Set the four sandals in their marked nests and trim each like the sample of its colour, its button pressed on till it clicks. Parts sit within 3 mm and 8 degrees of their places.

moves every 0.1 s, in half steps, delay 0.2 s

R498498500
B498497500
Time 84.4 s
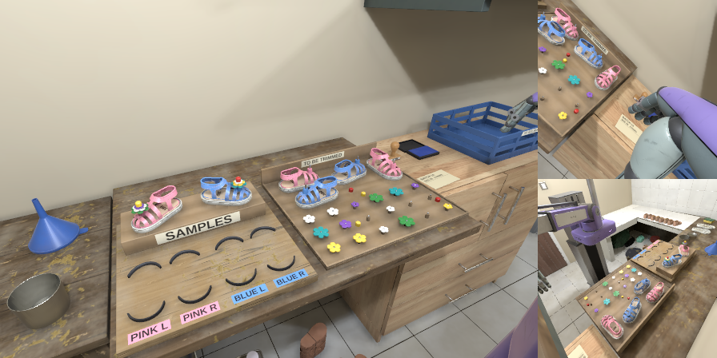C532 R646568401500600500448500585093t515490622i521603619m504605623r487605619l472601598e648522360

B494491500
B487482500
R504500499 B481473500
B475465500
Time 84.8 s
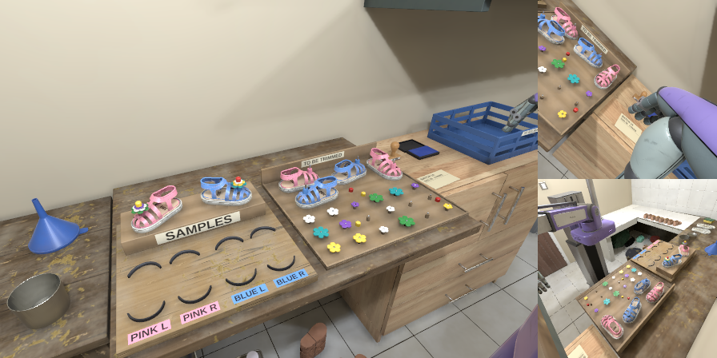C532 R648568401500600500448500585093t515490622i521603619m504605623r487605619l472601598e650522360

B471458500
B468454500
B466451500
B465451500
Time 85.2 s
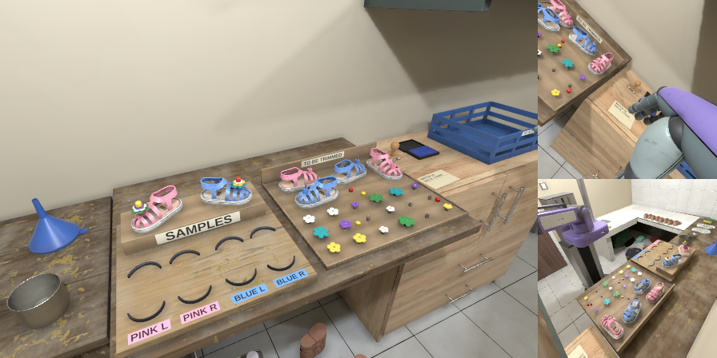C532 R667568399500600500448500585093t515490622i521603619m504605623r487605619l472602598e666522359

B466452500
B469455500
B472460500
B476467500
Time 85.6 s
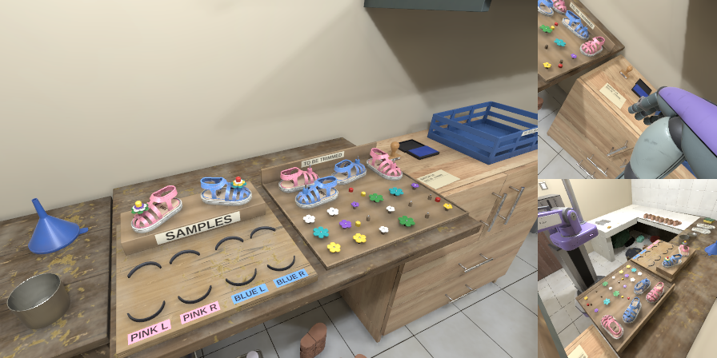C532 R692568398500600500448500585093t515490622i521603619m504605623r487605619l472601598e690522357

B482475500
B489484500
hold
hold
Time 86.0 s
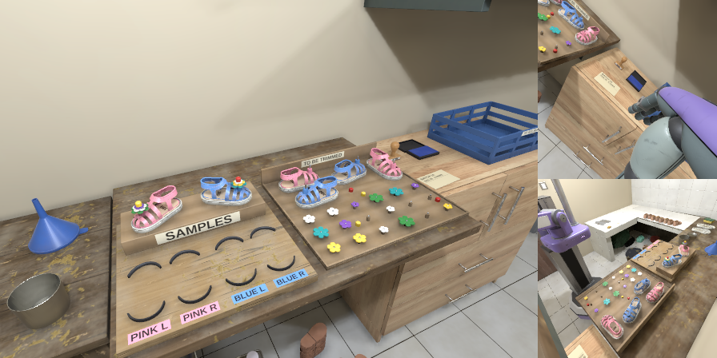C532 R707568396500600500448500585093t515490622i521603619m504605623r487605619l472601598e707522356

hold
hold
hold
hold
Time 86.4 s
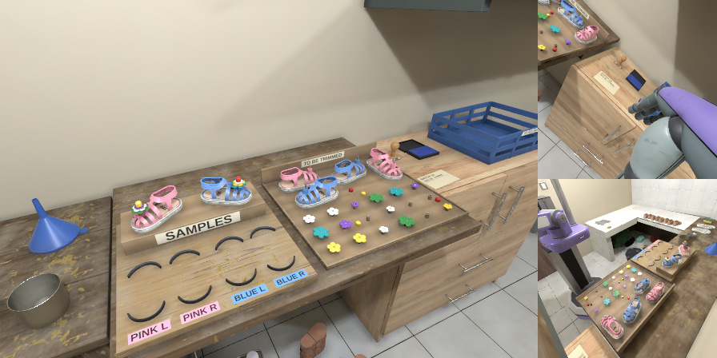C532 R708568396500600500448500585093t515490622i521603619m504605623r487605619l472602598e710522356

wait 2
Rr500498501
Ri501500500m501500500r500479503l500492504
Ri502500500m502500500r500454495l502470507
Ri502500500r503436471l507443493
Rr504450461l509442472
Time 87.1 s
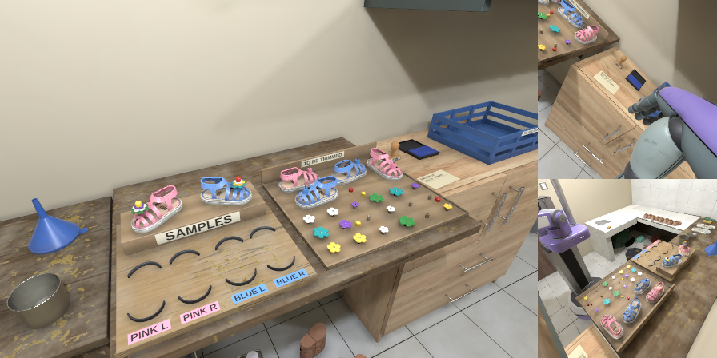C532 R708568396500600500448500585093t515490622i521603619m504605623r487600621l472600599e710522356

Rl508463470
Rr501492485l504486477
Rr500498496
R493500503t500502500i500498501m500498500r500498493l501499495
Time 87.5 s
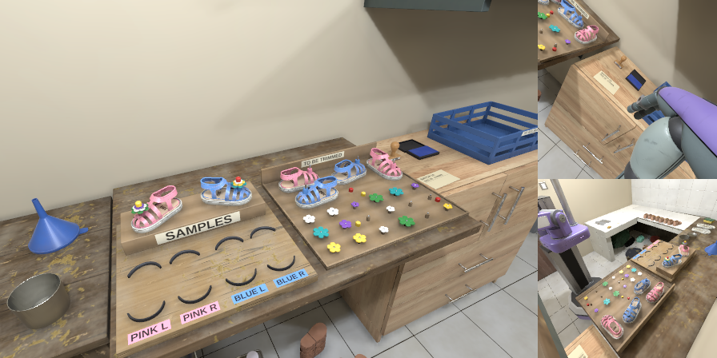C532 R708568396500600500448500585093t515490622i523603619m506605623r491535588l480536582e710522356

R476504513500506500500t500506500i500495502m500494500
R453510526500514500500t500509500i500493502m500491500
R421516541500524500500t500510500i500491502m500490500
R397522554500532500500t500511500i500490502m500489500
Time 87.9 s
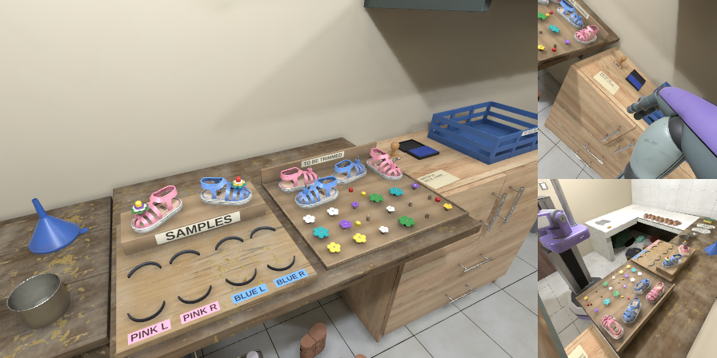C532 R707568397500600500449500586093t515492622i523601620m506603623r491532580l481533571e708522356

R381526562500540500500t500511500m500489500
R375528567500546500500t500511500i500492501m500489500l501500500
R373526569502552499500t500509500i500491501m500495500
R373526569502556499500t500506500m500495500
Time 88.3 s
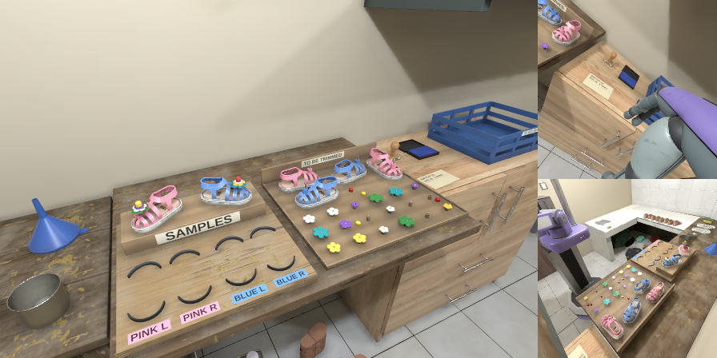C532 R689572407500600499467501594069t515505622i523590622m506590623r491532579l481533571e690526361

R371526568502558499500t500501500i500499500m500499500
R373528569502560500500t500503500i500496500m500493499r500499498l501500499
R371526570502560500500t500495500i500502500m500498500r500499499l500500501
R373526571502562500500t500499500i500498500l500500501
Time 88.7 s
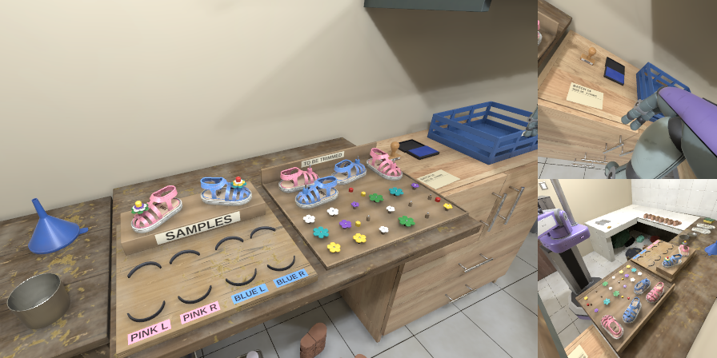C532 R665578420500600499502501600053t515514622i523582623m506583623r491532579l482533570e662530369

R373528569502560499500t500502499i500501500m500499500l500500501
R375526569502560499500t501518497i500492500m500491498r500499497l501500498
R373528569502560500500t500501500i500501500m501500500r500500499l501500500
R373528569502560500500t499497501i500503500
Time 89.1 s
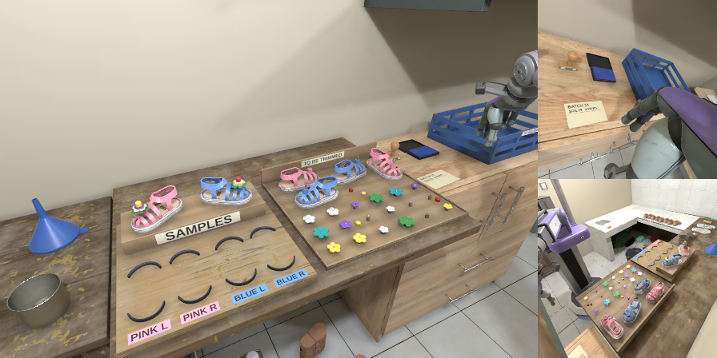C532 R641583434500600499541501591052t515513622i523581623m506580623r491531578l481532570e633534382

R375528567500556500500i500502500m500505501r500500501
R377526568500552500500
R380528566500546500500
R385532563502542500500
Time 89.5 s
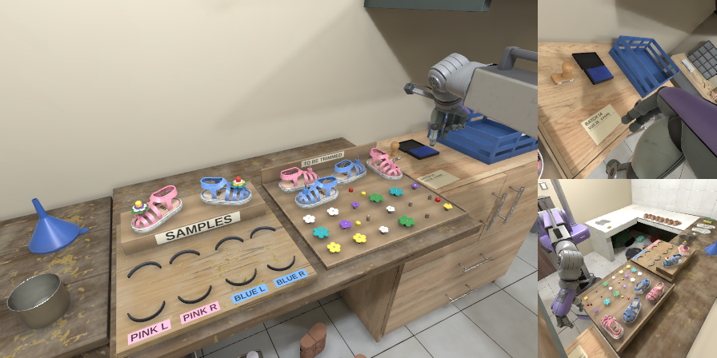C532 R617589447500600500573500568050t515516622i523582623m507579623r491531578l482532570e604539401

R399538552501534502500
R424542542500524502500
R455540524500512502500
R479538511
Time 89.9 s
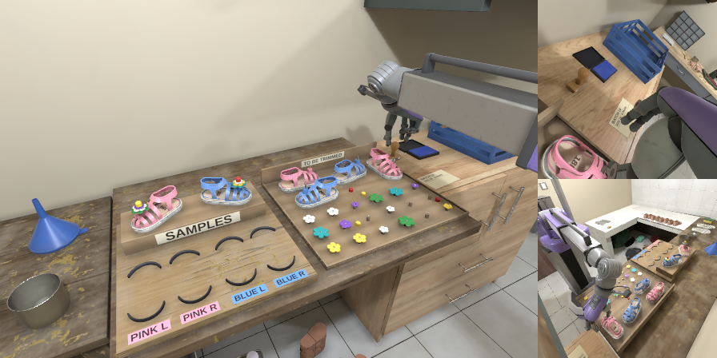C532 R594595459500600500589500545050t515515622i523580623m506580623r491531578l482532570e580545419

R496522501
R502508499500500500500
R502498499
hold
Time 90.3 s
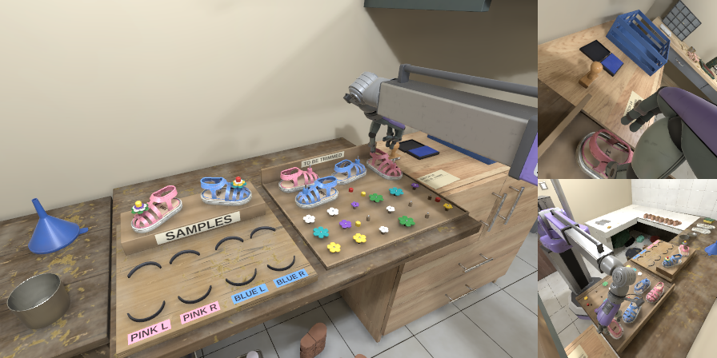C532 R588603463500600500592500540050t515515622i523580623m506580623r491531578l482532570e573551425

hold
hold
hold
R504496499
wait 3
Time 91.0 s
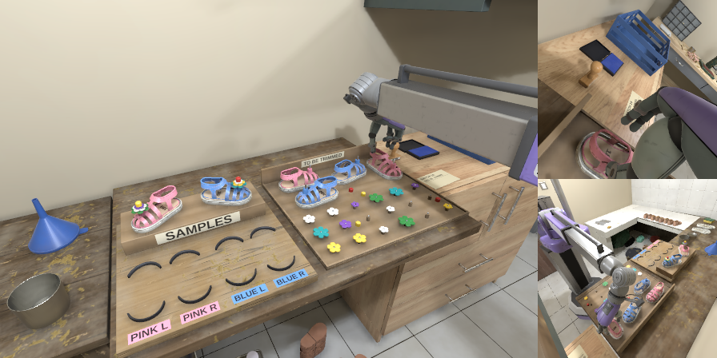C532 R589603463500600500592500540050t515515622i523580623m506580623r491531578l482532570e573551425

R502508492
R503520486
R503530488
R502528492t500504500i500503500m500498500
R503518497t500507500i500499500m500495500
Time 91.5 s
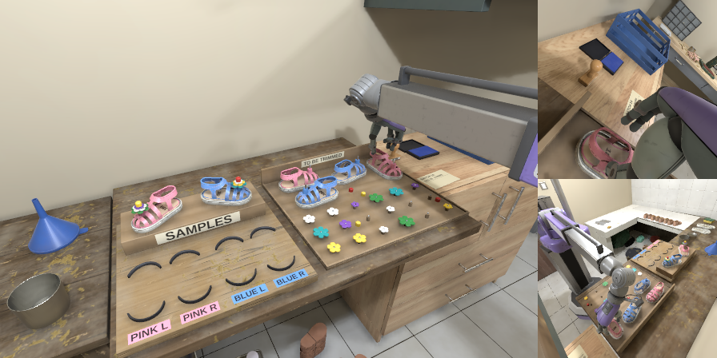C532 R589604462500600500592500540050t515515622i523580623m506580623r491531578l482532570e574552424

Rt500510500i500495500m500492500
Rt500499500i500493500m500490500
Rt500496499i500494499m500489500
R500498500i500494500m500501500
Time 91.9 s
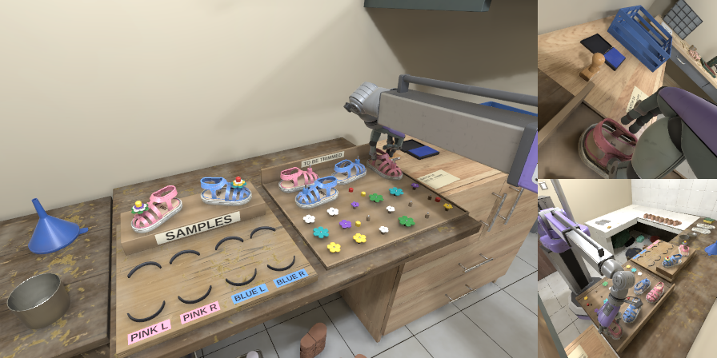C532 R589609461500600500592500540042t515520623i523579623m506575623r491531578l482532570e574556423

Ri500492500
Ri500491500
R502498499502500500500
Rt500502500m500497499
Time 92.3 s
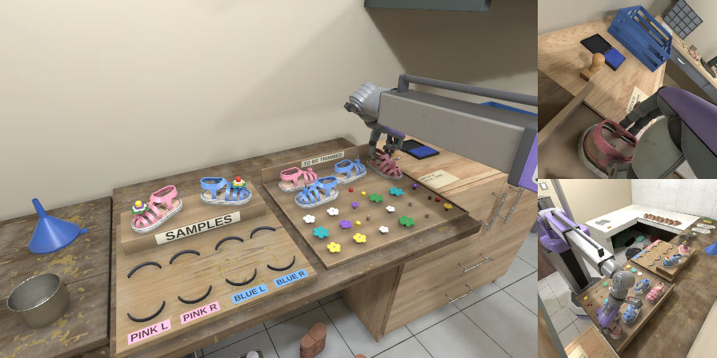C532 R589609461500600500592500540040t515516622i523571623m506572623r491531578l482532570e574556423

Rt501510499i500495499m500494499r500500497l501500499
Rt502517497i499492498m500491498r500499496l501499496
R500496498t502519496i499490498m500492498r500499496l502499496
R500488498t502519496i498487498m500492498r500499496l502499496
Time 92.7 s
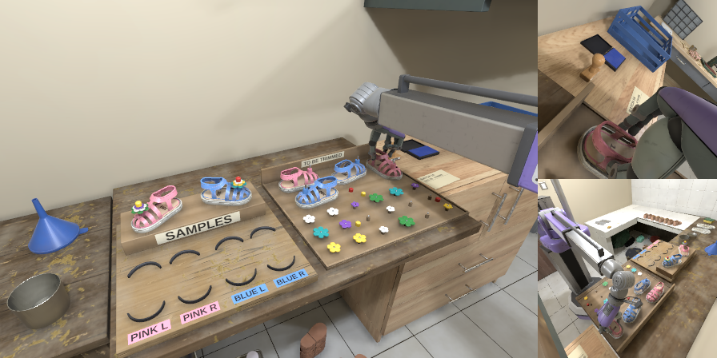C532 R589609461500600500592500540037t515516622i524566623m506571622r491531578l482532570e574556423

R502476499r500499496l502500496
R501454496t502519496i498486497m500492498r500499496l501499496
R496432493500498500500r500499496l501499496
R475418474500490500500t502520495i499488497r500499496l500500497
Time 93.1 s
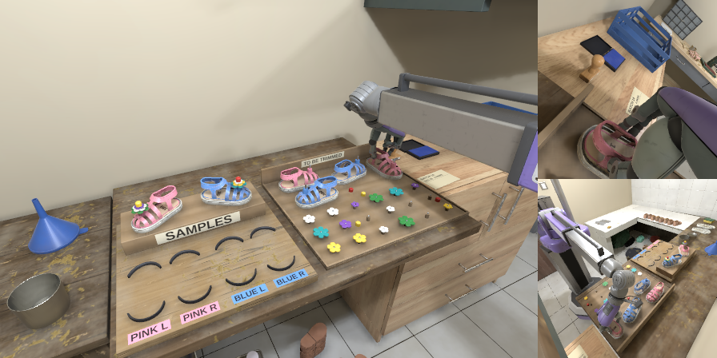C532 R589607461500600500592500540033t515518622i524566623m506567622r491530574l483531564e574555423

R452418452500478500500r500499496
R423440426500462500500r500499496l500500498
R404462410500448500500r500499496l500500498
R398484402500438500500
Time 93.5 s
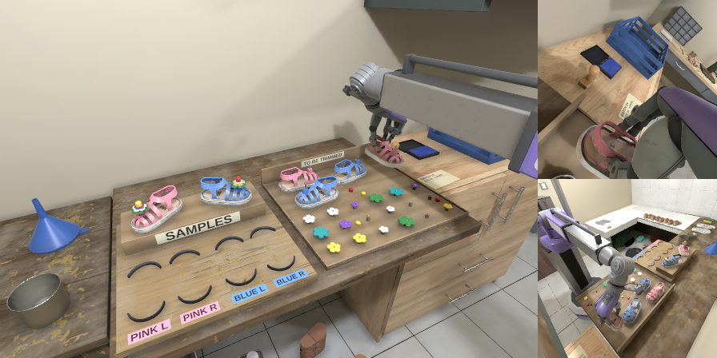C532 R584593457500600501589500545033t514518622i524565623m507567623r492529569l483530560e571543417

R398494402500432502500t503520495r500500497l500501499
R401498405500430502500
R404500410500428502500
R409498413500428502500r500501498
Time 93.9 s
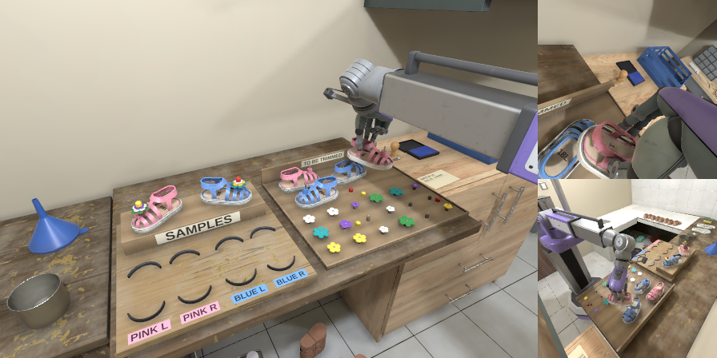C532 R566589439500600501566500575033t514518622i525565623m507567623r492528566l483530557e563539394

R413500416500428502500
R416498419500430502500
R416500421499428504500
R417498423499428504500
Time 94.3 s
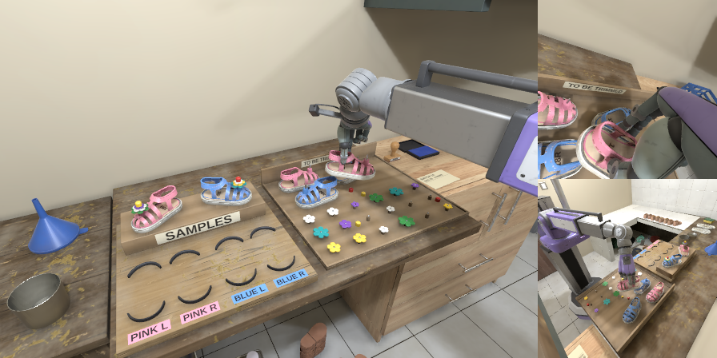C532 R547589423500600500524500597033t514518622i525565623m507567623r492529565l483531557e559539374

R417498423499428504500t504520495r500500498
R419498426500430502500
R419500426499430504500
R420500428497430503500
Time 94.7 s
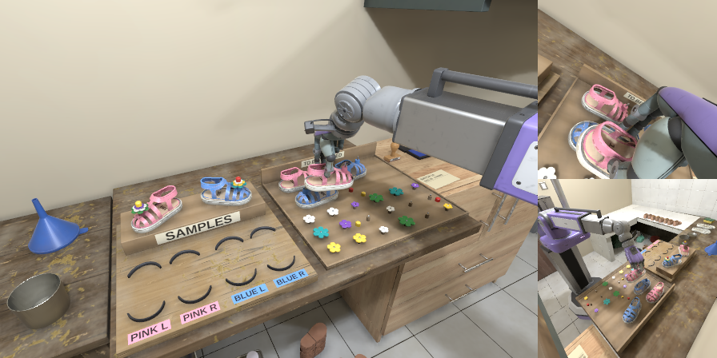C532 R531589408499600500477500597033t515518622i525565623m507567623r492529565l483531557e557539362

R419500426497428503500
R416498427498428501500
R414498427498428501500
R411498426498428501500
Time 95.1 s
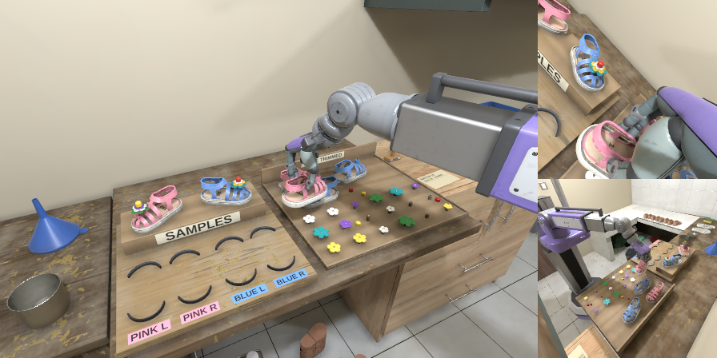C532 R515589393499600499436500577033t516518622i525566623m507567622r492529564l483531557e553539356

R409498423497428503500
R408498421497430503500
R404498418498430501500
R397498414498428501500
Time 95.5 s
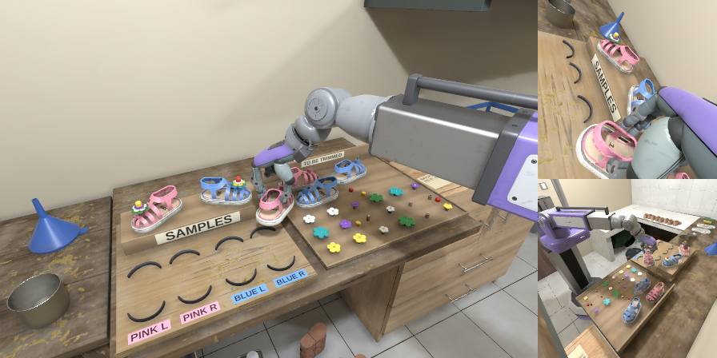C532 R498589379500600499408500539033t516518622i525566623m507567622r492529564l483531557e544539355

R391500411496430501500
R391506411496434501500
R399514415498442501500
R418530429498454501500
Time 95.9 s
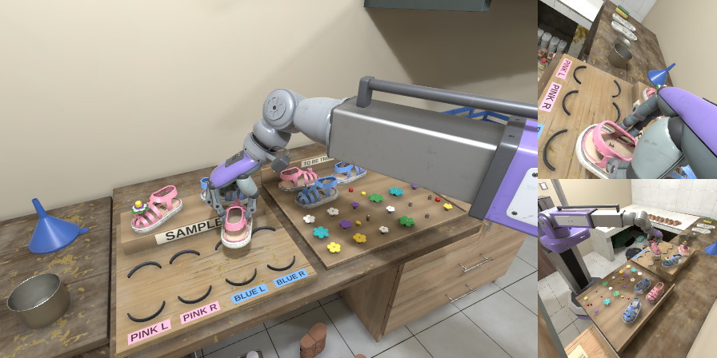C532 R479589363501600498400501494033t516518622i525566623m507567622r492529564l483531557e526539353

R440544447498468501500
R468548472498484501500
R486540489
R500524500
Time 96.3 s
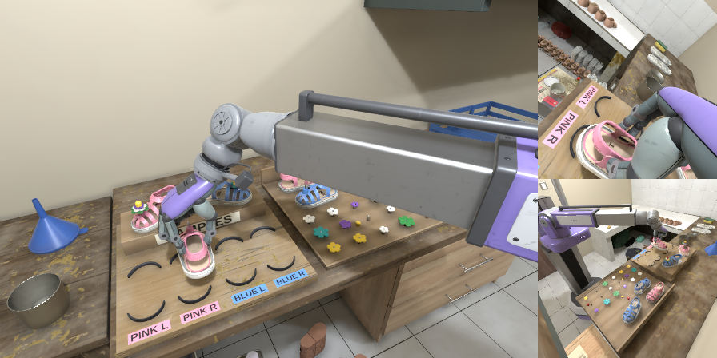C532 R462595349502600498407501463033t516518622i525566623m507567622r492529564l483531557e507544350

hold
R502498500500500500500
hold
hold
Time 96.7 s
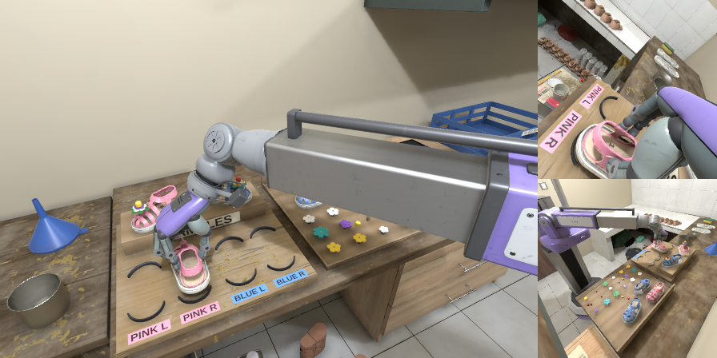C532 R460601347501600497408500460033t516518622i525566623m507567622r492529564l483531557e505549350

R502498499
R499502498502504500500
R497506497
R498506500
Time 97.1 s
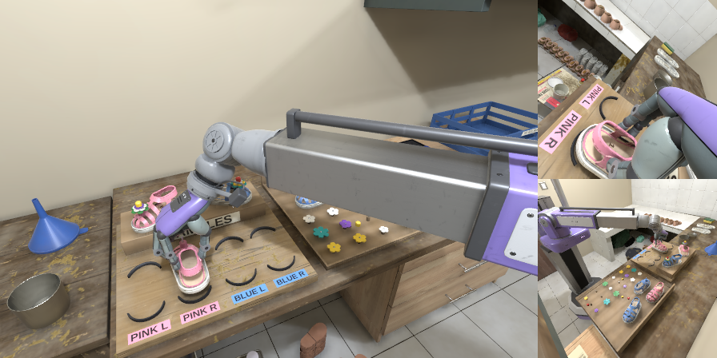C532 R460601347501600497408500460033t516518622i525566623m507567622r492529564l483531557e505549350

R500506500
R502506500502500500500
R502508500
R501504502504500501500
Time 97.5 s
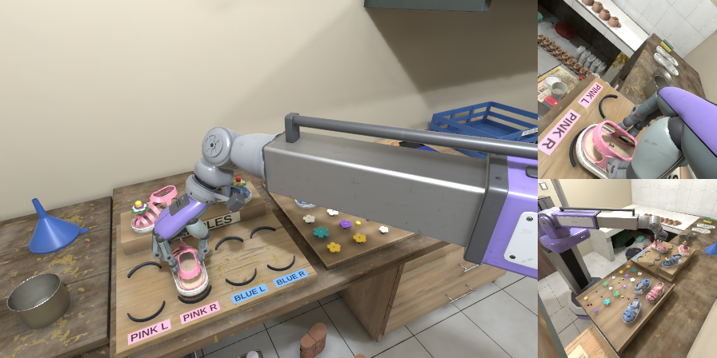C532 R459603347501600498408500462033t516518622i525566623m507567622r492529564l483531557e504551349

R502504500504500501500
R502502499506500501500
R505504495507500504500
R505504495509500504500
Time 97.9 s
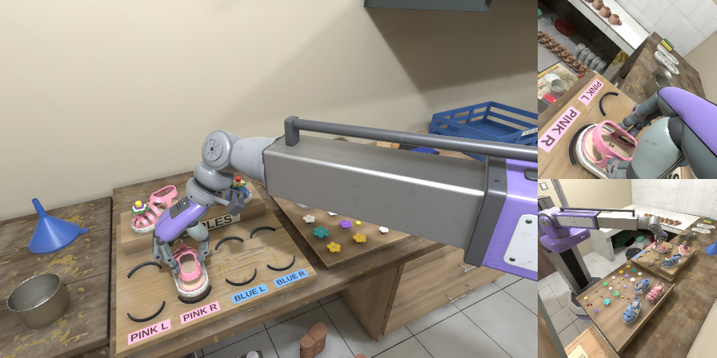C532 R459604348501600500408501462033t516518622i525566623m507567622r492529564l483531557e504552348

R505504495
R503500497
hold
hold
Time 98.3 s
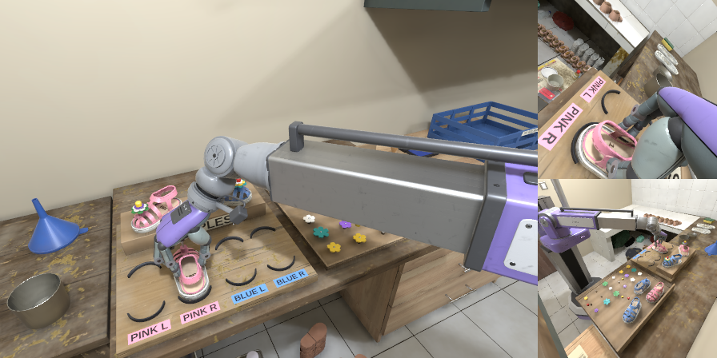C532 R459605347499600505408501462033t516518622i525566623m507567622r492529564l483531557e506553346

Rt501511498i498494499m500497499r500500499
Rt499500500i500501500m500501500r500500501
Rt500499500r499500500
Rr500500499
Rt500499500i500501500m500501500r500500499
hold
Rt500495500i500505500m500505500r500500501
Rt500494500i500511500m500511500r500500503l499501504
Rt500496500i499511500r499502509l500500506
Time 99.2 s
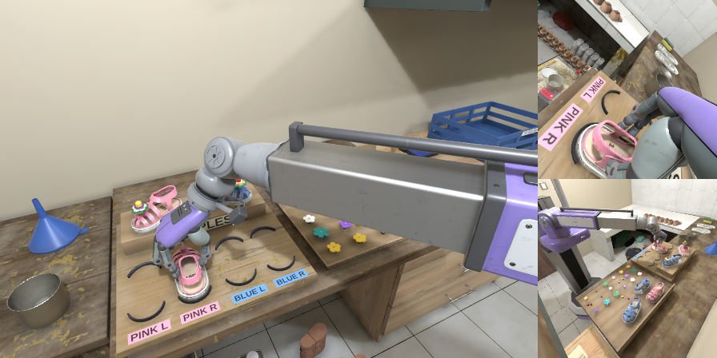C532 R459605347499600504408501462038t516516622i525568623m507569623r492529565l483531557e506553346

Rt499500500l500501510
Rt499502500l500501507
Rt500503500r500501503l500501504
Rt500503500r500501503l500501502
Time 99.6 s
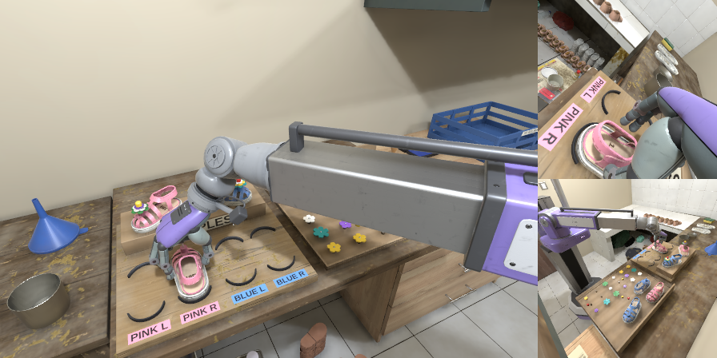C532 R459605347499600504408501462053t515511622i524579623m507579623r491530572l482531563e506553346

Rl500501502
Rr500500502
Rl500500503
hold
Rl500500501
Rl500500501
R502494500l500500501
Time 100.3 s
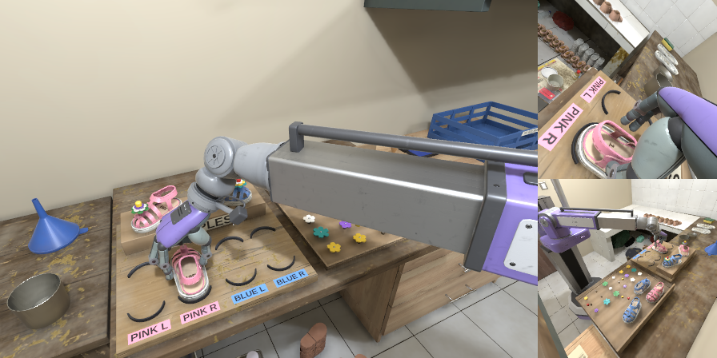C532 R459605347499600504408501462050t515515622i524580623m507580623r491531578l482533569e506553346

R504474501
R511454507500502500500
R535444527498512500500
R562448551496524499500
R588464572492536498500
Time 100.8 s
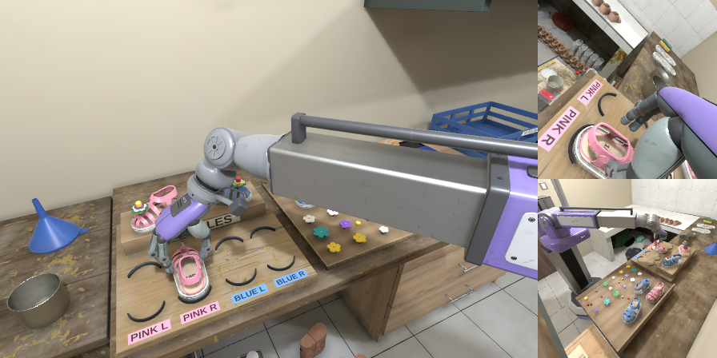C532 R460600348499600504407501463050t515515622i524580623m507580623r491531578l482532570e506549346

R603480586490542498500
R608492591488548499500
R610496591488554499500
R612498592487558501500
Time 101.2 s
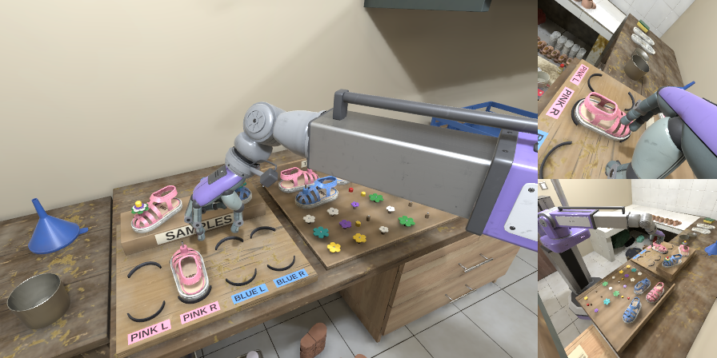C532 R477594362501600499401500486050t515515622i524580623m507580623r491531578l482532570e521544353

R614500592487560501500
R612500594487560503500
R610500593487560503500
R608500599488562506500
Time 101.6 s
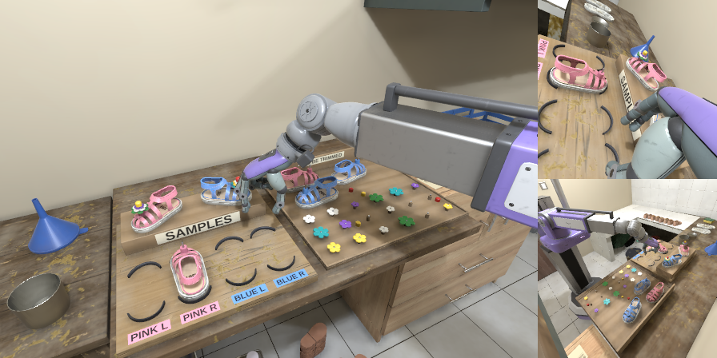C532 R498594379497599490403500524050t515515622i524580623m507580623r491531578l482532570e542544362

R604502600488560506500
R599502605490558506500
R594502608492554506500
R585504610494548507500
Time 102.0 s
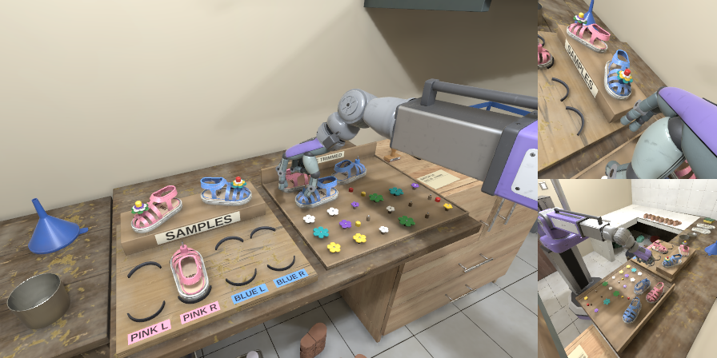C532 R517595397488598484420500559050t515515622i524580623m507580623r491531578l482532570e560545370

R576508604496542507500
R562518588497532505500
R546528566499522504500
R524534538500512500500
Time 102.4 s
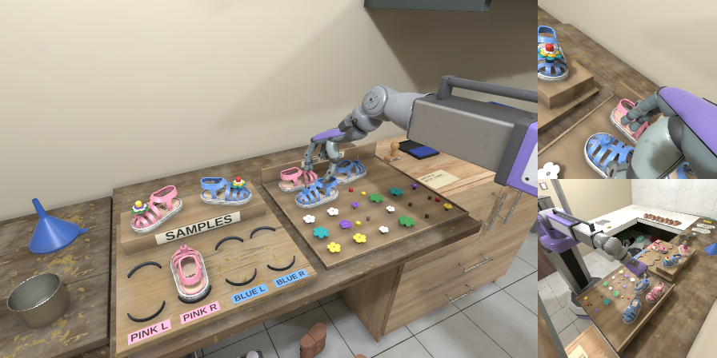C532 R532596418478596484442500581050t515515622i524580623m507580623r491531578l482532570e573547381

R512532517
R503520503
hold
R500498498
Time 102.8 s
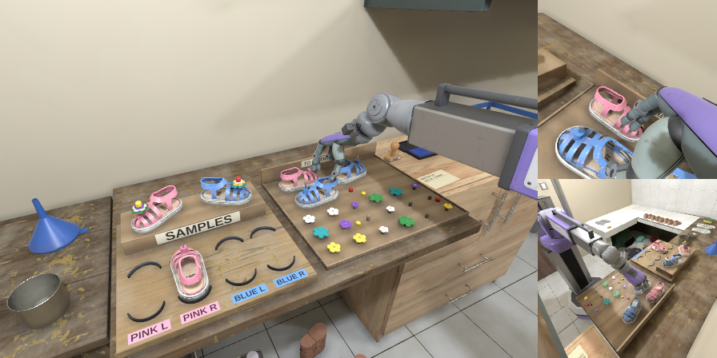C532 R537602425476596485448500585050t515515622i524580623m507580623r491531578l482532570e577552388

hold
hold
R502510492500514502500
R503522488500526502500
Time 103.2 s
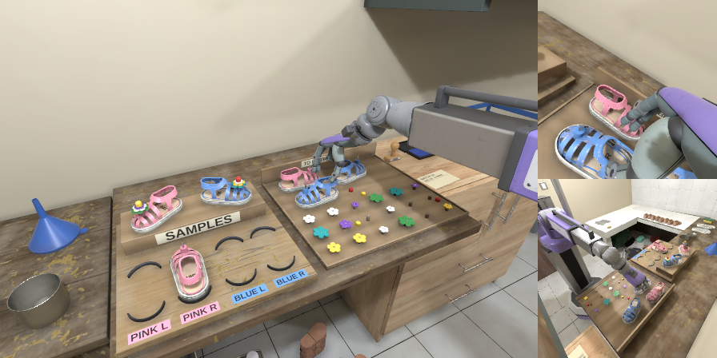C532 R537603425477596486448500585050t515515622i524580623m507580623r491531578l482532570e577553387

R501530488500524500500
R501528494500514500500t500501500i500503500m500498500
R502518499t500505500i500499500m500495500
Rt500508500i500495500m500492500
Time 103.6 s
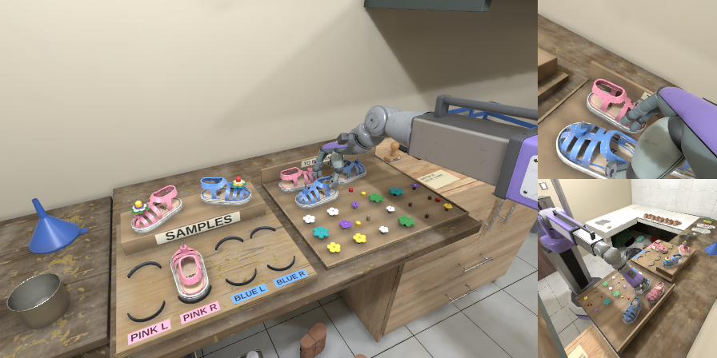C532 R537607423474596488459500591050t515515622i524580623m507580623r491531578l482532570e576556383

Rt500510500i500493500m500490500
Rt500508500i500494500m500489500
Rt500495500i500494500m499500500
Rt500494499i500492499
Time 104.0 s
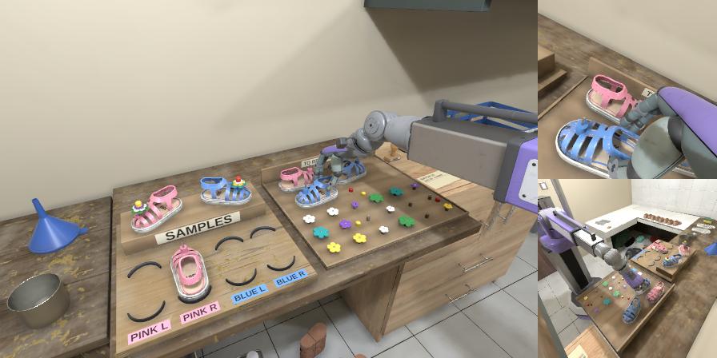C532 R537609423474596489460500592038t515521623i524576623m507573623r491531578l482532570e576558382

Ri500491500
Rt500505499i500496499m500497499
Rt501514498i499495499m500493498r500500497l501500499
Rt501521496i499492498m500490498r500499496l501499496
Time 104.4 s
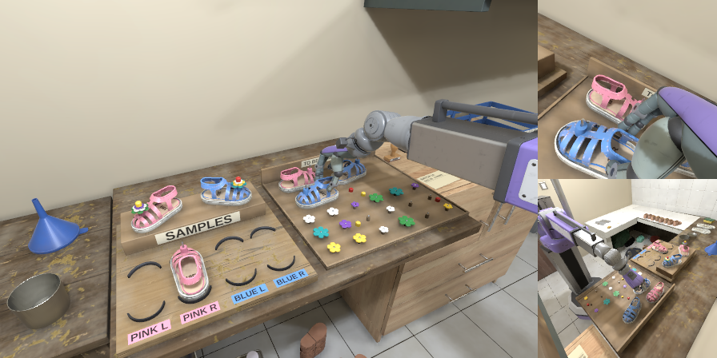C532 R537609423474596489460500592039t515516622i524567623m506573623r491531578l482532570e576558382

Rt502521495i499489497m500491497r500499496l502499496
Ri499488497r500499496l502499496
R500490500r500499496l502500496
R500480498r500499496l501499496
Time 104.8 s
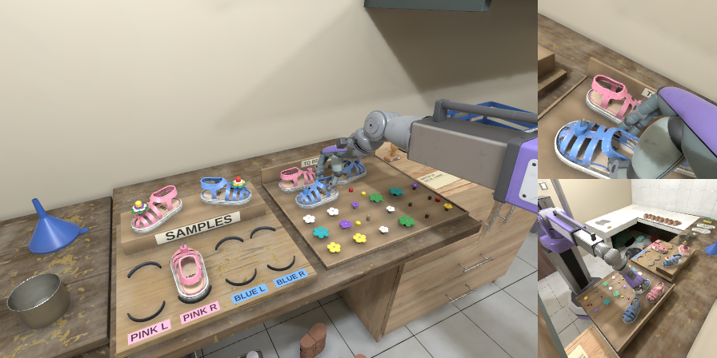C532 R537609423474596489460500592033t515520622i524567623m506569622r492530575l483531566e576558382

R498466489502502500500r500499496l501499496
R498458475502508500500i498490498r500499496l500499496
R490458444500524500500
R483466416499540498500t502520495r500499496l500500498
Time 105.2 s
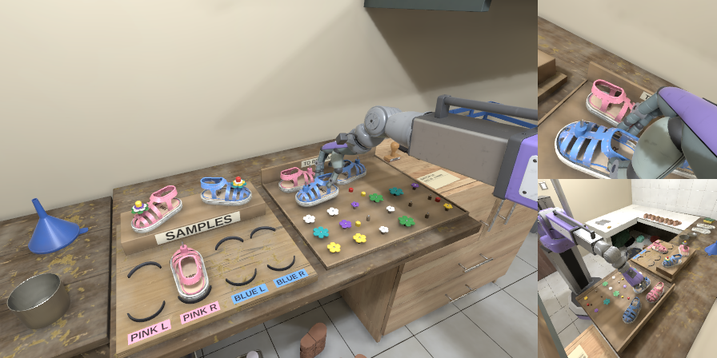C532 R536605422474596490461499592033t515519622i524567623m506569622r492529571l484530561e575556382

R478474400499554498500i499489497r500499496l500501498
R478480400500562498500
R479486407500566498500
R478490411500566498500r500501497
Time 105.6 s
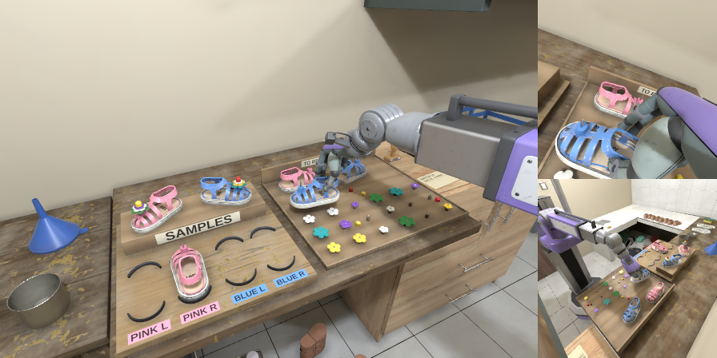C532 R533599407473596496488500599033t515520622i524567623m506569622r492528567l483531558e569550364

R477490414500566498500
R472490417499566498500
R467490420498566500500
R459490423498566500500
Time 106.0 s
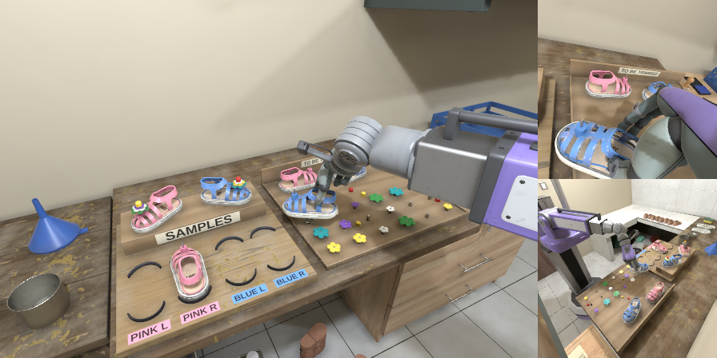C532 R529597391475596509531500595033t515520622i524567623m506569622r492528565l483531557e557548344

R450490425499566498500
R440490431497564497500
R426492438496564499500
R418498446496560499500
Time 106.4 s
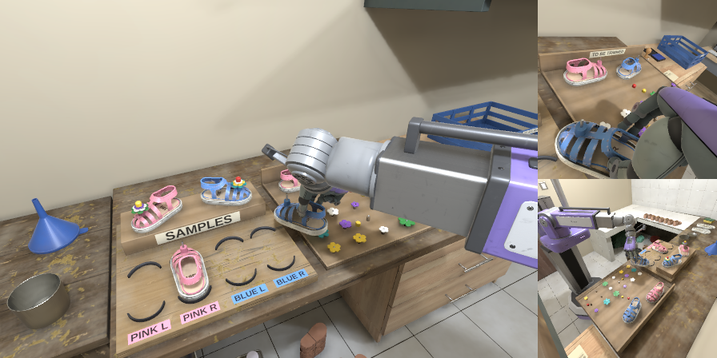C532 R521595376481596518568500574033t515520622i524567623m506569622r492529565l483531557e538547332

R424512458496548499500
R439524469496534499500
R467530482498518500500
R487528493t503520495i498490498m499492498r500500498
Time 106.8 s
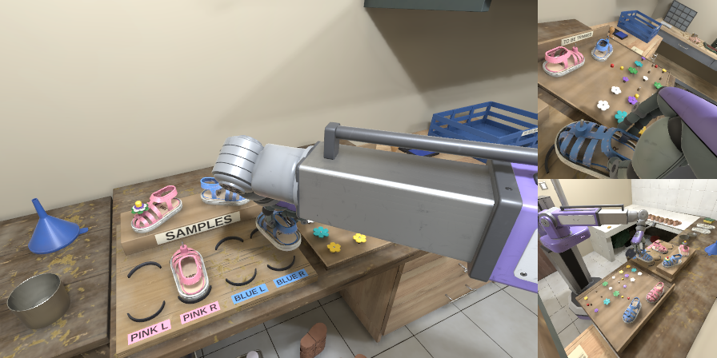C532 R506596367489597523589500545033t515520622i524567623m506569622r492529565l483531557e514546329

R500518498
hold
hold
hold
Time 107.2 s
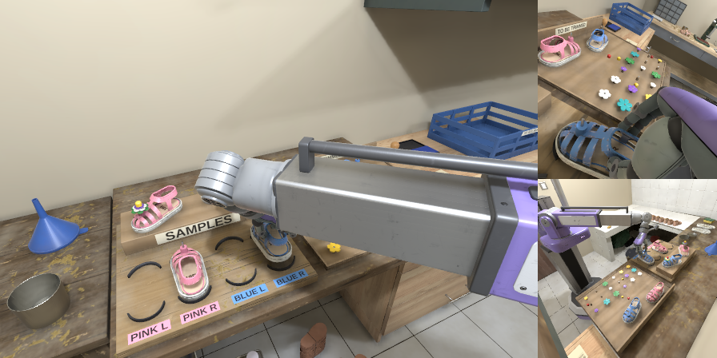C532 R503601365490597523592500540033t515520622i523568623m506569622r492529564l483531557e507551329

R502500500498500500500
R504504501
R506508499499498498500
R506510499
R504510499
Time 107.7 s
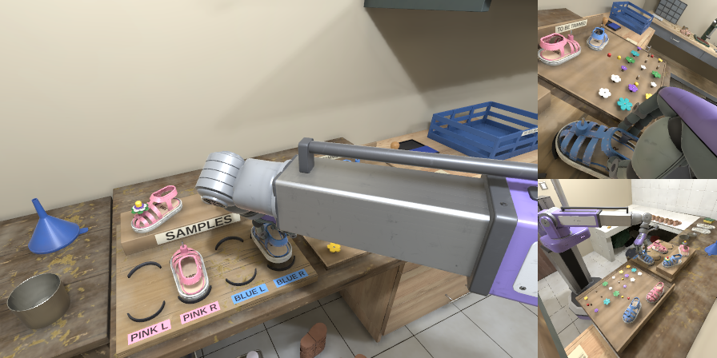C532 R503602366490597522592500540033t516520622i523568623m506569623r492529564l483531557e507552329

R502508500
R501504502502500500500
R501502502505500503500
R502502500507500504500
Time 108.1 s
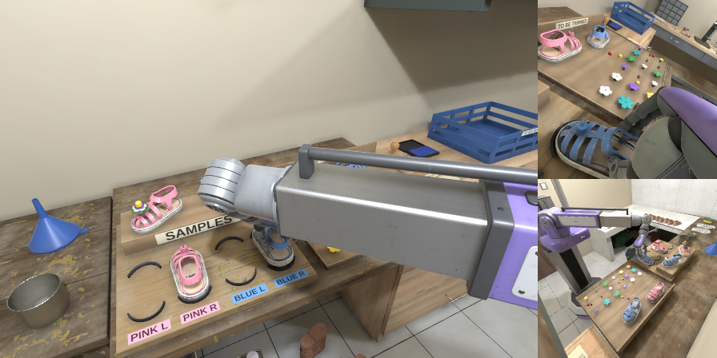C532 R504604366491597522591499541033t516520622i523568623m506569623r492529564l483531557e507554329

R503504497507500504500
R503506495507500504500
R505506495505500503500
R505502497t501520495
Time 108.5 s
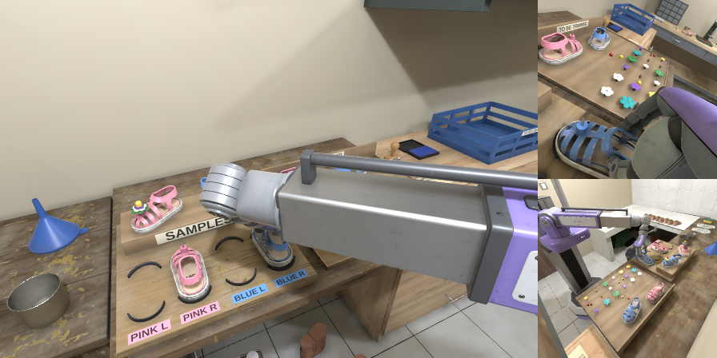C532 R504605366489596526591499541033t516520622i523568623m506569623r492529564l483531557e508555328

R502498499502500500500
hold
hold
Rt501516496i499491498m500493498
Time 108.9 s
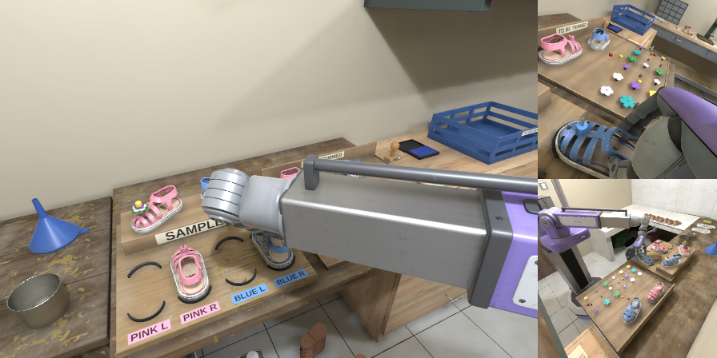C532 R504605365488595528591499541033t515520622i523568623m506569623r492529564l483531557e509556326

Rt500506499i500497499m500497499r500500499
Rt500499500i500501500m500501500r500499500
Rr499500500
Rt500499500i500501500m500501500r500500499
R502500500i500501500m500501500r500500499
Rt500498500i500503500m500503500
Rt500494500i500508500m500508500r500500503l500500502
Rt500494500i500509500m500509500r500500505l500499506
Rt500497500i500507500m500506500r499502508l499500507
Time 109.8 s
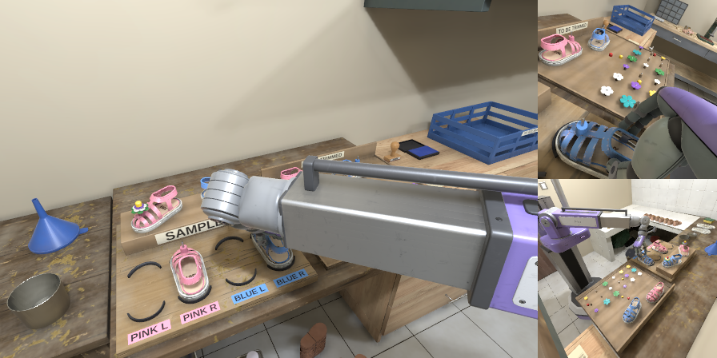C532 R504606365488595528591499541038t515517622i524570623m506572623r492528564l483531557e509556326

Rt500501500r499501506l499501510
hold
Rt500502500r500501503l500501506
Rr500501503
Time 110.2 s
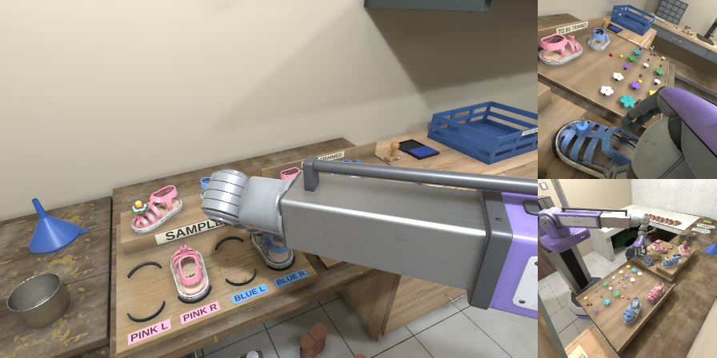C532 R504606365488595528591499541051t515513622i524579623m506580623r492529572l482531564e509556326

Rl501501502
Rr500501502l501501502
R504488501
R503466503
R506450520498492500500
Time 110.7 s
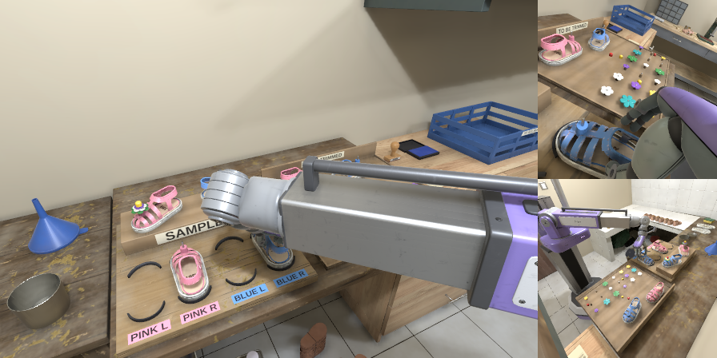C532 R504606365488595528591499541050t515515622i524580623m506580623r492531577l482532570e509556326

R511446550496474499500
R516456580493456496500
R520470597491444494500
R521484603492436492500
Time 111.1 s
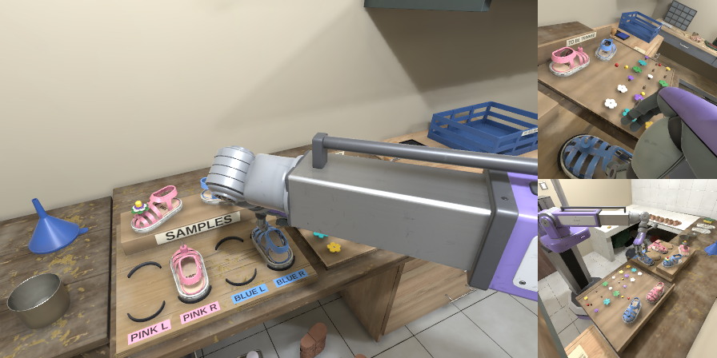C532 R505597371486596525587500550050t515515622i524580623m506580623r492531578l482532570e511550329

R521492603492432492500
R518496597494432492500
R517498592496432491500
R516500590496432491500
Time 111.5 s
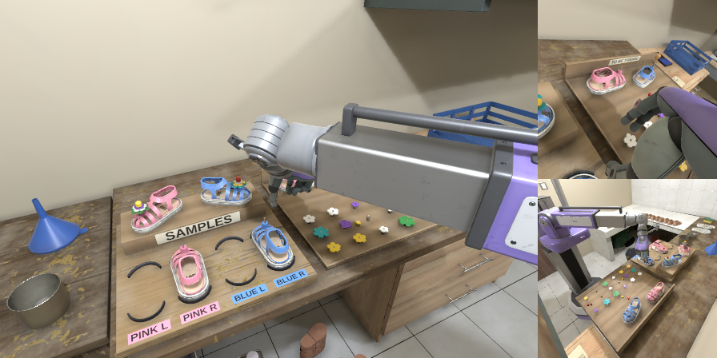C532 R508595390484598512559500581050t515515622i524580623m506580623r492531578l482532570e522546343

R516500590498432489500
R515498592498432489500
R517498594500432490500
R518500597500434490500
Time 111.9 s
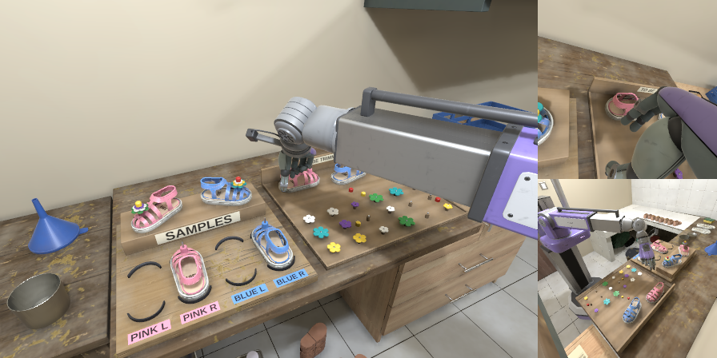C532 R511595407488599502518500598050t515515622i524580623m506580623r492531578l482532570e533545359

R519504603503434488500
R518510601504440491500
R515520592504448493500
R513528569503464497500
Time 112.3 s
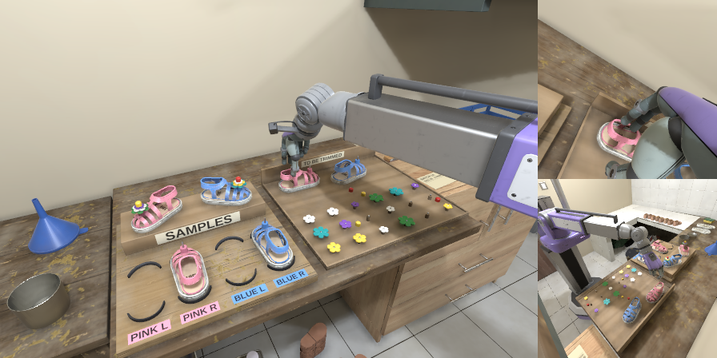C532 R514596426497600498475501597050t515515622i524580623m506580623r492531578l482532570e541545378

R509534539502482499500
R507528514
R502516500
hold
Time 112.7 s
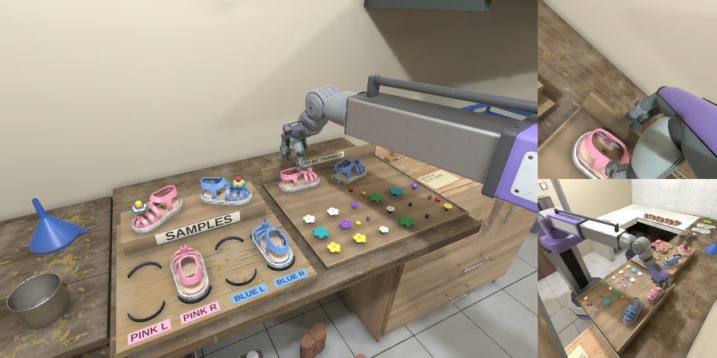C532 R516601437500600499455501589050t515515622i524580623m506580623r492531578l482532570e546549394

hold
hold
R502510499500502500500
R504522499500504500500
R504530499
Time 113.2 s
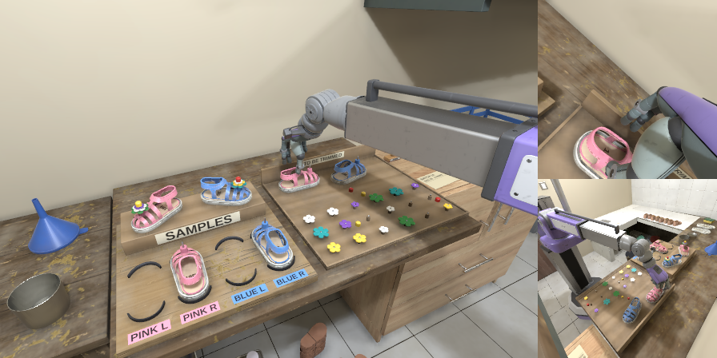C532 R516603438500600500455500590050t515515622i524580623m506580623r492531578l482532570e546551394

R502526499t500501500i500498500m501498500
R500514498t500505500i500495500m501495500
Rt500508500i500491500m500492500
R502498499t500511500i500490500m500490500
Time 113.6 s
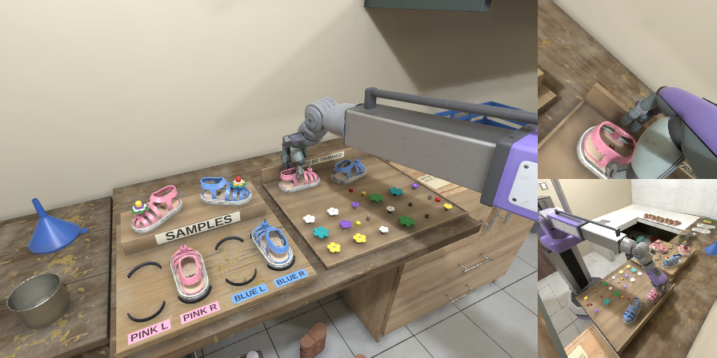C532 R516608438500600500457500590049t515515622i524579623m506580623r492531578l482532570e546555394

Ri500489500m500489500
Rt500500499i500497500m500498500
Rt501507497i499495499m499496498r500499497l501500498
Rt501516495i499493498m499493497r500499496l501499496
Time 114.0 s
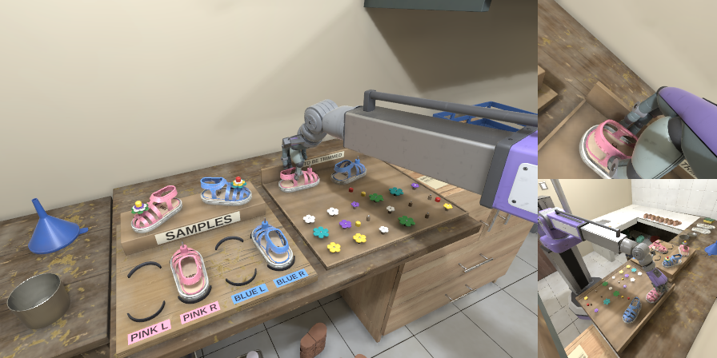C532 R516609437500600500457500590035t515521623i524571623m507572624r492531578l482532570e546556393

R502496499t502518495i499492498m500492497r500499496l502499496
R502488499t502519495i499489498m500490497r500499496l502499496
R502478499r500499496l502500496
R502454499r500499496l501499496
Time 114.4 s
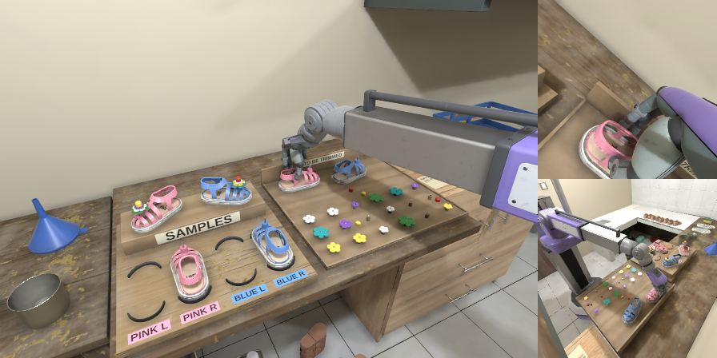C532 R516609437500600500457500590034t515521622i524570623m506571623r492530575l482531567e546556393

R502428499r500499496l501499496
R499398494r500499496l500499496
R493380486r500499496
R475378465500490500500r500499496
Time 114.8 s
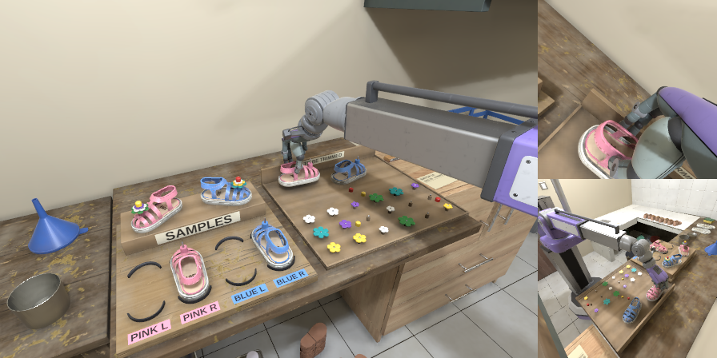C532 R516601437500600500457500590033t515521622i524570623m507570623r492529571l484530562e546550393

R456392441500480500500r500500496l501501498
R438424416500468500500
R425456398500460502500
R419480391500454502500r499500497l500501500
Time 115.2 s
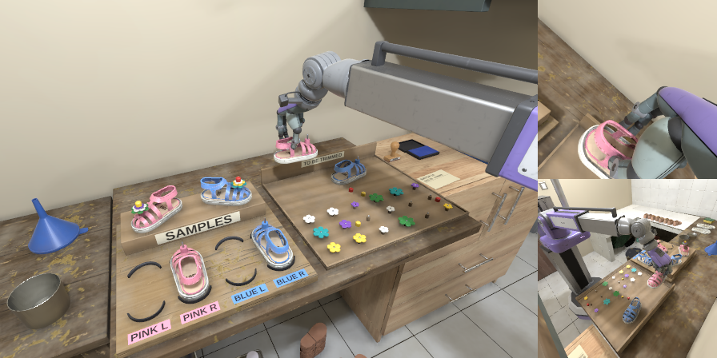C532 R511580431500600500452500588033t515521622i524570623m507570623r492528567l483530558e543531389

R417494388498452501500
R414498385498448501500
R416498386498446501500
R416498386498444501500
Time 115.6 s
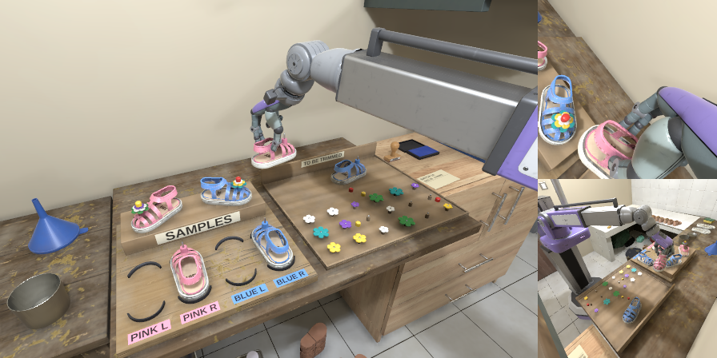C532 R496574412500600500430500571033t515521622i524570623m507570623r492528565l483531557e536526376

R415498388498442501500
R414500385498440501500
R414500385498442501500
R414500385498442501500
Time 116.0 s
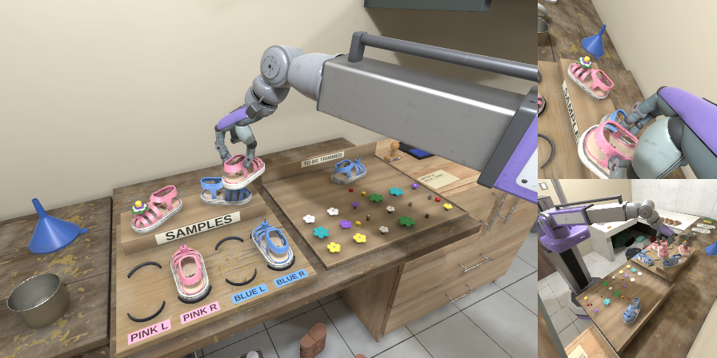C532 R480574390500600499409500541033t515521622i524570623m507570623r492528564l483531557e525526366

R415500388498444501500
R415500388496446501500
R415502388496450501500
R417514390498452501500
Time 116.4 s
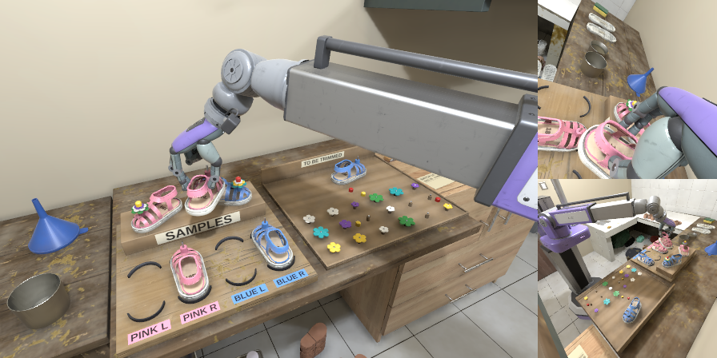C532 R463574368500600499400500504033t515521622i524570623m507570623r492528564l483531557e511526357

R420530393498456501500
R435562411498464501500
R450586433498472501500
R472596463498484501500
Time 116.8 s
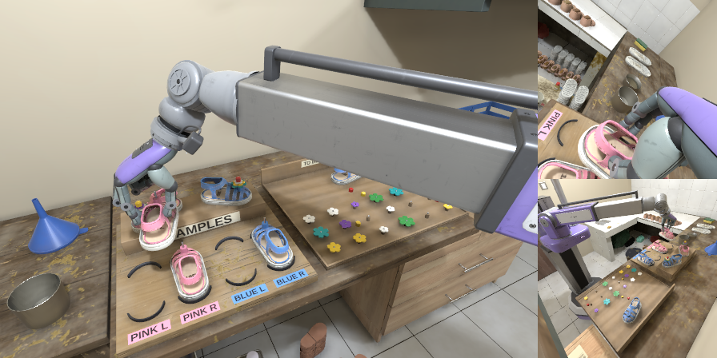C532 R447577347501600497404500473033t515521622i524570623m507570623r492528564l483531557e494529347

R488588483
R499568496500498500500
R502550499
R502526499
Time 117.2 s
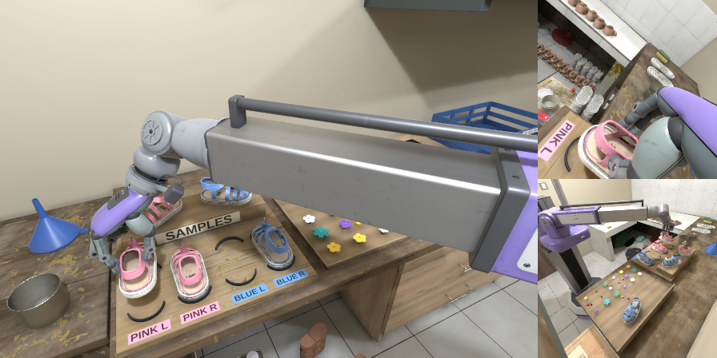C532 R439594338501600496408500460033t515521622i524570623m507570623r492528564l483531557e485543343

hold
hold
hold
hold
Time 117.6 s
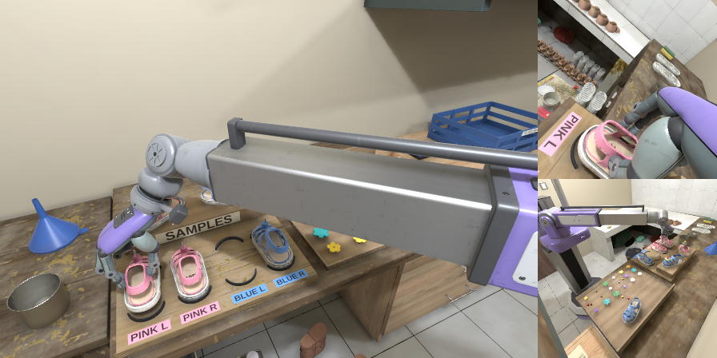C532 R439601338502600497408500460033t515521622i524570623m507570623r492528564l483531557e485550343

hold
R504500501501500504500
R506506501501502506500
R506510501499502506500
R504510499499500504500
R502508500
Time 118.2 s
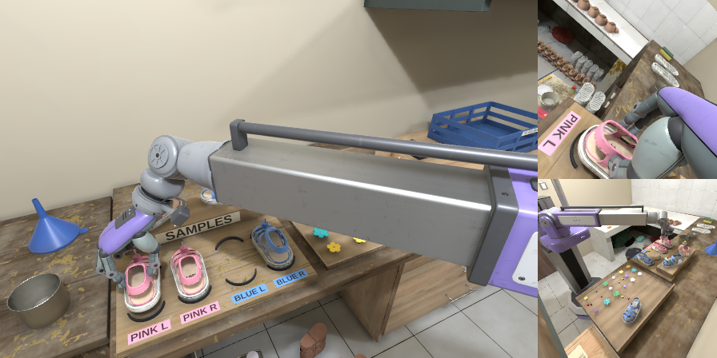C532 R439602338499600497408498460033t515521622i524570623m507570623r492528564l483531557e486550343

R501504502501500502500
R501502502504500501500
R504502499508500502500
R505504495507500504500
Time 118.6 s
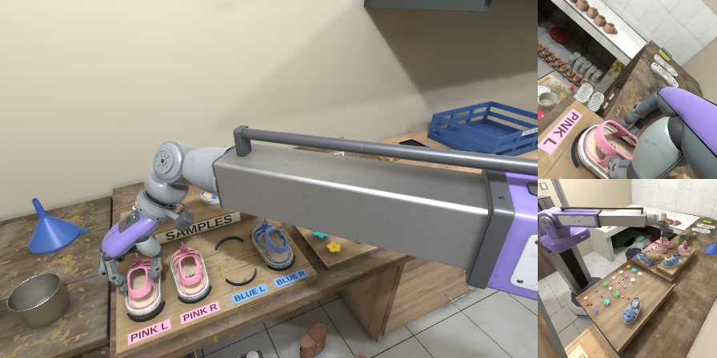C532 R439604338498600497408496460033t515521622i524570623m507570623r492528564l483531557e487553343

R505506495507500504500
R505504495505500503500
hold
R502498499
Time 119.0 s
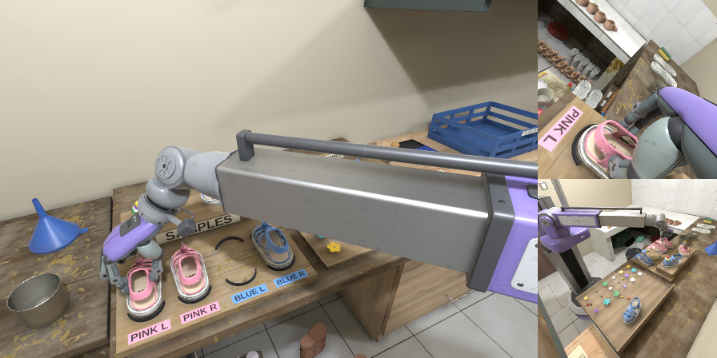C532 R440605338496600501408497460033t515521622i524570623m507570623r492528564l483531557e488554341

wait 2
Rt502515497i499491499m500492498
Rt501506499i499497499m500497499r500500499l501500500
Rt500499500i500501500m500501500r500500501l500500501
Rr499500500l500500501
Rt500499500i500501500m500501500r500500499l500500501
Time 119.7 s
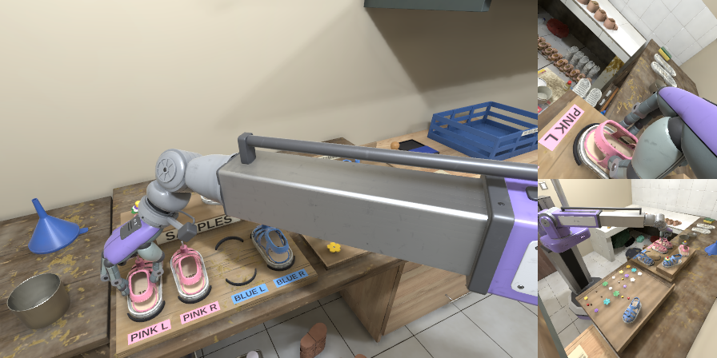C532 R440605338495600502408497460034t515521622i524570623m507570623r492528564l483531557e489554340

Rt500499500m500501500r500500499l500500499
Rt500497500i500502500m500502500
Rt500494500i500507500m500507500r500500503l500500502
Ri500508500m500507500r500501506l500500508
Rt500498500l500501510
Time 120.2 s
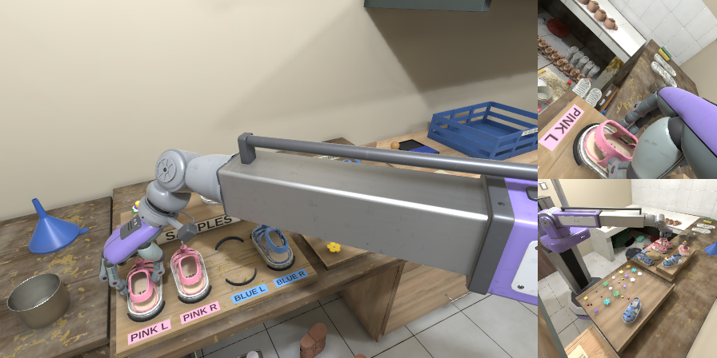C532 R440605338495600502408497460040t515518622i524573623m507573623r492528565l482531556e489554340

Rl500500505
Rr499502505l500500505
Rr499502505l500500505
Rl500501506
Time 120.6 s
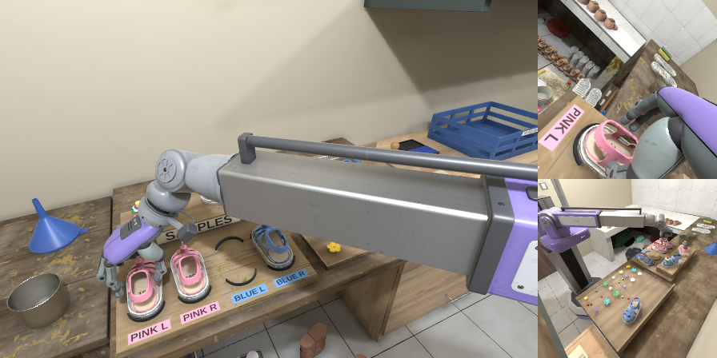C532 R440605338495600502408497460050t515515622i524580623m507580623r492529571l482531564e489554340

Rr500501503l501501502
Rr500500502l501501502
R504486501
R506466501l500501502
R522448513500504500500
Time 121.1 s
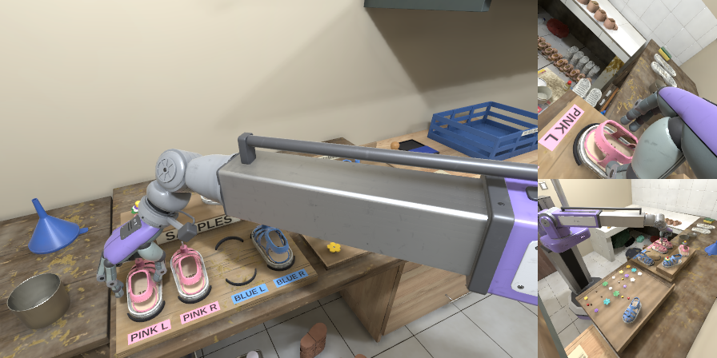C532 R440605338495600502408497460050t515515622i524580623m507580623r491532578l482532569e489554340

R551444535500510500500
R583452558500518500500
R605470576500524500500
R614486582498530500500
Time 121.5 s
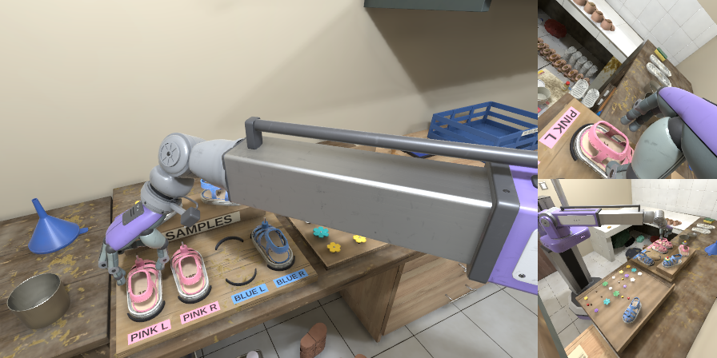C532 R443598340495600503407497463050t515515622i524580623m507580623r491531579l482532570e493547341

R619494587499532498500
R620498585499534498500
R619500587500536498500
R621500588500538498500
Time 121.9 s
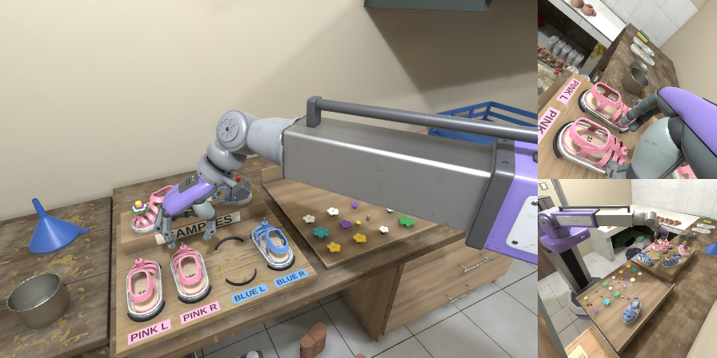C532 R464594356496600502402496480050t515515622i524580623m507580623r491531579l482532570e514544350

R621498588500540498500
R621498588499540498500
R619500587499540498500
R620500592499542498500
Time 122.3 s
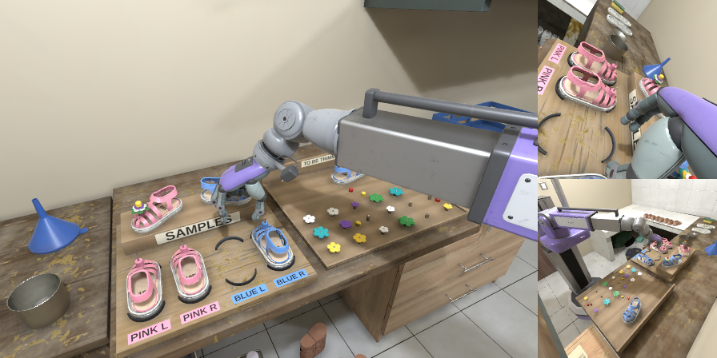C532 R487594372497600503400497505050t515515622i524580623m507580623r491531579l482532570e535544357

R615500595500542498500
R610500600500542498500
R607500603499540498500
R602500608499540498500
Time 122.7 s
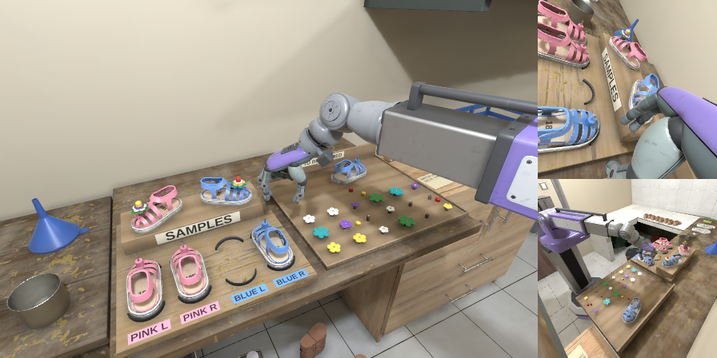C532 R509595390498600502405498531050t515515622i524580623m507580623r491531579l482532570e554544364

R598498615500540498500
R594498618500538498500
R589500619500536500500
R588502617500534500500
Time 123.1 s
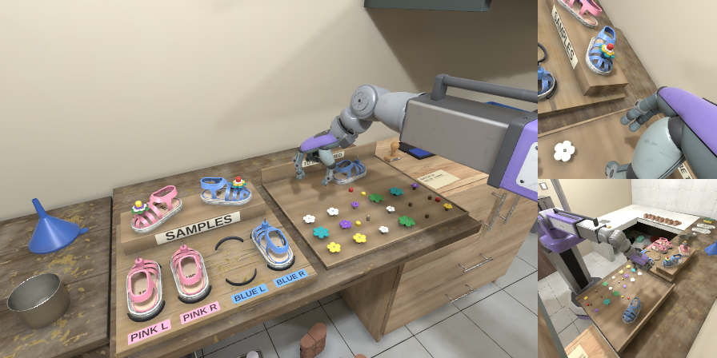C532 R529595410499600501417499555050t515515622i524580623m507580623r491531579l482532570e568544376

R588504617500530500500
R581508609500526498500
R569518592500520498500
R550528567500514498500
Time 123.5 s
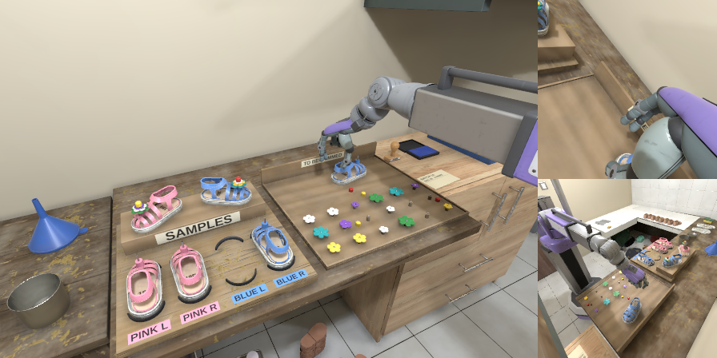C532 R545595432499600500431500572050t515515622i524580623m507580623r491531579l482532570e578545392

R528536537502508500500
R512532517
hold
R502504500
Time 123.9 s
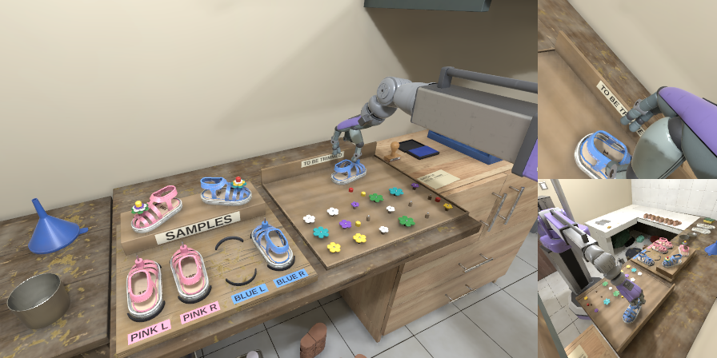C532 R556600446499600499439500579050t515515622i524580623m507580623r491531579l482532570e585549403

hold
hold
R501510496500500498500
R501522496500502498500
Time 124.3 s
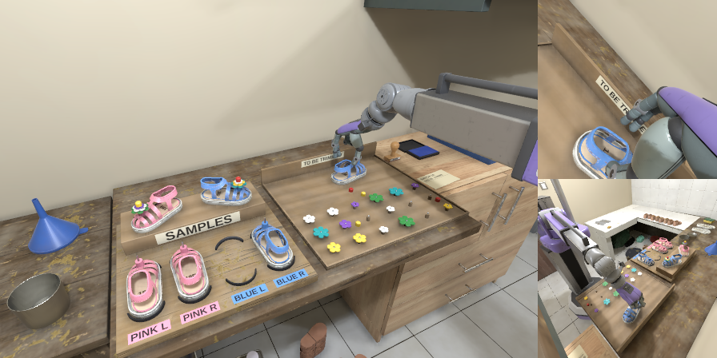C532 R556603447499600500439499579050t515515622i524580623m507580623r491531579l482532570e585551404

R501528496
R502524499t500502500i500499500m500498500
R502514499t500505500i500495500m500494500
R502506499t500508500i500492500m500491500
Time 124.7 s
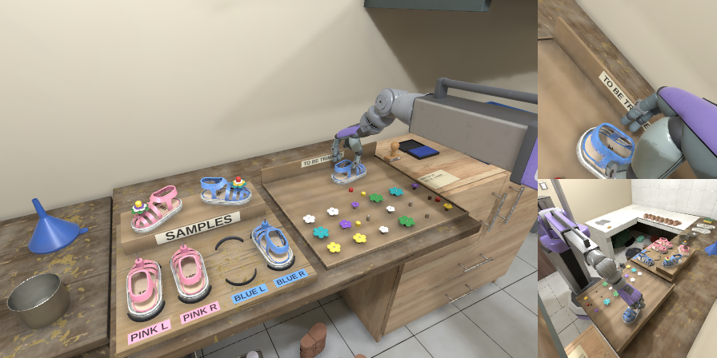C532 R556607447500600500440500580050t515515622i524580623m507580623r491531579l482532570e585554403

Rt500510500i500490500m500489500
Rt500508500i500489500m500489500
Rt500498500i500498500m499498500
Rt500506498i499497499m499496498r500500498l501500499
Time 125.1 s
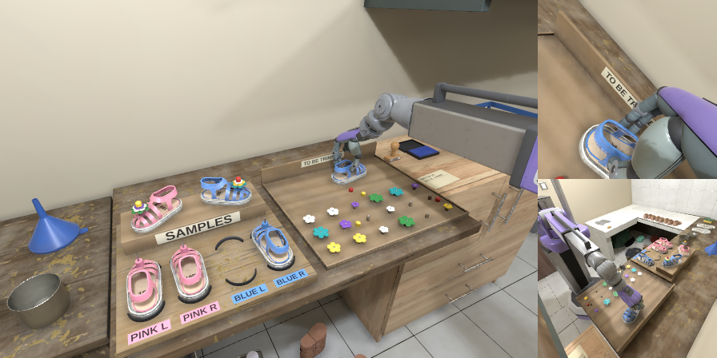C532 R556609447500600500440500580037t515521622i524573623m507573623r491531579l482532570e585556403

Rt501514496i499495499m499493497r500499496l501499496
R502498499t502520494i499492498m500490496l502499496
R502490499t502518495r500499496l502499496
R499482496t502519495i499489498m500488496r500499496l502500496
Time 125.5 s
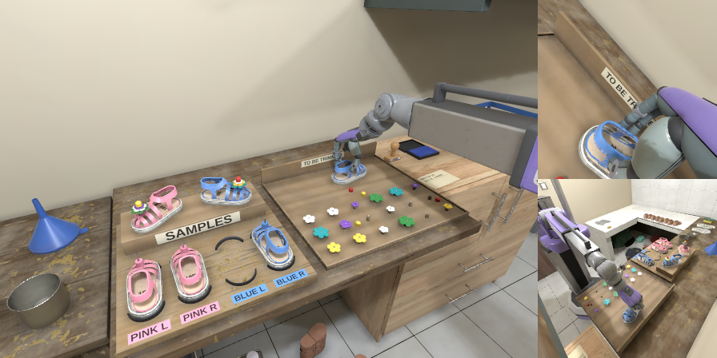C532 R556609446500600500440500580035t515520622i524570623m506571623r491531577l482532569e585556403

R485476476500494500500r500499496l501499496
R466474453500486500500r500499496l501499496
R446470424500476502500r500499496l500499496
R432464406500470502500
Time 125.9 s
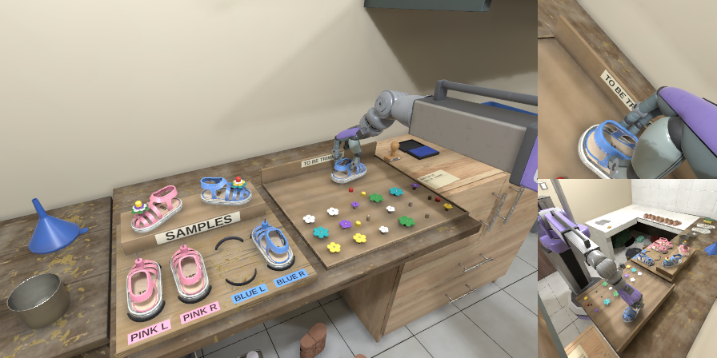C532 R555606445500600500439500579034t515521622i524570623m507571623r491530573l484531563e584554402

R424462394498462501500r500499496l500500498
R421462391498458501500r500499496l500501498
R421462389498454501500
R419460391498452501500r500500496l500501499
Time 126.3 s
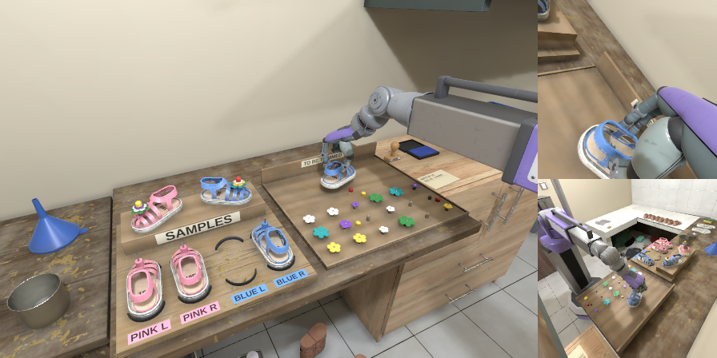C532 R543601429500600500425500567034t515521622i524570623m507570623r492529569l483530559e577549390

R419460391498448501500
R418460393498448501500
R418460395498448501500
R415462396498448501500r500501497l501500500
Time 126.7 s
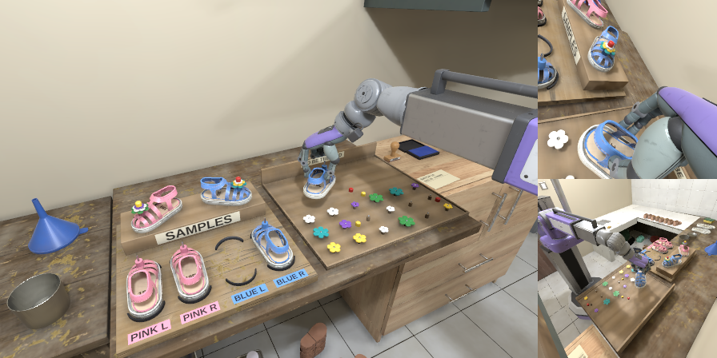C532 R527594408500600499408500540033t515521622i524570623m507570623r492528566l483531557e567543379

R412460395496446501500
R411460397496448501500
R409460399498450501500
R408462401498454501500
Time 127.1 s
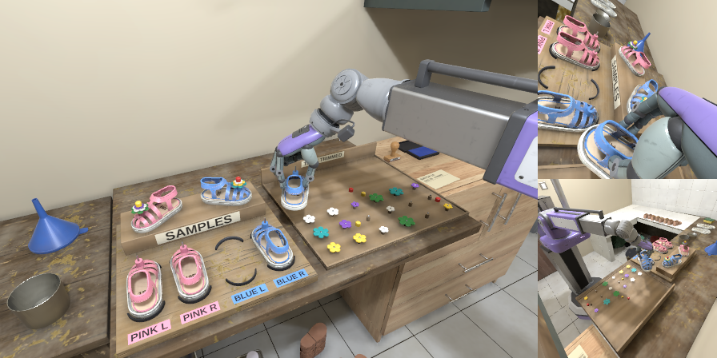C532 R511587388500600499400500507033t515521622i524570623m507570623r492529564l483531556e555537371

R410476401498458501500
R415494406498464501500
R430528422498470501500
R448560443498478500500
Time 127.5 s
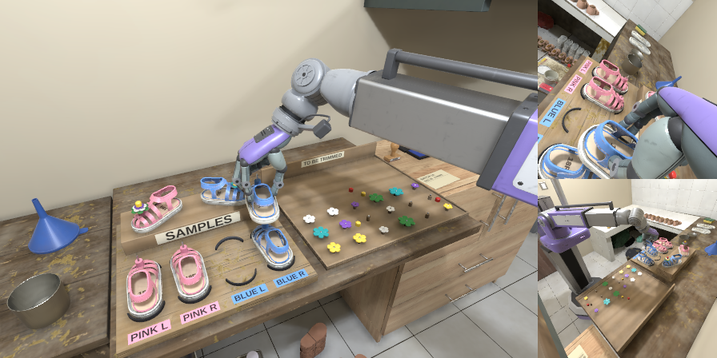C532 R493580369501600498403500476033t515521622i524570623m507570623r492529564l483531556e537532363

R471582466498486500500
R488582483
R499568496
R500548498
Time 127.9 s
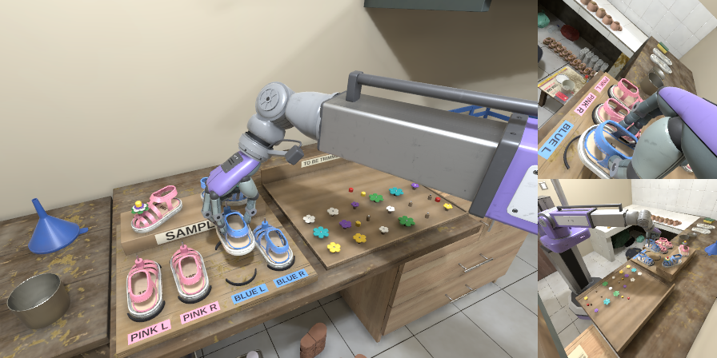C532 R482590357502600497408501461033t515521622i524570623m507570623r492529564l483531556e525540357

R502524500
hold
hold
hold
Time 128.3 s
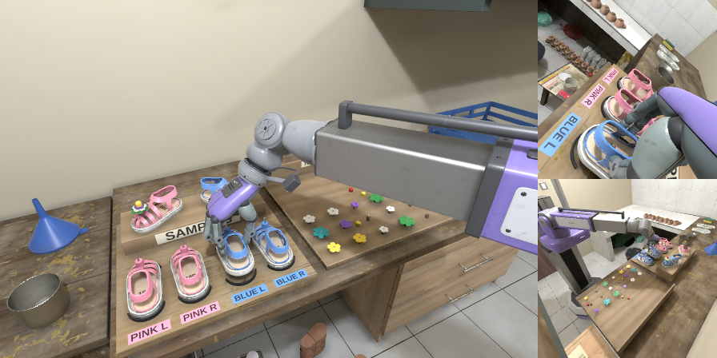C532 R481601356502600497408500460033t515521622i524570623m507570623r492529564l483531556e524549356

R502498499
R502502499499502504500
R504508501
R504510501501502506500
R504510501
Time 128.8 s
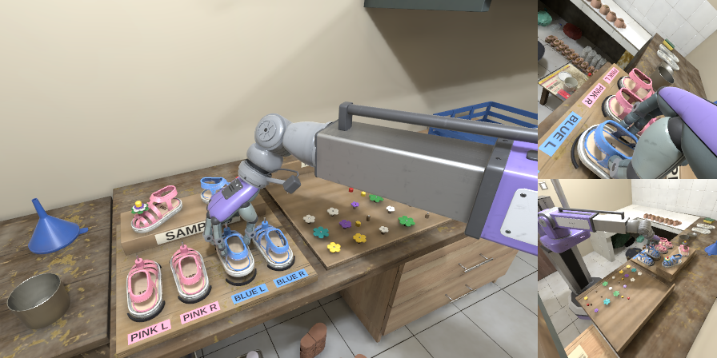C532 R481601356501600497408499461033t515521622i524570623m507570623r492529564l483531556e525550356

R502508500
R501506502
R501502502504500501500
R502502500505500503500
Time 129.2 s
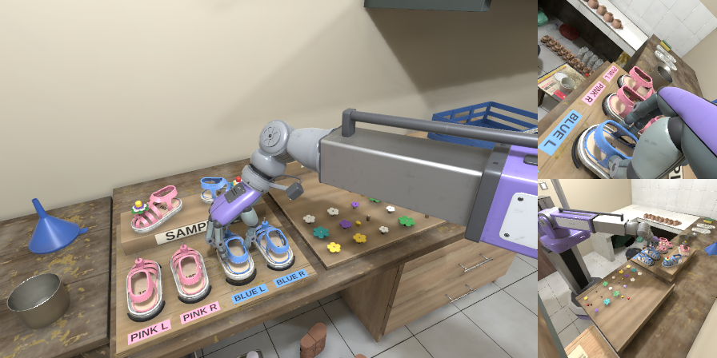C532 R482604356498600497408497461033t515521622i524570623m507570623r492529564l483531556e526552356

R503502497507500504500
R506504493507500504500
R505504495507500504500
hold
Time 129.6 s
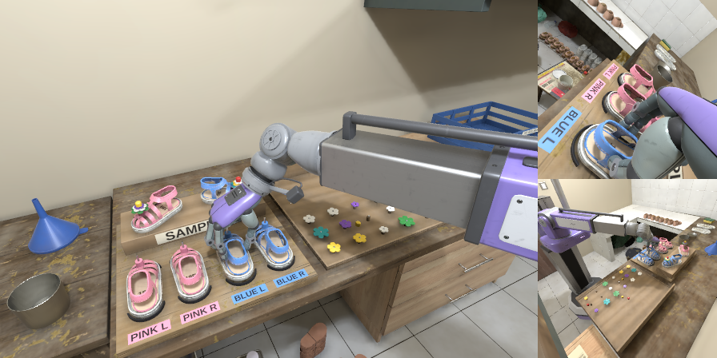C532 R481605357497600499408497461033t516521622i524570623m507570623r492529564l483531556e527553355

hold
R502498499t502516496i498491498m499491497r500500499
Rt501507499i499496500m499496499
Rt500499500i501500500m500501500r499500500l499500500
Ri501501500r500500499l499500500
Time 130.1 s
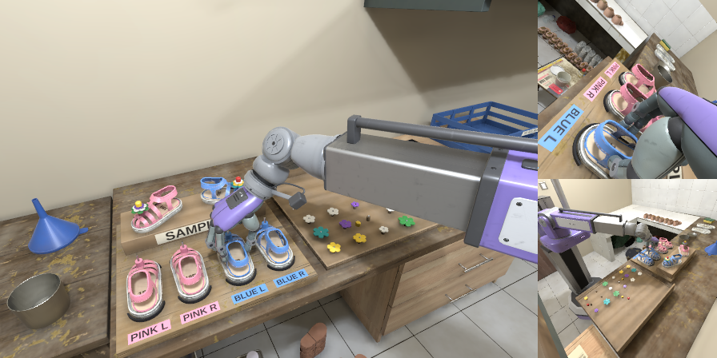C532 R482605356496600503408497461034t516521622i524570623m507570623r492529564l483531556e528554353

Rt500499500m501501500r500500499l501500500
Ri500501500m500501500r501500500l501500500
Rt500498500i500502500m500502500
Rt500494500i499507500m500507500r500500503l500500502
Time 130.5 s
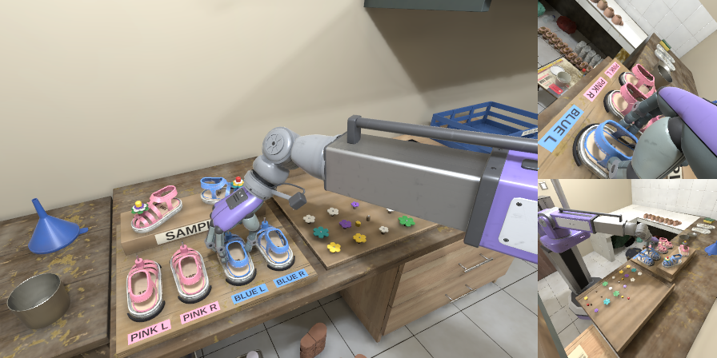C532 R482605356496600503408497461038t515519622i525572623m507572623r492529564l483531556e528554353

Rt500493500i499508500m500508500r499500503l500500508
Rt500496500r499501509l500499509
Rt499500500m499502500l499500506
Rt500502500l500500506
Rr500501503l500500504
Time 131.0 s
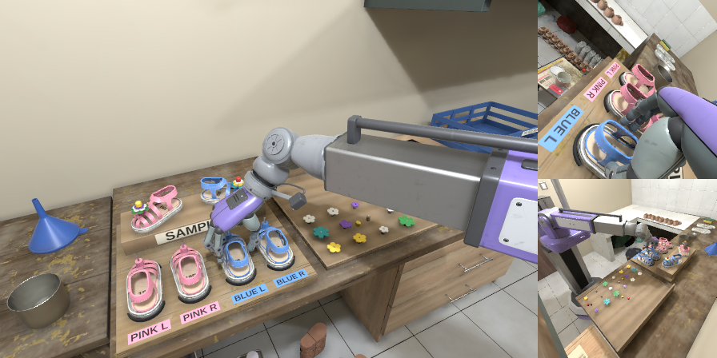C532 R482606356495600503408497461051t515513622i524579623m507580623r492529569l483531561e528554353

Rt500501500r500501503l500501503
Rr500501503l500501502
Rl500501502
Rl500501503
hold
R502490499l500501502
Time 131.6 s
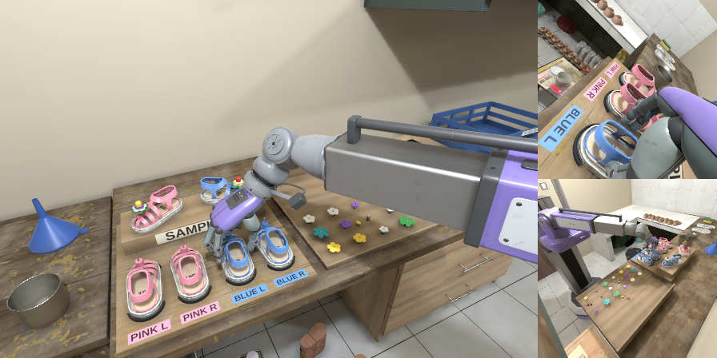C532 R482606356495600503408497461050t515515622i524580623m506580623r492531578l482532569e528554353

R504468499
R514446503500502500500
R540434512500504500500
R573444523500508500500t500502500m500496500
R605468535498512500500t500504500i500498500
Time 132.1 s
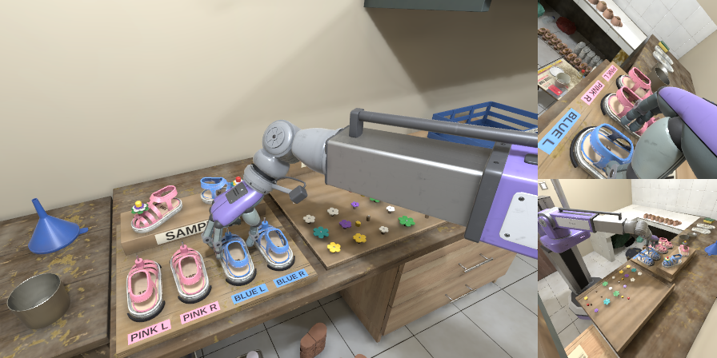C532 R482601356495600503408497461050t515515622i524580623m506580623r492531578l482532570e528550353

R626492542498516500500
R634508544498518500500t500502500i500498500
R636516544498520500500i500498500
R636520544499522498500t500502499m500498499
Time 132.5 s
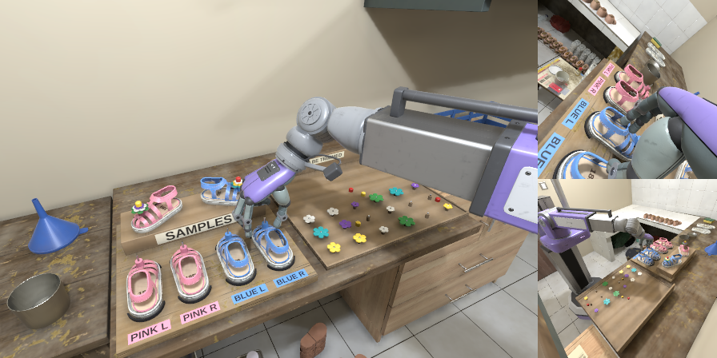C532 R499594362495600502405496468044t515518622i524579623m506577623r492531578l482532570e545544355

R637520544499522498500t500499500m500501500
R637522544499522498500t500499500m500501500
R636520544499522498500t500499500
R637522546499522498500
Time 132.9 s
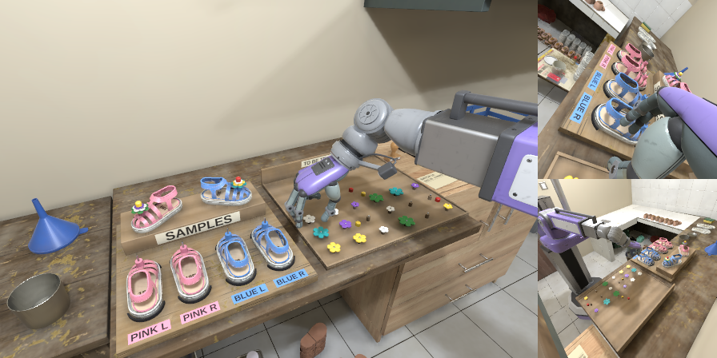C532 R525597370496600502402496482041t515519622i524577623m506575623r492531578l482532570e569547358

R637522544499522498500
R637522546498522500500
R632522543498520500500
R626526542499516498500
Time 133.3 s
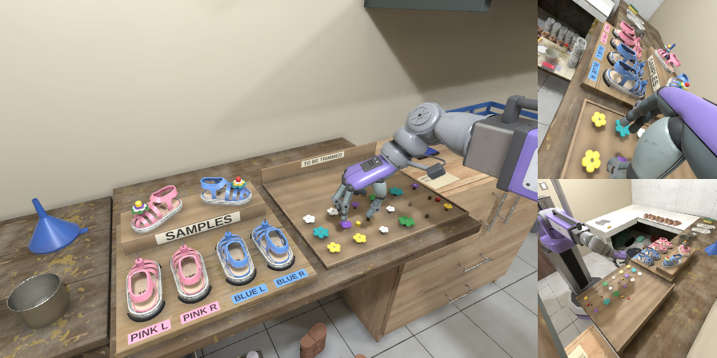C532 R551601379496600501400496496043t515518622i524577623m506577623r492531578l482532570e591550360

R615532537499514498500
R593536532500510498500
R566538524500508498500
R536538513
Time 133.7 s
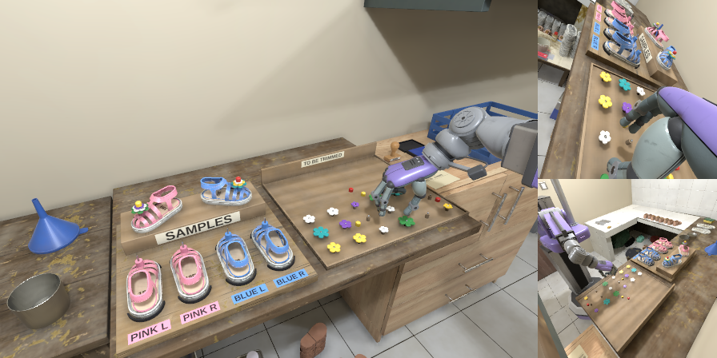C532 R574606387496600500400495508043t515518622i524577623m506577623r492531578l482532570e611554364

R515530506
R504518501
hold
hold
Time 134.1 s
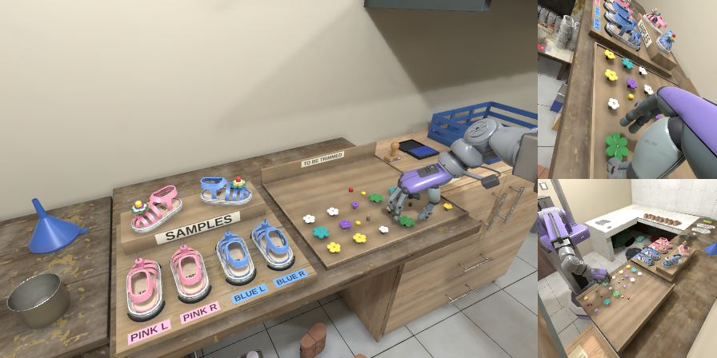C532 R583613390496600500401496512043t515518622i524577623m506577623r492531578l482532570e618560366

hold
hold
hold
R500500500
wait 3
R500504500
R500510500
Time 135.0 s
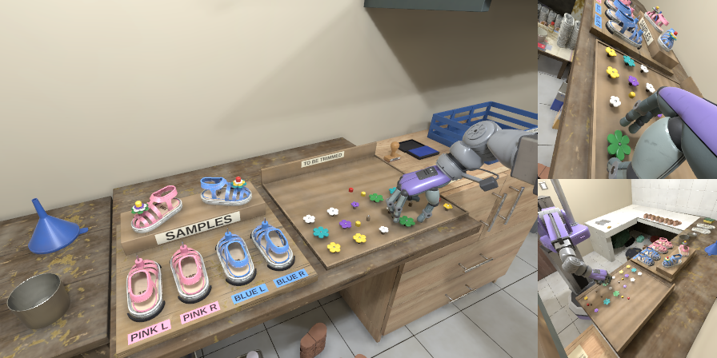C532 R583614390496600501401496511043t515518622i524577623m506577623r492531578l482532570e617561366

R500514500498500500500
R500512500t500501501i500496500m500497500
Rt500505501i500492500m500494500
Rt500505500
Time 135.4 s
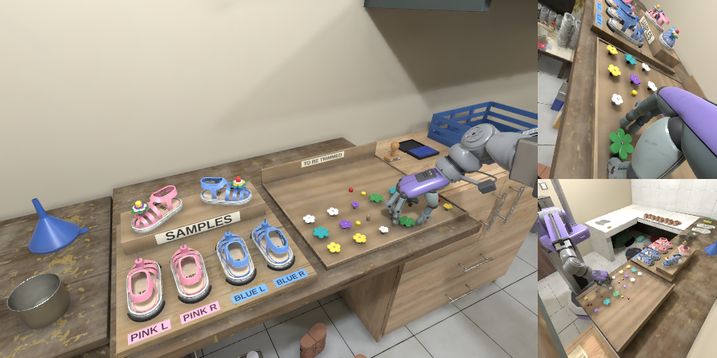C532 R583616390497600500401497512043t515518622i524577623m506577623r492531578l482532570e617562366

Rt500505500m500495500
Rt500503499i500497499m500498499
Rt500506498i499495499m500497499r500499497l501499498
Rm500498499r500499496l501499496
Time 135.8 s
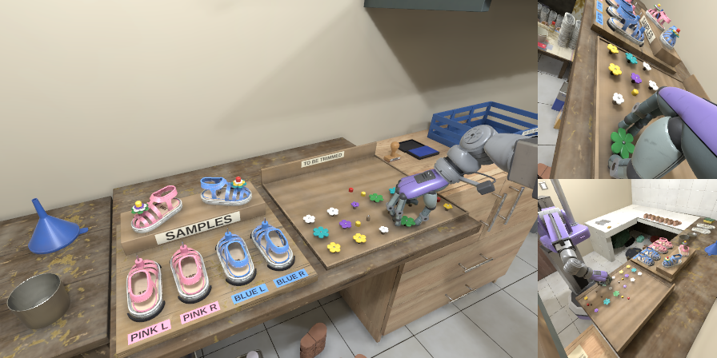C532 R583617390497600500401497512033t515522622i524570623m506571623r492531578l482532570e617563366

Rr500499496
Rm500498499r500499496l501499497
R500490498t501505499r500499496l501500497
R500478498r500499496l501500497
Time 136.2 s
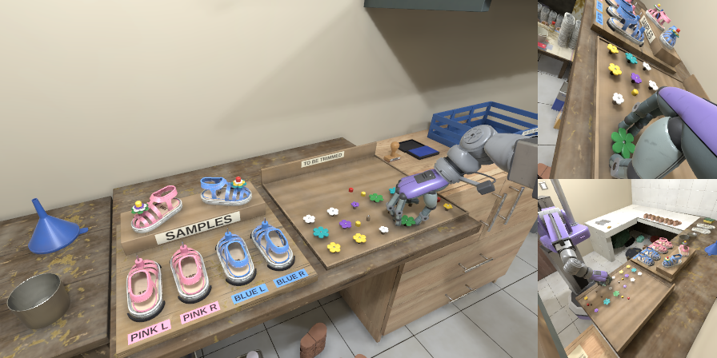C532 R583617390497600500401497512031t515523621i523569623m506570623r492530575l483531566e617563366

R499456498i500499500m500498500
R489440495m500499500r500500497
R458432488t500497501i501503500m500502501r499502507l499501508
R428438481t500502500i501500500m500500501r499502505l499501507
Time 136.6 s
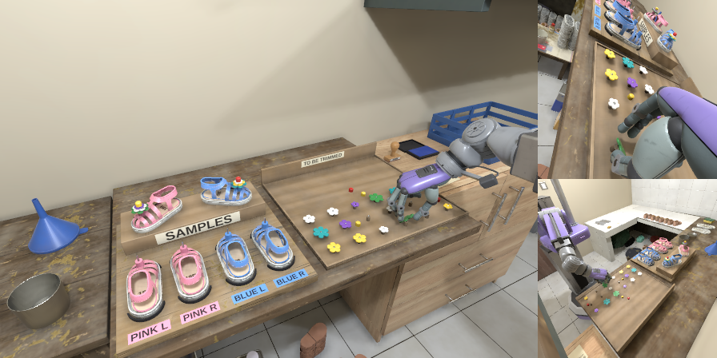C532 R583611390497600500401497512024t515528621i523566623m506568622r492529571l483531563e617560366

R436460483t500499501i500502500m500501500r499502506l499501507
Rt500502500i500499500m500499500r500501501l500501502
Rt499499501i500502500r500500501
Rl501501501
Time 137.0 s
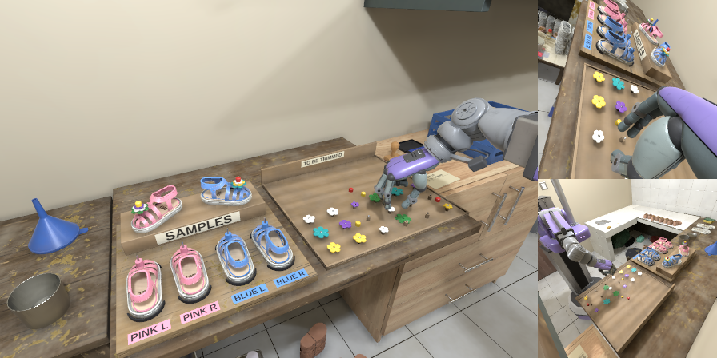C532 R572602387497600500401497512025t515527621i524568623m506569623r491531578l481532570e609550364

R500490500500500500500
R500468498t500499500m500501500
R500452498
R502464499
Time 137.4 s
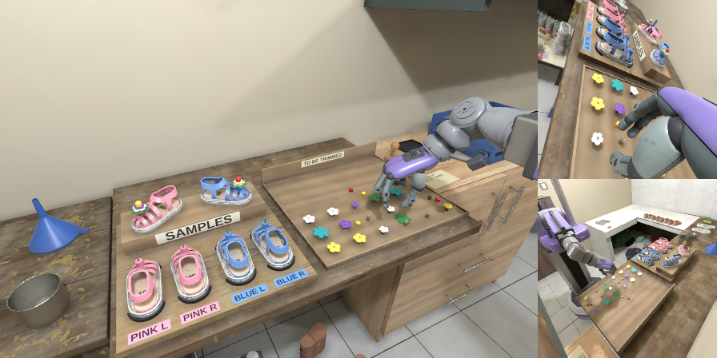C532 R572601387497600500401497512027t515527622i524569623m506568623r491531579l482532570e608550364

R502484500
hold
hold
hold
Rt500498501i499503501m500498500
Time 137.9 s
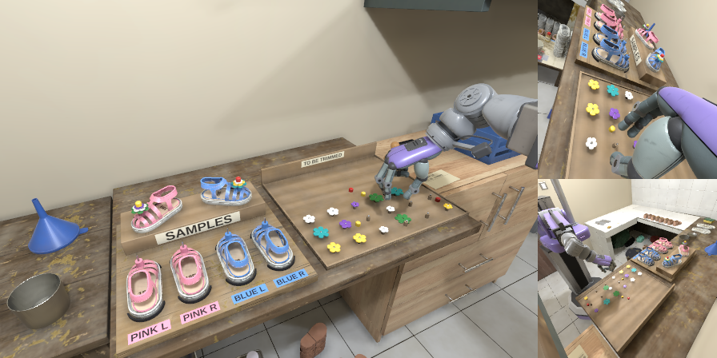C532 R572595387497600500401497512028t515526622i524569623m506569623r491531579l482532570e608545363

Rt500491502i498512501m499491496
Rt500480502i497524499m499478484
Rt500471500i495523497m500474473
Rt501476499i495521496m500478471
hold
Rt500492498i497508497m501495490
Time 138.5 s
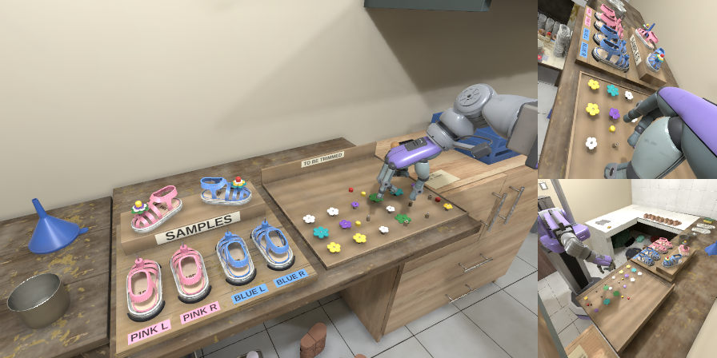C532 R572595387497600500401497512046t515508624i521590622m505549608r491531579l482532570e608545363

Rt500495499m500498496
Rt500497499i499500500
R499502512500518500500t500503500i499495501
R495506530500540500500t500507500i500492502
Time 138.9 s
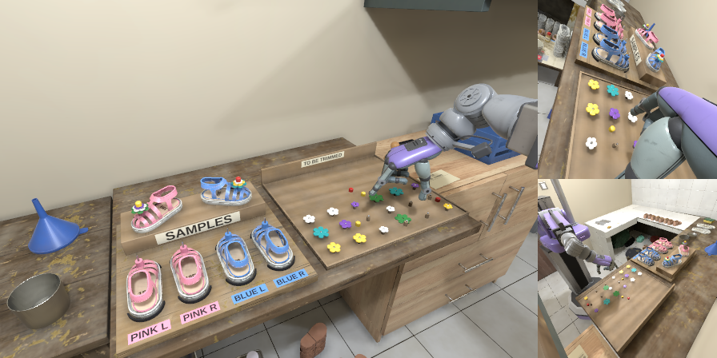C532 R572595387497600500401497512063t515492622i516603619m506537588r491531579l482532570e608545363

R494510542500560500500t500510500i500491502
R494508544500568500500t500510499i500492502
R495508540500572500500t499510495i499492497
R496508536502572499500t499511488i499491491
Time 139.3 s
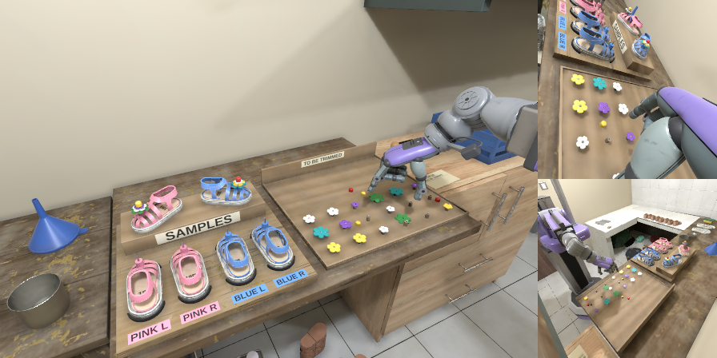C532 R571596392497600500405498533053t515497622i516596621m506536587r491531579l482532570e607546362

R496508534502572499500t500510487i500490486
R496506534502572499500t501510489i501490487
R499508533500572500500i501495493
R501510531500572500500t501505497i501496496
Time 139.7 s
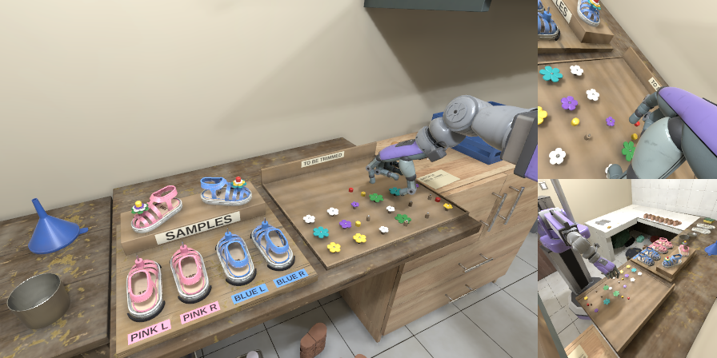C532 R570598399498600500431499572033t515511612i515584613m506536587r491531579l482532570e602547358

R506512528500572498500i500501500
R511514525502572499500t500503500i500498499m501499498r500499498l501500499
R518516512502572499500t500502499i500497499m500500499r500500499l500500501
R523516499500574498500t500502500i500499500m500500499l501500500
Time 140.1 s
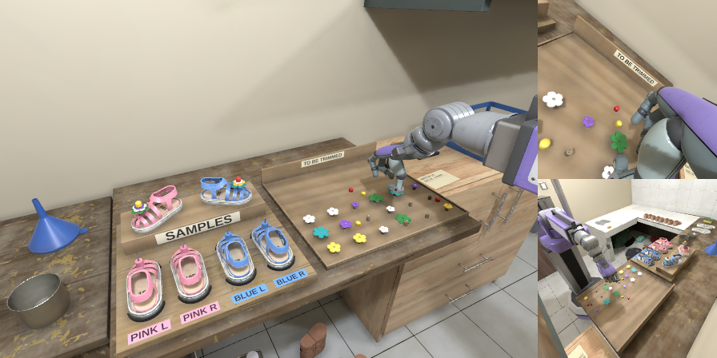C532 R570600405499600500471500596023t516519606i516578606m506536587r491531579l482532570e593549357

R526510487500572498500t500499500i500499500m500501501l500500501
R525508481500572498500t500499500
R524508477500572498500t500500499i500499499
R523510472498572500500
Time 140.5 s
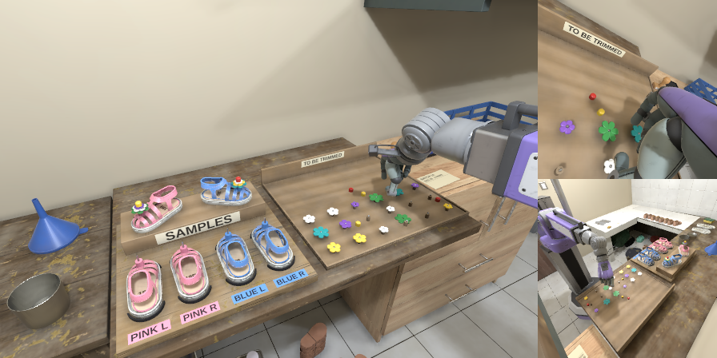C532 R574603406499600501518500598020t516521606i516577606m506536586r491531578l482532570e585551356

R523512472498572500500i500499500
R525514473498572500500
R525520473499574498500
R525526473498572500500
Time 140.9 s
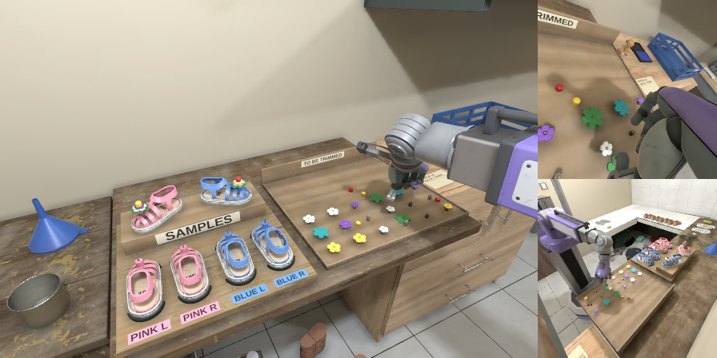C532 R578605401499600501560500580020t516521605i517576605m506536587r491531578l482532570e578553355

R522536476498564500500
R519548482498550500500
R511552488496532499500
R506544493
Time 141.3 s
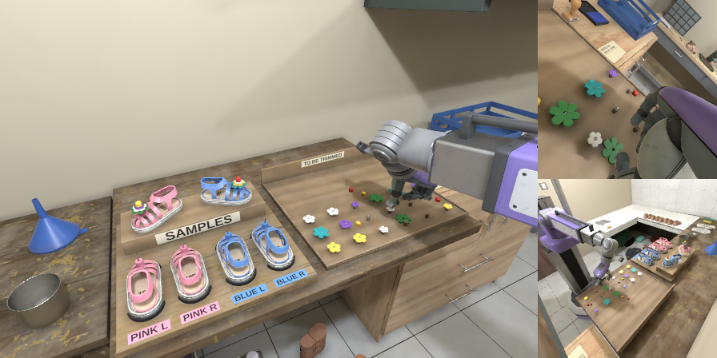C532 R582610396499600501590500545020t516521605i517576605m506536587r491531578l482532570e573557359

R503528497498504500500
hold
hold
hold
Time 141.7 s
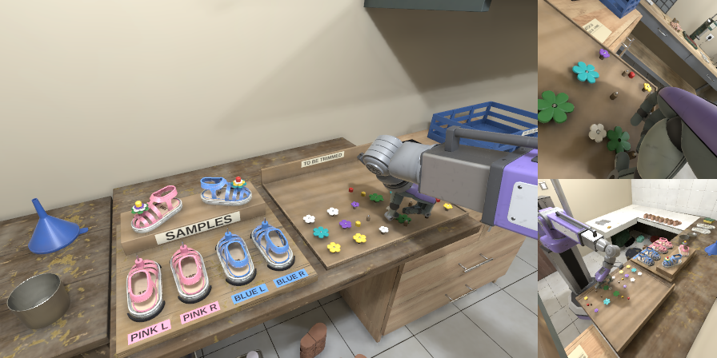C532 R584619395499600500595501531020t516521605i516576605m506536587r491531578l482532570e572564362

R502500500
R502504500
R502510500
R502512499
R502510499
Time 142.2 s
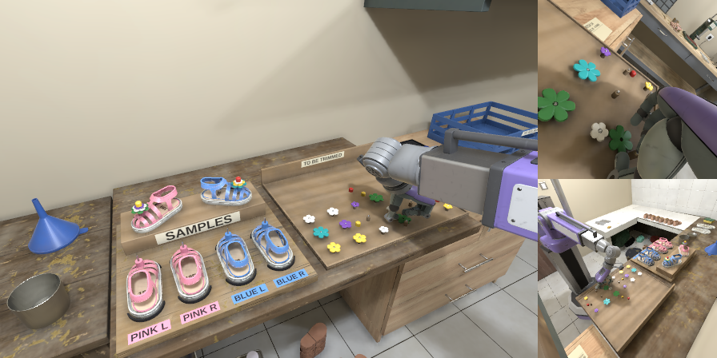C532 R584620395500600500595500531020t516521605i516576605m506536587r491531578l482532570e572564362

R502508500
R502506500
R502504500
hold
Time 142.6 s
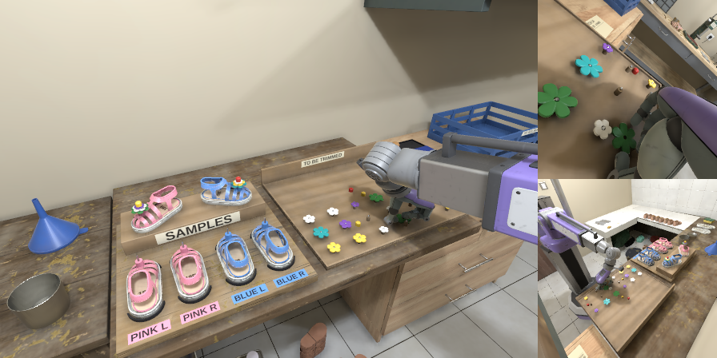C532 R584622395500600500595500531020t516521605i517575605m506536587r491531578l482532570e572566362

hold
R500498500
hold
hold
R502500499
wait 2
Rt501503499i501497500
Rt501506499i501494500
Rt501509499i501490500
Rt500504500i500495500
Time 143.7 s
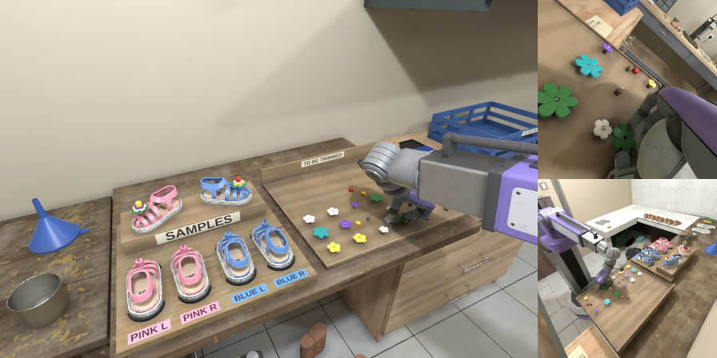C532 R584622395500600500595500531018t517522604i517574605m506536587r491531578l482532570e572567362

Rt500498500i499500500
Rt500500499i500498499m500499498r500499498l501500499
Rt500502498i500497498m500498496r500499496l502499496
Rt500503499i501496499m500498496
Rt500504499i500495499m500498496r500499496l502499496
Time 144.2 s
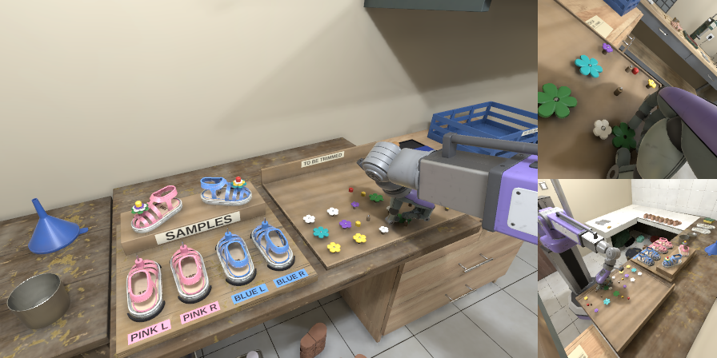C532 R584622395500600500595500531013t517525604i517569605m506536587r491531578l482532570e572567362

Ri501495499m500498496r500499496l501499496
Rm500498496r500499496l501499496
Rm500499496r500499496l501500497
R500502500m500499496r500499496l501500498
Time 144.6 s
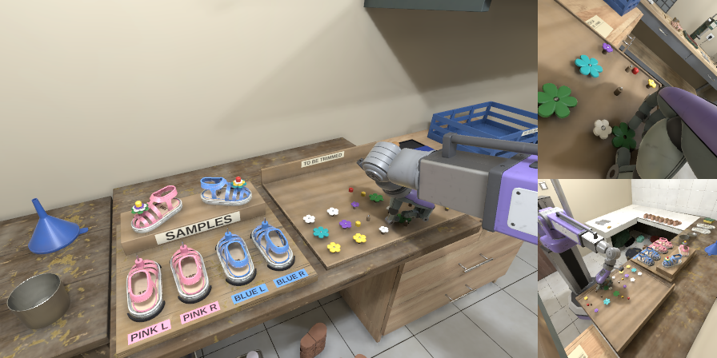C532 R584622395500600500595500531011t517525604i517569605m506534581r492530574l483531565e572567362

hold
Rm500500496r500499496l500501498
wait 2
R502496500m500500498r500500497
R502494500
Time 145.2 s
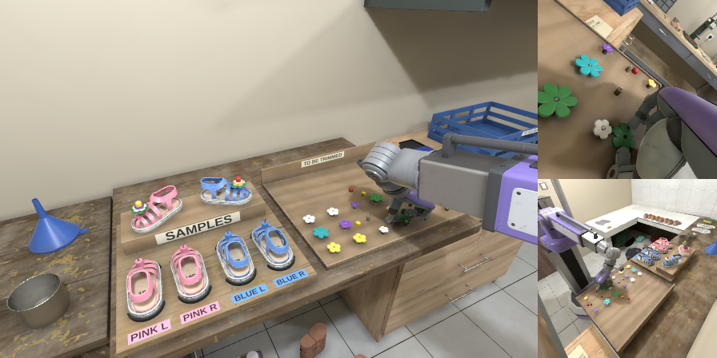C532 R584622395500600500595500531010t517525604i518569605m507533574r492528568l483531559e572567362

R502494500
hold
hold
hold
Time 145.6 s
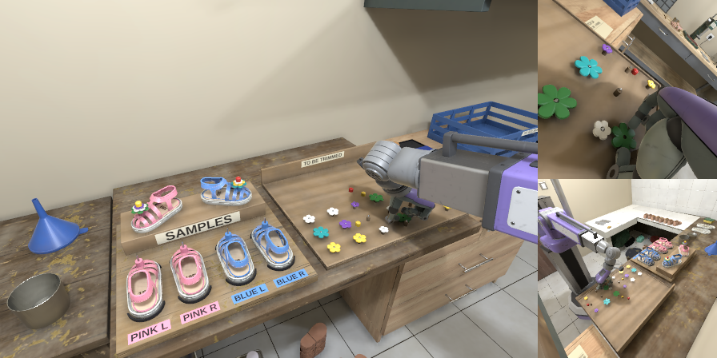C532 R584621395500600500595500531010t517525604i518569605m507533573r492528567l483531559e572566362

R502490500
R502480500
R502470499
R500466498
R493456496500496498500
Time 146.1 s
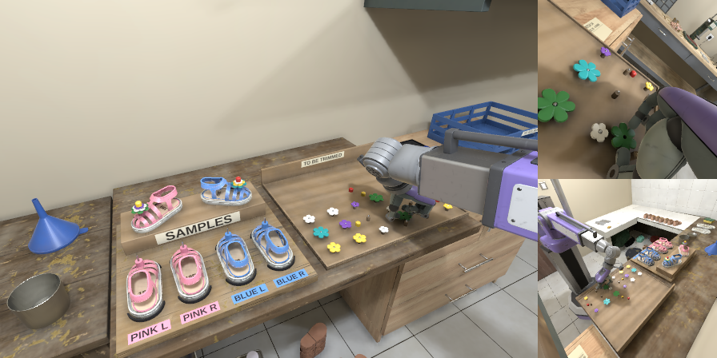C532 R584619395500600500595500531010t517525604i518569605m507533573r492528567l483531559e572565362

R483448494500492500500
R464448487500484500500
R448456484500478500500
R435466481500472500500
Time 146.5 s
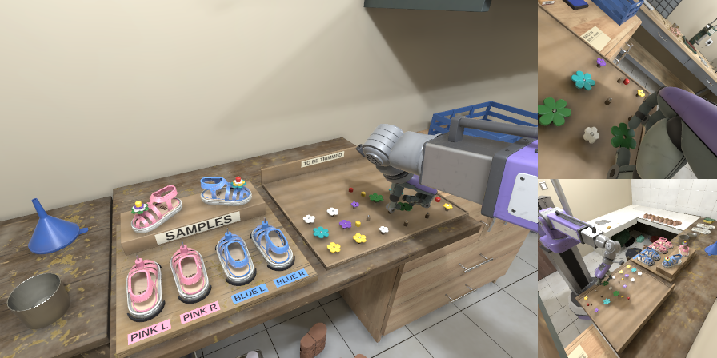C532 R582611394500600500594500535010t517525604i518569605m507533573r492528567l483531559e571558361

R431476480500470500500
R431484480500468500500
R433490480500470500500
R437492481500470502500
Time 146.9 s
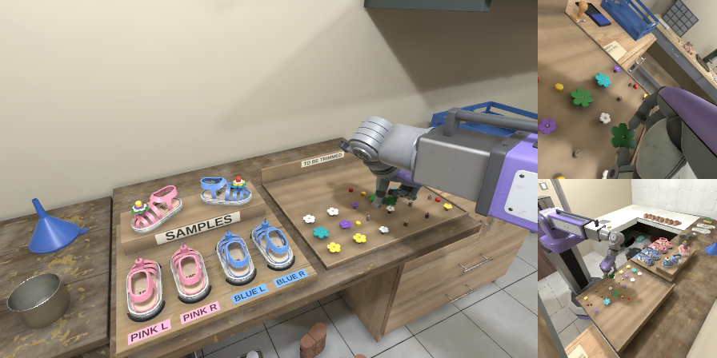C532 R569605391501600500586500551010t517525604i518569605m507533573r492528567l483531559e564552355

R439494482500470502500
R441494482500468502500
R442494482501468502500
R444494483501470502500
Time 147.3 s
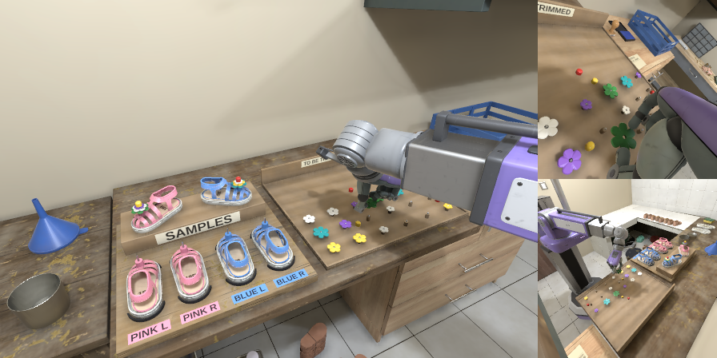C532 R557603387501600500574500567010t517525604i518569605m507533573r492528567l483531559e557551348

R446494483500470502500
R448494484500470500500
R448494484500470500500
R450494484500470502500
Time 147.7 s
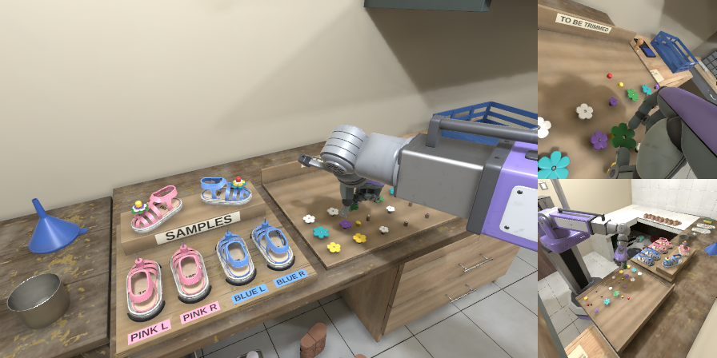C532 R545603384501600500559500581010t517525604i518569605m507533573r492528567l483531559e551551343

R448494484500468502500
R452496485500470502500
R450496484500470500500
R450496484500470502500
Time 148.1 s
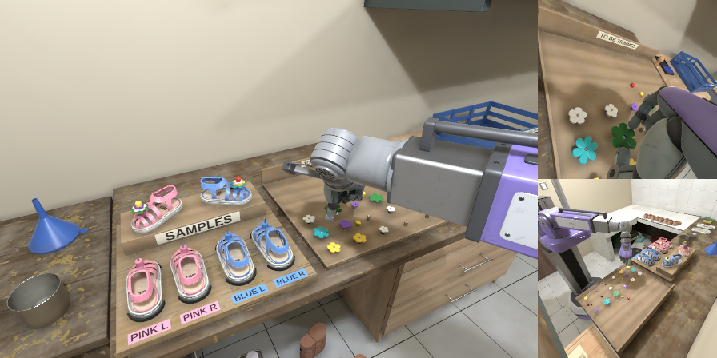C532 R535602381501600500541500591010t517525604i518569605m507533573r492528567l483531559e547550339

R452494485500468502500
R454494485500468502500
R454494487500470500500
R454494487500470500500
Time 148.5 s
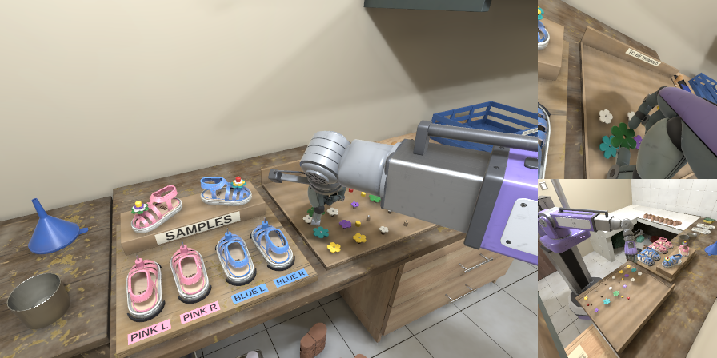C532 R525601378500600500522500598010t517525604i518569605m507533573r492528567l483531559e543549335

R454496487500470502500
R452494485500468502500
R452494485500470502500
R452494485500470502500
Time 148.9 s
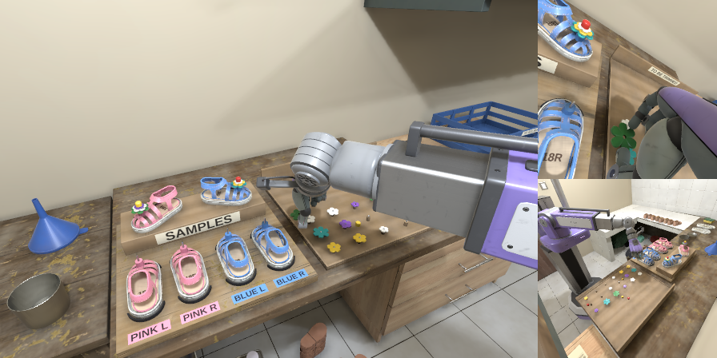C532 R516601375501600500502500600010t517525604i518569605m507533573r492528567l483531559e540549333

R454494487500470502500
R454494487500468502500
R454494485501470502500
R454494485500470502500
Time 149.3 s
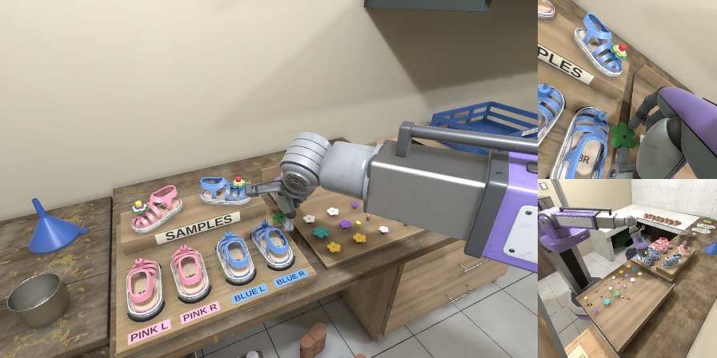C532 R506600373501600500481500598010t517525604i518569605m507533573r492528567l483531559e536548332

R452494485500470500500
R452494487500468500500
R452494485500468502500
R452494485500470502500
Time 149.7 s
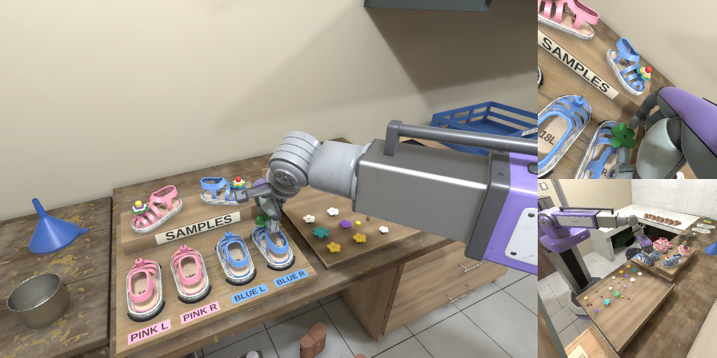C532 R497599370501600500462500592010t517525604i518569605m507533573r492528567l483531559e532548332

R452494485500470502500
R450494486500470502500
R452494487500470502500
R450494484500470502500t500504499i500494498r500501498
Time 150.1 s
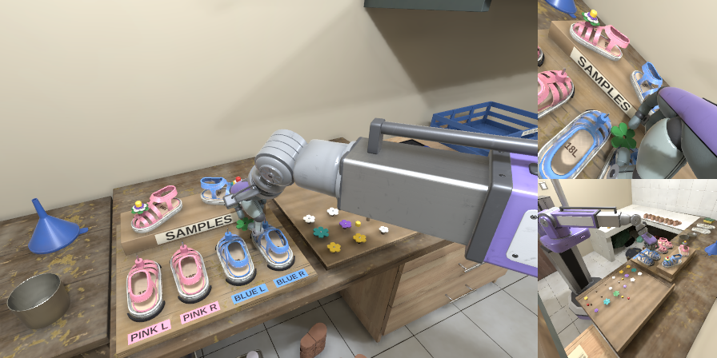C532 R487598367501600500444500583010t517525604i518569605m507533573r492528567l483531559e528547333

R448494484500468500500
R448494484500470500500
R448494486500470502500
R446494483500470502500
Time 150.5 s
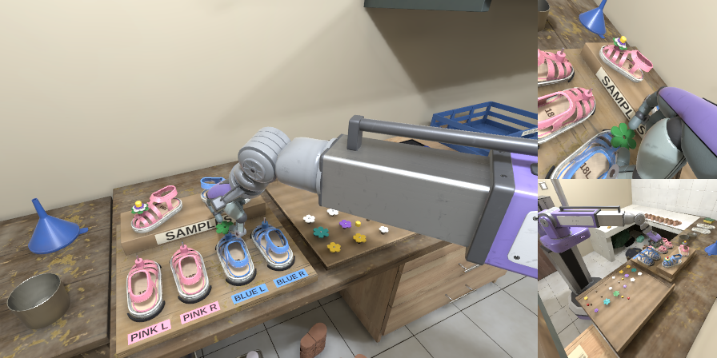C532 R477598364501600501428500569010t517525605i517569605m507533573r492529566l483531559e522547334

R444494483500468502500
R442494482500470500500
R442492482500470502500
R439492482500470502500
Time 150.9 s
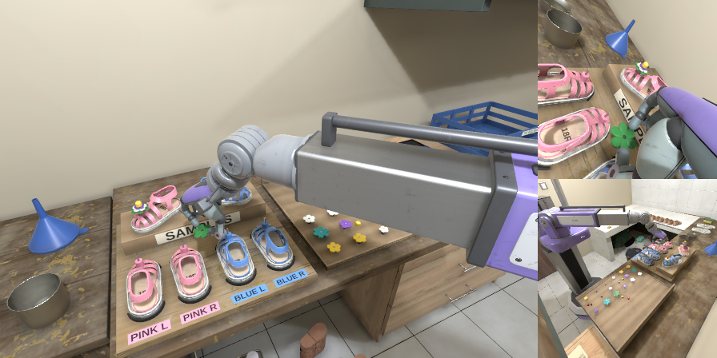C532 R466597361500600501415500553010t517525605i517569605m507533573r492529566l483531559e514546336

R437492481500470502500
R433494480500470500500
R433496480500470500500
R431500480500470502500
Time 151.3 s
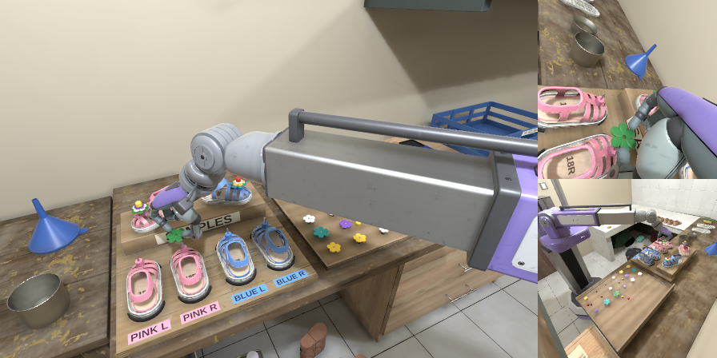C532 R453596357500600501407500536010t517525605i517569605m507533573r492529566l483531559e504545338

R435504481500474502500
R444512483498480501500
R456516486498484501500
R476512490
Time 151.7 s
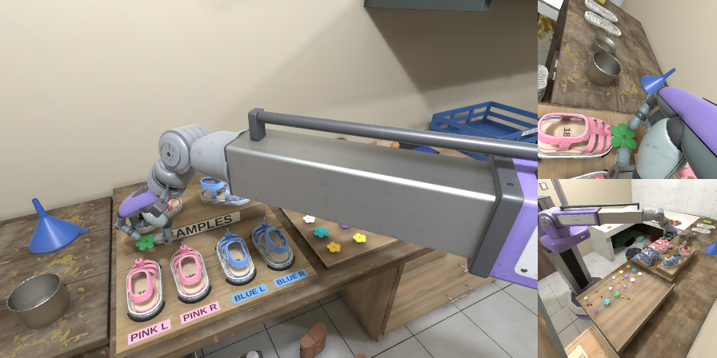C532 R440597354500600501402500518010t517525605i517569605m507533573r492529566l483531559e492546340

R491504496
hold
hold
hold
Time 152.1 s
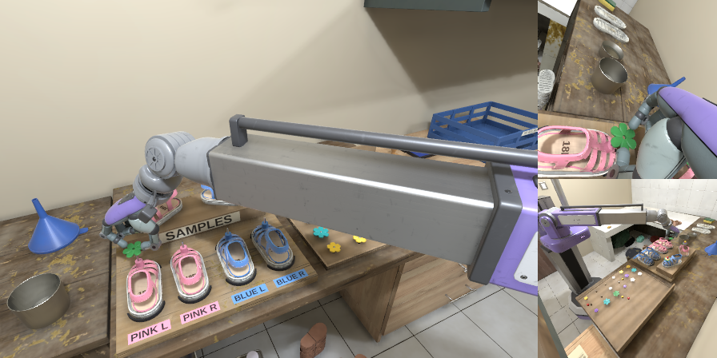C532 R435599352500600500401500512010t517525605i517569605m507533573r492529566l483531559e486548341

hold
hold
R504496499
hold
hold
R504496501
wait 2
R502508499
R500518498
R500518498
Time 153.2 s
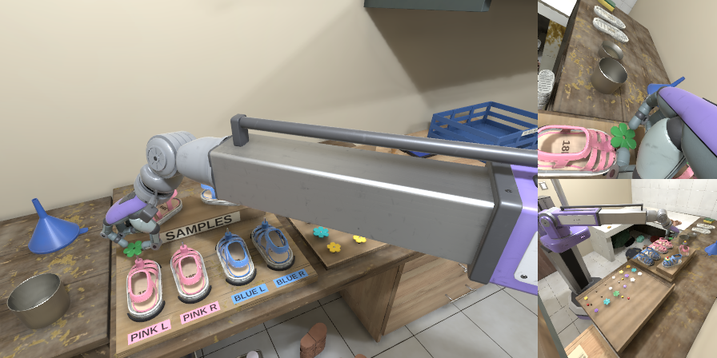C532 R435599352500600500401500512010t517525605i517569605m507533573r492529566l483531559e486548341

hold
R502498500502500500500
hold
hold
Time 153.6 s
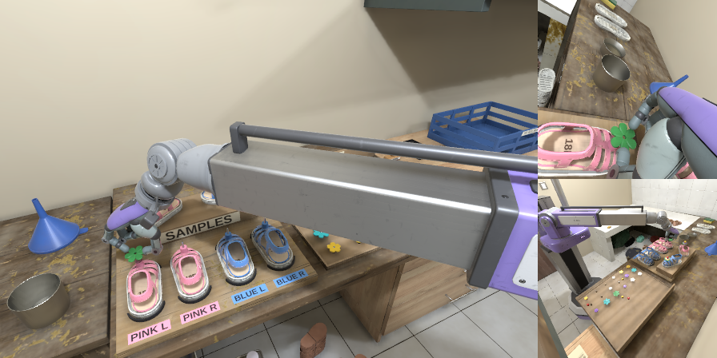C532 R435602352500600500401500512010t517525605i517569605m507533573r492529566l483531559e486551341

R502496499
hold
R502496499500498500500
R502500500500492500500
R499504504500486500500
R499508504
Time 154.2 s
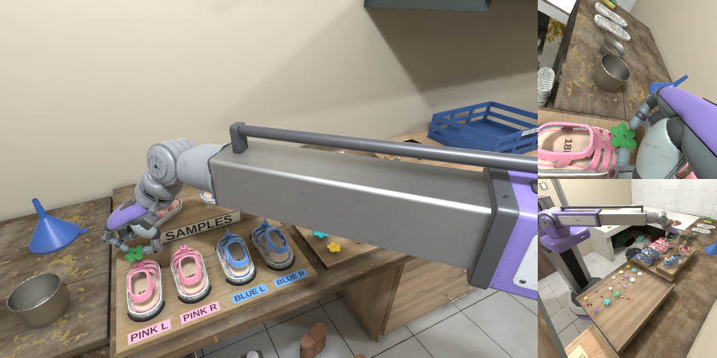C532 R435602352500600501401500512010t517525605i517569605m507533573r492529566l483531559e486550341

R501508502
R504508499
R504510499
R502510499
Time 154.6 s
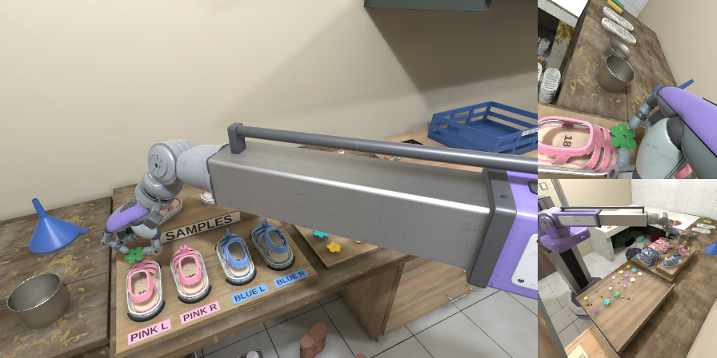C532 R434604353500600501400500506010t517525605i517569605m507533573r492529566l483531559e485552343

R502508500
R502506500
R502506500
R502504499
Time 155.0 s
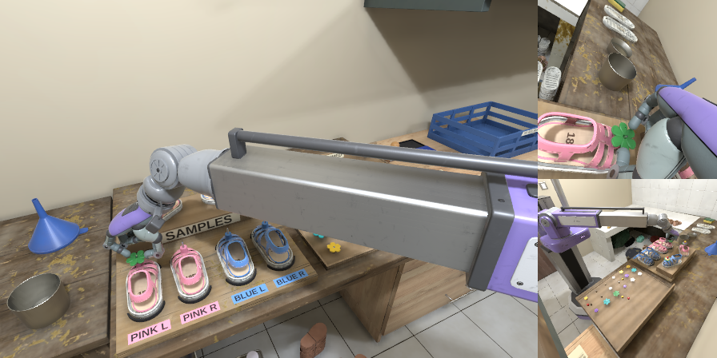C532 R435606353500600501400500506010t517525605i517568605m507533573r492529566l483531559e485554343

hold
hold
hold
Rt500502499i501497499r500500499
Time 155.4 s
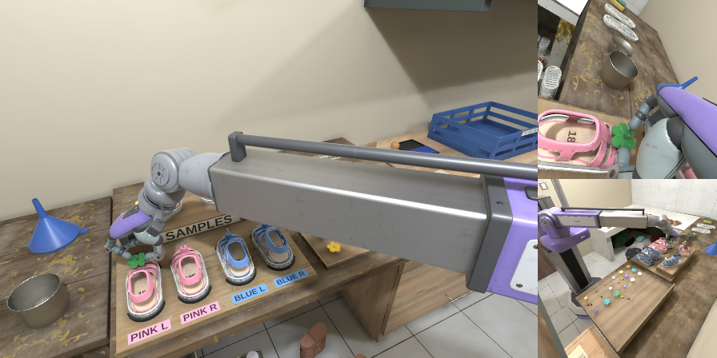C532 R435607353500600501400500506010t517525605i517568605m507533573r492529566l483531559e485555343

Rt500500499i500501500r500500501l501500500
Rt500499500r499500500l499500500
Rr500500499l499500500
Rt500498501i500503500m500500502r500500501l500500502
Rt499495501i499506500m500502508r500501504l500501504
Rt499496501m500502510r499501506l500500507
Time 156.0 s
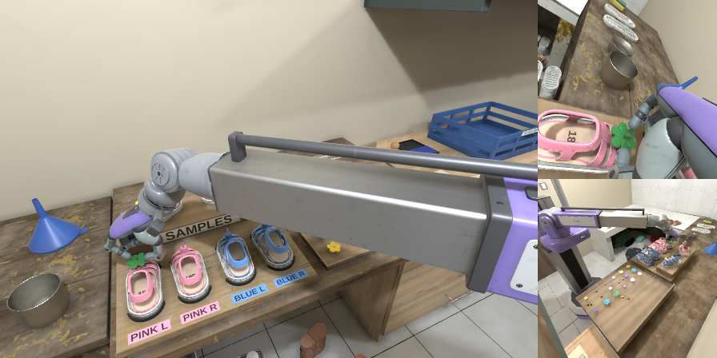C532 R435607353500600501400500506011t517525604i517569606m507533573r492529567l482531559e485555343

Rm500503509r499501506l500500505
Rm500502507r499502505l501500506
Rr500501503l500501505
Rr500501503
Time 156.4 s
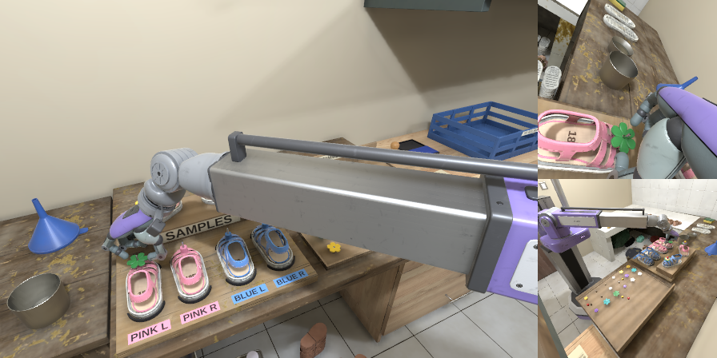C532 R435607353500600501400500506019t517520606i517575606m507534582r492530572l482531564e485555343

Rr500500502
Rl500501502
Rm500501501r500500501
hold
R502494500l501500501
R502474500
R502452499
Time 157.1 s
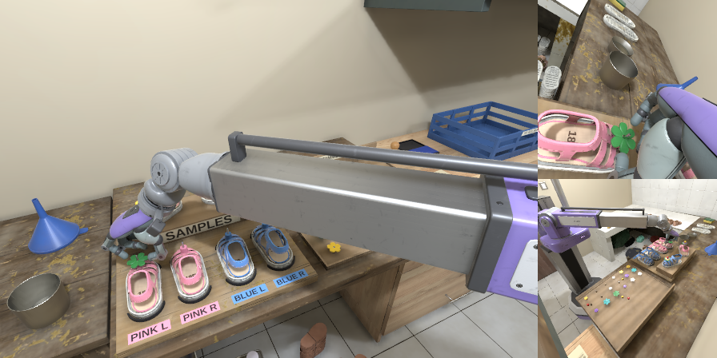C532 R435607353500600501400500506020t516520606i516575606m507536587r491531578l482532570e485555343

R504434499
R504434499
R502454500
hold
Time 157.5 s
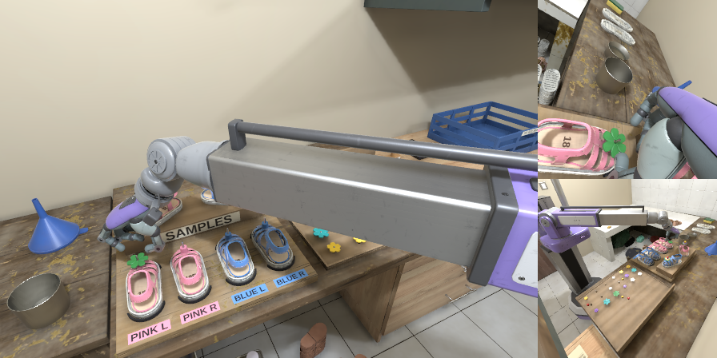C532 R435600353500600501400500506020t516520606i516575606m507536587r491531578l482532570e485549343

R502494499
hold
hold
Ri500501501
Rt501495506i500507508m499506511
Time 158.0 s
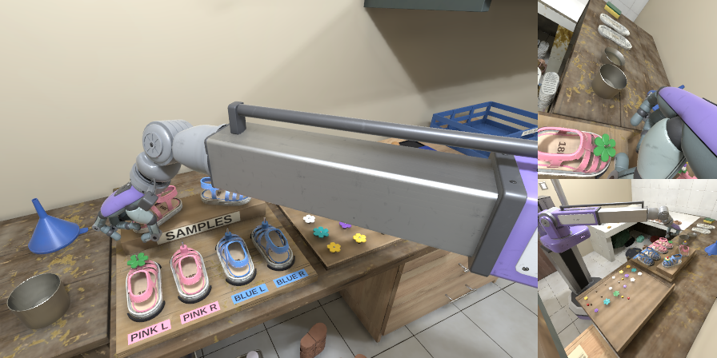C532 R435595353500600501400500506020t516520606i516575606m507536587r491531578l482532570e485544343

Rt502486513i502518514m498521527
Rt499476515i505524512m499550534
Rt496476510i506518506m501559525
Rt498484504i505508501m502541511
Rt500492500i503504499m501525500
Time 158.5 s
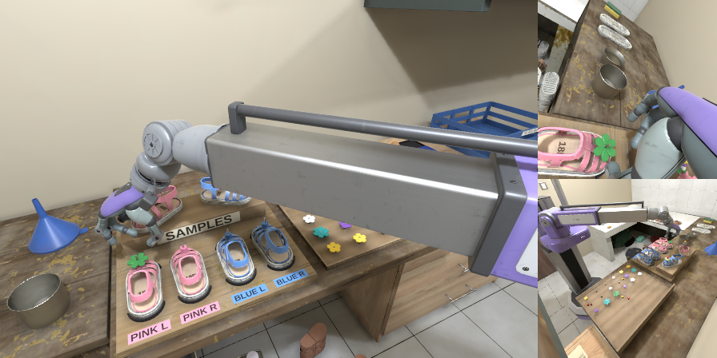C532 R435595353500600501400500506053t518507618i518593619m505557613r491531578l482532570e485544343

hold
Rt500499500
R506488501t499504500i500496501m500497499
R511472505t499508500i500492502m500492500
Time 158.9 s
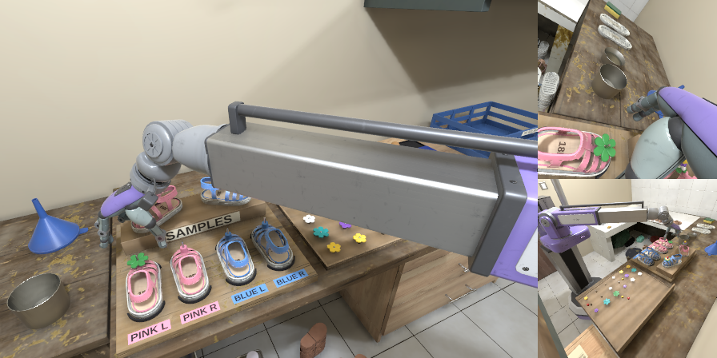C532 R435595353500600501400500506093t516491622i523603619m506603623r491531578l482532570e485544343

R532464514t500510500i500490503m500489500
R562470527t500511500i500494502m500489500
R593484540t500511500i500494501m500489500
R614498549t500511500i500493501m500489500
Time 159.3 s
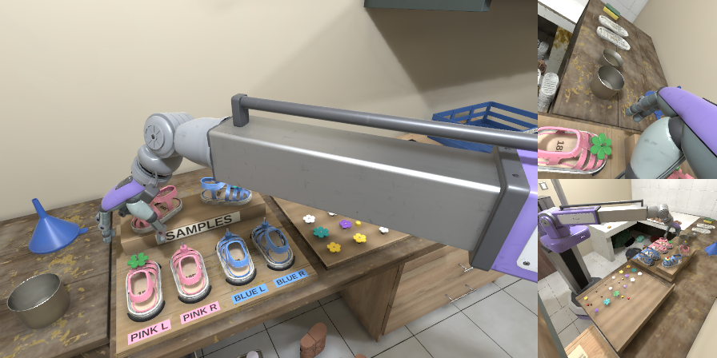C532 R437591354500600501400500506084t515498622i523596621m506597623r491531578l482532570e487541344

R625508556t500510500i500490501m500489500
R630514557500502500500t500507500i500489500m500490500
R630516557t500506500i500494500m500495500
R630516557498502500500t500505500i500496500m500496500
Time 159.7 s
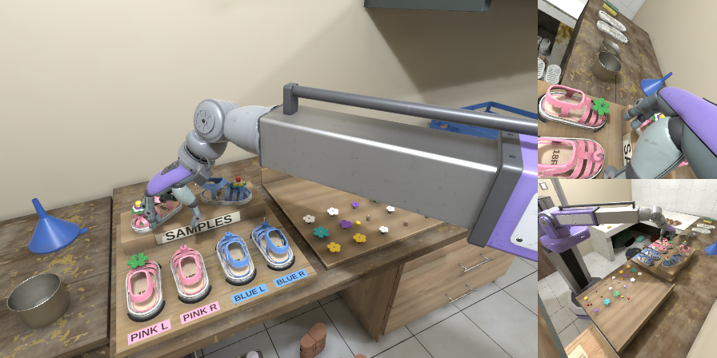C532 R456590363499600501400499506059t515511622i523587623m506583623r491531578l482532570e506540351

R628516559t500503500m501500500
R627516556500502500500t500498500i500495500m500497500r500500498l500500499
R628516557t500496500i500499500m500499500r500500499l500500501
R628516557500502500500t499500500i500498500
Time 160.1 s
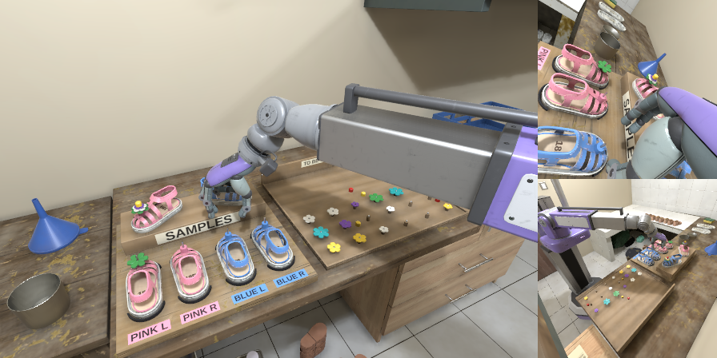C532 R480594373499600500400499507046t515517622i523580623m506577623r491531578l482532570e528543359

R628516559t500502500m500499500l500500501
R628516559500502500500t500507499i500496500m500497500r500499497l501500498
R628516557500502500500t500502500i500499500m500501500r500499500l500501500
R628516557t500503500i500498500m500499500l501500500
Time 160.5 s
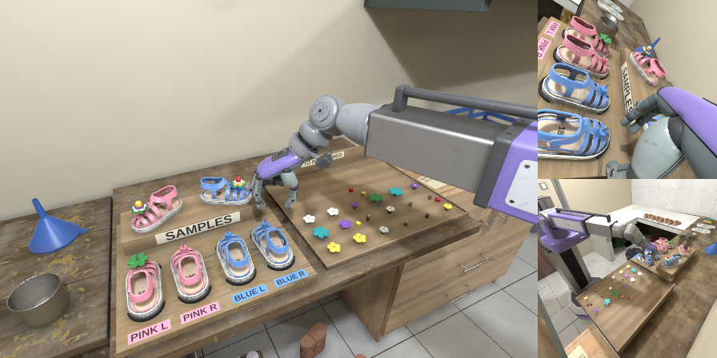C532 R505597385498600500400498508045t515516622i523577623m506576623r491532578l482532570e550546367

R627516556500502500500t500499500i500502500m500502500r500500501l500500502
R628516559
R628516557
R628518559500502498500
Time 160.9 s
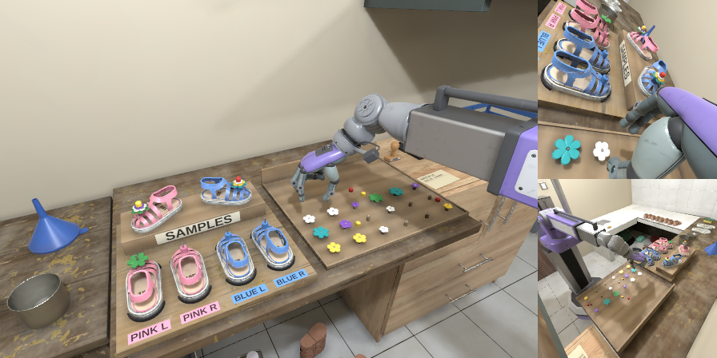C532 R529601396497600500400497509041t515519622i523575623m506575623r491531578l482532570e571550375

R627518556
R623522555500502500500
R610526548
R591534540
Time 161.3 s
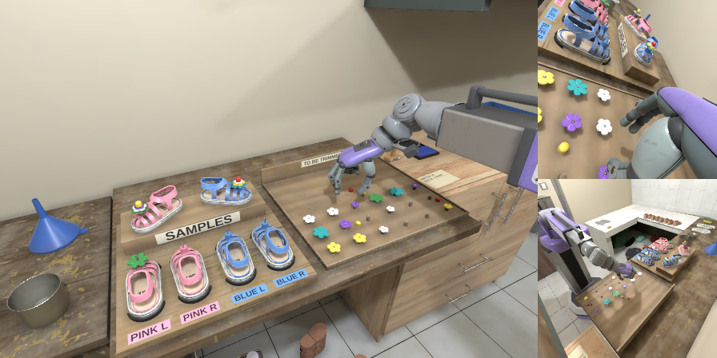C532 R553604407497600500401497511043t515518622i523577623m506576623r492531578l482532570e591553384

R563536529
R533538516
R513530505
hold
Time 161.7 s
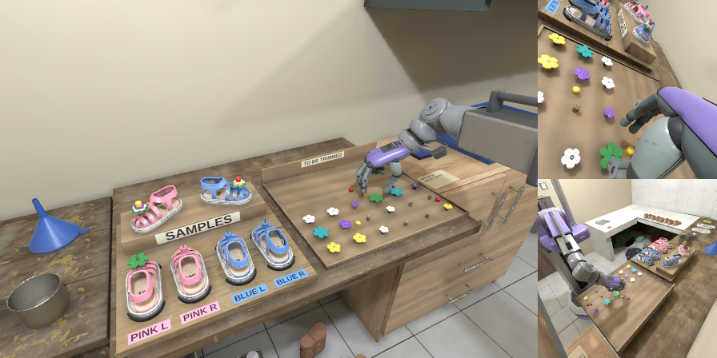C532 R571610415496600500401496511043t515518622i523577623m506576623r492531578l482532571e606558391

hold
hold
hold
hold
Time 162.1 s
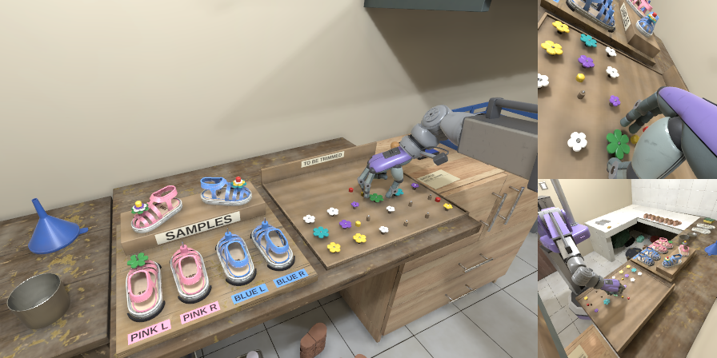C532 R572614415497600500401497511043t515518622i523577623m506576623r492531578l482532571e608561392

R500500498
R499500498
hold
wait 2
R502504499
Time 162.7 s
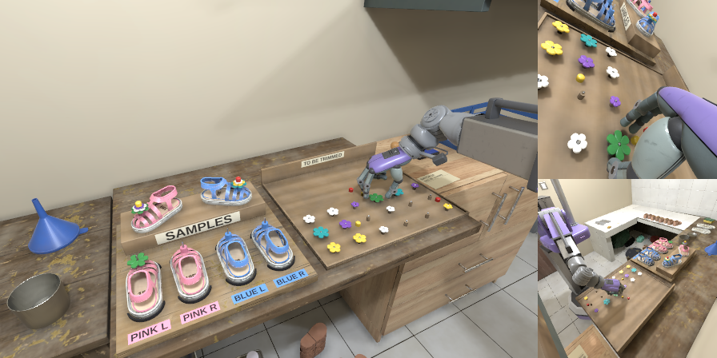C532 R572614415497600500401497511043t515518622i523577623m506576623r492531578l482532571e607561392

R502510499
R502512500
R500510500t500502500i500498500m500498500
Rt500505500i500495500m500495500
hold
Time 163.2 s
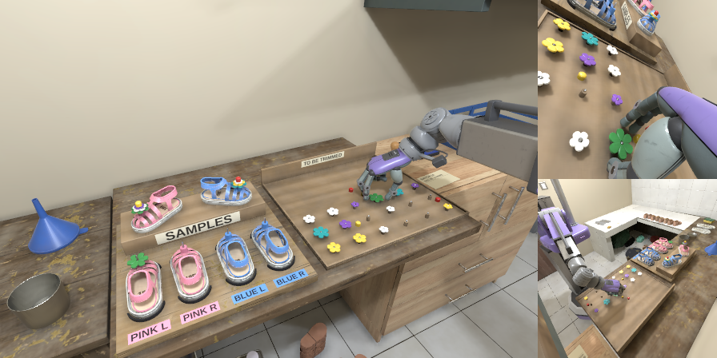C532 R572616415497600500401497511043t515518622i523577623m506576623r492531578l482532571e607563392

R502498499t500504500i500495500m500495500
Rt500504500i500496500
Rt500501500i500499500m500499500
Rt500504499i500498499m500499499r500500498l501500499
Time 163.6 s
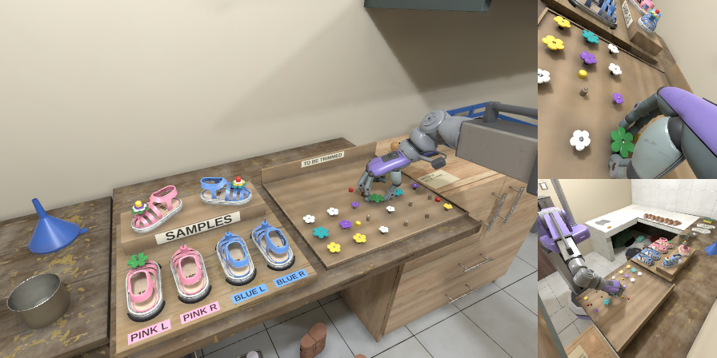C532 R572617415497600500401497511034t515523622i523572623m506572623r492531578l482532571e607563392

Rr500499496l501500497
Rt500505499i500496500m500497500l502499497
Rm500497500r500499496l501499496
Rr500499496
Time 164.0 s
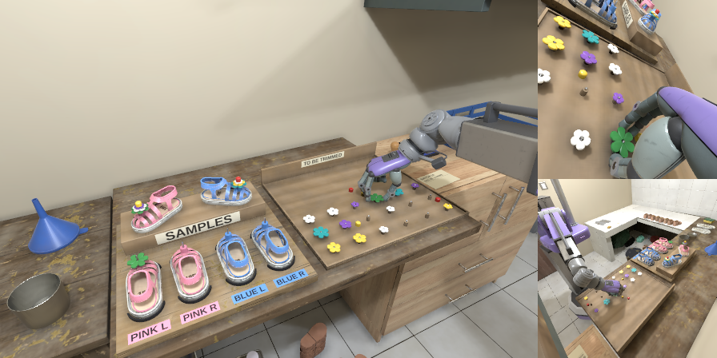C532 R572617415497600500401497511032t515523622i524571623m506571622r492531577l482532569e607563392

R500490498t501505499r500499496l501500498
R499480498r500499496l501500498
R489464493r500500497
R474456488r500500497
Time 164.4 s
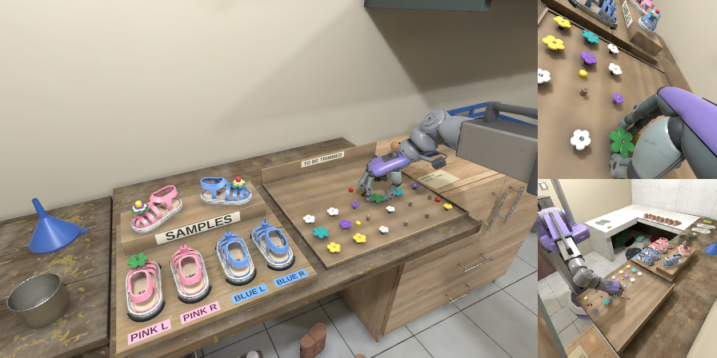C532 R572617415497600500401497511031t515523622i524570623m506570623r492530573l482531565e607563392

R443454472l501501499
R412460457
R390468445
R378472441
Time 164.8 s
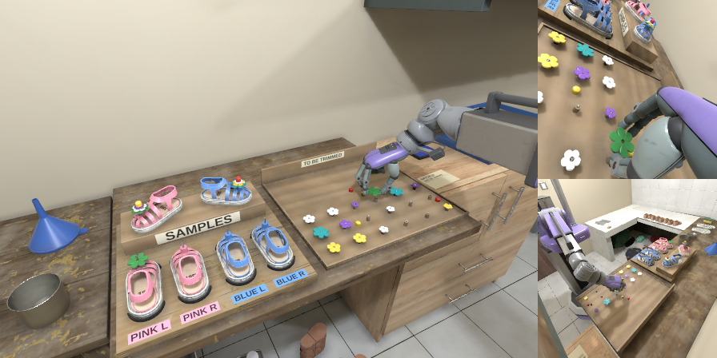C532 R567609413497600500401497511031t515523622i524570623m506570623r492529571l483531563e603557390

R374474440
R372476439
R372476439
R372476439
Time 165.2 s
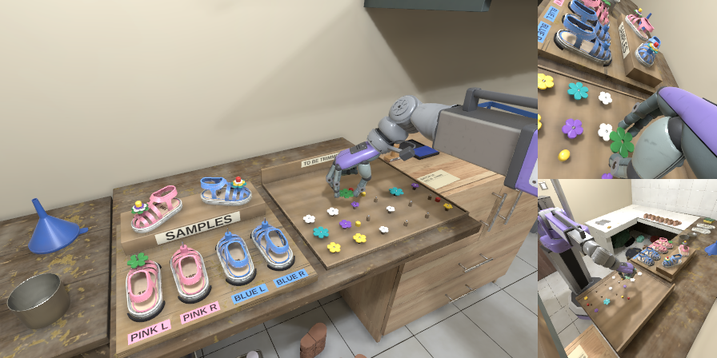C532 R545604402497600500401497511031t515524622i524570623m506570623r492529570l483531562e584552380

R373476437
R372476439
R372476439
R374476440
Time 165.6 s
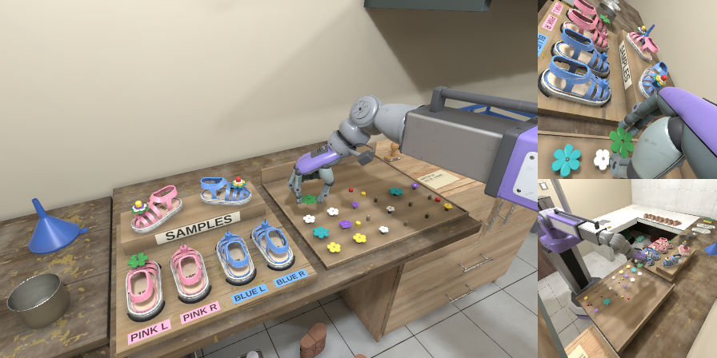C532 R520600391498600500401498511031t515524622i524570623m506570623r492529570l483531562e563549371

R374476440
R372476439
R372476439
R376476440
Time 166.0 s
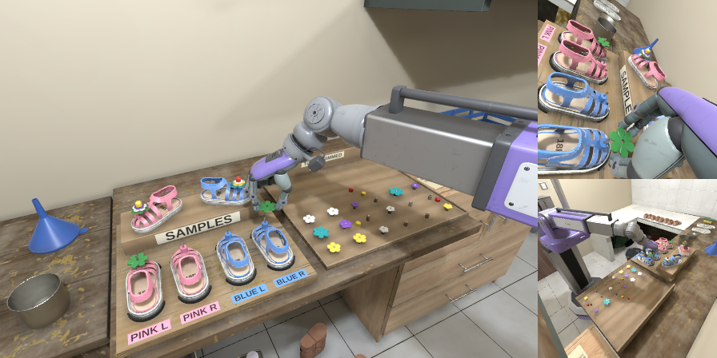C532 R495595379498600500401498511031t515524622i524570623m506570623r492529570l483531562e542545362

R378482441
R382492444
R402512453
R426530464
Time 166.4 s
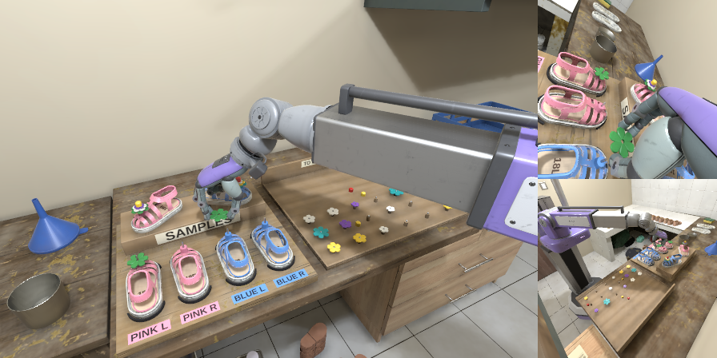C532 R471592368498600500401498511031t515524622i524570623m506570623r492529570l483531562e520542353

R461540481
R485538492
R500524498
hold
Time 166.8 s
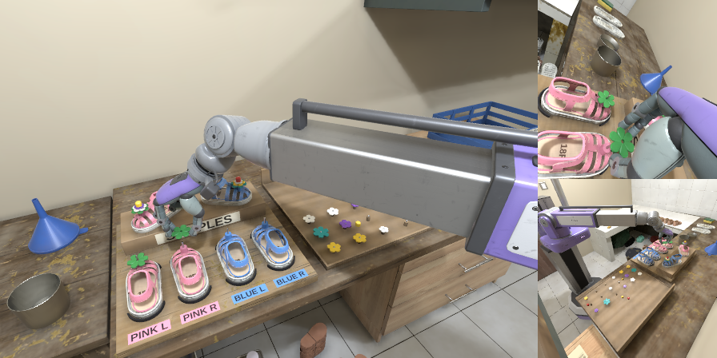C532 R455596361497600500401497511031t515524622i524570623m506570623r492529570l483531562e506546348

hold
hold
hold
Rt502505499r500500498
R504496501
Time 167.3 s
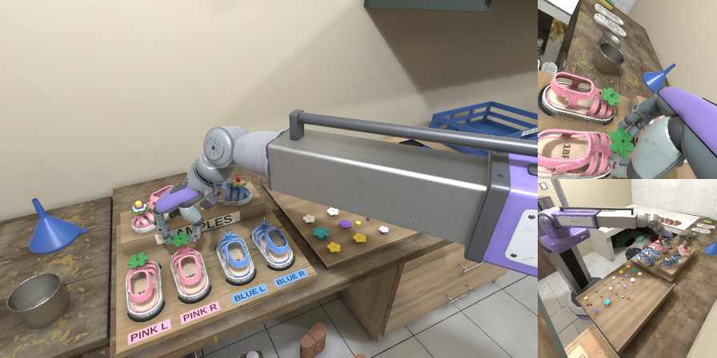C532 R454600360497600500401497511031t515524622i524570623m506570623r492529570l483531562e506549348

hold
hold
hold
R504500499
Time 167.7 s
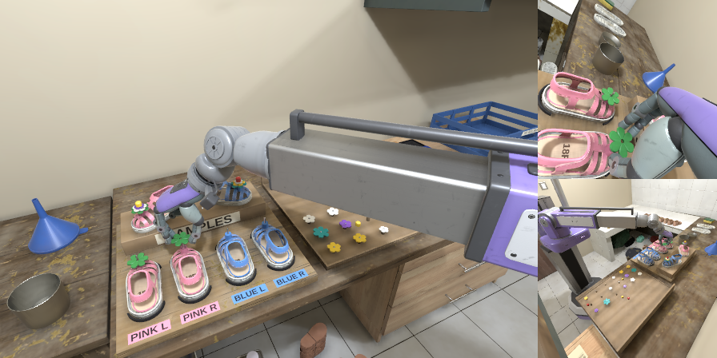C532 R455600360497600500401497511031t516523622i524570623m506570623r492529569l483531562e506549348

R504504501
R504508501
R504508501
R504508501
R502508500
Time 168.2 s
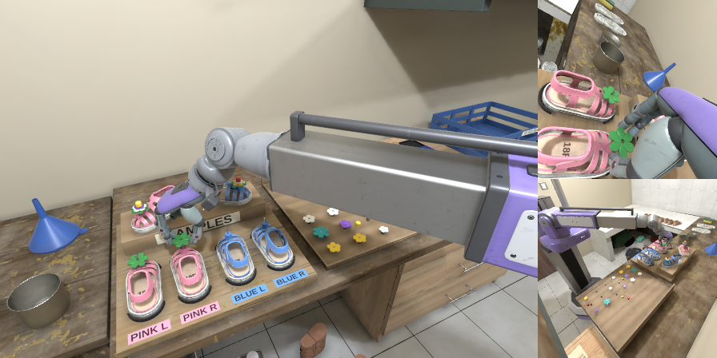C532 R455601361497600500401497511031t516523622i524570623m506570623r492529569l483531562e506550348

R502508500t499505499i499496499
R502508499
R502508499
R502508499
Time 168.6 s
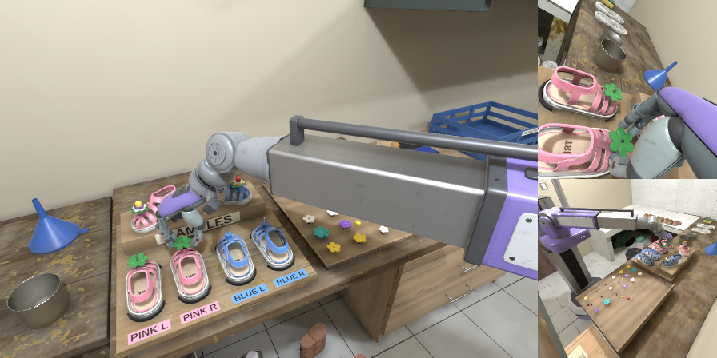C532 R455603361497600500401497511031t516523622i524570623m506570623r492529569l483531562e506552348

R502506500
hold
hold
hold
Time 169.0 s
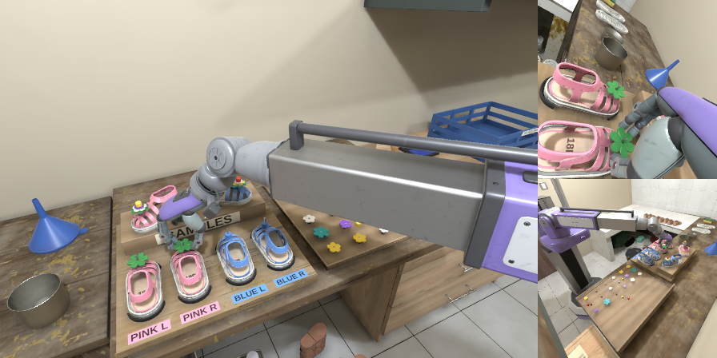C532 R455605361497600500401497511031t515523622i523570623m506570623r492529569l483531562e506553348

Rt500503500i500498500m500499500r500500499
Rt500499500i500499500m500499500r500500501l500500501
Ri500501500m500501500r499500500l499500500
Rr500500499l501500500
Rt500499500i500502500m500502500r500500499l501500500
Rm500502500l501500500
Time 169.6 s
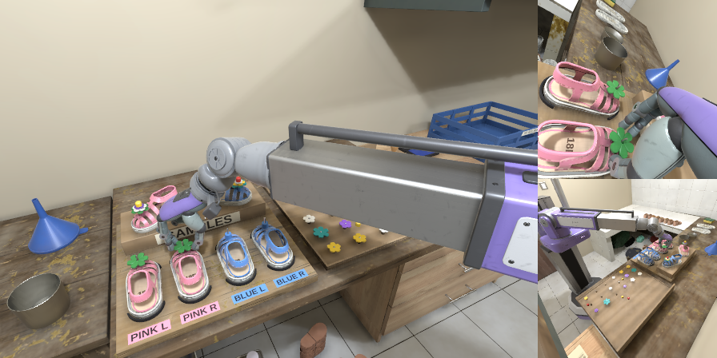C532 R455605361497600500401497511033t515522622i524571623m506570623r492529570l482531562e506553348

Rt500497500i500503500m500504500
Rt500498500i500503500m500504500r500501503l500500503
Ri500503500r499500504l500500505
Rr499501506l500500505
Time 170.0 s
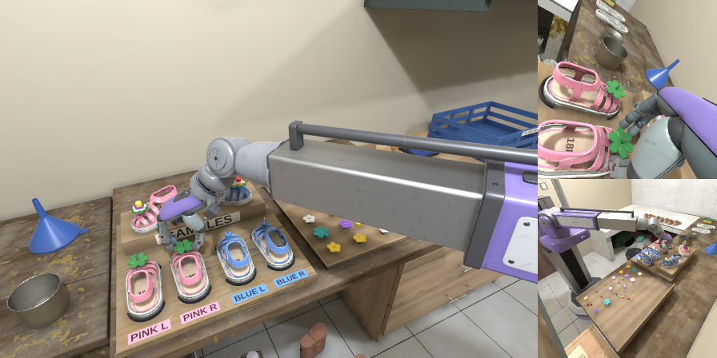C532 R455605361497600500401497511036t515521622i524573623m506573623r492529570l483531562e506553348

Rl500500504
Rr500501503l500501503
Rr500501502
Rl500501502
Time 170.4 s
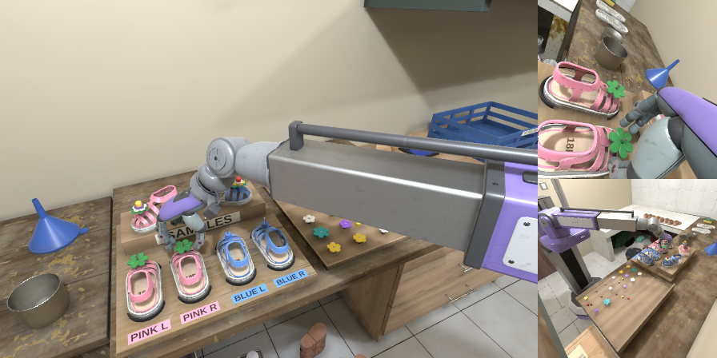C532 R455605361497600500401497511041t515520622i524576623m506576623r491530576l482531567e506553348

Rl500501502
R504494499
R508474500
R516452504l500500501
R546442513
R581450523t500499500i500501500m500501500
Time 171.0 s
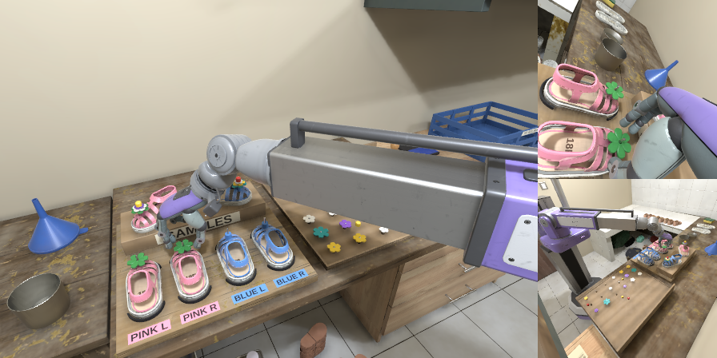C532 R455602361497600500401497511041t515520622i524576623m506576623r491531578l482532570e506552348

R616466531
R632484535
R643494538
R643500539
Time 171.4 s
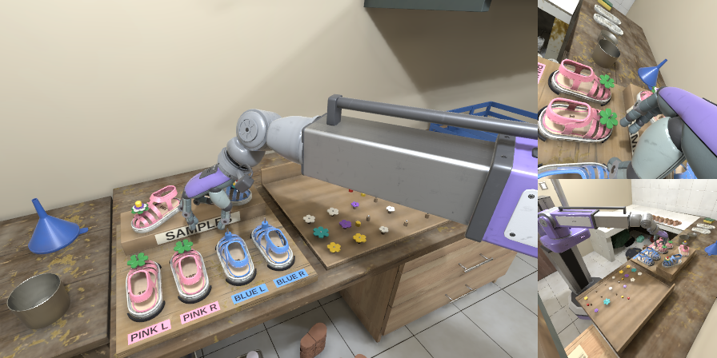C532 R471594365496600500401496511042t515519622i524576623m506576623r491531578l482532570e518545350

R643502540
R643504540
R643508538
R639516539
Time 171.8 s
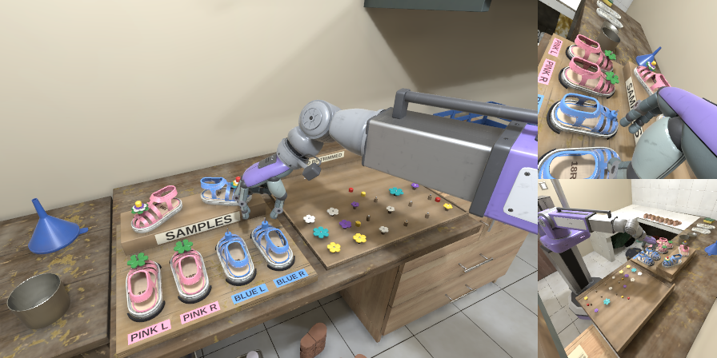C532 R498594373496600500401496511042t515519622i524577623m506577623r491531578l482532570e543545355

R624532533
R602550528
R570568518
R538576511
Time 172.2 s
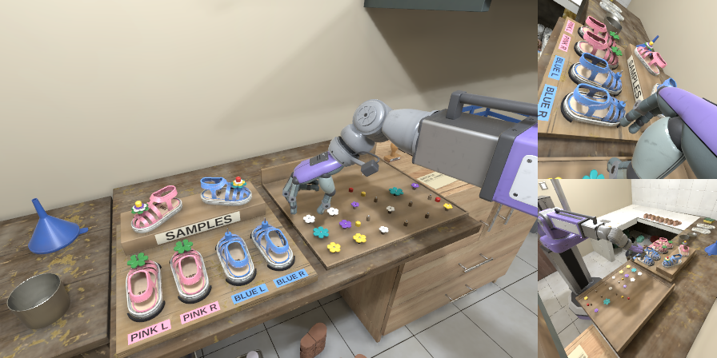C532 R523599380496600500401496511043t515519622i524577623m506577623r491531578l482532570e566547359

R516566504
R506546501
R502524500
R502508500
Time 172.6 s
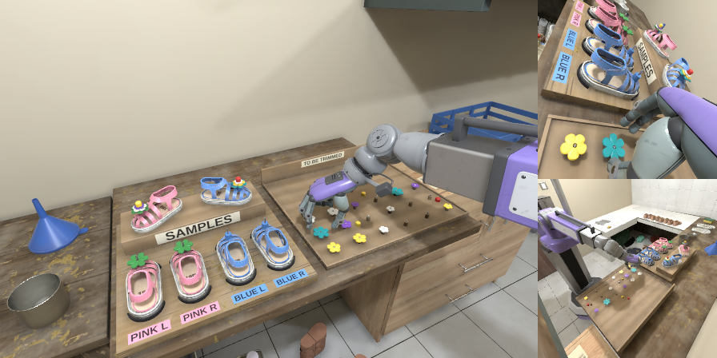C532 R530612382496600500401496511043t515519622i524577623m506577623r491531578l482532570e573558361

hold
hold
R500504498500502500500
R500510498
R500512498
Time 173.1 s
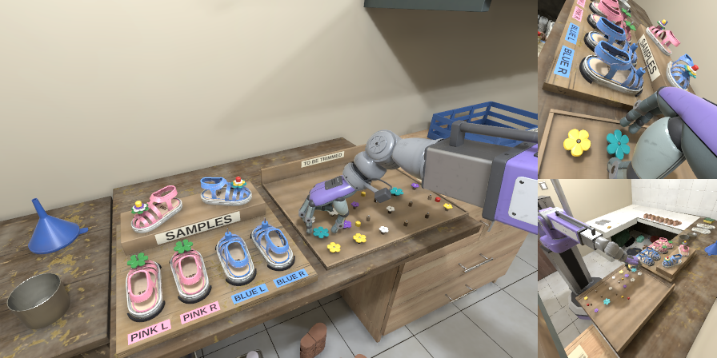C532 R530614382497600500401497511043t515519622i524577623m506577623r491531578l482532570e573561362

R502510500t500502500i500497500m500497500
Rt500505500i500494500m500494500
Rt500505500
Rt500505500i500495500m500495500
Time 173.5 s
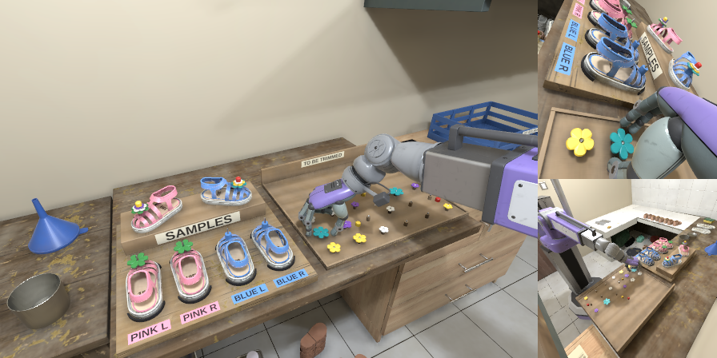C532 R530616381497600500401497512042t515519622i524576623m506576623r491531578l482532570e573563361

Rt500500499i500498500m500499500
Rt500504499i500497500m500497499r500499498l501500499
Rr500499496l501500497
Rt501505499i500496499m500496499l501499496
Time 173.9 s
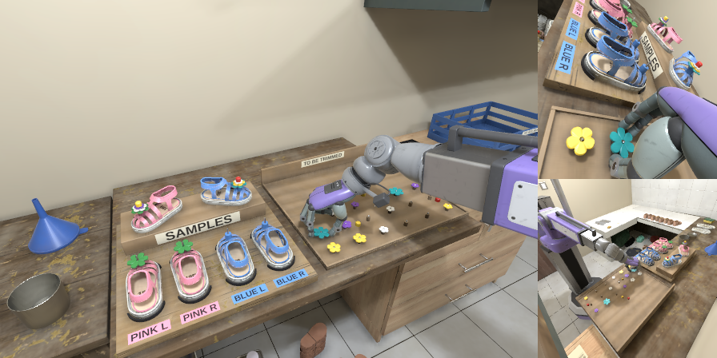C532 R530617382497600500401497512033t515523622i524571623m506571623r491531578l482532570e573563361

Rt501505499r500499496l501499496
R502490499r500499496
R502478499r500499496l501500498
R500456498t501505499r500499496l501500498
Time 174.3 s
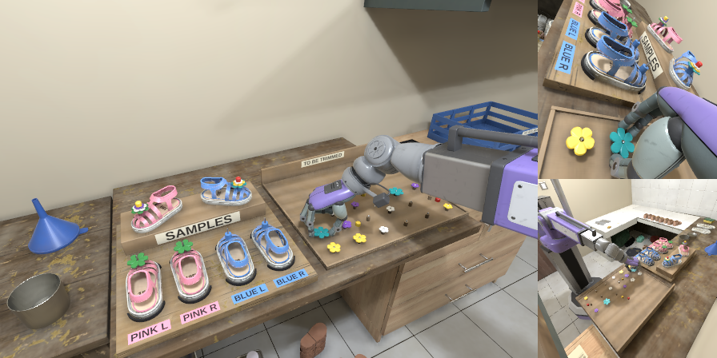C532 R530617382497600500401497512031t515523622i524570623m506570623r492530574l482531566e573563361

R498440500r500500497
R486430497t501506499r500500497
R469428493
R445438487
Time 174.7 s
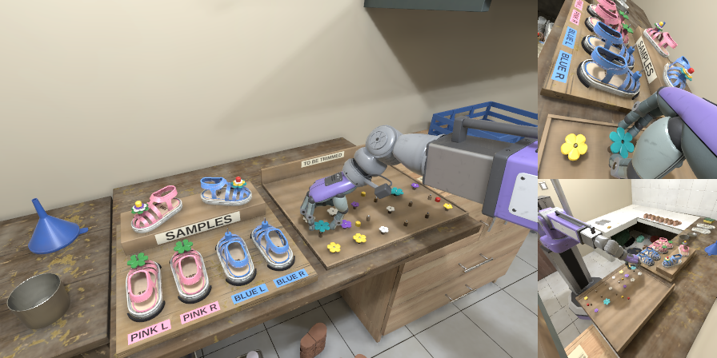C532 R529610381497600500401497512031t515523622i524570623m506569623r492529571l483531563e573557361

R424450482
R403464477
R387474474
R375482471
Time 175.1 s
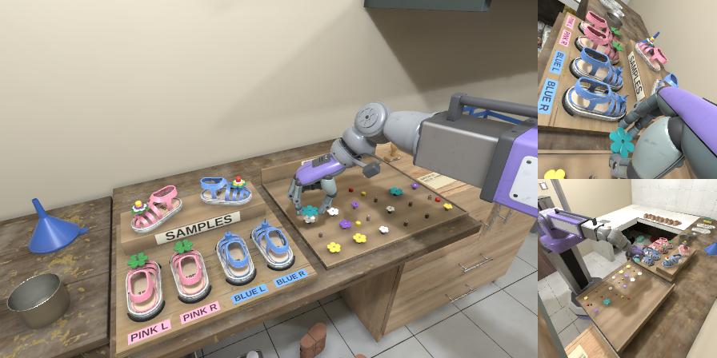C532 R520598379497600500401497512031t515524622i524570623m506569623r492530570l483531563e565547360

R375486471
R381492472
R391498475
R410510479i499495500m500499500
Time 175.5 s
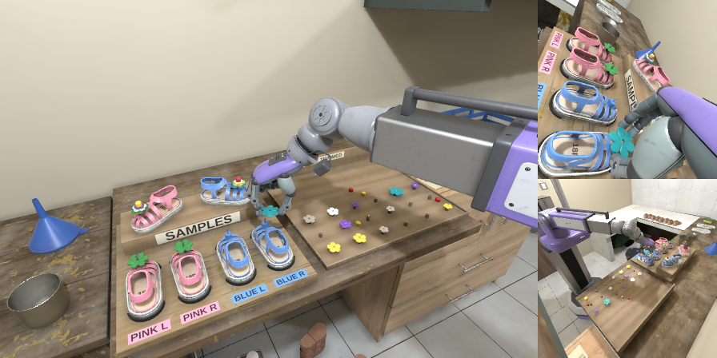C532 R497594374498600500401498512030t515524622i524570623m506569623r492529570l483531563e544544357

R434518483
R463526491
R486526497
R499518498
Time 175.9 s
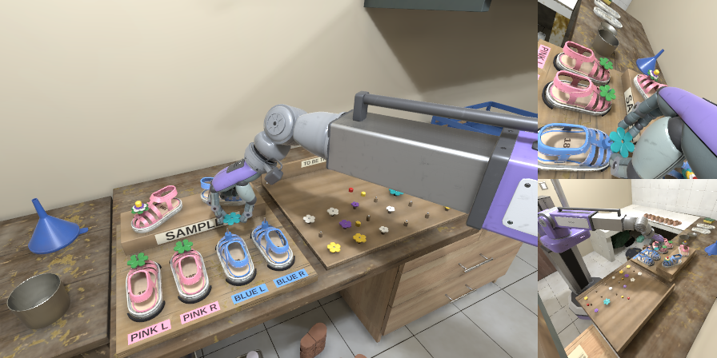C532 R479596370497600500401498512030t515524622i524570623m506568623r492529570l483531563e528546355

Rt501504499i499496499
hold
hold
R504498501
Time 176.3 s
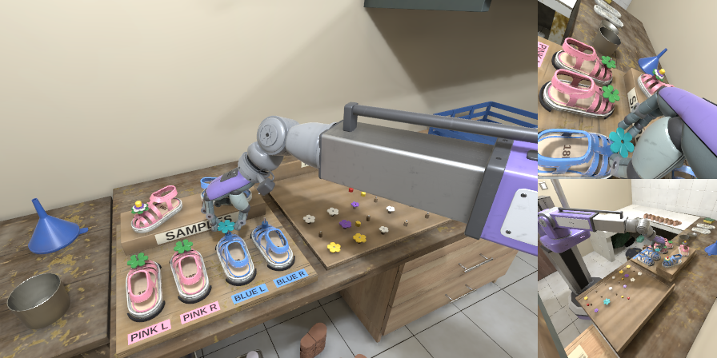C532 R476600370497600500401497512031t515523622i524570623m506569623r492529570l483531563e526549354

hold
hold
hold
hold
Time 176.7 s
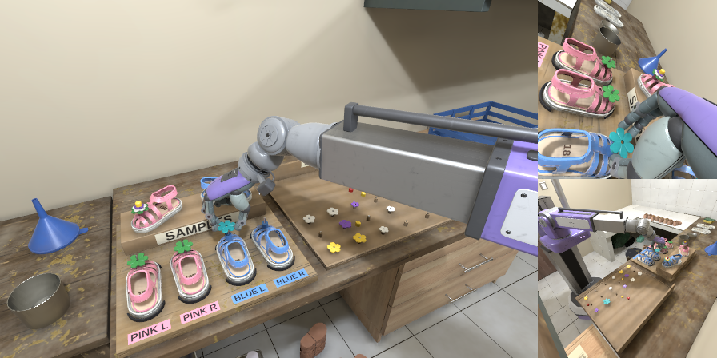C532 R476600370497600500401497512031t515523622i524569623m506569623r492529570l483531563e526549354

R504500501500502500500
R503504503500504500500
R503506503500506500500
R503508503
R504508501
R502508500
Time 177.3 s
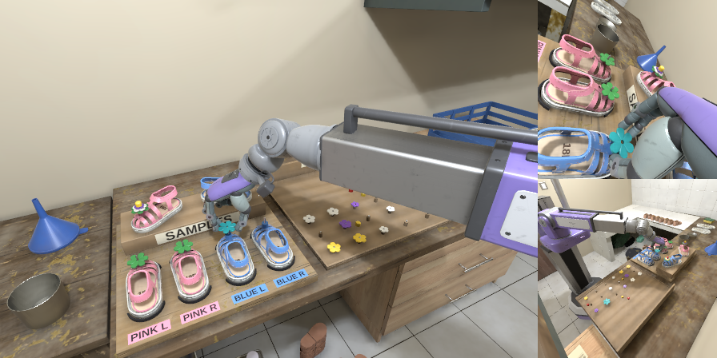C532 R477601370497600500401497514031t515523622i524569623m506569623r492529570l483531563e526550354

R502508499t500506499
R502508499
R502508499
R502508500
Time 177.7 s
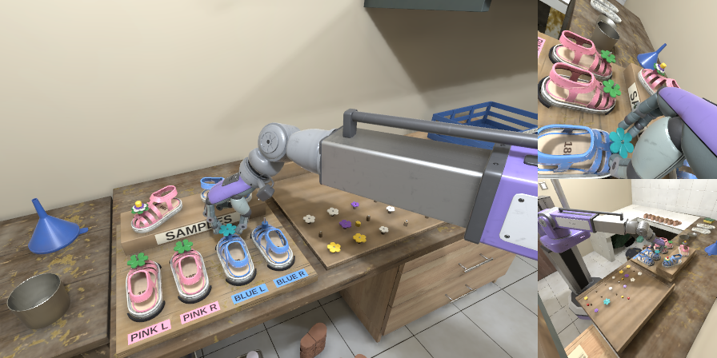C532 R477603370497600500401497515031t515523622i524570623m506569623r492530570l483531563e526552354

R502506500
hold
hold
hold
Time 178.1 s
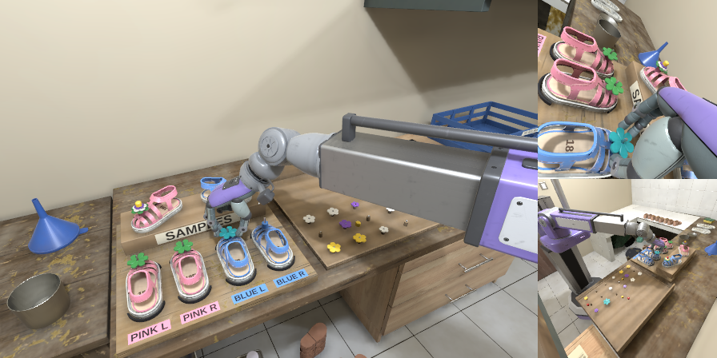C532 R477605370497600500401497515031t515523622i524570623m506569623r492529570l483531563e526553354

hold
hold
R502496499
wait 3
Rt500503500i500498500m500499500r500500499
R502498499t501500500i501500500m500499500r500500499
Rt500499500i500501500m500501500r499500500
Rr499500500
Rt500499500i499501500m500502500r500500499
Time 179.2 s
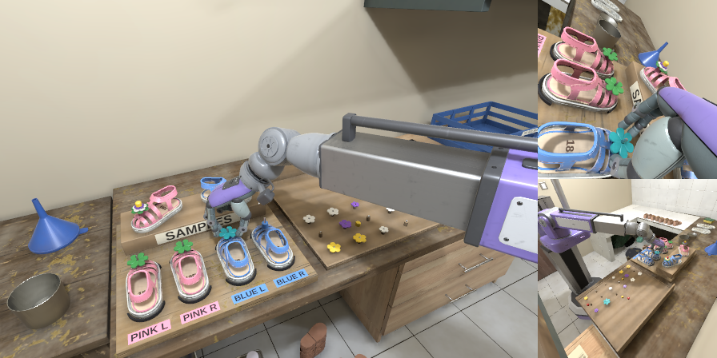C532 R477605370497600500401497515032t515523622i524570623m506569623r492530570l483531563e526553354

Rt500499500i500502500m500502500r500500499
Rt500497500i500504500m500504500
Rm500504500r500500502l500500502
Rt500499500r500501503
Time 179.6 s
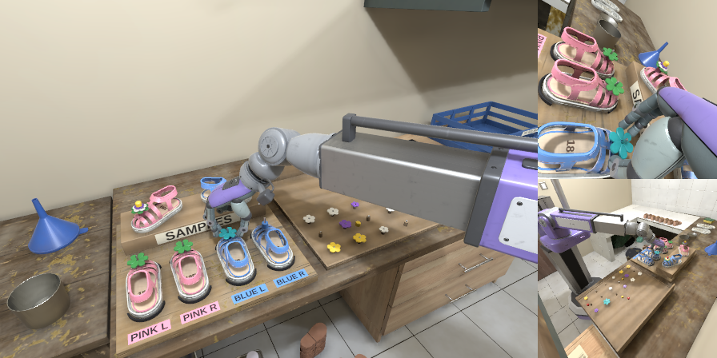C532 R477605370497600500401497515035t515521622i524571623m506571623r492530571l483531563e526553354

Rl500500502
Rr500501503l500501502
Rr499501503l500501502
Rr499501503l500501502
Rr500501503l500501505
Rr500500502
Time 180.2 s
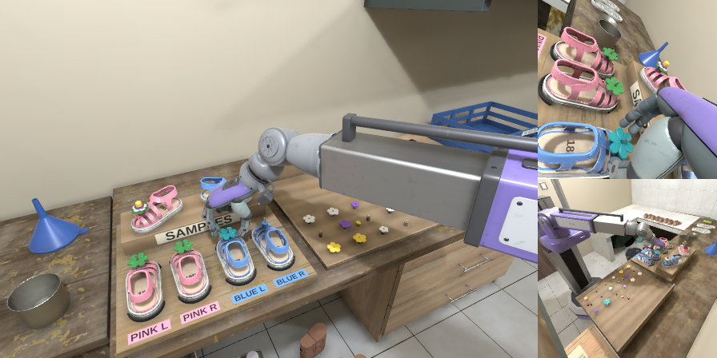C532 R477605370497600500401497515040t515519622i524575623m506575623r491531575l482531566e526553354

R502494500l500501502
R504476501l500500502
R513456505l500500501
R540448515
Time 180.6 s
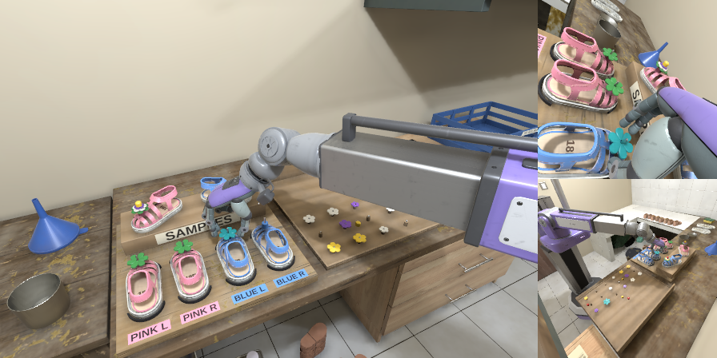C532 R477604370497600500401497515040t515519622i524575623m506575623r491531578l482532569e526553354

R569456530t500499500i500501500m500501500
R601474544
R619492554i500501500m500501499
R628506559
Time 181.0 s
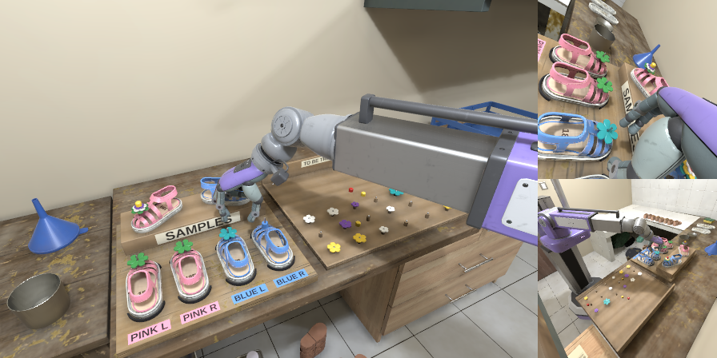C532 R485596374497600500401497515041t515519622i524575623m506576623r491531579l482532570e532547356

R628512559500498500500
R628514559
R628514559
R628512559
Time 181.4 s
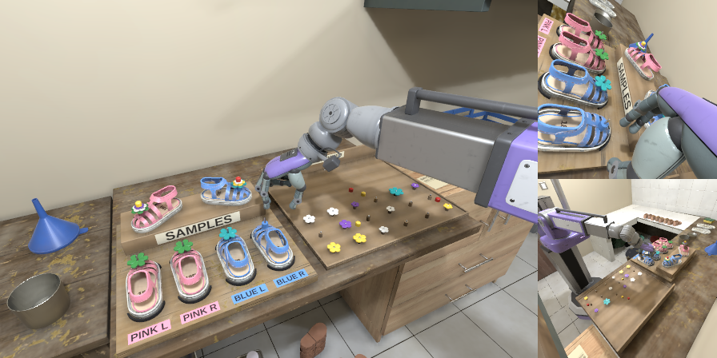C532 R508597385496600500401496514042t515519622i524576623m506576623r491531579l482532570e552547364

R628512559500498498500
R628514559
R628514559
R630514559
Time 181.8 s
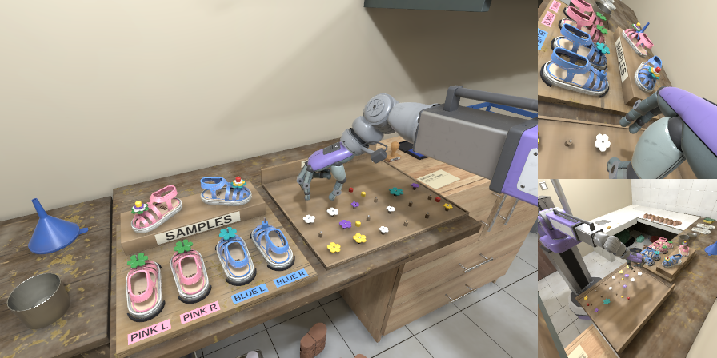C532 R533600396496600500401496513042t515519622i524576623m506576622r491531579l482532570e573549373

R630514559500498498500
R627514556
R626514558
R624516558
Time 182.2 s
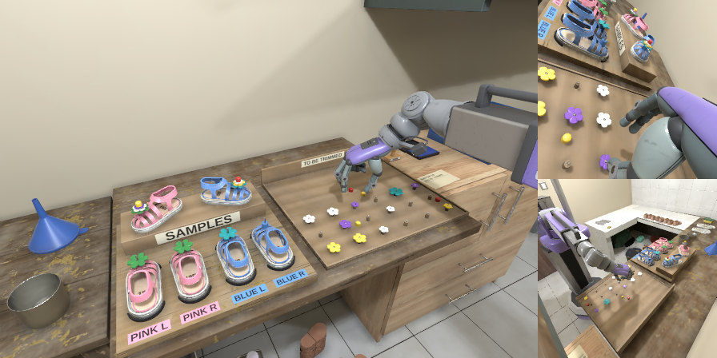C532 R557603407496600500401496512042t515519622i524576623m506576622r491531579l482532570e593552383

R619520554
R600528546
R580534535
R550538522
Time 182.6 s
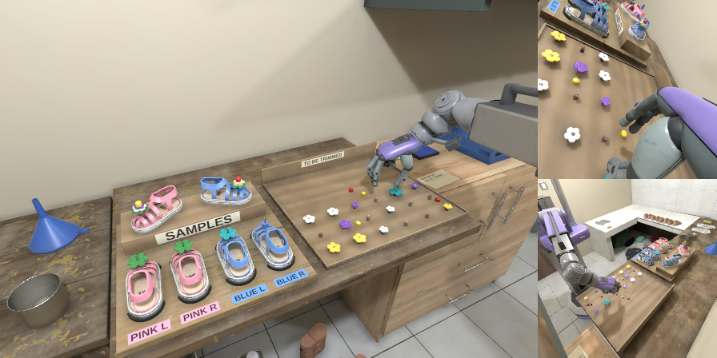C532 R580607418496600500401496512042t515519622i524576623m506576622r491531579l482532570e612554392

R524536510
R507524504
hold
hold
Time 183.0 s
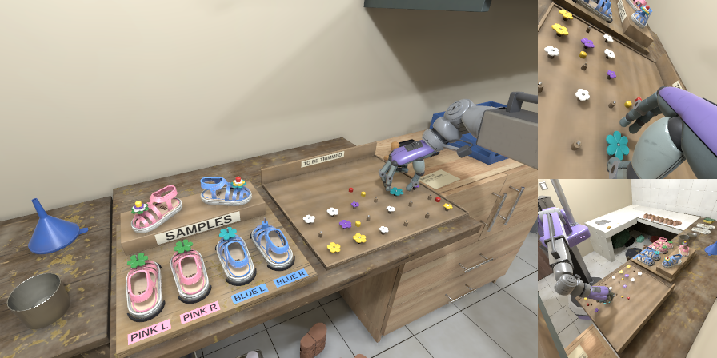C532 R589614422496600500401496512042t515519622i524576623m506576622r491531579l482532570e621560397

R500498498500498500500
R500498498
hold
R499500498
R498506500
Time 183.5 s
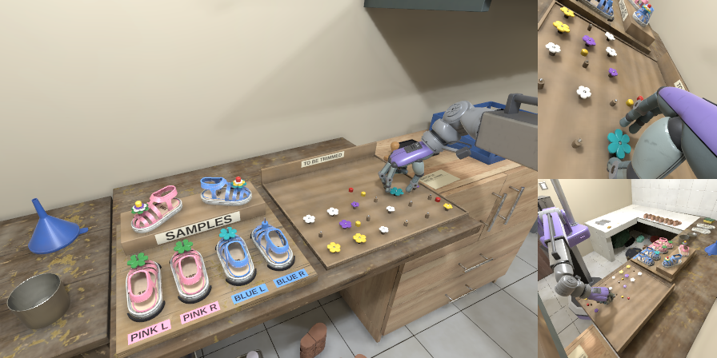C532 R589614422497600500401497511042t515519622i524576623m506576622r491531579l482532570e621561398

R498512500
R498512500
R500508498t500504500i500495500m500497500
Rt500505500i500494500m500496500
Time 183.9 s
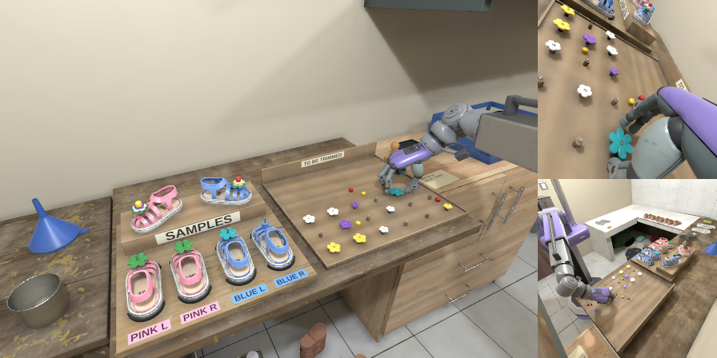C532 R588616422497600500401497511042t515519622i524576623m506576622r491531579l482532570e621562398

Rt500505500i500494500
Rt500505500m500496500
Rt500501500m500501501
Rt500505499i499496500m500499500r500500497l501500499
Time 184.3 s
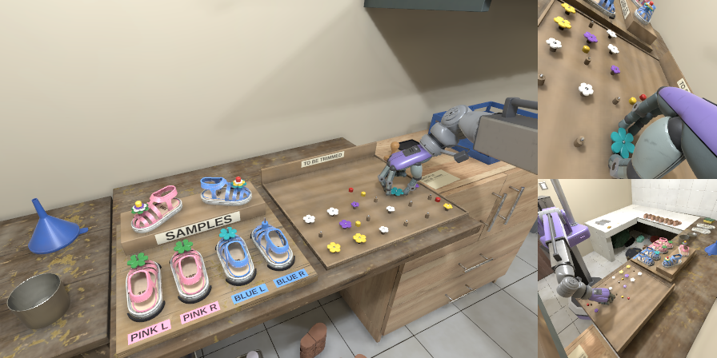C532 R588617422497600500401497511034t515523622i524571623m506573622r491531579l482532570e621563398

Ri499496499r500499496l501499497
Rt501507498i499494499m500496499r500499496l501499496
R500494500r500499496l501499496
R500486500r500499496l501500497
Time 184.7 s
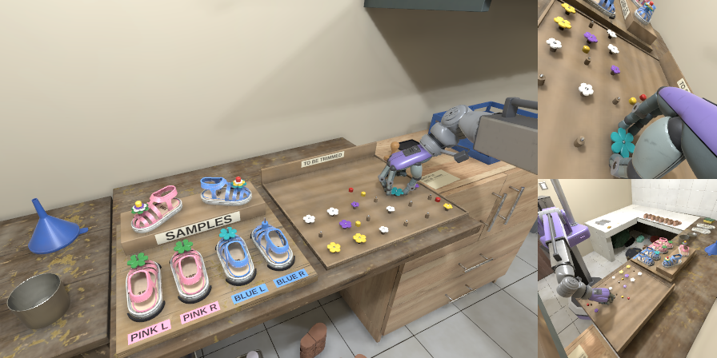C532 R588617422497600500401497511032t515524622i524570623m506572623r491531576l482531568e621563398

R495474497m500498500r500499496l501500497
R486460491r500499496
R462454479
R432456466
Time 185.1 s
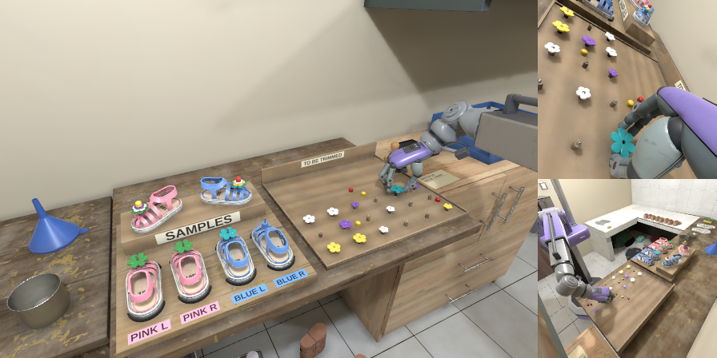C532 R588614422497600500401497511032t515524622i524570623m506571623r492530572l483531563e620562398

R403464451m500498499r500500497
R386468443
R379474439
R375476438
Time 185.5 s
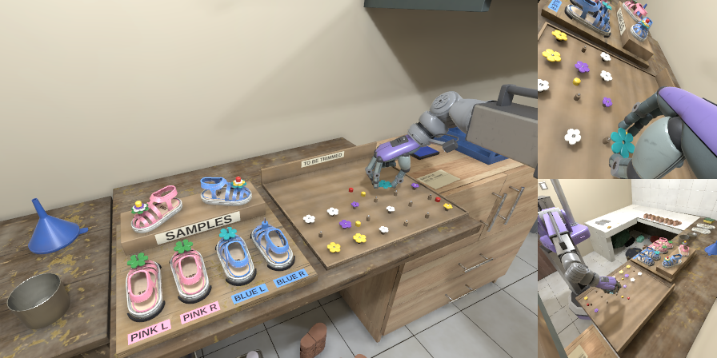C532 R574606415497600500401497511032t515524622i524570623m506571623r492529570l483531562e611555392

R375476438
R375476438
R374476440
R374476440
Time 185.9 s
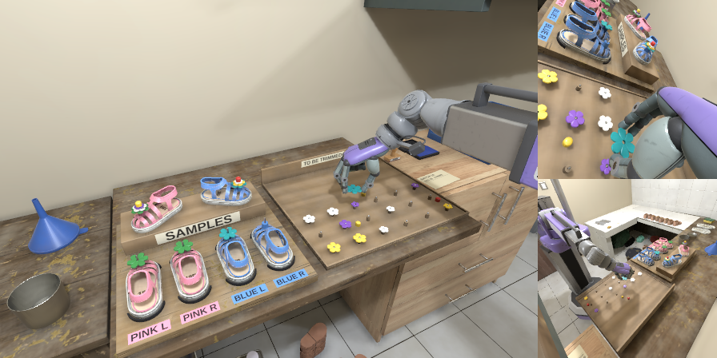C532 R550602403497600500401497511032t515524622i524570623m506571623r492529570l483531562e591551382

R375476438
R375476438
R379478439
R380482441
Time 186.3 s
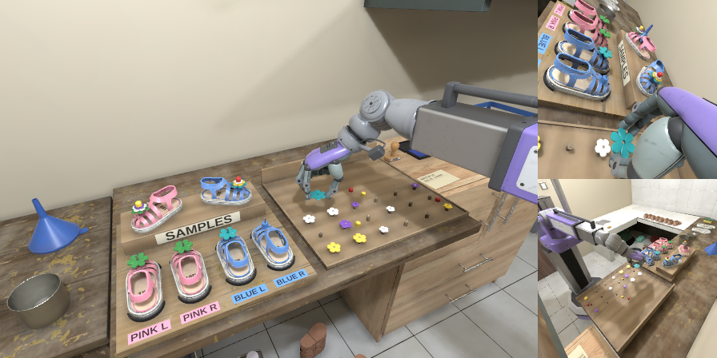C532 R525597392498600500401498511032t515524622i524570623m506571623r492529570l483531562e571547372

R395492449
R413504457
R441518470
R469526484
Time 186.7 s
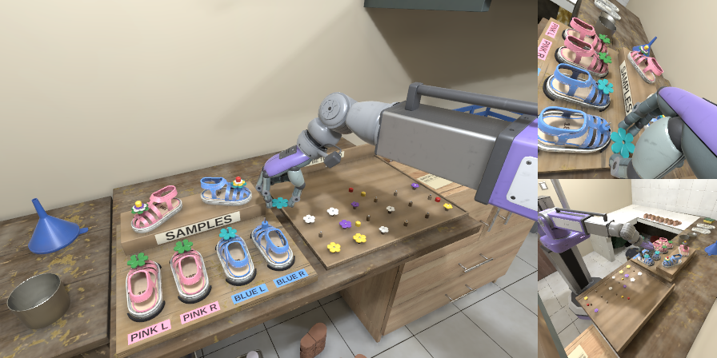C532 R503595381498600500401498511032t515524622i524570623m506571623r492529570l483531562e551545364

R491524494
R500512498
hold
hold
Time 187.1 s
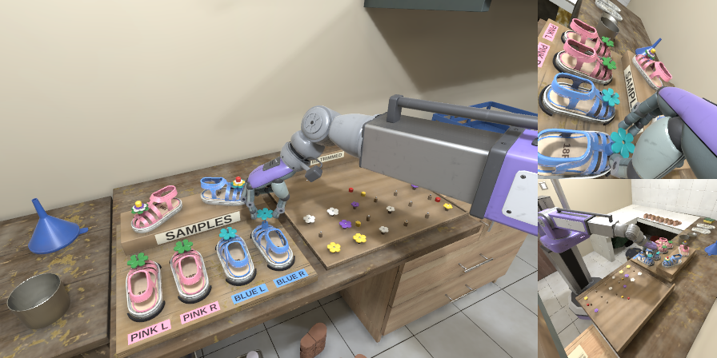C532 R497600378497600500401497511032t515524622i524570623m506571623r492529570l483531562e544549361

R504498501
R502502500500504500500
R502504500500506500500
R502506499
R502508499
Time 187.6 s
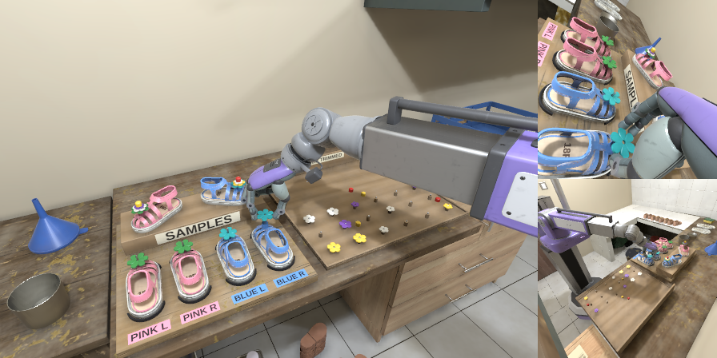C532 R497600378497600500401497513032t515524622i524570623m506571623r492529570l483531562e544549361

R502508499
R502508500
R502508500
R502508500
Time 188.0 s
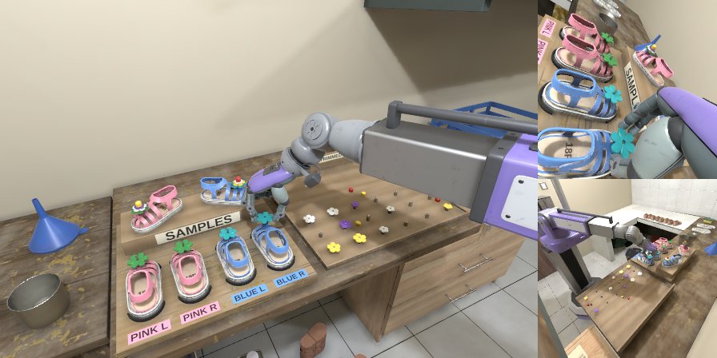C532 R497602378497600500401497514032t515524622i524570623m506571623r492529570l483531562e544551360

R502508499
R502508499
hold
hold
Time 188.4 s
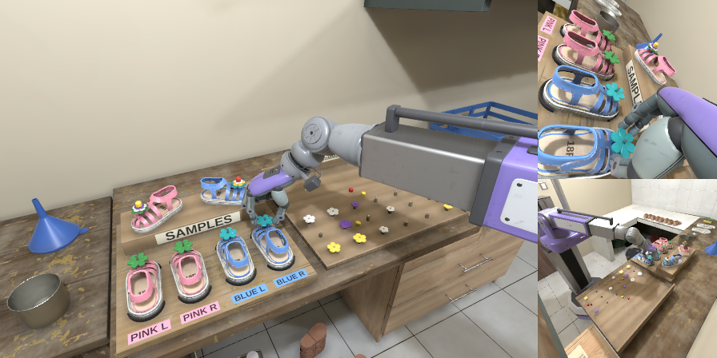C532 R497604378497600500401497514032t515524622i524570623m506571623r492529570l483531562e544552360

hold
Rt501505500i500496500m500499500r500500499
Rt500502500i500499500
Rt500499500i500501500m500501500r499500500l500500499
Rr499500500l499500500
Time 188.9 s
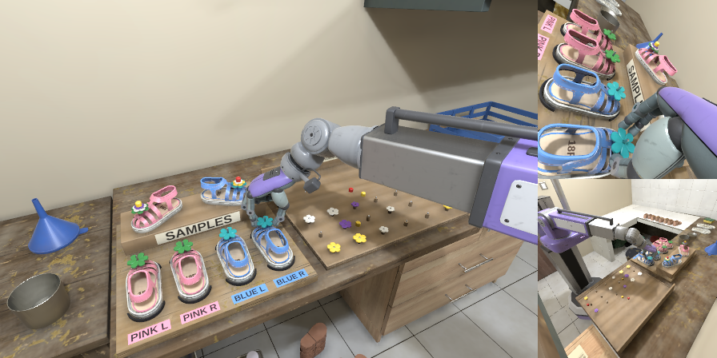C532 R497605378497600500401497514032t515523622i524570623m506571623r492529570l483531562e544553360

Ri500501500m500501500r500500499l500500501
Rt500499500i500501500m500501500r501500500l501500501
Rt500497500i500503500m500503500l501500500
Ri500503500m500504500
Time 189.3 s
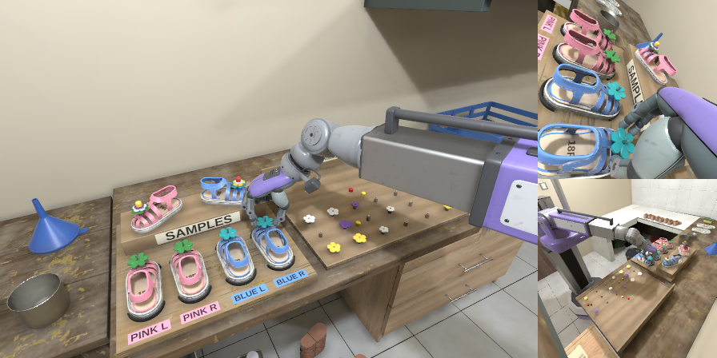C532 R497605378497600500401497514034t515522622i524571623m506572623r491529570l482531562e544553360

Ri500504500m500502500r499501503l500500502
Rm500501500l499501504
Rr499501506l500501505
Rr500501503l500502504
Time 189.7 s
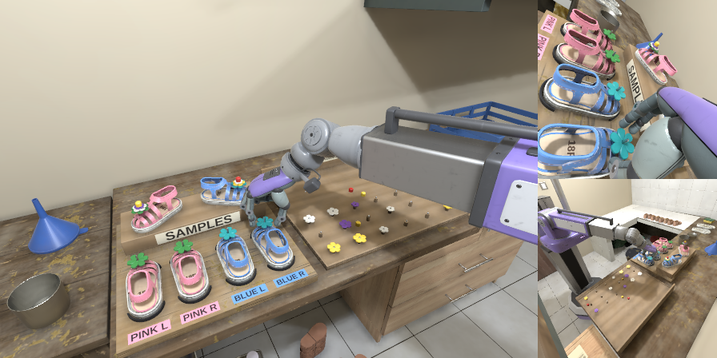C532 R497605378497600500401497514040t515519622i524574623m506576623r492530571l483531562e544553360

Rr500501503l500501502
Rr500501502l500501502
Rl500500502
Rl500500503
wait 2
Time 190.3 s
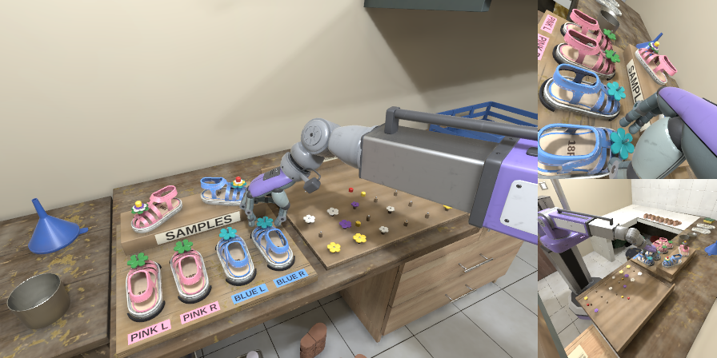C532 R497605378497600500401497514042t515519622i524576623m506576623r491532578l482532569e544553360

R506476501
R511454505
R529450515500502500500
R549466526500504500500t500502500i500496500m500498500
R576490542500506500500i500495500m500499500
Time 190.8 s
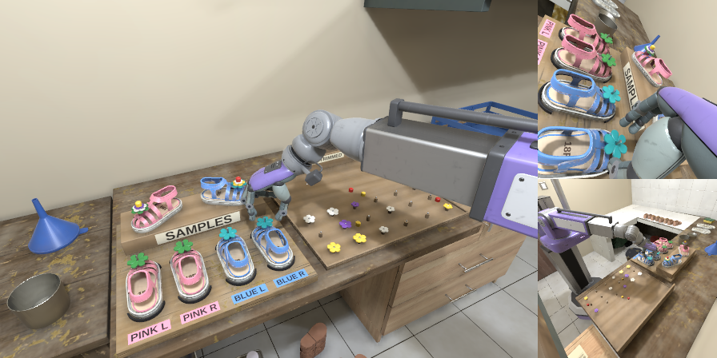C532 R498600379497600500401497514042t515519622i524576623m506576623r491532578l482532570e545550360

R594512553500508500500t501506499i499494499m500497499r500499497l501500499
R600534556500508500500t500501500i500499500m500499500r500499500l500500501
R589544551500508500500t500501500i500500499
R567554538500506500500t500503500i500499500m500498500r500499498l501500499
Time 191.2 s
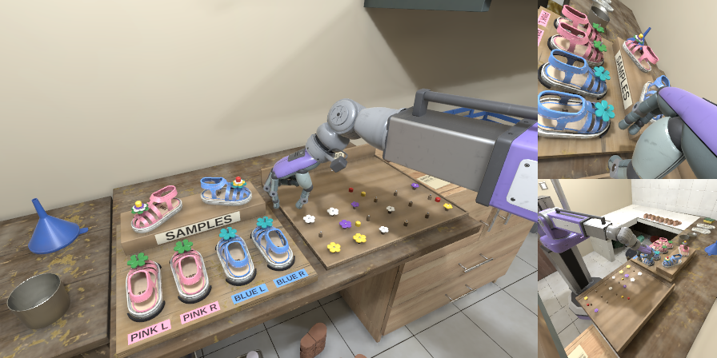C532 R512599387497600500402497518034t515523622i524570623m506574622r491531577l482532569e555548365

R546558525500504500500t500499500i500501500m500501500r500500499l500501501
R524554512t500504499i500499500m500498500r500500498l501500500
R511542505t500499500i500501500m500499500r500501501l500501502
R502524499i500501500m500499500
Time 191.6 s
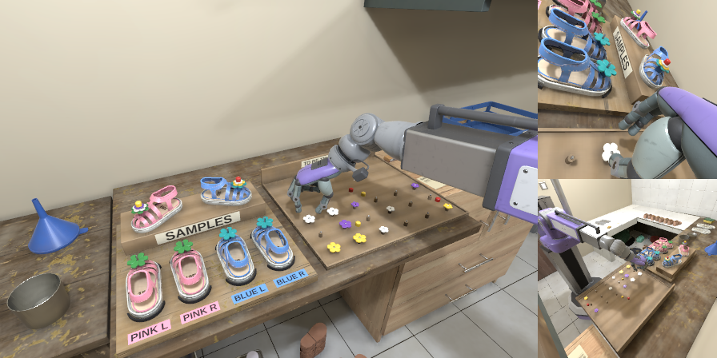C532 R524610394496600500402496521033t515523622i524571623m506573623r491531577l482532569e567556370

hold
Rl500500501
hold
hold
R502504500
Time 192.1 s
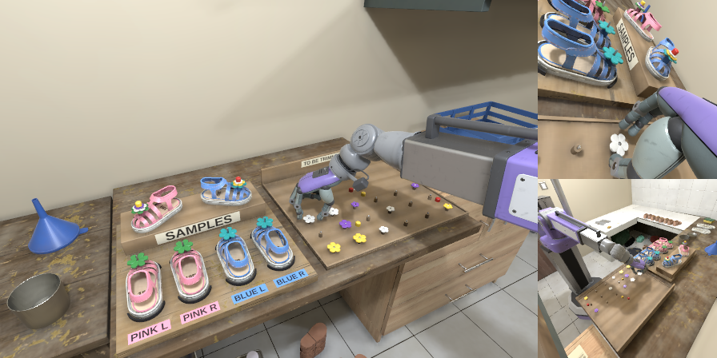C532 R524614394496600500402496521033t515523622i524572623m506572623r491532579l482532571e568561371

R500510500
R500512500
R500510500t500501500i500499500m500499500
Rt500504500i500496500m500496500
hold
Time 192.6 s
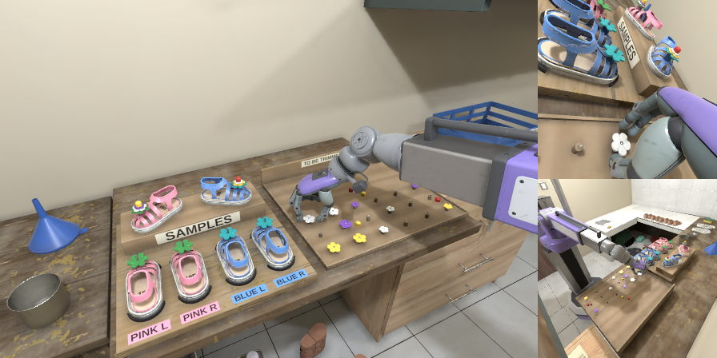C532 R524616394496600500402496521033t515523622i524572623m506572623r491532579l482532571e567563371

Rt500504500i500496500m500496500
Rt500504500i500496500m500496500
hold
Ri500499500m500499500r500499498l501500500
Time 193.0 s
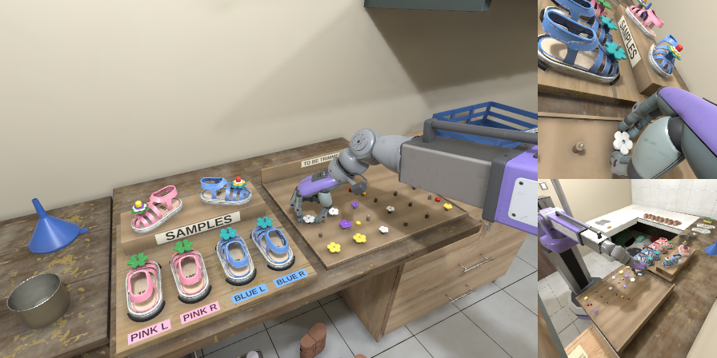C532 R524617394496600500402496521026t515527622i524568623m506568623r491532579l482532571e567563371

Rt500504498i500499499m500499499r500499496l501499497
Rt501507498i499497499m500497499l501499496
Rr500499496l501499496
Rt501505499r500499496l501500496
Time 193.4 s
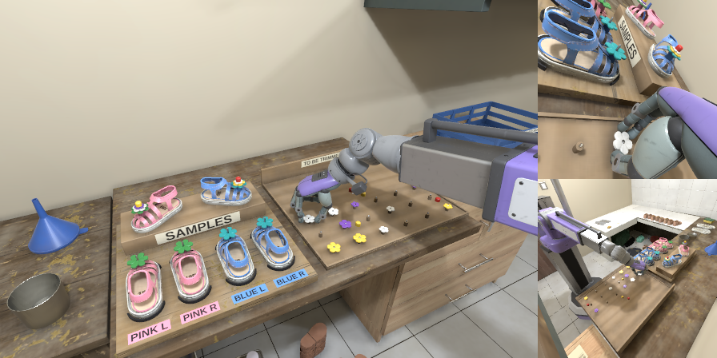C532 R524617394497600500402497521024t515528622i524567623m506567623r491531577l482532569e567563371

R502490499i500496500r500499496l501500497
R502478499t500505499r500499496l501500497
R500452498r500499496
R495430497
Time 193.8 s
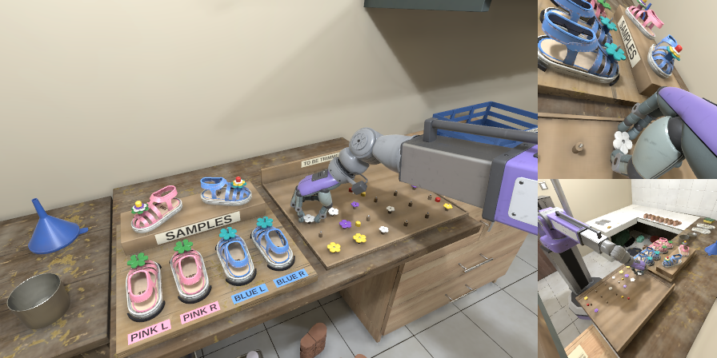C532 R524616394496600500402496521023t515528622i524567623m506566623r492530572l483531564e567563371

R471416485
R443420470
R410436454
R388458445
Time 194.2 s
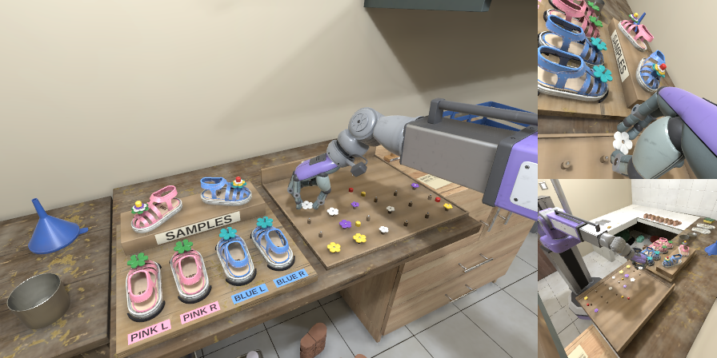C532 R520603393497600501402497521023t515528622i524566623m506566623r492529570l483531562e566554370

R374476440
R369486437
R369490435
R371490435
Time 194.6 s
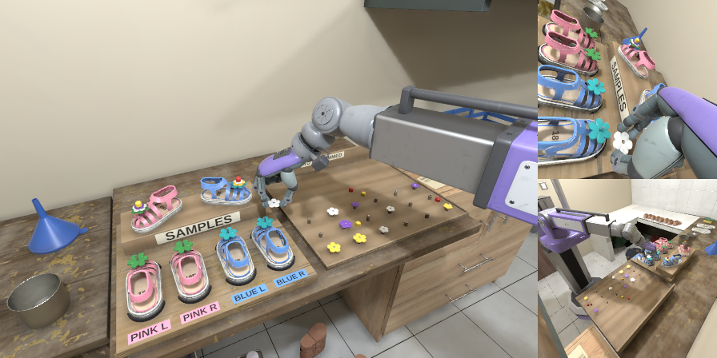C532 R499596382497600500402497522023t515528622i524566623m506566623r492529570l483531562e548546363

R371490437
R371490437
R371490437
R373490437
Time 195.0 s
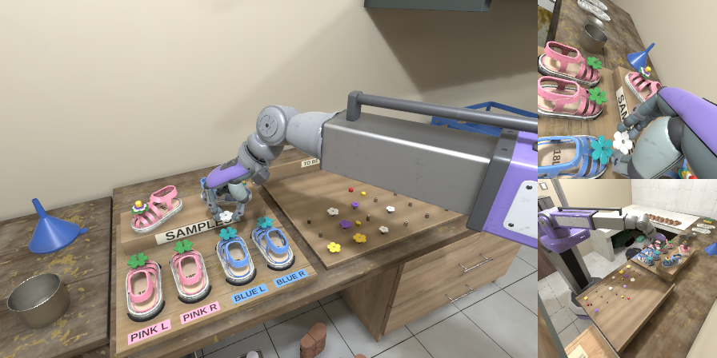C532 R473594370497600500402497522023t515528622i524566623m506566623r492529570l483531562e526544353

R374494440
R380500441t502506499r500500498
R401510450
R423520461
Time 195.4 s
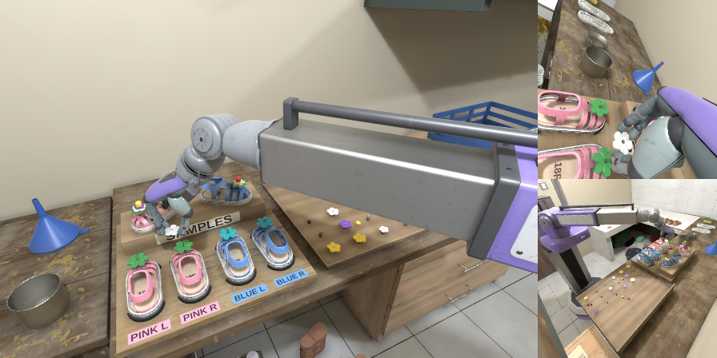C532 R449593358497600500402497521023t515528622i524566623m506566623r492529570l483531562e503543344

R454528477
R480528489
R499520498
hold
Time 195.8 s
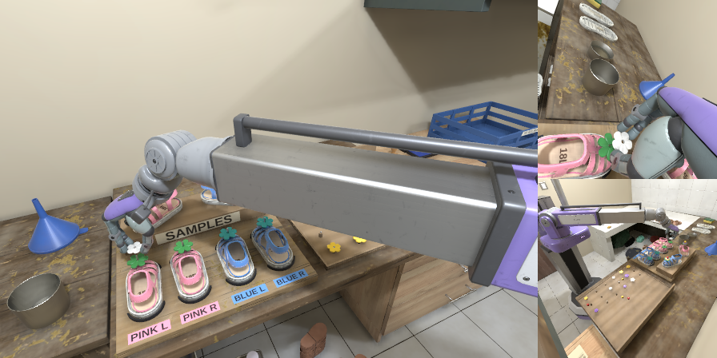C532 R435598352497600500402497522023t516528622i524566623m506566623r492529570l483531562e487547338

hold
hold
hold
R502500500500492500500t500506498
R502504500500484500500
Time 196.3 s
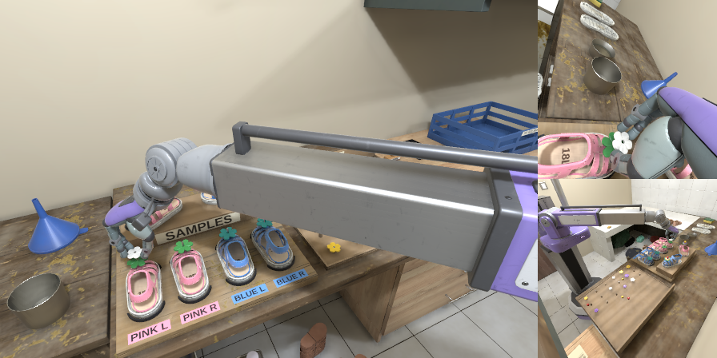C532 R434600352497600500402497521023t516528622i524566623m506566623r492529570l483531562e487549338

R502508500500484500500
R502508499
R502506499
R504506499
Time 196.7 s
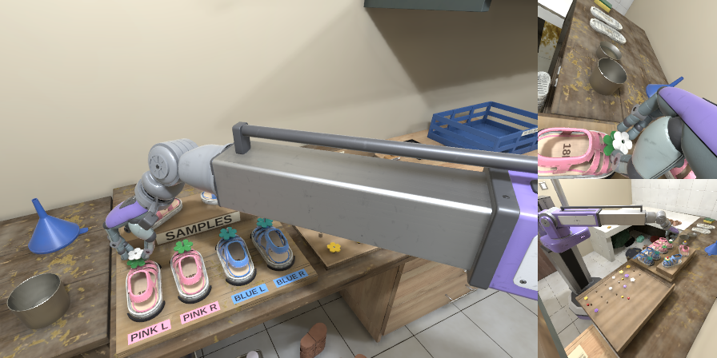C532 R434601352497600500401497514023t515528622i524566623m506566623r492529570l483531562e487550340

hold
R502500500
hold
hold
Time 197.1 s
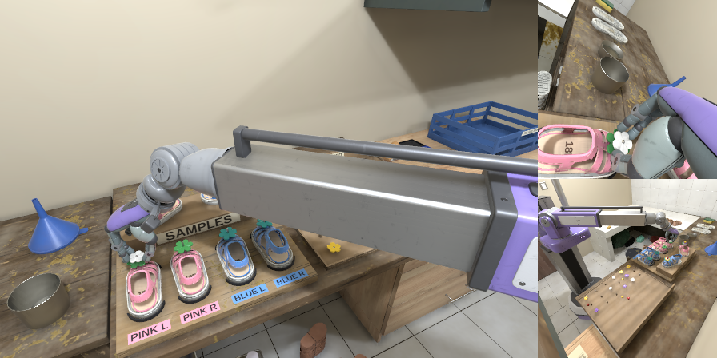C532 R434603352497600500401497513023t515528622i524566623m506566623r492529570l483531562e487552340

hold
Rt500503500i500498500m500499500r500500499
Rt500499500i500499500m500499500r500500501
Ri500501500m500501500r499500500
Rr500500499
Rt500499500i500502500m500502500r500500499
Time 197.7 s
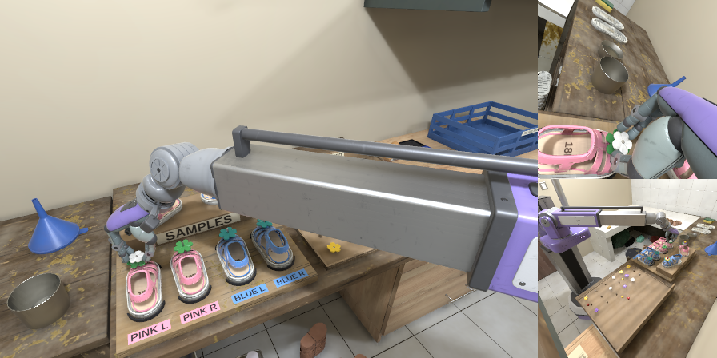C532 R434603352497600500401497513024t515527622i524567623m506566623r492529570l483531562e487552340

Ri500502500m500502500
Rt500497500i500504500m500504500
Ri500504500r500500502l500500502
Rr500501503l500501506
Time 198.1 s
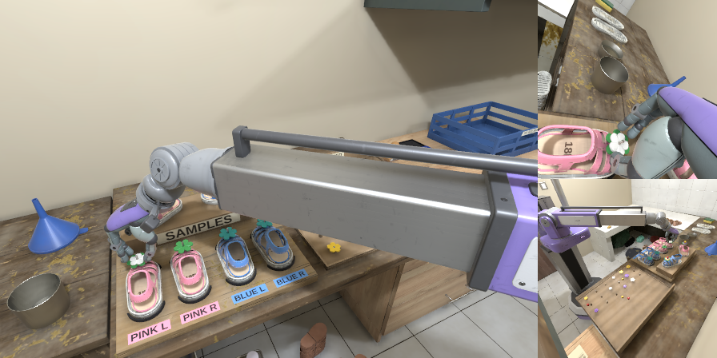C532 R434603352497600500401497513027t515526622i524569623m506568623r492529570l483531562e487552340

Rm500501500r499502506
Rr500501503l500501506
Ri499499500r500501503
Rr500500502
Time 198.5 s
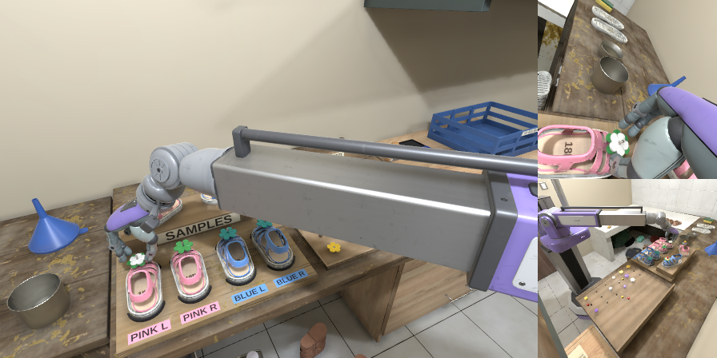C532 R434603352497600500401497513033t515524622i524572623m506571623r492531575l482531567e487552340

Rl500501502
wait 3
R505498497t500502500i500495500m500498500
Rt500505500i500493500m500495500
hold
Rt500504500m500495500
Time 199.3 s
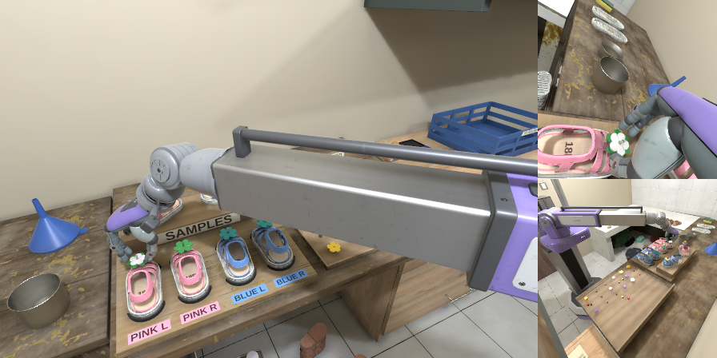C532 R435603352497600500401497513030t515524622i523569624m506570623r492531578l482532570e487552340

Rt500501500i500497500m500499500
Rt500502499i500496499r500500497l500500499
R502496500500502500500t500503499i500495499m500499499r500499497l501500498
R502496500500510500500r500499496l501499497
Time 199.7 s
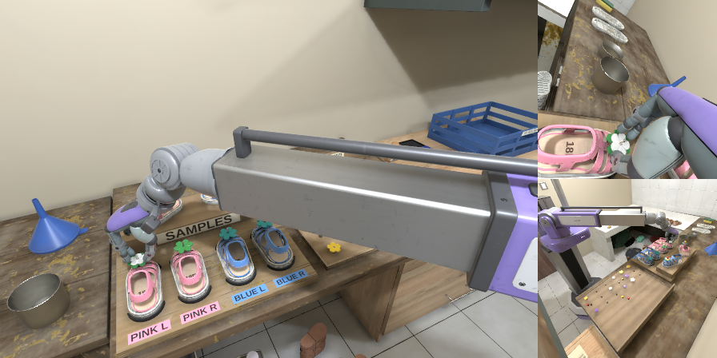C532 R435603351497600500401497513023t515527622i523565623m506566623r492531578l482532570e487552340

R502498499500520500500i500498500m500499500
R502498499t500499500i500501500m500500501r500501500l500500501
Ri500503500m500501500r500501502
R502498500502502500500t500497500i500503500m500502500
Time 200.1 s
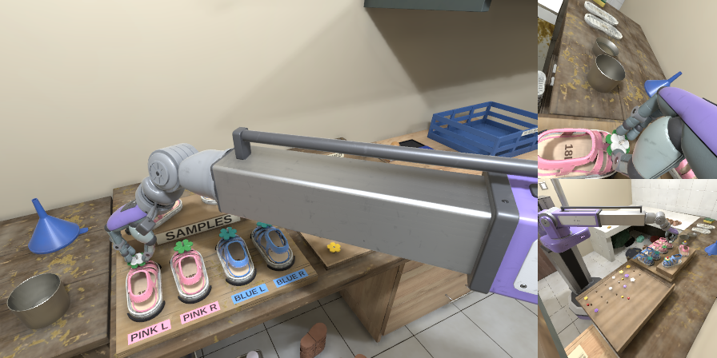C532 R435603351497600500402497521018t515529621i524561623m506565622r492530575l482531567e487552339

Ri500503500m500502500
Rt500497500i500503500m500503500
Rt500496500i500505500m500504500
Ri500505500m500504500
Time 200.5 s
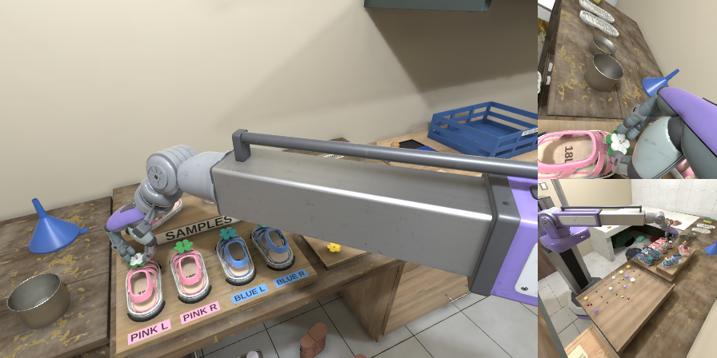C532 R435603351497600501403497523023t515527621i524564623m506567623r492531577l482532569e487552337

Ri500504500l500500501
Ri500504500
Rt500500501l500501502
hold
hold
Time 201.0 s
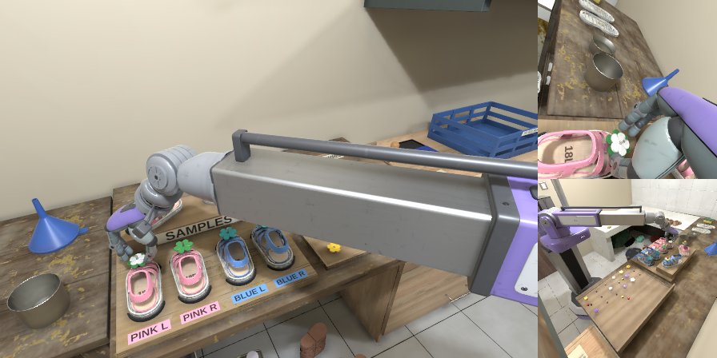C532 R435603351497600501403497523032t515523621i524571623m506571623r492531577l482532569e487552337

R508480502
R519462508
R548456522
R580464535t500499500m500501500
R606478547
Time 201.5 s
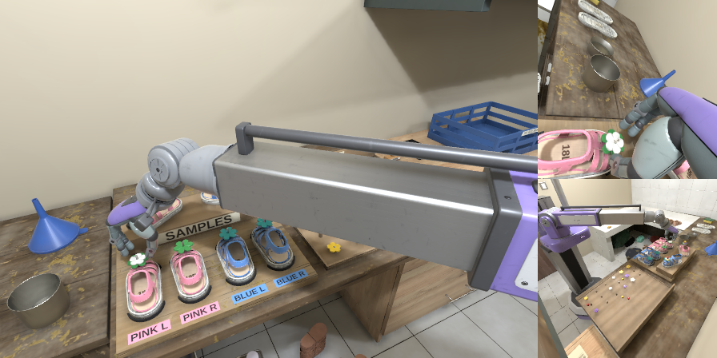C532 R436599353497600501403496523033t515524622i524572623m506571623r492531578l482532570e488549338

R620488557
R626494558
R628498559
R626498558
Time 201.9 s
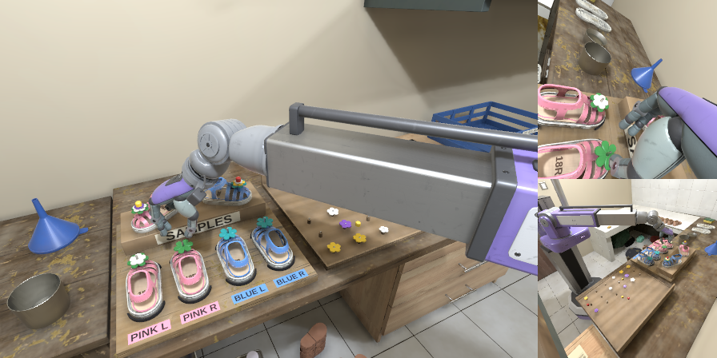C532 R456595362496600501403496523034t515523622i524572623m506572623r492531578l482532570e505545344

R628498559
R626498558
R628498559
R628498559500498498500
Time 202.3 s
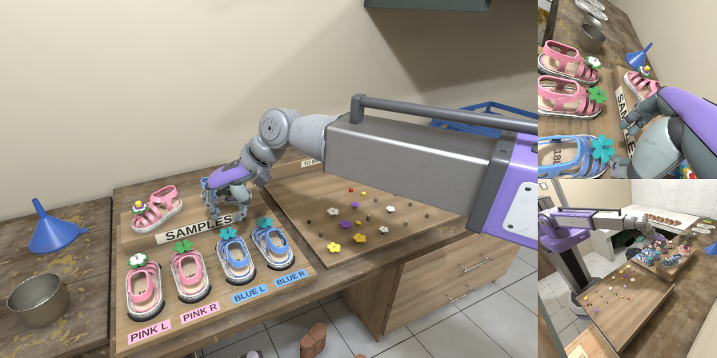C532 R480595373496600501403496523034t515523622i524572623m506572623r492531578l482532570e527545353

R628500559
R626500558
R628500559
R628502559
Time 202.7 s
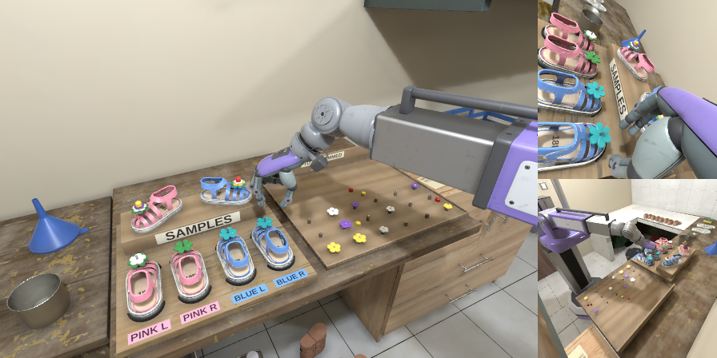C532 R504595384496600501403496522034t515523622i524572623m506572623r492531578l482532570e548545361

R626510558
R617528554
R600548546
R570566533
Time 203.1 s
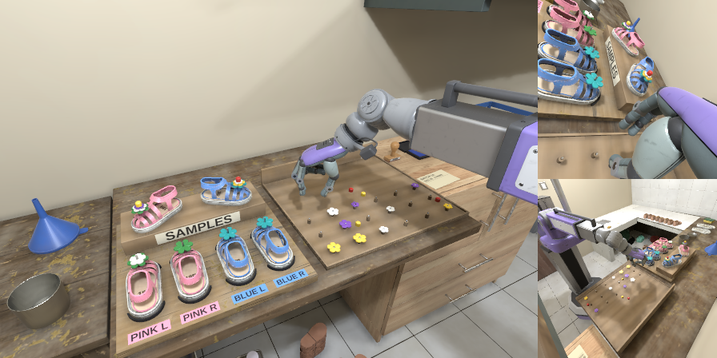C532 R528597395496600501403496522034t515523622i524572623m506572623r492531578l482532570e569546370

R541574518
R515564506
R506546501500500500500
R500524498
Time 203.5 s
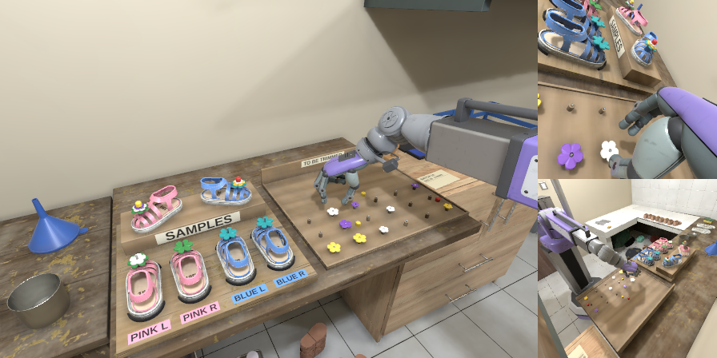C532 R540609401496600501403496522034t515523622i524572623m506572623r492531578l482532570e581556376

R500508500
hold
hold
R502498499
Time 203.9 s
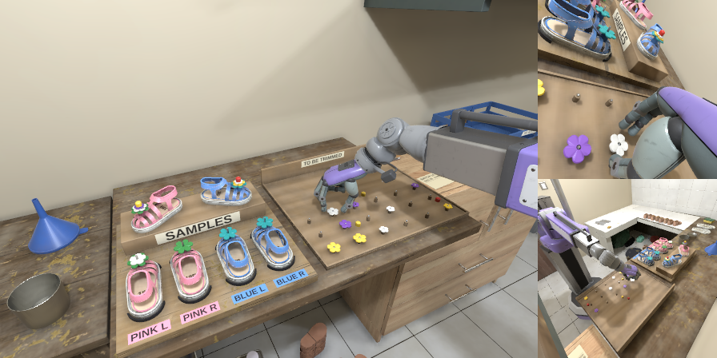C532 R540614401496600501402496522034t515523622i524572623m506572623r492531578l482532570e581561376

hold
R502500499
R500504500
R500510500
R500512500
R502512499t500502500m500498500
Rt500506500i500496500m500495500
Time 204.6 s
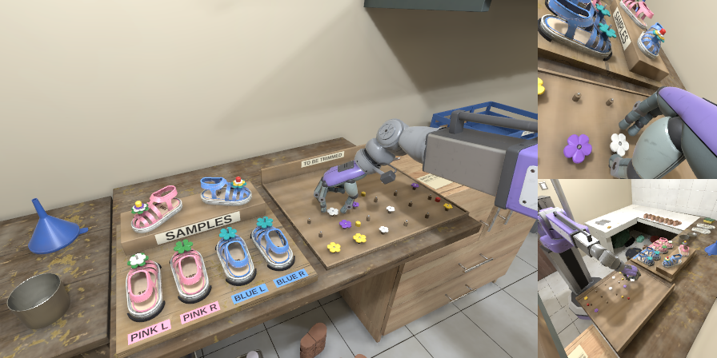C532 R540615401496600501403496522034t515523622i524572623m506572623r492531578l482532570e581562376

hold
Rt500505500m500495500
Rt500503500i500496500m500496500
Rt500502499i500501500m500499500
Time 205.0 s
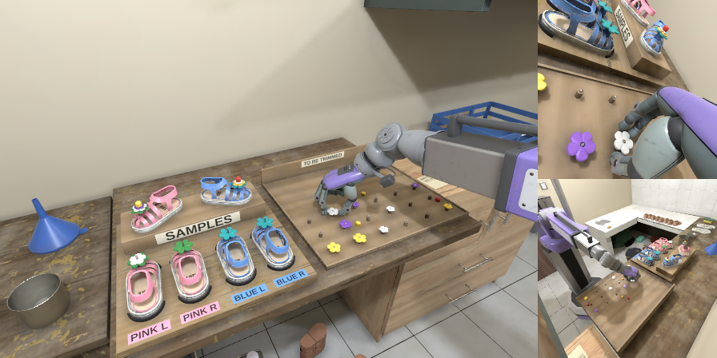C532 R540617401496600501403496522026t515527622i524569623m506568623r492531578l482532570e581563376

Rt501505498i500499500m500499499r500499497l501499498
Rr500499496l501499496
Rt500506499i500497500m500497499r500499496
R500490500t500505499m500496499r500499496l501500497
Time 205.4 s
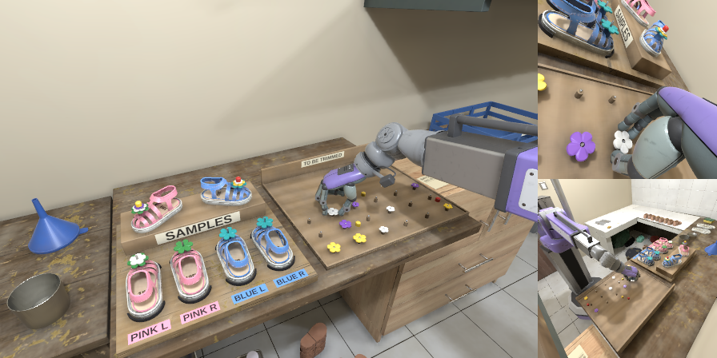C532 R540617401496600501402496522024t515528622i524568623m506567623r492531577l482532570e581563376

R500478500r500499496l501500497
R499454498
R493434496r500500497
R469424491
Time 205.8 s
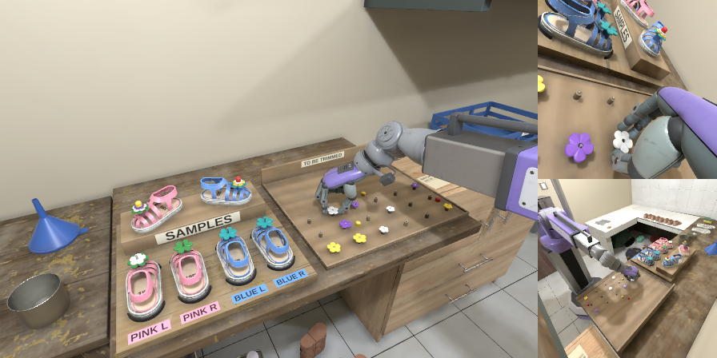C532 R540615401496600501402496522023t515529622i524568623m506567623r492530573l482531565e581562376

R439430482
R406450472
R382468460l501500500
R372482452t501506498r500500498
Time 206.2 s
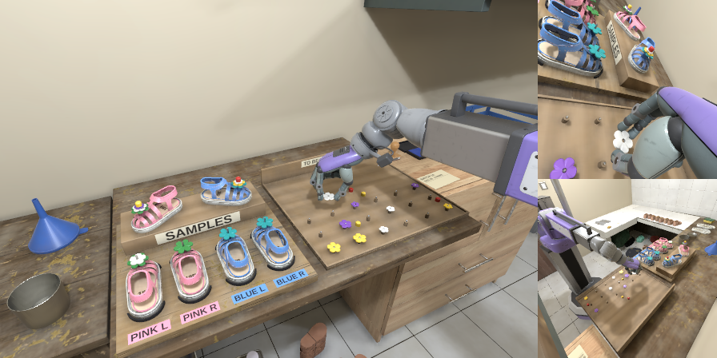C532 R534603400497600501402497522023t515529622i524568623m506567623r492530571l482531564e576551375

R373484444i499497499
R377486438t501506499l501500500
R380486435
R380486433
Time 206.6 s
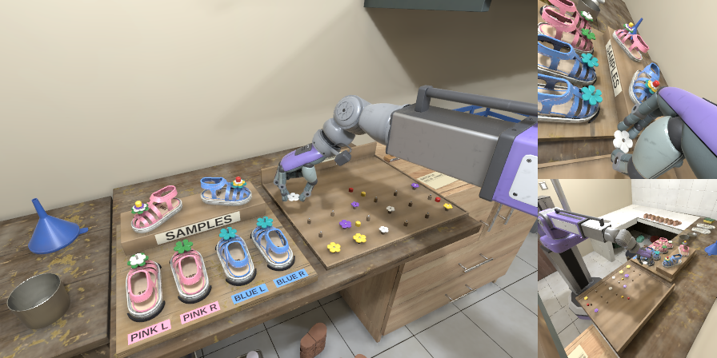C532 R511598391497600501402497522023t515529622i524568623m506567623r492530570l483531563e556547368

R381484431
R381484431
R383486431
R386490434
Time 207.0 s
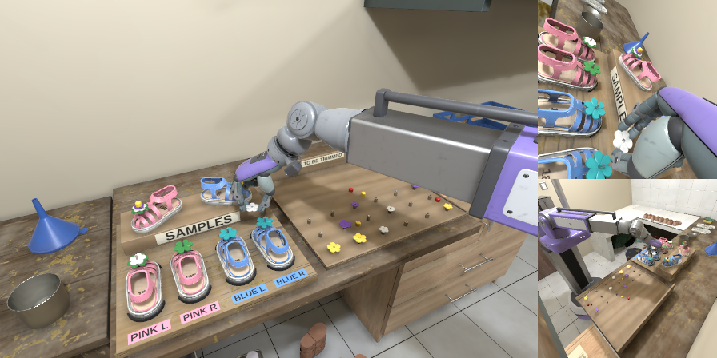C532 R487596379497600501402497522023t515529622i523568623m506566623r492530570l483531563e535545359

R393494438
R409504448
R431516459
R461526474
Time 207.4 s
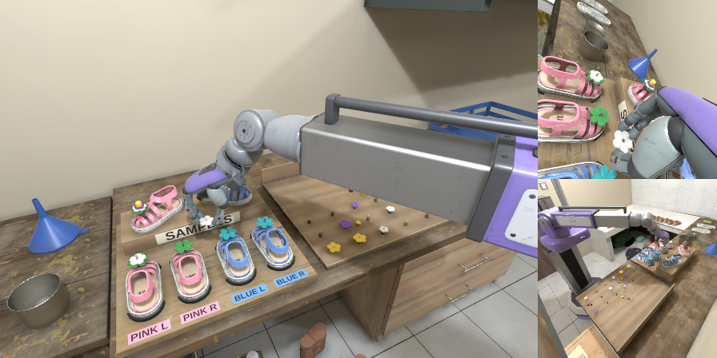C532 R465594366497600501402497522023t515529622i523568623m506566623r492530570l483531563e515544349

R484528490
R499520498
hold
hold
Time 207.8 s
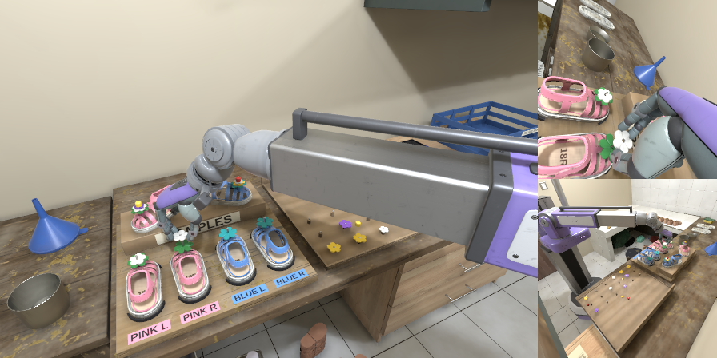C532 R455599360497600501402497522023t515529622i523568623m506566623r492530570l483531563e506548345

hold
R504498499500496500500
R506502499500488500500
R506506499500486500500
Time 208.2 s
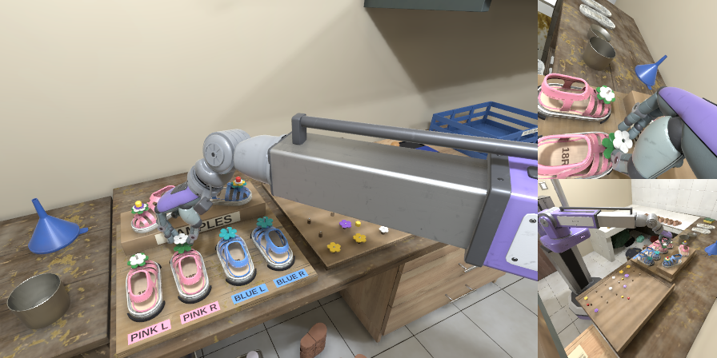C532 R455600360497600501402496522023t515529622i523568623m506566623r492530570l483531563e506549345

R504508499
R502508499
R502508499t499506498l501500500
R502506500
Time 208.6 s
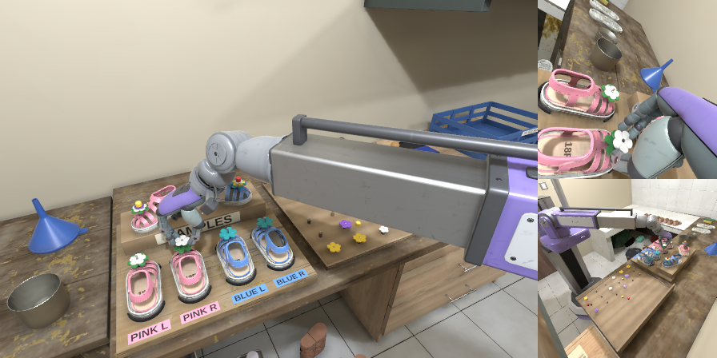C532 R455601360497600501401497515023t515529622i523568623m506566623r492530570l483531563e507550346

hold
hold
hold
Rt501504499i500498500m500498500
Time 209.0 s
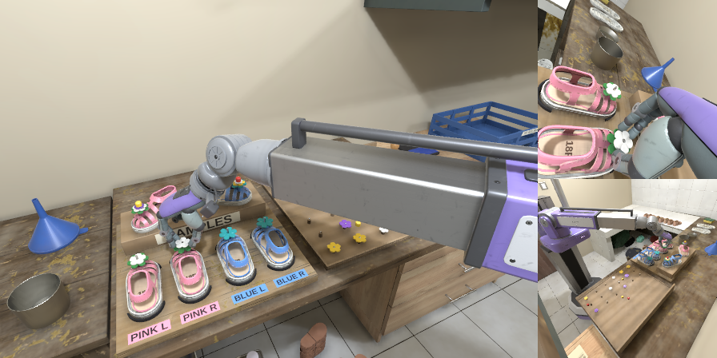C532 R455603360497600501401497515023t514529622i523567623m506567623r492530570l483531563e506552346

Rt500501500i500499500m500499500l501500500
Rt500499500i500501500m500501500r500500501l500500501
Rr500500501l500500501
Rt500499500i500501500r500500499l500501500
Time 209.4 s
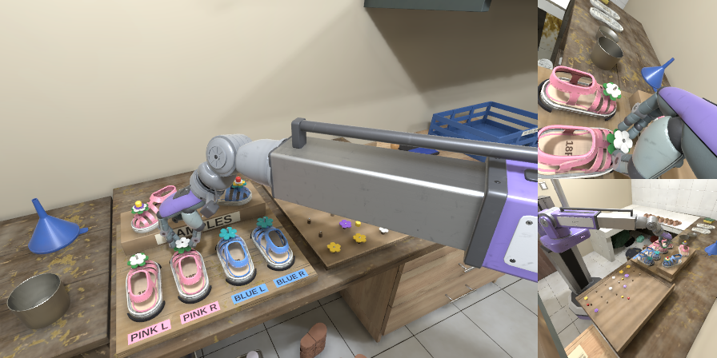C532 R455603360497600501401497515024t514529622i524568623m506567623r492530570l483531562e506552346

Rt500499500i500501500m500501500r500500499l500500499
Rt500497500i500503500m500503500
Rt500497500m500503500l500500501
Rt501497500m500503500r499501503l500500504
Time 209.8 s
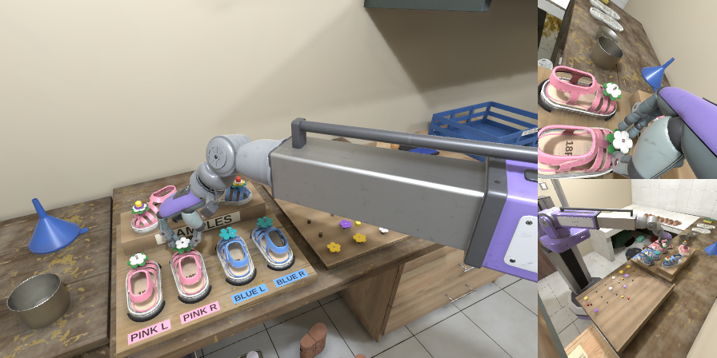C532 R455603360497600501401497515026t514527622i524569623m506568623r492530570l482531562e506552346

Rt501498500r499500505l500501506
Rr499500505l500501506
Rr500501504
Rr500501503
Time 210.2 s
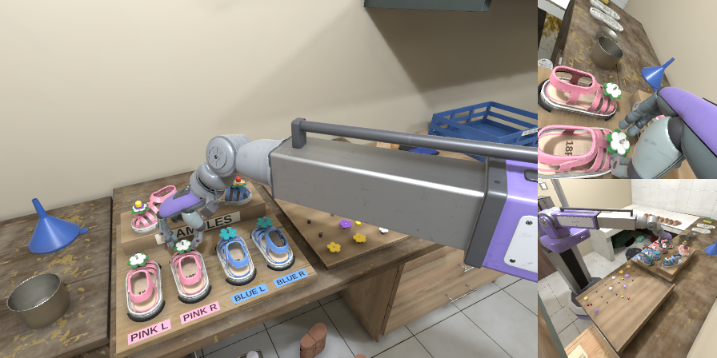C532 R455603360497600501401497515032t515524622i524572623m506572623r492530574l482531566e506552346

Rl500501502
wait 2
R510478500500502500500
R522462501500510500500
R550458506500530500500l501500501
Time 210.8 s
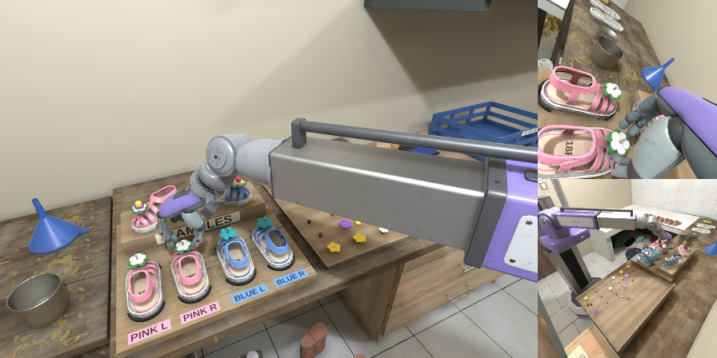C532 R455603360497600501401497515033t515524622i524572623m506572623r492531578l482532570e506552346

R574468507500552500500
R586478508500566500500
R585486507500570500500
R580494508500570500500
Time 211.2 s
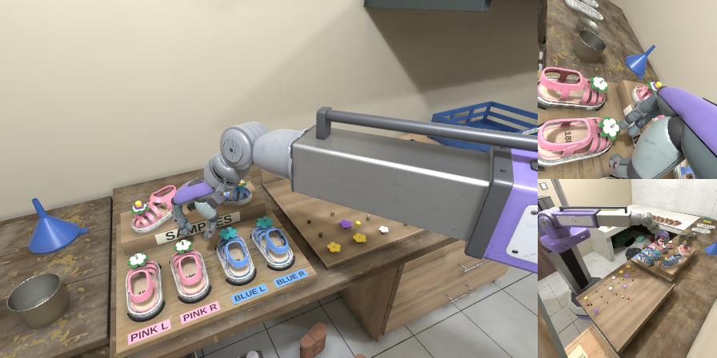C532 R465596362497600501407497537033t515524622i524572623m506572623r492531578l482532570e514546342

R576496508500570498500
R572498507500570498500
R570498506502570499500
R568498508502570499500
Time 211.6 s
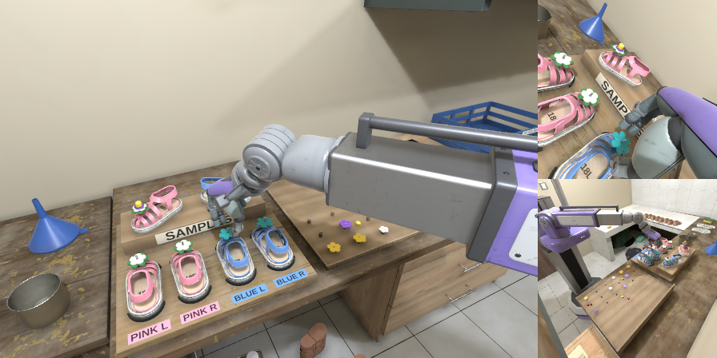C532 R480595363497600501433497575033t515524622i524572623m506572623r492531578l482532570e524545332

R566498507500570498500
R566498507500570498500
R566500507500570498500
R566500507500572498500
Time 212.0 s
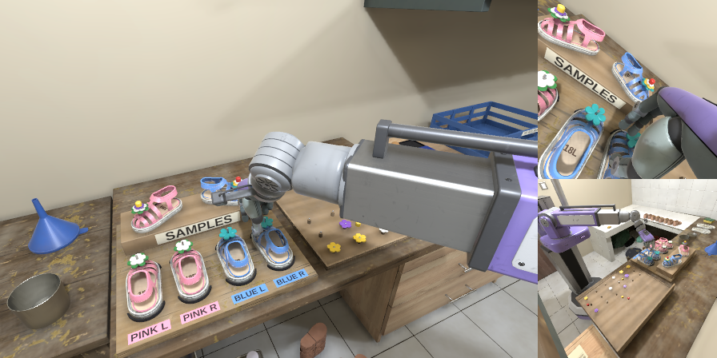C532 R492595365498600502473497596033t515524622i524572623m506572623r492531578l482532570e527545326

R566500507500570498500
R566498507500570498500
R568498506500570498500
R570500506499572498500
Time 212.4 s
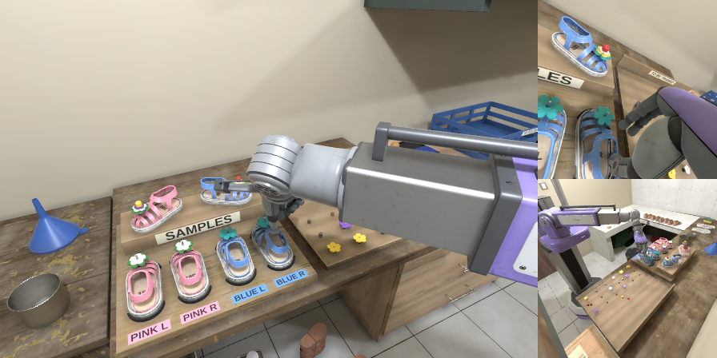C532 R505595366500600503519497598033t515524622i524572623m506572623r492531578l482532570e526545324

R572502509499570498500
R576508509499570498500
R580514510499570498500
R580532508499570498500
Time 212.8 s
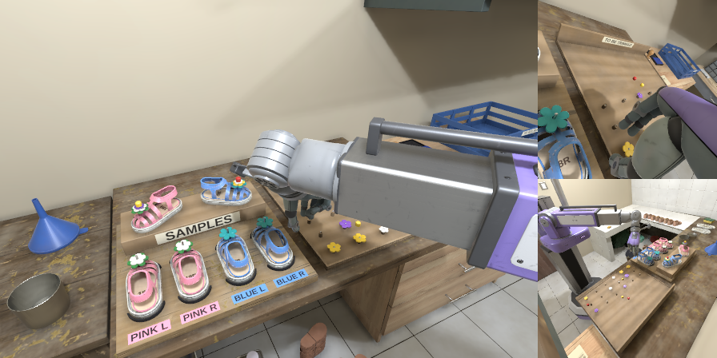C532 R518595367501600503561497579033t515524622i524572623m506572623r492531578l482532570e525545328

R576548509499566498500
R556564505499548498500
R534570504500526500500
R516562502
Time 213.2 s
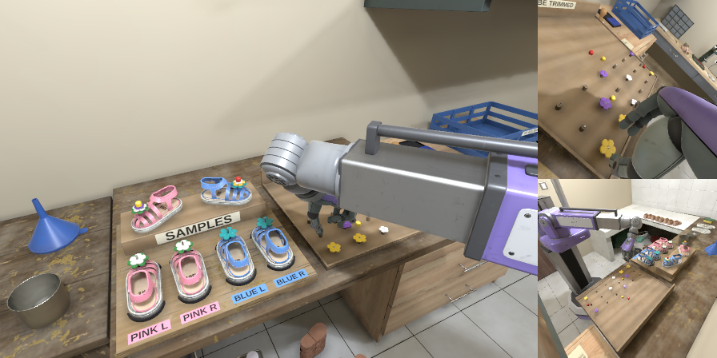C532 R532602369502600502589497546033t515524622i524572623m506572623r492531578l482532570e529550337

R508546500
R502524499
hold
R502500500
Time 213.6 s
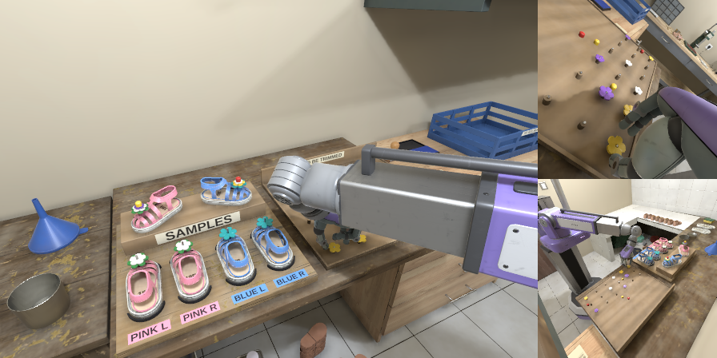C532 R535614369502600502592497540033t515524622i524572623m506572623r492531578l482532570e530560340

hold
hold
R502504500
R502510500498500500500
R504512501
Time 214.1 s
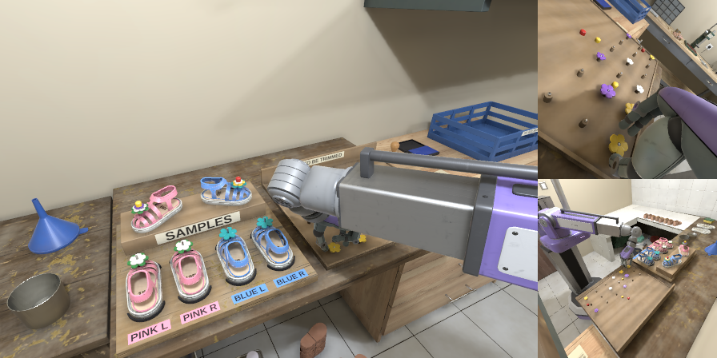C532 R535614369502600501592497540033t515524622i524572623m506572623r492531578l482532570e530561340

R504510501t500502500i500499500m500498500
R502506500t500506500i500496500m500494500
R502502500
Rt500505500i500495500m500495500
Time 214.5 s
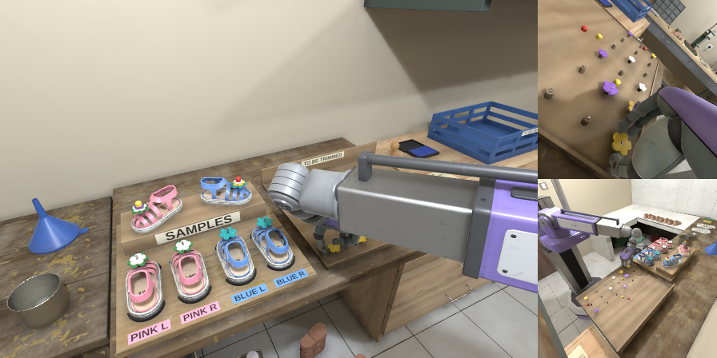C532 R535617369503600501592497540031t515524622i524571623m506571623r492531578l482532570e530563340

Rt500502499i500499500m500499499
Rt501506498i500499500m500497499r500499497l501500498
Rm500498499r500499496l501499497
Rt501507498i500498499m500497499r500499496l501499496
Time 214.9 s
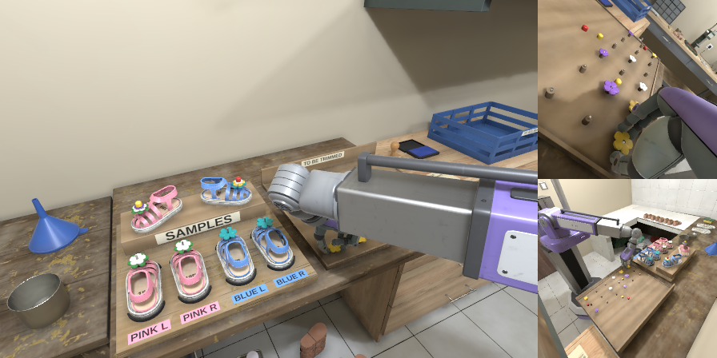C532 R535617369503600501592497540025t515527622i524567623m506567623r492531578l482532570e530563340

R502496500r500499496l501499496
R502490500i500499500r500499496
R502478500r500499496l501500497
R502454500r500499496
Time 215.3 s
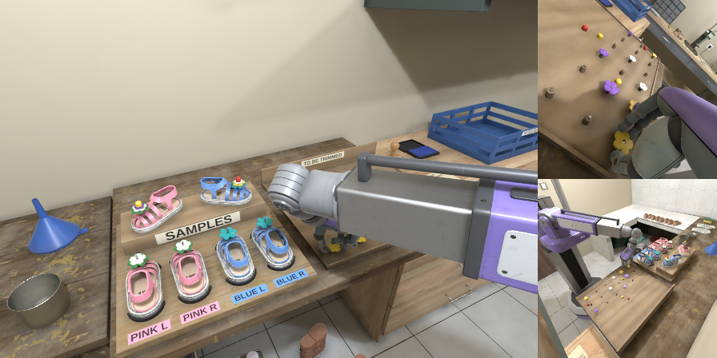C532 R535617369503600501592497540023t515527622i524566622m506566623r492530574l483531565e530563340

R498434500500496500500t500506499r500500497
R484424498502476500500
R467430499502454500500
R455446500500438500500
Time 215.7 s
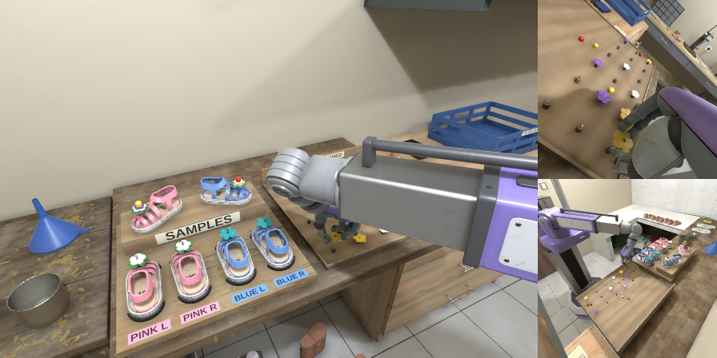C532 R534608369503600501591497541023t515528622i524567623m506567623r492529570l483531563e530557340

R449460500500432500500
R447474500500430500500
R449480500502428500500
R449486500501428502500
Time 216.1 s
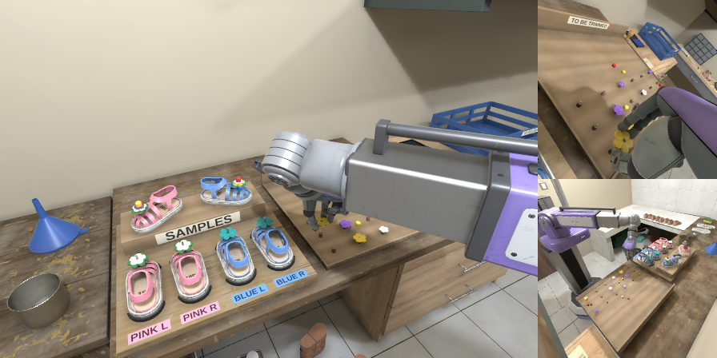C532 R525598369502600502568497574023t515528622i524567623m506567623r492529570l483531563e530548333

R451490499501428502500
R453492499500428502500
R453494499500430502500
R452494501500428502500
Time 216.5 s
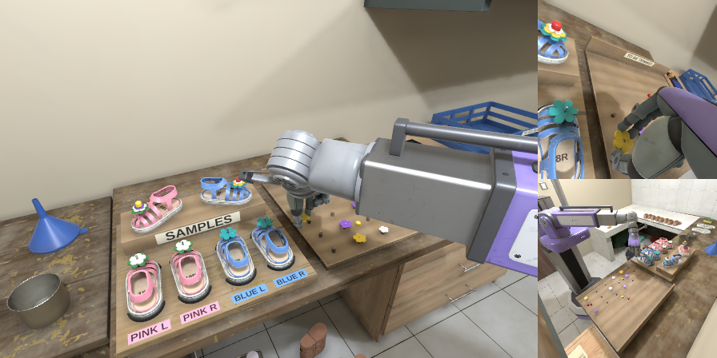C532 R515595369502600503527497596023t515528622i524567623m506567623r492529570l483531563e532545328

R452496501501428502500
R454496502501428502500t499505499i499497499m500496499r499500498
R453496499499430504500
R452494501499430504500
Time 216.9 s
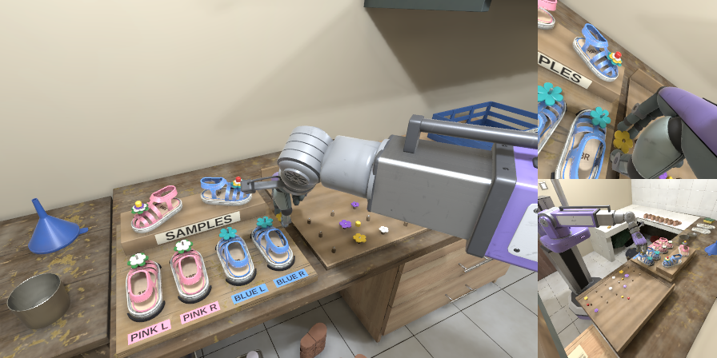C532 R506595370501600503480497598023t515528622i524567623m506567623r492529570l483531563e536544328

R451494501499430504500
R448494502500428502500
R448496502500428502500
R444498503500428502500
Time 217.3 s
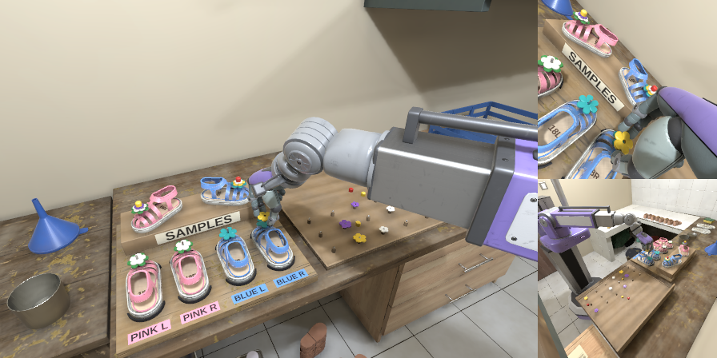C532 R496594369499600502438497579023t514528622i523567622m507567623r492529570l483531562e538544333

R440502502499430504500
R436510501499434504500
R438518500499442504500
R459526501498464501500
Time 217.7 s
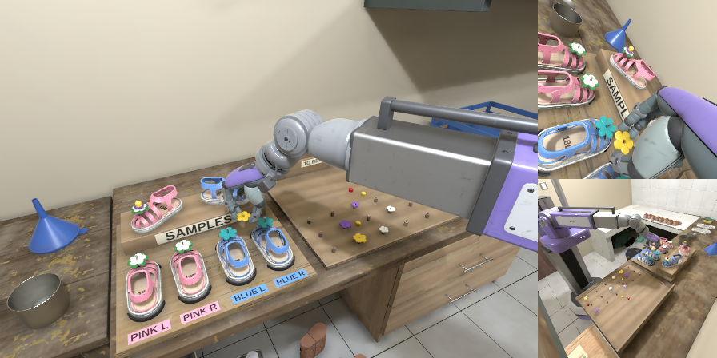C532 R485594370498600502409497542023t514528622i523567622m507567623r492529570l483531562e534544344

R481528502498484501500
R498522501
hold
Rt501506498i500499500l501500500
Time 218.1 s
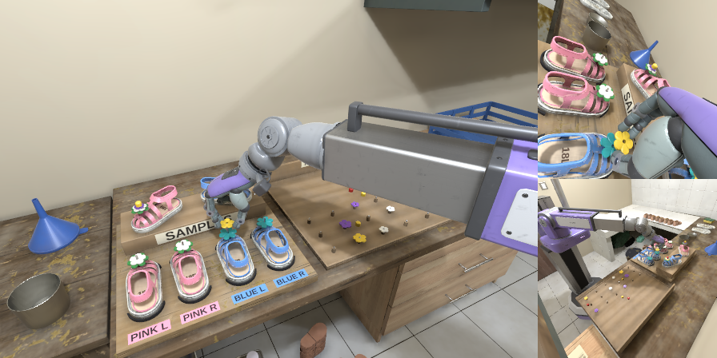C532 R477599370497600501402497522023t514528622i523567622m507567623r492529570l483531562e526548351

hold
hold
R502500499
R503502497
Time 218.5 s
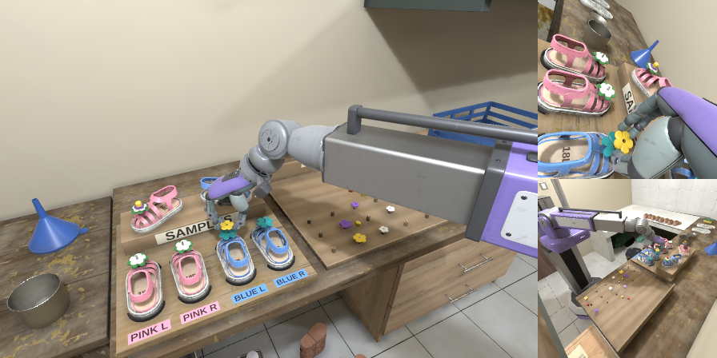C532 R477600370497600500402497522023t515528622i523567623m507567623r492529570l483531562e527549352

R503506497
R502508499
R502508499
R502508499
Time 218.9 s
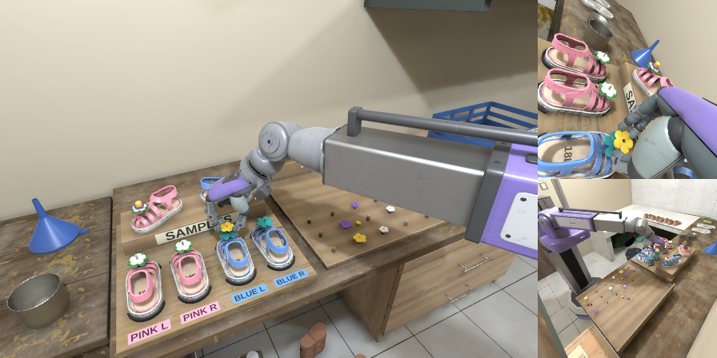C532 R477601370497600500402497522023t515528622i523567623m507567623r492529570l483531562e527550351

R502506499
hold
hold
hold
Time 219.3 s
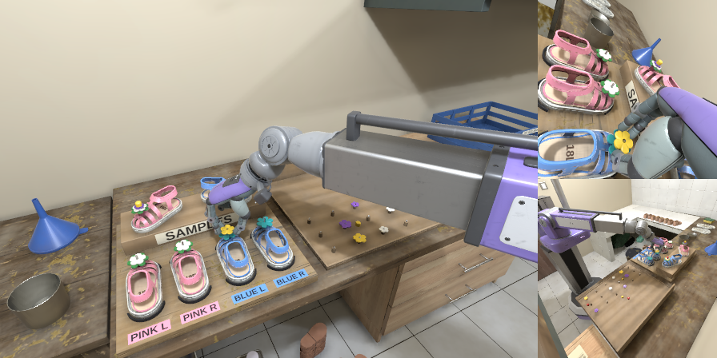C532 R477603369497600500402497522023t515528622i523567623m507567623r492529570l483531562e527551351

Rt500503500i500499500m500498500r500500499
Rt500499500i500499500m500499500r500501500l500500501
Ri500501500m500501500r499500500l499500500
Rr499500500l501500500
Rt500499500i500502500m500502500r500499500l501500500
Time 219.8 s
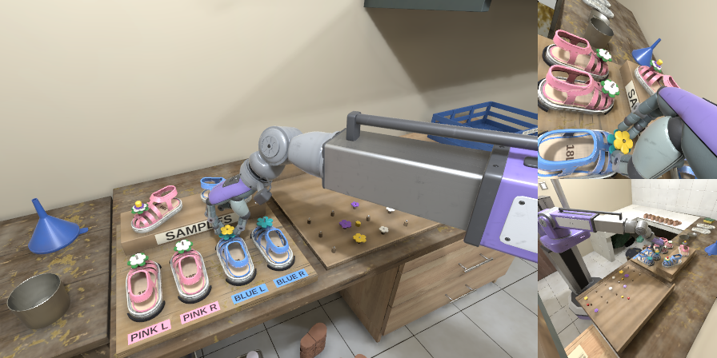C532 R477603369497600500402497522024t515527622i524567623m507567623r492529570l482531562e527552351

Ri500502500l501500500
Rt500496500i500504500m500504500r500500499
Ri500502500r500501502l500501502
Ri500502500r500501503l500501504
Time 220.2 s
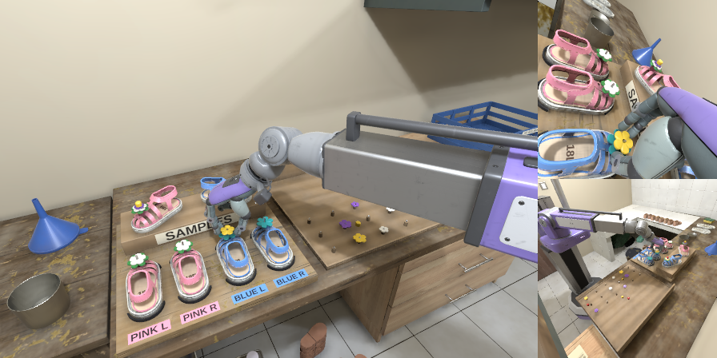C532 R477603369497600500402497522027t515526622i524569623m507569623r492529570l482531562e527552351

Rr500500504l500501504
Rr500501503
Rr500501503l500501502
Rr500501503l500501502
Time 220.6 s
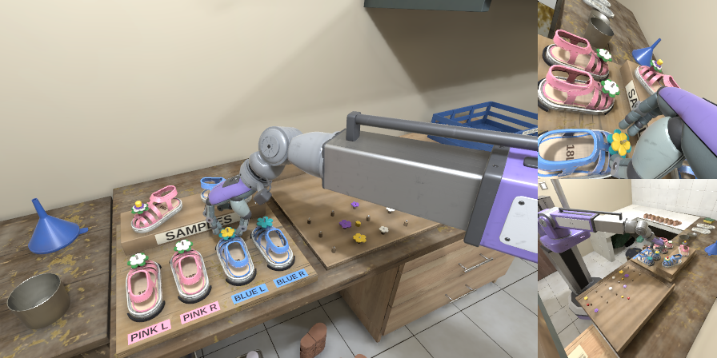C532 R477603369497600500402497522034t515523622i524572623m507572623r492530574l482531565e527552351

Rr500501503l500501505
hold
R504494501
R508474500
R516454502500506500500
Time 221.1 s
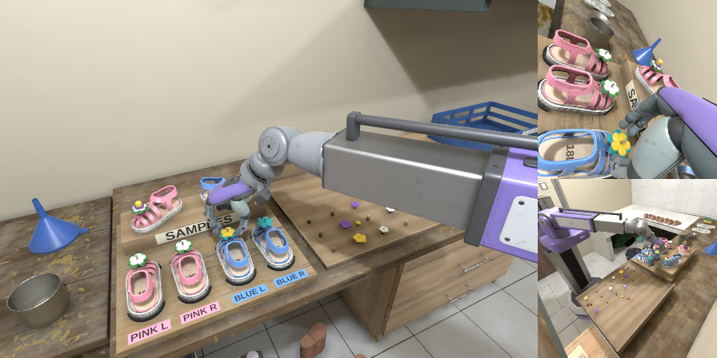C532 R477603369497600500402497522034t515523622i524572623m507572623r492531578l482532570e527552351

R540450503500526500500
R565460505500548500500
R581478505500564500500
R583492505500570500500
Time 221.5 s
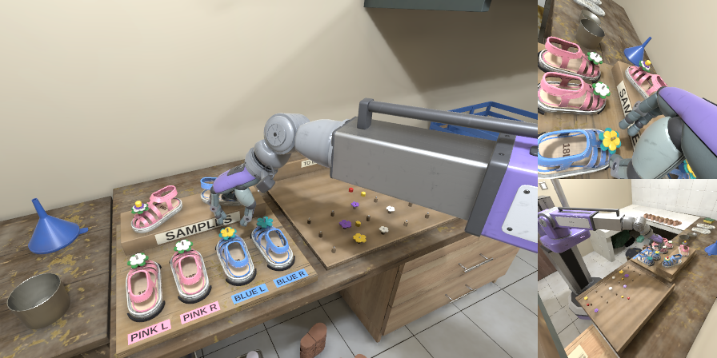C532 R482596370497600501405497532034t515523622i524572623m507572623r492531579l482533571e529546350

R579502506500572500500
R572506507502572499500
R570508506502574499500
R568508506500574498500
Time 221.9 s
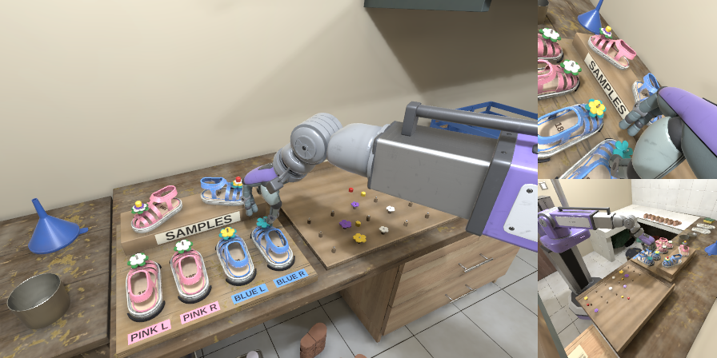C532 R497595371497600501429497570034t515523622i524572623m507572623r492531579l482533571e540544340

R567508505500572498500
R565508505500572498500
R565508505500572498500
R565508505500572498500
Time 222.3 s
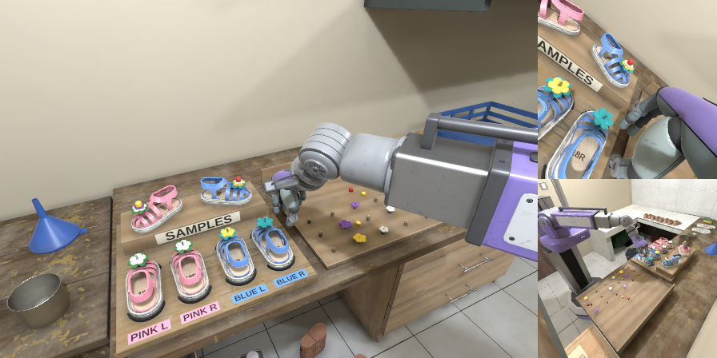C532 R509596373498600502469497595034t515523622i524572623m507572623r492531579l482533571e543546332

R564510507500572498500
R565510505500574498500
R567510505500574498500
R568508506500574498500
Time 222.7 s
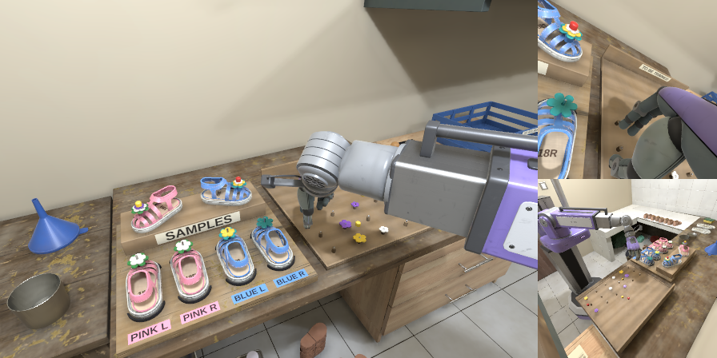C532 R521598373499600503515497599034t515523622i524572623m507572623r492531579l482533571e542547330

R570512508499572498500
R572514509499572498500
R576520508499572498500
R579528506499572498500
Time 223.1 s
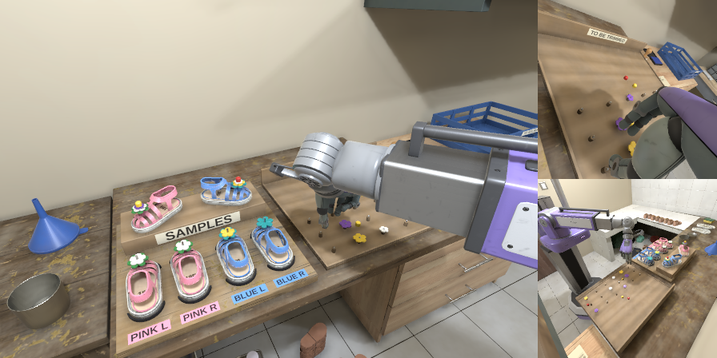C532 R534600375501600503559497580034t515523622i524572623m507572623r492531579l482533571e541549333

R572542507499562498500
R562552506499550498500
R540554503499528498500
R518544500498512500500
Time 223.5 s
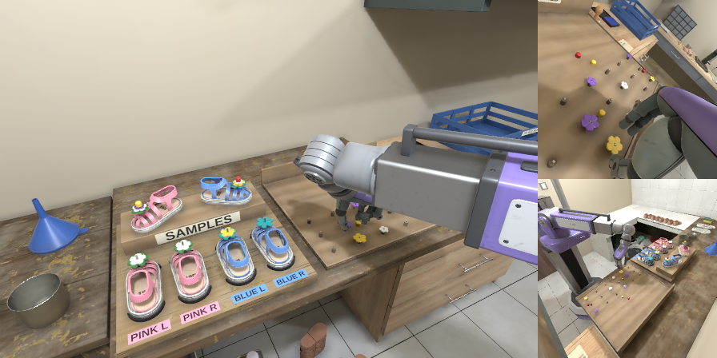C532 R548606376502600502588497548034t515523622i524572623m507572623r492531579l482533571e543553341

R504524499
R502508500500500500500
hold
hold
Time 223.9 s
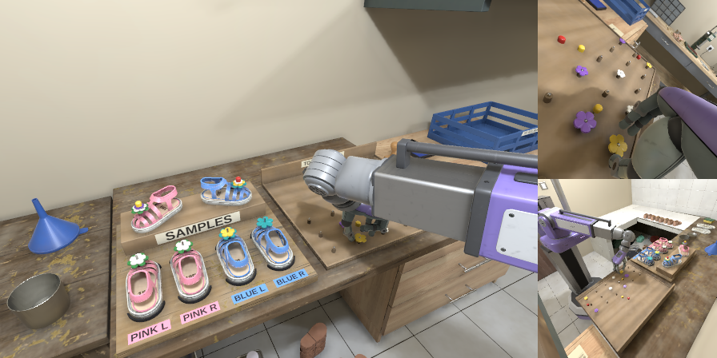C532 R551614376503600501592497540034t515523622i524572623m507572623r492531579l482533571e545560345

hold
R502504499
R502510499
R500514500
R500512500t500502500i500499500m500497500
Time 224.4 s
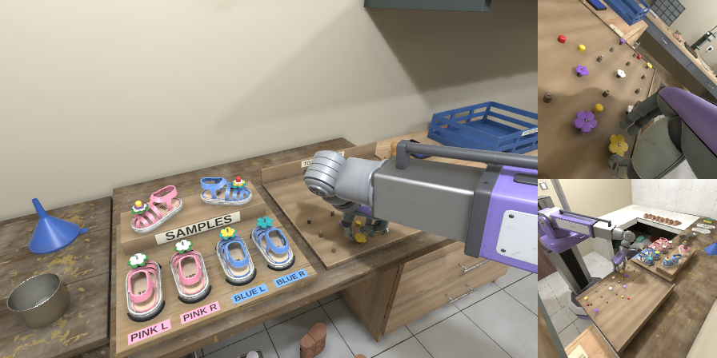C532 R551615376503600501592497540034t515523622i524572623m507572623r492531579l482533571e545561345

Rt500505500i500496500m500494500
Rm500494500
Rt500505500i500496500m500495500
Rt500504500i500496500
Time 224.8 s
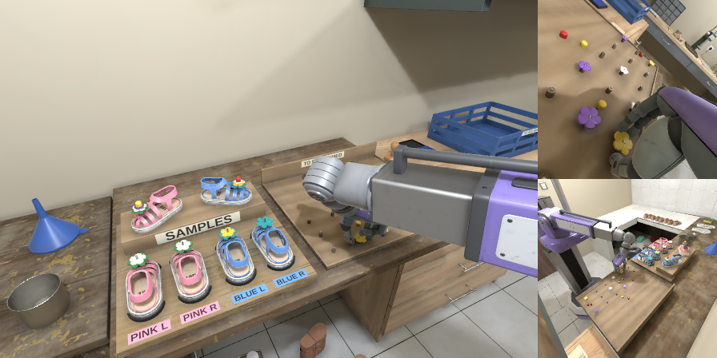C532 R551617376503600501592497540028t515526622i524570623m507568623r492531579l482533571e544563345

Rt500503499i500499500m500497499r500500499
Rt500504499r500499496l501499497
R502500500t501506498i500498499m499495498l501499496
R502498500r500499496
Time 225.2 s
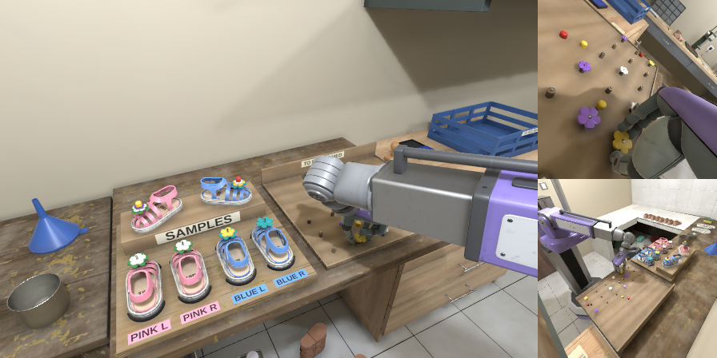C532 R551617376503600501592497540024t515527622i524567623m507566624r492532578l482532570e544563345

R502490500r500499496l501500497
R502480500500498500500
R494466501500490500500t500505499r500499496l501500498
R482456500500478500500
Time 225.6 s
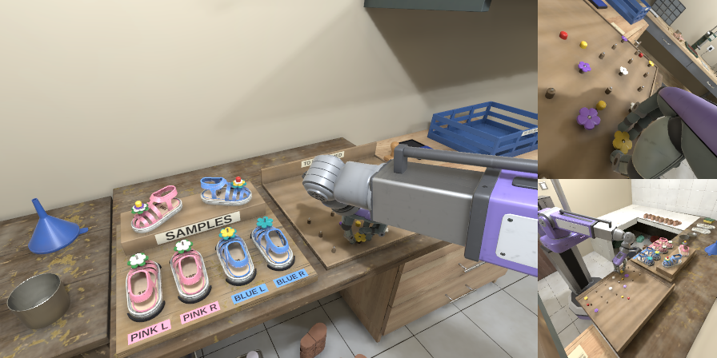C532 R551616376503600501592497540023t515528622i524567622m506565623r492530574l482532566e544563345

R465454500500460500500
R454462502500444500500
R452472501500436500500
R452476501501432502500t499506498i499497500r500500498l501500500
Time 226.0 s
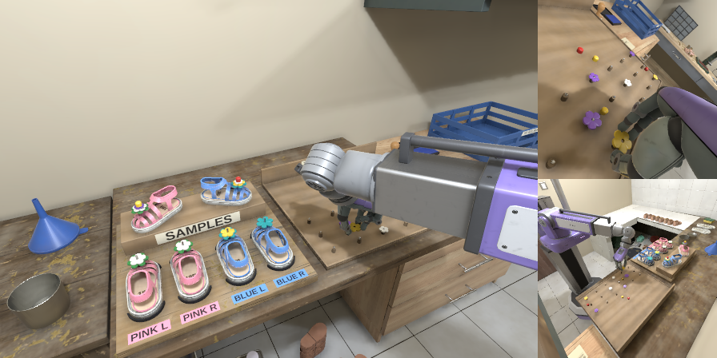C532 R546608376503600501583497556023t515528622i524567622m506565623r492530571l483531564e543557342

R454480502501432502500r500500497l501500499
R456482502501432502500
R459484501500432500500t500506499
R459484501500432502500
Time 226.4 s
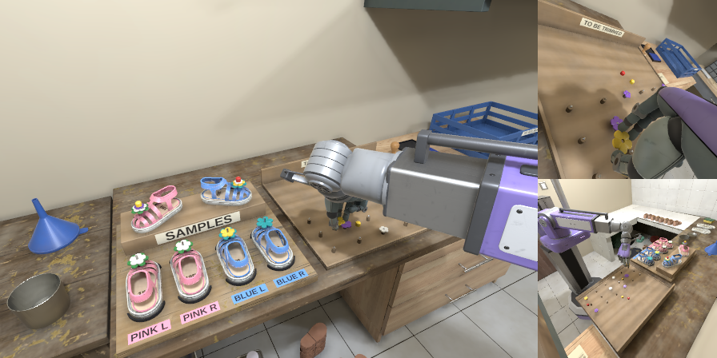C532 R537604377502600502551497586022t514528622i523567623m506565623r492530570l483531563e545553335

R461486501500432502500
R461486501501432502500
R461486501501432502500
R461486501500432502500
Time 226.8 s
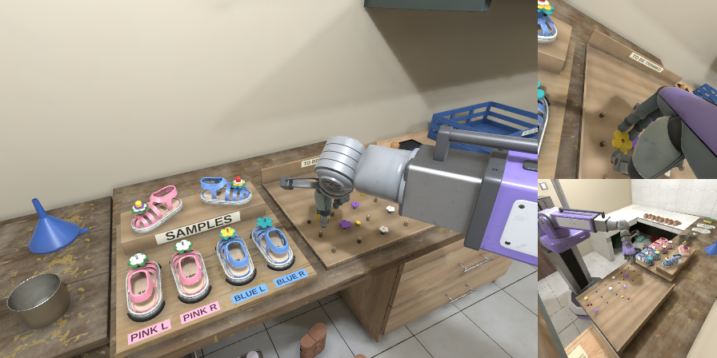C532 R528602377501600502509497600022t514528622i523567623m506565623r492529570l483531562e548550332

R462486503500432502500
R462486503500432502500
R460486503499432504500
R458488503499432504500
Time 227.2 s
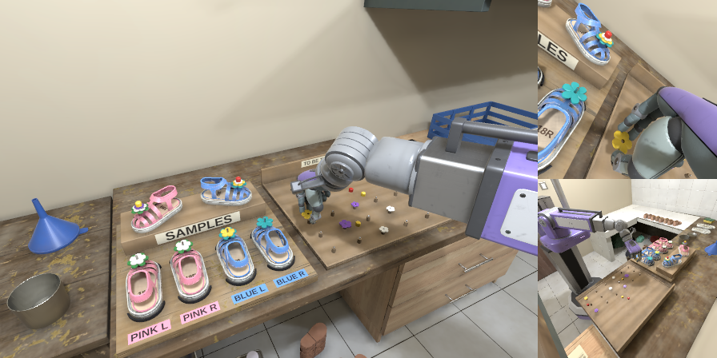C532 R520599377500600503465497593022t514528622i523567623m506565623r492529570l483531562e552548334

R456486502500432502500
R456486504500432502500
R450488503500432502500
R448492504499432504500
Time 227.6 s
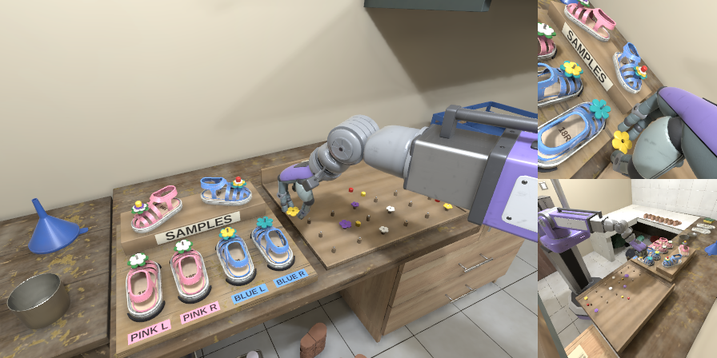C532 R512597378499600503428497569022t514528622i523567623m506565623r492529570l483531562e554547342

R444498503498436501500
R444506503498444501500
R460518503498464501500
R482526500
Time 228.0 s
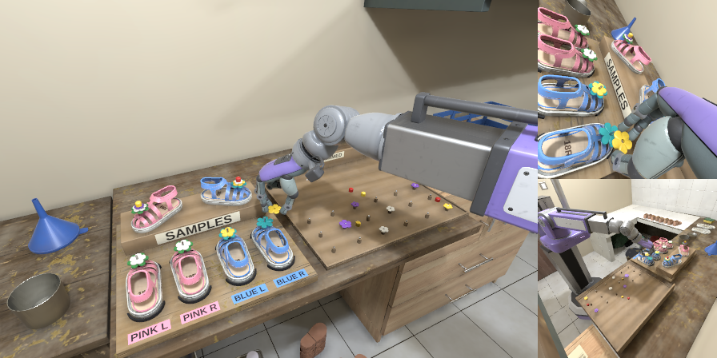C532 R501596378498600502405498532022t514528622i523567623m506565623r492529570l483531562e549545353

R498520500
hold
hold
hold
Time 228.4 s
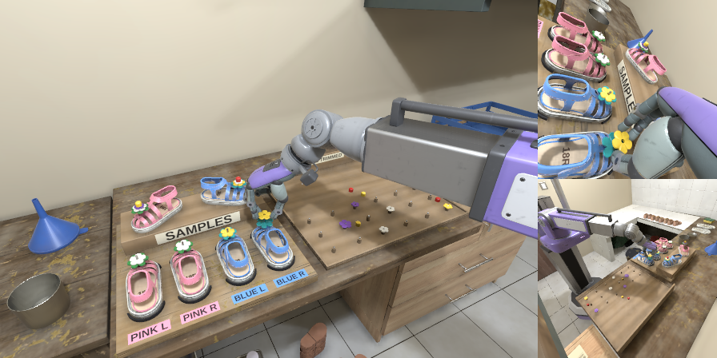C532 R497600378497600501402497521022t514528622i523567623m506565623r492529570l483531562e544549358

R502500500500494500500
R502502500500480500500
R503506503500476500500
R503508503
R502508500500494500500
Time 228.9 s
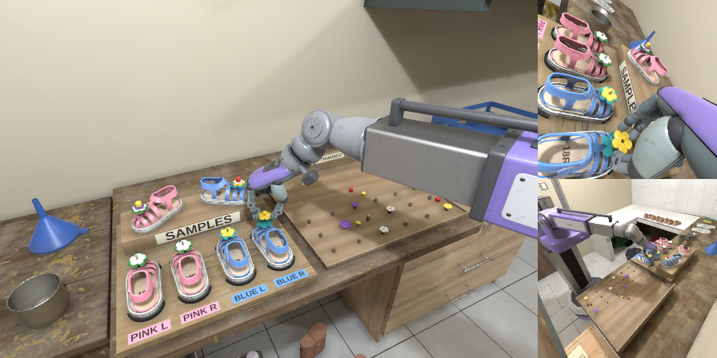C532 R497600378497600501401497517022t514528622i523567623m506565623r492529570l483531562e544549359

R502508499
R502506499
hold
hold
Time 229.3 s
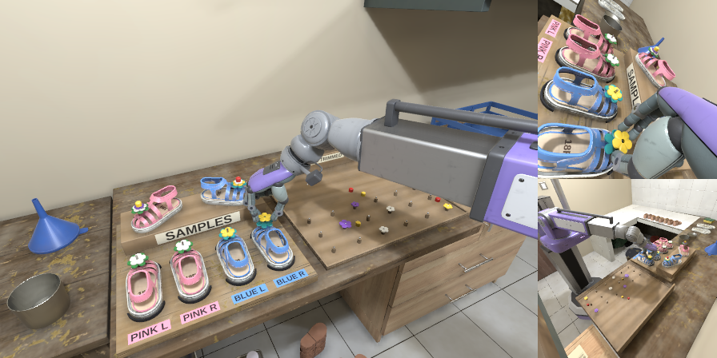C532 R497602379497600500400497509022t514528622i523567623m506565623r492529570l483531562e544551361

hold
Rt500503499i500499500m500499500r500500499
Rt500501500i500499500m500499500r500500501l500500501
Rt500499500i500501500m500501500r499500500l499500500
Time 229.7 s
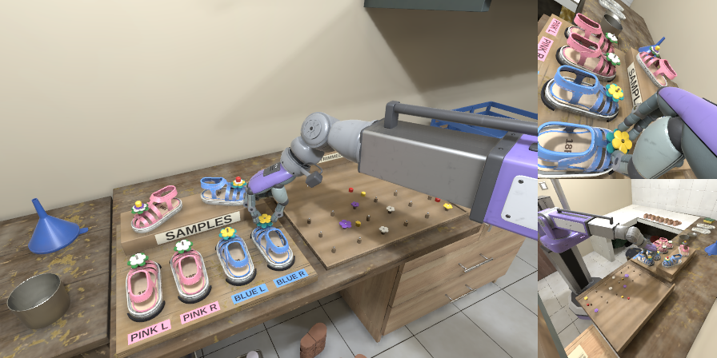C532 R497603379497600500400497509022t514528622i523567623m506565623r492529570l483531562e544551361

Rt500499500r500500499l501500500
Rt500499500i500502500m500501500r500500499l501500500
Rt500499500m500502500l501500500
Rt500497500i500503500m500504500
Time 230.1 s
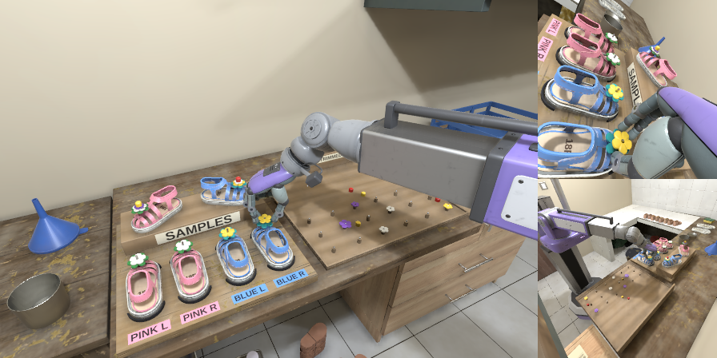C532 R497603379497600500400497509025t514527622i523568623m506566623r492529570l482531562e544551361

Rm500505500r500501503l500500503
Rt501498500r499500504l500501506
Rr499501506
Rr499501503l500501505
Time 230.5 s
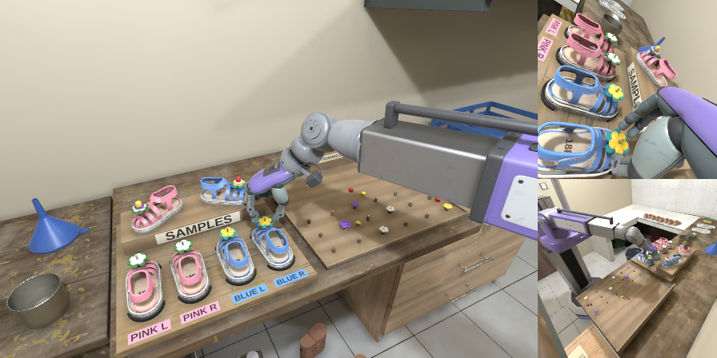C532 R497603379497600500400497509030t514524622i523570623m506570623r492530570l483531563e544551361

Rr500501503
hold
Rl500501502
hold
R502494499
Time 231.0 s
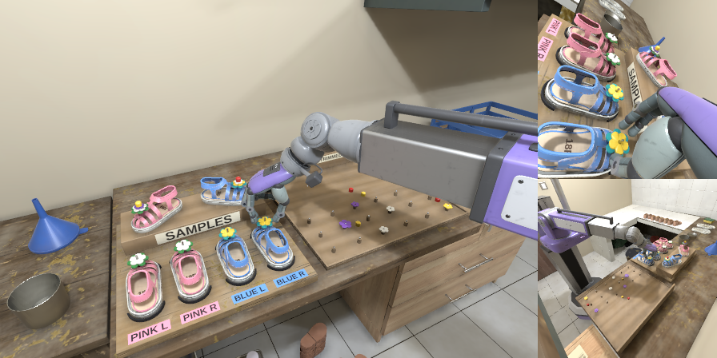C532 R497603379497600500400497509032t515524622i523571623m506571623r492531578l482532570e544551361

R506476501
R513458505
R537454517500502500500
R565464532t500502500i500498500m501498500
R596488547500506500500t500503500i500499500
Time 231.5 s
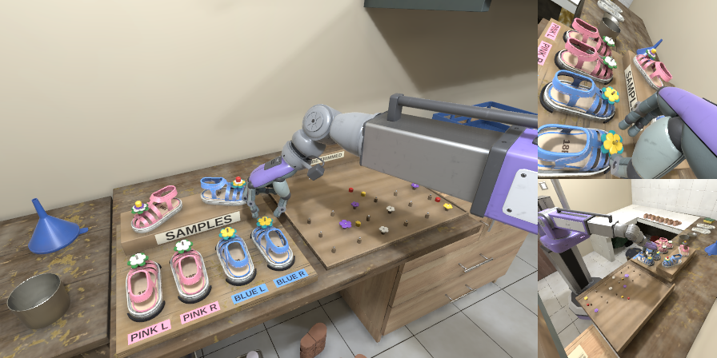C532 R498598379497600500400497509032t515524622i523571623m506571623r492531578l482532570e544548362

R614506555500506500500t500506499i500497500m500497499r500499497l501499498
R626522560500508500500t500501500i501500500m500499500r499500500l500500501
R626526560500508500500t500504499i500497500m500497499r500500499l501500500
R626530560500508500500t500499500i500499500m500499500r500501501l500501502
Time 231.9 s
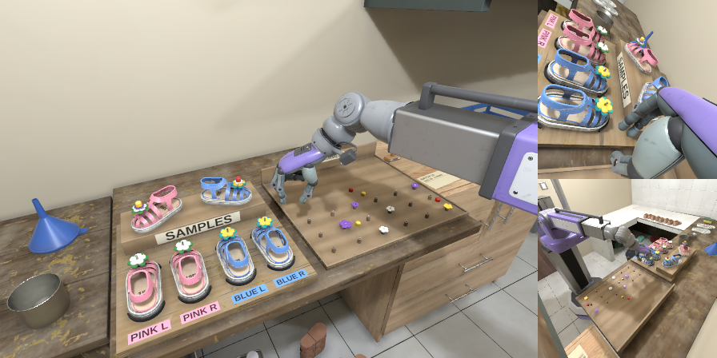C532 R516596388497600501401497513026t515528622i523569623m506569623r492531577l482532569e558546367

R626530560500508500500
R620534559500508498500
R611538553500508498500
R588540543
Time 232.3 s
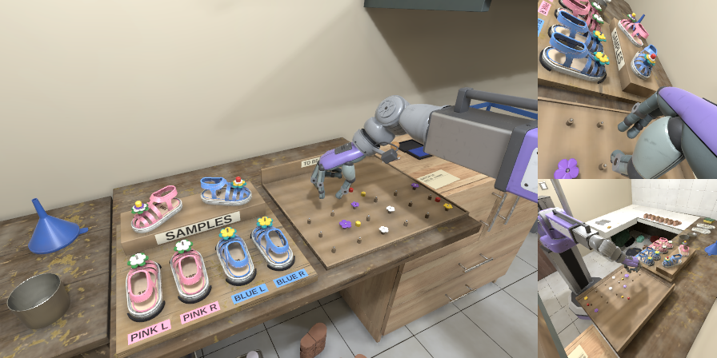C532 R540602400496600500402496518025t515528622i524568623m506568623r491532578l482533570e578551375

R566542532
R537540519500502498500
R517534506
R504520499
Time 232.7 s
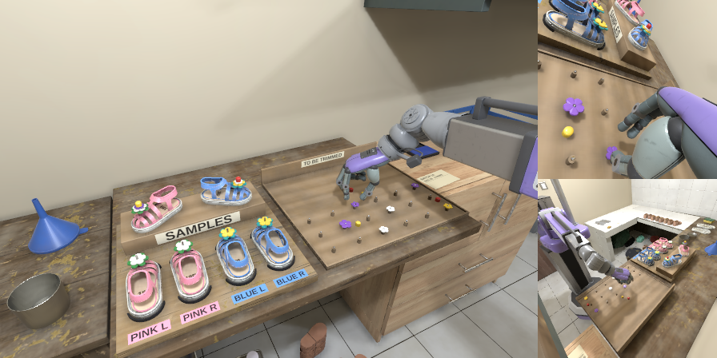C532 R556610408496600501402496521025t515527622i524568623m506568623r491532578l482533571e593557381

R502506499500500500500
hold
hold
hold
hold
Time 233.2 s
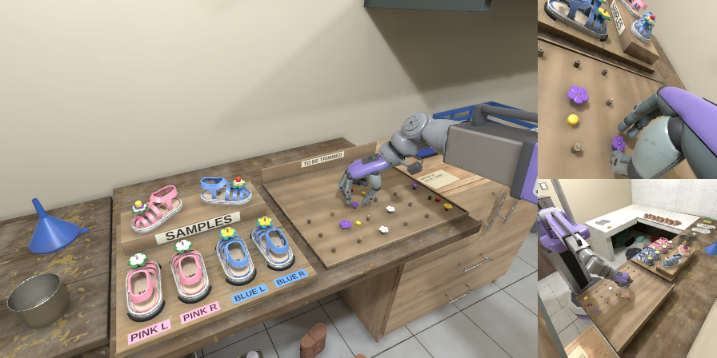C532 R557614408497600500402497522025t515527622i524568623m506568623r491532578l482533571e595561382

hold
hold
R500500498
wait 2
R500498500
hold
R500500500
R500506500
R500512500
R500512500
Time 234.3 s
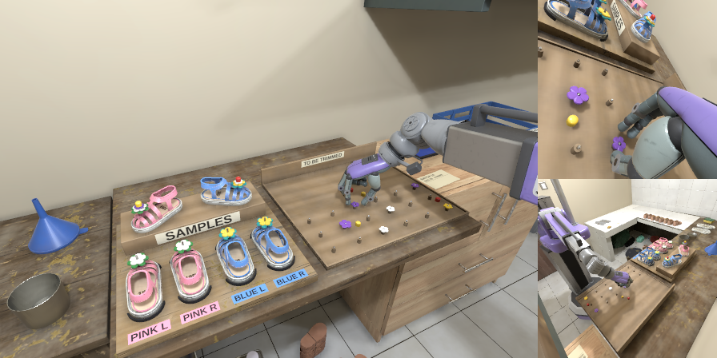C532 R556614408497600500402497522025t515527622i524568623m506568623r491532578l482533571e594561382

R502508499t500503500i500497500m500497500
Rt500504500i500495500m500496500
R502500499i500495500m500496500
Rt500504500i500495499m500496500
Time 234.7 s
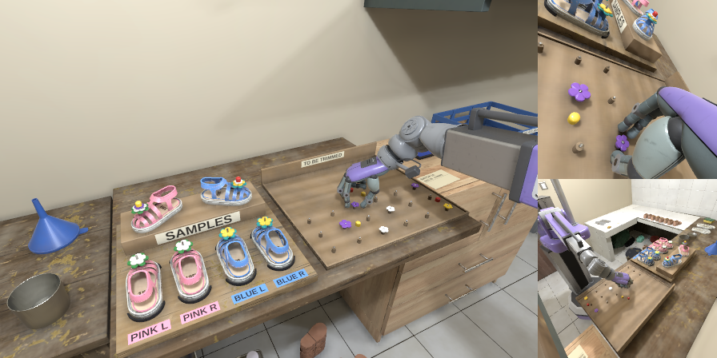C532 R556617408497600500402497522024t515528622i524567623m506567623r491532578l482533571e594563382

Rt500503500m500496500
Rt500500499i500499500m500501500
Rt501504499i499499500m500500499r500499497l501499498
Rr500499496l501499496
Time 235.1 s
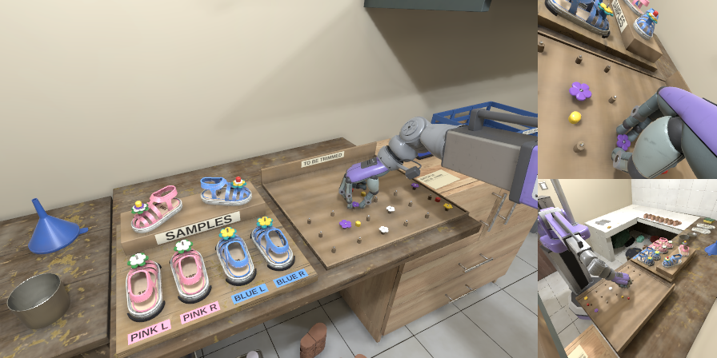C532 R556617408497600500402497522016t515531622i524562623m506562623r491532578l482533571e594563382

Ri500497499m500498499r500499496
Rt500503499m500498500r500499496l501499497
R500494500r500499496l501500497
R500486500r500499496
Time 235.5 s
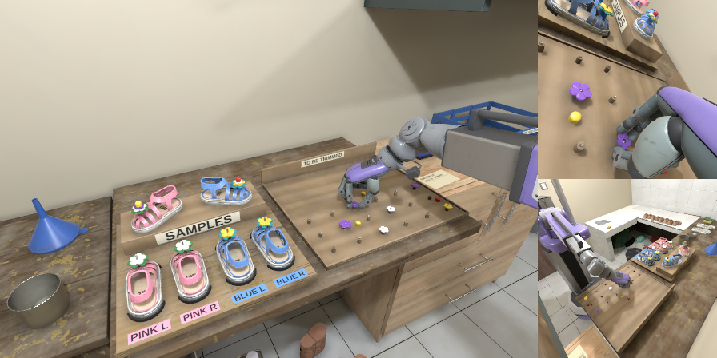C532 R556617408497600500402497522015t515532622i523563623m506563622r492531575l482532567e594563382

R500466498
R500446498
R486428491
R459418480
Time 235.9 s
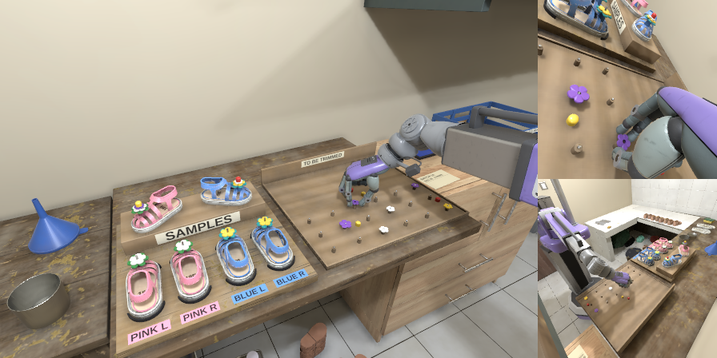C532 R556614408497600500402497522015t515532621i524562622m506562622r492530572l483531564e594561382

R428424465
R402446453
R384468444
R378484441
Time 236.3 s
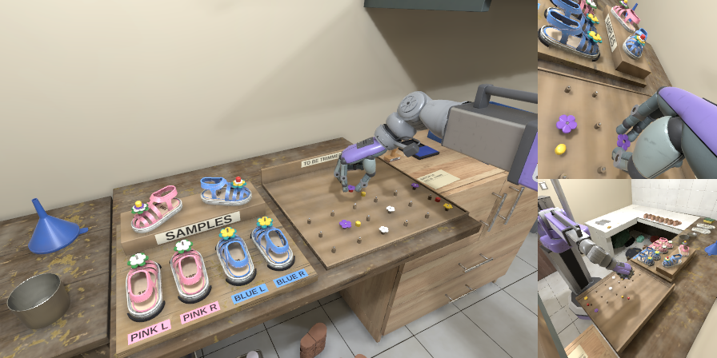C532 R549600405497600501402497522015t515532621i524562622m506562622r492530572l483531564e588549379

R376490440
R376494440
R376494440
R376494440
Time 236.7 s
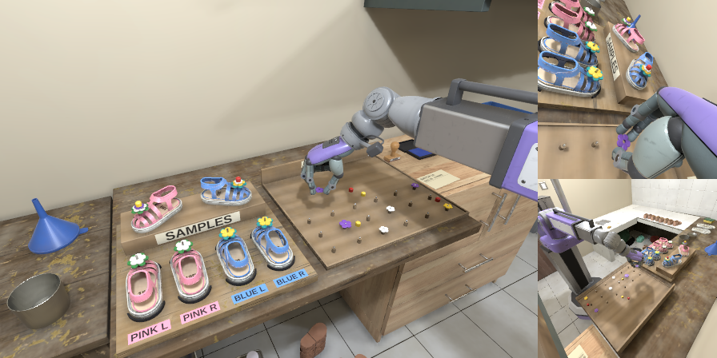C532 R526596394498600501402497522015t515532621i524562622m506562622r492530572l483531564e569546370

R376494440
R376492442
R376492442
R376492440
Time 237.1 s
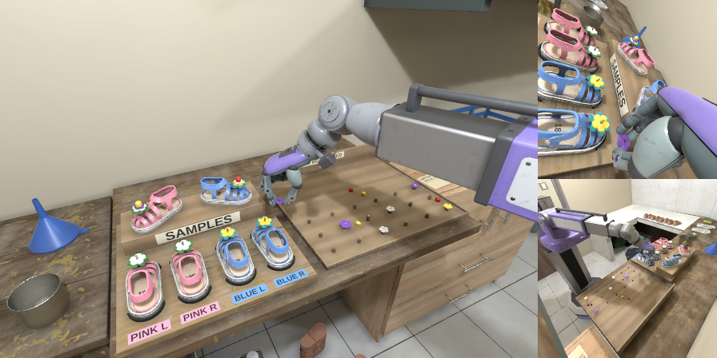C532 R502595383498600501402498522015t515532621i524562622m506562622r492530572l483531564e548545362

R378494441
R378492443
R378492443
R378492443
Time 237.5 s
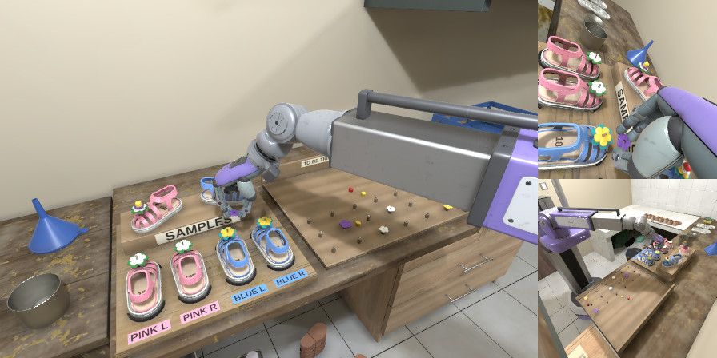C532 R478594372498600501402498522015t515532621i524562622m506562622r492530572l483531564e527544353

R378494441
R382498442
R395504449
R412514457
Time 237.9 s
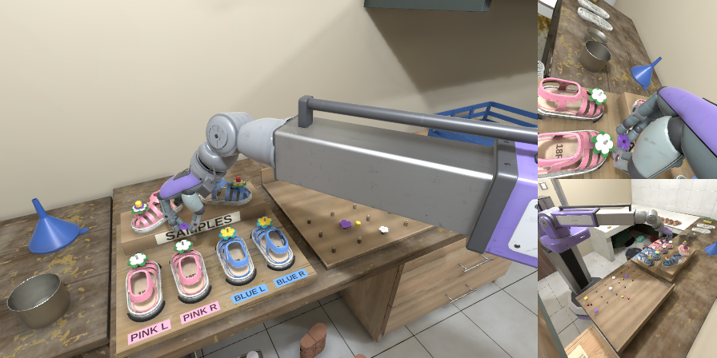C532 R454593361498600500402498522015t515532621i524562622m506562622r492530572l483531564e505543345

R439524469
R469532484
R491526494
R500514498
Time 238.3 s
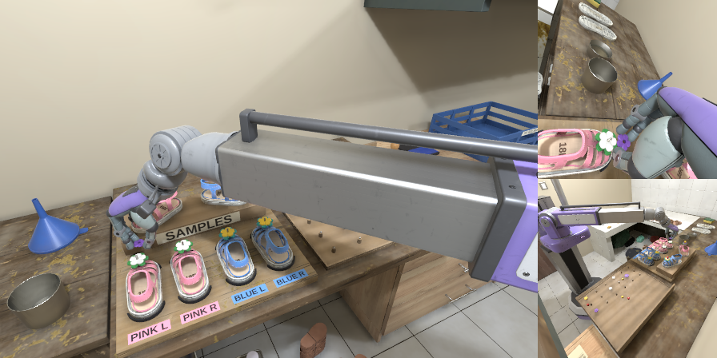C532 R436596352497600500402497522015t515532621i524562622m506562622r492530572l483531564e488546339

hold
hold
hold
hold
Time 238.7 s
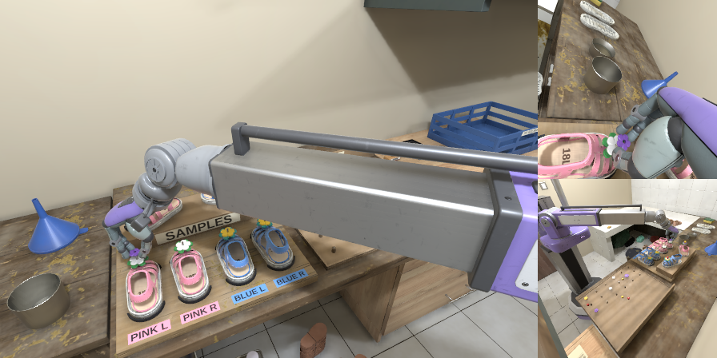C532 R434600351497600500402497522015t515532621i524562622m506562622r492530572l483531564e487549338

hold
R504496501
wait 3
R502496500500498500500
R502500499500486500500
R504502499500474500500
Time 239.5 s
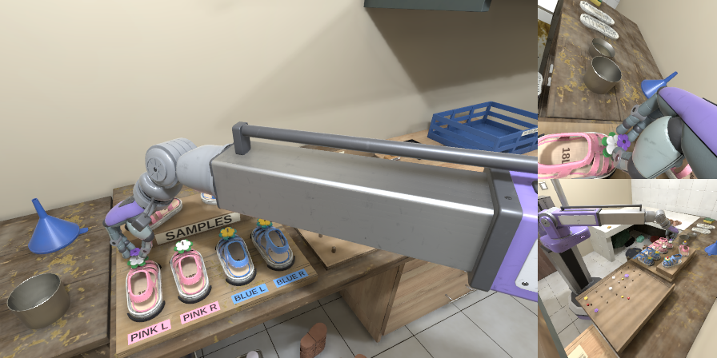C532 R435600352497600500402497522015t515532621i524562622m506562622r492530572l483531564e487549338

R505506497500478500500
R502504499
R502504499500498500500
R502502500
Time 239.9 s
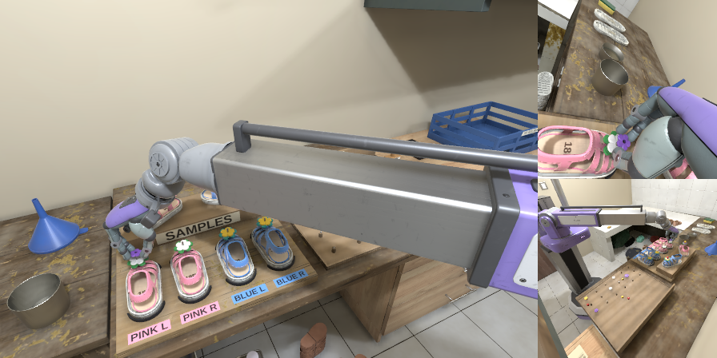C532 R435601352497600500401497510015t515532621i524562622m506562622r492530572l483531564e487550341

hold
hold
R504498499
Rt501504499i499498500m500498499r500500498
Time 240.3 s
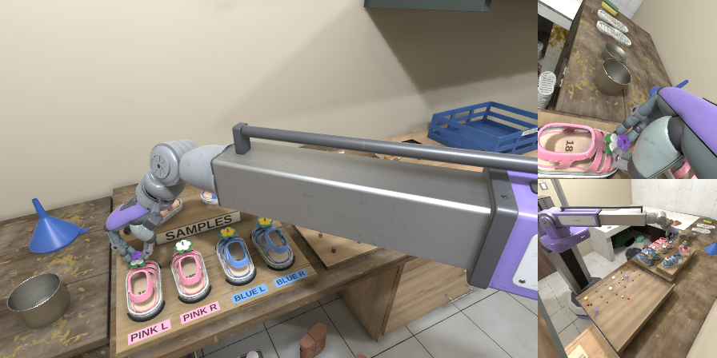C532 R435602351497600500400497509015t515532621i524562622m506562622r492530572l483531564e487551341

hold
hold
hold
hold
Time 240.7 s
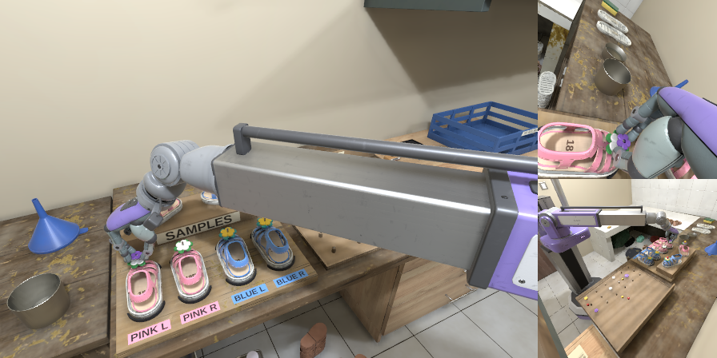C532 R435602351497600500400497509015t516532621i524562623m506562622r492530571l483531564e487551341

Rt500502500m500499500r500500499
Rt500501500i500499500
Rt500499500i500501500m500501500r499500500
Rr499500500
Rt500499500i500501501m500501500r500500499
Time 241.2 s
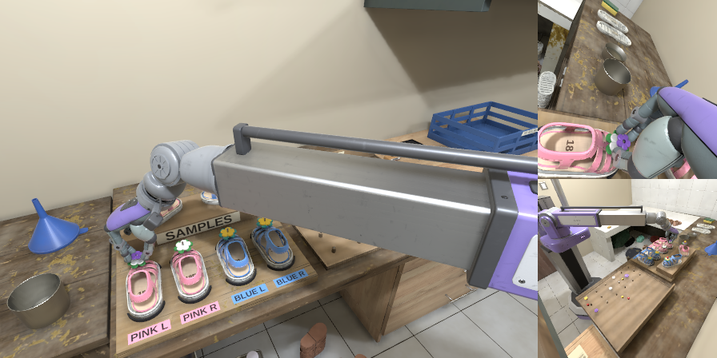C532 R435602351497600500400497509015t515532622i524562623m506562622r492530571l483531564e487551341

Rt500499500i500501500m500501500r500500499
Rt500497500i500504500m500503500
Rt500496500i500504500m500504500
Rt500497500i500505500m500504500r500500503l500500502
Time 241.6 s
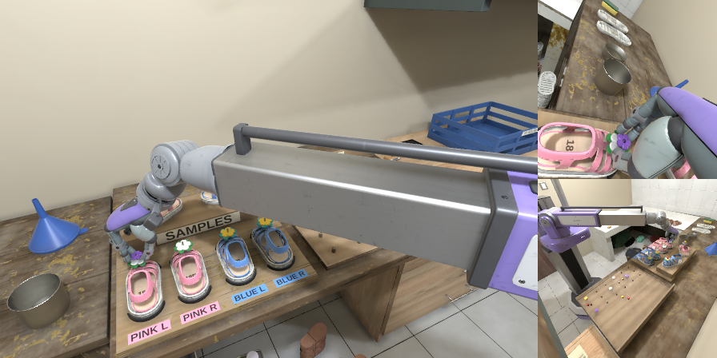C532 R435602351497600500400497509018t515531622i524564623m506563622r492530571l482531564e487551341

Rr500501503
Rt500499500r500501503l500500502
Rm500501500r500501503l500501502
Rl500501502
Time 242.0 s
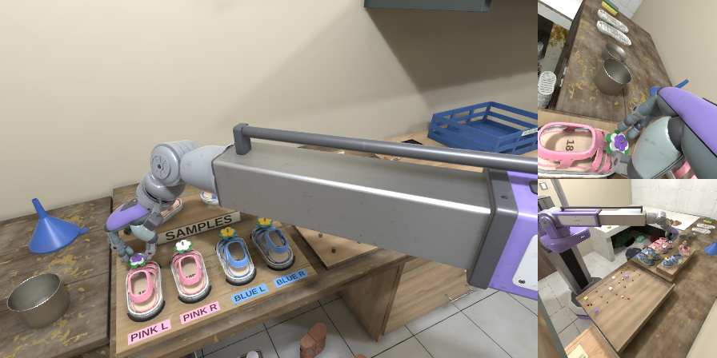C532 R435602351497600500400497509026t515527622i524569623m506568622r492530573l482531565e487551341

Ri500499500r500500503l500501505
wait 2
R500498500
Rt500501500i500497500m500499500
Rt500504500i500494499m500496500
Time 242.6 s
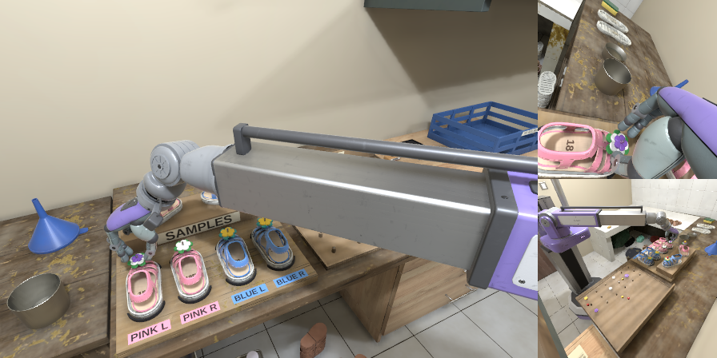C532 R435602351497600500400497509027t515527622i524568623m506569622r492531578l482532570e487551341

Ri500494499
Rt500504500i500495499m500496500
Rt500504500i500498500m500496500
Rm500496500
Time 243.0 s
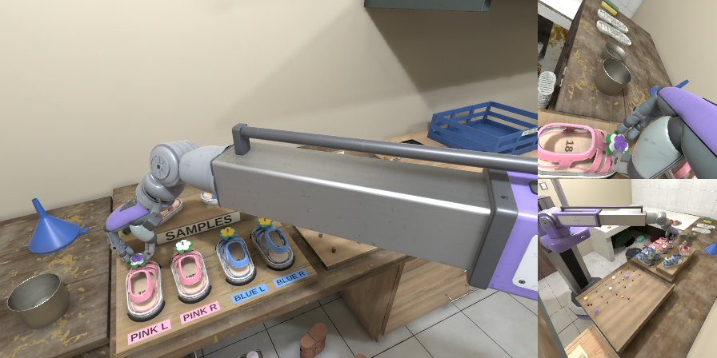C532 R435602351497600500400497509020t515529622i524563622m506566622r492531578l482532570e487551341

Rt500499500i500502500m500501500
Rt500502499i500501500m500499500r500500498l500500499
R502496500500502500500t500503499r500499497l501500498
R502496500500516500500r500499496l501499497
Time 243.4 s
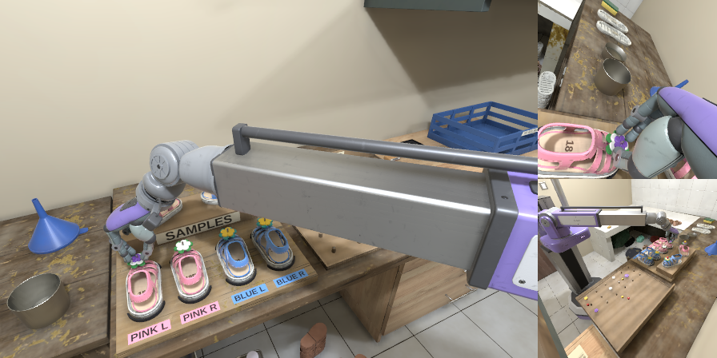C532 R435602351497600500400497509015t515532622i524562622m506562623r492531578l482532570e487551341

R502496499500528502500t500502500
R502496499500524502500t500499500i500501500m500502500r500500499l501500500
Rt500495500i500504500m500505500r499501501l500501502
R502498500t500493500i500506500m500507500r499501502
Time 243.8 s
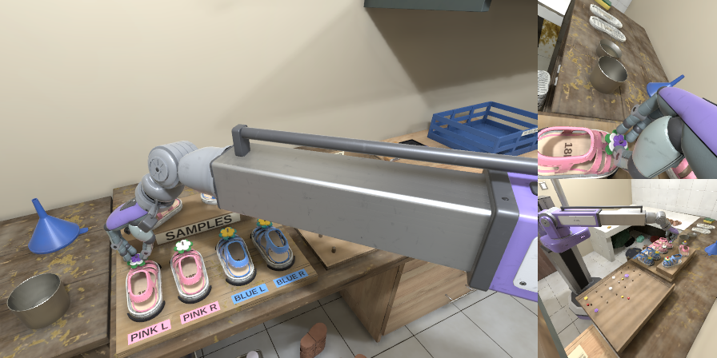C532 R435602352497600500402497518013t515534621i524563622m506562623r492530575l482531567e487551339

Rt500494501r499501502l500501502
Rl500500502
hold
hold
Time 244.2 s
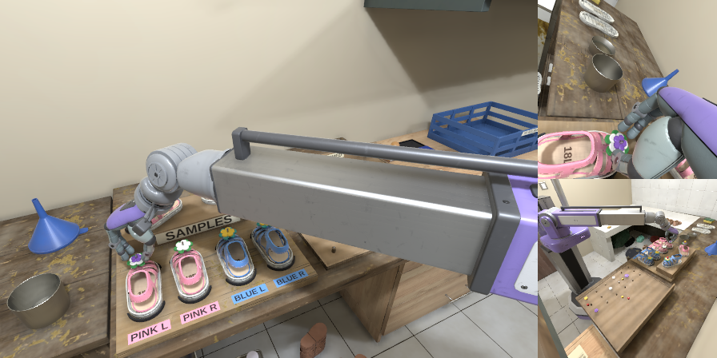C532 R434602352497600500403497523025t515528621i524568622m506568623r491531577l482532569e487551338

R506474501
R513454505
R543444520
R573454538i500501501
R606472556t500502499i500502500
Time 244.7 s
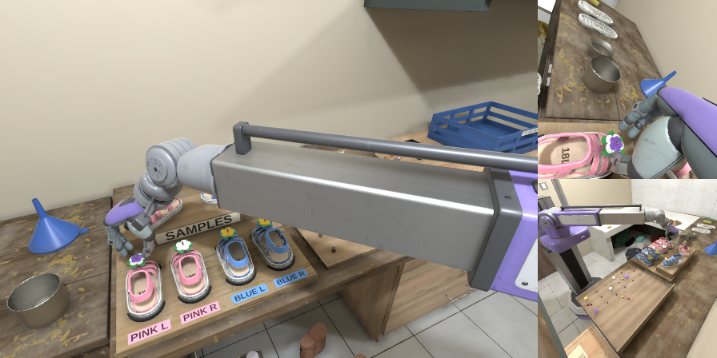C532 R435598352497600500403497523027t515526622i524569622m506569623r491531578l482532570e488548338

R622488566t500501500i500499500m500499500
R630504567
R632510568
R634512568
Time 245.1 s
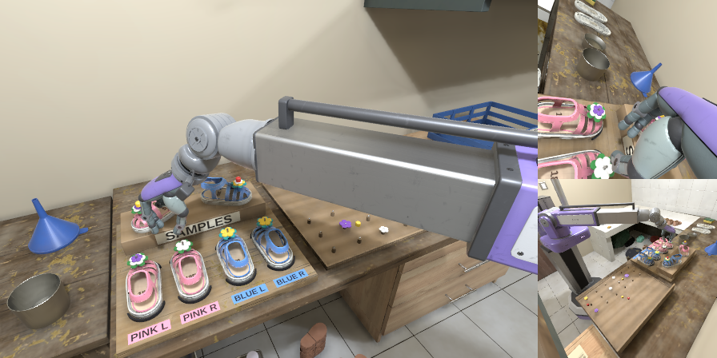C532 R452592361496600500403496523026t515528622i524570623m506569623r491531578l482532570e504543345

R632510568
R632510568
R632510568
R632510568
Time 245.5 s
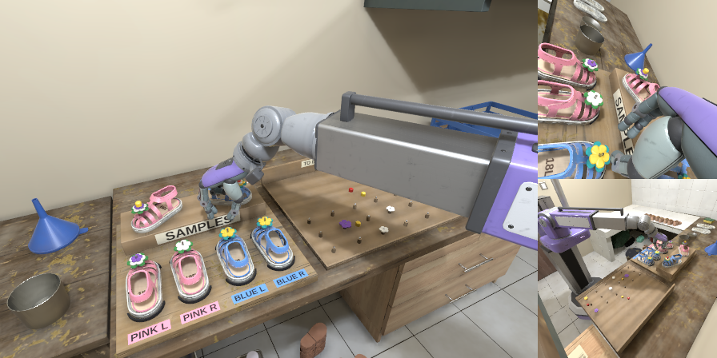C532 R477595374496600500403496523025t515527622i524568623m506568623r491531578l482532570e527545355

R634512568
R633512564
R633512562
R634510560
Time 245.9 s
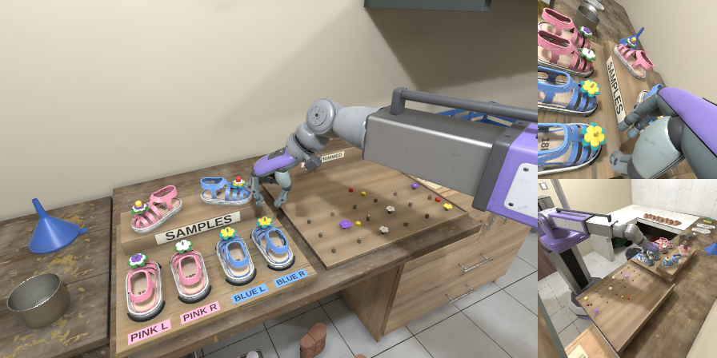C532 R502597387496600500403496523025t515527622i524568623m506568623r491531578l482532570e549547365

R634510558500498498500
R637510557
R637510555
R638512553
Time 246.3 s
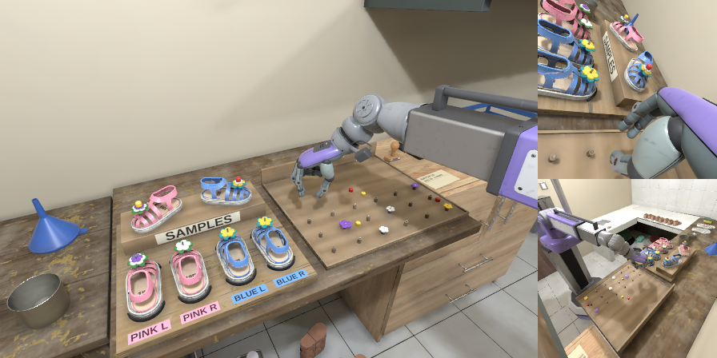C532 R528600399496600500403496522025t515527622i524568623m506568623r491531578l482532570e571549375

R638512553
R638512553
R638510553
R638510553
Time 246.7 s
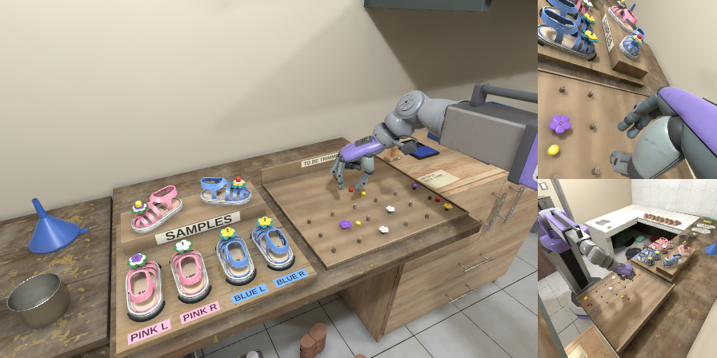C532 R554602409496600501402496522025t515527622i524568623m506568623r491531578l482532570e592551383

R638512553
R635514554
R628518550
R609526542
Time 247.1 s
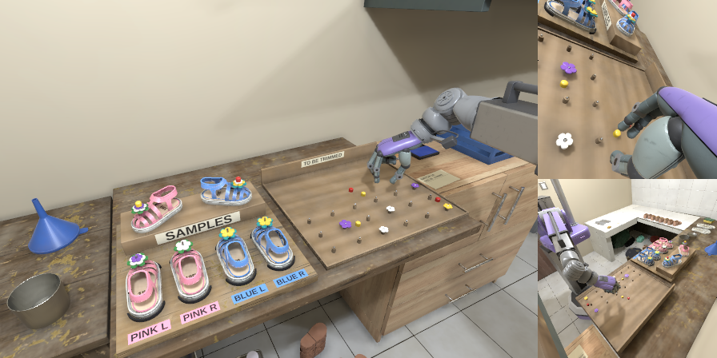C532 R580604419496600501402496522025t515527622i524568623m506568623r491531578l482532570e614553392

R589534533
R555536521
R526534510
R506522501
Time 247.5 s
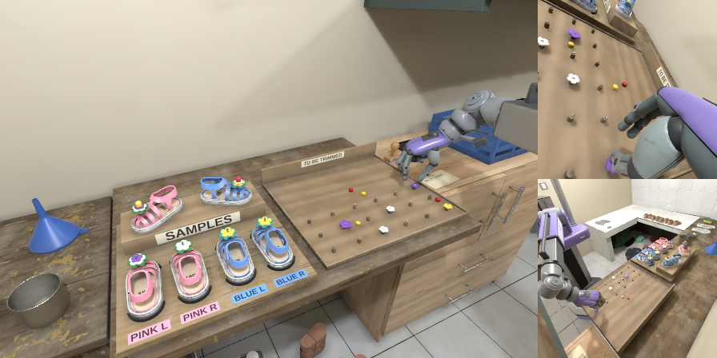C532 R602609428496600500402496522025t515527622i524568623m506568623r491531578l482532570e632557400

hold
hold
R500498498
hold
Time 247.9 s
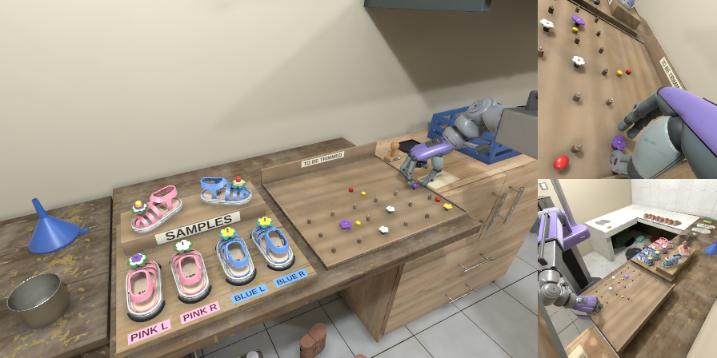C532 R605614429497600500402497522025t515527622i524568623m506568623r491531578l482532570e635561402

hold
hold
R499500498
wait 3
R498504500
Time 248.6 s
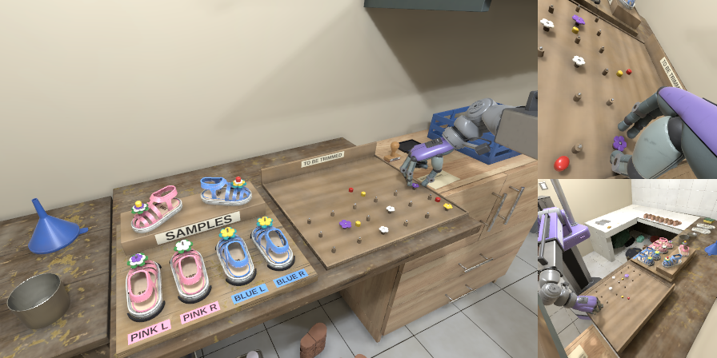C532 R605614429497600500402497522025t515527622i524568623m506568623r491531578l482532570e634561401

R498510500
R498512500
R500510500t500502500m500499500
R500506500t500505500i500497500m500496500
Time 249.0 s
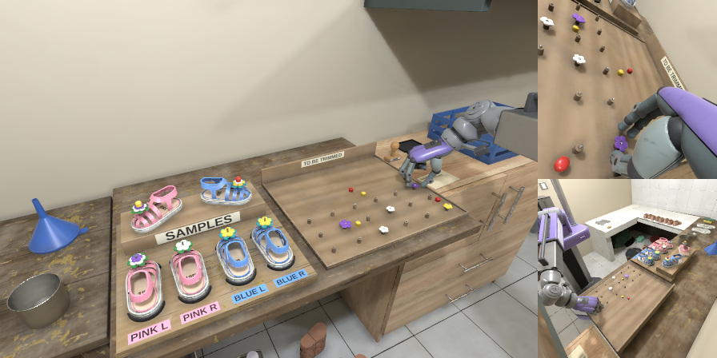C532 R604616429497600500402497522025t515527622i524568623m506568623r491531578l482532570e634562401

Rt500505500m500496500
Rt500505500i500496500m500496500
Ri500496500m500496500
Rt500500499i500496500
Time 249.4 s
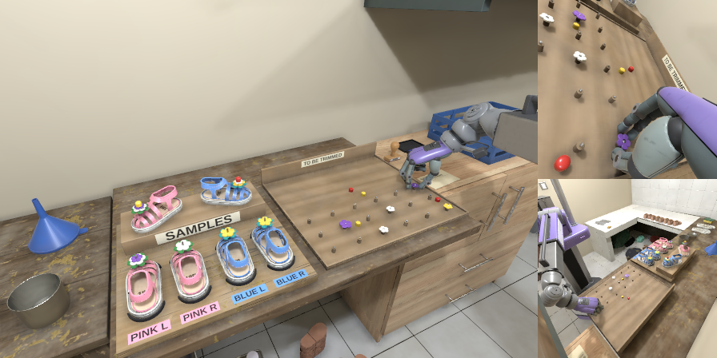C532 R604617429497600500402497522018t515532622i524566623m506564623r491531578l482532570e634564402

Rt500502499i500501500m500499500
Rt500506498i499500500m500499499r501499497l501500499
Rr501499496l501500497
Ri500498499m500498499l502499496
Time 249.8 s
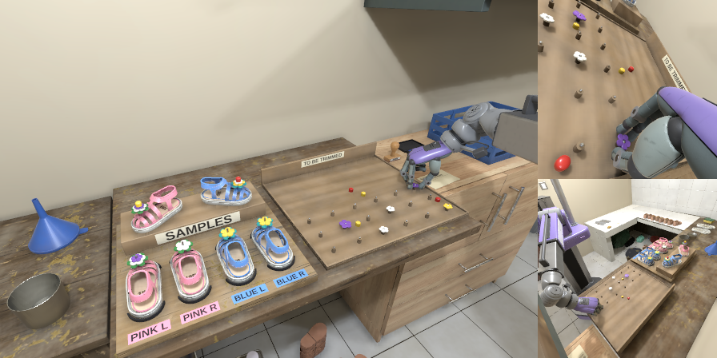C532 R604617429497600500402497522016t515532622i524563623m506563623r491531578l482532570e634564402

R500496498r500499496l501499497
R500490498r500499496l501500497
R499478498r500499496
R495462497
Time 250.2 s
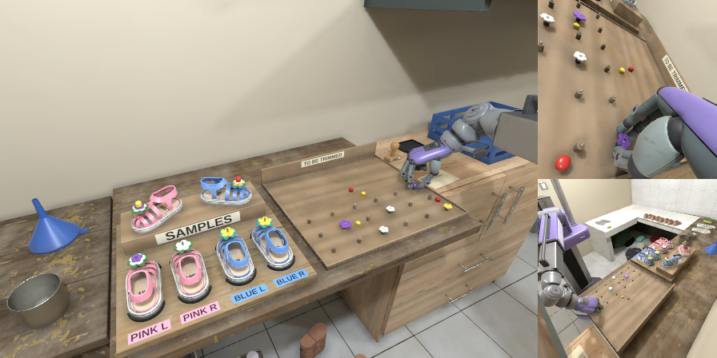C532 R604617429497600500402497522015t515533622i524563622m506563623r492530574l483531566e634564402

R483446492
R456444477
R423452461
R397466449
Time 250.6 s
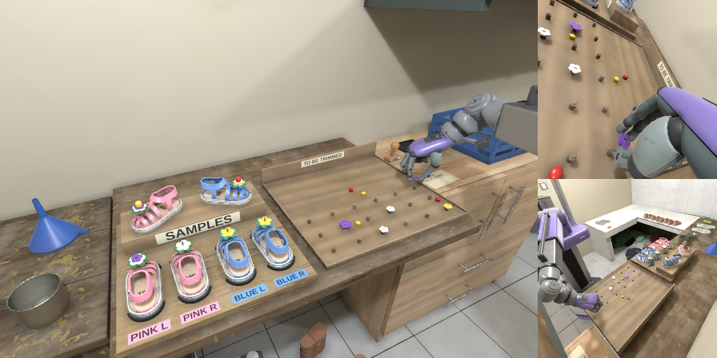C532 R602609428497600501402497522014t515533622i524563622m506563623r492530572l483531564e633558401

R382476444
R376482440
R374486442
R376488440
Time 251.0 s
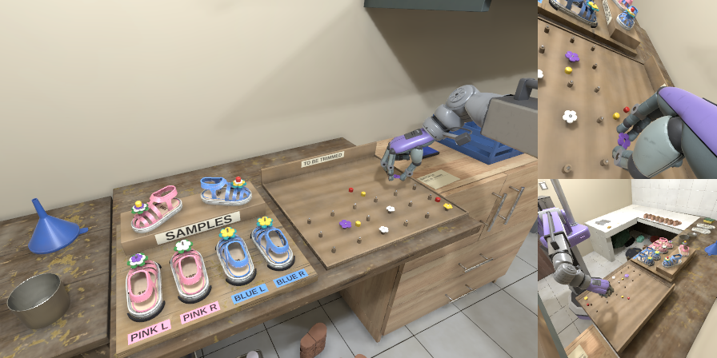C532 R582603419497600501402497522014t515534622i524563622m506563623r492530572l483531564e618552393

R376488442
R376488440
R376488442
R378490441
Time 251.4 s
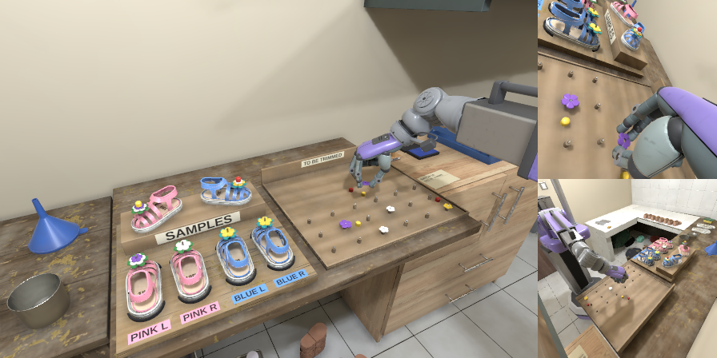C532 R558601408498600501402497522014t515534622i524563622m506563623r492530572l483531564e598550383

R376488442t501504499i499499500m500497499r500500498
R378488443
R376488442
R376488440
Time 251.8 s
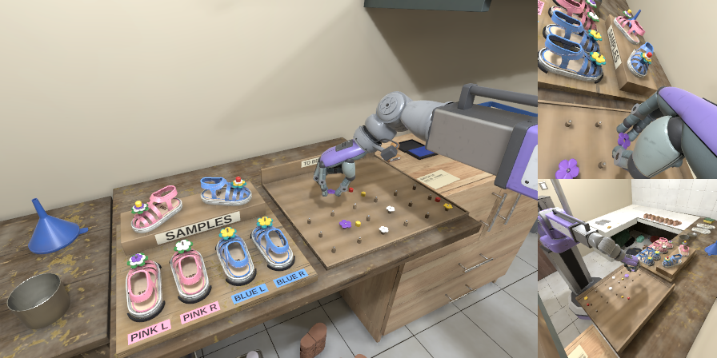C532 R534599397498600500402498522014t515534622i524564623m507563623r492530571l483531564e578549373

R376488442
R376486440
R378488443
R378488443
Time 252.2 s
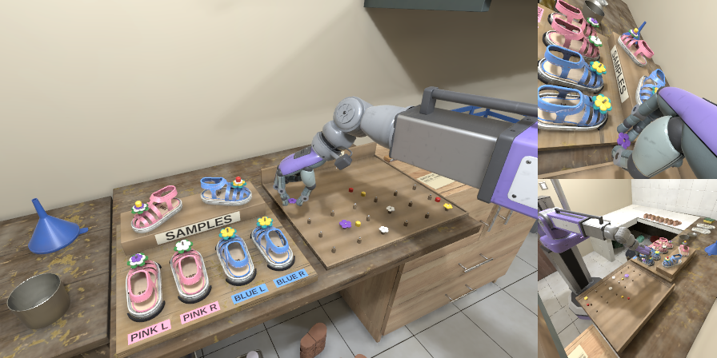C532 R510597386498600501402498522014t516533622i523564623m507563623r492530571l483531563e558547364

R376488442
R376486442
R378488443
R384490444
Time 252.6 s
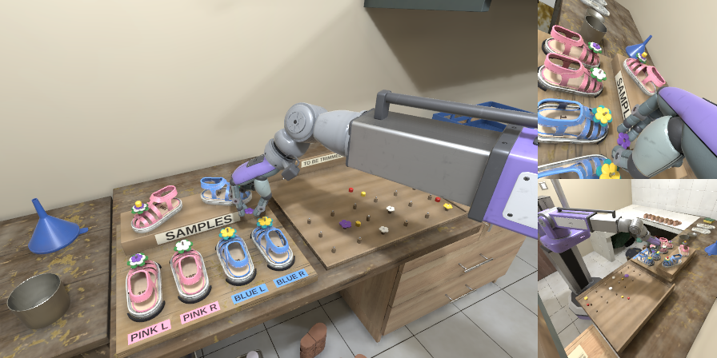C532 R486595375498600501402498522014t516533622i523564623m507563623r492530571l483531563e537545356

R389496447t499504499i500498500
R404506455
R422516463
R454526477
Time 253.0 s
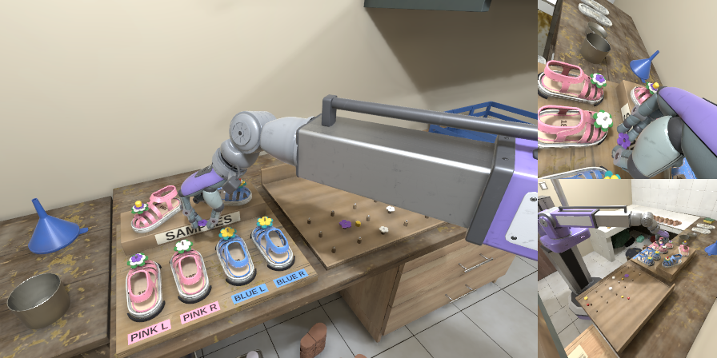C532 R463594364498600501402498522014t516533622i524564623m507563623r492530571l483531563e516544348

R480528489
R497520497
R502508499
hold
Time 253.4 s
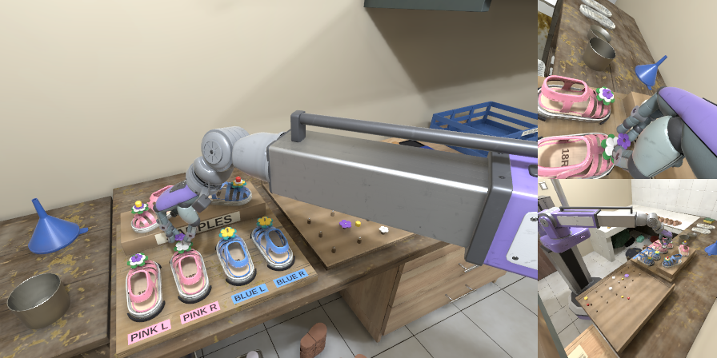C532 R455600360497600500402497522014t515533622i524563623m507563623r492530571l483531563e506548345

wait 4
R504496501
hold
R504496501
hold
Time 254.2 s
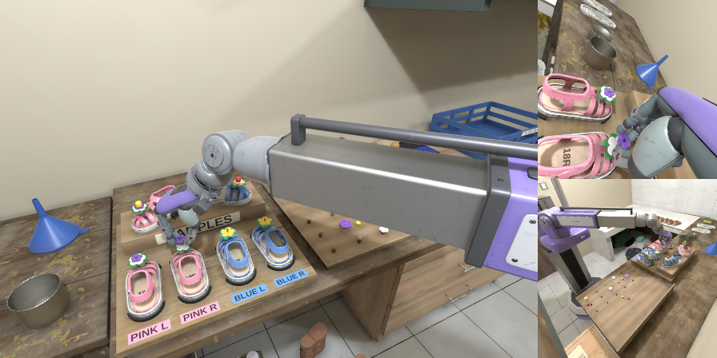C532 R455600360497600501402497522014t515533622i524563623m507563623r492530571l483531563e506549344

hold
R504498499500494500500
R504498499500486500500
R506500499500480500500
R506502499500478500500
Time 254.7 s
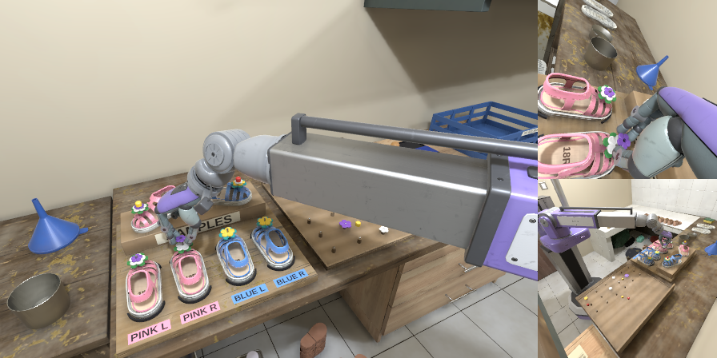C532 R455600360497600501402497520014t515533622i524563623m507563623r492530571l483531563e506549345

R504502499500482500500
R504502499
R504504499
R504504501
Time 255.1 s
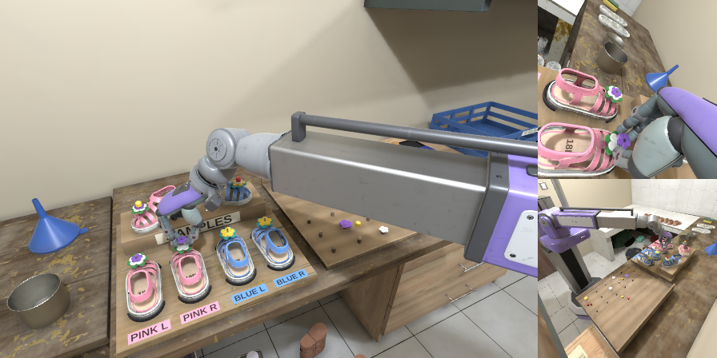C532 R455601360497600500400497507014t515533622i524563623m507563623r492530571l483531563e506550348

R502502500
R502500500
hold
hold
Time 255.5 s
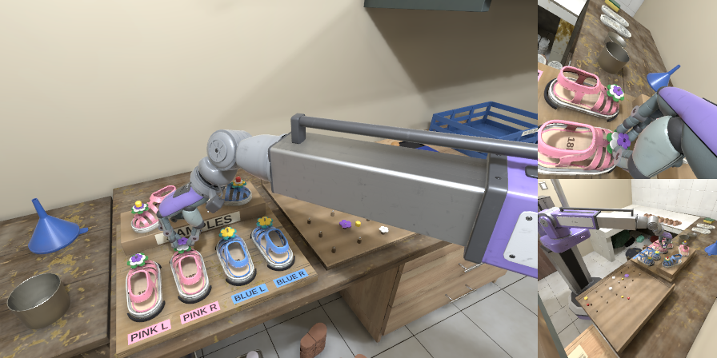C532 R456602360497600500400497507014t515533622i524563623m507563623r492530571l483531563e506551349

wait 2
Rt500503499
Rt500501500i500499500m500499500r500500499
Rt500499500i500501500m500501500r500499500
Rr499500500
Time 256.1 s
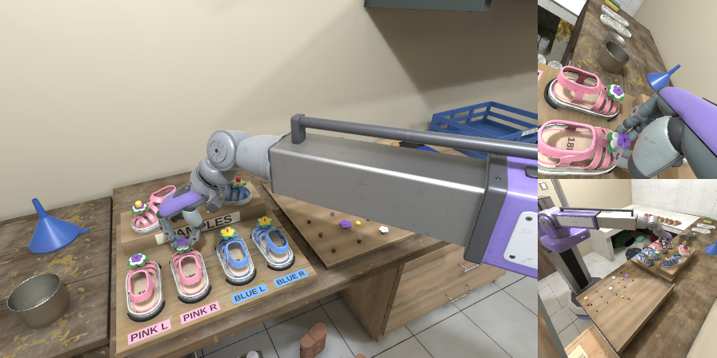C532 R456602360497600500400497507014t515533622i524564623m507563623r492530571l483531563e506551348

Rt500499500i500501500m500501500r500500499
Rt500499500i500502500m500501500r500500499
Rt500497500i500504500m500504500
Rt500496500i500503500
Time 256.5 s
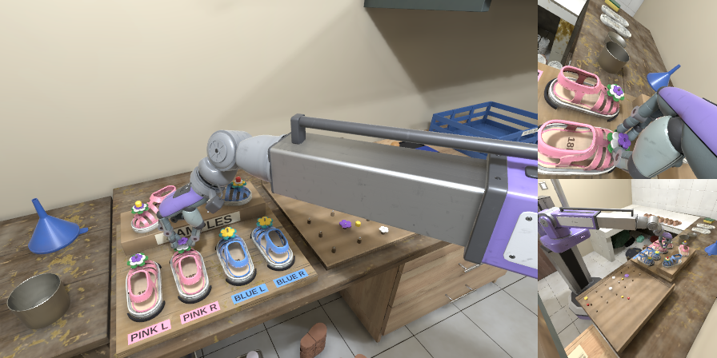C532 R456602360497600500400497507017t515532622i524565623m507564623r492530571l483531564e506551348

Rt500497500
Rt500498500r500501503l500500502
Rl500500504
Rt500499500r499501503l500501506
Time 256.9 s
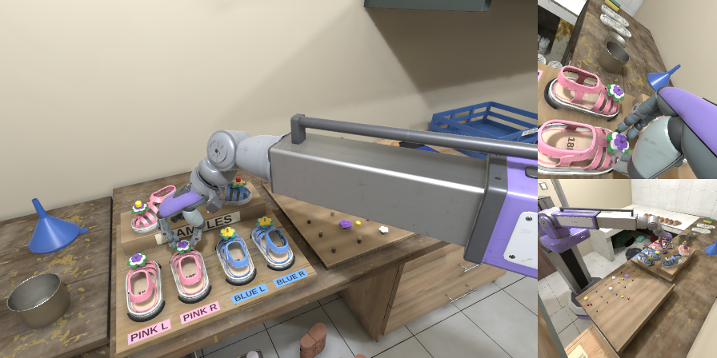C532 R456602360497600500400497507024t515529622i524568623m507568623r492530571l483531564e506551348

Rr499501503l500500504
Rr499501503l500501502
Rl500501502
Rr500500501l500501502
hold
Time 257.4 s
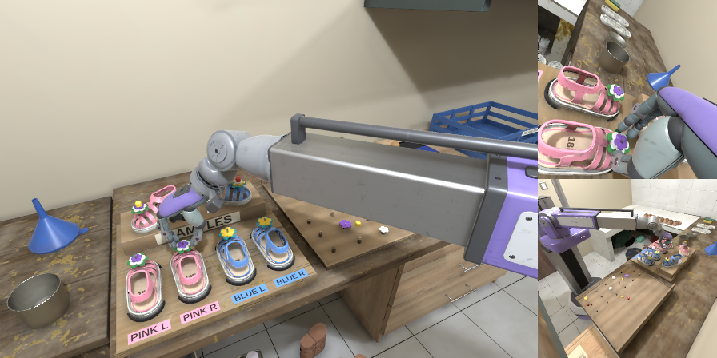C532 R456602360497600500400497507024t515528622i524568623m507568623r491532578l482532569e506551348

R500498500
R498498500t500504500i500495500m500497500
Rt500505500i500494499m500495500
Rt500505500i500494499
Rt500504500m500495500
Rt500502499m500499500r500499498l501500499
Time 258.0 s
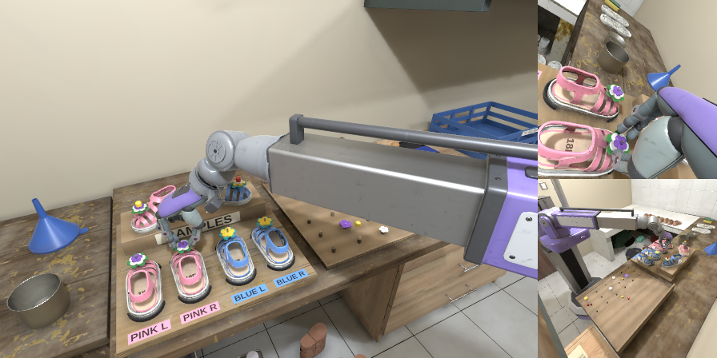C532 R455602360497600500400497507019t515531622i524564623m507565623r491531579l482532570e506551349

Rr500499496l501500498
R502498499500490500500t500502499l501499497
R502498500500476500500r500499496
R502496500500472502500t500501500r500499498
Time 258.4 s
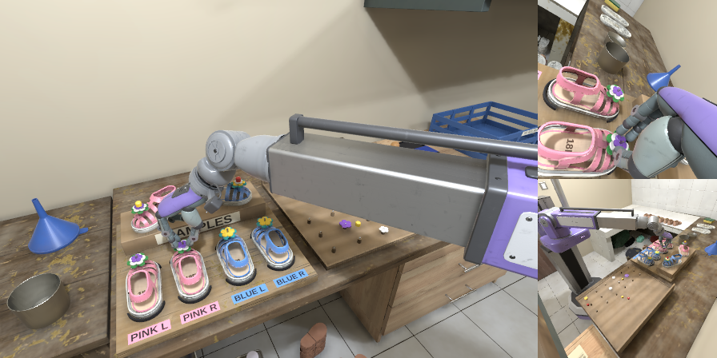C532 R455602360497600500400497507013t515533621i524561622m507563623r491531577l482532569e506551349

R502496500500482502500t500498501i500503501m500502500r500500501l500501502
Rt500495501i500505501m500504500r500501503
R502498499t500494500i500506500m500505500
Rt500495500i500504500l500501502
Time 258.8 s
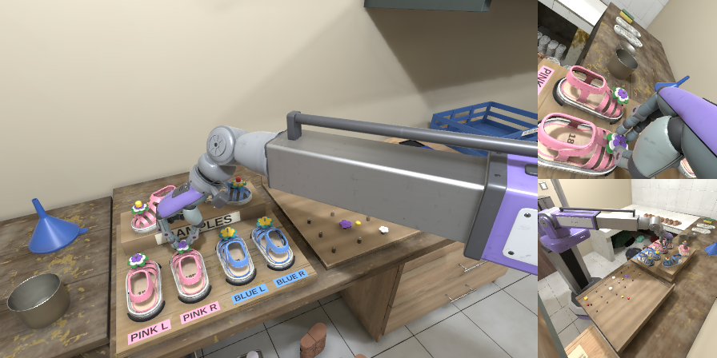C532 R455602360497600500400497493013t515534622i524562623m507563623r491530575l482531567e505551352

Ri500502500
hold
Rl500500501
hold
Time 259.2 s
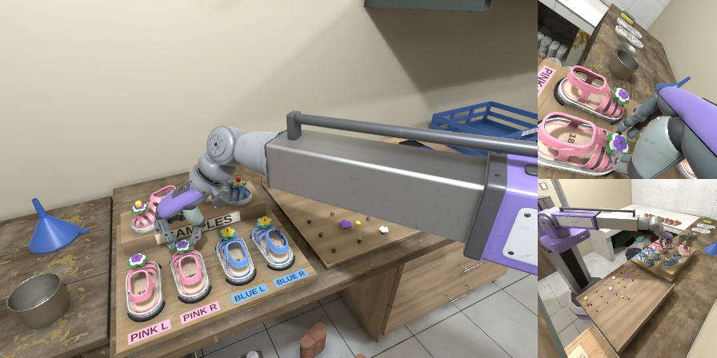C532 R455602360497600500400497493024t515528622i524568624m507568623r491531578l482533569e505551352

hold
R510480500500502500500
R524464504500508500500
R555458511500526500500
R585468516500544500500
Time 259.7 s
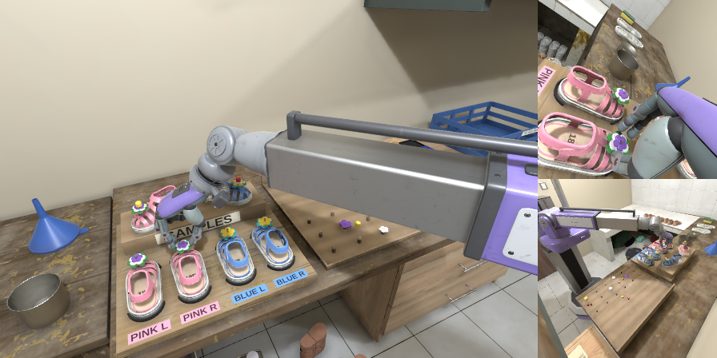C532 R455601360497600500400497493025t515527622i524568623m507568623r491531578l482532570e506551352

R606482521500560500500
R610492522500568500500
R606500521500570500500
R601502517502570499500
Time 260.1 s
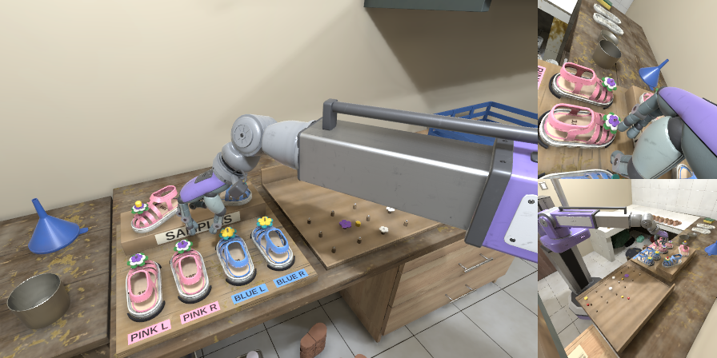C532 R469595363497600500402497518025t515527622i524568623m507568623r491531578l482532570e519545347

R596502518502570499500
R592502517500572498500
R590502519500572498500
R587502516500572498500
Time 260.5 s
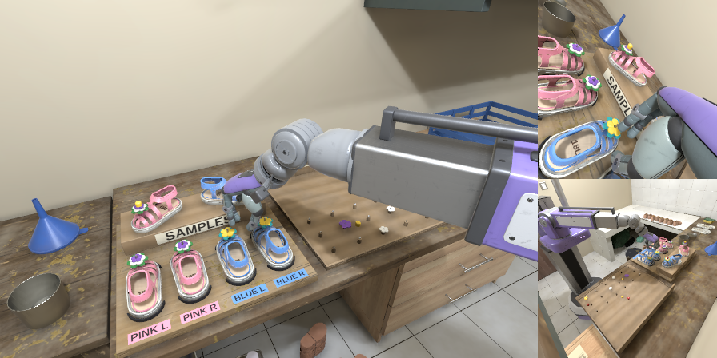C532 R488596367497600502420497559025t515527622i524568623m507568623r491531578l482532570e535546338

R587502516502570499500
R585502516500570498500
R584502518500570498500
R584502518500572498500
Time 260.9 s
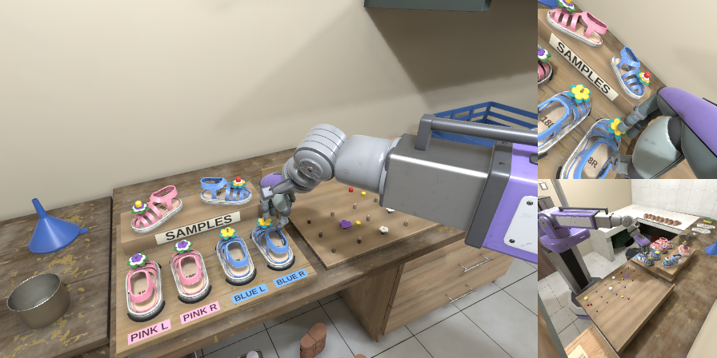C532 R504596370498600502455497589025t515527622i524568623m507568623r491531578l482532570e542546331

R584504518500572498500
R584504518500572498500
R586502518501572496500
R588502519501572496500
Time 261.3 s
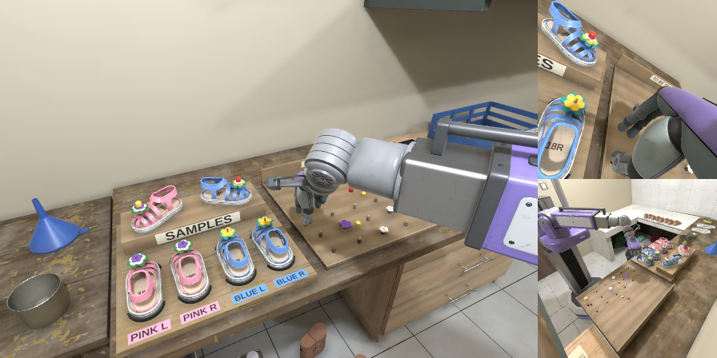C532 R520597373499600503500497600025t515527622i524568623m507568623r491531578l482532570e545547330

R592502519499572498500
R596504520499572498500
R600506521499570498500
R604510522500570498500
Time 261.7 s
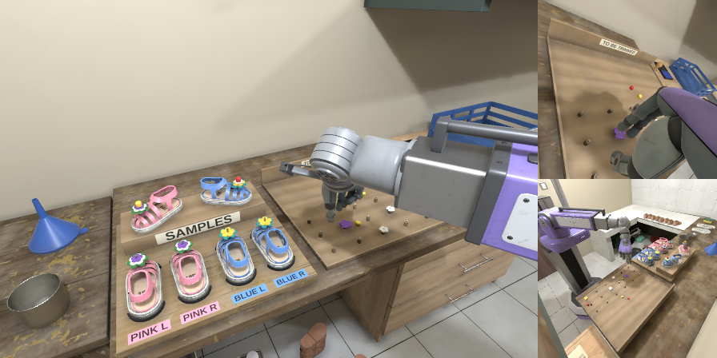C532 R537598377500600503546497589025t515527622i524568623m507568623r491531578l482532570e547547334

R608522523500570498500
R604538522499564498500
R580556517499546498500
R551564510499528498500
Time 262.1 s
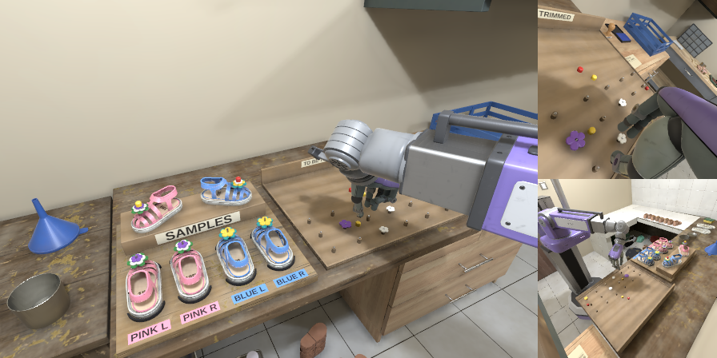C532 R556600381501600502580497560025t515527622i524568623m507568623r491531578l482532570e553549343

R524558504
R510542502
R502522500
hold
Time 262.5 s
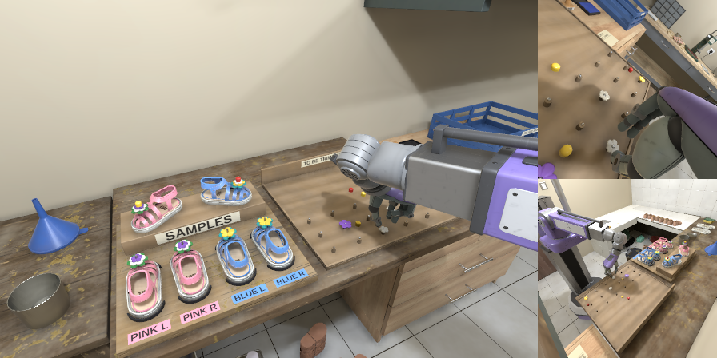C532 R567611383503600501591497540025t515527622i524568623m507568623r491531578l482532570e558558349

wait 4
R502500499
hold
hold
hold
R502506500500502502500
R501510502
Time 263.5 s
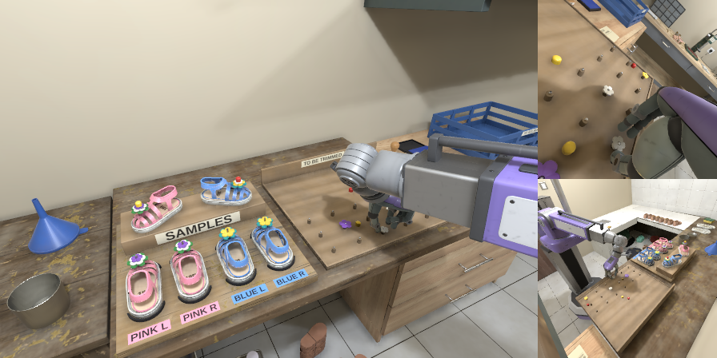C532 R567614383503600501591497540025t515527622i524568623m507568623r491531578l482532570e558561349

R501514502
R502510500t500502500i500496500m500498500
R502506499t500505500i500493499m500495500
hold
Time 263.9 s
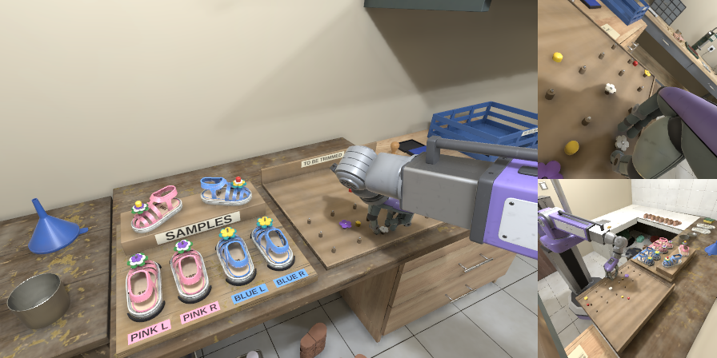C532 R567616383503600501592497539025t515527622i524568623m507568623r491531578l482532570e558562350

Rt500505500m500495500
Rt500501499i499500500m500499499
Rt501504498i499500500m500499499r500499497l501499498
Rr500499496l501499497
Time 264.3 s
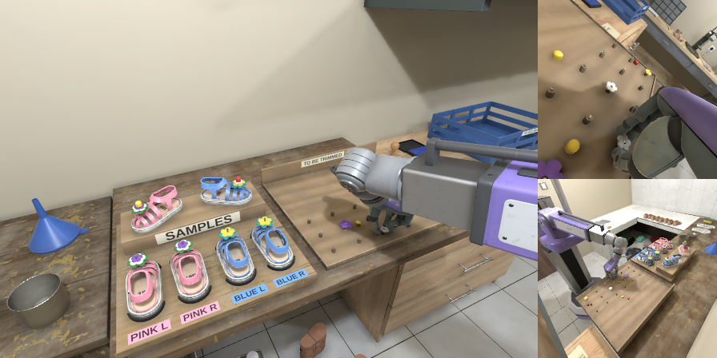C532 R567617383502600501592497539015t515532622i524561622m507563623r491531578l482532570e558563350

Rt500504499i500498500m499498500r500499496l501499496
R502498500r500499496l501500497
R502490500r500499496l501500497
R500478500m500497499
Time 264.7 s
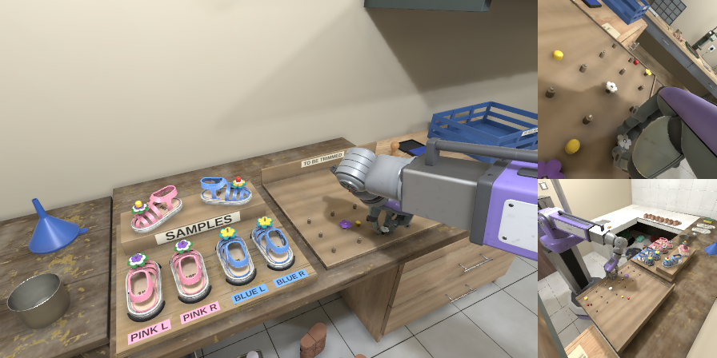C532 R567617383502600501592497539015t515532621i523562623m506563623r492530575l482531566e558563350

R494458499502496500500i500498500r500500497
R482444496502488500500
R453442491500466500500
R425448487500446500500
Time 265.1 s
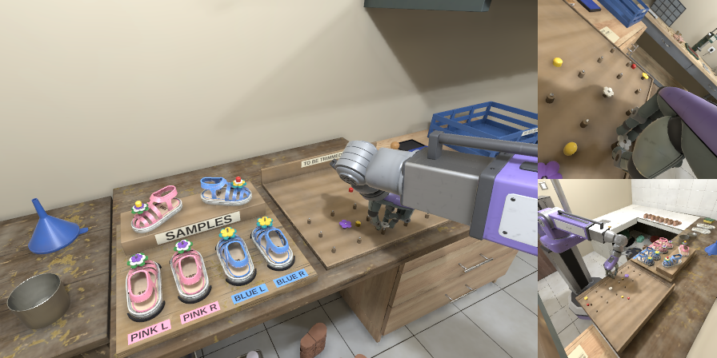C532 R566612383502600502591497541014t515532621i524561623m506563623r492530571l483531564e558560350

R411464485500434500500
R411474485500430500500
R414482488500430500500
R419486487502430500500
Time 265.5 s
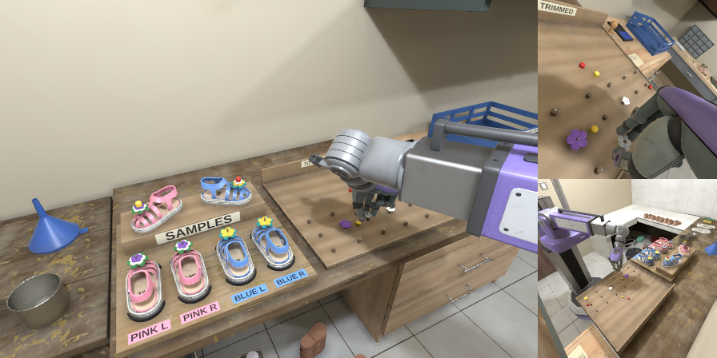C532 R552603381502600502572497569014t515532621i524561623m506563623r492530571l483531564e553552342

R421488488501428502500
R425488489500428502500
R427488489500428502500
R429490489500430502500
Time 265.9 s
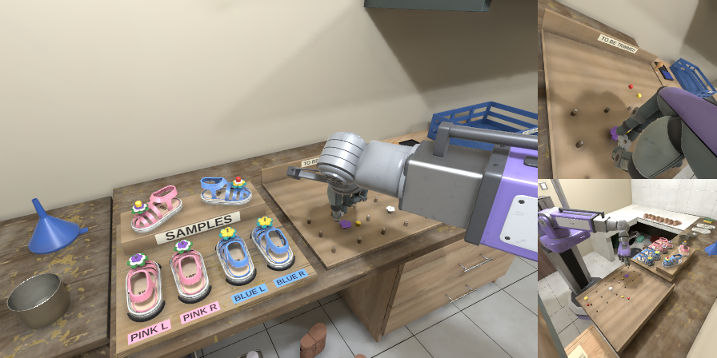C532 R536601378502600503533497594014t515532621i524561623m506563623r492530571l483531564e549550335

R429490488499428504500
R430488490499430504500
R430488490501430504500
R429488489501430502500
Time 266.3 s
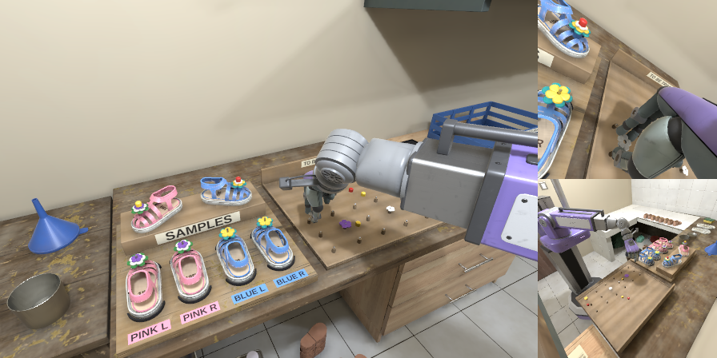C532 R522599376501600503487498599014t515532621i524561623m506563623r492530571l483531564e549548332

R427488489500428502500
R424488491500428502500
R422488490499428504500
R418488489499428504500
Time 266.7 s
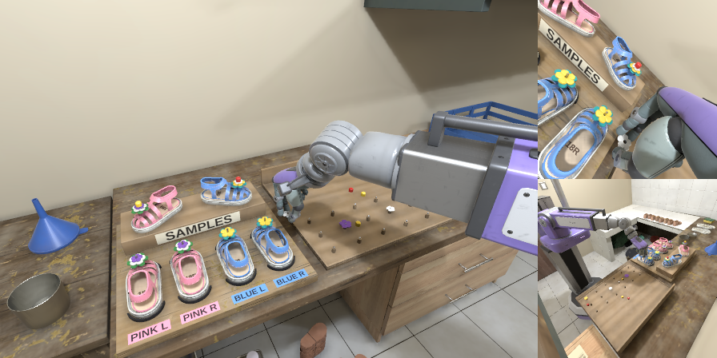C532 R507597374500600503444497583014t515532621i524561623m506563623r492530571l483531564e547546335

R412490488497428503500
R408494489498432501500
R409502487500440502500
R420512490500450502500
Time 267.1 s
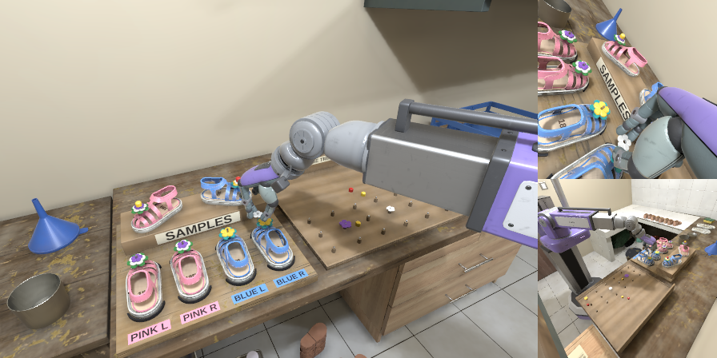C532 R491595372498600502412498548014t515532621i524561623m506563623r492530571l483531564e539545343

R448524492499470504500
R476530496
R496522499
hold
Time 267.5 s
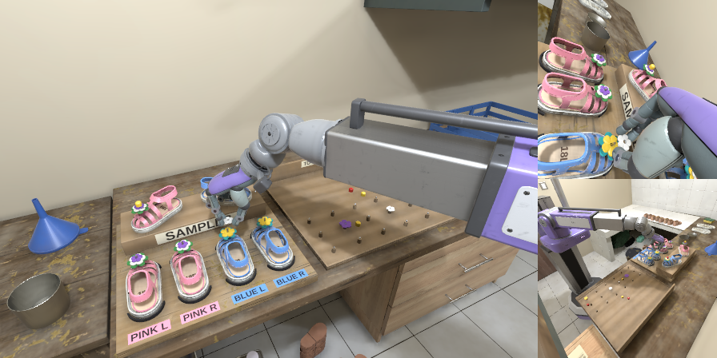C532 R477598370497600501402497522014t515532621i524561623m506563623r492530571l483531564e527546351

hold
hold
R502500499500506500500
R503502497500520500500
R503504495500524500500
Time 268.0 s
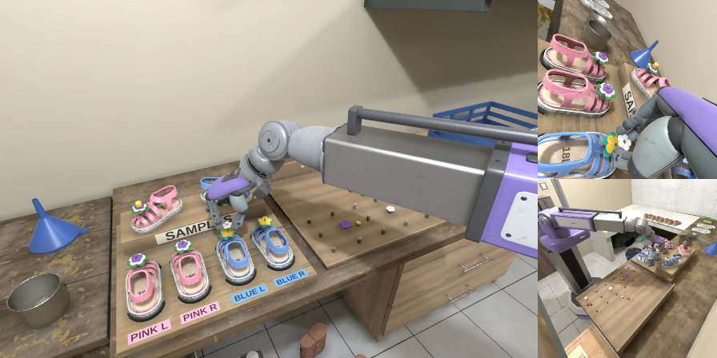C532 R477600370497600501403496522014t515532621i524561623m506563623r492530571l483531564e527549351

R503504495500516500500
R502506499
R502506499
hold
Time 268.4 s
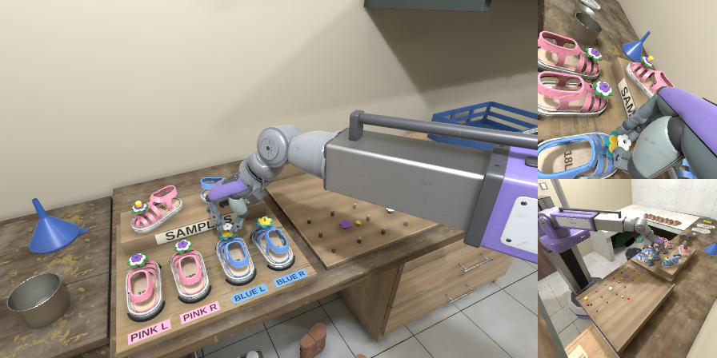C532 R477601369497600501406497533014t515532621i524561623m506563623r492530571l483531564e526550348

R502500499
hold
hold
Rt500502500m500499500
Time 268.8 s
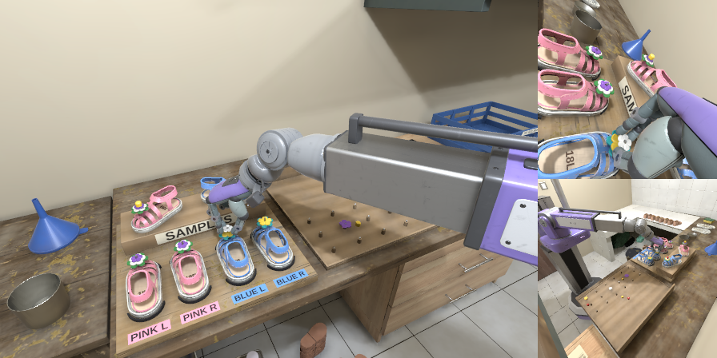C532 R477602369497600501406497533014t515532621i524561623m506563623r492530571l483531564e526551348

Rt500501500i500501500m500501500r500500499
Rt500499500r500500499
Ri500501500m500501500r499500500
Rt500498500i500501500m500501500r499500500
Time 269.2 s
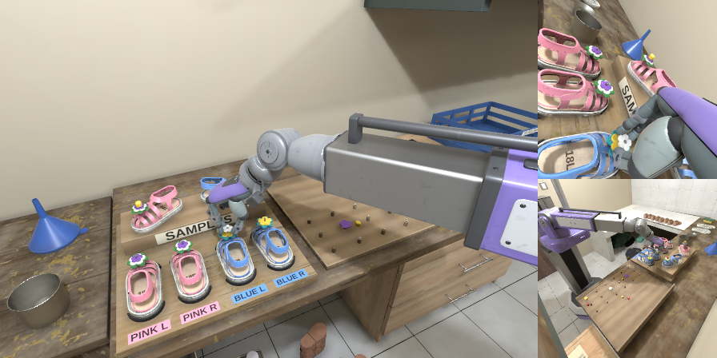C532 R477602369497600501406497533015t515532622i524561623m506563623r492530571l483531564e526551348

Ri500502500m500502500r500500499
Rt500497500i500504500m500504500r501500500
Ri500505500m500503500r500500501l500500502
Rr500501503
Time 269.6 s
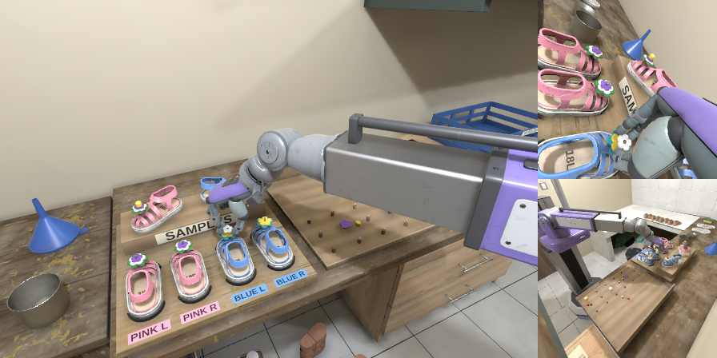C532 R477602369497600501406497533018t515530622i524563623m506565623r491530572l482531564e526551348

Rl500500502
Rr500501503l500501502
Rt500499500r499501503l500501502
Rr499501503l500501505
hold
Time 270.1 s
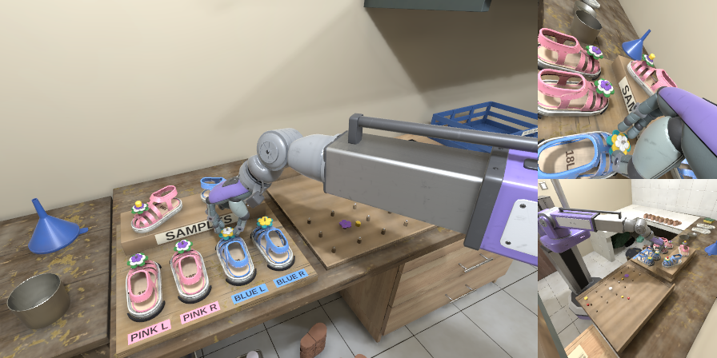C532 R477602369497600501406497533024t515528622i524568623m506568623r492531576l482532566e526551348

Rr500500501l500501502
Rl500500501
R501498502l500500501
Rt501501500i500499500m500498500
R503496503t501504500i500496500m500495500
R504496501m500495500
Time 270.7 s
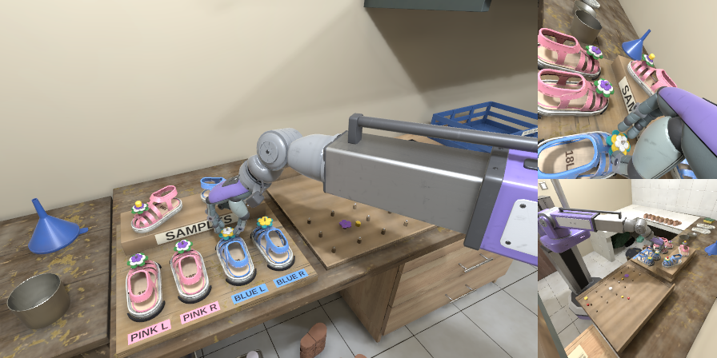C532 R477602369497600501406497533025t514527622i524568623m506568623r491532578l482532570e526551348

Rt500504501i500495500m500495500
Rt500503501i500496500
Rt500499500i499500500m500499500
R502498500500498500500t500503499i500499500m500498499r500499498l501500499
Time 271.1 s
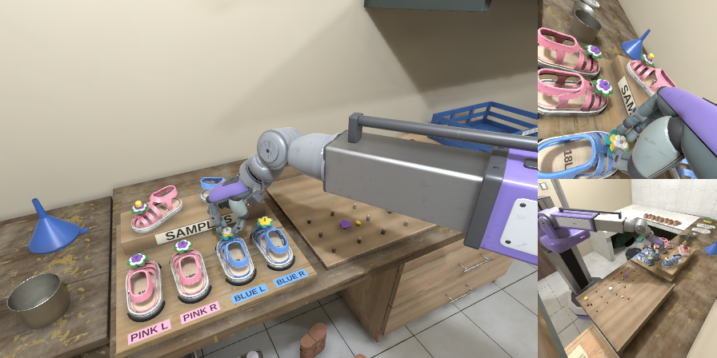C532 R477602370497600501406497533015t515532622i524563623m506562623r491532578l482532570e526551348

R502498500500484500500r500499496l501500498
R502498500500472500500i500498499r500499497
R502498500500476500500t500501500i500501500m500501500
Rt500497500i500504500m500504500r500500501l500500502
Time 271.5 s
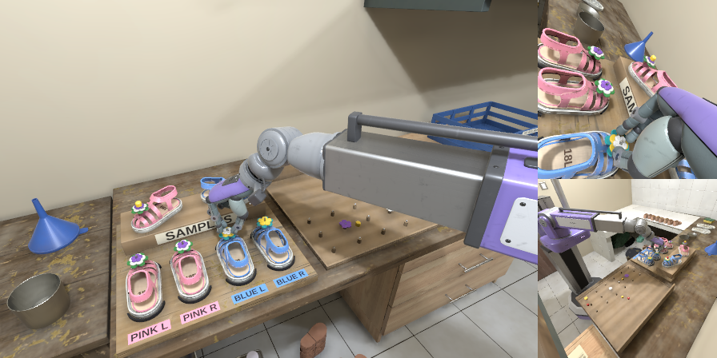C532 R477602370497600501404497528013t515533622i524562623m506561623r491531577l482532568e526551349

Rt500494500i500506500m500507500l500501502
Ri500505500r500501502l500501502
Rl500501502
hold
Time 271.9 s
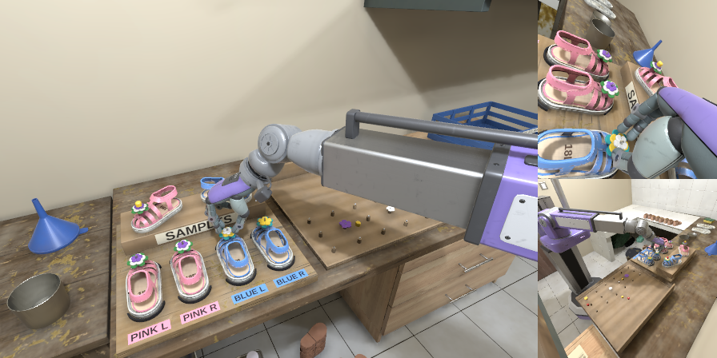C532 R477602370497600501402497520021t515530622i524566623m506566622r491531578l482532569e526551352

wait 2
R506476499
R514456503
R540448512
R569460522
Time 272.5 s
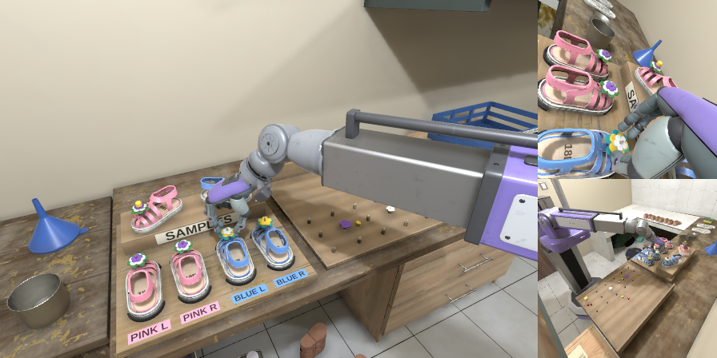C532 R477601370497600501402497520025t515528622i524568623m506568622r491532579l482533570e526550352

R601480532
R622496539
R632510541
R634516542
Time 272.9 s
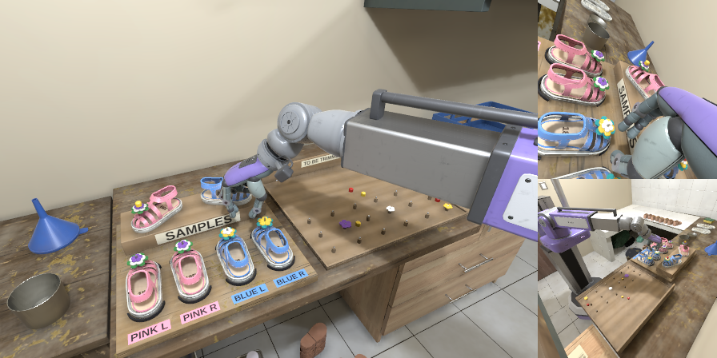C532 R488594374497600501402497520025t515528622i524568623m506568622r491532579l482533570e537544354

R632520541
R634520544500502498500
R634520542
R634518544
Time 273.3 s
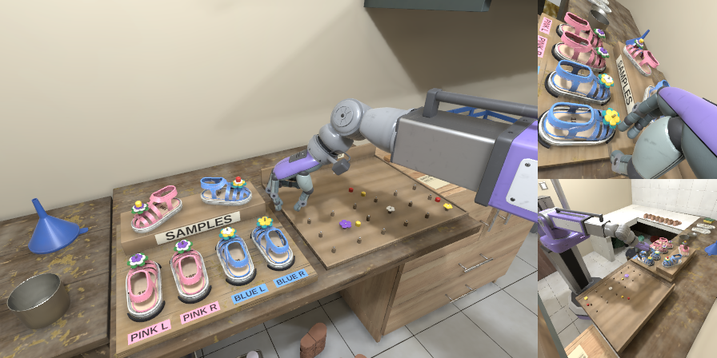C532 R513596382496600501402496520025t515528622i524568623m506568622r491532579l482533570e559546360

R634520542
R634520544
R632520541
R630520543
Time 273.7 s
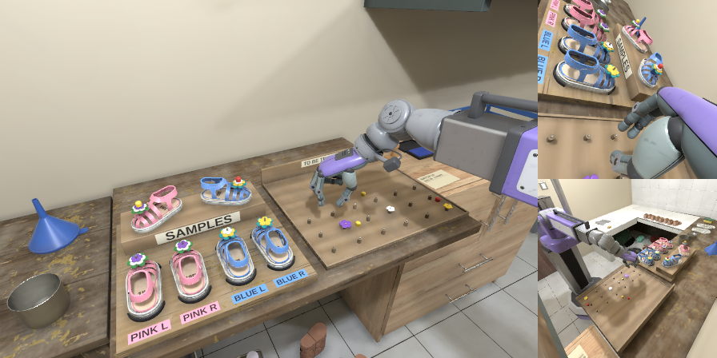C532 R538600390496600501402496521025t515528622i524568623m506568622r491532579l482533570e580550365

R624524539
R617528537
R598534531498502500500
R571538523
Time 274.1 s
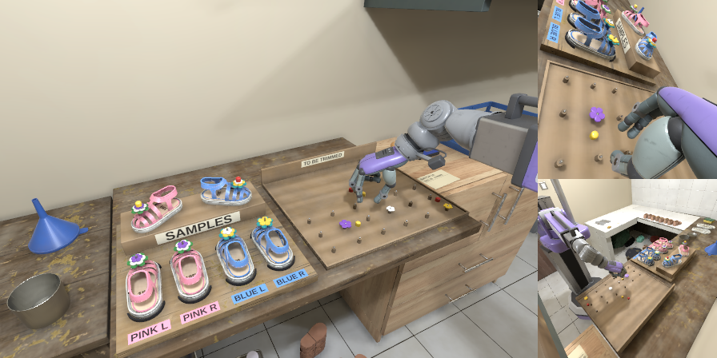C532 R563605397496600501402496521025t515528622i524568623m506568622r491532579l482533570e600553371

R542538514
R519534506
R506520501
hold
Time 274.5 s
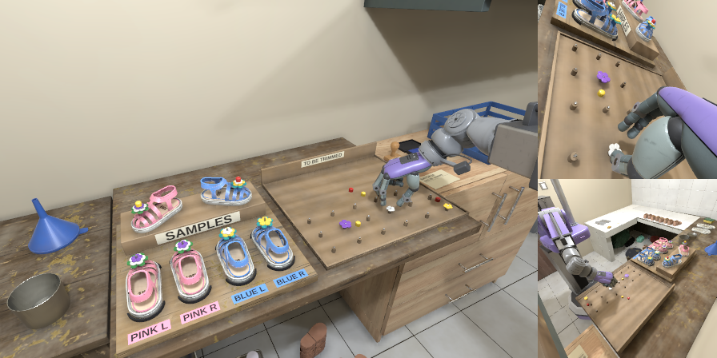C532 R577612402496600500403496522025t515528622i524568623m506568622r491532579l482533570e612559375

hold
hold
R498504500
R498510500502498499500
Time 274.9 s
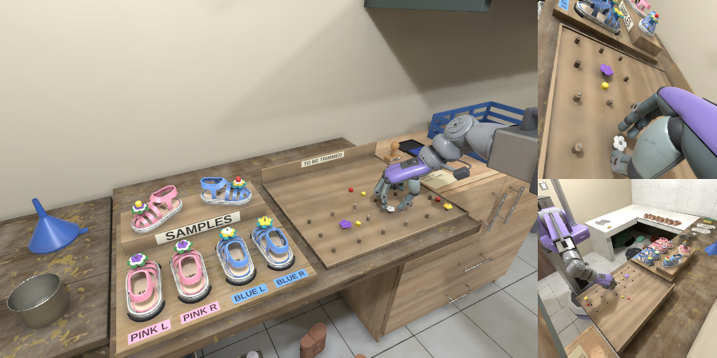C532 R578614402496600500403496522025t515528622i524568623m506568622r491532579l482533570e613561376

R498512500
R500510500t500501500i500501500m500499500
R500506500t500505500i500497500m500496500
Ri500497500
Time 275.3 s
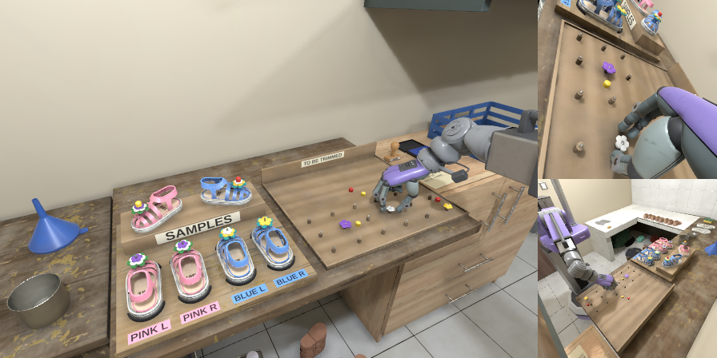C532 R578616402497600501402497521025t515528622i524568623m506568622r491532579l482533570e612562375

Rm500496500
Rt500504500i500497500m500496500
Rt500499500i500497500
Ri500497500m500501500
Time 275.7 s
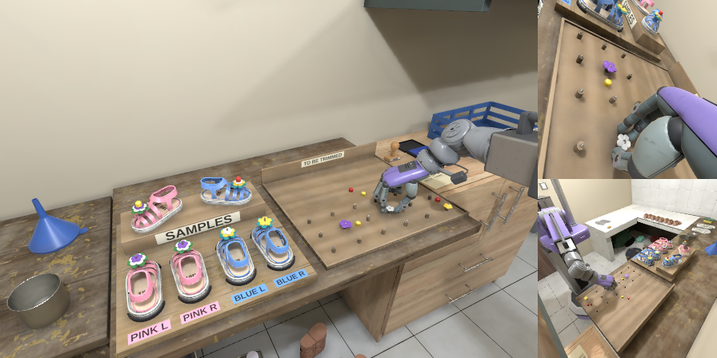C532 R578617403497600501402497521017t515531622i524565623m506563623r491532579l482533570e612563376

Rt500502499i500501500m500499499
Rt500506499i500501500m500498499r500499497l501499498
Rr500499496l501499497
Ri500499500r500499496l501499496
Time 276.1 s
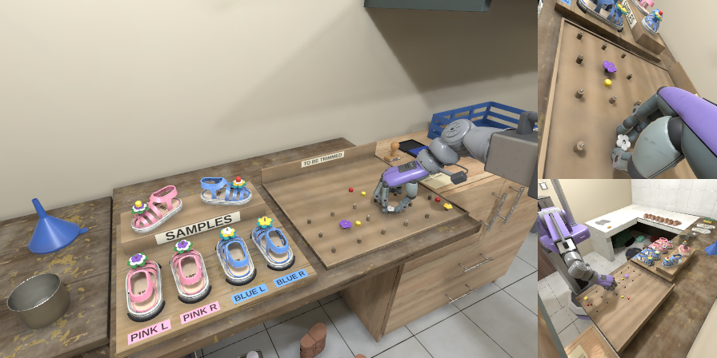C532 R578617403497600501402497521016t515531622i524563623m506563622r491532579l482533570e612563376

Rr500499496l501499497
Rr500499496l501500497
R500490498r500499496
R499480498r500499496
R491466496
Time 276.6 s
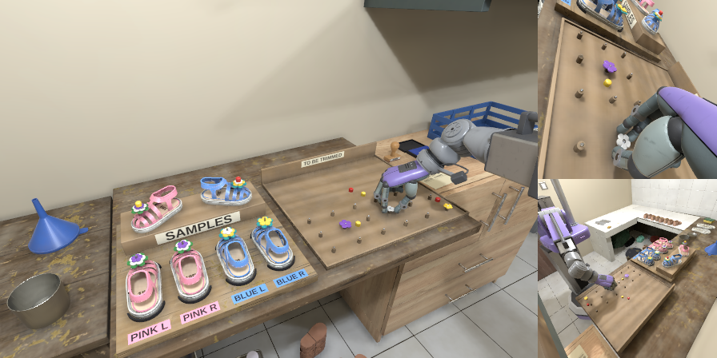C532 R578617403497600501402497521015t515533622i524563623m506562622r492530574l483531565e612563376

R477456493m500497500
R446454483
R414458472498502501500
R389464466
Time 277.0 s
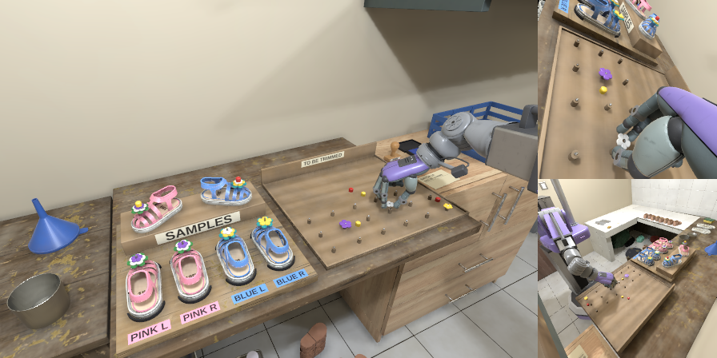C532 R576612402497600501402497521015t516533622i524563623m506563623r492530571l483531564e611558375

R378468461
R371470462
R372474460
R372474460
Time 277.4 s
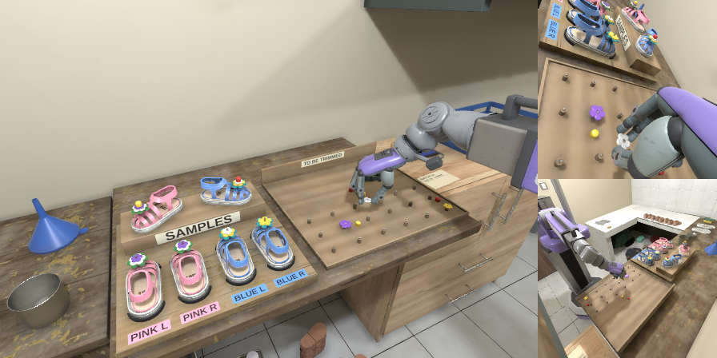C532 R557604396497600500403497522015t516533622i524563623m506562623r492530571l483531564e595553370

R374472460
R374472460m500496498l501500500
R373474462
R377478463
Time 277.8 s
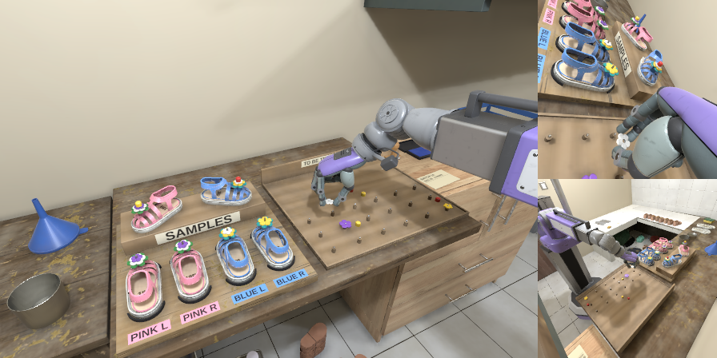C532 R532600389498600500402498522015t516533622i524563623m506562623r492530571l483531564e574548365

R385484465
R402496469
R423510476
R454522485
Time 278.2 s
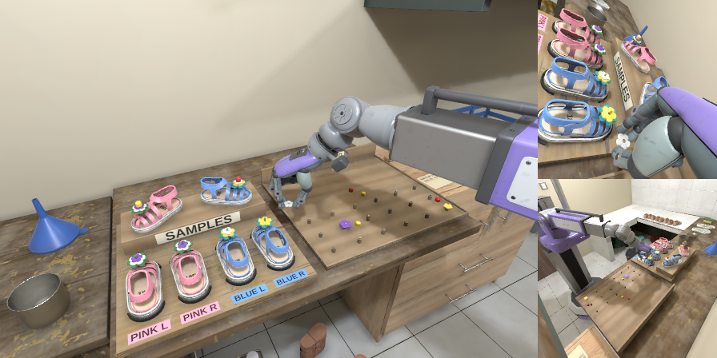C532 R508595381498600500403498522014t516533622i524563623m506562623r492529571l483531563e554545360

R481526494
R499518498
hold
R504500501
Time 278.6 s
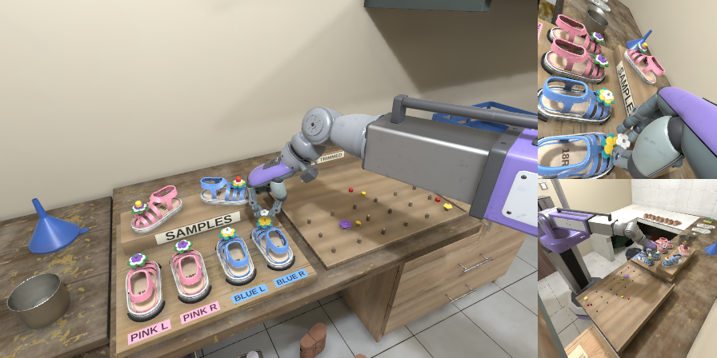C532 R497599378497600500402497522014t516533622i524563623m506562623r492529571l483531563e544548358

hold
hold
hold
R502498499500498500500
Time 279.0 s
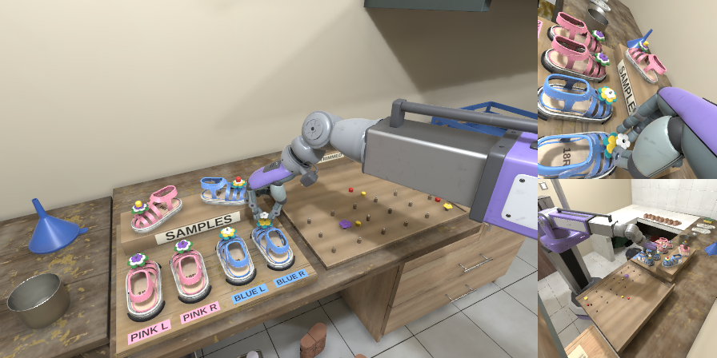C532 R497600378497600500403497522014t516533622i524563623m506562623r492529571l483531563e544549358

R502498499500488500500
R504500501500478500500
R504500501500472500500
R504502501500472500500
R504502499500482500500
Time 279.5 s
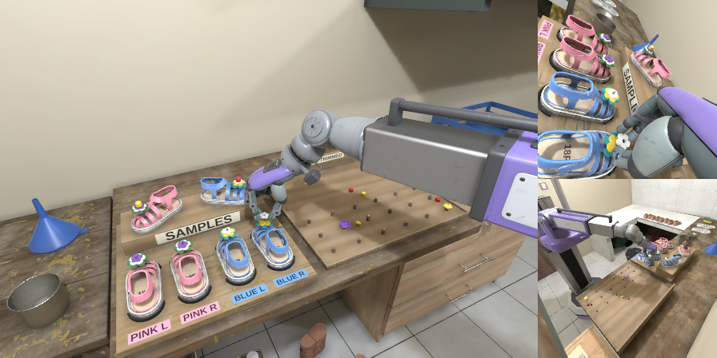C532 R497600378497600500401497513014t516533622i524563623m506562623r492529571l483531563e544549359

R504504501
R504504499
R502504500
hold
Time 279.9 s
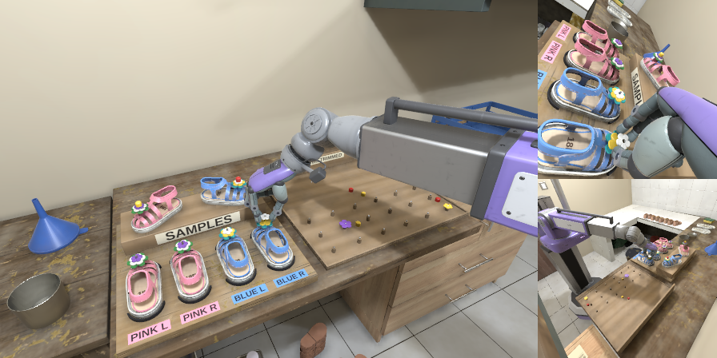C532 R497601378497600500400497502014t516533622i524563623m506562623r492529571l483531563e544550363

hold
hold
Rt500502500m500499500r500500499
Rt499500500m500499500r500500501l500500501
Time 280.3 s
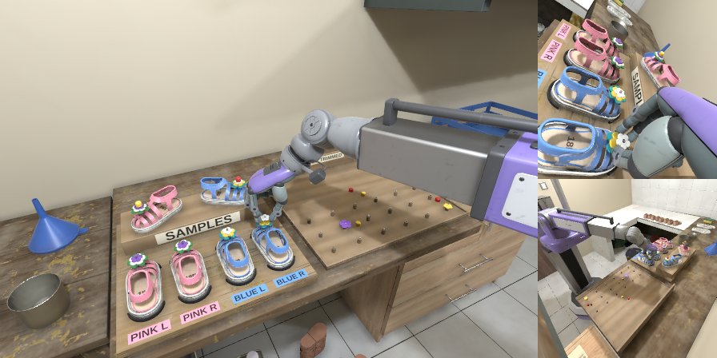C532 R497602378497600500400497503014t516533622i524563623m506562623r492529571l483531563e544551363

Rt500499500i500501500m500501500r499500500l499500500
Rr500500499l501500500
Rt500499500i500502500m500502500r500500499l501500500
Rt500499500i500502500m500502500l501500500
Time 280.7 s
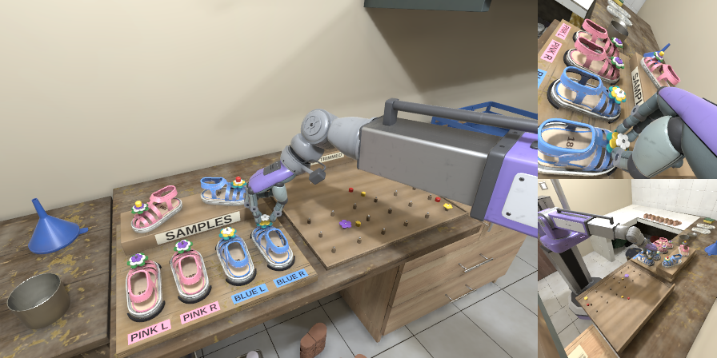C532 R497602378497600500400497503016t515532622i524564623m506562623r491529572l482531563e544551363

Rt500496500i500504500m500504500
Ri500502500m500504500r500500502l500500502
R502498499r500501503l500500504
Rl500501506
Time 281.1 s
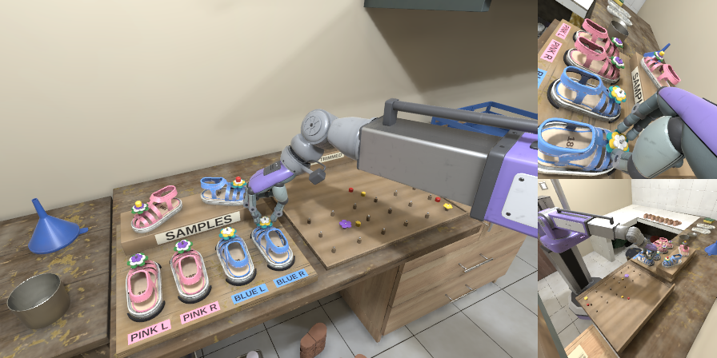C532 R497602378497600500400497503022t515529622i524567623m506566623r492529571l483531563e544551363

Rr500501503l500501505
Rr500501503l500501502
Rl500501502
Rl500501502
hold
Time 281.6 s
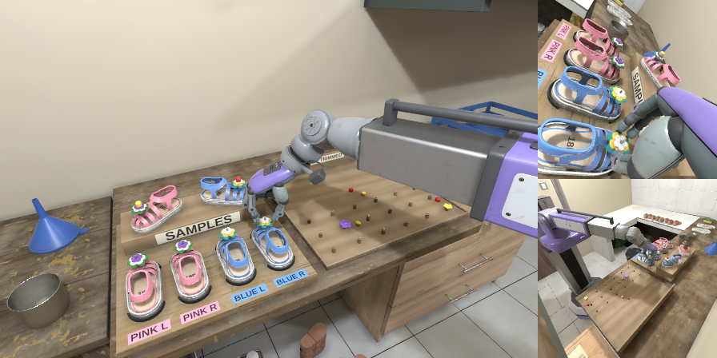C532 R497602378497600500400497503025t515527622i524567623m506568623r492531577l482532569e544551363

R502496500
R500482498l500500501
R495470495500504500500
R480466489500514500500
R461474483500526502500i500501500
R442488474500540502500
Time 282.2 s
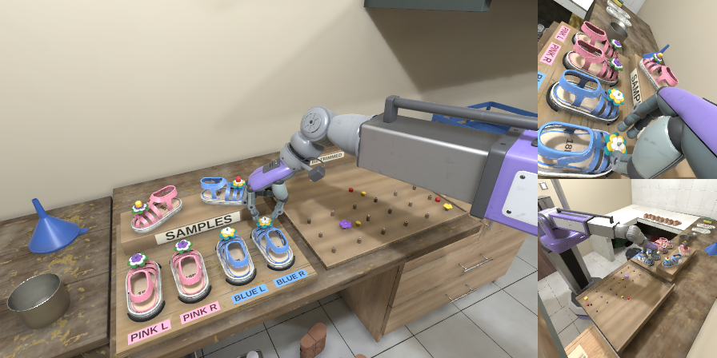C532 R497600378497600500400497503025t515527622i524567623m506568623r492531578l482532570e543549363

R431500470502550500500
R432508468502550500500
R439514471502542500500
R459518480501528502500
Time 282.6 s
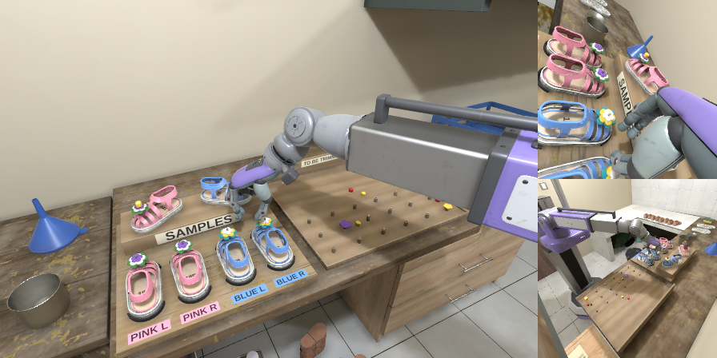C532 R487597374497600500404497526025t515527622i524568623m506568623r492531578l482532570e535547353

R478518491
R493510496500504500500
hold
R502500499500500500500
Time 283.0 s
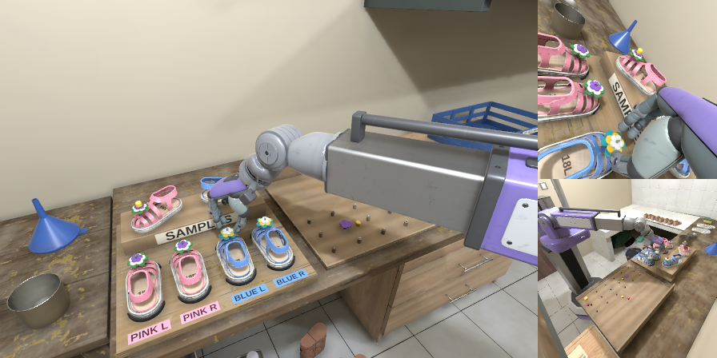C532 R477600370497600501411497546025t515527622i524568623m506568623r492531578l482532570e526550345

hold
hold
R502500499
R500504498
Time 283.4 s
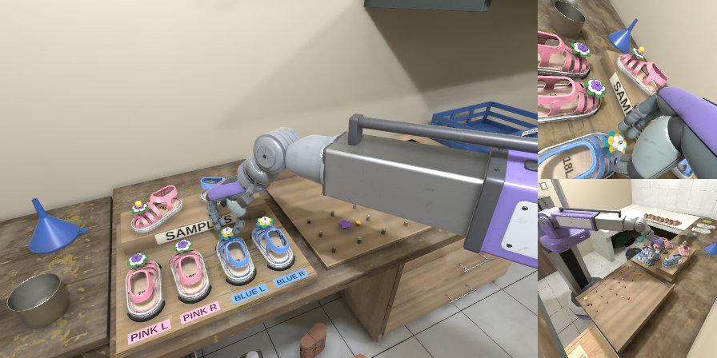C532 R477601370497600501411497546025t515527622i524568623m506568623r492531578l482532570e525550345

hold
hold
hold
Rt500505500i500497500m500496500
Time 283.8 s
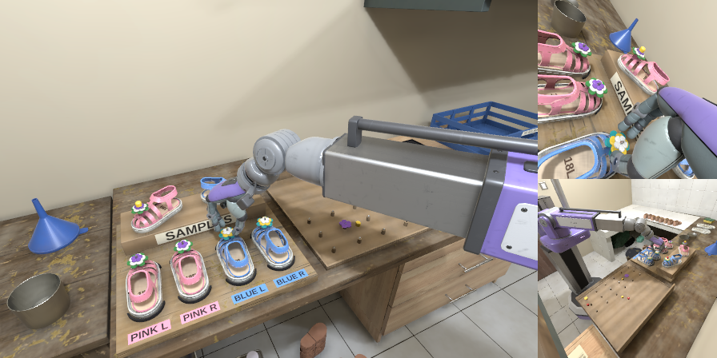C532 R477602370497600501411497546025t515527622i524568623m506568623r492531578l482532570e525551345

Rt500506500i500496500m500495500
Rt500506500i500496500m500495500
Ri500496500m500496500
Rt500502499i500499500m500499500
Rt500503498m500499499r500499498l501500499
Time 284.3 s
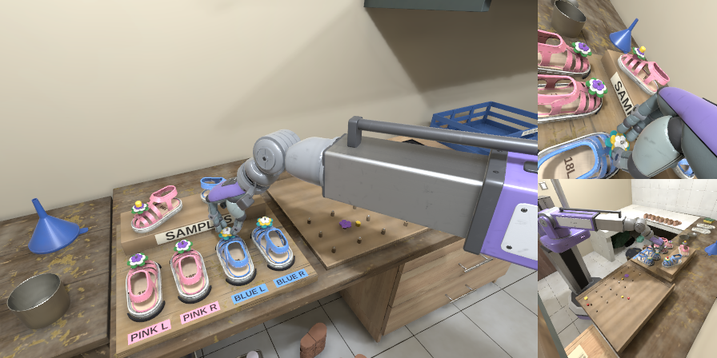C532 R477602370497600501411497546016t515532623i524564623m506563623r492531578l482532570e525551345

R502498500500494500500t500504499i500499500m500498499r500499497l501500498
R502498500500482500500r500499496l501500497
R504498501500472500500
R504498501500468500500m500498500r500500497
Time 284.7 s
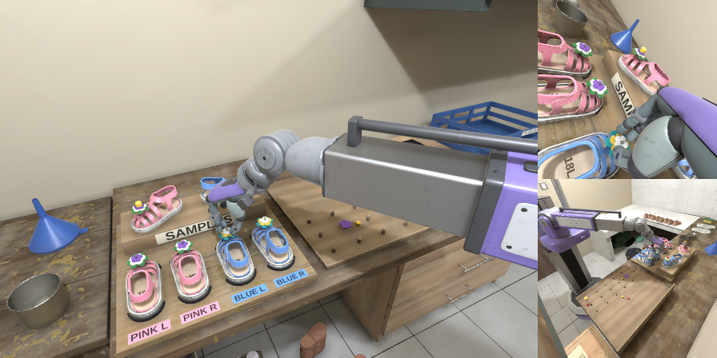C532 R477602370497600501410497544013t516534622i524563623m506562623r492531576l482532569e525551345

R503498503500466500500l501500499
R502500500500466502500
R502500500500474502500
R502500500500486502500t499502499m500498499
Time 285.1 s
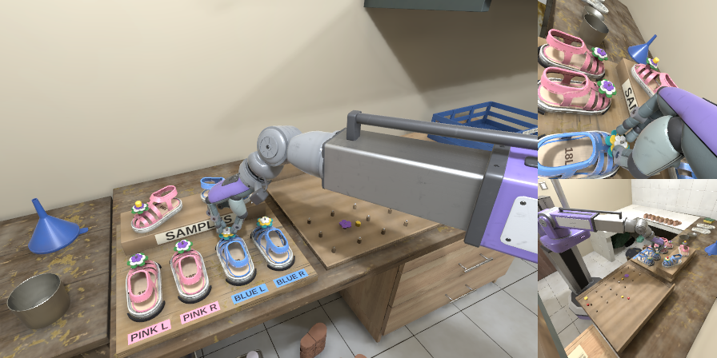C532 R477602370497600501403497524012t516534622i524562623m506562623r492531574l482532566e526551350

Rt500501500m500499500
Rt500501500m500501500r500500501l500500501
Rt500499500i500501500r500500501l500500501
Rr500500499l500501500
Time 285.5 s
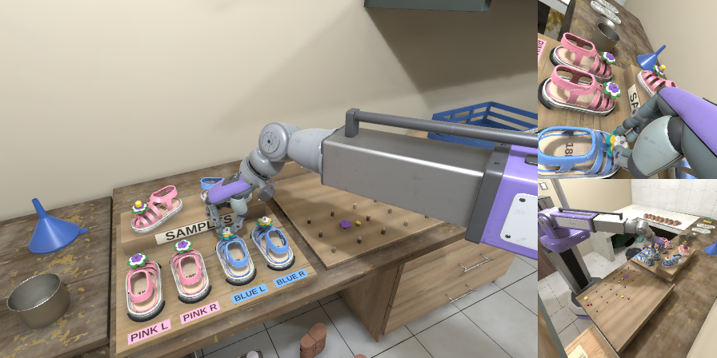C532 R477602370496600501401496515012t516534622i524562623m506562623r492531573l482532566e526551353

Rt500498500i500502500m500502500r500500499l500500499
Rt500498500i500502500
Rt500494500i500505500m500506500l501500500
Rt499492500r500500502l500500502
Rt499492500i500503500r499501503l500501502
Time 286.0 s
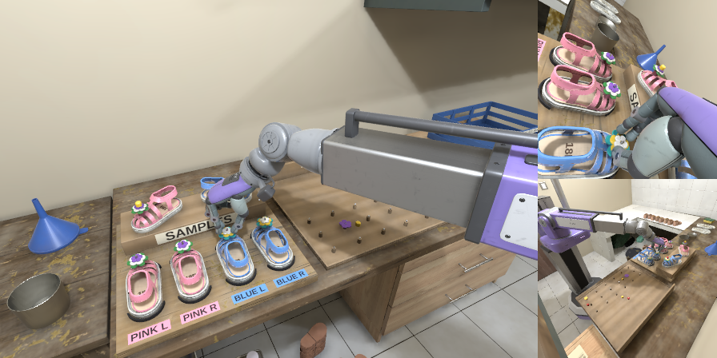C532 R477602370496600501401496515016t516533622i524564623m506564623r492531573l482532566e526551353

Rt499497500m500501500l500501502
Rt500501500r499500502l500501502
Rt500502500r500500502
hold
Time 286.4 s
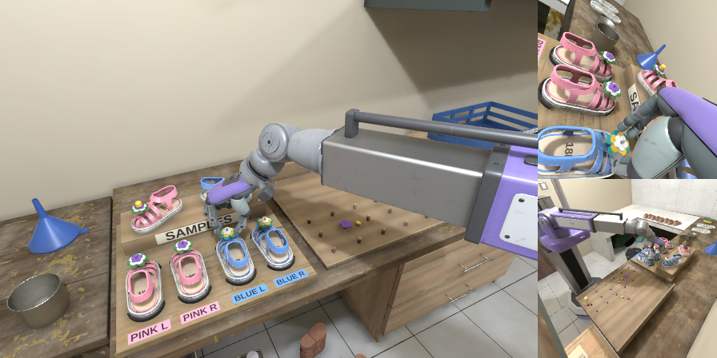C532 R477602370496600501401496515028t515525622i524568623m506569623r491531576l482532568e526551353

hold
R502496499500504500500l501500502
R502494499500506500500t500502500i500496500m500498500
R502494499500506500500t500505500i500493499m500494500
Ri500493499l500500501
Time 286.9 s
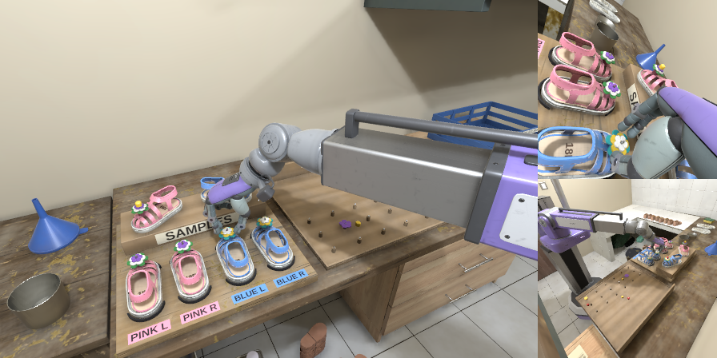C532 R477602370496600501401496516026t515527622i524568623m506569623r491531578l482533570e526551353

Rt500505500i500495499m500494500
Rt500504500m500495500
Rt500504500
Rm500499500
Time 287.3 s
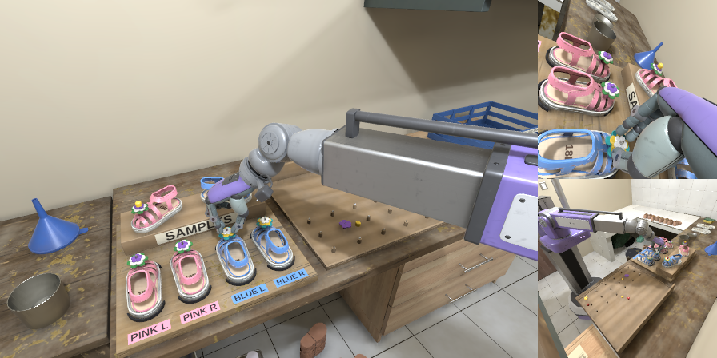C532 R477602370497600501402497518013t515532622i524560622m506562623r491531579l482533570e526551352

Rt499499500
hold
Rt500504499i500503501m500497499r500500499
R502498500500498500500r500499497l501499498
R504498501500486500500m500497499r500499496l501499497
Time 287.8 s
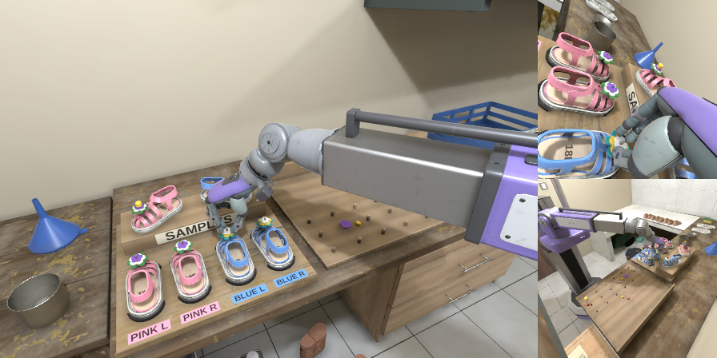C532 R477602370497600501402496518012t515533622i524560622m506561623r491531579l482532570e526551352

R504498501500472500500r500499496
R502498500500462500500t500504499i499499500m500497499r500499496l501500498
R502498500500460500500
R502498500500462500500
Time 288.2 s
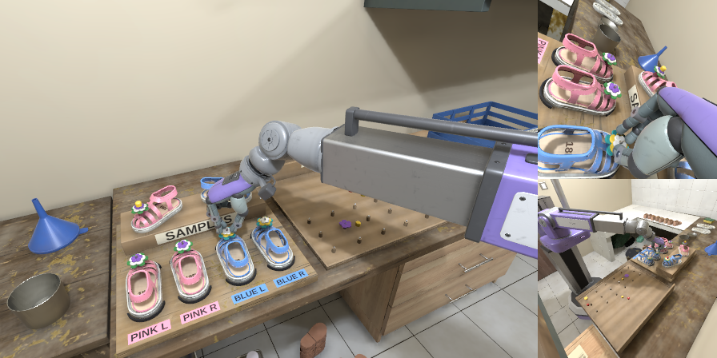C532 R477602370497600501401497510009t516536622i524563623m507559623r492531576l482531568e526551355

R502500500500464500500
R502500499498476501500
hold
Rt499497500i500502500m500502500r500501500l500500501
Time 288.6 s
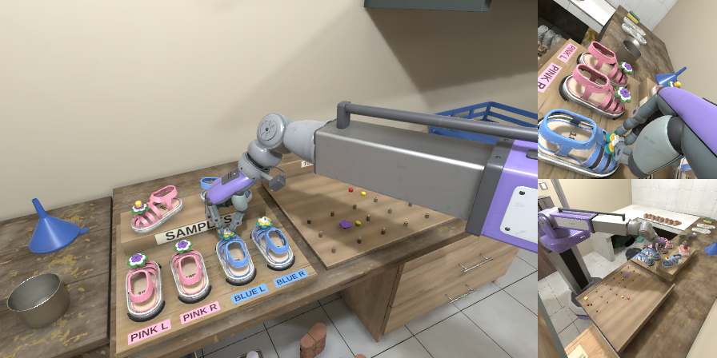C532 R477602370497600500401497485006t516539621i523562623m507557623r492530574l483531566e525551361

Rt499491501i501505500m500508500r500501502l500501502
Rt499488501i501507500m500511500r500501503
Rt500488501m500510500l500501502
Rr500500502l500501502
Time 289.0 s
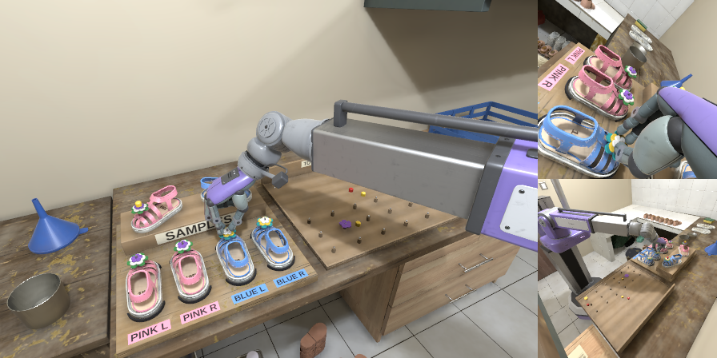C532 R477602370496600499402496480009t515537621i523564623m507560622r492531575l482532567e524551363

Rl500500502
Rt500499500
R502496500
Rl500500501
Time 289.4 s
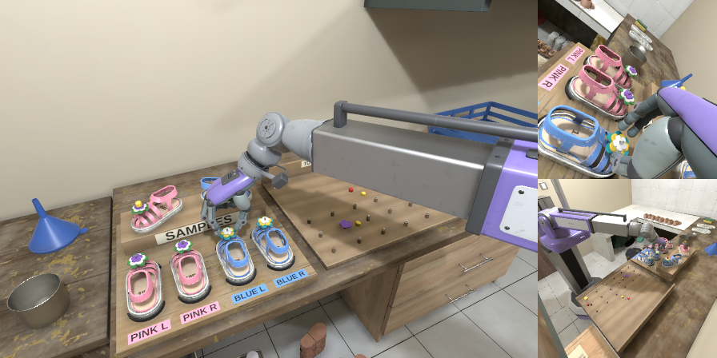C532 R477602370496600499402496480028t515526622i524569623m507569622r492531578l482533569e524551363

hold
Rt500501500
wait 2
R504500499500514500500t500503500i500498500m500498500
R504500499500530500500t500502500i499500500m499500500
R502500499500538500500t500502500i499500500m500499500r500500497l501500499
R502498499502540500500i500499500m500498500r499500500l500500501
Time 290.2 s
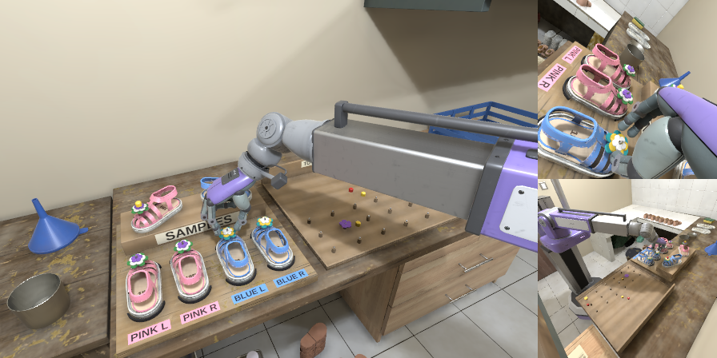C532 R477602370496600499401496485026t515527622i524568623m507569622r492531578l482532570e525551362

R502498499502538500500t500502500i500499500m500499500r500500499l500500501
R502496499502534500500r500500498l500500499
R502496499500522500500t500501500i500499500m500499500r500501500l500500501
R502496499500510500500t500502500m500499500r500500499l501500500
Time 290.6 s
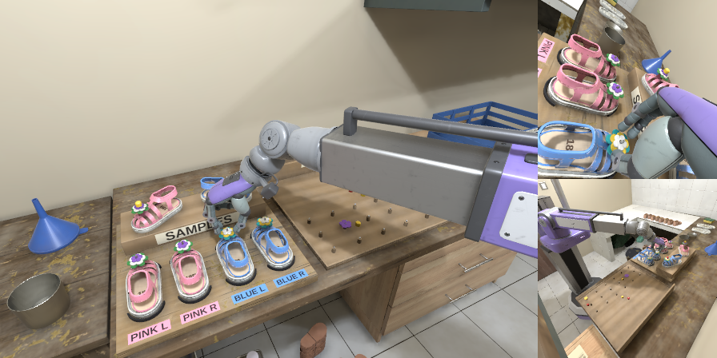C532 R477602370496600500401496511023t515529622i524568623m506567622r491531578l482532570e526551355

Rr500499498l501500499
R502498500t500499500i500501500m500501500r500500501l501501501
Ri500499500m500500501r500500501
Rt500502500i500498500m500498500
Rt500504500i500496500m500496500l500500501
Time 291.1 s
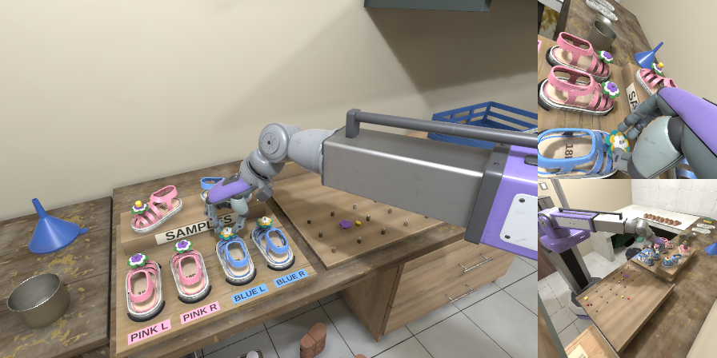C532 R477602370497600500402497518021t515530622i524567623m506567622r492531577l482532569e527551353

Ri500496500m500495500
Rt500503500i500496500m500496500
Rt500501500i500499500m500500499
Rt500502499r500499497l501500498
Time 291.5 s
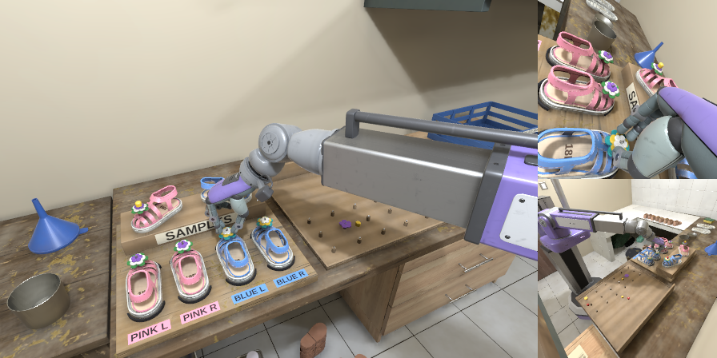C532 R477602370497600500402497518015t515533622i524563623m506563623r492531578l482532571e526551353

R502498499500492500500t500503499i500499500m500499500r500499496l501500497
R502498499500478500500
R502498500500466500500r500499497l501499498
R502498500500462500500r500499497
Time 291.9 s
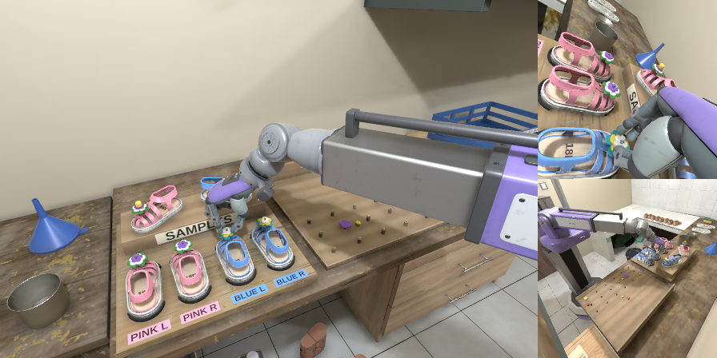C532 R477602370497600500401497515013t515534621i524562623m506563622r492531576l482532568e526551353

R502498500500462500500t500502500
R502498500500462500500
R503498503500470502500i500499500m500499500
Rt500503499m500498499
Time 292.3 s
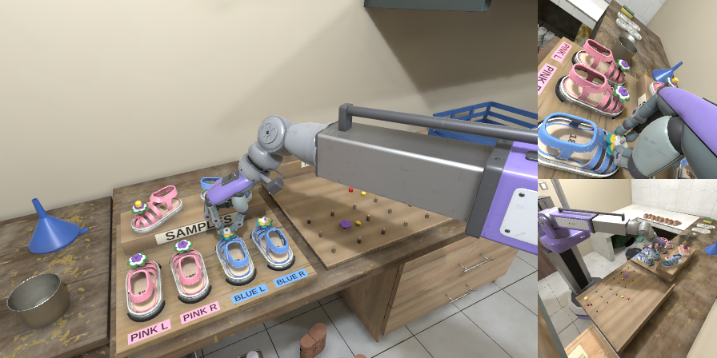C532 R477602370497600500401497490012t515534622i524562623m506562623r492530574l482531566e525551359

Rt500501500m500499500
R502498499t500499500i500501500m500501500r500500501
R502498499500500500500r500500501
Rt500498500m500502500r500500499
Rt500498500i500502500m500502500r500500499
Rt500498500i500502500m500502500
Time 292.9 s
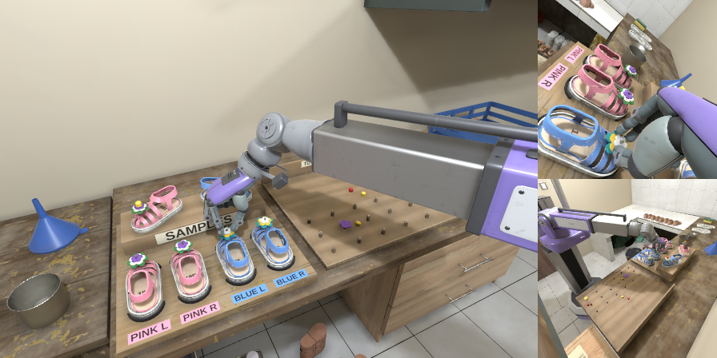C532 R477602370496600500402496480013t515534622i524562623m506562623r492530575l482531566e524551363

Rt500494500i500506500m500505500
Rt500494500i500506500m500505500r500501502l500501502
Rt500495500i500504500
Rt500497500r499501503l500501502
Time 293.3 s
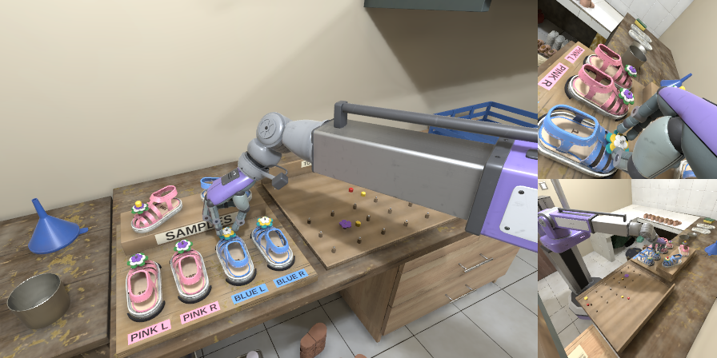C532 R477602370496600500402496480021t515530622i524566623m506566623r492530574l482531566e524551363

Rl500501502
Rl500501502
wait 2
R502500500500486500500l500500501
R500502500500474500500t500501500i500496500m500498500
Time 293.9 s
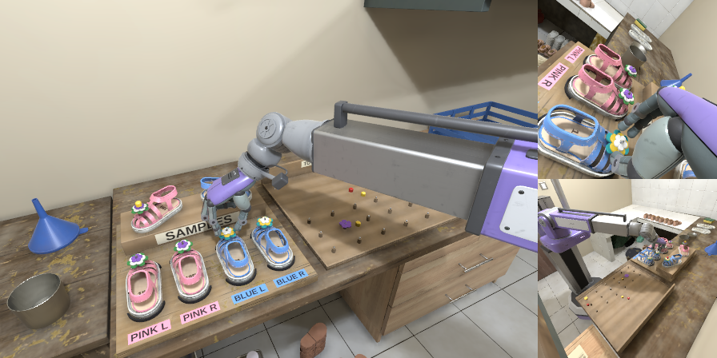C532 R477602370496600500402496480027t515526622i524569623m506569623r491531578l482532569e524551363

R500502500500478500500t500505500i500494500m500495500
hold
Rm500496500
Rt500502499i500497499m500499499r500500499l501500500
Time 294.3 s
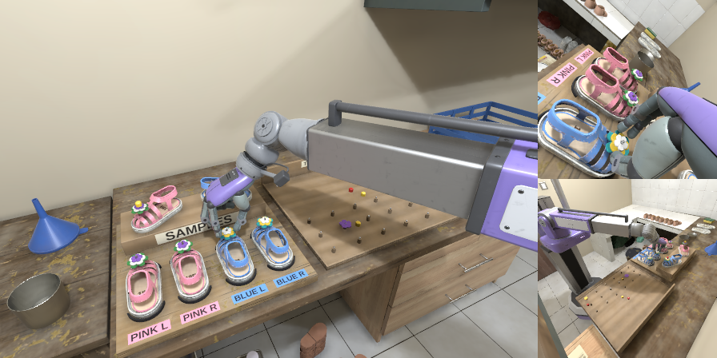C532 R476603370496600499405496469024t515527622i524566623m506567623r491531578l482532570e523552366

Rr500499497l501500499
R502498500500502500500t500503499i500496499m500499499r500499496l501499498
R502498500500512500500l501499498
R502498499500526500500r500500497l501500498
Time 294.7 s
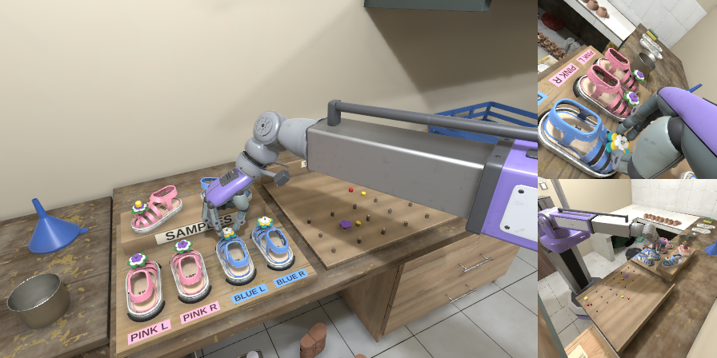C532 R477603370497600499405496469019t515529622i524563623m506564622r491531578l482532569e522552366

R504498499500534500500r500500497
R504498499500536500500i499501501
R502500499500534500500
R502500499500528500500i499499500
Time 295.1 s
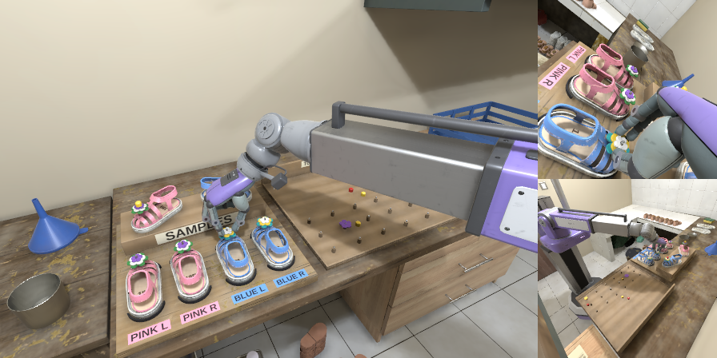C532 R477602370497600499402497482016t515531621i524560622m506564622r491530574l482531566e524551362

R502500499502518500500i500499500
hold
Rm500499500
hold
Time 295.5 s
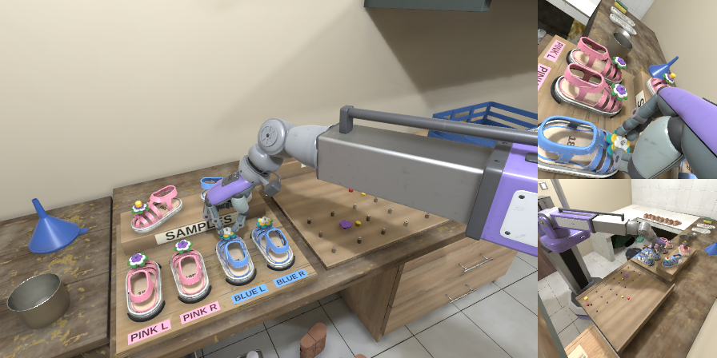C532 R477603370497600500400497500016t515531621i523560622m506564622r491530574l482532566e526551357

hold
R502500500500514500500
R502500500500530502500
R502500500500540502500
R502500500500542500500
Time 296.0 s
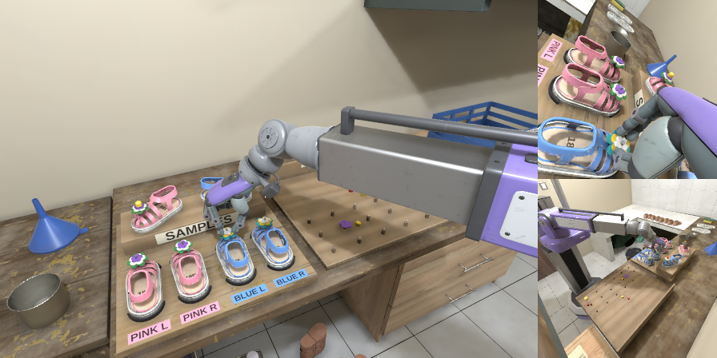C532 R477603370497600501400497504015t515531621i523560622m506563622r491530574l482532566e526551356

R502500500500542500500
R502500500500540500500
R502500499500526500500
hold
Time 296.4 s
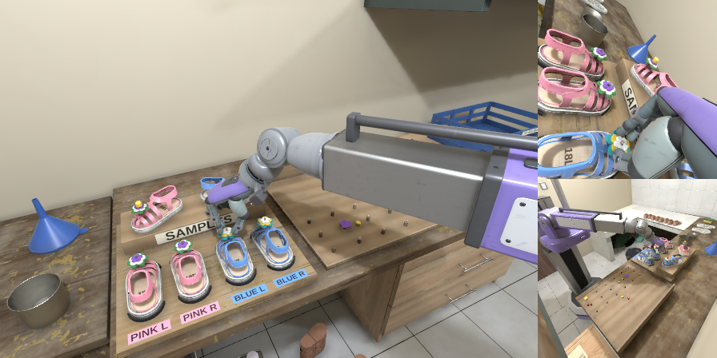C532 R476603370496600501405496530016t515531621i523560622m506563622r491530574l482532566e526552349

hold
hold
hold
hold
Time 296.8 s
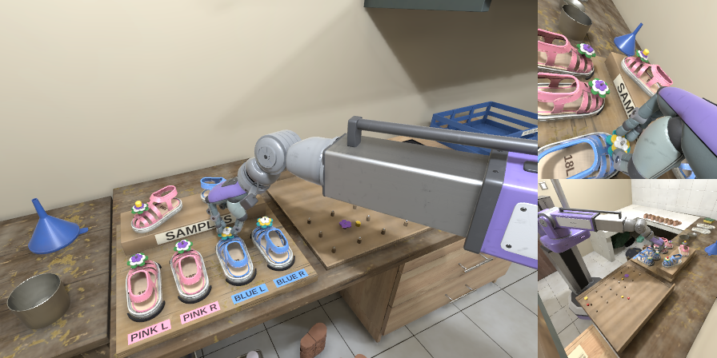C532 R476603370496600501409496541016t514531621i523560622m506563622r491530574l482532566e526552346

hold
hold
R504500501500494500500
R504500501502490500500
R503498503500490498500
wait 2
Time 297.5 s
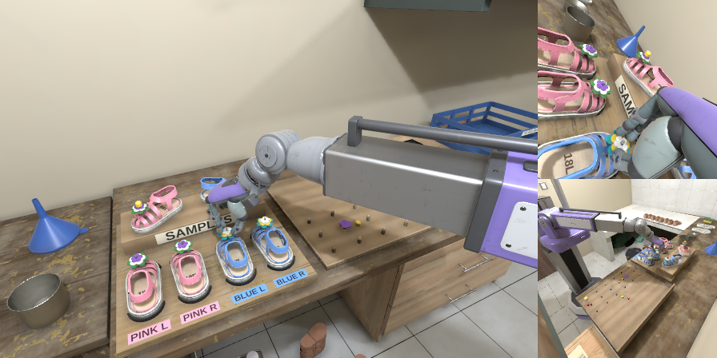C532 R477603370496600502408496538016t515531621i523560622m506563622r491530574l482532566e526552347

R504498501500498500500t500502500i500499500
R502496500500488502500
R502498500500478502500
R502498500500470500500
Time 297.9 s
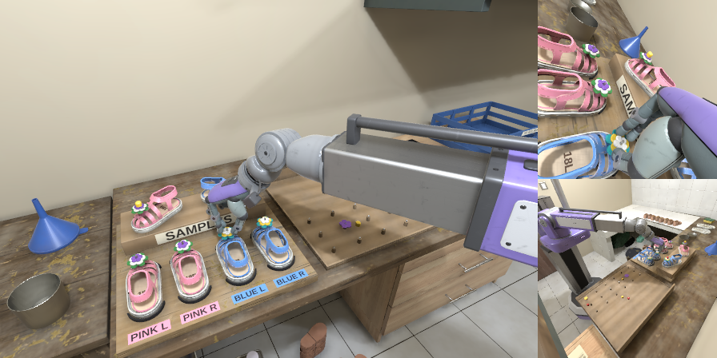C532 R477602370497600501407497536015t515531621i524560622m506563622r491530574l482532566e526551348

R502498499500470500500t500502500i500499500m500499501
R502498500500480500500
Rm500499500
Ri500498500m500499500
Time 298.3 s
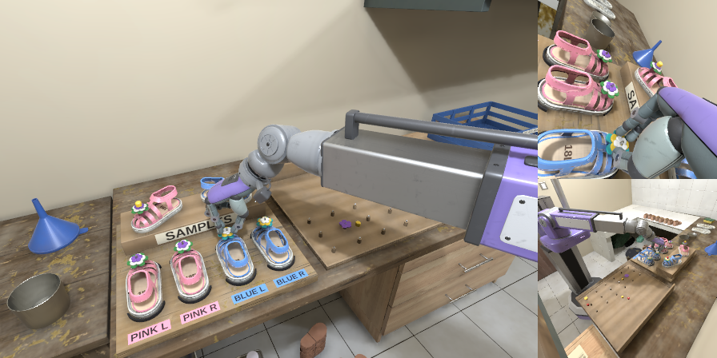C532 R477602370497600501402497518014t515532622i524560622m506562623r491530574l482532566e526551352

Rr500499500l501500501
Rt500501500r500500501l500500502
R502500499500506500500
R504500499502516500500i499500500l500500502
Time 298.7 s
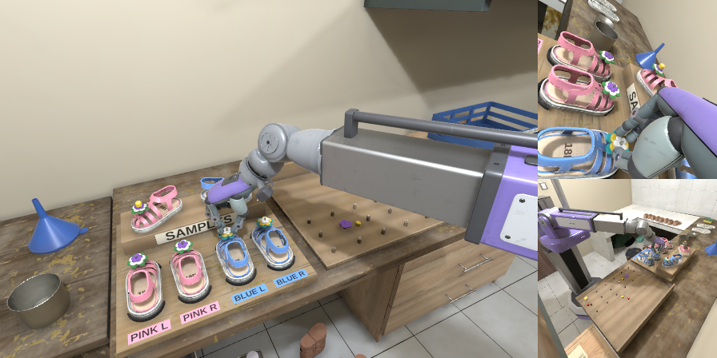C532 R477602370497600501401497516013t515532622i524559622m506562623r491530574l482532566e526551353

R504500499501520502500t500501500i499500500l500500501
R502500500500514502500t501500500i501500500l500500499
R502500500t500499500i501500500m500501500
Rt500498500i500501500
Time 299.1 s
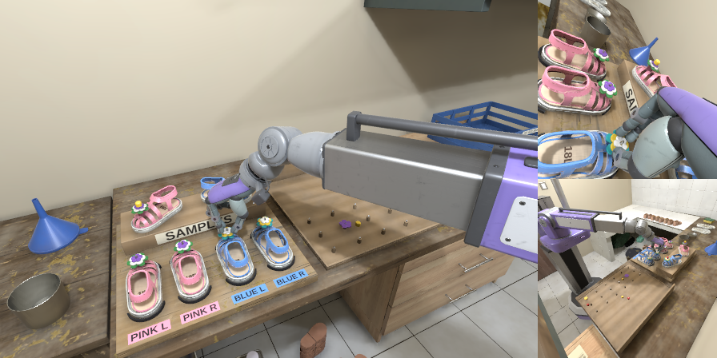C532 R477602370496600502403496525013t515533622i523559622m506562623r491530575l482531568e526551351

Ri500502500m500502500
Rt500498500m500502500
Rt501494500i500506501m500507500
Rt501493500i500512501m500508500r500500501l501501502
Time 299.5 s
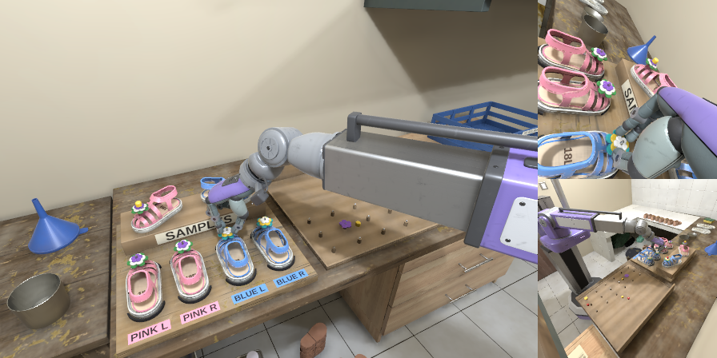C532 R477602370496600501404496526015t515531622i524560622m506562623r491531575l482531566e526551350

Rt500494500i500512500m500505500r500500502l500501502
Rt500499500i500504499m500501500r500501502l500501502
Rt500502500i500498499m500499500l500501502
Rr500501501l500500503
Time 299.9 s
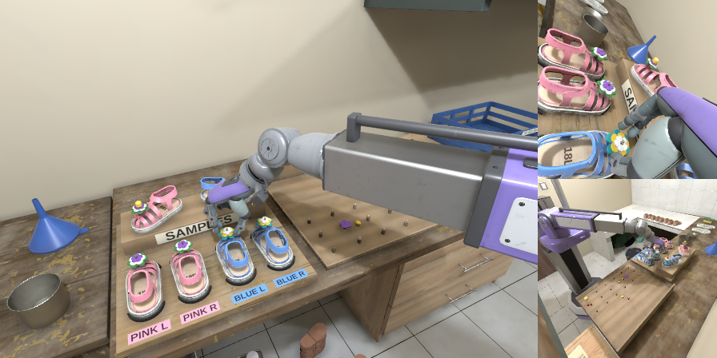C532 R477603370496600501404496526031t515525622i524572624m506570623r491531577l482532568e526552350

Ri500498500m500499500l500500501
Rl500500501
hold
R502494500
R502484500
R502472499
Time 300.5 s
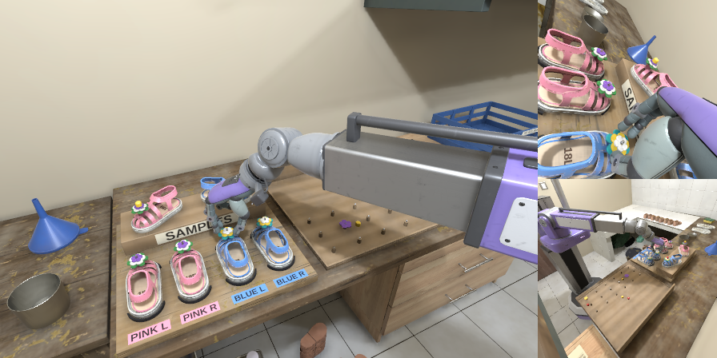C532 R477602370496600501404496526026t516527622i524568623m506568623r491532578l482532570e526552350

R502462499
R502458499
R502470500
hold
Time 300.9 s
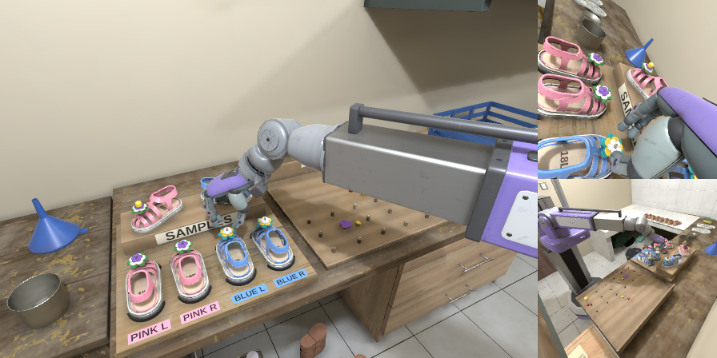C532 R477597370496600501404496526026t516527622i524568623m506568623r491532578l482532570e526548350

hold
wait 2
Rt499496501i499506500m500497499
Rt499485502i497517500m499486492
Rt499473502i495528498m499477481
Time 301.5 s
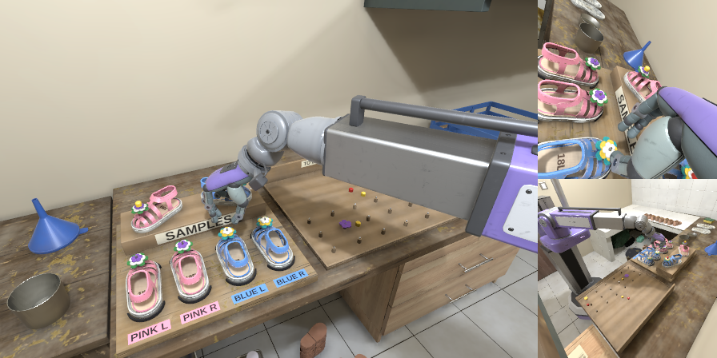C532 R476595370496600501404496526026t516527622i524568623m506568623r491532578l482532570e526545350

Rt500471500i493528496m500474469
Rt501479498i495519495m501485476
Rt500487498m501492487
Ri499503499m500497493
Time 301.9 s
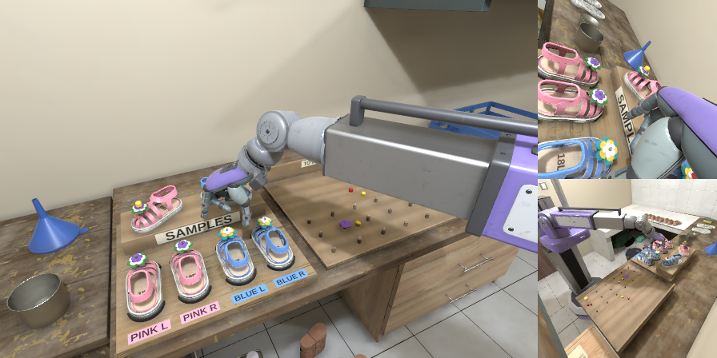C532 R476595370496600501404496526055t515499624i518598621m506542598r491532578l482532570e526545350

Rm500497495
Rt500501500i499499501
Rt500505500i499495502
R504500501t500509500i499492502
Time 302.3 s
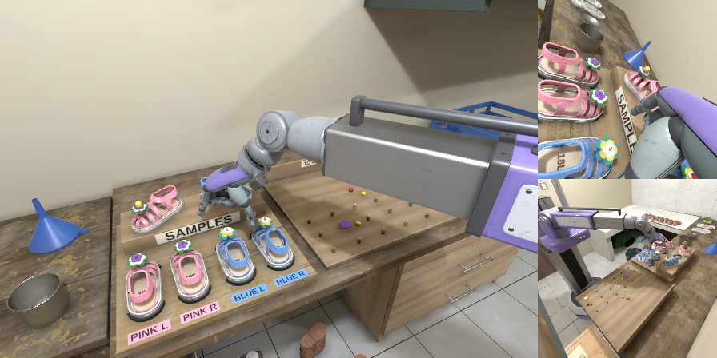C532 R476595370496600501404496526064t515490622i516603619m506537588r491532578l482532570e526545350

R504504501500502500500t500510500i499491503
R504504501t500510499i500491500
R502504500500504498500t500510493i500491495
R504504501t500511487i500490489
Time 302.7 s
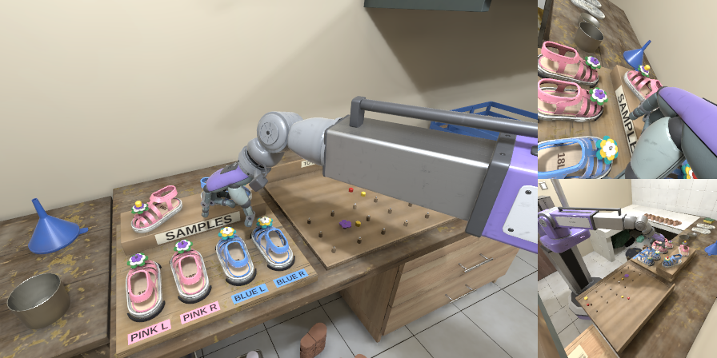C532 R477596370496600501404496527050t515500622i515594621m506536587r491532578l482532570e526546350

R504506501499504498500t501509487i501490485
R504508501498504500500t501509490i501490489
R502508500498506500500t502509494i502490494
R502508500500506498500t501510496i501490498
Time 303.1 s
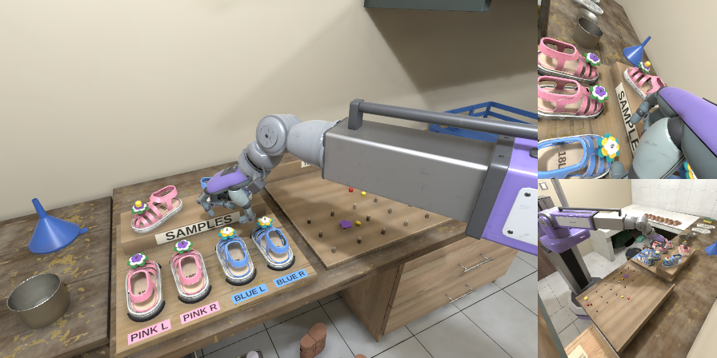C532 R477597370498600501404498529030t516513610i515581609m506536587r491532578l482532570e526546350

R502506500t501510497i501494499
R504506501500504498500t500504498i501495499
R504506501498504500500t500503499
R504506499498506500500t500502500
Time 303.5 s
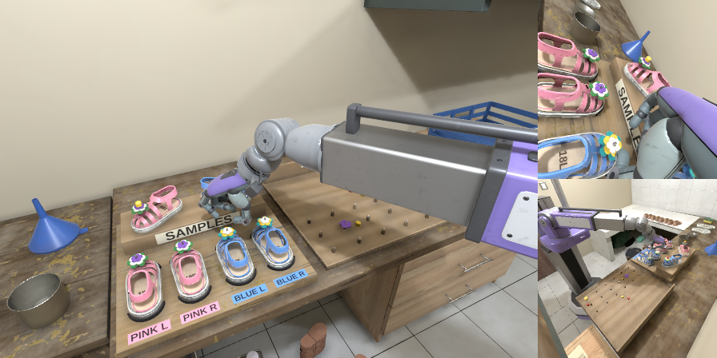C532 R477599371499600501405499532013t517525604i517571605m506536587r491532578l482532570e525548350

R502506500t500499500i500498500m500500499r500499499l501500500
R502506500500504498500t500499500m500499497r500499497l501500498
R502504500t501501500i500499500m500501500r500499500l500500501
R504504499500502500500t500501500i500499500m501500500r500500499l500500501
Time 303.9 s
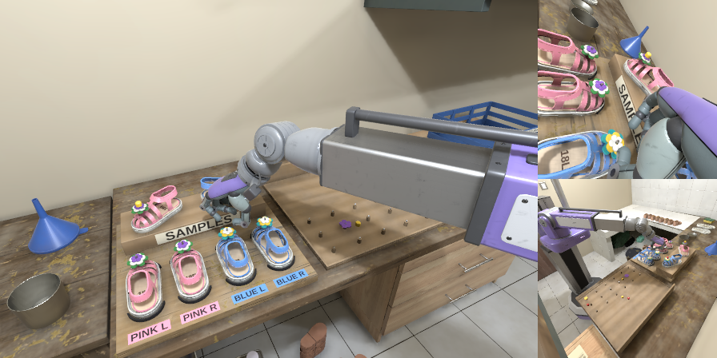C532 R477601371499600500406499535011t517526604i518568605m506536586r491531578l482532570e525549349

R504504499500502500500i499500500m500501502r500500501l500500502
R502504500t500501500
R502502500500502500500
R502502500
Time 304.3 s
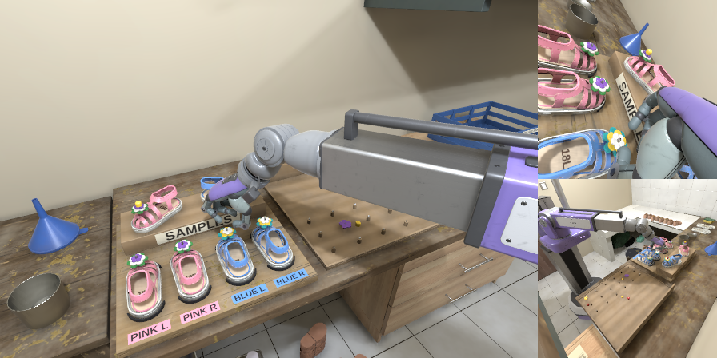C532 R477602371500600500407500537010t517527604i518568605m506536586r492531578l482532570e525550349

R504502499
R502502500
R502502500
R502502500
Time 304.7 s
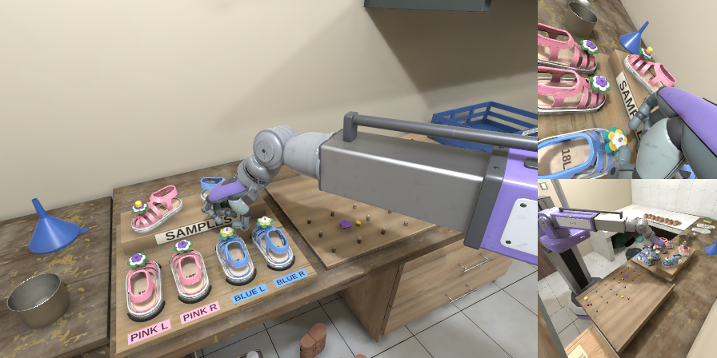C532 R477603371500600500407500537009t517528604i517568605m506536586r492531578l482532570e525551349

hold
R502500499
R502500499
R502502499
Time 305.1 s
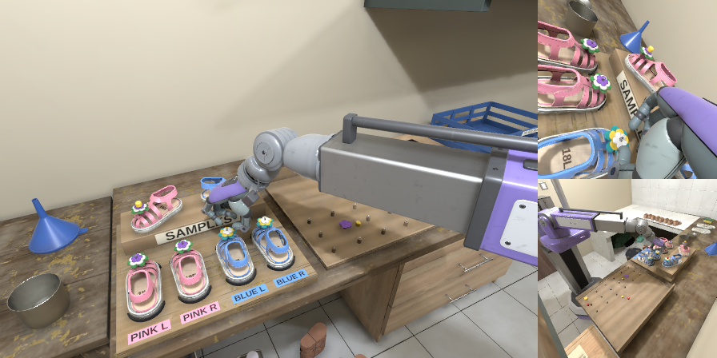C532 R477604371500600500407500537009t517528604i517568605m506536586r492531578l482532570e525551349

hold
hold
hold
hold
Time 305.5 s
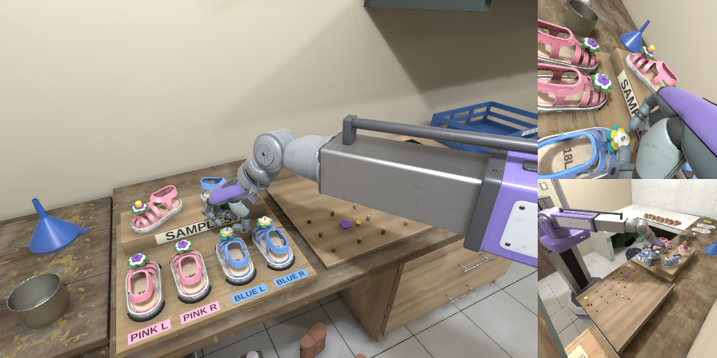C532 R477604371500600500407500537009t517528604i517568605m506536586r492531578l482532570e525552349

hold
R502498500
R502502500
R502506500
R502508499
R502506499
R502504499
R502504500
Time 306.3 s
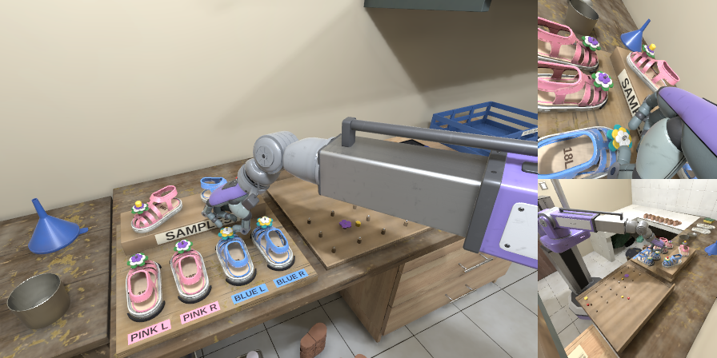C532 R477606371500600500407500537009t517528604i517568605m506536586r492531578l482532570e525553349

hold
hold
hold
Rt500502500i500498500
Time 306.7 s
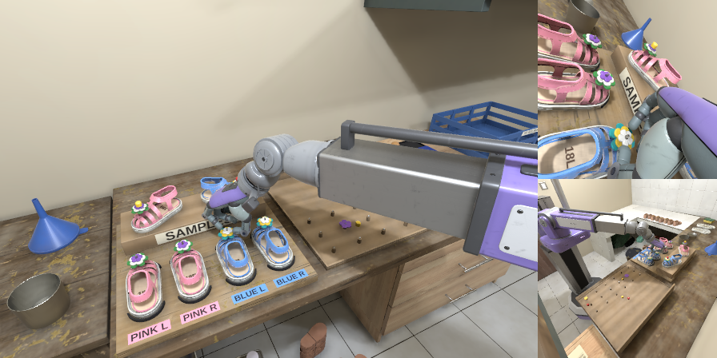C532 R477607371500600500407500537009t517528604i517568605m506536586r492531578l482532570e525554349

Rt500505500i501495500
hold
Rt500500499i500499500
Rt500501498i500498498m500499499r500500498l501500499
Rt500502498i500497498m500498496r500499496l501499497
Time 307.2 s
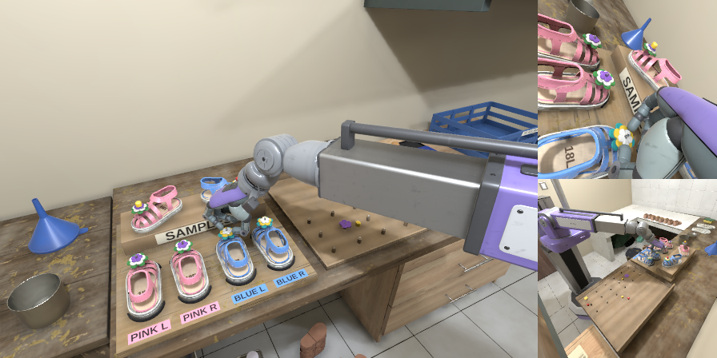C532 R477607371500600500407500537006t517529605i518565605m506536586r492531578l482532570e525554349

Rt501503499l502499496
R502498499m500498496r500499496l502499496
R502500499t500503499m500498496r500499496l501500496
Ri501496499m500498496r500499496l501500497
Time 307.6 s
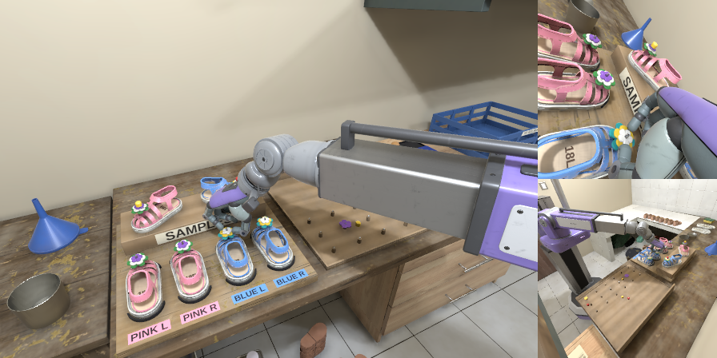C532 R477607371500600500407500537005t517529604i518565605m506535583r492530575l482531567e525554349

Rm500499496r500499496l501500498
Rr500499496l501500498
hold
Rm500500498r500500497
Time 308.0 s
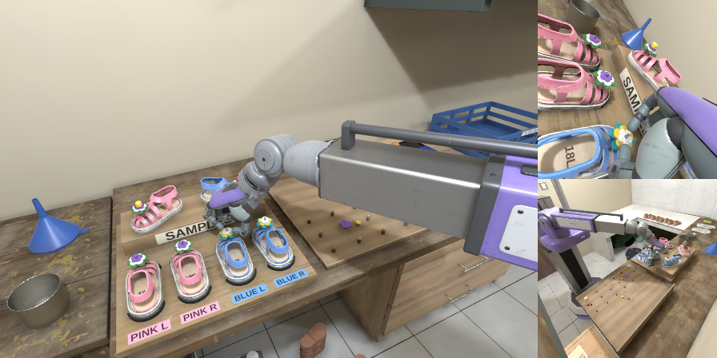C532 R477607371500600500407500537004t517530604i518565605m506533579r492529571l483531563e525554349

hold
hold
R502498500
hold
hold
R502496499
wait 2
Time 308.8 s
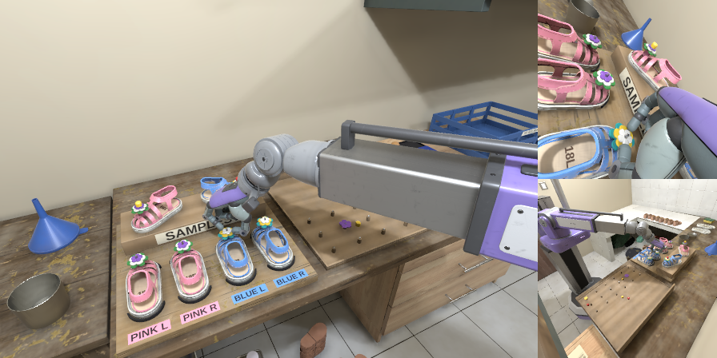C532 R477607371500600500407500537004t517530604i518565605m506533576r492529569l483531561e525554349

hold
hold
hold
hold
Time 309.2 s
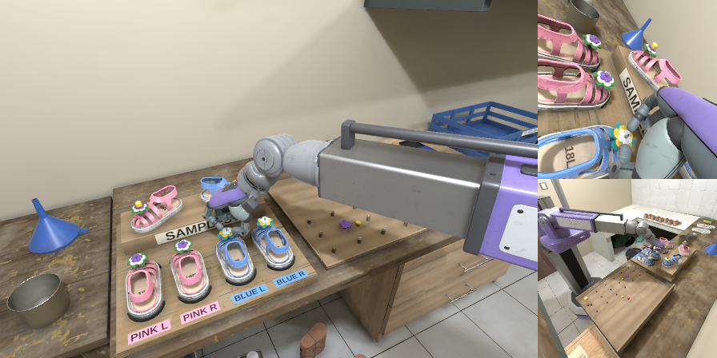C532 R477606371500600500407500537004t517530604i518565605m506533576r492529569l483531561e525554349

R504496501500512500500
R504496499500524500500
R504498499500530500500
R505498497500532500500
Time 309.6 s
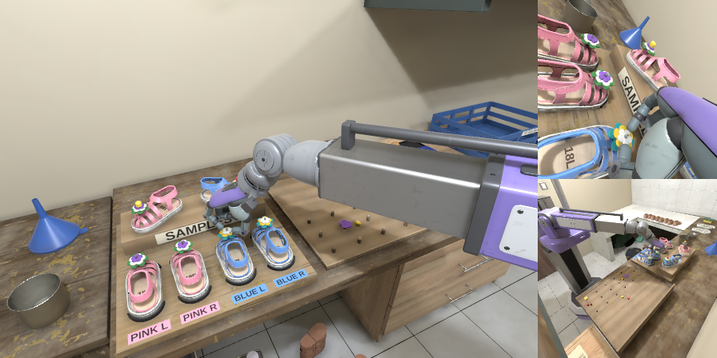C532 R477606371500600500409500541004t517530604i518565605m506533576r492529569l483531561e525554349

R504498499500532500500
R503496497500530500500t500502499i500497499
R502498499502520500500t500501500i500499500r500500499
Rt500499500i500501500r500500501
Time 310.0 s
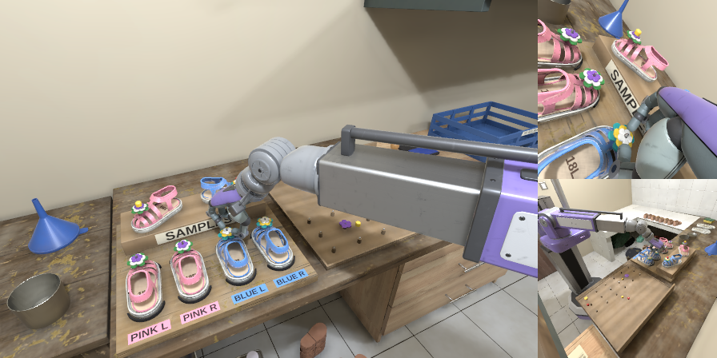C532 R478606371500600499420500559004t517530604i518565605m506533576r492529569l483531561e523554344

Rr499500500
Rt500498500i500502500r500500499
Ri499503500m500501504r500501503l500500502
Ri499502500m500502507r500502504l499501504
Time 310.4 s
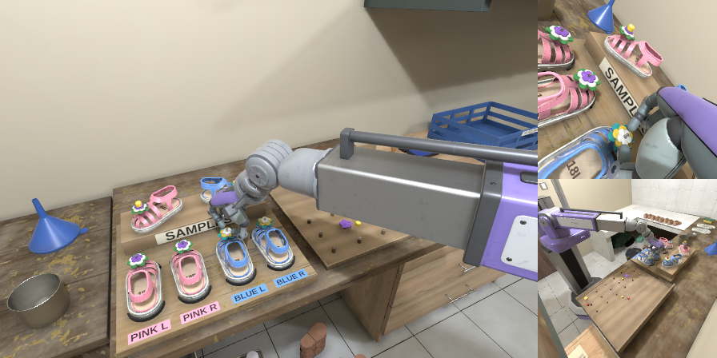C532 R478606370500600500424500564005t517529604i518566606m506533576r492529570l483531561e522554341

Rm500503508r499502506l499501505
Rm500502506r499501503l499501505
R504494501r499501504l500501506
R504492501m500501503l500501502
Rr500500502l500501502
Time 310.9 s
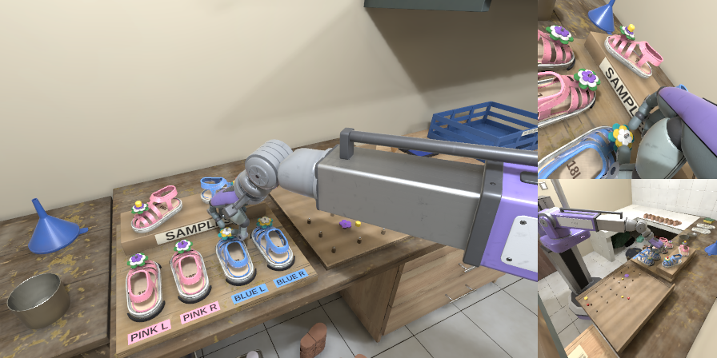C532 R478606370500600500423500564009t517528604i517568606m506535584r491531575l482532566e522554341

R502496499l500500502
Rl500500502
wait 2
R500498500500508500500
R500498500498518500500
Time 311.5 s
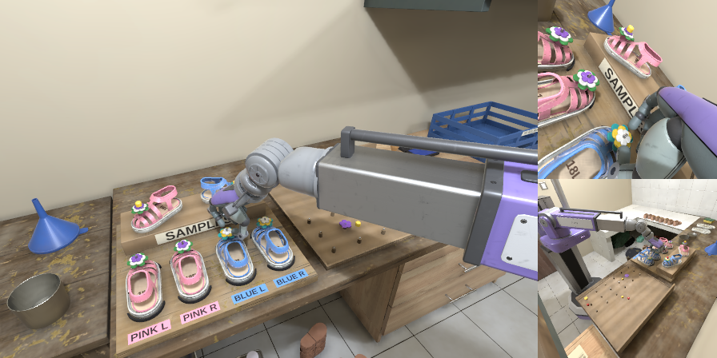C532 R478606370500600500423500564009t517528604i517568606m506536587r491531579l482532570e523553341

R500496498498524500500
R500496498500524500500
hold
R502498500500506500500
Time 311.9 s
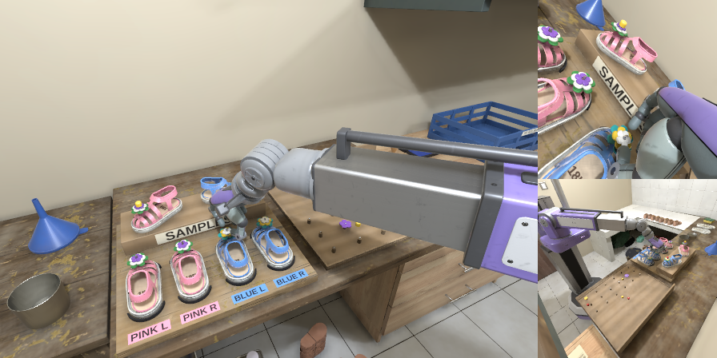C532 R477606370500600499431501573009t517528604i517568606m507536587r491531579l482532570e521553340

hold
Rt500502500i500498500
Rt500505500i501495499
Ri501495499
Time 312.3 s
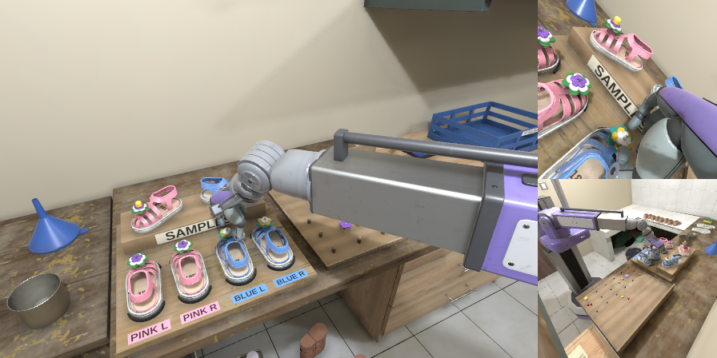C532 R477606370500600499435501576009t517528604i517568606m507536587r491531579l482532570e520553339

Ri501495499
Ri500495499
Rt500501500i500495499
Rt500502499
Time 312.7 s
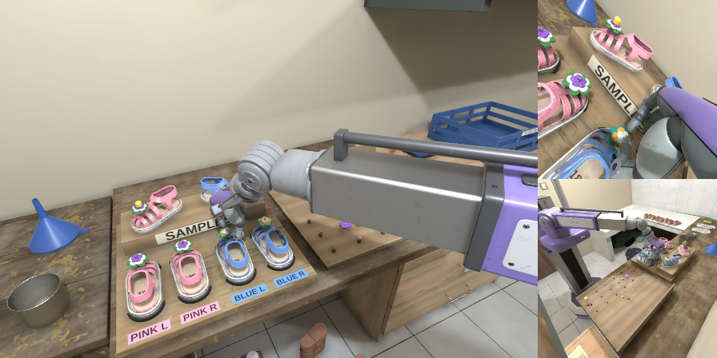C532 R477606370500600499435501576002t517532604i518563605m506536587r491531579l482532570e520553339

Rt500503500
Rt500503500
R502498499t500500499i500497499m500500498r500500498l501500499
Rm500499496r500499496l501500497
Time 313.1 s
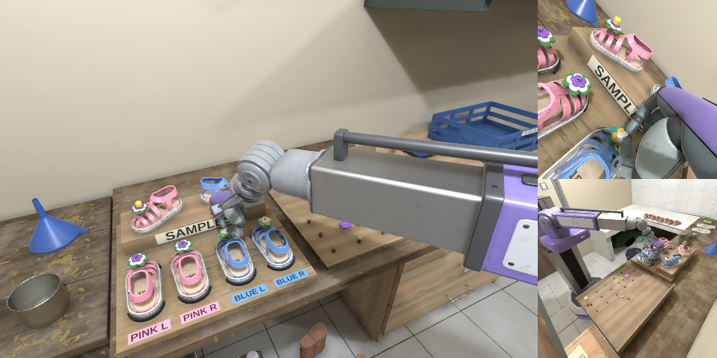C532 R477606370500600499435501576000t517535604i519559604m507536587r491531579l482532570e520553339

Rt500501499m500498496l501499496
Ri500502500m500501502r500500501l500500502
Rt500502500l500501502
R502496500t500501501
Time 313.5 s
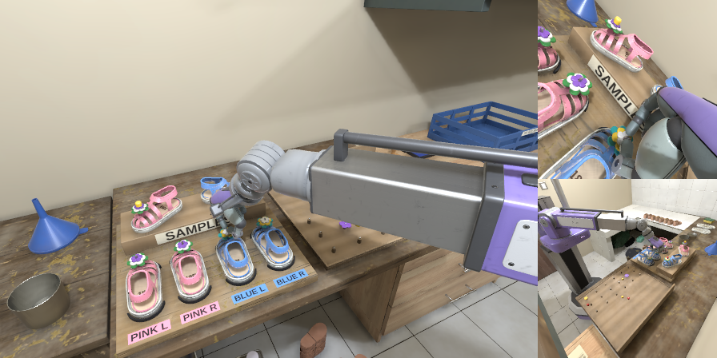C532 R477606370500600499435501576000t517536603i519557603m507535583r491531576l482532567e520553339

Rl500501502
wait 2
Rt500496500i499503501
Rt500494501i499505501
hold
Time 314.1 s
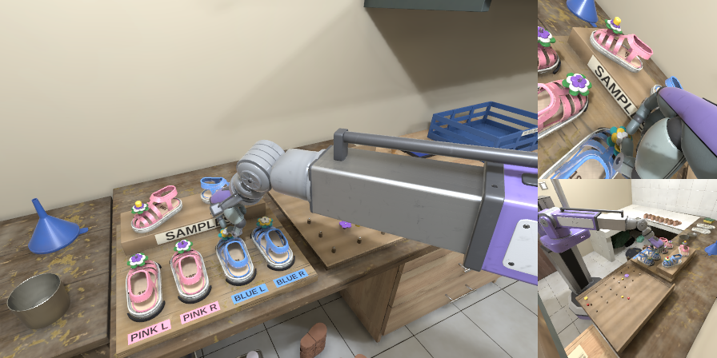C532 R477606370500600499435501576000t517537604i519559604m507537587r491531579l482532570e520553339

Rt500497500
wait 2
R502498499
R502502499
hold
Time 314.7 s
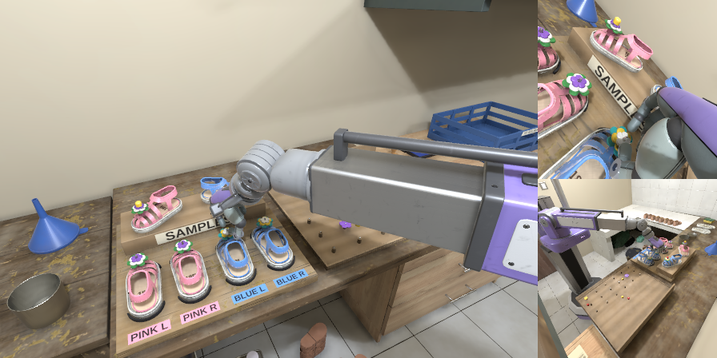C532 R477606370500600499435501576004t517531604i518564605m507537587r491531579l482532570e520553339

hold
hold
Rt500503500i500497500
Rt500505500i500496499
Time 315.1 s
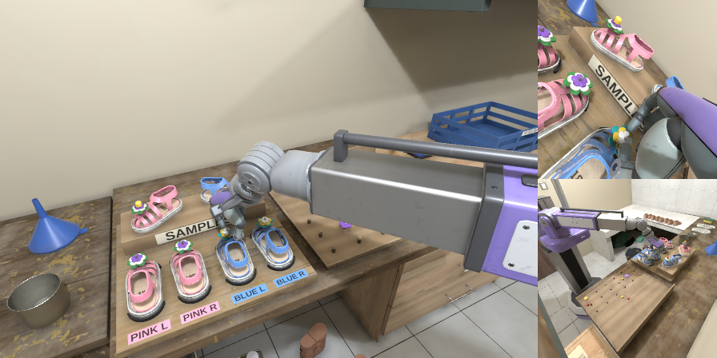C532 R477606370500600499435501576004t517531604i518564605m507537587r491531579l482532570e520553339

Ri500495499
Ri501495499
R502500500t500502500i500500501
Ri500501500
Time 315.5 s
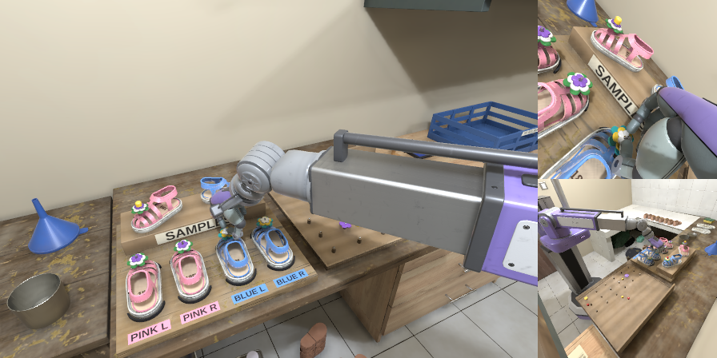C532 R477606370500600499435501576000t517535604i519560604m507537587r491531579l482532570e520553339

Rt501502500
Rt500499500i500497499r500500499
Rt501500499i501495498m500498496r500499496l501499497
Rl501499496
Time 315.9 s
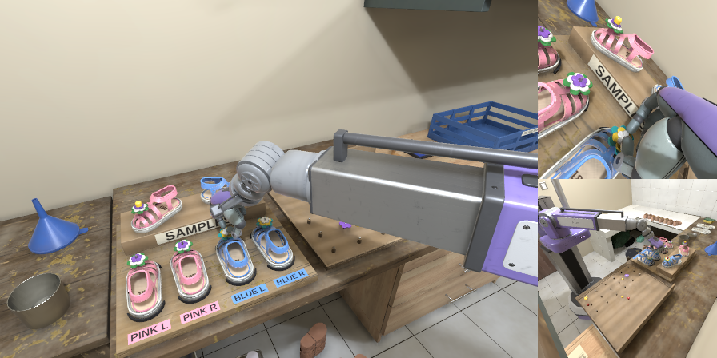C532 R477606370500600499435501576000t517538603i519560604m507537587r491531579l482532570e520553339

Rt501501500i501496498m500498496r500499496
Rm500498496r500499496l501499496
Rt500502500m500498496r500499496l501500496
Rm500499496r500499496
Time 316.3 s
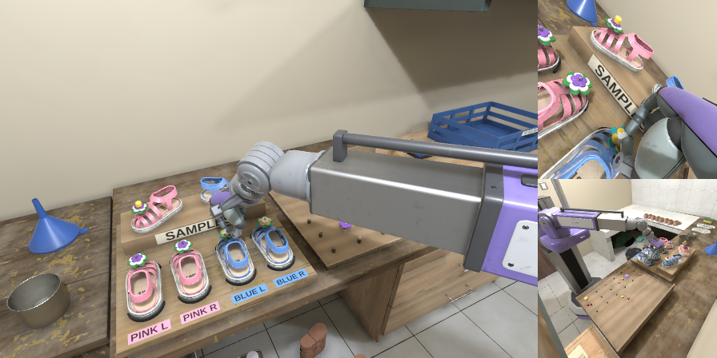C532 R477606370500600499435501576000t518538602i519558604m507535583r491530575l482531566e520553339

Ri500496498m500499496r500499496l501500498
Rr500499496
hold
hold
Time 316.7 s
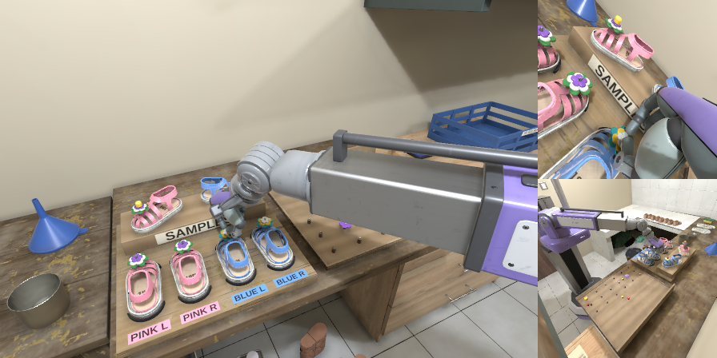C532 R477606370500600499435501576000t518538602i519558604m507533578r492529571l483531562e520553339

Rt500501500m500500499r500501498
R504498499500498500500i500497499
R502498500500488500500m500501500r500501499l500500502
R502498500502474500500t501500500m500501501
R502498500502464500500m500501502r499500500
R502498500500466502500l501500502
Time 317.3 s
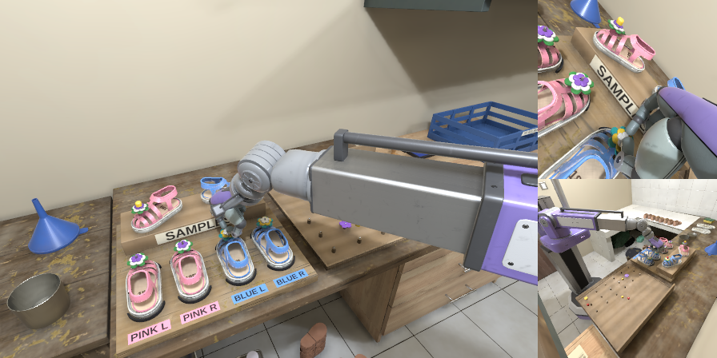C532 R477606370500600499431501572000t517538603i519558604m507533576r492530570l483531562e520553339

R502498500500476502500m500500502
hold
R502498500500498500500
Rt499500500r501500500l501501502
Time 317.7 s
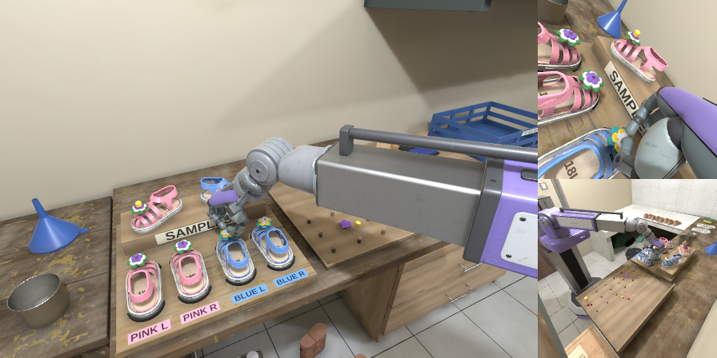C532 R477606370500600500418500558000t518538603i519558604m507534578r491530571l483531563e523554343

hold
hold
Rr499500499
R502498500498494500500
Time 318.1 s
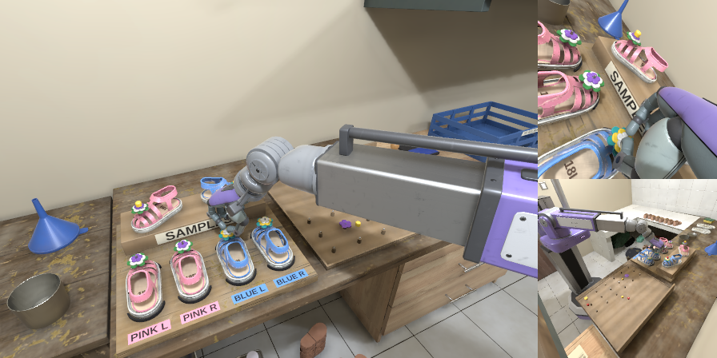C532 R477606371500600500418500558000t518538603i519557604m507534579r492530572l483531564e523554343

R502498500498484500500
R502498500500476500500
R502498500500472500500
R502498500500476500500
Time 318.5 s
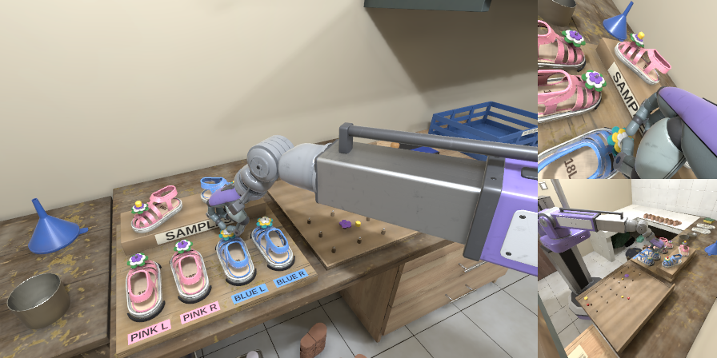C532 R477606371500600499415501552000t518538603i519557604m507534579r491530572l483531564e523553345

R502498500
hold
hold
Rt500502501i500500499m499503505r500502504l500501504
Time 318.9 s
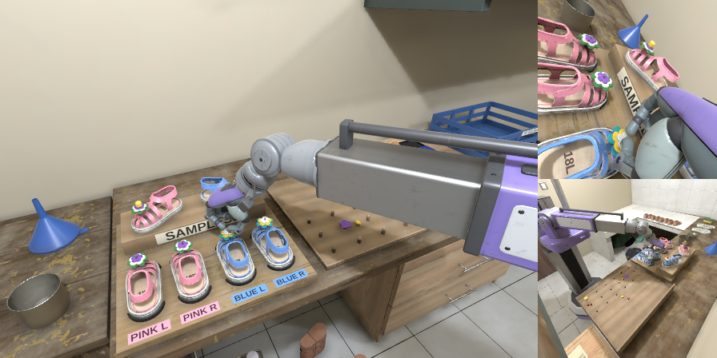C532 R477606371501600499409501541000t518538603i519557604m507534579r491530572l483531564e524553348

R502500499
R502500499500502502500r500501503
Rm500501503r500500502l500501502
Ri500498500l500501502
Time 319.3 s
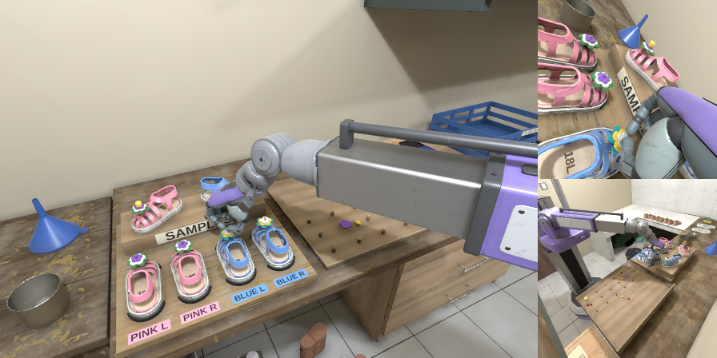C532 R477606370501600499409501541000t518539603i519558604m506536583r492531576l482532567e524553348

R502498500r500500502
Rm500500502r500500501
Rl500500501
Ri500497498
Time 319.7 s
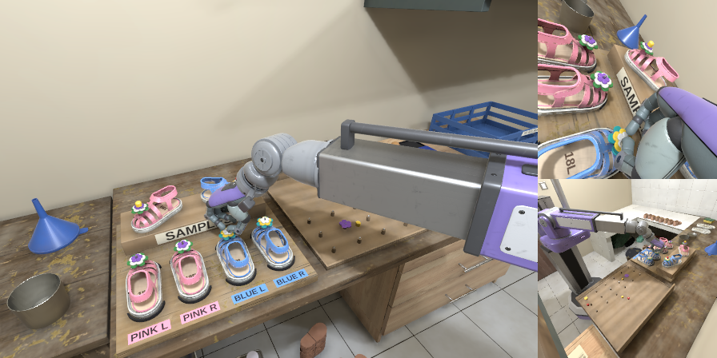C532 R477606370500600499409500542000t517539604i519558604m506536585r492531578l482533569e524553348

hold
Ri501497498l500500501
hold
Rt500502500
hold
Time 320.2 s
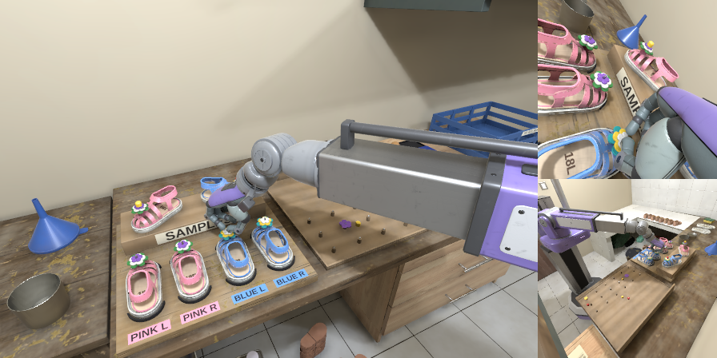C532 R477606370500600499409500542000t517539604i519558604m506536587r492531578l482533570e524553348

R502500499500504500500
R502500499500510500500i500496498
R502500499500514500500t500502499
R502500500500516500500t500500499i500498498
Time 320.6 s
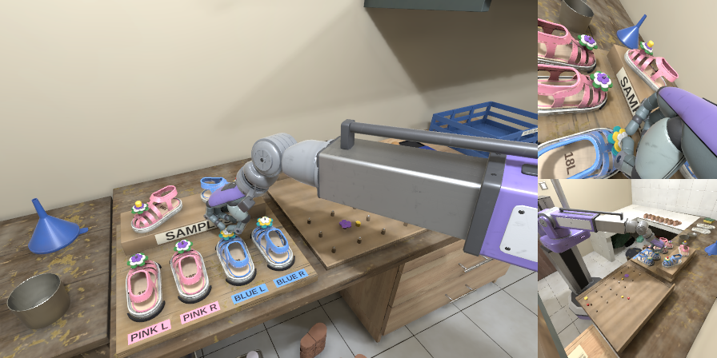C532 R477606370500600499409500542000t517539604i519558604m506536587r492531578l482533570e524553348

R504498501500512500500t501496501i500501499
R502494500t500494501i499503499
R502488499t500493502i499504500
R502480499t500495501i499504501
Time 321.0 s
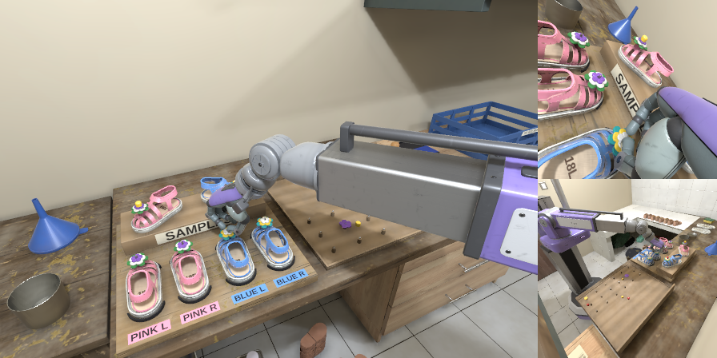C532 R477606371500600499414501551000t517538603i519558603m506536587r492531578l482533570e523553346

R502482499t500499500
hold
Ri500501501
hold
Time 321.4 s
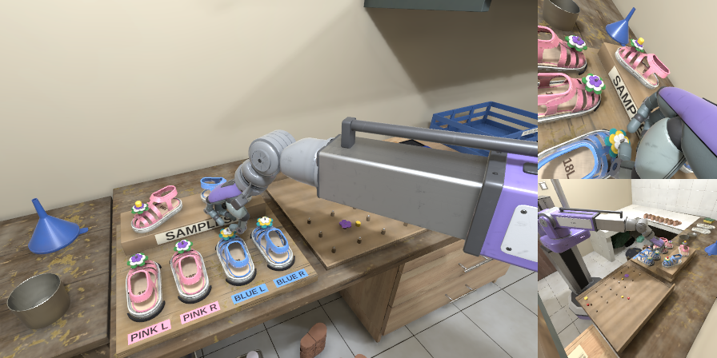C532 R477603370500600499414501551002t518532605i518562604m506536587r492531578l482533570e523551345

hold
R504496499t500498499i499502500
R508496500502504500500t500495501i499505500
R510498500501506502500t500495501
R509504498501506502500t500497500
R504508499
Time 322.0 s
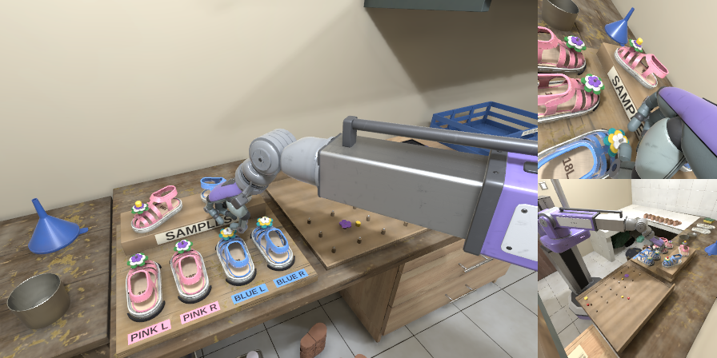C532 R477603370500600500415500552006t518530604i518566605m506536587r492531578l482533570e524551345

R502510499
R502512500
R502510500
R502506500
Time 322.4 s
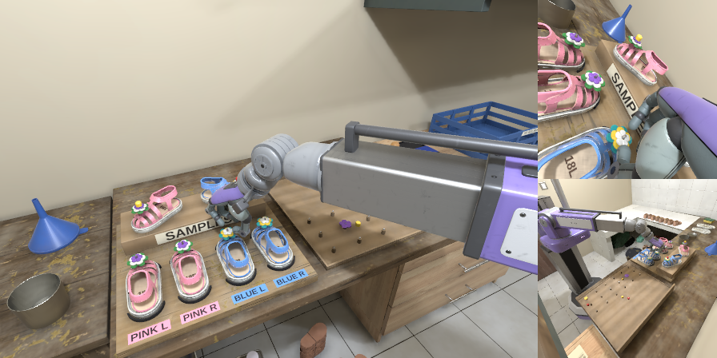C532 R478605370499600500416499554009t518528604i518568605m506536587r492531578l482533570e524553344

hold
R502500499
hold
hold
hold
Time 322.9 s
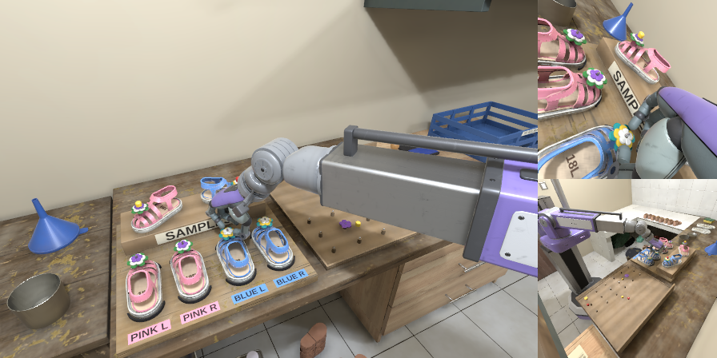C532 R478607370499600500416499554009t518528604i518568605m506536587r492531578l482533570e524554344

Rt500503500i500497500
Rt500505500i501496500
Ri501496500
Rt500501500i500499500
Rt500501499i500497499m500499498r500500498l501500499
R502500500m500498496r500499496l501499497
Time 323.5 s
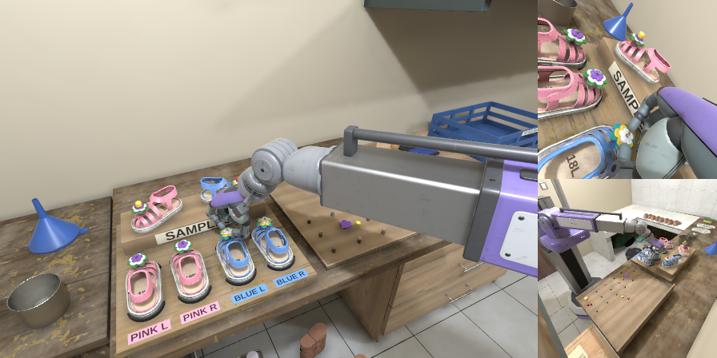C532 R478607370499600500416499554006t518530605i518566605m506536587r492531578l482533570e524554344

Ri500496498m500498496l501499496
Rt500502499m500498496r500499496l501499496
Rt500503499m500499496r500499496
R504500499r500499496l501500498
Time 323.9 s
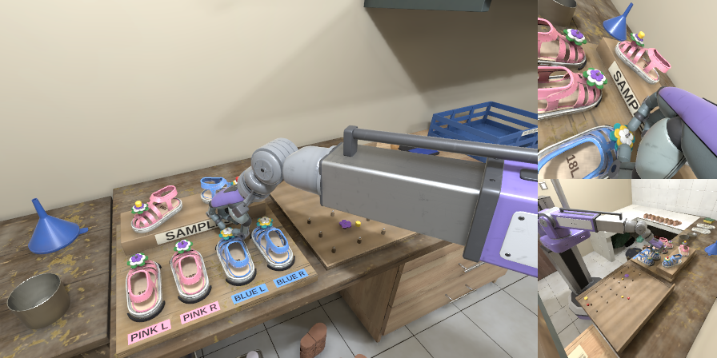C532 R478607370499600500416499554005t518530604i518565605m506535583r492531576l482532567e524554344

hold
hold
R502500500
hold
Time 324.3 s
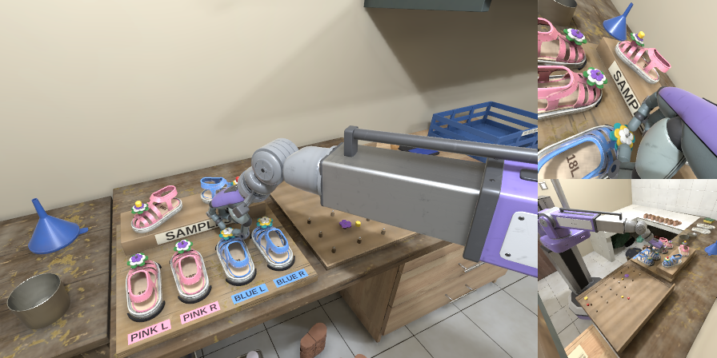C532 R478607370499600500416499554005t518530604i518565605m506534580r492530572l483531564e525554344

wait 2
R502498500
hold
R502496499500506500500
R502496499500510500500t500502499i500498499m500500499r500500498
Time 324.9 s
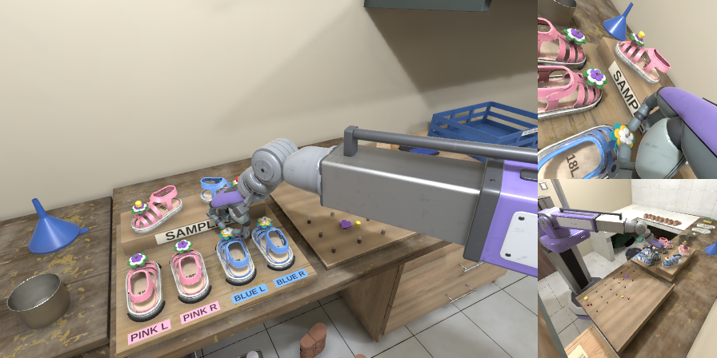C532 R478607370499600500416499554005t518530604i518565605m506534580r492530572l483531564e524554344

R502496499500510500500t500501500i500499500r500500499
Rt500499500i500501500m500500501r500500501
Rm500500501r500500501
Rt500498500i500502500
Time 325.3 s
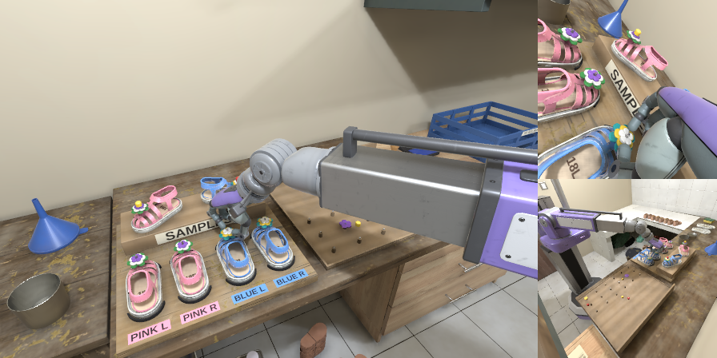C532 R478607370499600500419499558005t518530604i518565605m506534579r492530572l483531564e524554343

Rm500501503r500501502l500500502
Rr500501503
R504492501m500501504l499500502
R504486501m500501503r499501503l500500502
R502476500m500501503l500501505
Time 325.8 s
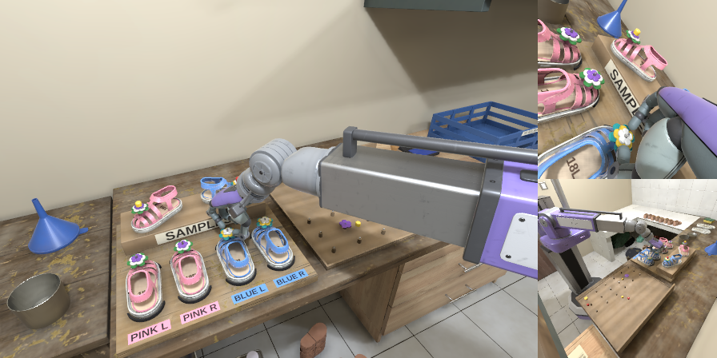C532 R478606370499600500419499558008t518528604i518567605m507534582r492530575l483531565e524554343

R502472499m500501503
R502478499m500501502r500500501l500501502
Rl500501502
hold
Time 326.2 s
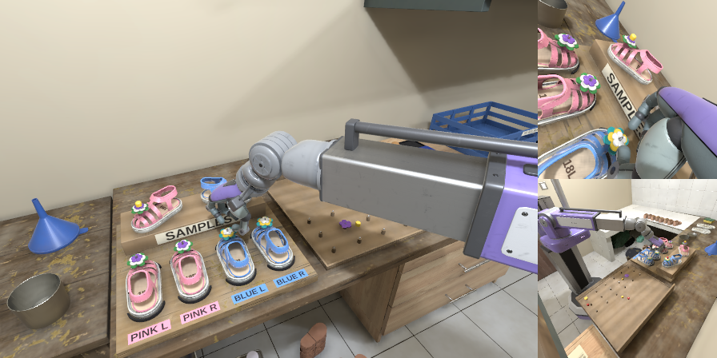C532 R478603370499600500419499558009t518528604i518568605m507535586r491531578l482532569e524551343

hold
R508482502l500500501
R519468505
R548468513
R577484520t500502500i500499500
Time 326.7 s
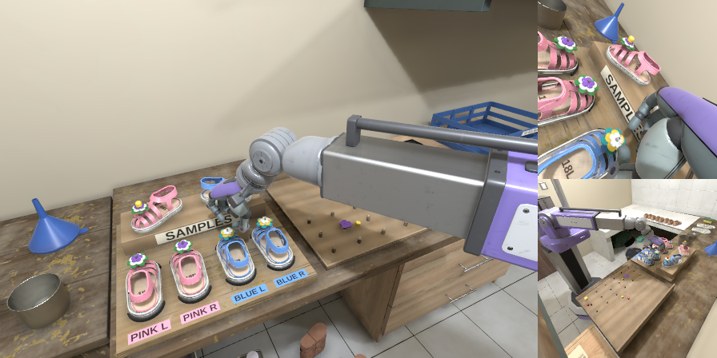C532 R479601371499600500419499558009t518528604i518568605m507536587r491531579l482532570e524550343

R607502527t500505500i501495500
R624514533t500503499i500498499m500500499r500500498l500500499
R632522535t500500499i500499500m499500500r500500499l500500501
R631526537499502498500t500502500i500499500
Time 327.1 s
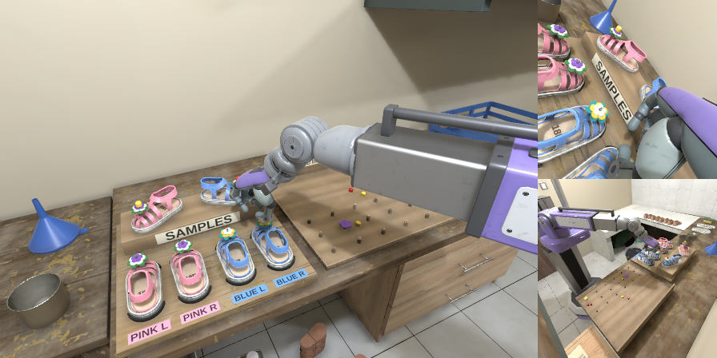C532 R494599375499600500419499558005t518530604i518565605m507536587r491531579l482532570e536547345

R630526534t500500499i500497499m500500499r500499499l501500500
R632526535t500499500i500499500m500500501r500500499l500500501
R632526535t500499500r500500499
R631528537t500502500i500498500m500500499r500500498l501500499
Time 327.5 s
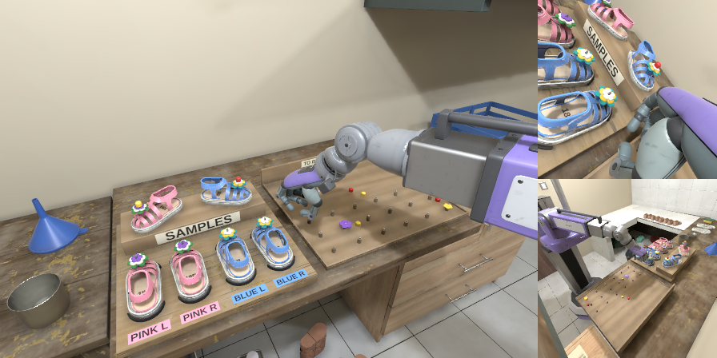C532 R518604381499600499419500559003t518532603i518563604m506536586r491531578l482532570e558551349

R623530535t500501500i500499500m500501500r500499500l501501500
R616534531500502498500r500499500
R595538524t500501500i500501500r500500501
R572540519m500500501l500500501
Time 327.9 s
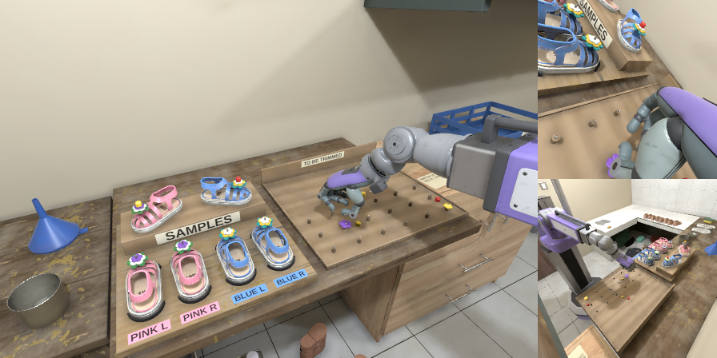C532 R543609388499600499419500559002t518532603i518562605m506536586r491531578l482532570e579555353

R542540512
R519534505r500500499
R506522501
hold
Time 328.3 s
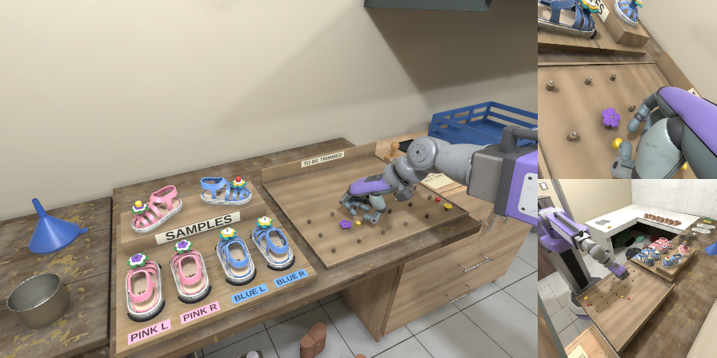C532 R555617391500600499420500559001t518533604i518563605m506536587r491531579l482532570e590561356

hold
hold
R500504500
R498508500
R498512500
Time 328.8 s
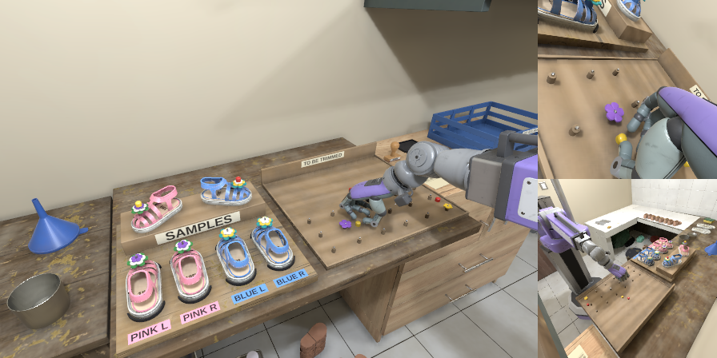C532 R555619392500600500420500560001t518533604i518563605m506536587r491531578l482532570e590564356

R500510500
hold
hold
hold
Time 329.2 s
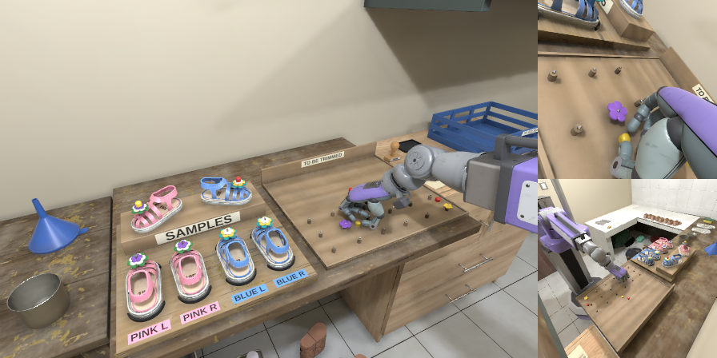C532 R555621392500600500420500560001t518533604i518563605m506536587r491531578l482532570e590565356

Rt500503501i500497500
Rt500505500i501495499
Rt500504500
Rt500503500i501495499
Rt500498499i500499499
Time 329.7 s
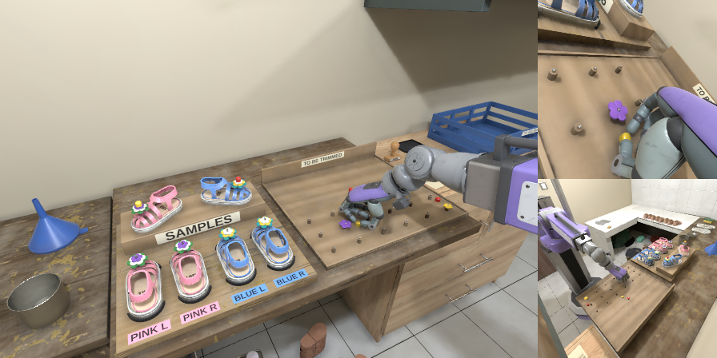C532 R555621392500600500420500560000t518536604i519560604m506536587r491531578l482532570e590565357

Rt500501498i500497498m500499497r500499497l501500498
Rm500498496r500499496l502499496
Rt500503498i500496498m500498496r500499496
Rt500503499m500498496r500499496l502499496
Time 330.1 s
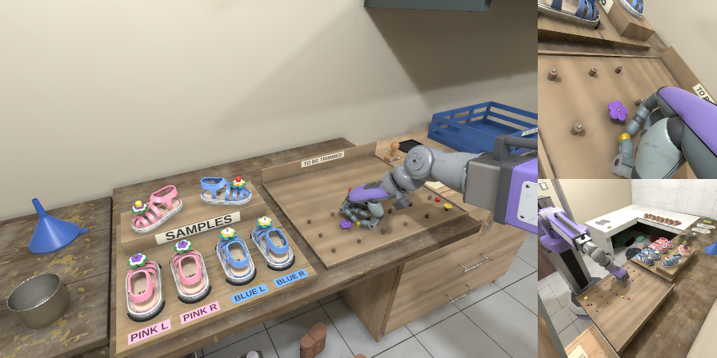C532 R555621392500600500420500560000t518536603i519558603m506536586r491531577l482532569e590565357

Rt500503499m500498496r500499496l501499496
Rm500498496r500499496l501499496
Ri501496498m500499496r500499496l501500497
R502492499m500499496r500499496l501500498
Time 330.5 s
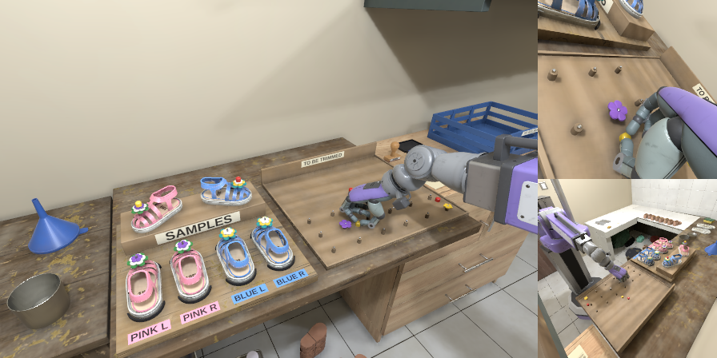C532 R555621392500600500420500560000t518537604i519558603m506533581r492530573l483530564e590565357

R500480498m500499496r500499496l500501498
R499456498
R489438495m500500497r500500497l500501499
R460426487500496500500
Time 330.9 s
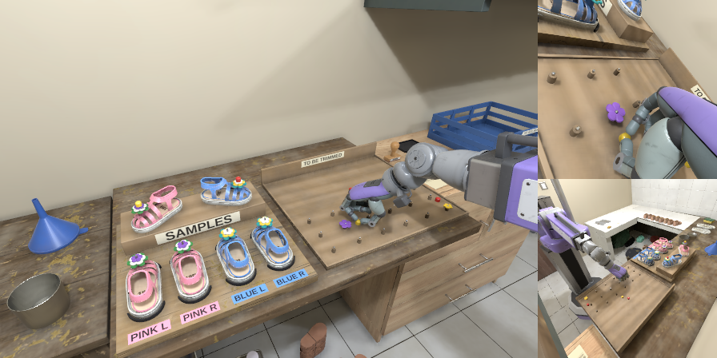C532 R555619392500600500420500560000t518537604i519557603m506532576r492529569l483531560e590564356

R426432474500492500500
R393448465500488500500m500501498r500500497
R378466459500486500500
R368478457500484502500
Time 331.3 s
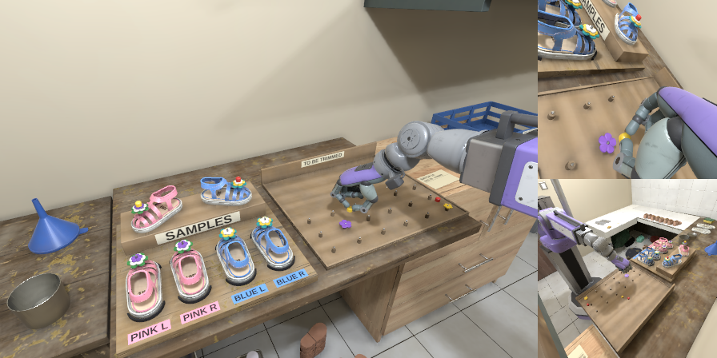C532 R545606388501600500418501557000t518537604i519557603m506532574r492529568l483531559e585554355

R371484455500484502500
R367486455500484502500
R367486455500482502500
R368486457500482502500
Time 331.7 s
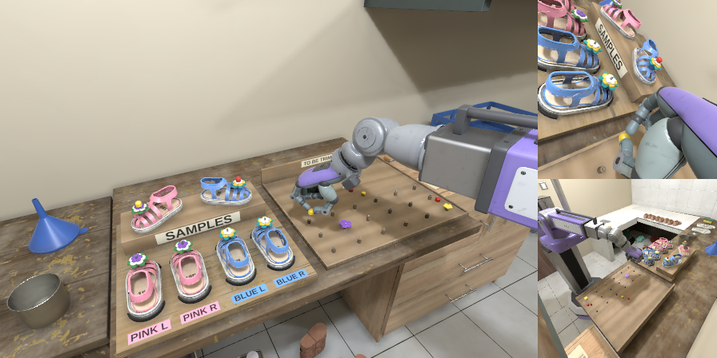C532 R520602380501600500413501549000t518537604i519557603m506533572r492529567l483531559e565550352

R368486457499482504500
R368486457499482504500
R371486455500482502500
R371486455500482502500t500504497i500497499r500501498
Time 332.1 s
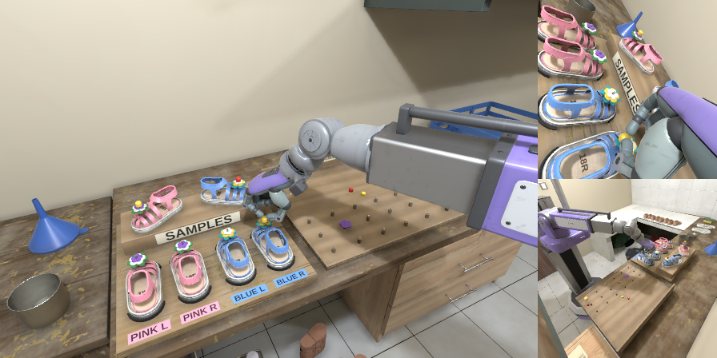C532 R494600372501600500408501538000t518537604i519557603m506533572r492529567l483531559e543548349

R371486455500482502500
R368488457500482502500
R370488457500484502500
R370490457499484504500
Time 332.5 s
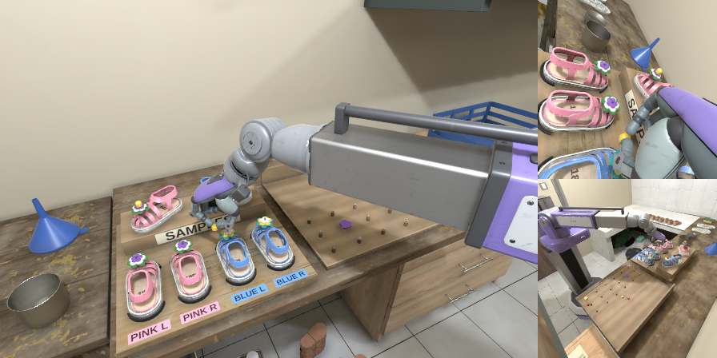C532 R469597363501600500404501527000t518537604i519558604m507533572r492529566l483531559e520546346

R378494459501486504500
R393504465501490502500
R414514472500494502500
R446526483500496502500
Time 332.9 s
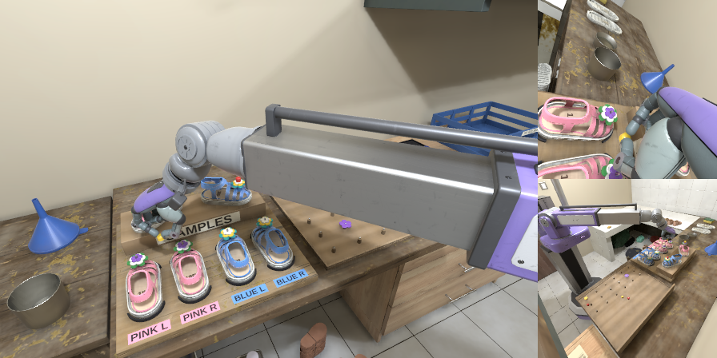C532 R445596355501600500401501517000t518537604i519558604m507533572r492529566l483531559e497545343

R477530493
R497522497
hold
hold
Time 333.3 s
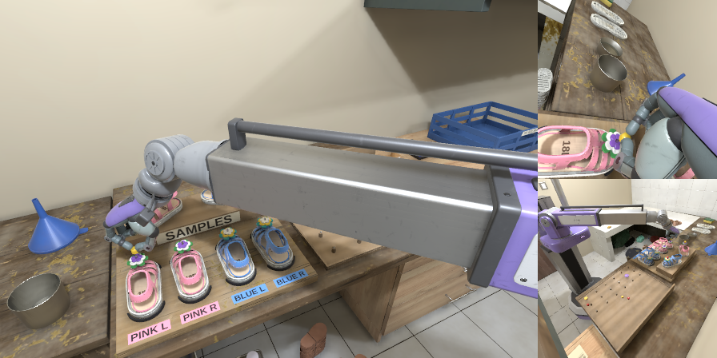C532 R435601352501600500401501515000t518537604i519558604m507533572r492529566l483531559e485549341

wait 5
Rt500505497i501494497r499500498l501500500
R502498499m500499499r499500497l501500499
R502502499t501506496i502493496
R502506499t501507496m500500498r500500497
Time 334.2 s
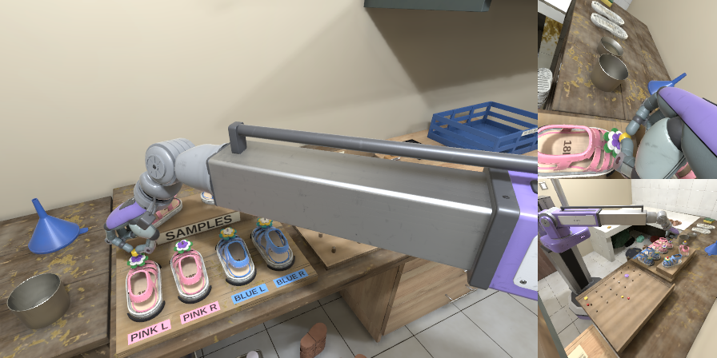C532 R435602352500600500401500515000t518537604i519558604m507533572r492529566l483531559e486550341

R502508500
R502508500
R502508499
R502508499
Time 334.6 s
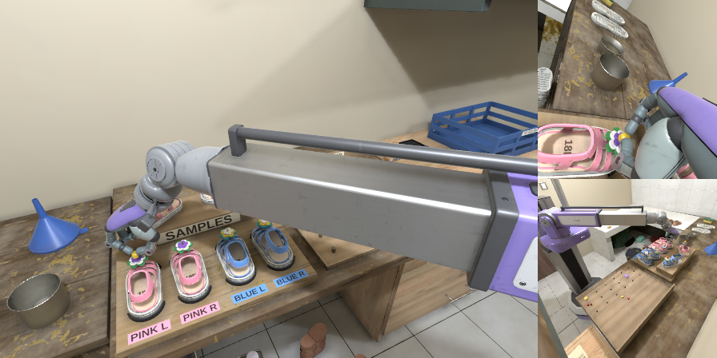C532 R435603352500600500401500515000t518537604i520557604m507533570r492529564l483531557e485551341

R502508499
R502508499
hold
R502506499
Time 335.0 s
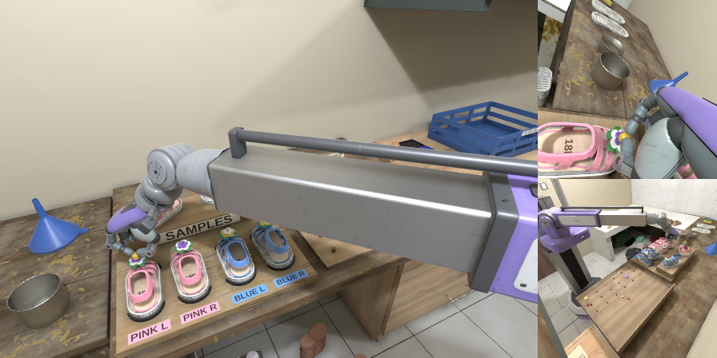C532 R435604352500600500401500515000t518537604i521558604m507533570r492529564l483531557e485552341

hold
R502498500
hold
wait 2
R502498500
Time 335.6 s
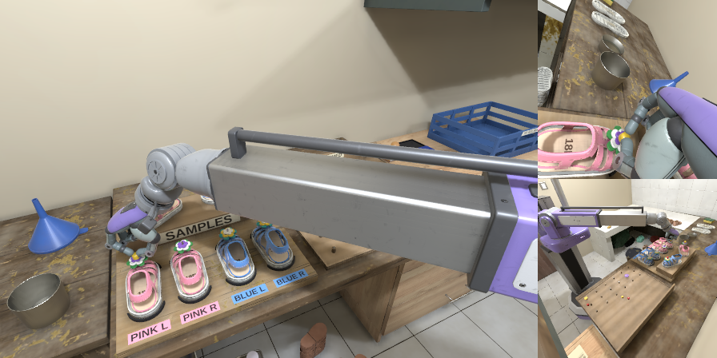C532 R435604352500600500401500515000t518537604i521558604m507533570r492529564l483531557e485552341

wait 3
Rt501506496
R502500499t501503498i500497498r500500499l500499500
R502504499t500499500i500501500r500501500l500501500
R502506499r499500500l500501500
Rr499500500l501500500
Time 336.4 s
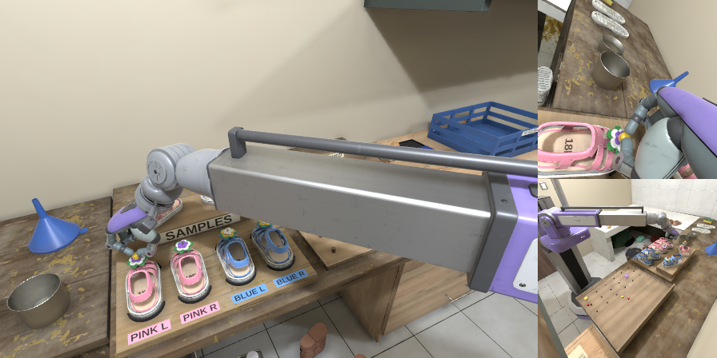C532 R435604352500600500401500515000t518537604i521558604m507533570r492529564l483531557e485552341

Rt500498501i500501501r500499500
Rt500497501i500502501
Rt500495501i500505502
Rt500496500i500505502
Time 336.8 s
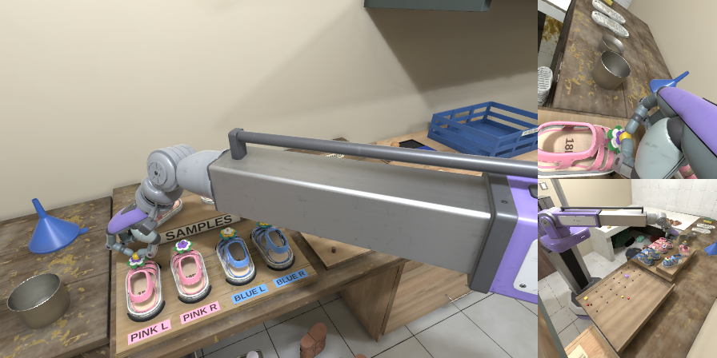C532 R435605352500600500401500515000t518536603i521558603m507533570r492529565l483531556e485553341

Rt500498500i500504501
Rt500501500i499501500m500500505r500500503l500500505
Rt500501500m500501510r499501506
Ri498499500m500502511l499501509
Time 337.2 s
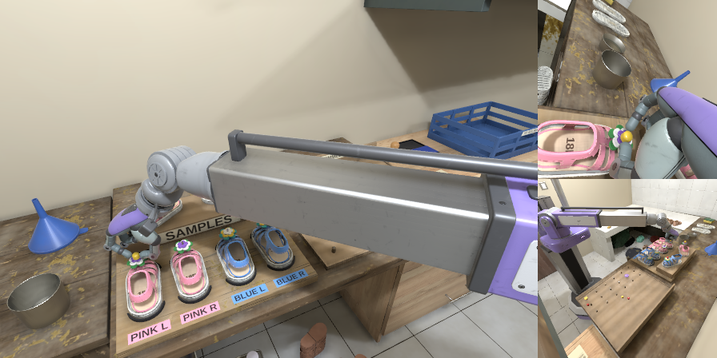C532 R435605352500600500401500515001t518532604i521564605m507533570r492528565l483531557e485553341

R502496499m500503510r499503506l500500505
Rm500502507r500502505l500500506
Rm500501503r500501503l500500505
Rm500501503r500501503
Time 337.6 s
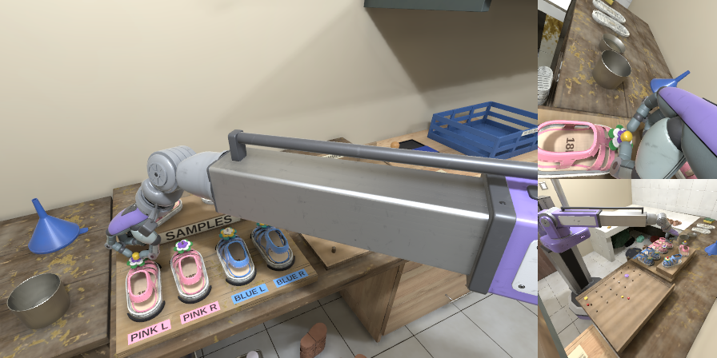C532 R435605352500600500401500515001t518532604i519563605m507535583r491530573l482531564e485553341

Rr500500502
R502492500r500500502l500501502
R504472501
R512450503
R534436512l500501501
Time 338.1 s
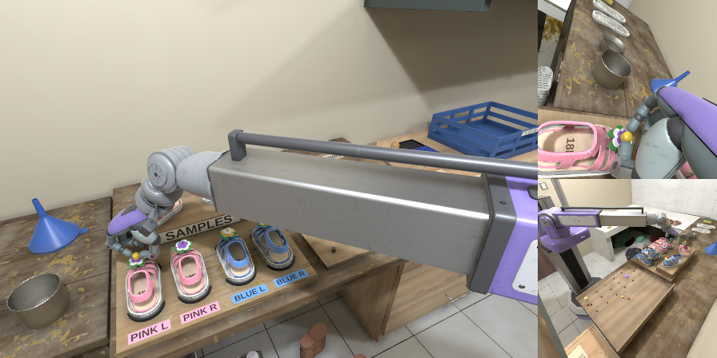C532 R435605352500600500401500515002t518533604i518563605m507536586r492531577l482531569e485553341

R564438523
R598460537
R621482547
R634504552
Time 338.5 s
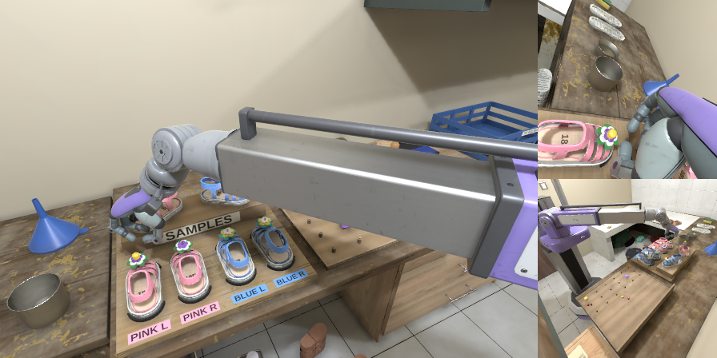C532 R440595354500600500401500515002t518533604i518563605m507536587r492531578l481532570e491544342

R634514550500498500500
R636518550
R636518552
R636518552499498498500
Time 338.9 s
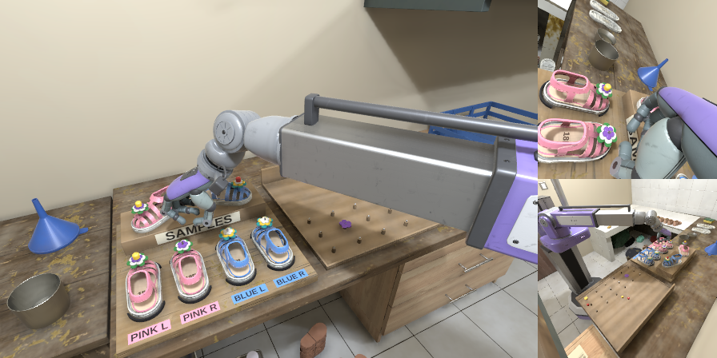C532 R464595364499600500401499515002t518533604i518563605m507536587r492531578l481532570e513544349

R634518552
R636518552
R635518554
R631518555
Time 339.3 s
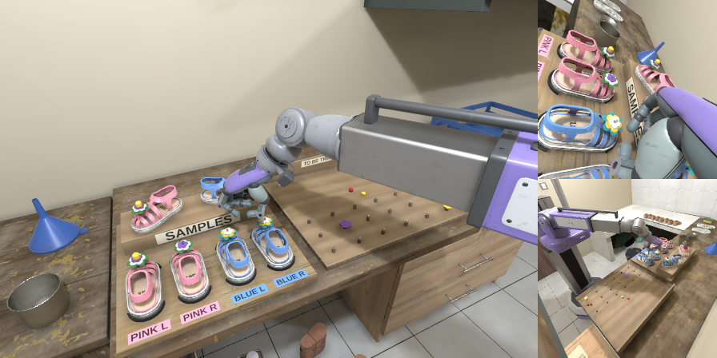C532 R489598373499600500401499513002t518533604i518563605m507536587r492531578l481532570e536547357

R630520561500498498500
R626520568
R624520574
R621518582
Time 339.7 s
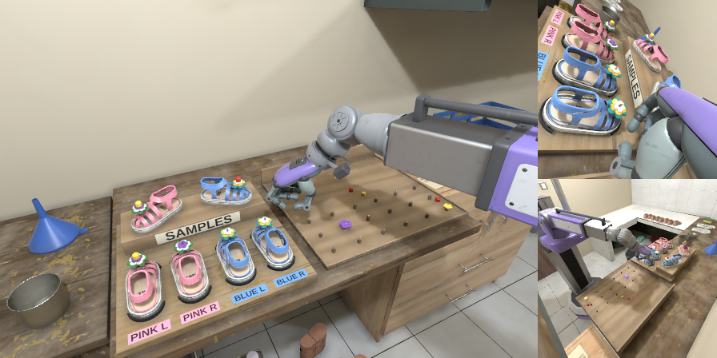C532 R514602384499600500401500513002t518533604i518563605m507536587r492531578l481532570e558550365

R614518584
R612518590500498500500
R610520591
R606522591
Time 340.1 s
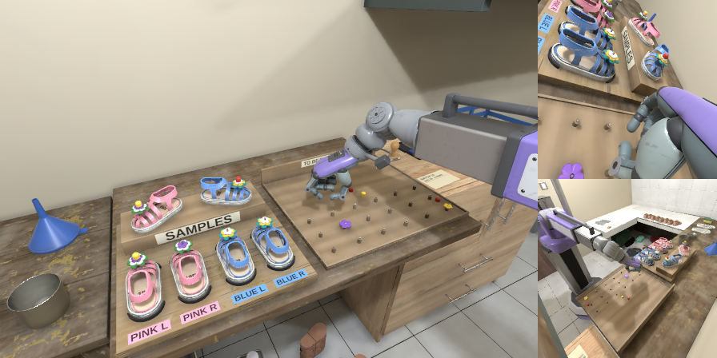C532 R537606399500600500401500512002t518533604i518563605m507536587r492531578l481532570e577553377

R601526585
R586532571
R565536554
R540538530
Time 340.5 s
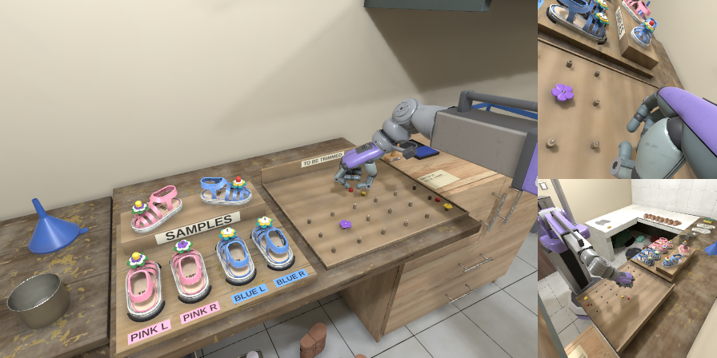C532 R557611416499600499401499511002t518533604i518563605m507536587r492531578l481532570e594558393

R521534515
R506522501
hold
hold
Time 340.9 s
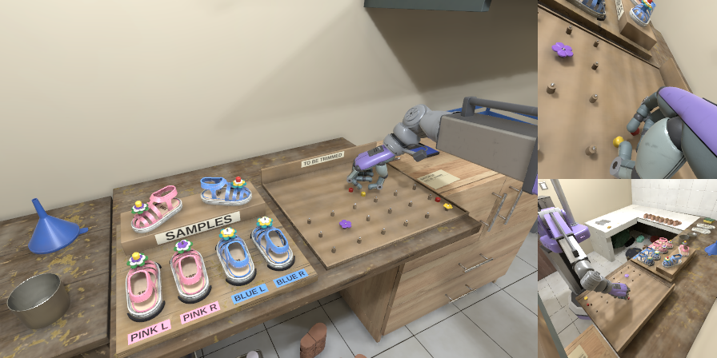C532 R566618424499600499401499511002t518533604i518563605m507536587r492531578l481532570e601564401

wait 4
R500498498
hold
hold
R500500500
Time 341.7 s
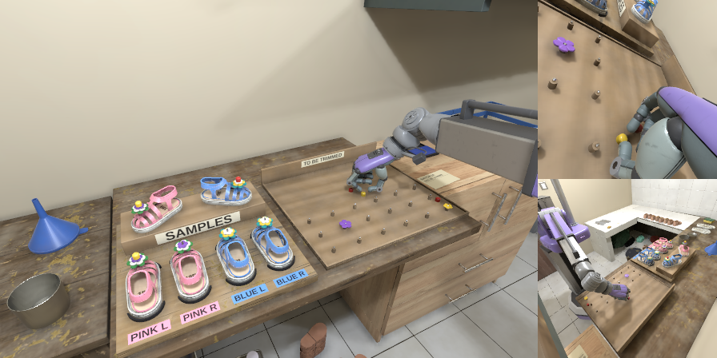C532 R566619424500600500401500512002t518533604i518563605m507536587r492531578l481532570e601565401

R498504500
R498510500
R498512500
R500510500
hold
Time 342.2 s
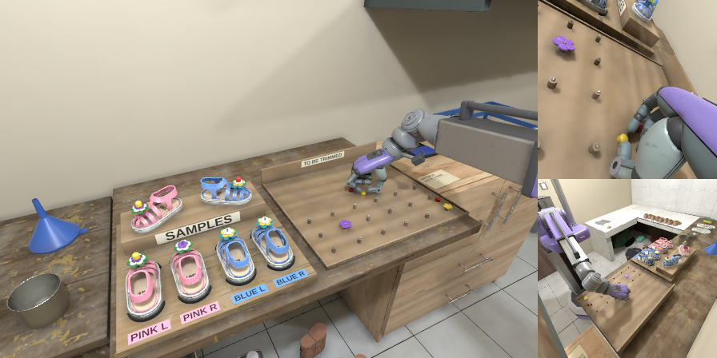C532 R566620424500600500401500512002t518533604i518563605m507536587r492531578l481532570e600566401

hold
hold
Rt499503500i500496499
Rt500505501i501495499
Rt500504500i501495499
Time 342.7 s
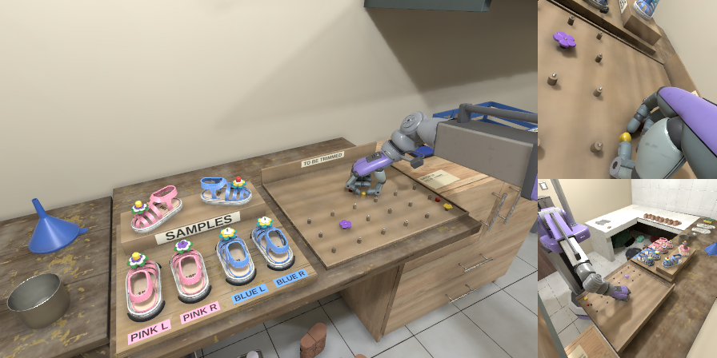C532 R566622424500600500401500512002t518533604i518563605m507536587r492531578l481532570e600567401

Rt500503500i501495499
Rt500500499i500498499m500500499r500500499l501500500
Rt500502498i500497498m500498496r500499496l501499497
Rl502499496
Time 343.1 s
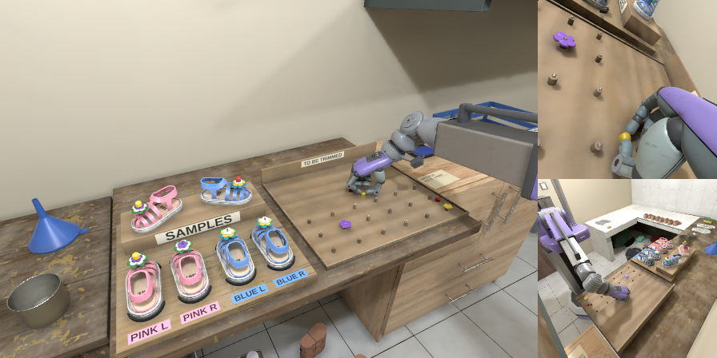C532 R566622424500600500401500512000t517536604i519559605m507536587r492531578l481532570e600567401

Rt501505498i501496498m500498496r500499496
Rm500498496r500499496l502500496
Rm500498496r500499496l501499496
Rm500499496r500499496
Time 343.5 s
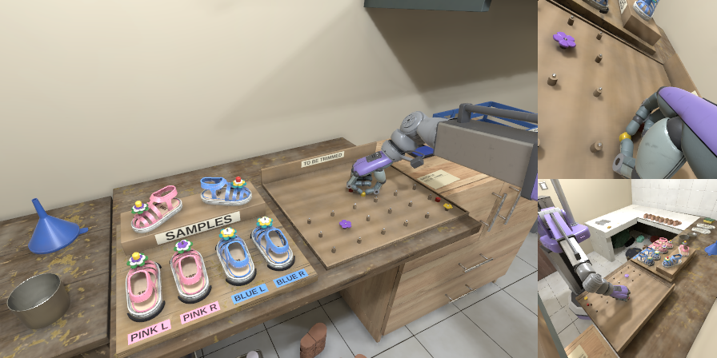C532 R566622424500600500401500512000t517536603i519558603m507534583r492530574l483531566e600567401

R500498498m500499496r500499496l501500497
R500492498m500499496r500499496
R499482498
R492466492i500496498m500500497r500500496l500500498
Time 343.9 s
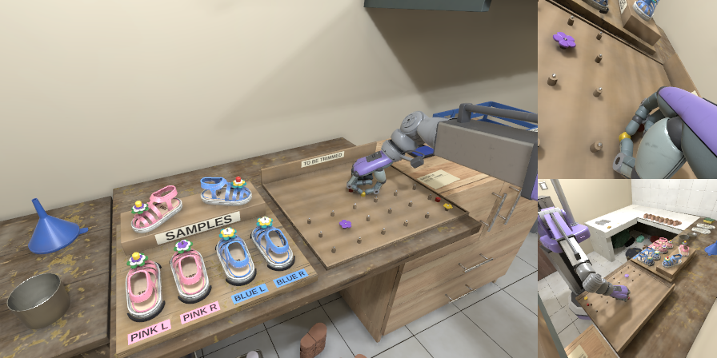C532 R566621424500600500401500512000t518537604i519558604m507533578r492529570l483530562e600567401

R480454481
R455452457
R427456436
R407464417
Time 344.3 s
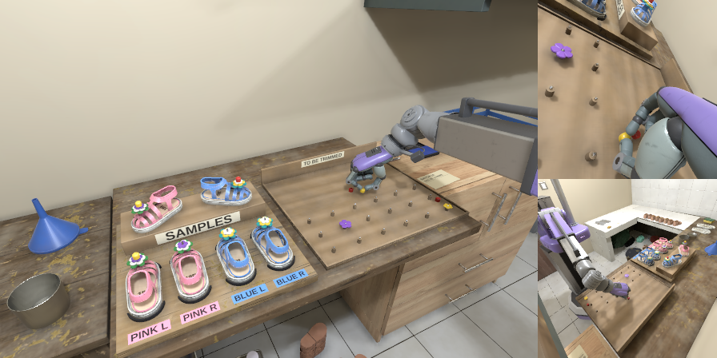C532 R564616423500600500401500512000t518537604i519557603m507532574r492529567l483531559e599562399

R398470410t500505497m500500499r499501498
R394472408500502500500
R394472409
R391474411
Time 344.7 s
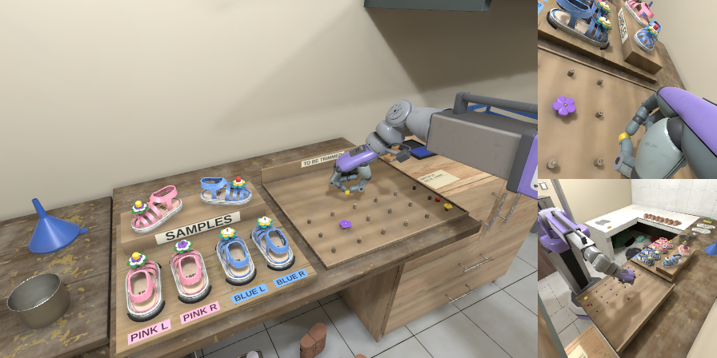C532 R548609409500600500401500512000t518537604i519557603m507532574r492529566l483531559e585556386

R388474416
R383474421
R381472429500502502500
R377474436
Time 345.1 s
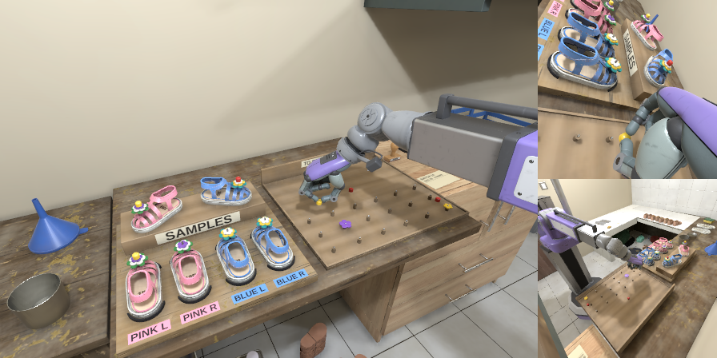C532 R527604392501600500401501513000t517537604i519557604m507532573r492529566l483531558e568552371

R376474442
R373474448
R370472449
R370472451500502502500
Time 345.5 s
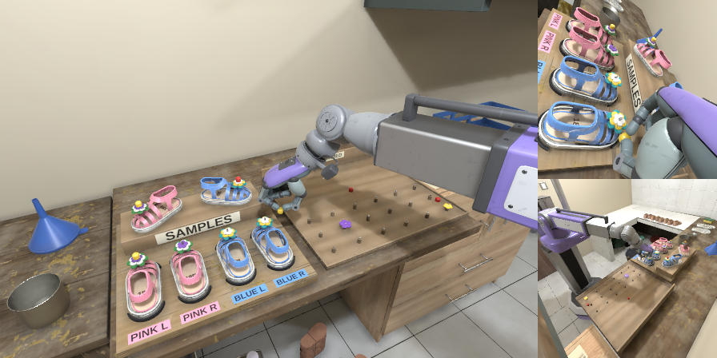C532 R503600379501600500401501513000t517537604i519557604m507532573r492529566l483531558e548548361

R370474449
R374480452
R379490453
R400510462
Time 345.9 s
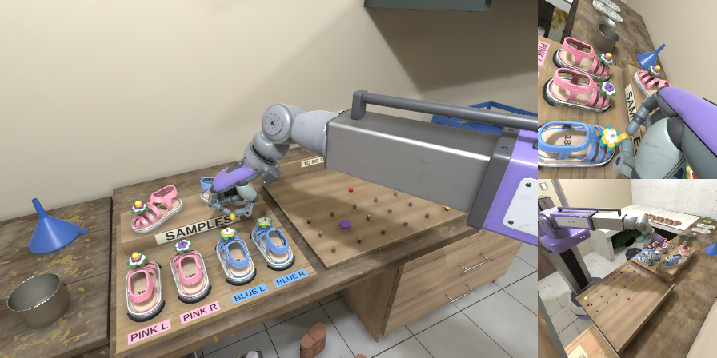C532 R478595369501600500401501514000t517537604i519557604m507532573r492529566l483531558e525544354

R425528470
R459540482
R485538494
R500526498
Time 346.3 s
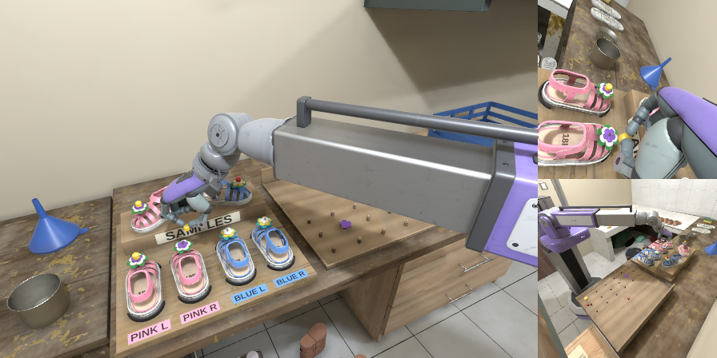C532 R457597362501600500401501514000t517537604i519557604m507532573r492529566l483531558e506545348

hold
Rt501505496i501497499
hold
hold
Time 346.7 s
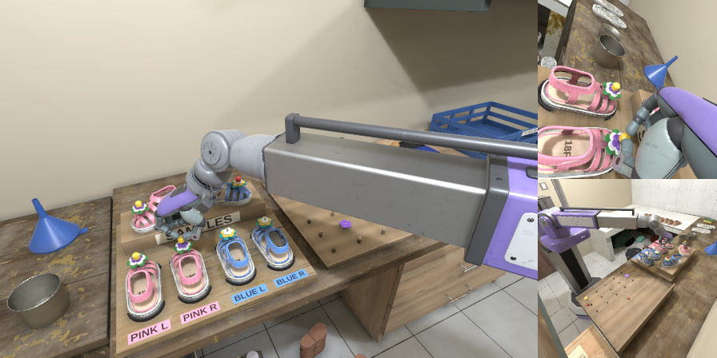C532 R455602361500600500401500514000t517537604i519557604m507532573r492529566l483531558e504550347

hold
hold
R504496501
hold
R504496501
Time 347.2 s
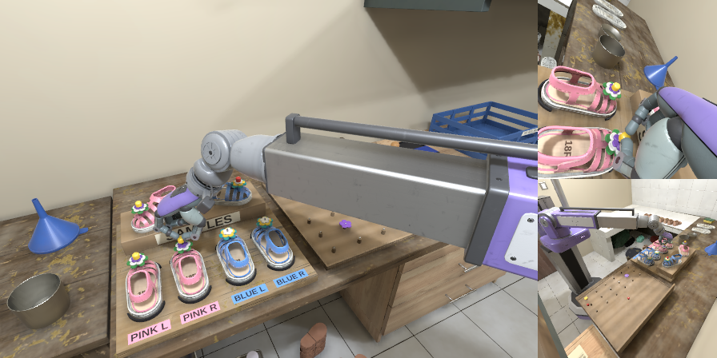C532 R455602361500600500401500514000t518537604i520558604m507532573r492529566l483531558e504550347

hold
hold
Rt501506496i501495498m500500499r500500498
R504500501t501507495i501494497m500500498l501500500
R504502501r500500497l501500499
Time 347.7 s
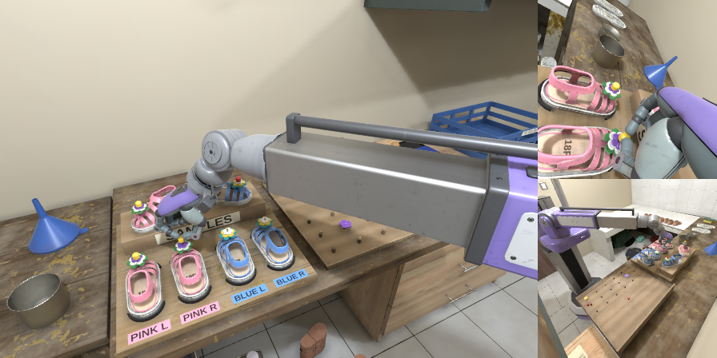C532 R455602361500600500401500514000t518537604i520558604m507532573r492529566l483531558e505550348

R502506500m500500498
R502508500
R502510500r500500498
R502508499
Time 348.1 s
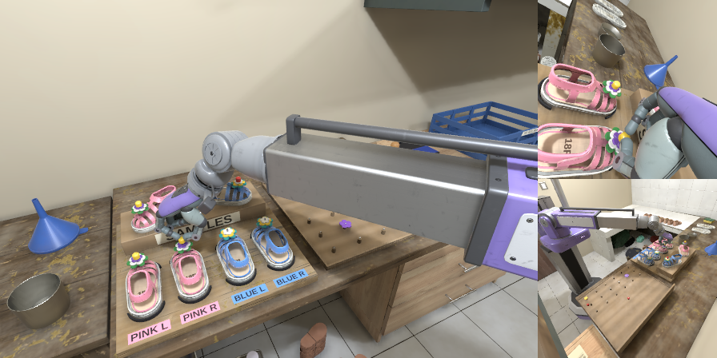C532 R455603361500600500401500514000t518537604i520558604m507532571r492529564l483531557e505551348

R502508499
R502510499
hold
hold
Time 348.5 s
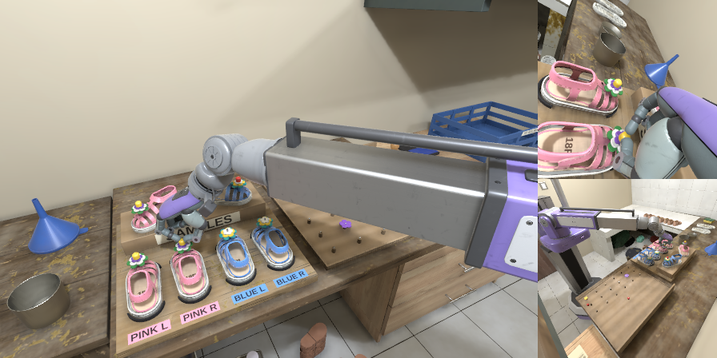C532 R455604361500600500401500514000t518537603i520558604m507532570r492529564l483531557e505552348

R502498500
hold
hold
hold
R502498500
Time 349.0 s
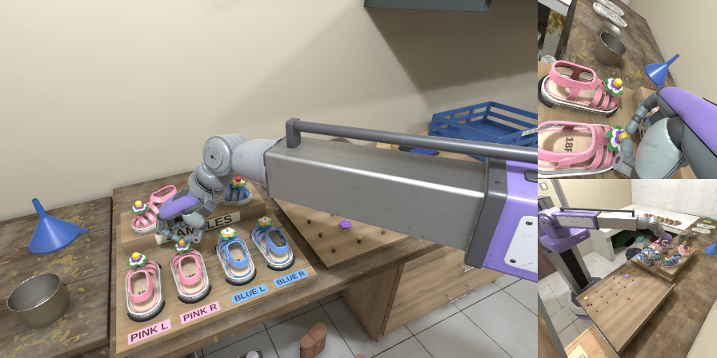C532 R455604361500600500401500514000t518537603i520558604m507532570r492529564l483531557e505552348

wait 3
Rt501507496
R502502499t500503498i500497498r500500499
R502504499t500499500i500501500r500500499l500500499
Rr499500500l499500500
Rr499500500l500500501
Rt500498501i500501501r500500501l501500501
Rt500497501i500502501r501500500l501500500
Rt500495502i499505502
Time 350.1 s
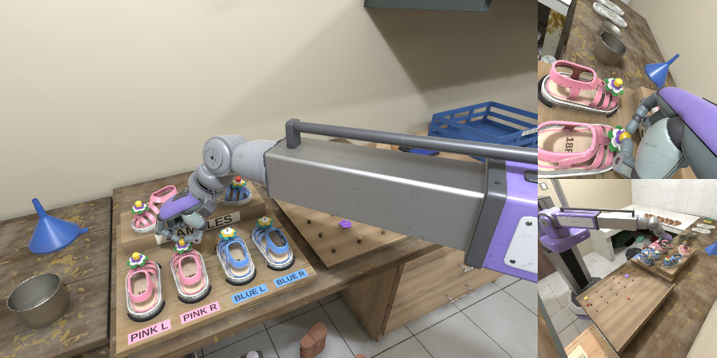C532 R455605361500600500401500514000t518537603i520559604m507532570r492529564l482530557e505553348

Rt500496500r500500499
Rt500499499i499504501
R506488501t500500499i500501500m500501506r499500503l500501504
R514470503t500501500i500500499m500502509r499501507l500500505
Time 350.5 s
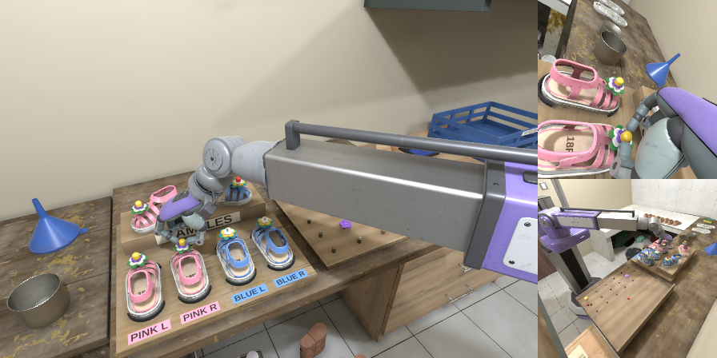C532 R455605361500600500401500514001t518532604i519563606m507532570r493529564l483530556e505553348

R538460513m500502509r499501505l500501510
R572466525i499499499m499503509r500500506l500500505
R604478539i499499500m499502507r500500505l500500506
R625490544500498500500m500502506r500500505l500500505
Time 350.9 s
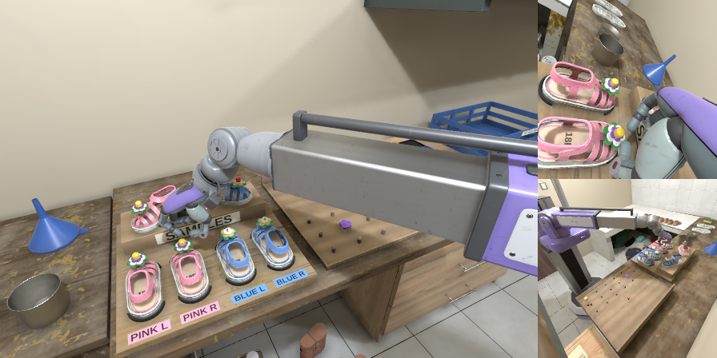C532 R459601363500600500401500514001t518533604i519564605m507534579r492530571l482531563e507550348

R637498548m500501503
R638504551r500501502l500501502
R638506553m500500501r500501501l501501502
R640506553r499501501
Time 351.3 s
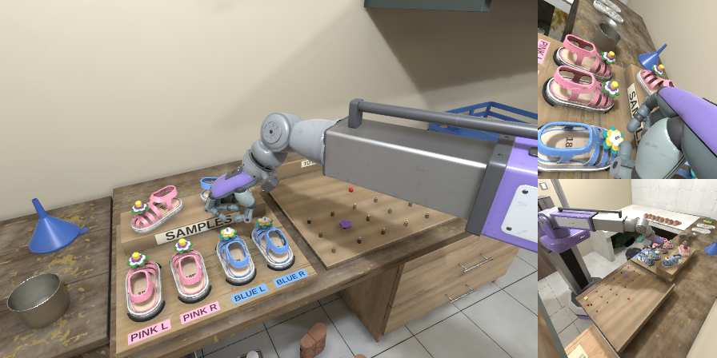C532 R482599371500600500401500514001t518533604i518563605m506536586r492530576l482531568e527548354

R637506557500498498500l500501502
R635506562
R629506573
R621506582
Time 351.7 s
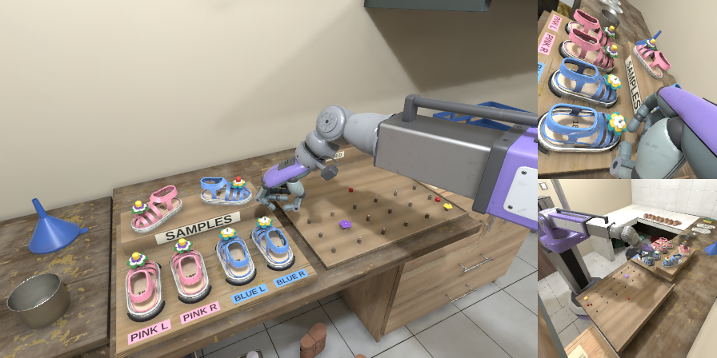C532 R508601382499600500401500513001t518533604i518563605m507536587r491531578l482532570e550549362

R616506593
R606506599500498500500
R603508606
R598508609
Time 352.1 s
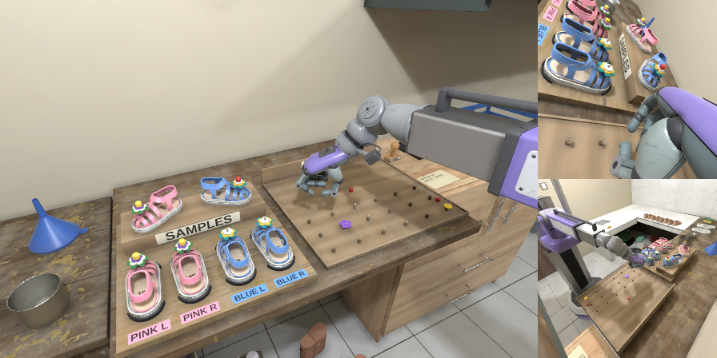C532 R531602398500600500401500513001t518533604i518563605m507536587r491531578l481532570e570550374

R594514608
R590524605
R576542588
R557560563
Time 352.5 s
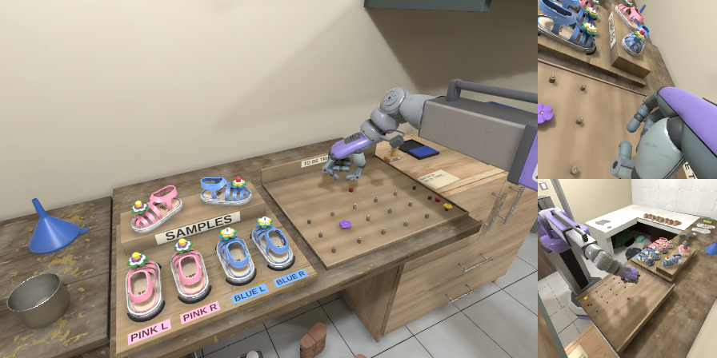C532 R549604418499600499401499512001t518533604i518563605m507536587r491531578l481532570e585552393

R531564534
R513556513
R503538503
R502518499
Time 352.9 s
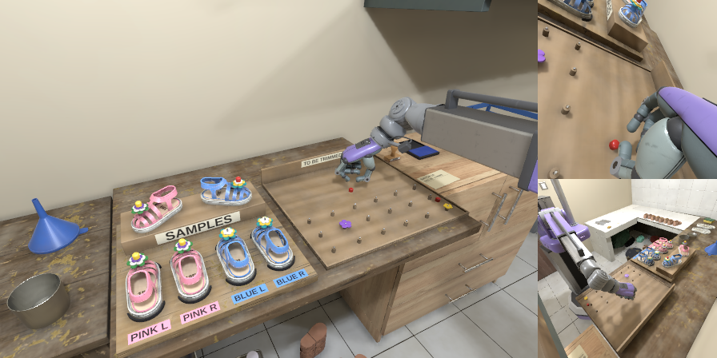C532 R559615430499600499401499512001t518533604i518563605m507536587r491531578l481532570e594561406

hold
hold
hold
hold
R500498498500498500500
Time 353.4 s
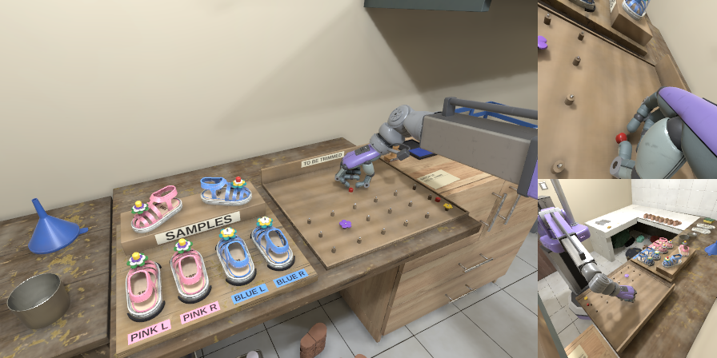C532 R559619430500600500401500512001t518533604i518563605m507536587r491531578l481532570e594565406

R500500498
R498506500
R496510499
R498512500
R500508498
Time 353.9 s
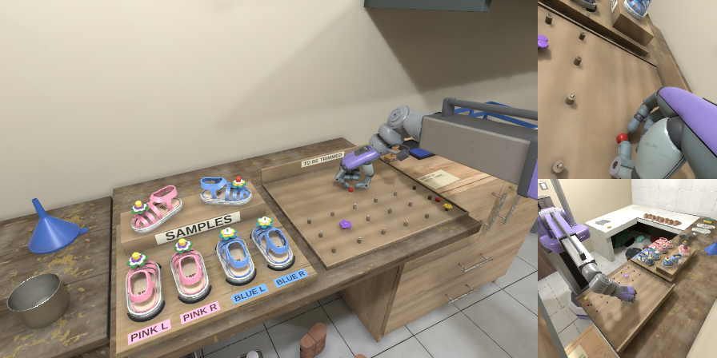C532 R559620430500600500401500511001t518533604i518563605m507536587r491531578l481532570e594565407

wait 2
Rt499502500i500498499
Rt500505500i501495499
hold
Ri501496499
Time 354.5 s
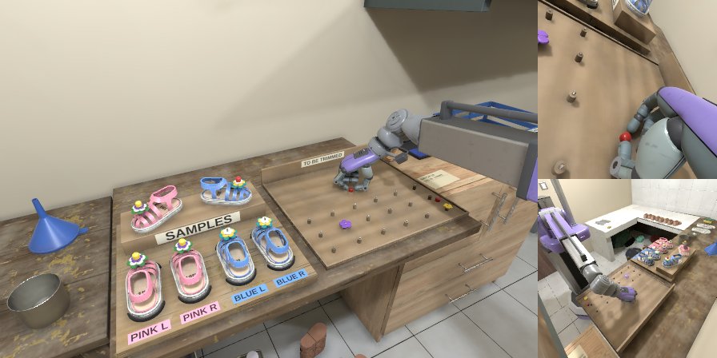C532 R559622430500600500401500511001t518533604i518563605m507536587r491531578l481532570e594567407

Rt500498499i500499499
Rt500501498i500497498m500499497r501499497l501500498
Rm500498496r501499496l502499496
Rt500503499i500497499m500498496
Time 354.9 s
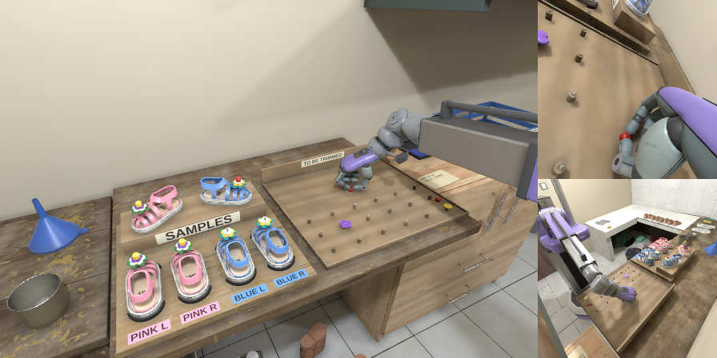C532 R559622430500600500401500511000t518536604i519559604m507536587r491531578l481532570e594567407

Rt500503499i500497499m500498496r500499496l502500496
Rt500503499m500498496r500499496l501499496
Ri501496499m500499496r500499496
Ri501496498m500499496r500499496l501500497
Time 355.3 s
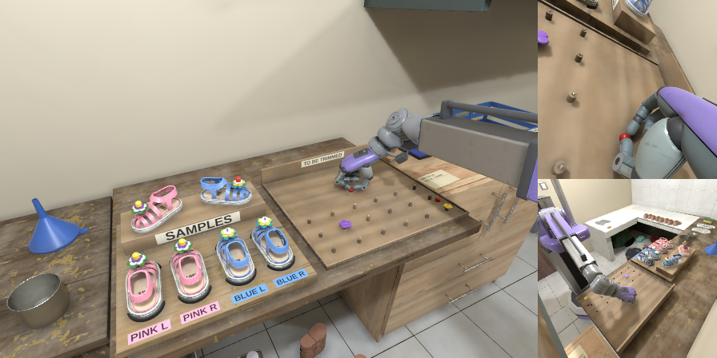C532 R559622430500600500401500511000t518537603i519558603m507534582r492530574l483531566e594567407

R500496500t500503498m500499496r500499496
R500488498
R497472495m500500497r500500496l500500498
R489456487
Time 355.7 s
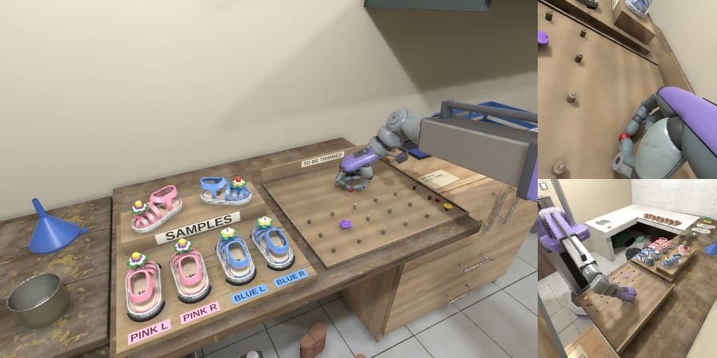C532 R559621430500600500401500511000t518537604i519557604m507533577r492529570l484531562e594567407

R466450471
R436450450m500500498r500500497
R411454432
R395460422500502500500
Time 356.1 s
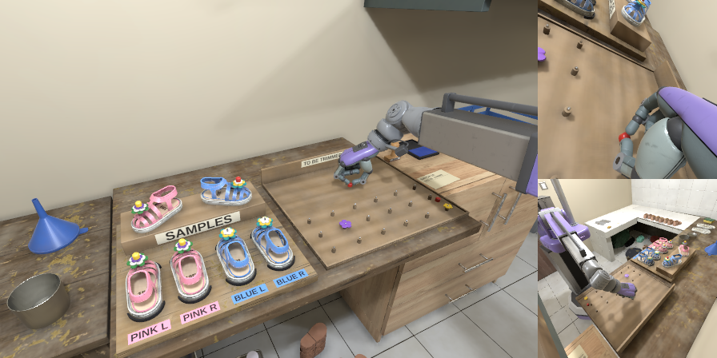C532 R556615428500600500401500511000t518537604i519557603m507533574r492529567l483531559e591561404

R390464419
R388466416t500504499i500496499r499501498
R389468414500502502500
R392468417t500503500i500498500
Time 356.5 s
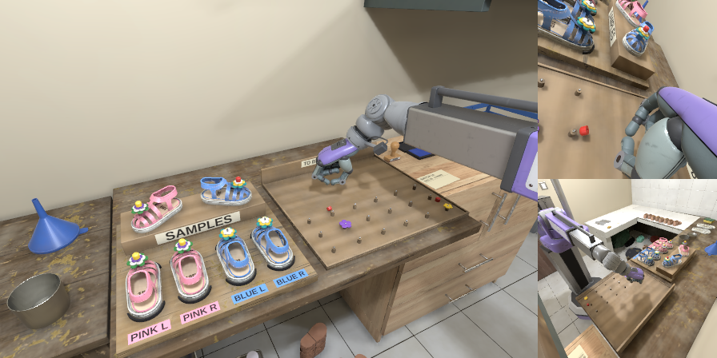C532 R537607414500600500401500512000t518539602i520554602m507532573r492529566l483530559e575554392

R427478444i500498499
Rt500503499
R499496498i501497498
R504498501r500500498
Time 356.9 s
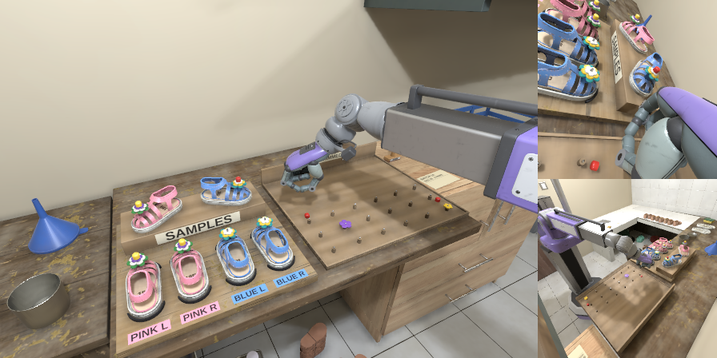C532 R517602399500600500401500513000t518541603i520553602m507532573r492529566l483530559e559550378

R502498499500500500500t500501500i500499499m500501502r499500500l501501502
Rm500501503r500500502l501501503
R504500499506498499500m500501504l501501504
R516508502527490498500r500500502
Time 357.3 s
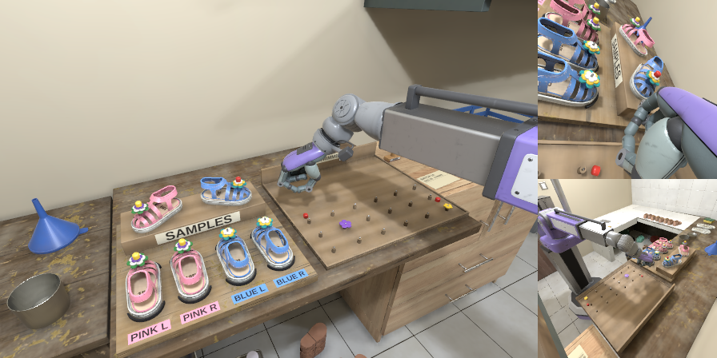C532 R516601399500600500401500513000t517542603i520553602m507533573r492529566l483531559e559550378

R524516502550480497500m500500502
R527522498564476497500l500500502
R522526495568474499500m500500501l501500502
R518530494567476501500t501498501i500502501m500501503r500501502l500500502
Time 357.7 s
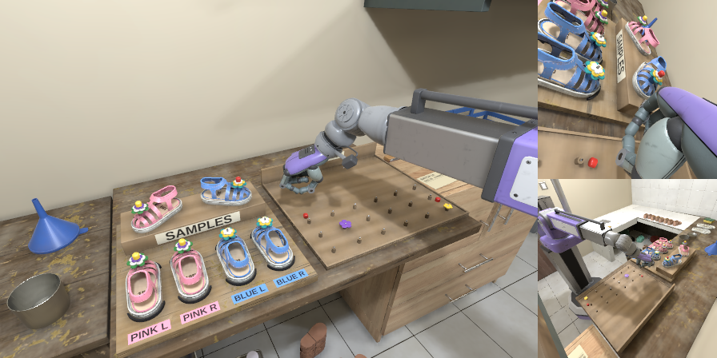C532 R518603400501599515400500507000t517542603i520554602m507533577r492529570l483531562e561551373

R515536495563476504500t500493501i499507502r499501506l500501504
R513544497550480506500t500492500i499510502m500501503r499502507l499502505
R511550498534486504500t500492501m500501503r500500505
R508548500518494502500t500495500i499504501m499501503r500501503l500501505
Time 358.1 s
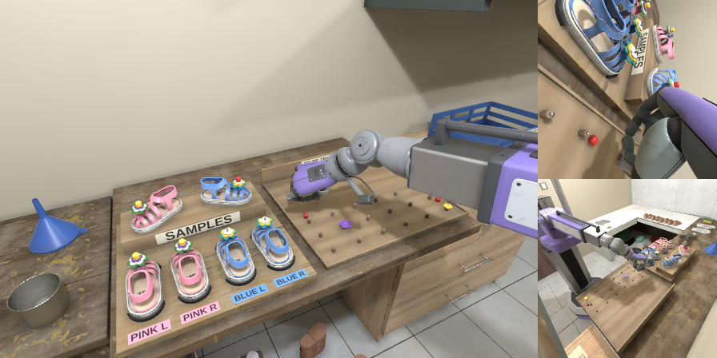C532 R521609400494583555400500490000t518539604i519556603m507534579r492530573l483531564e567561359

R504536499m499501503
R502518500502500500500t500499500m500501504
Rm500501503
Rm500501503
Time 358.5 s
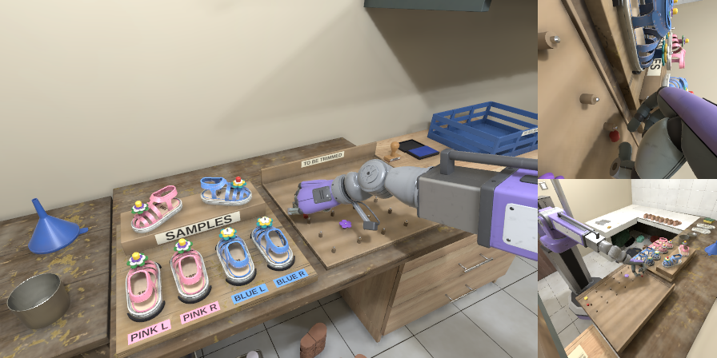C532 R522617401489573567401500484002t518532604i518564605m506535583r491531578l482533570e569571355

hold
hold
R500500500
R500504502
R500508502
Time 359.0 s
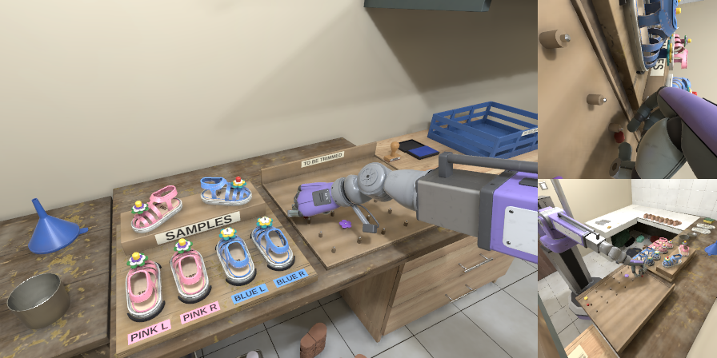C532 R522618401489573567401500484003t518531604i518564605m506536587r491532579l482533570e569572355

R501508502
R502508500
R502506500
R500504498
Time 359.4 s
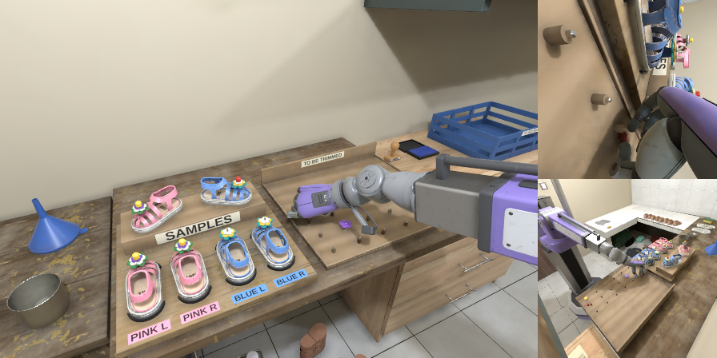C532 R522620401489573567401500484003t518531604i518564605m506536587r491532579l482533570e569573355

hold
R502500499
hold
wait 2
Rt500501500i500499500
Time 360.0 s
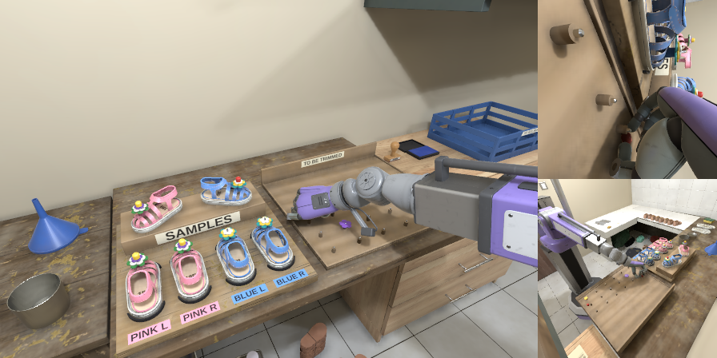C532 R522621401489573567401500484003t518531604i518564605m506536587r491532579l482533570e569574355

Rt500504500i501496499
Rt500505500i501495499
Ri501495499
Ri501495499
Rt500499499i500499499r500500499
Rt500502498i500497498m500499496r500499496l501499498
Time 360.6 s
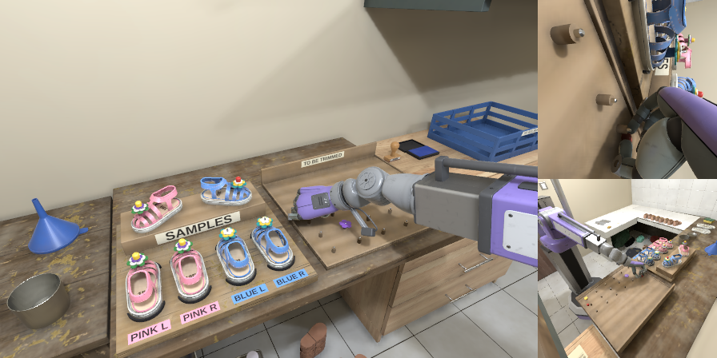C532 R522621401489573567401500484000t517535604i519559604m506536587r491532579l482533570e569574355

Rt501502497m500498496l501499496
Rt501505498i501496498m500498496r500499496
Rm500498496r500499496l501499496
Rm500498496r500499496l501499496
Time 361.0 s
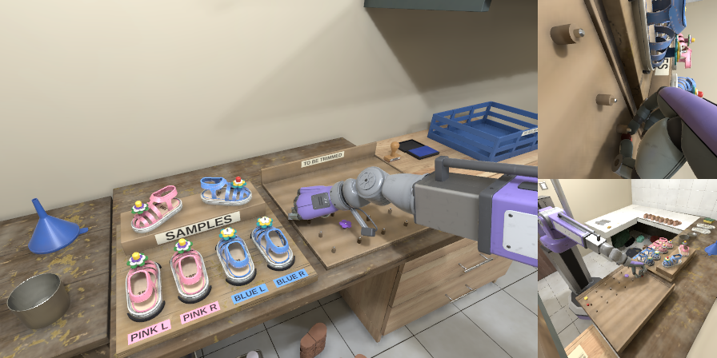C532 R522621401489573567401500484000t518535603i519558604m506535583r491531576l483532567e569574355

Rm500499496r500499496
Rt500503498m500499496r500499496l501500496
Rm500499496r500499496
R500498500
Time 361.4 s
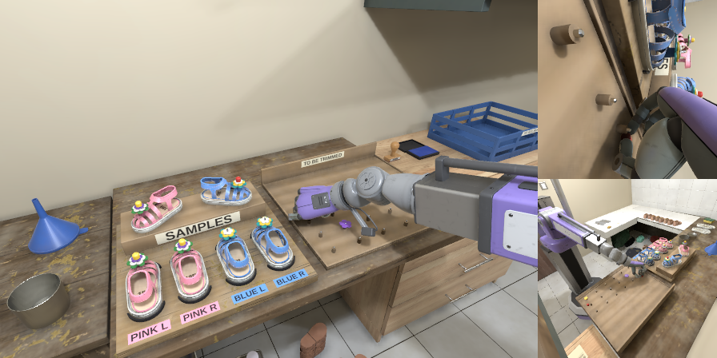C532 R522621401489573567401500484000t518536604i520558603m506533579r492530572l483531563e569574355

R500494500498500500500m500500497r500499496l500500498
R501490502488500499500
R501488502474500496500
R503488505463500493500m500500498r500501498
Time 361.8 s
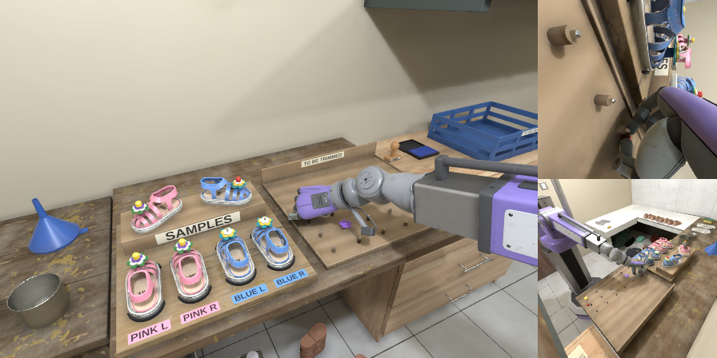C532 R522620401489574567401500484000t518536604i520558604m506532575r492529568l483531559e569574355

R501490504457500492500
R503492505454500493500
R501494502456500494500r500500497
R501496504456500494500
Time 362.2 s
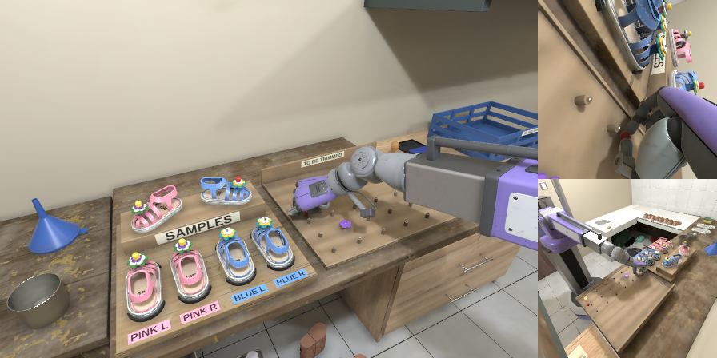C532 R522619401493588547401500484000t518537604i520558604m507533573r492529567l483531558e567568363

R501498504456500494500
R501500504456500494500t500503498i500496498
R501498502457500492500i500496499
R501500504457500492500t500504498
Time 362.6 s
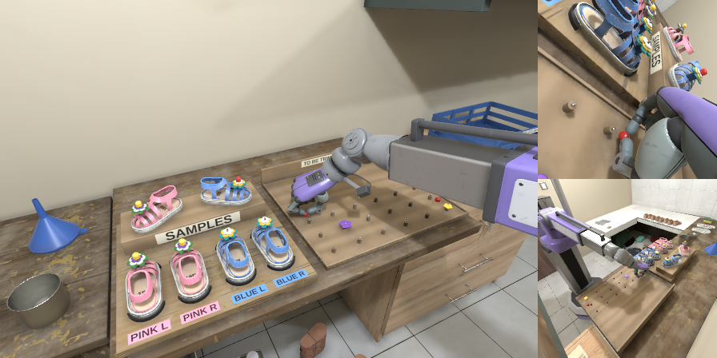C532 R522619401496598520401500484000t518537604i520557603m507532573r492529566l483531558e564565376

R501502504456500494500
R501506502456500494500
R501508502456500494500
R501506502468500495500
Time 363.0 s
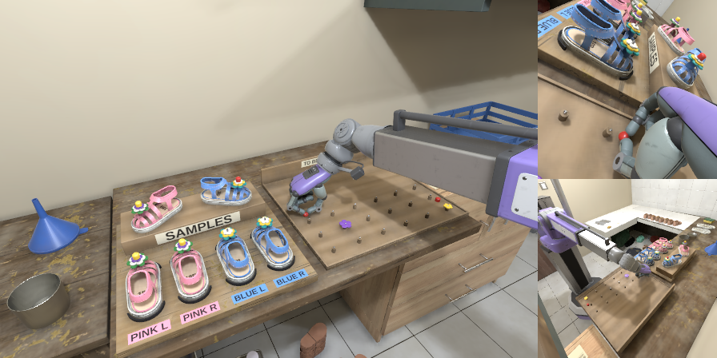C532 R522620400501600492401500484000t518537604i519557604m507532573r492529566l483531558e561565390

R501504502
R502500499496500499500
hold
hold
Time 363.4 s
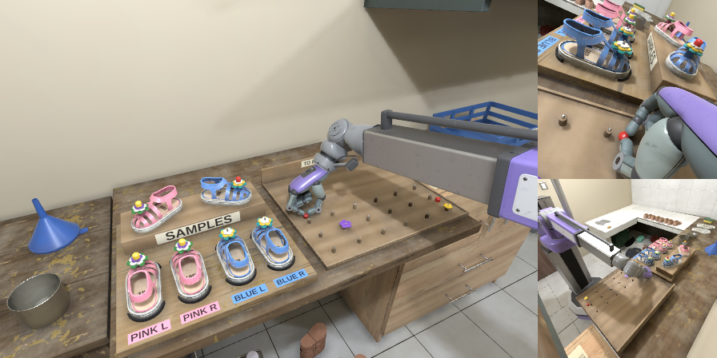C532 R522621400504597475401500484000t518537604i519557604m507532573r492529566l483531558e559569399

Rt500503498i500498499r500500499
Rt500501500i500499500r500500499
Rt500499500i500501500r499500500l500500499
Rr499500500l500500499
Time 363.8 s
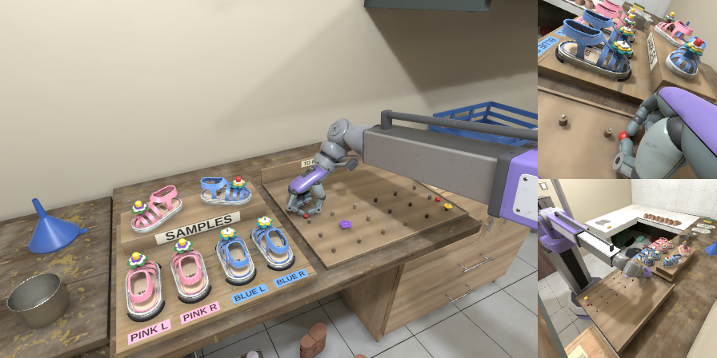C532 R522621400504597474401500484000t518537604i519557604m507532573r492529566l483531558e559569400

Rt500498500i500501500r500500499l500500501
Ri500502500r501500500l500500501
Rt500496501i499504501
Rt500496500i499506501m500500505r500500503l500500502
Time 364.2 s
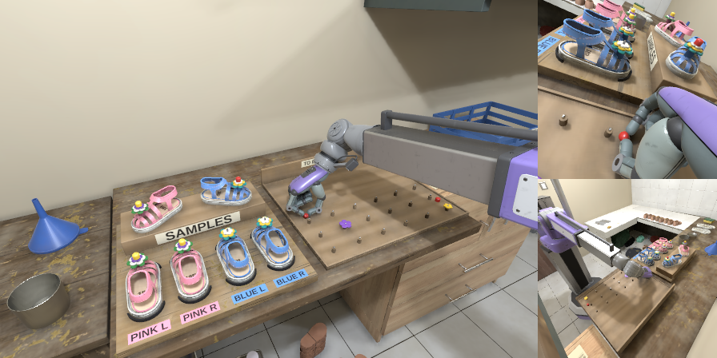C532 R522621400504597474401500484000t518535604i519558604m507532573r492529566l482531558e559569400

Rm500502507r499499505l501499506
Rm500501506r499502509l500501507
Rr499501504l500501504
Rm500501503r500501503l500501503
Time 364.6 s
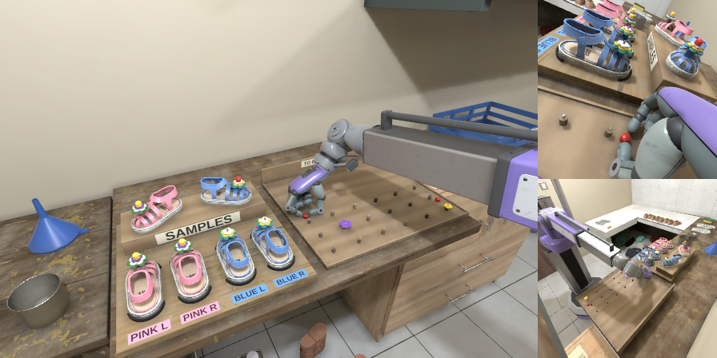C532 R522621400504597474401500484002t518531604i518564605m507533578r492528570l483530561e559569399

Ri500499500m500501503r500501503l500501503
Rm500501503
Rm500501503r500501503
Rm500501503l500501504
R500484498502500500500m500501503
R501468496508500502500m500501503
R503454495519500505500
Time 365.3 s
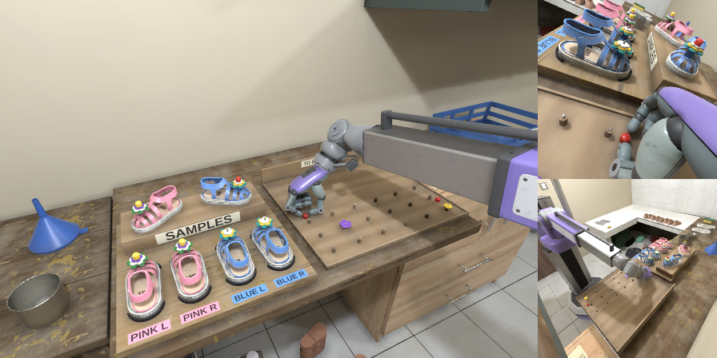C532 R522621400504597474401500484003t518531604i518564605m507535583r492531577l482532568e559569399

R504450493534500506500
R504456493537500507500
R503464495530500505500
R503480497516500502500
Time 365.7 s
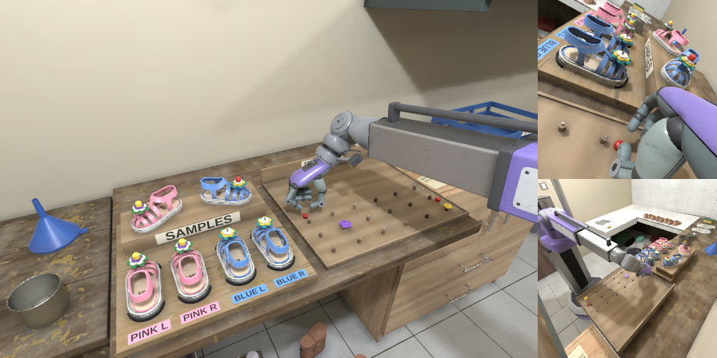C532 R522614400502599486401500484003t518531604i518564605m507536586r492531578l482532570e561562394

hold
R500496500502500500500
hold
hold
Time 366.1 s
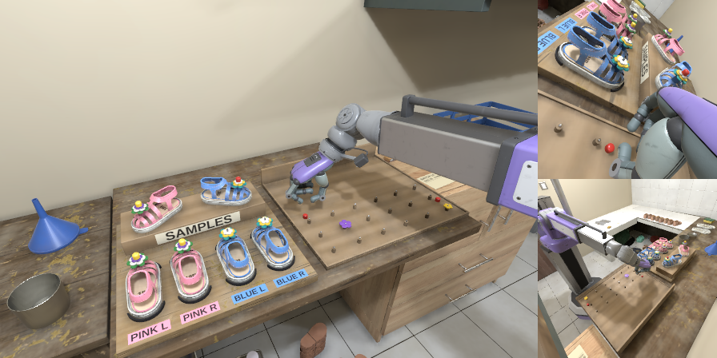C532 R522610400500600499401500484003t518531604i518564605m507536586r492531578l482532570e562557387

R504510501500518500500
R506522501500536500500
R506532501500544500500
R504534501501536502500t500502500i500499500
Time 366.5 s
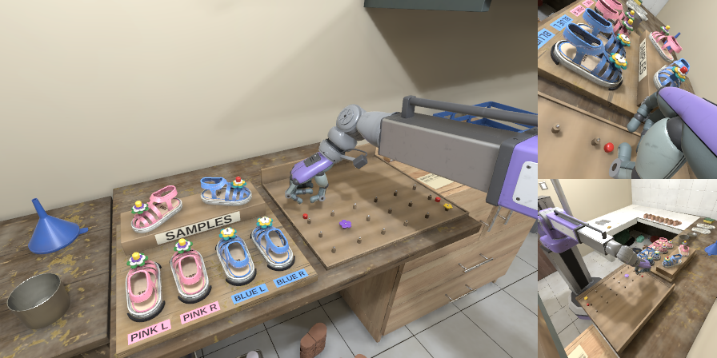C532 R522611400500600499400500491003t518531604i518564605m507536586r492531578l482532570e562557386

R502532500501520502500
R502526499502508500500t500501500
R502514499
hold
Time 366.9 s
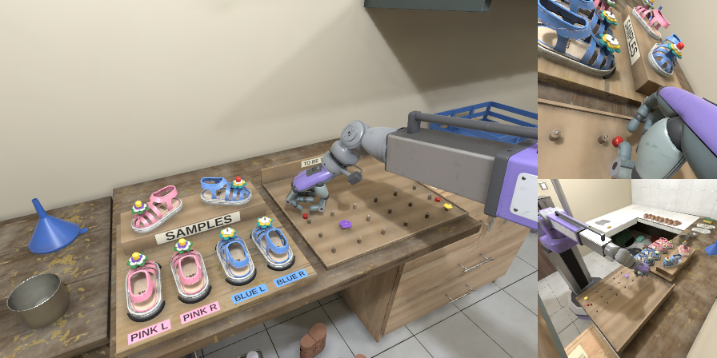C532 R522618401499600500401499511002t518532604i518563605m507536586r492531578l482532570e564563380

hold
R502504500
R500510500
R500512500
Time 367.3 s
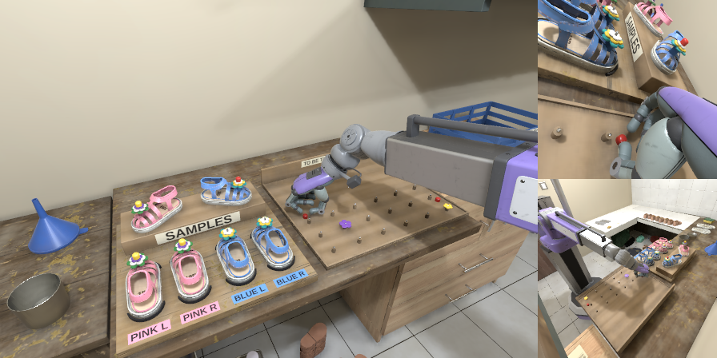C532 R523619400500600500401500511002t518532604i518563605m507536586r492531578l482532570e564565380

R500508500
R502504500
hold
hold
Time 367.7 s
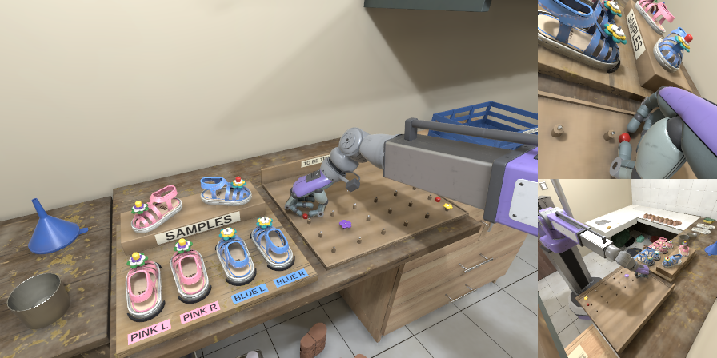C532 R522621401500600500401500511002t518532604i518563605m507536586r492531578l482532570e564566380

R502498499t500503500i501496499
Rt500504500i501495499
Rt500504500i501495499
Rt500503500i501495499
Rt500499499i500499499
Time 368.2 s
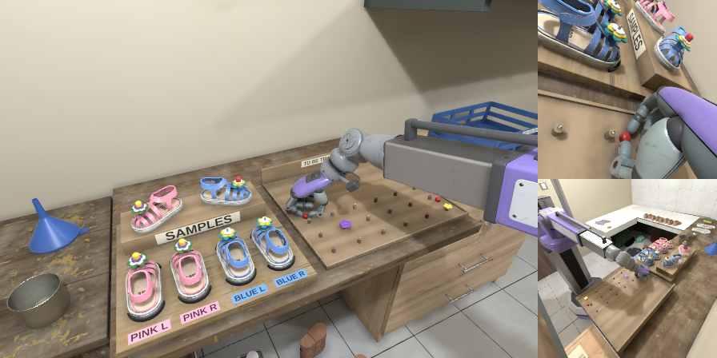C532 R522622401500600500401500511000t518534604i519560604m507536586r492531578l482532570e564567380

Rt500501498i500497498m500500498r500500497l501499499
Rt500502497m500498496r500499496l501499496
Rt501504498i501496498m500498496r500499496
Rm500498496r500499496l501499496
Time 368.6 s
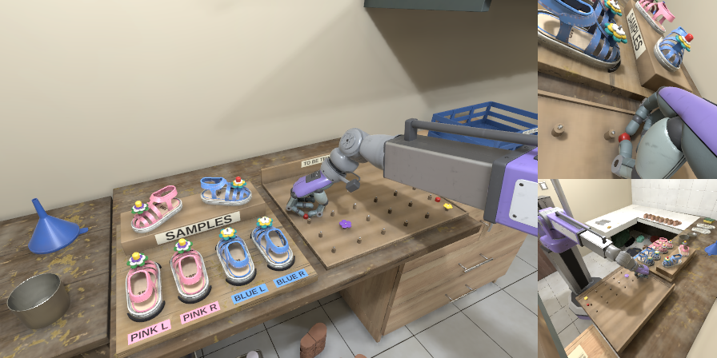C532 R522622401500600500401500511000t518535604i519558604m507536586r492531578l482532570e564567380

Rt500504499m500498496r500499496l501499496
Rm500499496r500499496
Ri500496498m500499496r500499496l501500497
R502490500t500503498m500499496r500499496l501500497
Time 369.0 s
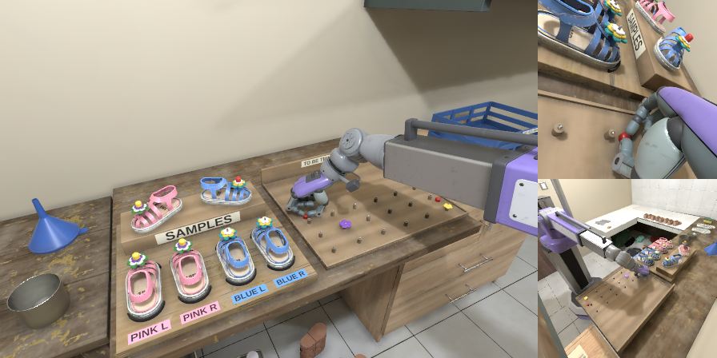C532 R522621401500600500401500511000t518537604i520557603m507533581r492530573l483531564e564567380

R502478500
R502456499m500500497r500500496l500500498
R499434498
R490420491
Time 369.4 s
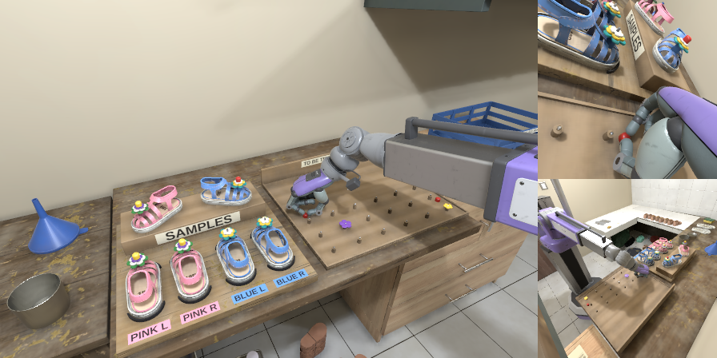C532 R522620401500600500401500511000t518537604i519557603m507532576r492529569l483530560e564565380

R477416482m500500498r500500498
R460426470
R442438460500502500500
R422456447
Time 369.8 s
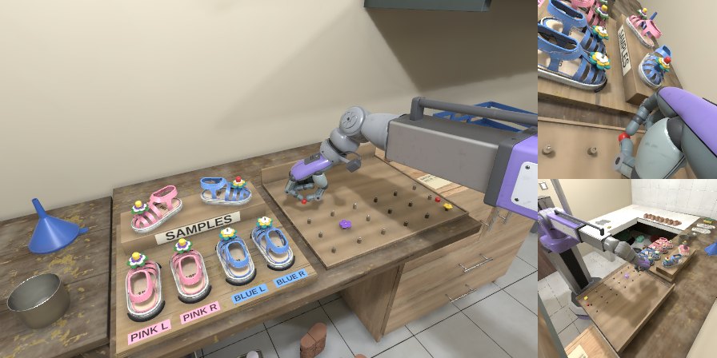C532 R520606399500600500401500511000t518537604i519557603m507532574r492529567l483530559e562554379

R408468437500504500500
R398480429
R392486426500502502500
R394494426500502502500
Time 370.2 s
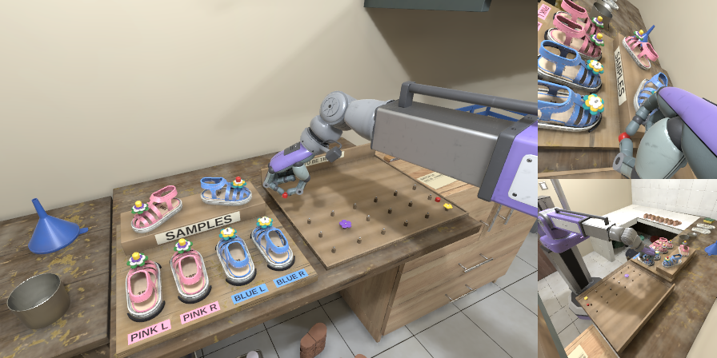C532 R506597390500600500401500513000t518537604i519557603m507532573r492529566l483530559e550546371

R403500432
R421510444500502502500
R438520457
R467526476
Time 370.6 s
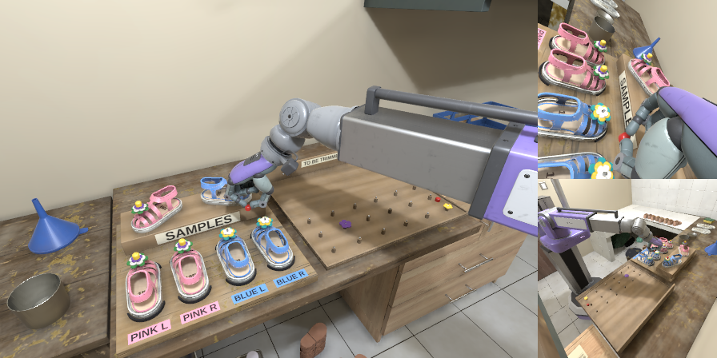C532 R486596377501600500401501514000t518537604i519557603m507532573r492529566l483530559e533545359

R486528489
R499518496
hold
hold
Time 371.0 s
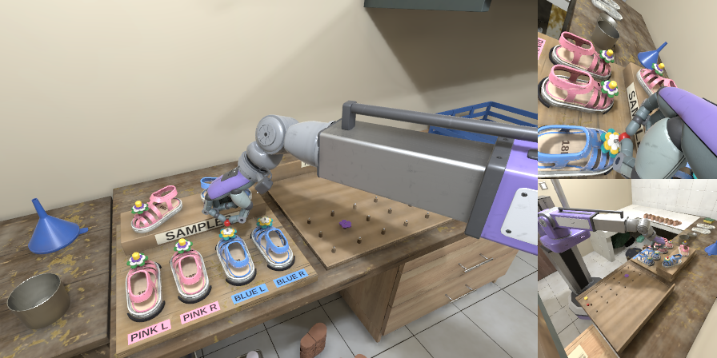C532 R477601371500600500401500515000t518537604i519557603m507532573r492529566l483530559e525549355

hold
Rt501505496i501495497m500500499r499501498
R502500500t501506496i501494497m500500498r499500497l501501499
R502504500t501507496
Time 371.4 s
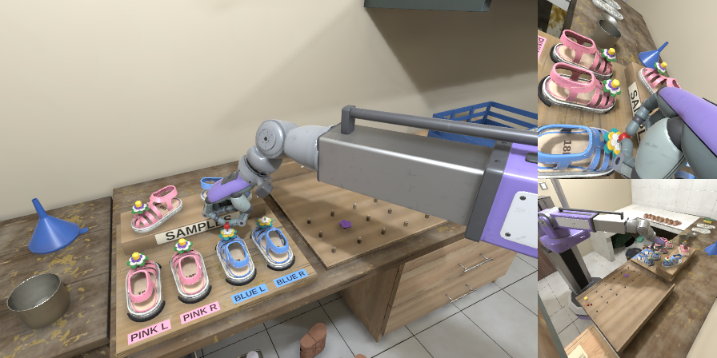C532 R477602370500600500401500515000t518537604i519557603m507532573r492529566l483530559e525550354

R502506500m500500498
R502508499r500500498l501500500
R502508499
R502508499
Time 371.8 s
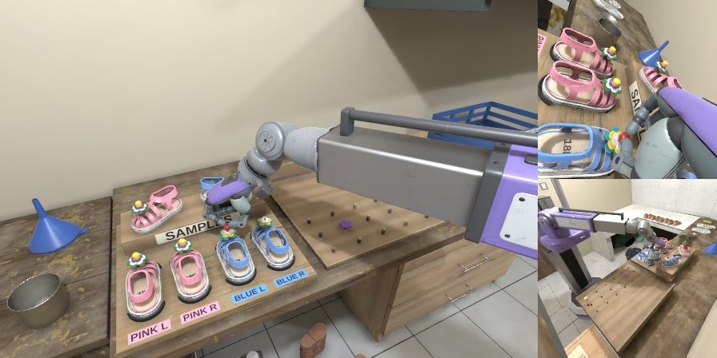C532 R477603371500600500401500515000t518537604i519557604m507532571r492529565l483531557e525551355

R502508500
R502510500
hold
hold
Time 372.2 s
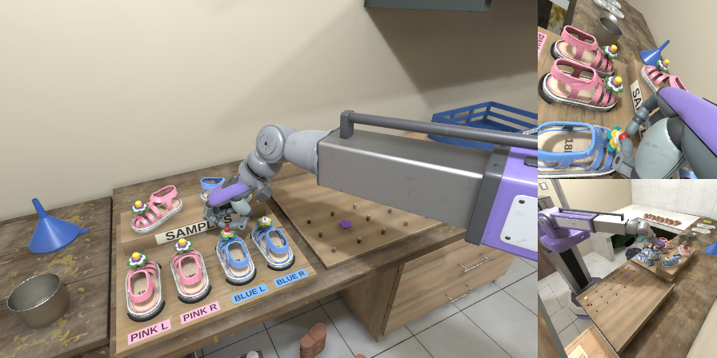C532 R477604371500600500401500515000t518537604i519557604m507532570r492529564l483531557e525552355

R502498500
hold
hold
hold
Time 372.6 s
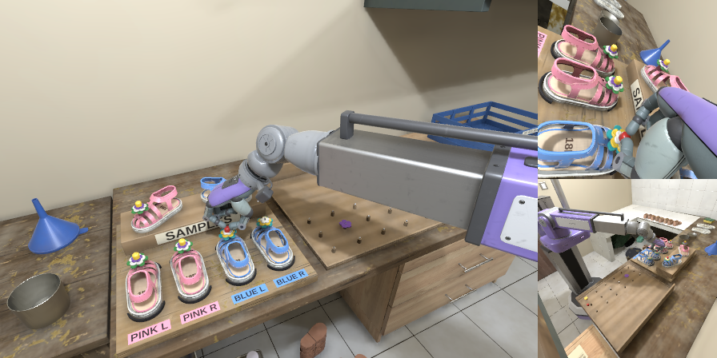C532 R477604371500600500401500515000t518537604i519557604m507532570r492529564l483531557e525552355

R502498500
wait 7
Rt500505497
R502502500t500502499i500498499r500500499
R502504500t500499500i500501500r500500501l500500501
R502506500r499500500l499500500
Rt500498500r500500499l500500499
Ri500501501r500500499l501500500
Rt500496502i499503501l501500500
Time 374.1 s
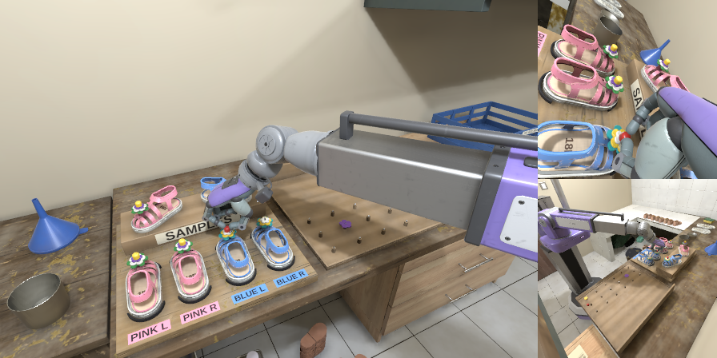C532 R477605371500600500401500515000t518537603i519558603m507532570r492529565l482531557e525553355

Rt500495502i499505502
Rt500495501i499505502
Rt500499500
Ri500501500m500500503r500501506l500499504
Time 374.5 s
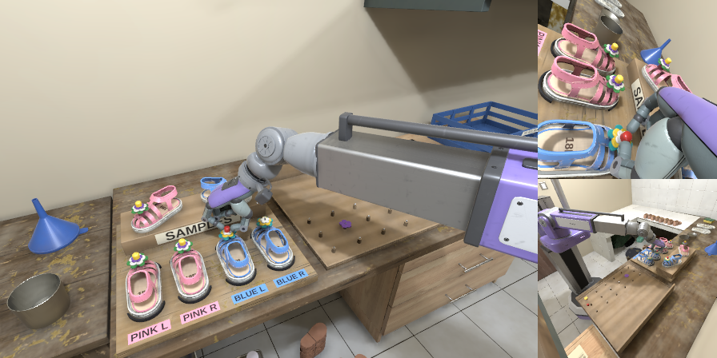C532 R477606371500600500401500515000t518532604i518562605m507532570r492529564l483531557e525553355

Rm500501511l500499507
R502496499i500499499m499502512l500500507
Rm499501508r499501504l500501506
Rm500501503l500501504
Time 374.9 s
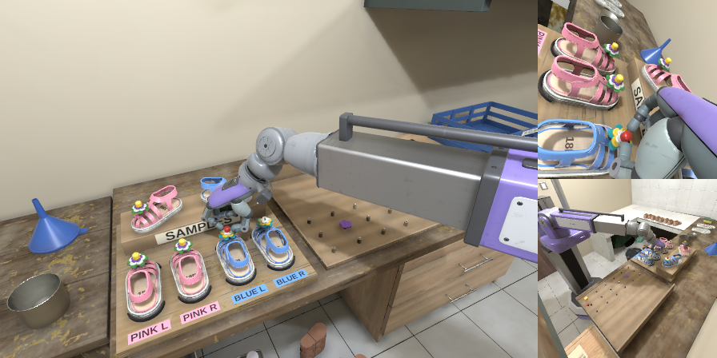C532 R477605371500600500401500515001t518532604i518564605m507533577r492529569l482530561e525553355

Rm500501503r499501503
Rm500501503r500501503l500501502
Rm500501503r500501503l501501502
R506490501m500501503r500501503l500501502
R514472503500502500500m500501502l500501502
R533462510500508500500m500501502r500500502l500501502
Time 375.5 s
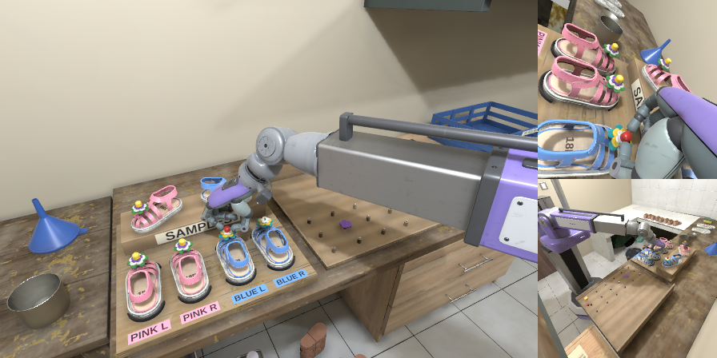C532 R477605371500600500401500515001t518532604i518563605m507534584r492531575l482531567e525553355

R567468520500520500500m500501501l500501503
R600484529500532500500
R627496538500542500500
R635504540500550500500
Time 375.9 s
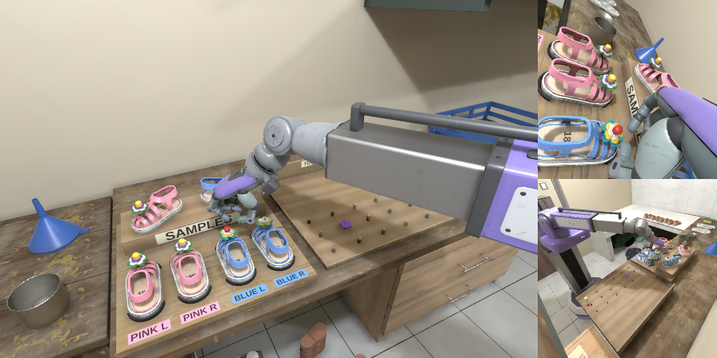C532 R482600372500600500402500520002t518532604i518563605m507535586r491532578l482532569e530549354

R640510543500556500500
R640512543500560498500
R640514543500564498500
R640514543500568498500
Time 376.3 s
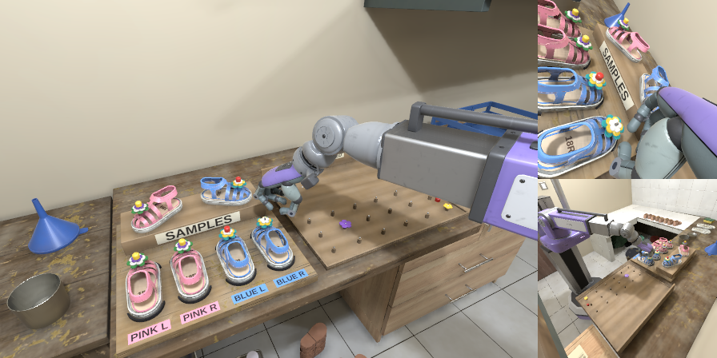C532 R507601380499600500413499549002t518532604i518563605m507536587r492532578l482533570e551549352

R640512543500568498500
R638512542500570498500
R640512543500572498500
R638514542500570498500
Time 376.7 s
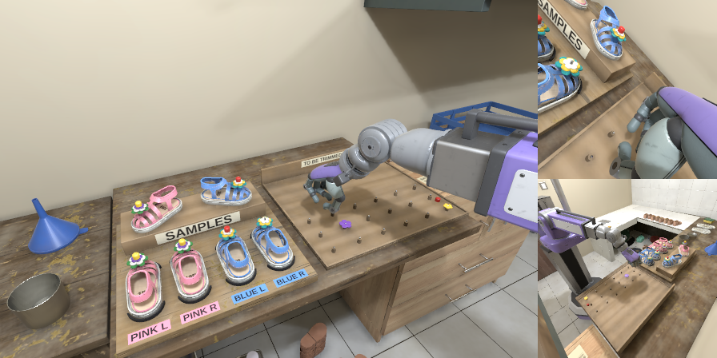C532 R533603388499600499441500581002t518532604i518563605m507536587r492532578l482533570e569551349

R640514543501570496500
R640514543501570496500
R640514543501568496500
R639514545500566498500
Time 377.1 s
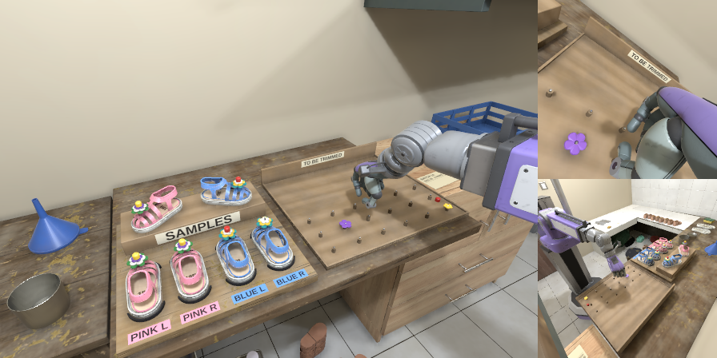C532 R559606396498600499483500599002t518532604i518563605m507536587r492532578l482533570e582553349

R639514545500562498500
R638514542500558498500
R634518542499554496500
R624522539499548496500
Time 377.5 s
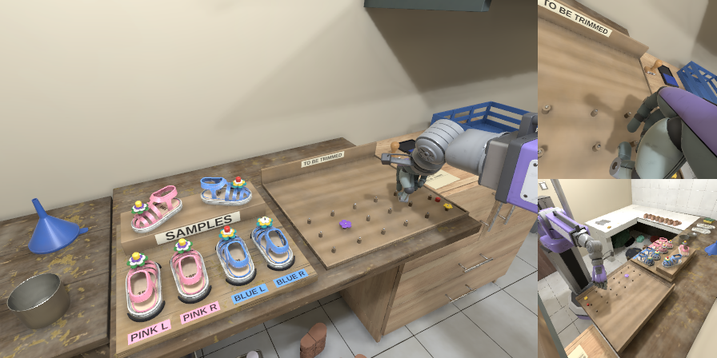C532 R586609405498600500527501596002t518532604i518563605m507536587r492532578l482533570e593555354

R605530533500536498500
R577536524500524498500
R544540512500512498500
R519532506500506498500
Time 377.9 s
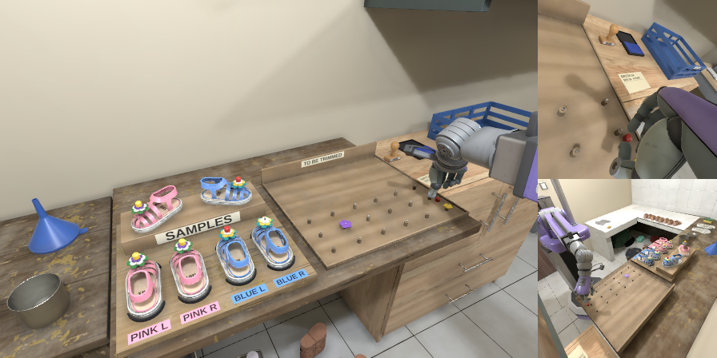C532 R609613412499600499555501584002t518532604i518563605m507536587r492532578l482533570e605558363

R506518501
hold
R500500500
hold
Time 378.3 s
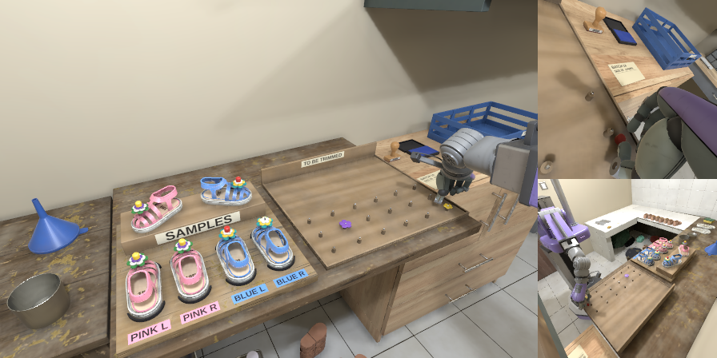C532 R615619414499600500560501580002t518532604i518563605m507536587r492532578l482533570e608564366

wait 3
R500500500
hold
hold
R500498498
hold
R500500498
R502504500
R502510500
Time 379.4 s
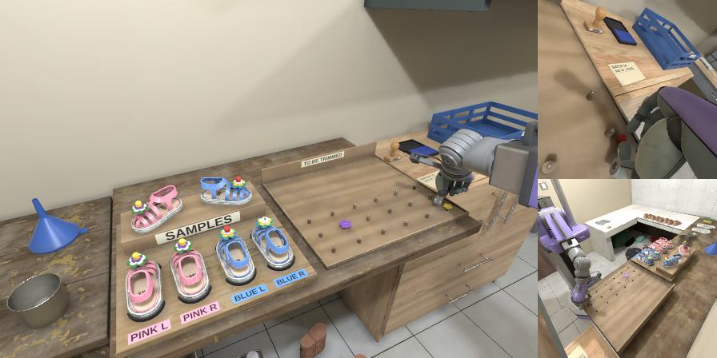C532 R615619414500600500560501580002t518532604i518563605m507536587r492532578l482533570e608564366

R502512500
R502510499
R502506499
hold
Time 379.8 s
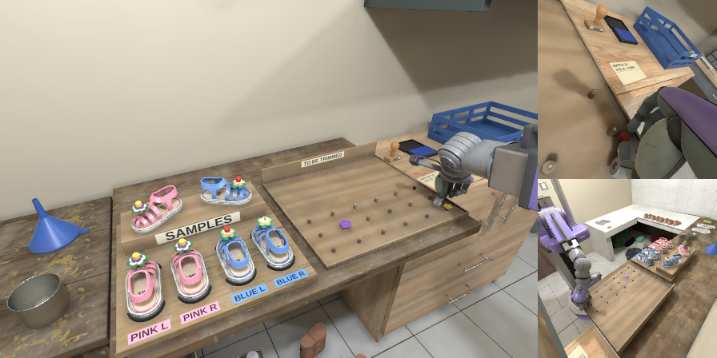C532 R615621414500600500560500580002t518532604i518563605m507536587r492532578l482533570e608565366

hold
Rt499502500i500499500
Rt500505500i501496500
Ri501495499
Ri501495499
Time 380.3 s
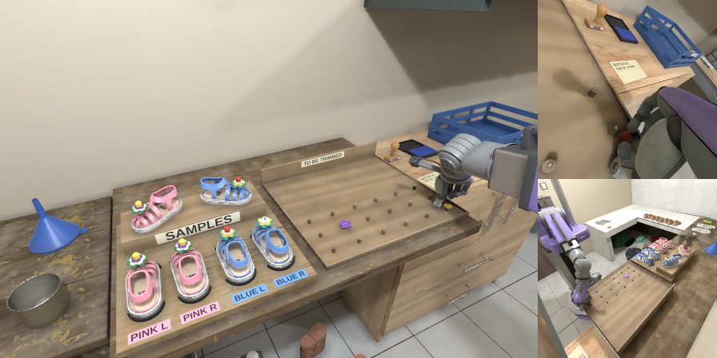C532 R615622414500600500560501580001t518533604i518563605m507536587r492532578l482533570e608566366

Rt500498499i500499499
Rt500501498i500497498m500500498r500499497l501499498
Rt500503497m500498496r500499496l501499496
Rt500504498i500497498m500498496r500499496l502499496
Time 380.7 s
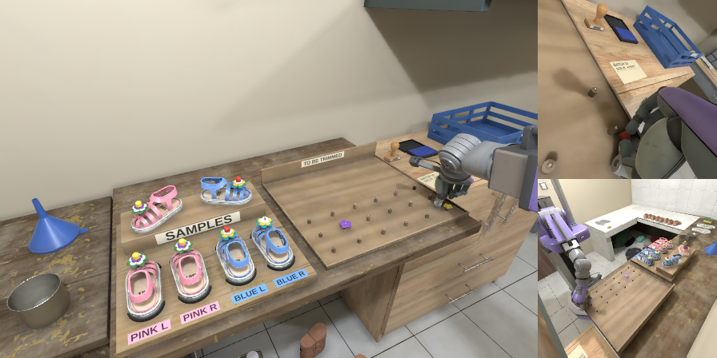C532 R615622414500600500560501580000t518534604i519559604m507536587r492532578l482533570e608566366

Rt500504499i500497499m500498496r500499496l502499496
Rm500498496r500499496l501499496
Rm500498496r500499496l501499496
Ri501497499m500499496r500499496l501500497
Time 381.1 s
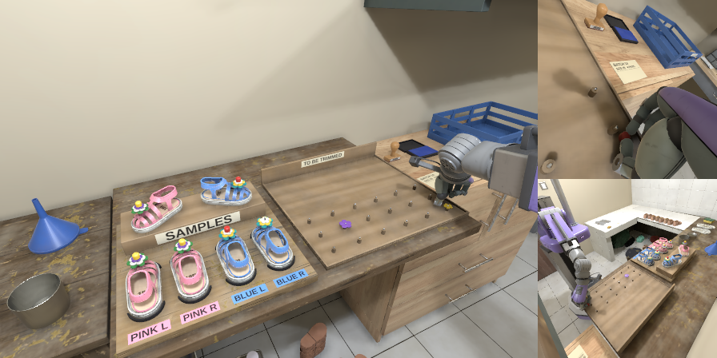C532 R615622414500600500560500580000t518536603i519558603m507534582r492530574l483531565e608566366

R500496500m500499496r500499496l501500497
R502488500
R497476497500498500500t500504498i500496498m500500497r500499496l500500498
R485462494500494500500
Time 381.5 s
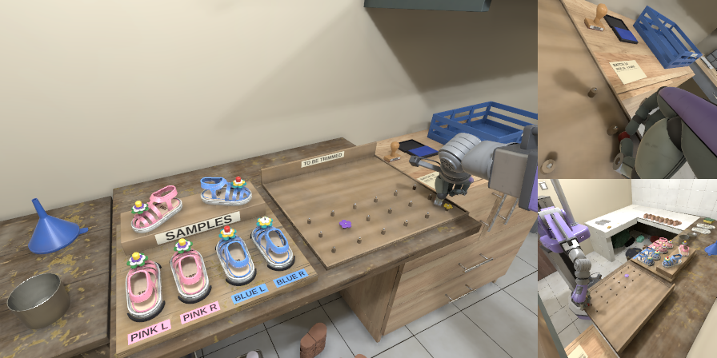C532 R615621414500600500560501580000t517537604i520557603m507532577r492529570l484531561e608566366

R460454487500484500500
R425456478500472500500t501504498m500500498r500501498
R395464467500456500500
R373470462500444500500
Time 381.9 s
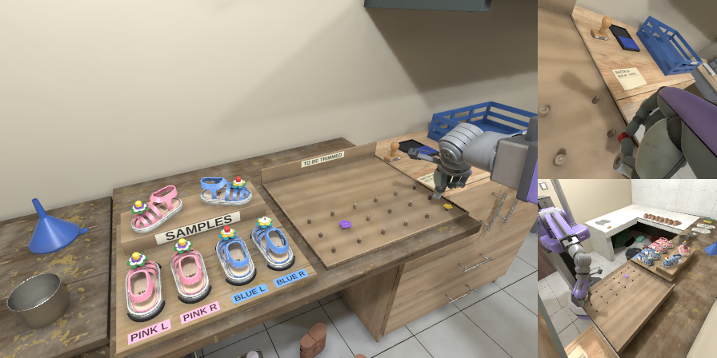C532 R610614412500600500554500584000t517537604i519557603m507532575r492528567l483531559e606561364

R370474459500436502500i501496498r500500497
R367478461500432502500
R373478462500430502500
R375480463500428502500
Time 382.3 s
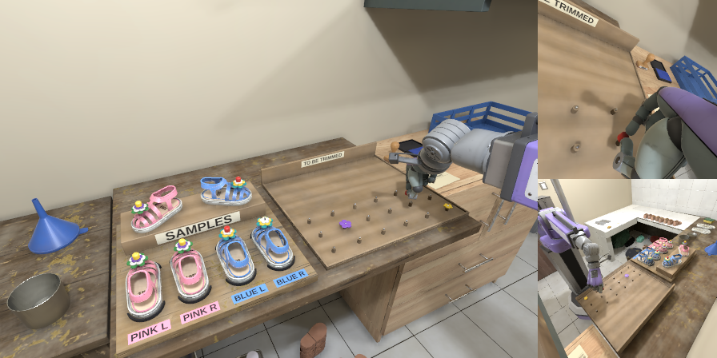C532 R586609405501600499521500598000t518537604i519557604m507532573r492529566l483531559e596556356

R381480464499428504500
R383480466499428504500
R383478466499428504500
R383480466500428502500
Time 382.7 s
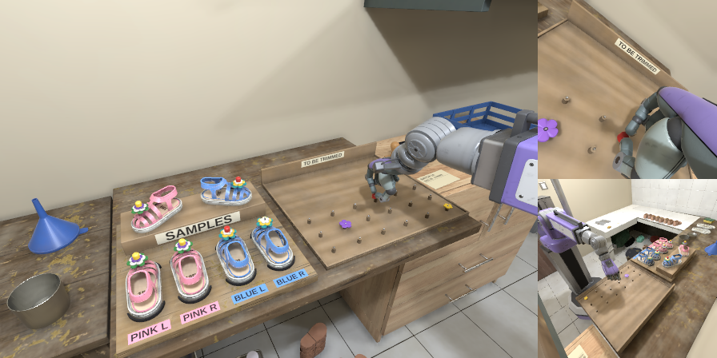C532 R563605398501600499474501597000t518537604i519557604m507532573r492529566l483531558e587553351

R381480466499428504500
R381480466499428504500
R377478465499428504500
R369478461500430502500
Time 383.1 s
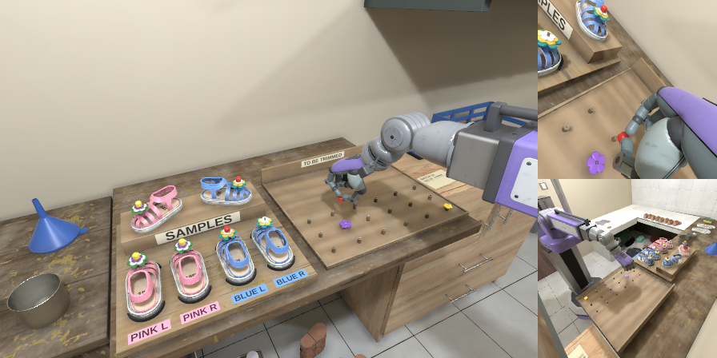C532 R540602392501600500433501575000t518537604i519557604m507532573r492529566l483531558e576550352

R367478461499432504500t499502500i500498499
R371482462499440504500i500498499
R413490476499460504500t500502500i500498499
R460496489t500502499i500497499m500501499
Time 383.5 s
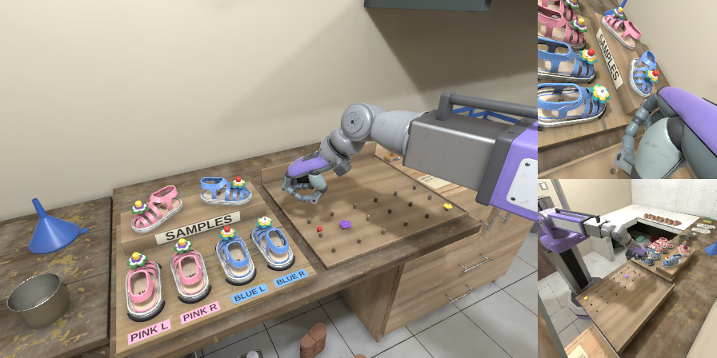C532 R515598384501600500407501538000t518541602i520554602m507532573r492529566l483531558e560547357

hold
Rt500502499
R508500502500500500500t500501500i500499499m500500502r499501500l501500502
R527508506500496500500m500500504r499501502l501501504
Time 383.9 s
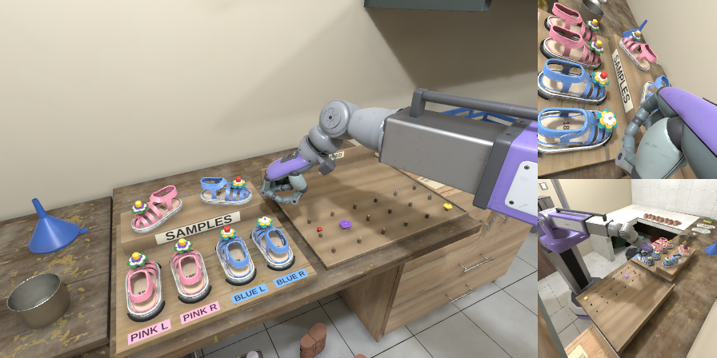C532 R507597382500600500403500526000t518541602i520553602m507533572r492529566l483531558e551546360

R555518513500492500500m500500504r499501502
R584532520500486500500m500501504r500500502l500500504
R598540521500482500500l500500502
R592546519500482500500t500498501i500502501m500501503r500500502l501500504
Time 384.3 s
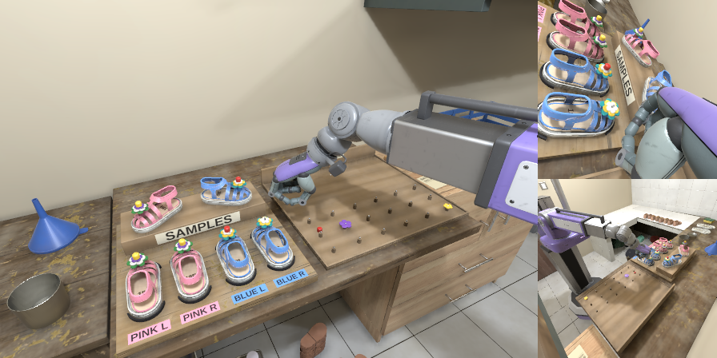C532 R513600384500600500403500523000t518541603i520553602m507533576r492530569l483531561e555547361

R574544517498486500500t500494502i499507502m499502505r500501503l500501506
R545538510498492500500t499492500i498510503m499503505r499502505
R523530505t500492501m499502505r499501503
R508516502t500495500m500501503r499501503l500501502
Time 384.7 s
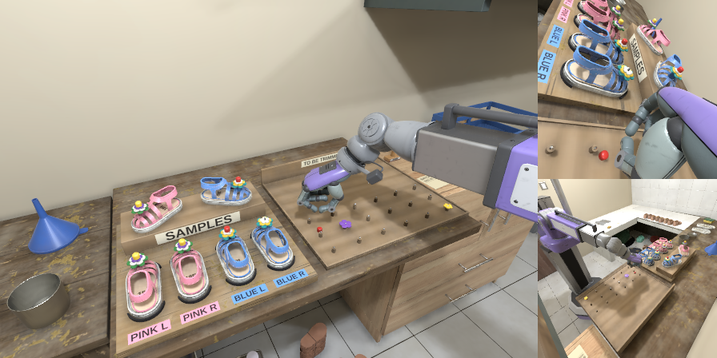C532 R529608387500600500401500512000t518538604i519557603m507535580r492530573l483531565e570555366

R504506501i500502500r500500502l500501502
Rm500500502r500500502l500501502
Rl500501502
Rm500500502
R500502498500512500500
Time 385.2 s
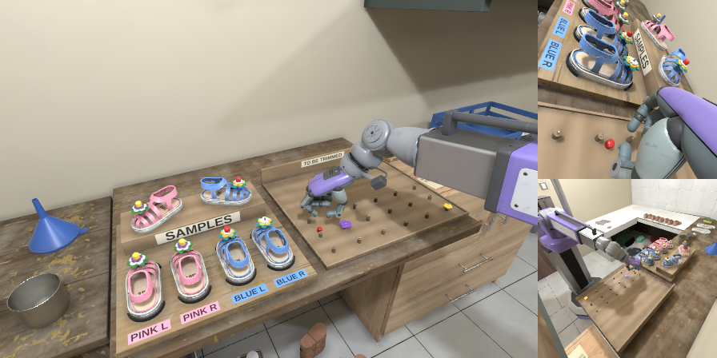C532 R530612388500600500401500512003t518532604i518564605m506536585r491531578l482532569e572558367

R501510496500530500500l500500501
R501520496500540500500
R501526496502536500500
R500528498502522500500t500502499i500498499
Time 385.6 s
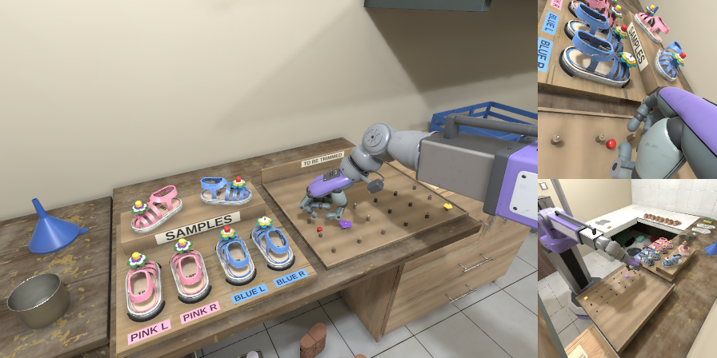C532 R530613387500600499403500523003t518532604i518564605m506536586r491531578l482533570e572559365

R502526499t500504498i500496498m500499496r500499496l501499498
R502516500500504500500t500501500i500499500m499500500r500500499l501500501
Rm500500501r500500501
Rr500500501
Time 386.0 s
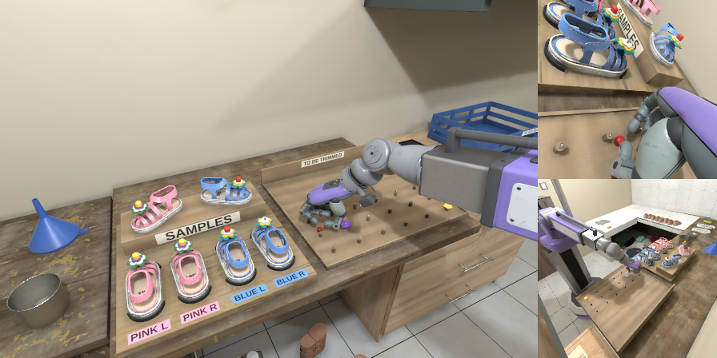C532 R530618387500600500407500536000t518534603i518562604m506536585r491531577l482532569e572563360

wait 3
R502500499
R502506499
R500510500
R500512500
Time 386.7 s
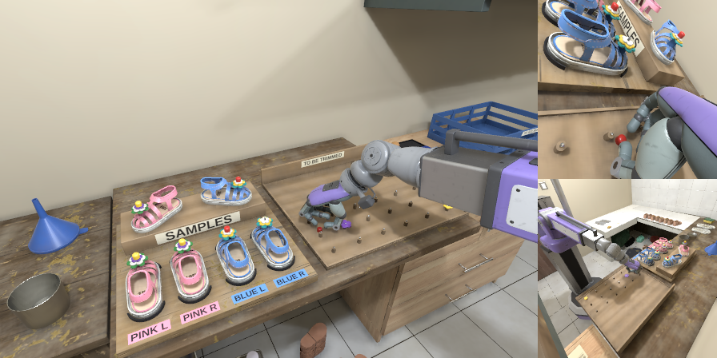C532 R530619387500600500407500537001t517533604i518563605m506536587r491531578l482532570e571564360

R500510500
hold
hold
hold
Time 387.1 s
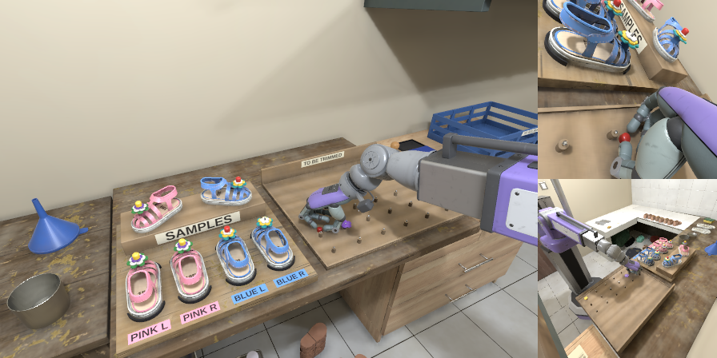C532 R530621387500600500407500537001t517533604i518563605m506536587r491531578l482532570e571566360

Rt500503500i500497499
Rt500505500i501495499
hold
Ri501496499
Rt500499499i500499499
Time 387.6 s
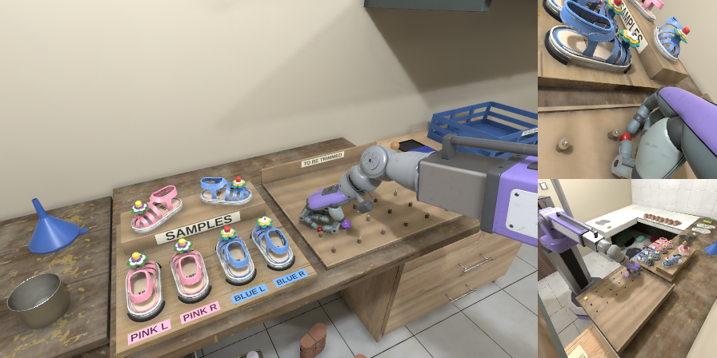C532 R530622387500600500407500537000t517536604i519560604m506536587r491531578l482532570e571566360

R502500500t500501498i500497498m500499497r500499496l501500497
Rt501502498m500498496l501499496
Rt501504499i501497499m500498496r500499496
Ri501497499m500498496r500499496l501499496
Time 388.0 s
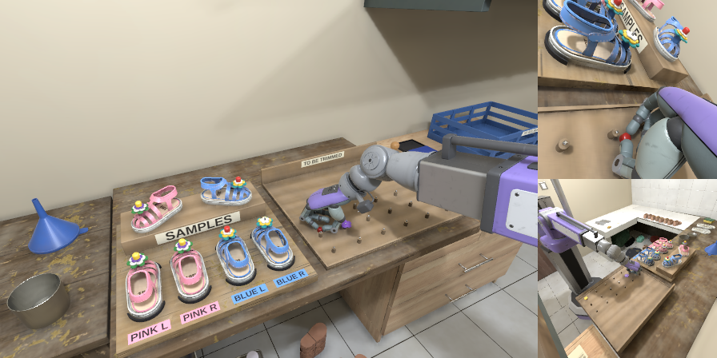C532 R530622387500600500407500537000t517536603i519558603m506535585r491531577l482532569e571566360

Rt500504499m500498496r500499496l501500496
Rt500504498m500499496r500499496
R502498499i500496499m500499496r500499496l501500496
R502490499m500499496r500499496
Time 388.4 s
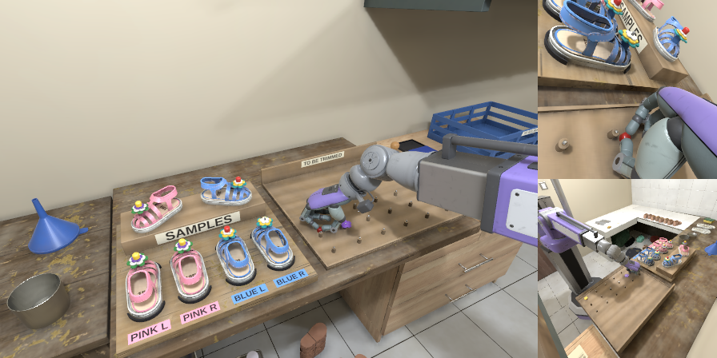C532 R530622387500600500407500537000t518537604i520558603m507533580r492530572l483531563e571566360

R502480500
R496468499500498500500m500500497r500500496l501500499
R490458498
R471450491500494500500
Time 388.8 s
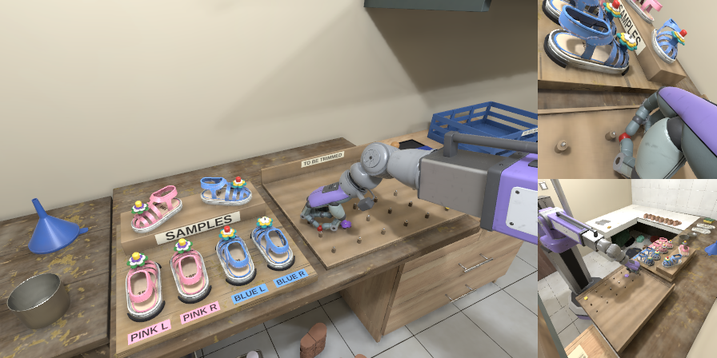C532 R530619387500600500407500537000t518537604i519557604m507532576r492529569l483531560e571565360

R454446487500490500500m500501498r500500497
R434446483500484500500
R426446481500482502500
R421448479500482502500
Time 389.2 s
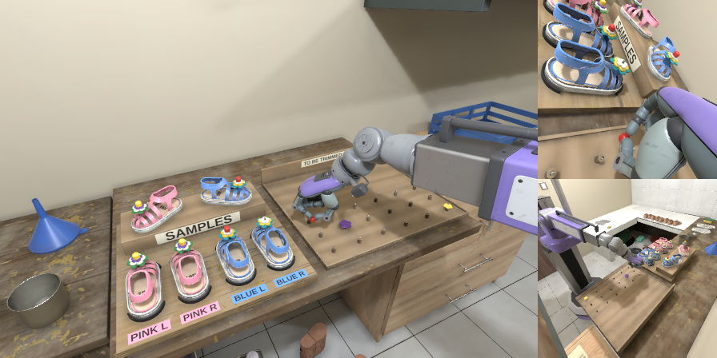C532 R524610386500600500405500532000t518537604i519558604m507533573r492529567l483531559e567558360

R423454480500482502500
R428462481500484502500
R434470483500486502500
R446484485t500504499i501495497r500501498
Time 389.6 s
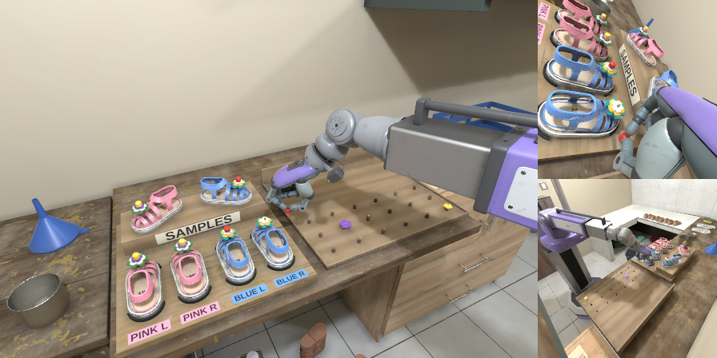C532 R508601382500600500402500521000t518537603i519557604m507533573r492529566l483531559e554550361

R456498488500494500500
R475514494
R489520495
R500516498
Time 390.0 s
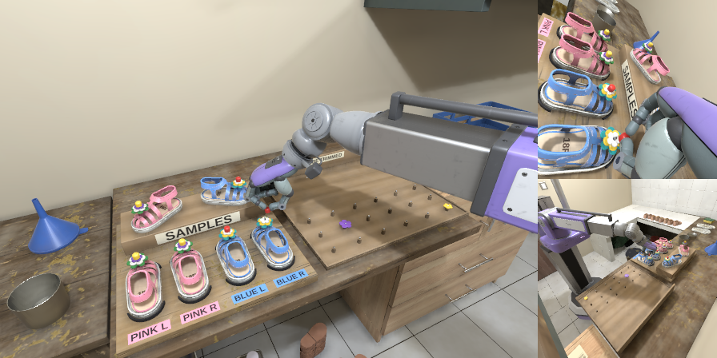C532 R498599379500600500401500515000t518537604i519557604m507533573r492529566l483531559e544547361

R504506499500500502500
R504500501
hold
hold
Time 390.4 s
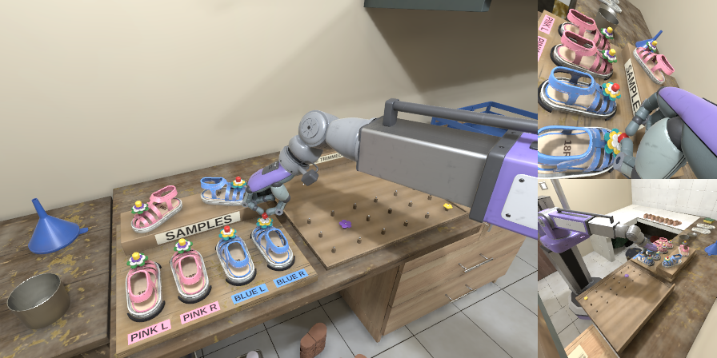C532 R497602379500600500401500515000t517537604i519557604m507533573r492529566l483531559e543550361

hold
hold
R504496499
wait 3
R502498500t501506496i501495497
Rt501507495i501494496m500500499r499500497l500500499
R501500502m500500498
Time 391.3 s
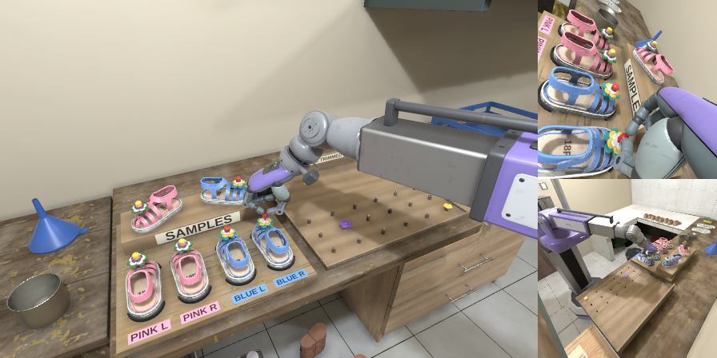C532 R497602379500600500401500515000t517537604i519557604m507533573r492529566l483531559e543550361

R500502502t501507496
R500502502
R500504500m500499499l501500500
R502506500
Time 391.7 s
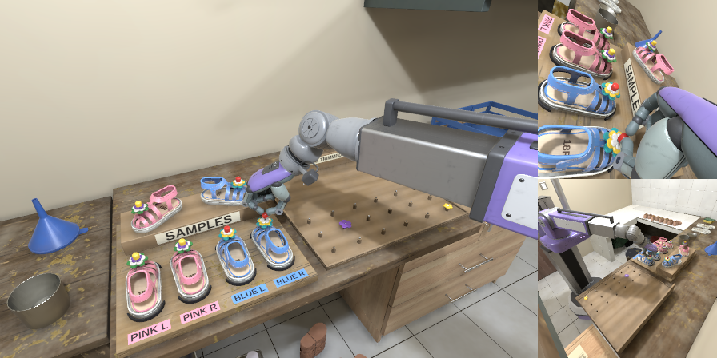C532 R497602379500600500401500515000t518537604i519557604m507533571r492529564l483531557e543550361

R502508500
R502508500
R502510500
R502512500
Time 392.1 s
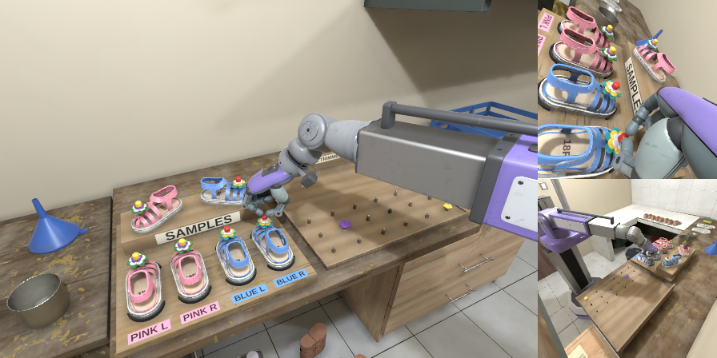C532 R497604379500600500401500515000t518537604i519557603m507532570r492529564l483531557e543552361

hold
R502498500t500505497i500497501m500501502r500500499l501500502
Rm500501504r500500501l501500503
Rm500501505r500500502l501500504
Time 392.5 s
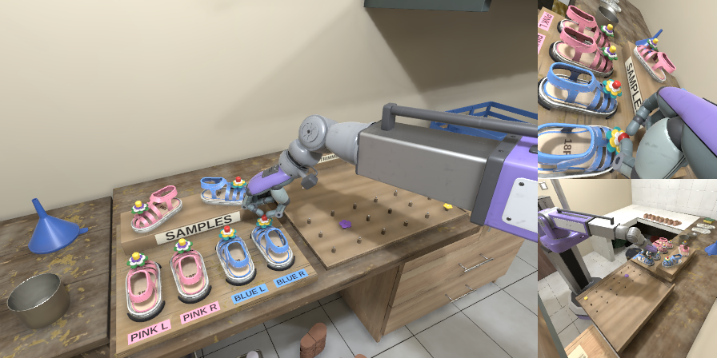C532 R497604380499600500401499515000t518537604i519556602m507532570r492529564l483531557e543552361

R502502500
Rt501506496m500500503r499501502l501500503
hold
hold
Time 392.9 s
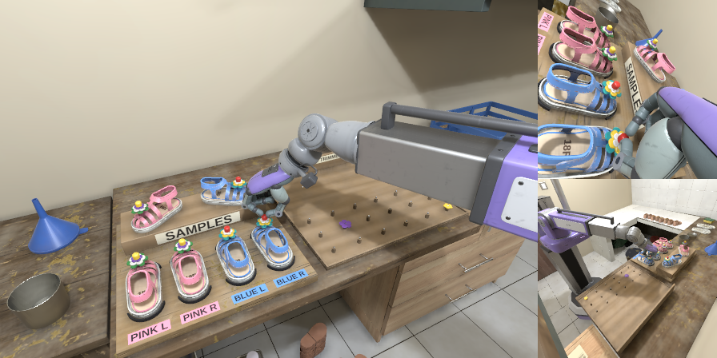C532 R497604380499600500401499515000t518537605i519556603m507533575r492529567l483531560e543552361

Rl501501502
Rm500501502r500499500
R504500499r500500501l500501503
R504502499m500501502
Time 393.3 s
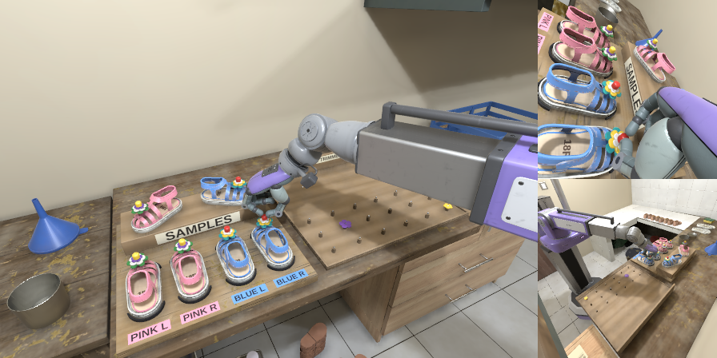C532 R497604380499600500401499515000t518537605i519556603m507533576r492530569l483531561e543552361

R502506499
hold
hold
R502506500
hold
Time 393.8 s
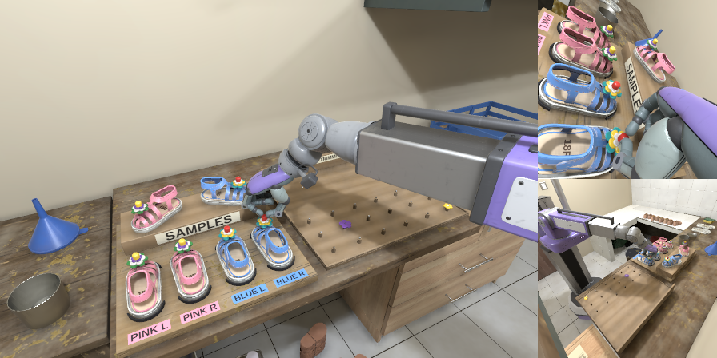C532 R497604380499600500401499515000t518537604i519556603m507534578r492530571l482531563e543552361

R504508501
R504510501
hold
hold
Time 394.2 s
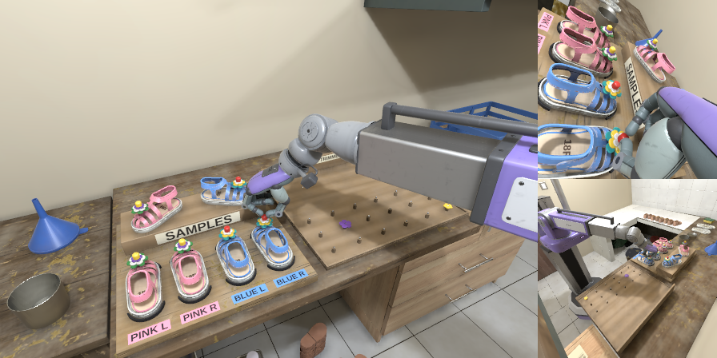C532 R497604380499600500401499515000t518537604i519556603m507534578r492530571l482531563e543552361

R502508500
R502506499
hold
hold
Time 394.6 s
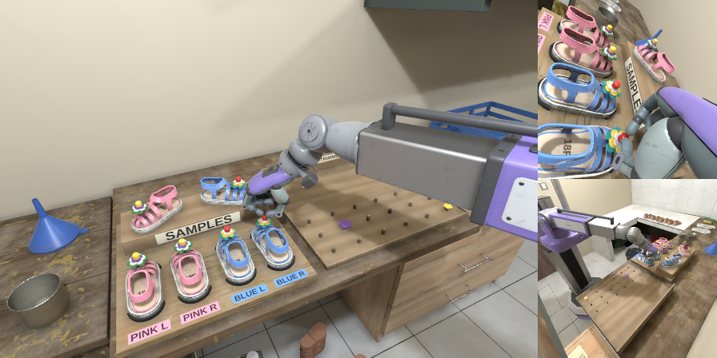C532 R497604380499600500401499515000t518537604i519556603m507534578r492530571l482531563e543552361

R502498500500500500500
hold
R502500500
hold
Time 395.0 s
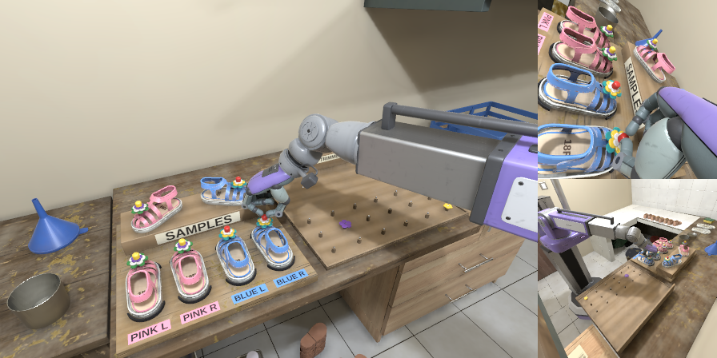C532 R497604380499600500401499515000t518537604i519556603m507534578r492530571l482531563e543552361

R502498500
hold
hold
hold
Ri500498499m500500501
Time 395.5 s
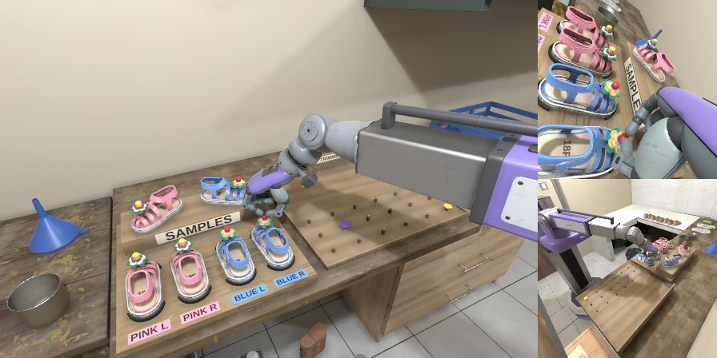C532 R497604380499600500401499515000t518537605i519556604m507534578r492530571l482531563e543552361

Rt500503498i500499500
Rt500499500i500501500m500500499r500499500l499500500
Rm500500499r500500499l500500499
Rt500499500r500501500l501500500
Rt500499500i500501501r500501500l501500500
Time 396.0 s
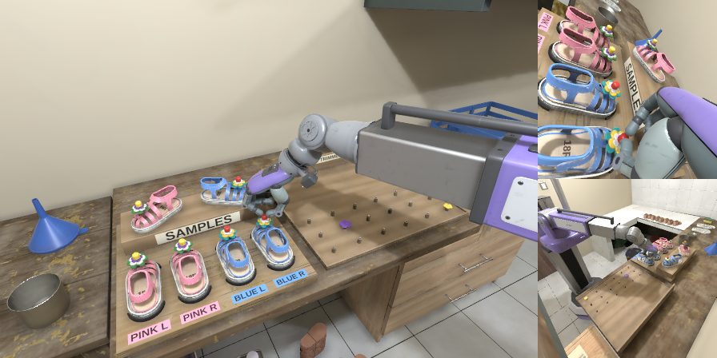C532 R497604380499600500401499515000t518536605i519557604m507534578r492530571l482531563e543552361

Rt500498500i499502501
Rt500495500i499506501m500500501r500500501l500500501
Ri499506501m500501504r500500502l500500504
Rt500498499m500501505r500501503l500500505
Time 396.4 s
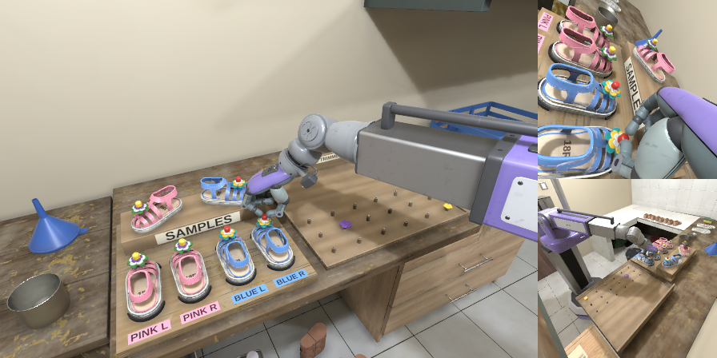C532 R497604380499600500401499515000t518535605i519558604m507534578r492530571l482531563e543552361

Rm499501505r499501503
Rm499501504r499501503l500501504
hold
Rm500501503r500500502
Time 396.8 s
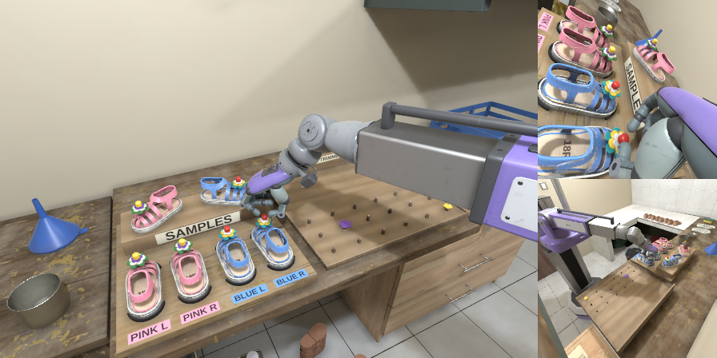C532 R497604380499600500401499515002t518532604i518563605m506535584r491531575l482531568e543552361

Rm500501502l501501502
hold
R504500499
R505506497l500500501
R507510497t499502500i500498499
R504508499500500498500t500505500i501495498
Rt500505500i501495499
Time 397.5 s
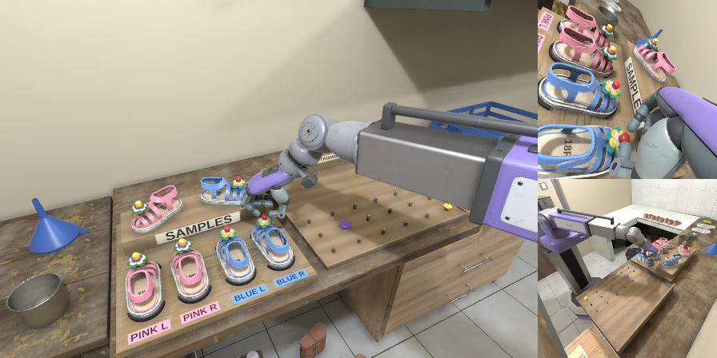C532 R497604380499600500401499515003t518532604i518564605m506536587r491532578l482532570e543552361

Ri501495499
Rt500498500i500499500
Rt500501498i500498498m500500499r500499498l501500499
Rt501504497i501495497m500498496r500499496l502499496
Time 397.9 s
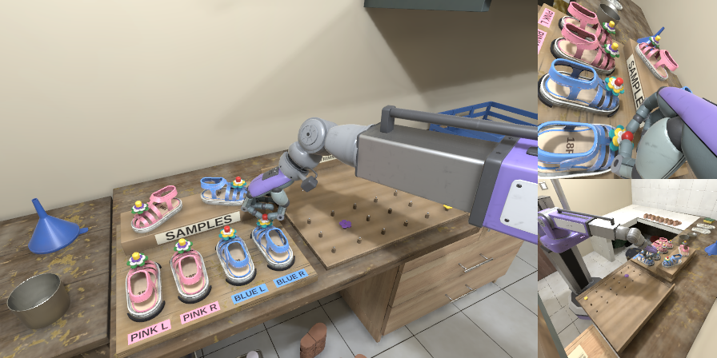C532 R497606380500600500401500515000t518535604i519560604m506536587r491532578l482532570e543553361

Rt501506497i501495497
Ri501494497m500498496r500499496l502499496
Rt500506498i501494497m500498496r500499496l502500496
Rm500498496r500499496l501500496
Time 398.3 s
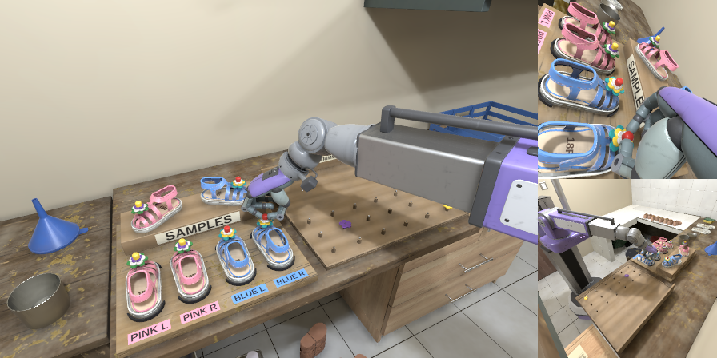C532 R497606380500600500401500515000t518536603i519559603m506535584r491531575l483531567e543553361

Ri501494497m500499496r500499496l501499496
Rm500499496r500499496l501499496
Rm500499496r500499496
R502498499m500499496r500499496
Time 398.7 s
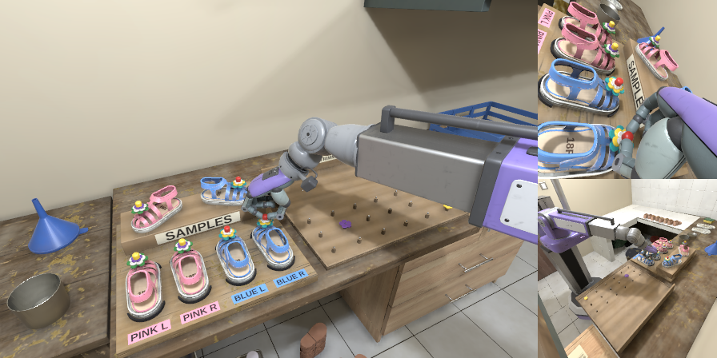C532 R497606379500600500401500515000t518536604i519559604m506533579r492530572l483531562e543553361

R502502499m500499496r500499496l500501499
R502504499
R502506500m500500497r500500496l500501499
R502506500
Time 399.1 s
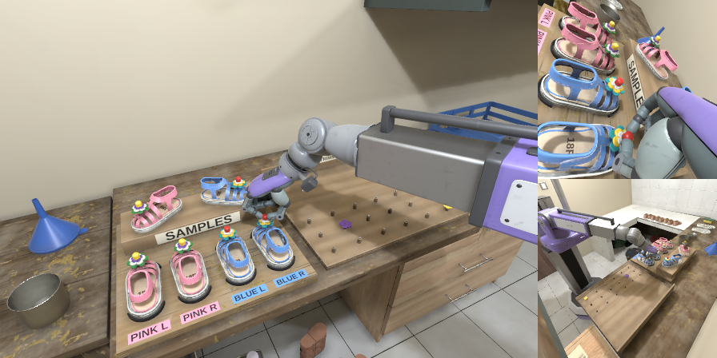C532 R497606379500600500401500515000t518536604i519559604m507532574r492528568l484530559e543553361

hold
Rm500501498r500500497
hold
hold
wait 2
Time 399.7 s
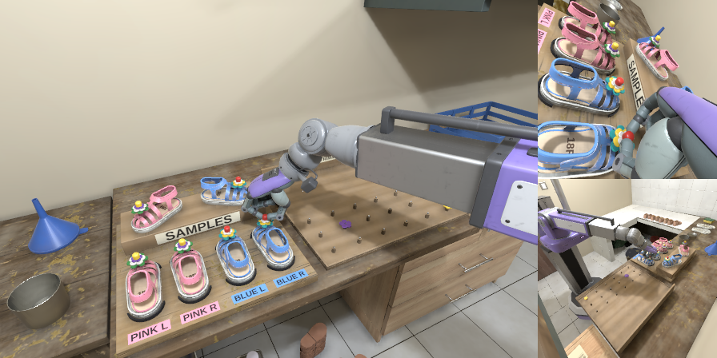C532 R497606379500600500401500515000t518536603i519559603m507533570r492528564l483531557e543554361

R502502499
R502498499
R502496499
R502492500
R502492500
R504492501
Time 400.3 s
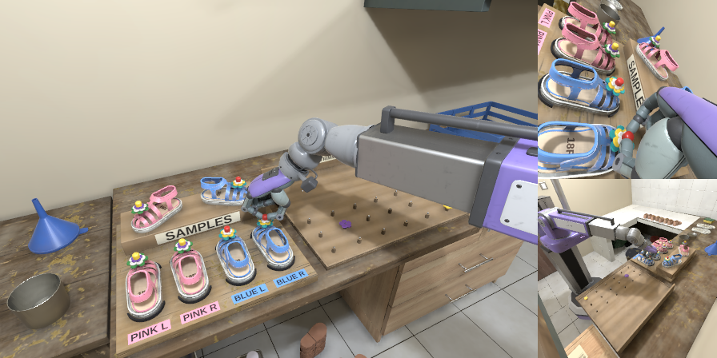C532 R497606379500600500401500515000t518536604i519559604m507533570r492528564l483531557e543553361

R504494499
hold
hold
hold
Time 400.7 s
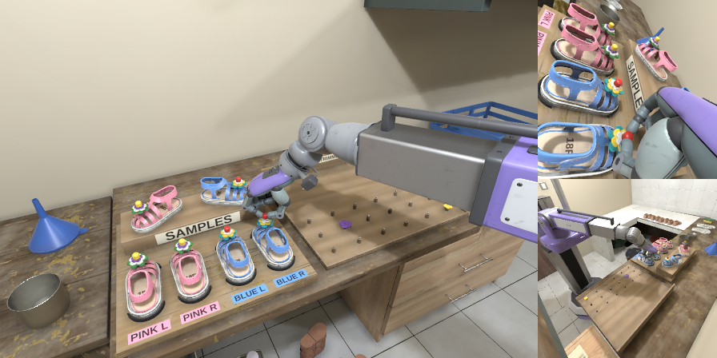C532 R497605379500600500401500515000t518536604i519559604m507533570r492528564l483531557e543552361

R502498500
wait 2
R502500499
R502502499t501504498i501496498
R502502500t500501499i500499499r500500499l501500500
R502500500t500499500i500501500r500500501l500500501
Rr499500500l500500501
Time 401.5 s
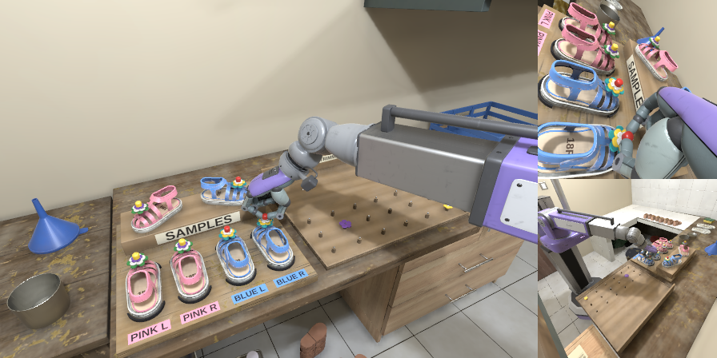C532 R497605379500600500401500515000t518536604i519559604m507533570r492528564l483531557e543553361

Rt500499500r500500499l500500501
Rt500498500i500501500r500500499l500500499
Rt500498500l501500500
R502496499t500498500
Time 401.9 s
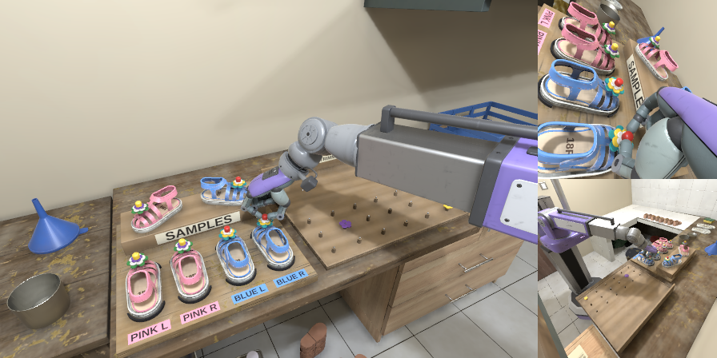C532 R497605379500600500401500515000t518535604i519561604m507533570r492528565l483531557e543553361

R502492499t500502500i500499500m500504517r499503513l499502514
Rt500505500i501496499
hold
R504498501t500502500i499500500
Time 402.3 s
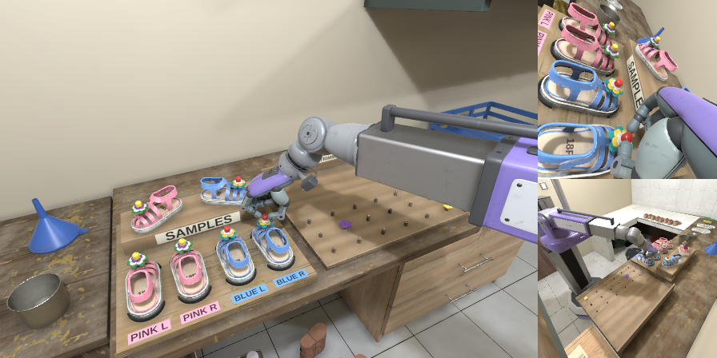C532 R497605379500600500401500515000t518534604i519561604m507534578r492529572l483531563e543553361

Rt500501498i500498499m499500500r500500499
Rt500503497i500496498m500498496r500499496l501499497
Rl502499496
Rt500504498i501495498m500498496r500499496
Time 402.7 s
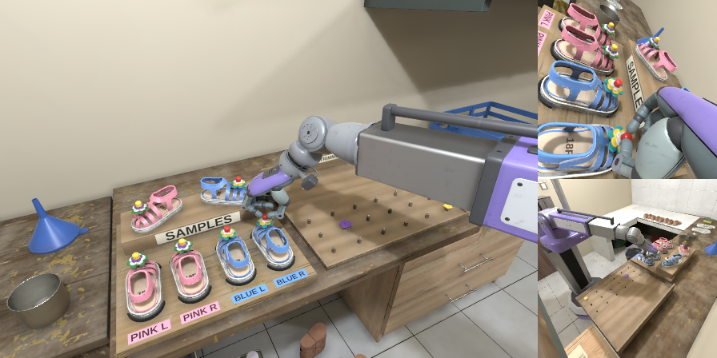C532 R497605379500600500401500515000t518536604i519560604m506536586r491531578l482532570e543552361

Rm500498496r500499496l502500496
Rm500498496r500499496l501499496
Rm500499496r500499496
Rm500499496r500499496l501499496
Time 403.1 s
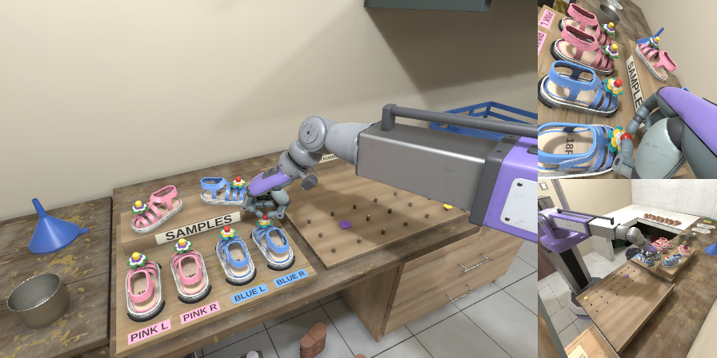C532 R497605379500600500401500515000t518536604i519559604m506534581r492530573l483531564e543552361

R502496500t501504498m500499496r500499496
R502492500m500499496r500499496
R502488499
R502484499
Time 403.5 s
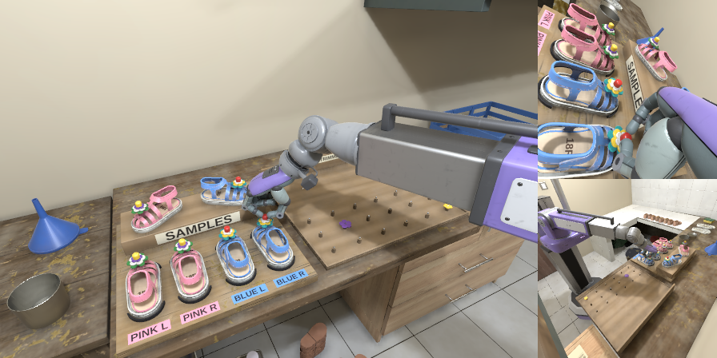C532 R497604379500600500401500515000t518537604i519558604m507532576r492529569l484530560e543552361

R502480499t500505498m500501498r500501498l500501500
R502478500
R502484500
R502490500t500505497i500496498m500500499r500500497
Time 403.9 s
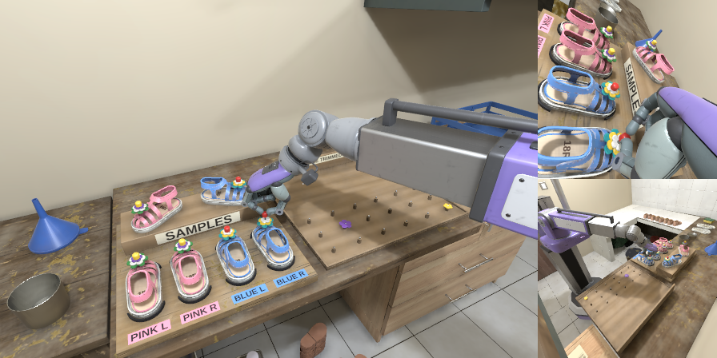C532 R497602379500600500401500515000t518537604i519557603m507532573r492529567l483531559e543550361

hold
hold
hold
R504500499t500507496i501495497m500500499r500500497l501500500
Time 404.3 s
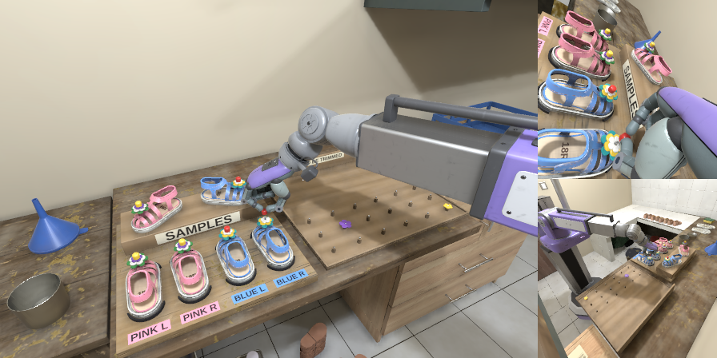C532 R497600379500600500401500515000t518537604i519558604m507533572r492529566l483531558e543548361

R504504499i501494497m500500498l501500499
R504510499
R502512499
R502510499
R502508500
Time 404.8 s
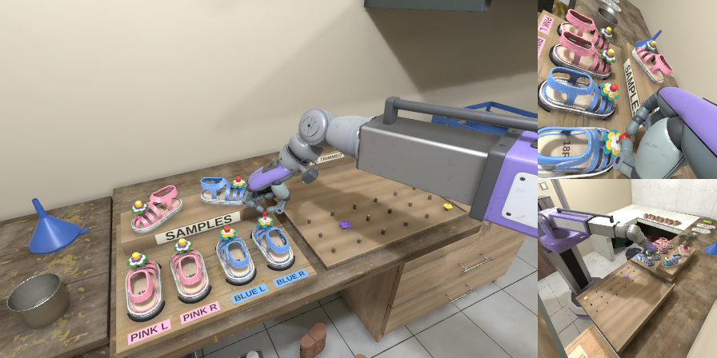C532 R497602379500600500401500515000t518537604i519557604m507533570r492529565l483531557e543549361

R502508500
R502510500
R502510499
R504510499
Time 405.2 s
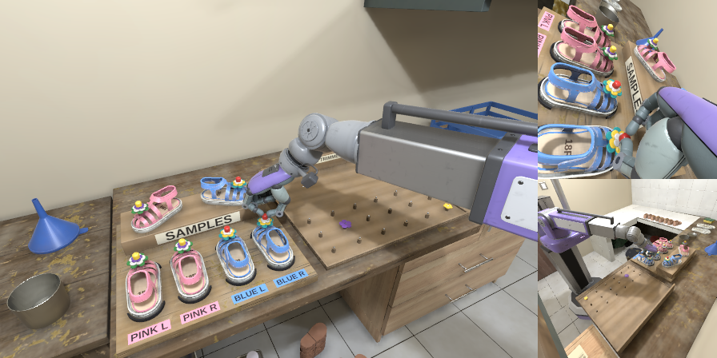C532 R497604379500600500401500515000t518537604i519557604m507533570r492529565l483531557e543551361

hold
hold
R502498500500500500500
hold
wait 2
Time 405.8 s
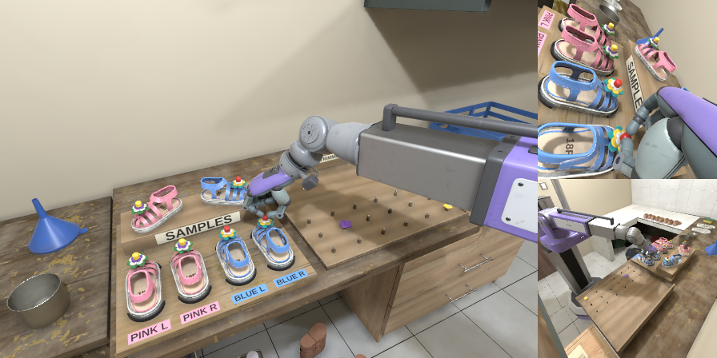C532 R497604379500600500401500515000t518537604i519557603m507533570r492529565l483531557e543552361

R502498500
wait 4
R502500500t501504498i501497499
R502504500t500501500i500499500r500500499
R502506500t500499500i500501500r500500499
Rr499500500
Rt500498500i500502500r499500500
Rr500500499
Rt500495501i499505502r500500499
Rt500495501i499505502
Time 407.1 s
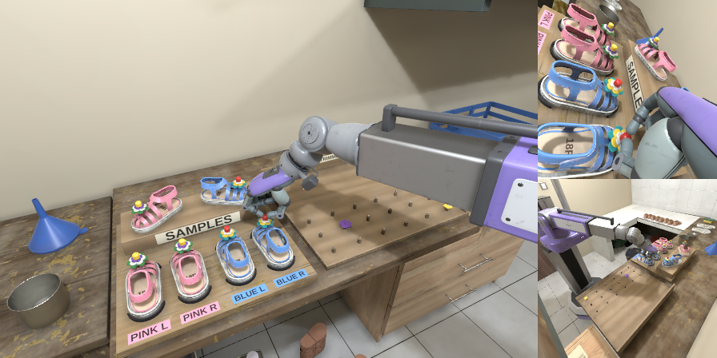C532 R497605379500600500401500515000t518536603i519558603m507533570r492529565l483531557e543553361

Ri499504502
Rt499500500m500500504r500500503l500499503
Rt500501500i499500500m500502509r499501506l499500505
Ri500499500m500501507l499501510
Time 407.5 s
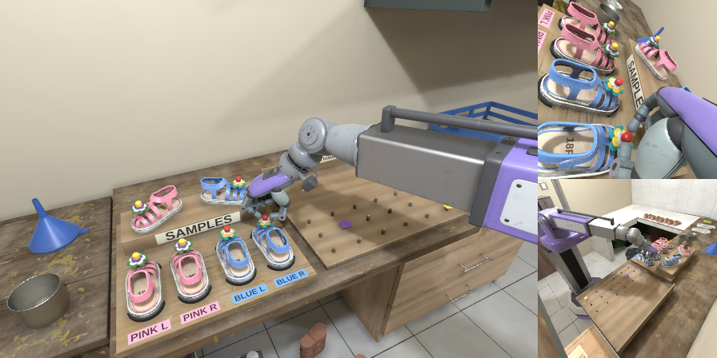C532 R497605380500600500401500515002t518531604i518563605m507533570r492529565l483531557e543553361

R502496499t500501500m500503510l499501507
Rr500501503l500501504
Rm499502507r500501503l500501502
Rm499501504r500501503l500501502
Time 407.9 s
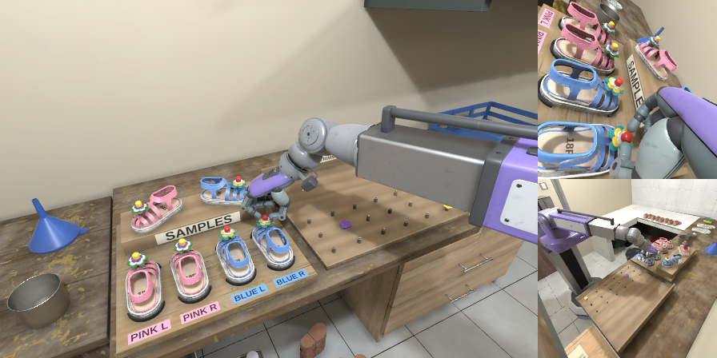C532 R497605379500600500401500515001t518532604i518563605m507534579r492530572l482531564e543553361

Rr500501503l500501502
R504496501m500501502r500501503l500501502
R504476499l500500504
R504452499r500500502
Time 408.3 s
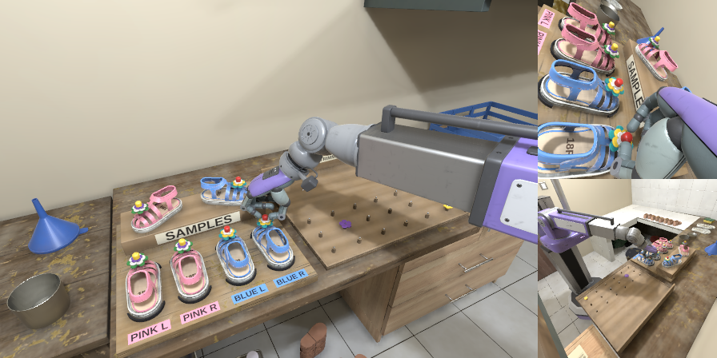C532 R497605379500600500401500515001t517533604i518563605m506536586r492531576l482532567e543553361

R508426500
R516414502
R532410505
R550412507
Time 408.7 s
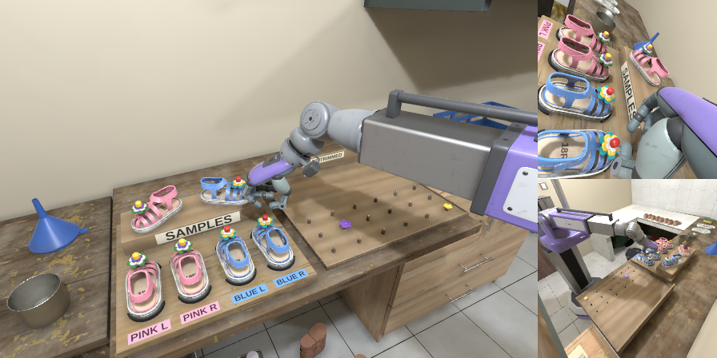C532 R498596379500600500401500515002t517533604i518563605m506536587r492531578l481532570e543547361

R569422512
R581434513
R591446515
R595454516
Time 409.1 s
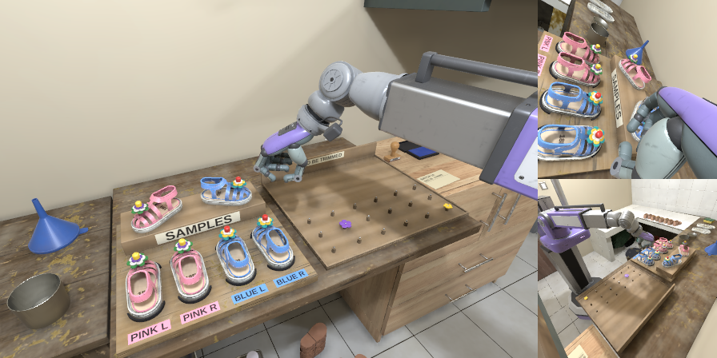C532 R508580381500600500401500515002t517533604i518563605m506536587r492531578l481532570e551533361

R589462517
R571472512
R544484506
R520492503
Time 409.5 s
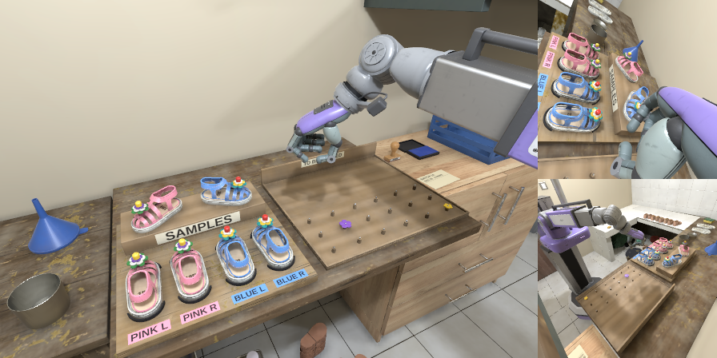C532 R524572384499600500401499515002t517533604i518563605m506536587r492531578l481532570e566526363

hold
hold
hold
hold
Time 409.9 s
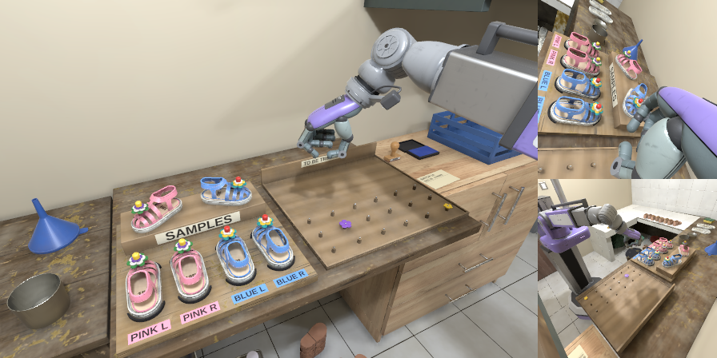C532 R528570385500600500401500515002t517533604i518563605m506536587r492531578l481532570e570524363

hold
hold
hold
hold
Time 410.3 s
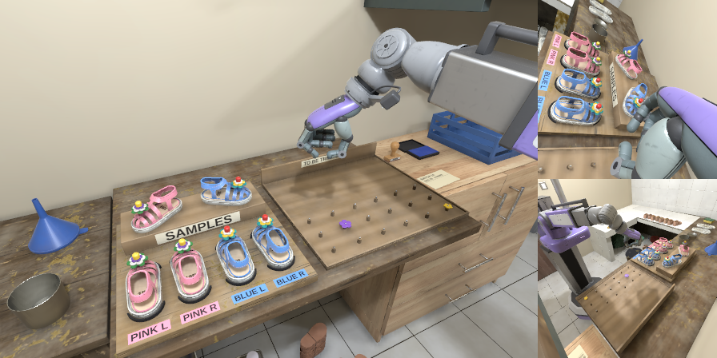C532 R528570385500600500401500515002t517533604i518563605m506536587r492531578l481532570e570524364

hold
hold
hold
hold
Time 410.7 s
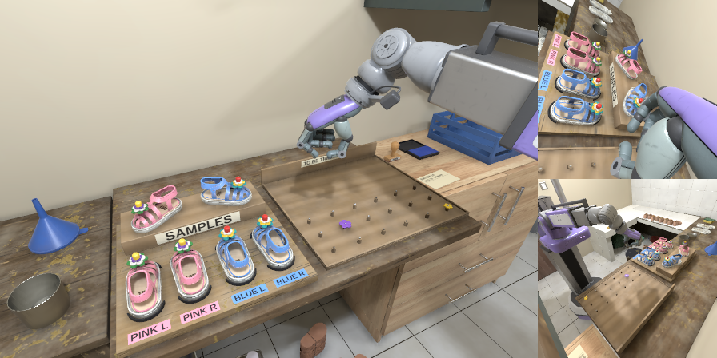C532 R528570385500600500401500515002t517533604i518563605m506536587r492531578l481532570e570524364

done
